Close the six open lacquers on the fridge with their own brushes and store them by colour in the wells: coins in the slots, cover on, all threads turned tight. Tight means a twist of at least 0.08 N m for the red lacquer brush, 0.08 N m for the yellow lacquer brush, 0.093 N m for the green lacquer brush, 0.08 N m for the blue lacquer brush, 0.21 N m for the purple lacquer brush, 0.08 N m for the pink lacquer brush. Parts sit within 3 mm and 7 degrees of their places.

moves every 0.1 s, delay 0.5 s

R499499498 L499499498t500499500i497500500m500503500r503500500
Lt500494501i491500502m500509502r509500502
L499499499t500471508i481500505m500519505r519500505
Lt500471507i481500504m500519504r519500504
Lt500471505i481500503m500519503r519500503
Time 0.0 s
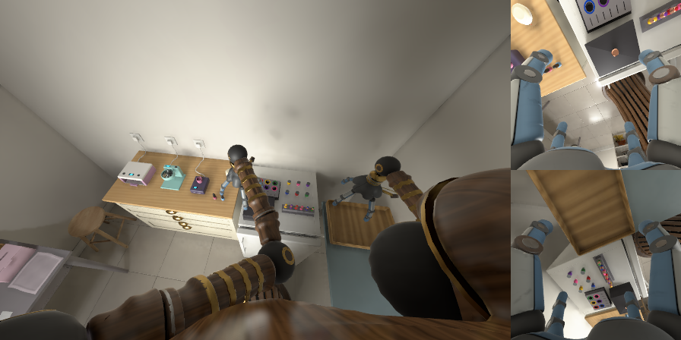C553 R629705353500600500402500479195t500390679i609500679m500609679r391500679e644632250 L480703368500600500598500521195t500610679i610500679m500390679r390500679e512638269

Lt500470501i481500502m500519502r519500502
Lt500471499i481500501m500519501r519500501
Lt500471497i481500500m500519500r519500500
Lt500473494i481500499m500519499r519500499
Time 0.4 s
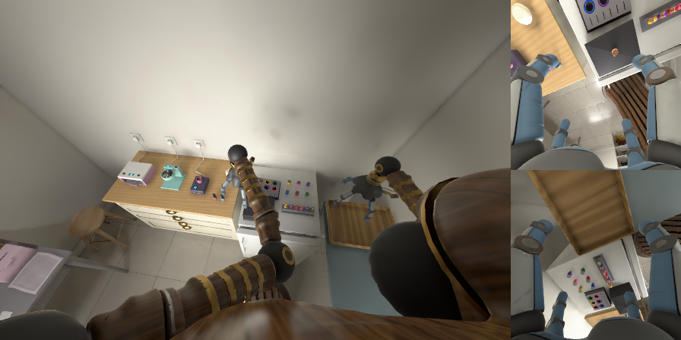C553 R629705353500600500402500479195t500390679i609500679m500609679r391500679e644632250 L480703369500600500598500521159t500585686i593500683m500407683r407500683e512638269

Lt500478493i482500498m500518498r518500498
Li482500497m500516498r518500497
Li482500497m500514499r518500497
Li484500497m500513499r516500497
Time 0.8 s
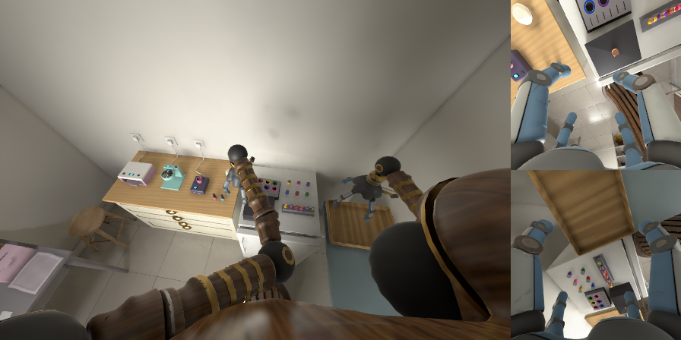C553 R629705353500600500402500479195t500390679i609500679m500609679r391500679e644632250 L480703369500600500598500521092t500544685i567500684m500433684r433500684e512638269

Li487500497m500513498r513500497
Lm500513498
L499499498m500513497
L498499497i499500500m500510498r501500500
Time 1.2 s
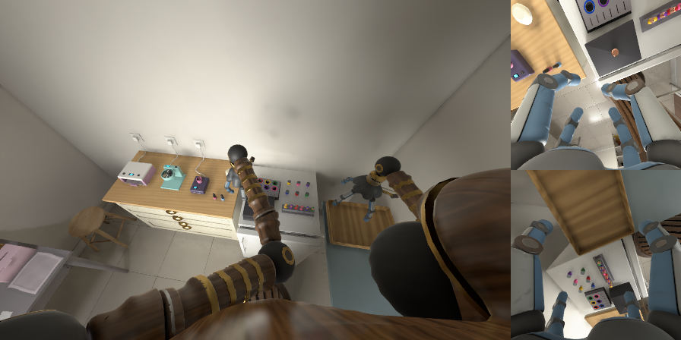C553 R629705353500600500402500479195t500390679i609500679m500609679r391500679e644632250 L480703369500600500598500521055t500527679i545500681m500453682r455500681e512638269

L498499497
hold
hold
hold
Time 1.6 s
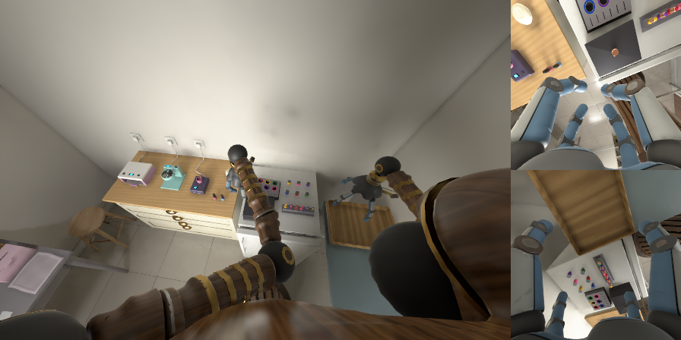C553 R629705353500600500402500479195t500390679i609500679m500609679r391500679e644632250 L480703368500600500598500521039t500527679i535500679m500468680r465500679e512638269

R499499499e494508502
Re489514501
Re488516501
Re488515501
R497499500501501500500t500505500i495500500m500495500r505500500e488514501 L496498498
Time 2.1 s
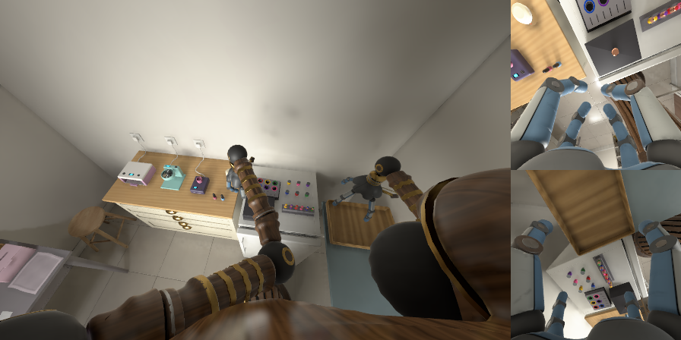C553 R629705353500600500402500479195t500390679i609500679m500609679r391500679e644632250 L480703368500600500598500521035t500527679i535500679m500472679r465500679e512638269

R494501505504504501500t500510500i490500500m500490500r510500500e489512500 L490496497501500500500
R487504512507509503500t500511500i489500500m500489500r511500500e485516498 L479494496503501500500
R479505521512514506500t500509500i489500500m500489500r511500500e476524497 L466490495504502500500
R471504531517519510500t500506500i489500500m500489500r511500500e465532495 L457488494505502500500
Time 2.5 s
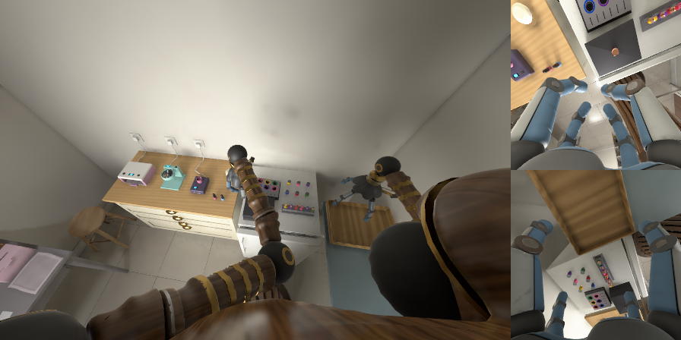C553 R629705353500600500402500479195t500390679i609500679m500609679r391500679e639638249 L480703368500600500598500521035t500527679i535500679m500472679r465500679e512638269

R464501539520523514500t500505500i489500500m500489500r511500500e454538496 L453487493505502500500
R461497544521525517500t500506500i489500500m500489500r511500500e445540499 L452487493505502501500
R460492546521525520500t500507500i489500500m500489500r511500500e440538503 L452487494506501501500
R462487546520524522500t500508500i489500500m500489500r511500500e438534506 L453487494506502501500
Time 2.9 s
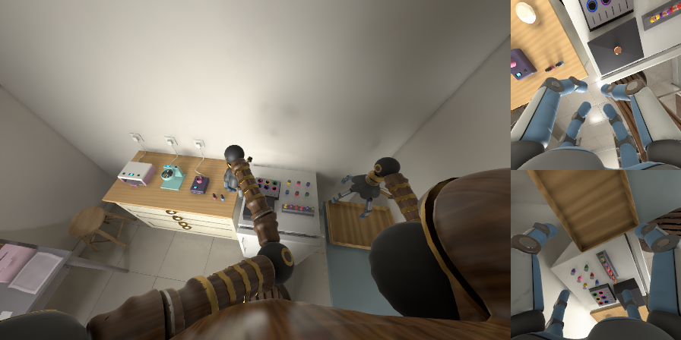C553 R625706358496600508401497489177t500402679i598500679m500598679r402500679e631646248 L473701367500600503598500520035t500527679i535500679m500472679r465500679e509640268

R464482545519522523500t500508500i489500500m500489500r511500500e438530510 L454487493505502501500
R464477542518520526500t500509500i489500500m500489500r511500500e438525513 L455487493505502501500
R460472539517517529500t500509500i489500500m500489500r511500500e438520516 L453487493505501501500
R454468535515513533500t500509500i488500500m500488500r512500500 L452487493506501501500
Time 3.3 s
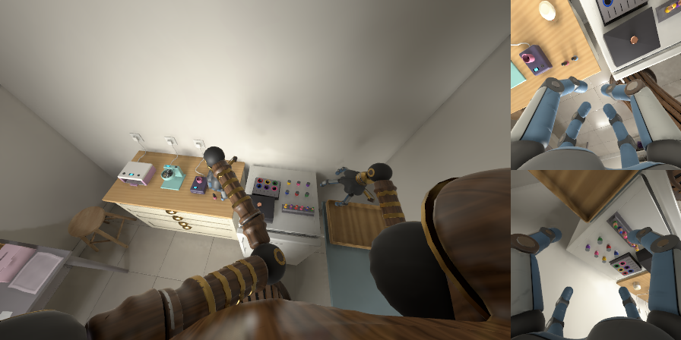C553 R607705380481588544408468523152t500411679i583500679m500583679r417500679e608663248 L451694365499599512599499517035t500527679i535500679m500472679r465500679e504645270

R448464529513508536500t500509500i488500500m500488500r512500500 L452487493506502501500
R443461521510502538500t500510500i488500500m500488500r512500500 L452487493506502501500
R438459511507495539500t500511500i487500500m500487500r513500500 L453486494506502501500
R435457501504488540500t500512500i487500500m500487500r513500500 L454487494505502501500
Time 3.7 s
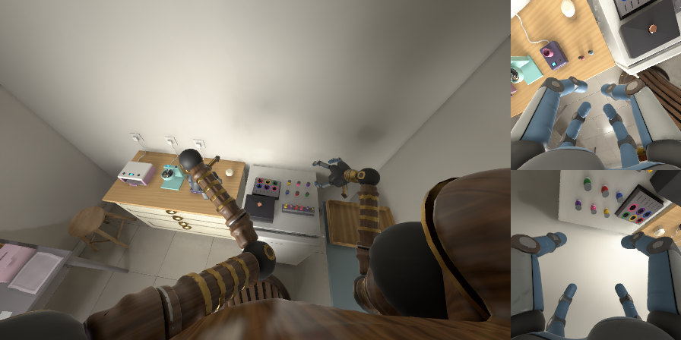C553 R591695401468562572438429534127t500422679i569500679m500569679r431500679e582674253 L430688363499598520599499514035t500527679i535500679m500472679r465500679e497649274

R435457491502482540500t500512500i487500500m500487500r513500500 L455487493505502502500
R435456482500477539500t500513500i487500500m500487500r513500500 L461489494505501502500
R439456473499472537500t500513499i487500499m500487499r513500499 L473493495504500501500
R448457465498467535500t500513499i488500499m500488499r512500499 L484496497
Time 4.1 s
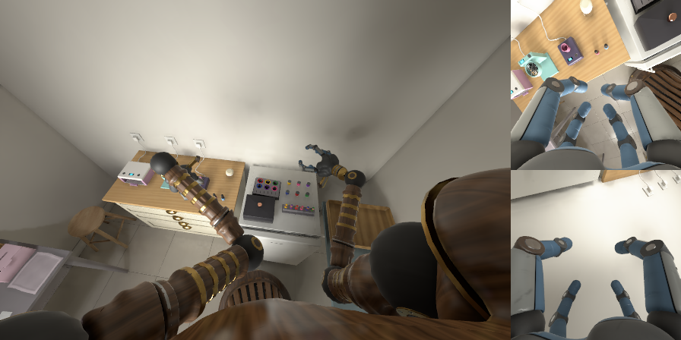C553 R566677412446526580490404524100t500435679i555500679m500554679r446500679e566677260 L410683361498596529599499510035t500527679i535500679m500472679r465500679e488651281

R460458460497463533500t500513500i494500500m500494500r506500500 L493498498501500500500
R471460459497461530500t500511500i496500500m500496500r504500500
R485464460498460529500t500503500i497500499m500497499r503500499
R498468465498461527500t500508496i484500493m500484493r516500493
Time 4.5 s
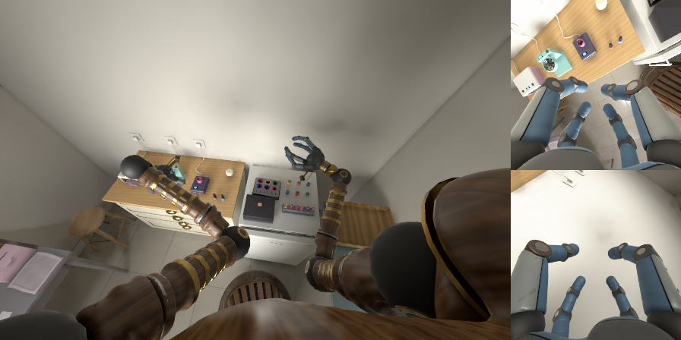C553 R538656405420485558538413530068t500451679i539500679m500539679r461500679e551677269 L394678360497594535600500508035t500527679i535500679m500472679r465500679e479652287

R508474474499465522500t500504500i499500500m500499500r501500500e494488534 L500499498
R512482483499472518500t500505499i495500498m500495498r505500498e505492525
R512490490499481512500t500497502i507500503m500507503r493500503e505494518
R507494495500489507500t500499500i503500501m500503501r497500501e503496512
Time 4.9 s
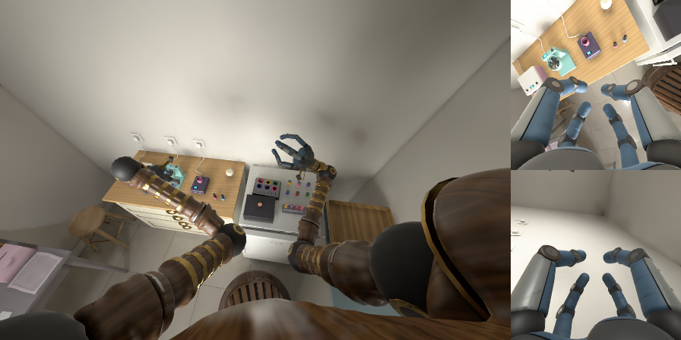C553 R526639390415451519550435556048t500464679i532500679m500532679r468500679e539672284 L392678360498593536600499508035t500527679i535500679m500472679r465500679e478652288

R503497497t500506498i493500497m500493497r507500497
R500499497500499501500t500502500i503500501m500503501r497500501
Rt500503499i496500498m500496498r504500498
R498500498t500497502i507500503m500507503r493500503
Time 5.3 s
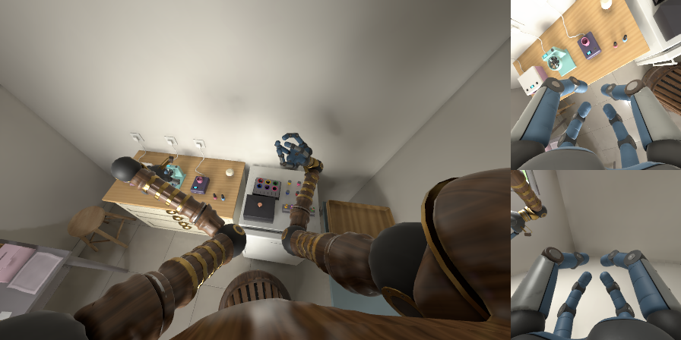C553 R530629379434426485537451579036t500469678i525500676m500525676r475500676e539669293 L392678359497593536600500508035t500527679i535500679m500472679r465500679e478652287

hold
Ri505500502
R499498497
R498498496
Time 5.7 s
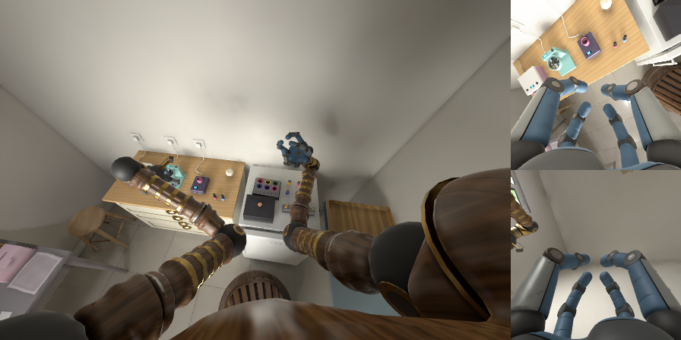C553 R532627379439423481534453582035t500471677i526500677m500526677r474500677e539669294 L392678359497593536600500508035t500527679i535500679m500472679r465500679e478652287

hold
hold
hold
hold
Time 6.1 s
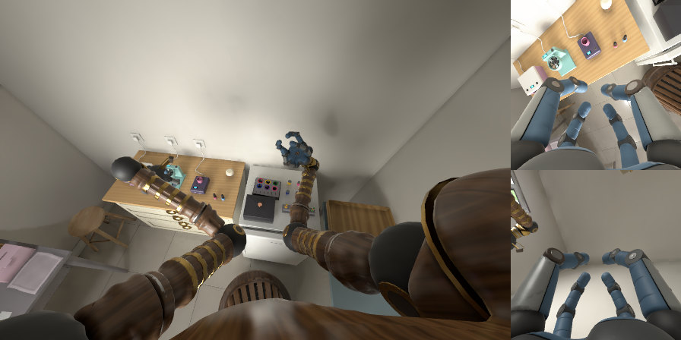C553 R531627379439423481534453582042t500469679i531500679m500531679r469500679e539669294 L392678359497593536600500508035t500527679i535500679m500472679r465500679e478652287

Le489509493
Le479518485
R499499498 Le476519483
Le477517485
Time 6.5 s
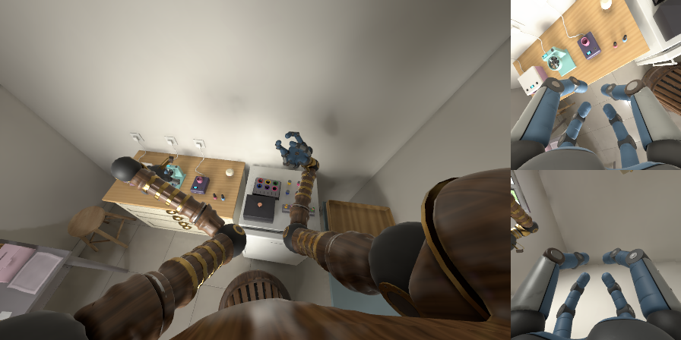C553 R531627379439423481534453582042t500469679i531500679m500531679r469500679e539669294 L392678359497593536600500508035t500527679i535500679m500472679r465500679e478652287

Le477515486
Le476514486
Le477512487
Le478511488
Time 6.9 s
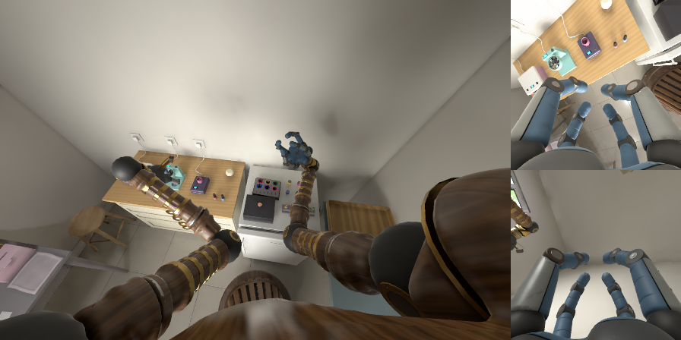C553 R531627379439423481534453582042t500469679i531500679m500531679r469500679e539669294 L392678359497593535600500508035t500527679i535500679m500472679r465500679e471659281

Le478509488
Le479508489
Le481507491
Le482506492
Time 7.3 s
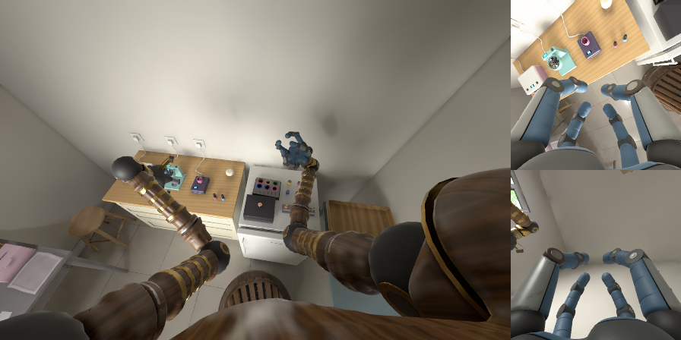C553 R531627379439423481534453582042t500469679i531500679m500531679r469500679e539669294 L392678359497593535600500508035t500527679i535500679m500472679r465500679e461665275

Le483504493
Le484504493
Le485503494
Le486502495
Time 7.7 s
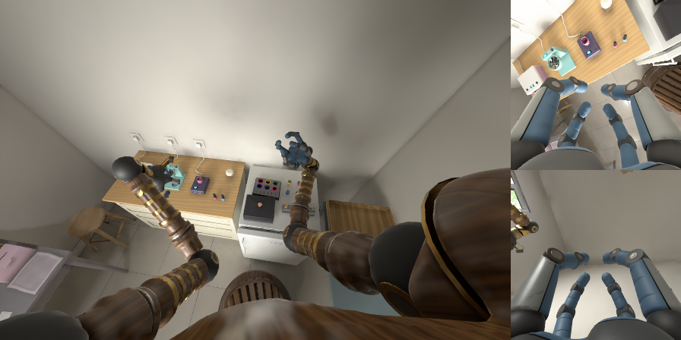C553 R531627379439423481534453582042t500469679i531500679m500531679r469500679e539669294 L392678359497593535600500508035t500527679i535500679m500472679r465500679e452669269

Le488502496
Le488502496
Le489501497
Le490501497
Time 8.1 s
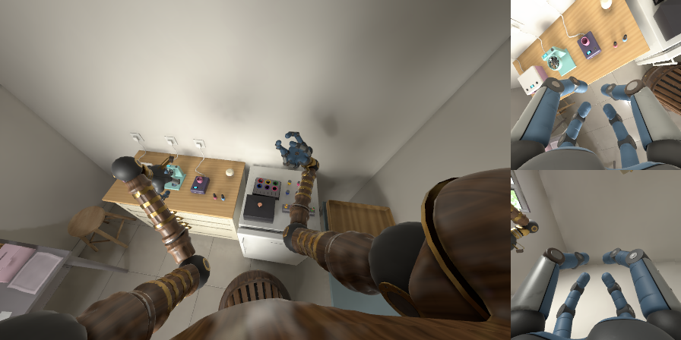C553 R531627379439423481534453582042t500469679i531500679m500531679r469500679e539669294 L392678359497593535600500508035t500527679i535500679m500472679r465500679e444672265

Le490501497
Le491501498
Le491500498
hold
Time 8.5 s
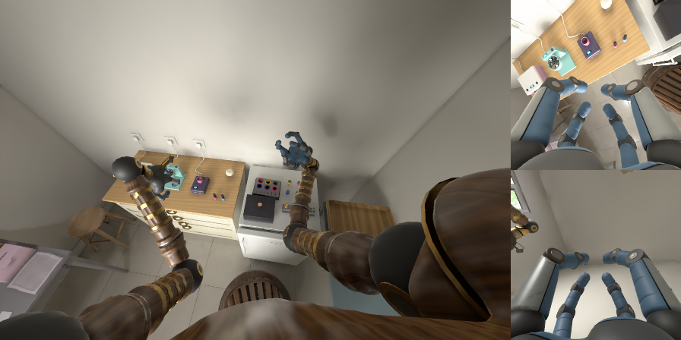C553 R531627379439423481534453582042t500469679i531500679m500531679r469500679e539669294 L392678359497593536600500508035t500527679i535500679m500472679r465500679e439673262

Le492500498
hold
hold
hold
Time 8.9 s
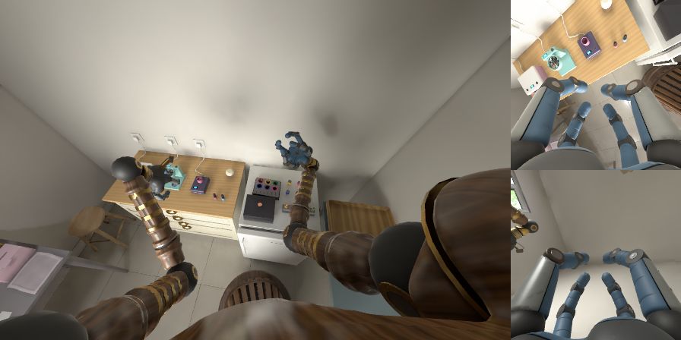C553 R531627379439423481534453582042t500469679i531500679m500531679r469500679e539669294 L392678359497593536600500508035t500527679i535500679m500472679r465500679e435673260

hold
B500500497
B499498489
B498497478
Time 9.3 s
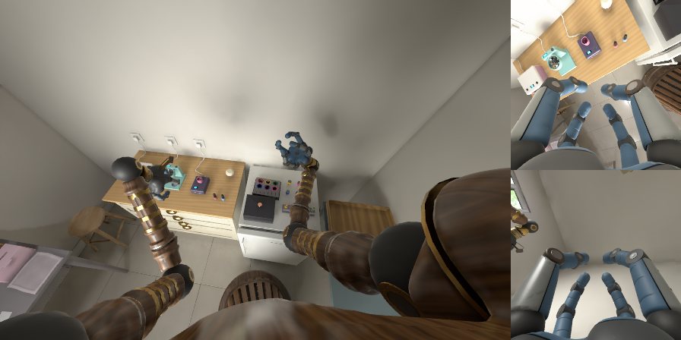C553 R531627379439423481534453582042t500469679i531500679m500531679r469500679e539669294 L392678359497593536600500508035t500527679i535500679m500472679r465500679e433673259

B497495467
B497494457
B496492448
B495491439
B494490433
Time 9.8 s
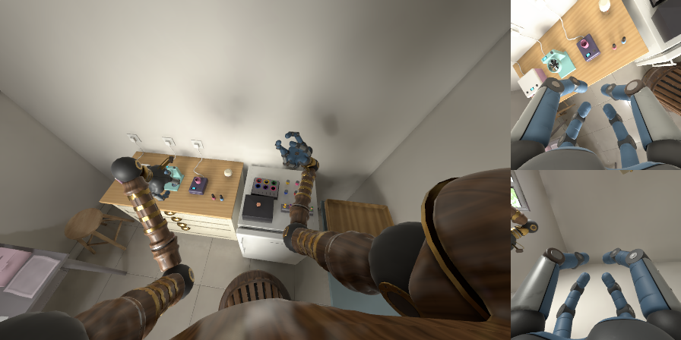C553 R531627379439423481534453582042t500469679i531500679m500531679r469500679e539669295 L393678359498593536600499508035t500527679i535500679m500472679r465500679e433673258

B494490428
B493490425
B493490423
B493489424
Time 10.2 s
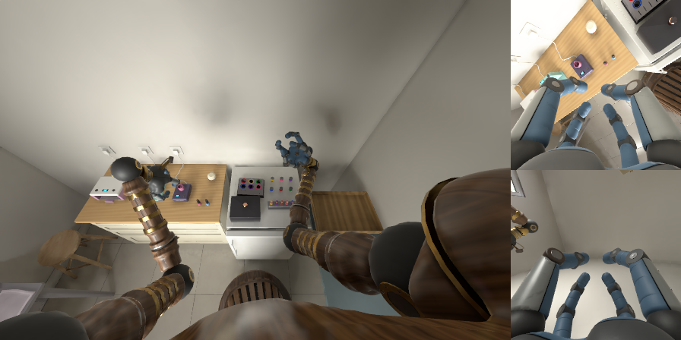C553 R531627379439423481534453582042t500469679i531500679m500531679r469500679e537669295 L392678359498593536600499508035t500527679i535500679m500472679r465500679e431673257

B494489427
B494490431
B495491436
B495492443
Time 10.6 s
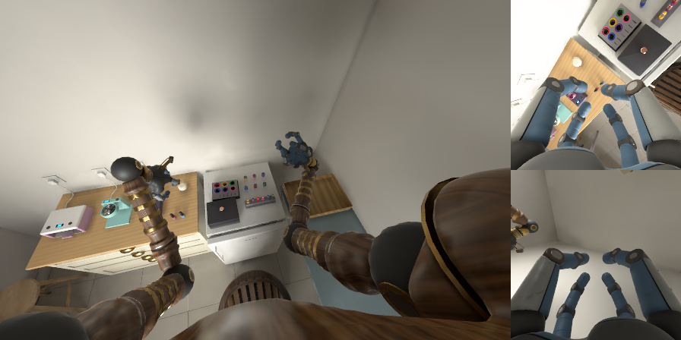C553 R531627378439423481534453582042t500469679i531500679m500531679r469500679e539669293 L392678359497593536600500508035t500527679i535500679m500472679r465500679e433673259

B496493452
B497495462
B498496472
B499498484
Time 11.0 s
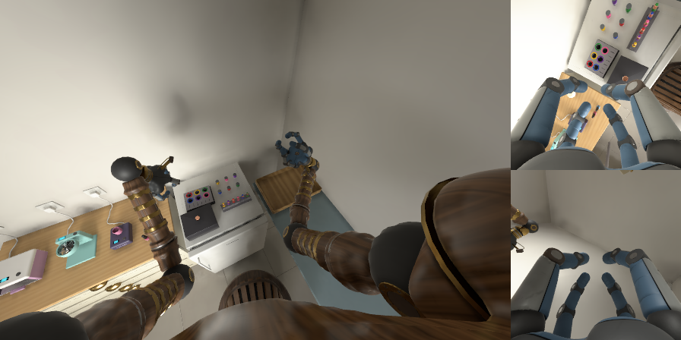C553 R531628379439423481534453582042t500469679i531500679m500531679r469500679e539669294 L392678359497593536600500508035t500527679i535500679m500472679r465500679e432673259

hold
hold
hold
hold
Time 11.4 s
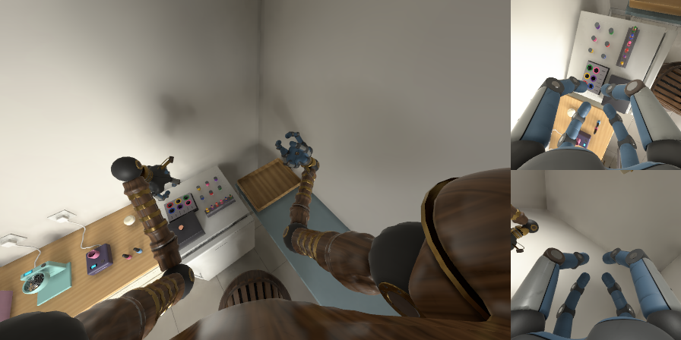C553 R531627379438423481534453582042t500469679i531500679m500531679r469500679e538669294 L392678359497593536600500508035t500527679i535500679m500472679r465500679e432673259

hold
hold
hold
R500502499e499502504 L500503499e500502503
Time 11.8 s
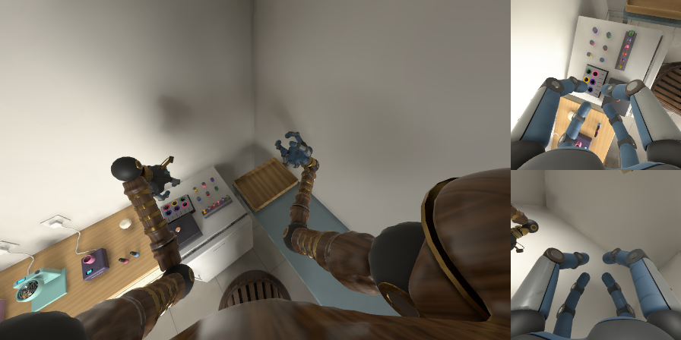C553 R531627379438423481534453582042t500469679i531500679m500531679r469500679e540669294 L392678359497593536600500508035t500527679i535500679m500472679r465500679e433673259

R499507499e499506504 L500508499e500507503
R500512499e499512503 L500512499e500512503
R500516498e499516503 L500515499e500516503
R500520498e499518503 L500519499e500519502
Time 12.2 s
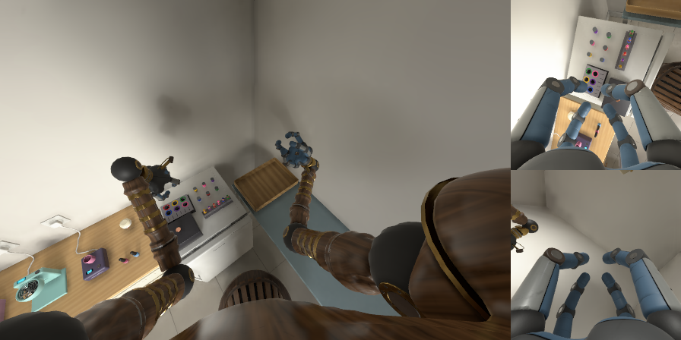C553 R531627379439423481534453582042t500469679i531500679m500531679r469500679e539669294 L392678359497593536600500508035t500527679i535500679m500472679r465500679e432673259

R500523498e500519503 L500523498e500520499
R501524498e500519504 L500524498e500520499
R500521498e499519504 L500521499e500520501
R500518499e499519504 L500519499e500520503
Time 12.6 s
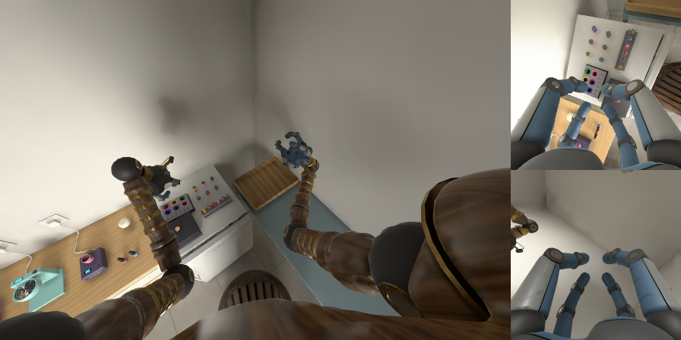C553 R531628379439423481534453582042t500469679i531500679m500531679r469500679e539668294 L392678360497593536600500508035t500527679i535500679m500472679r465500679e433672259

R500518499e499519504 L500519499e500520503
R500519499e499519503 L500519499e500520502
R500520498e499519503 L500520499e500520502
R500519498e499519503 L501519499e500520502
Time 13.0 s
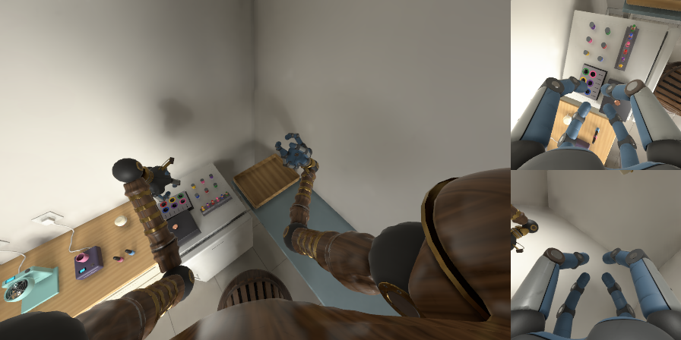C553 R531629379439423481534453582042t500469679i531500679m500531679r469500679e539668294 L392679359497593536600500508035t500527679i535500679m500472679r465500679e433673258

R500519498e500519503 L501519499e500520502
R500518499e500519503 L500519498e500519503
R500519499e499519503 L500520498e500520502
R500520498e499519503 L500520499e500520502
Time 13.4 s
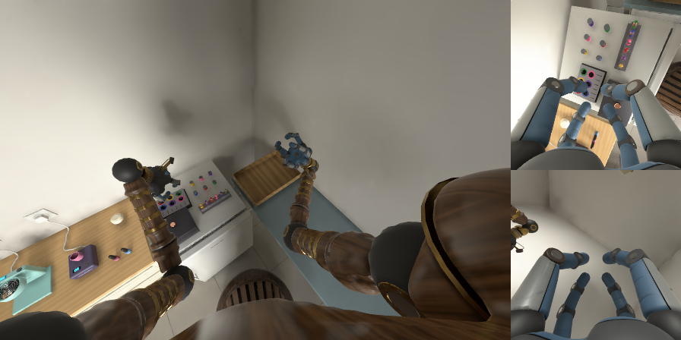C553 R531629379439423481534453582042t500469679i531500679m500531679r469500679e539668294 L392680360497593536600500508035t500527679i535500679m500472679r465500679e433673258

R500519498e499519503 L500519499e500519503
R500519499e499519503 L500518499e500519503
R500519499e499519503 L500519499e500519503
R501520498e500519503 L500520499e500520502
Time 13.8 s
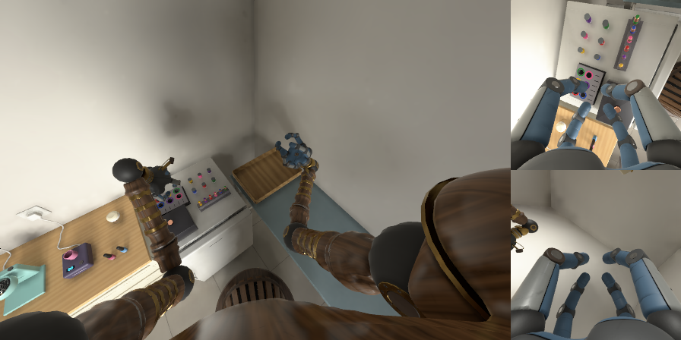C553 R531629379439423481534453582042t500469679i531500679m500531679r469500679e539669294 L392680359497593536600500508035t500527679i535500679m500472679r465500679e433674258

R500519498e499519503 L500519499e500520502
R500519499e499519503 L500518499e500520502
R500519499e499519503 L501519499e500520502
R500519499e500519503 L501520499e500520502
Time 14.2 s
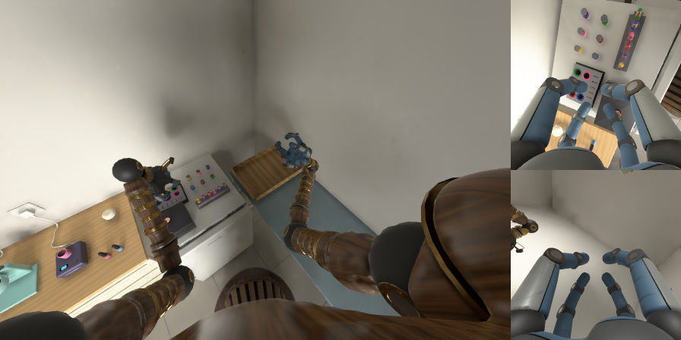C553 R531629379439423481534453582042t500469679i531500679m500531679r469500679e539669294 L392679360497593536600500508035t500527679i535500679m500472679r465500679e433674258

R500518498e500519503 L500519499e500520502
R501516498e499519502 L500516499e500519504
R500512499e499518502 L500512498e500517506
R500507499e499511503 L500507499e500511505
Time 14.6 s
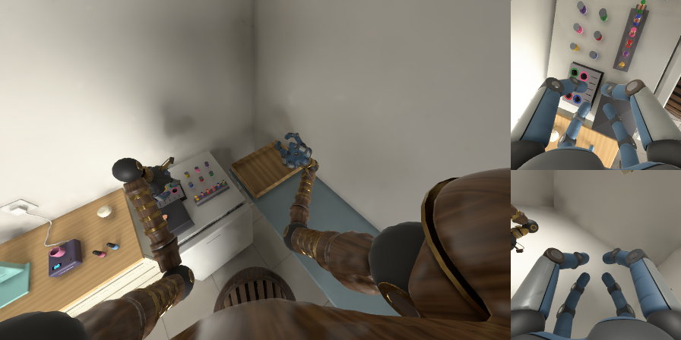C553 R531629379439423481534453582042t500469679i531500679m500531679r469500679e539668295 L392679360497593536600500508035t500527679i535500679m500472679r465500679e433673258

L500502499
R500500498
hold
hold
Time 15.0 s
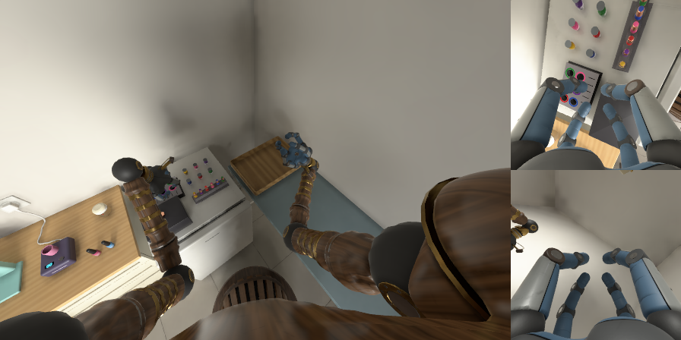C553 R531627379439423481534453582042t500469679i531500679m500531679r469500679e539669294 L392678360497593536600500508035t500527679i535500679m500472679r465500679e433673259

hold
hold
hold
hold
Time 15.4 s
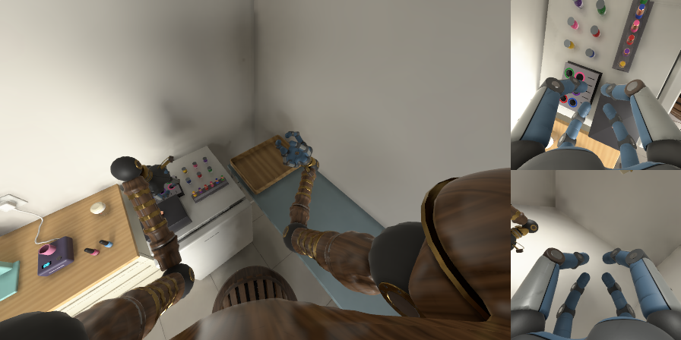C553 R531627379439423481534453582042t500469679i531500679m500531679r469500679e539669294 L392678360497593536600500508035t500527679i535500679m500472679r465500679e433673260

L500498500
hold
L500498501501500500500e496500501
L500497501e495500500
L500496501501500500500e496499502
L500496502e496499502
L500496502501500500500e495499502
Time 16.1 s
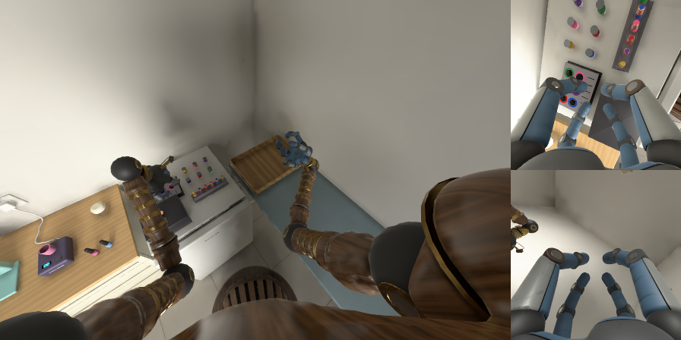C553 R531627379439423481534453582042t500469679i531500679m500531679r469500679e539669294 L392677360497593536600500508035t500527679i535500679m500472679r465500679e433673260

L500496502e494499502
L500495502501500500500e494499502
L500495502e494499502
L500495503502500500500e493499502
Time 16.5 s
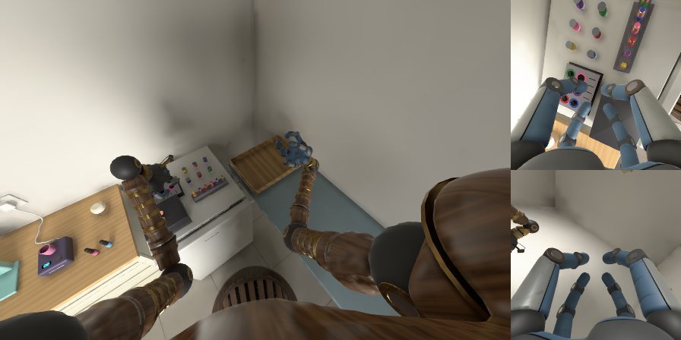C553 R531627379439423481534453582042t500469679i531500679m500531679r469500679e539669294 L392676361497593537600500508035t500527679i535500679m500472679r465500679e431673260

L499496502e492500501
L499496502e492499501
L499496502501500501500e491498501
L500496501e491499500
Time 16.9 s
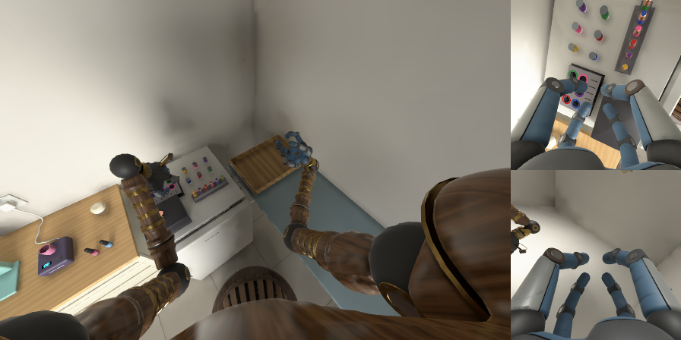C553 R531627379439423481534453582042t500469679i531500679m500531679r469500679e539669294 L392674362497592538600500508035t500527679i535500679m500472679r465500679e428673260

L500497500e491499500
L500497500e490499500
L499498500e490499499
Le490499498
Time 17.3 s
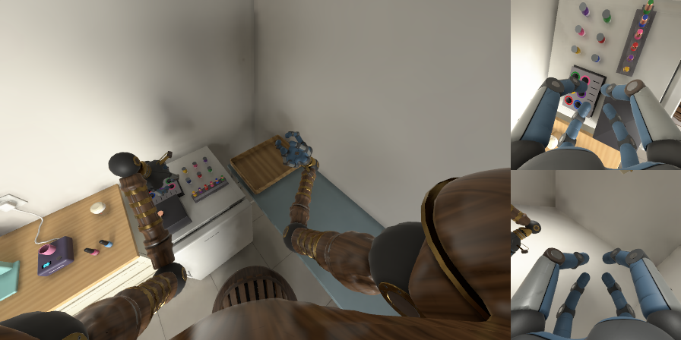C553 R531627379439423481534453582042t500469679i531500679m500531679r469500679e539669294 L392673364497592539600500508035t500527679i535500679m500472679r465500679e425673260

hold
L500500498e491499497
L500501497e489499495
L499502496e490499495
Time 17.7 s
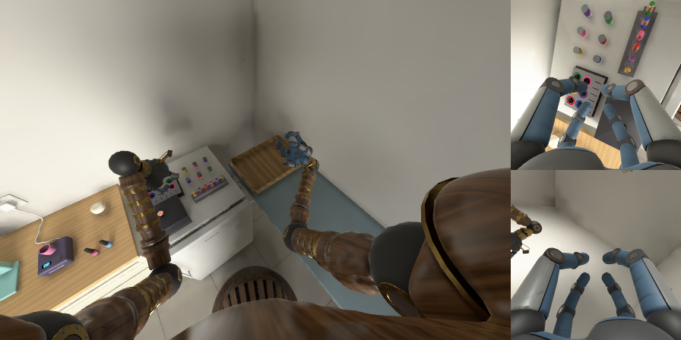C553 R531627379439423481534453582042t500469679i531500679m500531679r469500679e539669294 L391672365496592540600501508035t500527679i535500679m500472679r465500679e421672259

L501502496e491499496
L501502496499501500500e491499497
L501503496e491499497
L501503496499500499500e492499497
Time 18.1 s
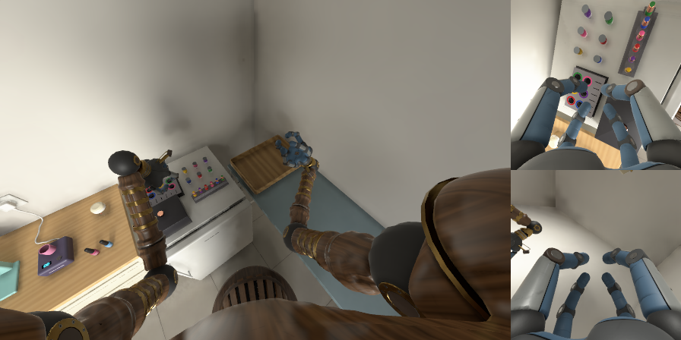C553 R531627379439423481534453582042t500469679i531500679m500531679r469500679e539669294 L391672364496592540600501508035t500527679i535500679m500472679r465500679e417672257

L500503496e492499497
L500503496499500500500e492499496
L501503495499500500500e493499497
L501503495e494499497
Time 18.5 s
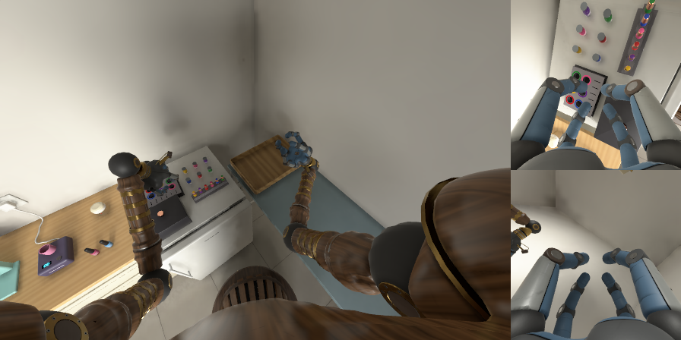C553 R531627379439423481534453582042t500469679i531500679m500531679r469500679e539669294 L391673363496592539600501508035t500527679i535500679m500472679r465500679e414672255

L501503496499500499500e494499497
L501503496e495499498
L501503496e496499498
L501502497499500500500e496499499
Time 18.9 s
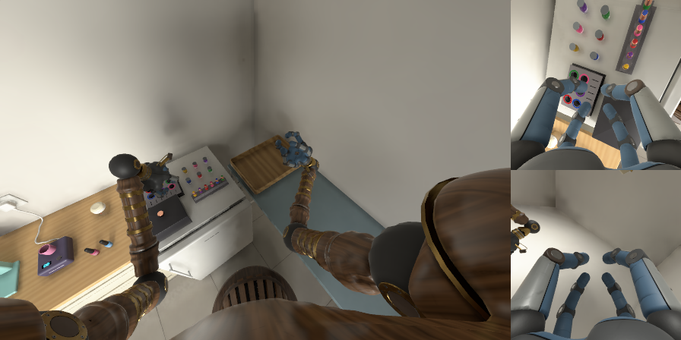C553 R531627379439423481534453582042t500469679i531500679m500531679r469500679e539669294 L391675361497593538600500508035t500527679i535500679m500472679r465500679e411672253

L501501498e496499500
L501501498e496499500
hold
hold
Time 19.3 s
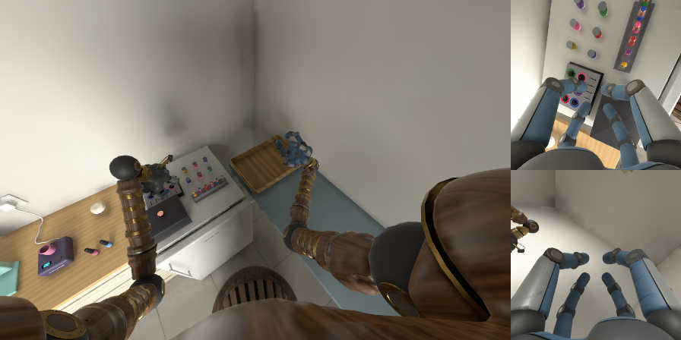C553 R531627379439423481534453582042t500469679i531500679m500531679r469500679e539669294 L392677360497593537600500508035t500527679i535500679m500472679r465500679e410672251

L500499498
hold
R501501499 L500501499
R501507499e499506503 L501507499e498506502
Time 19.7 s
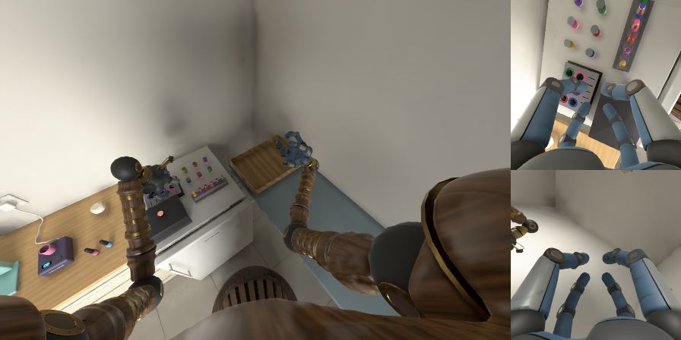C553 R531627379439423481534453582042t500469679i531500679m500531679r469500679e539669294 L392678360497593536600500508035t500527679i535500679m500472679r465500679e409672250

R500515499e499515502 L501514499e497515502
R500518499e499520502 L500518499e497520502
R500516499e499518502 L500516499e497517502
R500510498e499511502 L501510499e498511502
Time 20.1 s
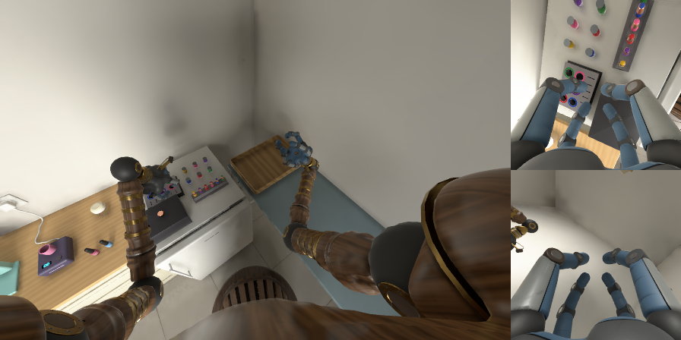C553 R531628379439423481534453581042t500469679i531500679m500531679r469500679e539669295 L392678360497593536600500508035t500527679i535500679m500472679r465500679e409672250

L501503499
R501500498
hold
L500500499
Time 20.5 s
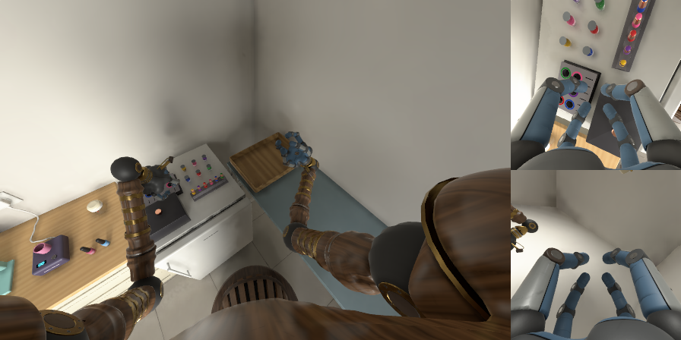C553 R531627379439423481534453582042t500469679i531500679m500531679r469500679e539669294 L392678359497593536600500508035t500527679i535500679m500472679r465500679e409672250

hold
L499500497499500500500t500506500i498500500m500495500r502500500
L498500491497500500500
L497499487496500499500
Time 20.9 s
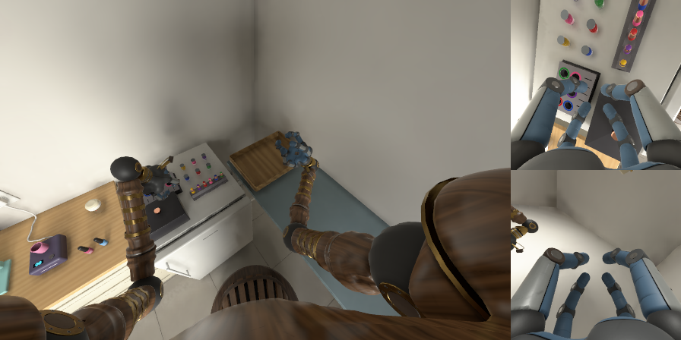C553 R531627379439423481534453582042t500469679i531500679m500531679r469500679e539669294 L392678360497593536600500508035t500527679i535500679m500472679r465500679e409672250

L497499488496500499500
L497500490496500500500
L498498494497500500500e485495501
L498495496498500500500e466490497
L497498492497500500500e454486490
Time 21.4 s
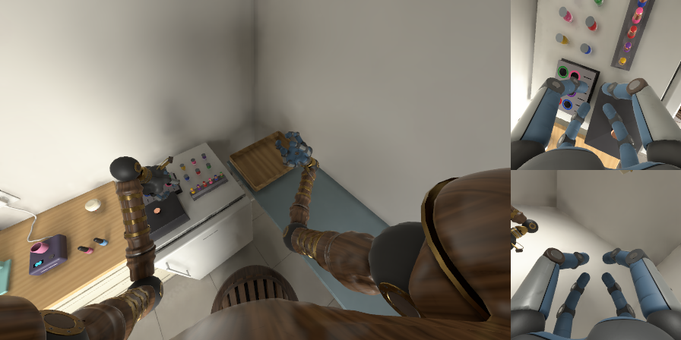C553 R531627379439423481534453582042t500469679i531500679m500531679r469500679e539669294 L391678357498594533600500508044t500532679i533500679m500469679r466500679e409672250

L496504486495500499500e458485487
L496504486495500499500e470488491
L498501489496500499500e479491495
L498499487495500499500e470486495
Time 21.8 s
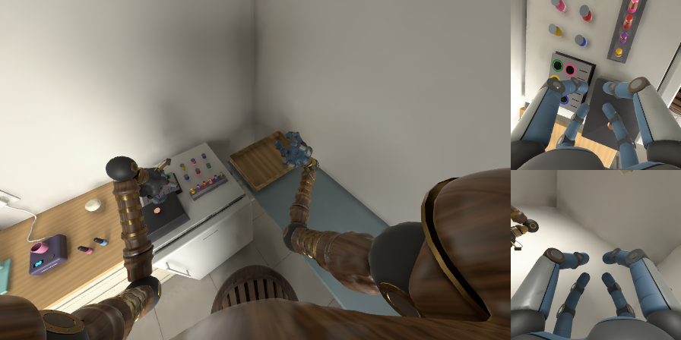C553 R531627379439423481534453582042t500469679i531500679m500531679r469500679e539669294 L390677354498596529600500508046t500533679i533500679m500468679r467500679e402670249

L494500480492500499500e454475490
L491501474490500499500e448468488
L490501472489500498500e452467489
L491500473489500498500e459469492
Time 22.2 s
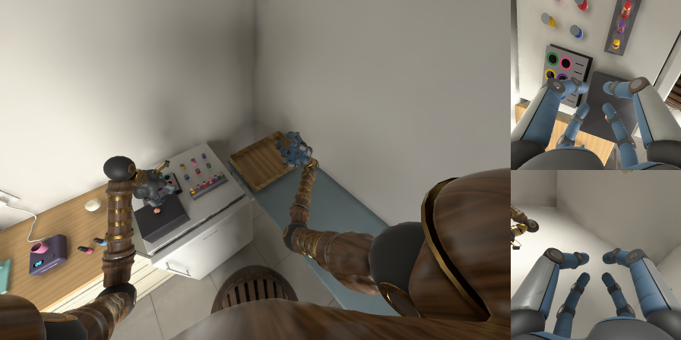C553 R531627379438423481534453581042t500469679i531500679m500531679r469500679e539669295 L388679349498598522600500508046t500533679i533500679m500468679r467500679e389665245

L494500479491500498500e468474495
L497499488495500499500e479482498
Le489490501
L501499498
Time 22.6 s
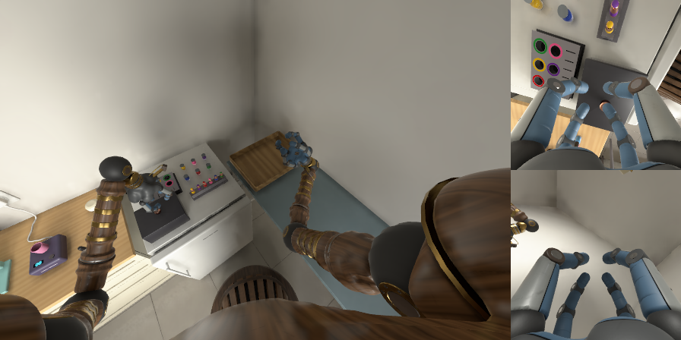C553 R531628379438423481534453581042t500469679i531500679m500531679r469500679e539669295 L385680338499600509600501508046t500533679i533500679m500467679r467500679e369654239

hold
hold
hold
hold
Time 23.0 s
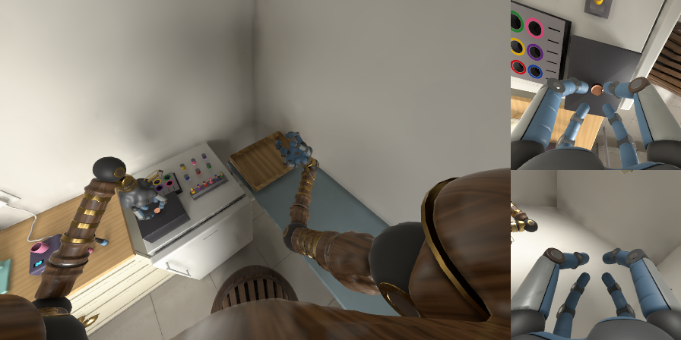C553 R531627379438423481534453582042t500469679i531500679m500531679r469500679e540669295 L383679332500600500600500509046t500533679i533500679m500467679r467500679e359645237

L502499500
L503499500
hold
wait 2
Le495495502
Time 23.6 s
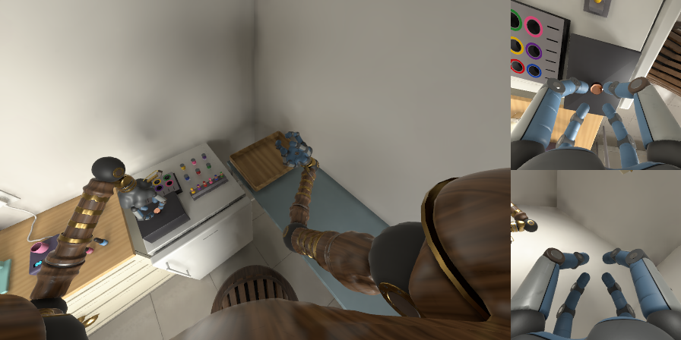C553 R531627379438423481534453582042t500469679i531500679m500531679r469500679e539669295 L383680332500600500600500508046t500533679i533500679m500467679r467500679e359645237

L501501500e492491502
L501502500e492491501
L502504499e492492500
L502506498e492492499
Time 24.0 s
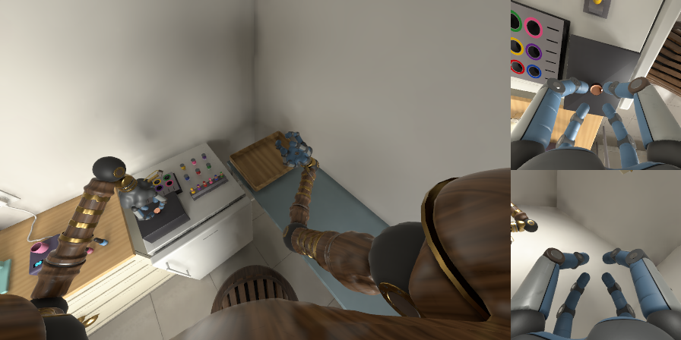C553 R531627379438423481534453582042t500469679i531500679m500531679r469500679e539669295 L383680332500600500600500508046t500533679i533500679m500467679r467500679e359645237

L502507499e493492499
L502510499e491489499
L501512499e488486499
L501512499e490488500
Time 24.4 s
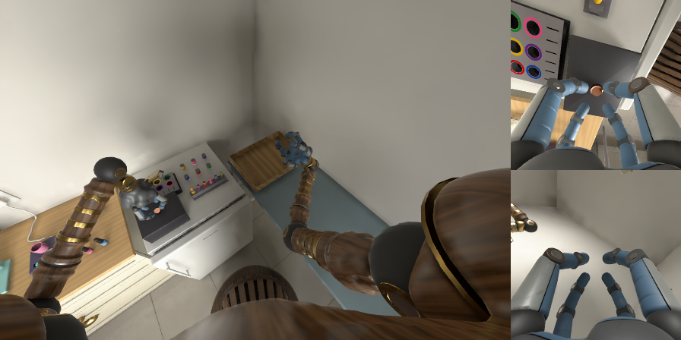C553 R531627379438423481534453582042t500469679i531500679m500531679r469500679e539669295 L384681332500600500600500508046t500533679i533500679m500467679r467500679e356642237

L501510499e493491500
L501506499e493491501
Le493491503
hold
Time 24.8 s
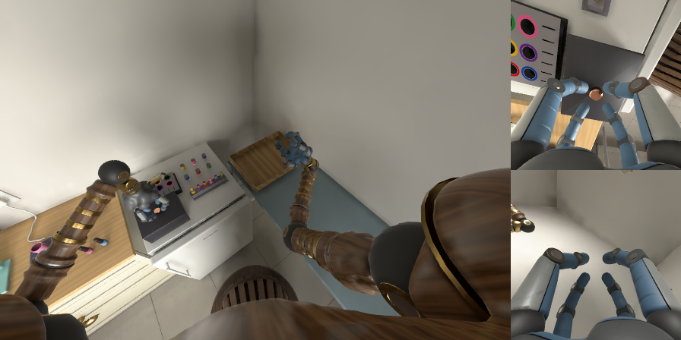C553 R531627379438423481534453582042t500469679i531500679m500531679r469500679e539669295 L384686332500600500600500508046t500533679i533500679m500467679r467500679e352637235

L501499499
hold
hold
Lt500498500i497500500m500503500r503500500
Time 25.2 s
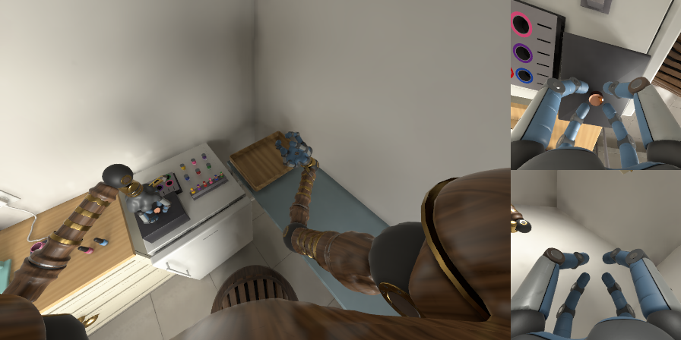C553 R531627379438423481534453582042t500469679i531500679m500531679r469500679e540669295 L384689332500600500600500508046t500533679i533500679m500467679r467500679e348633235

Lt500492500i491500500m500509500r509500500
Lt500488500i488500500m500512500r512500500
Lt500491500i492500500m500505500r508500500
Lt500493496i488500494m500513494r512500494
Lt500485491i476500486m500525486r524500486
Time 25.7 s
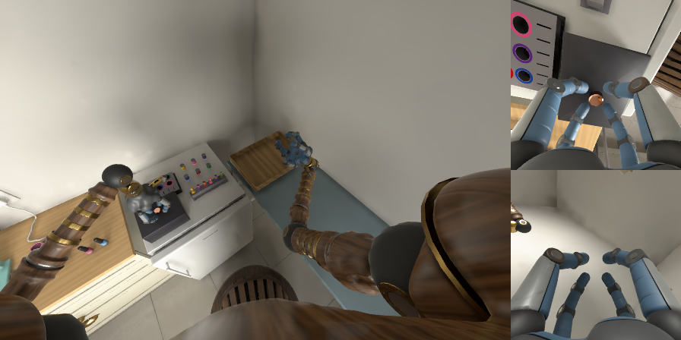C553 R531627379438423481534453582042t500469679i531500679m500531679r469500679e540669295 L384689332500600500600500508043t500532679i532500679m500469679r468500679e348633235

Lr524500486
L502496499t500483491i475500485m500526484r527500484e496493504
L503494497t500482490i473499484m500528483r528499483e491487504
L506495493t500482489i473499483r528499482e489485501
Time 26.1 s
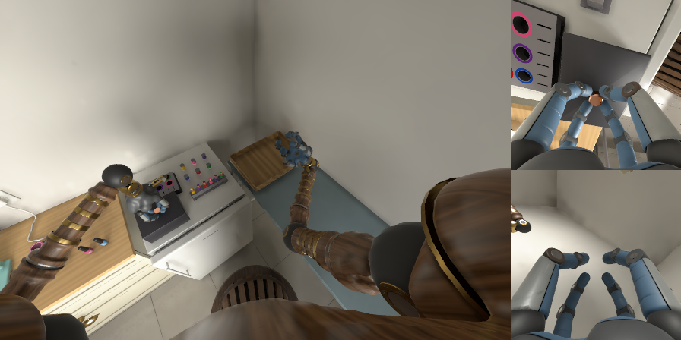C553 R531627379438423481534453582042t500469679i531500679m500531679r469500679e540669295 L384689332500600500600500508023t500521678i521500678m500479678r478500678e348633235

L508497489r528500483e494491498
L508498490t500480488i470500481m500531480r531500480
L506500492t500478486i467500478m500534477r534500477
L504502495t500475484i464500474m500537473r537500473
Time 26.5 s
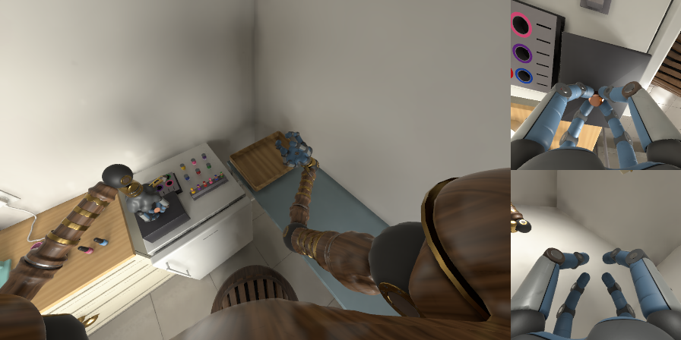C553 R531627379438423481534453582042t500469679i531500679m500531679r469500679e540669295 L384689332500600500600500508021t500521677i520500677m500480678r479500678e346630235

Li465500475m500536474r537500474
Lt500476484
L501499500r536500474
hold
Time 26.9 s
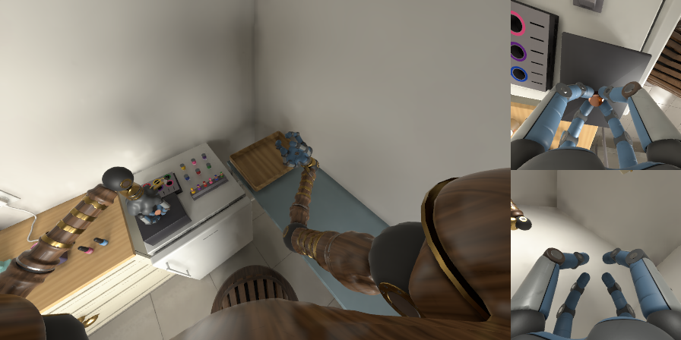C553 R531627379438423481534453582042t500469679i531500679m500531679r469500679e540669295 L387689328500600500600500508021t500520677i520500677m500480678r479500678e345628233

hold
Lt500499498i488500492m500514491r514500491
Lt500506500i507500500m500493500r493500500
Lt500507500i508500500r492500500
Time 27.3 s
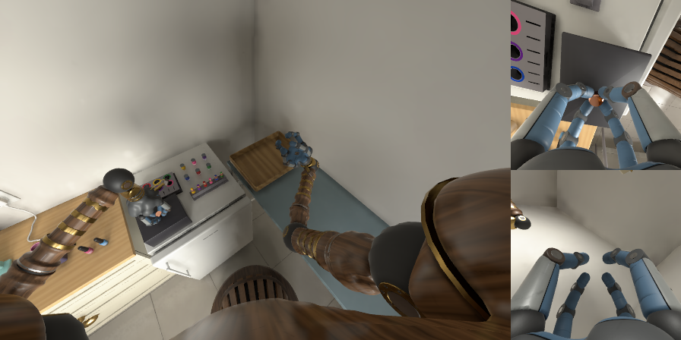C553 R531627379438423481534453582042t500469679i531500679m500531679r469500679e540669295 L387689328500600500600500508021t500520677i520500677m500480678r479500678e345629232

Li508498500m500492500r492498500
L501499499t500501500i508499499m500492500r492499499
Lt500499501i507499501m500497501r494499501
Li504500502m500500502r497500502
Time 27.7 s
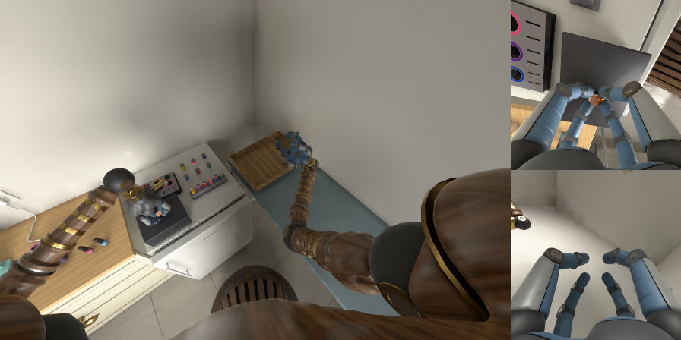C553 R531627379438423481534453582042t500469679i531500679m500531679r469500679e540669295 L387689328500600500600500508024t500523677i521501677m500480677r478501677e345629232

Lt500500501
Lm500502501
hold
Lt500500501m500501500
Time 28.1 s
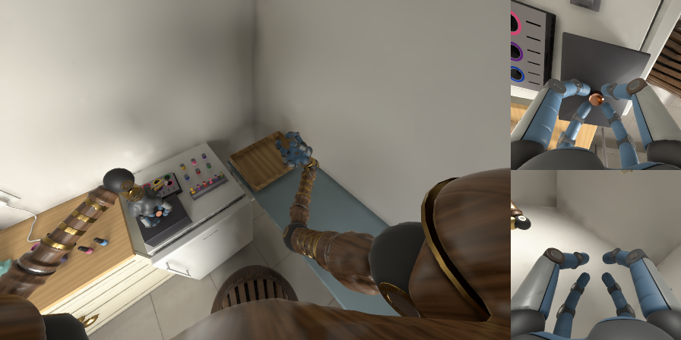C553 R531627379438423481534453582042t500469679i531500679m500531679r469500679e540669295 L387689328500600500600500508037t500527678i532500677m500470678r468500677e345629232

hold
L501498499
L501493499
L502487502501501500500
L504483513503502499500
L506483526506503499500e498495519
L508489542510506499500e500497524
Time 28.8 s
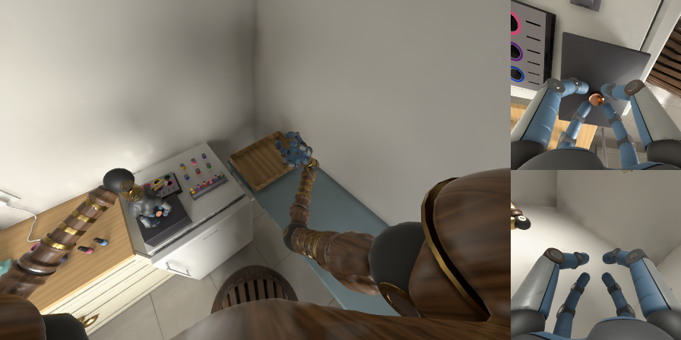C553 R531627379438423481534453582042t500469679i531500679m500531679r469500679e540669295 L387689328500600500600500508035t500527679i533500678m500472679r467500679e345629232

L510495554513508499500e504502527
L511499558515508499500e507505527
L511501559516507499500e508506524
L511509559516507499500e512510523
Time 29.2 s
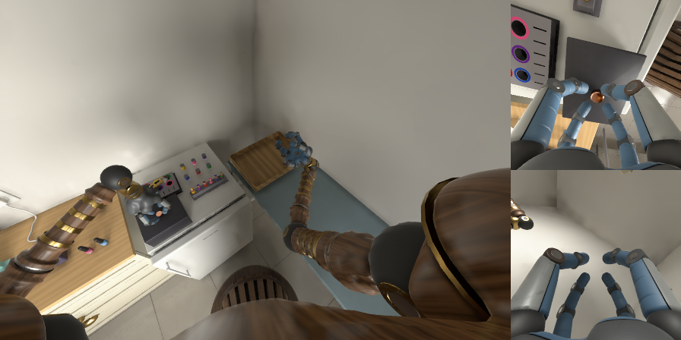C553 R531627379439423481534453582042t500469679i531500679m500531679r469500679e540669295 L388683334501600505600498506035t500527679i533500678m500472679r467500679e344627237

L511518558516508499500e515514521
L511527555516507500500e517517518
L509530548514506501500e518517515
L507523532510504501500e515514509
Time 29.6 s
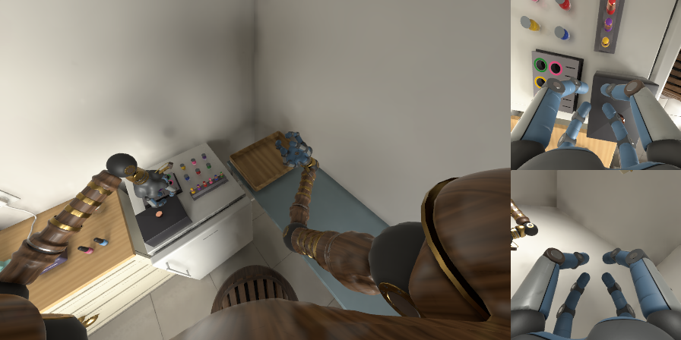C553 R531627379439423481534453582042t500469679i531500679m500531679r469500679e539669294 L392682356504598522600497495035t500527679i533500678m500472679r467500679e347628248

L504513516507502500500e509509504
L502505505
hold
R501499499
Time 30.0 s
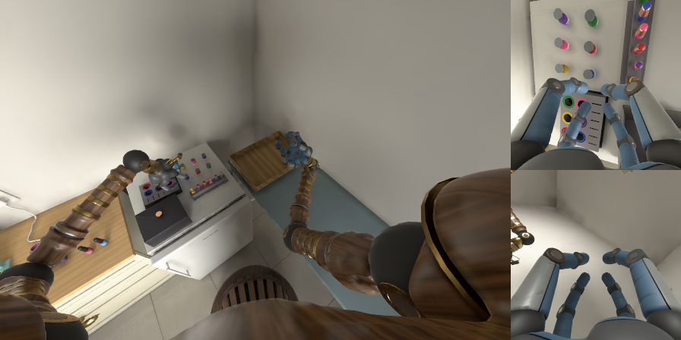C553 R531627379438423481534453582042t500469679i531500679m500531679r469500679e539669294 L397693385509590542598498482035t500527679i533500678m500472679r467500679e353634257

hold
L501500499
L501503499
L501506500
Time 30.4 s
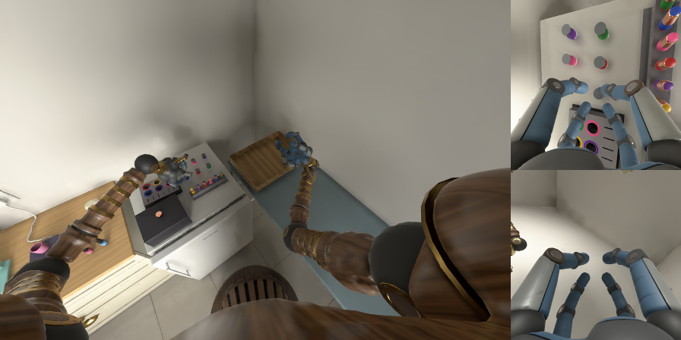C553 R531627379438423481534453582042t500469679i531500679m500531679r469500679e539669294 L398696390510588547598499480035t500527679i533500678m500472679r467500679e355636258

L501510501
L501514502
L501514502
L501510502
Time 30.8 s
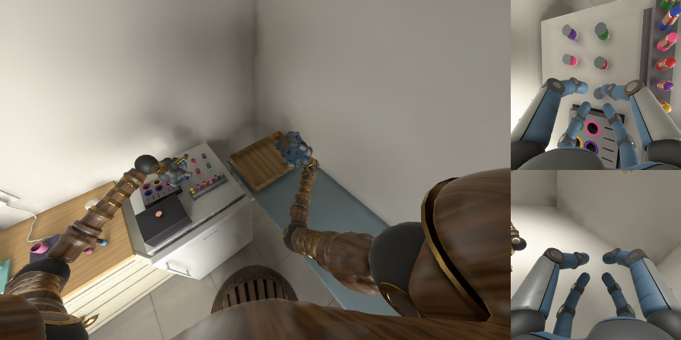C553 R531627379439423481534453582042t500469679i531500679m500531679r469500679e539669294 L398697390510587548598499480035t500527679i533500678m500472679r467500679e356636258

L501505500
hold
L501499499
hold
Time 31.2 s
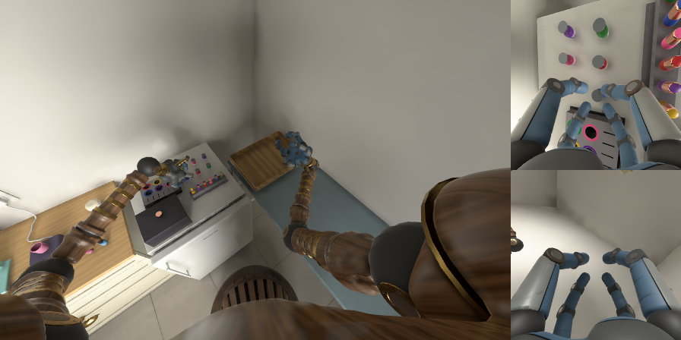C553 R531627379438423481534453582042t500469679i531500679m500531679r469500679e539669294 L398703391510587547598499480035t500527679i533500678m500472679r467500679e358639258

hold
hold
Lt500498500i498500500m500502500r502500500
hold
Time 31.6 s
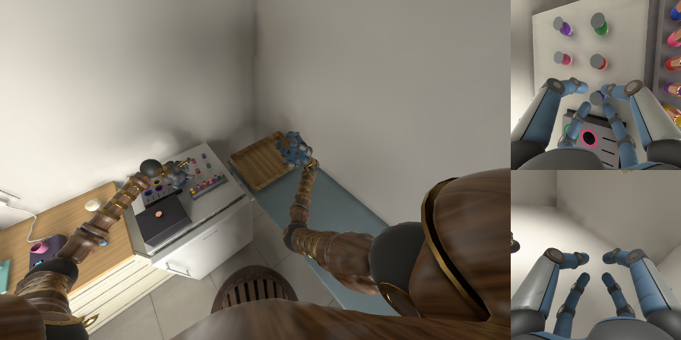C553 R531627379438423481534453582042t500469679i531500679m500531679r469500679e539669294 L398704391510587548598499480035t500527679i533500678m500472679r467500679e358639258

Lt500498500
Lt500497500i498500500m500502500r502500500
hold
Li498500500m500502500r502500500
Lm500502500r502500500
Li498500500m500502500
Lr502500500
Li498500500
Lr502500500
Li498500500
L501498499
L501493499r501500500e497494505
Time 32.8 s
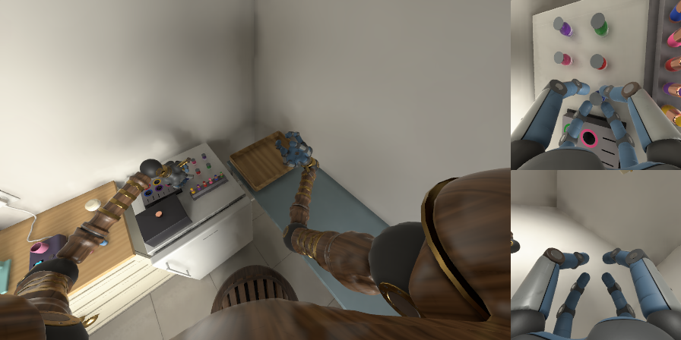C553 R531627379439423481534453582042t500469679i531500679m500531679r469500679e539669294 L398704391510587548598499480026t500523679i527500678m500477679r473500679e359639258

L500486498499501501500i499500500r501500500
L497479495497506504500i499500500r501500500
L493476490493512508500i499500500
L487482482487523512500
L482491476481532515500e476446533
L479502474478536514500
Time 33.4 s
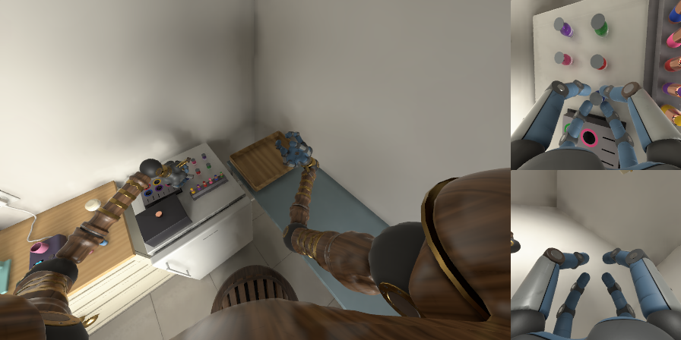C553 R531627379439423481534453582042t500469679i531500679m500531679r469500679e539669294 L398703391510588547598500480026t500523679i526500678m500477679r474500679e357638259

L479510474478536511500
L485511480483528507500
L491509488489517504500
L497506493494508502500
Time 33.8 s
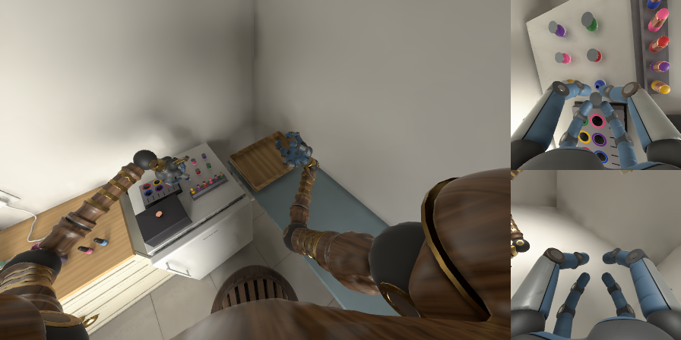C553 R531627379439423481534453582042t500469679i531500679m500531679r469500679e539669294 L393695385507594532589509455026t500523679i525500678m500477679r475500679e348621267

hold
hold
hold
hold
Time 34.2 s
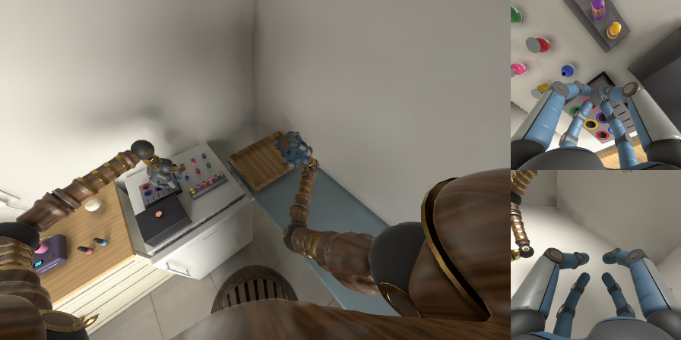C553 R531627379438423481534453582042t500469679i531500679m500531679r469500679e540669294 L385699374501600504557503418026t500523679i525500678m500477679r475500679e346610277

hold
hold
Li494500500r506500500
hold
Li494500500r506500500
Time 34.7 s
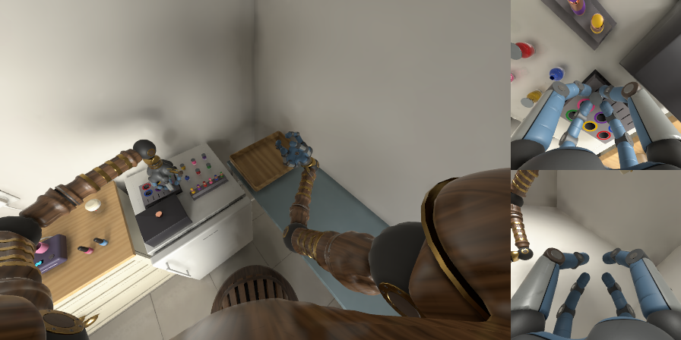C553 R531627379438423481534453582042t500469679i531500679m500531679r469500679e540669294 L384700373500600500554500416026t500523679i525500678m500477679r475500679e347610278

Li494500500r506500500
Li494500500r506500500
Li494500499r506500499
Li494500499r506500499
Li494500499r507500499
Li495500499r506500499
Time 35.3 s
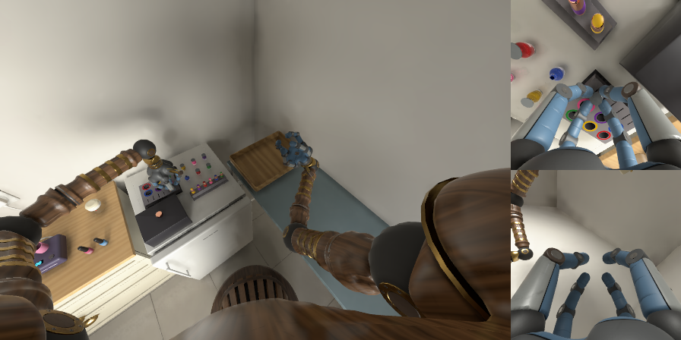C553 R531627379438423481534453582042t500469679i531500679m500531679r469500679e540669294 L384700373500600500554500416026t500523679i518500679m500477679r481500679e347610278

hold
Li497500499r503500498
Li495501498r504500497
Li498501499r502500499
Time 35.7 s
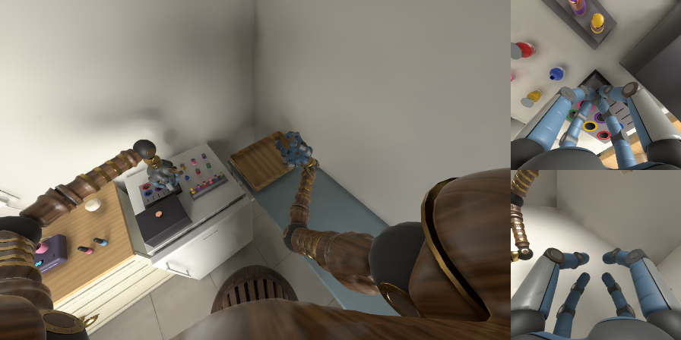C553 R531627379438423481534453582042t500469679i531500679m500531679r469500679e540669294 L384700373500600500554500416026t500523679i511500678m500477679r489500679e347610278

L501501499
L501504500e503500506
L501507500e503501505
L500507499i499500499
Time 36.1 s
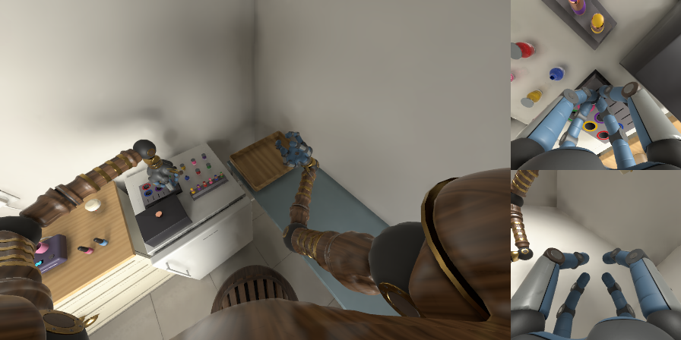C553 R531627379438423481534453582042t500469679i531500679m500531679r469500679e540669294 L384700373500600500554500416026t500522679i509500678m500477679r491500678e347610278

L501506498
L501503499
L501501499
hold
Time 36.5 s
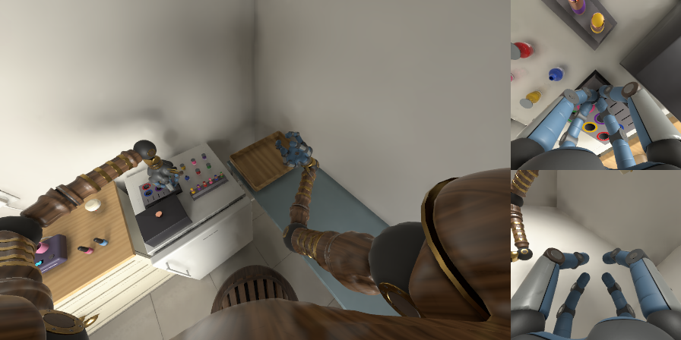C553 R531627379438423481534453582042t500469679i531500679m500531679r469500679e540669294 L384702374500600500554500416026t500523679i509500678m500477679r491500679e347610278

hold
hold
Lt500502500m500499500r499500500
hold
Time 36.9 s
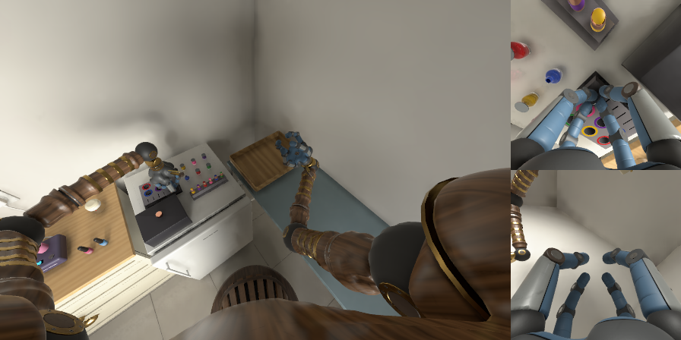C553 R531627379438423481534453582042t500469679i531500679m500531679r469500679e540669294 L384704374500600500554500416026t500523679i510500678m500477679r491500678e347611278

Lt500502500r499500500
Lm500499500r499500500
Lm500499500r499500500
Li499499500r499500500
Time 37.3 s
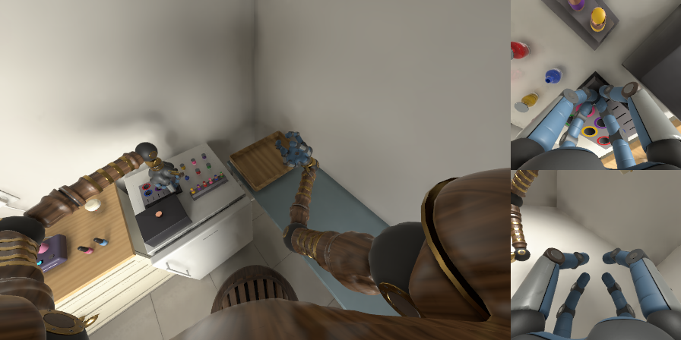C553 R531627379438423481534453582042t500469679i531500679m500531679r469500679e540669294 L384704374500600500554500416026t500523679i510500678m500477679r491500678e347611278

Li499500500r499500500
hold
Li500500501
Li501500501
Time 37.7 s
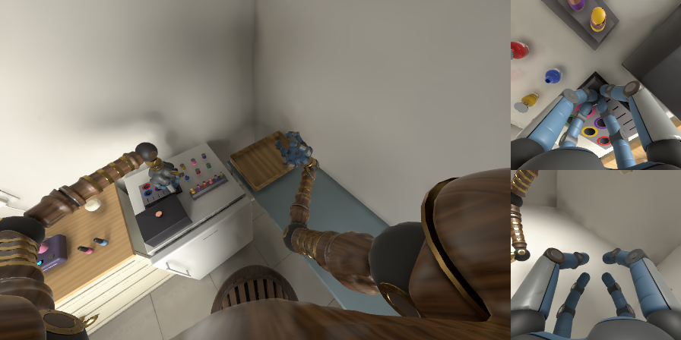C553 R531627379438423481534453582042t500469679i531500679m500531679r469500679e540669294 L384704374500600500554500416029t500525679i509500678m500476679r489500679e347611278

Lr501500500
hold
Lr500501500
L501497499r499500500
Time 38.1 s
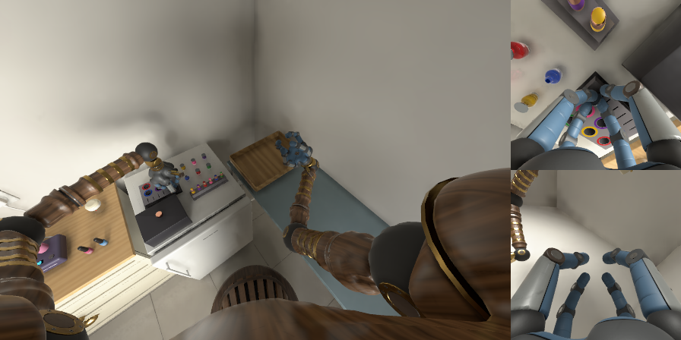C553 R531627379438423481534453582042t500469679i531500679m500531679r469500679e540669294 L384705374500600500554500416030t500525679i509500678m500475679r488500679e347611278

L501496499
hold
hold
hold
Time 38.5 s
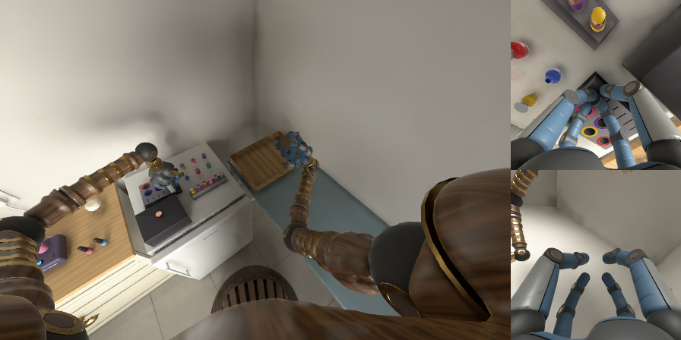C553 R531627379438423481534453582042t500469679i531500679m500531679r469500679e540669294 L384705374500600500554500416030t500525679i509500679m500475679r488500679e347611278

Li498500499r505500499
hold
hold
Li498500498r504500498
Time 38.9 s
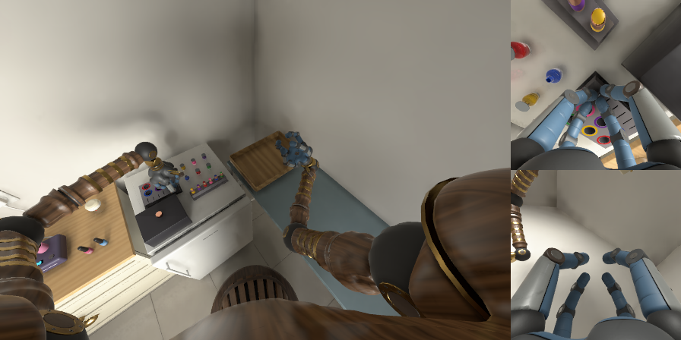C553 R531627379438423481534453582042t500469679i531500679m500531679r469500679e540669294 L384704374500600500554500416030t500525679i509500679m500475679r488500679e347611278

Lr506500497
Li497500497r506500496
Li495501497
Li493501496
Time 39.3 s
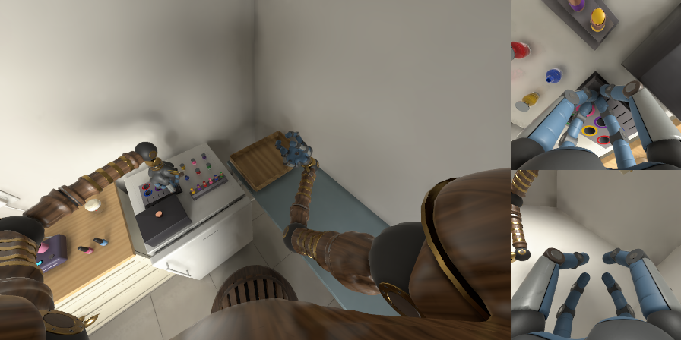C553 R531627379438423481534453582042t500469679i531500679m500531679r469500679e540669294 L384704374500600500554500416030t500525679i509500679m500475679r490500679e347610278

Li491501496
hold
hold
L501497499i500499500r501500500
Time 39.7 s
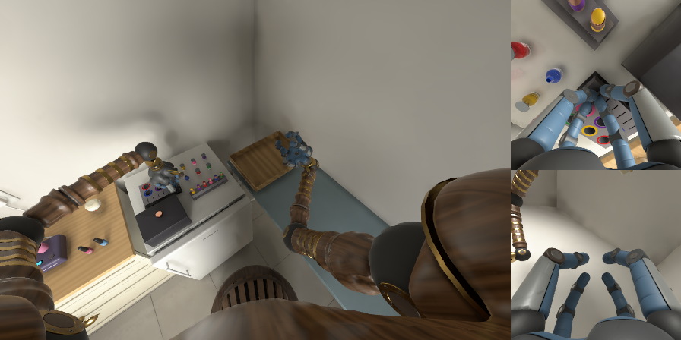C553 R531627379438423481534453582042t500469679i531500679m500531679r469500679e540669294 L384704374500600500554500416030t500525679i510500678m500475679r492500678e347611278

L501495499
L501495500r502500499
L502496500i499500499
L502498500i498501499
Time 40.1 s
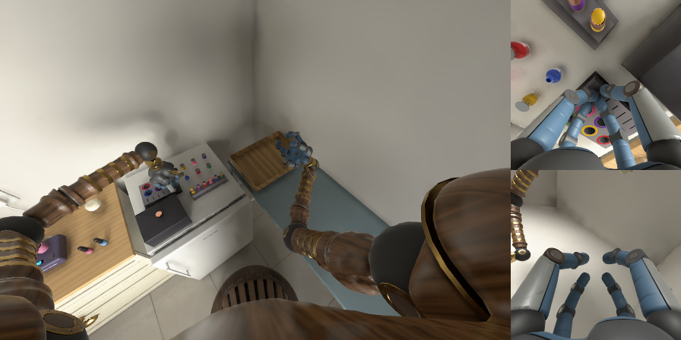C553 R531627379438423481534453582042t500469679i531500679m500531679r469500679e540669294 L384704373500600500554500416030t500525679i508500678m500475679r491500678e347610278

L501501500
L501503500
L501504499
hold
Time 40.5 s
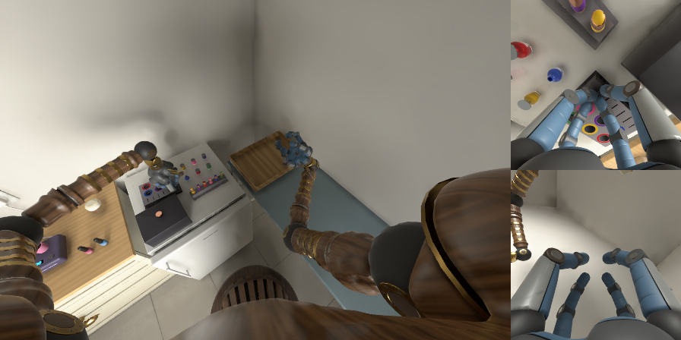C553 R531627379438423481534453582042t500469679i531500679m500531679r469500679e540669294 L384702374500600500554500416030t500525679i509500678m500475679r491500678e347610278

L501500499
L501500499
hold
hold
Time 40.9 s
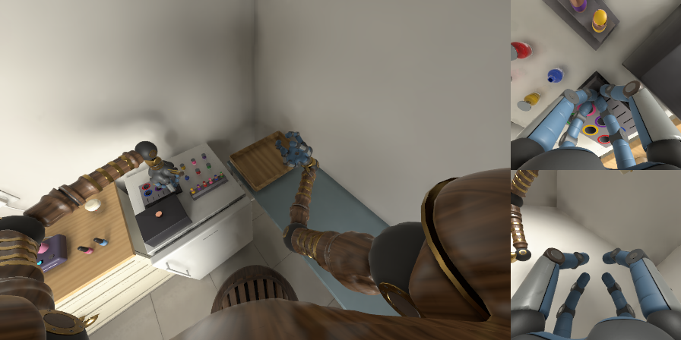C553 R531627379438423481534453582042t500469679i531500679m500531679r469500679e540669294 L384704374500600500554500416030t500525679i509500678m500475679r491500678e348611278

Li501499501r499500501
hold
Lr499500500
Lr499500500
hold
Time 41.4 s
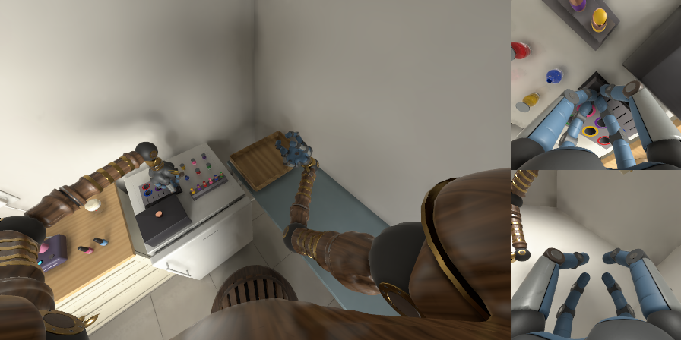C553 R531627379438423481534453582042t500469679i531500679m500531679r469500679e540669294 L384704374500600500554500416030t500525679i509501678m500475679r491500678e348611278

hold
Lr499500500
hold
Lr499500500
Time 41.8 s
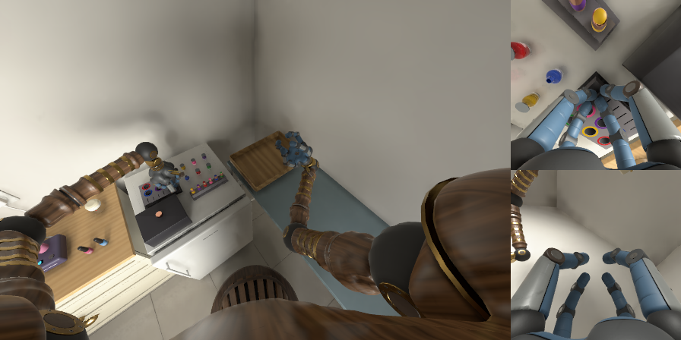C553 R531627379438423481534453582042t500469679i531500679m500531679r469500679e540669294 L384704374500600500554500416030t500525679i511500679m500475679r490500679e348611278

hold
hold
L501497499
L501496499
L501496499
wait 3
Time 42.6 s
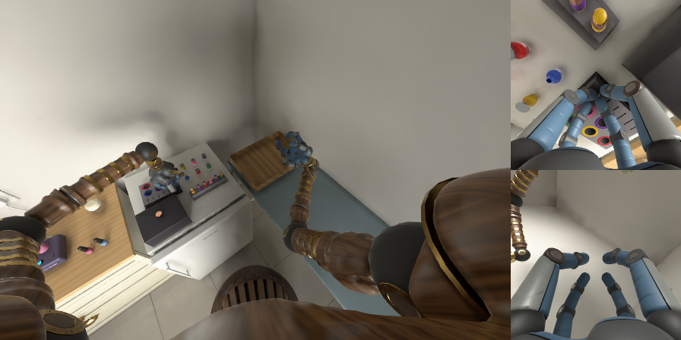C553 R531627379438423481534453582042t500469679i531500679m500531679r469500679e540669294 L384704374500600500554500416030t500525679i510500679m500475679r488500679e348611278

Li497500498r504500499
hold
hold
Lr503500499
Li497501498r504499497
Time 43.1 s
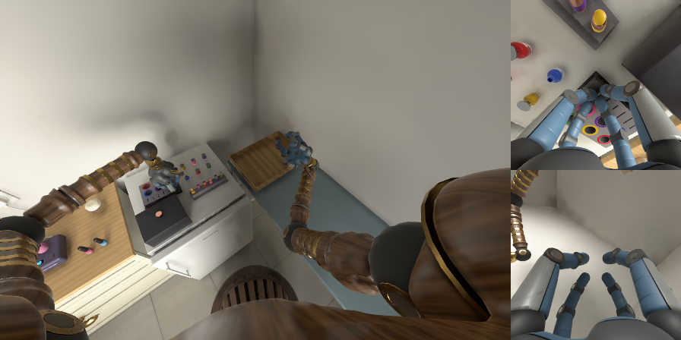C553 R531627379438423481534453582042t500469679i531500679m500531679r469500679e540669294 L384703374500600500554500416030t500525679i510500679m500475679r488500679e347611278

Li496501497r505499496
Li496501497r505499497
Lr504499498
Lr502500499
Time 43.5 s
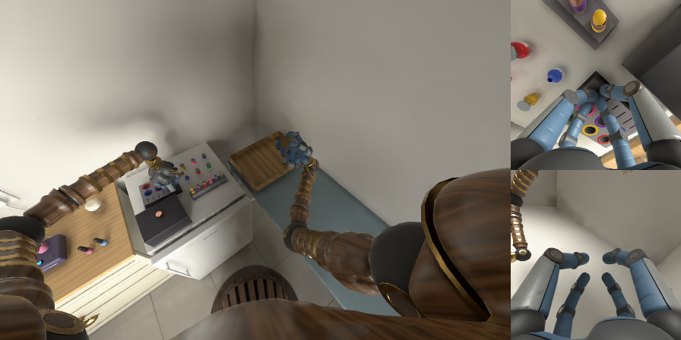C553 R531627379438423481534453582042t500469679i531500679m500531679r469500679e540669294 L384703374500600500554500416030t500525679i509500678m500475679r491500678e347611278

Li499500500r501501500
hold
hold
L501499499i501499501r497500502
L501497499
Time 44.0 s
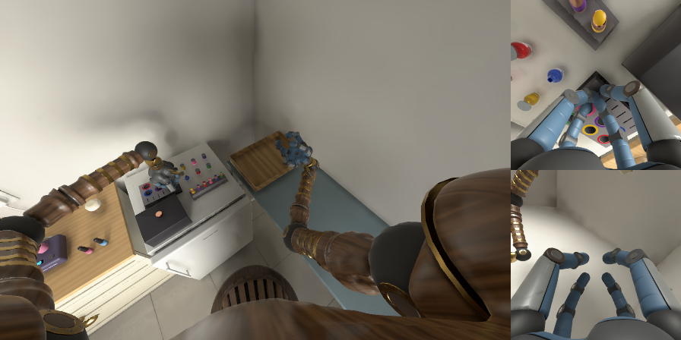C553 R531627379438423481534453582042t500469679i531500679m500531679r469500679e540669294 L384703374500600500554500416030t500525679i506501676m500475679r494500676e347611278

L500496499i502498501r498501501
L500496499i502499501
L500499499i501500500
L500502498i499501500r501500500
L500504498r501499499
L500504499
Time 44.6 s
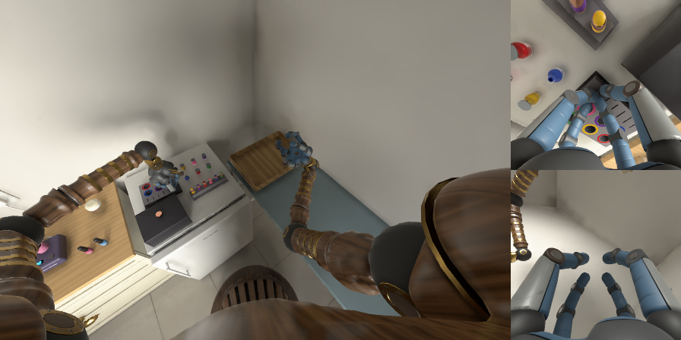C553 R531627379438423481534453582042t500469679i531500679m500531679r469500679e540669294 L384702374500600500554500416030t500525679i508499678m500475679r491500678e347610278

hold
L501501499r501500500
hold
hold
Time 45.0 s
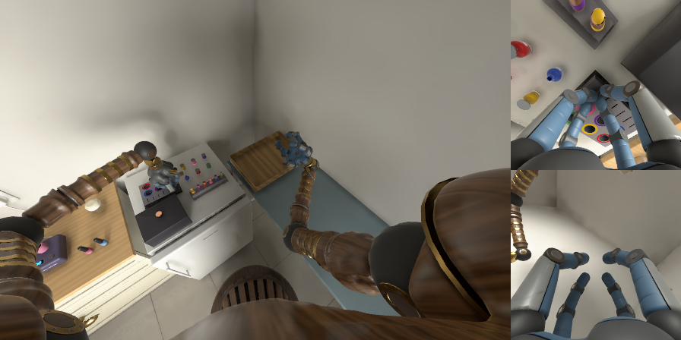C553 R531627379438423481534453582042t500469679i531500679m500531679r469500679e540669294 L384703374500600500554500416030t500525679i509500678m500475679r492500678e347611278

hold
Li501500500r499500500
hold
hold
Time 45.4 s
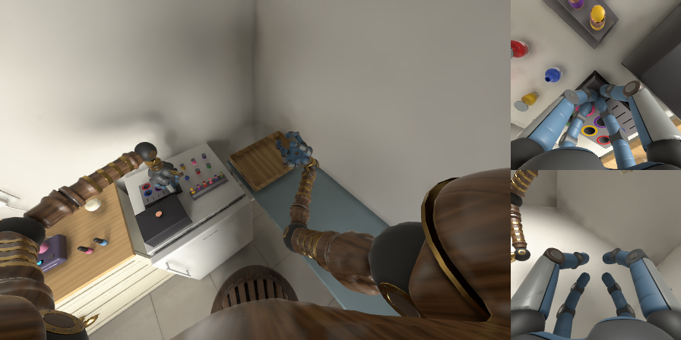C553 R531627379438423481534453582042t500469679i531500679m500531679r469500679e540669294 L384704373500600500554500416030t500525679i509500679m500475679r490500679e347611278

Lr499500500
Lr499500500
hold
Lr499500500
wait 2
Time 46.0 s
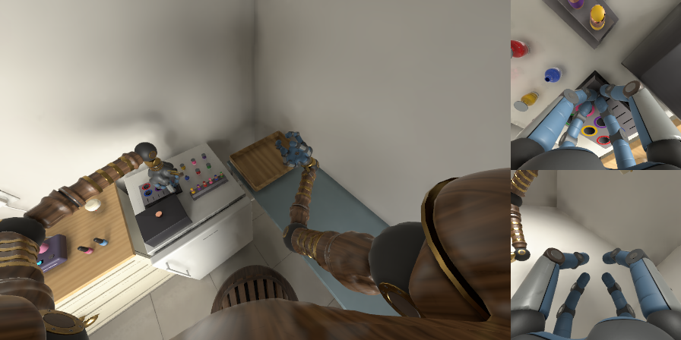C553 R531627379438423481534453582042t500469679i531500679m500531679r469500679e540669294 L384704373500600500554500416030t500525679i510500679m500475679r489500679e347611278

L501497499e501496505
L501496499
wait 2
L501498500
hold
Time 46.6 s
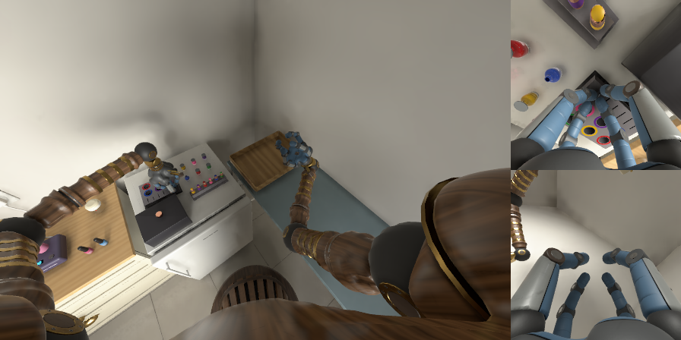C553 R531627379438423481534453582042t500469679i531500679m500531679r469500679e540669294 L384704373500600500554500416030t500525679i510500679m500475679r488500679e347611278

hold
hold
Li497500499r504500499
hold
Li498500499
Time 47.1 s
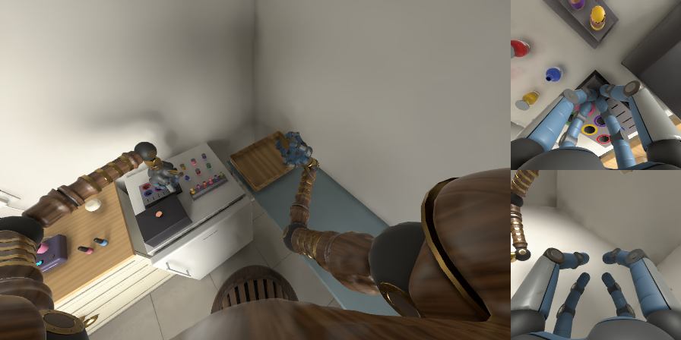C553 R531627379438423481534453582042t500469679i531500679m500531679r469500679e540669294 L384704374500600500554500416030t500525679i510500679m500475679r488500679e347610278

Lr504500499
Li498500498r505500497
Lr506501496
Li496501497
Li495501497
Lr502500499
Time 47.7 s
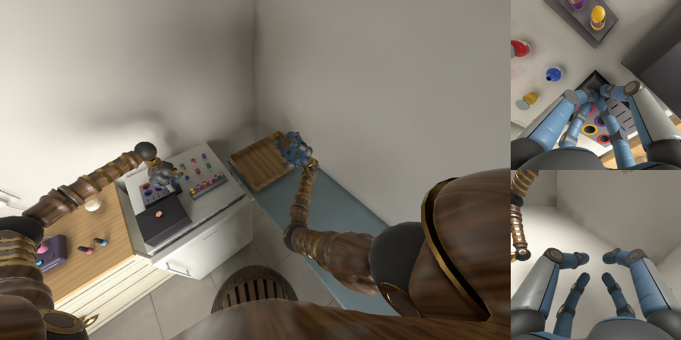C553 R531627379438423481534453582042t500469679i531500679m500531679r469500679e540669294 L384704374500600500554500416030t500525679i508500678m500475679r491500678e347610278

hold
hold
L501498499i500499500r498499501
L502497499r497498502
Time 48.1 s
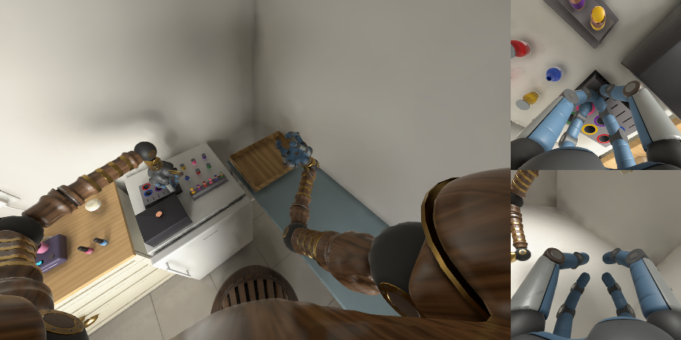C553 R531627379438423481534453582042t500469679i531500679m500531679r469500679e540669294 L383703374500600500554500416030t500525679i508500677m500475679r494501676e347610278

L502496499
L502496500r499500501
L503498500r501501500
L503502500i500501500r501501499
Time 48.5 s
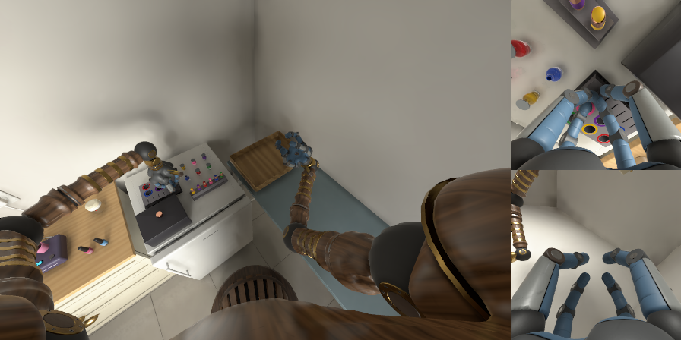C553 R531627379438423481534453582042t500469679i531500679m500531679r469500679e540669294 L384703374500600500554500416030t500525679i507500676m500475679r494500676e347610278

L502504500
L501504500
L501503499r501500500
hold
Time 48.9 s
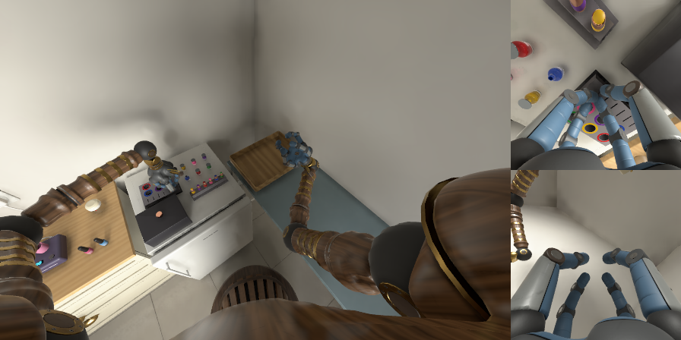C553 R531627379438423481534453582042t500469679i531500679m500531679r469500679e540669294 L384702374500600500554500416030t500525679i507500677m500475679r491499678e347610278

Lr502500499
Lr503500498
hold
hold
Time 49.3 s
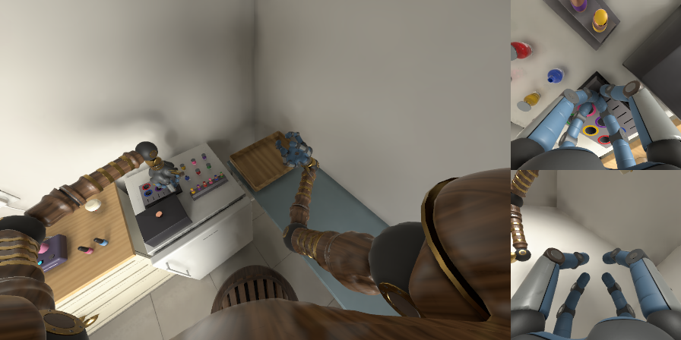C553 R531627379438423481534453582042t500469679i531500679m500531679r469500679e540669294 L384704374500600500554500416030t500525679i509500677m500475679r490500678e348611279

Lt500502500i501500500m500499500r499500500
hold
Lt500502500i501500500r499500500
Li501500500m500499500r499500500
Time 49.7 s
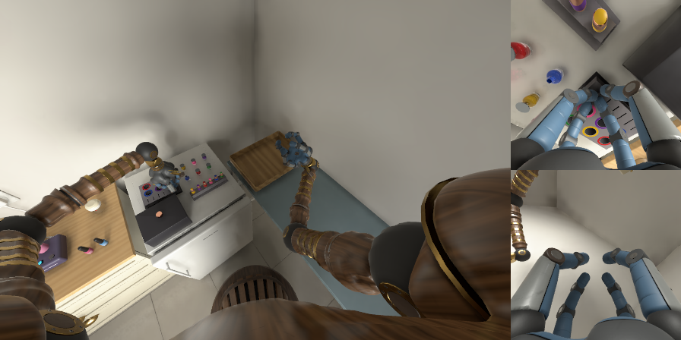C553 R531627379438423481534453582042t500469679i531500679m500531679r469500679e540669294 L384705374500600500554500416030t500525679i509500677m500475679r490500678e348611278

Li501500500m500499500r499500500
Li501500500m500499500r499500500
Li501500500m500499500r499500500
Li501500500m500499500r499500500
Li501500500m500499500r499500500
Lr499500500
Li501500500r499500500
Lr499500500
L501498499i504500501r496500501
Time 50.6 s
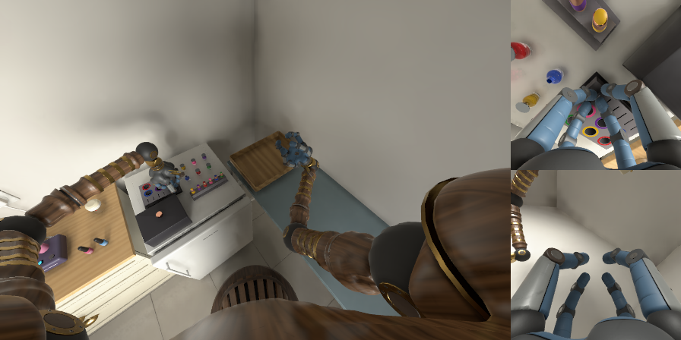C553 R531627379438423481534453582042t500469679i531500679m500531679r469500679e540669294 L384705374500600500554500416035t500527679i512500677m500473679r488500678e348611278

L502493500
L505486503502498499500i504500500r496500500
L513481511507493496500i504500500r496500500
L523481520512487492500i504500500r496500500e501509493
L534488529517481488500i504500500r496500500e507523490
L541495537520477484500i504500500r496500500e515538486
L542499537520478482500i504500500r496500500e521545485
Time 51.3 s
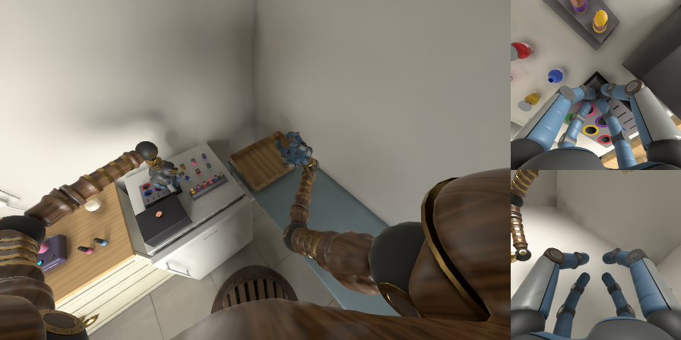C553 R531627379438423481534453582042t500469679i531500679m500531679r469500679e540669294 L386701376501600503556502417035t500527679i516500678m500473679r483500679e347610278

L537500533518481482500i504500500r496500500e523544485
L526500523513486487500i504500500r496500500e519533489
L515499513508492492500i504500500r496500500e513519494
L507499505i505500501r496500500
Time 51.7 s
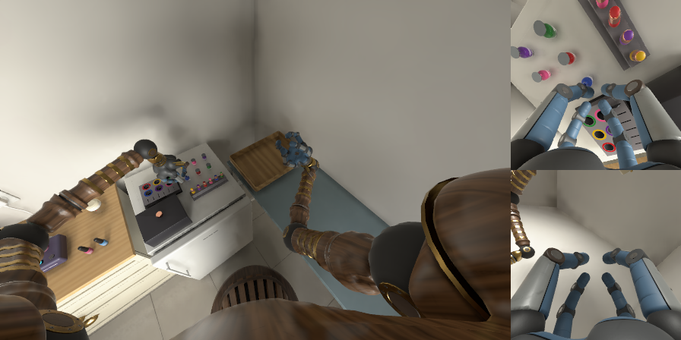C553 R531627379438423481534453582042t500469679i531500679m500531679r469500679e540669294 L399696388514596526576507436035t500527679i520500678m500473679r479500679e350620273

L503500500502499499500i505500501r496500500
Li506500501r495500501
L501499499r495500501
Lr497500500
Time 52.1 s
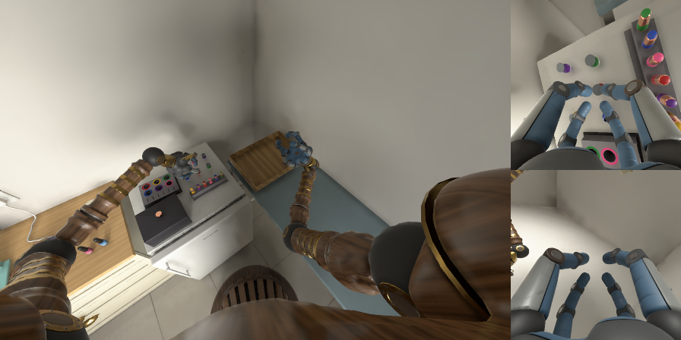C553 R531627379439423481534453582042t500469679i531500679m500531679r469500679e539669294 L411696400524584548589500455035t500527679i525500678m500473679r474500678e357633269

hold
hold
hold
hold
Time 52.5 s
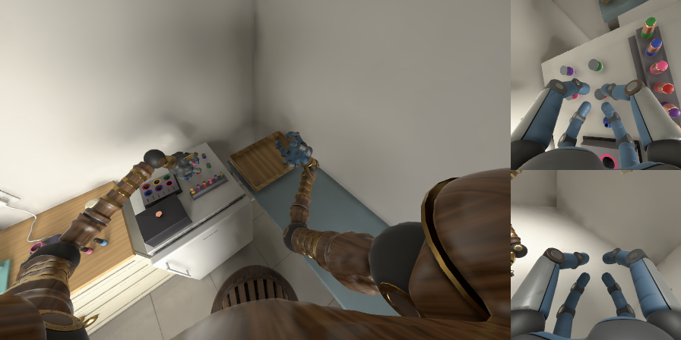C553 R531627379439423481534453582042t500469679i531500679m500531679r469500679e539669294 L411696400524584549589500455035t500527679i531500679m500473679r468500679e358634268

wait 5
L501502499
L502506500
L502511501
L502514502
L502513502
L503510501
L502506500
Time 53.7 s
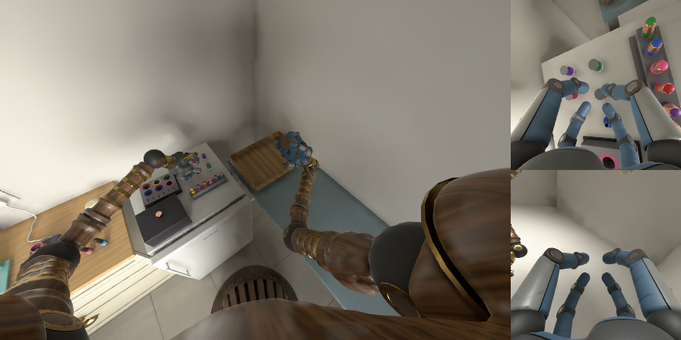C553 R531627379439423481534453582042t500469679i531500679m500531679r469500679e539669294 L411697401524584549589500455035t500527679i532500679m500473679r468500679e359635268

hold
hold
hold
Lt500498500i498500500m500502500r502500500
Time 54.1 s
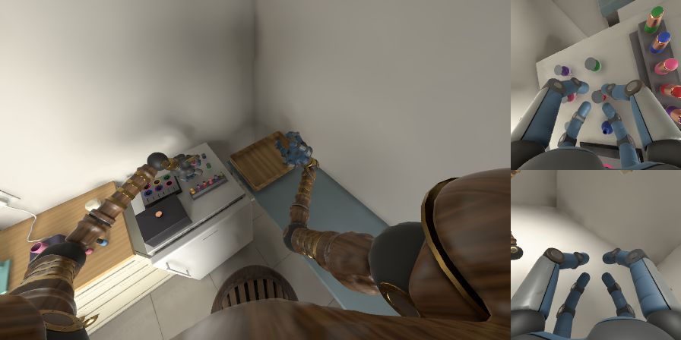C553 R531627379438423481534453582042t500469679i531500679m500531679r469500679e539669294 L412703402525584549589500455035t500527679i532500679m500473679r468500679e361637269

hold
Lt500498500
Lt500497500i498500500m500502500r502500500
Lt500497500m500502500
Lm500502500r502500500
Li498500500m500502499r502500500
hold
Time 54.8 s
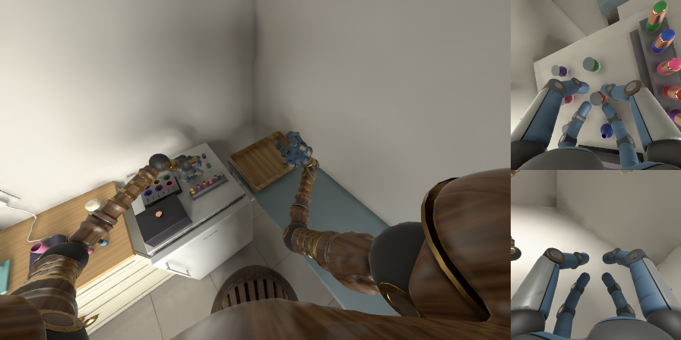C553 R531627379439423481534453582042t500469679i531500679m500531679r469500679e539669294 L412704402524584549589500455031t500525679i530500679m500474679r470500679e361638269

Lr502500500
Li498500500
Lr502500500
hold
Li499500500
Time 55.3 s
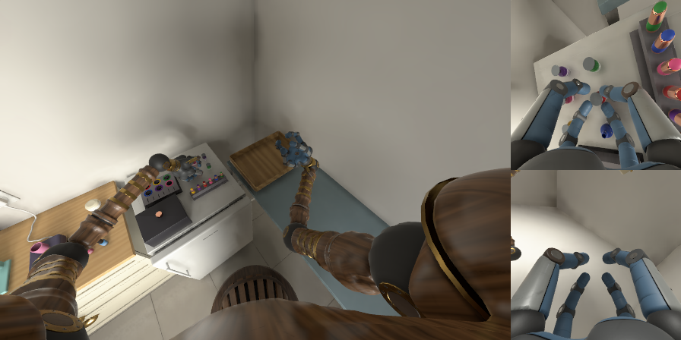C553 R531627379439423481534453582042t500469679i531500679m500531679r469500679e539669294 L412704402524584549589500455026t500523679i528500679m500477679r472500679e361638269

L501494499i499500500r501500500
L500487498e495492504
L495480494498502502500
L489476488496505505500
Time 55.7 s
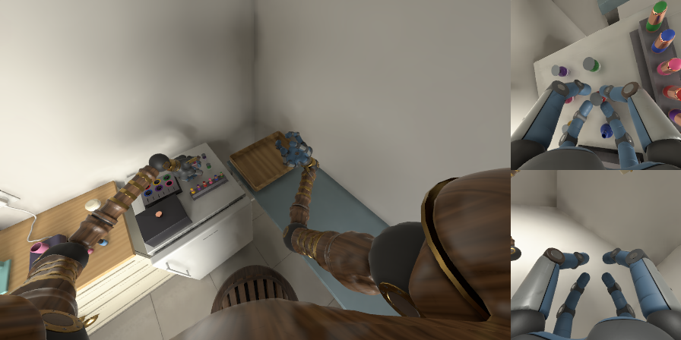C553 R531627379439423481534453582042t500469679i531500679m500531679r469500679e539669294 L412704402524584549589500455026t500523679i526500679m500477679r474500679e361638269

L478480478492510510500
L466489467487515514500e475462508
L458495462484518515500e475457509
L456499459482520515500e480459510
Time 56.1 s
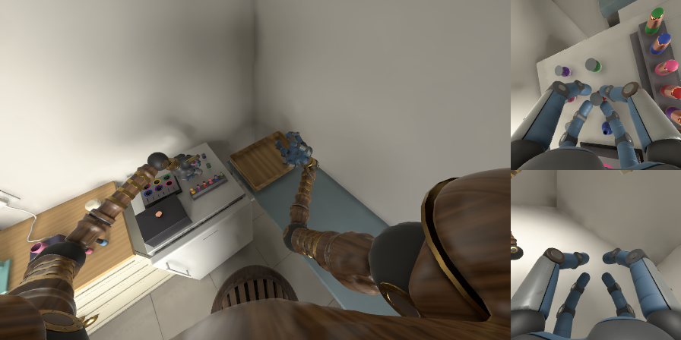C553 R531628379439423481534453582042t500469679i531500679m500531679r469500679e539669294 L410698400523585547588501453026t500523679i525500679m500477679r475500679e359635269

L458505460482520514500e486466511
L462511464483518512500e492474511
L472512473486513508500e497484511
L484510484491508505500e501492510
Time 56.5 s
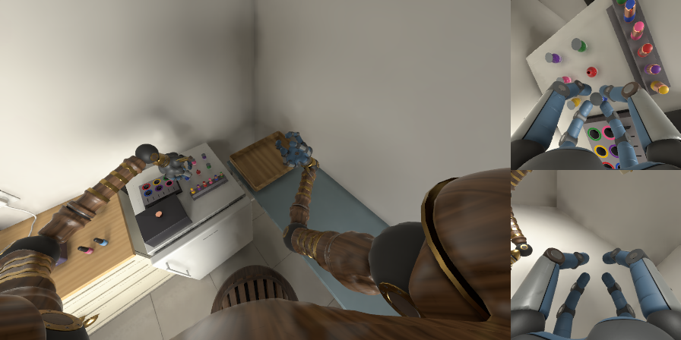C553 R531627379439423481534453582042t500469679i531500679m500531679r469500679e539669294 L397694388515595529577508436026t500523679i525500679m500477679r475500679e348620270

L493505492
L498501497498501501500
hold
hold
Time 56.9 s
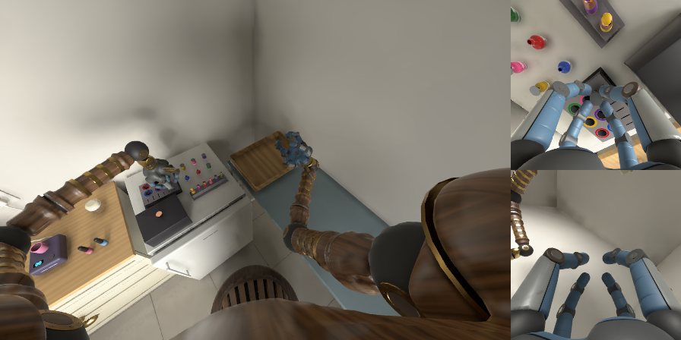C553 R531627379438423481534453581042t500469679i531500679m500531679r469500679e540669294 L380699372502600504557502418026t500523679i525500679m500477679r475500679e343609272

hold
hold
hold
Li494500500r506500500
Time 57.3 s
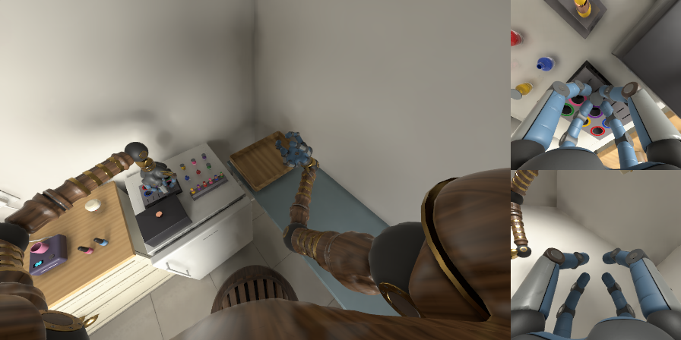C553 R531627379438423481534453582042t500469679i531500679m500531679r469500679e540669294 L378700370500600500554500416026t500523679i525500679m500477679r475500679e344608273

hold
Li494500500r506500500
Li494500500r506500500
Li494500499r506500499
Li494500499r506500499
Li494500499r506500499
Li494500499r506500499
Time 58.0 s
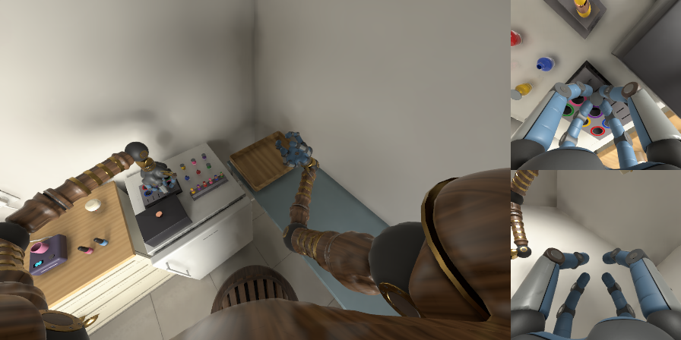C553 R531627379438423481534453582042t500469679i531500679m500531679r469500679e540669294 L378700370500600500554500416026t500523679i520500679m500477679r480500679e344608273

Li494500499r506500499
Lr504500499
Li497499499r503500499
Li496499497r504500498
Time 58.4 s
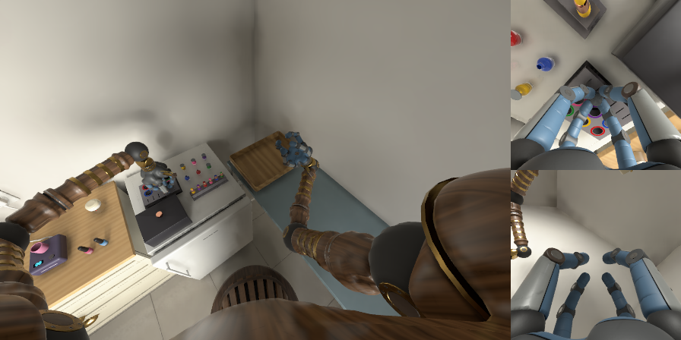C553 R531627379438423481534453582042t500469679i531500679m500531679r469500679e540669294 L378700370500600500554500416026t500523679i514500679m500477679r486500678e344608273

Li497499498r503500498
L502502499i498499499m500501500
L502505499r501500499
L501507499i498500499
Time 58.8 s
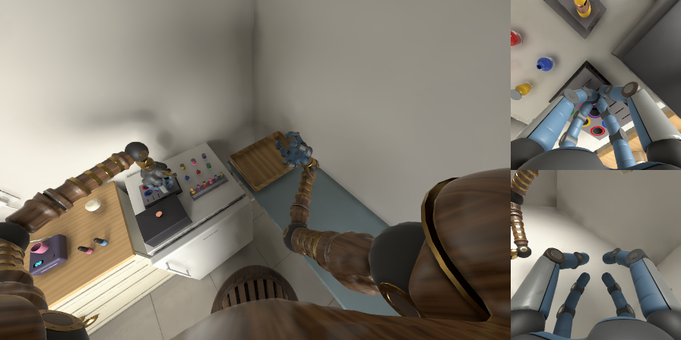C553 R531627379438423481534453582042t500469679i531500679m500531679r469500679e540669294 L378700370500600500554500416026t500523679i509500679m500477679r491500678e344608273

L501507499
L501505499r502500499
L501503500
hold
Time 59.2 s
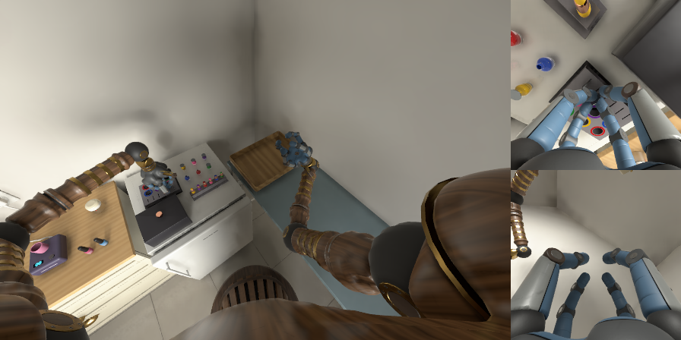C553 R531627379438423481534453582042t500469679i531500679m500531679r469500679e540669294 L378702370500600500554500416026t500523679i509500678m500477679r491500678e344609273

hold
hold
Lt500502500i501500500m500499500r499500500
hold
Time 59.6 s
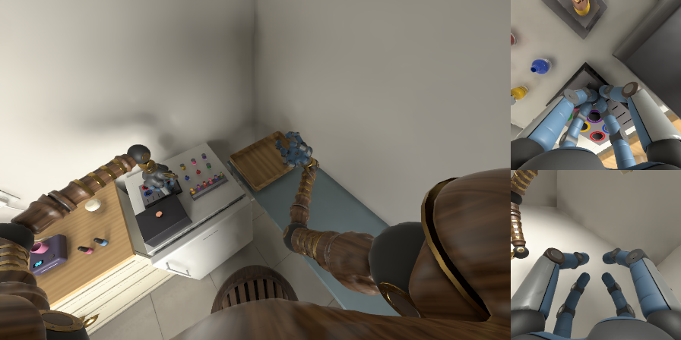C553 R531627379438423481534453582042t500469679i531500679m500531679r469500679e540669294 L378704370500600500554500416026t500523679i509500678m500477679r490500678e345610273

Lt500502500i501500500r499500500
Lt500502500i501500500m500499500r499500500
Lt500502500i501500500m500499500r499500500
Lt500502500i501500500m500499500r499500500
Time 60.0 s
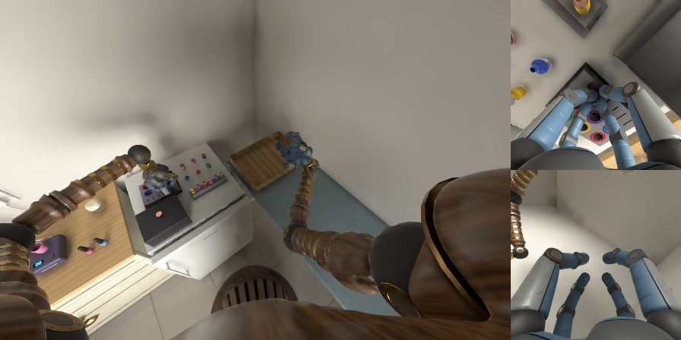C553 R531627379438423481534453582042t500469679i531500679m500531679r469500679e540669294 L378705370500600500554500416027t500524679i510500678m500477679r490500678e345610273

Lt500502500i501500500m500499500r499500500
Li501500500m500499500r499500500
Li501500500m500499500r499500500
Li501500500m500499500r499500500
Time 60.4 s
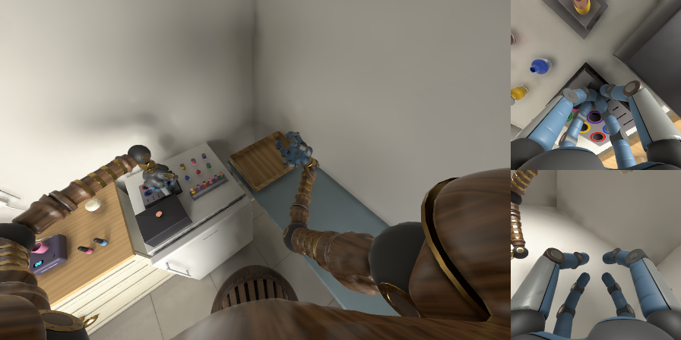C553 R531627379438423481534453582042t500469679i531500679m500531679r469500679e540669294 L378705370500600500554500416031t500526679i511500678m500476679r489500678e345610273

Li501500500m500499500r499500500
Li501500500m500499500r499500500
L501498499i504500501m500498500r496500501
L502493500501499500500
L505486502501498500500i504500500r496500500
L514481510504495498500i504500500r496500500e501497505
L525480519508491497500i504500500r496500500e504502507
L537486528511487495500i504500500r496500500e510512508
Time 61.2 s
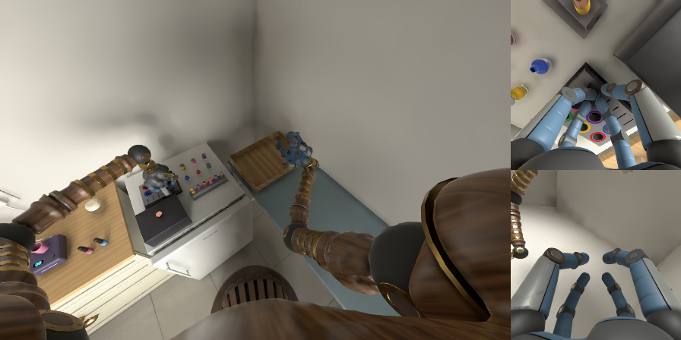C553 R531627379438423481534453582042t500469679i531500679m500531679r469500679e540669294 L378705370500600500554500416034t500528679i513500678m500474679r486500678e345610273

L545494535513484492500i504500500r496500500e516522510
L548499538514483490500i504500500r496500500e520528509
L548500539515483490500i504500500r496500500e523530509
L548500538515483489500i504500500r496500500e525531508
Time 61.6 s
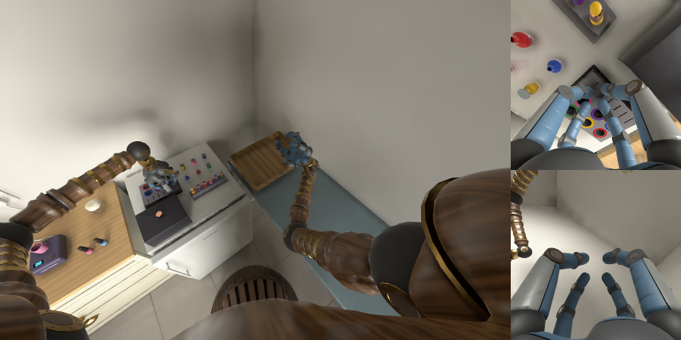C553 R531627379438423481534453582042t500469679i531500679m500531679r469500679e540669294 L384698375503600507561504421035t500528679i518500679m500473679r482500678e345610274

L548500537514484488500i504500500r496500500e527532508
L543500534513486488500i504500500r496500500e528530507
L536500528511488490500i504500500r495500500e526525506
L523500517507492493500i505500501r495500501e518517503
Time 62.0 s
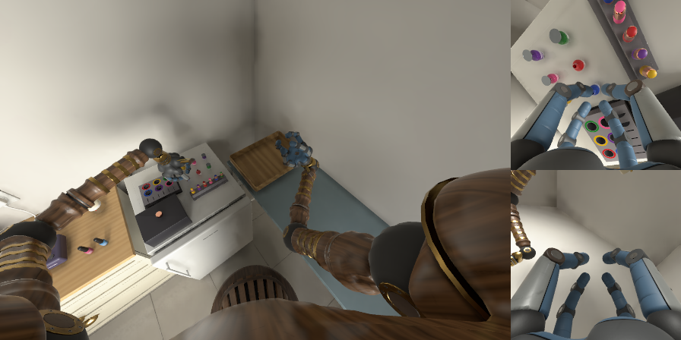C553 R531627379439423481534453582042t500469679i531500679m500531679r469500679e539669294 L404696392512595528579508440035t500528679i523500678m500473679r477500678e353620278

L511501508504496496500i505500501r495500501e509510501
L504500503
hold
hold
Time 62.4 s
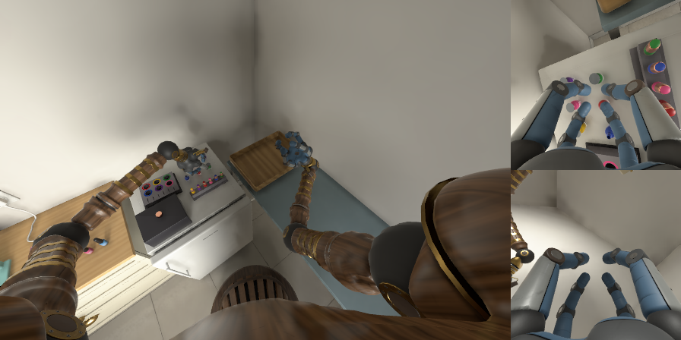C553 R531628379439423481534453582042t500469679i531500679m500531679r469500679e539669294 L424696409519586548592501461036t500528679i528500678m500473679r471500678e364632281

hold
L501502499
L501506500
L501511501
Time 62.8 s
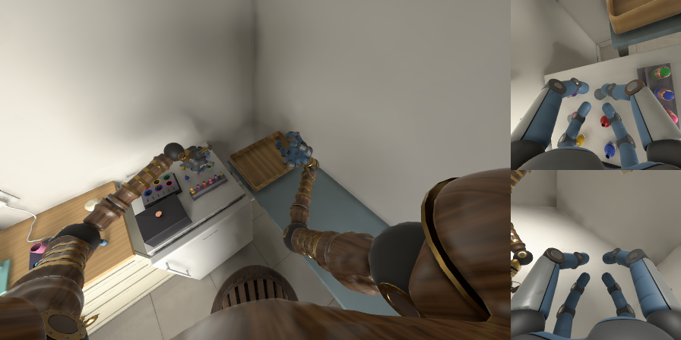C553 R531627379439423481534453582042t500469679i531500679m500531679r469500679e539669294 L426696411520584550593500463036t500528679i532500679m500473679r468500679e366634281

L502514502
L502513501
L501510500
L501505500
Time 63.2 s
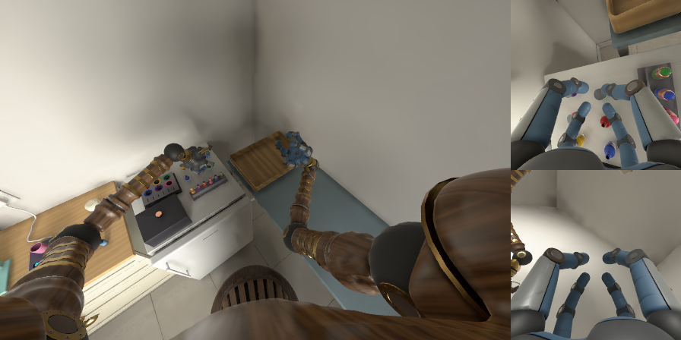C553 R531627379439423481534453582042t500469679i531500679m500531679r469500679e539669294 L426698411520584550593500463036t500528679i532500679m500473679r467500679e366635281

hold
L500499499
hold
hold
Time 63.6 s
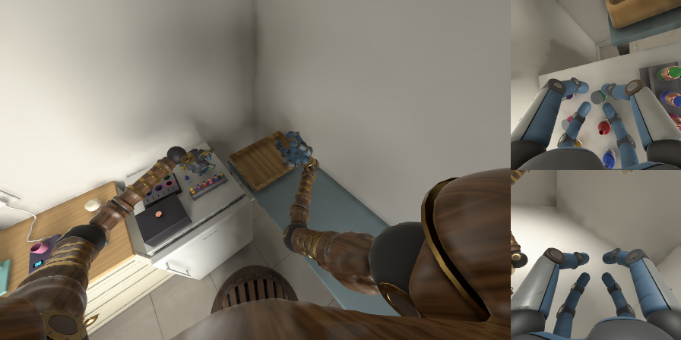C553 R531627379439423481534453582042t500469679i531500679m500531679r469500679e539669294 L427703412520584550593500463036t500528679i532500679m500473679r467500679e369637281

Lt500498500i498500500m500502500r502500500
hold
L501499499t500498500
Lt500497500i498500500m500502500r502500500
Lt500497500
Li498500500m500502500r502500500
Li498500500m500502500r502500500
Lt500499500m500502500
Li498500500r502500500
Li498500500
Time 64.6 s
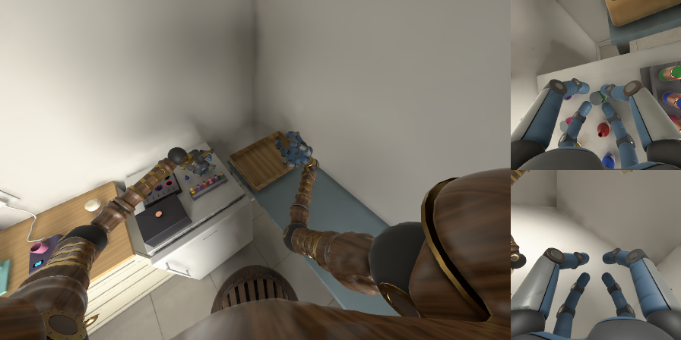C553 R531627379439423481534453582042t500469679i531500679m500531679r469500679e539669294 L427704412520584550593500463030t500524679i530500679m500475679r470500679e369637281

Li498500500r502500500
Li498500500r502500500
L500498499
L500493499r502500500e498494504
L499486498e495491504
L494479493499502502500
L487477487497505504500
L473482477494508508500
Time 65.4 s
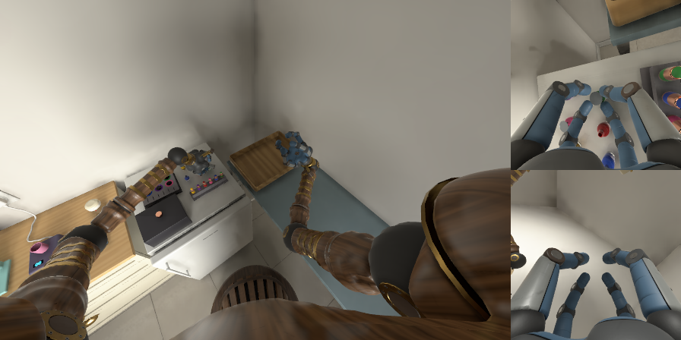C553 R531627379439423481534453582042t500469679i531500679m500531679r469500679e539669294 L427704412520584550593500463026t500522679i525500679m500477679r474500679e369637281

L462491467491511510500e473473494
L455496462489514511500e471470492
L452498460488515511500e474470491
L453499459487515510500e477471491
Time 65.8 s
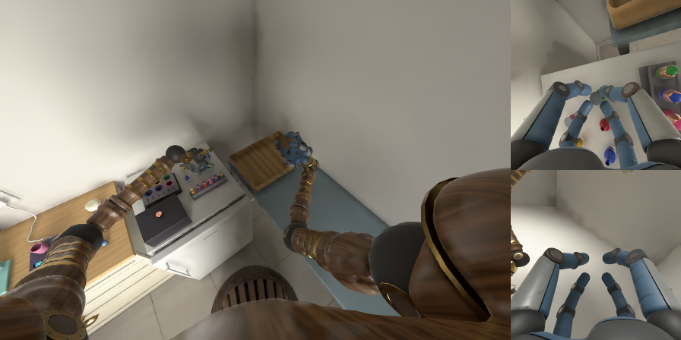C553 R531628379439423481534453582042t500469679i531500679m500531679r469500679e539669294 L424698410520585549592501461026t500522679i525500679m500477679r475500679e364633281

L453499459486515509500e479472492
L453501459486515509500e482474493
L453503461486515508500e485476494
L458509464487514507500e490482496
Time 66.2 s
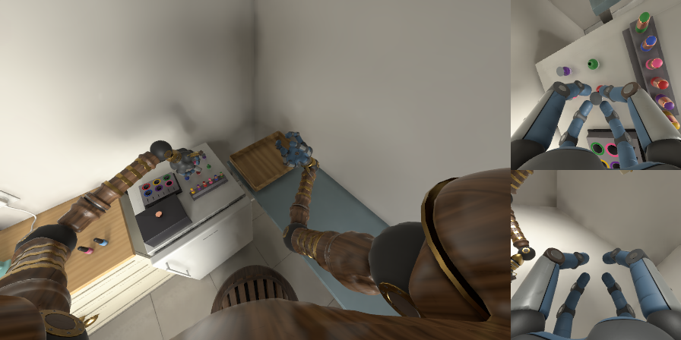C553 R531627379438423481534453582042t500469679i531500679m500531679r469500679e539669294 L407694396513593535583509445026t500522679i525500679m500477679r475500679e352621276

L465513470489512505500e494489498
L478511480492507503500
L491507490496503502500
L498502497
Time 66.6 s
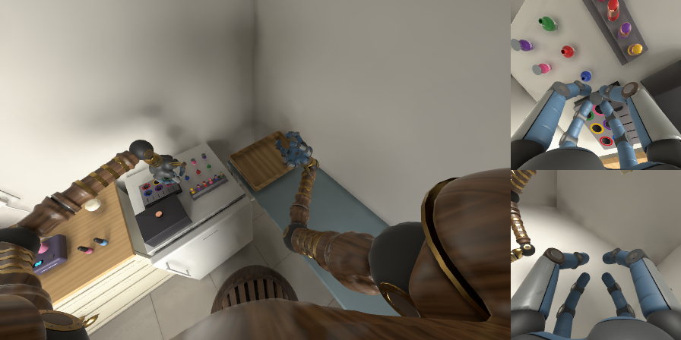C553 R531627379438423481534453582042t500469679i531500679m500531679r469500679e540669294 L386695377506599515567507426026t500522679i525500679m500477679r475500679e343610270

hold
L501499499
hold
hold
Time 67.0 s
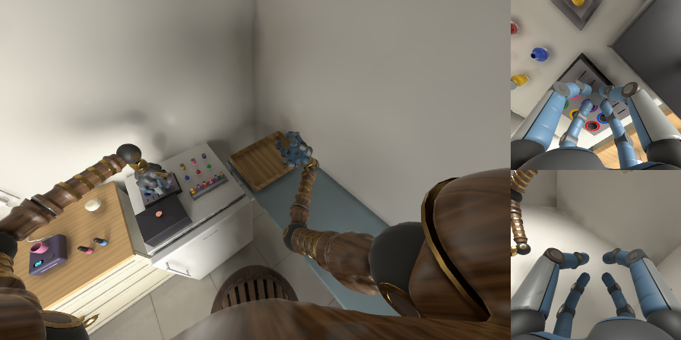C553 R531627379438423481534453582042t500469679i531500679m500531679r469500679e540669294 L373700366501600501555500416026t500522679i525500679m500477679r475500679e341607268

hold
hold
hold
Li494500500r506500500
hold
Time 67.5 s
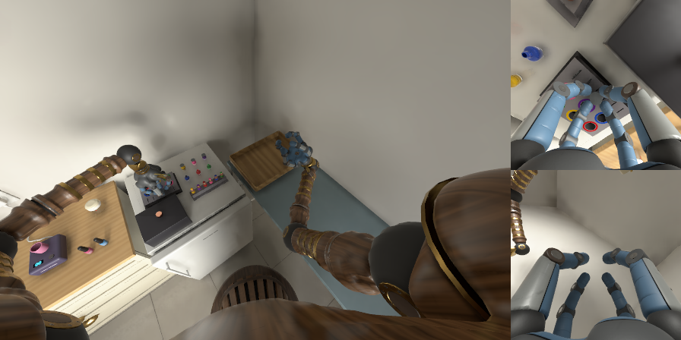C553 R531627379438423481534453582042t500469679i531500679m500531679r469500679e540669294 L372700366500600501555500416026t500522679i525500679m500477679r475500679e341607268

Li494500500r506500500
Li494500500r506500500
Li494500500r506500500
Li494500499r506500499
Li492500498r508500498
Li493500498r507500498
hold
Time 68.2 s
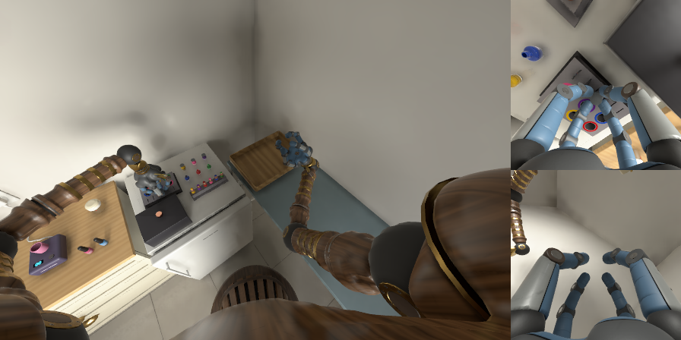C553 R531627379438423481534453582042t500469679i531500679m500531679r469500679e540669294 L372700366500600501555500416026t500522679i519500680m500477679r481500679e341607268

Li497500499
Li496500498r504500498
Li494500496r506500496
L501499499i497500499r503500499
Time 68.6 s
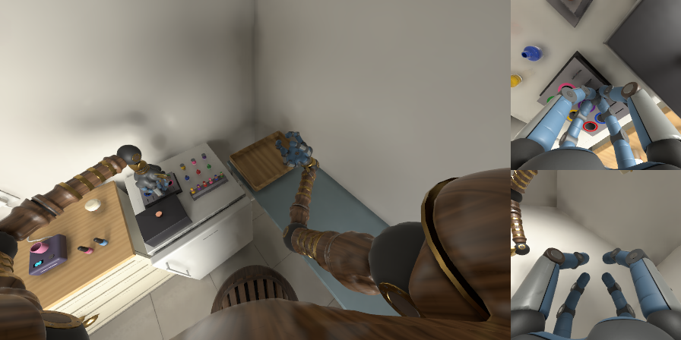C553 R531627379438423481534453582042t500469679i531500679m500531679r469500679e540669294 L372700366500600501555500416026t500522679i511500679m500477679r489500679e341607268

L501502499t500501500i499500500r501500500
L501505499
L502506499500501500500i498500499r502500499
L502506499t500499500
L502506499
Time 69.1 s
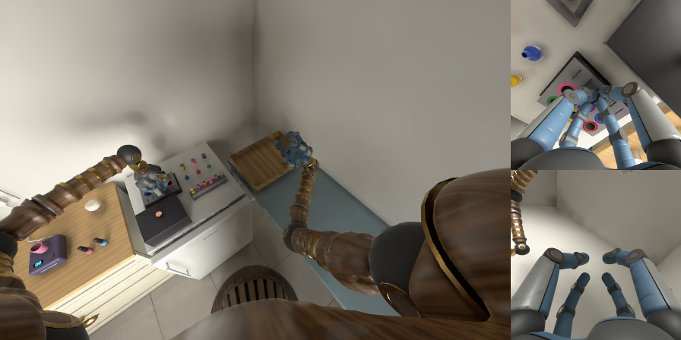C553 R531627379438423481534453582042t500469679i531500679m500531679r469500679e540669294 L372700366500600501555500416026t500522679i509500678m500477679r491500678e341607268

L501504499
L501501499
hold
hold
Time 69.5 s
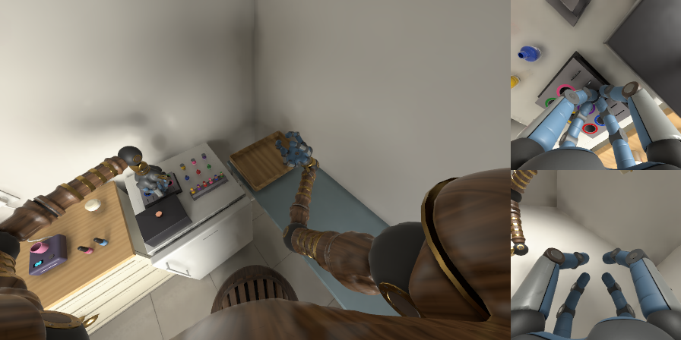C553 R531627379438423481534453582042t500469679i531500679m500531679r469500679e540669294 L372703366500600501554500416026t500523679i509500679m500477679r491500679e342609268

hold
Lt500502500i501500500m500499500r499500500
hold
Lt500502500i501500500r499500500
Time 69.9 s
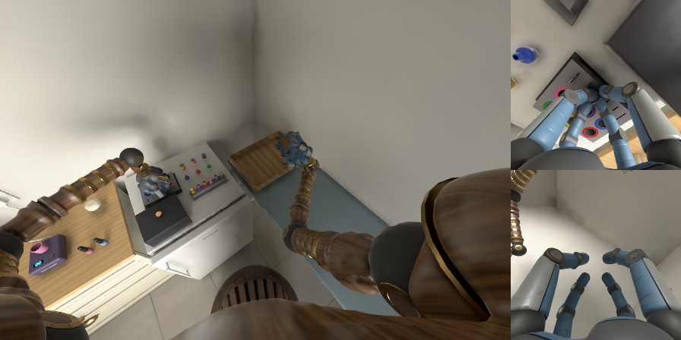C553 R531627379438423481534453582042t500469679i531500679m500531679r469500679e540669294 L372705366500600501554500416026t500522679i509500679m500477679r491500679e342610268

Lt500502500i501500500m500499500r499500500
Lt500502500i501500500m500499500r499500500
Lt500502500i501500500m500499500r499500500
Lt500502500i501500500m500499500r499500500
Lt500502500i501500500m500499500r499500500
Lt500501500i501500500m500499500r499500500
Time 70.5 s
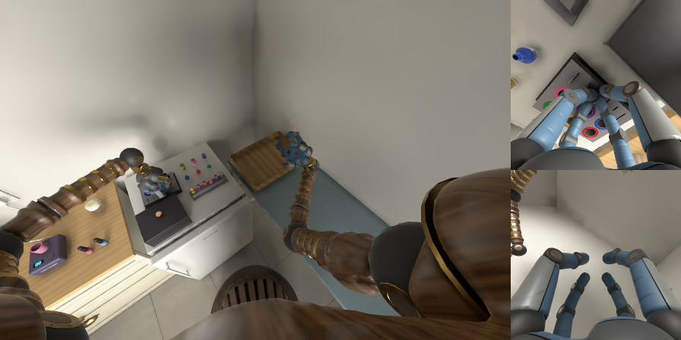C553 R531627379438423481534453582042t500469679i531500679m500531679r469500679e540669294 L372705366500600501554500416029t500525679i511500679m500476679r489500679e342610268

Li501500500m500499500r499500500
Lt500499499i501500500m500499500r499500500
Li501500500m500499500r499500500
Li504500501m500498500r496500501
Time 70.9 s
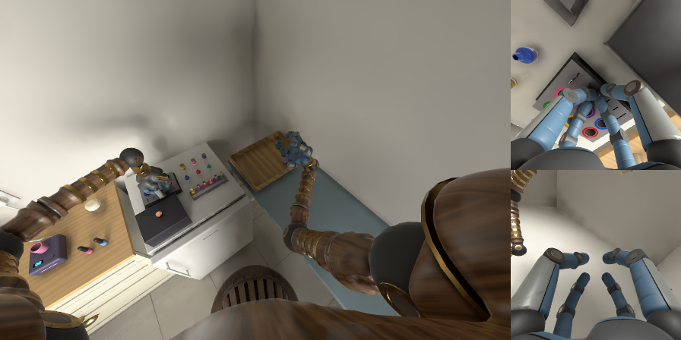C553 R531627379438423481534453582042t500469679i531500679m500531679r469500679e540669294 L372705366500600501554500416033t500528680i512500679m500475679r488500679e342610268

L501494500
L502487503500500499500i504500500r496500500
L505482514502502495500i504500500r496500500e501493510
L508480527504504491500i504500500r496500500
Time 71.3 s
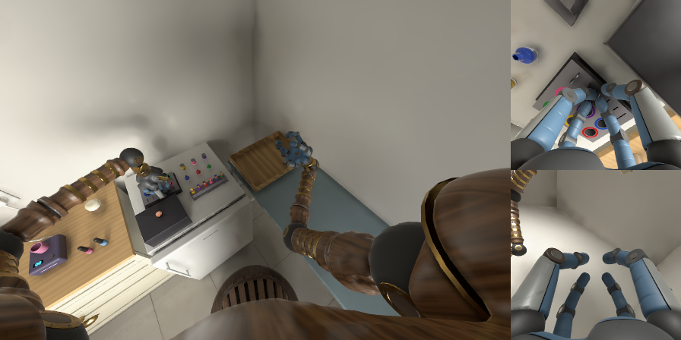C553 R531627379438423481534453582042t500469679i531500679m500531679r469500679e540669294 L372705366500600501554500416033t500527679i512500679m500474679r488500679e342610268

L511485541506506486500i504500500r496500500
L514493553508507481500i504500500r496500500
L514498557510508480500i504500500r496500500e525515534
L514500557511507481500i504500500r496500500e529512538
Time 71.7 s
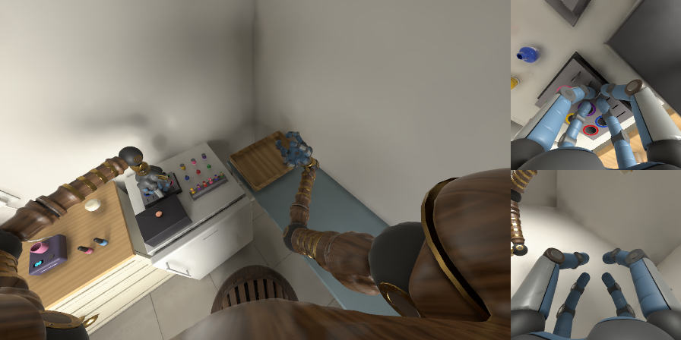C553 R531627379438423481534453582042t500469679i531500679m500531679r469500679e540669294 L373700369504600502553500415035t500527679i517500679m500473679r483500679e342608270

L513500550511506484500i504500500r496500500e531511538
L512500541510505486500i504500500r496500500e531508535
L508499527507503491500i504500500r496500500
L504499512504501496500i504500500r496500500
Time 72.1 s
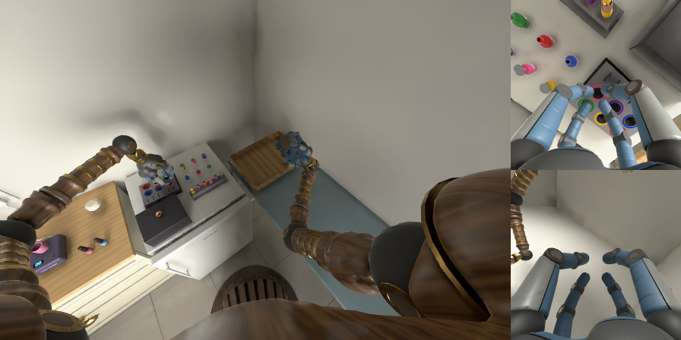C553 R531627379438423481534453582042t500469679i531500679m500531679r469500679e540669294 L379696391530595510543496410035t500527679i521500679m500473679r478500679e349612281

L502499502i504500500r496500500
Li504500500r496500500
Li504500500r496500500
hold
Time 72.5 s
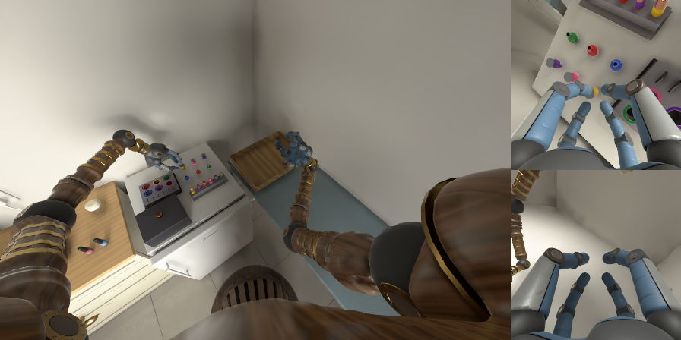C553 R531627378438423481534453582042t500469679i531500679m500531679r469500679e540669293 L384696410551584518535499406035t500527679i526500679m500473679r474500679e361614295

hold
hold
hold
hold
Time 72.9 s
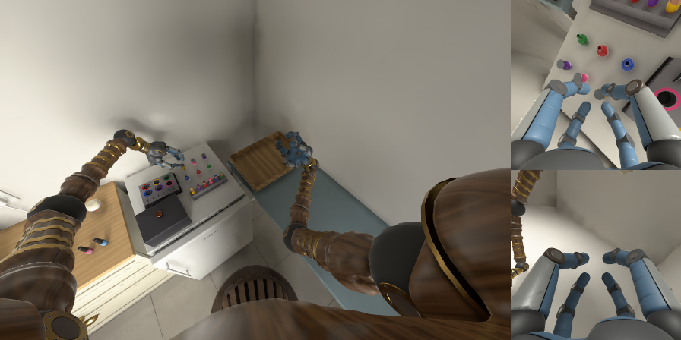C553 R531627378438423481534453582042t500469679i531500679m500531679r469500679e540669294 L385696411552584519535500406035t500527679i531500679m500473679r469500679e362615295

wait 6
L502502499
L502505500
L503510500
L504514500
L505514500
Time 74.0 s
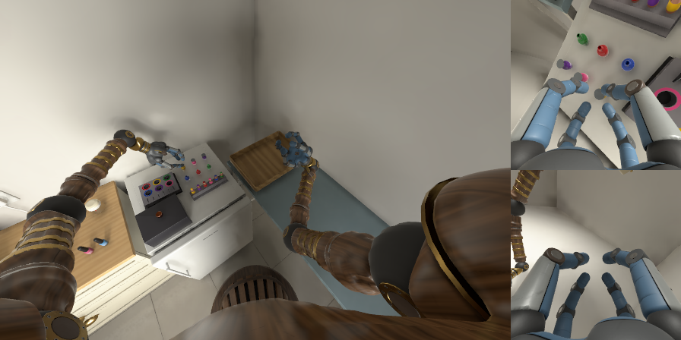C553 R531627378438423481534453582042t500469679i531500679m500531679r469500679e540669294 L385696411551584519535500406035t500527679i532500679m500473679r468500679e362615295

L504510500
L502505499
hold
hold
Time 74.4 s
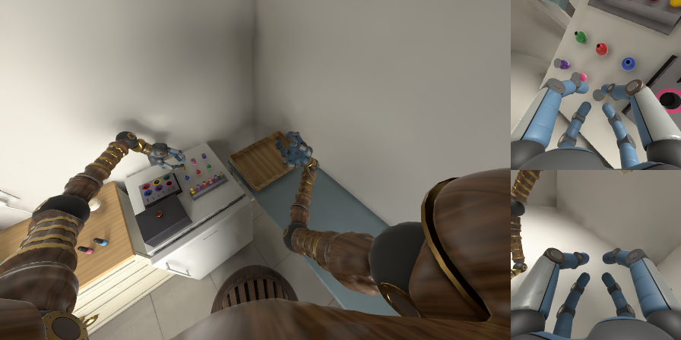C553 R531627378438423481534453582042t500469679i531500679m500531679r469500679e540669294 L386702411552584519535500406035t500527679i532500679m500473679r468500679e364617297

hold
hold
Lt500498500i498500500m500502500r502500500
hold
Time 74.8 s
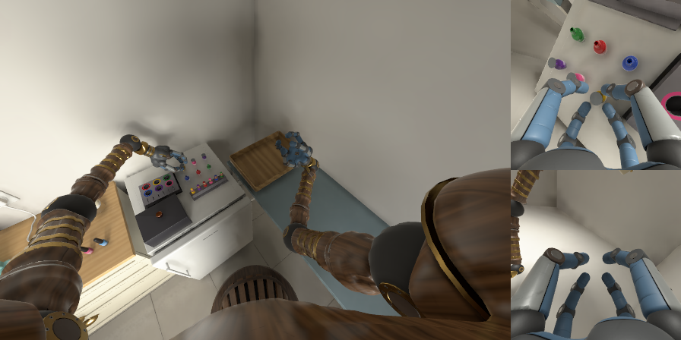C553 R531627378438423481534453582042t500469679i531500679m500531679r469500679e540669294 L386704411551584519535500406035t500527679i532500679m500473679r468500679e366618298

Lt500498500
Lt500498500i498500500m500502500r502500500
Lt500498500
Lt500498500i498500500m500502500r502500500
Li498500500m500502500r502500500
hold
Li498500500r502500500
hold
Li498500500r502500500
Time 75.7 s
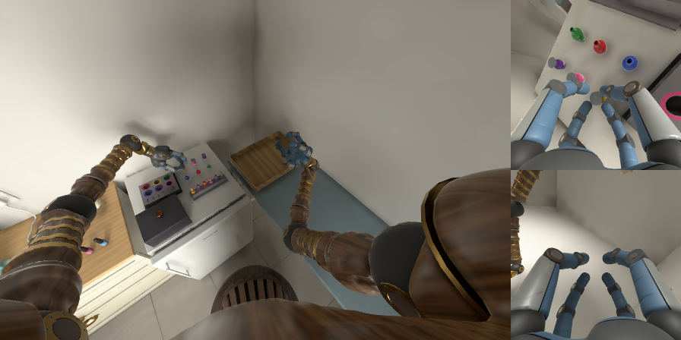C553 R531627378438423481534453582042t500469679i531500679m500531679r469500679e540669294 L386704411551584519535500406027t500523679i528500679m500476679r472500679e366618297

hold
L501497499
L501492498i499500500m500501500r501500500
L501485497500500501500i499500500r501500500
L498478489498499503500
L493475477496498506500e477488481
L487482462494496511500e469486471
L482491450492494515500e469487466
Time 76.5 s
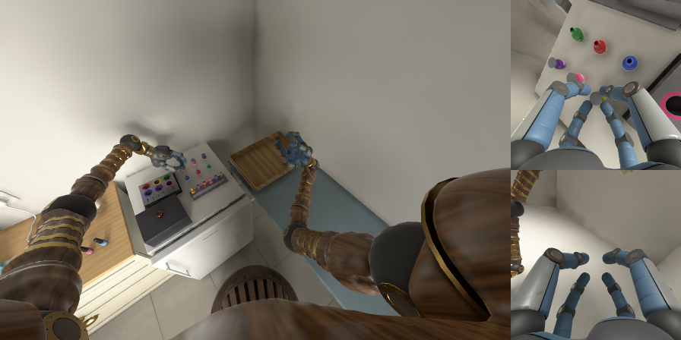C553 R531627378439423481534453582042t500469679i531500679m500531679r469500679e540669294 L386703411551584519535500406026t500523679i526500679m500477679r474500679e365618297

L480496442490494516500e472487465
L479498440490493517500e475485468
L479504441490493518500e480486471
L481510443491494517500e485488476
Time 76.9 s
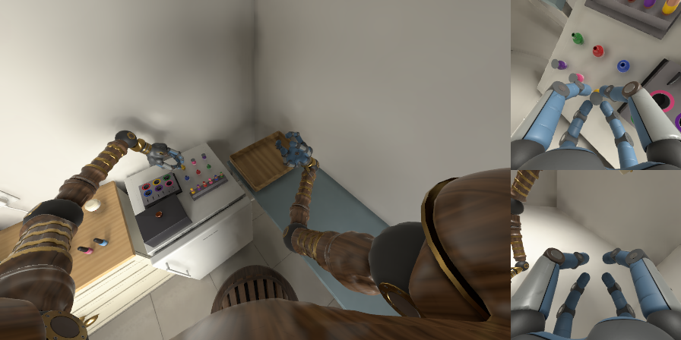C553 R531627378439423481534453582042t500469679i531500679m500531679r469500679e540669294 L382695402541590516539499408026t500523679i525500679m500477679r475500679e354613286

L486512456493495513500
L490512471495496509500
L495508486497498505500
hold
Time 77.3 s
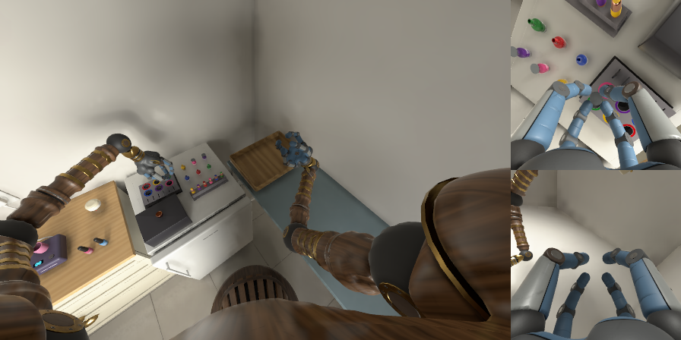C553 R531627379438423481534453581042t500469679i531500679m500531679r469500679e540669294 L372695376515599507549499413026t500523679i525500679m500477679r475500679e342608270

hold
hold
hold
hold
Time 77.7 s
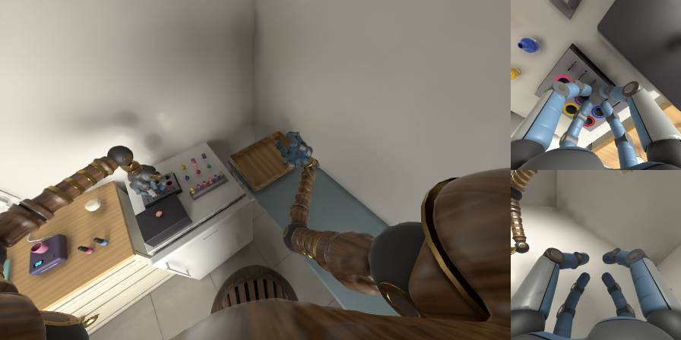C553 R531627379438423481534453581042t500469679i531500679m500531679r469500679e540669295 L366700363501600501554501416026t500523679i525500679m500477679r475500679e339606263

hold
Li494500500r506500500
hold
Li494500500r506500500
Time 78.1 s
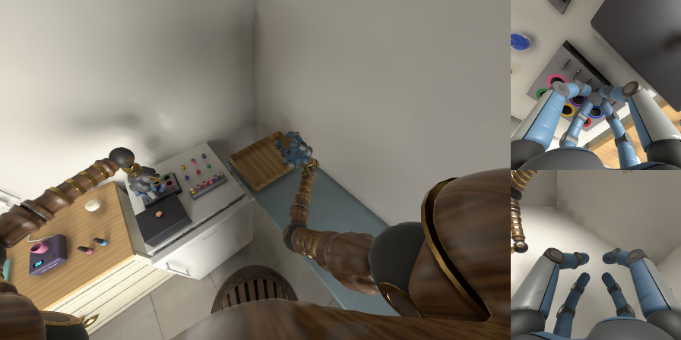C553 R531627379438423481534453582042t500469679i531500679m500531679r469500679e540669294 L366700362500600501554500416026t500523679i525500679m500477679r475500679e339606263

Li494500499r506500499
Li494500499r506500499
Li494500499r506500499
Li494500499r506500499
Li494500499r506500499
Li495500499r506500499
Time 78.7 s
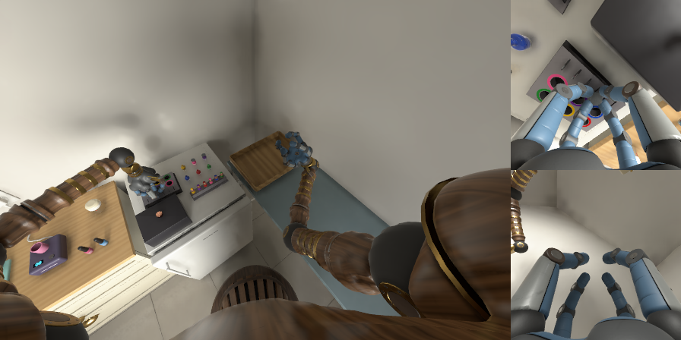C553 R531627379438423481534453582042t500469679i531500679m500531679r469500679e540669294 L366700362500600501554500416026t500523679i519500679m500477679r481500679e339606263

hold
Li497500499r503500499
Li495500498r505500498
Li499500500r502500499
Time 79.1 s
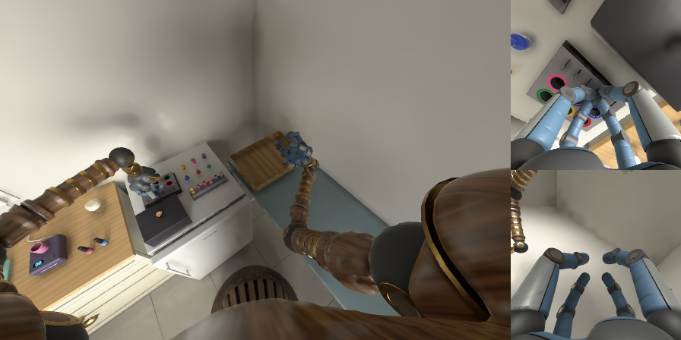C553 R531627379438423481534453582042t500469679i531500679m500531679r469500679e540669294 L366700362500600501554500416026t500523679i511500678m500477679r489500678e339606263

L502502499
L502505499r501500499
L501507499
L501507499
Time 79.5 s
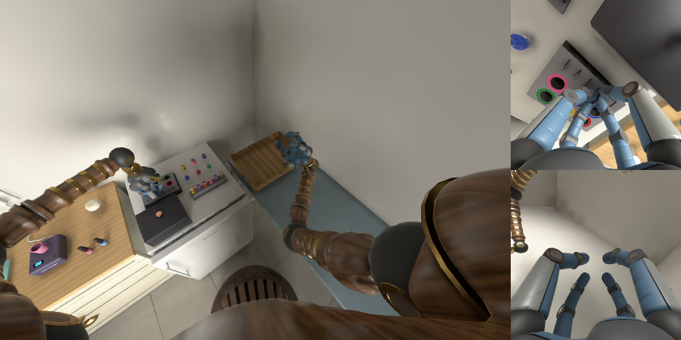C553 R531627379438423481534453582042t500469679i531500679m500531679r469500679e540669294 L366700362500600501554500416026t500523679i509500678m500477679r491500678e339606263

L501505499
L501503499
hold
hold
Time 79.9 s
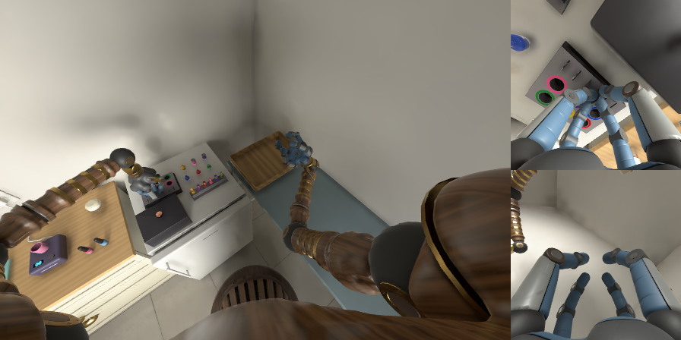C553 R531627379438423481534453582042t500469679i531500679m500531679r469500679e540669294 L367702362500600501554500416026t500523679i510500679m500477679r491500678e340608264

hold
Lt500502500i501500500m500499500r499500500
hold
Lt500502500i501500500r499500500
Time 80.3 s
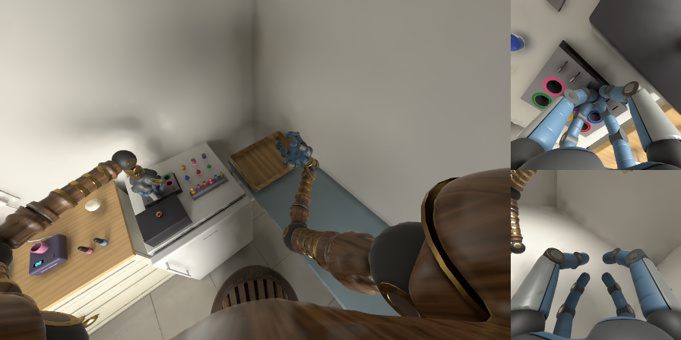C553 R531627379438423481534453582042t500469679i531500679m500531679r469500679e540669294 L366705362500600500554500416026t500523679i510500679m500477679r491500678e340609264

Lt500502500i501500500m500499500r499500500
Lt500502500i501500500m500499500
Lt500502500i501500500m500499500r499500500
Li501500500m500499500r499500500
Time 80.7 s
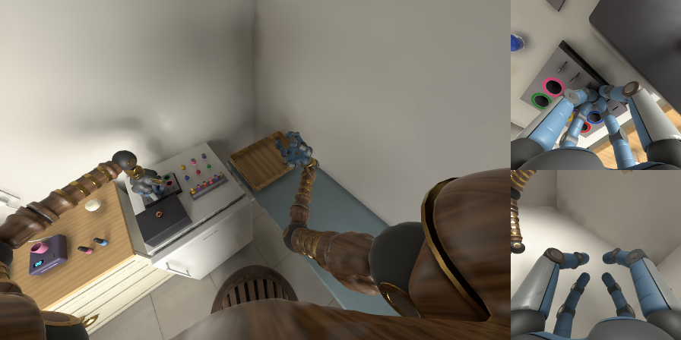C553 R531627379438423481534453582042t500469679i531500679m500531679r469500679e540669294 L366705362500600501554500416028t500524679i510500679m500477679r490500678e340609264

Li501500500m500499500r499500500
Li501500500m500499500r499500500
Li501500500m500499500r499500500
Li501500500m500499500r499500500
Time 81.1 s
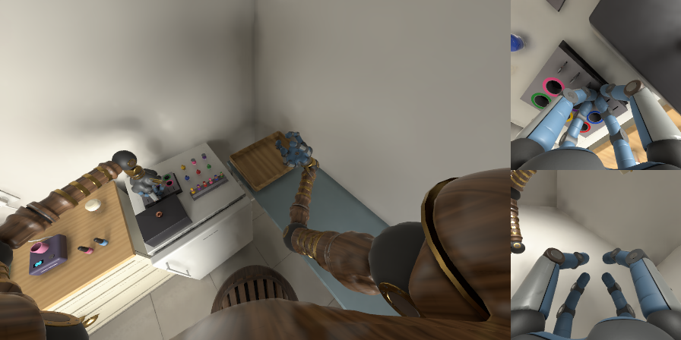C553 R531627379438423481534453582042t500469679i531500679m500531679r469500679e540669294 L366705362500600501554500416032t500527679i511500678m500476679r489500678e340609264

Li501500500m500499500r499500500
Li504500500m500498499r496500500
L502494500
L503488502500499500500i504500500m500499500r496500500
L509482512503496499500i504500500r496500500
L516479524506493497500i504500500r496500500e503498511
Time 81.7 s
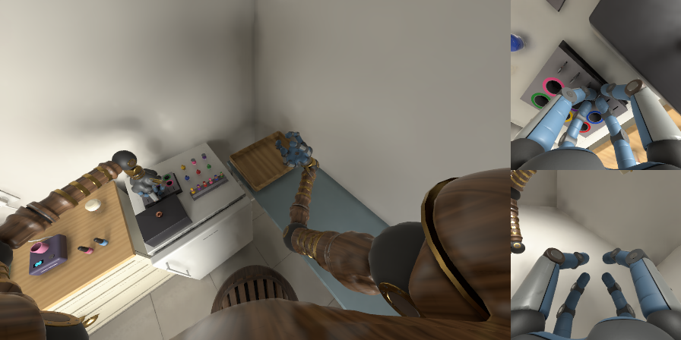C553 R531627379438423481534453582042t500469679i531500679m500531679r469500679e540669294 L366705362500600501554500416033t500527679i513500678m500474679r487500678e340609264

L523485536510490495500i504500500r496500500e508505515
L529493546512487493500i504500500r496500500e514516517
L532498551513485491500i504500500r496500500e519522519
L532499552514485490500i504500500r496500500e520523518
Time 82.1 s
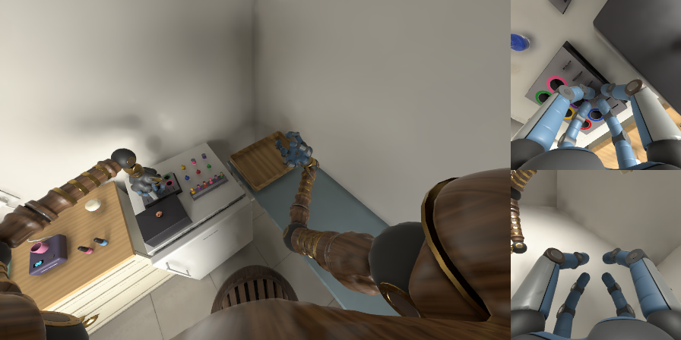C553 R531627379438423481534453582042t500469679i531500679m500531679r469500679e540669294 L369699366502600504558502418035t500527679i518500678m500473679r483500678e340608264

L532499552514485490500i504500500r496500500e522523519
L532500551513485489500i504500500r496500500e524523520
L531500549513486489500i505500500r495500500e525522520
L530500547512488489500i505500501r494500501e525521518
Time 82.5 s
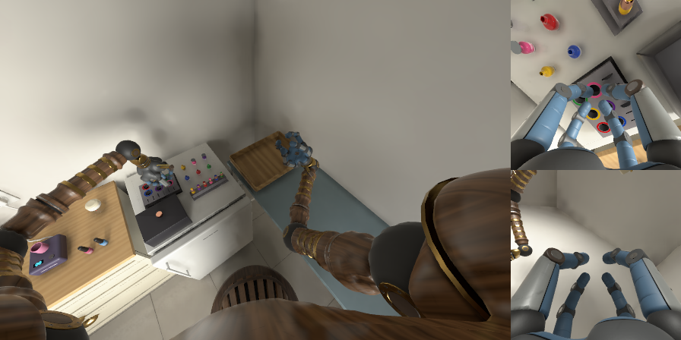C553 R531627379439423481534453582042t500469679i531500679m500531679r469500679e540669294 L382696388511597522574507433035t500527679i522500678m500473679r478500678e345613271

L523500535509491491500i506500501r494500501e521516515
L514500521506494495500r496500501
L506499509504497498500
hold
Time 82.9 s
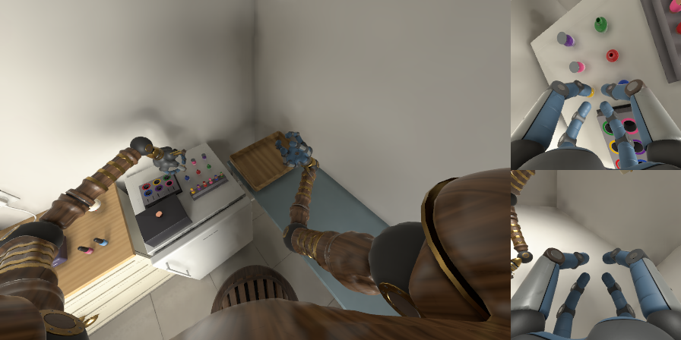C553 R531627379438423481534453582042t500469679i531500679m500531679r469500679e540669294 L395696411519589541587503451035t500527679i527500678m500473679r473500678e355622280

hold
L501499499
hold
L502501500
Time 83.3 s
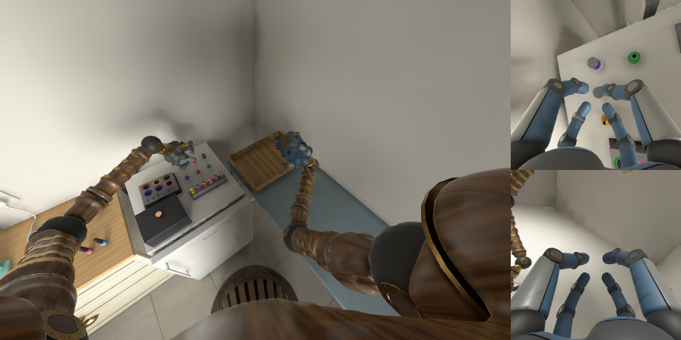C553 R531627378439423481534453582042t500469679i531500679m500531679r469500679e539669294 L401696420522585549591500458035t500527679i532500679m500473679r468500679e361626284

L502504501
L502509501
L502514501
L501514501
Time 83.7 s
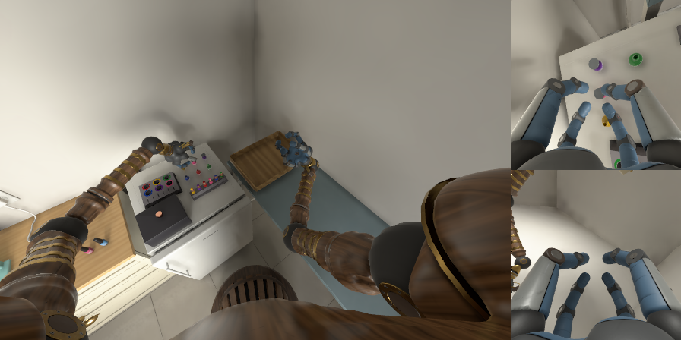C553 R531627379439423481534453582042t500469679i531500679m500531679r469500679e539669294 L401696420522584549591500458035t500527679i532500679m500473679r468500679e361626284

L501511501
L501506501
hold
hold
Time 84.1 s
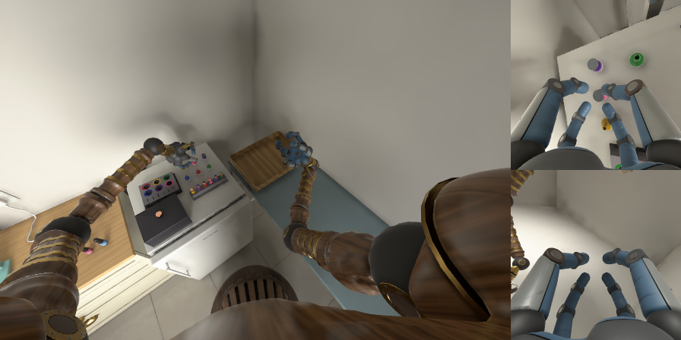C553 R531627379439423481534453582042t500469679i531500679m500531679r469500679e539669294 L401701421522584549591500458035t500527679i532500679m500473679r468500679e363628285

hold
L501499499
Lt500498500i498500500m500502500r502500500
hold
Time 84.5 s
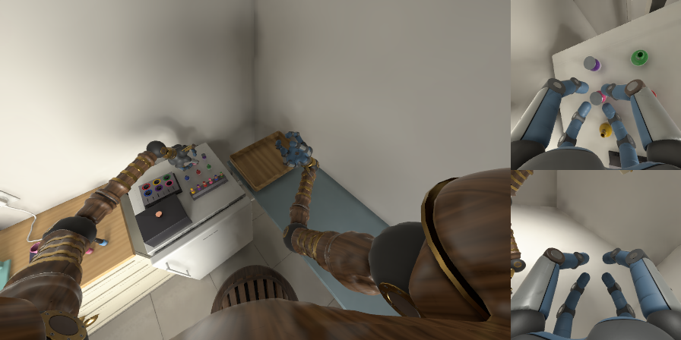C553 R531627379439423481534453582042t500469679i531500679m500531679r469500679e539669294 L401704422522584549591500458033t500526679i531500679m500474679r469500679e364629285

Lt500498500
Lt500498500i498500500m500502500r502500500
Lt500498500
Lt500498500i498500500m500502500r502500500
Li498500500m500502500
Lt500499500r502500500
Li498500500
Lr502500500
Li498500500
Lr502500500
Li498500500
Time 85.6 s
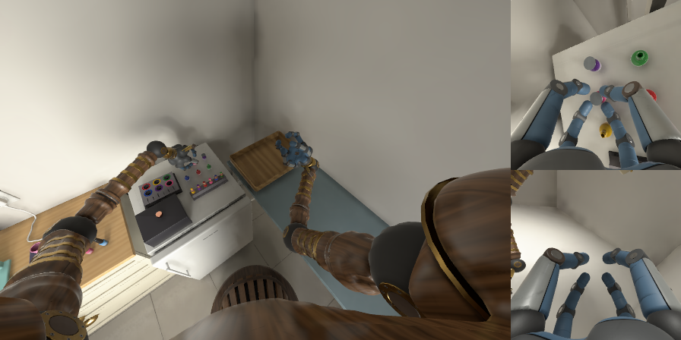C553 R531627379439423481534453582042t500469679i531500679m500531679r469500679e539669294 L401704422522584549591500458026t500523679i528500679m500477679r472500679e364629285

L501497499
L501491499e498495503
L499483496e494491501
L494477489499502502500e489488498
L487477479496505505500e484485494
L479485465493508508500e480484488
L472493454491510509500e477482483
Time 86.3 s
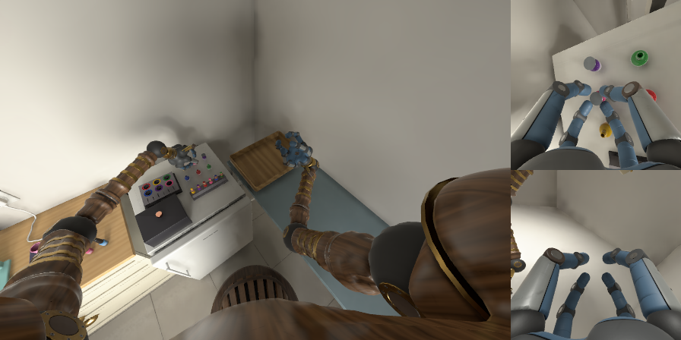C553 R531627379439423481534453582042t500469679i531500679m500531679r469500679e539669294 L401703421522584549591500458026t500523679i525500679m500477679r475500679e364629285

L468497449490512510500e477481481
L467498448489513510500e479481482
L467499448488513510500e480479484
L467500447487514509500e482479485
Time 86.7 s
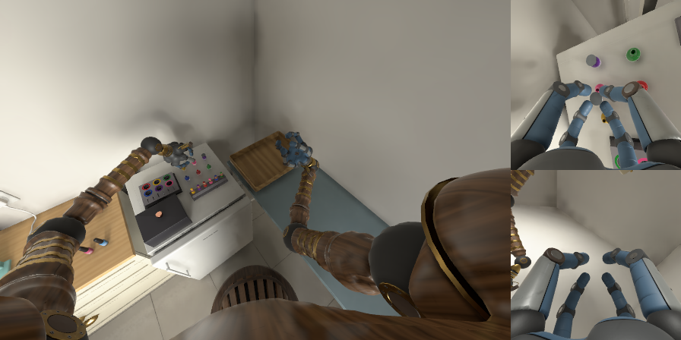C553 R531627378439423481534453582042t500469679i531500679m500531679r469500679e539669294 L397695415520587545588504454026t500523679i525500679m500477679r475500679e356623280

L467500447487514508500e483479485
L468502448487513508500e486481486
L469508451487513507500e489485488
L474512459489511505500e493490491
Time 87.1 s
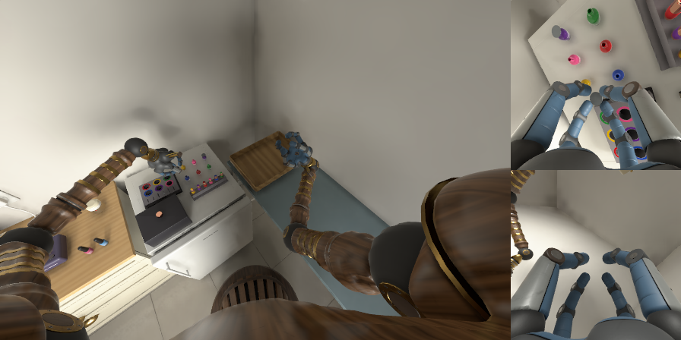C553 R531627379438423481534453581042t500469679i531500679m500531679r469500679e540669294 L383694392513595530578509438026t500523679i525500679m500477679r475500679e346615270

L483512472492507504500e497495496
L491508485495504502500
L497504493
hold
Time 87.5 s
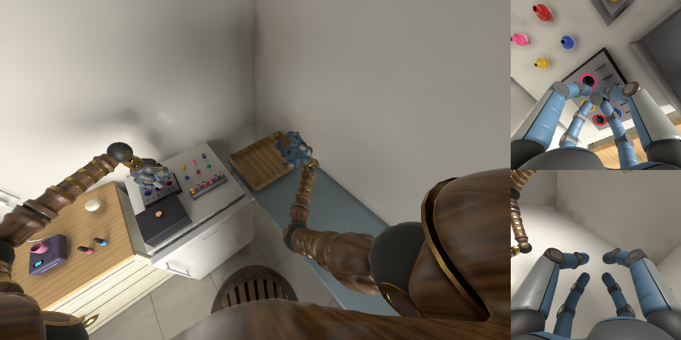C553 R531627379438423481534453581042t500469679i531500679m500531679r469500679e540669294 L368695369504599511562506422026t500523679i525500679m500477679r475500679e339607261

hold
hold
hold
hold
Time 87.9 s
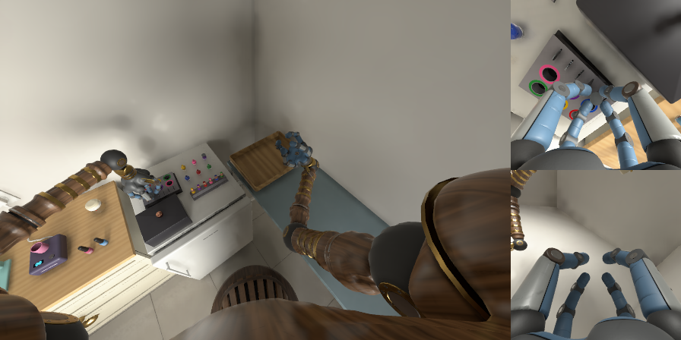C553 R531627379438423481534453582042t500469679i531500679m500531679r469500679e540669294 L361700359501600501554500416026t500523679i525500679m500477679r475500679e337606258

hold
Li494500500r506500500
hold
Li494500500r506500500
Li494500500r506500500
Li494500499r506500499
Li494500499r506500499
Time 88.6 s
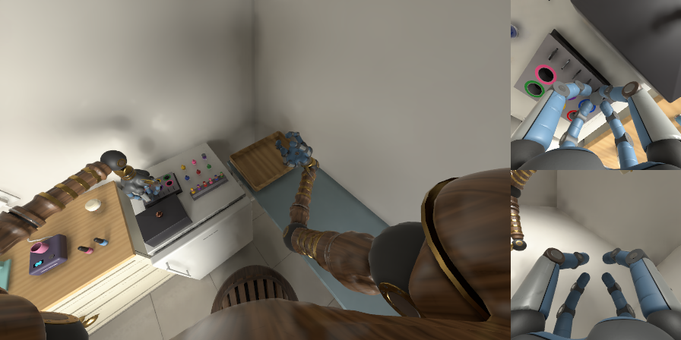C553 R531627379438423481534453582042t500469679i531500679m500531679r469500679e540669294 L361700358501600500554500416026t500523679i524500679m500477679r476500679e337606259

Li494500499r506500499
Li494500499r506500499
Li495500499r506500499
Lr504500499
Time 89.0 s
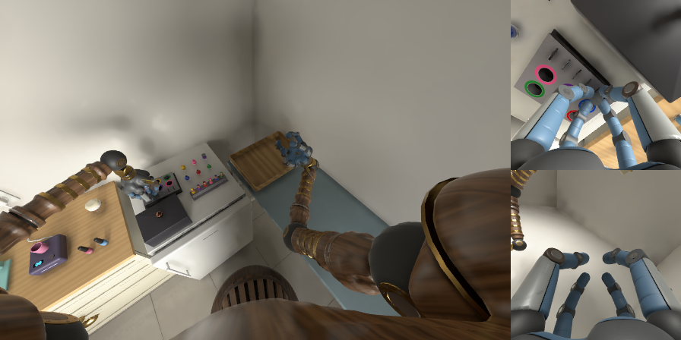C553 R531627379438423481534453582042t500469679i531500679m500531679r469500679e540669294 L361700358501600500554500416026t500523679i516500679m500477679r484500679e337606259

Li497500499r504500499
Li495500498r505500498
Li497500498r503500498
L502502500i498500499r501500499
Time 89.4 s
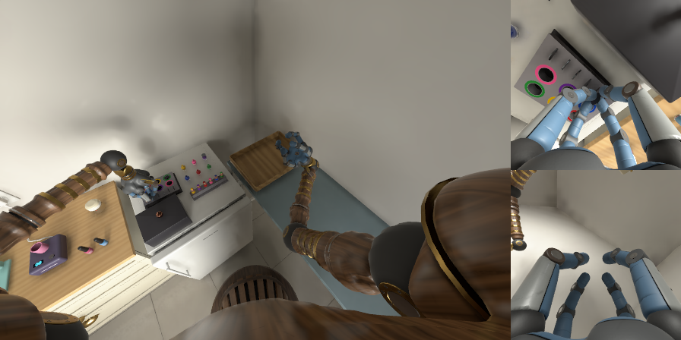C553 R531627379438423481534453582042t500469679i531500679m500531679r469500679e540669294 L361700358501600500554500416026t500523679i510500678m500477679r490500678e337606259

L502505500
L502506499
L501506499500500501500r502500499
L501506499
L501504500
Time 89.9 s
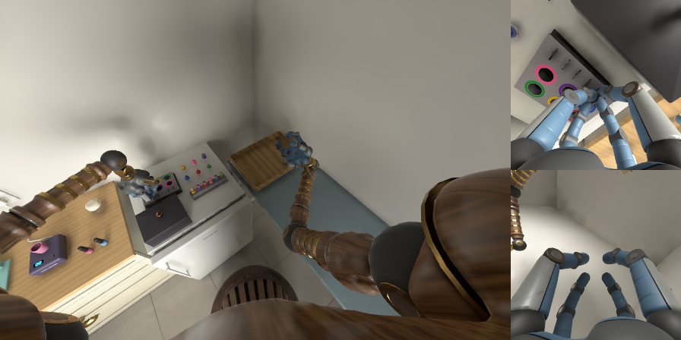C553 R531627379438423481534453582042t500469679i531500679m500531679r469500679e540669294 L361700358501600500554500416026t500522679i509500678m500477679r491500678e338606259

hold
hold
L501499499
hold
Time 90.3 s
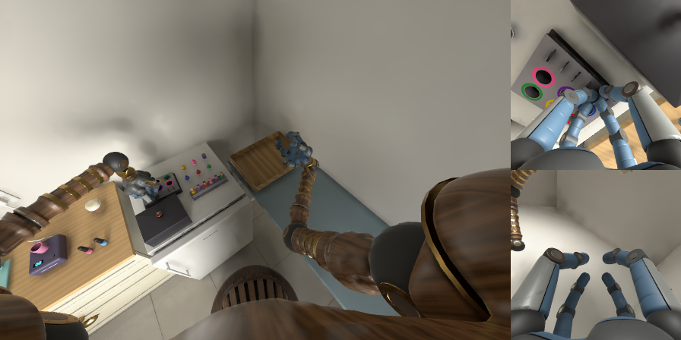C553 R531627379438423481534453582042t500469679i531500679m500531679r469500679e540669294 L361704358500600500554500416026t500522679i509500678m500477679r491500678e339608259

Lt500502500i501500500m500499500r499500500
hold
Lr499500500
Lt500501500m500499500r499500500
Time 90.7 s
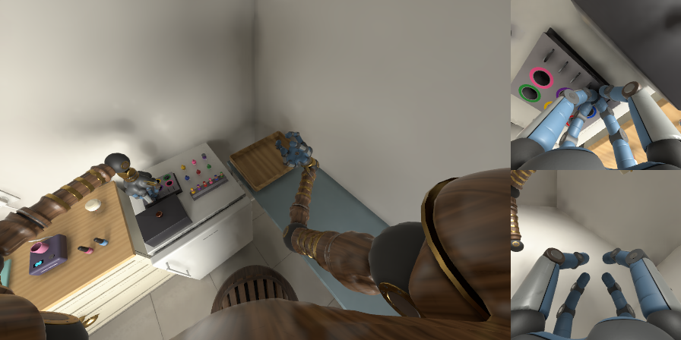C553 R531627379438423481534453582042t500469679i531500679m500531679r469500679e540669294 L361705359500600500554500416026t500522679i509500678m500477679r491500678e339608259

Lm500499500r499500500
Lr499500500
Lr499500500
hold
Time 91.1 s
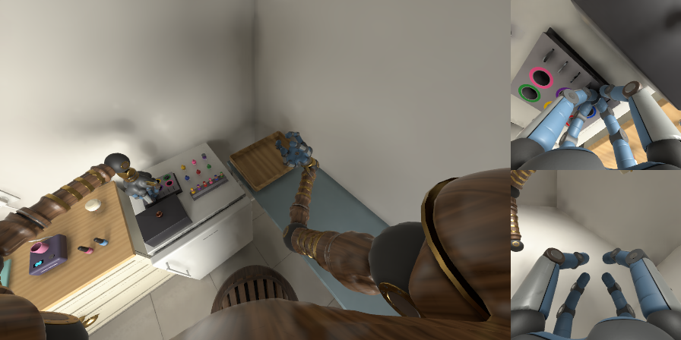C553 R531627379438423481534453582042t500469679i531500679m500531679r469500679e540669294 L361705359500600500554500416028t500524679i510500678m500476679r490500678e339608259

hold
hold
L501497499
L501496499
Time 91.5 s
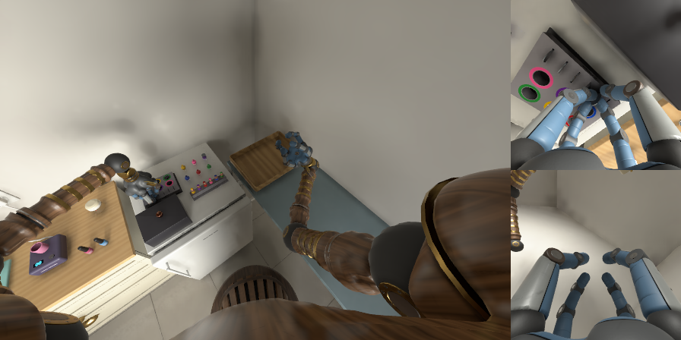C553 R531627379438423481534453582042t500469679i531500679m500531679r469500679e540669294 L361705359500600500554500416030t500525679i510500678m500475679r489500678e339608259

L501496499
hold
hold
hold
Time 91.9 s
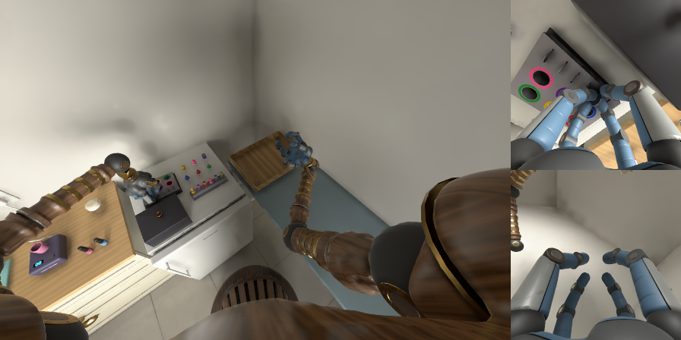C553 R531627379438423481534453582042t500469679i531500679m500531679r469500679e540669294 L361704359500600500554500416030t500525679i510500678m500475679r488500678e339608259

Li497500499r504500499
hold
Li498500499
Li497500498r505500498
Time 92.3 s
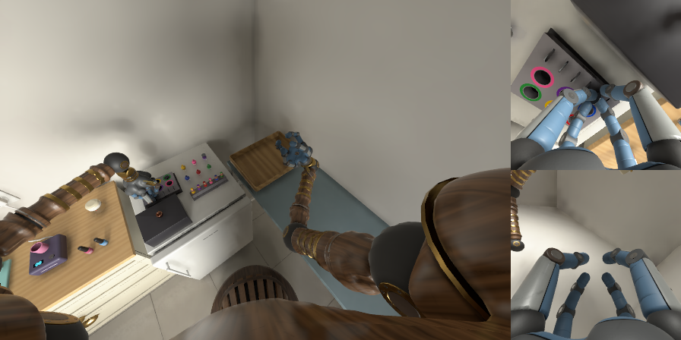C553 R531627379438423481534453582042t500469679i531500679m500531679r469500679e540669294 L361704359500600500554500416030t500525679i510500678m500475679r488500678e338608259

Li496500497r506500497
Li494500497r508500497
Li493500496
Li492499495r508500496
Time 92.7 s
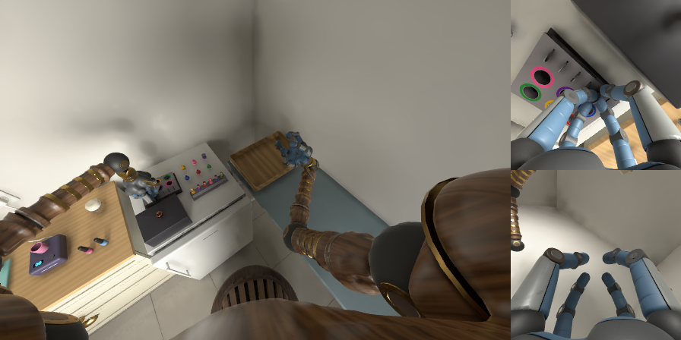C553 R531627379438423481534453582042t500469679i531500679m500531679r469500679e540669294 L361704359500600500554500416030t500525679i509500678m500475679r491500678e338608259

Li490499495r507500496
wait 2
L501498499i499500499r499500500
L501496499
L501495499r501500499
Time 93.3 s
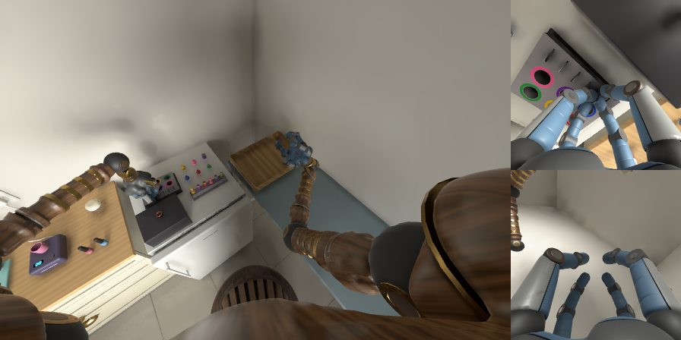C553 R531627379438423481534453582042t500469679i531500679m500531679r469500679e540669294 L361704359500600500554500416030t500525679i509500678m500475679r492500678e338608259

L501495499i499500500
L501498499
L500501499
L500504499
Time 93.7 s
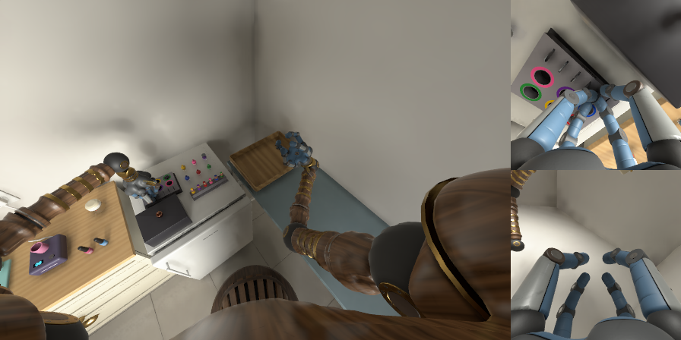C553 R531627379438423481534453582042t500469679i531500679m500531679r469500679e540669294 L361703358500600500554500416030t500525679i509500678m500475679r490500679e338608259

L501504499
L502502499
hold
hold
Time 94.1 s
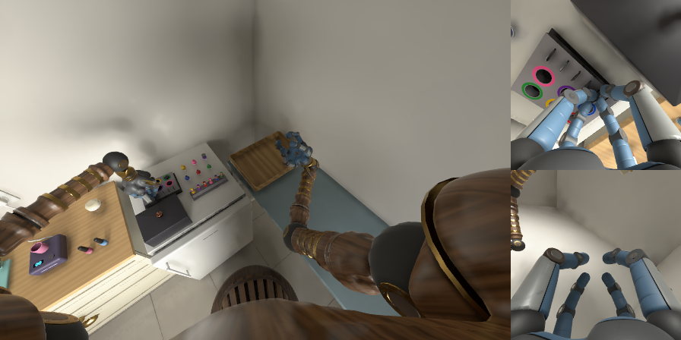C553 R531627379438423481534453582042t500469679i531500679m500531679r469500679e540669294 L360703358500600500554500416030t500525679i510500679m500475679r491500679e338608259

Li500501500r499500500
hold
Lr499500500
Lr499500500
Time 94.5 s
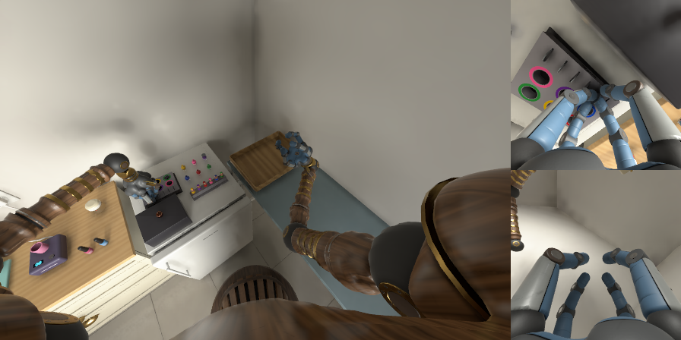C553 R531627379438423481534453582042t500469679i531500679m500531679r469500679e540669294 L360704358500600500554500416030t500525679i510500679m500475679r491500678e339609259

Lr499500500
Lr499500500
hold
Li500499500
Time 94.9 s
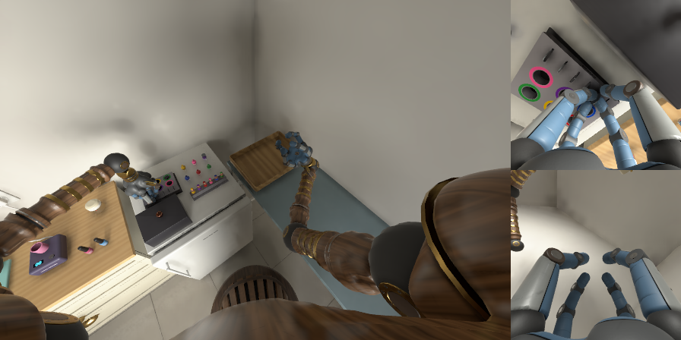C553 R531627379438423481534453582042t500469679i531500679m500531679r469500679e540669294 L360704358500600500554500416030t500525679i510500679m500475679r490500679e339609259

Lr499500500
hold
hold
L501498499
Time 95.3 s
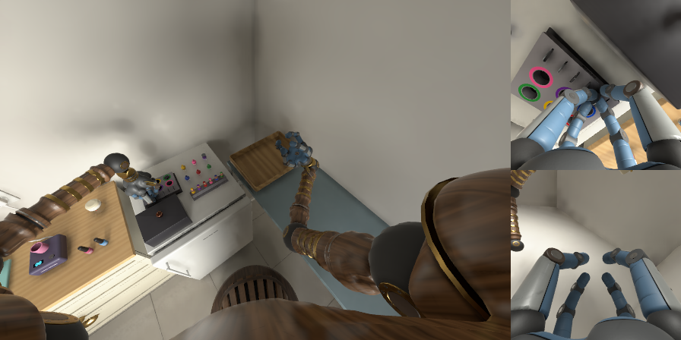C553 R531627379438423481534453582042t500469679i531500679m500531679r469500679e540669294 L360704358500600500554500416030t500525679i510501679m500475679r489500679e339609259

L501496499
Le499496504
hold
hold
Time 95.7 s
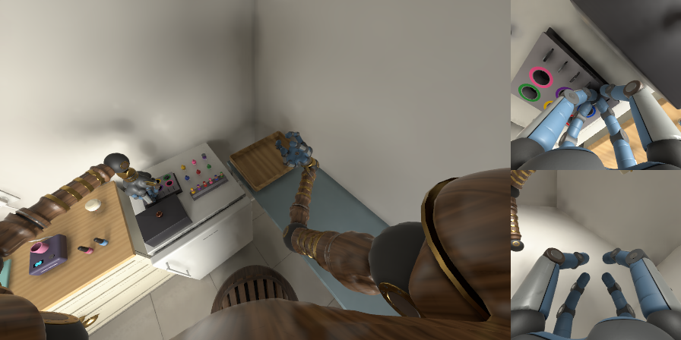C553 R531627379438423481534453582042t500469679i531500679m500531679r469500679e540669294 L361704358500600500554500416030t500525679i510500679m500475679r488500678e339609259

hold
Li498500498r505500499
hold
Lr504500499
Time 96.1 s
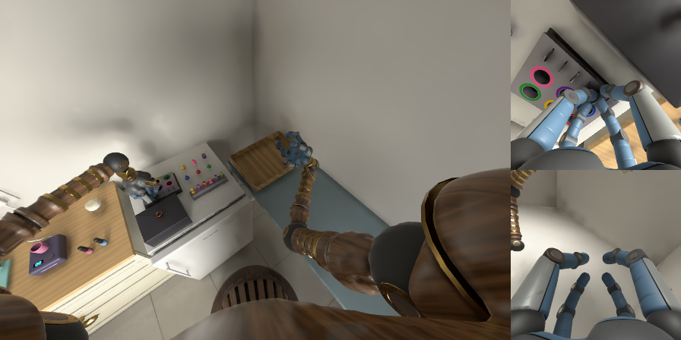C553 R531627379438423481534453582042t500469679i531500679m500531679r469500679e540669294 L361703358500600500554500416030t500525679i510500679m500475679r488500679e338607259

Li497501499r504501498
Li495501498r506501497
Li493501497r507501496
Li492500496r507500495
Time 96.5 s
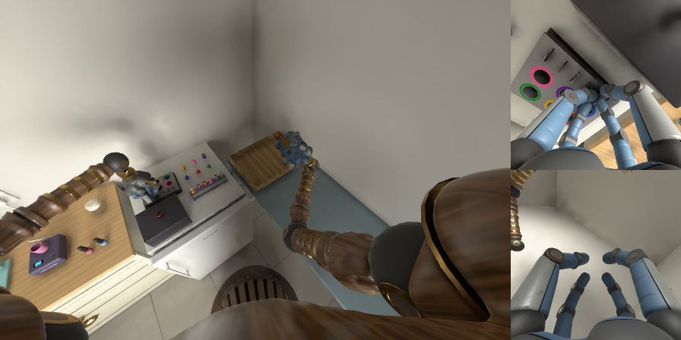C553 R531627379438423481534453582042t500469679i531500679m500531679r469500679e540669294 L360703358500600500554500416030t500525679i509500678m500475679r490500678e338607259

Li491500494
Li490499494r508499495
hold
hold
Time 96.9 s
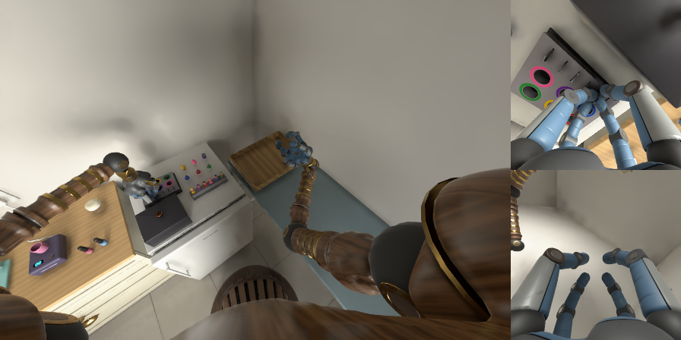C553 R531627379438423481534453582042t500469679i531500679m500531679r469500679e540669294 L360703358500600500554500416030t500525679i509501678m500475679r492501678e338607259

L501497500i500501500r501500500
L501496500
L502495500
Li498500499
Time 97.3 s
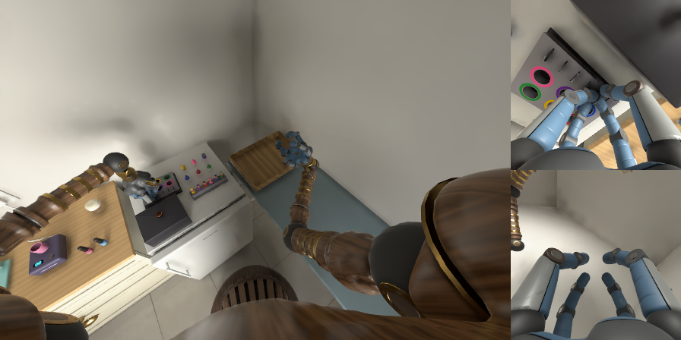C553 R531627379438423481534453582042t500469679i531500679m500531679r469500679e540669294 L360703358500600500554500416030t500525679i508500677m500475679r491500678e338607259

L502499500
L502501500
L502503499
L502504499
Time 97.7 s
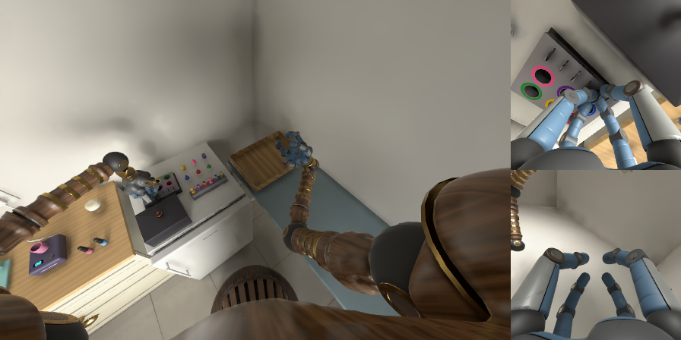C553 R531627379438423481534453582042t500469679i531500679m500531679r469500679e540669294 L361702359500600500554500416030t500525679i509500678m500475679r490500678e338607259

L501503499
hold
hold
hold
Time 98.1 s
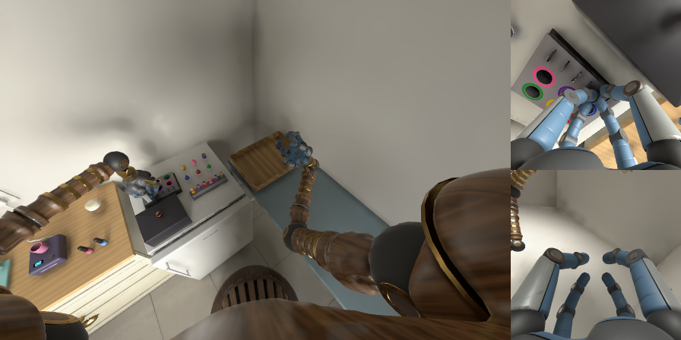C553 R531627379438423481534453582042t500469679i531500679m500531679r469500679e540669294 L361703359500600500554500416030t500525679i509500678m500475679r490500678e338607259

Li501499501r499500500
hold
hold
Lr499500500
Lr499500500
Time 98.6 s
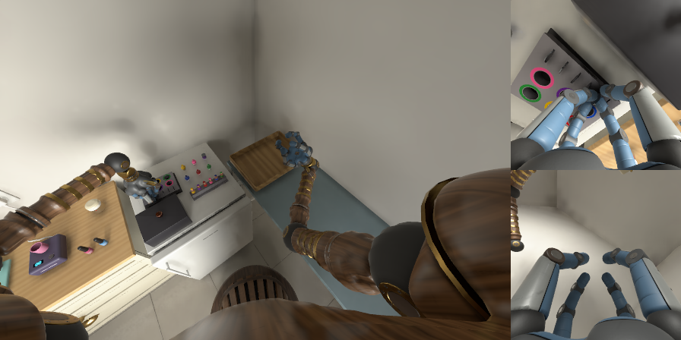C553 R531627379438423481534453582042t500469679i531500679m500531679r469500679e540669294 L361704359500600500554500416030t500525679i509500678m500475679r490500678e338608260

Li500501500r499500500
Lr499500500
hold
hold
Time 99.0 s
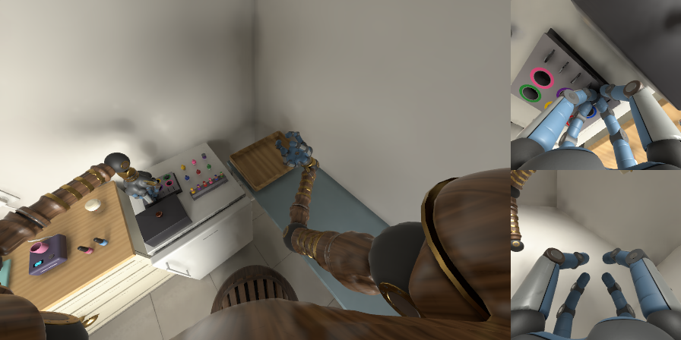C553 R531627379438423481534453582042t500469679i531500679m500531679r469500679e540669294 L361704359500600500554500416030t500525679i510499679m500475679r489500678e338608259

L501497499
L501496499
L501496500
hold
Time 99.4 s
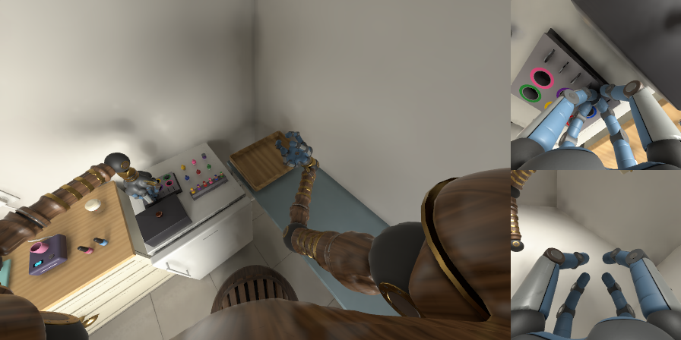C553 R531627379438423481534453582042t500469679i531500679m500531679r469500679e540669294 L361704359500600500554500416030t500525679i510500679m500475679r488500678e338608260

hold
hold
Li497500498r504500499
hold
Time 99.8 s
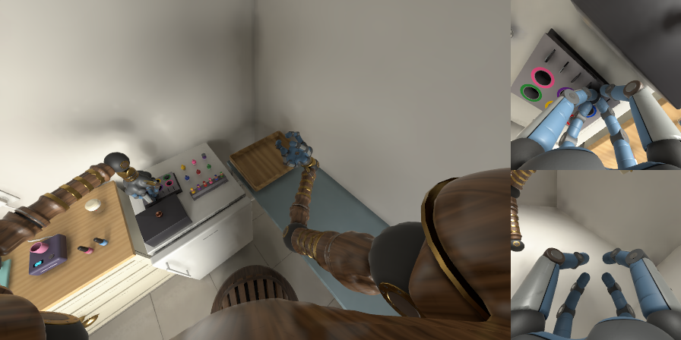C553 R531627379438423481534453582042t500469679i531500679m500531679r469500679e540669294 L361703359500600500554500416030t500525679i510500679m500475679r488500678e338607259

hold
Li497500498r505500498
Li496499497r506500497
Li495499496r508500496
Li493499496
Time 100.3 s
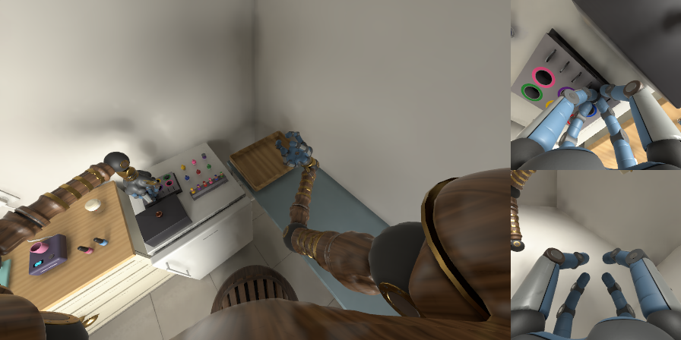C553 R531627379438423481534453582042t500469679i531500679m500531679r469500679e540669294 L361703359500600500554500416030t500525679i509500678m500475679r490500678e338607260

Li492499495
Li491500496r507500497
hold
hold
L501497499i499500499r500500499
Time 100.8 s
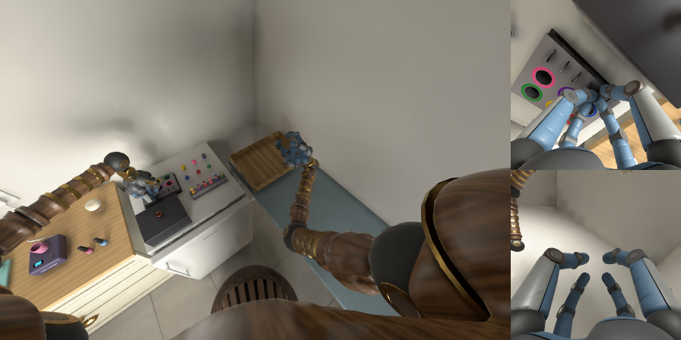C553 R531627379438423481534453582042t500469679i531500679m500531679r469500679e540669294 L361703359500600500554500416030t500525679i509500678m500475679r492500678e338607260

L501496499
L501496498
L500496498
L499498498
L499502498
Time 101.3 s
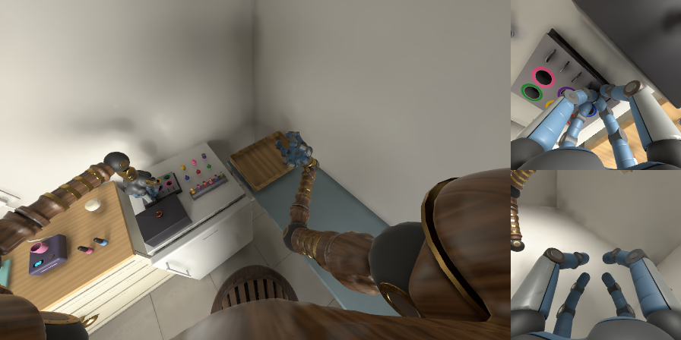C553 R531627379438423481534453582042t500469679i531500679m500531679r469500679e540669294 L361703359500600500554500416030t500525679i509500678m500475679r491500678e338607259

L500504498
L501504499
L501502499
hold
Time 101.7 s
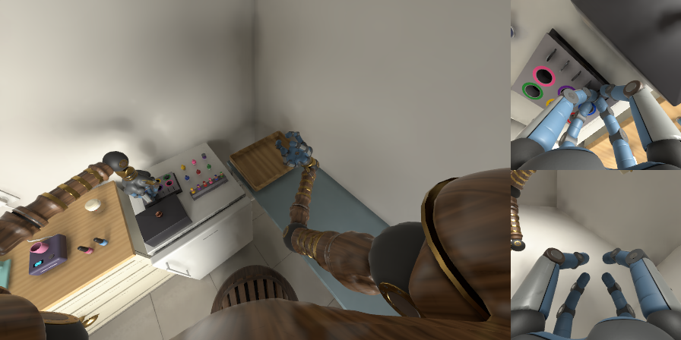C553 R531627379438423481534453582042t500469679i531500679m500531679r469500679e540669294 L360702358500600500554500416030t500525679i509500678m500475679r491500678e338607259

L502499499
hold
hold
hold
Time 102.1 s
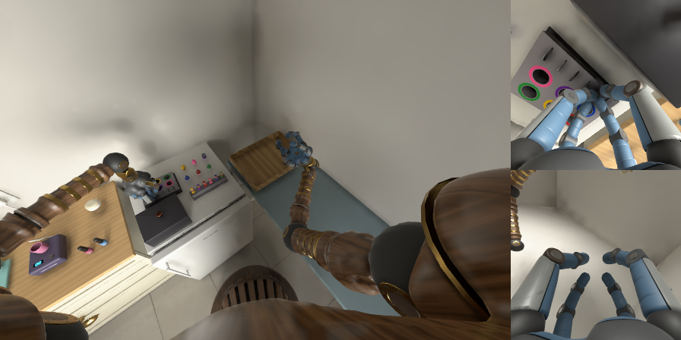C553 R531627379438423481534453582042t500469679i531500679m500531679r469500679e540669294 L360704358500600500554500416030t500525679i510500678m500475679r491500678e338608259

Lt500502500i501500500m500499500r499500500
hold
Li501500500r499500500
Li501500500m500499500r499500500
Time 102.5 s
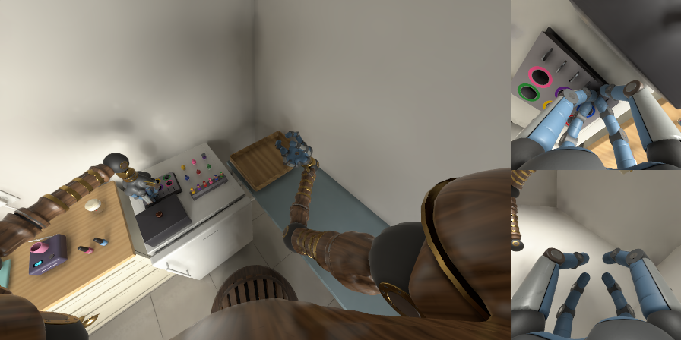C553 R531627379438423481534453582042t500469679i531500679m500531679r469500679e540669294 L360704358500600500554500416030t500525679i510500678m500475679r491500678e338608259

Li501500500m500499500r499500500
Li501500500m500499500r499500500
Li501500500m500499500r499500500
Li501500500m500499500r499500500
Li501500500m500499500r499500500
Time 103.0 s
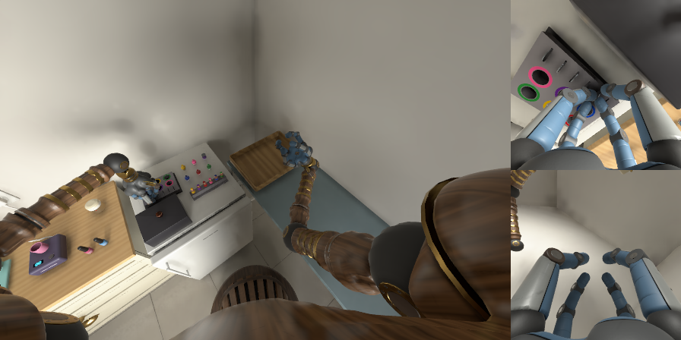C553 R531627379438423481534453582042t500469679i531500679m500531679r469500679e540669294 L360704358500600500554500416033t500527679i511500678m500474679r490500678e338608259

Li501500500r499500500
Li501500500r499500500
Li501500500r499500500
L501498500i504500500r496500500
L501493500
L504487503501499499500i504500500r496500500
L512482513503497498500i504500500r496500500e501495509
L520480524505495497500i504500500r496500500e504497516
L529486536507493496500i504500500r496500500e510506522
L535494544509491495500i504500500r496500500e515514526
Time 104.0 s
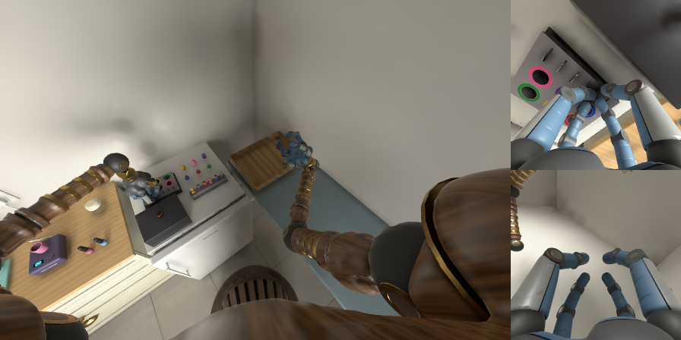C553 R531627379438423481534453582042t500469679i531500679m500531679r469500679e540669294 L360703358500600500554500416034t500527679i515500678m500473679r485500678e338608259

L538499548510490494500i504500500r496500500e519518528
L539499549510491493500i504500500r496500500e520517527
L539499548510491492500i504500500r496500500e521516527
L538499548510490492500i505500500r496500500e523516527
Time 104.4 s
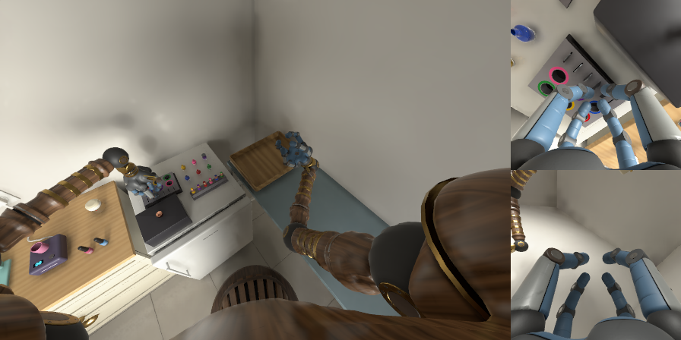C553 R531627379439423481534453581042t500469679i531500679m500531679r469500679e540669295 L368696369504600508561503420034t500527679i519500678m500473679r481500678e340608264

L538500548510490492500i505500501r495500501e525516527
L538500548510491492500i506500501r494500501e526515527
L539500548510491492500i505500501r494500501e528514527
L538499547510491491500e529513527
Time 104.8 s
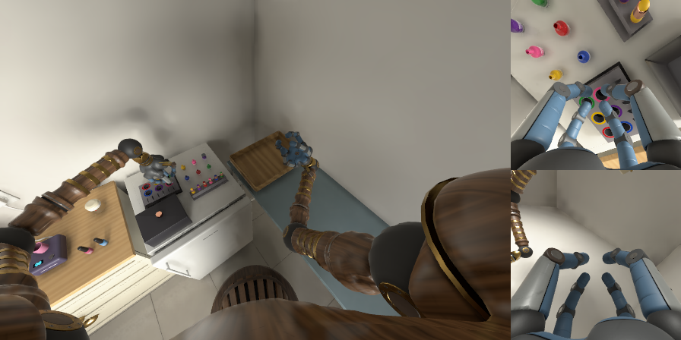C553 R531627379438423481534453582042t500469679i531500679m500531679r469500679e540669294 L385696391513597522572506431034t500527679i524500677m500473679r476500678e348614276

L534500543509492492500e528511525
L528500536507494493500e526509522
L519499523505496495500e518506514
L509499510504498498500
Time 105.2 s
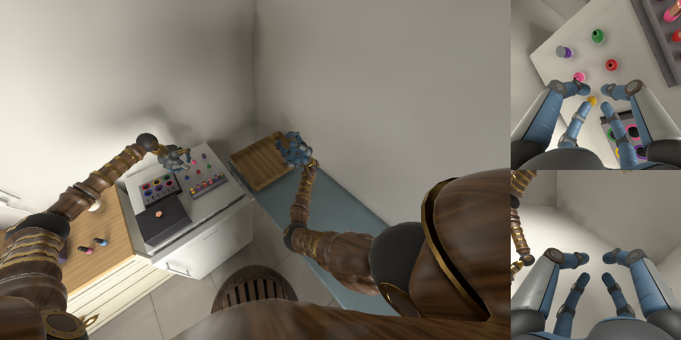C553 R531627379439423481534453582042t500469679i531500679m500531679r469500679e540669294 L400696411520592535581505441034t500527679i529500678m500473679r471500678e359620288

L503499502
hold
L500499499
hold
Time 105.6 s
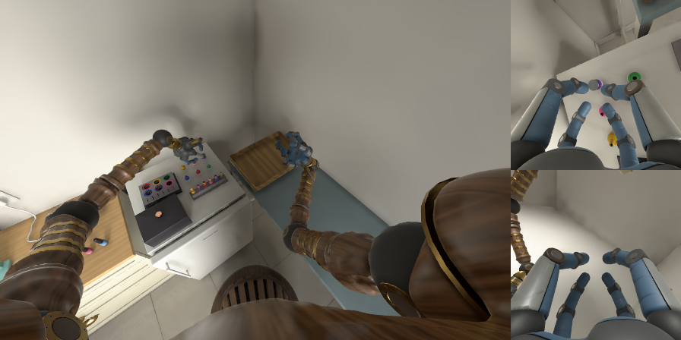C553 R531627378439423481534453582042t500469679i531500679m500531679r469500679e539669293 L414696430526585546587500451034t500527679i532500679m500473679r468500679e369623296

hold
L501502499
L501505500
L501510501
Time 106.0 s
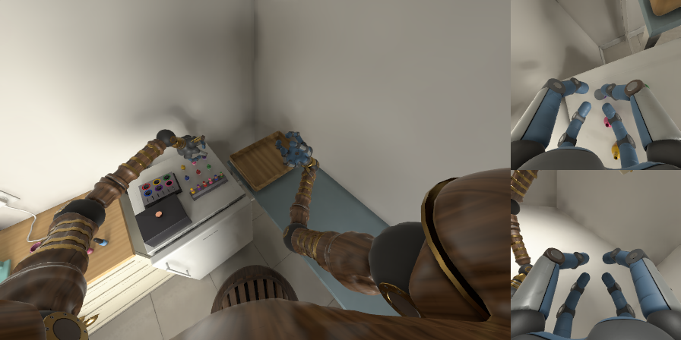C553 R531627378439423481534453582042t500469679i531500679m500531679r469500679e539669294 L415696431526584548587500451034t500527679i532500679m500473679r468500679e369624297

L502514501
L502514501
L502510501
L501505500500499500500
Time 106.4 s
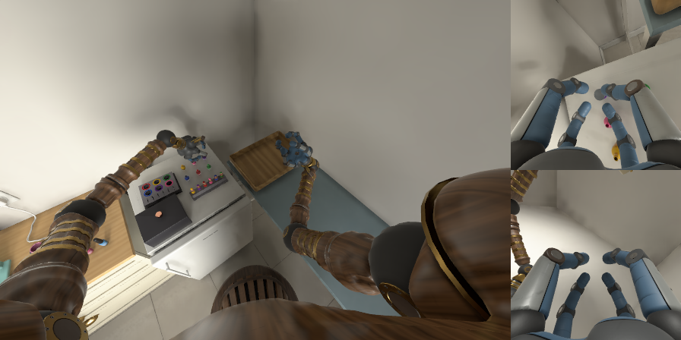C553 R531627378439423481534453582042t500469679i531500679m500531679r469500679e539669294 L415698431526584548587500451034t500527679i532500679m500473679r468500679e370624297

L501501499
hold
hold
hold
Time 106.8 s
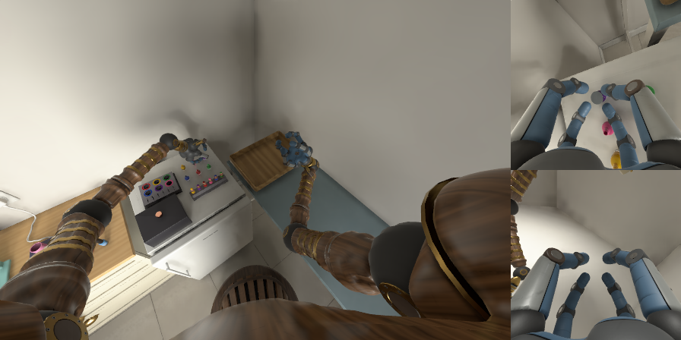C553 R531627378439423481534453582042t500469679i531500679m500531679r469500679e539669294 L416703432526584548587500451034t500527679i532500679m500473679r468500679e373626298

Lt500498500i498500500m500502500r502500500
hold
Lt500498500
Lt500498500i498500500m500502500r502500500
Lt500498500m500502500
Lt500498500i498500500m500502500r502500500
Lm500502499
Li498500500r502500500
hold
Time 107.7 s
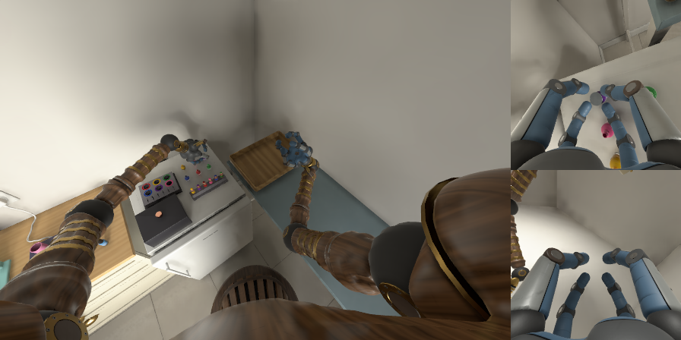C553 R531627378439423481534453582042t500469679i531500679m500531679r469500679e539669294 L416704432526584548588500452028t500523679i529500679m500476679r471500679e373627298

Li498500500m500501500r502500500
hold
Li498500500r502500500
hold
L501494499
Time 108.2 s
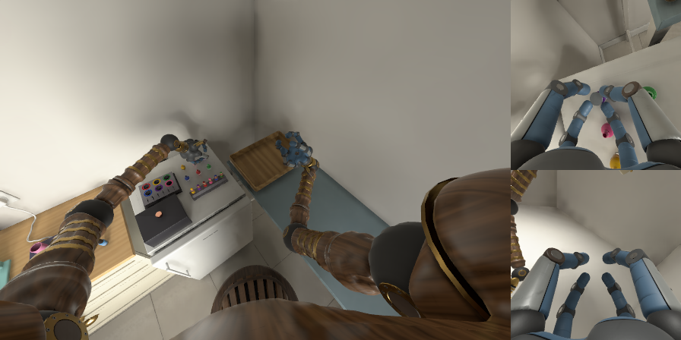C553 R531627378439423481534453582042t500469679i531500679m500531679r469500679e539669294 L416704432526584548588500452026t500523679i527500679m500477679r472500679e373627298

L500487498r501500500e497492504
L496480493499501501500
L490475486498503502500
L481480474497505505500
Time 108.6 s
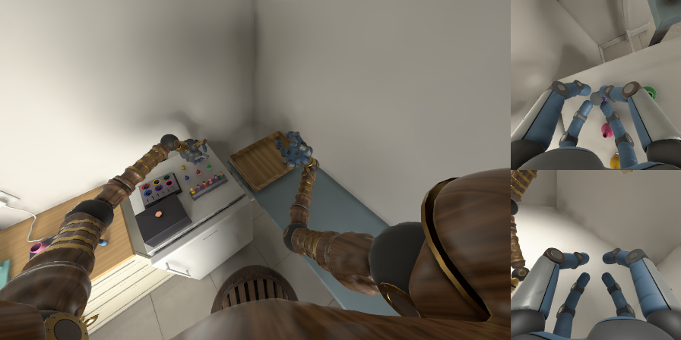C553 R531627378439423481534453582042t500469679i531500679m500531679r469500679e539669294 L416704432526584548588500452026t500523679i525500679m500477679r474500679e373627298

L471489461495506507500e475490481
L464496454493507508500e473488478
L462498452492508508500t500499500e475488477
L462499451491509508500e477488477
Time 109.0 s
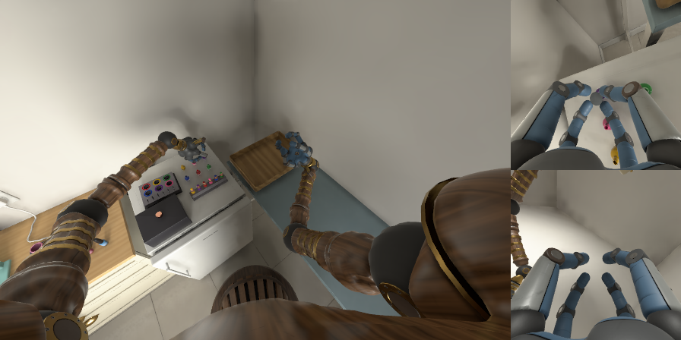C553 R531627378439423481534453582042t500469679i531500679m500531679r469500679e539669294 L412695428525585546586502449026t500523679i525500679m500477679r475500679e368623296

L462499450491509508500t500498500e478487478
L462499450491509508500e479486478
L462499451490509507500e480484478
L463499451490509507500t500500499m500502499e482484479
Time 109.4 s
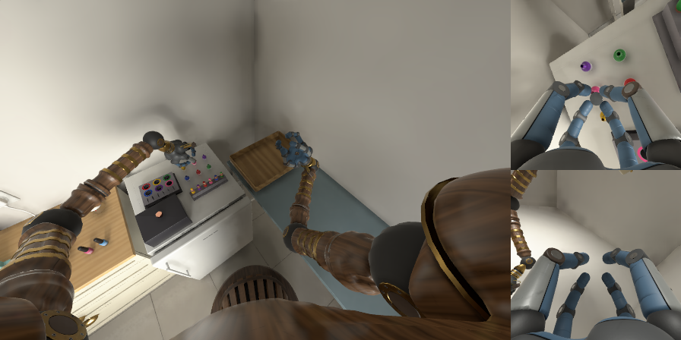C553 R531627379438423481534453581042t500469679i531500679m500531679r469500679e540669294 L399694410519591537581507442026t500523679i525500679m500477679r475500679e356619284

L462499451490509507500t500501499e483484478
L462501450490509506500e485485478
L463503451490509506500e487486479
L466508456491508506500m500501500e490489483
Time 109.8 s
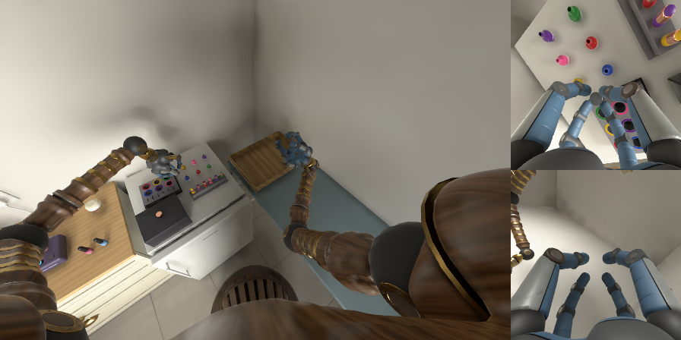C553 R531627379438423481534453581042t500469679i531500679m500531679r469500679e540669294 L381694388512597523571508430025t500522679i525500679m500477679r475500679e346614272

L472513462492507504500t500498500e494494487
L482512475494504503500e497497494
L492507488497502502500
L498502495
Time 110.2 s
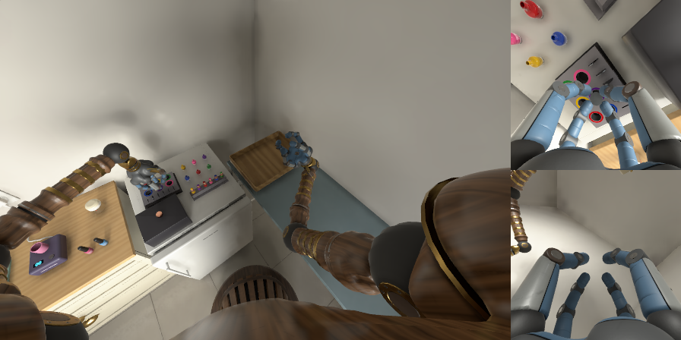C553 R531627379438423481534453581042t500469679i531500679m500531679r469500679e540669294 L362696364503600507559504420025t500523679i525500679m500478679r475500679e338607259

L500499498499500500500
Lm500501499
Lt500500499m500500499
L501499500
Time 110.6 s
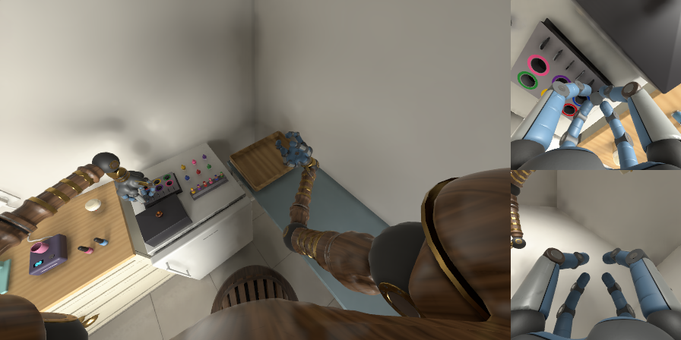C553 R532627379438423481534453582042t500469679i531500679m500531679r469500679e540669295 L355700355500600501554501416025t500522679i525500679m500478679r475500679e336606254

Lt500501500
Lm500501500
Lt500500501
hold
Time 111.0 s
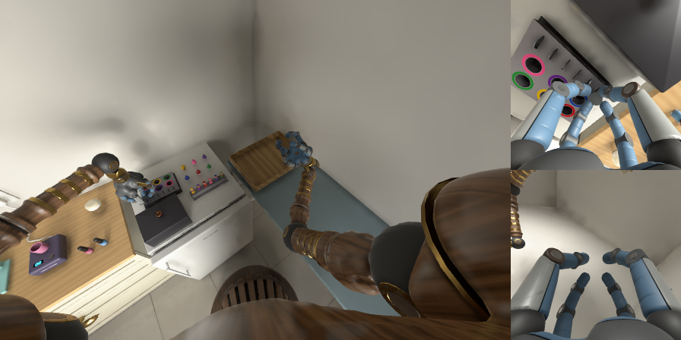C553 R531627379438423481534453582042t500469679i531500679m500531679r469500679e540669294 L355700355501600500555500416025t500522679i525500679m500477679r475500679e336605254

Lt500499500
hold
Li494500500r506500500
hold
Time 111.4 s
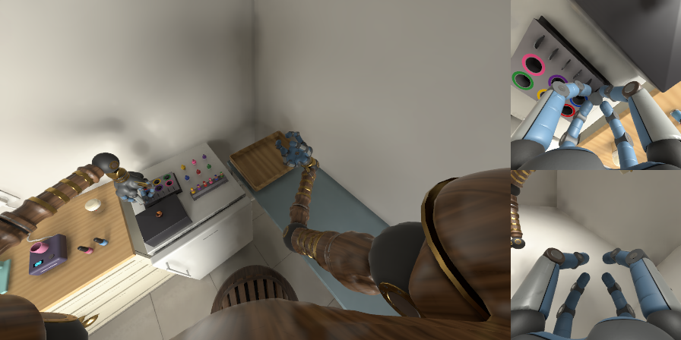C553 R531627379438423481534453582042t500469679i531500679m500531679r469500679e540669294 L355700355500600500555500416026t500523679i525500679m500477679r475500679e336605254

Lt500499499i494500500r506500500
Li494500500r506500500
Lt500498498i494500499m500501500r506500499
Li494500499r506500499
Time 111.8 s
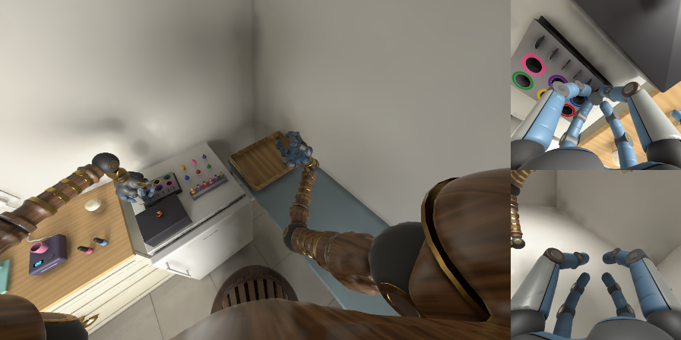C553 R531627379438423481534453582042t500469679i531500679m500531679r469500679e540669294 L355700355500600500555500416026t500523679i524500679m500477679r476500679e336605254

Lt500499500i494500499m500502500r506500499
Lt500500501i494500499m500503500r506500499
Lt500501502i495500499m500504499r506500499
Lt500501502
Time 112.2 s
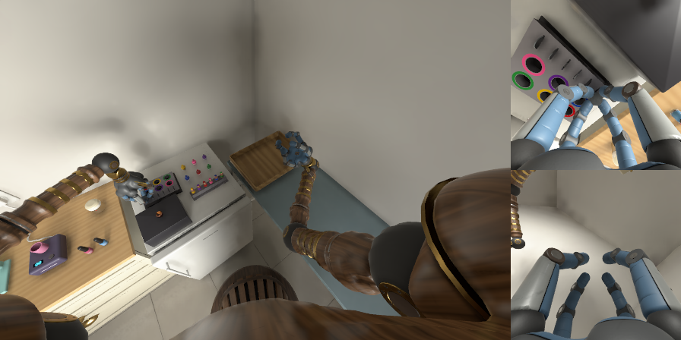C553 R531627379438423481534453582042t500469679i531500679m500531679r469500679e540669294 L355700355500600500555500416025t500522678i516500679m500477679r484500679e336605254

Li498500499m500503497r505500498
hold
hold
L501502499t500502500m500498501r501500499
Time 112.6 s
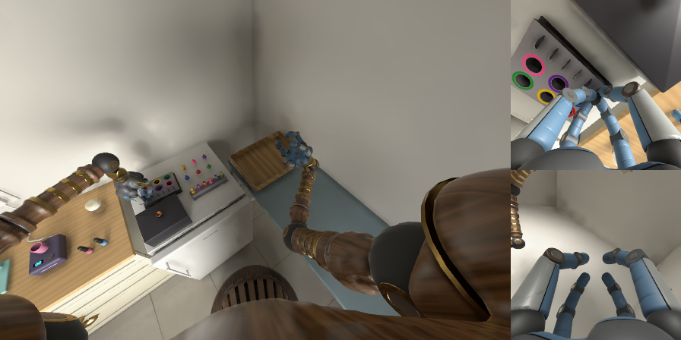C553 R531627379438423481534453582042t500469679i531500679m500531679r469500679e540669294 L355700355500600500555500416025t500523680i510500678m500478680r490500679e336605254

L501505498
L501507498m499498501
L501506499t500499499
L501505500t500498499m500501500
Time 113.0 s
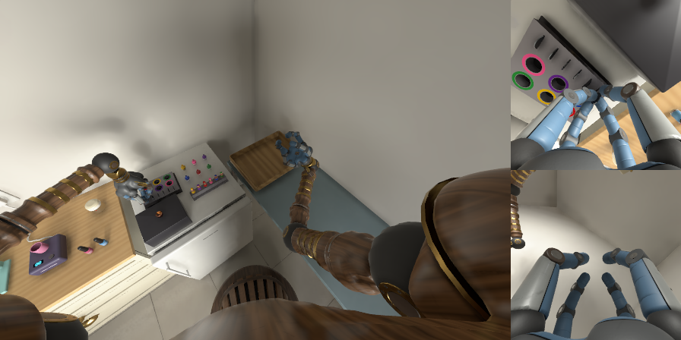C553 R531627379438423481534453582042t500469679i531500679m500531679r469500679e540669294 L355700355500600500555500416025t500523681i510500678m500479678r491500678e336605254

L501503500m500501500
L501501499
hold
hold
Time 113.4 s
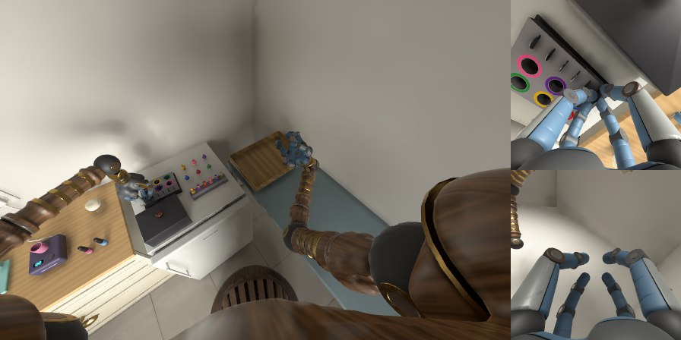C553 R531627379438423481534453582042t500469679i531500679m500531679r469500679e540669294 L355704355501600500555500416028t500524680i510500678m499477679r491500678e337607254

hold
hold
hold
Lt500502500i501500500m500499500r499500500
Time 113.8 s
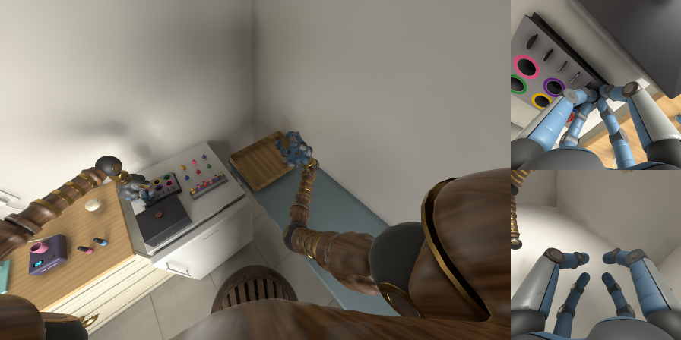C553 R531627379438423481534453582042t500469679i531500679m500531679r469500679e540669294 L355704355500600500555500416026t500524680i510500678m500478679r491500678e337608254

Lm501499500
Li501500500r499500500
Li501500500m500499500r499500500
Li501500500m500499500r499500500
Li501500500m500499500r499500500
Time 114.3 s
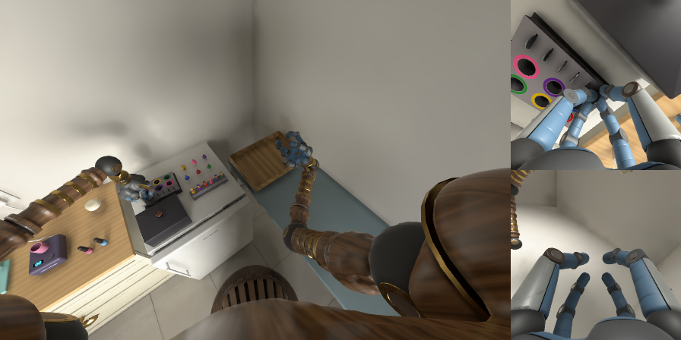C553 R531627379438423481534453582042t500469679i531500679m500531679r469500679e540669294 L355704355500600500555500416027t500524680i510500678m500478679r490500678e337608254

Li501500500m500499500r499500500
Li501500500m500499500r499500500
Lt500500499i501500500r499500500
Li501500500r499500500
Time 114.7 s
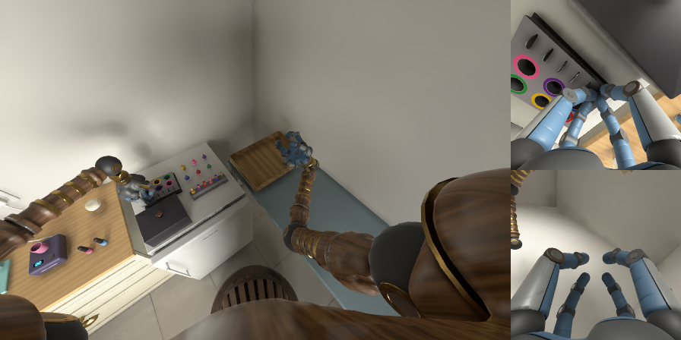C553 R531627379438423481534453582042t500469679i531500679m500531679r469500679e540669294 L355704355500600500555500416029t500525680i511500678m500476679r489500678e337608254

Lt500499499i501500500r499500500
Li501500500r499500500
R501499499501501500500 L501498499i504500500r496500500
R496498498505506502500e502500499 L502492499
R490496497510512503500e504502494 L506485500500502501500i504500500r496500500
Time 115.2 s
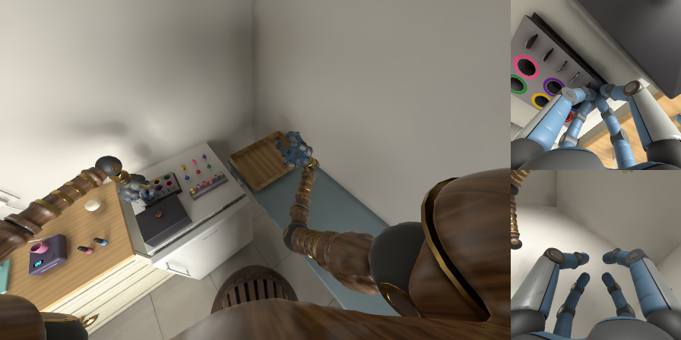C553 R531627379438423481534453582042t500469679i531500679m500531679r469500679e540669294 L355704355500600500555500416030t500525679i512500678m500475679r488500678e337608254

R483494495517521505500 L517476503500506501500i504500500r496500500
R476493493523529507500 L529469505500510500500i504500500r496500500
R473492493526532509500 L540472507500513500500i504500500r496500500e500486519
R473492493527533509500 L548481509499516500500i505500501r495500500e504490526
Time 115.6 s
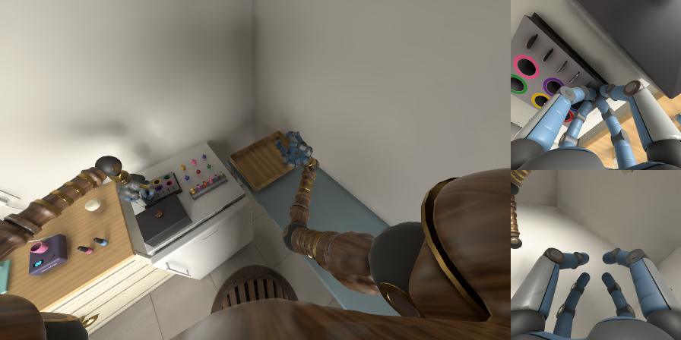C553 R530627379439423481537451578042t500469679i531500679m500531679r469500679e540669294 L355703355501600500555500416030t500525679i515500678m500475679r485500678e337607254

R473492494526533508500 L551488510499518500500i505500501r495500501e507494529
R473492494526533508500 L552495510500518499500i504500501r496500501e510498530
R473492493526532508500 L553498510500518499500e513501532
R476492493523529507500 L557499510500520500500e516502536
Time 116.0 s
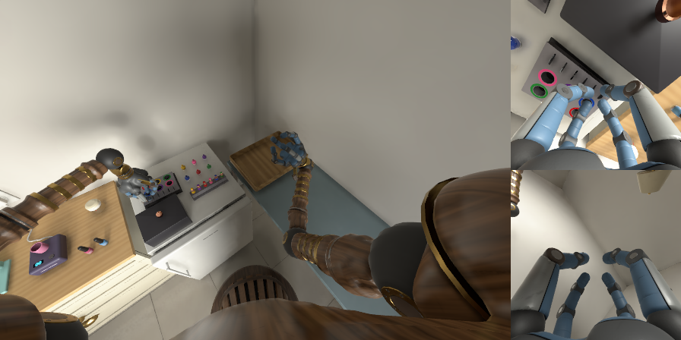C553 R519624376439423481571436530042t500469679i531500679m500531679r469500679e538671289 L369691358500600501539501408029t500525679i520500678m500475679r480500678e336602259

R481494495518524505500 L559501510500520500500e519502538
R490496497511514503500 L553503509500518500500e519503534
R498498498505505502500 L542505508500514500500e518505528
L525504505500508499500e512504517
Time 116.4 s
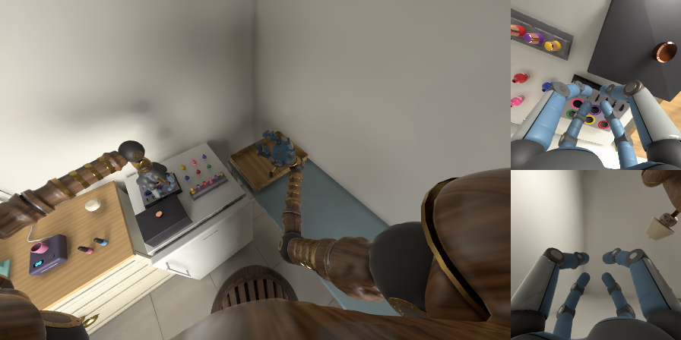C553 R506620374439423481578446468042t500469679i531500679m500531679r469500679e534671285 L392690362500600500511500401029t500525679i524500679m500475679r476500679e340601271

R501500499500500500500 L511502501501504499500
hold
R501499498
L501499499
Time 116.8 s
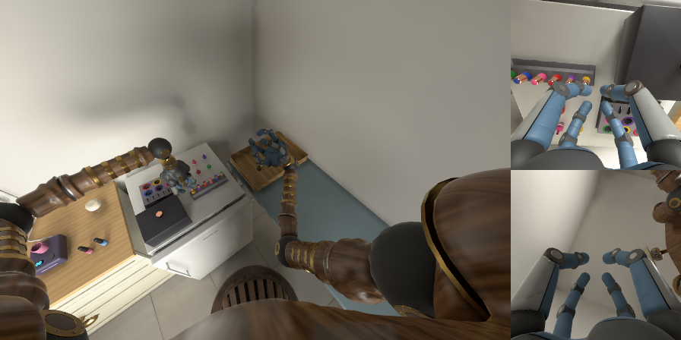C553 R501619373439423481572456447042t500469679i531500679m500531679r469500679e531671283 L413692366500600500487500401029t500525679i525500679m500475679r476500679e348601286

hold
hold
hold
hold
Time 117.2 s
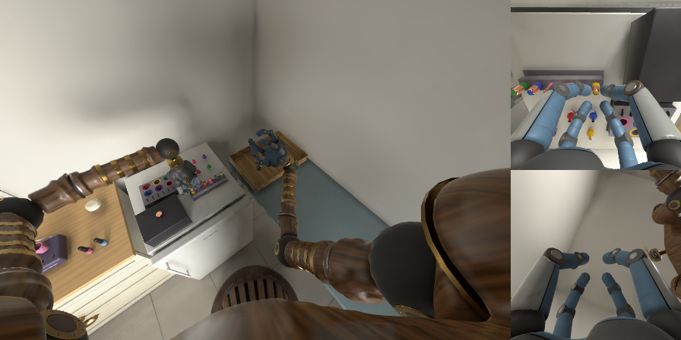C553 R501619373439423481572456447042t500469679i531500679m500531679r469500679e532671283 L414692366500600501485501401029t500525679i525500679m500475679r476500679e349602287

R503499499
hold
hold
hold
L501502499
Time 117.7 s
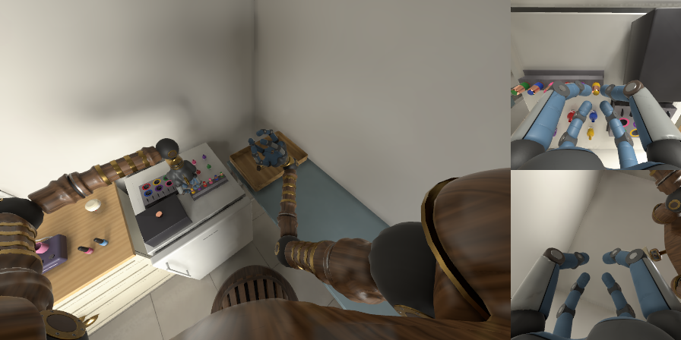C553 R501619373439423481572456447042t500469679i531500679m500531679r469500679e531671283 L414692366500600501485501401029t500525679i525500679m500475679r476500679e349602287

L501506499
L502513499
L501517499
L501517499
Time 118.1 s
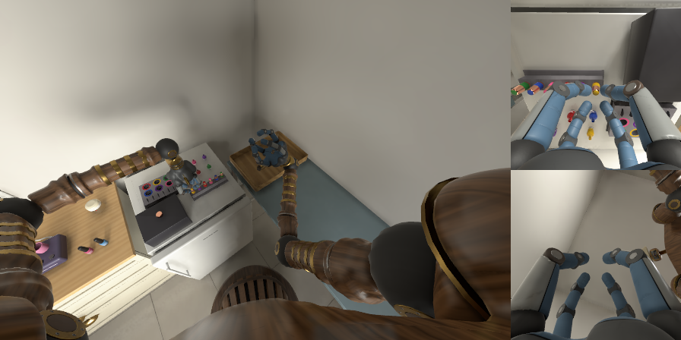C553 R502619373439423481572456447042t500469679i531500679m500531679r469500679e531671283 L414692366500600501485501401029t500525679i525500679m500475679r476500679e349602287

L501515499
L501510499
L501504500
hold
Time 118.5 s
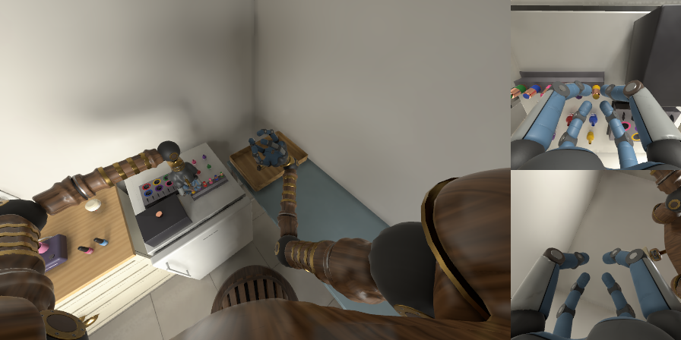C553 R502619373439423481572456447042t500469679i531500679m500531679r469500679e531671283 L414699366500600500485500401029t500525679i525500679m500475679r476500679e350605286

hold
hold
Lt500496500i495500500m500505500r504500500
hold
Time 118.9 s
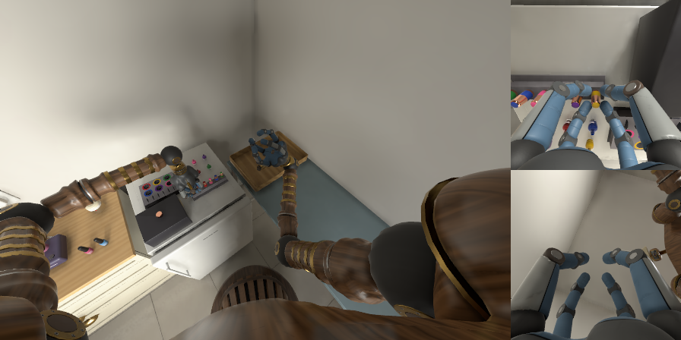C553 R502619373439423481572456447042t500469679i531500679m500531679r469500679e531671283 L414703367501600500485501401029t500525679i525500679m500475679r476500679e351608286

Lt500496500i495500500m500506500r505500500
Lt500496500i495500500m500506499r505500500
Lt500496500i496500500r505500500
Lt500499499i497500498m500504498r503500498
Lt500493496i488500493m500512493r512500493
Lt500487492i480500487m500521487r520500487
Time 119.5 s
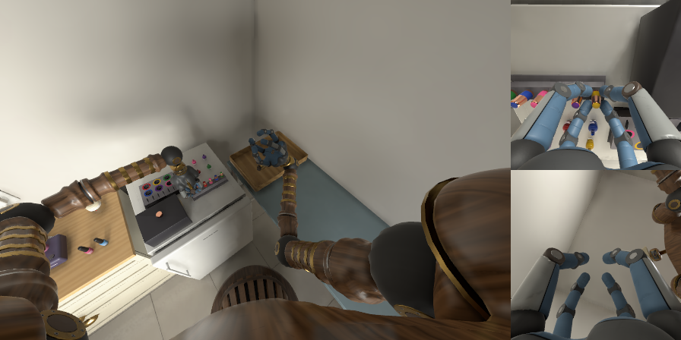C553 R502619373439423481572456447042t500469679i531500679m500531679r469500679e531671283 L414703367500600501485501401022t500521679i521500679m500479679r479500679e351608286

L501496499t500484490i477500485m500524485r523500485
L501489499i477500486e499493504
L500479501500498500500r523500486e497488505
L498467505500496500500e497484506
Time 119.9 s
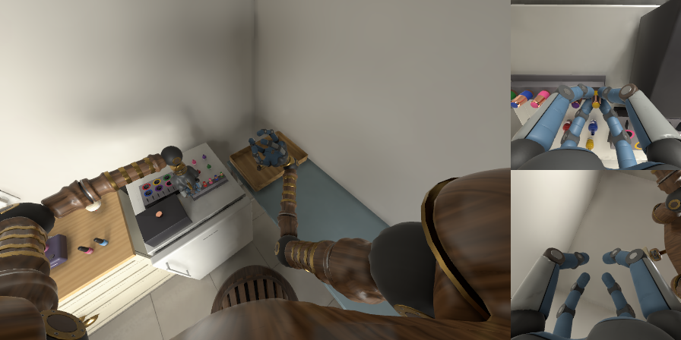C553 R502619373439423481572456447042t500469679i531500679m500531679r469500679e531671283 L414703367500600501485501401016t500518678i517500679m500483679r482500679e351608286

L492459515499490500500e499483509
L482457529499480500500e503483515
L476464542500472500500e508486520
L471474550500467500500e514490525
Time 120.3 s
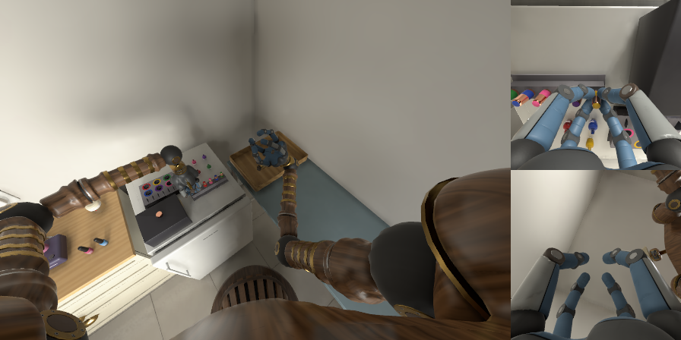C553 R502619373439423481572456447042t500469679i531500679m500531679r469500679e531671283 L414698367500600501486501401012t500517677i516500677m500485677r484500677e350605287

L470489553500465500500e520496528
L470505553500464501500e526502530
L471518549501467501500e530507531
L475526543501471501500e532509528
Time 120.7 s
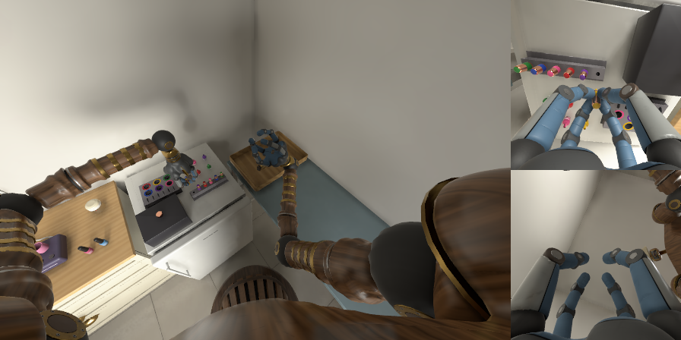C553 R502619373439423481572456447042t500469679i531500679m500531679r469500679e531671283 L408682377501600500508500400012t500517677i516500677m500485677r484500677e350597292

L482523530501478502500
L490513515502488502500
R502499498 L496505505
L500502500502499501500
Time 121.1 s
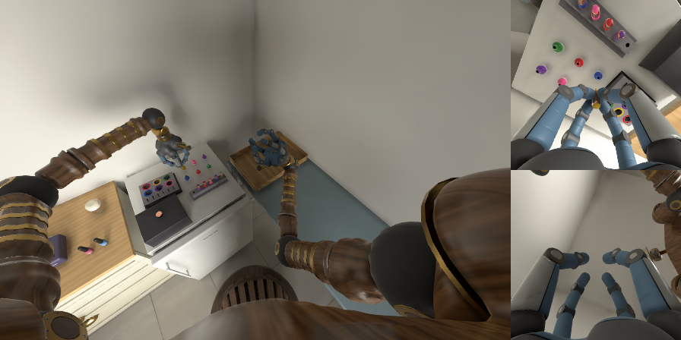C553 R502619373439423481572456447042t500469679i531500679m500531679r469500679e532671283 L394680400501600499558498419012t500517677i516500677m500485677r484500677e360597304

L501500499
hold
hold
L502503499
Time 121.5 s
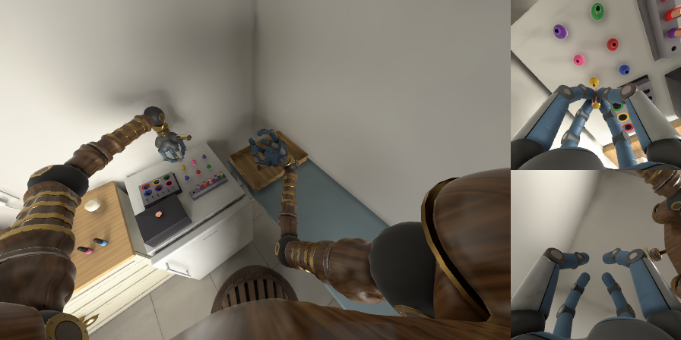C553 R502619373439423481572456447042t500469679i531500679m500531679r469500679e532671282 L387688411501600499578499437012t500517677i516500677m500485677r484500677e368599310

L501508499
L501515499
L501519500
L501518499
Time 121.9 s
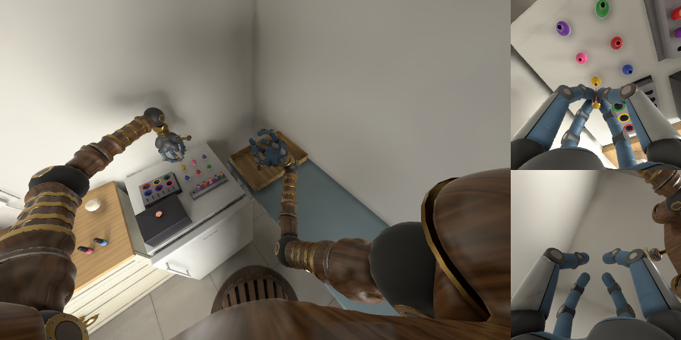C553 R502619373439423481572456447042t500469679i531500679m500531679r469500679e532671283 L387689412500600500578500438012t500517677i516500677m500485677r484500677e368600310

L501515499
L501509499
L501504499
L501502498
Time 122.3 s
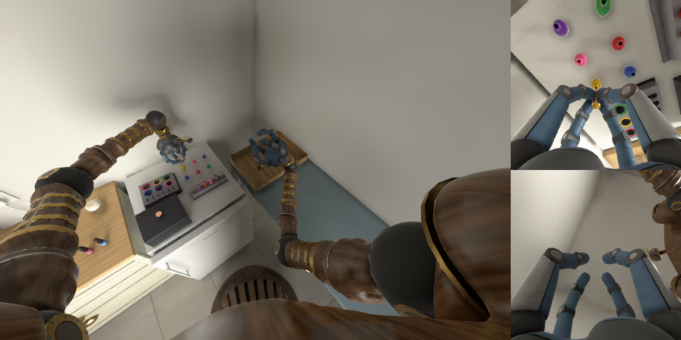C553 R502619373439423481572456447042t500469679i531500679m500531679r469500679e532671283 L387696412500600500578500438012t500517677i516500677m500485677r484500677e370603310

L501502498
hold
hold
hold
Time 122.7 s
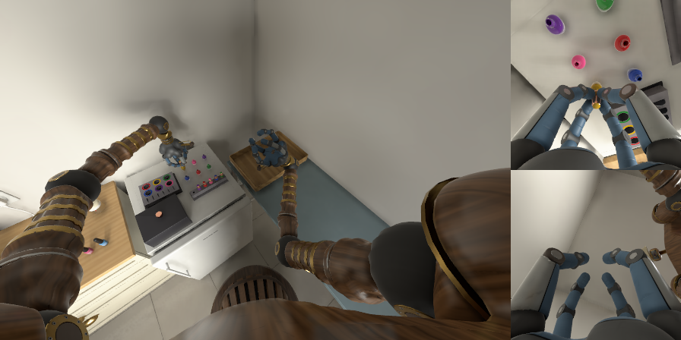C553 R502619373439423481572456447042t500469679i531500679m500531679r469500679e532671282 L387700412500600500578500438012t500517677i516500677m500485677r484500677e372606310

hold
L501497498
L501491498
L501480499e498489505
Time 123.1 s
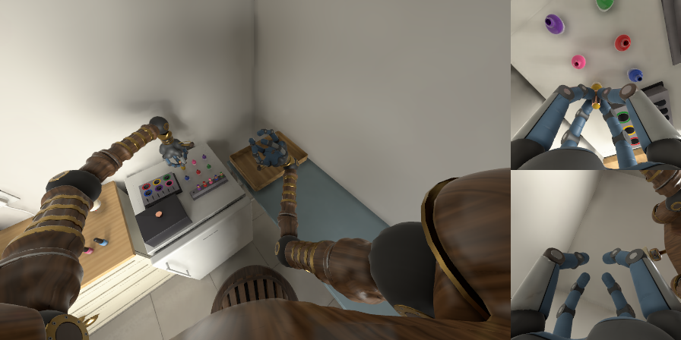C553 R502619373439423481572456447042t500469679i531500679m500531679r469500679e531671283 L387700412500600500578500438012t500517677i516500677m500485677r484500677e372606311

L502472499t500485491i478501486m499523485e495484503
L501475499
L501484498
L501492499
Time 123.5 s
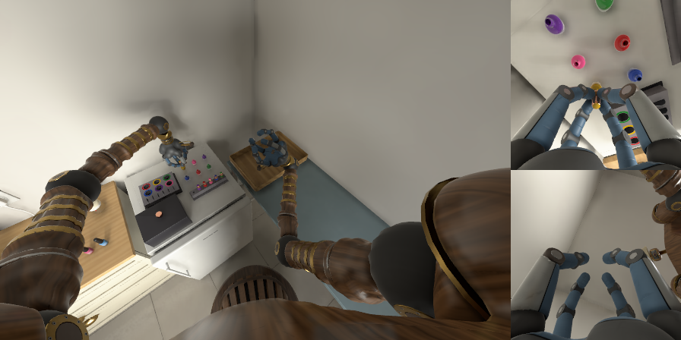C553 R502619373439423481572456447042t500469679i531500679m500531679r469500679e532671282 L387698412500600500578500438012t500517677i516500677m500485677r484500677e371605310

hold
hold
hold
hold
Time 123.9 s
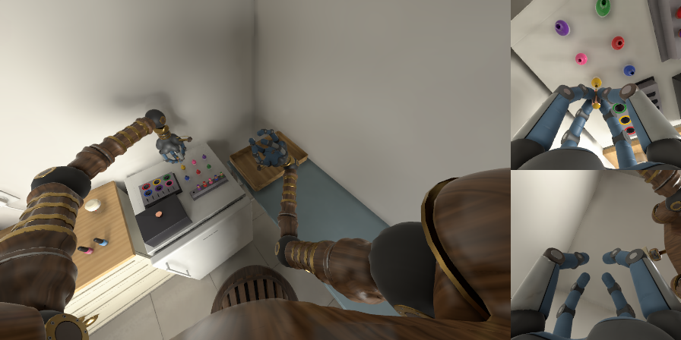C553 R502619373439423481572456447042t500469679i531500679m500531679r469500679e532671283 L387689412500600501578500438012t500517677i516500677m500485677r484500677e368600310

hold
hold
hold
L501502499
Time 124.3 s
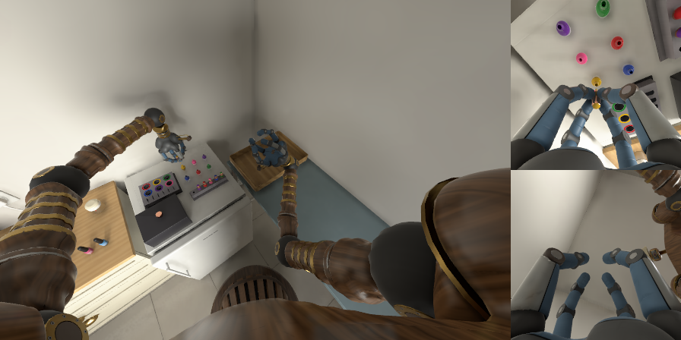C553 R502619373439423481572456447042t500469679i531500679m500531679r469500679e532671282 L387689412500600500578500438012t500517677i516500677m500485677r484500677e368600310

L501507499
L501515499
L501519499
L501518498500500501500
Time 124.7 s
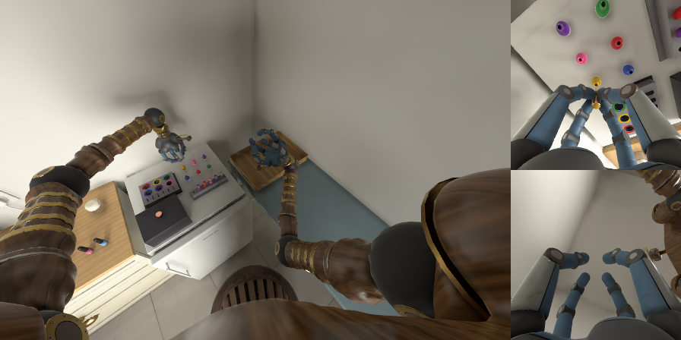C553 R502619373439423481572456447042t500469679i531500679m500531679r469500679e532671283 L387689412500600500578500438012t500517677i516500677m500485677r484500677e368600310

L501514498
L501508499
L501503499
L502502499
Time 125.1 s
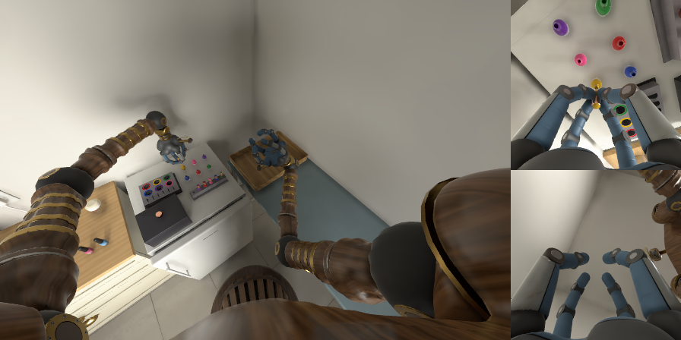C553 R502619373439423481572456447042t500469679i531500679m500531679r469500679e532671283 L387695412500600500578500438012t500517677i516500677m500485677r484500677e370603310

L501502499
hold
hold
L501499498
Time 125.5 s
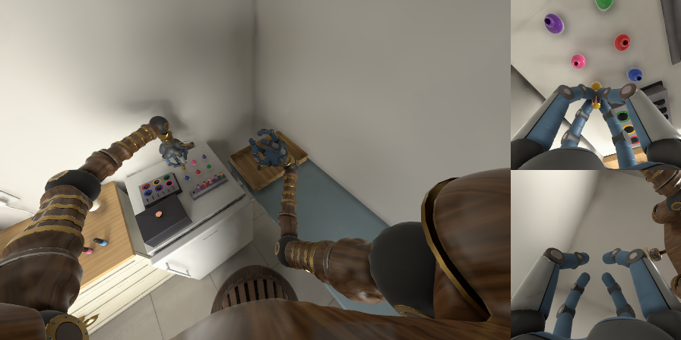C553 R502619373439423481572456447042t500469679i531500679m500531679r469500679e532671282 L387700412500600500578500438012t500517677i516500677m500485677r484500677e372606310

hold
hold
hold
L502502499
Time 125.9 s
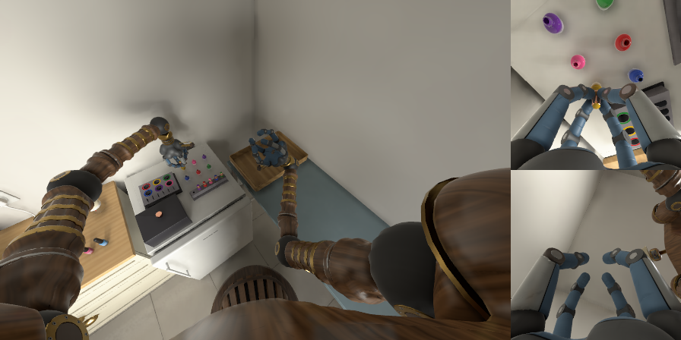C553 R502619373439423481572456447042t500469679i531500679m500531679r469500679e532671282 L387701412500600500578500438012t500517677i516500677m500485677r484500677e372606311

L502505499t500484491i478501487m498523486r523501486
L501503499
L501502499500503500500
L501502499500518500500e505498506
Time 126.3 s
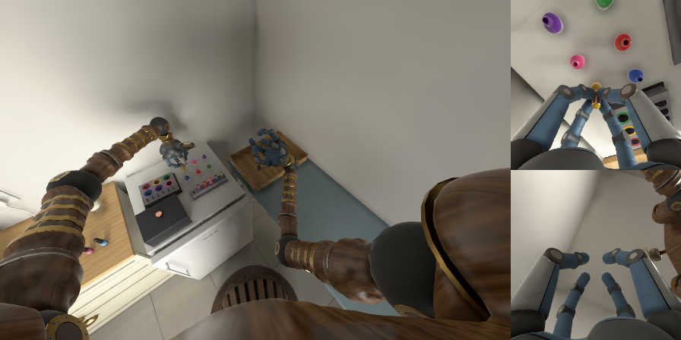C553 R502619373439423481572456447042t500469679i531500679m500531679r469500679e532671283 L387701412500600500578500438012t500517677i516500677m500485677r484500677e372606310

L501502499500534500500e503493506
L501502499500542500500e503491506
L500502499500546500500
L500502499500547500500
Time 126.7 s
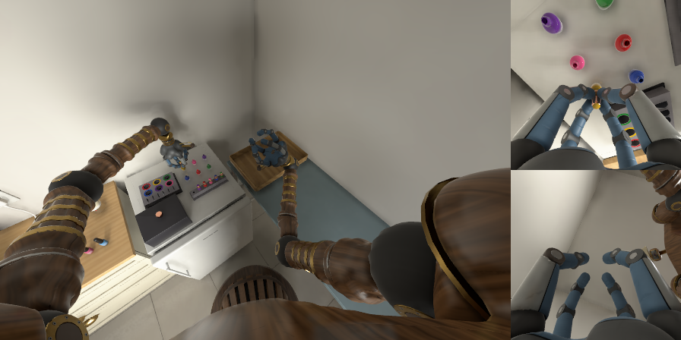C553 R502619373439423481572456447042t500469679i531500679m500531679r469500679e531671283 L387702412500600500575500433012t500517677i516500677m500485677r484501677e372607311

L500502498500546500500e503497504
L500502498500546500500
L500502499500547500500
L500502499500547500500e505498505
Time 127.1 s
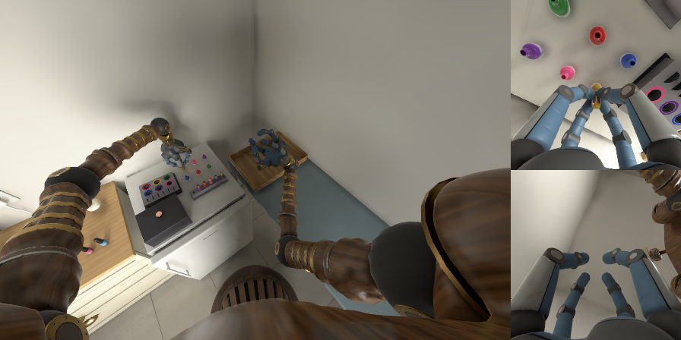C553 R502619373439423481572456447042t500469679i531500679m500531679r469500679e531671283 L387702412500600500528500404012t500517678i516500677m500485677r484501677e372603312

L500502499500545500500
L500502499500542500500
L501502498500528500500
hold
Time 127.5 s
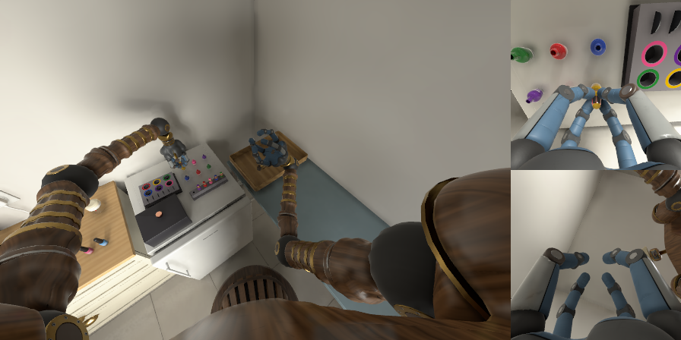C553 R502619373439423481572456447042t500469679i531500679m500531679r469500679e531671283 L387702412500600500459500409012t500517678i516500677m500485677r484501678e371602313

L501499499
L500493499
L500478499e496488501
L501460498e490478500
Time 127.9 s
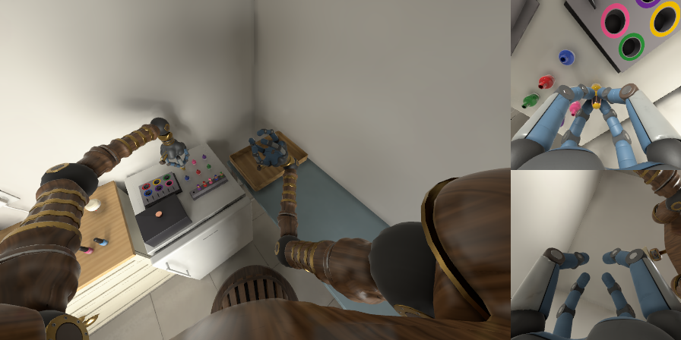C553 R502619373439423481572456447042t500469679i531500679m500531679r469500679e531671283 L387702412500600500415500448012t500517678i516500678m500485677r484501678e371601313

L503447497501499499500e486474497
L505441495501496498500e485473495
L513438486500485495500t500483490i479502487m500523486e481476489
R501500499 L522437476500473491500e475482480
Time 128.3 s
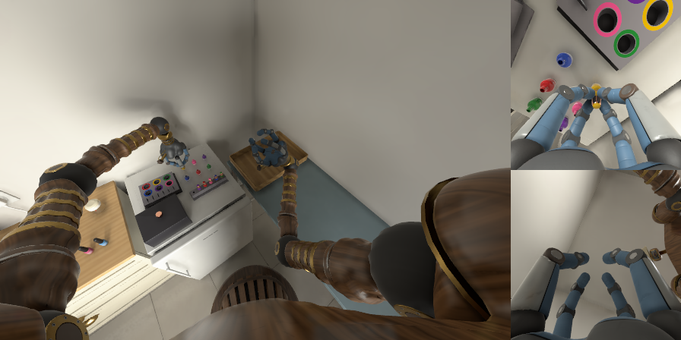C553 R502619373439423481572456447042t500469679i531500679m500531679r469500679e532671282 L387698412500600500415500447012t500517678i516500678m500485678r484501678e370598312

R497500498 L527441469499466488500e473487474
R493500497 L529446467498464487500e476492474
R487501496 L530450467497464486500e480496476
R476504493 L530450468495464485500e482498475
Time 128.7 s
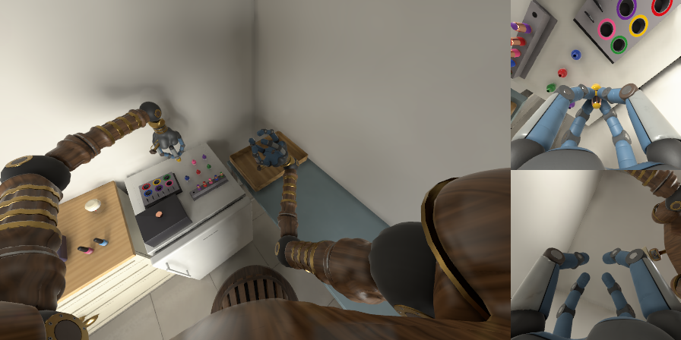C553 R502619373439423481572456447042t500469679i531500679m500531679r469500679e532671282 L391670407505600502425505434012t500517678i516500678m500485678r484501678e360586307

R465506491 L531449467493463484500e484499476
R460506490 L531449466491464484500e486498478
R457506489 L531449467490465483500e487495479
R455506489 L531450467489465483500
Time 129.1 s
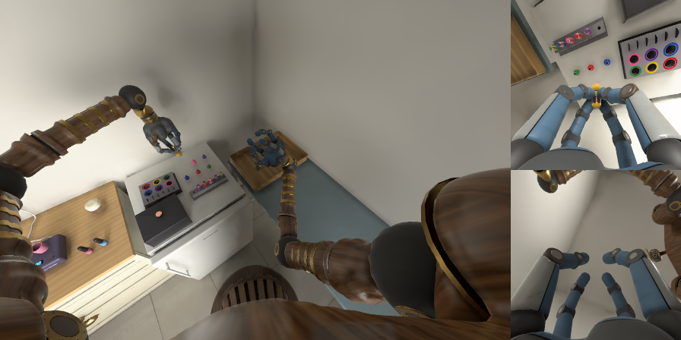C553 R498619372439423481572456447042t500469679i531500679m500531679r469500679e531671282 L402650396519598507465513407012t500517678i516500678m500485678r484501678e348581294

R455506489 L531454467487466483500
R455507489 L532458467486467482500e491501481
R458505489 L532469466484467481500e491503479
R462501490 L532482465482467480500e491512475
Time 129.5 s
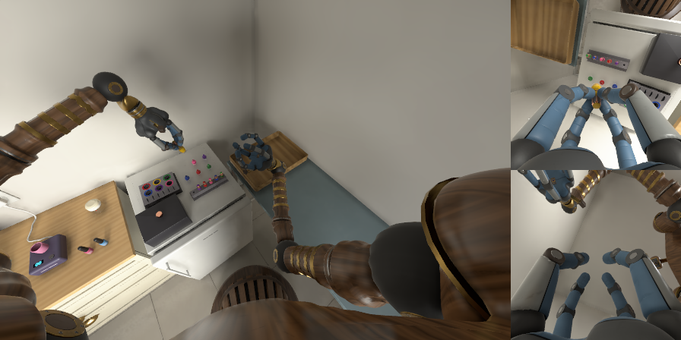C553 R478623368439423480572456447042t500469679i531500679m500531679r469500679e529672278 L417625380538592513529501404012t500517678i516501678m500485678r484501678e340579283

R469494491 L528491471485473482500e493515477
R477487492 L519496481490483488500e497513486
R485484495 L511499490494492493500e499511493
R490485496 L506499497497497497500
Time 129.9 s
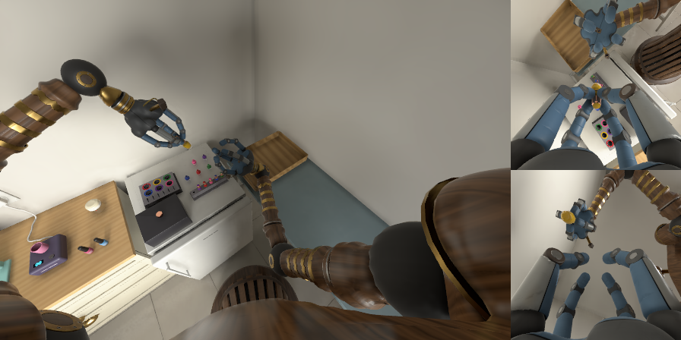C553 R460625364439423480573456447042t500469679i531500679m500531679r469500679e525671276 L429610367551585516565475428012t500517678i516501678m500485678r484501678e335578273

R494489497
R498494498
hold
hold
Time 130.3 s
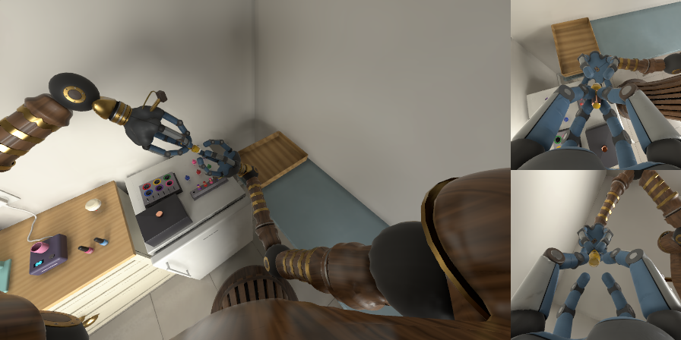C553 R448620361439423480572456447042t500469679i531500679m500531679r469500679e521670275 L438608358561577519575451456012t500517678i516501678m500485678r484501678e333582266

hold
hold
hold
hold
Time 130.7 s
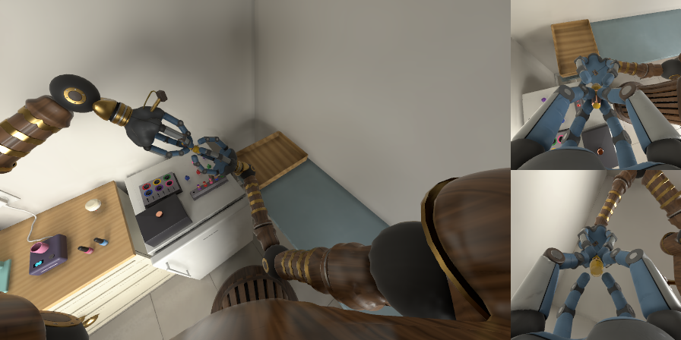C553 R446618361439423481572456447042t500469679i531500679m500531679r469500679e520670274 L438608358561577519575451456012t500517678i516501678m500485678r484501678e333582266

Rt500501500i499500500m500499500r501500500
Rt500507500i494500500m500493500r507500500
Rt500508500i492500500m500492500r508500500
Rt500505498i492500497m500492497r508500497
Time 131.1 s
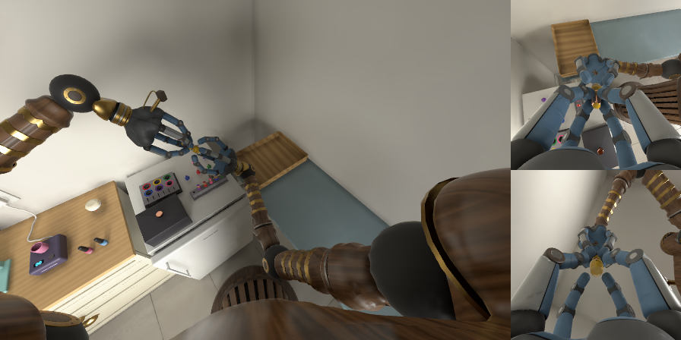C553 R446618361439423481572456447042t500469679i531500679m500531679r469500679e520670274 L438608358561577519575451456012t500517678i516501678m500485678r484501678e333582266

Rt500502500i498500500m500497500r503500500
Rt500502500i498500500m500499500r501500500
Rt500506497i492500496m500491496r509500496
Rt500513493i481500490m500480489r519500489
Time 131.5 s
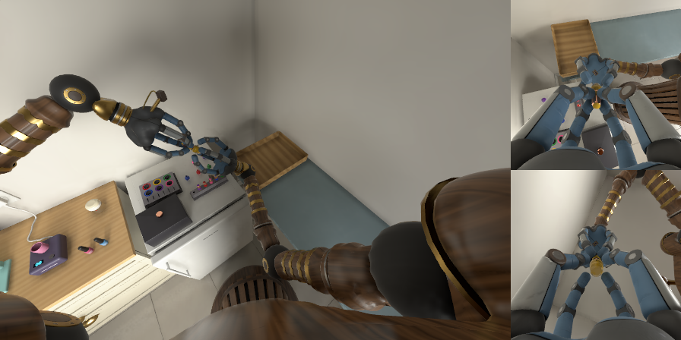C553 R446618361439423481572456447029t500476679i525500679m500525679r475500679e520670274 L438608358561577519575451456012t500517678i516501678m500485678r484501678e333582266

Rt500515491i477500486m500476486r523500486
Rt500509496i484500492m500485492r514500493
Lt499482489
R502499499496496499500i485500492 L501499498503504501500
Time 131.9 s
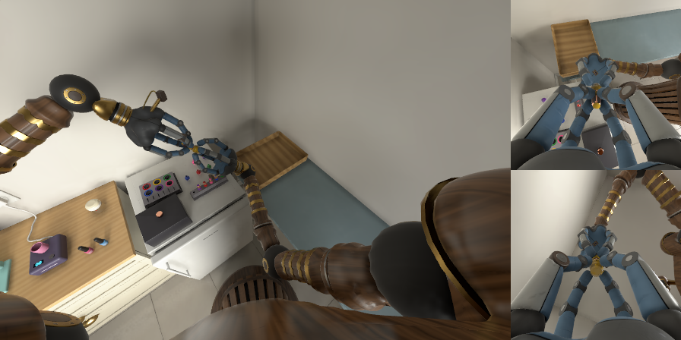C553 R446618361439423481572456447022t500479677i522500677m500521677r480500677e520670274 L438608358561577519575451456012t500517678i516500678m500485678r484501678e333582266

R502499499492490497500t500509495 L501499498508510502500
R502500499485481495500 L502499499516520505500
R502500499476471493500t500511494i483501491m501484491r516500491 L502499499524530507500e504514504
R502499499472465491500t500512493i481501489m501481489r518500489 L502499499528535509500
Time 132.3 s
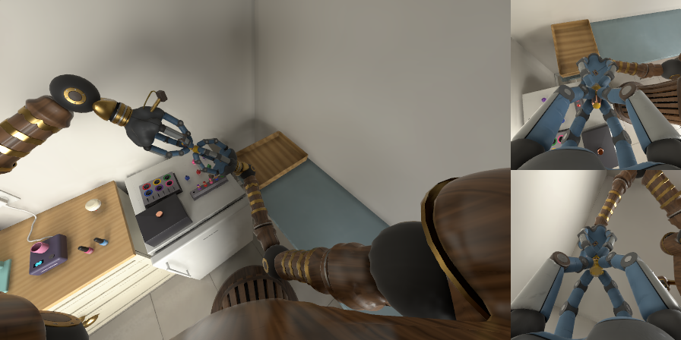C553 R446618361439423481572456447020t500480677i520500677m500520677r481500677e520670274 L438608358561577519575451456012t500517678i516500678m500485678r484501678e333582266

R501499499471464491500t500514492i478500487m501479487r521500487 L501499499529536509500
R502499499471464492500m501478487 L502499499529536509500e506515505
R502500499471464492500 L502500499528536509500
R502499499471464491500t500514492i478500487m500478487r521500487 L501499499528536510500
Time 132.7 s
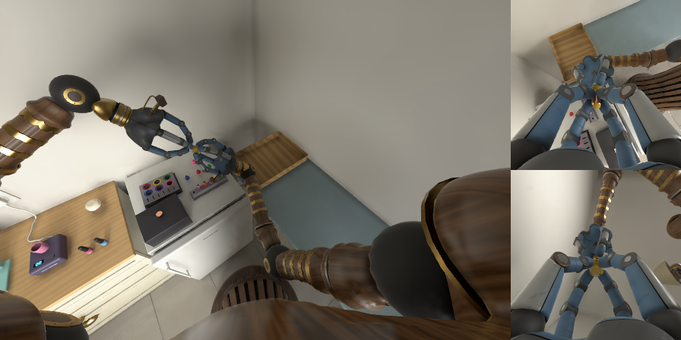C553 R446618361438424481579439491020t500480677i520500677m500520677r481500677e522670274 L438608358562576519555475421012t500517678i516500678m500485678r484501678e334586267

R502499499471464491500 L501499499529536510500e505512504
R502499500472464492500 L502499499529536509500
R502499499472464492500 L501499499529536509500e505510504
R502499499471464491500 L501500499529536509500
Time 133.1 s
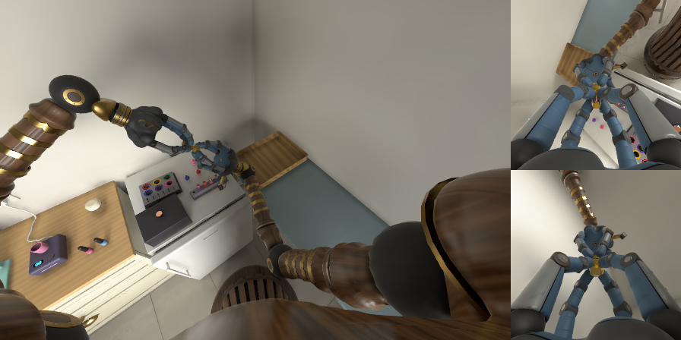C553 R446618360438424481556441558019t500480677i520500677m500519677r481499677e525671275 L438608358562576519504521402012t500517678i516500678m500485678r484501678e337593269

R502499499471464491500 L501499498529536509500
R502499499471464491500 L501499499529536510500e504508503
R502499499471464491500 L501499499529535510500t499482489i480503488m499523485
R502499499471465492500 L502499499528535509500
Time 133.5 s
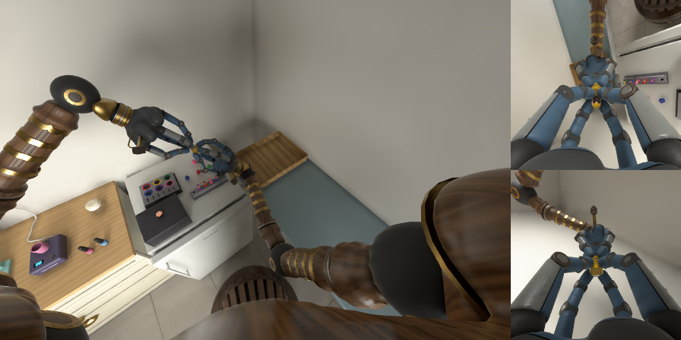C553 R446618360439423480511467594019t500480677i520500677m499519677r481499677e527672276 L438608358562576519456553427012t500517678i516500678m500485678r484501678e339599270

R502499499471465492500 L501499499529536509500e504508503
R502499500471464492500 L501499499529536510500
R502499499471464491500e497499503 L501499499529536510500t500484491i476499485m500524485r524499485
R502499499472464491500 L501499499529536509500
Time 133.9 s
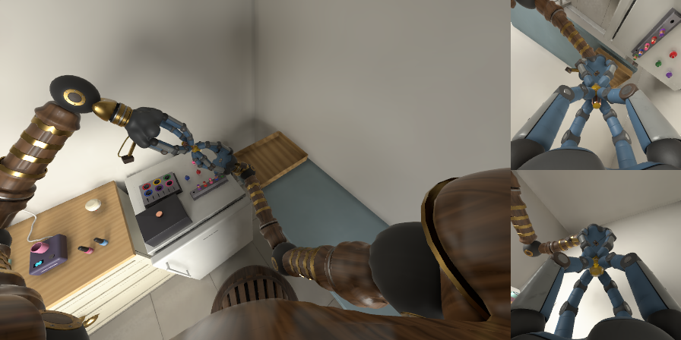C553 R446618360438424481456513589019t500480677i520500677m499519677r481499677e529672277 L438608358562576519424564489012t500517678i516500678m500485678r484501678e341604271

R502499499472464492500 L501499499529536509500e504507502
R502499499472465492500 L502499499528535509500
R502499498474468492500 L502499499526532508500
R502500498481477494500 L502499499519523506500e501502501
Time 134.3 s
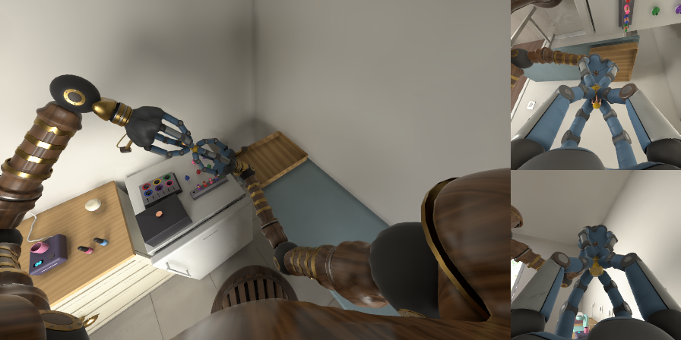C553 R446618361438423481424551540019t500480677i520500677m499519677r481499677e530672277 L439608358561577518430543557012t500517678i516500678m500485678r484501678e343607273

R501500499490487496500t500509496i485502492m499485492r514499493 L502499498511513504500t500488493i483503489m505520488r521496488
R501499499496494498500t500510495i483503491m498483491r515497492 Lt500490494i486504491m506517490r519496489
Rt500512494i480505489m496481489r517495490 L502499499501502500500t500488493i484504490m506520488r521496488
Rt500513492i478505487m495478486r520495488 L502499499t500486492i482504488m506522486r523495486
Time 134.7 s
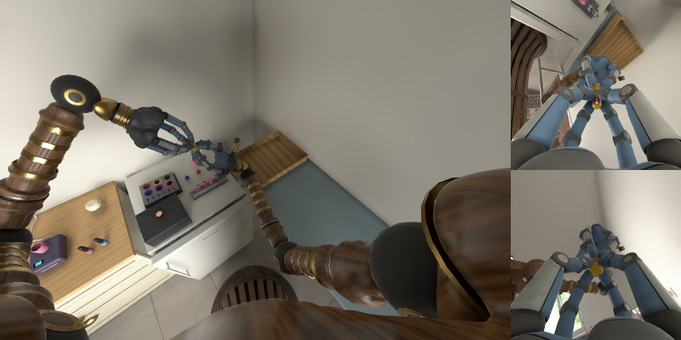C553 R446618360439423481430564468019t500480677i520498677m501519677r481501676e531672278 L439608358562576519473499596011t500516678i513496677m495485678r483504678e345610273

Rt500514492i477506486m495477486r521494487 Lt500485491i481504487m506523485r525495484
Lr524495485
Ri477507486m494477485r521493487
R501500499502502501500t500507496i488503494m497488493r511497494 L502499499498498500500t500487492i483504489m506521487r523495486
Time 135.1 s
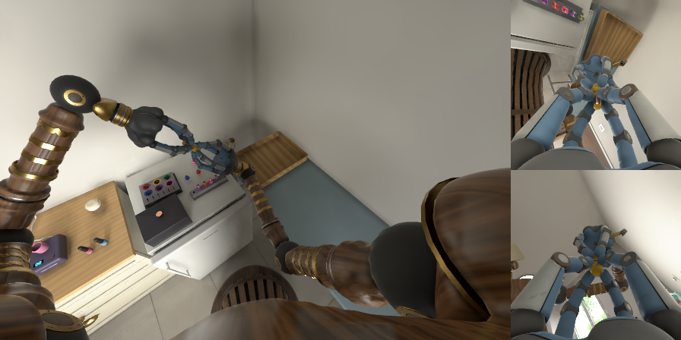C553 R446618361439423481434563459019t500481677i521497677m502520678r481503677e531672278 L438608358561577519480492598012t500517678i513496677m494485678r482504678e345610273

R501500499505507502500t500499500i500499500m501500500r500501500 L502499499495493499500t500488493i484505490m507520488r521495487
R501499499505507501500i501500500m500501500r499500500 L502499499495493498500i485504491m506519489r520495488
Rt500499500i501500500m500501500r499500500 L502499498497497499500t500489494m505518490r520496489
R501499499501501500500t500499500i502500500m500502500r498500500 Li485502491r519497490
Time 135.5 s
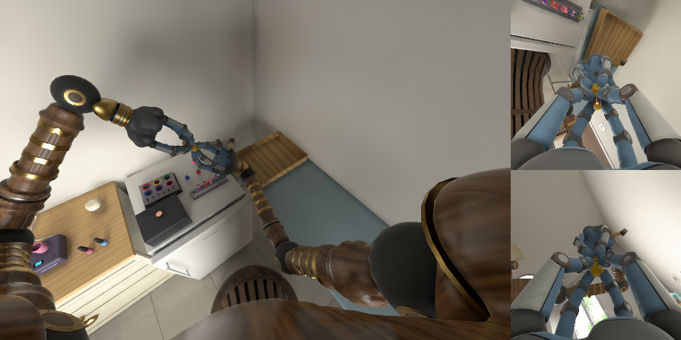C553 R446618360439423481434563459019t500481677i520498677m502520677r481502677e531672278 L438608358562577519480492598011t500516677i513496677m494485678r482504678e345610273

Rt500498500i502500500m500502500r498500500 Lm503517490r518498490
R503501500t500492500i507501500m499507500r492499500 L501498499t500489494
R507505501t500492501i506502501m498507501r490498501 L499497499
R514511502i505502501m498506501r492498501 L497494498
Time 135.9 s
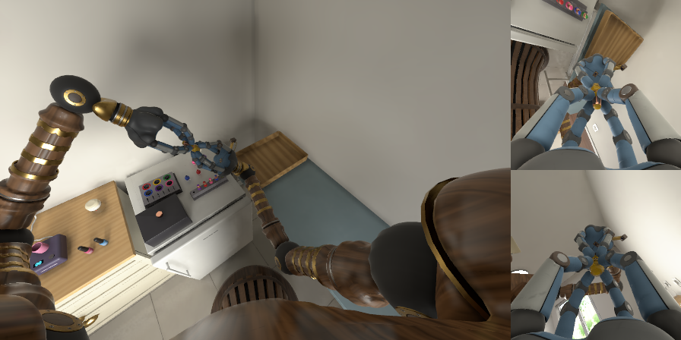C553 R446618360438423481430564468023t500479677i522497678m502522678r479503677e531672278 L438608358561577519472499596012t500517678i514498677m497485678r483502678e345610273

R523515504501501501500i503502501r497498501 L495491497
R534512507505506502500 L492494498498498500500t500490494i485501491m502517490r517499490
R545504510512514504500m500501500 L489502501495494501500
R551497510520524506500 L482514504489486501500
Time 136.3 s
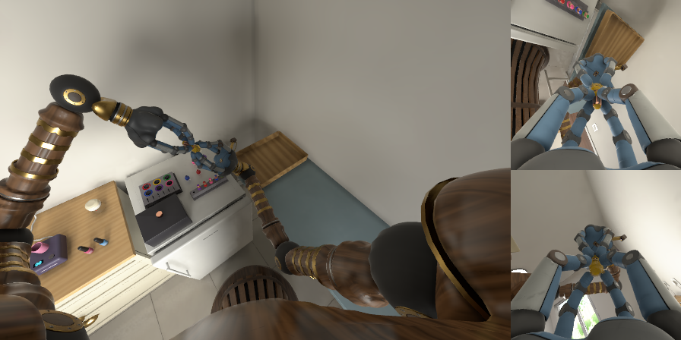C553 R448620361438424481430564469037t500471678i528498678m501528678r471501678e532672278 L438608358561577518473499596012t500517678i515498677m497485678r483503678e345609273

R555494511527534509500 L473526508482478502500e494495492
R556493511531538510500 L466533511478472503500i485500491m501516490e494492493
R555492510532539510500 L463537513477468504500e495493495
R553492510533540511500 L462538513478467505500e496494496
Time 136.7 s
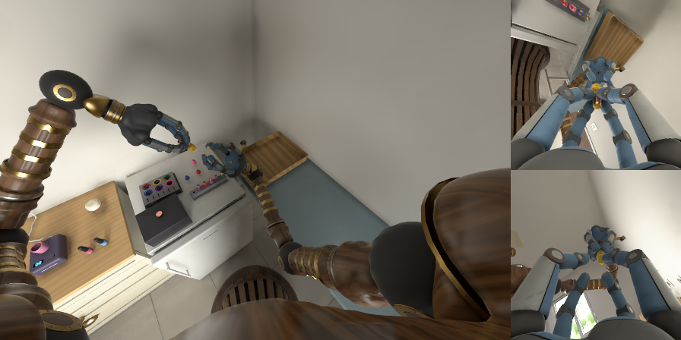C553 R461624364439423481425564482040t500470678i530500679m500530679r469500678e536673278 L434607358560578518468502595012t500517678i515498677m497485678r483503678e343608272

R549493509533540511500 L463538513479466505500r517499490e497495499
R538494507532539511500 L463537513481466505500i485500491e499496501
R522496504531538510500 L463537512483466506500m501516491r517500490e500497503
R509497501531537510500 L464536512484466507500e501497505
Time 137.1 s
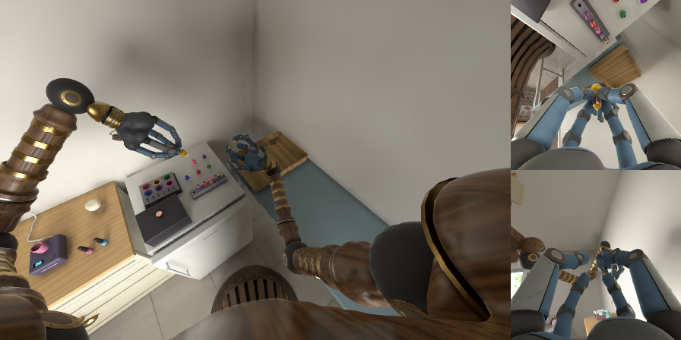C553 R488621370438424481431541560041t500470678i530500679m500530679r470500678e540674278 L417624364549586515429530564012t500517678i514498677m496485678r483503678e341606268

R503499499530537510500 L465535511486466507500e502499507
R502499499529536510500e489498504 L466534512487466507500e503500508
R502499499529536509500 L467534512488466507500e504500510
R501499499530536509500 L467534512490466507500
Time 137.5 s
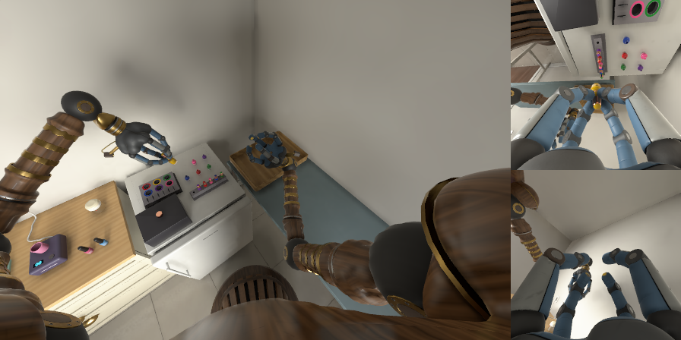C553 R501619373438424481479493598041t500470678i530500679m500530679r470500678e539673281 L399641370536593511407535509012t500517678i514498677m496485678r482503678e340605267

R501500499530536509500 L467534512491465508500
R501500499529537509500 L467534512492465508500
R501499499529537509500 L468534512493466508500i485499491m500516491e509505515
R501499498529536509500 L467534512495466509500e509503516
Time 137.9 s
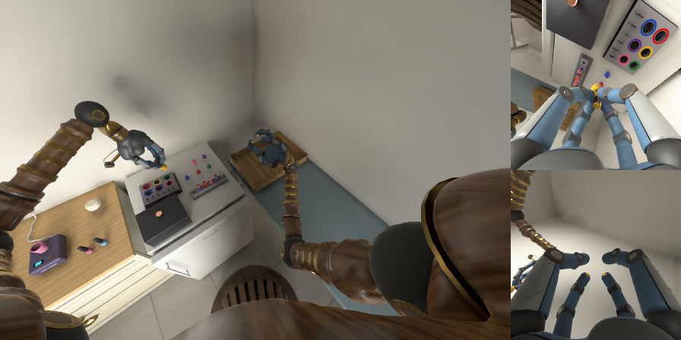C553 R502619373438424481536451580041t500470678i530500679m500530679r470500678e536672282 L382657375523597506414523454012t500517678i514498677m496485678r482503678e341605270

R502499498530536509500 L471530511496469509500
R502499499530537509500e485495505 L478524508498475507500
R502499499524531508500 L487514505499484505500
R501499498517520505500 L495505502500493503500
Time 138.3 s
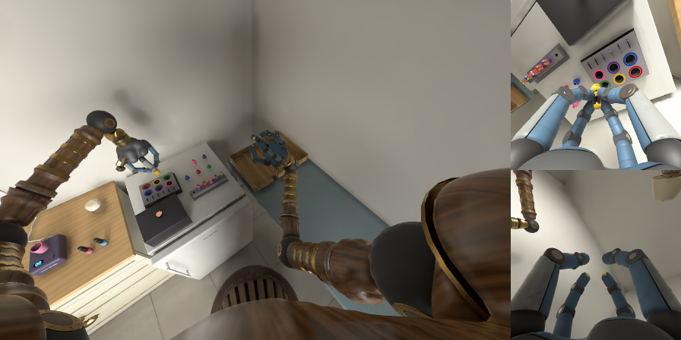C553 R502619373438424481571436529041t500470678i530500679m500530679r470500678e533672282 L368671380511599502443508418012t500517678i514497677m496485678r482503678e344607275

R501499498510511503500
R502499499 Lt500493497i491500495m502511494r513500493
hold
hold
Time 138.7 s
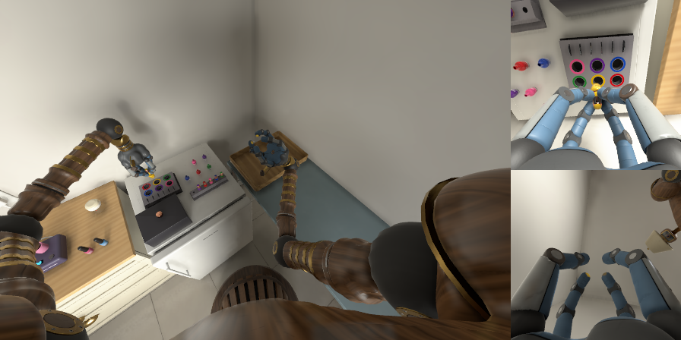C553 R502619373438423482576448462041t500470678i530500679m500530679r470500678e529671282 L357683383501600499478499403012t500517678i514497677m495485678r482504678e348609279

Li491499495
hold
hold
hold
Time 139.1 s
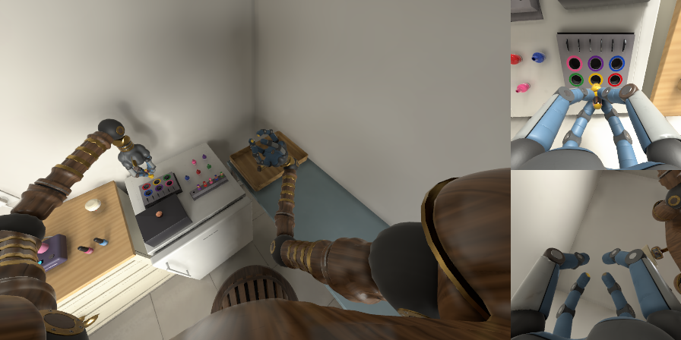C553 R502619373439423481573454450041t500470678i530500679m500530679r470500678e527670283 L357683384500600500479500402013t500517678i514497677m495485678r482504679e348610279

hold
hold
hold
hold
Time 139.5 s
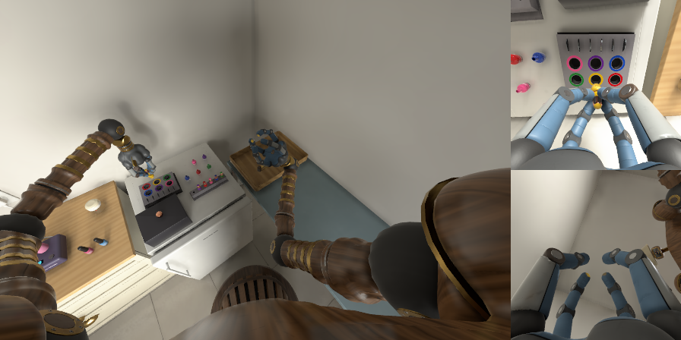C553 R502619373438424481573453450041t500470678i530500679m500530679r470500678e527670283 L357683384500600500479500402013t500517678i514497677m495485678r482504679e348610279

L501503499
L502510499
L502519499
L501525499
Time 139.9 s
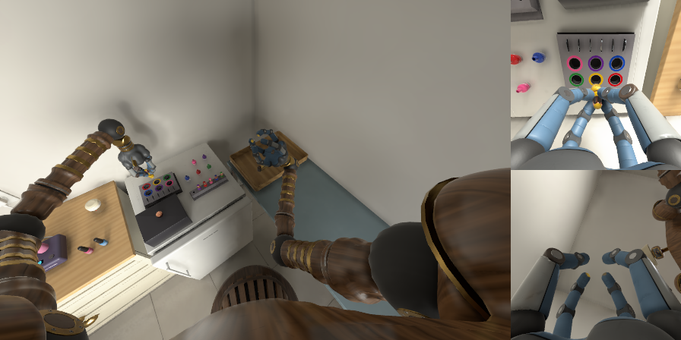C553 R502619373438424481573453450041t500470678i530500679m500530679r470500678e528670283 L357683384500600500479500402013t500517678i514497677m495485678r482504679e348610279

L502524499
L501520499t500492495i490500494m501511494
L501516499t500491494i488500493m501513493r516500491e505504503
L501513499t500493496i491500495m501510495r513500493e504503503
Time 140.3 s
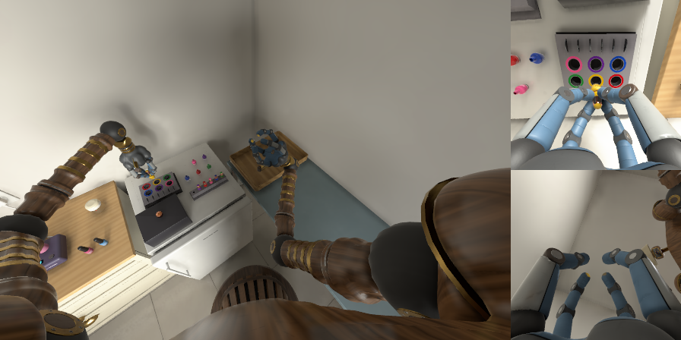C553 R502619373438424481573453450041t500470678i530500679m500530679r470500678e527670283 L357688384500600500479500402013t500517678i514497677m495485678r482504679e349612280

L501507499t500492496i490500494m501512494r515500492e503502502
L502504499t500493496i491500495m501510494r513500493
hold
L501499499
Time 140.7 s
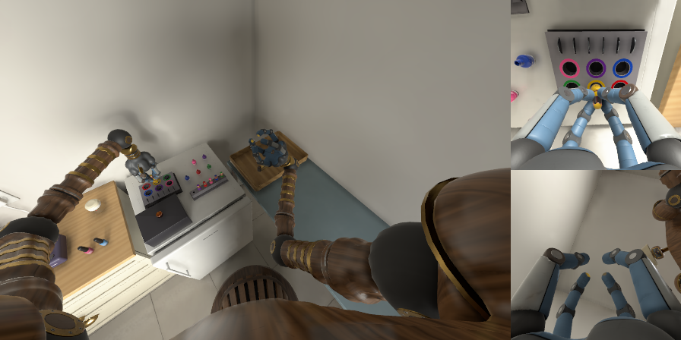C553 R502619373438424481573453450041t500470678i530500679m500530679r470500678e528670283 L357699384500600500479500402013t500517678i514497677m495485678r482504679e352616280

hold
hold
hold
hold
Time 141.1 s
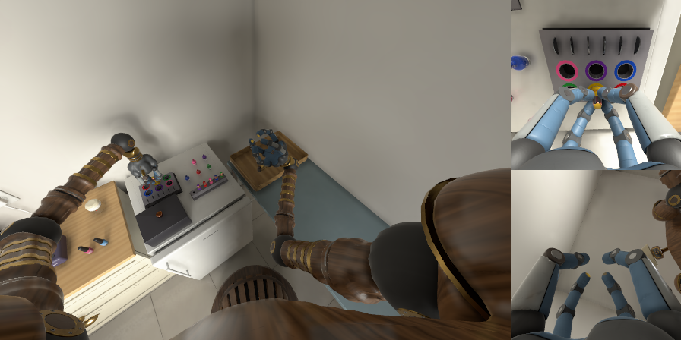C553 R502619373438424481573453450041t500470678i530500679m500530679r470500678e528670283 L357701384500600500479500402013t500517678i514497677m495485678r482504679e352617280

hold
hold
Lt500496498i495500497m501505497r507500496
Lt500499500i499500500m500501500r501500500
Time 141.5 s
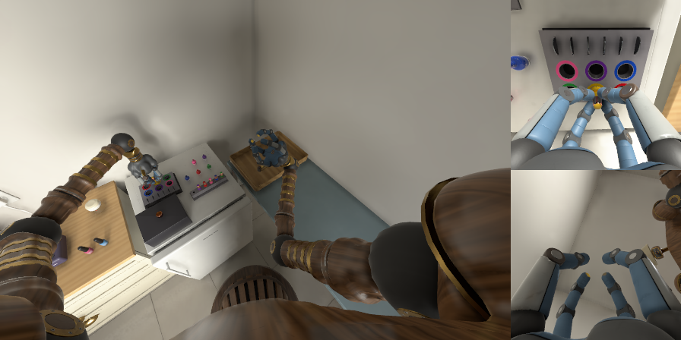C553 R502619373438424481573453450041t500470678i530500679m500530679r470500678e527670283 L357701384500600500479500402013t500517678i514497677m495485678r482504679e352617280

Lt500501500i501500500m500499500r499500500
Lt500502500i502500500m500499500r499500500
Lt500502499i502500499m500498499r498500499
Lt500503500i503500500m500497500r497500500
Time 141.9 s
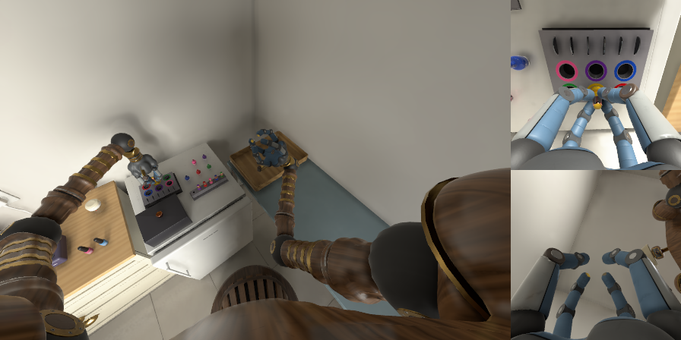C553 R502619373438424481573453450041t500470678i530500679m500530679r470500678e527670283 L357701384500600500479500402013t500518678i514497677m495485678r482504679e352617280

Lt500505500i507501500m502493500r495499500
Lt500503501i507502501m503494501r496497500
Lt500502501m504495501
Li503502501
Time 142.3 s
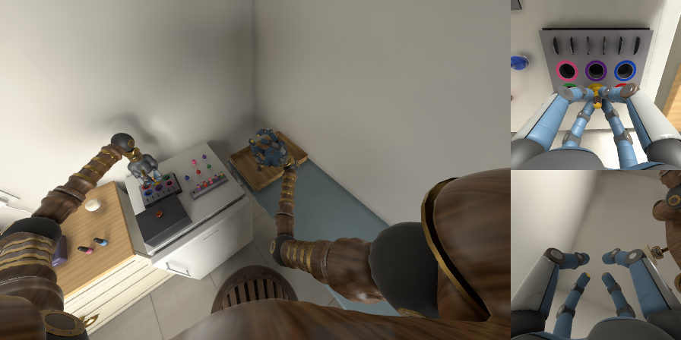C553 R502619373438424481573453450041t500470678i530500679m500530679r470500678e527670283 L357701384500600500479500402017t500520678i516497677m495483678r480504679e352617280

L501495499r500499500
L501488499
L507481498
L517476496
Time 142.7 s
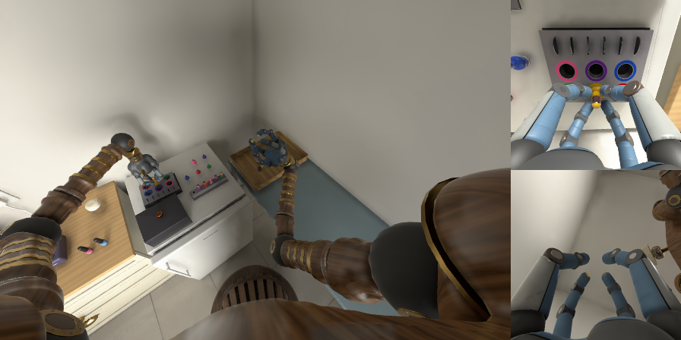C553 R502619373438424481573453450041t500470678i530500679m500530679r470500678e527670283 L357701384500600500479500402028t500524679i523499678m499476679r475501678e352617280

L532479494500499500500
L548488491500498500500e503504501
L560496488e507509503
L564498488500499500500e511513506
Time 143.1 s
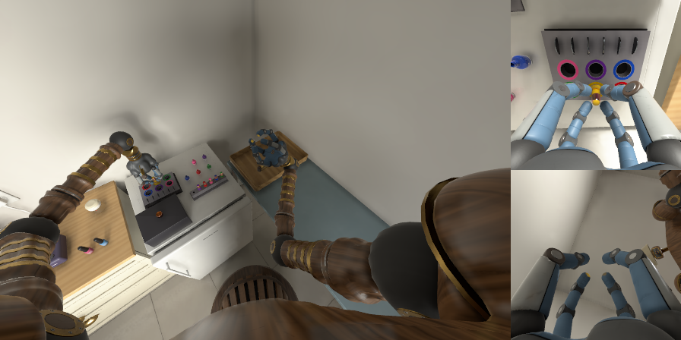C553 R502619373438424481573453450041t500470678i530500679m500530679r470500678e528670283 L359695383500600500479500402029t500524679i524500678m499476679r475500678e351616279

L565500488e514514509
L564500488499498499500e516513511
L563500487499498499500e517512513
L562500488e518512515
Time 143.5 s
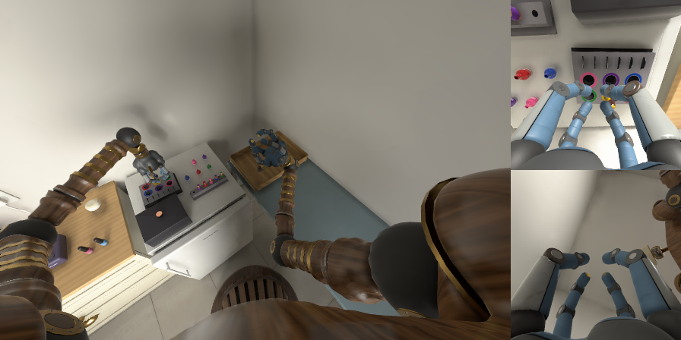C553 R502619373439423481573453450041t500470678i530500679m500530679r470500678e527670283 L377691380500600501481500402029t500524679i524500678m499476679r475500678e351618278

L551500490500499500500e517510514
L536501493
L519501496
L507500498
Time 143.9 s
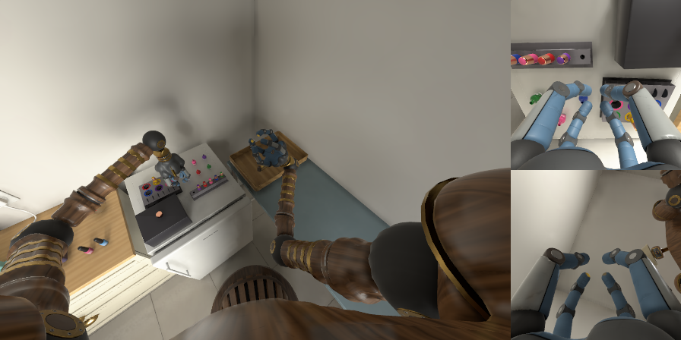C553 R502619373439423481573453450041t500470678i530500679m500530679r470500678e527670283 L408691374500600500483500401029t500524679i524500678m499476679r475500678e357624282

hold
hold
L501499499
L501501499
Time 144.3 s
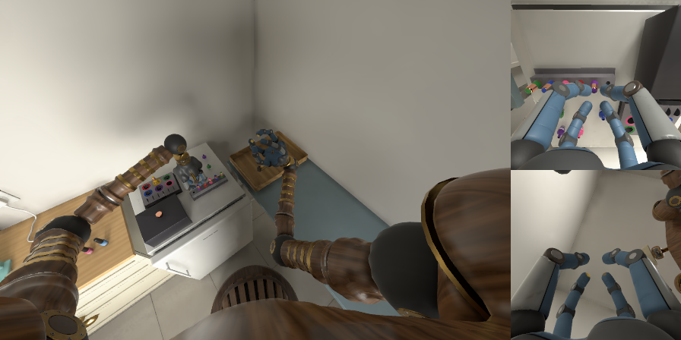C553 R501619373439423481573453450041t500470678i530500679m500530679r470500678e527670283 L421692372499600500484500401029t500524679i524500678m499476679r475500678e362627285

L501504499
L501509499
L501515499
L501518498
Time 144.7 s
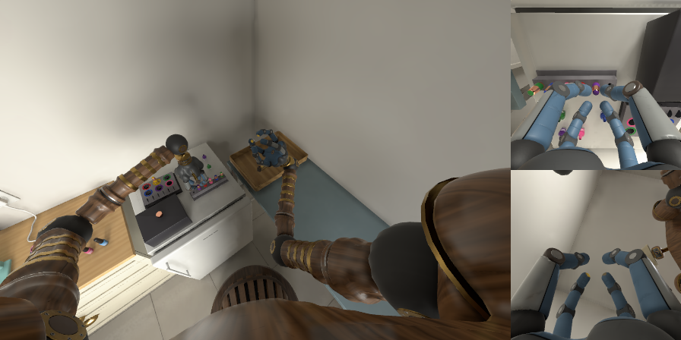C553 R502619373438424481573453450041t500470678i530500679m500530679r470500678e527670283 L421692372500600500484500401029t500524679i524500678m499476679r475500678e363627285

L500517499
L500512499
L501506499
L501502499500499500500
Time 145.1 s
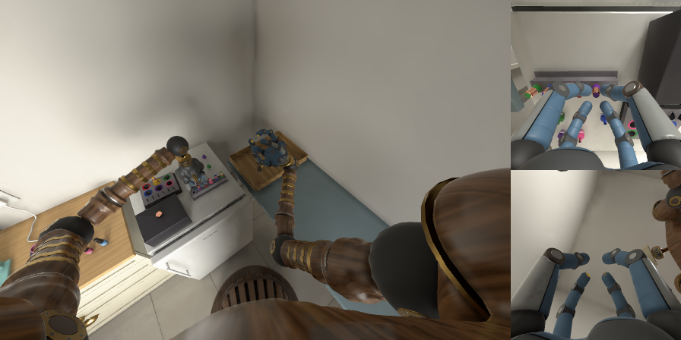C553 R502619373438424481573453450041t500470678i530500679m500530679r470500678e527670283 L421696372500600500484500401029t500524679i524500678m499476679r475500678e364629285

hold
hold
hold
Lt500494499i496500500m501505500r505500500
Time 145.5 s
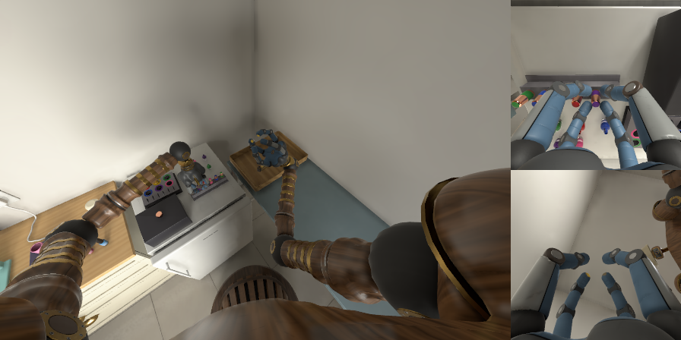C553 R502619373438424481573453450041t500470678i530500679m500530679r470500678e527670283 L421702371500600500484500401029t500524679i524500678m499476679r475500678e365632283

Lr509500500
Lt500495500i496500500m500505500r504500500
Lt500496500i496500500m500505500r505500500
Li496500500m500505500
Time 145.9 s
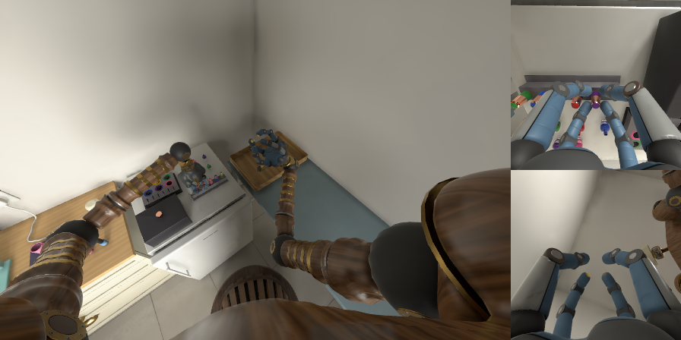C553 R502619373438424481573453450041t500470678i530500679m500530679r470500678e527670283 L421702371500600500485500401029t500524679i524500678m500476679r476500678e365632283

Li496500500
Lt500493496i491500495m500511494r510500494
Lt500486492i482500488m500520487r519499487
L501496499t500489493i486500490m500516489r516499490e498496504
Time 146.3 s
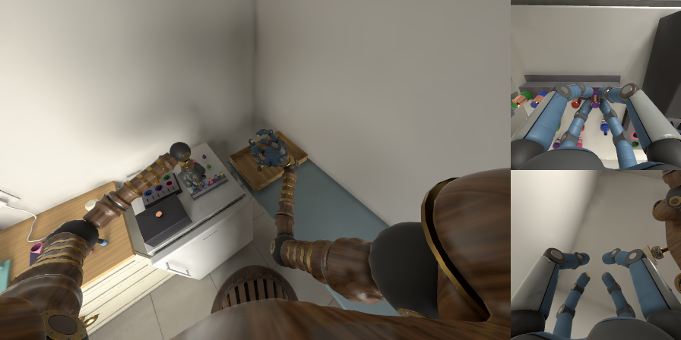C553 R502619373438423481573453450041t500470678i530500679m500530679r470500678e527670283 L421702371500600500485500401016t500517679i519500679m500481679r482500679e365632283

L501489499t500491495i488500493m499513492r512499493e497493505
L501477502500499500500t500491494i487500492m499515491r513500492
L501465508500496500500t500489493i484500491m499518489r516500490
L499458521500490500500t500488493i483500490m499519488r517500489
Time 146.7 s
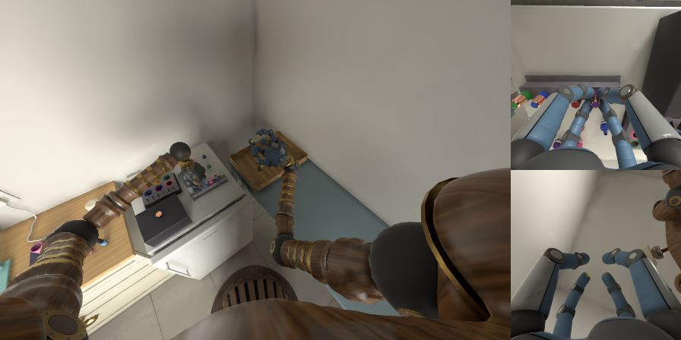C553 R502619373438423481573453450041t500470678i530500679m500530679r470500678e527670283 L421702371500600500485500401013t500516678i517500678m500484679r484501678e365632283

L498458538500481500500t500486492i480500488m499523486r520500487e511478535
L497465552500474500500t500484490i477500485m499525483r523500485e519475543
L497476560500471500500t500482489i474500483m499528482r526500483e527477545
L496488561500470500500e532479544
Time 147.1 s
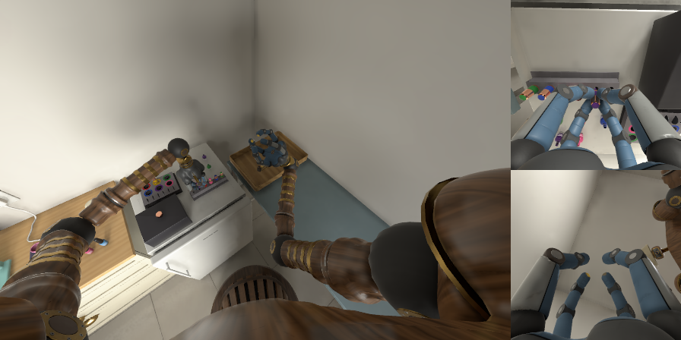C553 R502619373439424481573453450041t500470678i530500679m500530679r470500678e527670283 L421690375500600500490500401013t500516677i517500677m501483678r485500677e364628286

L496498559501470501500e536481541
L496506554502473501500e538483537
L497512544502478501500
L497517537502481501500
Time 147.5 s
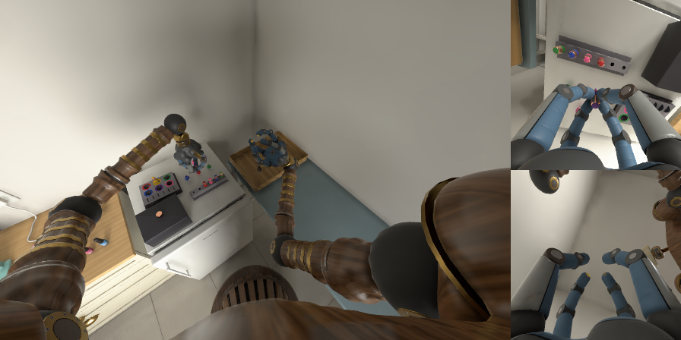C553 R502619373439423481573453450041t500470678i530500679m500530679r470500678e527670283 L419678398501600499530499404012t500515677i517500677m501484678r485500677e371618303

L496519534502483501500
L496518528502486501500
L497515521502489502500
L498509511502494502500
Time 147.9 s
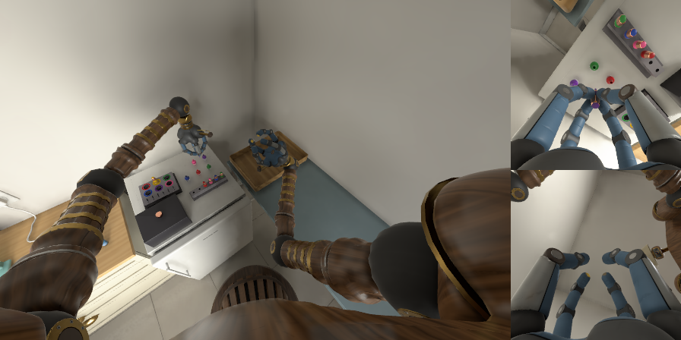C553 R502619372439423481573453451041t500470678i530500679m500530679r470500678e527670282 L418680419501600498561498420012t500515677i517500677m501484678r485500677e387610319

hold
Lt500484490i478499486m498525484r522501486
Lt500488493i483499490m498519488r517501490
hold
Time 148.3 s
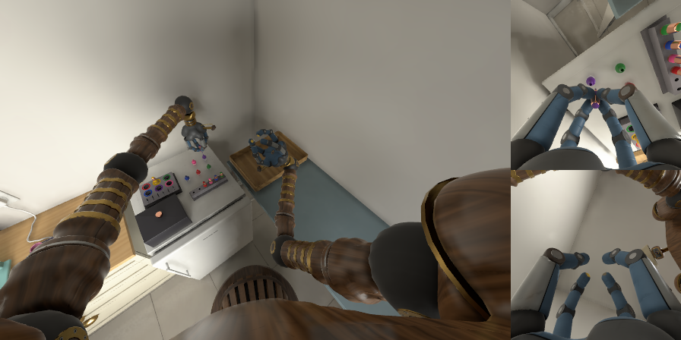C553 R502619372439423481573453451041t500470678i530500679m500530679r470500678e527670282 L417688432501600498578499437012t500515677i517500677m501484678r485500677e404604329

hold
Lt500487493m499520488
L501499497
hold
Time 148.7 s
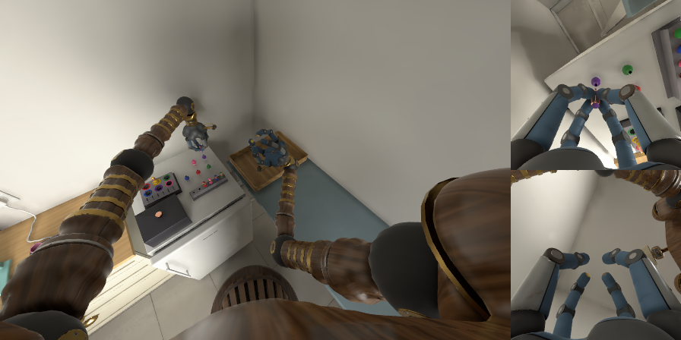C553 R502619372439423481573453450041t500470678i530500679m500530679r470500678e527670283 L416689433500600500578500437012t500516677i517500677m500484678r485501677e405604329

L500499497
hold
hold
L500503498
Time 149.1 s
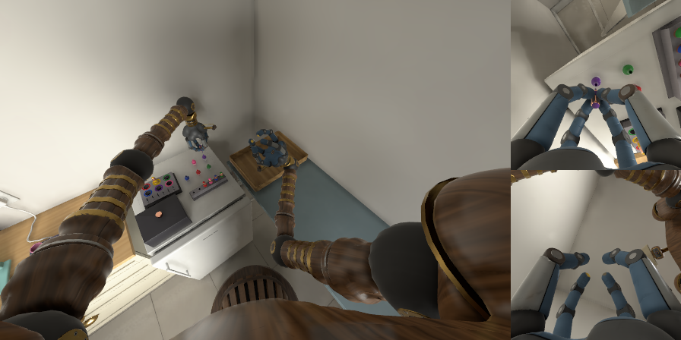C553 R502619372439423481573453450041t500470678i530500679m500530679r470500678e527670282 L416689433500600500578500437012t500516678i517500677m500484678r485501677e405605329

L500508498
L501514497
L501519497
L500518498
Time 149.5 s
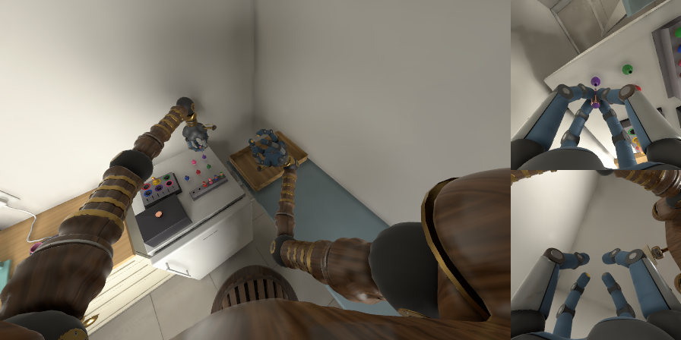C553 R502619372439423481573453450041t500470678i530500679m500530679r470500678e527670282 L416689433500600500578500437012t500516678i517500677m500484678r485501677e405605329

L500513498
L500507498t500485491i481499489m499522486r520501488
L500504497t500487492i483499490m499520488r517501490
L501502497
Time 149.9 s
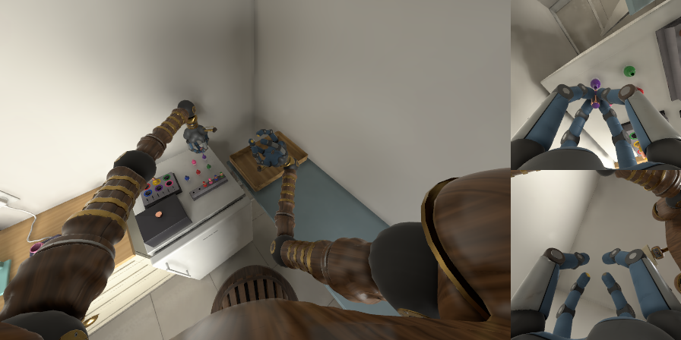C553 R502619372439423481573453450041t500470678i530500679m500530679r470500678e527670282 L416695433500600500578500437012t500516678i517500677m500484678r485501677e408606329

L501502497t500486492i482499490m499521487r518501489
Lt500484491i479500488m499524485r521501487
L501503497t500482489i476500485m499527482r524501484
Lt500481488i475500484m499528481r525501483
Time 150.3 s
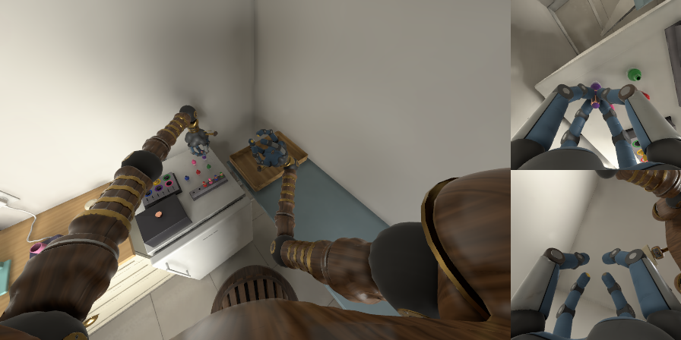C553 R502619372439423481573453450041t500470678i530500679m500530679r470500678e527670282 L416700433500600500578500437012t500515677i517500677m500484678r485501677e411607330

hold
Lr525501484
hold
L500502496
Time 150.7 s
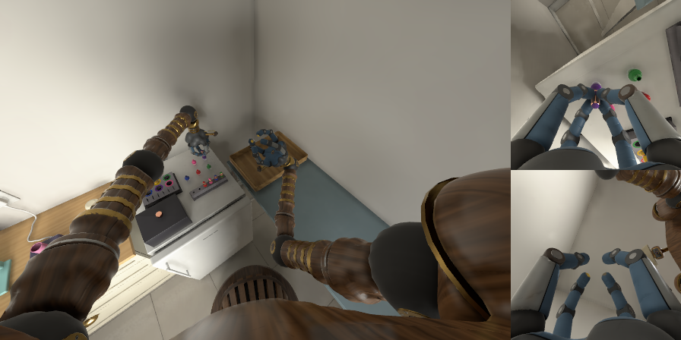C553 R502619373439423481573453450041t500470678i530500679m500530679r470500678e527670283 L416700433500600500578500437012t500515677i516500677m500484678r485501677e412606331

L500497496
L500491496
L501480497t500484490i478499487m499525484r522501487
L501472497t500487493i484499491m499520488r517501491
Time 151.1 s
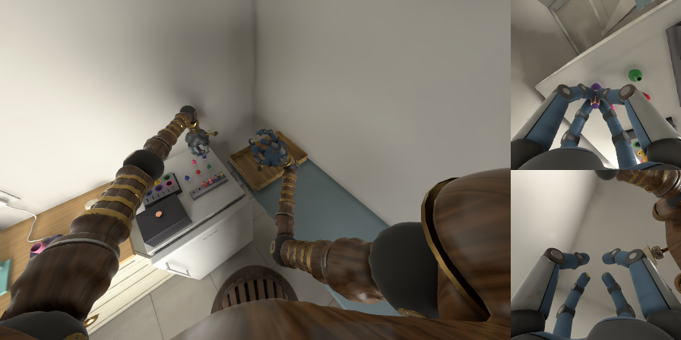C553 R501619373439423481573453450041t500470678i530500679m500530679r470500678e527670283 L416700433500600500578500437012t500515677i516500677m500484678r485501677e412606331

L500475497r517501490e494489502
L500484497t500485491i481500488m499523486r520501488
L500492498t500486491i483500489m499521487r518501489
Lt500487492i485499491m499519488r516501490
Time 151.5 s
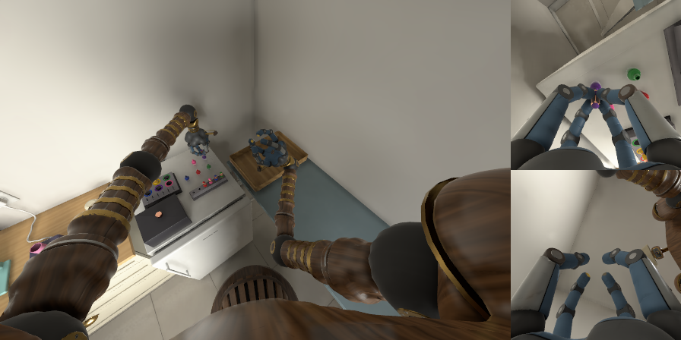C553 R502619372439423481573453451041t500470678i530500679m500530679r470500678e527670282 L416696433500600500578500437012t500515677i516500677m500484678r485501677e408607329

Lt500488493m499518489r515501491
Lm499519489r516501491
hold
hold
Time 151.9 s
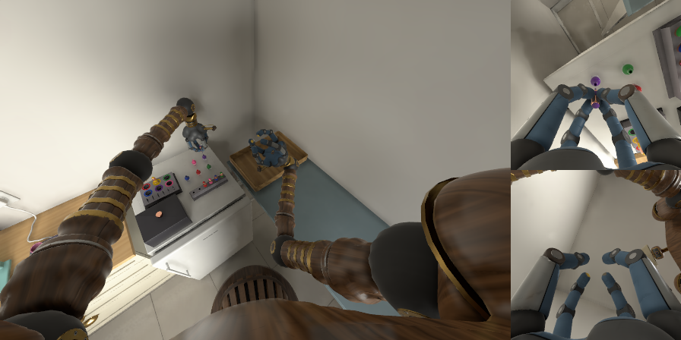C553 R502619372439423481573453450041t500470678i530500679m500530679r470500678e527670283 L416689433500600500578501437012t500515678i517500677m500484678r485501678e404605329

hold
L501498498
hold
hold
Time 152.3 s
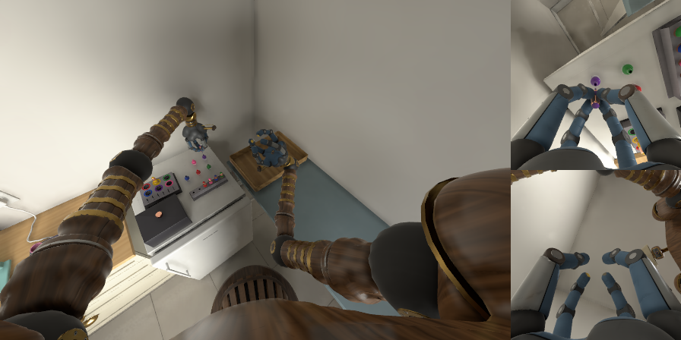C553 R502619372439423481573453450041t500470678i530500679m500530679r470500678e527670282 L416689433500600500578500437012t500516678i517500677m500483678r485501678e404605329

hold
L500503498
L500508498
L501514498
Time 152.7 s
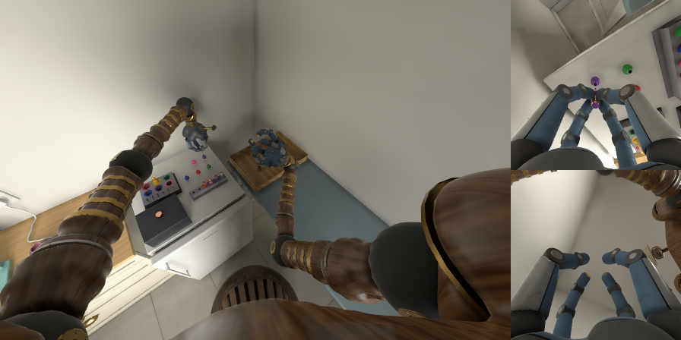C553 R502619372439423481573453450041t500470678i530500679m500530679r470500678e527670282 L416689433500600500578500437012t500516678i517500677m500483678r485501678e404605329

L502519498
L501518497
L501513497
L500507498i485500492r516500491
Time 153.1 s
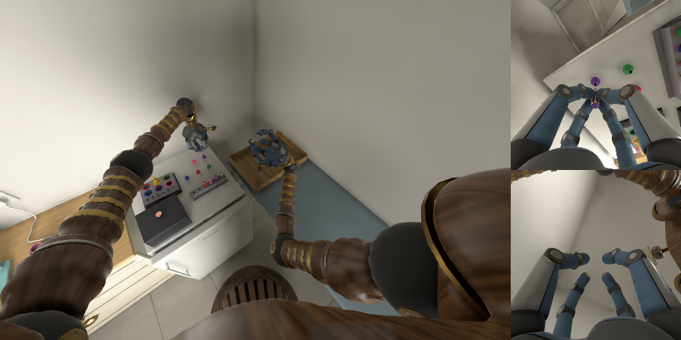C553 R502619372439423481573453450041t500470678i530500679m500530679r470500678e527670283 L416691433500600500578500437012t500516678i517500677m500483678r485501678e405605329

L500504498
L501501498
L501502497t500487492i484500491m499521488r517500490
Lt500485491i481500489m499523486r520500488
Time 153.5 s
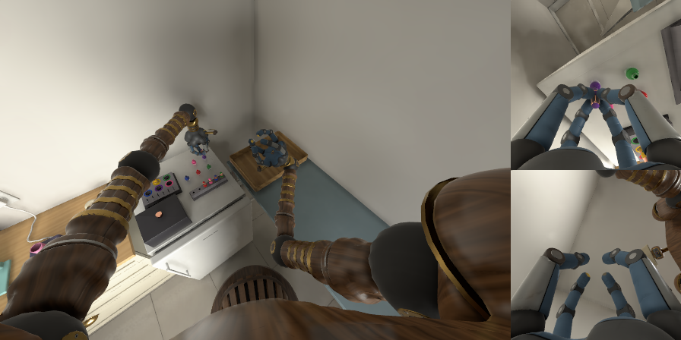C553 R502619372439423481573453450041t500470678i530500679m500530679r470500678e527670282 L416699432500600500578500437012t500516678i517500677m500483678r485501678e410607330

Lt500483489i479500487m499526483r522501486
Lt500482489i477500486m499527482r524501485
hold
Li477500485m499528481r524501484
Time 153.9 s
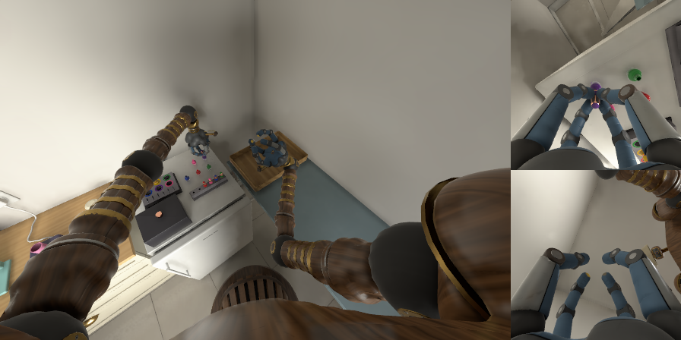C553 R502619372439423481573453450041t500470678i530500679m500530679r470500678e527670283 L416700433500600500578500437012t500515677i517500677m500483678r485500678e412606331

hold
hold
hold
L501497496t500482488
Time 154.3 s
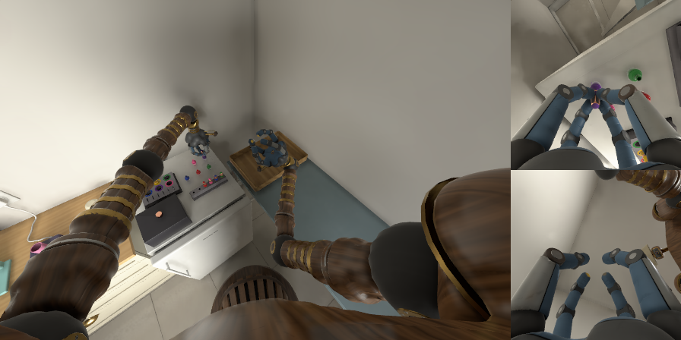C553 R502619373439423481573453450041t500470678i530500679m500530679r470500678e527670283 L416700433500600500578500437012t500515677i516500677m500484678r485500677e412606331

L501490496
L500480497t500484490i480500488m499525484r521500487
L500472497t500487492i485500491m499520487r516500490
L500475497
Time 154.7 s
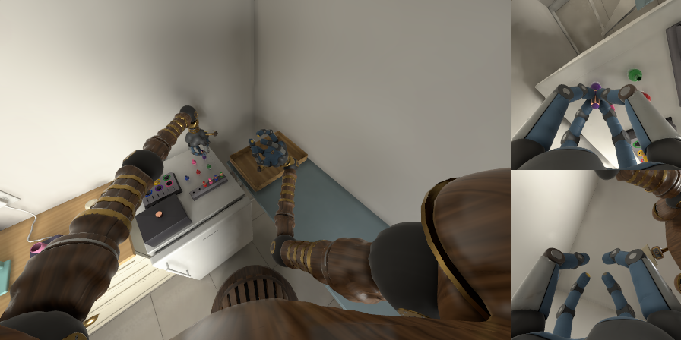C553 R501619373439423481573453450041t500470678i530500679m500530679r470500678e527670283 L416700433500600500578500437012t500515677i516500677m500484678r485501677e412606331

L500484497t500485491i481500489m499523485r520501488
L501492498t500486491i483500490m499522486r518501489
Lt500487492i484500491m499521487r517500490
hold
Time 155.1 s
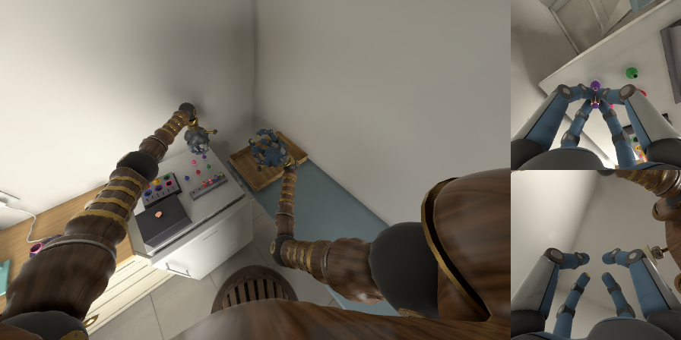C553 R502619372439423481573453450041t500470678i530500679m500530679r470500678e527670282 L416691433500600500578501437012t500515677i517500677m500483678r485501677e406606329

hold
L501503498
L500508498
L500515498
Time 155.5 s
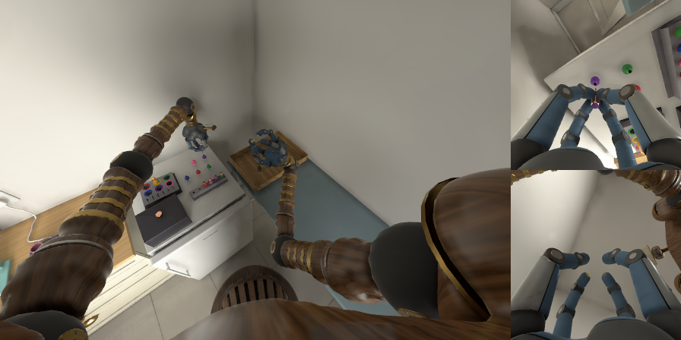C553 R502619372439423481573453450041t500470678i530500679m500530679r470500678e527670283 L416689433500600500578500437012t500515677i517500677m500484678r485501677e404605329

L501519498
L501518498
L501513498t500486491i483500490m499522486r518500489
L500507498t500487492i484500491m499521487r517500490
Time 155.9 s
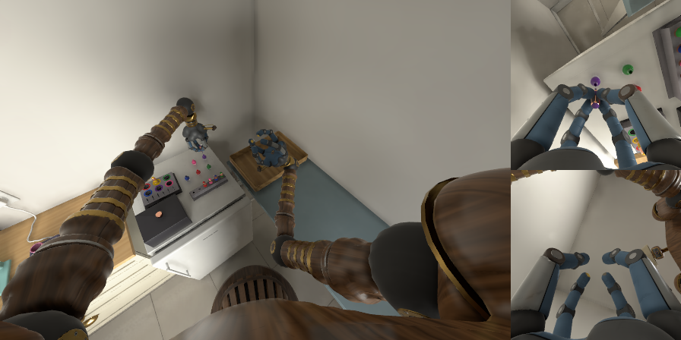C553 R502619372439423481573453450041t500470678i530500679m500530679r470500678e527670283 L416691433500600500578500437012t500515677i517500677m500484678r485501677e406606329

L500503497
L500502497
L501502497
Lt500485491i481500489m500524485r520501488
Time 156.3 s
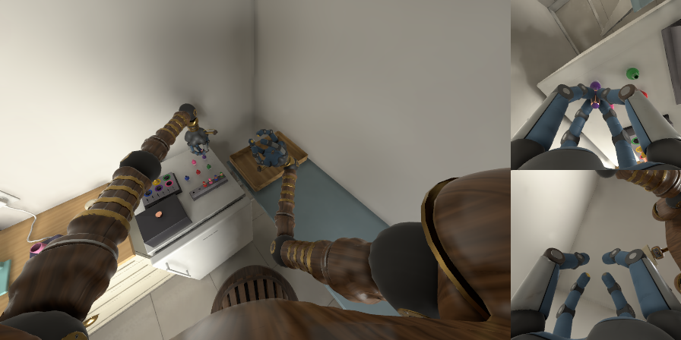C553 R502619372439423481573453450041t500470678i530500679m500530679r470500678e527670282 L416699433500600500578500437012t500515677i517500677m500484678r485501677e411607330

Lt500483490i479500487m500526483r522501486
Lt500481488i476500485m499529481r525501484
hold
L500502496
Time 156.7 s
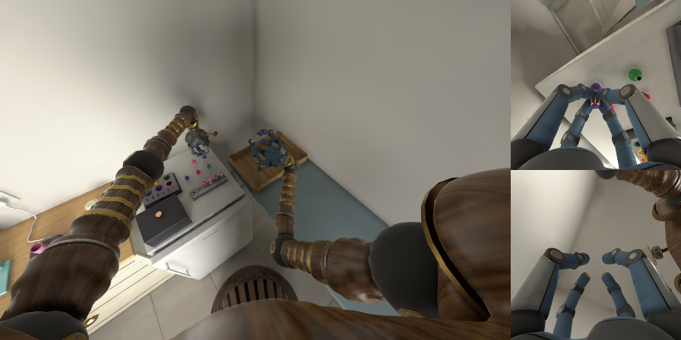C553 R502619372439423481573454450041t500470678i530500679m500530679r470500678e527670283 L416700433500600500578500437012t500515677i517500677m500483678r485500677e412607331

hold
hold
L500497497
L500490496
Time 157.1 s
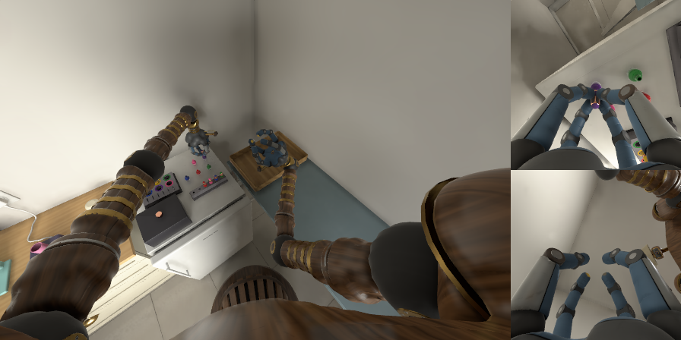C553 R502619373439423481573453450041t500470678i530500679m500530679r470500678e527670283 L416700433500600500578500437012t500515677i516500677m500484678r485501677e412606331

L501480497t500483489i479500487m500526483r522500486e490493500
L500472497t500487492i485500491m500521487r516500490
L499475497t500486491i483500490m500522486r518500489
L500484497t500484490i480500488m499525484r521500487
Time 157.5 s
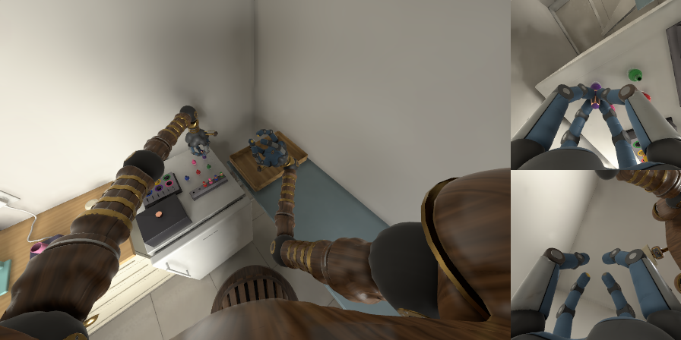C553 R501619373439423481573453450041t500470678i530500679m500530679r470500678e527670283 L416700433500600500578500437012t500515677i516500677m500484678r485501677e412607331

L502492498t500485491i482499490m499523486r519500489
Lt500486492i484499491m499521487r516500490
hold
L500498498
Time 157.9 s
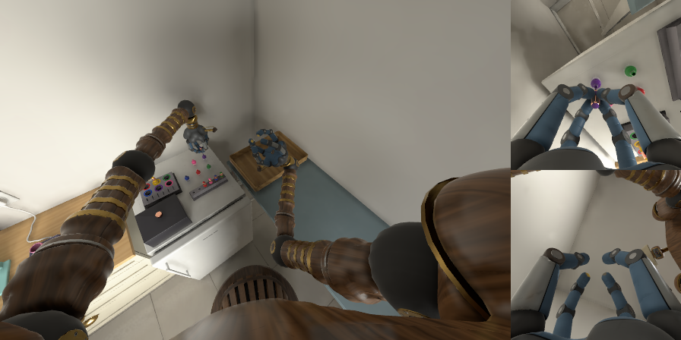C553 R502619372439423481573453450041t500470678i530500679m500530679r470500678e527670282 L416690433499600500578501437012t500515677i517500677m500484678r485501677e405605329

hold
hold
hold
hold
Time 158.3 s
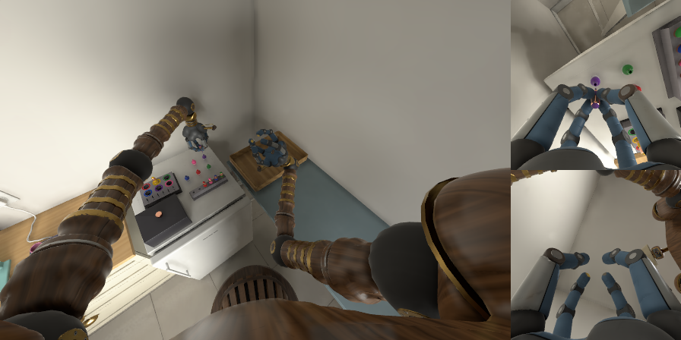C553 R502619372439423481573453450041t500470678i530500679m500530679r470500678e527670282 L416689433500600500578500437012t500515677i517500677m500484678r485501677e404604329

hold
hold
L501503498
L501508498
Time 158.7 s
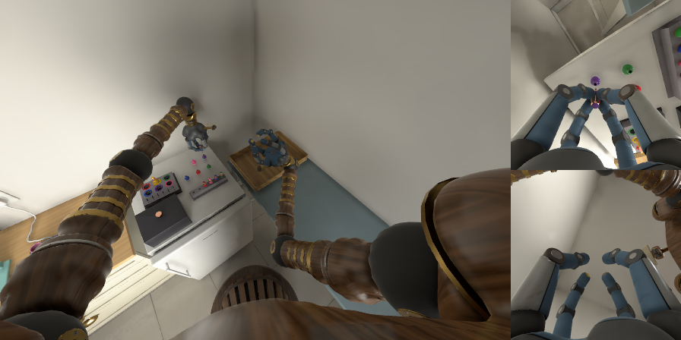C553 R502619372439423481573453450041t500470678i530500679m500530679r470500678e527670282 L416689433500600500578500437012t500515677i517500677m500484678r485501677e404604329

L501514498
L501519498
L501518498
L501514498
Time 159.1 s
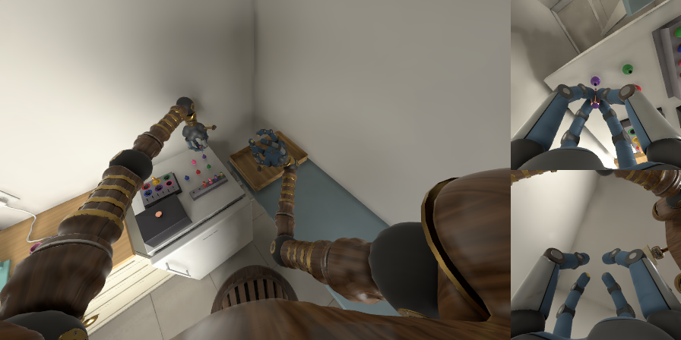C553 R502619372439423481573453450041t500470678i530500679m500530679r470500678e527670283 L416690433500600500578500437012t500515677i517500677m500484678r485501677e405604329

L501508497t501484491i481500489m500524485r519500489
L501503497t501486492i484500491m500521487r516500491
L500501497
L500501497
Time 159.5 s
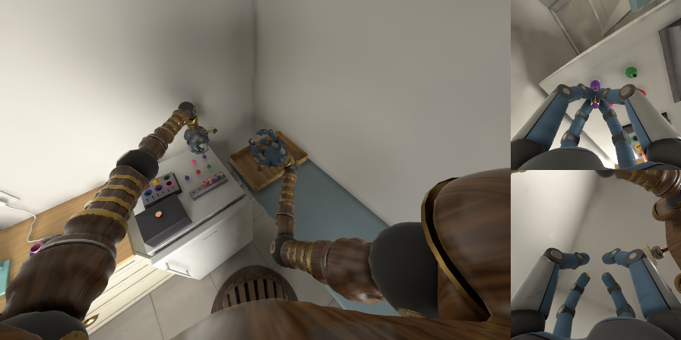C553 R502619372439423481573453450041t500470678i530500679m500530679r470500678e527670282 L416697433500600500578500437012t500515677i517500677m500484678r485501677e410606330

L501500497
L501499497
hold
hold
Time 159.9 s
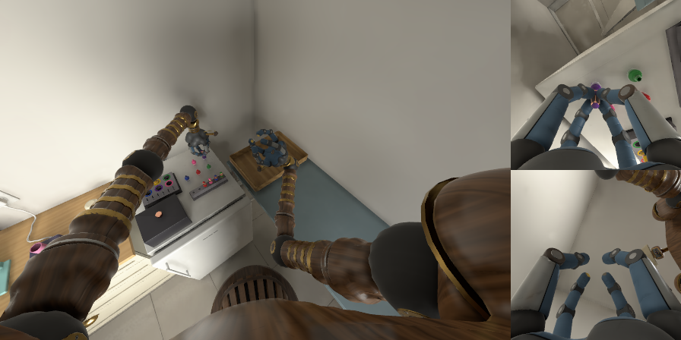C553 R502619372439423481573453450041t500470678i530500679m500530679r470500678e527670282 L416700433500600500578500437012t500515678i517500677m500484678r485501677e412606331

hold
Lt501487492i485499492m500520488
hold
L500498496t501487492
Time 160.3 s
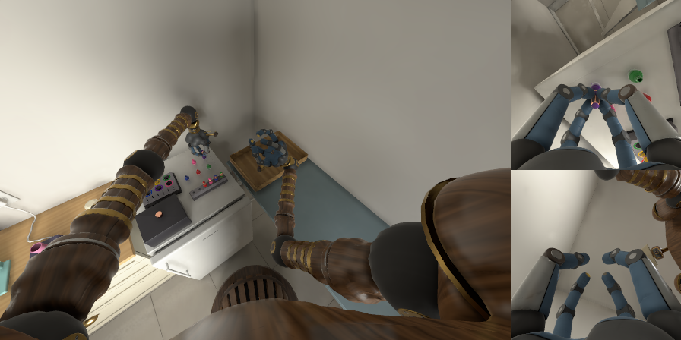C553 R502619372439423481573453450041t500470678i530500679m500530679r470500678e527670282 L416701433500600500578500437012t500515678i517500677m500484678r485501677e413606331

Lt501487492r515501491
hold
hold
L501501497
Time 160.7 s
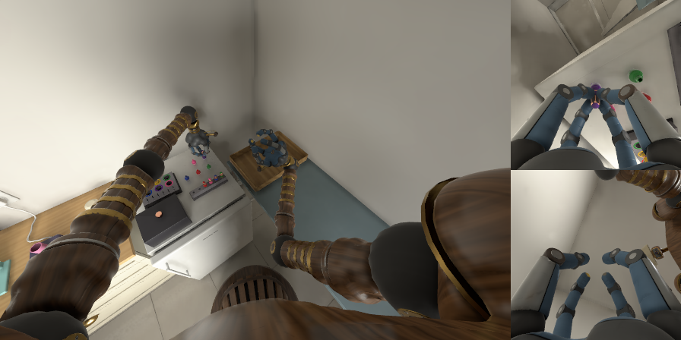C553 R502619372439423481573453450041t500470678i530500679m500530679r470500678e527670282 L416701433500600500578500437012t500515678i517500677m500483678r485501677e413606331

L501504496
hold
L500501497500502500500t501485491i483500490m499522486r517500490
L500501497500517499500t501483490i480500488m499525484r520500488
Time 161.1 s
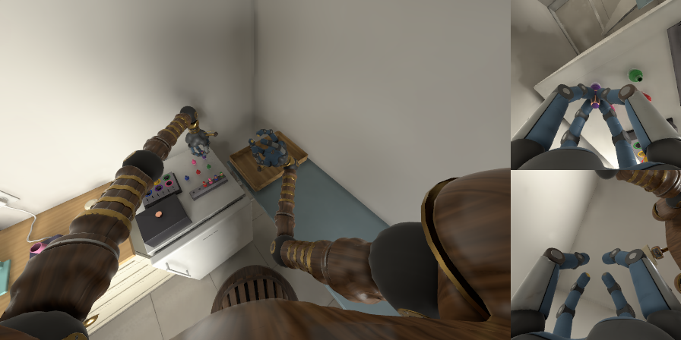C553 R502619372439423481573453450041t500470678i530500679m500530679r470500678e527670282 L416701433500600500578500437012t500515677i517500677m500484678r485501677e412606330

L501501497500534499500t501482488i477500486m500528482r523500486
L501501496500543500500t501481488i476500485m500529481r524500485
L501501496500545500500t501481488
L500501496500546500500t501481488m500529480
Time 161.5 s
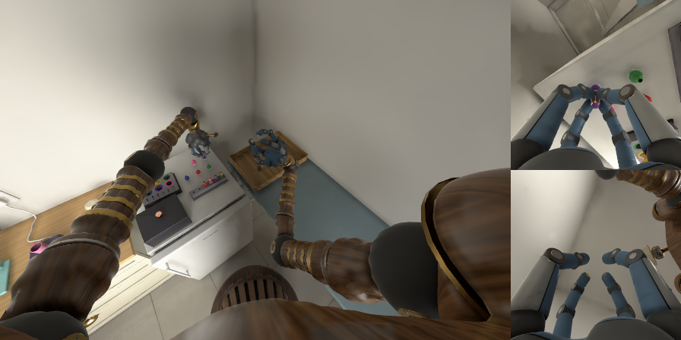C553 R502619373439423481573453450041t500470678i530500679m500530679r470500678e527670283 L416702433500600500574500433012t500515677i517500677m500484678r485501677e413606331

L500501496500547500500t501481488
L501501496500547500500
L501501496500546500500e507495502
L501501495500546500500e505495503
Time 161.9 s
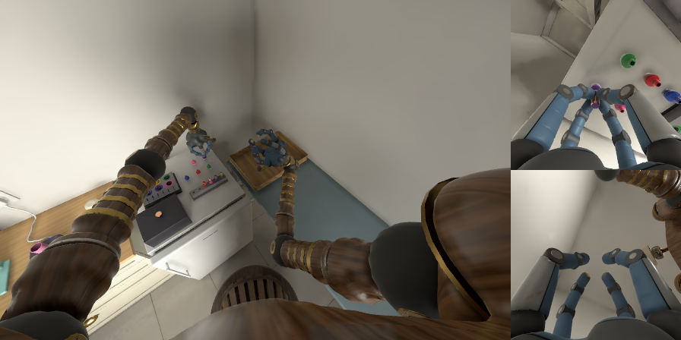C553 R502619373439423481573453450041t500470678i530500679m500530679r470500678e527670283 L416702433500600500528500404012t500515677i516500677m500484678r485501677e414606331

L500501495500545500500e508496503
L500501496500542500500e510497503
L500501496500528500500e510497503
L500501496500511500500e510498502
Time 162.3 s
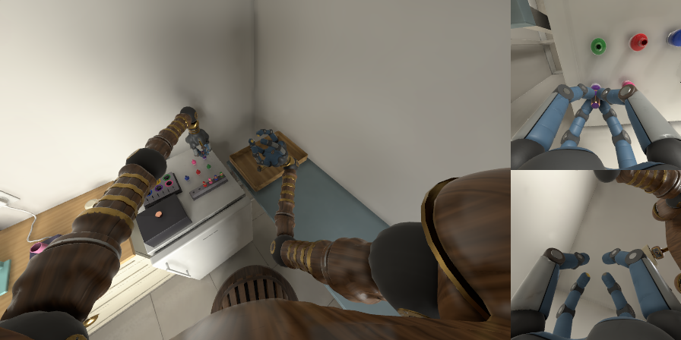C553 R501619373439423481573453450041t500470678i530500679m500530679r470500678e527670283 L416702433500600500459500409012t500515677i516500677m500484678r485501677e414605332

L500498495
L500492495
L499477497t501482488i478500486m500527482r522500486
L500460497t501486492i485500492m500520488r515500492
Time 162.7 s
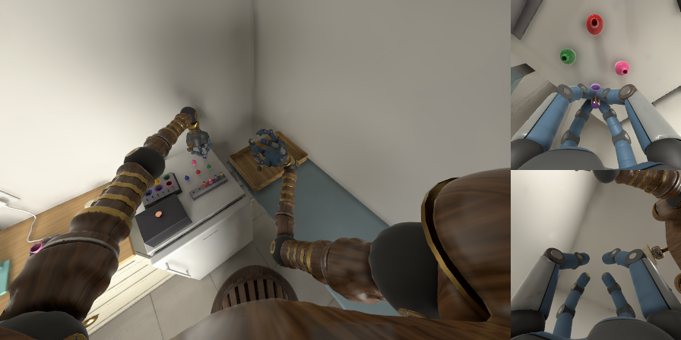C553 R502619373439423481573453450041t500470678i530500679m500530679r470500678e527670283 L416702433500600500416500446012t500515677i516500677m500484678r485501677e414604332

L501447494500498499500t501484490i482500489m500523485r518500489
L502442491500496498500t501482489i479500487m500526483r521500487e473484496
L504446484500489496500t501481488i476500485m500529481r524500485e469488491
L507452476500481494500
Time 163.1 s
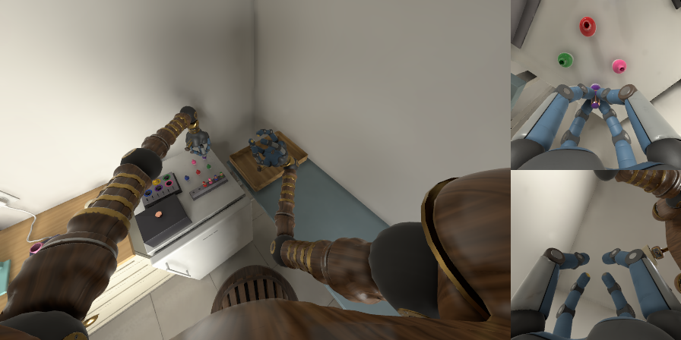C553 R502619372439423481573453451041t500470678i530500679m500530679r470500678e527670282 L416698433500600500415500448012t500515677i516500677m500484678r485501677e409604330

L507457471500478492500t501481488m500528481
R496500498 L509456466499473490500
R492501497 L511453459498467488500t501481488i477499486r522500486e471515475
R487502495 L513452455496465486500e474517473
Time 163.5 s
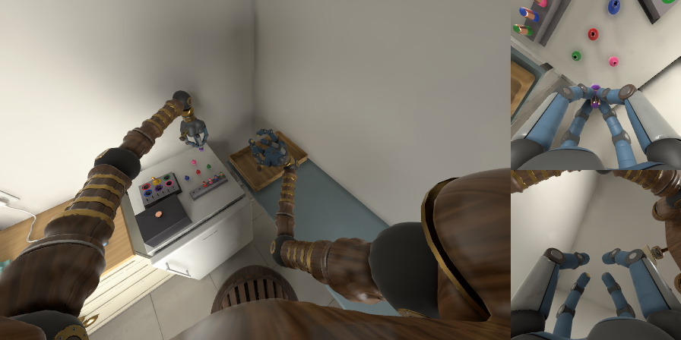C553 R502619372439423481573453450041t500470678i530500679m500530679r470500678e527670282 L417672428504600502422504438012t500515677i517500677m500484678r485501677e392600326

R476503492 L512451454494465485500e481518475
R466504491 L513451455493465485500e487518478
R461506491 L513452456492466485500e491518481
R459507490 L513454457490468484500e494516484
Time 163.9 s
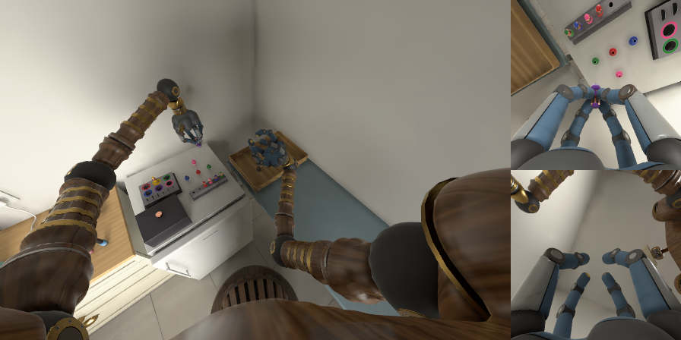C553 R499619372439423481573454450041t500470678i530500679m500530679r470500678e527670282 L422652412517598507458513410012t500515677i517500677m500484678r485501677e377606314

R459506489 L513455457489468484500e496515486
R459506489 L513458457488469484500e499515487
R459506490 L513463457486470483500e497513486
R459505490 L513469457485470483500e483504478
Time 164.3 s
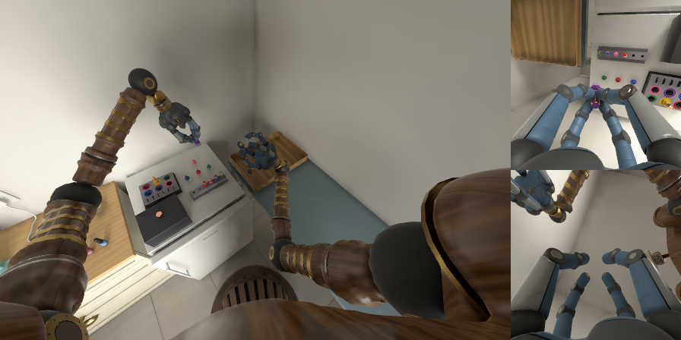C553 R483622369439423481574454450041t500470678i530500679m500530679r470500678e525671278 L427630393533594512512508401012t500515677i517500677m500484678r485501677e369615303

R461502490 L514480455483469482500e470498465
R465498490 L513489455483471481500e467498456
R473490491 L510495465486479485500e476499464
R482484493 L508498479491488490500e490503479
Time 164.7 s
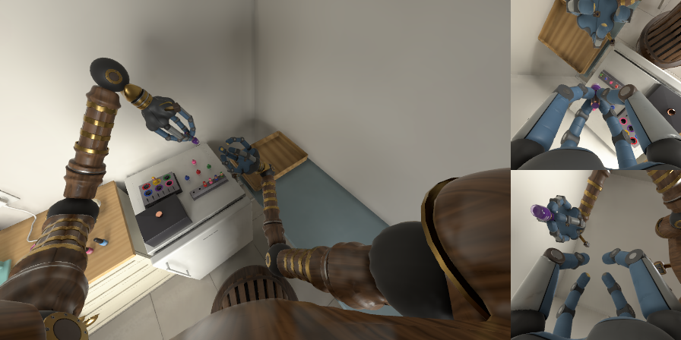C553 R467625365439423481574454450041t500470678i530500679m500530679r470500678e521670275 L432614377547587515551488415012t500515677i516500677m500484678r485501677e366622295

R489484496 L506499492495495495500
R492487497 Lt501484490i482500489m500524485r518500489
R496492498 Lt501487492i486500492m500520488r514500492
R499496498 Lt501487492
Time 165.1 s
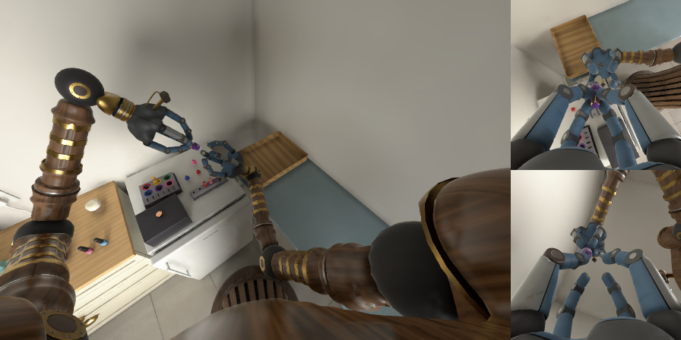C553 R451624362439423481574454451041t500470678i530500679m500530679r470500678e517669274 L437609360559578520574457448012t500515677i516500677m500484678r485501677e354621279

L501499498t501487492
Lt501486492
hold
hold
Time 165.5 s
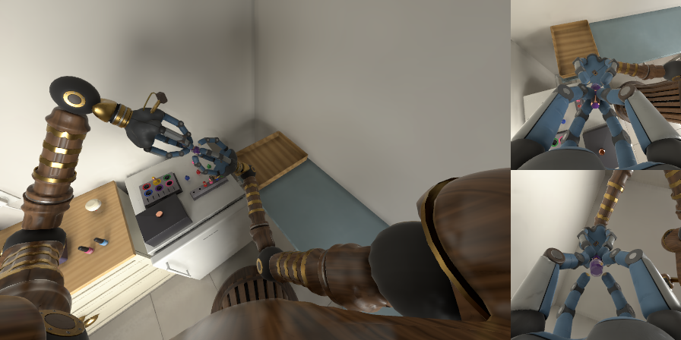C553 R446618360439423481573453450041t500470678i530500679m500530679r470500678e515668272 L438609358561577519574452454012t500515677i517500677m500484678r485501677e353622277

hold
hold
L502499500
L503500501
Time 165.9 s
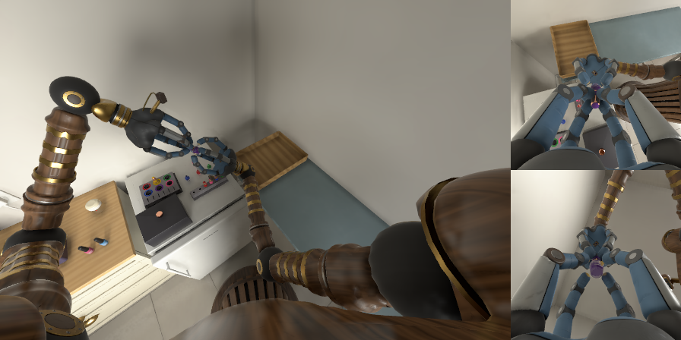C553 R446618360438424481573453450041t500470678i530500679m500530679r470500678e515668272 L438609358562577519574452454012t500515678i517500677m500484678r485501678e354622277

hold
hold
hold
L501499499
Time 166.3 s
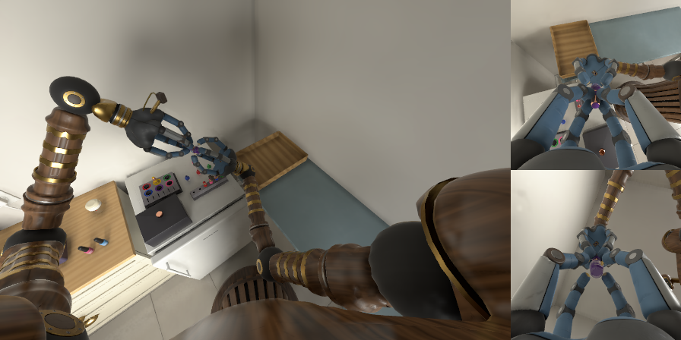C553 R446618360438424481573453450041t500470678i530500679m500530679r470500678e515668272 L439609358562577519574452454012t500515678i517500677m500484678r485501678e354622277

hold
hold
hold
hold
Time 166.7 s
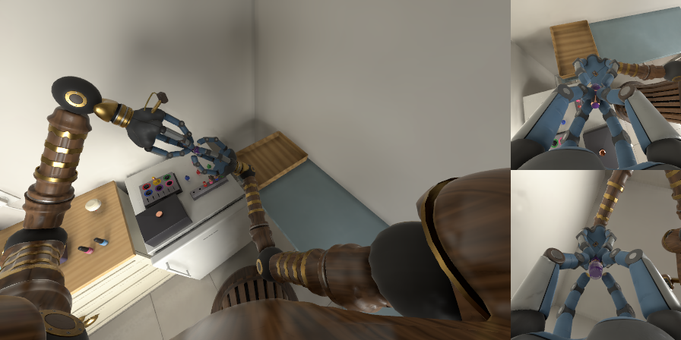C553 R446618360438424481573453450041t500470678i530500679m500530679r470500678e515668272 L439609358562577519574452454012t500515678i517500677m500484678r485501678e354622277

hold
Rt500505500i495500500m500494500r504500500
Rt500510500i490500500m500489500r510500500
Rt500502499i495500498m500495498r504500499
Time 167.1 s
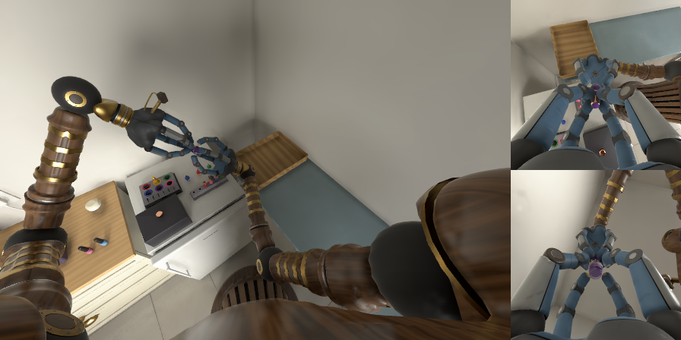C553 R446618360438424481573453450041t500470678i530500679m500530679r470500678e515668272 L439609358562577519574452454012t500515678i517500677m500484678r485501678e354622277

Rt500509496i485500493m500486493r514500494
Rt500504500i497500500m500497500r503500500
Rt500497502i503500502m500503502r498500502
Rt500504497i492500495m500492495r509500495
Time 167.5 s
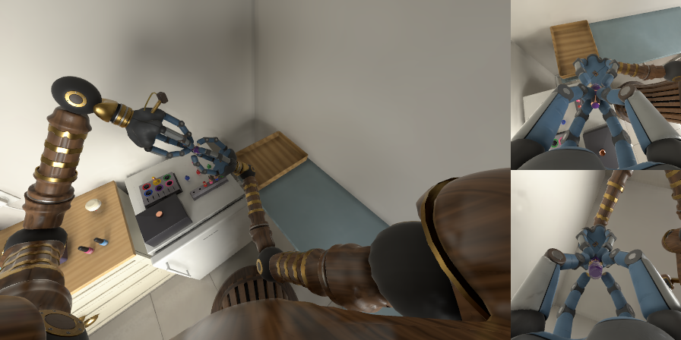C553 R446618360438424481573453450028t500476679i524500679m500524679r475500679e515668272 L439609358562577519574452454012t500515678i517500677m500484678r485501678e354622277

Rt500512492i480500487m500479487r521500487 Lt501486492i486499492m500519488r513500493
Rt500517489i474500483m500474483r526500483 Lt501486492
Ri476500485m499477485 Lt501486492
R502499499499499500500t500515491i477500486m499477486r524500485 L501499499503503501500t501487492
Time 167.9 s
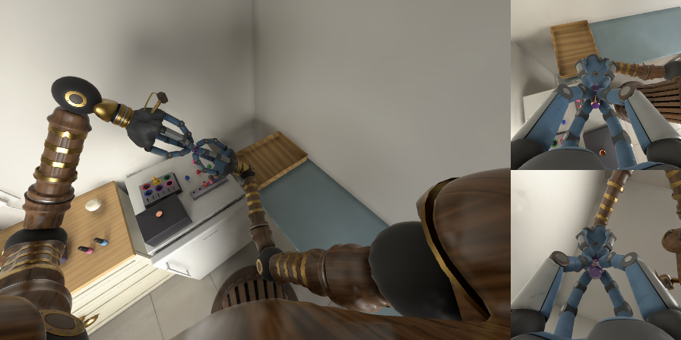C553 R446618360438424481573453450025t500477679i522500678m500522679r477500679e515668272 L439609358562577519574452454012t500515678i517500677m500484678r485501678e354622277

R502500499497497499500 L501499499507508502500
R501500499494492498500 L502499499514517504500
R502499499490487497500 L502498499522528507500t501486491i485500491m501521487r515499491
R502499499487485496500 L502498499528534509500t501484490i483500490m501523485r517499490
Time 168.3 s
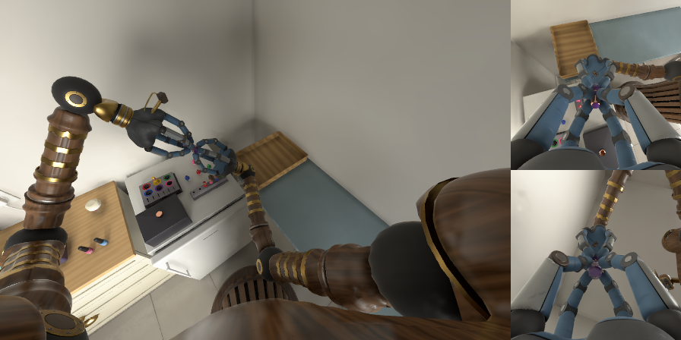C553 R446618360438423481573453451021t500479676i520500676m500519676r479500676e515668272 L439609358562577519574452453012t500515678i517500677m500483678r484501678e354622277

R502500499487484496500 L502499499529536509500t501483489i480500488m501526483r520499488e501501501
R501500498487484496500 L502499499529536509500t501482488i478500486m501528481r522500486
R501500499487484496500 L501499499529536509500t501482488m501527482
R501500499487484496500 L502499499529536509500t501482488
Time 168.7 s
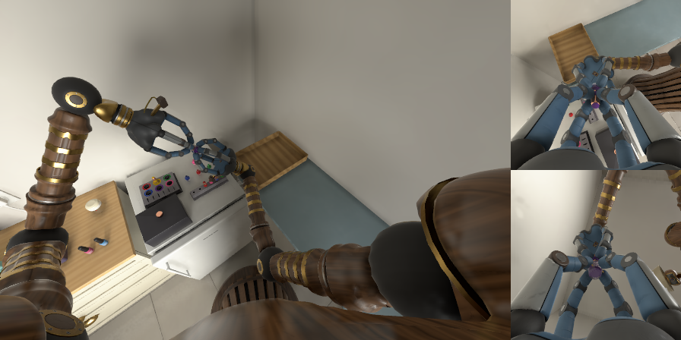C553 R446618360439423481577447464021t500479676i520500676m500519676r479500676e516669272 L439609358562576519561469427012t500515678i517500677m500483678r484501678e355623278

R501500499487484496500 L502499499529536509500t501481488m501528481e501500502
R502500499488484496500 L502498499529536509500t501481488i477500486r522499486
R501500499488484496500 L502498499529536509500t501481488
R501500499487484496500 L502498499529536509500t501481488
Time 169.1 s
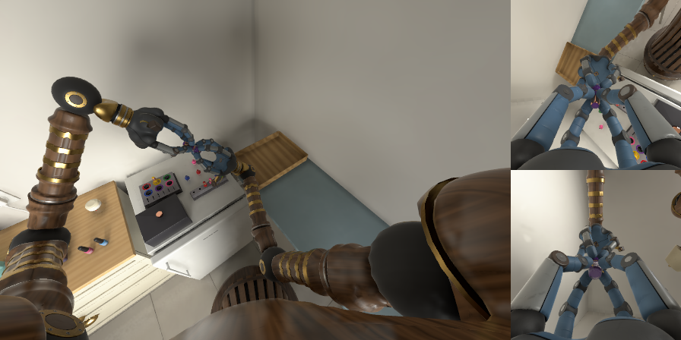C553 R446618360438423481578438495021t500479676i520500676m500519676r479500676e518669273 L439609358562576519512515402012t500515677i517500677m500483678r485501677e355624278

R501500499487484496500 L502498499529536509500t501481488e501499502
R502500498487484496500 L502498498529536509500
R501500499487483496500 L502499498529536509500
R501500499487484496500 L502499499529536509500
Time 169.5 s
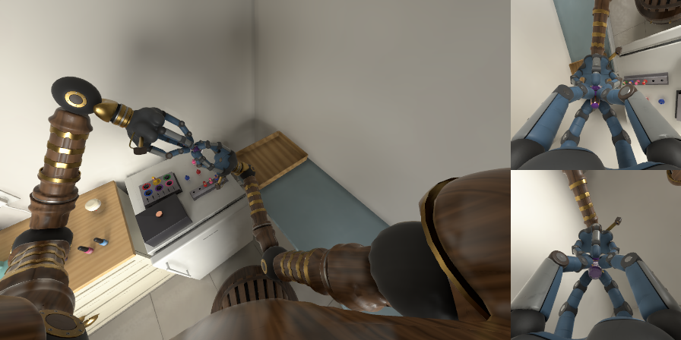C553 R446618360439423481570436531021t500479676i520500676m500519676r479500676e519670273 L439609358562576519452556433012t500515677i516500677m500483678r485501677e356624278

R501500499487484496500 L502498499529536509500e500499501
R502500499487484496500 L502499499529536509500
R501500499488484496500 L502499499529536509500
R501500499488484496500 L502498499529536509500
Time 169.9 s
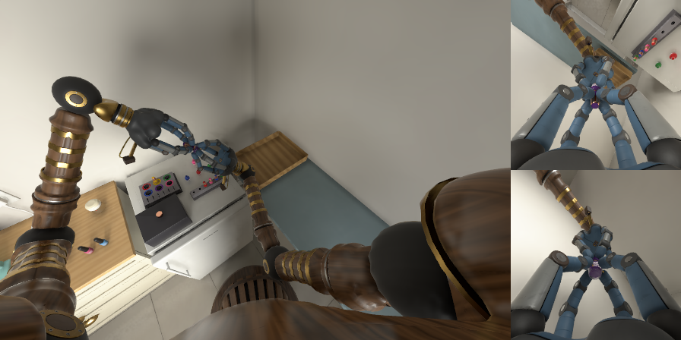C553 R446618360439423481557440556021t500479676i520500676m500519676r479500676e521670274 L439609358562576519424564488012t500515677i516500677m500483678r485501677e357625279

R501499499487484496500 L501498499529536509500e500499501
R501500499486483495500 L501499499528535508500
R502500499486483495500 L502499498526533508500e495495498
R502500499486483496500 L502499498520524506500e488488495
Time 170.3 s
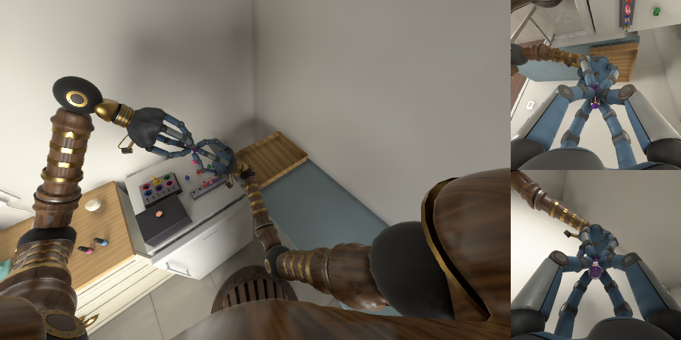C553 R446618360439423481537451579021t500479676i520500676m500519676r479500676e522671274 L439609358561577518429543556012t500515677i516500677m500483678r485501677e357625279

R501499499486482496500 L501498499512514503500
R501499499486482496500 L501499499505506501500e497496498
R502500499486483496500i477498486r524499485 Lt501483489i480500488m501526483r519499488
R502500499486483496500 Lt501487492i486500492m501520487r513499492
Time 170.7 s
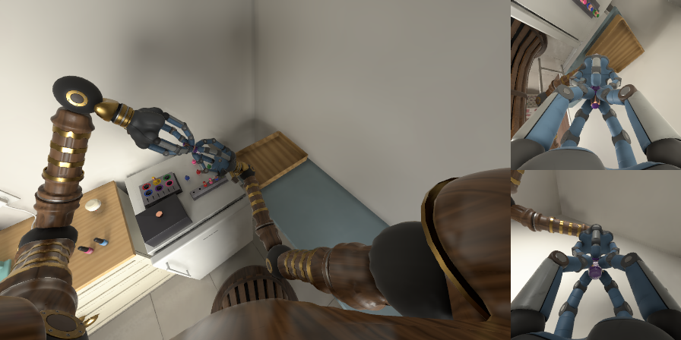C553 R446618360438423481511468594021t500479676i520500676m500519676r479500676e524671275 L439609358561577518469503595012t500515677i516500677m500483678r485500677e357624279

R502499499486483495500 Lt501486492i485500491m501522487r515499492
R502499499486482495500 L501498499501500500500t501487492i485500492m501521487r514499492
R502499499486482496500 Lt501487492
R501499499487484497500e496499501 Lt501486491i484500491m501522486r515499491
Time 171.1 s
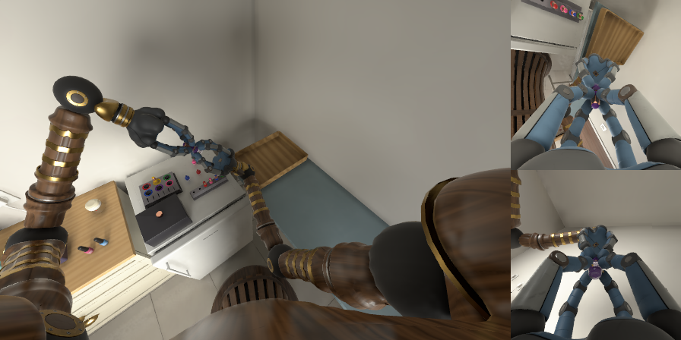C553 R446618360439423481480492598021t500479676i520500676m500519676r479500676e525671275 L439610358561577518482491598012t500515677i517500677m500483678r485500677e354622278

R501499499488485497500 Lt501487492i485500491m501521487r514499492
R502499499491489497500t500516491i476500485m500476485r525500485 Lt501487492i486500492
R502499499495494498500 Lt501487492
Lt501486491i484500490m501522486r515499491
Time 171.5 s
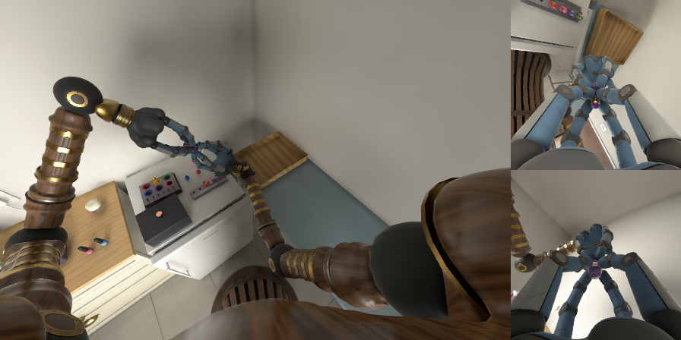C553 R446618360439423481454515588021t500478676i519500676m500519676r479500676e526671276 L439609358562577519482491598012t500515677i517500678m500483678r484500678e354622278

Lt501487492i485500491m501521487r514499492
Lt501487492
Lt501487492
hold
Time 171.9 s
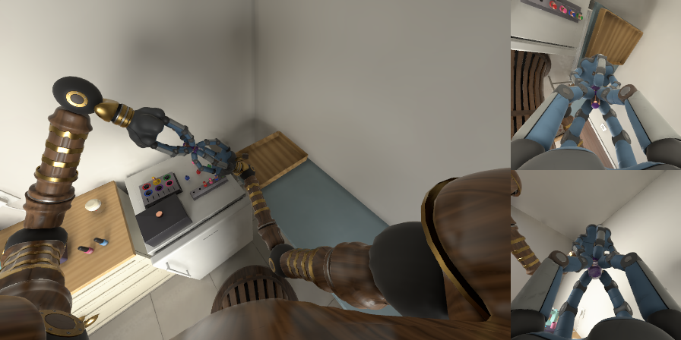C553 R446618360438424481443526578021t500479676i519500676m500519676r479500676e526672275 L439609358562576519482491598012t500515677i517500678m500483678r485500678e354622278

hold
R502499499496495499500
R502500499491489498500
R502500499487484496500
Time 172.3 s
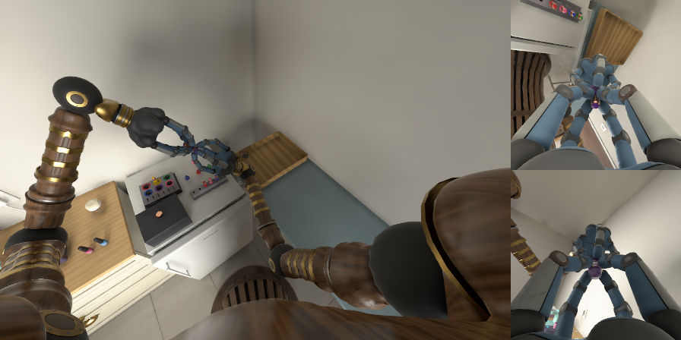C553 R446618360438424481443527578021t500479676i519500676m500519676r479500676e526672276 L439609358562576519482491598012t500515677i517500677m500483678r485500678e354622278

R502499499484480495500
R502499499482478495500
R502499499482478495500
R502499499483479495500 Lt500488493i483500489m500519488r518499489
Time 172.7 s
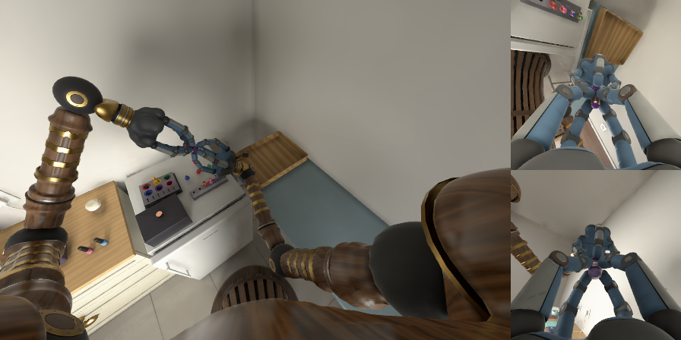C553 R446618360439423481438532571021t500479676i519500676m500519676r479500676e526672276 L439609358562576519482491598012t500515677i517500677m500483678r485500678e354622278

R502500499485481495500 Lt500486492i480501488m500522487r521499487
R502500499488485496500 Lt500485491i478501486m501525485r524498485
R502499499490488497500 Lt500483489i475502484m502527482r526498482
R502499499492490498500t500514493i479502488m496480488r521497488 Li476502484
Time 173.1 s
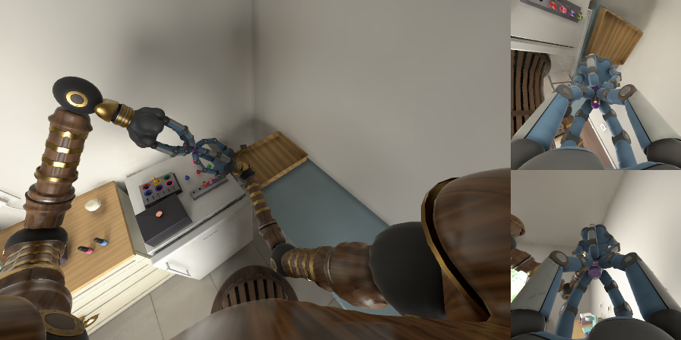C553 R446618360439423481422554532021t500479676i520500676m501519676r479501676e528672276 L439609358562576519482491598012t500515677i517499677m499483678r484501678e354622278

R502499499493491498500t500510494i484503491m496485491r516496491 Li477502485m504526483r526496483
R502500499493491498500t500511494i482503490m495483490r518496490
R502500499493491498500t500513493i479503488m496480489r521496488
R502499499493491498500t500515491i476503486m496478486r523496486
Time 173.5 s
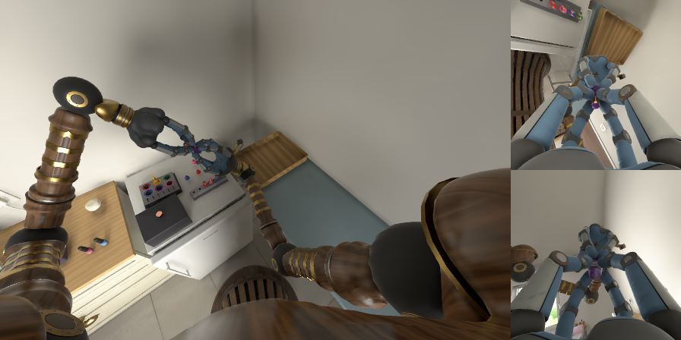C553 R446618360438424481422562506020t500479676i520498676m503519676r480502676e529672276 L439609358562576519481491598012t500515677i515498677m497484678r484503678e354622278

R502499499492491498500t500516491i475503485m495476485r525496485 Li478505485m506527482r527495482
R502499499492491498500
R502500499493491498500i475504485
R502500499494492498500 Li478507485m508527482r527493482
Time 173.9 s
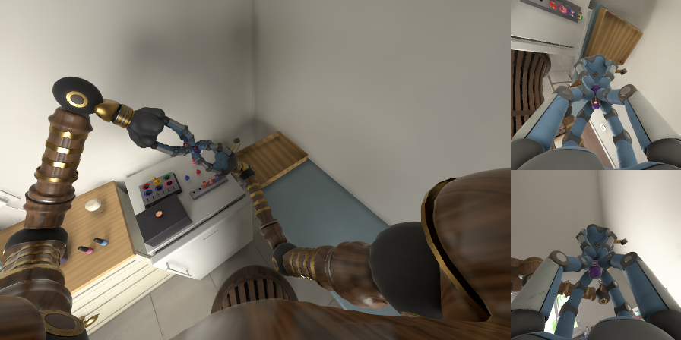C553 R446618360439423481424564488021t500478677i520499676m502519676r479501677e529672277 L439609358562576519481491598011t500515677i515497676m496484678r484504678e354622278

R502499499496494498500
R502499499498497499500
Ri475505484m494476485r524494485 Lt499483489i478508485m510527482r527491482
hold
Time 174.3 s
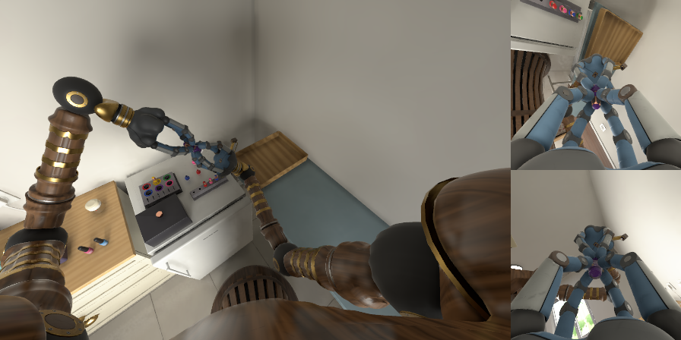C553 R446618360439423481429564469020t500479677i520499676m502519676r479501677e529672277 L439609358562576519481491598011t500515677i514496676m494484677r484505677e354622278

Lt499483489i478509485
hold
Lt499483489i478510485m511527482r527490482
R502500499498498500500i475506484m493476485r525493485
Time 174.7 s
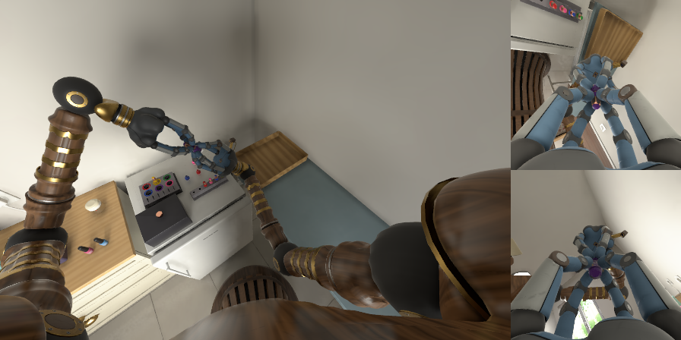C553 R446618360439423481431564465020t500479677i520498676m502519676r479502677e530672277 L439609358562576519481491598011t500515677i514496676m495484678r484504677e354622277

R502500499497496499500
R502499499495494498500 Lt499483489i478511485m512527482r527489481
R502499499493492498500 Lt499483489
R502500499493491498500i475508484m492476485 Lt499483489r527488481
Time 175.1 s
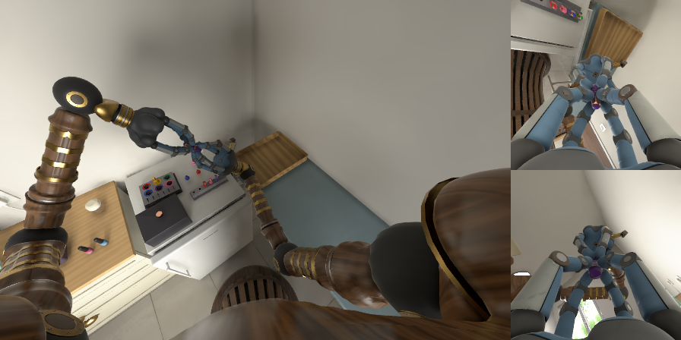C553 R446618360439423481431564465020t500479677i520499676m502519676r479502677e530672277 L439609358562576519481491598011t500515677i514496676m495484678r484504678e354622277

R502500500494492498500 Lt499483489i478512485m513527482
R502499500496494499500t501515491r524492484 Lt498483489
R502499499497497499500 Lt498483489r527487481
Lt498483489i478513485m514527482
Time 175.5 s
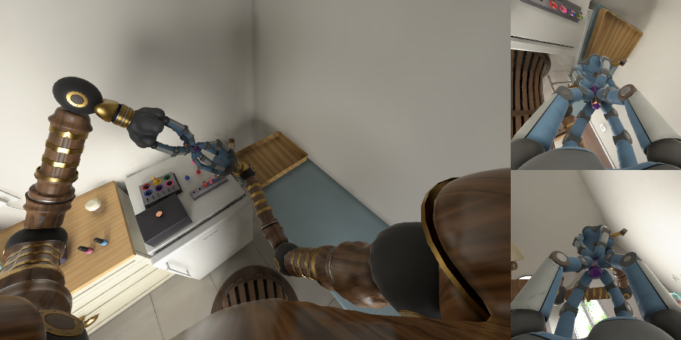C553 R446618360438423482436562455020t500479676i520498676m502519676r479501677e530672277 L439609358562576519481491598011t500515677i514497676m495484678r484504677e354622278

Lt498483489
Rt501515491i475509483m491476484r524491484 Lt498483489r527486481
Lt498483489i478513485m515527482
Rt501513493i478507486m493479487r522493487 L501499499500500501500t498484490i480514486m515525483r526486482
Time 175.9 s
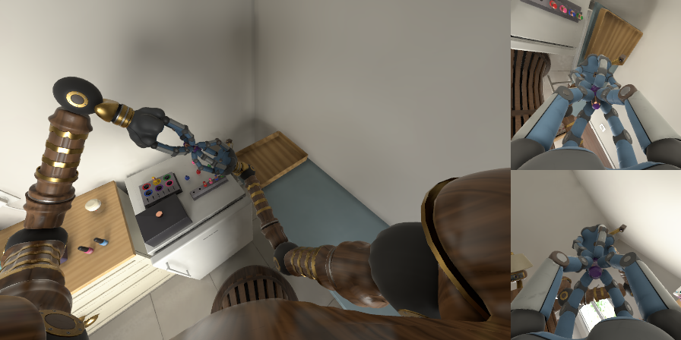C553 R446618360438424482441560446020t500479676i519498676m502519676r479502677e530672277 L439609358562576519481491598011t500515677i514497676m495484678r484504677e354622277

R502500499504504502500t500505497i491504495m497491495r509496495 L501499499496495499500t498486491i482514488m515523485r523485484
R502500499509510503500t500499500i501500500m500501500r499500500e492498501 L501499498492490498500t498487492i484514489m515521486r521485486
R501499499507509502500t500499500i501500500 L501499498493492498500t498488493i484513490m514520487r520486487
Rt500498500i502501500m498501500r499499500 Lt498488494i483508490m507519489r517490490
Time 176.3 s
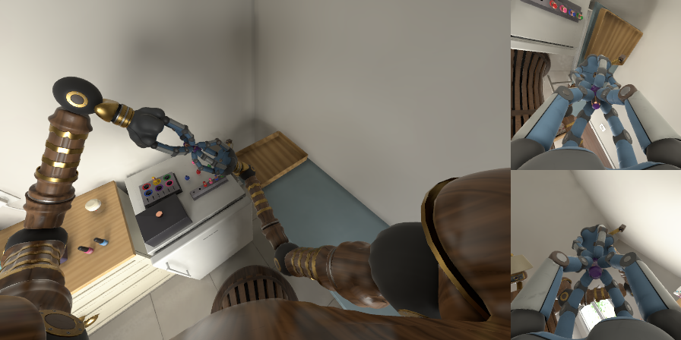C553 R446618360438424482441560446020t500479676i519499676m502519676r479502677e531672277 L439609358562576519481491598011t500515677i515497676m495484678r484504677e354622278

Rt500498500i502500500m498501500r499498499 Lt498489494i482500490m495517490r508501496
R503499499t500497500i504500500m498503500r498498499 L502499499500500501500t499489494i481496489m492515491r501509500
R505502500m498503499r498498499 L501498499t499491494i483494490m492514492r499511501
R508506501 L499496498t499493496i487494493m493510495r497511502
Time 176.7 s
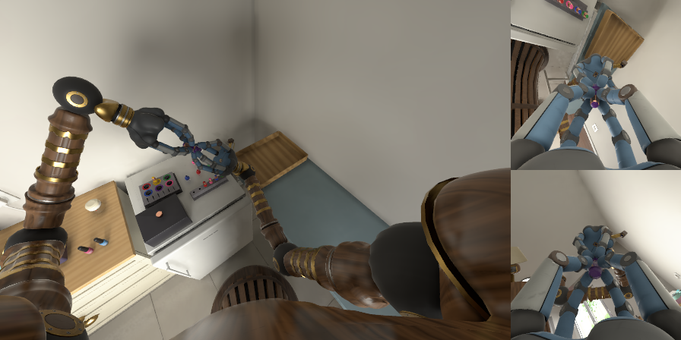C553 R446618360438424482434563459024t500478677i520498676m504521677r477503677e529672276 L439609358562576519470501595011t500515677i519506678m509484677r490494674e354622277

R515511503501500500500r499500500 L496493498i486495493m495509495r499511501
R523515505501501501500 L494491497t500490495i487495493r502510500
R535511507506508502500t500499501i502501501m500502501r499500501 L492497498497497500500r504509498
R545504509513516504500t500497501i504501501m499504502r497500501 L488505500493491501500m502509495r507508497
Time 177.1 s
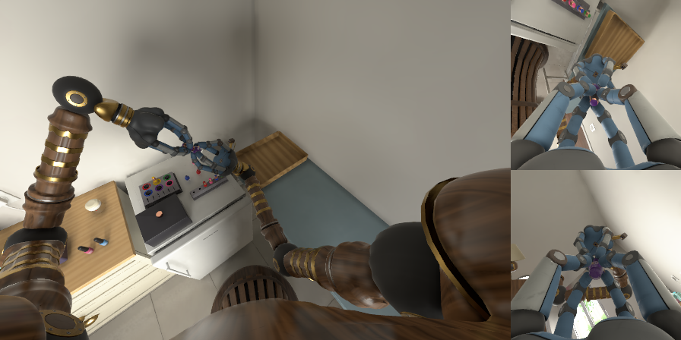C553 R447619360438423482434563459030t500475677i524498676m502525677r475501676e530672276 L439609358561577519470501595012t500517678i519505678m506485677r489493675e354621278

R551498510521525506500t500496502i505501502r496499502 L480518503486483502500i490498494r507508496
R554493510528533509500m499504502 L471530506479475502500t500489494i488497494m502511494r509509495e485487485
R555492511531538510500t500498501i503501501 L465537508476469503500t500488493i486497493m502513493r511509494e481482482
R554492511532539510500 L462539508477466505500t500486492i485497491m502514491r513509493e488489487
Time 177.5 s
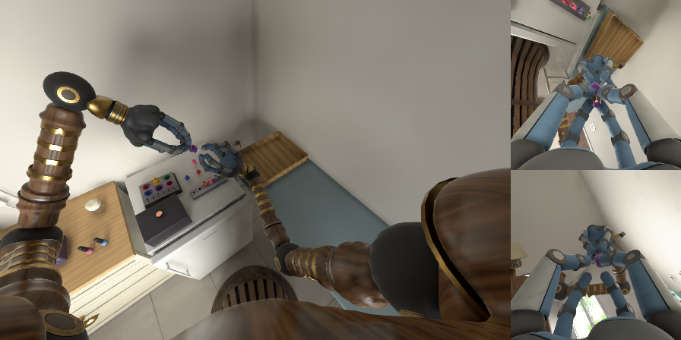C553 R459624363438424482430564469032t500474677i525499677m501526676r474501677e533673276 L435607358560578518466504594013t500517679i517501677m500485678r484498677e352620277

R553493511532539510500t500499500r499500500 L463540508478465505500m502514492e495498492
R549493510532539511500 L464540509479464505500i485497491r512509493e497500495
R536494507532539511500 L464540509480463506500t500487492m502513492r513509493e499500497
R522496504532539511500 L464540508482462507500e493488497
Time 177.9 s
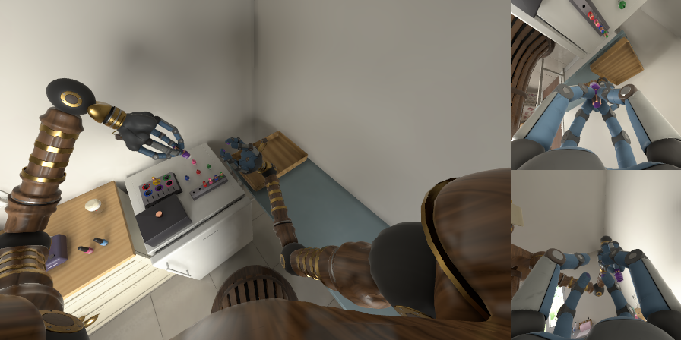C553 R482622369438424482423554536040t500470679i530500678m500530679r470500678e537674277 L420622361551585515432529567013t500517679i517501677m500485678r485499677e347616271

R510498501531537510500 L465539507484463507500e491484497
R503498499530536509500 L465536507486464507500e497493501
R501499499529536510500e487496504 L466536508488464507500e502502504
R502500499530537510500 L467538508489463508500i486496491m502513492
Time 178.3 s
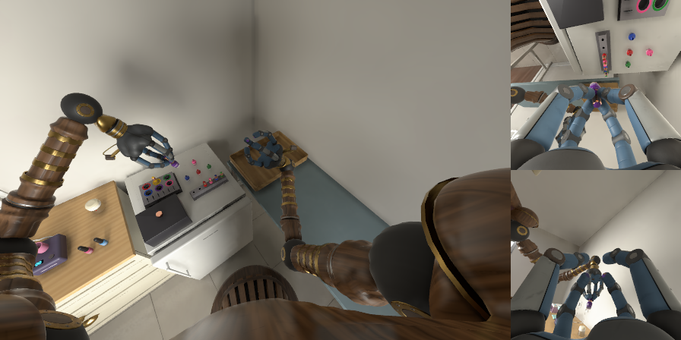C553 R500619373438424482459511591041t500470679i531500678m500530679r470500678e537673281 L403641365537592510407536509012t500517678i516500677m499485678r484500677e345616267

R502499499530537509500 L466538508490462509500
R502499499530537509500 L466537508491462509500
R501499499531538510500e484495506 L467536508493463509500
R500499498531538510500 L470534508495465509500e508507510
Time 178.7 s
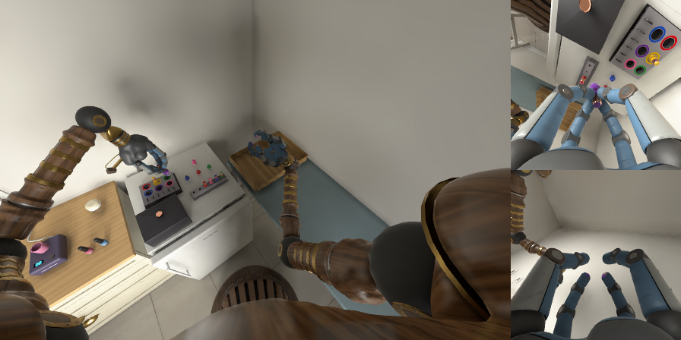C553 R502619373439423481508470595041t500470679i531500678m500530679r470500678e533672282 L388656368524597507413525458012t500517678i516500677m499485677r484500678e343613266

R501499498530537509500 L475529506497471508500t500486492i486496492m502513493r514509492
R502499499530537509500 L485517503499481506500
R502499499529536509500 L494508502500490504500
R502499499526532508500e500499502 L499502501
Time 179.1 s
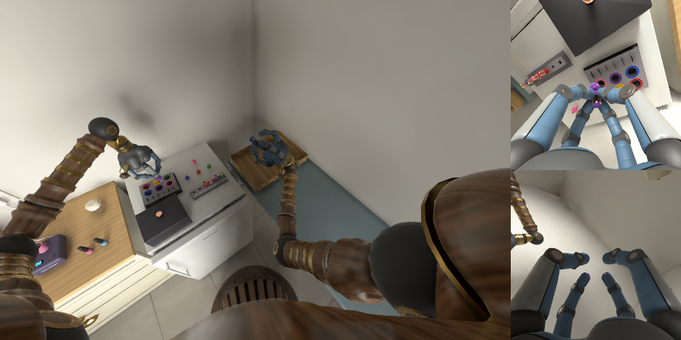C553 R502619373439423481560439551041t500470679i531500678m500530679r470500678e528670283 L372674372510600502450507414012t500517678i516500677m499485677r484500678e346617268

R502499498521526506500e513504499
R502500498512515504500e512504499
R501500499505506502500
hold
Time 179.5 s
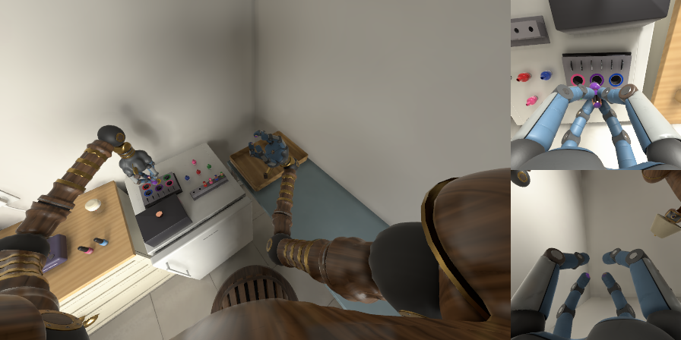C553 R502619373439423481579441481041t500470679i531500678m500530679r470500678e522668284 L363683374501600500480500402012t500517678i516499677m499485678r484500678e349620270

R501499499
hold
hold
hold
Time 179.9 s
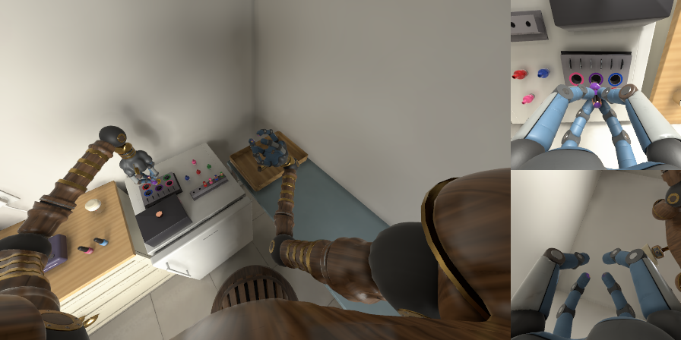C553 R502619373439423481573454450041t500470679i531500678m500530679r470500678e526670284 L363683374500600500480500402012t500517678i516499677m499485678r484500678e349620270

hold
L501504499i487496493m501513493
L500510499
L500518498
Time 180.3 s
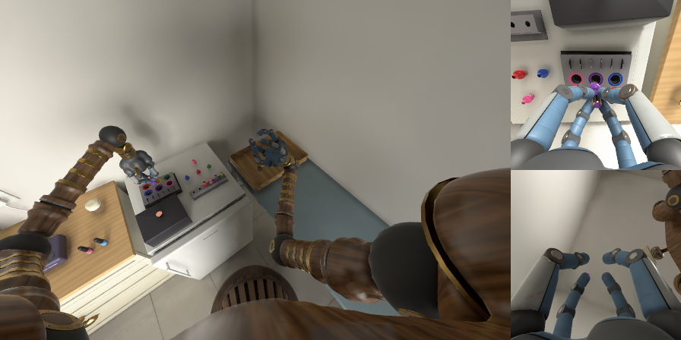C553 R502619373438424481573454450041t500470679i531500678m500530679r470500678e527670283 L363683374500600500480500402012t500517678i516499677m499485678r484500678e349620270

L500524498
L501524499
L502519499t500485491i487497493r515509491e504504504
L501515499
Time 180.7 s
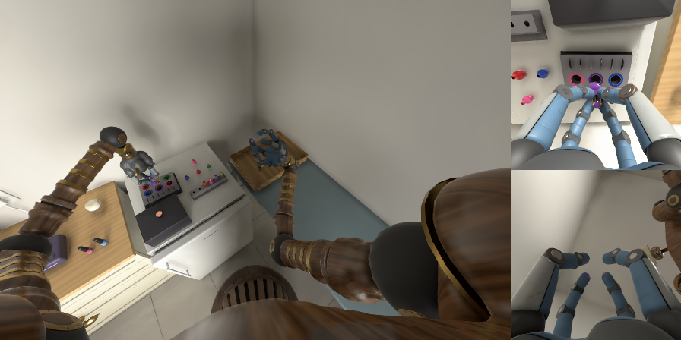C553 R502619373438424481573454450041t500470679i531500678m500530679r470500678e527670283 L363686374500600500480500402012t500517678i516499677m498485678r484500678e349621270

L500511499
L501507499500500500500
L501503499
hold
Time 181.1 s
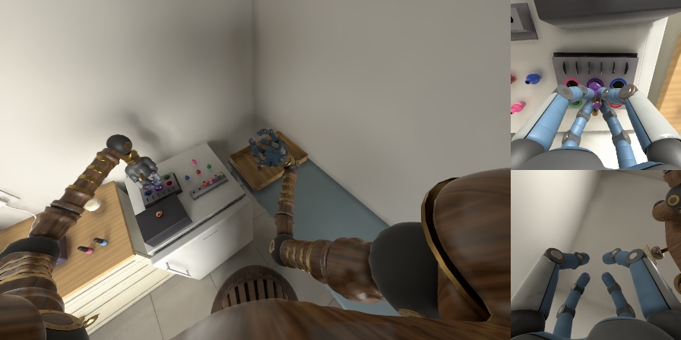C553 R502619373438424481573454450041t500470679i531500678m500530679r470500678e527670283 L363697374500600500480500402012t500517678i516498677m497485678r484501678e352625269

L502499499
Li488499493m503512493
hold
L501499499
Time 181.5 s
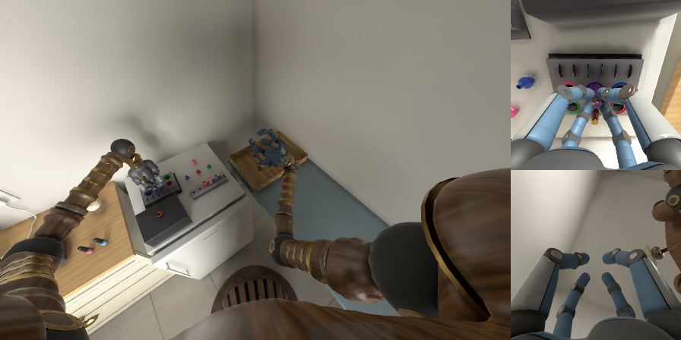C553 R502619373438424481573454450041t500470679i531500678m500530679r470500678e527670283 L363700374500600500480500402012t500517678i516498677m497485678r484501678e353626269

hold
Lt500488493i490499494m503510494r513507493
Lt500495497i496499497m501504497r506503497
Lt500501500i501500500m500499500r499500500
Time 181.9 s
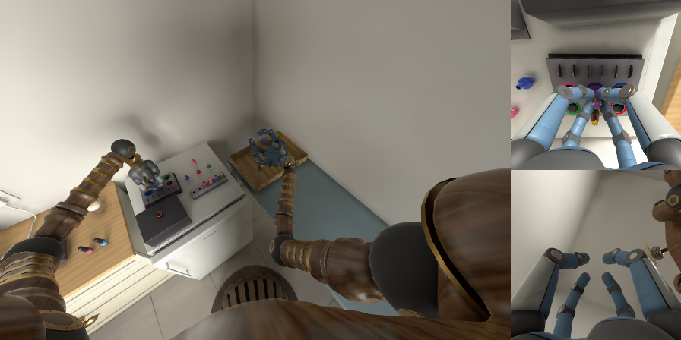C553 R502619373438424481573454450041t500470679i531500678m500530679r470500678e527670283 L363700374500600500480500402012t500517678i516498677m497485678r484501678e353626269

Lt500501500i501500500m500499500
Lt500502500i501500500m500499500r498501500
Lt500502500i502500500m500498500r498501500
Lt500504500i505500500m500495500r496501500
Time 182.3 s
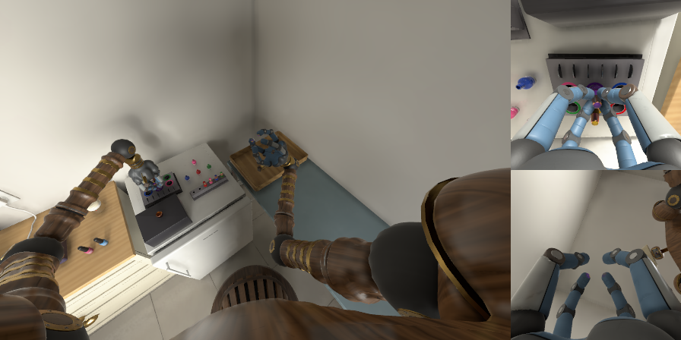C553 R502619373438424481573454450041t500470679i531500678m500530679r470500678e527670283 L363700374500600500480500402014t500517678i516498677m497484678r483500678e352626269

Lt500504500i506501501m502494500r495500500
Lt500504500
Li503501501m502496501r497499501
hold
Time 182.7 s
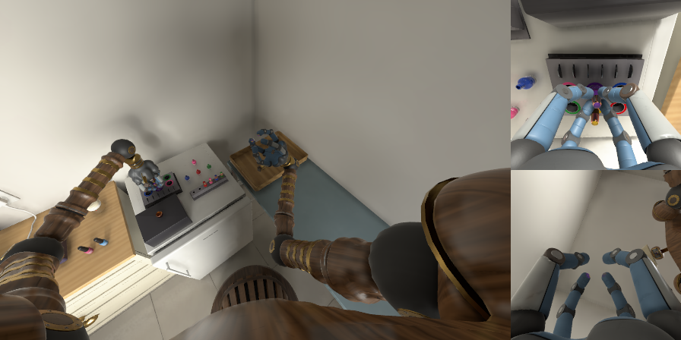C553 R502619373438424481573454450041t500470679i531500678m500530679r470500678e527670283 L363700374500600500480500402017t500520678i518498677m497482678r481501678e353626269

L501493499
L502486499
L510479500m501500500
L521475501
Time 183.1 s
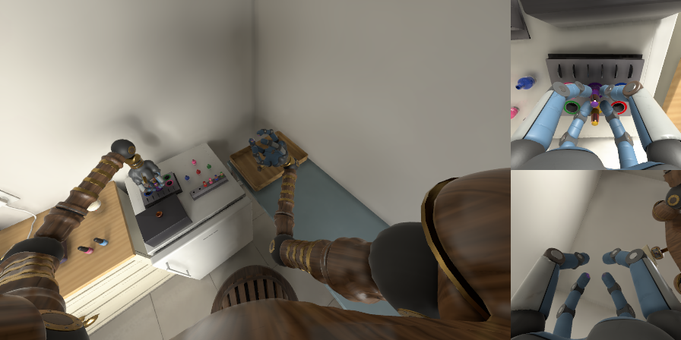C553 R502619373438424481573454450041t500470679i531500678m500530679r470500678e527670283 L363700374500600500480500402029t500524678i524499678m499476678r476500678e353626269

L538481502500499500500e505498512
L553491502e511504516
L563498502500499500500e516509519
L565499502500498500500e519510521
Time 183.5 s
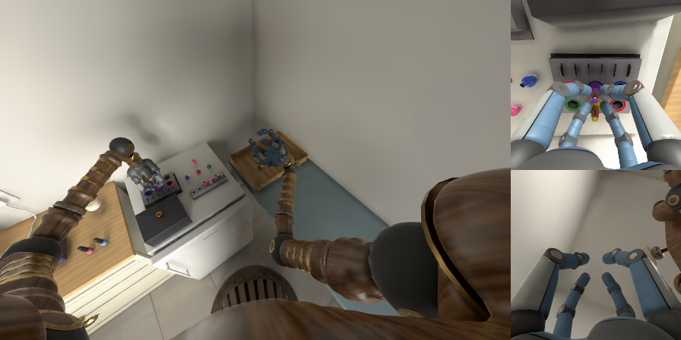C553 R502619373438424481573454450041t500470679i531500678m500530679r470500678e527670284 L366694374500600500480500402029t500525678i524500678m500476679r476500679e352625270

L565499503500498500500e522510524
L565500503e524510525
L564500502500499500500e524508526
L561501502500498499500e525507525
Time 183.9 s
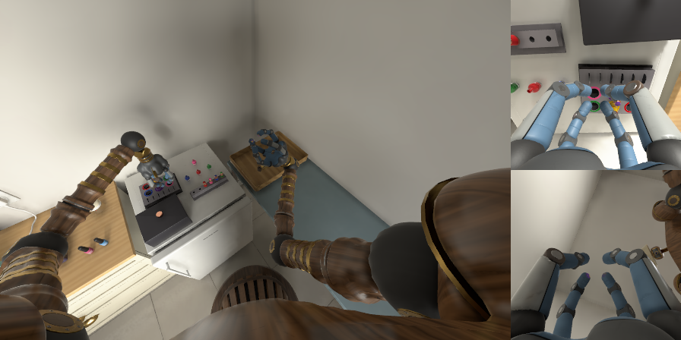C553 R502619373439424481573454450041t500470679i531500678m500530679r470500678e527670284 L389690375500600500482500402029t500525678i524500678m500476679r476500679e355627275

L548502501e521505520
L531503500
L515502500500500500500
hold
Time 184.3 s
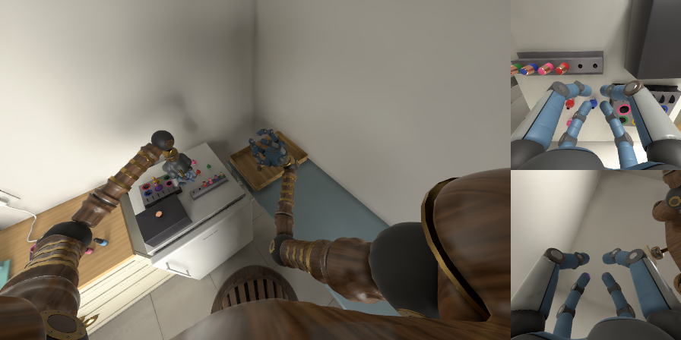C553 R502619373438424481573454450041t500470679i531500678m500530679r470500678e526670283 L414690376500600500484500401029t500525678i524500678m500476679r476500679e365631284

L501499499
hold
hold
L500502499
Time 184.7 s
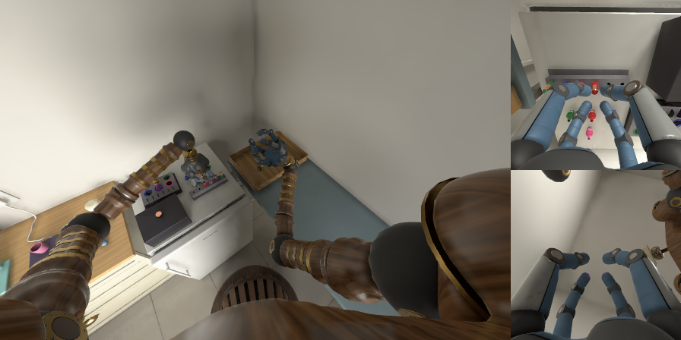C553 R502619373439423481573454450041t500470679i531500678m500530679r470500678e526670283 L428692377500600500485500401029t500525678i524500678m500476679r476500679e371633290

L500505499
L501511499
L501516499
L501518499
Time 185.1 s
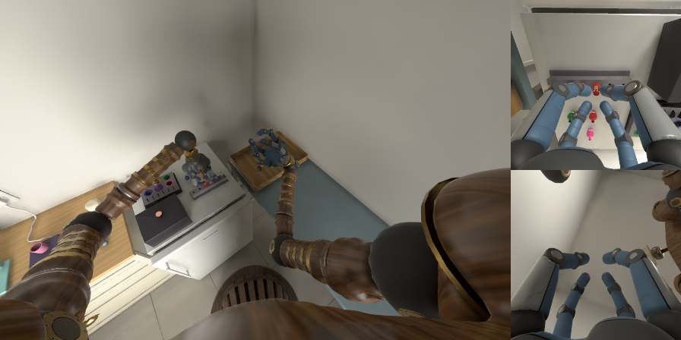C553 R502619373438424481573454450041t500470679i531500678m500530679r470500678e526670283 L429692377500600500485500401029t500525678i524500678m500476679r476500679e372633290

L500516499
L501511499
L501505499
hold
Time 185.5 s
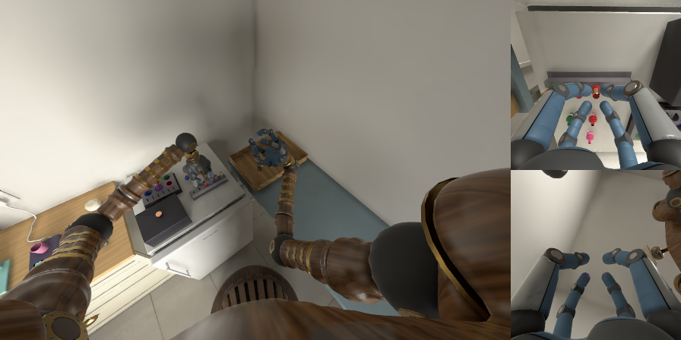C553 R502619373438424481573454450041t500470679i531500678m500530679r470500678e526670283 L429697377500600500485500401029t500525678i524500678m500476679r476500679e373635289

hold
hold
hold
hold
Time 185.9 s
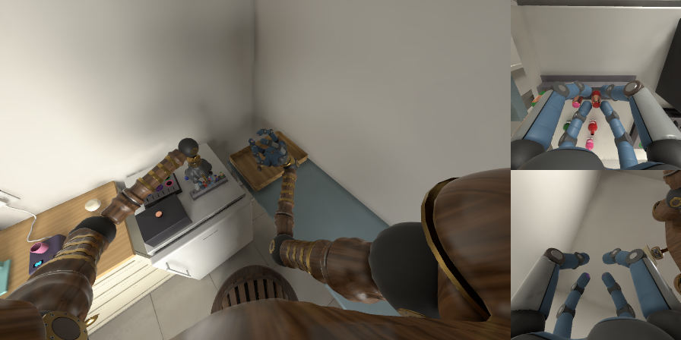C553 R502619373438424481573454450041t500470679i531500678m500530679r470500678e526670283 L429702377500600500485500401029t500525678i524500678m500476679r476500679e374637288

L500499499
hold
hold
Lt500499500m500501500r502500500
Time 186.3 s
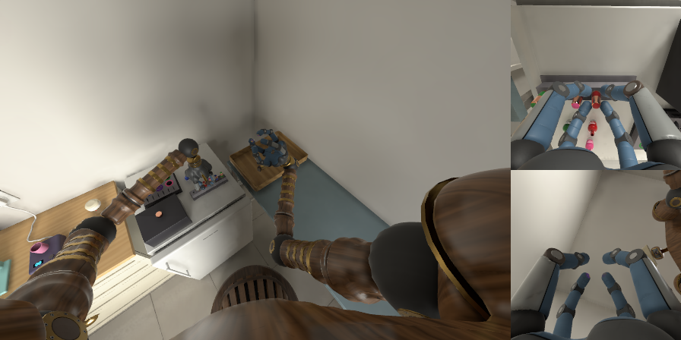C553 R502619373438424481573454450041t500470679i531500678m500530679r470500678e526670283 L429702377500600500485500401029t500525678i524500678m500476679r476500679e374637288

Lt500496500i496500500m500505500r505500500
hold
Lt500496500m500505500r505500500
Lt500496501i496501501m500505500r505500500
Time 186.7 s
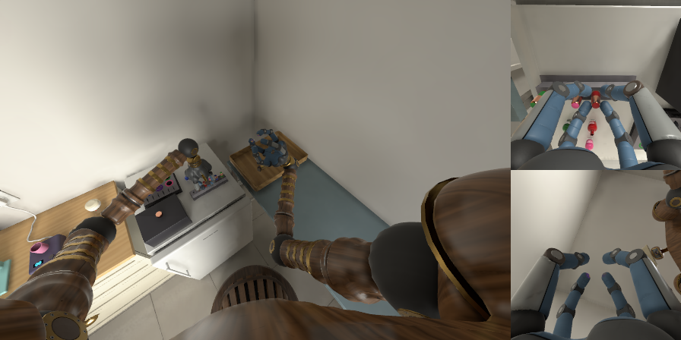C553 R502619373438424481573454450041t500470679i531500678m500530679r470500678e526670283 L428702377500600500485500401029t500525678i524500678m500476679r476500679e374637288

Lt500496501i496501501m500504500
Lt500496500i496500500
Lt500496497i494500496m500507496r507500496
Lt500493495i489500493m500513493r513500493
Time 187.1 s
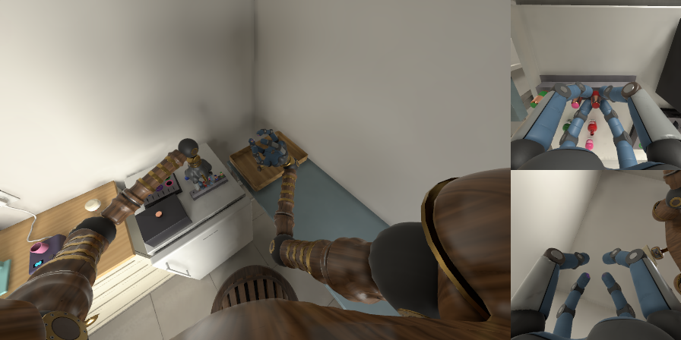C553 R502619373438424481573454450041t500470679i531500678m500530679r470500678e526670283 L428702377500600500485500401021t500521678i521499678m500480679r480500679e374637288

L500493499t500495496i492500495m499510494r510500494
L500485500500499500500i492500495m499510494r510499494
L498473505500494500500t500492495i489500493m499513492r513499492e497489509
L495462511500486500500t500490494i486499492m499515491r515499491e498485514
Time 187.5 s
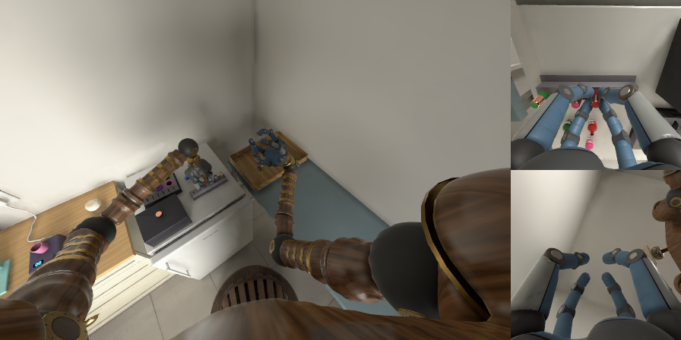C553 R502619373438424481573454450041t500470679i531500678m500530679r470500678e526670283 L428702377500600500485500401015t500517679i518500679m500482679r483500679e374637288

L486463523500472500500t500489494i484499491m499517490r517499490e504486519
L479471534500459500500t500487493i481499489m499520488r520499488e511488523
L476487541500452500500t500485492i479500487m499523486r523499486e516492524
L475502542500451500500t500485491i478500486m499524485r524499485e519494523
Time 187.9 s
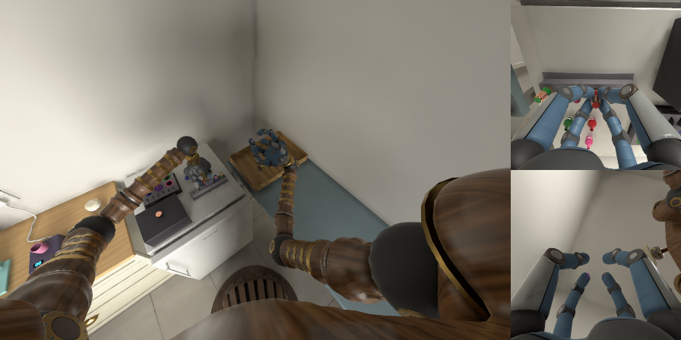C553 R502619373438424481573454450041t500470679i531500678m500530679r470500678e526670283 L428696378500600500489500401013t500517678i517501678m501484678r484501678e373634289

L480510532501461501500e517496518
L487511520501474501500
L494508509501487501500
L498503502502496501500
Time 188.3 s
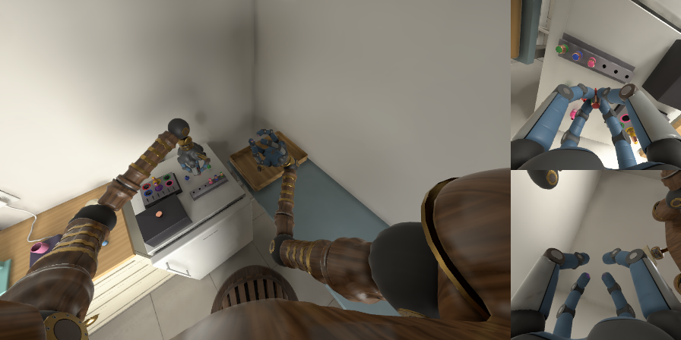C553 R502619373438424481573454450041t500470679i531500678m500530679r470500678e526670283 L418684394501600499553499415012t500516678i517500677m501484678r485500678e376629298

Lt500486492i480500488m499522486r522500486
Lt500490495i486500492m499517491r516500491
hold
L500503499t500490494m499517490
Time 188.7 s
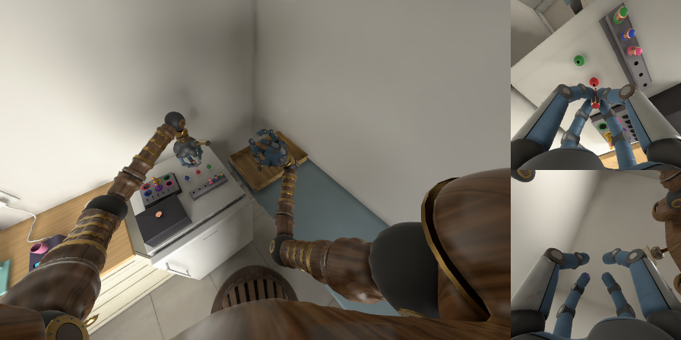C553 R502619372438424481573454450041t500470679i531500678m500530679r470500678e526670283 L413688402501600499578499437012t500516678i517500677m501484678r485500678e382628303

L500506499
L500513499
L501519499
L501520498500500500500
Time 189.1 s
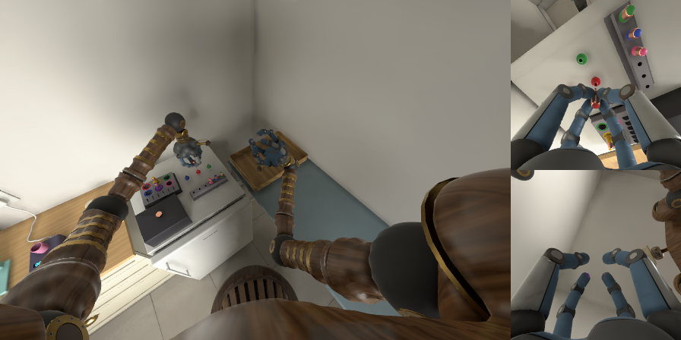C553 R502619373438424481573454450041t500470679i531500678m500530679r470500678e526670283 L413689403500600500578500438013t500517678i517500677m501484678r484501678e382629303

L501516498
L501509499
L501504499
L500503499
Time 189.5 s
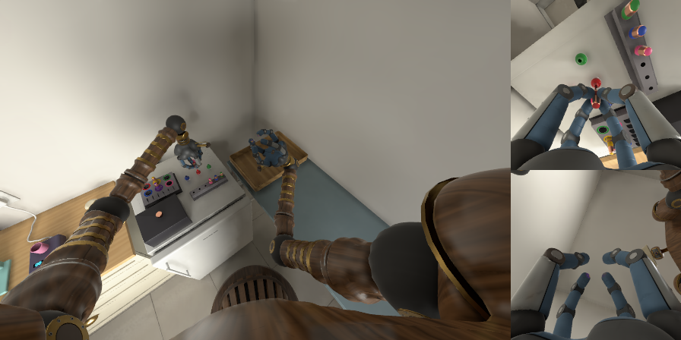C553 R502619373438424481573454450041t500470679i531500678m500530679r470500678e526670283 L412695403500600500578500438013t500517678i517500677m500484678r484501678e383631302

L500502499
L501501499
hold
hold
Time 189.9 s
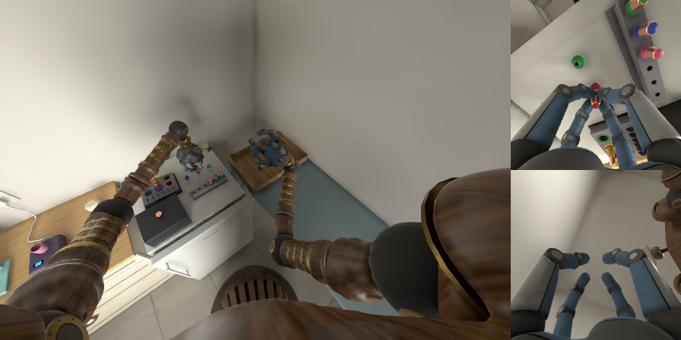C553 R502619373438424481573454450041t500470679i531500678m500530679r470500678e526670283 L412700402500600500578500438013t500517678i517500677m500484678r484501678e384633301

hold
hold
L500503499
L501505499r517499490
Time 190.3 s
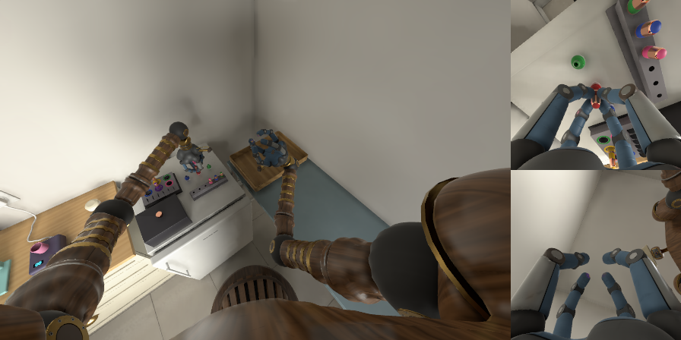C553 R502619373438424481573454450041t500470679i531500678m500530679r470500678e526670283 L412701402500600500578500438013t500517678i517500677m500484678r484501678e385633301

L501503499
L501502498500503500500t500489493m499518489r518499489e499496503
L501502499500518500500t500487492i482499490m499520487r520499487e495492504
L500501499500534500500t500485491i480499488m499523485r523499485
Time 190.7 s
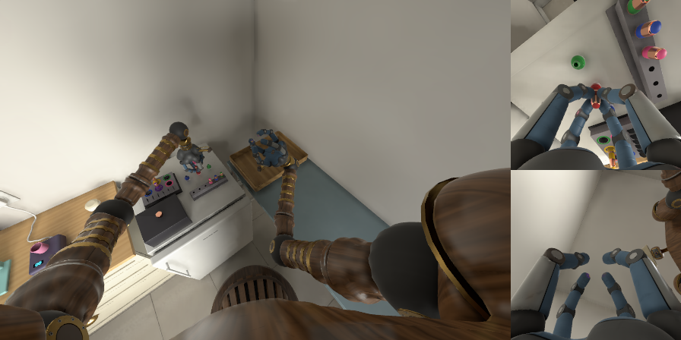C553 R502619373438424481573454450041t500470679i531500678m500530679r470500678e526670283 L412702403500600500578500438013t500517678i517501677m501484678r485501678e385633301

L500501499500544500500i479499487m499523485
L501501499500549500500r523499485
L501501499500550500500e492485506
L500501499500551500500
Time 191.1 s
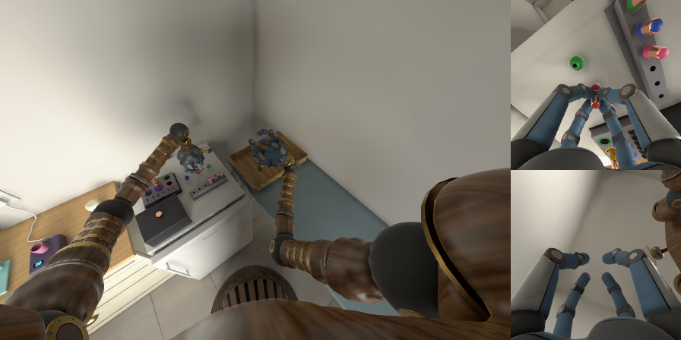C553 R502619373439424481573454450041t500470679i531500678m500530679r470500678e526670283 L412702403500600500570500429012t500517677i517500677m501485678r485501677e383632302

L500501498500550500500
L501501498500549500500e495487507
L501501499499548500500
L500501499499545500500
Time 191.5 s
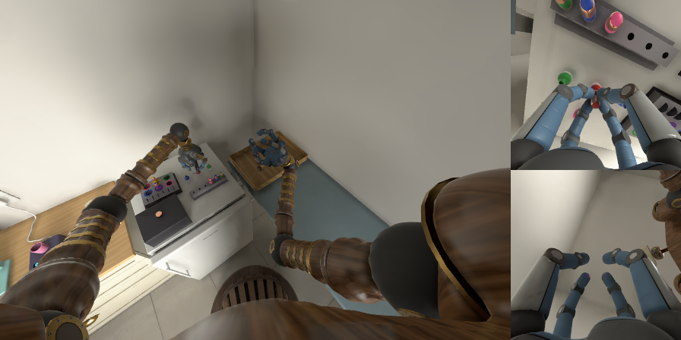C553 R502619373438424481573454450041t500470679i531500678m500530679r470500678e526670283 L412702403500600500497500400012t500517677i517500677m501485677r485501677e380627303

L500501499500536500500
L500501499500519500500
L501499499500506500500
L501495499e499495503
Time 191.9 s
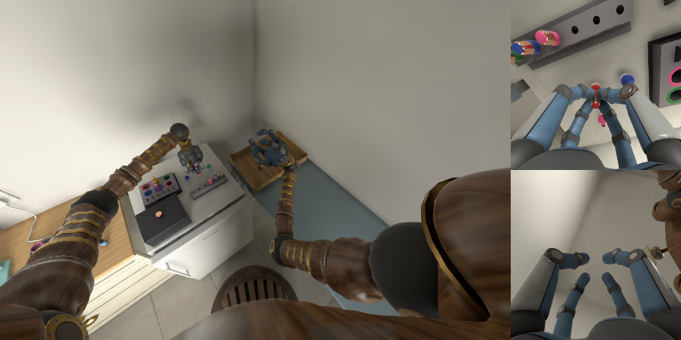C553 R502619373438424481573454450041t500470679i531500678m500530679r470500678e526670283 L412702403500600500437500422012t500517677i517500677m501485677r485501677e376621305

L501485499e497491504
L500468499e494487504
L501455498500499499500t500488493i485500491m499518489r518498489e492483504
L502445497500497499500i484500491m499519488e490480503
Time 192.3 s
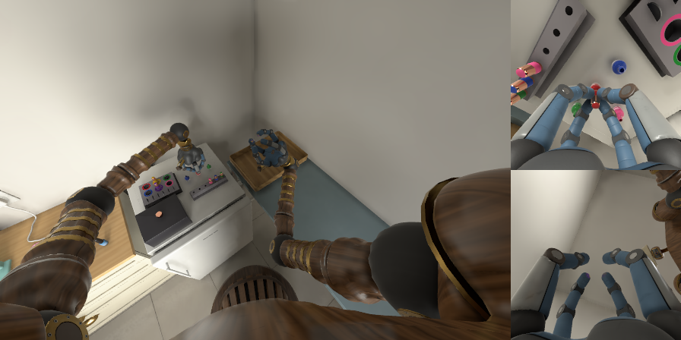C553 R502619373438424481573454450041t500470679i531500678m500530679r470500678e526670283 L412702403500600500415500448012t500517677i517500677m501485677r485501677e375620305

L505439492500491497500t500486492i482500489m499521486r521499487e489482501
R501500499500501500500 L509437483500479493500t500484491i479500488m499524485r523499485e486491492
R499500498 L512439476500469489500e485501485
R494500497 L514443472499464487500e488508483
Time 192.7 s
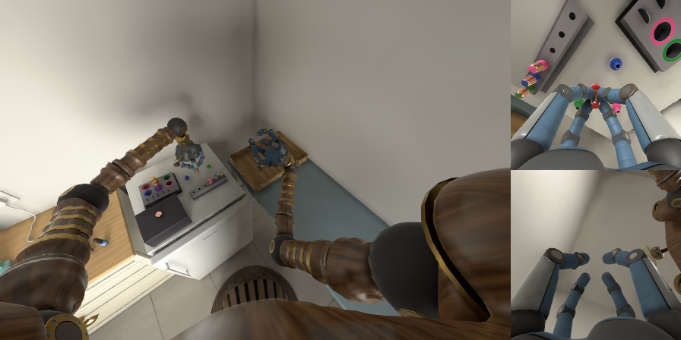C553 R502619372438424481573454450041t500470679i531500678m500530679r470500678e527670283 L412687402501600501415501447012t500517677i517500677m501484678r485501677e371614305

R489501496 L515446471497462486500i479500487e492511484
R477503494 L516447471495461485500e495511486
R466505492 L517448471493462484500e497511488
R459506489 L516449471492463484500e498509491
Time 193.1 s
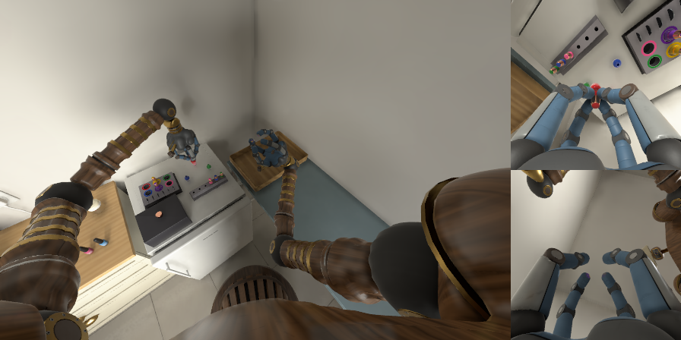C553 R501619372438424481573454449041t500470679i531500678m500530679r470500678e527670282 L416663396509599503434509425012t500516678i517501678m501485678r485501677e364610301

R457506489 L516449471490464484500e500509493
R456507489 L515450471489465483500e500506495
R455507489 L516455472487466483500e491496491
R455506489 L516459473486467483500e476479484
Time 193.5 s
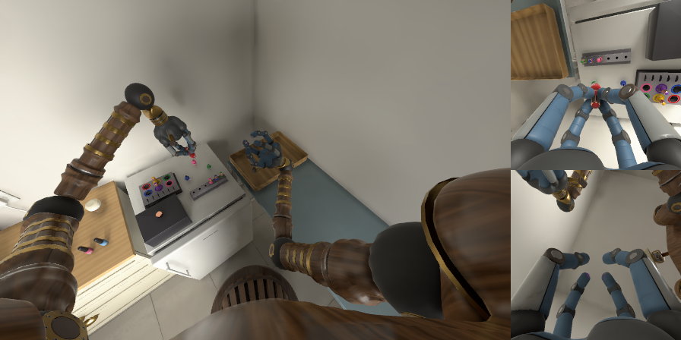C553 R491621370438423481573454449041t500470679i531500678m500530679r470500678e525670280 L423639384527596509490513401012t500516678i517500678m501485678r485500677e360616293

R456504488 L516467472484467481500e469475475
R459502489 L516480469482467479500e480497471
R467496491 L515490473484472482500
R477488493 L511496483488482487500
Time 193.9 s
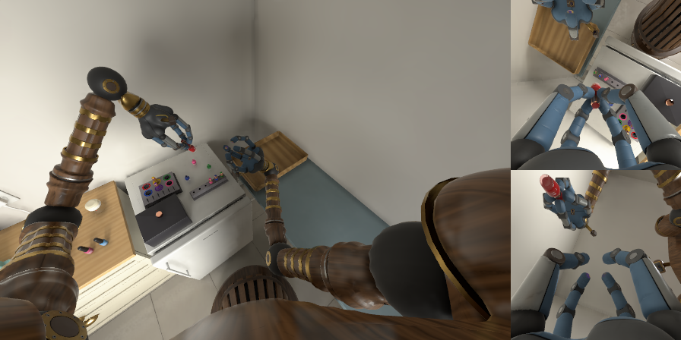C553 R471624366439423481573454449041t500470679i531500678m500530679r469500678e522670275 L430618372543589514544493410012t500516678i517500678m501484678r485500677e358617289

R485483494 L508499492493491493500
R489484496 L505500497497497497500
R494489497 Lt500487492i482500490m499521487r520499488
R498494497 Lt500490494i487500493m499517490r516499491
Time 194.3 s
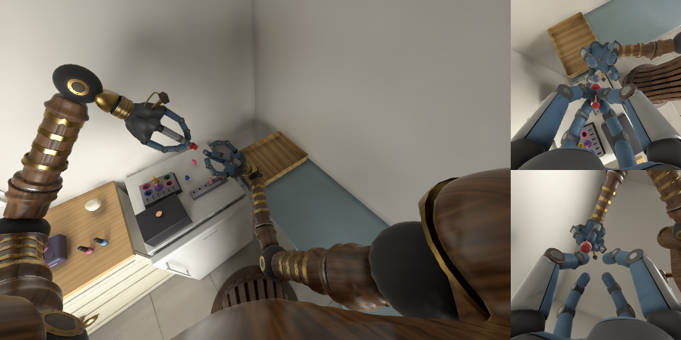C553 R451623362439423481573454449041t500470679i531500678m500530679r470500678e517669274 L437607359559578519574457448012t500516678i517500678m501484678r485500677e350614278

hold
R501499499
hold
R502499499
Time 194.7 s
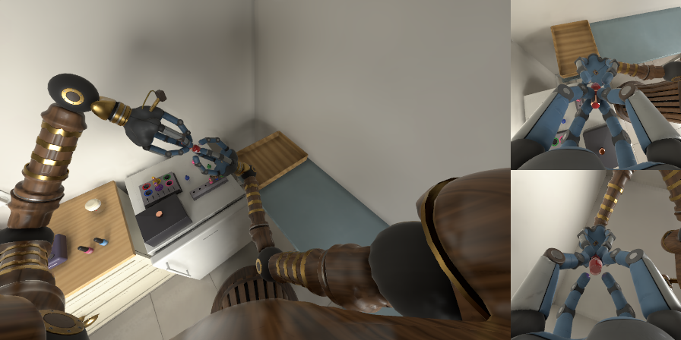C553 R446618360438424481573454449041t500470679i531500678m500530679r470500678e514668272 L438608358561577519574452454012t500516678i517500678m501484678r485500678e350617276

hold
hold
hold
L502499498
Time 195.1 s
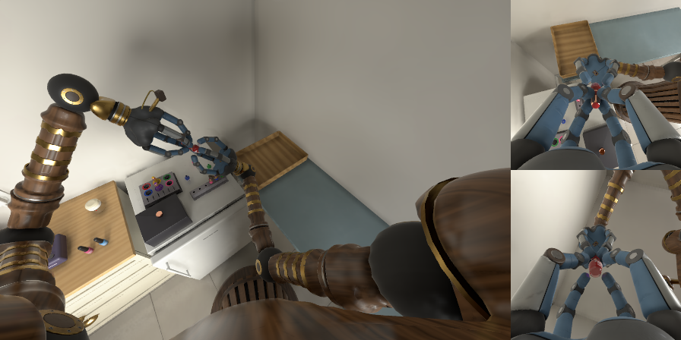C553 R446618360438424481573454449041t500470679i531500678m500530679r470500678e514668272 L438608358562577519574452454013t500517678i517501678m501484678r485500678e350617276

hold
hold
hold
Rt500505500i495500500m500495500r505500500
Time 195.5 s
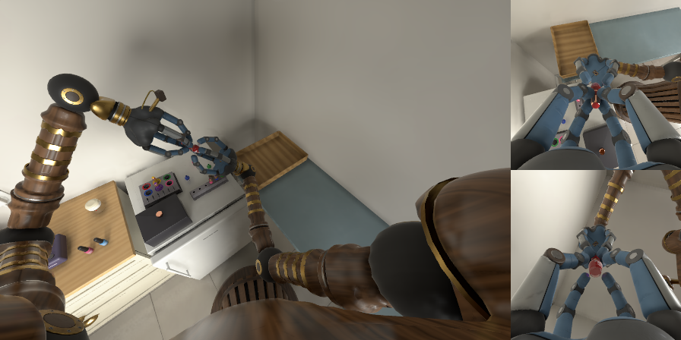C553 R446618360438424481573454449041t500470679i531500678m500530679r470500678e514668272 L438608358562577519574451454013t500517678i517501678m501484678r485500678e350617276

Rt500510500i490500500m500490500r510500500
Rt500504499i494500498m500494498r506500498
Rt500501500i499500500m500499500r501500500
Rt500503500i497500500m500497500r503500500
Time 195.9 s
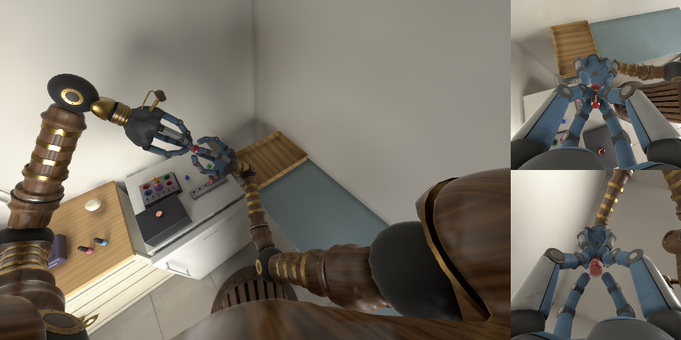C553 R446618360438424481573454449041t500470679i531500678m500530679r470500678e514668272 L438608358562577519574452454013t500517678i517501678m501484678r485500678e350617276

Rt500506498i493500497m500492497r507500497
Rt500501500i499500500m500499500r501500500
Rt500501500i499500500m499498499r501500500
Rt500508496i490500495m499488494r511500495 L502499499
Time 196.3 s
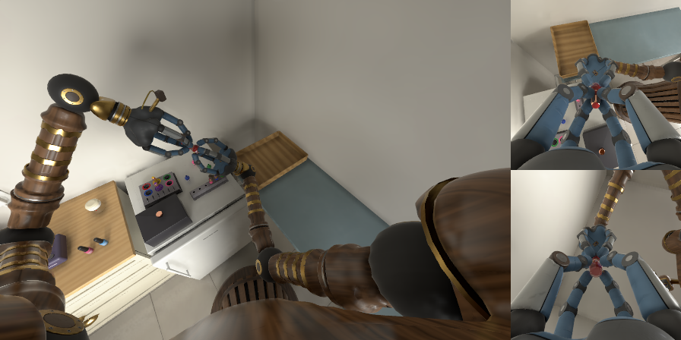C553 R446618360438424481573454449028t500476678i524500678m500524678r476500678e514668272 L438608358562577519574452454013t500517678i517501678m501484678r485500678e350617276

Rt500515492i480500489m500479488r521500488
Rt500516490i477500486m500476485r524500485
Rt500515491i479500487m500477486r522500486
R501499499498497499500r522500487 L501499499503503501500
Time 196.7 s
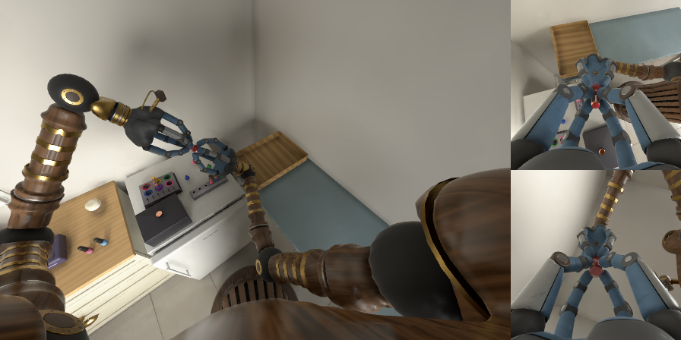C553 R446618360438424481573454449023t500479678i522500678m500522678r478500678e514668272 L438608358562577519574452454013t500517678i517501678m501484678r485500678e350617276

R501499499493491498500 L501499499507508502500
R502499499486482496500 L502499499514517504500
R502500499478472493500 L502499499523528507500
R501500499472466492500 L502499499528534509500t501488494i485500492m498518489r518499490e502502501
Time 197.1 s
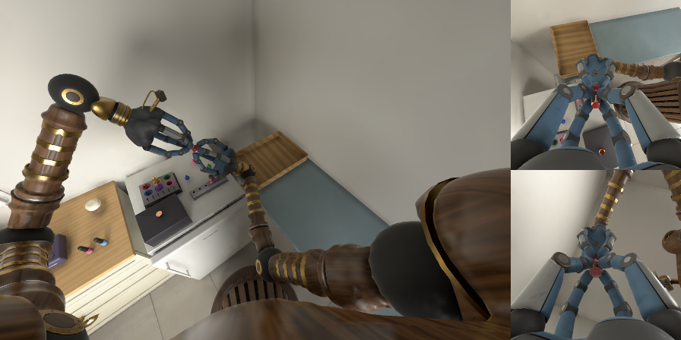C553 R446618360438424481573453450019t500481677i519500677m500520677r480500677e514668272 L438608358561577519574452453013t500517678i517500678m501484678r485501678e350617276

R501499499471465491500 L502499499529536509500t501487492i483500490m499521487r520499487
R501499498471464491500 L502499499529536509500t501484490i479500487m499524484r524499484
R501499499471464492500 L502499499529536509500t501484490
R501499499471464492500 L502499499529536509500t501485491r523499485e502500502
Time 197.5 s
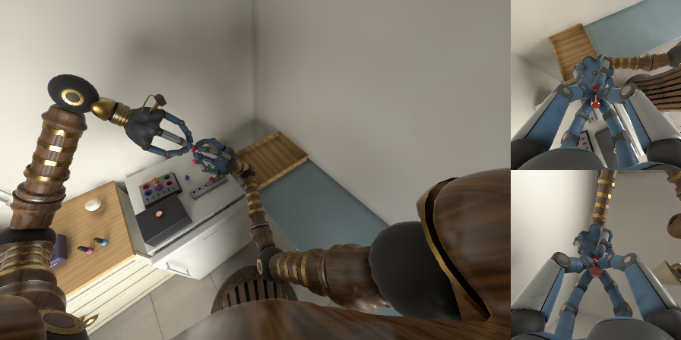C553 R446618360438424481579441481019t500481677i519500677m500520677r480500677e516669273 L438608358562576519561469427013t500517678i517500678m501484678r485501678e351619276

R502500499471464491500 L502499499529536509500t501485491
R501500499471464491500 L502499498529536509500
R502499499471464491500 L502499498529536509500
R502499499471465491500 L502499499529536509500e502500503
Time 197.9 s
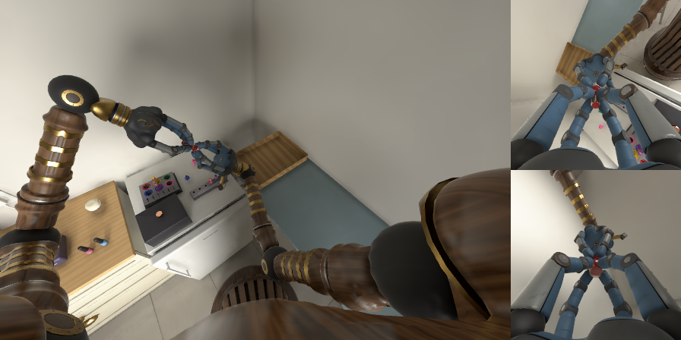C553 R446617360439423481561439550019t500481677i519500676m500520677r480500677e520670273 L438608358562576519513515402012t500516677i517500678m500484678r485501677e352620277

R501500500471465491500 L502499499529536510500
R501499499471464492500 L502499498529536510500
R501499499471464492500 L502499498529536509500
R501499500471465491500 L502499499528536509500e502501502
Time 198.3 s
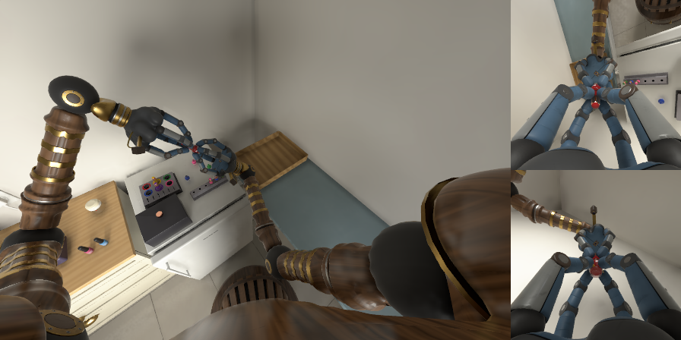C553 R446618360438423481505473596019t500481677i519500676m500520677r480500677e523671274 L438608358562576519452556433012t500516677i517500678m500484678r485501677e353622277

R501499499471465491500 L502499499528536509500
R501499499471464491500 L502499498529536509500
R502499499471464491500 L502499498529536509500e501502501
R502499499471465492500 L502499499529536509500
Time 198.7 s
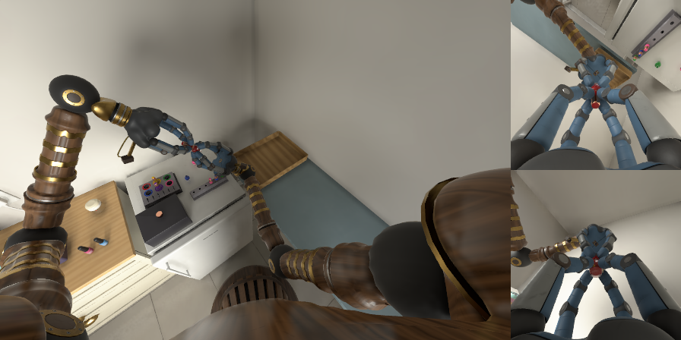C553 R446618360439423481457512590019t500481677i519500677m500520677r480500677e526672275 L438608358562576519424564488012t500516678i517500678m500485678r485501677e354622278

R501500499471465492500 L502499499529536509500
R501499499472465491500 L501499499528535509500
R502499499473466492500 L501499499527533508500e500500500
R502499499480475494500 L502499499520525506500
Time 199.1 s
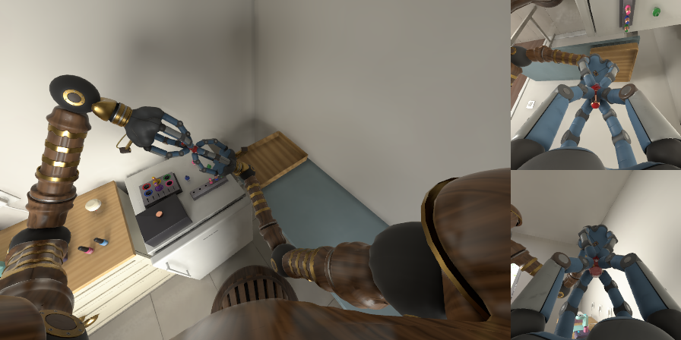C553 R446618360438424481424552540019t500481677i519500676m500520677r480500677e528672276 L438608358562577518429543556012t500516678i517500678m500485678r485501677e355623278

R501499499488486496500 L501499499512515504500t501485491i481504489m503524485r524496485
R501500499494493498500 L501498499506507502500
L502499499i483506489m506524484r525494484
hold
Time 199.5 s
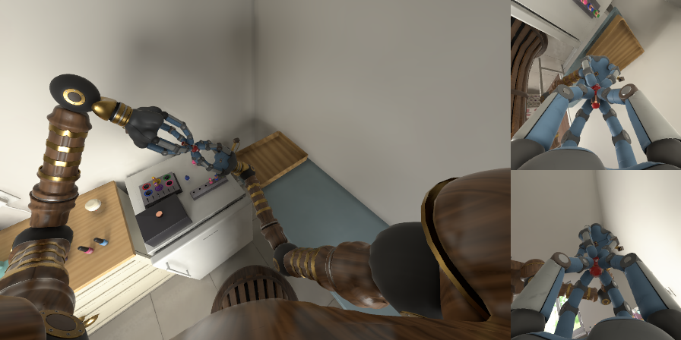C553 R446617360438423481430564467019t500481677i519499677m502520677r480501677e530672277 L438608358561577518473499596012t500516677i516498677m497485677r484503678e355623279

hold
R501499499504505501500i478503487 L502498499497495499500
R501499499507508502500t500510494i484503491m496482490r516497491 L502498499494492498500t500486492i484506491m506522486r523493486
R502499498505505501500t500499498i497503497m496496496r503497497 L501499498495495498500t500487493i486506492m505520487r521493487
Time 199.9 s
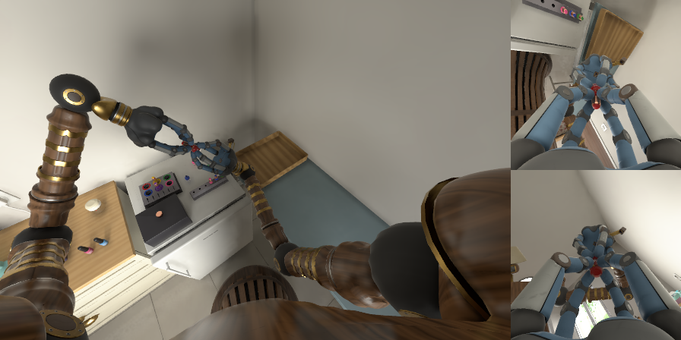C553 R446617360438424482436563456019t500481677i520497677m504520677r481503677e530672277 L438608358561577518482491598012t500516677i516498677m497485677r484503678e356623279

Rt500490501i509503501m496508501r491497501 Lt500488493m504519488r519494488
Rt500489502i511503502m496511502r489497502 L502499499t500489493i486504492m503518489r518495489
R502500500t500490503i512503503m497512503r489497503 Lt500491495i489502494m500515491r513496492
R505503500t500496502i506501502m499506502r494499502 L500497499t500493497i491499496m495512494r508500496
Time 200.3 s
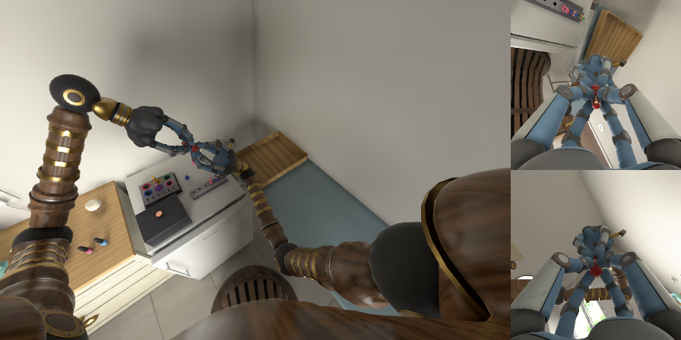C553 R446617360438424482431564465020t500481677i520497677m504520677r481503677e530672277 L438608358561577519475497597012t500516678i517500678m500485678r485501678e356623279

R509507501t500499500i501500500m500502500r498500500 L498495498i489498495m494511494r507501497
R517512503500501500500t500501500i499500500e500500501 L496493497t501493496i489497495m494511494r507501496
R525515505502503501500r501500500 L494492497500499500500r508501495
R536510507508509503500 L490498498497496501500e488487494
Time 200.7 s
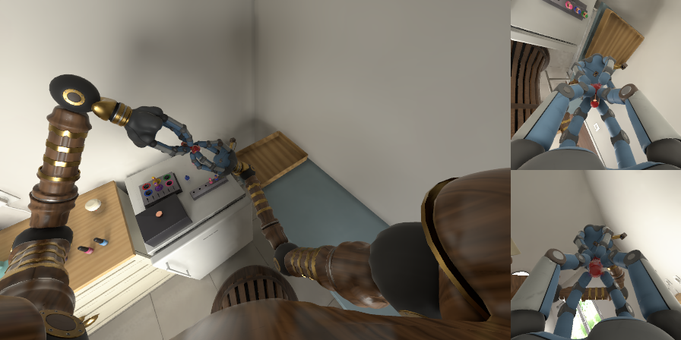C553 R446618360438424481432564466040t500470679i529500678m500529678r471500678e530672277 L439608358562577518475498597012t500516677i519504678m506485677r487497676e356624279

R547502510514517505500 L485506501492491501500e482482488
R552496510522527507500 L475518504486483501500e486488486
R555493511529535509500 L466529506480476502500t501493496i491498495r509501495e491496486
R555493511531538509500 L461534508478471503500t501492495i489498494m497513492r511501494e485487483
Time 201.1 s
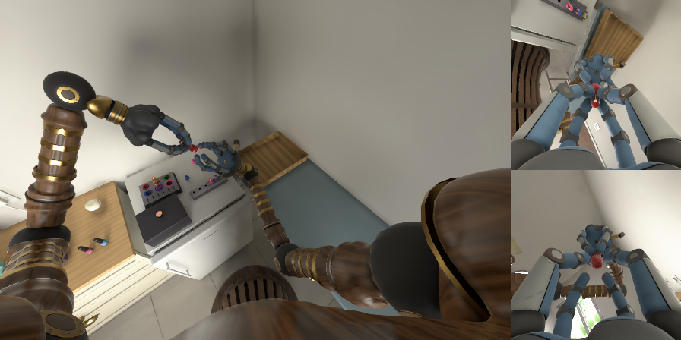C553 R454624362438424482430564470042t500469679i531500679m500531679r469500679e532673276 L436605357561577519473498596013t500517678i518502678m503484678r485499678e355622278

R555493511532539510500 L459535509478469504500t501490495i487498493m497515491r513501493e482481483
R552493510532539511500 L459536508479468505500t501489494i486499492m498517490r515500491e489488489
R547493509532539511500 L459536508481468505500t501489494e495496493
R533494507532539510500 L460535508482468505500t501490494e497498495
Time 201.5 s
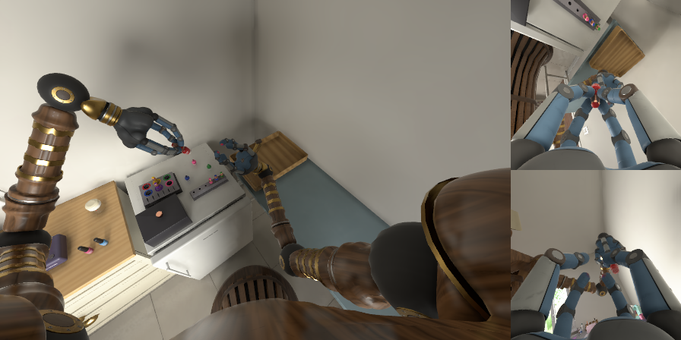C553 R474622367438424482422559518042t500469679i530500679m500531679r469500679e536674277 L425614359556581516451516586013t500517678i518501678m502484678r485500678e348618272

R519497503532539510500 L460535508483467506500t501490494i487499493e498498497
R509498500531537510500 L461534508485467506500e499499499
R503499499530536510500 L462533507486468506500e500500501
R500499499530536510500 L462533508487468506500e502501503
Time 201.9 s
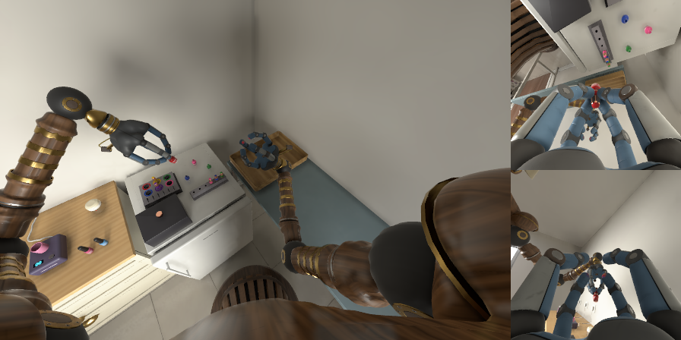C553 R499619372438424482454517587042t500469679i530500679m500531679r469500679e537673280 L403633364542590512414535537013t500517678i518501678m501484678r485501678e343613266

R501499499530537509500 L463533508489467507500t501490494r514500492e502501503
R501499499530537509500 L463534508490466508500t501490494
R502499499530537509500 L462534508490465508500t501490494
R501499499530537510500 L462533509492465508500t501490494
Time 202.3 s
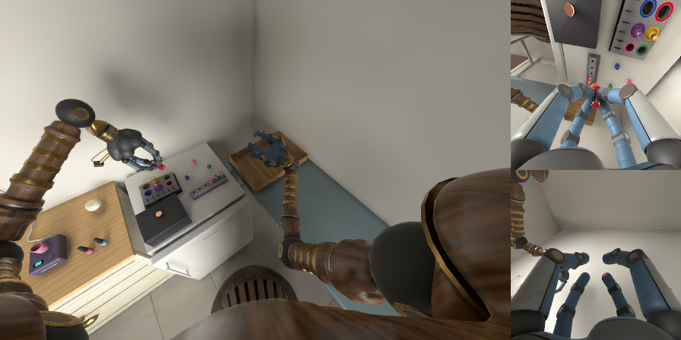C553 R502619373439423481510469595042t500469679i530500679m500531679r469500679e534672282 L384649368530595508407531482013t500517678i518501678m501484678r485501678e342613264

R501499499530538510500e483494506 L462534509493466509500t501490494
R501499499530538509500 L464533508494467509500t501490495
R501499499530537509500 L466530508496468508500t501490495e507504512
R502500498528534508500e490495506 L472524506498474507500t501490495e506503510
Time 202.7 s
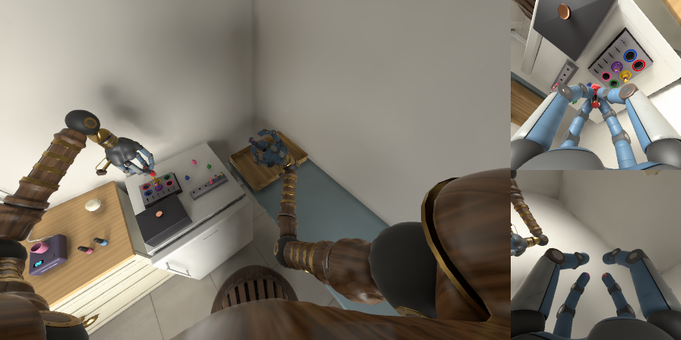C553 R502619373438423481556441558042t500469679i530500679m500531679r469500679e530671283 L368663371519598505423518438013t500517678i518501678m501484678r485501678e344614266

R502499498523528507500e506501502 L483515504499483506500t501489494e505502508
R502499498516520505500e515504500 L493507502500491504500t501489494
R503500499508510503500e512503501 Li484499491m499516491r516499491
R502500499503503501500
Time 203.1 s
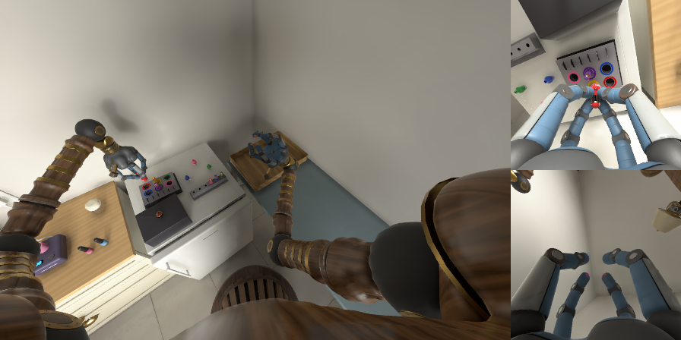C553 R502619373439423481579440488042t500469679i530500679m500531679r469500679e523669284 L351678374506600501463503407013t500517678i518501678m501484678r485501678e347616270

hold
R500499499 L501499500t500493496i489500494m499511494r511500494
hold
hold
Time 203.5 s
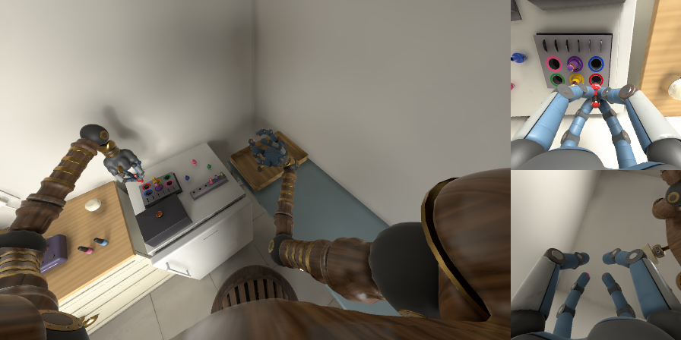C553 R502619373439423481573454450042t500469679i530500679m500531679r469500679e527670283 L345683376501600500480500402013t500517678i518501678m501484678r485501678e348617271

Li489499494
hold
L501498499
L501498500
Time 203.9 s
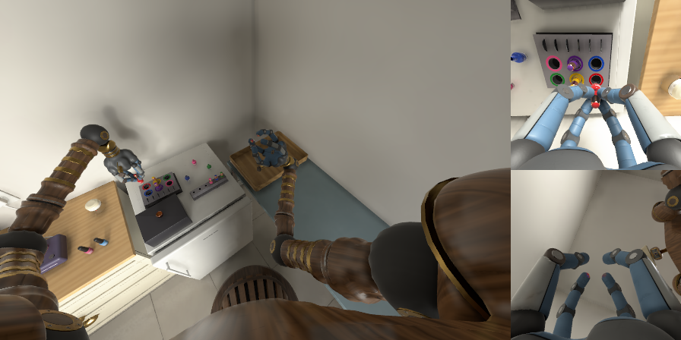C553 R502619373439424480573454449042t500469679i530500679m500531679r469500679e527670283 L345683376500600500479500402013t500517678i518501678m501484678r485500678e348617271

hold
hold
hold
L501503498
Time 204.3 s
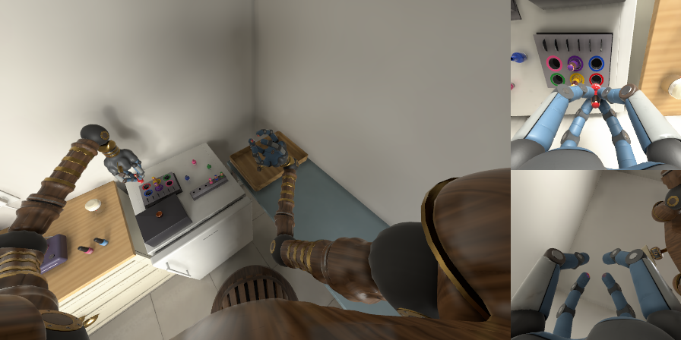C553 R502619373439423480573454449042t500469679i530500679m500531679r469500679e527670283 L345683376500600500479500402013t500517678i518501678m501484678r485501678e348617271

L501510498
L501519499
L501524499
L501524498
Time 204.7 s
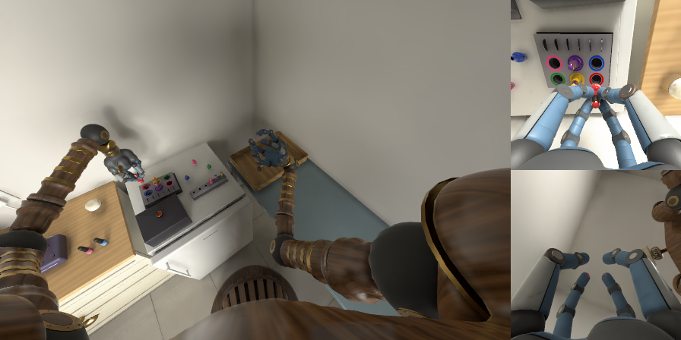C553 R502619373439423481573454449042t500469679i530500679m500531679r469500679e527670283 L345683376500600500479500402013t500517678i518501678m501484678r485501678e348617271

L501520499t500492496i488500493m499513493r513499493
L501515499t500493496i489500494m499511494r511499494
L502511499
L502507499
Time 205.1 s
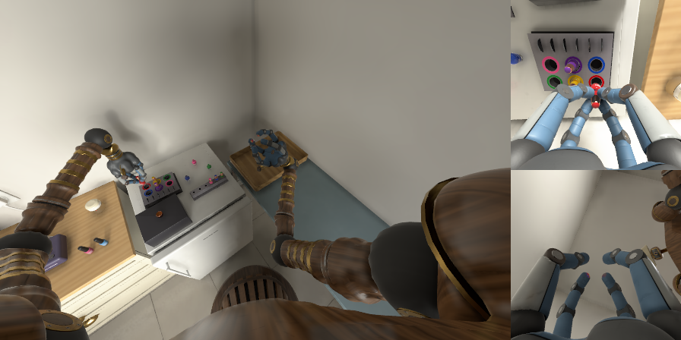C553 R502619373439424481573454449042t500469679i530500679m500531679r469500679e527670283 L345693376501600500479500402013t500517678i518501678m501484678r485501678e350621271

L501503499
hold
hold
hold
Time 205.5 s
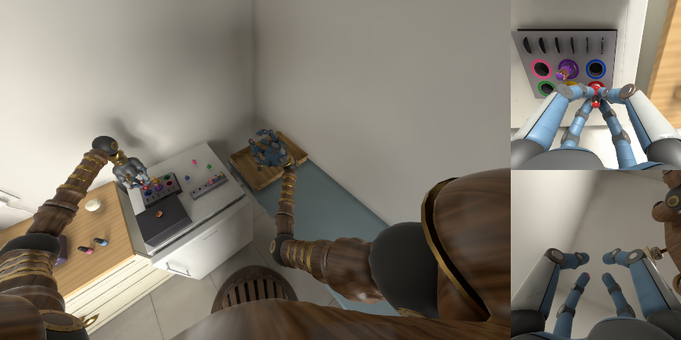C553 R502619373439424481573454449042t500469679i530500679m500531679r469500679e527670283 L345699376500600500479500402013t500517678i518501678m501484678r485500678e352624271

Lt500496498i495500497m500506497r506500497
Lt500499500i499500500m500501500r501500500
Lt500501500i501500500m500499500r499500500
Lt500502500i501500500m500499500r498500500
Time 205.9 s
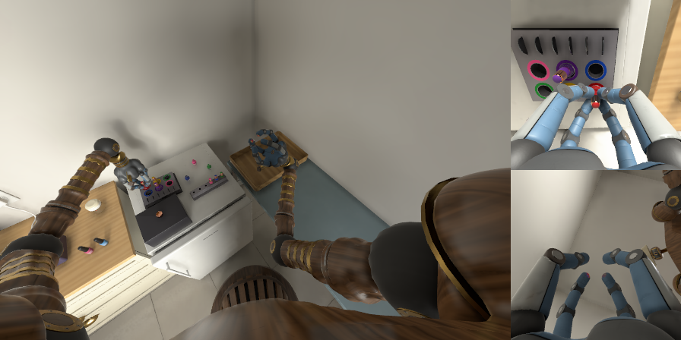C553 R502619373439424481573454449042t500469679i530500679m500531679r469500679e527670283 L345700376500600500479500402013t500517678i518501678m501484678r485500678e352624271

Lt500502499i502500499m500498499r498500499
Lt500503499i502500499m500497499r497500499
Lt500504500i505500500m500494500r494500500
L501499499t500504501i504500501m499495501r494500501
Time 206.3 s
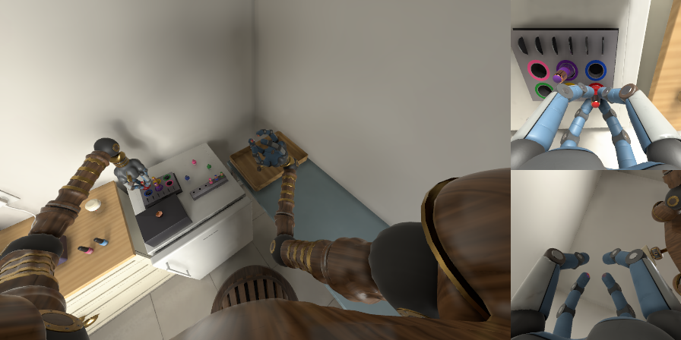C553 R502619373439423480573454449042t500469679i530500679m500531679r469500679e527670283 L345700376500600500479500402016t500518679i519501679m501483679r484500679e352624271

Lm499496501
Li501499501
L502495499e498495504
L502489499
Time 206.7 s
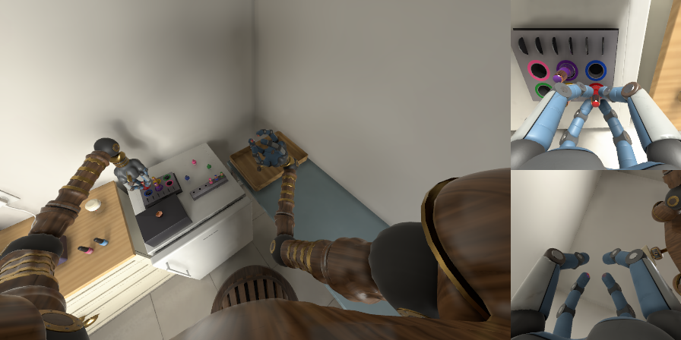C553 R502619373439423480573454449042t500469679i530500679m500531679r469500679e527670283 L345700376500600500479500402025t500523678i523501678m501478678r479500678e352624271

L506478500
L515467500
L529465501500499500500
L546471503e503497510
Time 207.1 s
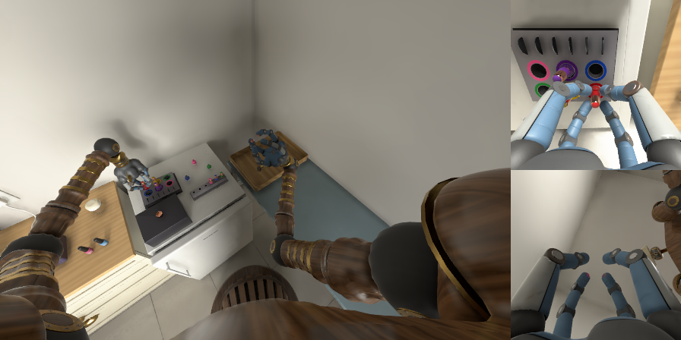C553 R502619373439424481573454449042t500469679i530500679m500531679r469500679e527670283 L345699376500600500479500402029t500524679i525500679m500476679r476500678e352624271

L558481504499499500500e508501514
L563491504499499500500e513507517
L564498504e516510518
L564499504500499500500e518510520
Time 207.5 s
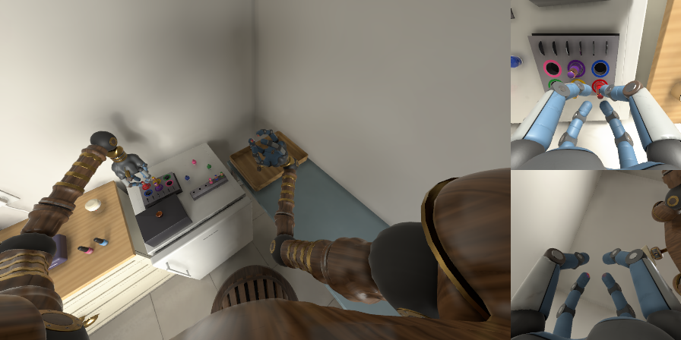C553 R502619373439423480573454449042t500469679i530500679m500531679r469500679e528670284 L354686377500600501480501402029t500524679i525500679m500476679r476500678e350621271

L564499503e520509521
L564499503500499499500e522508523
L564500504500499499500e523507524
L564501504e525507526
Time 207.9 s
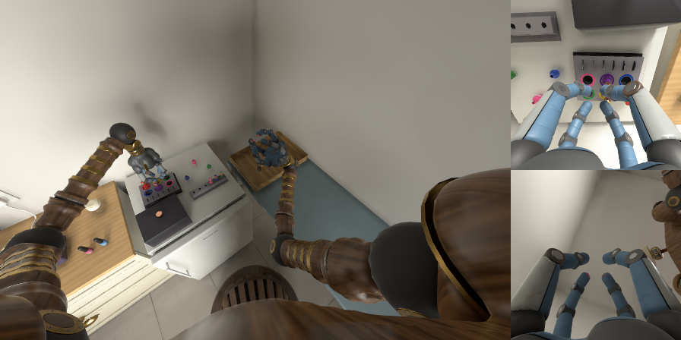C553 R502619373439423481573454449042t500469679i530500679m500531679r469500679e527670283 L381683378499600500482500402029t500524679i525500679m500476679r476500678e355624277

L563506504500499500500e527508525
L560514504e529509522
L550518502500499499500e527509517
L535517501e520508511
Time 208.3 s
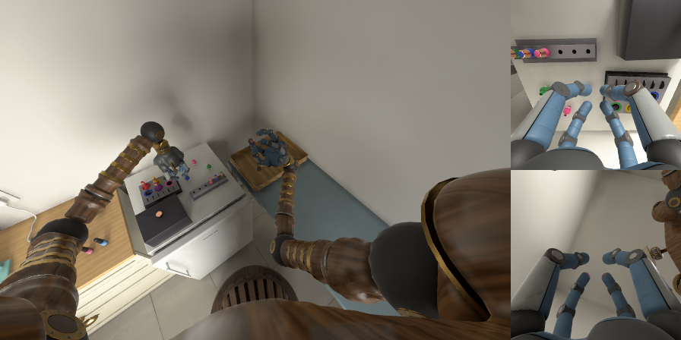C553 R502619373439423480573454449042t500469679i530500679m500531679r469500679e527670283 L406683380500600500483500401029t500524679i525500679m500476679r476500678e364628286

L519511500
L507504499
hold
hold
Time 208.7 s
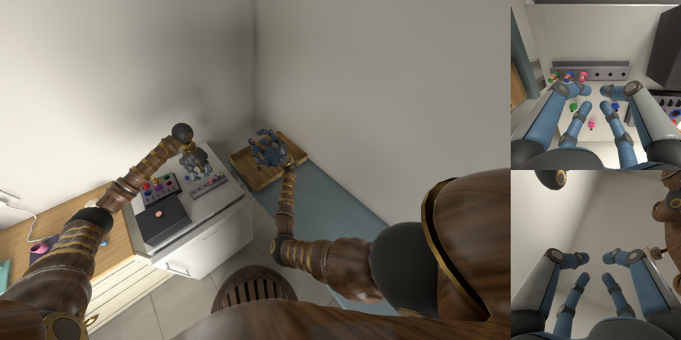C553 R501619373439423481573454449042t500469679i530500679m500531679r469500679e527670283 L431689382500600500485500401029t500524679i525500679m500476679r476500678e375632295

hold
hold
hold
L499500499
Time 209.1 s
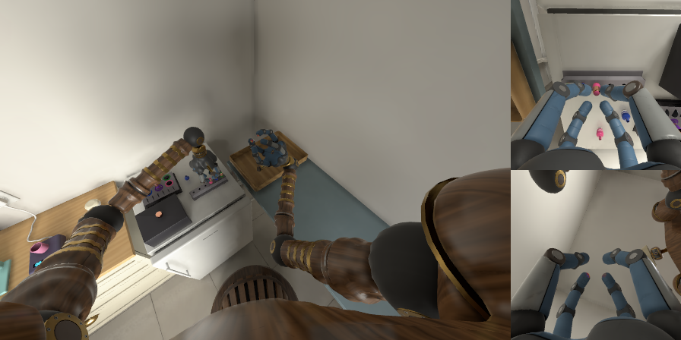C553 R501619373439423480573454449042t500469679i530500679m500531679r469500679e527670283 L436692382500600500485500401029t500524679i525500679m500476679r476500678e378633296

hold
hold
hold
L501502500
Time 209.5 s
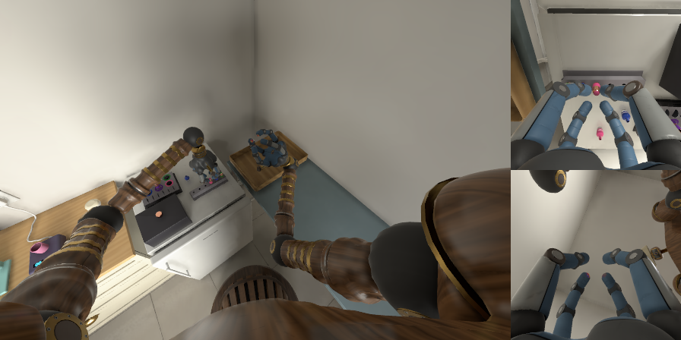C553 R501619373439423481573454449042t500469679i530500679m500531679r469500679e527670283 L436692382500600500485500401029t500524679i525500679m500476679r476500678e378633296

L501507500
L501513499
L501517498
L501517498
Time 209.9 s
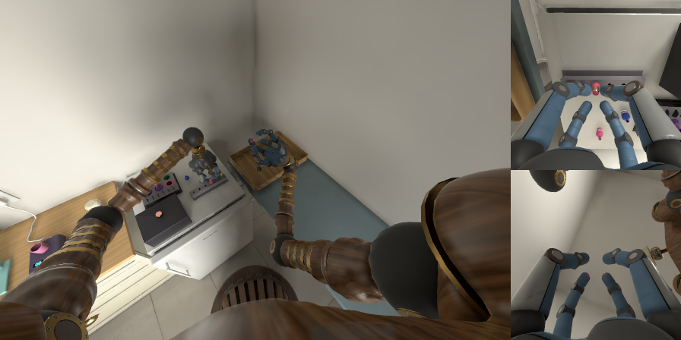C553 R501619373439423480573454449042t500469679i530500679m500531679r469500679e527670283 L436692382500600500485500401029t500524679i525500679m500476679r476500678e378633296

L500515499
L500510499
L501504499
hold
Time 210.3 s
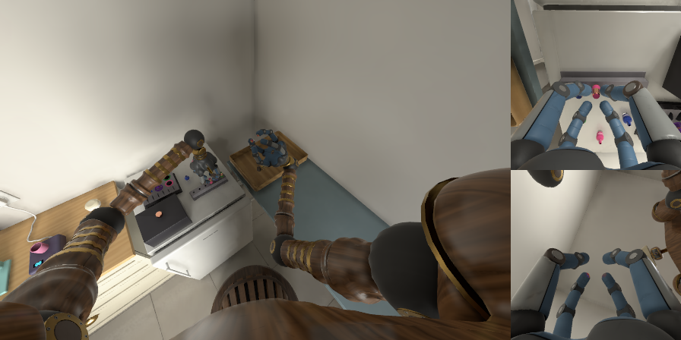C553 R501619373439423481573454449042t500469679i530500679m500531679r469500679e527670283 L436698382500600500485500401029t500524679i525500679m500476679r476500678e379635295

hold
Lt500498500i497500500m500502500r502500500
Lt500495500i495500500m500505500r504500500
Li494500500
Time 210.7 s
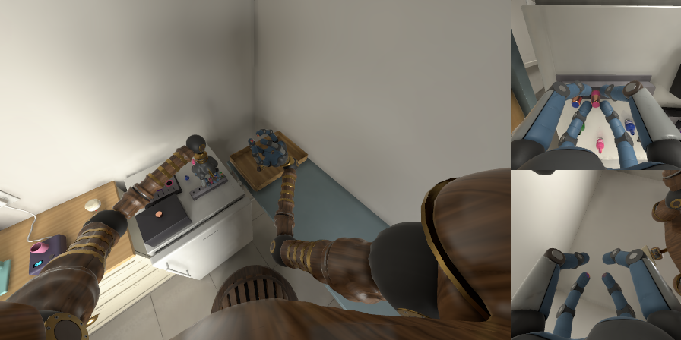C553 R501619373439423481573454449042t500469679i530500679m500531679r469500679e527670283 L436702382500600500485500401029t500524679i525500679m500476679r476500678e380637294

Lt500495500i494500500m500505500r505500500
Lt500496500m500505500r505500500
Lt500499500i498500499m500501500r501500500
Lt500495497i491500495m500508496r507500496
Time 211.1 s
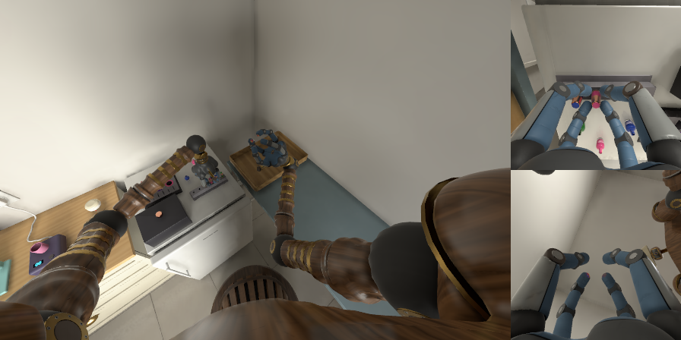C553 R501619373439423481573454449042t500469679i530500679m500531679r469500679e527670283 L436702382500600500485500401025t500522679i522500679m500477679r478500679e380637294

Lt500490494i483500491m500516491r515500491
Lt500487492i480500488m500520488r519500488
L500493499t500486492i479500487m500521487r521499487
L500485500500499500500t500486492i478500487m500521487r521499487e497492506
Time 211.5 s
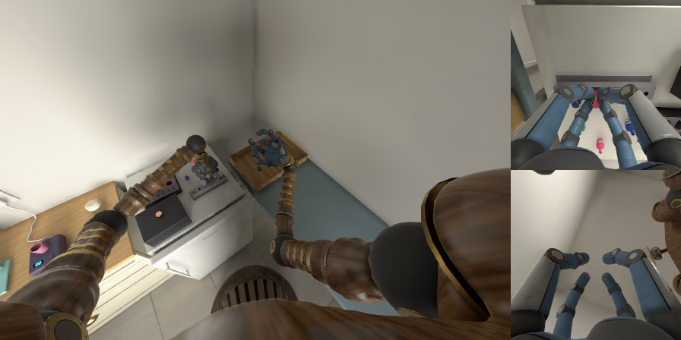C553 R501619373439423481573454449042t500469679i530500679m500531679r469500679e527670283 L436702382500600500485500401016t500518679i518500679m500482679r482500679e380637294

L496473505500496500500t500485491i477500485m500523485r522499486e496487510
L490464511500491500500i479500487r523499486e497484513
L480464524500481500500t500487492i480500487m499522486e500482518
L469471536500473501500e504480522
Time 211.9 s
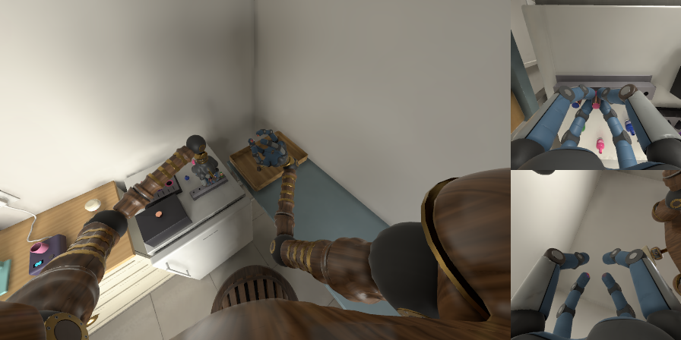C553 R501619373439423481573454449042t500469679i530500679m500531679r469500679e527670283 L436701382500600500485500401012t500516677i515500678m500484678r483501678e380637294

L463483543500468500500e508481524
L461492546500465500500e512481525
L460500546500464501500e516480526
L462504545501465501500e518477527
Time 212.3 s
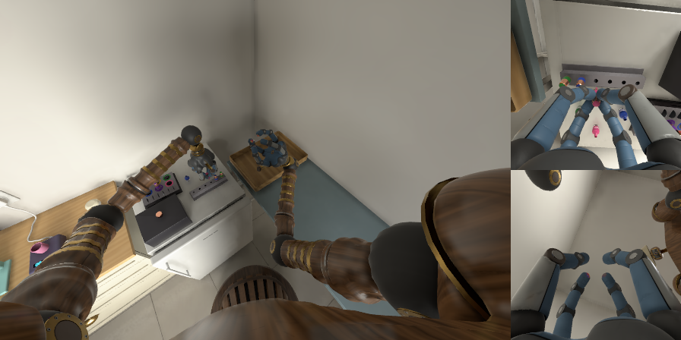C553 R501619373439423480573454449042t500469679i530500679m500531679r469500679e527670283 L428686391500600500507500400011t500515677i514500677m500484678r483501677e378631299

L467509538502470501500
L474513529502477501500
L485510516502487502500m498522486r523498486
L494504505502495502500
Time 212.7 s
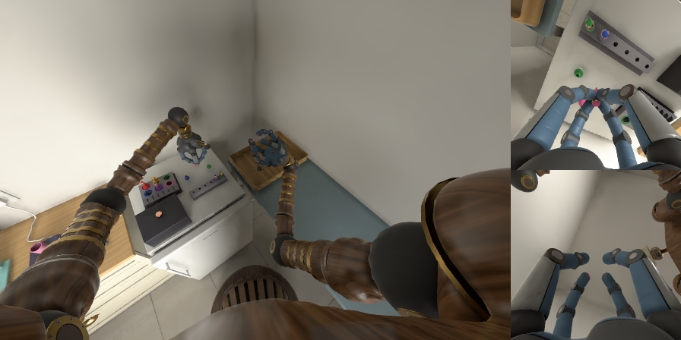C553 R501619372439423481573454449042t500469679i530500679m500531679r469500679e527670283 L411684411501600498557498418011t500515677i514500677m500484678r483501677e383622309

hold
L500500498
hold
L501499499500500500500
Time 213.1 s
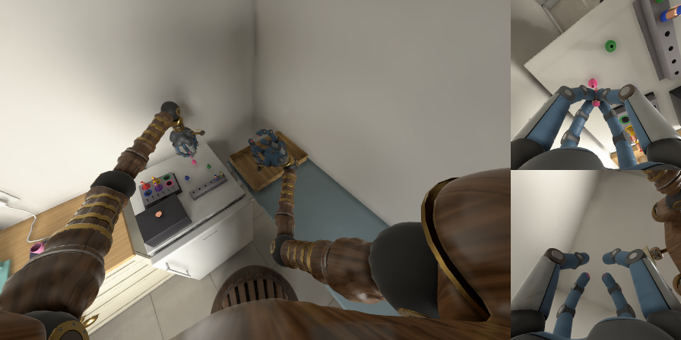C553 R501619372439423481573454449042t500469679i530500679m500531679r469500679e527670282 L402688422500600499578499437011t500515677i514500677m500484678r483501678e390615318

L501499499
Li481501488m497522486r523498485
hold
L500496499
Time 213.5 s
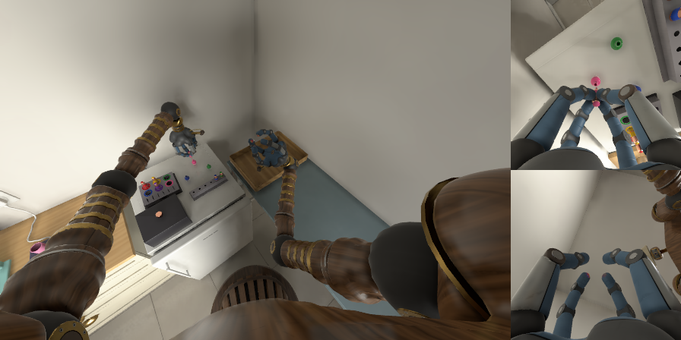C553 R501619372439423480573454449042t500469679i530500679m500531679r469500679e527670283 L402689422500600500578500438011t500515677i514500677m500484678r483501678e390615318

L500494499
hold
L501498498
hold
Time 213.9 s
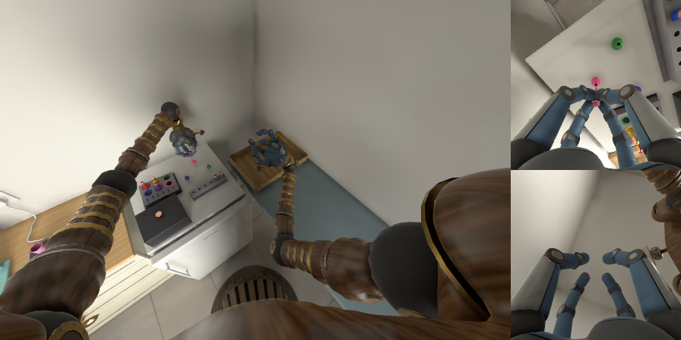C553 R501619372439423480573454449042t500469679i530500679m500531679r469500679e527670283 L402689422500600500578500438011t500515677i514500677m500484678r483501677e390615318

hold
Lt499487492m496522485r524498485
hold
hold
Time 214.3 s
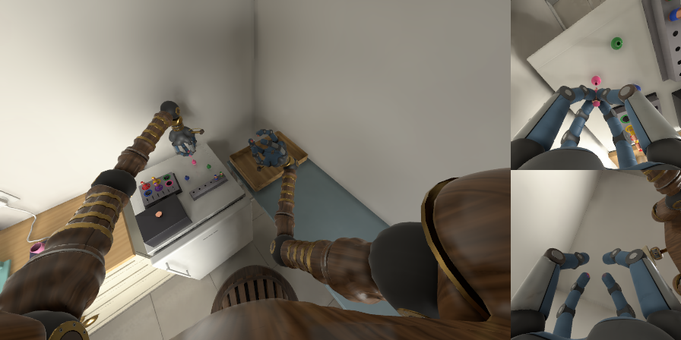C553 R501619372439423480573454449042t500469679i530500679m500531679r469500679e527670283 L401687422500600500578500438011t500515677i514500677m500484678r483501677e390615318

L501499498
hold
hold
Lt499486492m496523485r525497484
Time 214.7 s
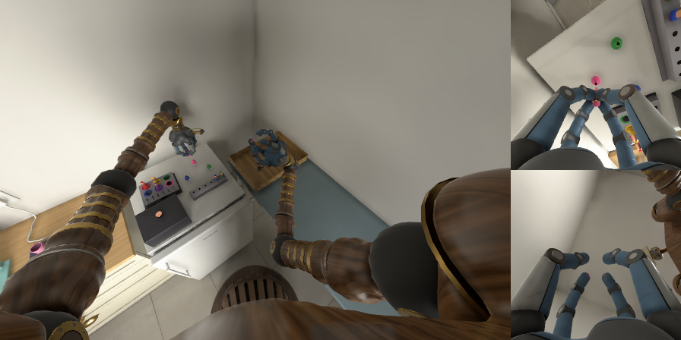C553 R501619372439423480573454449042t500469679i530500679m500531679r469500679e527670283 L401687422500600500578500438011t500515677i514500677m500484677r483501677e390615318

hold
L501500499
L501504499t499487492r524497485
L501511499t499487492i482501489m496522486
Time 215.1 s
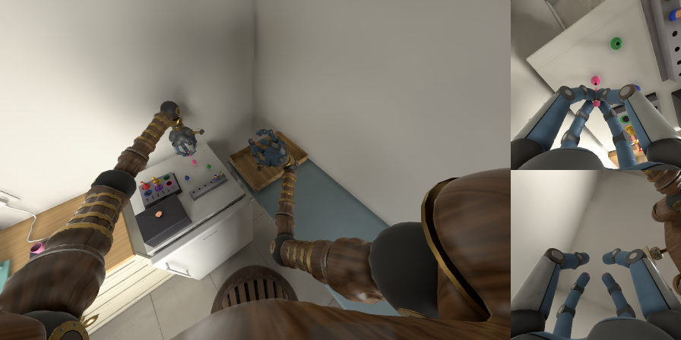C553 R501619372439423480573454449042t500469679i530500679m500531679r469500679e527670283 L402687422500600500578500438011t500515677i514500677m500484677r483501677e390615318

L502518499
L502519499
L501515498
L501510498
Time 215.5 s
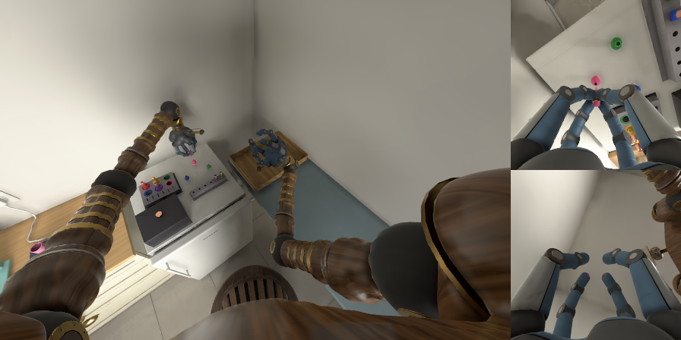C553 R501619372439423480573454449042t500469679i530500679m500531679r469500679e527670283 L402689422500600500578500438011t500515677i514500677m500484677r483501677e390615318

L501506498
L501503499t499487492i483501490m495522486
L501503499
hold
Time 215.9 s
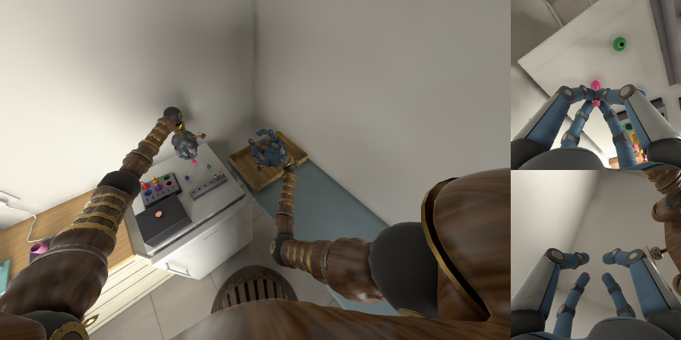C553 R501619372439423481573454449042t500469679i530500679m500531679r469500679e527670283 L402697422500600500578500438011t500515677i514500677m500484677r483501677e393617318

L500504498
hold
hold
L500499498
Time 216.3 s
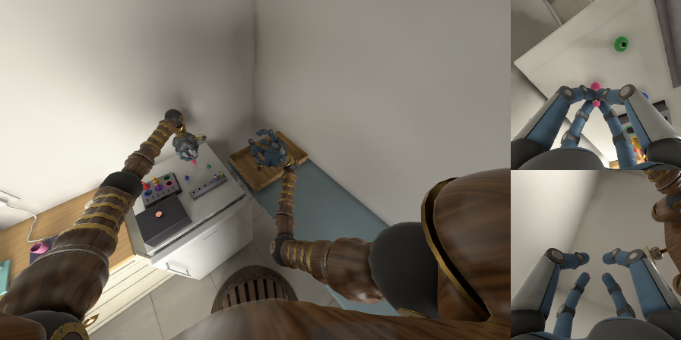C553 R501619373439423480573454449042t500469679i530500679m500531679r469500679e527670283 L402698423500600500578500438011t500515677i514500677m500484677r483501677e394618319

L500492498
L501481499e496491503
L501472499
L501475498
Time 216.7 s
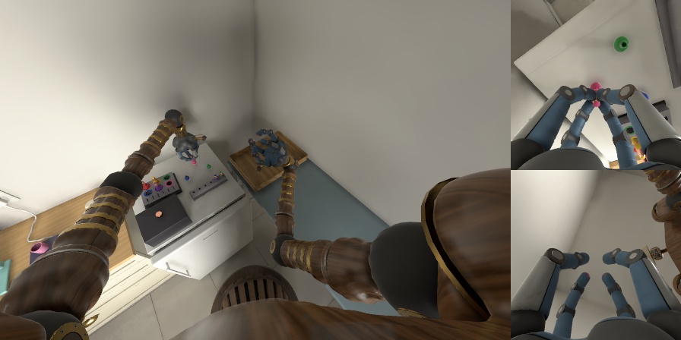C553 R501619373439423480573454449042t500469679i530500679m500531679r469500679e527670283 L402698423500600500578500438011t500515677i514500677m500484677r483501677e394618319

L500483498
L500492499
Lt499487492i484501490r524496484
hold
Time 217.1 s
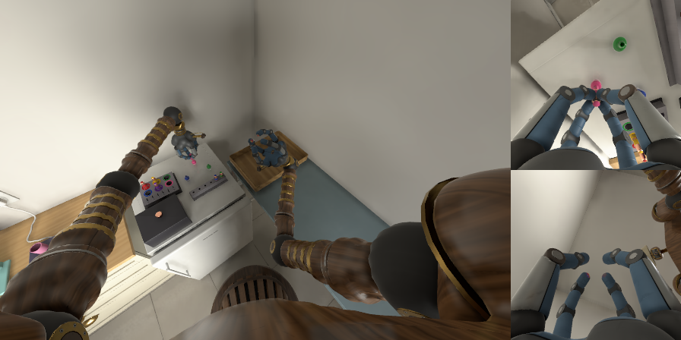C553 R501619372439423480573454449042t500469679i530500679m500531679r469500679e527670283 L402691422500600500578500438011t500515677i514500677m500484677r483501677e391616318

Lt499487492i484501491
Lt499487492m495523485
Lt499487492
L501499498t499487492
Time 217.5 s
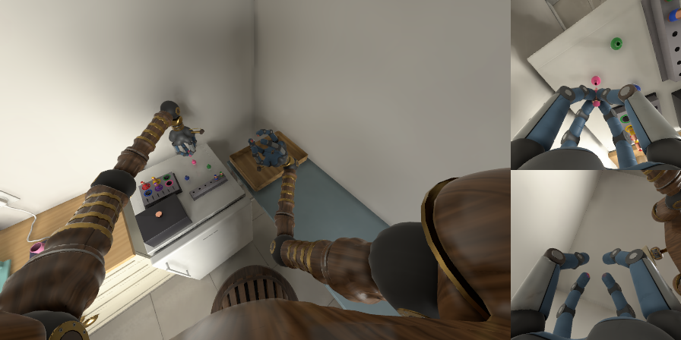C553 R501619372439423481573454449042t500469679i530500679m500531679r469500679e527670283 L402687422500600500578500438011t500515677i514500677m500484677r483501677e390615318

Lt499487492
Lt499487492
Lt499487492i485501491
Lt499487492
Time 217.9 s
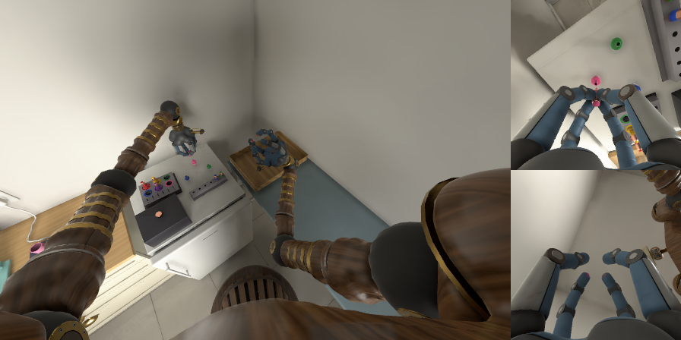C553 R501619372439423480573454449042t500469679i530500679m500531679r469500679e527670283 L402687422500600500578500438011t500515677i514500677m500484677r483501677e390615318

Lt499487492
L501502499t499487492r525496484
L501507499t499487492
L501514499t499487492r524496484
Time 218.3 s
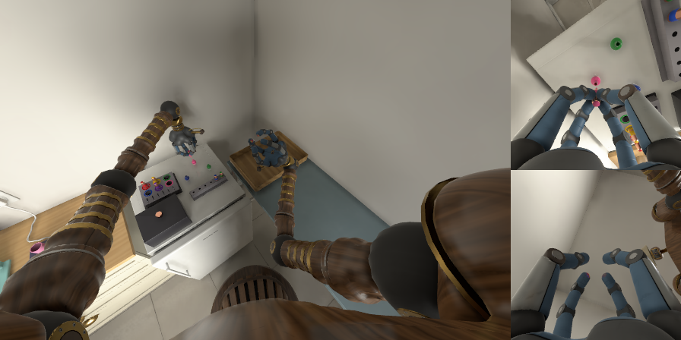C553 R501619372439423481573454449042t500469679i530500679m500531679r469500679e527670283 L402687422500600500578500438011t500515677i514500677m500484677r483501677e390615318

L501519499t499487492
L501518499t498487492
L501513499t498487492r525496484
L501508498t498487492
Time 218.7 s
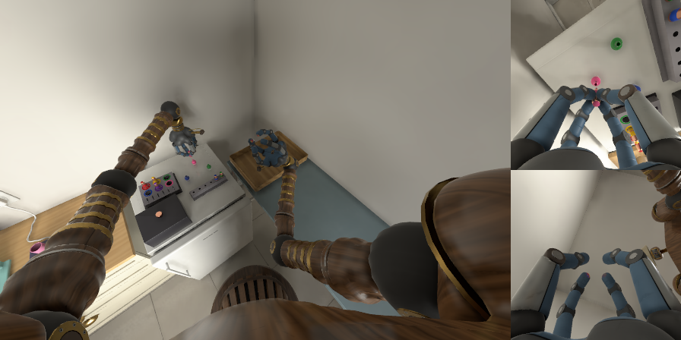C553 R501619372439423480573454449042t500469679i530500679m500531679r469500679e527670283 L402689422500600500578500438011t500515677i514500677m500484677r483501677e391615318

L501504498t498487492
L501502498t498487492r524496484
L501503498t498487492i486501492
Lt498487492
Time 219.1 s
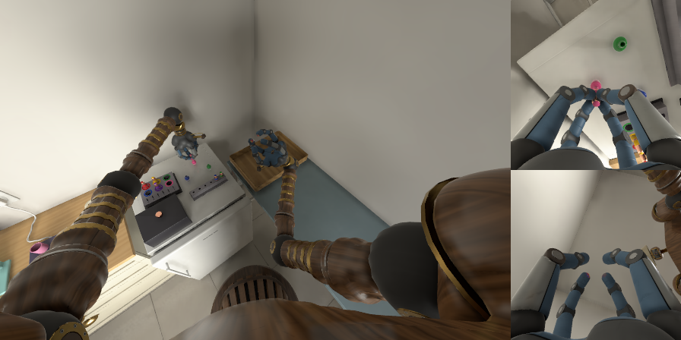C553 R501619372439423481573454449042t500469679i530500679m500531679r469500679e527670283 L402697422500600500578500438011t500515677i514500677m500484677r483501677e393617318

L501504499t498487492r525496484
Lt498487492m494523485
Lt498487492
Lt498487492
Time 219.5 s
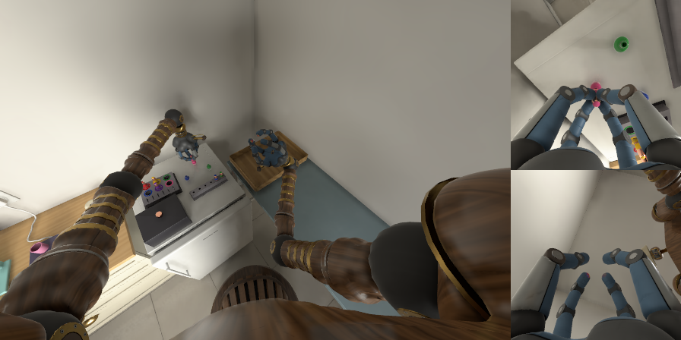C553 R501619372439423480573454449042t500469679i530500679m500531679r469500679e527670283 L402698423500600500578500438011t500515677i514500677m500484677r483501677e393618318

Lt498487492
Lt498487492
L500503498t498487492r525496483
L500499498t498487492
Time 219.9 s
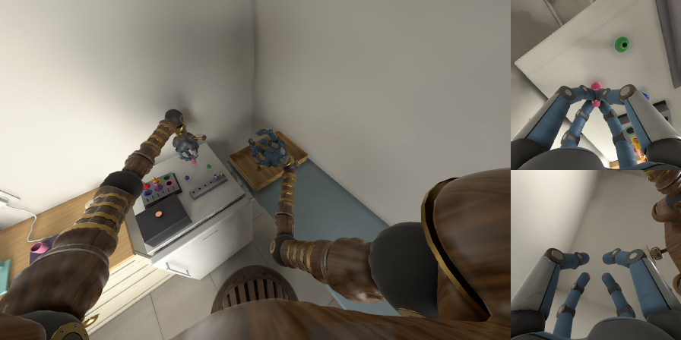C553 R501619373439423480573454449042t500469679i530500679m500531679r469500679e527670283 L402698423500600500578500438011t500515677i514500677m500484677r483501677e394617319

L501494498t498487492
L501483498t498487492
L500473498t498487492e494489503
L500474498t498487492
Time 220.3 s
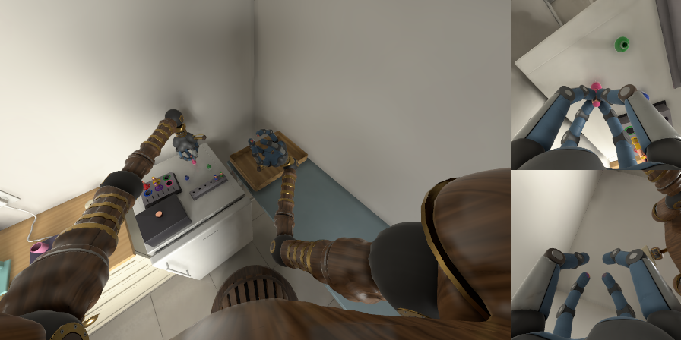C553 R501619373439423480573454449042t500469679i530500679m500531679r469500679e527670283 L402698423500600500578500438011t500515677i514500677m500484677r483501677e394617319

L501482498t498487492
L501491499t498487492
Lt498487492
L501499499t498487492
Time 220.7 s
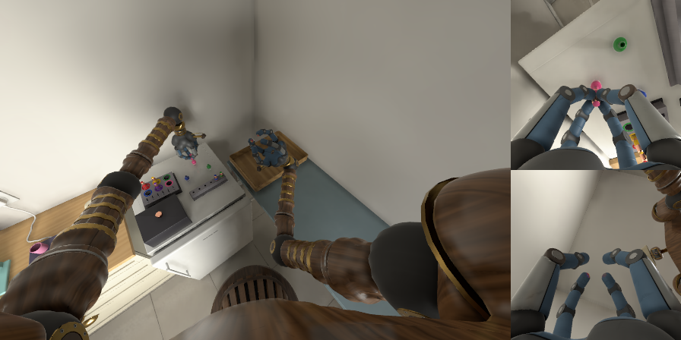C553 R501619372439423480573454449042t500469679i530500679m500531679r469500679e527670283 L402690422500600500578500438011t500515677i514500677m500484677r483501677e391616318

Lt498487492
Lt498487492
Lt498487492
Lt498487492i487501492
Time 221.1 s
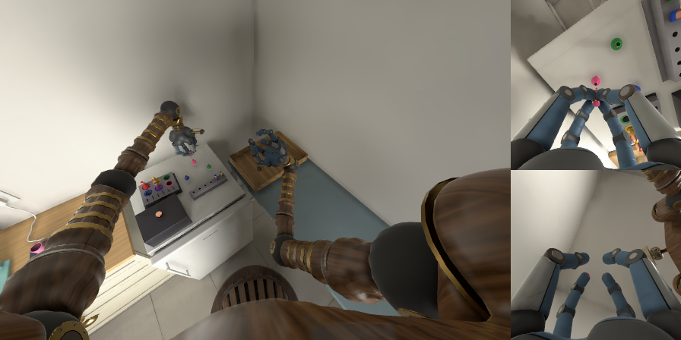C553 R501619372439423481573454449042t500469679i530500679m500531679r469500679e527670283 L402687423500600500578500438011t500515677i514500677m500484677r483501677e390615318

Lt498487492i487501493
Lt498487492
Lt498487492m494524484r526496483
Lt498487492
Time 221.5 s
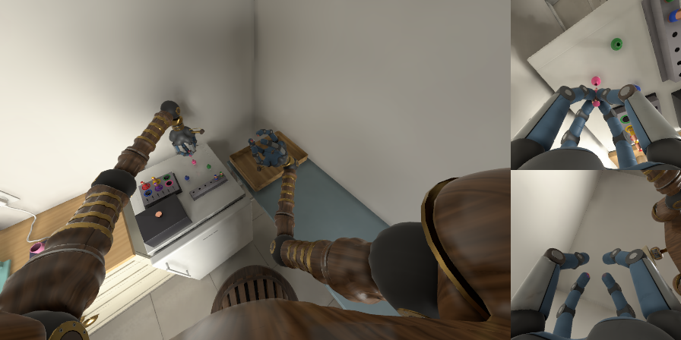C553 R501619372439423480573454449042t500469679i530500679m500531679r469500679e527670283 L402687422500600500578500438011t500515677i514500677m500484677r483501677e390615318

Lt498487492m494523485r525496483
L501502498t498487492
L501506499t498487492
L500513499t498487492
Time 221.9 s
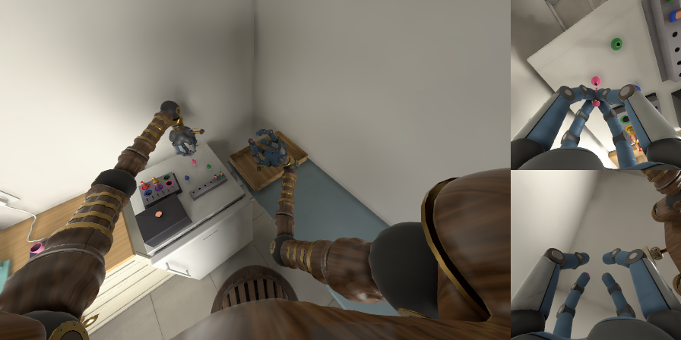C553 R501619372439423481573454449042t500469679i530500679m500531679r469500679e527670283 L402687422500600500578500438011t500515677i514500678m500484677r483501677e390615318

L500518499t498487492i487501493
L501519499t498487492
L502514499t498487492
L501509498t498487492
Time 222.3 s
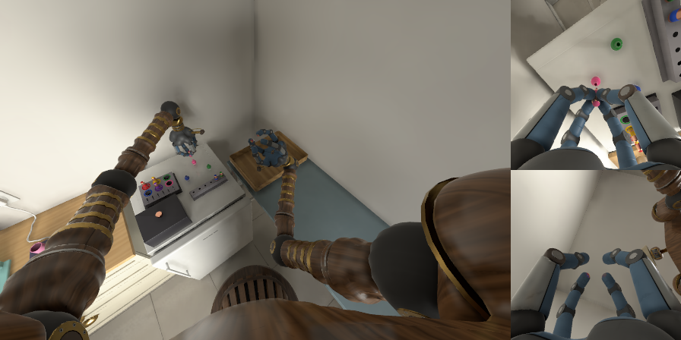C553 R501619372439423480573454449042t500469679i530500679m500531679r469500679e527670283 L402689423500600500578500438011t500515677i514500678m500484677r483501677e391615318

L501504498t498487492
L501502498t498487492
L501503498t498487492
Lt498487492
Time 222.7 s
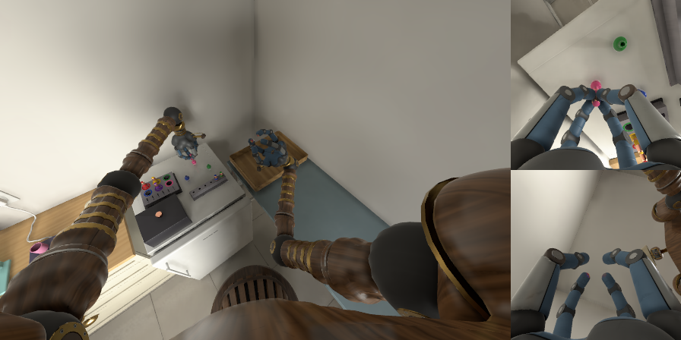C553 R501619372439423481573454449042t500469679i530500679m500531679r469500679e527670283 L402697423500600500578500438011t500515677i514500678m500484677r483501677e393617318

L500503499t498487492i488501493
Lt498487492
Lt498487492
Lt498487492m494524484r526496482
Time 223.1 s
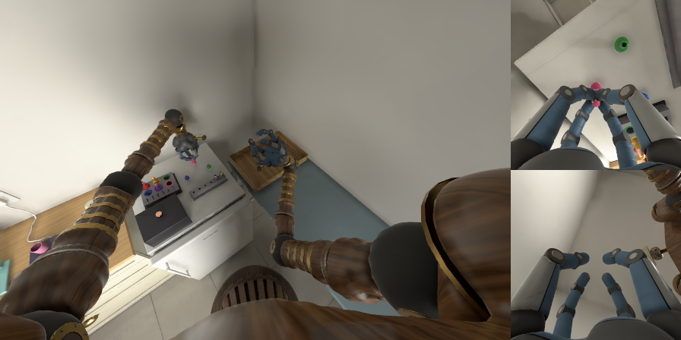C553 R501619372439423480573454449042t500469679i530500679m500531679r469500679e527670283 L402698423500600500578500438011t500515677i514500678m500484677r483501677e394618319

Lt498487492i487501493
Lt498487492
Lt498487492
L501500498t498487492
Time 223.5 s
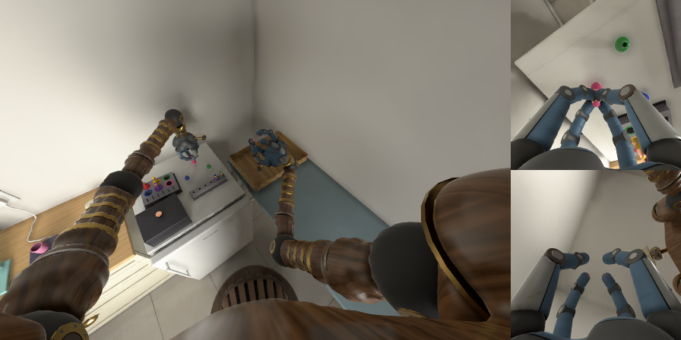C553 R501619373439423480573454449042t500469679i530500679m500531679r469500679e527670283 L402698423500600500578500438011t500515677i514500677m500484677r483501677e394617319

L501494498t498487492
L500484498t498487492
L500473498t498487492e494489502
L501474498t498487492
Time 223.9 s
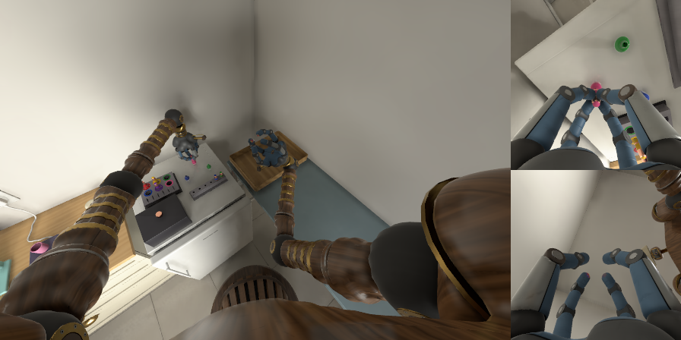C553 R501619373439423480573454449042t500469679i530500679m500531679r469500679e527670283 L402698423500600500578500438011t500515677i514500677m500484677r483501677e394617319

L501481498t498487492
L501490499t498487492i488501493
Lt498487492
Lt498487492
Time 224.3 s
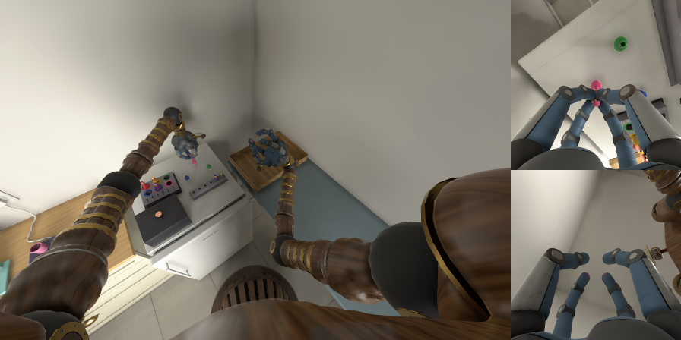C553 R501619372439423481573454449042t500469679i530500679m500531679r469500679e527670283 L402692422500600500578500438011t500515677i514500677m500484677r483501677e391616317

Lt498487492
Lt498487492
Lt498487492
Lt498487492i488501494
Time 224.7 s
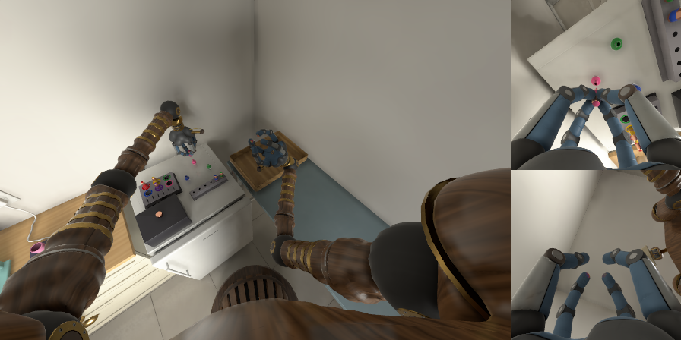C553 R501619372439423481573454449042t500469679i530500679m500531679r469500679e527670283 L402687423500600500578500438011t500515677i514500677m500484677r483501677e390615318

Lt497487492
Lt497487492
L501500498t497487492
L501504498t497487492
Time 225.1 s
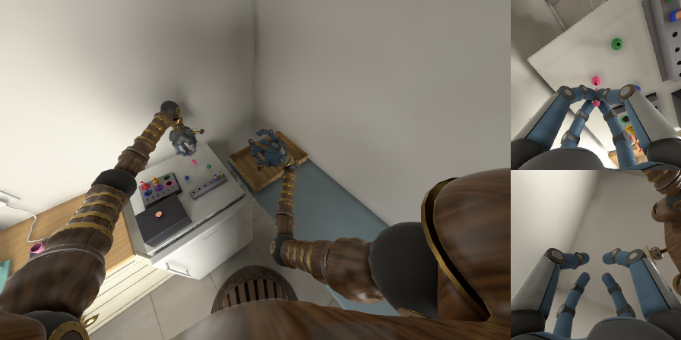C553 R501619372439423480573454449042t500469679i530500679m500531679r469500679e527670283 L402687423500600500578500438011t500515677i514500677m500484677r483501677e390615318

L501509499t497487492
L501516499t497487492
L501519499t497487492r526495483
L501517499t497487492
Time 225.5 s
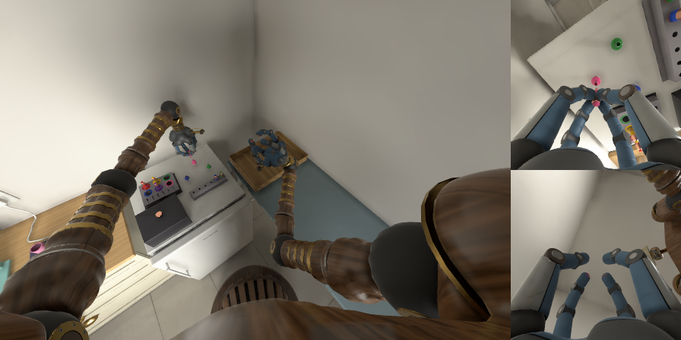C553 R501619372439423481573454449042t500469679i530500679m500531679r469500679e527670283 L402688422500600500578500438011t500515677i514500678m500484677r483501677e390615318

L501512499t497487493i489500494
L501507498t497487493
L501503498t497488492m493523484
L501502498t497488492m493523485r525496483
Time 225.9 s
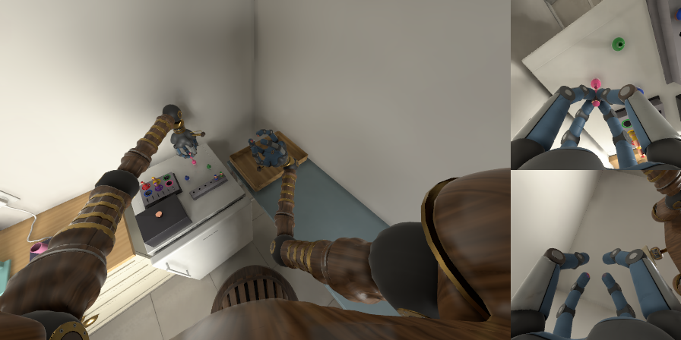C553 R501619372439423481573454449042t500469679i530500679m500531679r469500679e527670283 L402695422500600500578500438011t500515677i514500678m500484677r483500677e392617318

L501503498t498488493i490501495m493522486r524496484
Lt498487493i489501494m493523485r526496483
L500503499t498487492i488501494m493524484
Lt497487492
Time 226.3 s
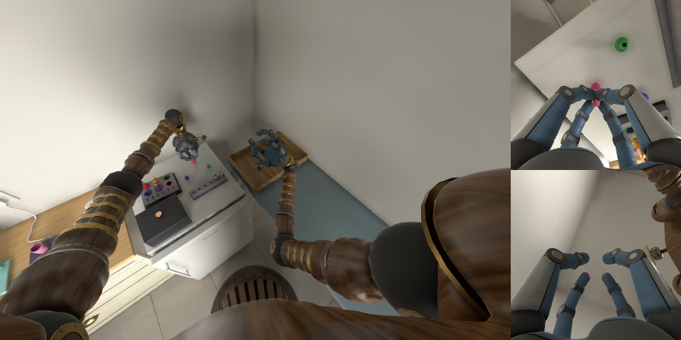C553 R501619372439423480573454449042t500469679i530500679m500531679r469500679e527670283 L402698423500600500578500438011t500515677i514500678m500484677r483500677e394618319

L501501498t497487492
Lt497487493i489500494
L501498498t497488493m493523485r525495483
Lt497488492
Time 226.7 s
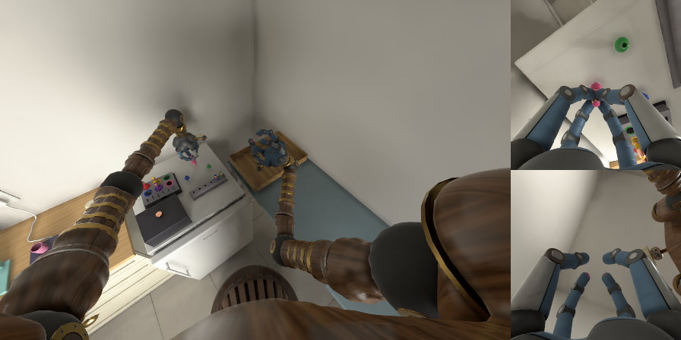C553 R501619373439423481573454449042t500469679i530500679m500531679r469500679e527670283 L402699423500600500578500438011t500515677i514500678m500484677r483501677e394618319

Lt498488493i490501495r525495484
Lt498488493m493522486
Lt498488492i489500494m493524484r525496483
Lt499494496i494500497m496513493r513498492
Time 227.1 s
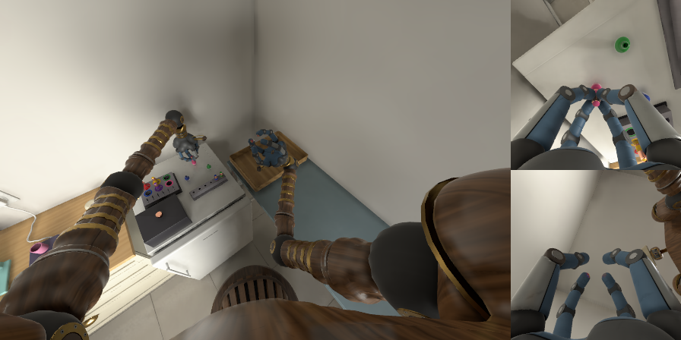C553 R501619372439423480573454449042t500469679i530500679m500531679r469500679e527670283 L402699423500600500578500438011t500515677i514500678m500484677r483500677e394618318

Lt500499500i499500500m500501500r501500500
Lt500501500i501500500m500499500r499500500
Lt500501500i502500500m500499500r499500500
Lt500502499i502500499m500498499r499500499
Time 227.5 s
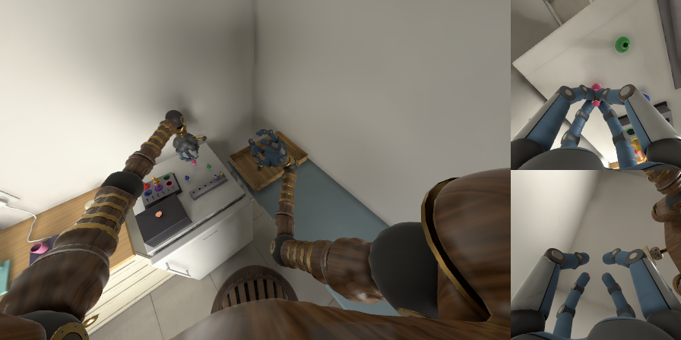C553 R501619372439423481573454449042t500469679i530500679m500531679r469500679e527670283 L402699423500600500578500438011t500515677i514500678m500484677r483500677e394618318

Lt500502499i503500499m500498499r498500499
Lt500505500i507500500m500494500r494499500
Lt500506501i507500501
Lm500496501r497499501
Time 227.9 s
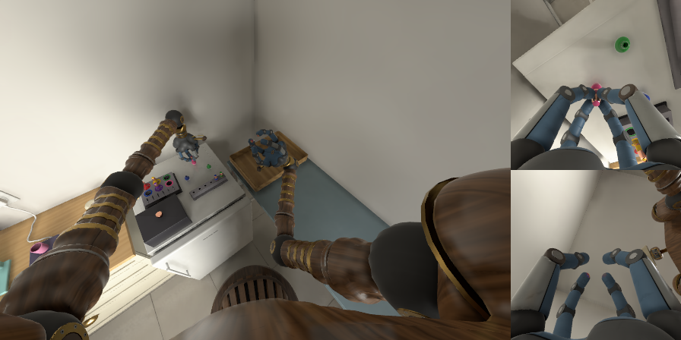C553 R501619372439423480573454449042t500469679i530500679m500531679r469500679e527670283 L402699423500600500578500438016t500517678i516500678m500482678r481501678e394618318

Lt500503501i503500501m500498501r499500501
L501500498
L501503498
L500504499
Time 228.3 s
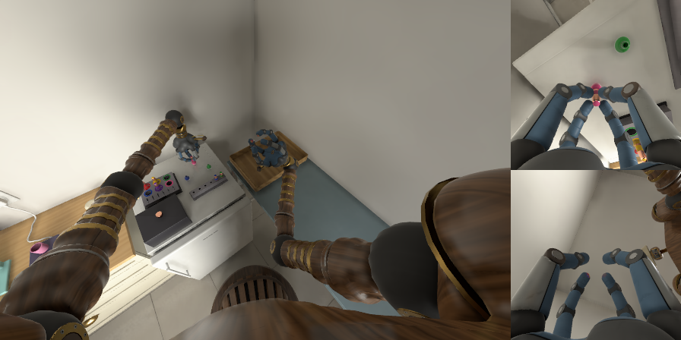C553 R501619372439423481573454449042t500469679i530500679m500531679r469500679e527670283 L402699423500600500578500438025t500522677i522500678m500477678r476500678e394618318

L500503499
L501501499
L501500498
L501499498
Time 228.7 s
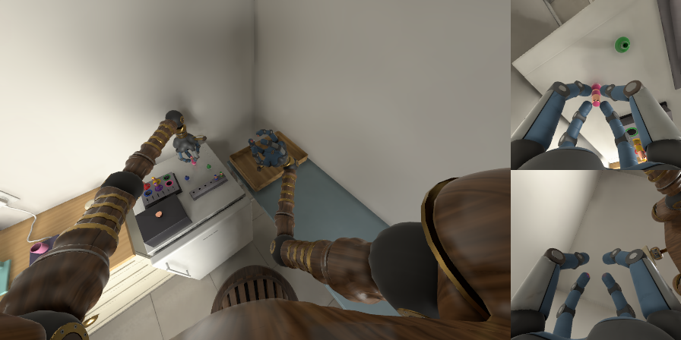C553 R501619372439423480573454449042t500469679i530500679m500531679r469500679e527670283 L402701423500600500578500438029t500525678i524500679m500476679r475500679e394618318

hold
hold
Lt500496500i495500500m500504500r504500500
hold
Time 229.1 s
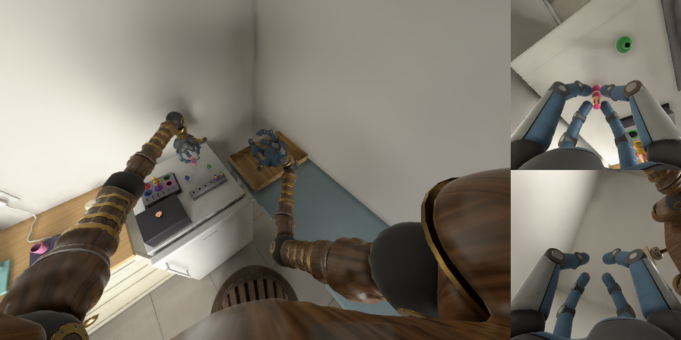C553 R501619372439423481573454449042t500469679i530500679m500531679r469500679e527670283 L402702423500600500578500438029t500525678i524500679m500476679r475500679e395618318

Lt500496500i495500500m500505500r505500500
Lt500496500i495500500m500505500r505500500
Lt500496500i496500500m500505500r505500500
Lt500498501i499500500m500501500r502500500
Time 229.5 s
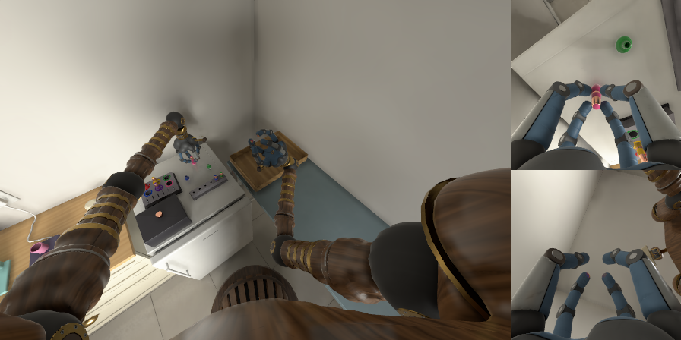C553 R501619372439423480573454449042t500469679i530500679m500531679r469500679e527670283 L402702423500600500578500438026t500523678i522500679m500477679r477500679e395618318

Lt500498498i494500496m500506496r506500496
Lt500493495i487500492m500513492r513500492
Lt500490493i483500490m499517490r517500490
Lt500491495i485500492m499514492r515499492
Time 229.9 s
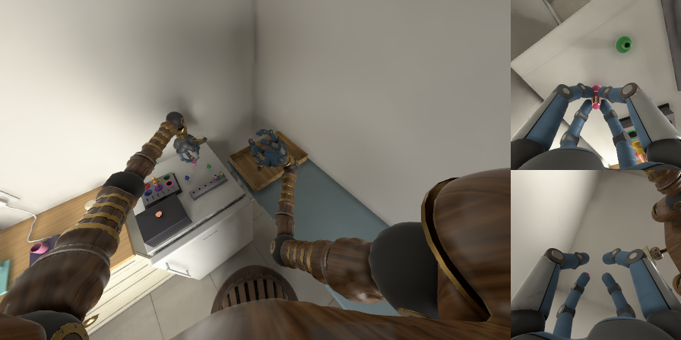C553 R501619372439423480573454449042t500469679i530500679m500531679r469500679e527670283 L402702423500600500578500438016t500518679i517500679m500482679r481500679e395618318

Li485499491m499515491r516499491
hold
Lt500491495
hold
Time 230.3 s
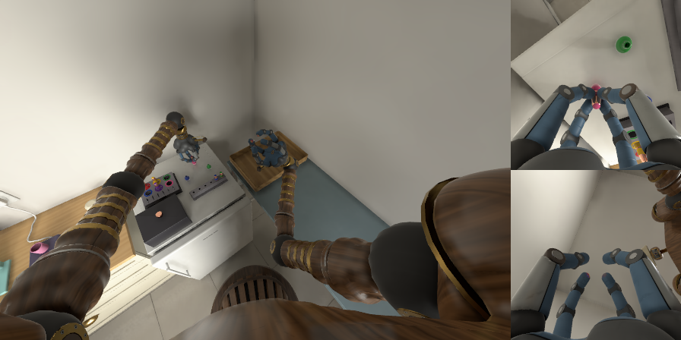C553 R501619372439423481573454449042t500469679i530500679m500531679r469500679e527670283 L402702423500600500578500438013t500516677i516500678m501484678r483501678e395618318

hold
L501502498
L501504498
L501503499
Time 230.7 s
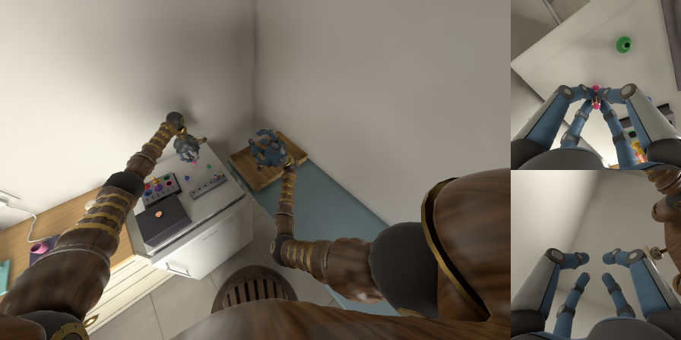C553 R501619372439423480573454449042t500469679i530500679m500531679r469500679e527670283 L402702423500600500578500438013t500517677i515500677m501484677r483501678e395618318

L501503498500503500500t500490494i483500490m499517490r518499489
L501503498500518500500t500488493i480500488m499520488r521500487
L501503498500534500500t500486491i478500486m499522486r523500485e500494504
L501503498500543500500t500486492
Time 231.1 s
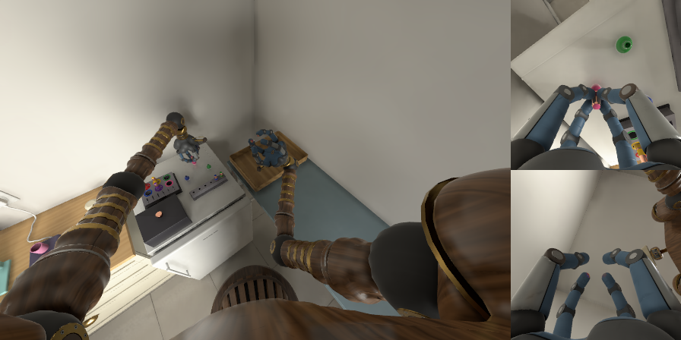C553 R501619372439423480573454449042t500469679i530500679m500531679r469500679e527670283 L402702423500600500578500438013t500516677i515500677m501484677r483501678e395618319

L501503498500547500500t500487492r523499486
L501503498500548500500
L501503498500548500500
L501503499500549499500e502491506
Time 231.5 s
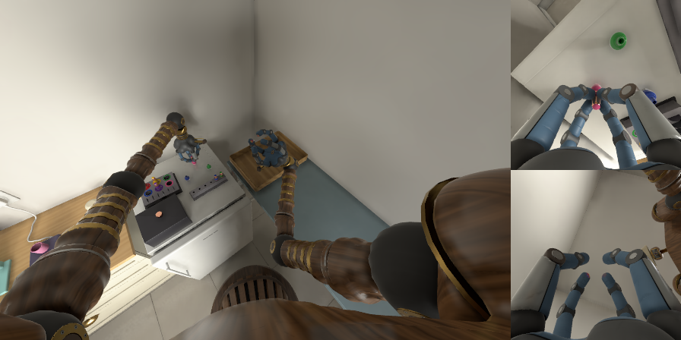C553 R501619373439423480573454449042t500469679i530500679m500531679r469500679e527670283 L402702423500600500552500414012t500516677i515500677m500484677r483501677e394617319

L501503499500549500500
L500503498500548500500
L501503498500545500500
L501503499500539500500
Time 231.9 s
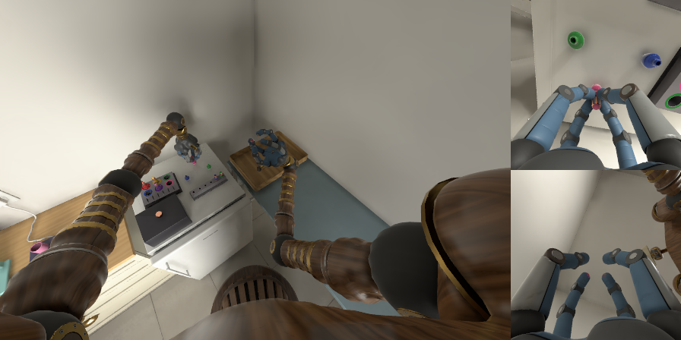C553 R501619373439423480573454449042t500469679i530500679m500531679r469500679e527670283 L402702423500600500481500402012t500516677i515500677m500484677r483501677e393616319

L501503499500523500500
L501502498
L501498498500501500500
L501490499
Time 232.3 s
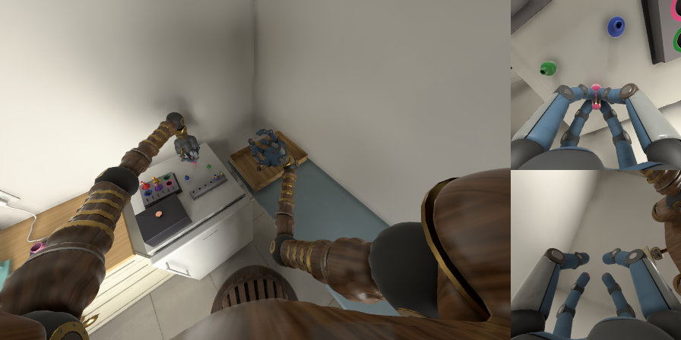C553 R501619373439423480573454449042t500469679i530500679m500531679r469500679e527670283 L402702423500600500427500432012t500516677i515500677m501484677r483501677e392613320

L501472499t500489493i482500489m498518489r519499488e493488502
L501456497t500492495i486500492m498514492r516499491e487483501
L502445495500498499500t500491494i485500491m498515491r517499490e485482499
L505440491500493497500t500488493i482499489m498518489r520499488e483484497
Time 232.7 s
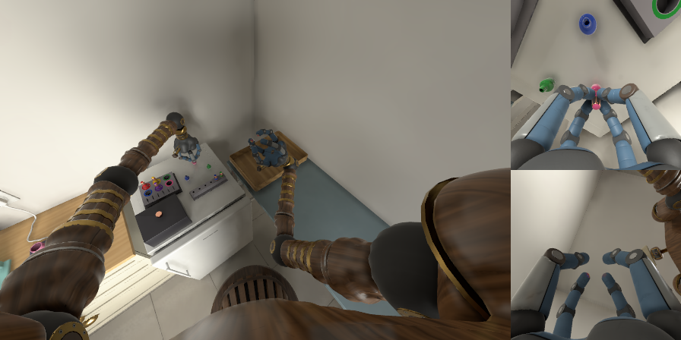C553 R501619373439423481573454449042t500469679i530500679m500531679r469500679e527670283 L402702423500600500415500448012t500516677i515500677m501484677r483501677e392613320

L510439480501482494500t500487492i479499487m498520488r522499486e475494487
R500500499 L516440469500472490500t500486492i478499487m498521487r523499486e473504479
R496500497 L519445463499466488500e477511477
R492500496 L519448461498464487500e483516477
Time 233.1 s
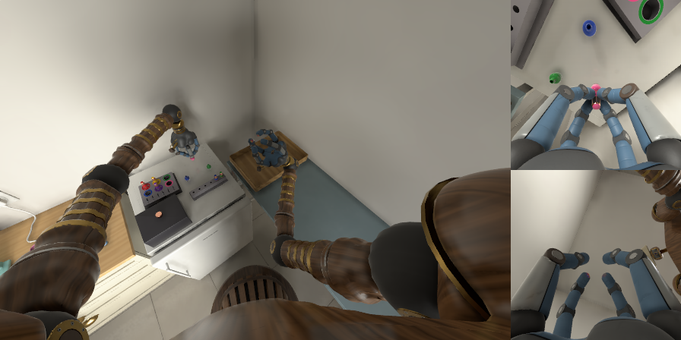C553 R501619372439423480573454449042t500469679i530500679m500531679r469500679e527670283 L402686422500600500415501447013t500517677i515500677m500484677r483501677e384608318

R485502495 L520451460496465486500e488517479
R474504493 L521451461494465485500e493516483
R465505492 L521451462493465485500e497516486
R461506491 L520452462491466485500e500515489
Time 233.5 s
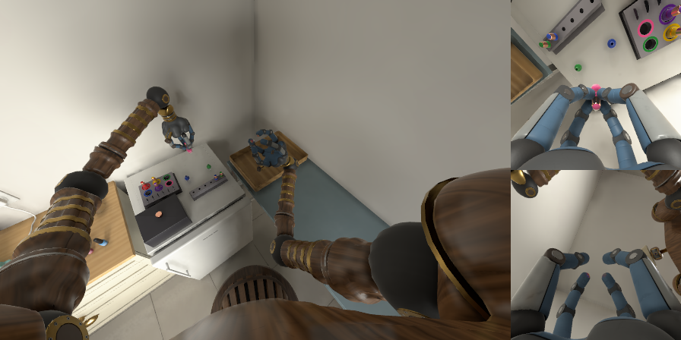C553 R500619372439424480573454449042t500469679i530500679m500531679r469500679e527670283 L410657409514599506448512415012t500516677i515500677m500484677r483501677e372610308

R459506489 L520453462490468484500e502513491
R459506489 L521454462489469484500e503512493
R460506489 L521458463488469484500e504511494
R460506490 L520463464487470484500e494504490
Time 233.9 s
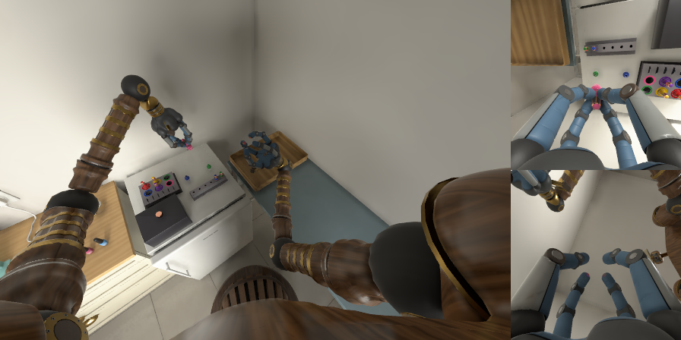C553 R489621370439423480573455449042t500469679i530500679m500531679r469500679e526671279 L418638394528595511495512401012t500516677i515500677m500484677r483501677e367618299

R461505490 L520468463486471484500e479494481
R463502490 L521478461484471482500e470492470
R466498491 L520487462483472482500e469494464
R474490492 L515494471486479486500e477496470
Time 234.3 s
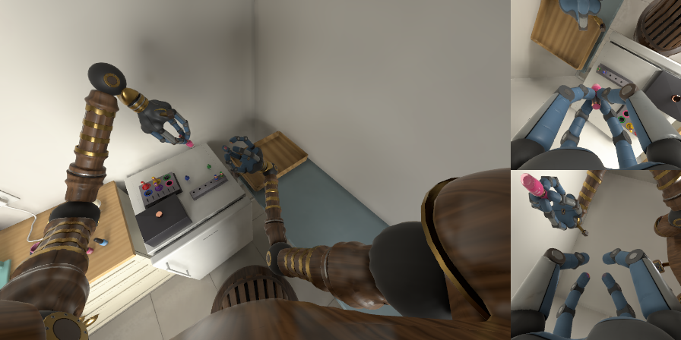C553 R468624365439423480573455449042t500469679i530500679m500531679r469500679e522670276 L428616376545588516549490413012t500516677i515500677m500484677r483501677e368624295

R482484494 L511498482491488490500e485496479
R488484495 L507499492496495495500e493498489
R492487496 Le498500497
R496492497 L502500499499501499500t500489494i482500489m497517490r520499488
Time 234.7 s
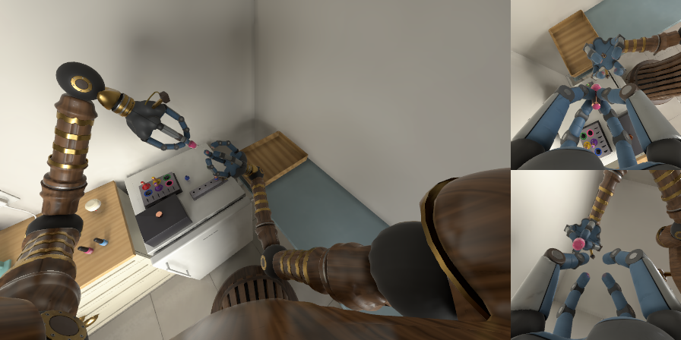C553 R453625362439423480573455449042t500469679i530500679m500531679r469500679e517669274 L435608362557580519573462442012t500516677i515500677m500484677r483501677e357621283

R500496499 Lt500491496i486500492m497514493r516499491
R501498499 Lt500491495
Lr517499490
hold
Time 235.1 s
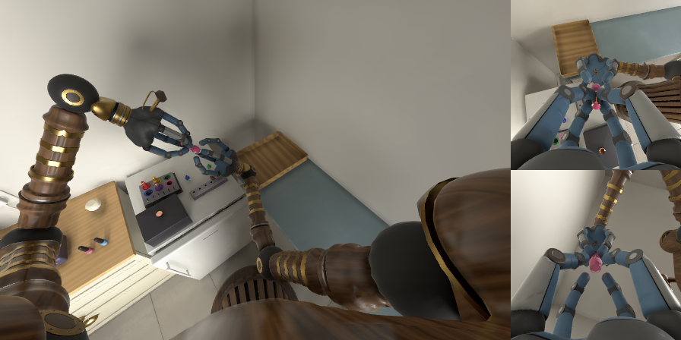C553 R446618360439423480573454449042t500469679i530500679m500531679r469500679e515668273 L438608358561577519575452454012t500516677i515500677m500484677r483501677e352620277

hold
hold
hold
L502499499
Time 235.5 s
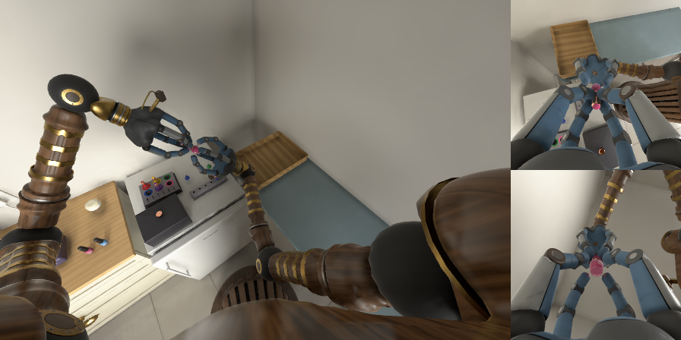C553 R446618360439424480573454449042t500469679i530500679m500531679r469500679e514668272 L438608358562577519574451454013t500516677i515500677m500484678r483501678e352620277

L502499500
hold
L502499499
hold
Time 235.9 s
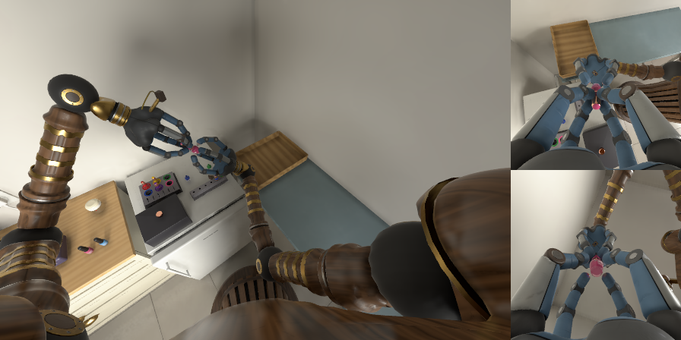C553 R446618360439423480573454449042t500469679i530500679m500531679r469500679e514668272 L438608358562577519574451454013t500516677i515500677m500484678r483501678e352620277

hold
hold
hold
hold
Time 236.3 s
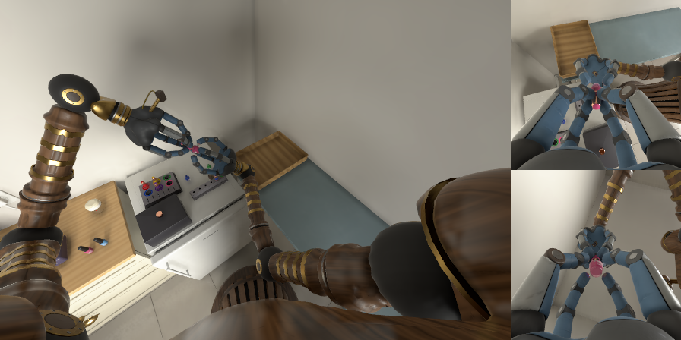C553 R446618360439423481573454449042t500469679i530500679m500531679r469500679e514668272 L438608358562577519574451454013t500516677i515500677m500484678r483501678e353620277

hold
Rt500506500i495500500m500495500r505500500
Ri490500500m500490500
Rt500506499i495500500m500490500r506500499
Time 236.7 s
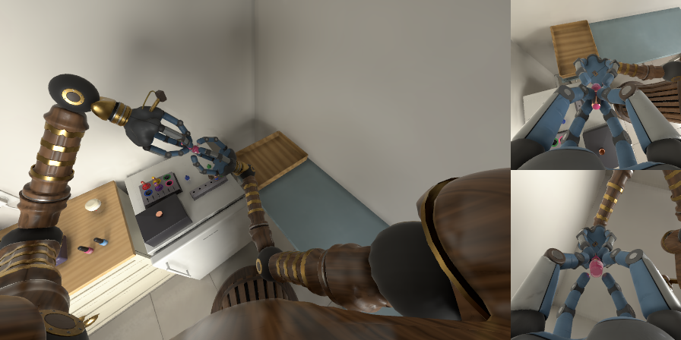C553 R446618360439423480573454449042t500469679i530500679m500531679r469500679e514668272 L438608358562577519574451454013t500516677i515500677m500484678r483501678e353620277

Rt500506500i495500500m500495500r506500500
Ri497500500m500497500r505500500
Rt500501499i497500499m500497499r502500499
Rt500505496i490500494m500489494r508500494
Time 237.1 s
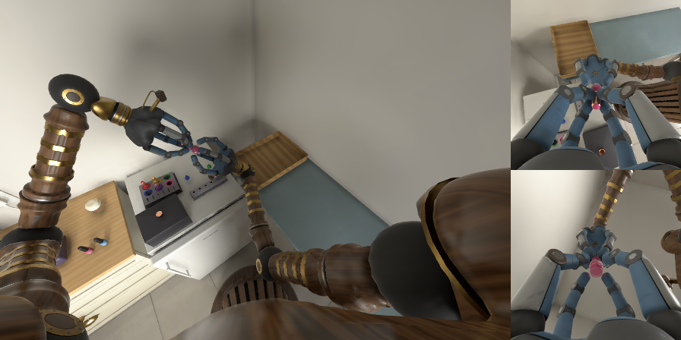C553 R446618360439423480573454449034t500474679i526500679m500527679r473500679e514668272 L438608358562577519574451454013t500516677i515500677m500484678r483501678e353620277

Rt500509494i485500491m500484491r513500492
R502499499497497499500m500484491 L502499499503502501500
R502500499493492498500t500509495i486500492m501484491r513501493 L501499499507508502500m498515491r517499490
R502500499486483496500 L501499498514518504500i486501492
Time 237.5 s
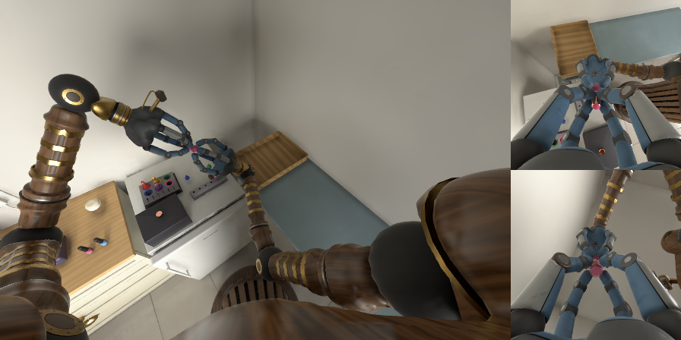C553 R446618360439423480573454449024t500478679i522500679m500522679r478500678e514668272 L438608358562577519574451454013t500516677i515500677m500484678r483501678e353620277

R501499499478472493500m500484491r513500493 L502499499523528507500t499490494i485501491m498516490r518498489
R502499499473466492500t500511494i483501491m499481490r515500492 L502499499528534509500t499488493i482501489m498518489r521498487e501501501
R502500499471464491500t500513493i480501489m499479488r517499490 L501499499529536509500t499487491i480500487m498521487r523498485
R501499499471464491500t500514492i478501487m499477486r520499489 L501498499529536509500t499486491i479500486m498522486r524498484
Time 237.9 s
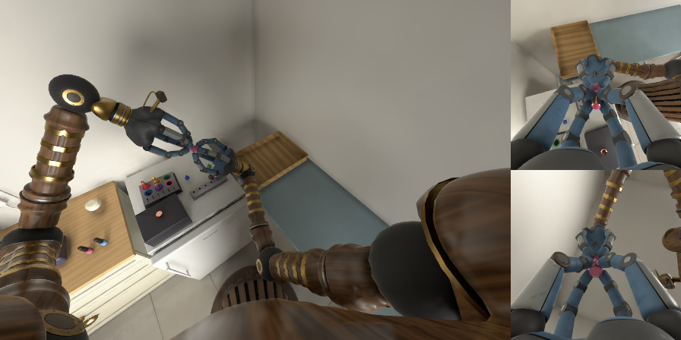C553 R446618360439423481576449460020t500480677i520499677m500520678r480500677e515668272 L438608358562576519571457444013t500516677i515500677m500484678r483501678e353621277

R501499499471464491500 L501498499529536509500i479501487
R502500499471464491500t500515491i477501486m500476485r521500487 L502499499529536509500t499486492e501500501
R502500499471464491500 L502499499529536509500
R502500498472464491500 L501499499529535509500
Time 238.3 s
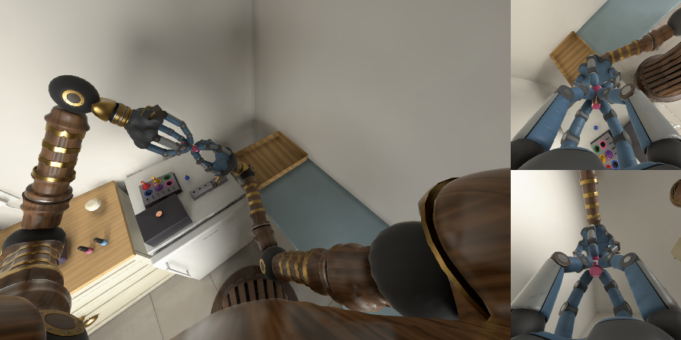C553 R446618360439423481572436526020t500480677i520499677m500519678r480500677e519670273 L438608358562576519533497406012t500516677i515500677m500484678r483501677e354622277

R502500498472464492500 L501499499529535509500
R501500499471464492500 L501498499529536510500
R501500499471464491500 L501498500529536510500e500498503
R502500499472464491500 L502499500529536509500
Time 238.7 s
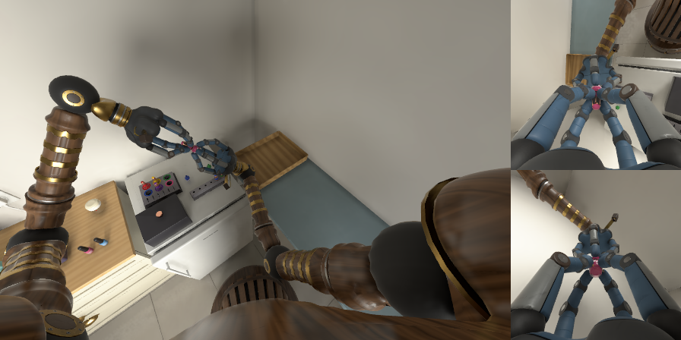C553 R446618360438423481533453582019t500480677i520499677m501519677r481500676e522671274 L438608358562576519477541412012t500516677i515500677m500484677r483501677e354623278

R502500498472464491500 L502499499529536509500
R502500498471464491500 L501498499529536509500
R501499498471464491500 L501498499529535509500e500499501
R502500498472464491500 L502498499529535509500
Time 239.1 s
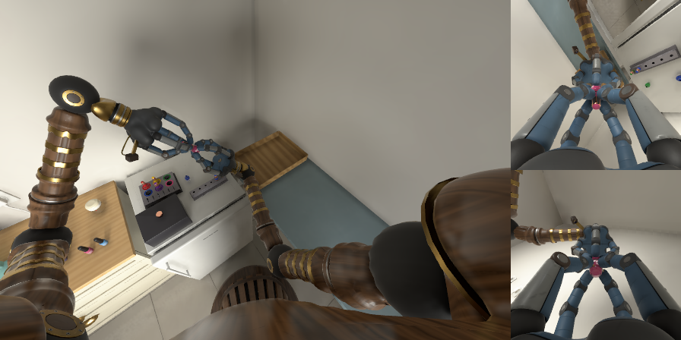C553 R446618360439423481477495597019t500480677i520499677m501519677r481500676e525671275 L438608358562576518433564462012t500516677i515500677m500484677r483501677e355623278

R502500498472464491500 L502498499529536509500
R501500499471464491500 L501499500529536509500i477500485m500523485r524499485
R501500499471464491500 L501499500529536509500e500500500
R501500498472465491500 L502498499529535508500e491490496
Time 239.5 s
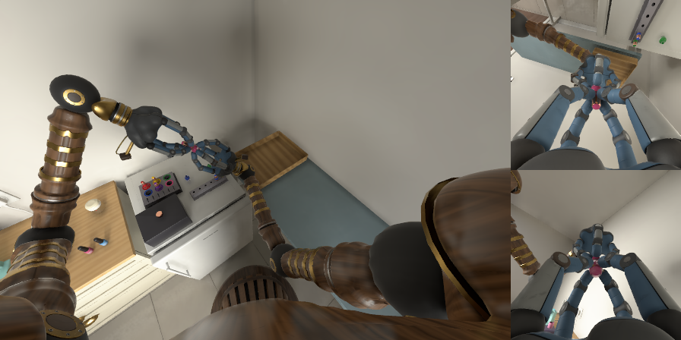C553 R446617360439423481433539563019t500480677i520499677m501519677r481500676e527672276 L438608358562577518423555532012t500516677i515500677m500484677r483501677e356624279

R501500498474467491500 L502498498527533508500e488487494
R501500498481475494500 L501498498520525506500
R501500499488485496500 L502498499512515503500
R501500499494493498500 L502498499506507501500
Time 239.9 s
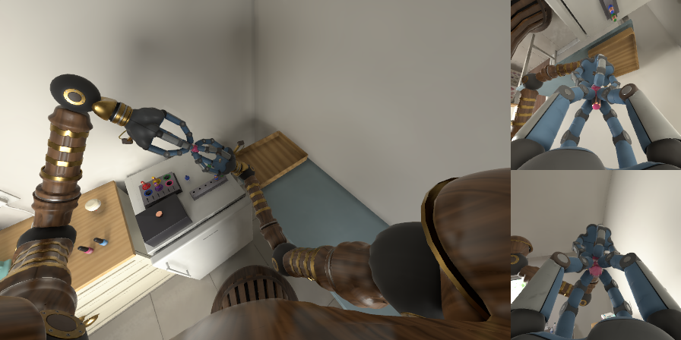C553 R446617360439423482421561506019t500480677i520499677m501519677r481500676e529672277 L438608358561577518446524581012t500516677i515500677m501484677r483501677e357624279

L502498499
R501501499
hold
Rt500512493i480503488m497480488r517498490 Lt500488492i481504487m505522486r524495485
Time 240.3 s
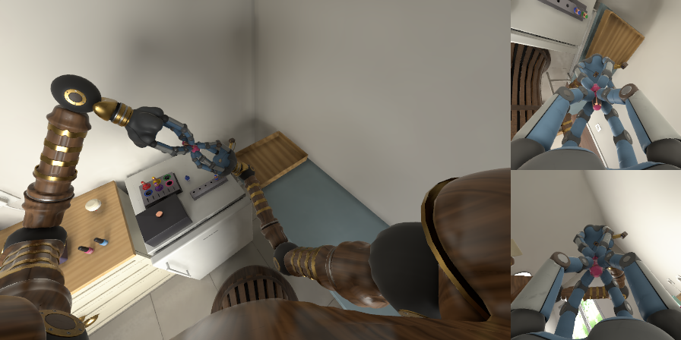C553 R446618360439423481434563459019t500480677i520497677m503519677r481502676e530672277 L438609358561577518480493598012t500515677i513496676m495484677r482504678e354622278

R501500499503503500500t500505498i491501496m499491496r507499497 L502498499498497499500t500489494i482504489m505520488r522495487
R501500499507508501500t500499500i501500500m500501500r499500500 L502498499494493499500t500490494i484504490m505519489r520495488
R501500499506507501500t500499500 L501498498495494499500t500491495i485504491m505518490r519496489
Rt500499499i501500499m500501499r499500499 Lm504517490
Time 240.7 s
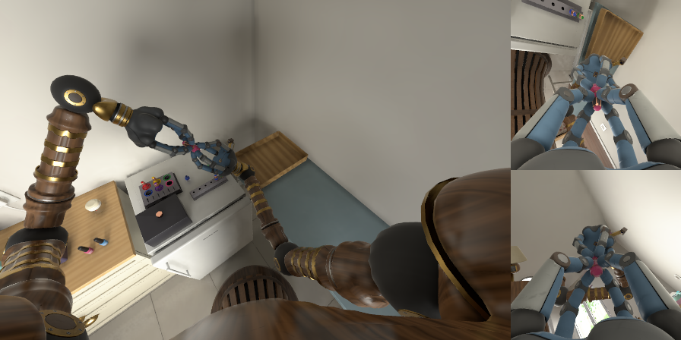C553 R446618360439423482435562456019t500480677i520497677m504519677r482502676e530672277 L438609358561577518482491598011t500515676i513496676m495484677r482505678e354622278

Rt500498499i501500499m500502499r498500499 L502499499t500494497i489502494m503513493r514497492
Rt500496500i505500500m500505500r496500500 Lt500495497i491502495m503511494r512497493
R504503500t500492501i507501501m498508501r492499502 L501498499
R508507500t500492501i506502501m498507501 L499496498i491501495r512498494
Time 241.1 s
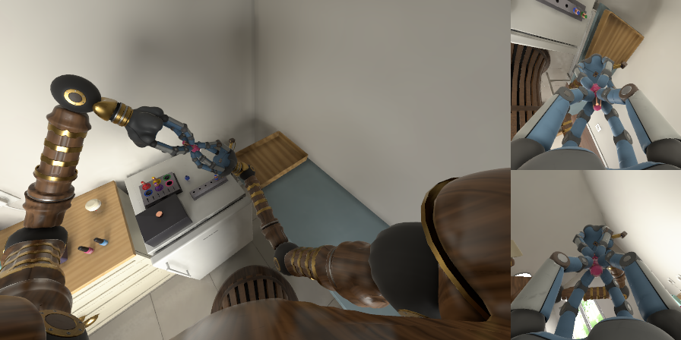C553 R446618360438424481431564465023t500478678i522497678m503521678r480502677e530672277 L438608358561577518474497597012t500516677i513497677m496484678r482504678e354622278

R516511502t500496501i504502501m498505501r495499502 L496493497i490500494m501510494
R524515505501501501500m498503501r497499502 L495492497
R535511508506508502500r498499501e503501502 L492497499496496500500e494493498
R544503510513516504500i501501500 L488506502492491501500
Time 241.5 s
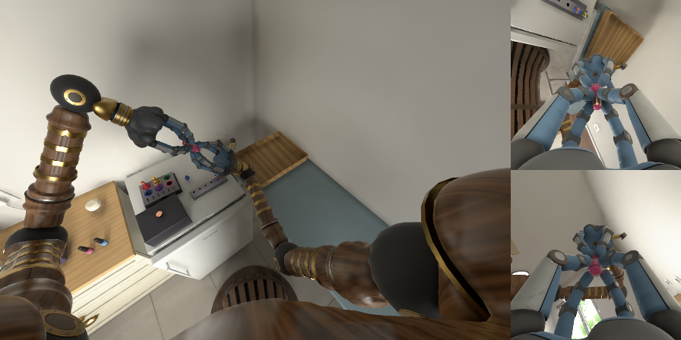C553 R446619360438424481431564466032t500473677i526497678m503525678r475502677e530672277 L438608358561577518474497597013t500517677i514498677m497484678r482503678e354622278

R550497510521525506500 L482520506485482502500i490500495m500510495r512500494
R554493511528534509500 L476532510478472503500e488489490
R556493511531538510500 L471540512475466503500t500493497i489499494m500512494r514500493e484483487
R555493510532539510500 L468542513475463504500t500492496i487499493m501513493r515499492e490490491
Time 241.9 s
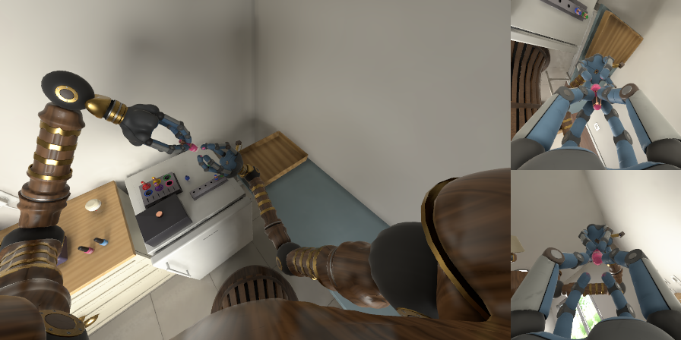C553 R456624363438423482429564472041t500469678i530499679m500530679r470500679e533673277 L435606358561577518472500596013t500517677i514497677m496484677r482503678e352619277

R553493510532539510500 L468543513476462505500t500491495i486500491m501515491r517499490e497497497
R549493510532539511500 L469543513478461506500
R537494507532539511500 L469543513480460507500
R522496504532538511500 L469543513481459507500m502514492
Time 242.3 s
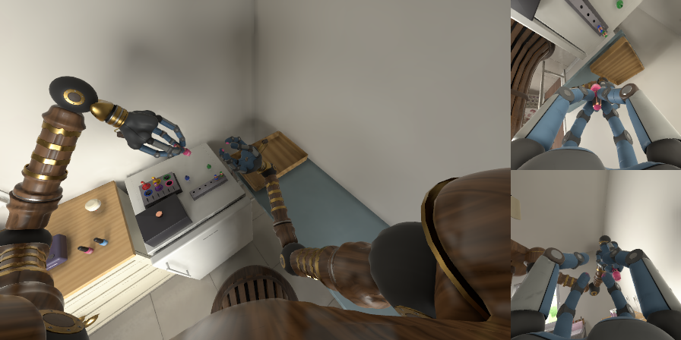C553 R482622369438424482425551542041t500469678i530500679m500530679r470500679e537674277 L422622363550585515432528568013t500516677i514497677m495484678r482504678e347615273

R510498501531537510500 L469541513484460507500e504503506
R503498499530537510500 L470540512486461508500e504502507
R501498498529536509500e487496504 L472539512488461508500
R501499499529535509500 L473538512489461509500
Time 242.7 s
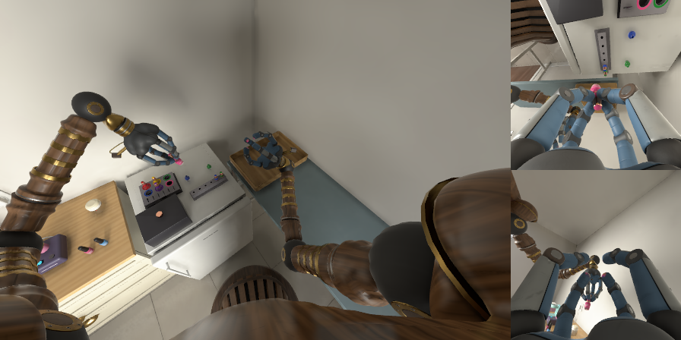C553 R500620372438424482464507593041t500469678i530500679m500530679r470500679e537673280 L407642369535593510406535506012t500516677i513496676m495484677r482505678e347616271

R501500499529536509500 L472539513491460509500
R502500499529537510500 L472540513492459510500
R502499499530537509500 L474538512494462510500
R501499499530537509500 L479530510497469508500e510506511
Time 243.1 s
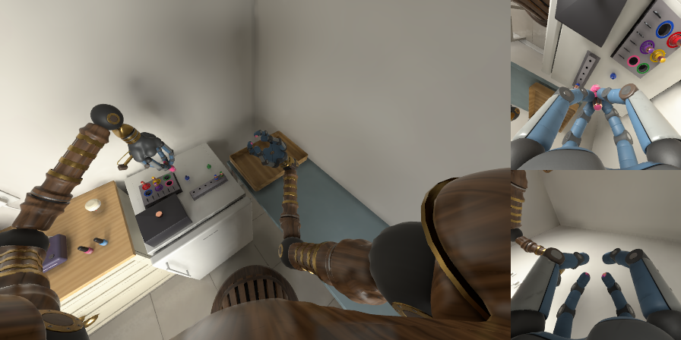C553 R502619373438423481514466593041t500469678i530500679m500530679r470500679e534672282 L394659374522597506416522451012t500516677i513496676m495484677r482505678e349618273

R501499499531537509500 L486521507498478506500
R501499498530538509500e482493507 L493510503499488504500
R502499498529536509500e485494506 L499502501501496502500
R501499498524530508500e501500503 Lt500493496i490504494m505513493r515495492
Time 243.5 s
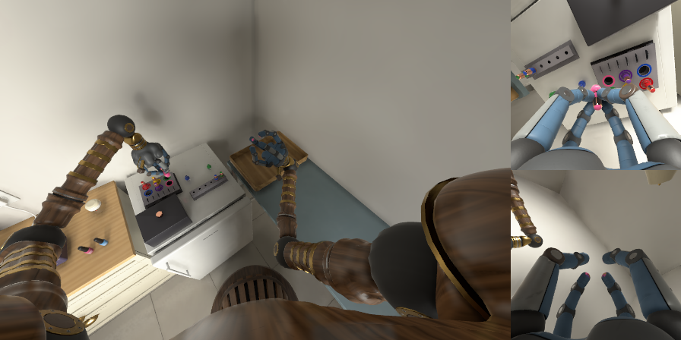C553 R502619373439423481567437539041t500469678i530500679m500530679r470500679e529671282 L379679380505600501464503407012t500516677i513496676m495484677r482505678e354623277

R502499499518522506500e513504501 L502498499t500495498i492504496m505510495r512495494
R502500499510513503500
R502500499504505501500
Lt500494496i490501494
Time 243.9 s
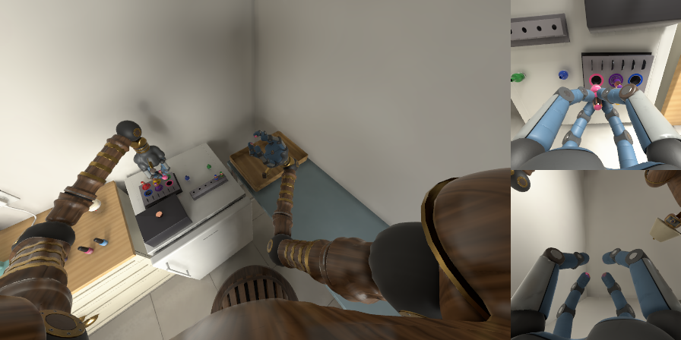C553 R502619372439423481578443476041t500469678i530500679m500530679r470500679e523669283 L375684382501600500479500402012t500516677i513496676m495484677r482505678e356624279

hold
hold
hold
Lt500494497m500511494r511499494
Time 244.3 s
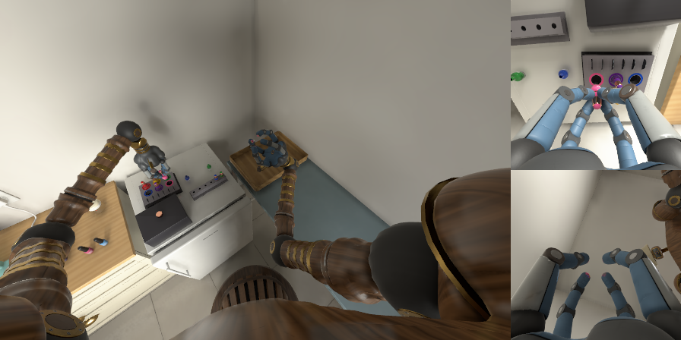C553 R502619373439423481573454449041t500469678i530500679m500530679r470500679e527670283 L375683382501600501479501402013t500517678i515499678m498484678r482503678e356624279

hold
L501498499
hold
hold
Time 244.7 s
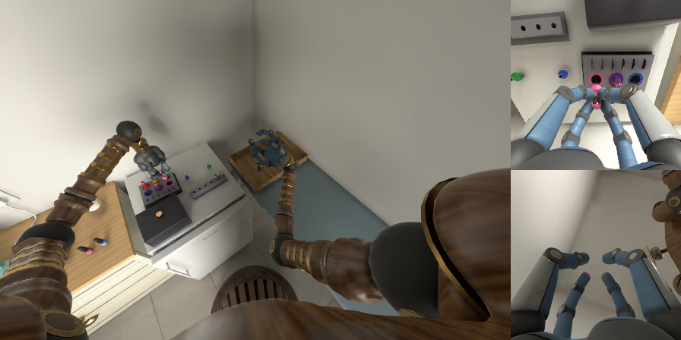C553 R502619373439423481573454449041t500469678i530500679m500530679r470500679e527670283 L376683382501600501479501402013t500517677i515499677m498484678r482502678e356624279

hold
L502504499
L502510499i489499494m500510494
L502519499
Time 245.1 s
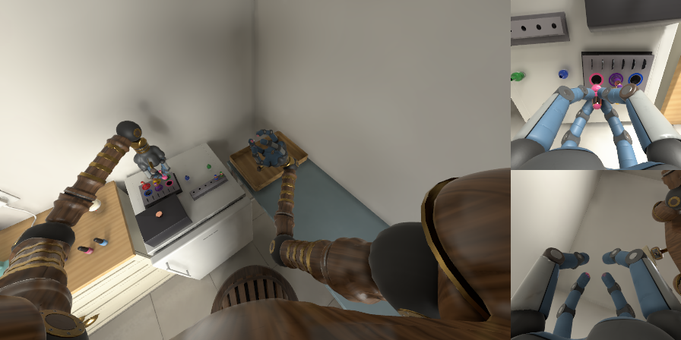C553 R502619373439423481573454449041t500469678i530500679m500530679r470500679e527670283 L376683382501600501479501402014t500517677i515499677m498484678r482503678e356624279

L501525499
L502525499
L502521499500499501500t500493496i488500493m500512493r513499493
L501517499t500492496i486500492m500514492r515499492e504503502
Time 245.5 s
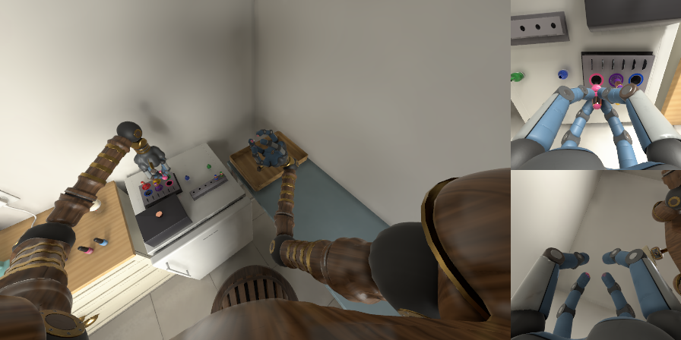C553 R502619373439423481573454449041t500469678i530500679m500530679r470500679e527670283 L376686382501600500479501402013t500517677i515498677m498484678r482503678e357625279

L501513499t500495497i490500494m500511494r511499494
L501508498t501494497i489501494r512499494
L502505499i490501494
hold
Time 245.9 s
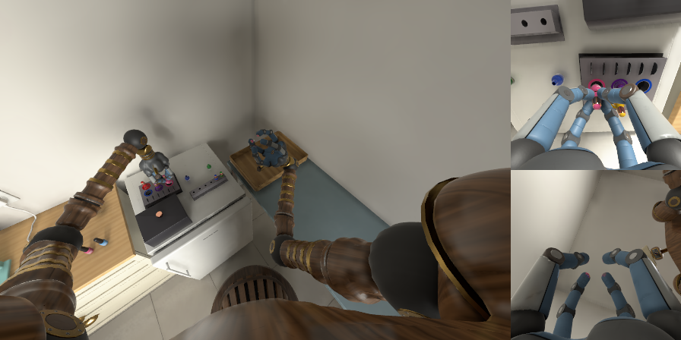C553 R502619373439423481573454449041t500469678i530500679m500530679r470500679e527670283 L376698382500600500480500402013t500517677i514498677m497484677r482503678e360629278

Li489501494m501511494
Lt501493496i487501493m501513493r514498493
Lt501492496i486501492m501515492r516498492
Lt500493497i489501494m501512494r513498494
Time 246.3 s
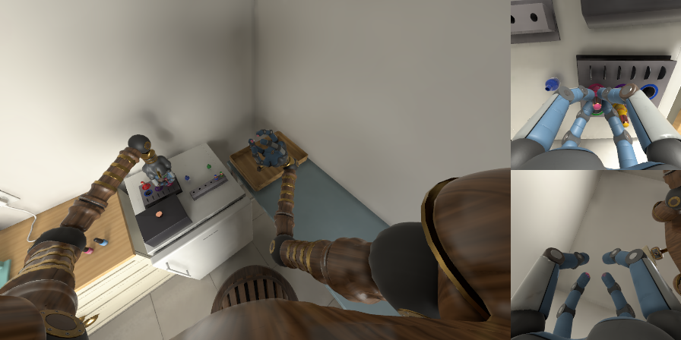C553 R502619373439423481573454449041t500469678i530500679m500530679r470500679e527670283 L376701382500600500480500402013t500517677i514498677m497484677r482504678e360630278

Lt500498499i496500498m500504498r504499498
Lt500501500i501500500m500499500r499500500
Lt500502500i501500500m500499500r499500500
Lt500502500i502500500m500498500r498500500
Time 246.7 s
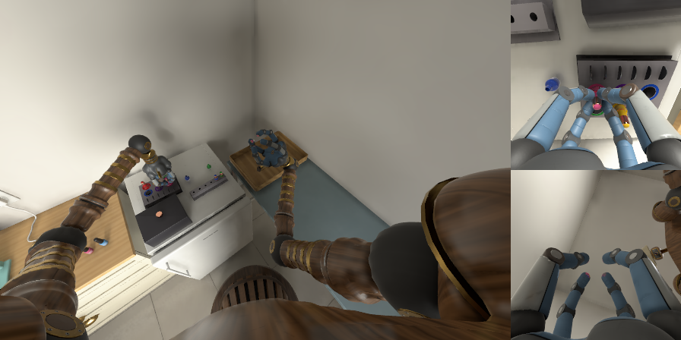C553 R501619373439423481573454449041t500469678i530500679m500530679r470500679e527670283 L376701382500600500480500402013t500517677i514498677m497484677r482504678e360630278

Lt500502500i502500500m500498500r498500500
Lt500504500i504500500m500496500r496500500
Lt500502500
hold
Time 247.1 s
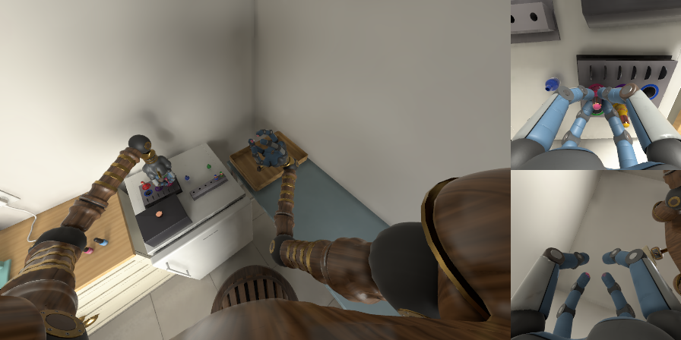C553 R501619373439423481573454449041t500469678i530500679m500530679r470500679e527670283 L376701382500600500480500402016t500518678i516497677m497482678r481504679e360630278

Lt500501500i504501500m502497500r499498500
L501498499t500502501i504502501m502497501r499497500
L501492499t500503501i504502501m502498501
L502485499m502498501r499498500
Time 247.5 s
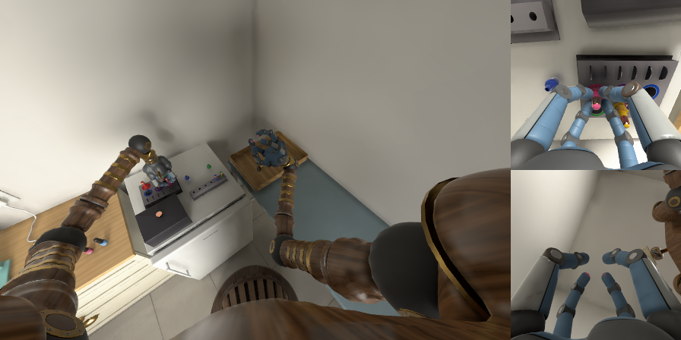C553 R502619373439423481573454449041t500469678i530500679m500530679r470500679e527670283 L376702382500600500480500402023t500522678i519497677m497479678r477504679e360630278

L510479500
L521477501
L538483503e507498514
L553491504500499500500e514502518
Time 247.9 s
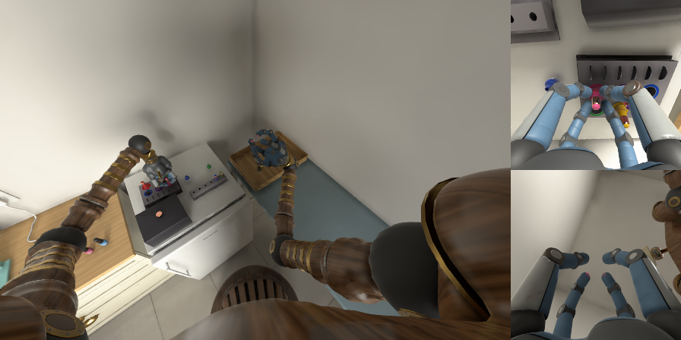C553 R502619373439423481573454449041t500469678i530500679m500530679r470500679e527670283 L376700382500600500480500402027t500523678i523499678m498476678r476501679e360630278

L561497505500498500500e520505521
L563499505e523506523
L563499505500499500500e525506524
L563499505500498500500e527505525
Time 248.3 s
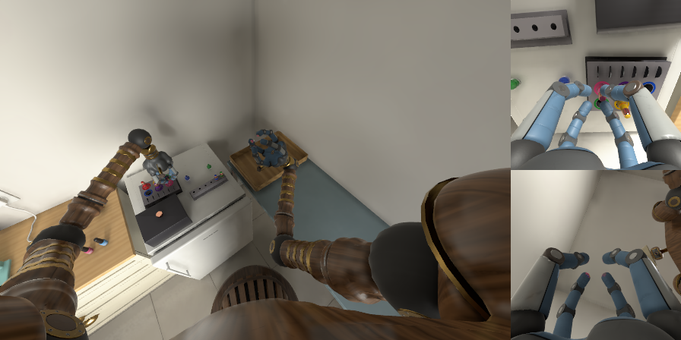C553 R502619373439423481573454449041t500469678i530500679m500530679r470500679e527670283 L388692383500600501480501402030t500525679i524500678m500475679r475500679e361629281

L563499504e528503526
L561500504500499499500e529502525
L551500504500499499500e526501521
L538500502e520500516
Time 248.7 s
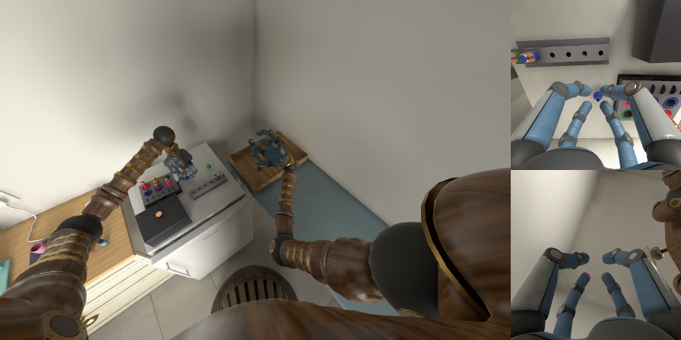C553 R501619373439423481573454449041t500469678i530500679m500530679r470500679e527670283 L412691385500600500482500402030t500525679i524500678m500475679r475500679e370632289

L521499501
L508499500
hold
hold
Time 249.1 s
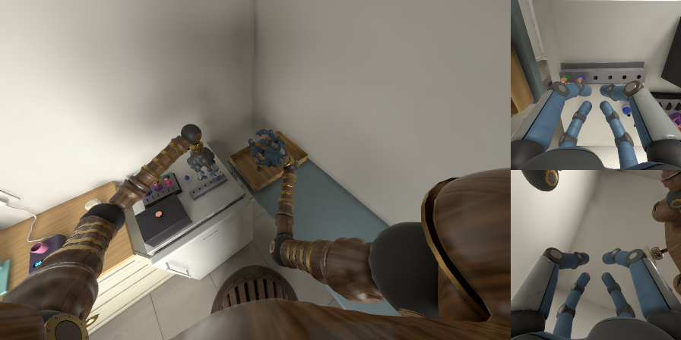C553 R501619372439423481573454449041t500469678i530500679m500530679r470500679e526670283 L437692387500600500484500401030t500525679i524500678m500475679r475500679e382633300

hold
hold
hold
hold
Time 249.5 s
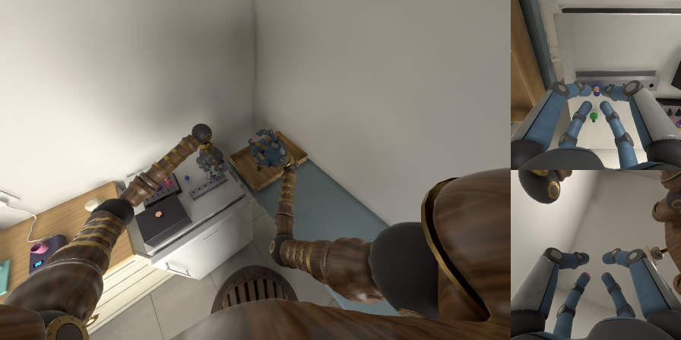C553 R501619372439423481573454449041t500469678i530500679m500530679r470500679e526670283 L443692388500600500484500401030t500525679i524500678m500475679r475500679e385633302

hold
L499500499
hold
hold
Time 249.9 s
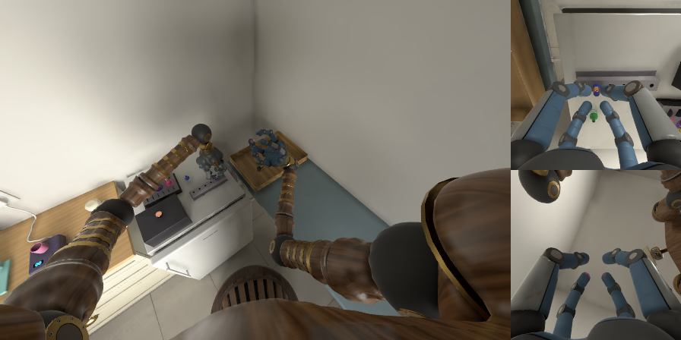C553 R501619372439423481573454449041t500469678i530500679m500530679r470500679e526670283 L443692388500600500484500401030t500525679i524500678m500475679r475500679e385633302

hold
L501502499
L501506499
L500512499
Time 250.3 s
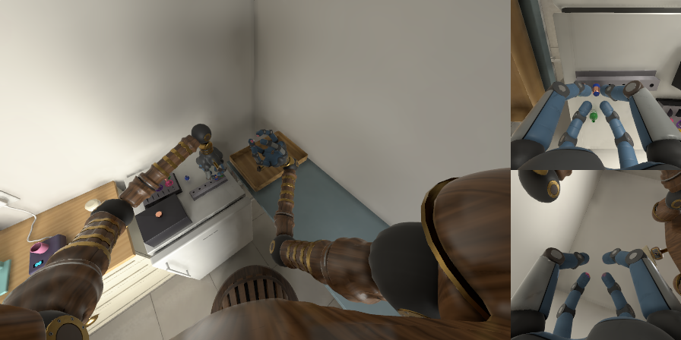C553 R501619372439423481573454449041t500469678i530500679m500530679r470500679e526670283 L443692388500600500484500401030t500525679i524500678m500475679r475500679e384633301

L500517499
L500518499
L501515499
L501509499
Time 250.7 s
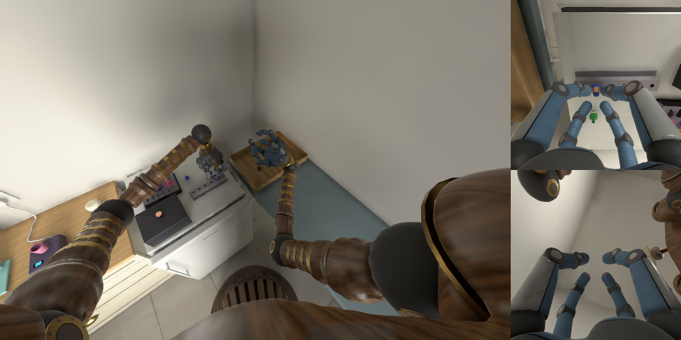C553 R501619372439423481573454449041t500469678i530500679m500530679r470500679e526670283 L443693388500600500484500401030t500525679i524500678m500475679r475500679e385633301

L501504499
hold
hold
L500499499
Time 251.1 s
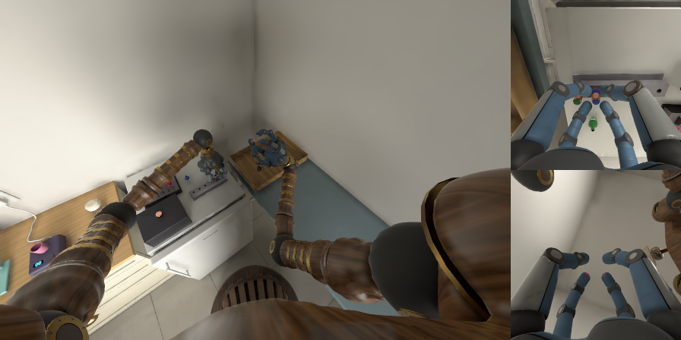C553 R501619372439423481573454449041t500469678i530500679m500530679r470500679e526670283 L443702388500600500484500401030t500525679i524500678m500475679r475500679e386636300

hold
Lt500498500i498500500m500503500r502500500
Lt500495500i496500500m500505500r504500500
Lm500505500r504500500
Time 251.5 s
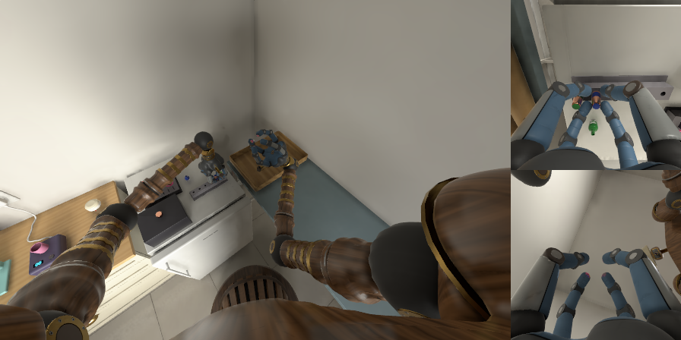C553 R501619372439423481573454449041t500469678i530500679m500530679r470500679e526670283 L443702388500600500484500401030t500525679i524500678m500475679r475500679e387637299

Lt500495500i496500500m500506499r505500500
Lt500495500i496500500m500505499r505500500
Li496500500m500504500r505500500
Lt500498499i497500498m500504498r504500498
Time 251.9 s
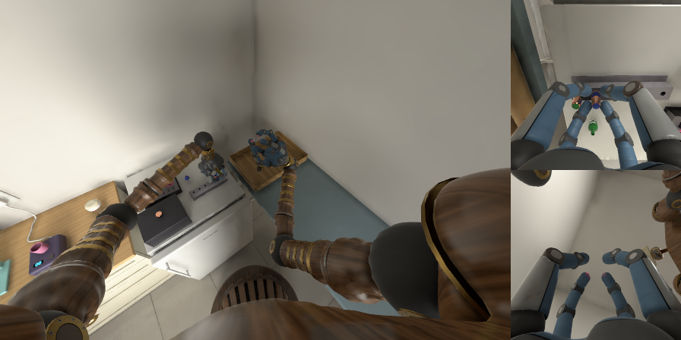C553 R501619372439423481573454449041t500469678i530500679m500530679r470500679e526670283 L443702388500600500484500401023t500521679i522500678m500478679r478500679e387637299

Lt500493495i490500494m500512493r512500493
L501498499t500488492i484500490m499519488r518500488
L501493499i486500492m499517490r517499490
L499485499500499500500t500490494i488500493m499515491r514499491
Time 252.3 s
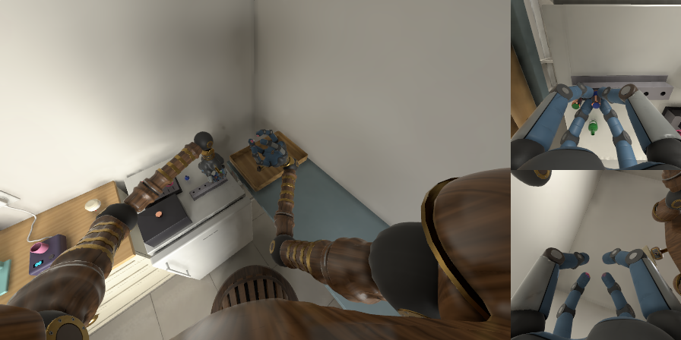C553 R501619372439423481573454449041t500469678i530500679m500530679r470500679e526670283 L443702388500600500484500401016t500517679i518500679m500482679r481500679e387637299

L493476500500495500500m498516490r515500491e493491504
L484470500500489500500i487500492e490490503
L468474502500478500500t500489494i486500492m498517490r516500491e489495496
L452484503500468500500t500487492i484500490m498519488r519499488e489501490
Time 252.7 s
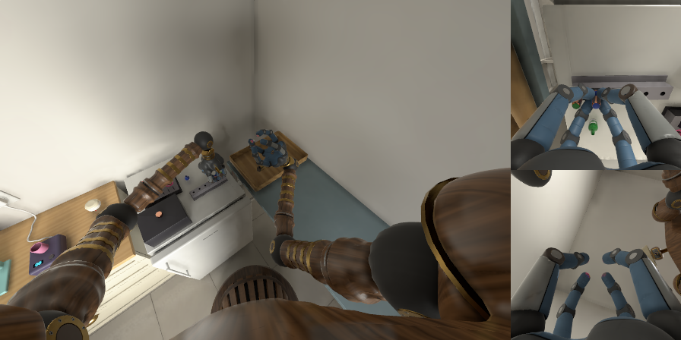C553 R501619372439423481573454449041t500469678i530500679m500530679r470500679e526670283 L443701388500600500484500401013t500516678i516500677m501484678r483500678e386636300

L443493504500462500500t500485491i482500489m498522486r521499487e489503487
L440498504499460500500t500484491i481500488m498523486r523499486e491504488
L442500504499461501500m498523485e492502491
L449500503500465501500t500485491e494501493
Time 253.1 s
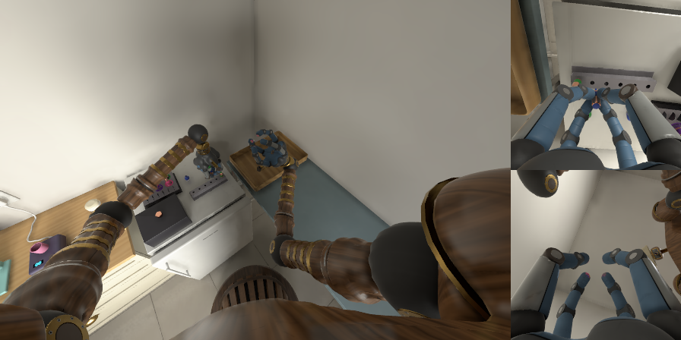C553 R501619372439423481573454449041t500469678i530500679m500530679r470500679e526670283 L432689389500600501510501401013t500516678i516500676m501484677r483501678e382634299

L464499502501475501500e496500496
L481499501500486501500
L493499500500494501500
Lt500490494i488500494m497516491r516500491
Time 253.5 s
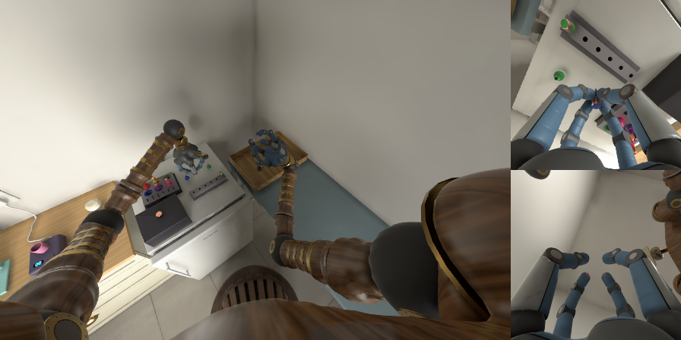C553 R501619373439423481573454449041t500469678i530500679m500530679r470500679e527670283 L406689391501600500565499424012t500516678i515500676m501484677r483500678e377636293

Lr515500491
hold
hold
hold
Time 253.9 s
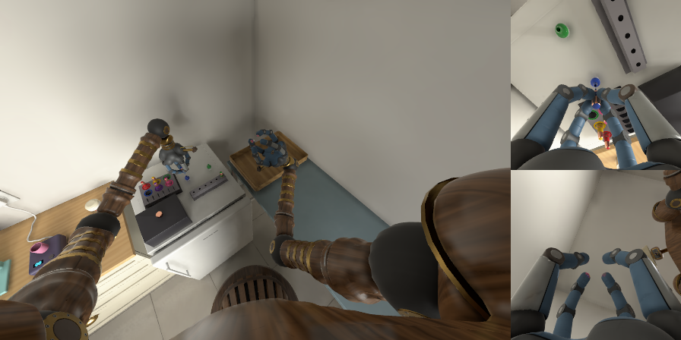C553 R501619372439423481573454449041t500469678i530500679m500530679r470500679e527670283 L398689392500600500579499438012t500516678i515500676m501484677r483500678e376636291

L501502499
L501507499
L501515499
L501520499
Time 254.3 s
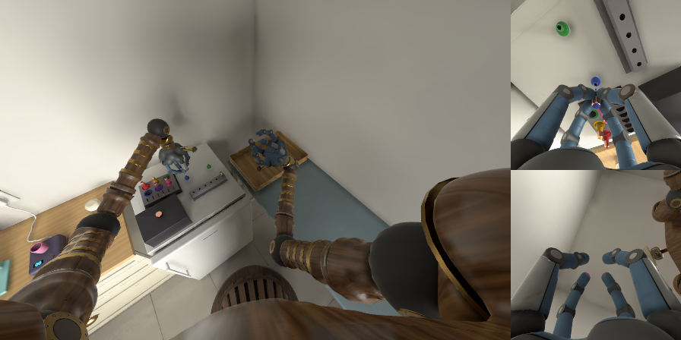C553 R501619372439423481573454449041t500469678i530500679m500530679r470500679e527670283 L398689392500600500578500438013t500516678i516500677m500484678r483501678e376636291

L501518499
L501514499
L501509499
L501504499
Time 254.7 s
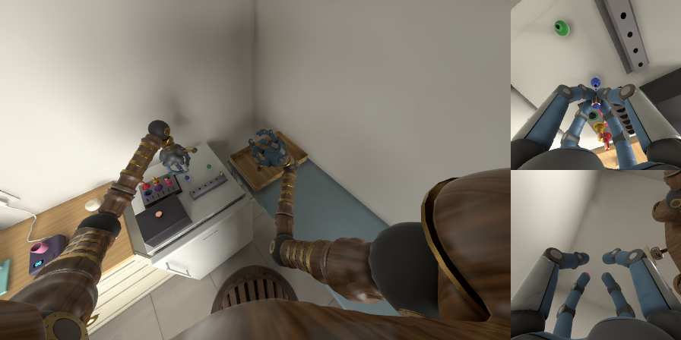C553 R501619372439423481573454449041t500469678i530500679m500530679r470500679e527670283 L398694392500600500578500438013t500516678i516500677m500484678r483501678e377637290

L501502499
L501502499t500488493i488499493m497518489r517500490
L501502499
Lt500487492i486500491m497520487r520500488
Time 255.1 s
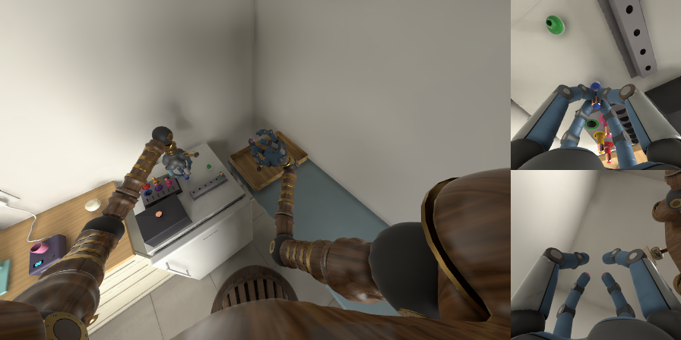C553 R501619372439423481573454449041t500469678i530500679m500530679r470500679e527670283 L398700392500600500578500438013t500516678i516500677m500484678r483501678e379639289

Lt500485491i483500490m497523486r522500486
L501502499t500484490m497524484r523499485
Lm497524485
hold
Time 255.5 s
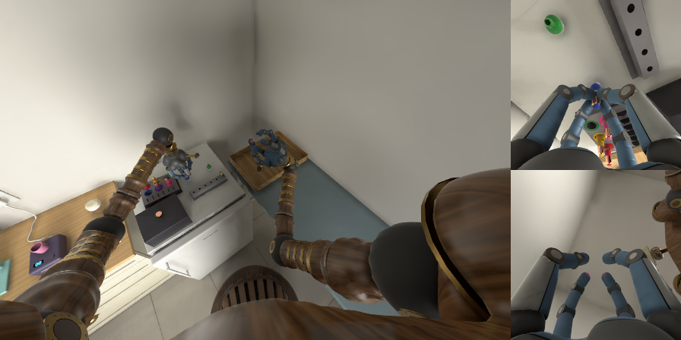C553 R501619373439423481573454449041t500469678i530500679m500530679r470500679e526670283 L398700392500600500578500438012t500516678i515500676m500484677r483501678e379640290

hold
L501497499
L501490499
L501480499t500487492i486500492m497521487r520499488e494491505
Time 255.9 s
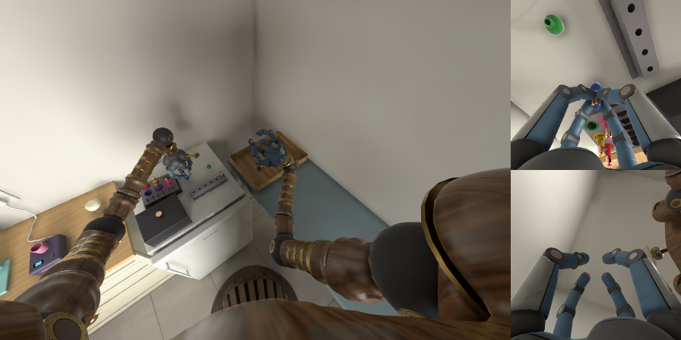C553 R501619373439423481573454449041t500469678i530500679m500530679r470500679e526670283 L398700392500600500578500438012t500516677i515500676m500484677r483501677e379640290

L501473499t500490494i490500495m497517490r516499491
L501476499
L501484499t500488493i489500494m497518489r517499490
L501492499t500489494i490500495m497517490r516499491
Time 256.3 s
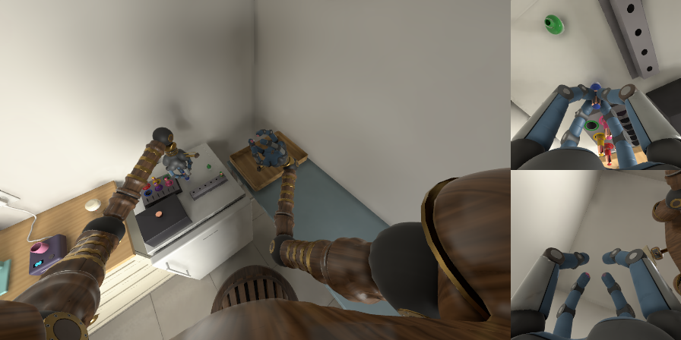C553 R501619373439423481573454449041t500469678i530500679m500530679r470500679e527670283 L398698392500600500578500438012t500516677i515500676m500484677r483500677e379639289

hold
hold
hold
L501503499
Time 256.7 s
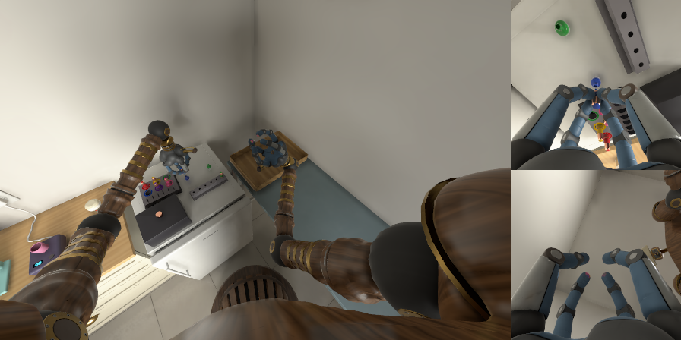C553 R501619372439423481573454449041t500469678i530500679m500530679r470500679e527670283 L398689392500600500578500438013t500516677i516500677m500484677r483501678e376636291

L501508499
L501514499
L501519499
L502518499
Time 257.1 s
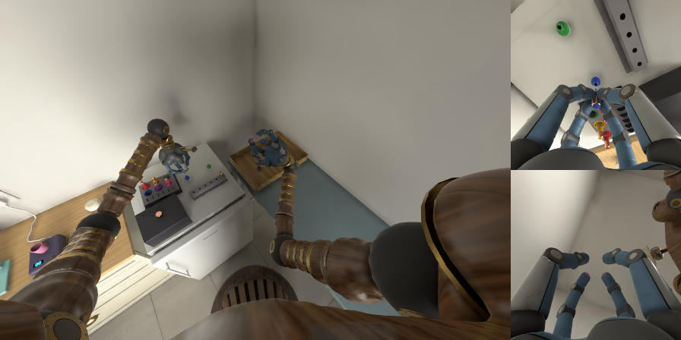C553 R501619372439423481573454449041t500469678i530500679m500530679r470500679e527670283 L398689392500600500578500438013t500516678i516500677m500484677r483501678e376636291

L502514499
L501508499
L501504499
L501502499
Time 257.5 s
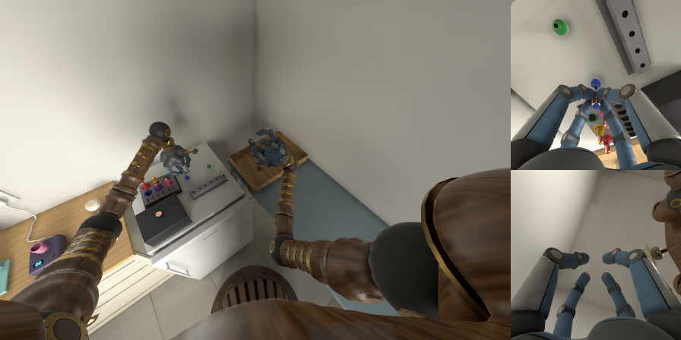C553 R501619372439423481573454449041t500469678i530500679m500530679r470500679e527670283 L398695392500600500578500438013t500516678i516500677m500484677r483501678e378638290

L501502499
hold
L501500499
hold
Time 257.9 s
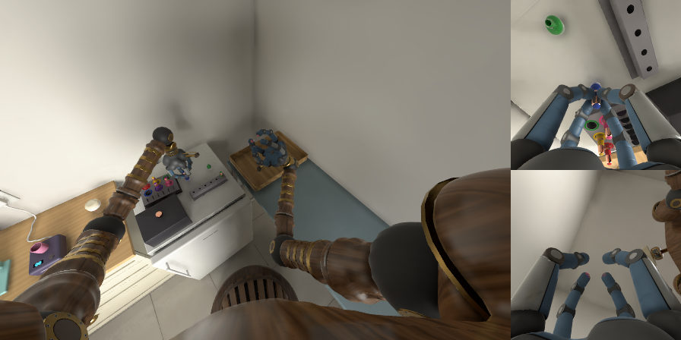C553 R501619372439423481573454449041t500469678i530500679m500530679r470500679e527670283 L398700392500600500578500438013t500516678i516500677m500484677r483501678e379640289

hold
hold
L501502499e499497502
L501505499
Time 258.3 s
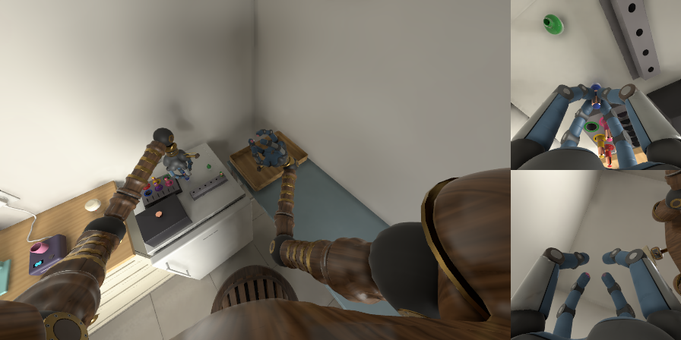C553 R501619372439423481573454449041t500469678i530500679m500530679r470500679e527670283 L398701392500600500578500438013t500516678i516500677m500484677r483501678e379640289

hold
L501502499500503500500t500487492i488500493m496519488r519499489
L500502499500518500500t500485491i486500492m496522486r521499487
L500502499500534500500t500484490i483500490m496524484r523499485
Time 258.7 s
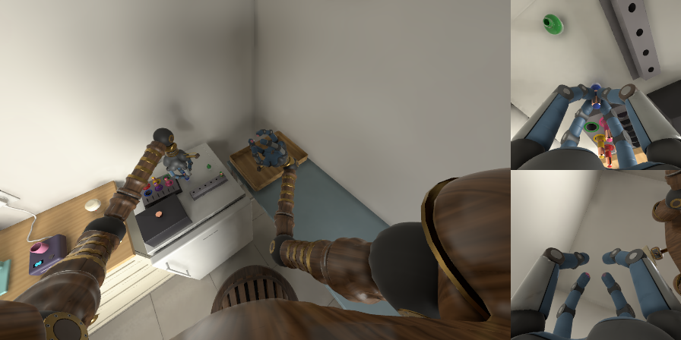C553 R501619372439423481573454449041t500469678i530500679m500530679r470500679e527670283 L398702392500600500578500438013t500516678i516500677m500484677r483501678e379640289

L501502499501544500500e488487503
L501502499500549500500
L500502499500551500500
L500502499500551500500e488484505
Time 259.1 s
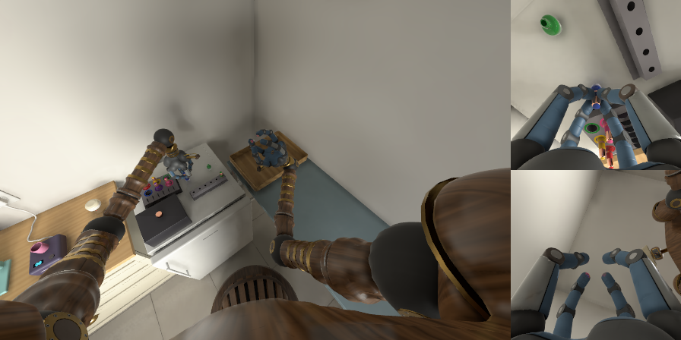C553 R501619373439423481573454449041t500469678i530500679m500530679r470500679e526670283 L398702392500600500570500429012t500516677i515500677m500484677r483501678e378639290

L501502499500551499500
L500502500500551499500
L500502500500549500500e491484507
L501502499500545500500
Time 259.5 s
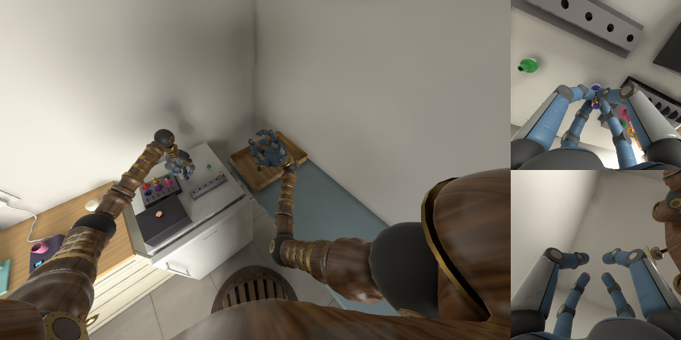C553 R501619373439423481573454449041t500469678i530500679m500530679r470500679e526670283 L398702392500600500506500400012t500516677i515500677m500484677r483501677e372633291

L501502499500535500500
L501502499500518500500
L501500499
L501495499
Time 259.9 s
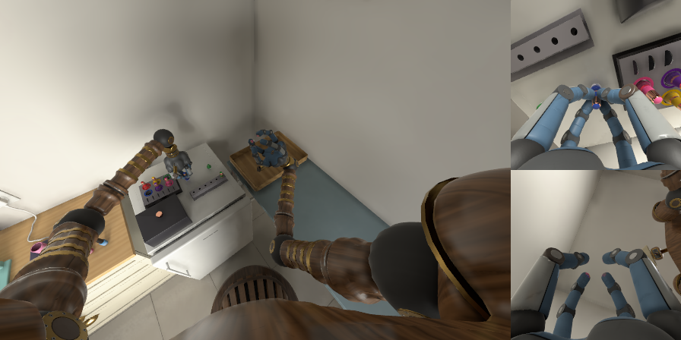C553 R501619373439423481573454449041t500469678i530500679m500530679r470500679e526670283 L398702392500600500429500429012t500516677i515500676m500484677r483501677e367626292

L501484499i484501491m497524484
L501467499t500488493i491501495m497518489r517498490e493486504
L502453499500499499500t500489494i492500496m496517490r516498491e491481505
L503444497500497499500t500487493i489500494m496520488r518498489e491479506
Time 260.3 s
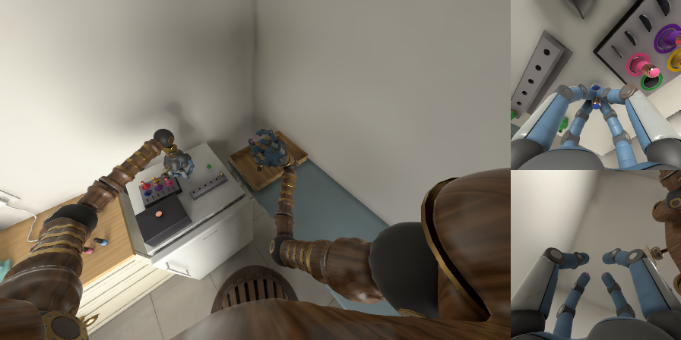C553 R501619373439423481573454449041t500469678i530500679m500530679r470500679e526670283 L398702392500600500415500448012t500516677i515500676m500484677r483501677e365623293

L508439493500490497500t500485491i486500492m497522486r521499487e491483502
L515437487501477493500t500484490i484500491m497525484r523499485e492493496
R499500498 L520439482500468489500e494501492
R494500497 L524443478499464487500t500484490
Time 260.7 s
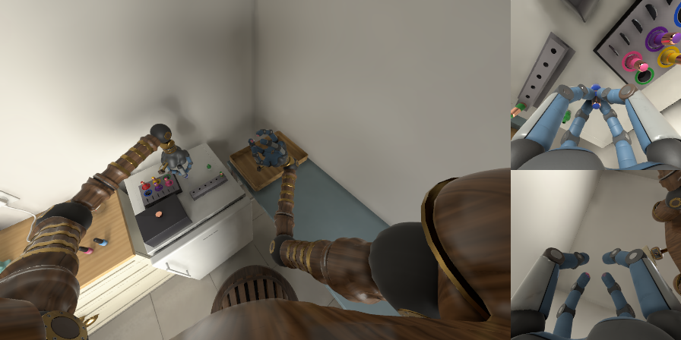C553 R501619372439423481573454449041t500469678i530500679m500530679r470500679e527670283 L398689392501600500415501447012t500516677i516500677m500484677r483501677e362619293

R489501496 L525446478497462486500
R477503494 L525449478495462485500
R467505492 L524450478494463485500e503508497
R461506490 L524451479492464485500e503505500
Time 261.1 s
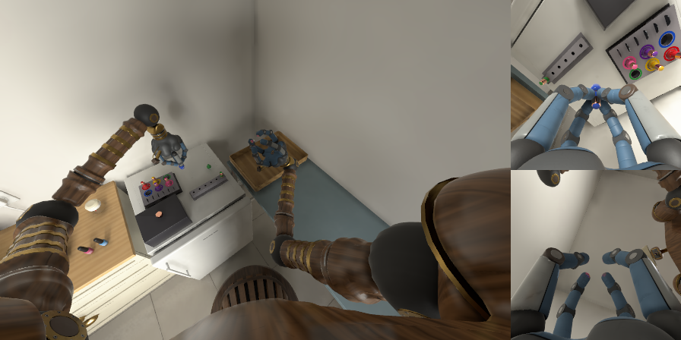C553 R501619372439423481573454449041t500469678i530500679m500530679r470500679e527670283 L405659386512599504441511420012t500516677i515500677m500484677r483501677e358615290

R458506489 L524451479490466484500e505504503
R457507489 L524452479490467483500e504502502
R457507489 L524455480488467483500e491490497
R457506489 L524460480487468483500e476474489
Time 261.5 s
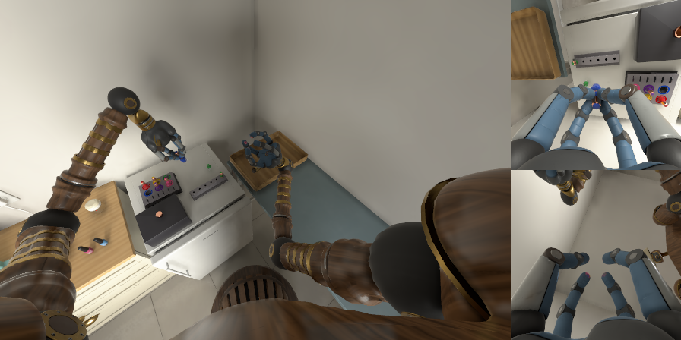C553 R489621370439423481573454449041t500469678i530500679m500530679r470500679e525670280 L416636376529595510497511401012t500516677i515500677m500484677r483501677e358620286

R458505489 L524467478485468482500e474475483
R460502489 L525478476483467481500e488498482
R465497491 L524488479483470481500e501518485
R475489492 L518495486488480486500
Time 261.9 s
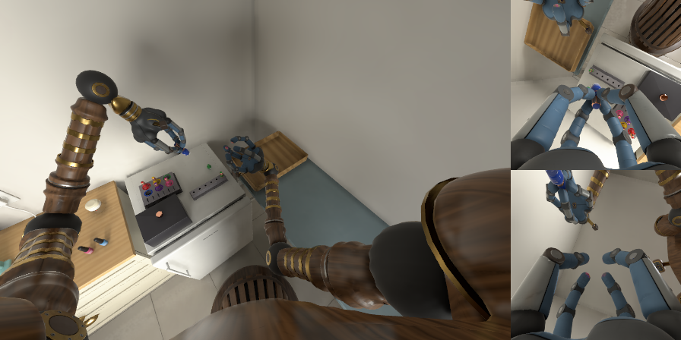C553 R471624366439423481573455449041t500469678i530500679m500530679r470500679e522670276 L425618369543589514542494409012t500516677i515500677m500484677r483501677e357619286

R483484494 L511499492493489492500
R488483495 L506500497497496496500
R492487496
R497493498 L502499499t500485491i487501493m496523485r522498487
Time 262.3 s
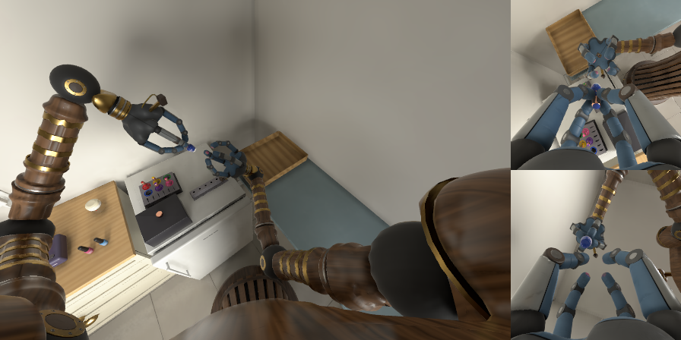C553 R452624362439423481573455450041t500469678i530500679m500530679r470500679e517669274 L436608359558579519574458447012t500516677i515500677m500484677r483501677e351616279

Lt500489493i493501496m496518489r516498490
hold
R502499498
R501499498 Li492501496r516498491
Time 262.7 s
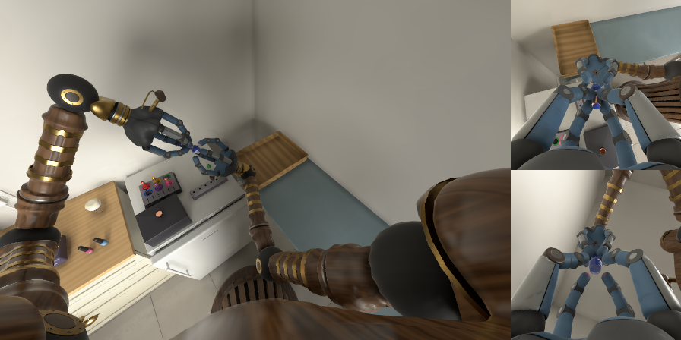C553 R446618360439423481573454449041t500469678i530500679m500530679r470500679e514668272 L438608358561577519575452454012t500516677i515500677m500484677r483501677e352620277

hold
hold
hold
L502499499
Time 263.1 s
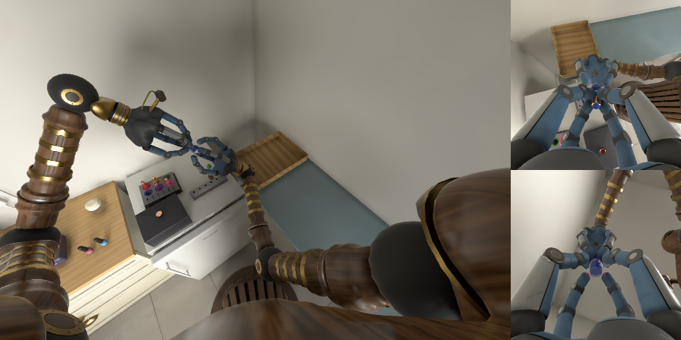C553 R446618360439423481573454449041t500469678i530500679m500530679r470500679e514668272 L438608358561577519574452454013t500516677i516500677m500484677r483501677e352620277

hold
hold
Rt500501500i499500500m500498500r502500500
Rt500506500i493500500m500493500r505500500
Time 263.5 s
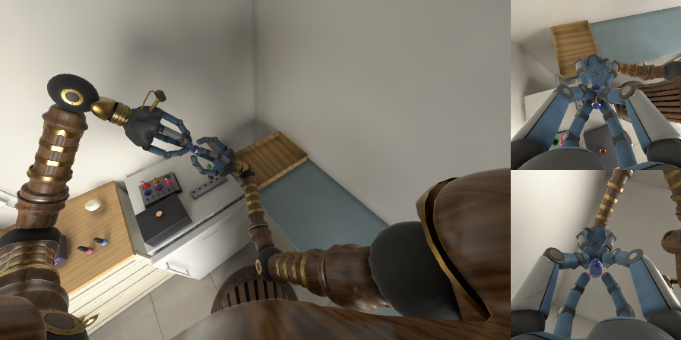C553 R446618360439423481573454449041t500469678i530500679m500530679r470500679e514668272 L438608358561577519574452454013t500516677i516500677m500484677r483501677e352620277

Rt500510500i490500500m500495500r505500500
Rt500504500i495500500m500495500r505500500 L502500499
Rt500504500i495500500m500495500r505500500
Rt500501500i499500499m500499499r501500499 L502499499
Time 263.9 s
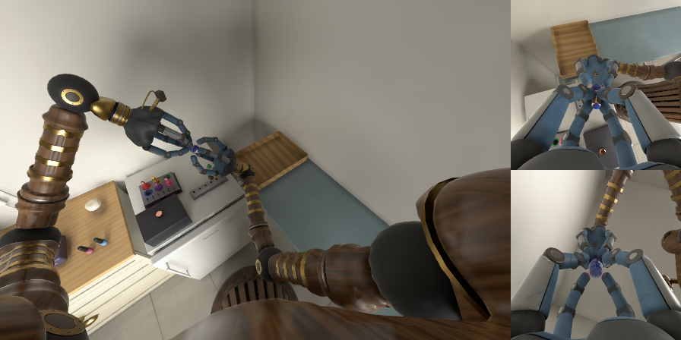C553 R446618360439423481573454449040t500470678i530500679m500529679r471500679e514668272 L438608358561577519574452454013t500516677i516500677m500484677r483501677e352620277

Rt500506498i491500496m500492496r508500496
Rt500511494i483500491m500484491r516500491
Rt500516491i476500486m500476486r524500486
R502499499496495499500t500515491 L501499498503504501500
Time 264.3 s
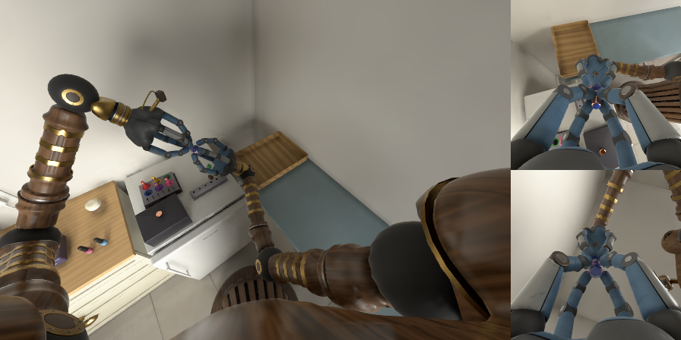C553 R446618360439423481573454449026t500477679i522500679m500523679r476500679e514668272 L438608358561577519574452454013t500516677i516500677m500484677r483501677e352620277

R502499499491489497500m500477486r523500486 L501499498508510503500
R502500499484480495500t500513493i480501488m499479488r521500488 L502499499517521505500
R502500500476470493500i479501487m499479487r521500487 L502499499525531508500t500487492i490500495m497521487r518498489
R502499500472465491500t500514492i478501487m498477487r523500487 L501499499528535509500t500485491i487500493m497523485r521498487e501501500
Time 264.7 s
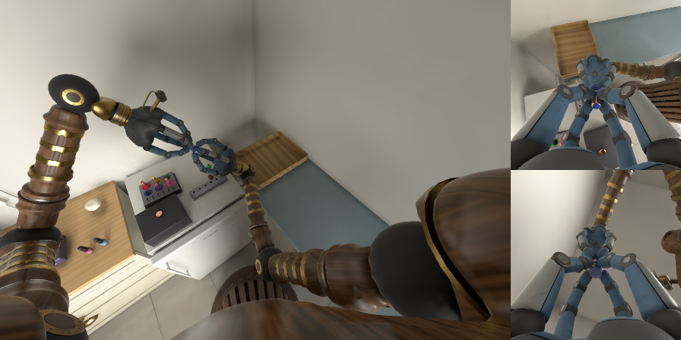C553 R446618360439423481573454449021t500480677i519500677m500521678r478500678e514668272 L438608358561577519574452454013t500516677i516500677m500484677r483500677e352620277

R502499499471464491500i478501486 L501498499529536509500t500483490i485501491m497525483r523498485
R502500499471464491500 L501498498529536509500i485501492
R501500499471464491500 L502499498529536509500
R501500499471464491500 L502498499529536509500e501500502
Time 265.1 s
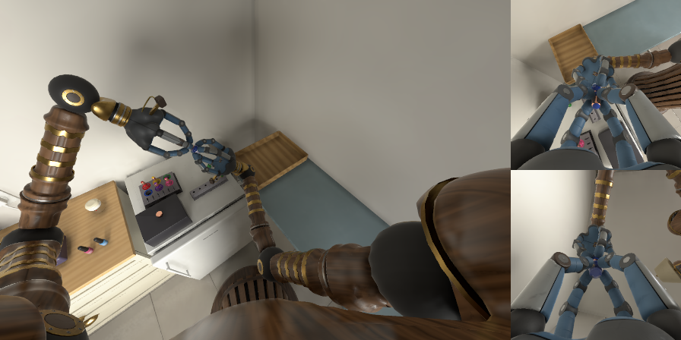C553 R446618360439423481579438495020t500481677i519499677m501521677r479500677e516669273 L438608358561577519553478418012t500516677i516500677m500484677r483501677e353621277

R502500499471464491500 L502499499529536509500
R501500499471464491500 L501499499529536509500
R501500499471464491500 L501498499529536509500
R501500499471464491500 L502498499529536510500e501499502
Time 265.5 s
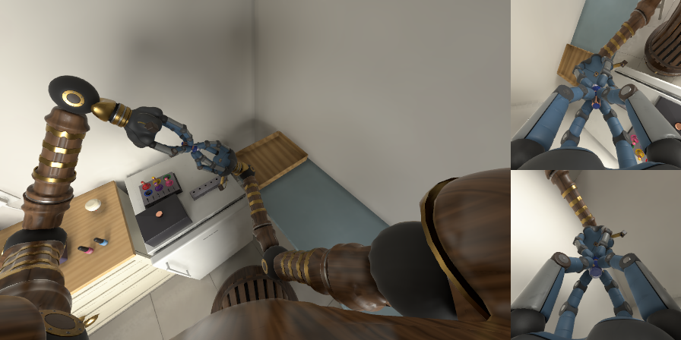C553 R446618360439423481558440555020t500481677i519499677m501521678r479500678e520670274 L438608358562576519508518402012t500516677i515500677m500484677r483500677e354623277

R501500499472464491500 L502499499529536509500
R501500498472464491500 L502498499529536509500
R501501498471464491500i478501487m499478487r522500487 L502498499529535509500
R501500499471464491500 L502498500529535509500e500500502
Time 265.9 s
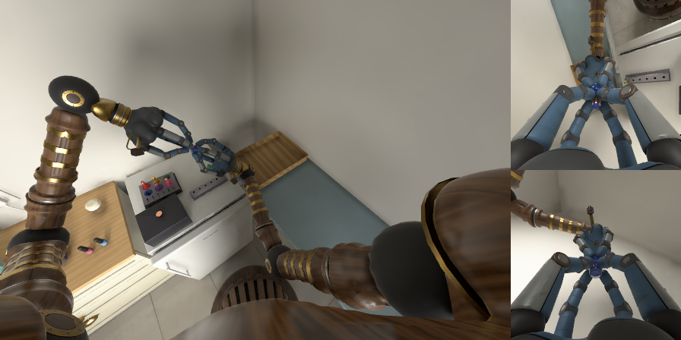C553 R446618360439423481508470595020t500481677i519499677m501521678r479500678e523671275 L438608358562576519454555430012t500516677i515500677m500484677r483501677e355623278

R501500498472464491500 L502498500529536509500
R501500498472464491500 L502498499529536509500
R501500498471464490500e500499501 L502498499529536509500
R500501498471464490500 L501498499529536509500
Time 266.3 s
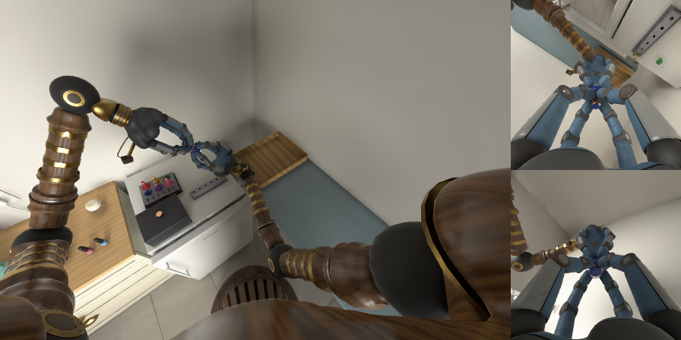C553 R446618360439423481453516587020t500481677i519499677m501521678r479500678e526671276 L438608358562576519423564493012t500516677i515500677m500484677r483501677e356624278

R500501498472464491500 L501498499529536508500e501501500
R501501498472465491500 L502499499529535508500
R501501498475469492500 L502499499526531507500
R501501498483478494500 L502498499517522505500
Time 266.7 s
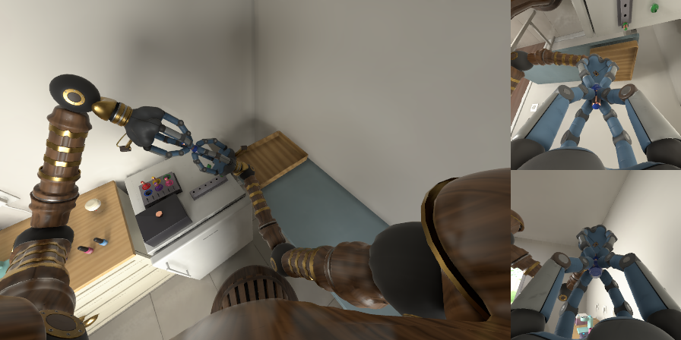C553 R446617360439423481422556527020t500480677i519499677m501520678r479500678e527672276 L438608358561577518435536567012t500516677i515500677m500484677r483501677e356624279

R500500498491488496500 L502498499510512503500t499484490i487505493m502526483r524495485
R500500499496495498500 L502498499505505501500
Lt499484490i489507493m505526483r524493485
hold
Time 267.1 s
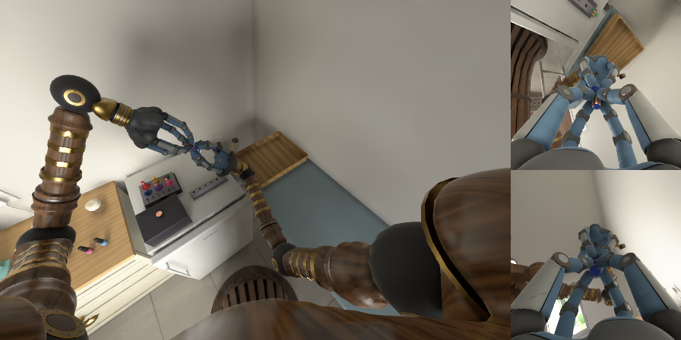C553 R446618360439423482429564469020t500480677i519497677m503520677r480502677e529672276 L438608358562577519471500596012t500515677i514497676m496484677r483503677e357625279

R501501498
R501501498501501500500t500513493i479504488m496480488r519496489 L502498499499499500500t499485491i490508494m505525484r523492486
R501500498504505501500t500507496i487504493m496488493r511496494 L502498499496495499500t499487492i492509495m506523485r521491487
R501500498507508502500t500496500i502504499m496502499r498496499 L502498499494493498500t499488492i492508496m506522486r520491488e498498499
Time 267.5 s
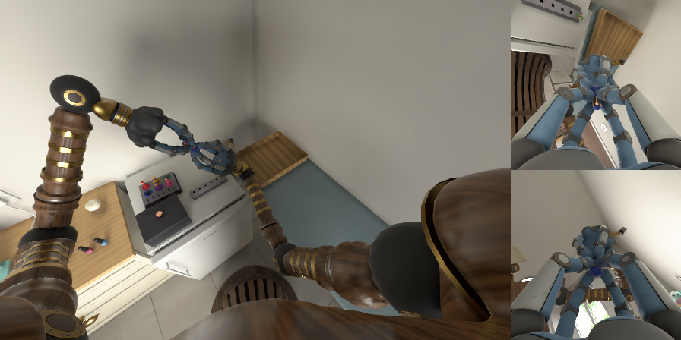C553 R446617360439423482435562456019t500481677i519496677m505520677r480503677e529672277 L438608358561577519482490598011t500515677i514497676m496484677r482503678e357625279

R500500498505505501500t500490501i510504501m496510501r490497501 L502498498496495498500t500489494i485502491m503518490r518498490
R500500499t500489501i511504501m496512502r488497502 Lt500489494i485501491m501517490
Rt500491501i510503501m498510502 L501499499t500489494i485500491r517500490
R503500499t500497501i504501501m499504501r496500501 Lt500493496i491500495m499511494r511499494
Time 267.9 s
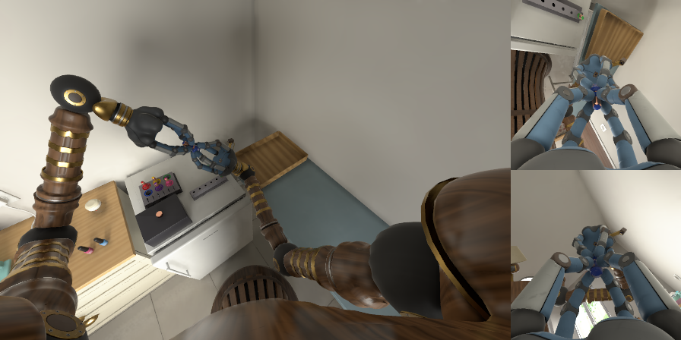C553 R446618360439423482433563460020t500480677i520496678m505520677r480503677e529672276 L438608358561577519479493597012t500515677i515498676m497484677r483502678e357625280

R505503500 L500497499e495495499
R510507501t500502500 L498495498i492500495e490490497
R518512503501501500500 L496493497e489487496
R527515506502503501500 L494492497499499500500e489487495
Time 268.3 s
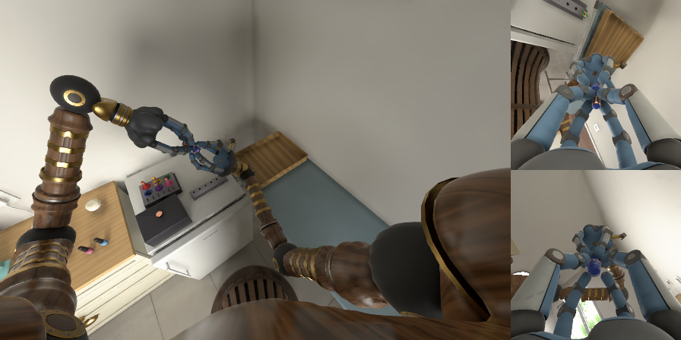C553 R445618360438423481431564465043t500468679i531500678m500531679r469500679e529672277 L439608358562577519474497597013t500516678i516500677m500484677r483501678e357625279

R538509508508510503500 L490498498496496500500e492491495
R547501509515518505500 L484508499491490501500
R552496511523528507500 L475521501485481502500e493499488
R554493511529535509500 L466531503480474503500i490500495r511500494e483488479
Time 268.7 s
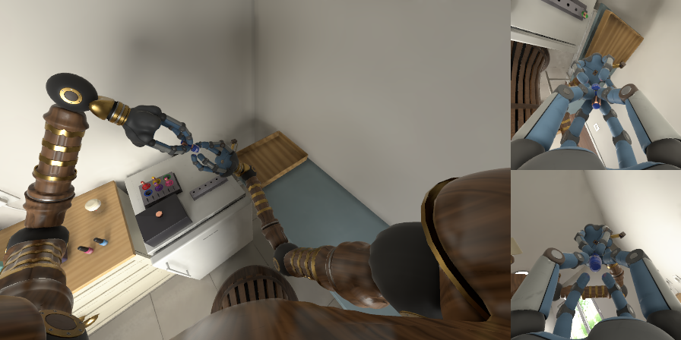C553 R449621361438424481431564466043t500469679i531501679m500531679r469500679e531673277 L437606358562577519474497597013t500517678i516500677m501484678r483501678e353621278

R555493510531538510500 L461536504477470503500t500491496i489500494m499513493r513500493e482485479
R554492510532539510500 L459537503477467504500t500490495i487500493m499515492r515500492e489493483
R552493511532539510500 L460538503479466504500i486500492m500516491r515499491e495499487
R546494509532539511500 L461538504480466505500t500490494e493495489
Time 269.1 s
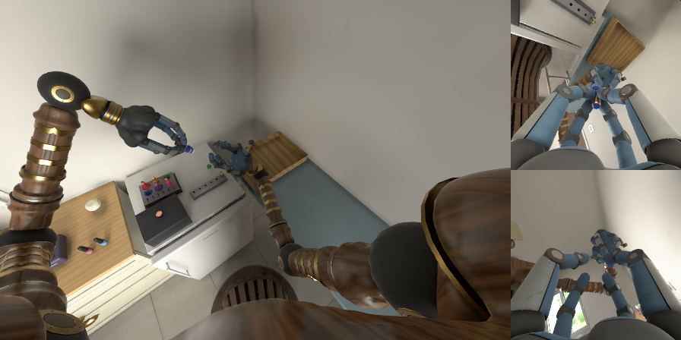C553 R469623366438423482422563501042t500469679i531501679m500531679r469500679e535674277 L429611358557580518458510590013t500517678i516500677m501484678r483501678e349619274

R533495506532539511500 L461538504481465506500e488483489
R519496503532539510500 L461537504482465506500e490485491
R508498500531537510500 L461535503485465506500e496495495
R502499499530536510500 L463535503487466507500e500502498
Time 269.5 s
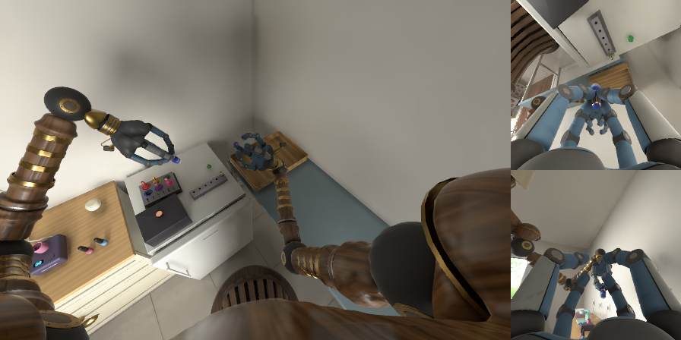C553 R492621371438424482438534570042t500469679i531500679m500531679r469500679e538673279 L410628360546588514421533552013t500516678i516500677m501484678r483501678e344616265

R501499499529536510500 L463534503488466507500e501503500
R501499499530537509500e486496504 L464535504488465507500e503504502
R501499499530538509500 L463536504489464508500e504506503
R501499499530537510500 L463535504491464508500e505507504
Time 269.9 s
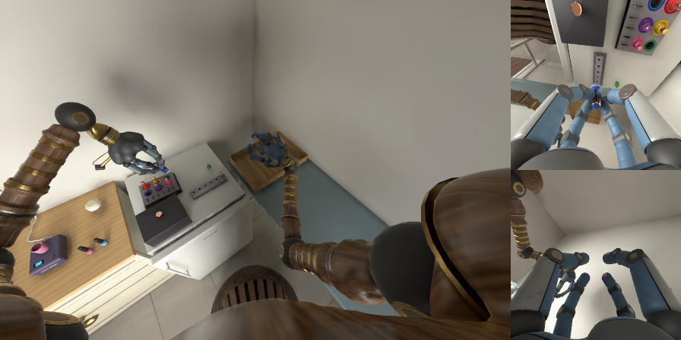C553 R502619373438424481489484598042t500469679i531500679m500531679r469500679e535672282 L392646362533594510406533494013t500516678i516500677m501484678r483500677e340612260

R502500499530537509500 L463536503493464509500e506509504
R501499499531537509500 L463536504494463509500e507509506
R502499499531538509500 L468531503495467508500
R501499499530537510500 L475525503497474507500
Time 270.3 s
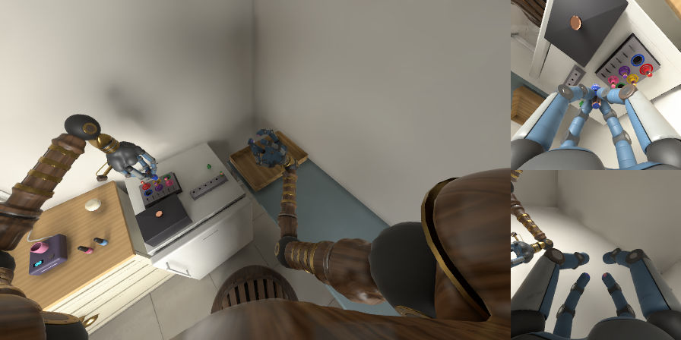C553 R502619373439423481552443564042t500469679i531500679m500531679r469500679e530671282 L371664364517598505426516435013t500516678i516500677m501484678r483500677e341614259

R501499499527534509500e491497504 L484517502499482506500
R502499498523528507500e507503501 L493507501500491504500
R503500498516519504500e515505499
R503500499507509502500e511503500 Lt500493497i492500496m499511494r510500495
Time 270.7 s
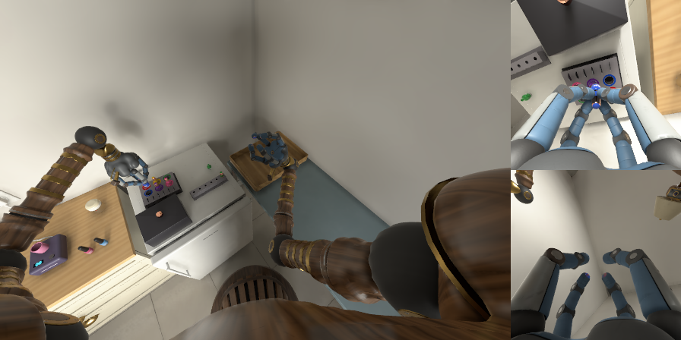C553 R502619373438424481577437504042t500469679i531500679m500531679r469500679e525669284 L357678365506600501463503407013t500516678i516500677m501484678r483500677e344618260

R501499499502503501500
Lt500493496
hold
L501499499
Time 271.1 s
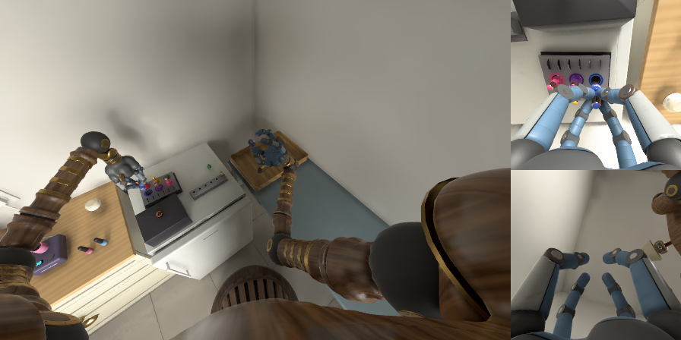C553 R502619373438424480573454450042t500469679i531500679m500531679r469500679e526670284 L351683366500600500480500402013t500516678i516500677m501484678r483500677e345620261

hold
hold
hold
L502498499
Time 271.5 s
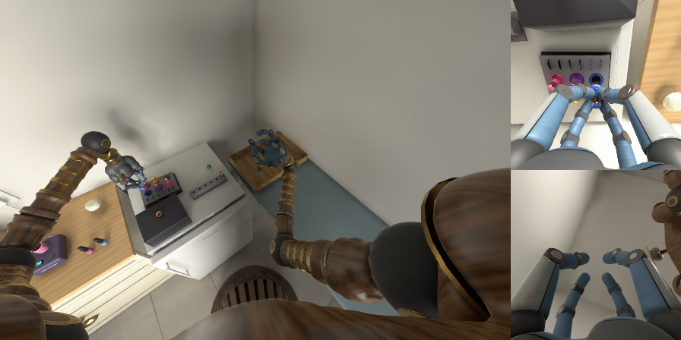C553 R501619373438424481573454449042t500469679i531500679m500531679r469500679e527670283 L351683366500600500479500402013t500517678i516500677m501484678r483501678e345620261

hold
L501498500
hold
hold
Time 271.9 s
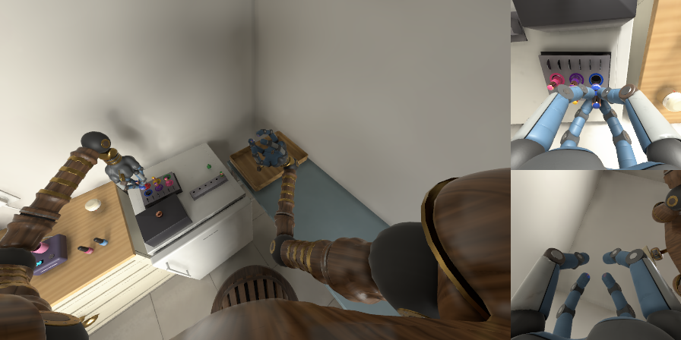C553 R502619373438424481573454449042t500469679i531500679m500531679r469500679e527670283 L351683366500600500479500402013t500517678i516500677m501484678r483501678e345620261

L501504499
L501510498
L501519498
L501525499
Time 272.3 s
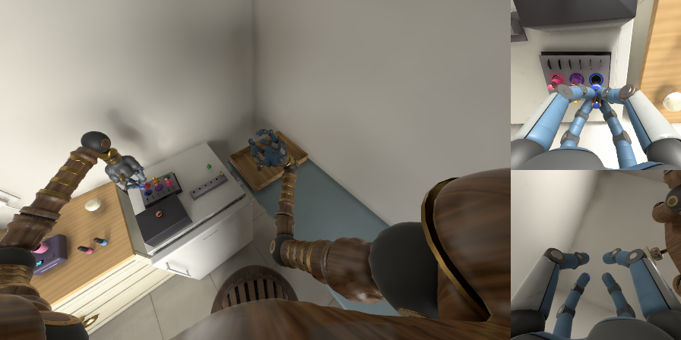C553 R502619373438424481573454449042t500469679i531500679m500531679r469500679e527670283 L351683366500600500479500402013t500517678i516500677m501484678r483501678e345620261

L501524499e505507503
L501520499t500492495i490500494m499512493r512500493e504504503
L501516499t500490494i488500493m499514492r514500492
L502513499t500489494i487500493m499516491r515500491
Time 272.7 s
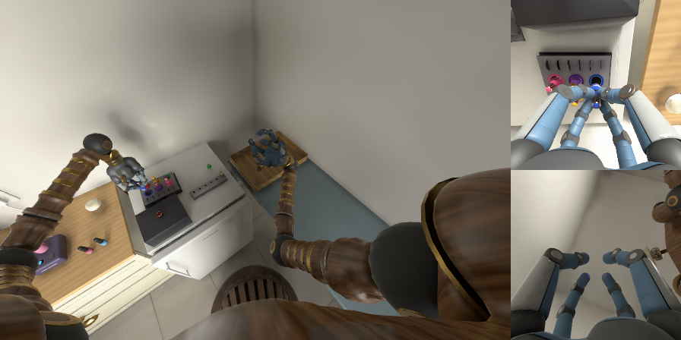C553 R501619373438424481573454449042t500469679i531500679m500531679r469500679e527670283 L351690366500600500479500402013t500517678i516500677m501484678r483501678e346622261

L501508499t500493496i492500496m499511494r510500494
L501504499
hold
Lr510499495
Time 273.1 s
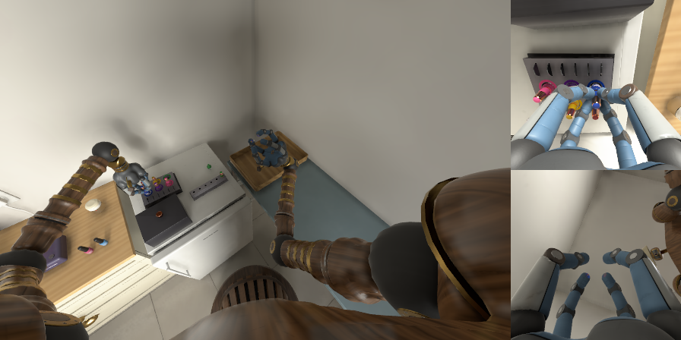C553 R502619373438424481573454449042t500469679i531500679m500531679r469500679e527670283 L351699366500600500479500402013t500516678i516500677m501484678r483501678e349625261

hold
hold
hold
hold
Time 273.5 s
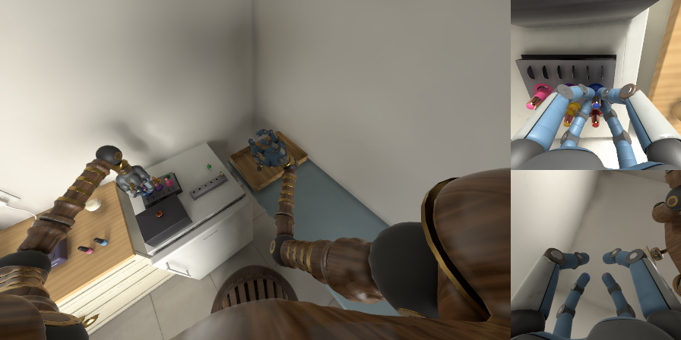C553 R501619373438424481573454449042t500469679i531500679m500531679r469500679e527670283 L351701366500600500479500402013t500517678i516500677m501484678r483501677e349626261

L501499499
hold
hold
Lt500496498i496500498m499505497r505500497
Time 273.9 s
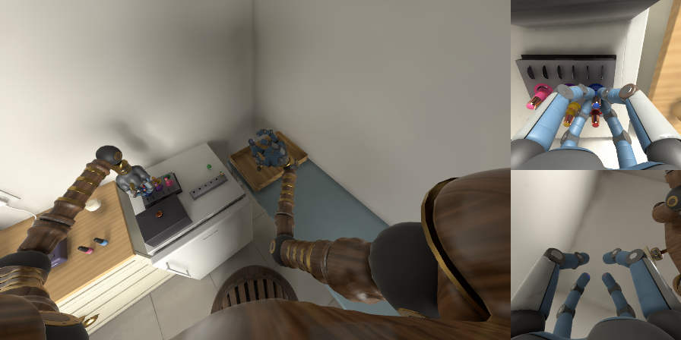C553 R501619373438424481573454449042t500469679i531500679m500531679r469500679e527670283 L351701366500600500479500402013t500517678i516500677m501484678r483501678e349626261

Lt500499500i499500500m500501500r501500500
L501500499t500501500i501500500m500499500r499500500
Lt500502500i502500500m500499500r498500500
Lt500502499i502500499m500498499r498500499
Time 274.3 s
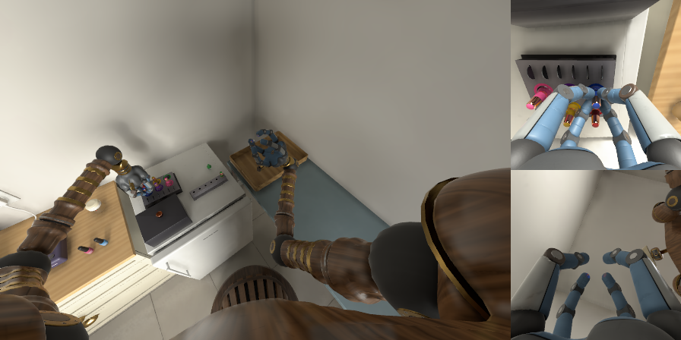C553 R501619373438424481573454449042t500469679i531500679m500531679r469500679e527670283 L351701366500600500479500402013t500517678i516500677m501484678r483501678e349626261

Lt500503500i503500500m500497500r497500500
Lt500503500i504500500m500496500r497500500
Lt500503500m500496500
Lt500503501i503500501m500497501r497500501
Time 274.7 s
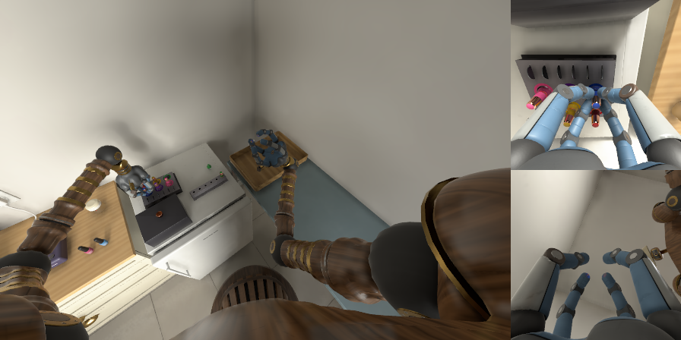C553 R501619373438424481573454449042t500469679i531500679m500531679r469500679e527670283 L351701366500600500479500402017t500518678i518500677m501482678r481501678e349626261

L501498499i503500502m500497501
L501495499t500502501r498499501
L501489500
L506479501i501500500m499499500
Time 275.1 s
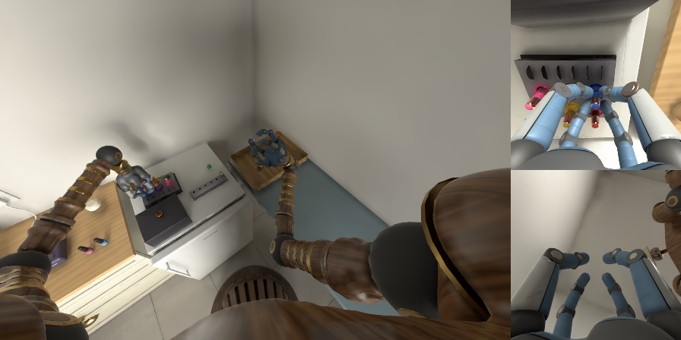C553 R501619373438424481573454449042t500469679i531500679m500531679r469500679e527670283 L351701366500600500479500402025t500522678i522500677m501478678r478501678e349627261

L514467503
L528464507r499500500e497488514
L544469511500499500500e502491522
L556479514e510498527
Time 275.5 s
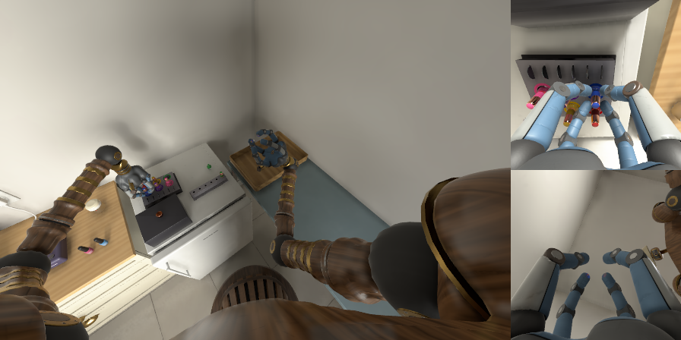C553 R501619373438424481573454449042t500469679i531500679m500531679r469500679e527670283 L351699366500600500479500402029t500524679i524500679m501476679r476500679e349626261

L560490516499499500500e516503530
L561497516e519505532
L561499516500499499500e520505532
L561499516e522505532
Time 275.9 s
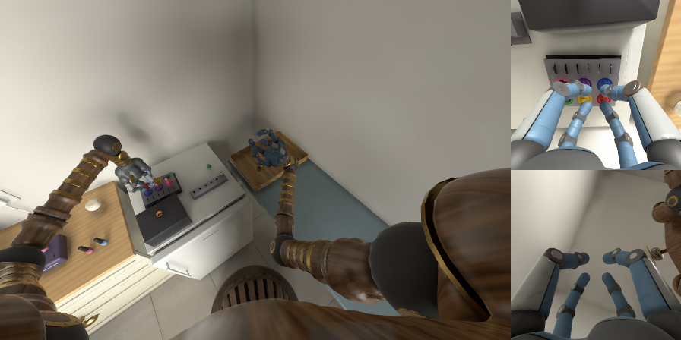C553 R502619373438424481573454449042t500469679i531500679m500531679r469500679e527670284 L363686369500600501480501402030t500525679i524500679m500475678r475500679e348622265

L562499515500499500500e525504533
L562499515500499500500e527503534
L561499516e529502534
L561500516501499500500e531501533
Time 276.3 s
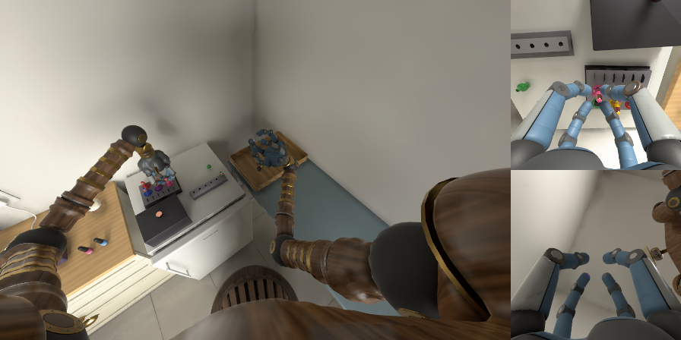C553 R501619373438424481573454449042t500469679i531500679m500531679r469500679e527670283 L393683377500600500482500402030t500525679i524500679m500475678r475500679e355624278

L561502516e533499533
L559507515501499499500e535501531
L556516514e536503527
L545519510
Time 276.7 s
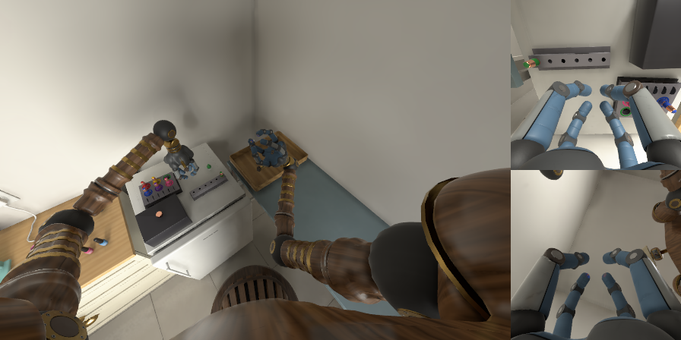C553 R501619373438424481573454449042t500469679i531500679m500531679r469500679e527670283 L420683384500600499483499401030t500525679i524500679m500475679r475500679e367625293

L528515506
L513509503501499500500
R500499498
L500500499
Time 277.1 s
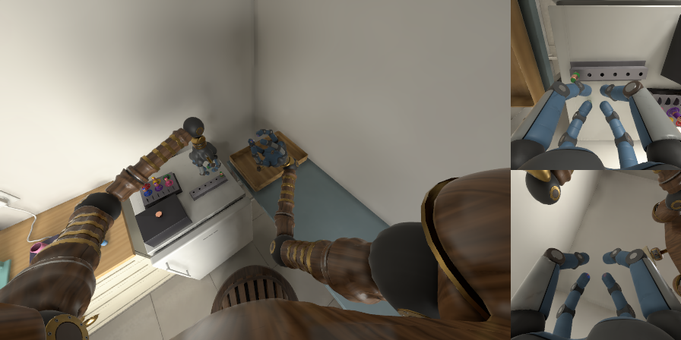C553 R501619372438424481573454449042t500469679i531500679m500531679r469500679e527670283 L442687391500600500485500401030t500525679i524500679m500475679r475500679e382625306

hold
hold
hold
hold
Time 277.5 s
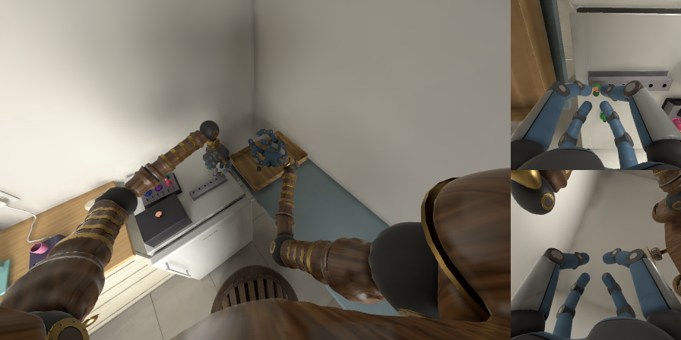C553 R501619372438424481573454449042t500469679i531500679m500531679r469500679e527670283 L450692393500600500485500401030t500525679i525500679m500475679r475500679e388627309

hold
L499499498
hold
L500499499
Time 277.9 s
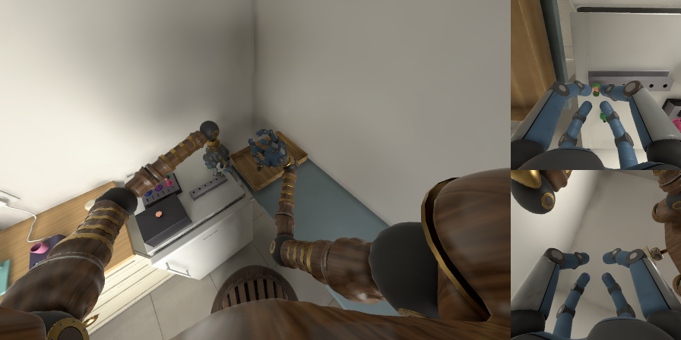C553 R501619372438424481573454449042t500469679i531500679m500531679r469500679e527670283 L450692393500600500485500401030t500525679i525500679m500475679r475500679e388627309

hold
hold
L500502499
L500507500
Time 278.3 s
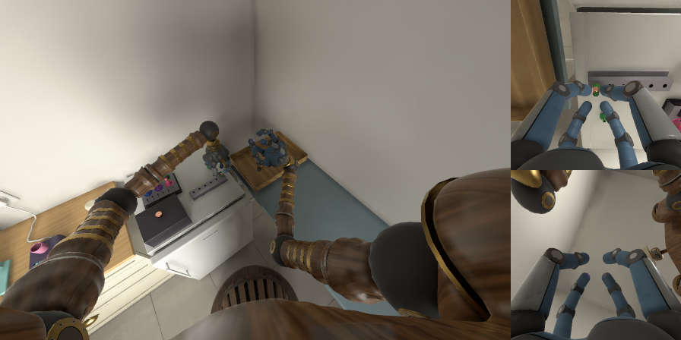C553 R501619372438424481573454449042t500469679i531500679m500531679r469500679e527670283 L450692393500600500485500401030t500525679i525500679m500475679r475500679e388627309

L500513500
L501517499
L501517499
L500515499
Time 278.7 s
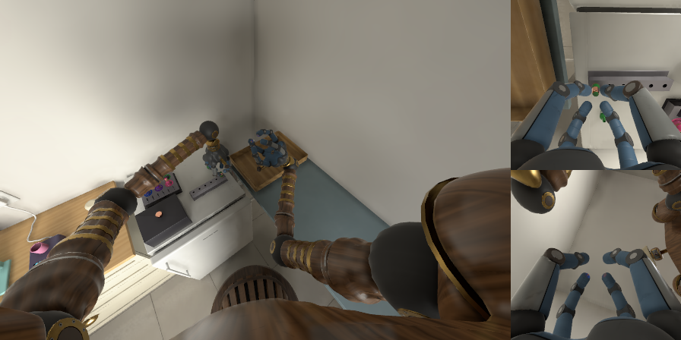C553 R501619372438424481573454449042t500469679i531500679m500531679r469500679e527670283 L450692393500600500485500401030t500525679i525500679m500475679r475500679e388627309

L501509498
L501504499
hold
hold
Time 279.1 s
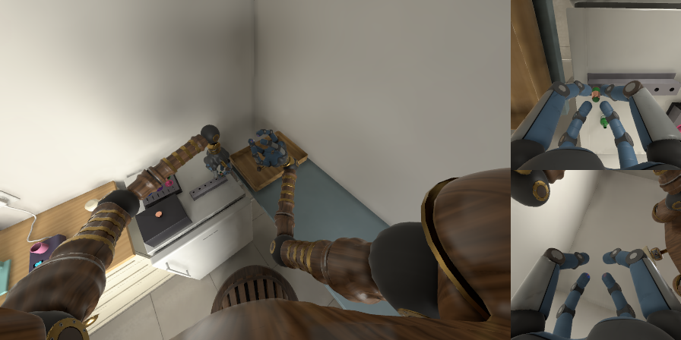C553 R501619372438424481573454449042t500469679i531500679m500531679r469500679e527670283 L450699393500600500485500401030t500525679i525500679m500475679r475500679e389630308

hold
Lt500495500i496500500m500504500r505500500
hold
Lt500495500i495500500m500504500r505500500
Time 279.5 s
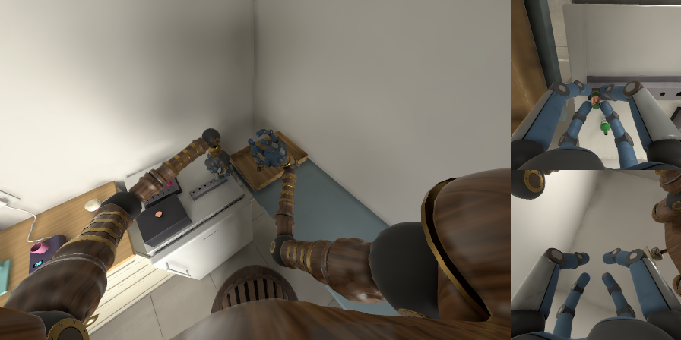C553 R501619372438424481573454449042t500469679i531500679m500531679r469500679e527670283 L450702393500600500485500401030t500525679i525500679m500475679r475500679e390631307

Lt500495500i495500500m500505500r505500500
Li495500500m500505500r505500500
Lt500499500i499500500m500502500r501500500
Lt500496497i494500496m500506496r506500496
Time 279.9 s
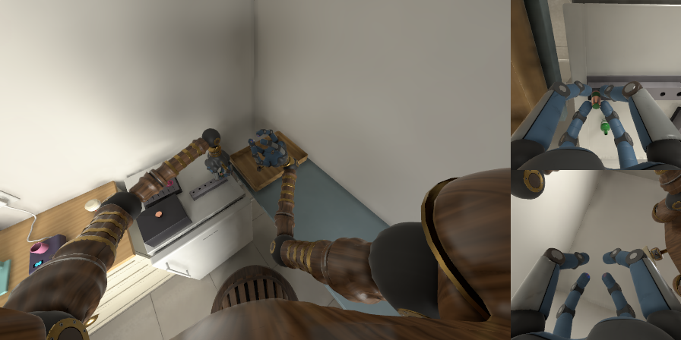C553 R501619372438424481573454449042t500469679i531500679m500531679r469500679e527670283 L450702393500600500485500401022t500520679i521500679m500478679r479500679e390631307

Lt500492495i488500493m500511493r512500493
L500495499t500490494i486500492m500514492r514500492
L500488499t500487493i482500489m500519489r519500489e498493505
L497479501500496500500t500485491i478500487m500522487r522500486e496489506
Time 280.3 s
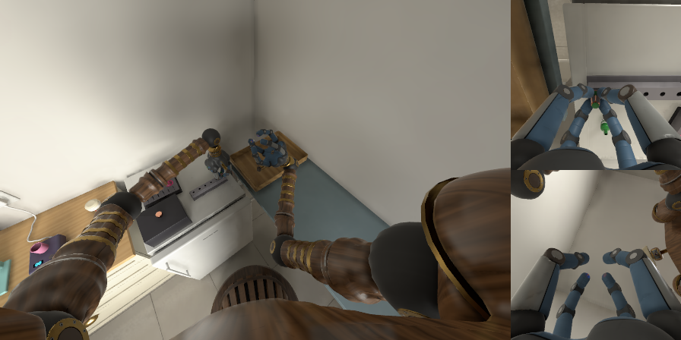C553 R501619372438424481573454449042t500469679i531500679m500531679r469500679e527670283 L450702393500600500485500401016t500517679i518500679m500481679r482500679e390631307

L492470506500489500500t500485491i478500486m500522486r523500486
L483471514500477500500
L472481524500463500500i479500487r522500486
L464491531500454500500e507492510
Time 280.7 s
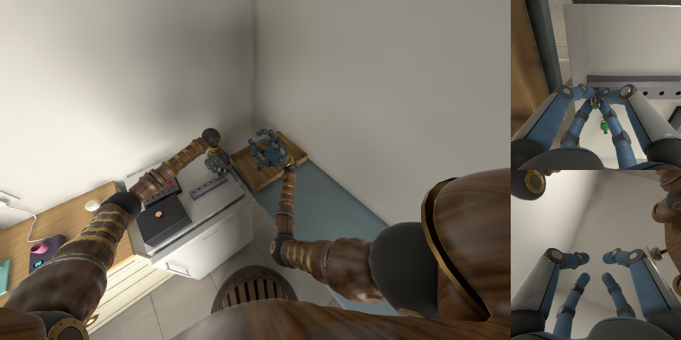C553 R501619372438424481573454449042t500469679i531500679m500531679r469500679e527670283 L450699393500600500486500401013t500515678i516500677m500483678r484500678e389630308

L462497532500450500500e508491512
L467499527500457500500e509492511
L478499518501470500500
L488498510501483501500
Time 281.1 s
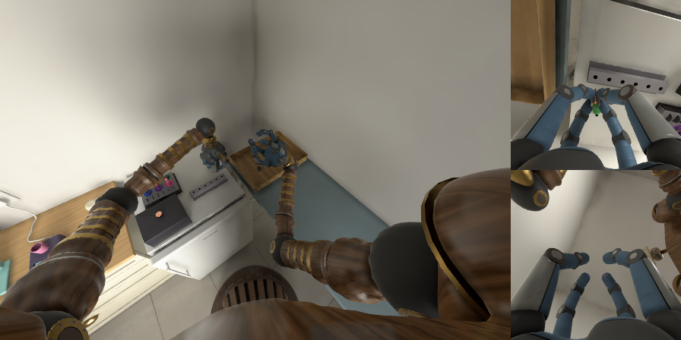C553 R501619373438424481573454449042t500469679i531500679m500531679r469500679e527670283 L440689402500600500530500404012t500515678i516500677m500483677r484500678e389627310

L497499502501494501500
L500499499
hold
hold
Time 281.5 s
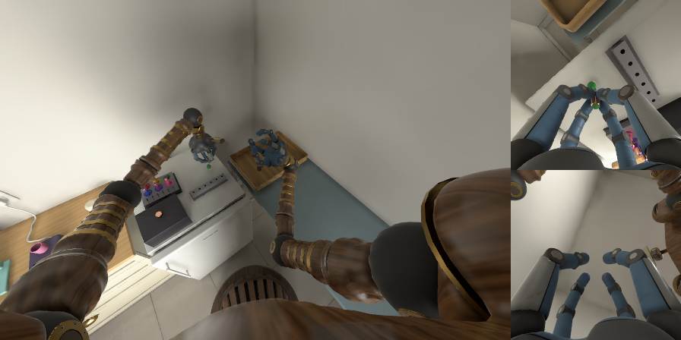C553 R501619372438424481573454449042t500469679i531500679m500531679r469500679e527670282 L427689412501600499577499436012t500515678i516500677m500483677r484500678e392623314

L500504499
L500508499
L501515498
L501520498
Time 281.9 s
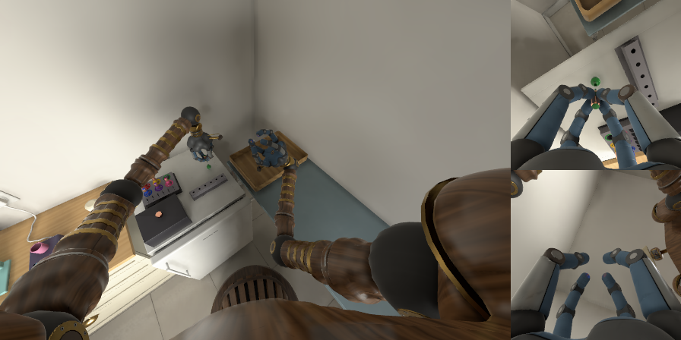C553 R501619372438424481573454449042t500469679i531500679m500531679r469500679e527670283 L427688413500600500578500438012t500515678i516500677m500483677r484500678e392623314

L501519498
L500514499
L500508499
L501504498
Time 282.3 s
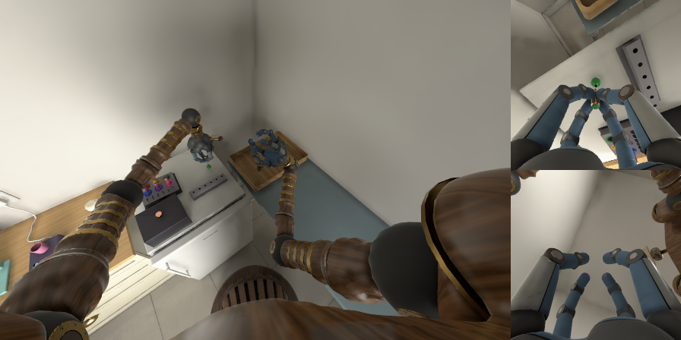C553 R501619372438424481573454449042t500469679i531500679m500531679r469500679e527670283 L427694413500600500578500437012t500515678i516500677m500483677r484500678e393624314

L501503498
L500502499
L500501499
L501500499
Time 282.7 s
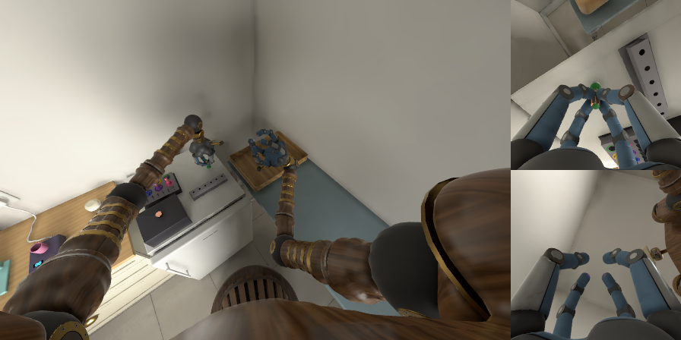C553 R501619372438424481573454449042t500469679i531500679m500531679r469500679e527670283 L427700413500600500578500437012t500515678i516500677m500483677r484500678e395627313

hold
hold
L500502499
L500505499
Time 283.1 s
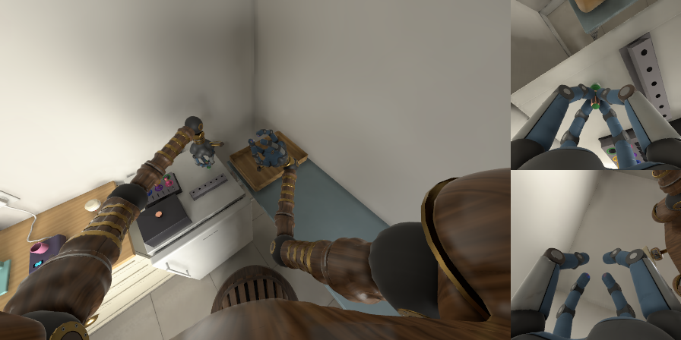C553 R501619372438424481573454449042t500469679i531500679m500531679r469500679e527670283 L427701413500600500578500437012t500515678i516500677m500483677r484500678e395627313

hold
L501502498500503500500e500496503
L501502498500517500500e498494504
L500502499500534500500
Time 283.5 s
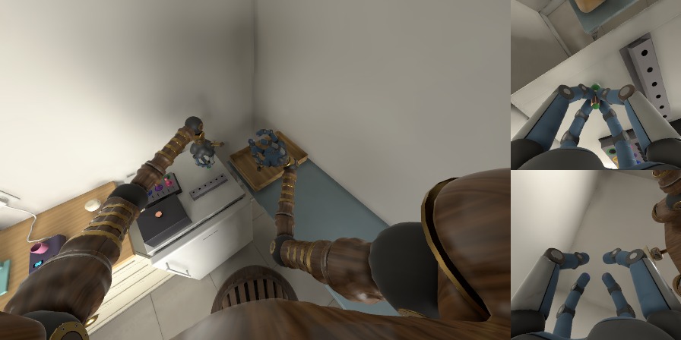C553 R501619372438424481573454449042t500469679i531500679m500531679r469500679e527670283 L427702413500600500578500437012t500515678i516500677m500483677r484500678e395627313

L500502499500544500500t500485491i478500486m500522486r523499486
L501502499500547500500e497490505
L501502499500548499500
L500502498500549500500
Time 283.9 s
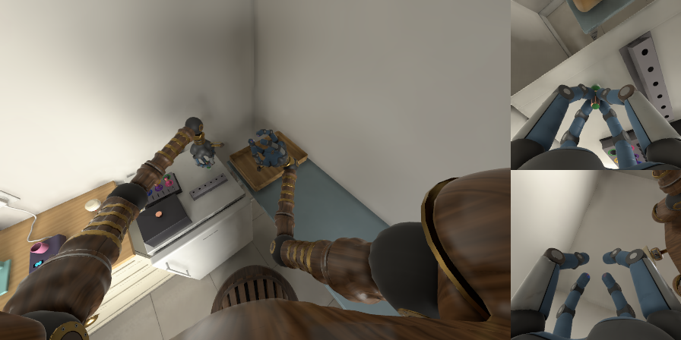C553 R501619373438424481573454449042t500469679i531500679m500531679r469500679e527670283 L427702413500600500571500429012t500515677i516500677m500483677r484500677e394626313

L500502498500549500500e497489506
L501502498500548500500
L501502499500548500500
L501502499499546500500
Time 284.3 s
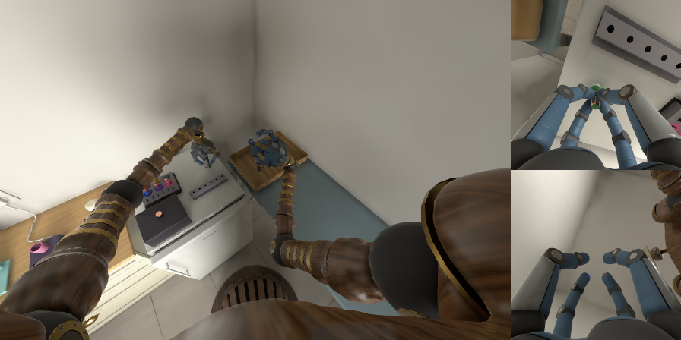C553 R501619373438424481573454449042t500469679i531500679m500531679r469500679e527670283 L427702413500600500499500400012t500515678i516500677m500483677r484500677e392623314

L501502498499539500500e500490505
L501502498500523500500
L500501498
L500497498
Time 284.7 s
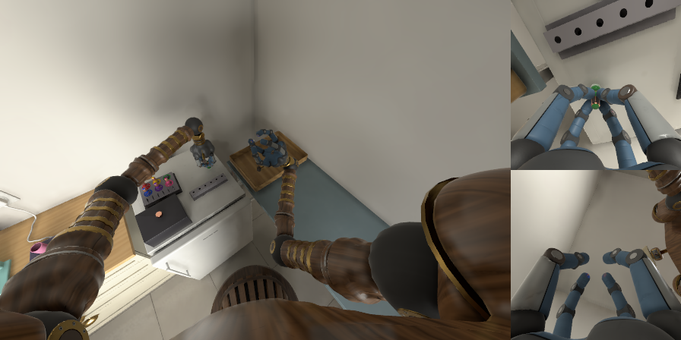C553 R501619373438424481573454449042t500469679i531500679m500531679r469500679e527670283 L427702413500600501439500420012t500515678i516500677m500483677r484500677e389619316

L500490498
L500472499
L501456499
L502446497500498499500e489479504
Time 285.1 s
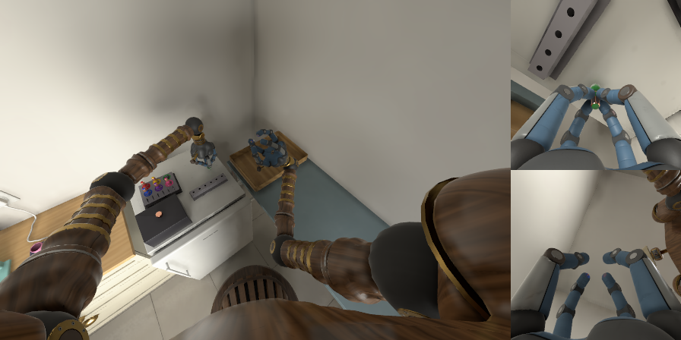C553 R501619373438424481573454449042t500469679i531500679m500531679r469500679e527670283 L427702413500600500415500448012t500515678i516500677m500483677r484500678e388616317

L502441492500492497500e485480501
L502438482500481494500e478488491
R499500498 L504438472500470490500
R494500497 L505440466499464487500
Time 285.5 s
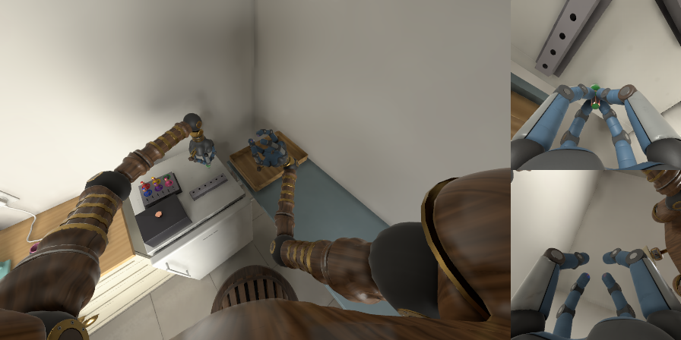C553 R501619372438424481573454449042t500469679i531500679m500531679r469500679e527670283 L427688412500600500415501448012t500515678i516500677m500483677r484500678e385613316

R489501496 L505443463497461486500
R479503494 L506446463495460485500e484513478
R467505491 L507447464494461484500e488512480
R459506490 L507448465492463484500e492512483
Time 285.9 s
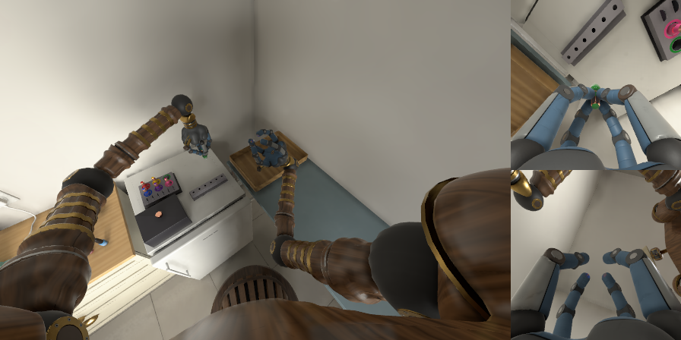C553 R501619372438424481573454449042t500469679i531500679m500531679r469500679e527670282 L429661404511599504438510422012t500515678i516500677m500483677r484500678e374609311

R456506489 L506450465490465484500e495511487
R455507489 L506451466489465483500e496510489
R455507489 L507454466487466483500e497510489
R455506489 L507458466485467482500e487499485
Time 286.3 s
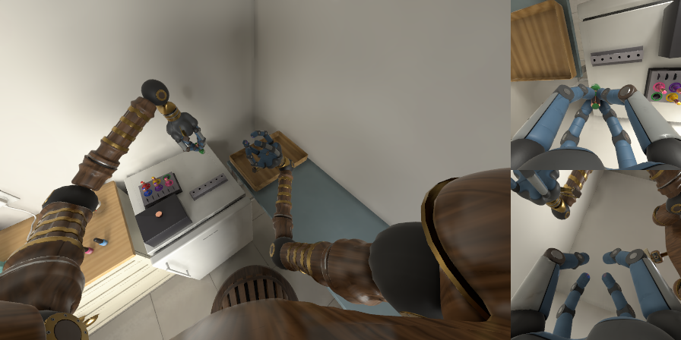C553 R491621370439424481573454449042t500469679i531500679m500531679r469500679e526671280 L431640390527596510488513402012t500515678i516500677m500483677r484500678e366615300

R457505488 L508466465484467482500e471487474
R459502489 L507479463482467481500e467490463
R465496490 L506490466483471482500e480506464
R476488492 L505496477488481486500e495515476
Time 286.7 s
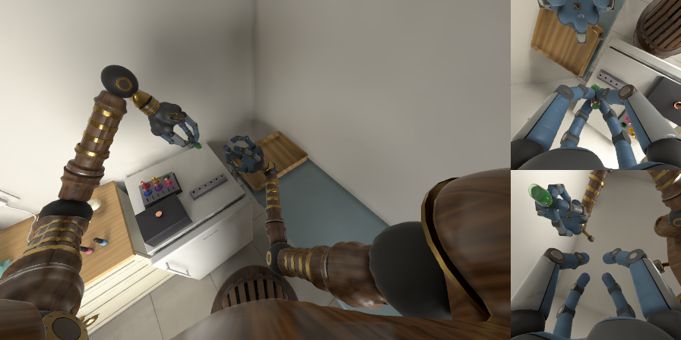C553 R471624366439423481573455449042t500469679i531500679m500531679r469500679e522670276 L434618376543589515542494410012t500515678i516500677m500483677r484500678e364620294

R484484494 L505499488493490492500
R490484496
R493488497 L503499499498500499500
R497493498 L501499499
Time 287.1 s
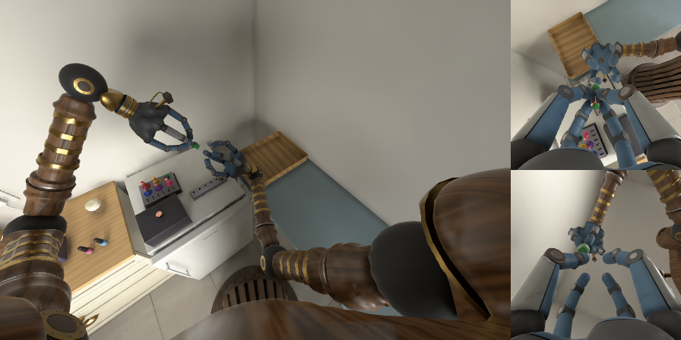C553 R453625362439423480573455449042t500469679i531500679m500531679r469500679e517669274 L437608361557580519573461444012t500515678i516500677m500483677r484500678e353618280

hold
R501499498 Li479499487r523498485
hold
hold
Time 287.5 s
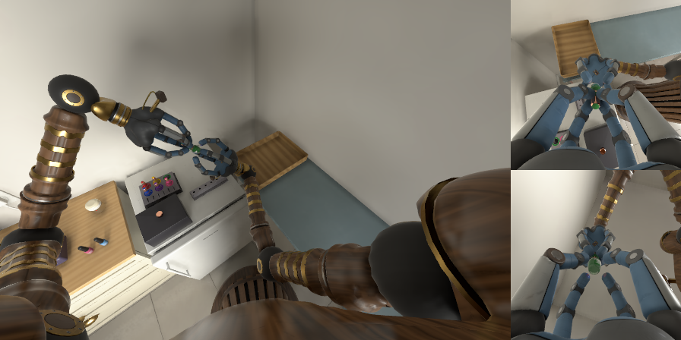C553 R446619360438424481573454449042t500469679i531500679m500531679r469500679e514668272 L438608358561577519575452454012t500515678i516500677m500483677r484500678e353620277

hold
hold
L502499499
L503499499
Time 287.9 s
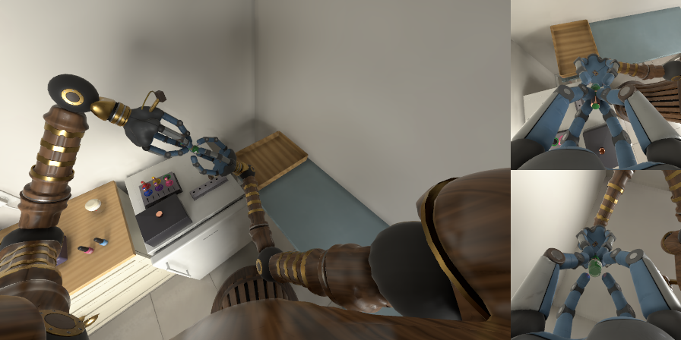C553 R446618360438424481573454449042t500469679i531500679m500531679r469500679e515668272 L438608358561577519574452454012t500515678i516500677m500483677r484500678e353621277

hold
hold
hold
hold
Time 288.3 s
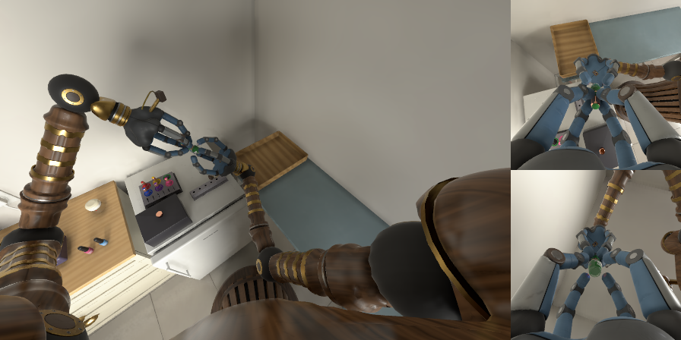C553 R446618360438424481573454449042t500469679i531500679m500531679r469500679e515668272 L438608358561577519574452454012t500515678i516500677m500483677r484500678e353620277

hold
hold
hold
Rt500501500i499500500
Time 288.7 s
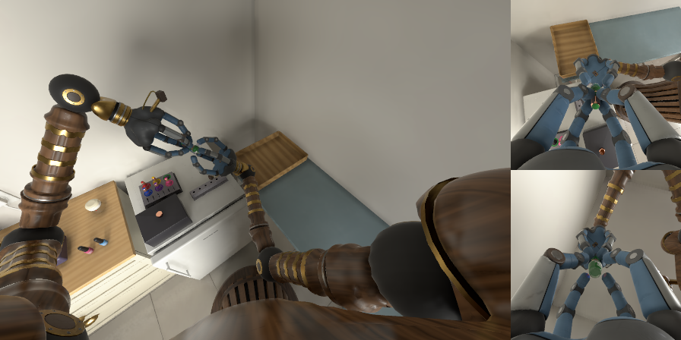C553 R446618360438424481573454449042t500469679i531500679m500531679r469500679e515668272 L438608358561577519574452454012t500515678i516500677m500483677r484500678e353620278

Rt500506500i494500500m500494500r506500500
Rt500510500i489500500m500489500r511500500
Rt500505498i492500497m500492497r507500497
Rt500502500i498500500m500498500r502500500
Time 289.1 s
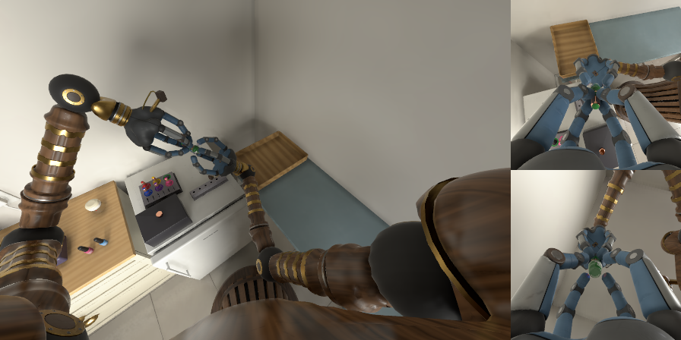C553 R446618360438424481573454449042t500469679i531500679m500531679r469500679e515668272 L438608358561577519574452454012t500515678i516500677m500483677r484500678e353620278

Rt500501500i500499500m500499500r501500500
Rt500506498i493500497m500493497r508500497
Rt500508496i487500494m500488494r513500494
Ri489500495r511500495 L502499499501500500500
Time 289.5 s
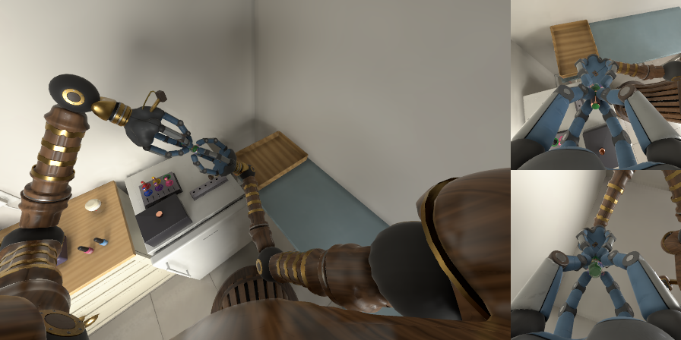C553 R446618360438424481573454449026t500477679i523500679m500523678r476500679e515668272 L438608358561577519574452454012t500515678i516500677m500483677r484500678e353620278

R502499499497497499500t500508496i489500495m500489495r513500494 L501499499504503501500
R502499499493491498500t500510495i487500493m500486493r515499492 L501499499508509502500
R501499498485481496500i486500492m500485492r516499491 L502499499515518505500
R501500499477471493500t500511494i485500491m500485491r517500490 L502499499523529507500
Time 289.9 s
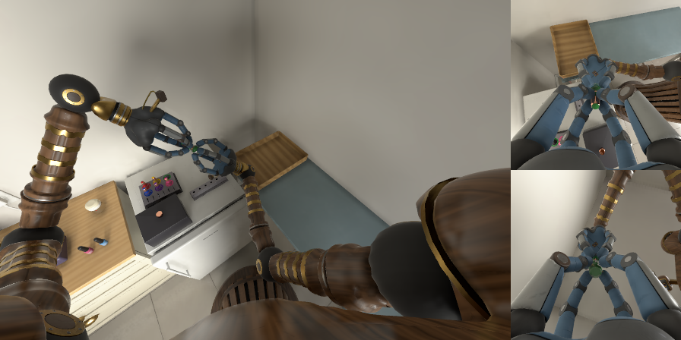C553 R446618360438424481573454449022t500479678i519500677m500521677r478500678e515668272 L438608358561577519574452454012t500515678i516500677m500483677r484500678e353620278

R502500499472466491500t500513493i483500490m500482490r520500489 L502499499528535509500
R502499499471464491500t500514492i480500488m500480488r522500487 L502499500529536509500e501500501
R502499499471464491500t500515491i479500487m500479487r523499486 L502499499529536509500
R500500498471464491500 L501499499529536509500
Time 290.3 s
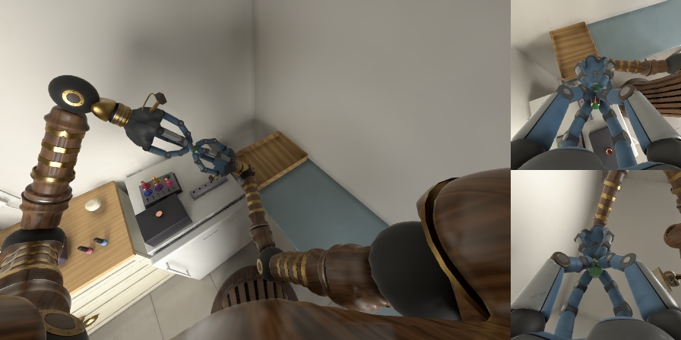C553 R446618360439423481578444474020t500480678i519500677m500520677r479500678e516669272 L438608358561577519564466432012t500515678i516500677m500483677r484500677e353621277

R501500498471464491500 L502499499529536509500
R501500499471464491500 L502499499529536509500
R501500499472464491500 L502498499529536509500e501500502
R501500499472464491500 L503498500529536509500
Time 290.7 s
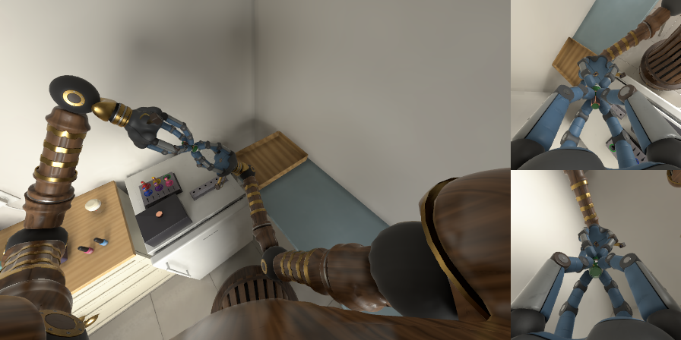C553 R446618360438424481565437543020t500480677i519500677m500520677r479500677e520670273 L438608358562576519518510402012t500515677i516500677m500483677r484500677e354622278

R501500498471464491500 L502498499529536509500
R501501498471464491500 L502498499529536508500
R501501498471464491500 L503498499529536508500e501500501
R501500499471464491500 L503498499529536509500
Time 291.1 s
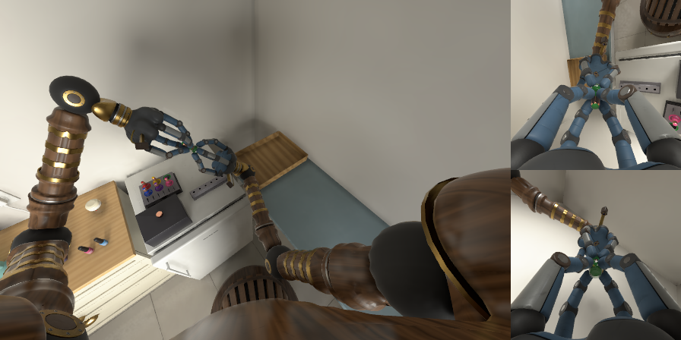C553 R446618360439423481518462591020t500480677i519500677m500520677r479500677e523671274 L438608358561577519462550422012t500515678i516500677m499483677r484500678e355623278

R500500499472464491500 L502498499529536509500
R500501499472464491500 L502498500529536509500
R501501499471464490500 L502499500529536508500
R501500498471464490500 L502499499529536508500e500501500
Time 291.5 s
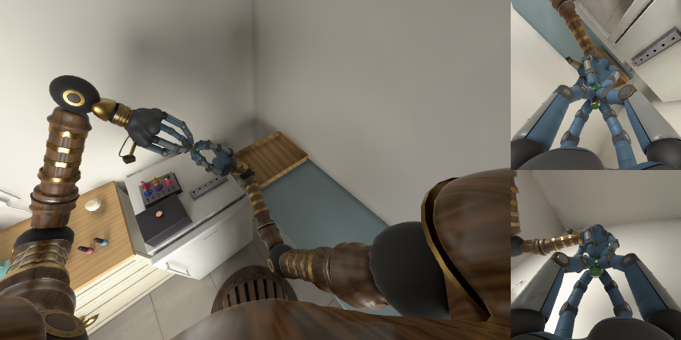C553 R446618360439423481463507592020t500480677i519500677m500520677r479500677e525671275 L438609358562577518426564481012t500515678i516500677m500483677r484500678e356624279

R501500498472465491500 L503498498529536509500
R500500498472465491500 L502498498529536509500e498497500
R501500499472465491500 L502498499529535508500e490489495
R501500499474467491500 L502499499527532508500
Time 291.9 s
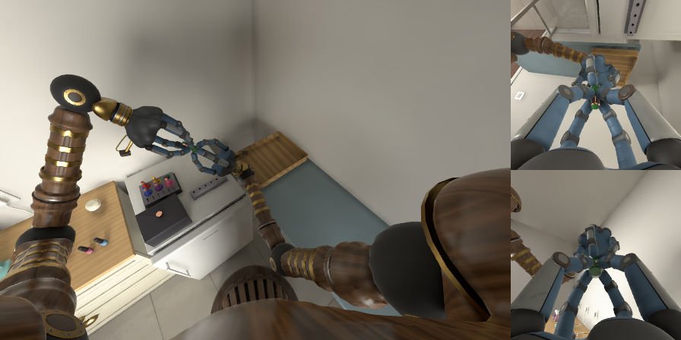C553 R446618360439423481426548547020t500480677i519500677m500519677r479500677e528672276 L438609358562577518427547550012t500515678i516500677m500483677r484500677e357625279

R501500498481476493500 L502499499519524506500i479503487m503522486r524496485e497497499
R501500499489486496500 L502498499511514503500i481505488m506522486r524494484
R501500499495494498500 L502498499505506501500
L502498499502502500500i482507489m508522487r524493485
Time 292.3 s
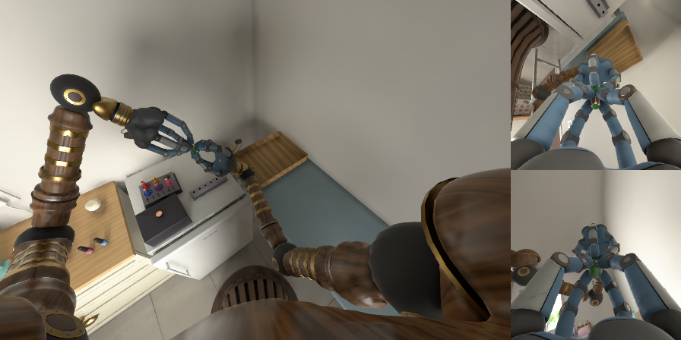C553 R445618360439423481426564480020t500480677i519499677m501519677r479501677e529672277 L438608358561577518464506593012t500515677i515498677m497483677r484502678e354622278

hold
R501500499500500500500
Rt500513493i481504489m496481489r519496489 L502499499500500500500t499487492i483507489m508521487r523492485
R501500499503503501500t500505497i492502496m498492496r508498496 L502499499497497499500t499488493i484508491m508519489r521491487
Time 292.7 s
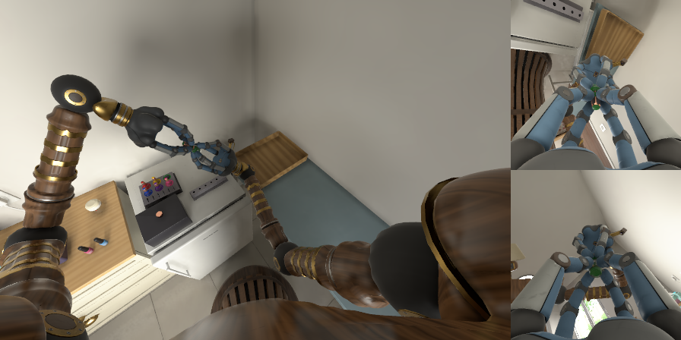C553 R446618360438424481435563457019t500480677i519496677m504519677r480504677e530672277 L438609358561577518482491598012t500514677i515497677m496483677r484502678e354622278

R501500498507508501500t500499500i501500500m500501500r500499500 L501498499494493498500t499489493i486508491m508518489r520491487
R501500498505507501500t500499500r499500500 L501498499495494499500t499489494i486507492m507517490r519492488
Rt500499500i501501500m499502500r498499500 Lt499490494r518494489
R501499499t500499500i502501500m499502500r497500500 Lt499490494i484501491m499516491r515497491
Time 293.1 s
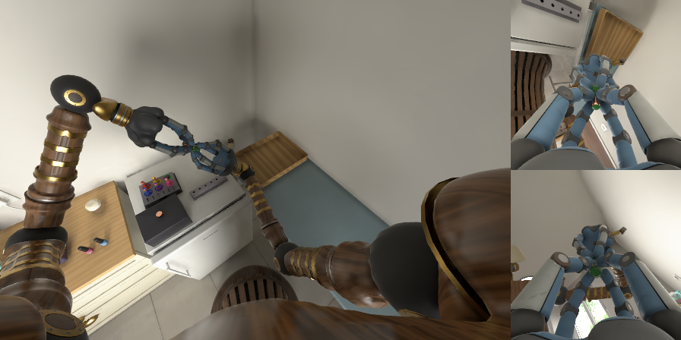C553 R446618360439423481435562457019t500480677i519496677m505519677r480504677e530672277 L439609358561577519482491598012t500514677i515497677m497483677r484502678e354622278

Rt500496500i505501500m499505500r495499500 Lt499493496i488498494m495511494r509500495
R504502500t500493500i508503501m498507501r493498501 L501498499t499494497i489497495m494510495r507501496
R508506501t500492500i507503501m497507501r494497501 L499496498i488497494r507502496
R516511503501500500500t500496501i505503501m497505502r496497501e498499502 L497493497
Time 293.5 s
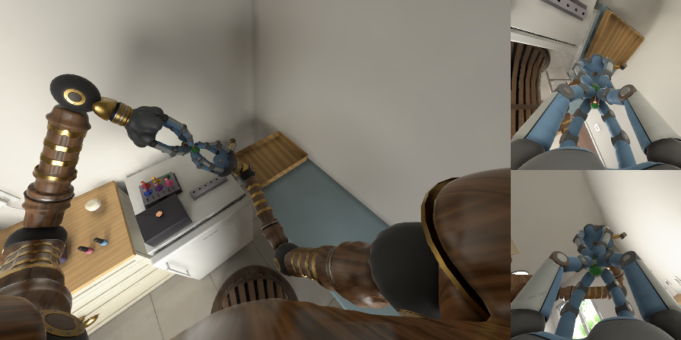C553 R445618360438423482431564466023t500478678i521495677m505521677r478505677e530672277 L438608358561577518475497597012t500515677i518504678m506483677r487496676e354621278

R524515505502501500500i503502501m497503501 L495492497500499500500
R534511507506507502500t500500501 L492497499497496500500
R545503509513515504500 L488505503493492500500
R552497511521525507500m500501500 L481518509486483501500i489497494m496510494r509501495
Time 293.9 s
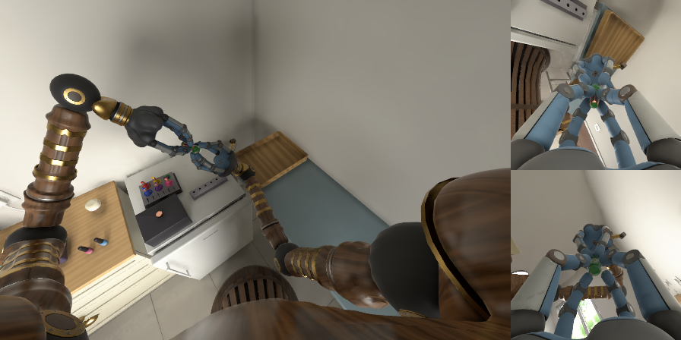C553 R448620361438424482431564466038t500470678i528498678m502528678r471502678e531673277 L438607358561577518475497597013t500515678i518502678m503483678r485498677e354621278

R554494511528534509500 L474531514479474503500e486484491
R555493511531538510500 L469538516476468504500t500492495i487497493m496512493r510501494e482478490
R555492510532539511500 L466539517476465504500t500491495i486498492m498514492r513501493e490487495
R552492510532539511500 L467540517477464504500t500490494i485499491m499516491r515500491e497495500
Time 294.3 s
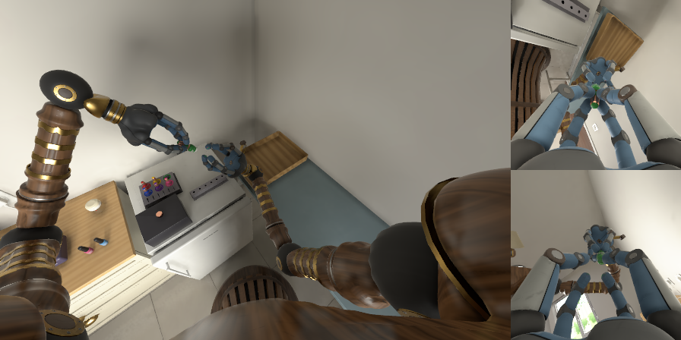C553 R464624365438424481425565488041t500469679i530500679m500530678r470501678e534673277 L432608359559578518465505594013t500515678i518502678m503483678r485498677e352620277

R549493510532539510500 L467540518479464506500i485499492
R537494507532539510500 L467540518481463507500
R523496504531538511500e489496510 L467540518482462507500
R510498501527532509500e488496507 L467540518483461507500
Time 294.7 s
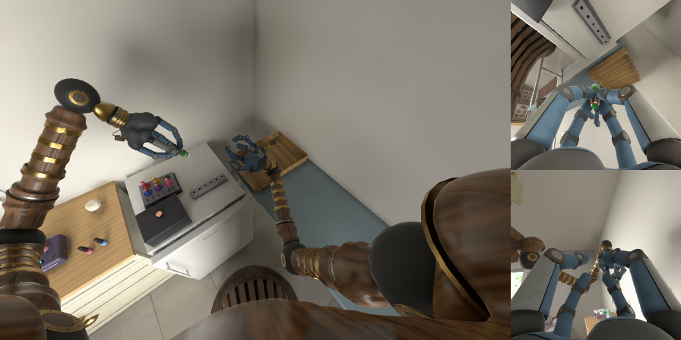C553 R488621370438424481431541560041t500469679i530500679m500531678r470501678e538674278 L418626367548587514425532559013t500515678i517500678m500482678r484500678e347614273

R503498499521525507500e491497505 L466540518485460507500
R501499499512515505500 L467540518487460508500
R501500499505506502500 L468540518488460509500
L468540518490459510500e510503515
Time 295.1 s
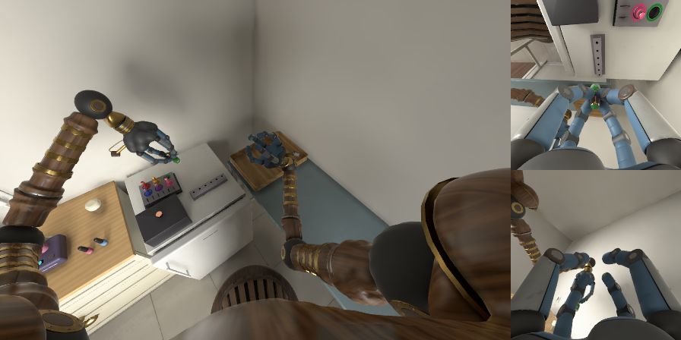C553 R501619372438424482471500596041t500469679i530500679m500531678r470501678e536673281 L403642374535593510406535506013t500515677i516500678m500482678r484500678e347614275

L469540518492459510500e511503516
L470538518494461510500e514504517
L472535516496464509500e515505518
L480525511498474508500
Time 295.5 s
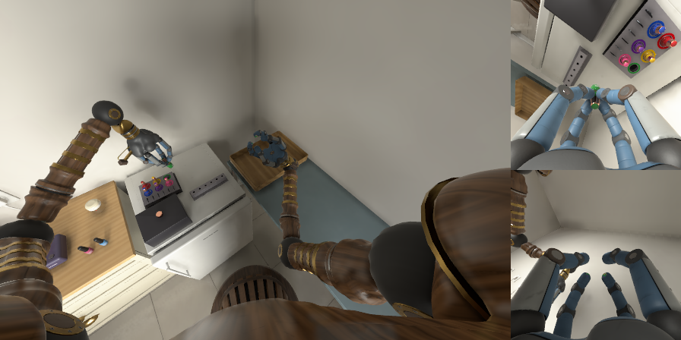C553 R501619373439423481497478598041t500469679i530500679m500531678r470501678e535672282 L387661382520598505420519444013t500515677i516500678m500482678r484500678e351616279

L489514506499485505500
L497505503500493503500
hold
hold
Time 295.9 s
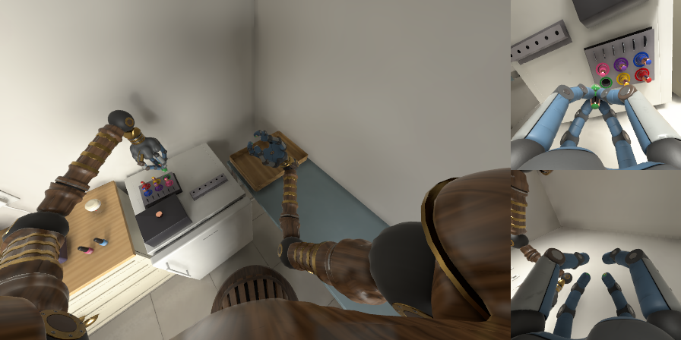C553 R501619372439423481497478598041t500469679i530500679m500531678r470501678e534672282 L372679389505600501465502406013t500515677i516500678m500482678r484500678e356618285

hold
hold
hold
hold
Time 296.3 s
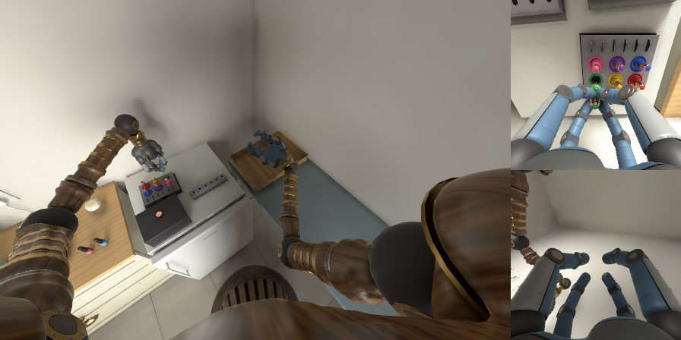C553 R501619372439423481497479598041t500469679i530500679m500531678r470501678e534672282 L369683391501600500479500402013t500515677i516500678m500482678r484500678e358618287

L501503499
L501510499
L501519500
L501525500
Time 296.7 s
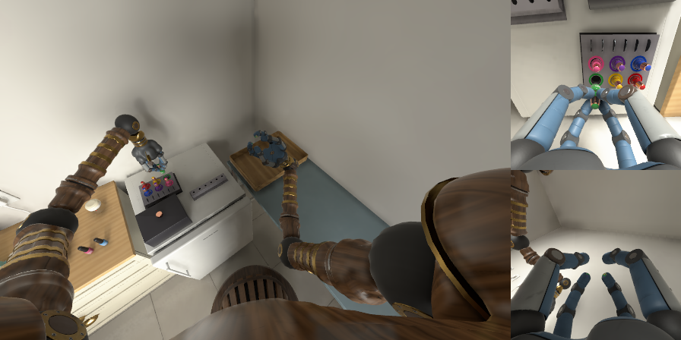C553 R501619372439423481497479598041t500469679i530500679m500531678r470501678e534672282 L369683391500600500479500402013t500515677i516500678m500482678r484500678e358618287

L501525499
L501521499
L502517499e505504502
L502513498e503502502
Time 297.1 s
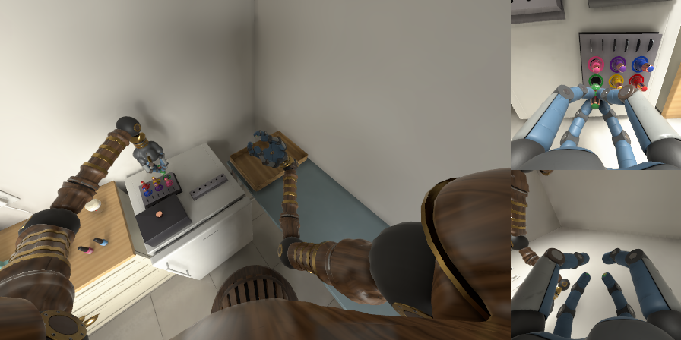C553 R501619373439423481497479598041t500469679i530500679m500531678r470501678e534672282 L369690392501600500479500402013t500515677i516500678m500482678r484500678e359620287

L501507499
L501503499
L501501499
hold
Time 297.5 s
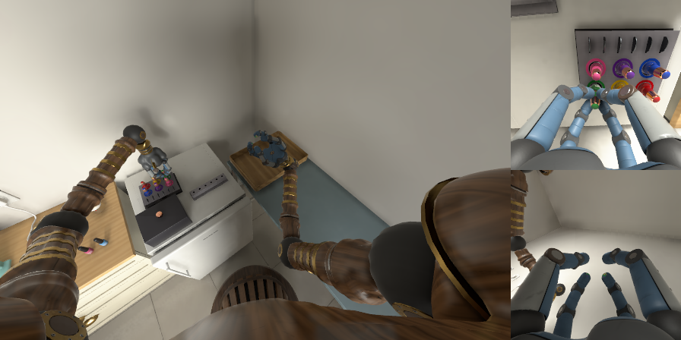C553 R501619372439423481497479598041t500469679i530500679m500531678r470501678e534672282 L369700392501600500479500402013t500515677i516500678m500482678r484500678e362624287

hold
Lt500493496i489499494m500512493r511499494
Lt500498499i496500498m500504498r504500498
Lt500501500i501500500m500499500r499500500
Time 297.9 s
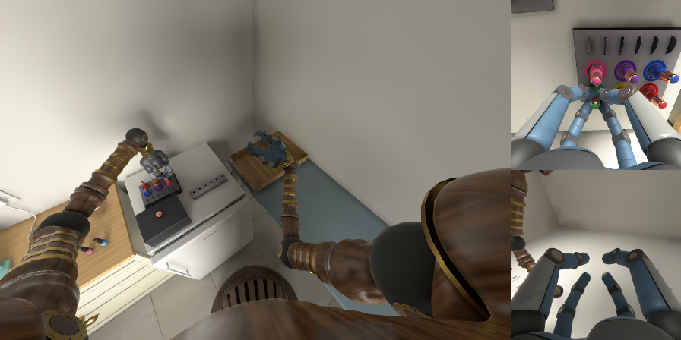C553 R501619373439423481497478598041t500469679i530500679m500531678r470501678e534672282 L369701392500600500479500402013t500515677i516500678m500482678r484500677e362625287

Lt500501500i501500500m500499500r499500500
Lt500502500i502500500m500498500r498500500
Lt500502500i502500500m500498500r498500500
Lt500506500i505500500m500495500r495500500
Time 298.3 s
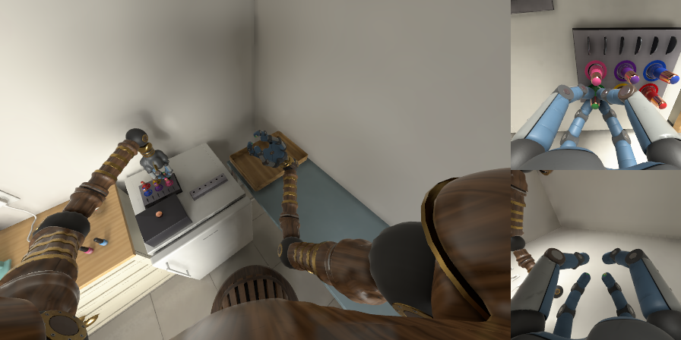C553 R501619373439423481497479598041t500469679i530500679m500531678r470501678e534672282 L369701392500600500479500402014t500516678i517500678m500482678r483500678e362625287

Lt500506500i506500500r495500500
Lt500505501i504500501m500497501r495500501
L501498499
L501497499i501500501
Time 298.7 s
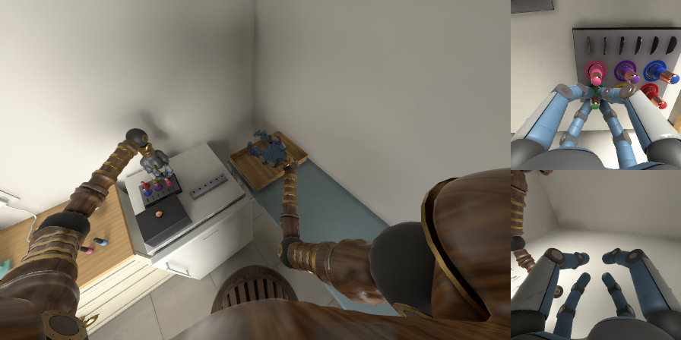C553 R501619373439423481497479598041t500469679i530500679m500531678r470501678e534672282 L369701392500600500479500402018t500518678i519500678m500480678r482500678e362625287

L501492499
L501485499
L503472494500503500500
L506462486500509500500
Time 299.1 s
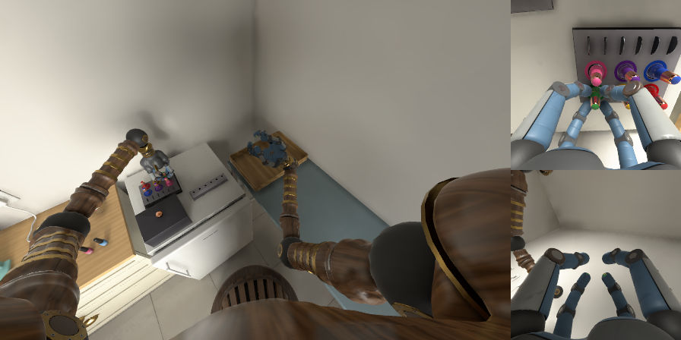C553 R501619372439423481497479598041t500469679i530500679m500531678r470501678e534672282 L369701392500600500479500402029t500524679i524500679m500475679r476500678e362625287

L509458470500520500500e480490479
L514460454500530500500e475491468
L516470444499536500500e476496461
L518482440499540499500e479499459
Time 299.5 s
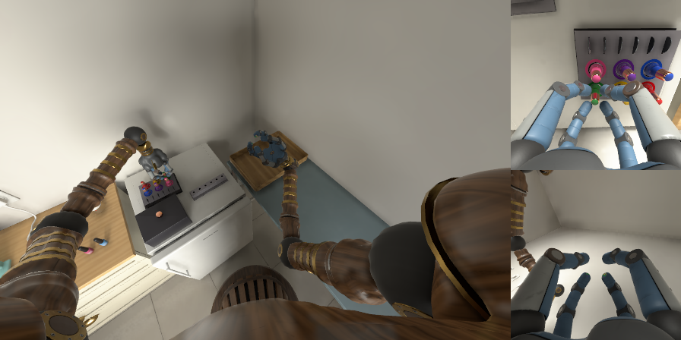C553 R501619372439423481497479598041t500469679i530500679m500531678r470501678e534672281 L369692390500600500475500403029t500524679i525500679m500475679r476500678e360623286

L519492439498541499500e482499457
L519498438498541500500e485497457
L519500438498541500500e486495457
L519501439498540499500e487493458
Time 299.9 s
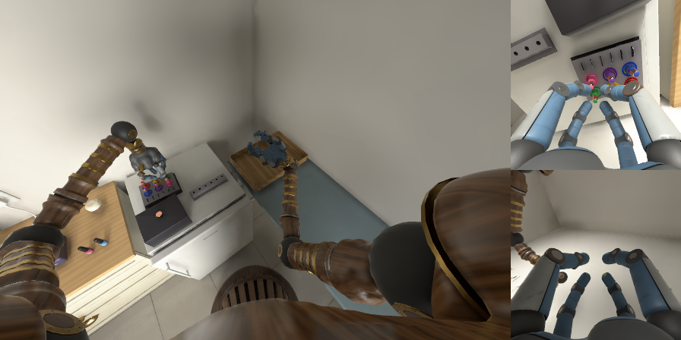C553 R501619372439423481497478598041t500469679i530500679m500531678r470501678e534672282 L375678370499600502434501425029t500524679i525500679m500476679r476500678e350621271

L517504447498536499500
L513506457498529499500
L508505474498518499500
L505503488499508499500
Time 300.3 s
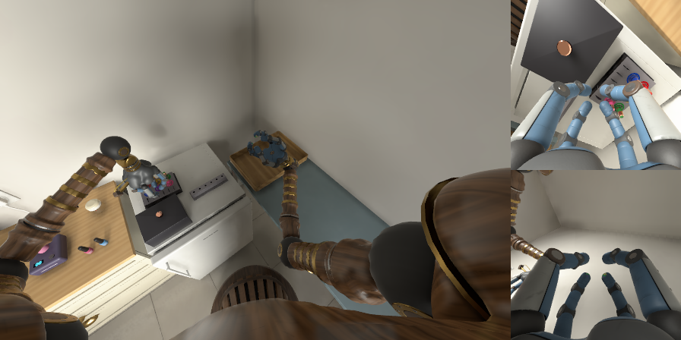C553 R501620373439423481497478598041t500469679i530500679m500531678r470501678e534672282 L382677347499600501404500471029t500524679i525500679m500476679r476500678e342620250

L503502496
hold
hold
hold
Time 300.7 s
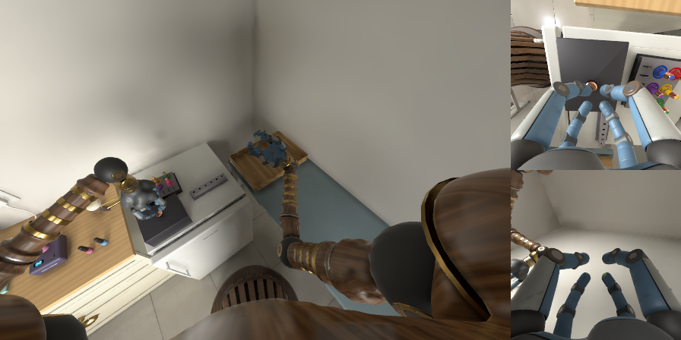C553 R501619373439423481497478598041t500469679i530500679m500531678r470501678e534672283 L387679328500600500401500514029t500524679i525500679m500476679r476500678e339617237

Lt500506500i506500500m500494500r494500500
L501501499t500508500i508500500m500492500r491500500
L501503499t500507500
L501504499
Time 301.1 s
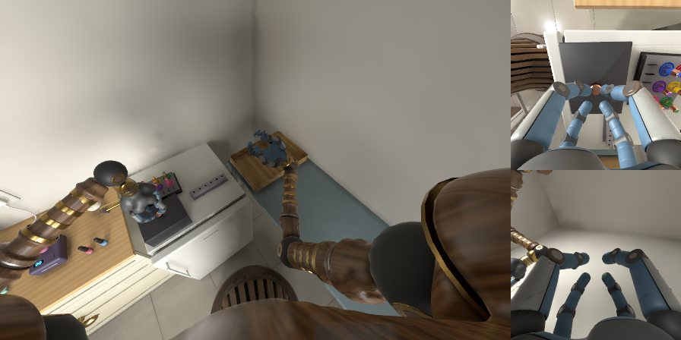C553 R501619373439423481497479598041t500469679i530500679m500531678r470501678e534672282 L387679327501600500401501515029t500524679i525500679m500476679r476500678e339617235

L501506499
L501508499
L501510499
L501512499
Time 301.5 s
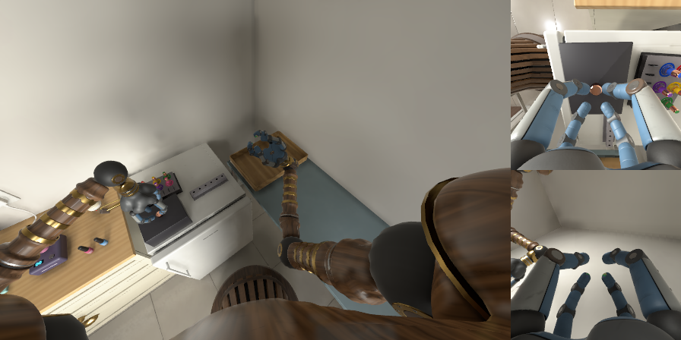C553 R501619373439423481497479598041t500469679i530500679m500531678r470501678e534672282 L387680328501600500401501515043t500532679i531500679m500469679r469500678e339618235

L501512499
L501510499
L502506499
L502502499
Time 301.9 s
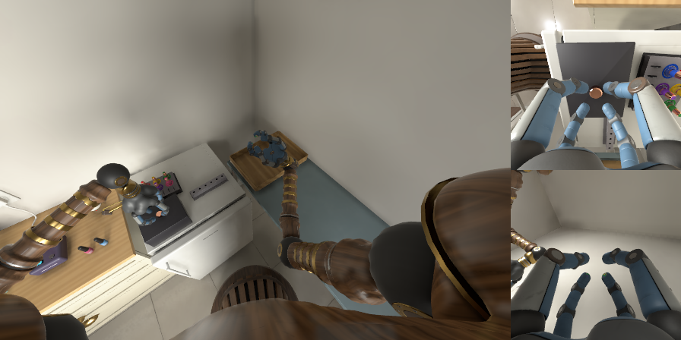C553 R501619373439423481497479598041t500469679i530500679m500531678r470501678e534672282 L387685327501600500401501515045t500533679i532500679m500468679r467500679e340619235

hold
hold
Lt500497500i497500500m500502500r502500500
Lt500492500i491500500m500508500r508500500
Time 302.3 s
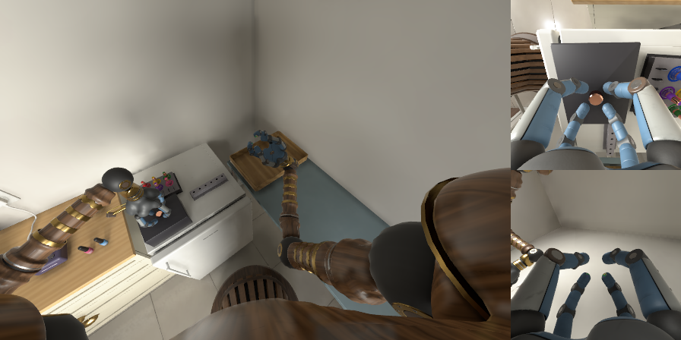C553 R501619373439423481497479598041t500469679i530500679m500531678r470501678e534672282 L387689327501600500401501515045t500533679i532500679m500468679r467500679e341621234

Lt500488500i488500500m500512500r511500500
Lt500492500i493500500m500511500r512500500
Lt500495500i494500500m500506500r505500500
Lt500499499i498500499m500502499r501500499
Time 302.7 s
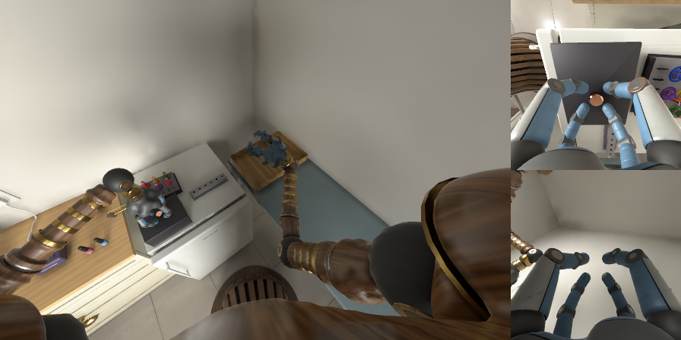C553 R501619373439423481497479598041t500469679i530500679m500531678r470501678e534672282 L387689327501600500401501515043t500531679i531500679m500469679r468500679e341621234

Lt500491495i487500493m500513493r511500493
Lt500484491i479500487m500522487r521500488
Lt500487494i483500491m500518490r517500491
L501493499t500487493i482500490m500519489r518500490
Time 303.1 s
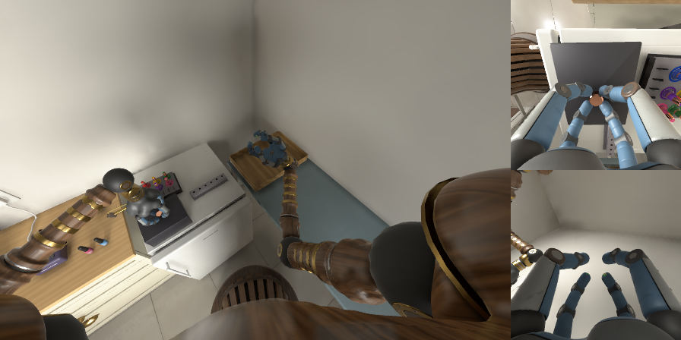C553 R501619373439423481497479598041t500469679i530500679m500531678r470501678e534672282 L387689327501600500401501515025t500522680i522500680m500478680r477500680e341621234

L501485499m500520489r519500490
L501474500m500519489r518500490
L501465500
R502499499 L501460499t500486492i480501489m499522488r521500489e489477510
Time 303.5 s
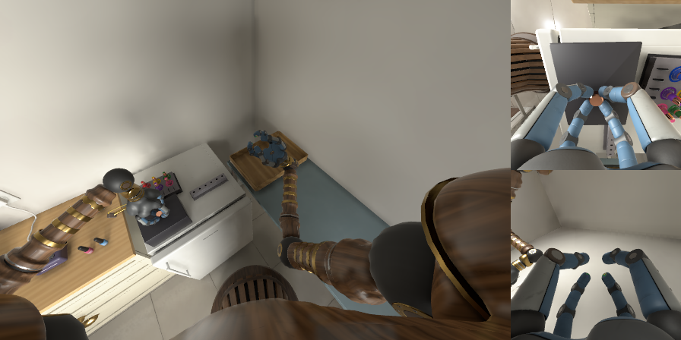C553 R501619373439423481497479598041t500469679i530500679m500531678r470501678e534672282 L387689327501600500401501515022t500520678i520500678m500479679r478500678e341621234

L501461500t500484491i478501487m499524486r523500487e484464513
L498468505t500482490i476500485m499526484r525500485e487467515
L495476513
L488487524500501500500
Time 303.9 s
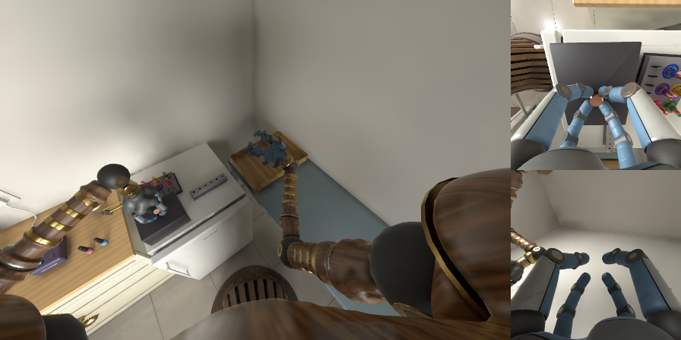C553 R501619373439423481497479598041t500469679i530500679m500531678r470501678e534672282 L387677327501600500401501515022t500520678i520500678m500479679r478500678e339617235

L483495534500502500500t500483490i477501486
L480499540500502500500
L479499542500502501500
L479499543501502501500e504489533
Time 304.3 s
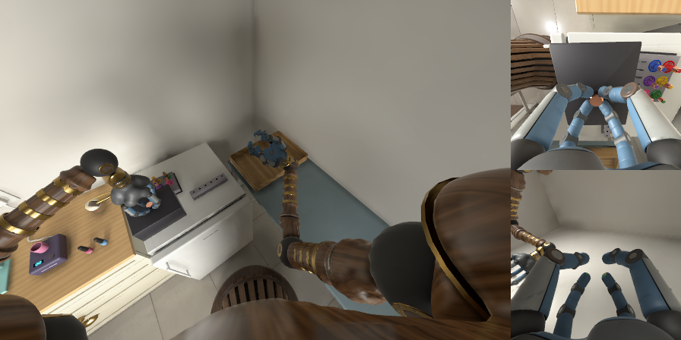C553 R502619373439423481497479598041t500469679i530500679m500531678r470501678e534672283 L386665330500600500401500515021t500520678i520500678m500479678r478500678e333605241

L479499543501502501500
L478499542501502501500
L479499541501502501500
L482499535
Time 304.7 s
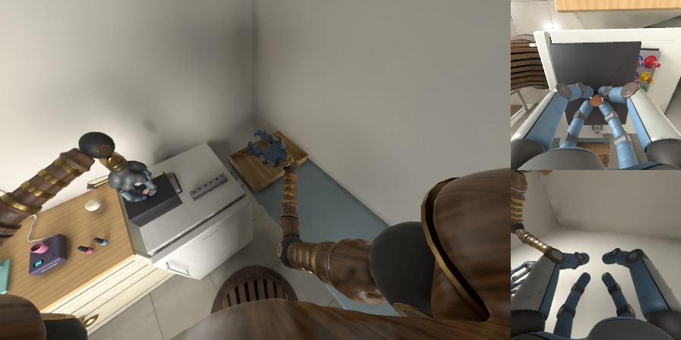C553 R502619373439423481497479598041t500469679i530500679m500531678r470501678e534672282 L377664347501600499402501518021t500520678i520500678m500479678r478500678e334601253

L487499526502501501500
L493498514e503494512
L497498504501500501500
hold
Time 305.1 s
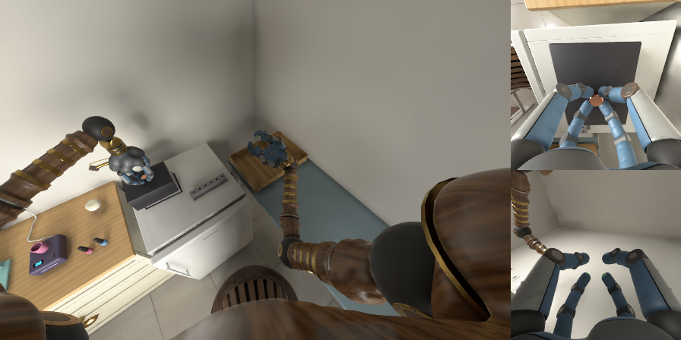C553 R502619373439423481497479598041t500469679i530500679m500531678r470501678e535672282 L367665367501600498402501521021t500520678i520500678m500479678r478500678e337598267

hold
hold
hold
L502502499
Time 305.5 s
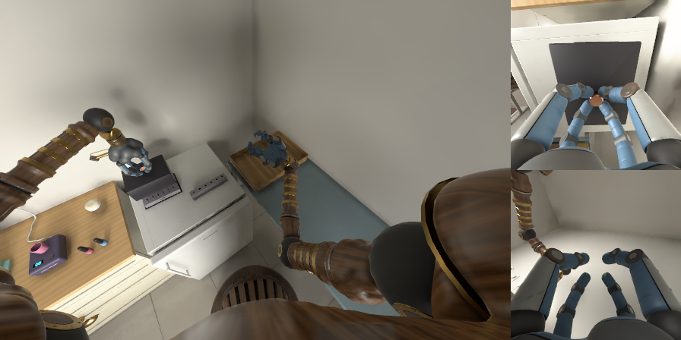C553 R502619372439423481497479598041t500469679i530500679m500531678r470501678e535672282 L363665374500600499403500522021t500520678i520500678m500479678r478500678e339595273

L502507499501501500500
L501512499
L501516499
L501519499
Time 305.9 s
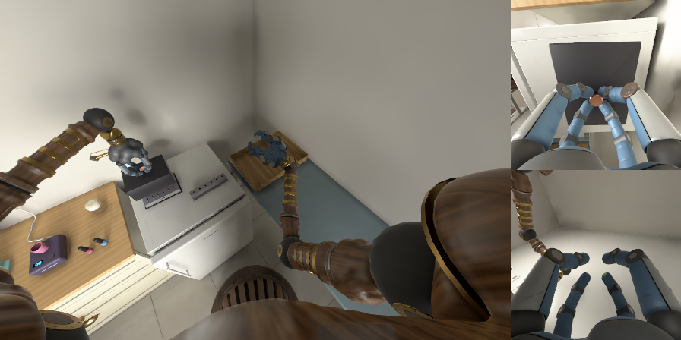C553 R502619373439423481497479598041t500469679i530500679m500531678r470501678e535672282 L363665374500600500403500522021t500520678i520500678m500479678r478500678e339595273

L501520499
L502519499
L502516499
L501513499
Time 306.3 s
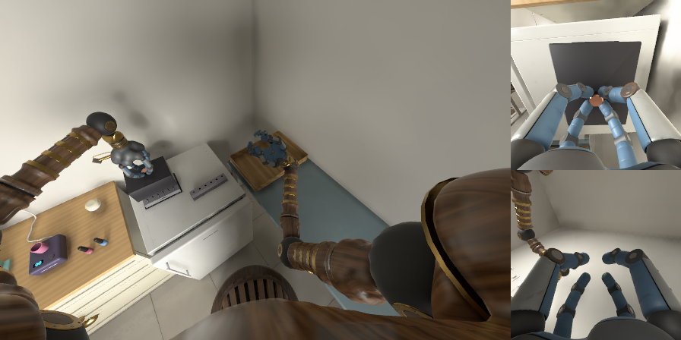C553 R502619373439423481497479598041t500469679i530500679m500531678r470501678e535672282 L363671374500600500403500523021t500520678i520500678m500479678r478500678e340599272

L501510499i478501487m498526484
L501508499
L501508499e502501504
L502508499
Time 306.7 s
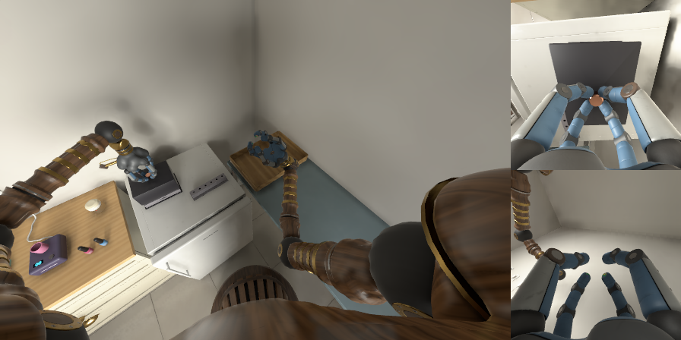C553 R502619373439423481497479598041t500469679i530500679m500531678r470501678e535672282 L363681374500600500403500523021t500520678i520500678m500479678r478500678e341603272

L502507499
L501505499
L501502499
hold
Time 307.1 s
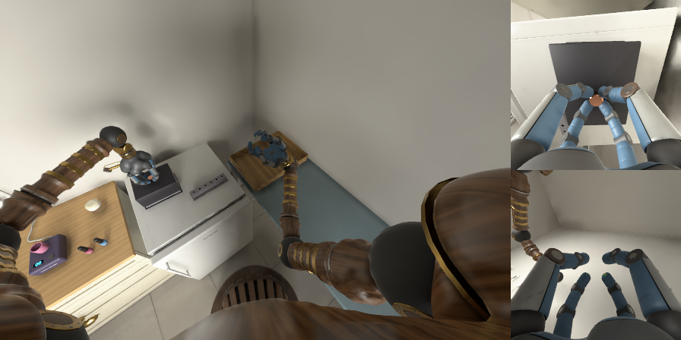C553 R502619373439423481497479598041t500469679i530500679m500531678r470501678e535672282 L363685374500600500403500523021t500520678i520500678m500479678r478500678e342605272

hold
L501500499t500490495i487501494m499515492r515500493
Lt500499499i499500499m500502499r502500499
Lt500501500i501500500m500499500r499500500
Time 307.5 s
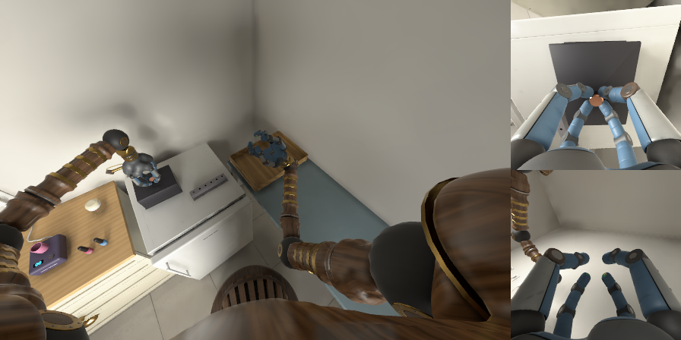C553 R502619373439423481497479598041t500469679i530500679m500531678r470501678e535672282 L363688374500600500403500523021t500520678i520500678m500479678r478500678e343607272

Lt500501500i501500500m500499500r499500500
Lt500502500i502500500m500498500r498500500
Lt500502500i502500500m500498500r498500500
Lt500509500i509500500m500492500r492500500
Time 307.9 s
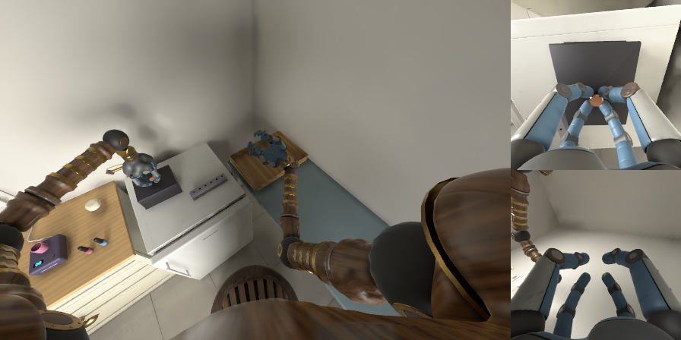C553 R502619373439423481497479598041t500469679i530500679m500531678r470501678e534672282 L363688375500600501403500523023t500521679i520500678m500478679r478500678e343607272

Lt500509500i510500500m500491500r491500500
L502498499m500493500r494500500
hold
hold
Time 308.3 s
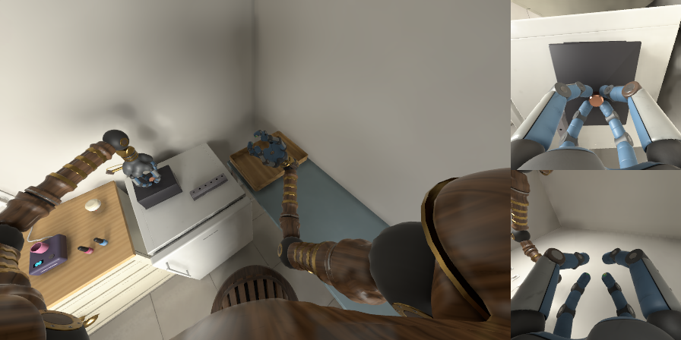C553 R502619373439423481497479598041t500469679i530500679m500531678r470501678e534672282 L363688374500600500403500523028t500523679i523500678m500476679r475500679e343607272

hold
L501496499
L501489499
L501479499
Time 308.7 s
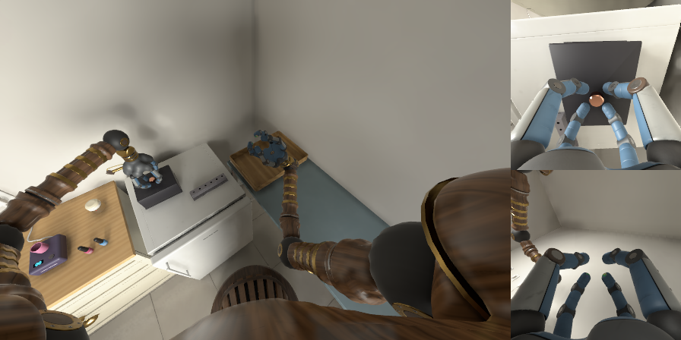C553 R502619373439423481497479598041t500469679i530500679m500531678r470501678e534672282 L363688374500600500403500523045t500532679i532500678m500468679r468500679e343607272

L502468499
L505461494
L510461486499500500500e492483496
L517466477e491486490
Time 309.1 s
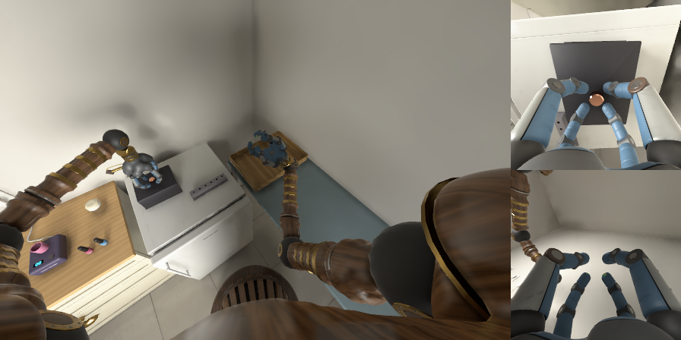C553 R502619373439423481497479598041t500469679i530500679m500531678r470501678e535672282 L363685374500600500403500523045t500532679i533500678m500467679r468500679e342606272

L523471469e491492483
L523478468e493496483
L517485476
L511492486
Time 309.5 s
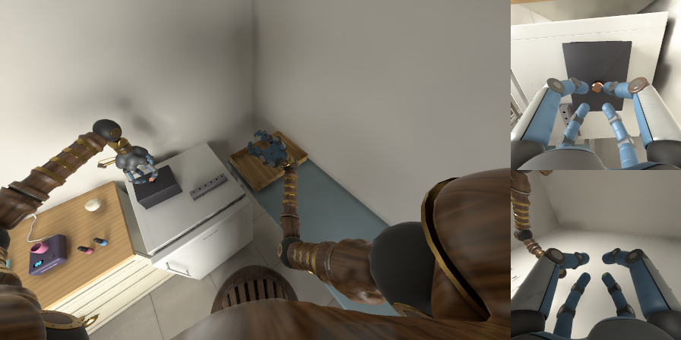C553 R502619373439423481497479598041t500469679i530500679m500531678r470501678e535672282 L365671372500600500403500523045t500532679i533500678m500467679r468500679e339600270

L505497494
hold
L501499499
hold
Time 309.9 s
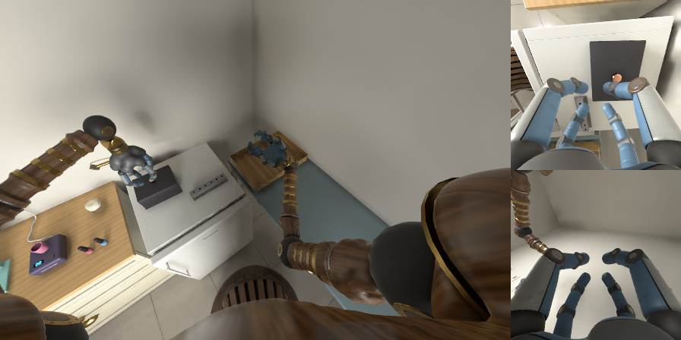C553 R502619373439423481497478598041t500469679i530500679m500531678r470501678e534672282 L373662360500600501403499523045t500532679i533500678m500467679r468500679e335597262

hold
hold
L501498499
hold
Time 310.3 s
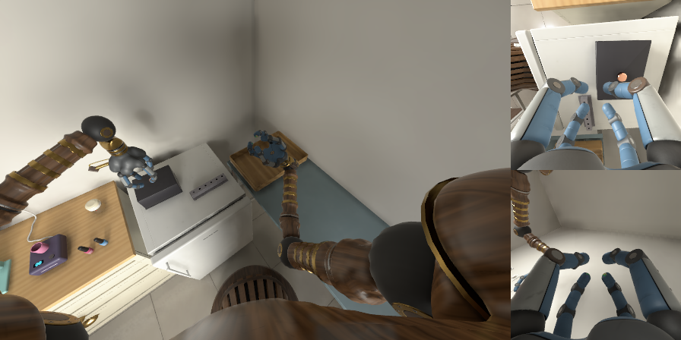C553 R502619373439423481497479598041t500469679i530500679m500531678r470501678e534672282 L374661358500600500403500523045t500532679i533500678m500467679r468500679e335597261

hold
hold
hold
hold
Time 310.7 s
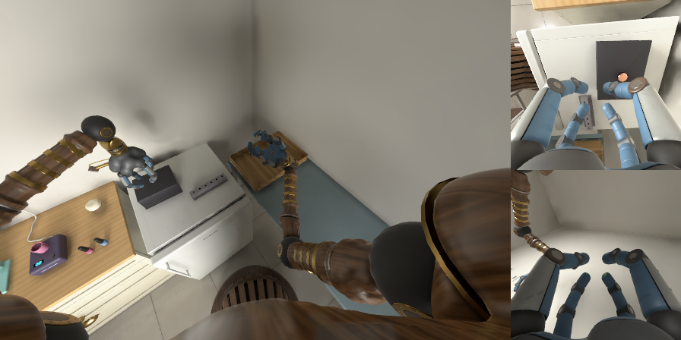C553 R502619373439423481497479598041t500469679i530500679m500531678r470501678e534672282 L374661358500600500403500523045t500532679i533500678m500467679r468500679e335597262

hold
hold
hold
hold
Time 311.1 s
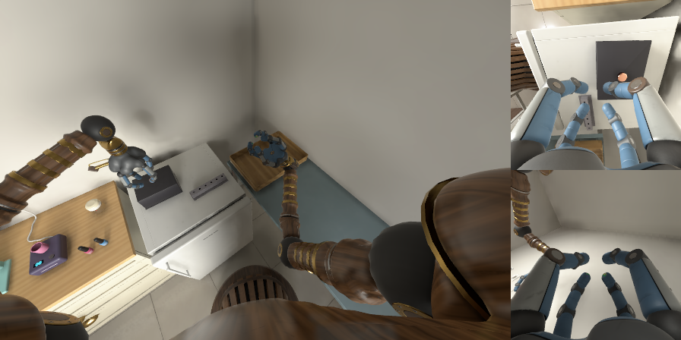C553 R502619373439423481497479598041t500469679i530500679m500531678r470501678e534672282 L374661358500600500403500523045t500532679i533500678m500467679r468500679e335597262

hold
hold
hold
hold
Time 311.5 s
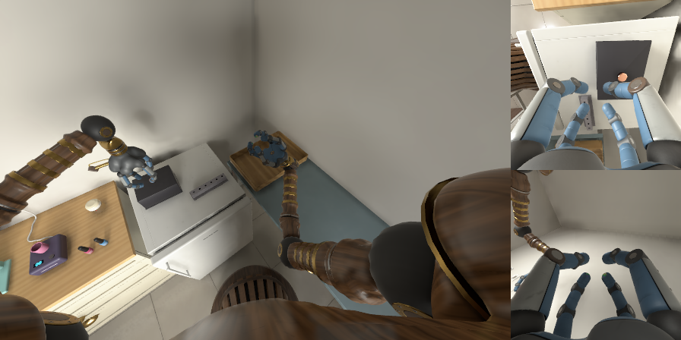C553 R502619373439423481497479598041t500469679i530500679m500531678r470501678e534672282 L374661358500600500403500523045t500532679i533500678m500467679r468500679e335597262

hold
hold
hold
hold
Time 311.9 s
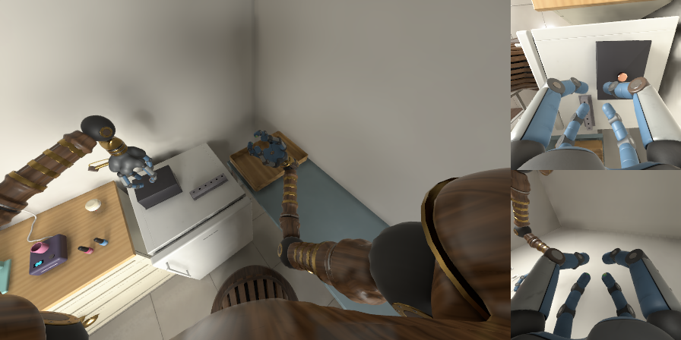C553 R502619373439423481497479598041t500469679i530500679m500531678r470501678e534672282 L374661358500600500403500523045t500532679i533500678m500467679r468500679e335597262

hold
hold
hold
hold
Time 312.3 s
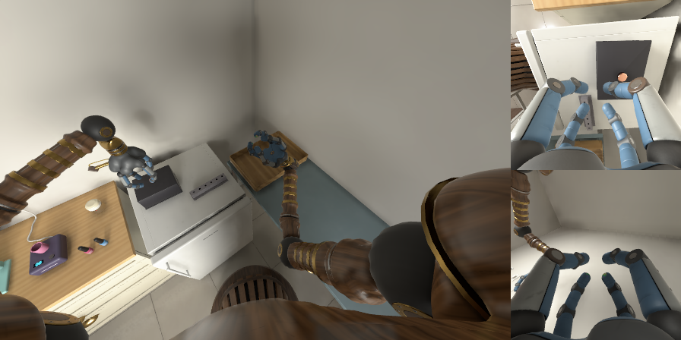C553 R502619373439423481497479598041t500469679i530500679m500531678r470501678e534672282 L374661358500600500403500523045t500532679i533500678m500467679r468500679e335597262

done
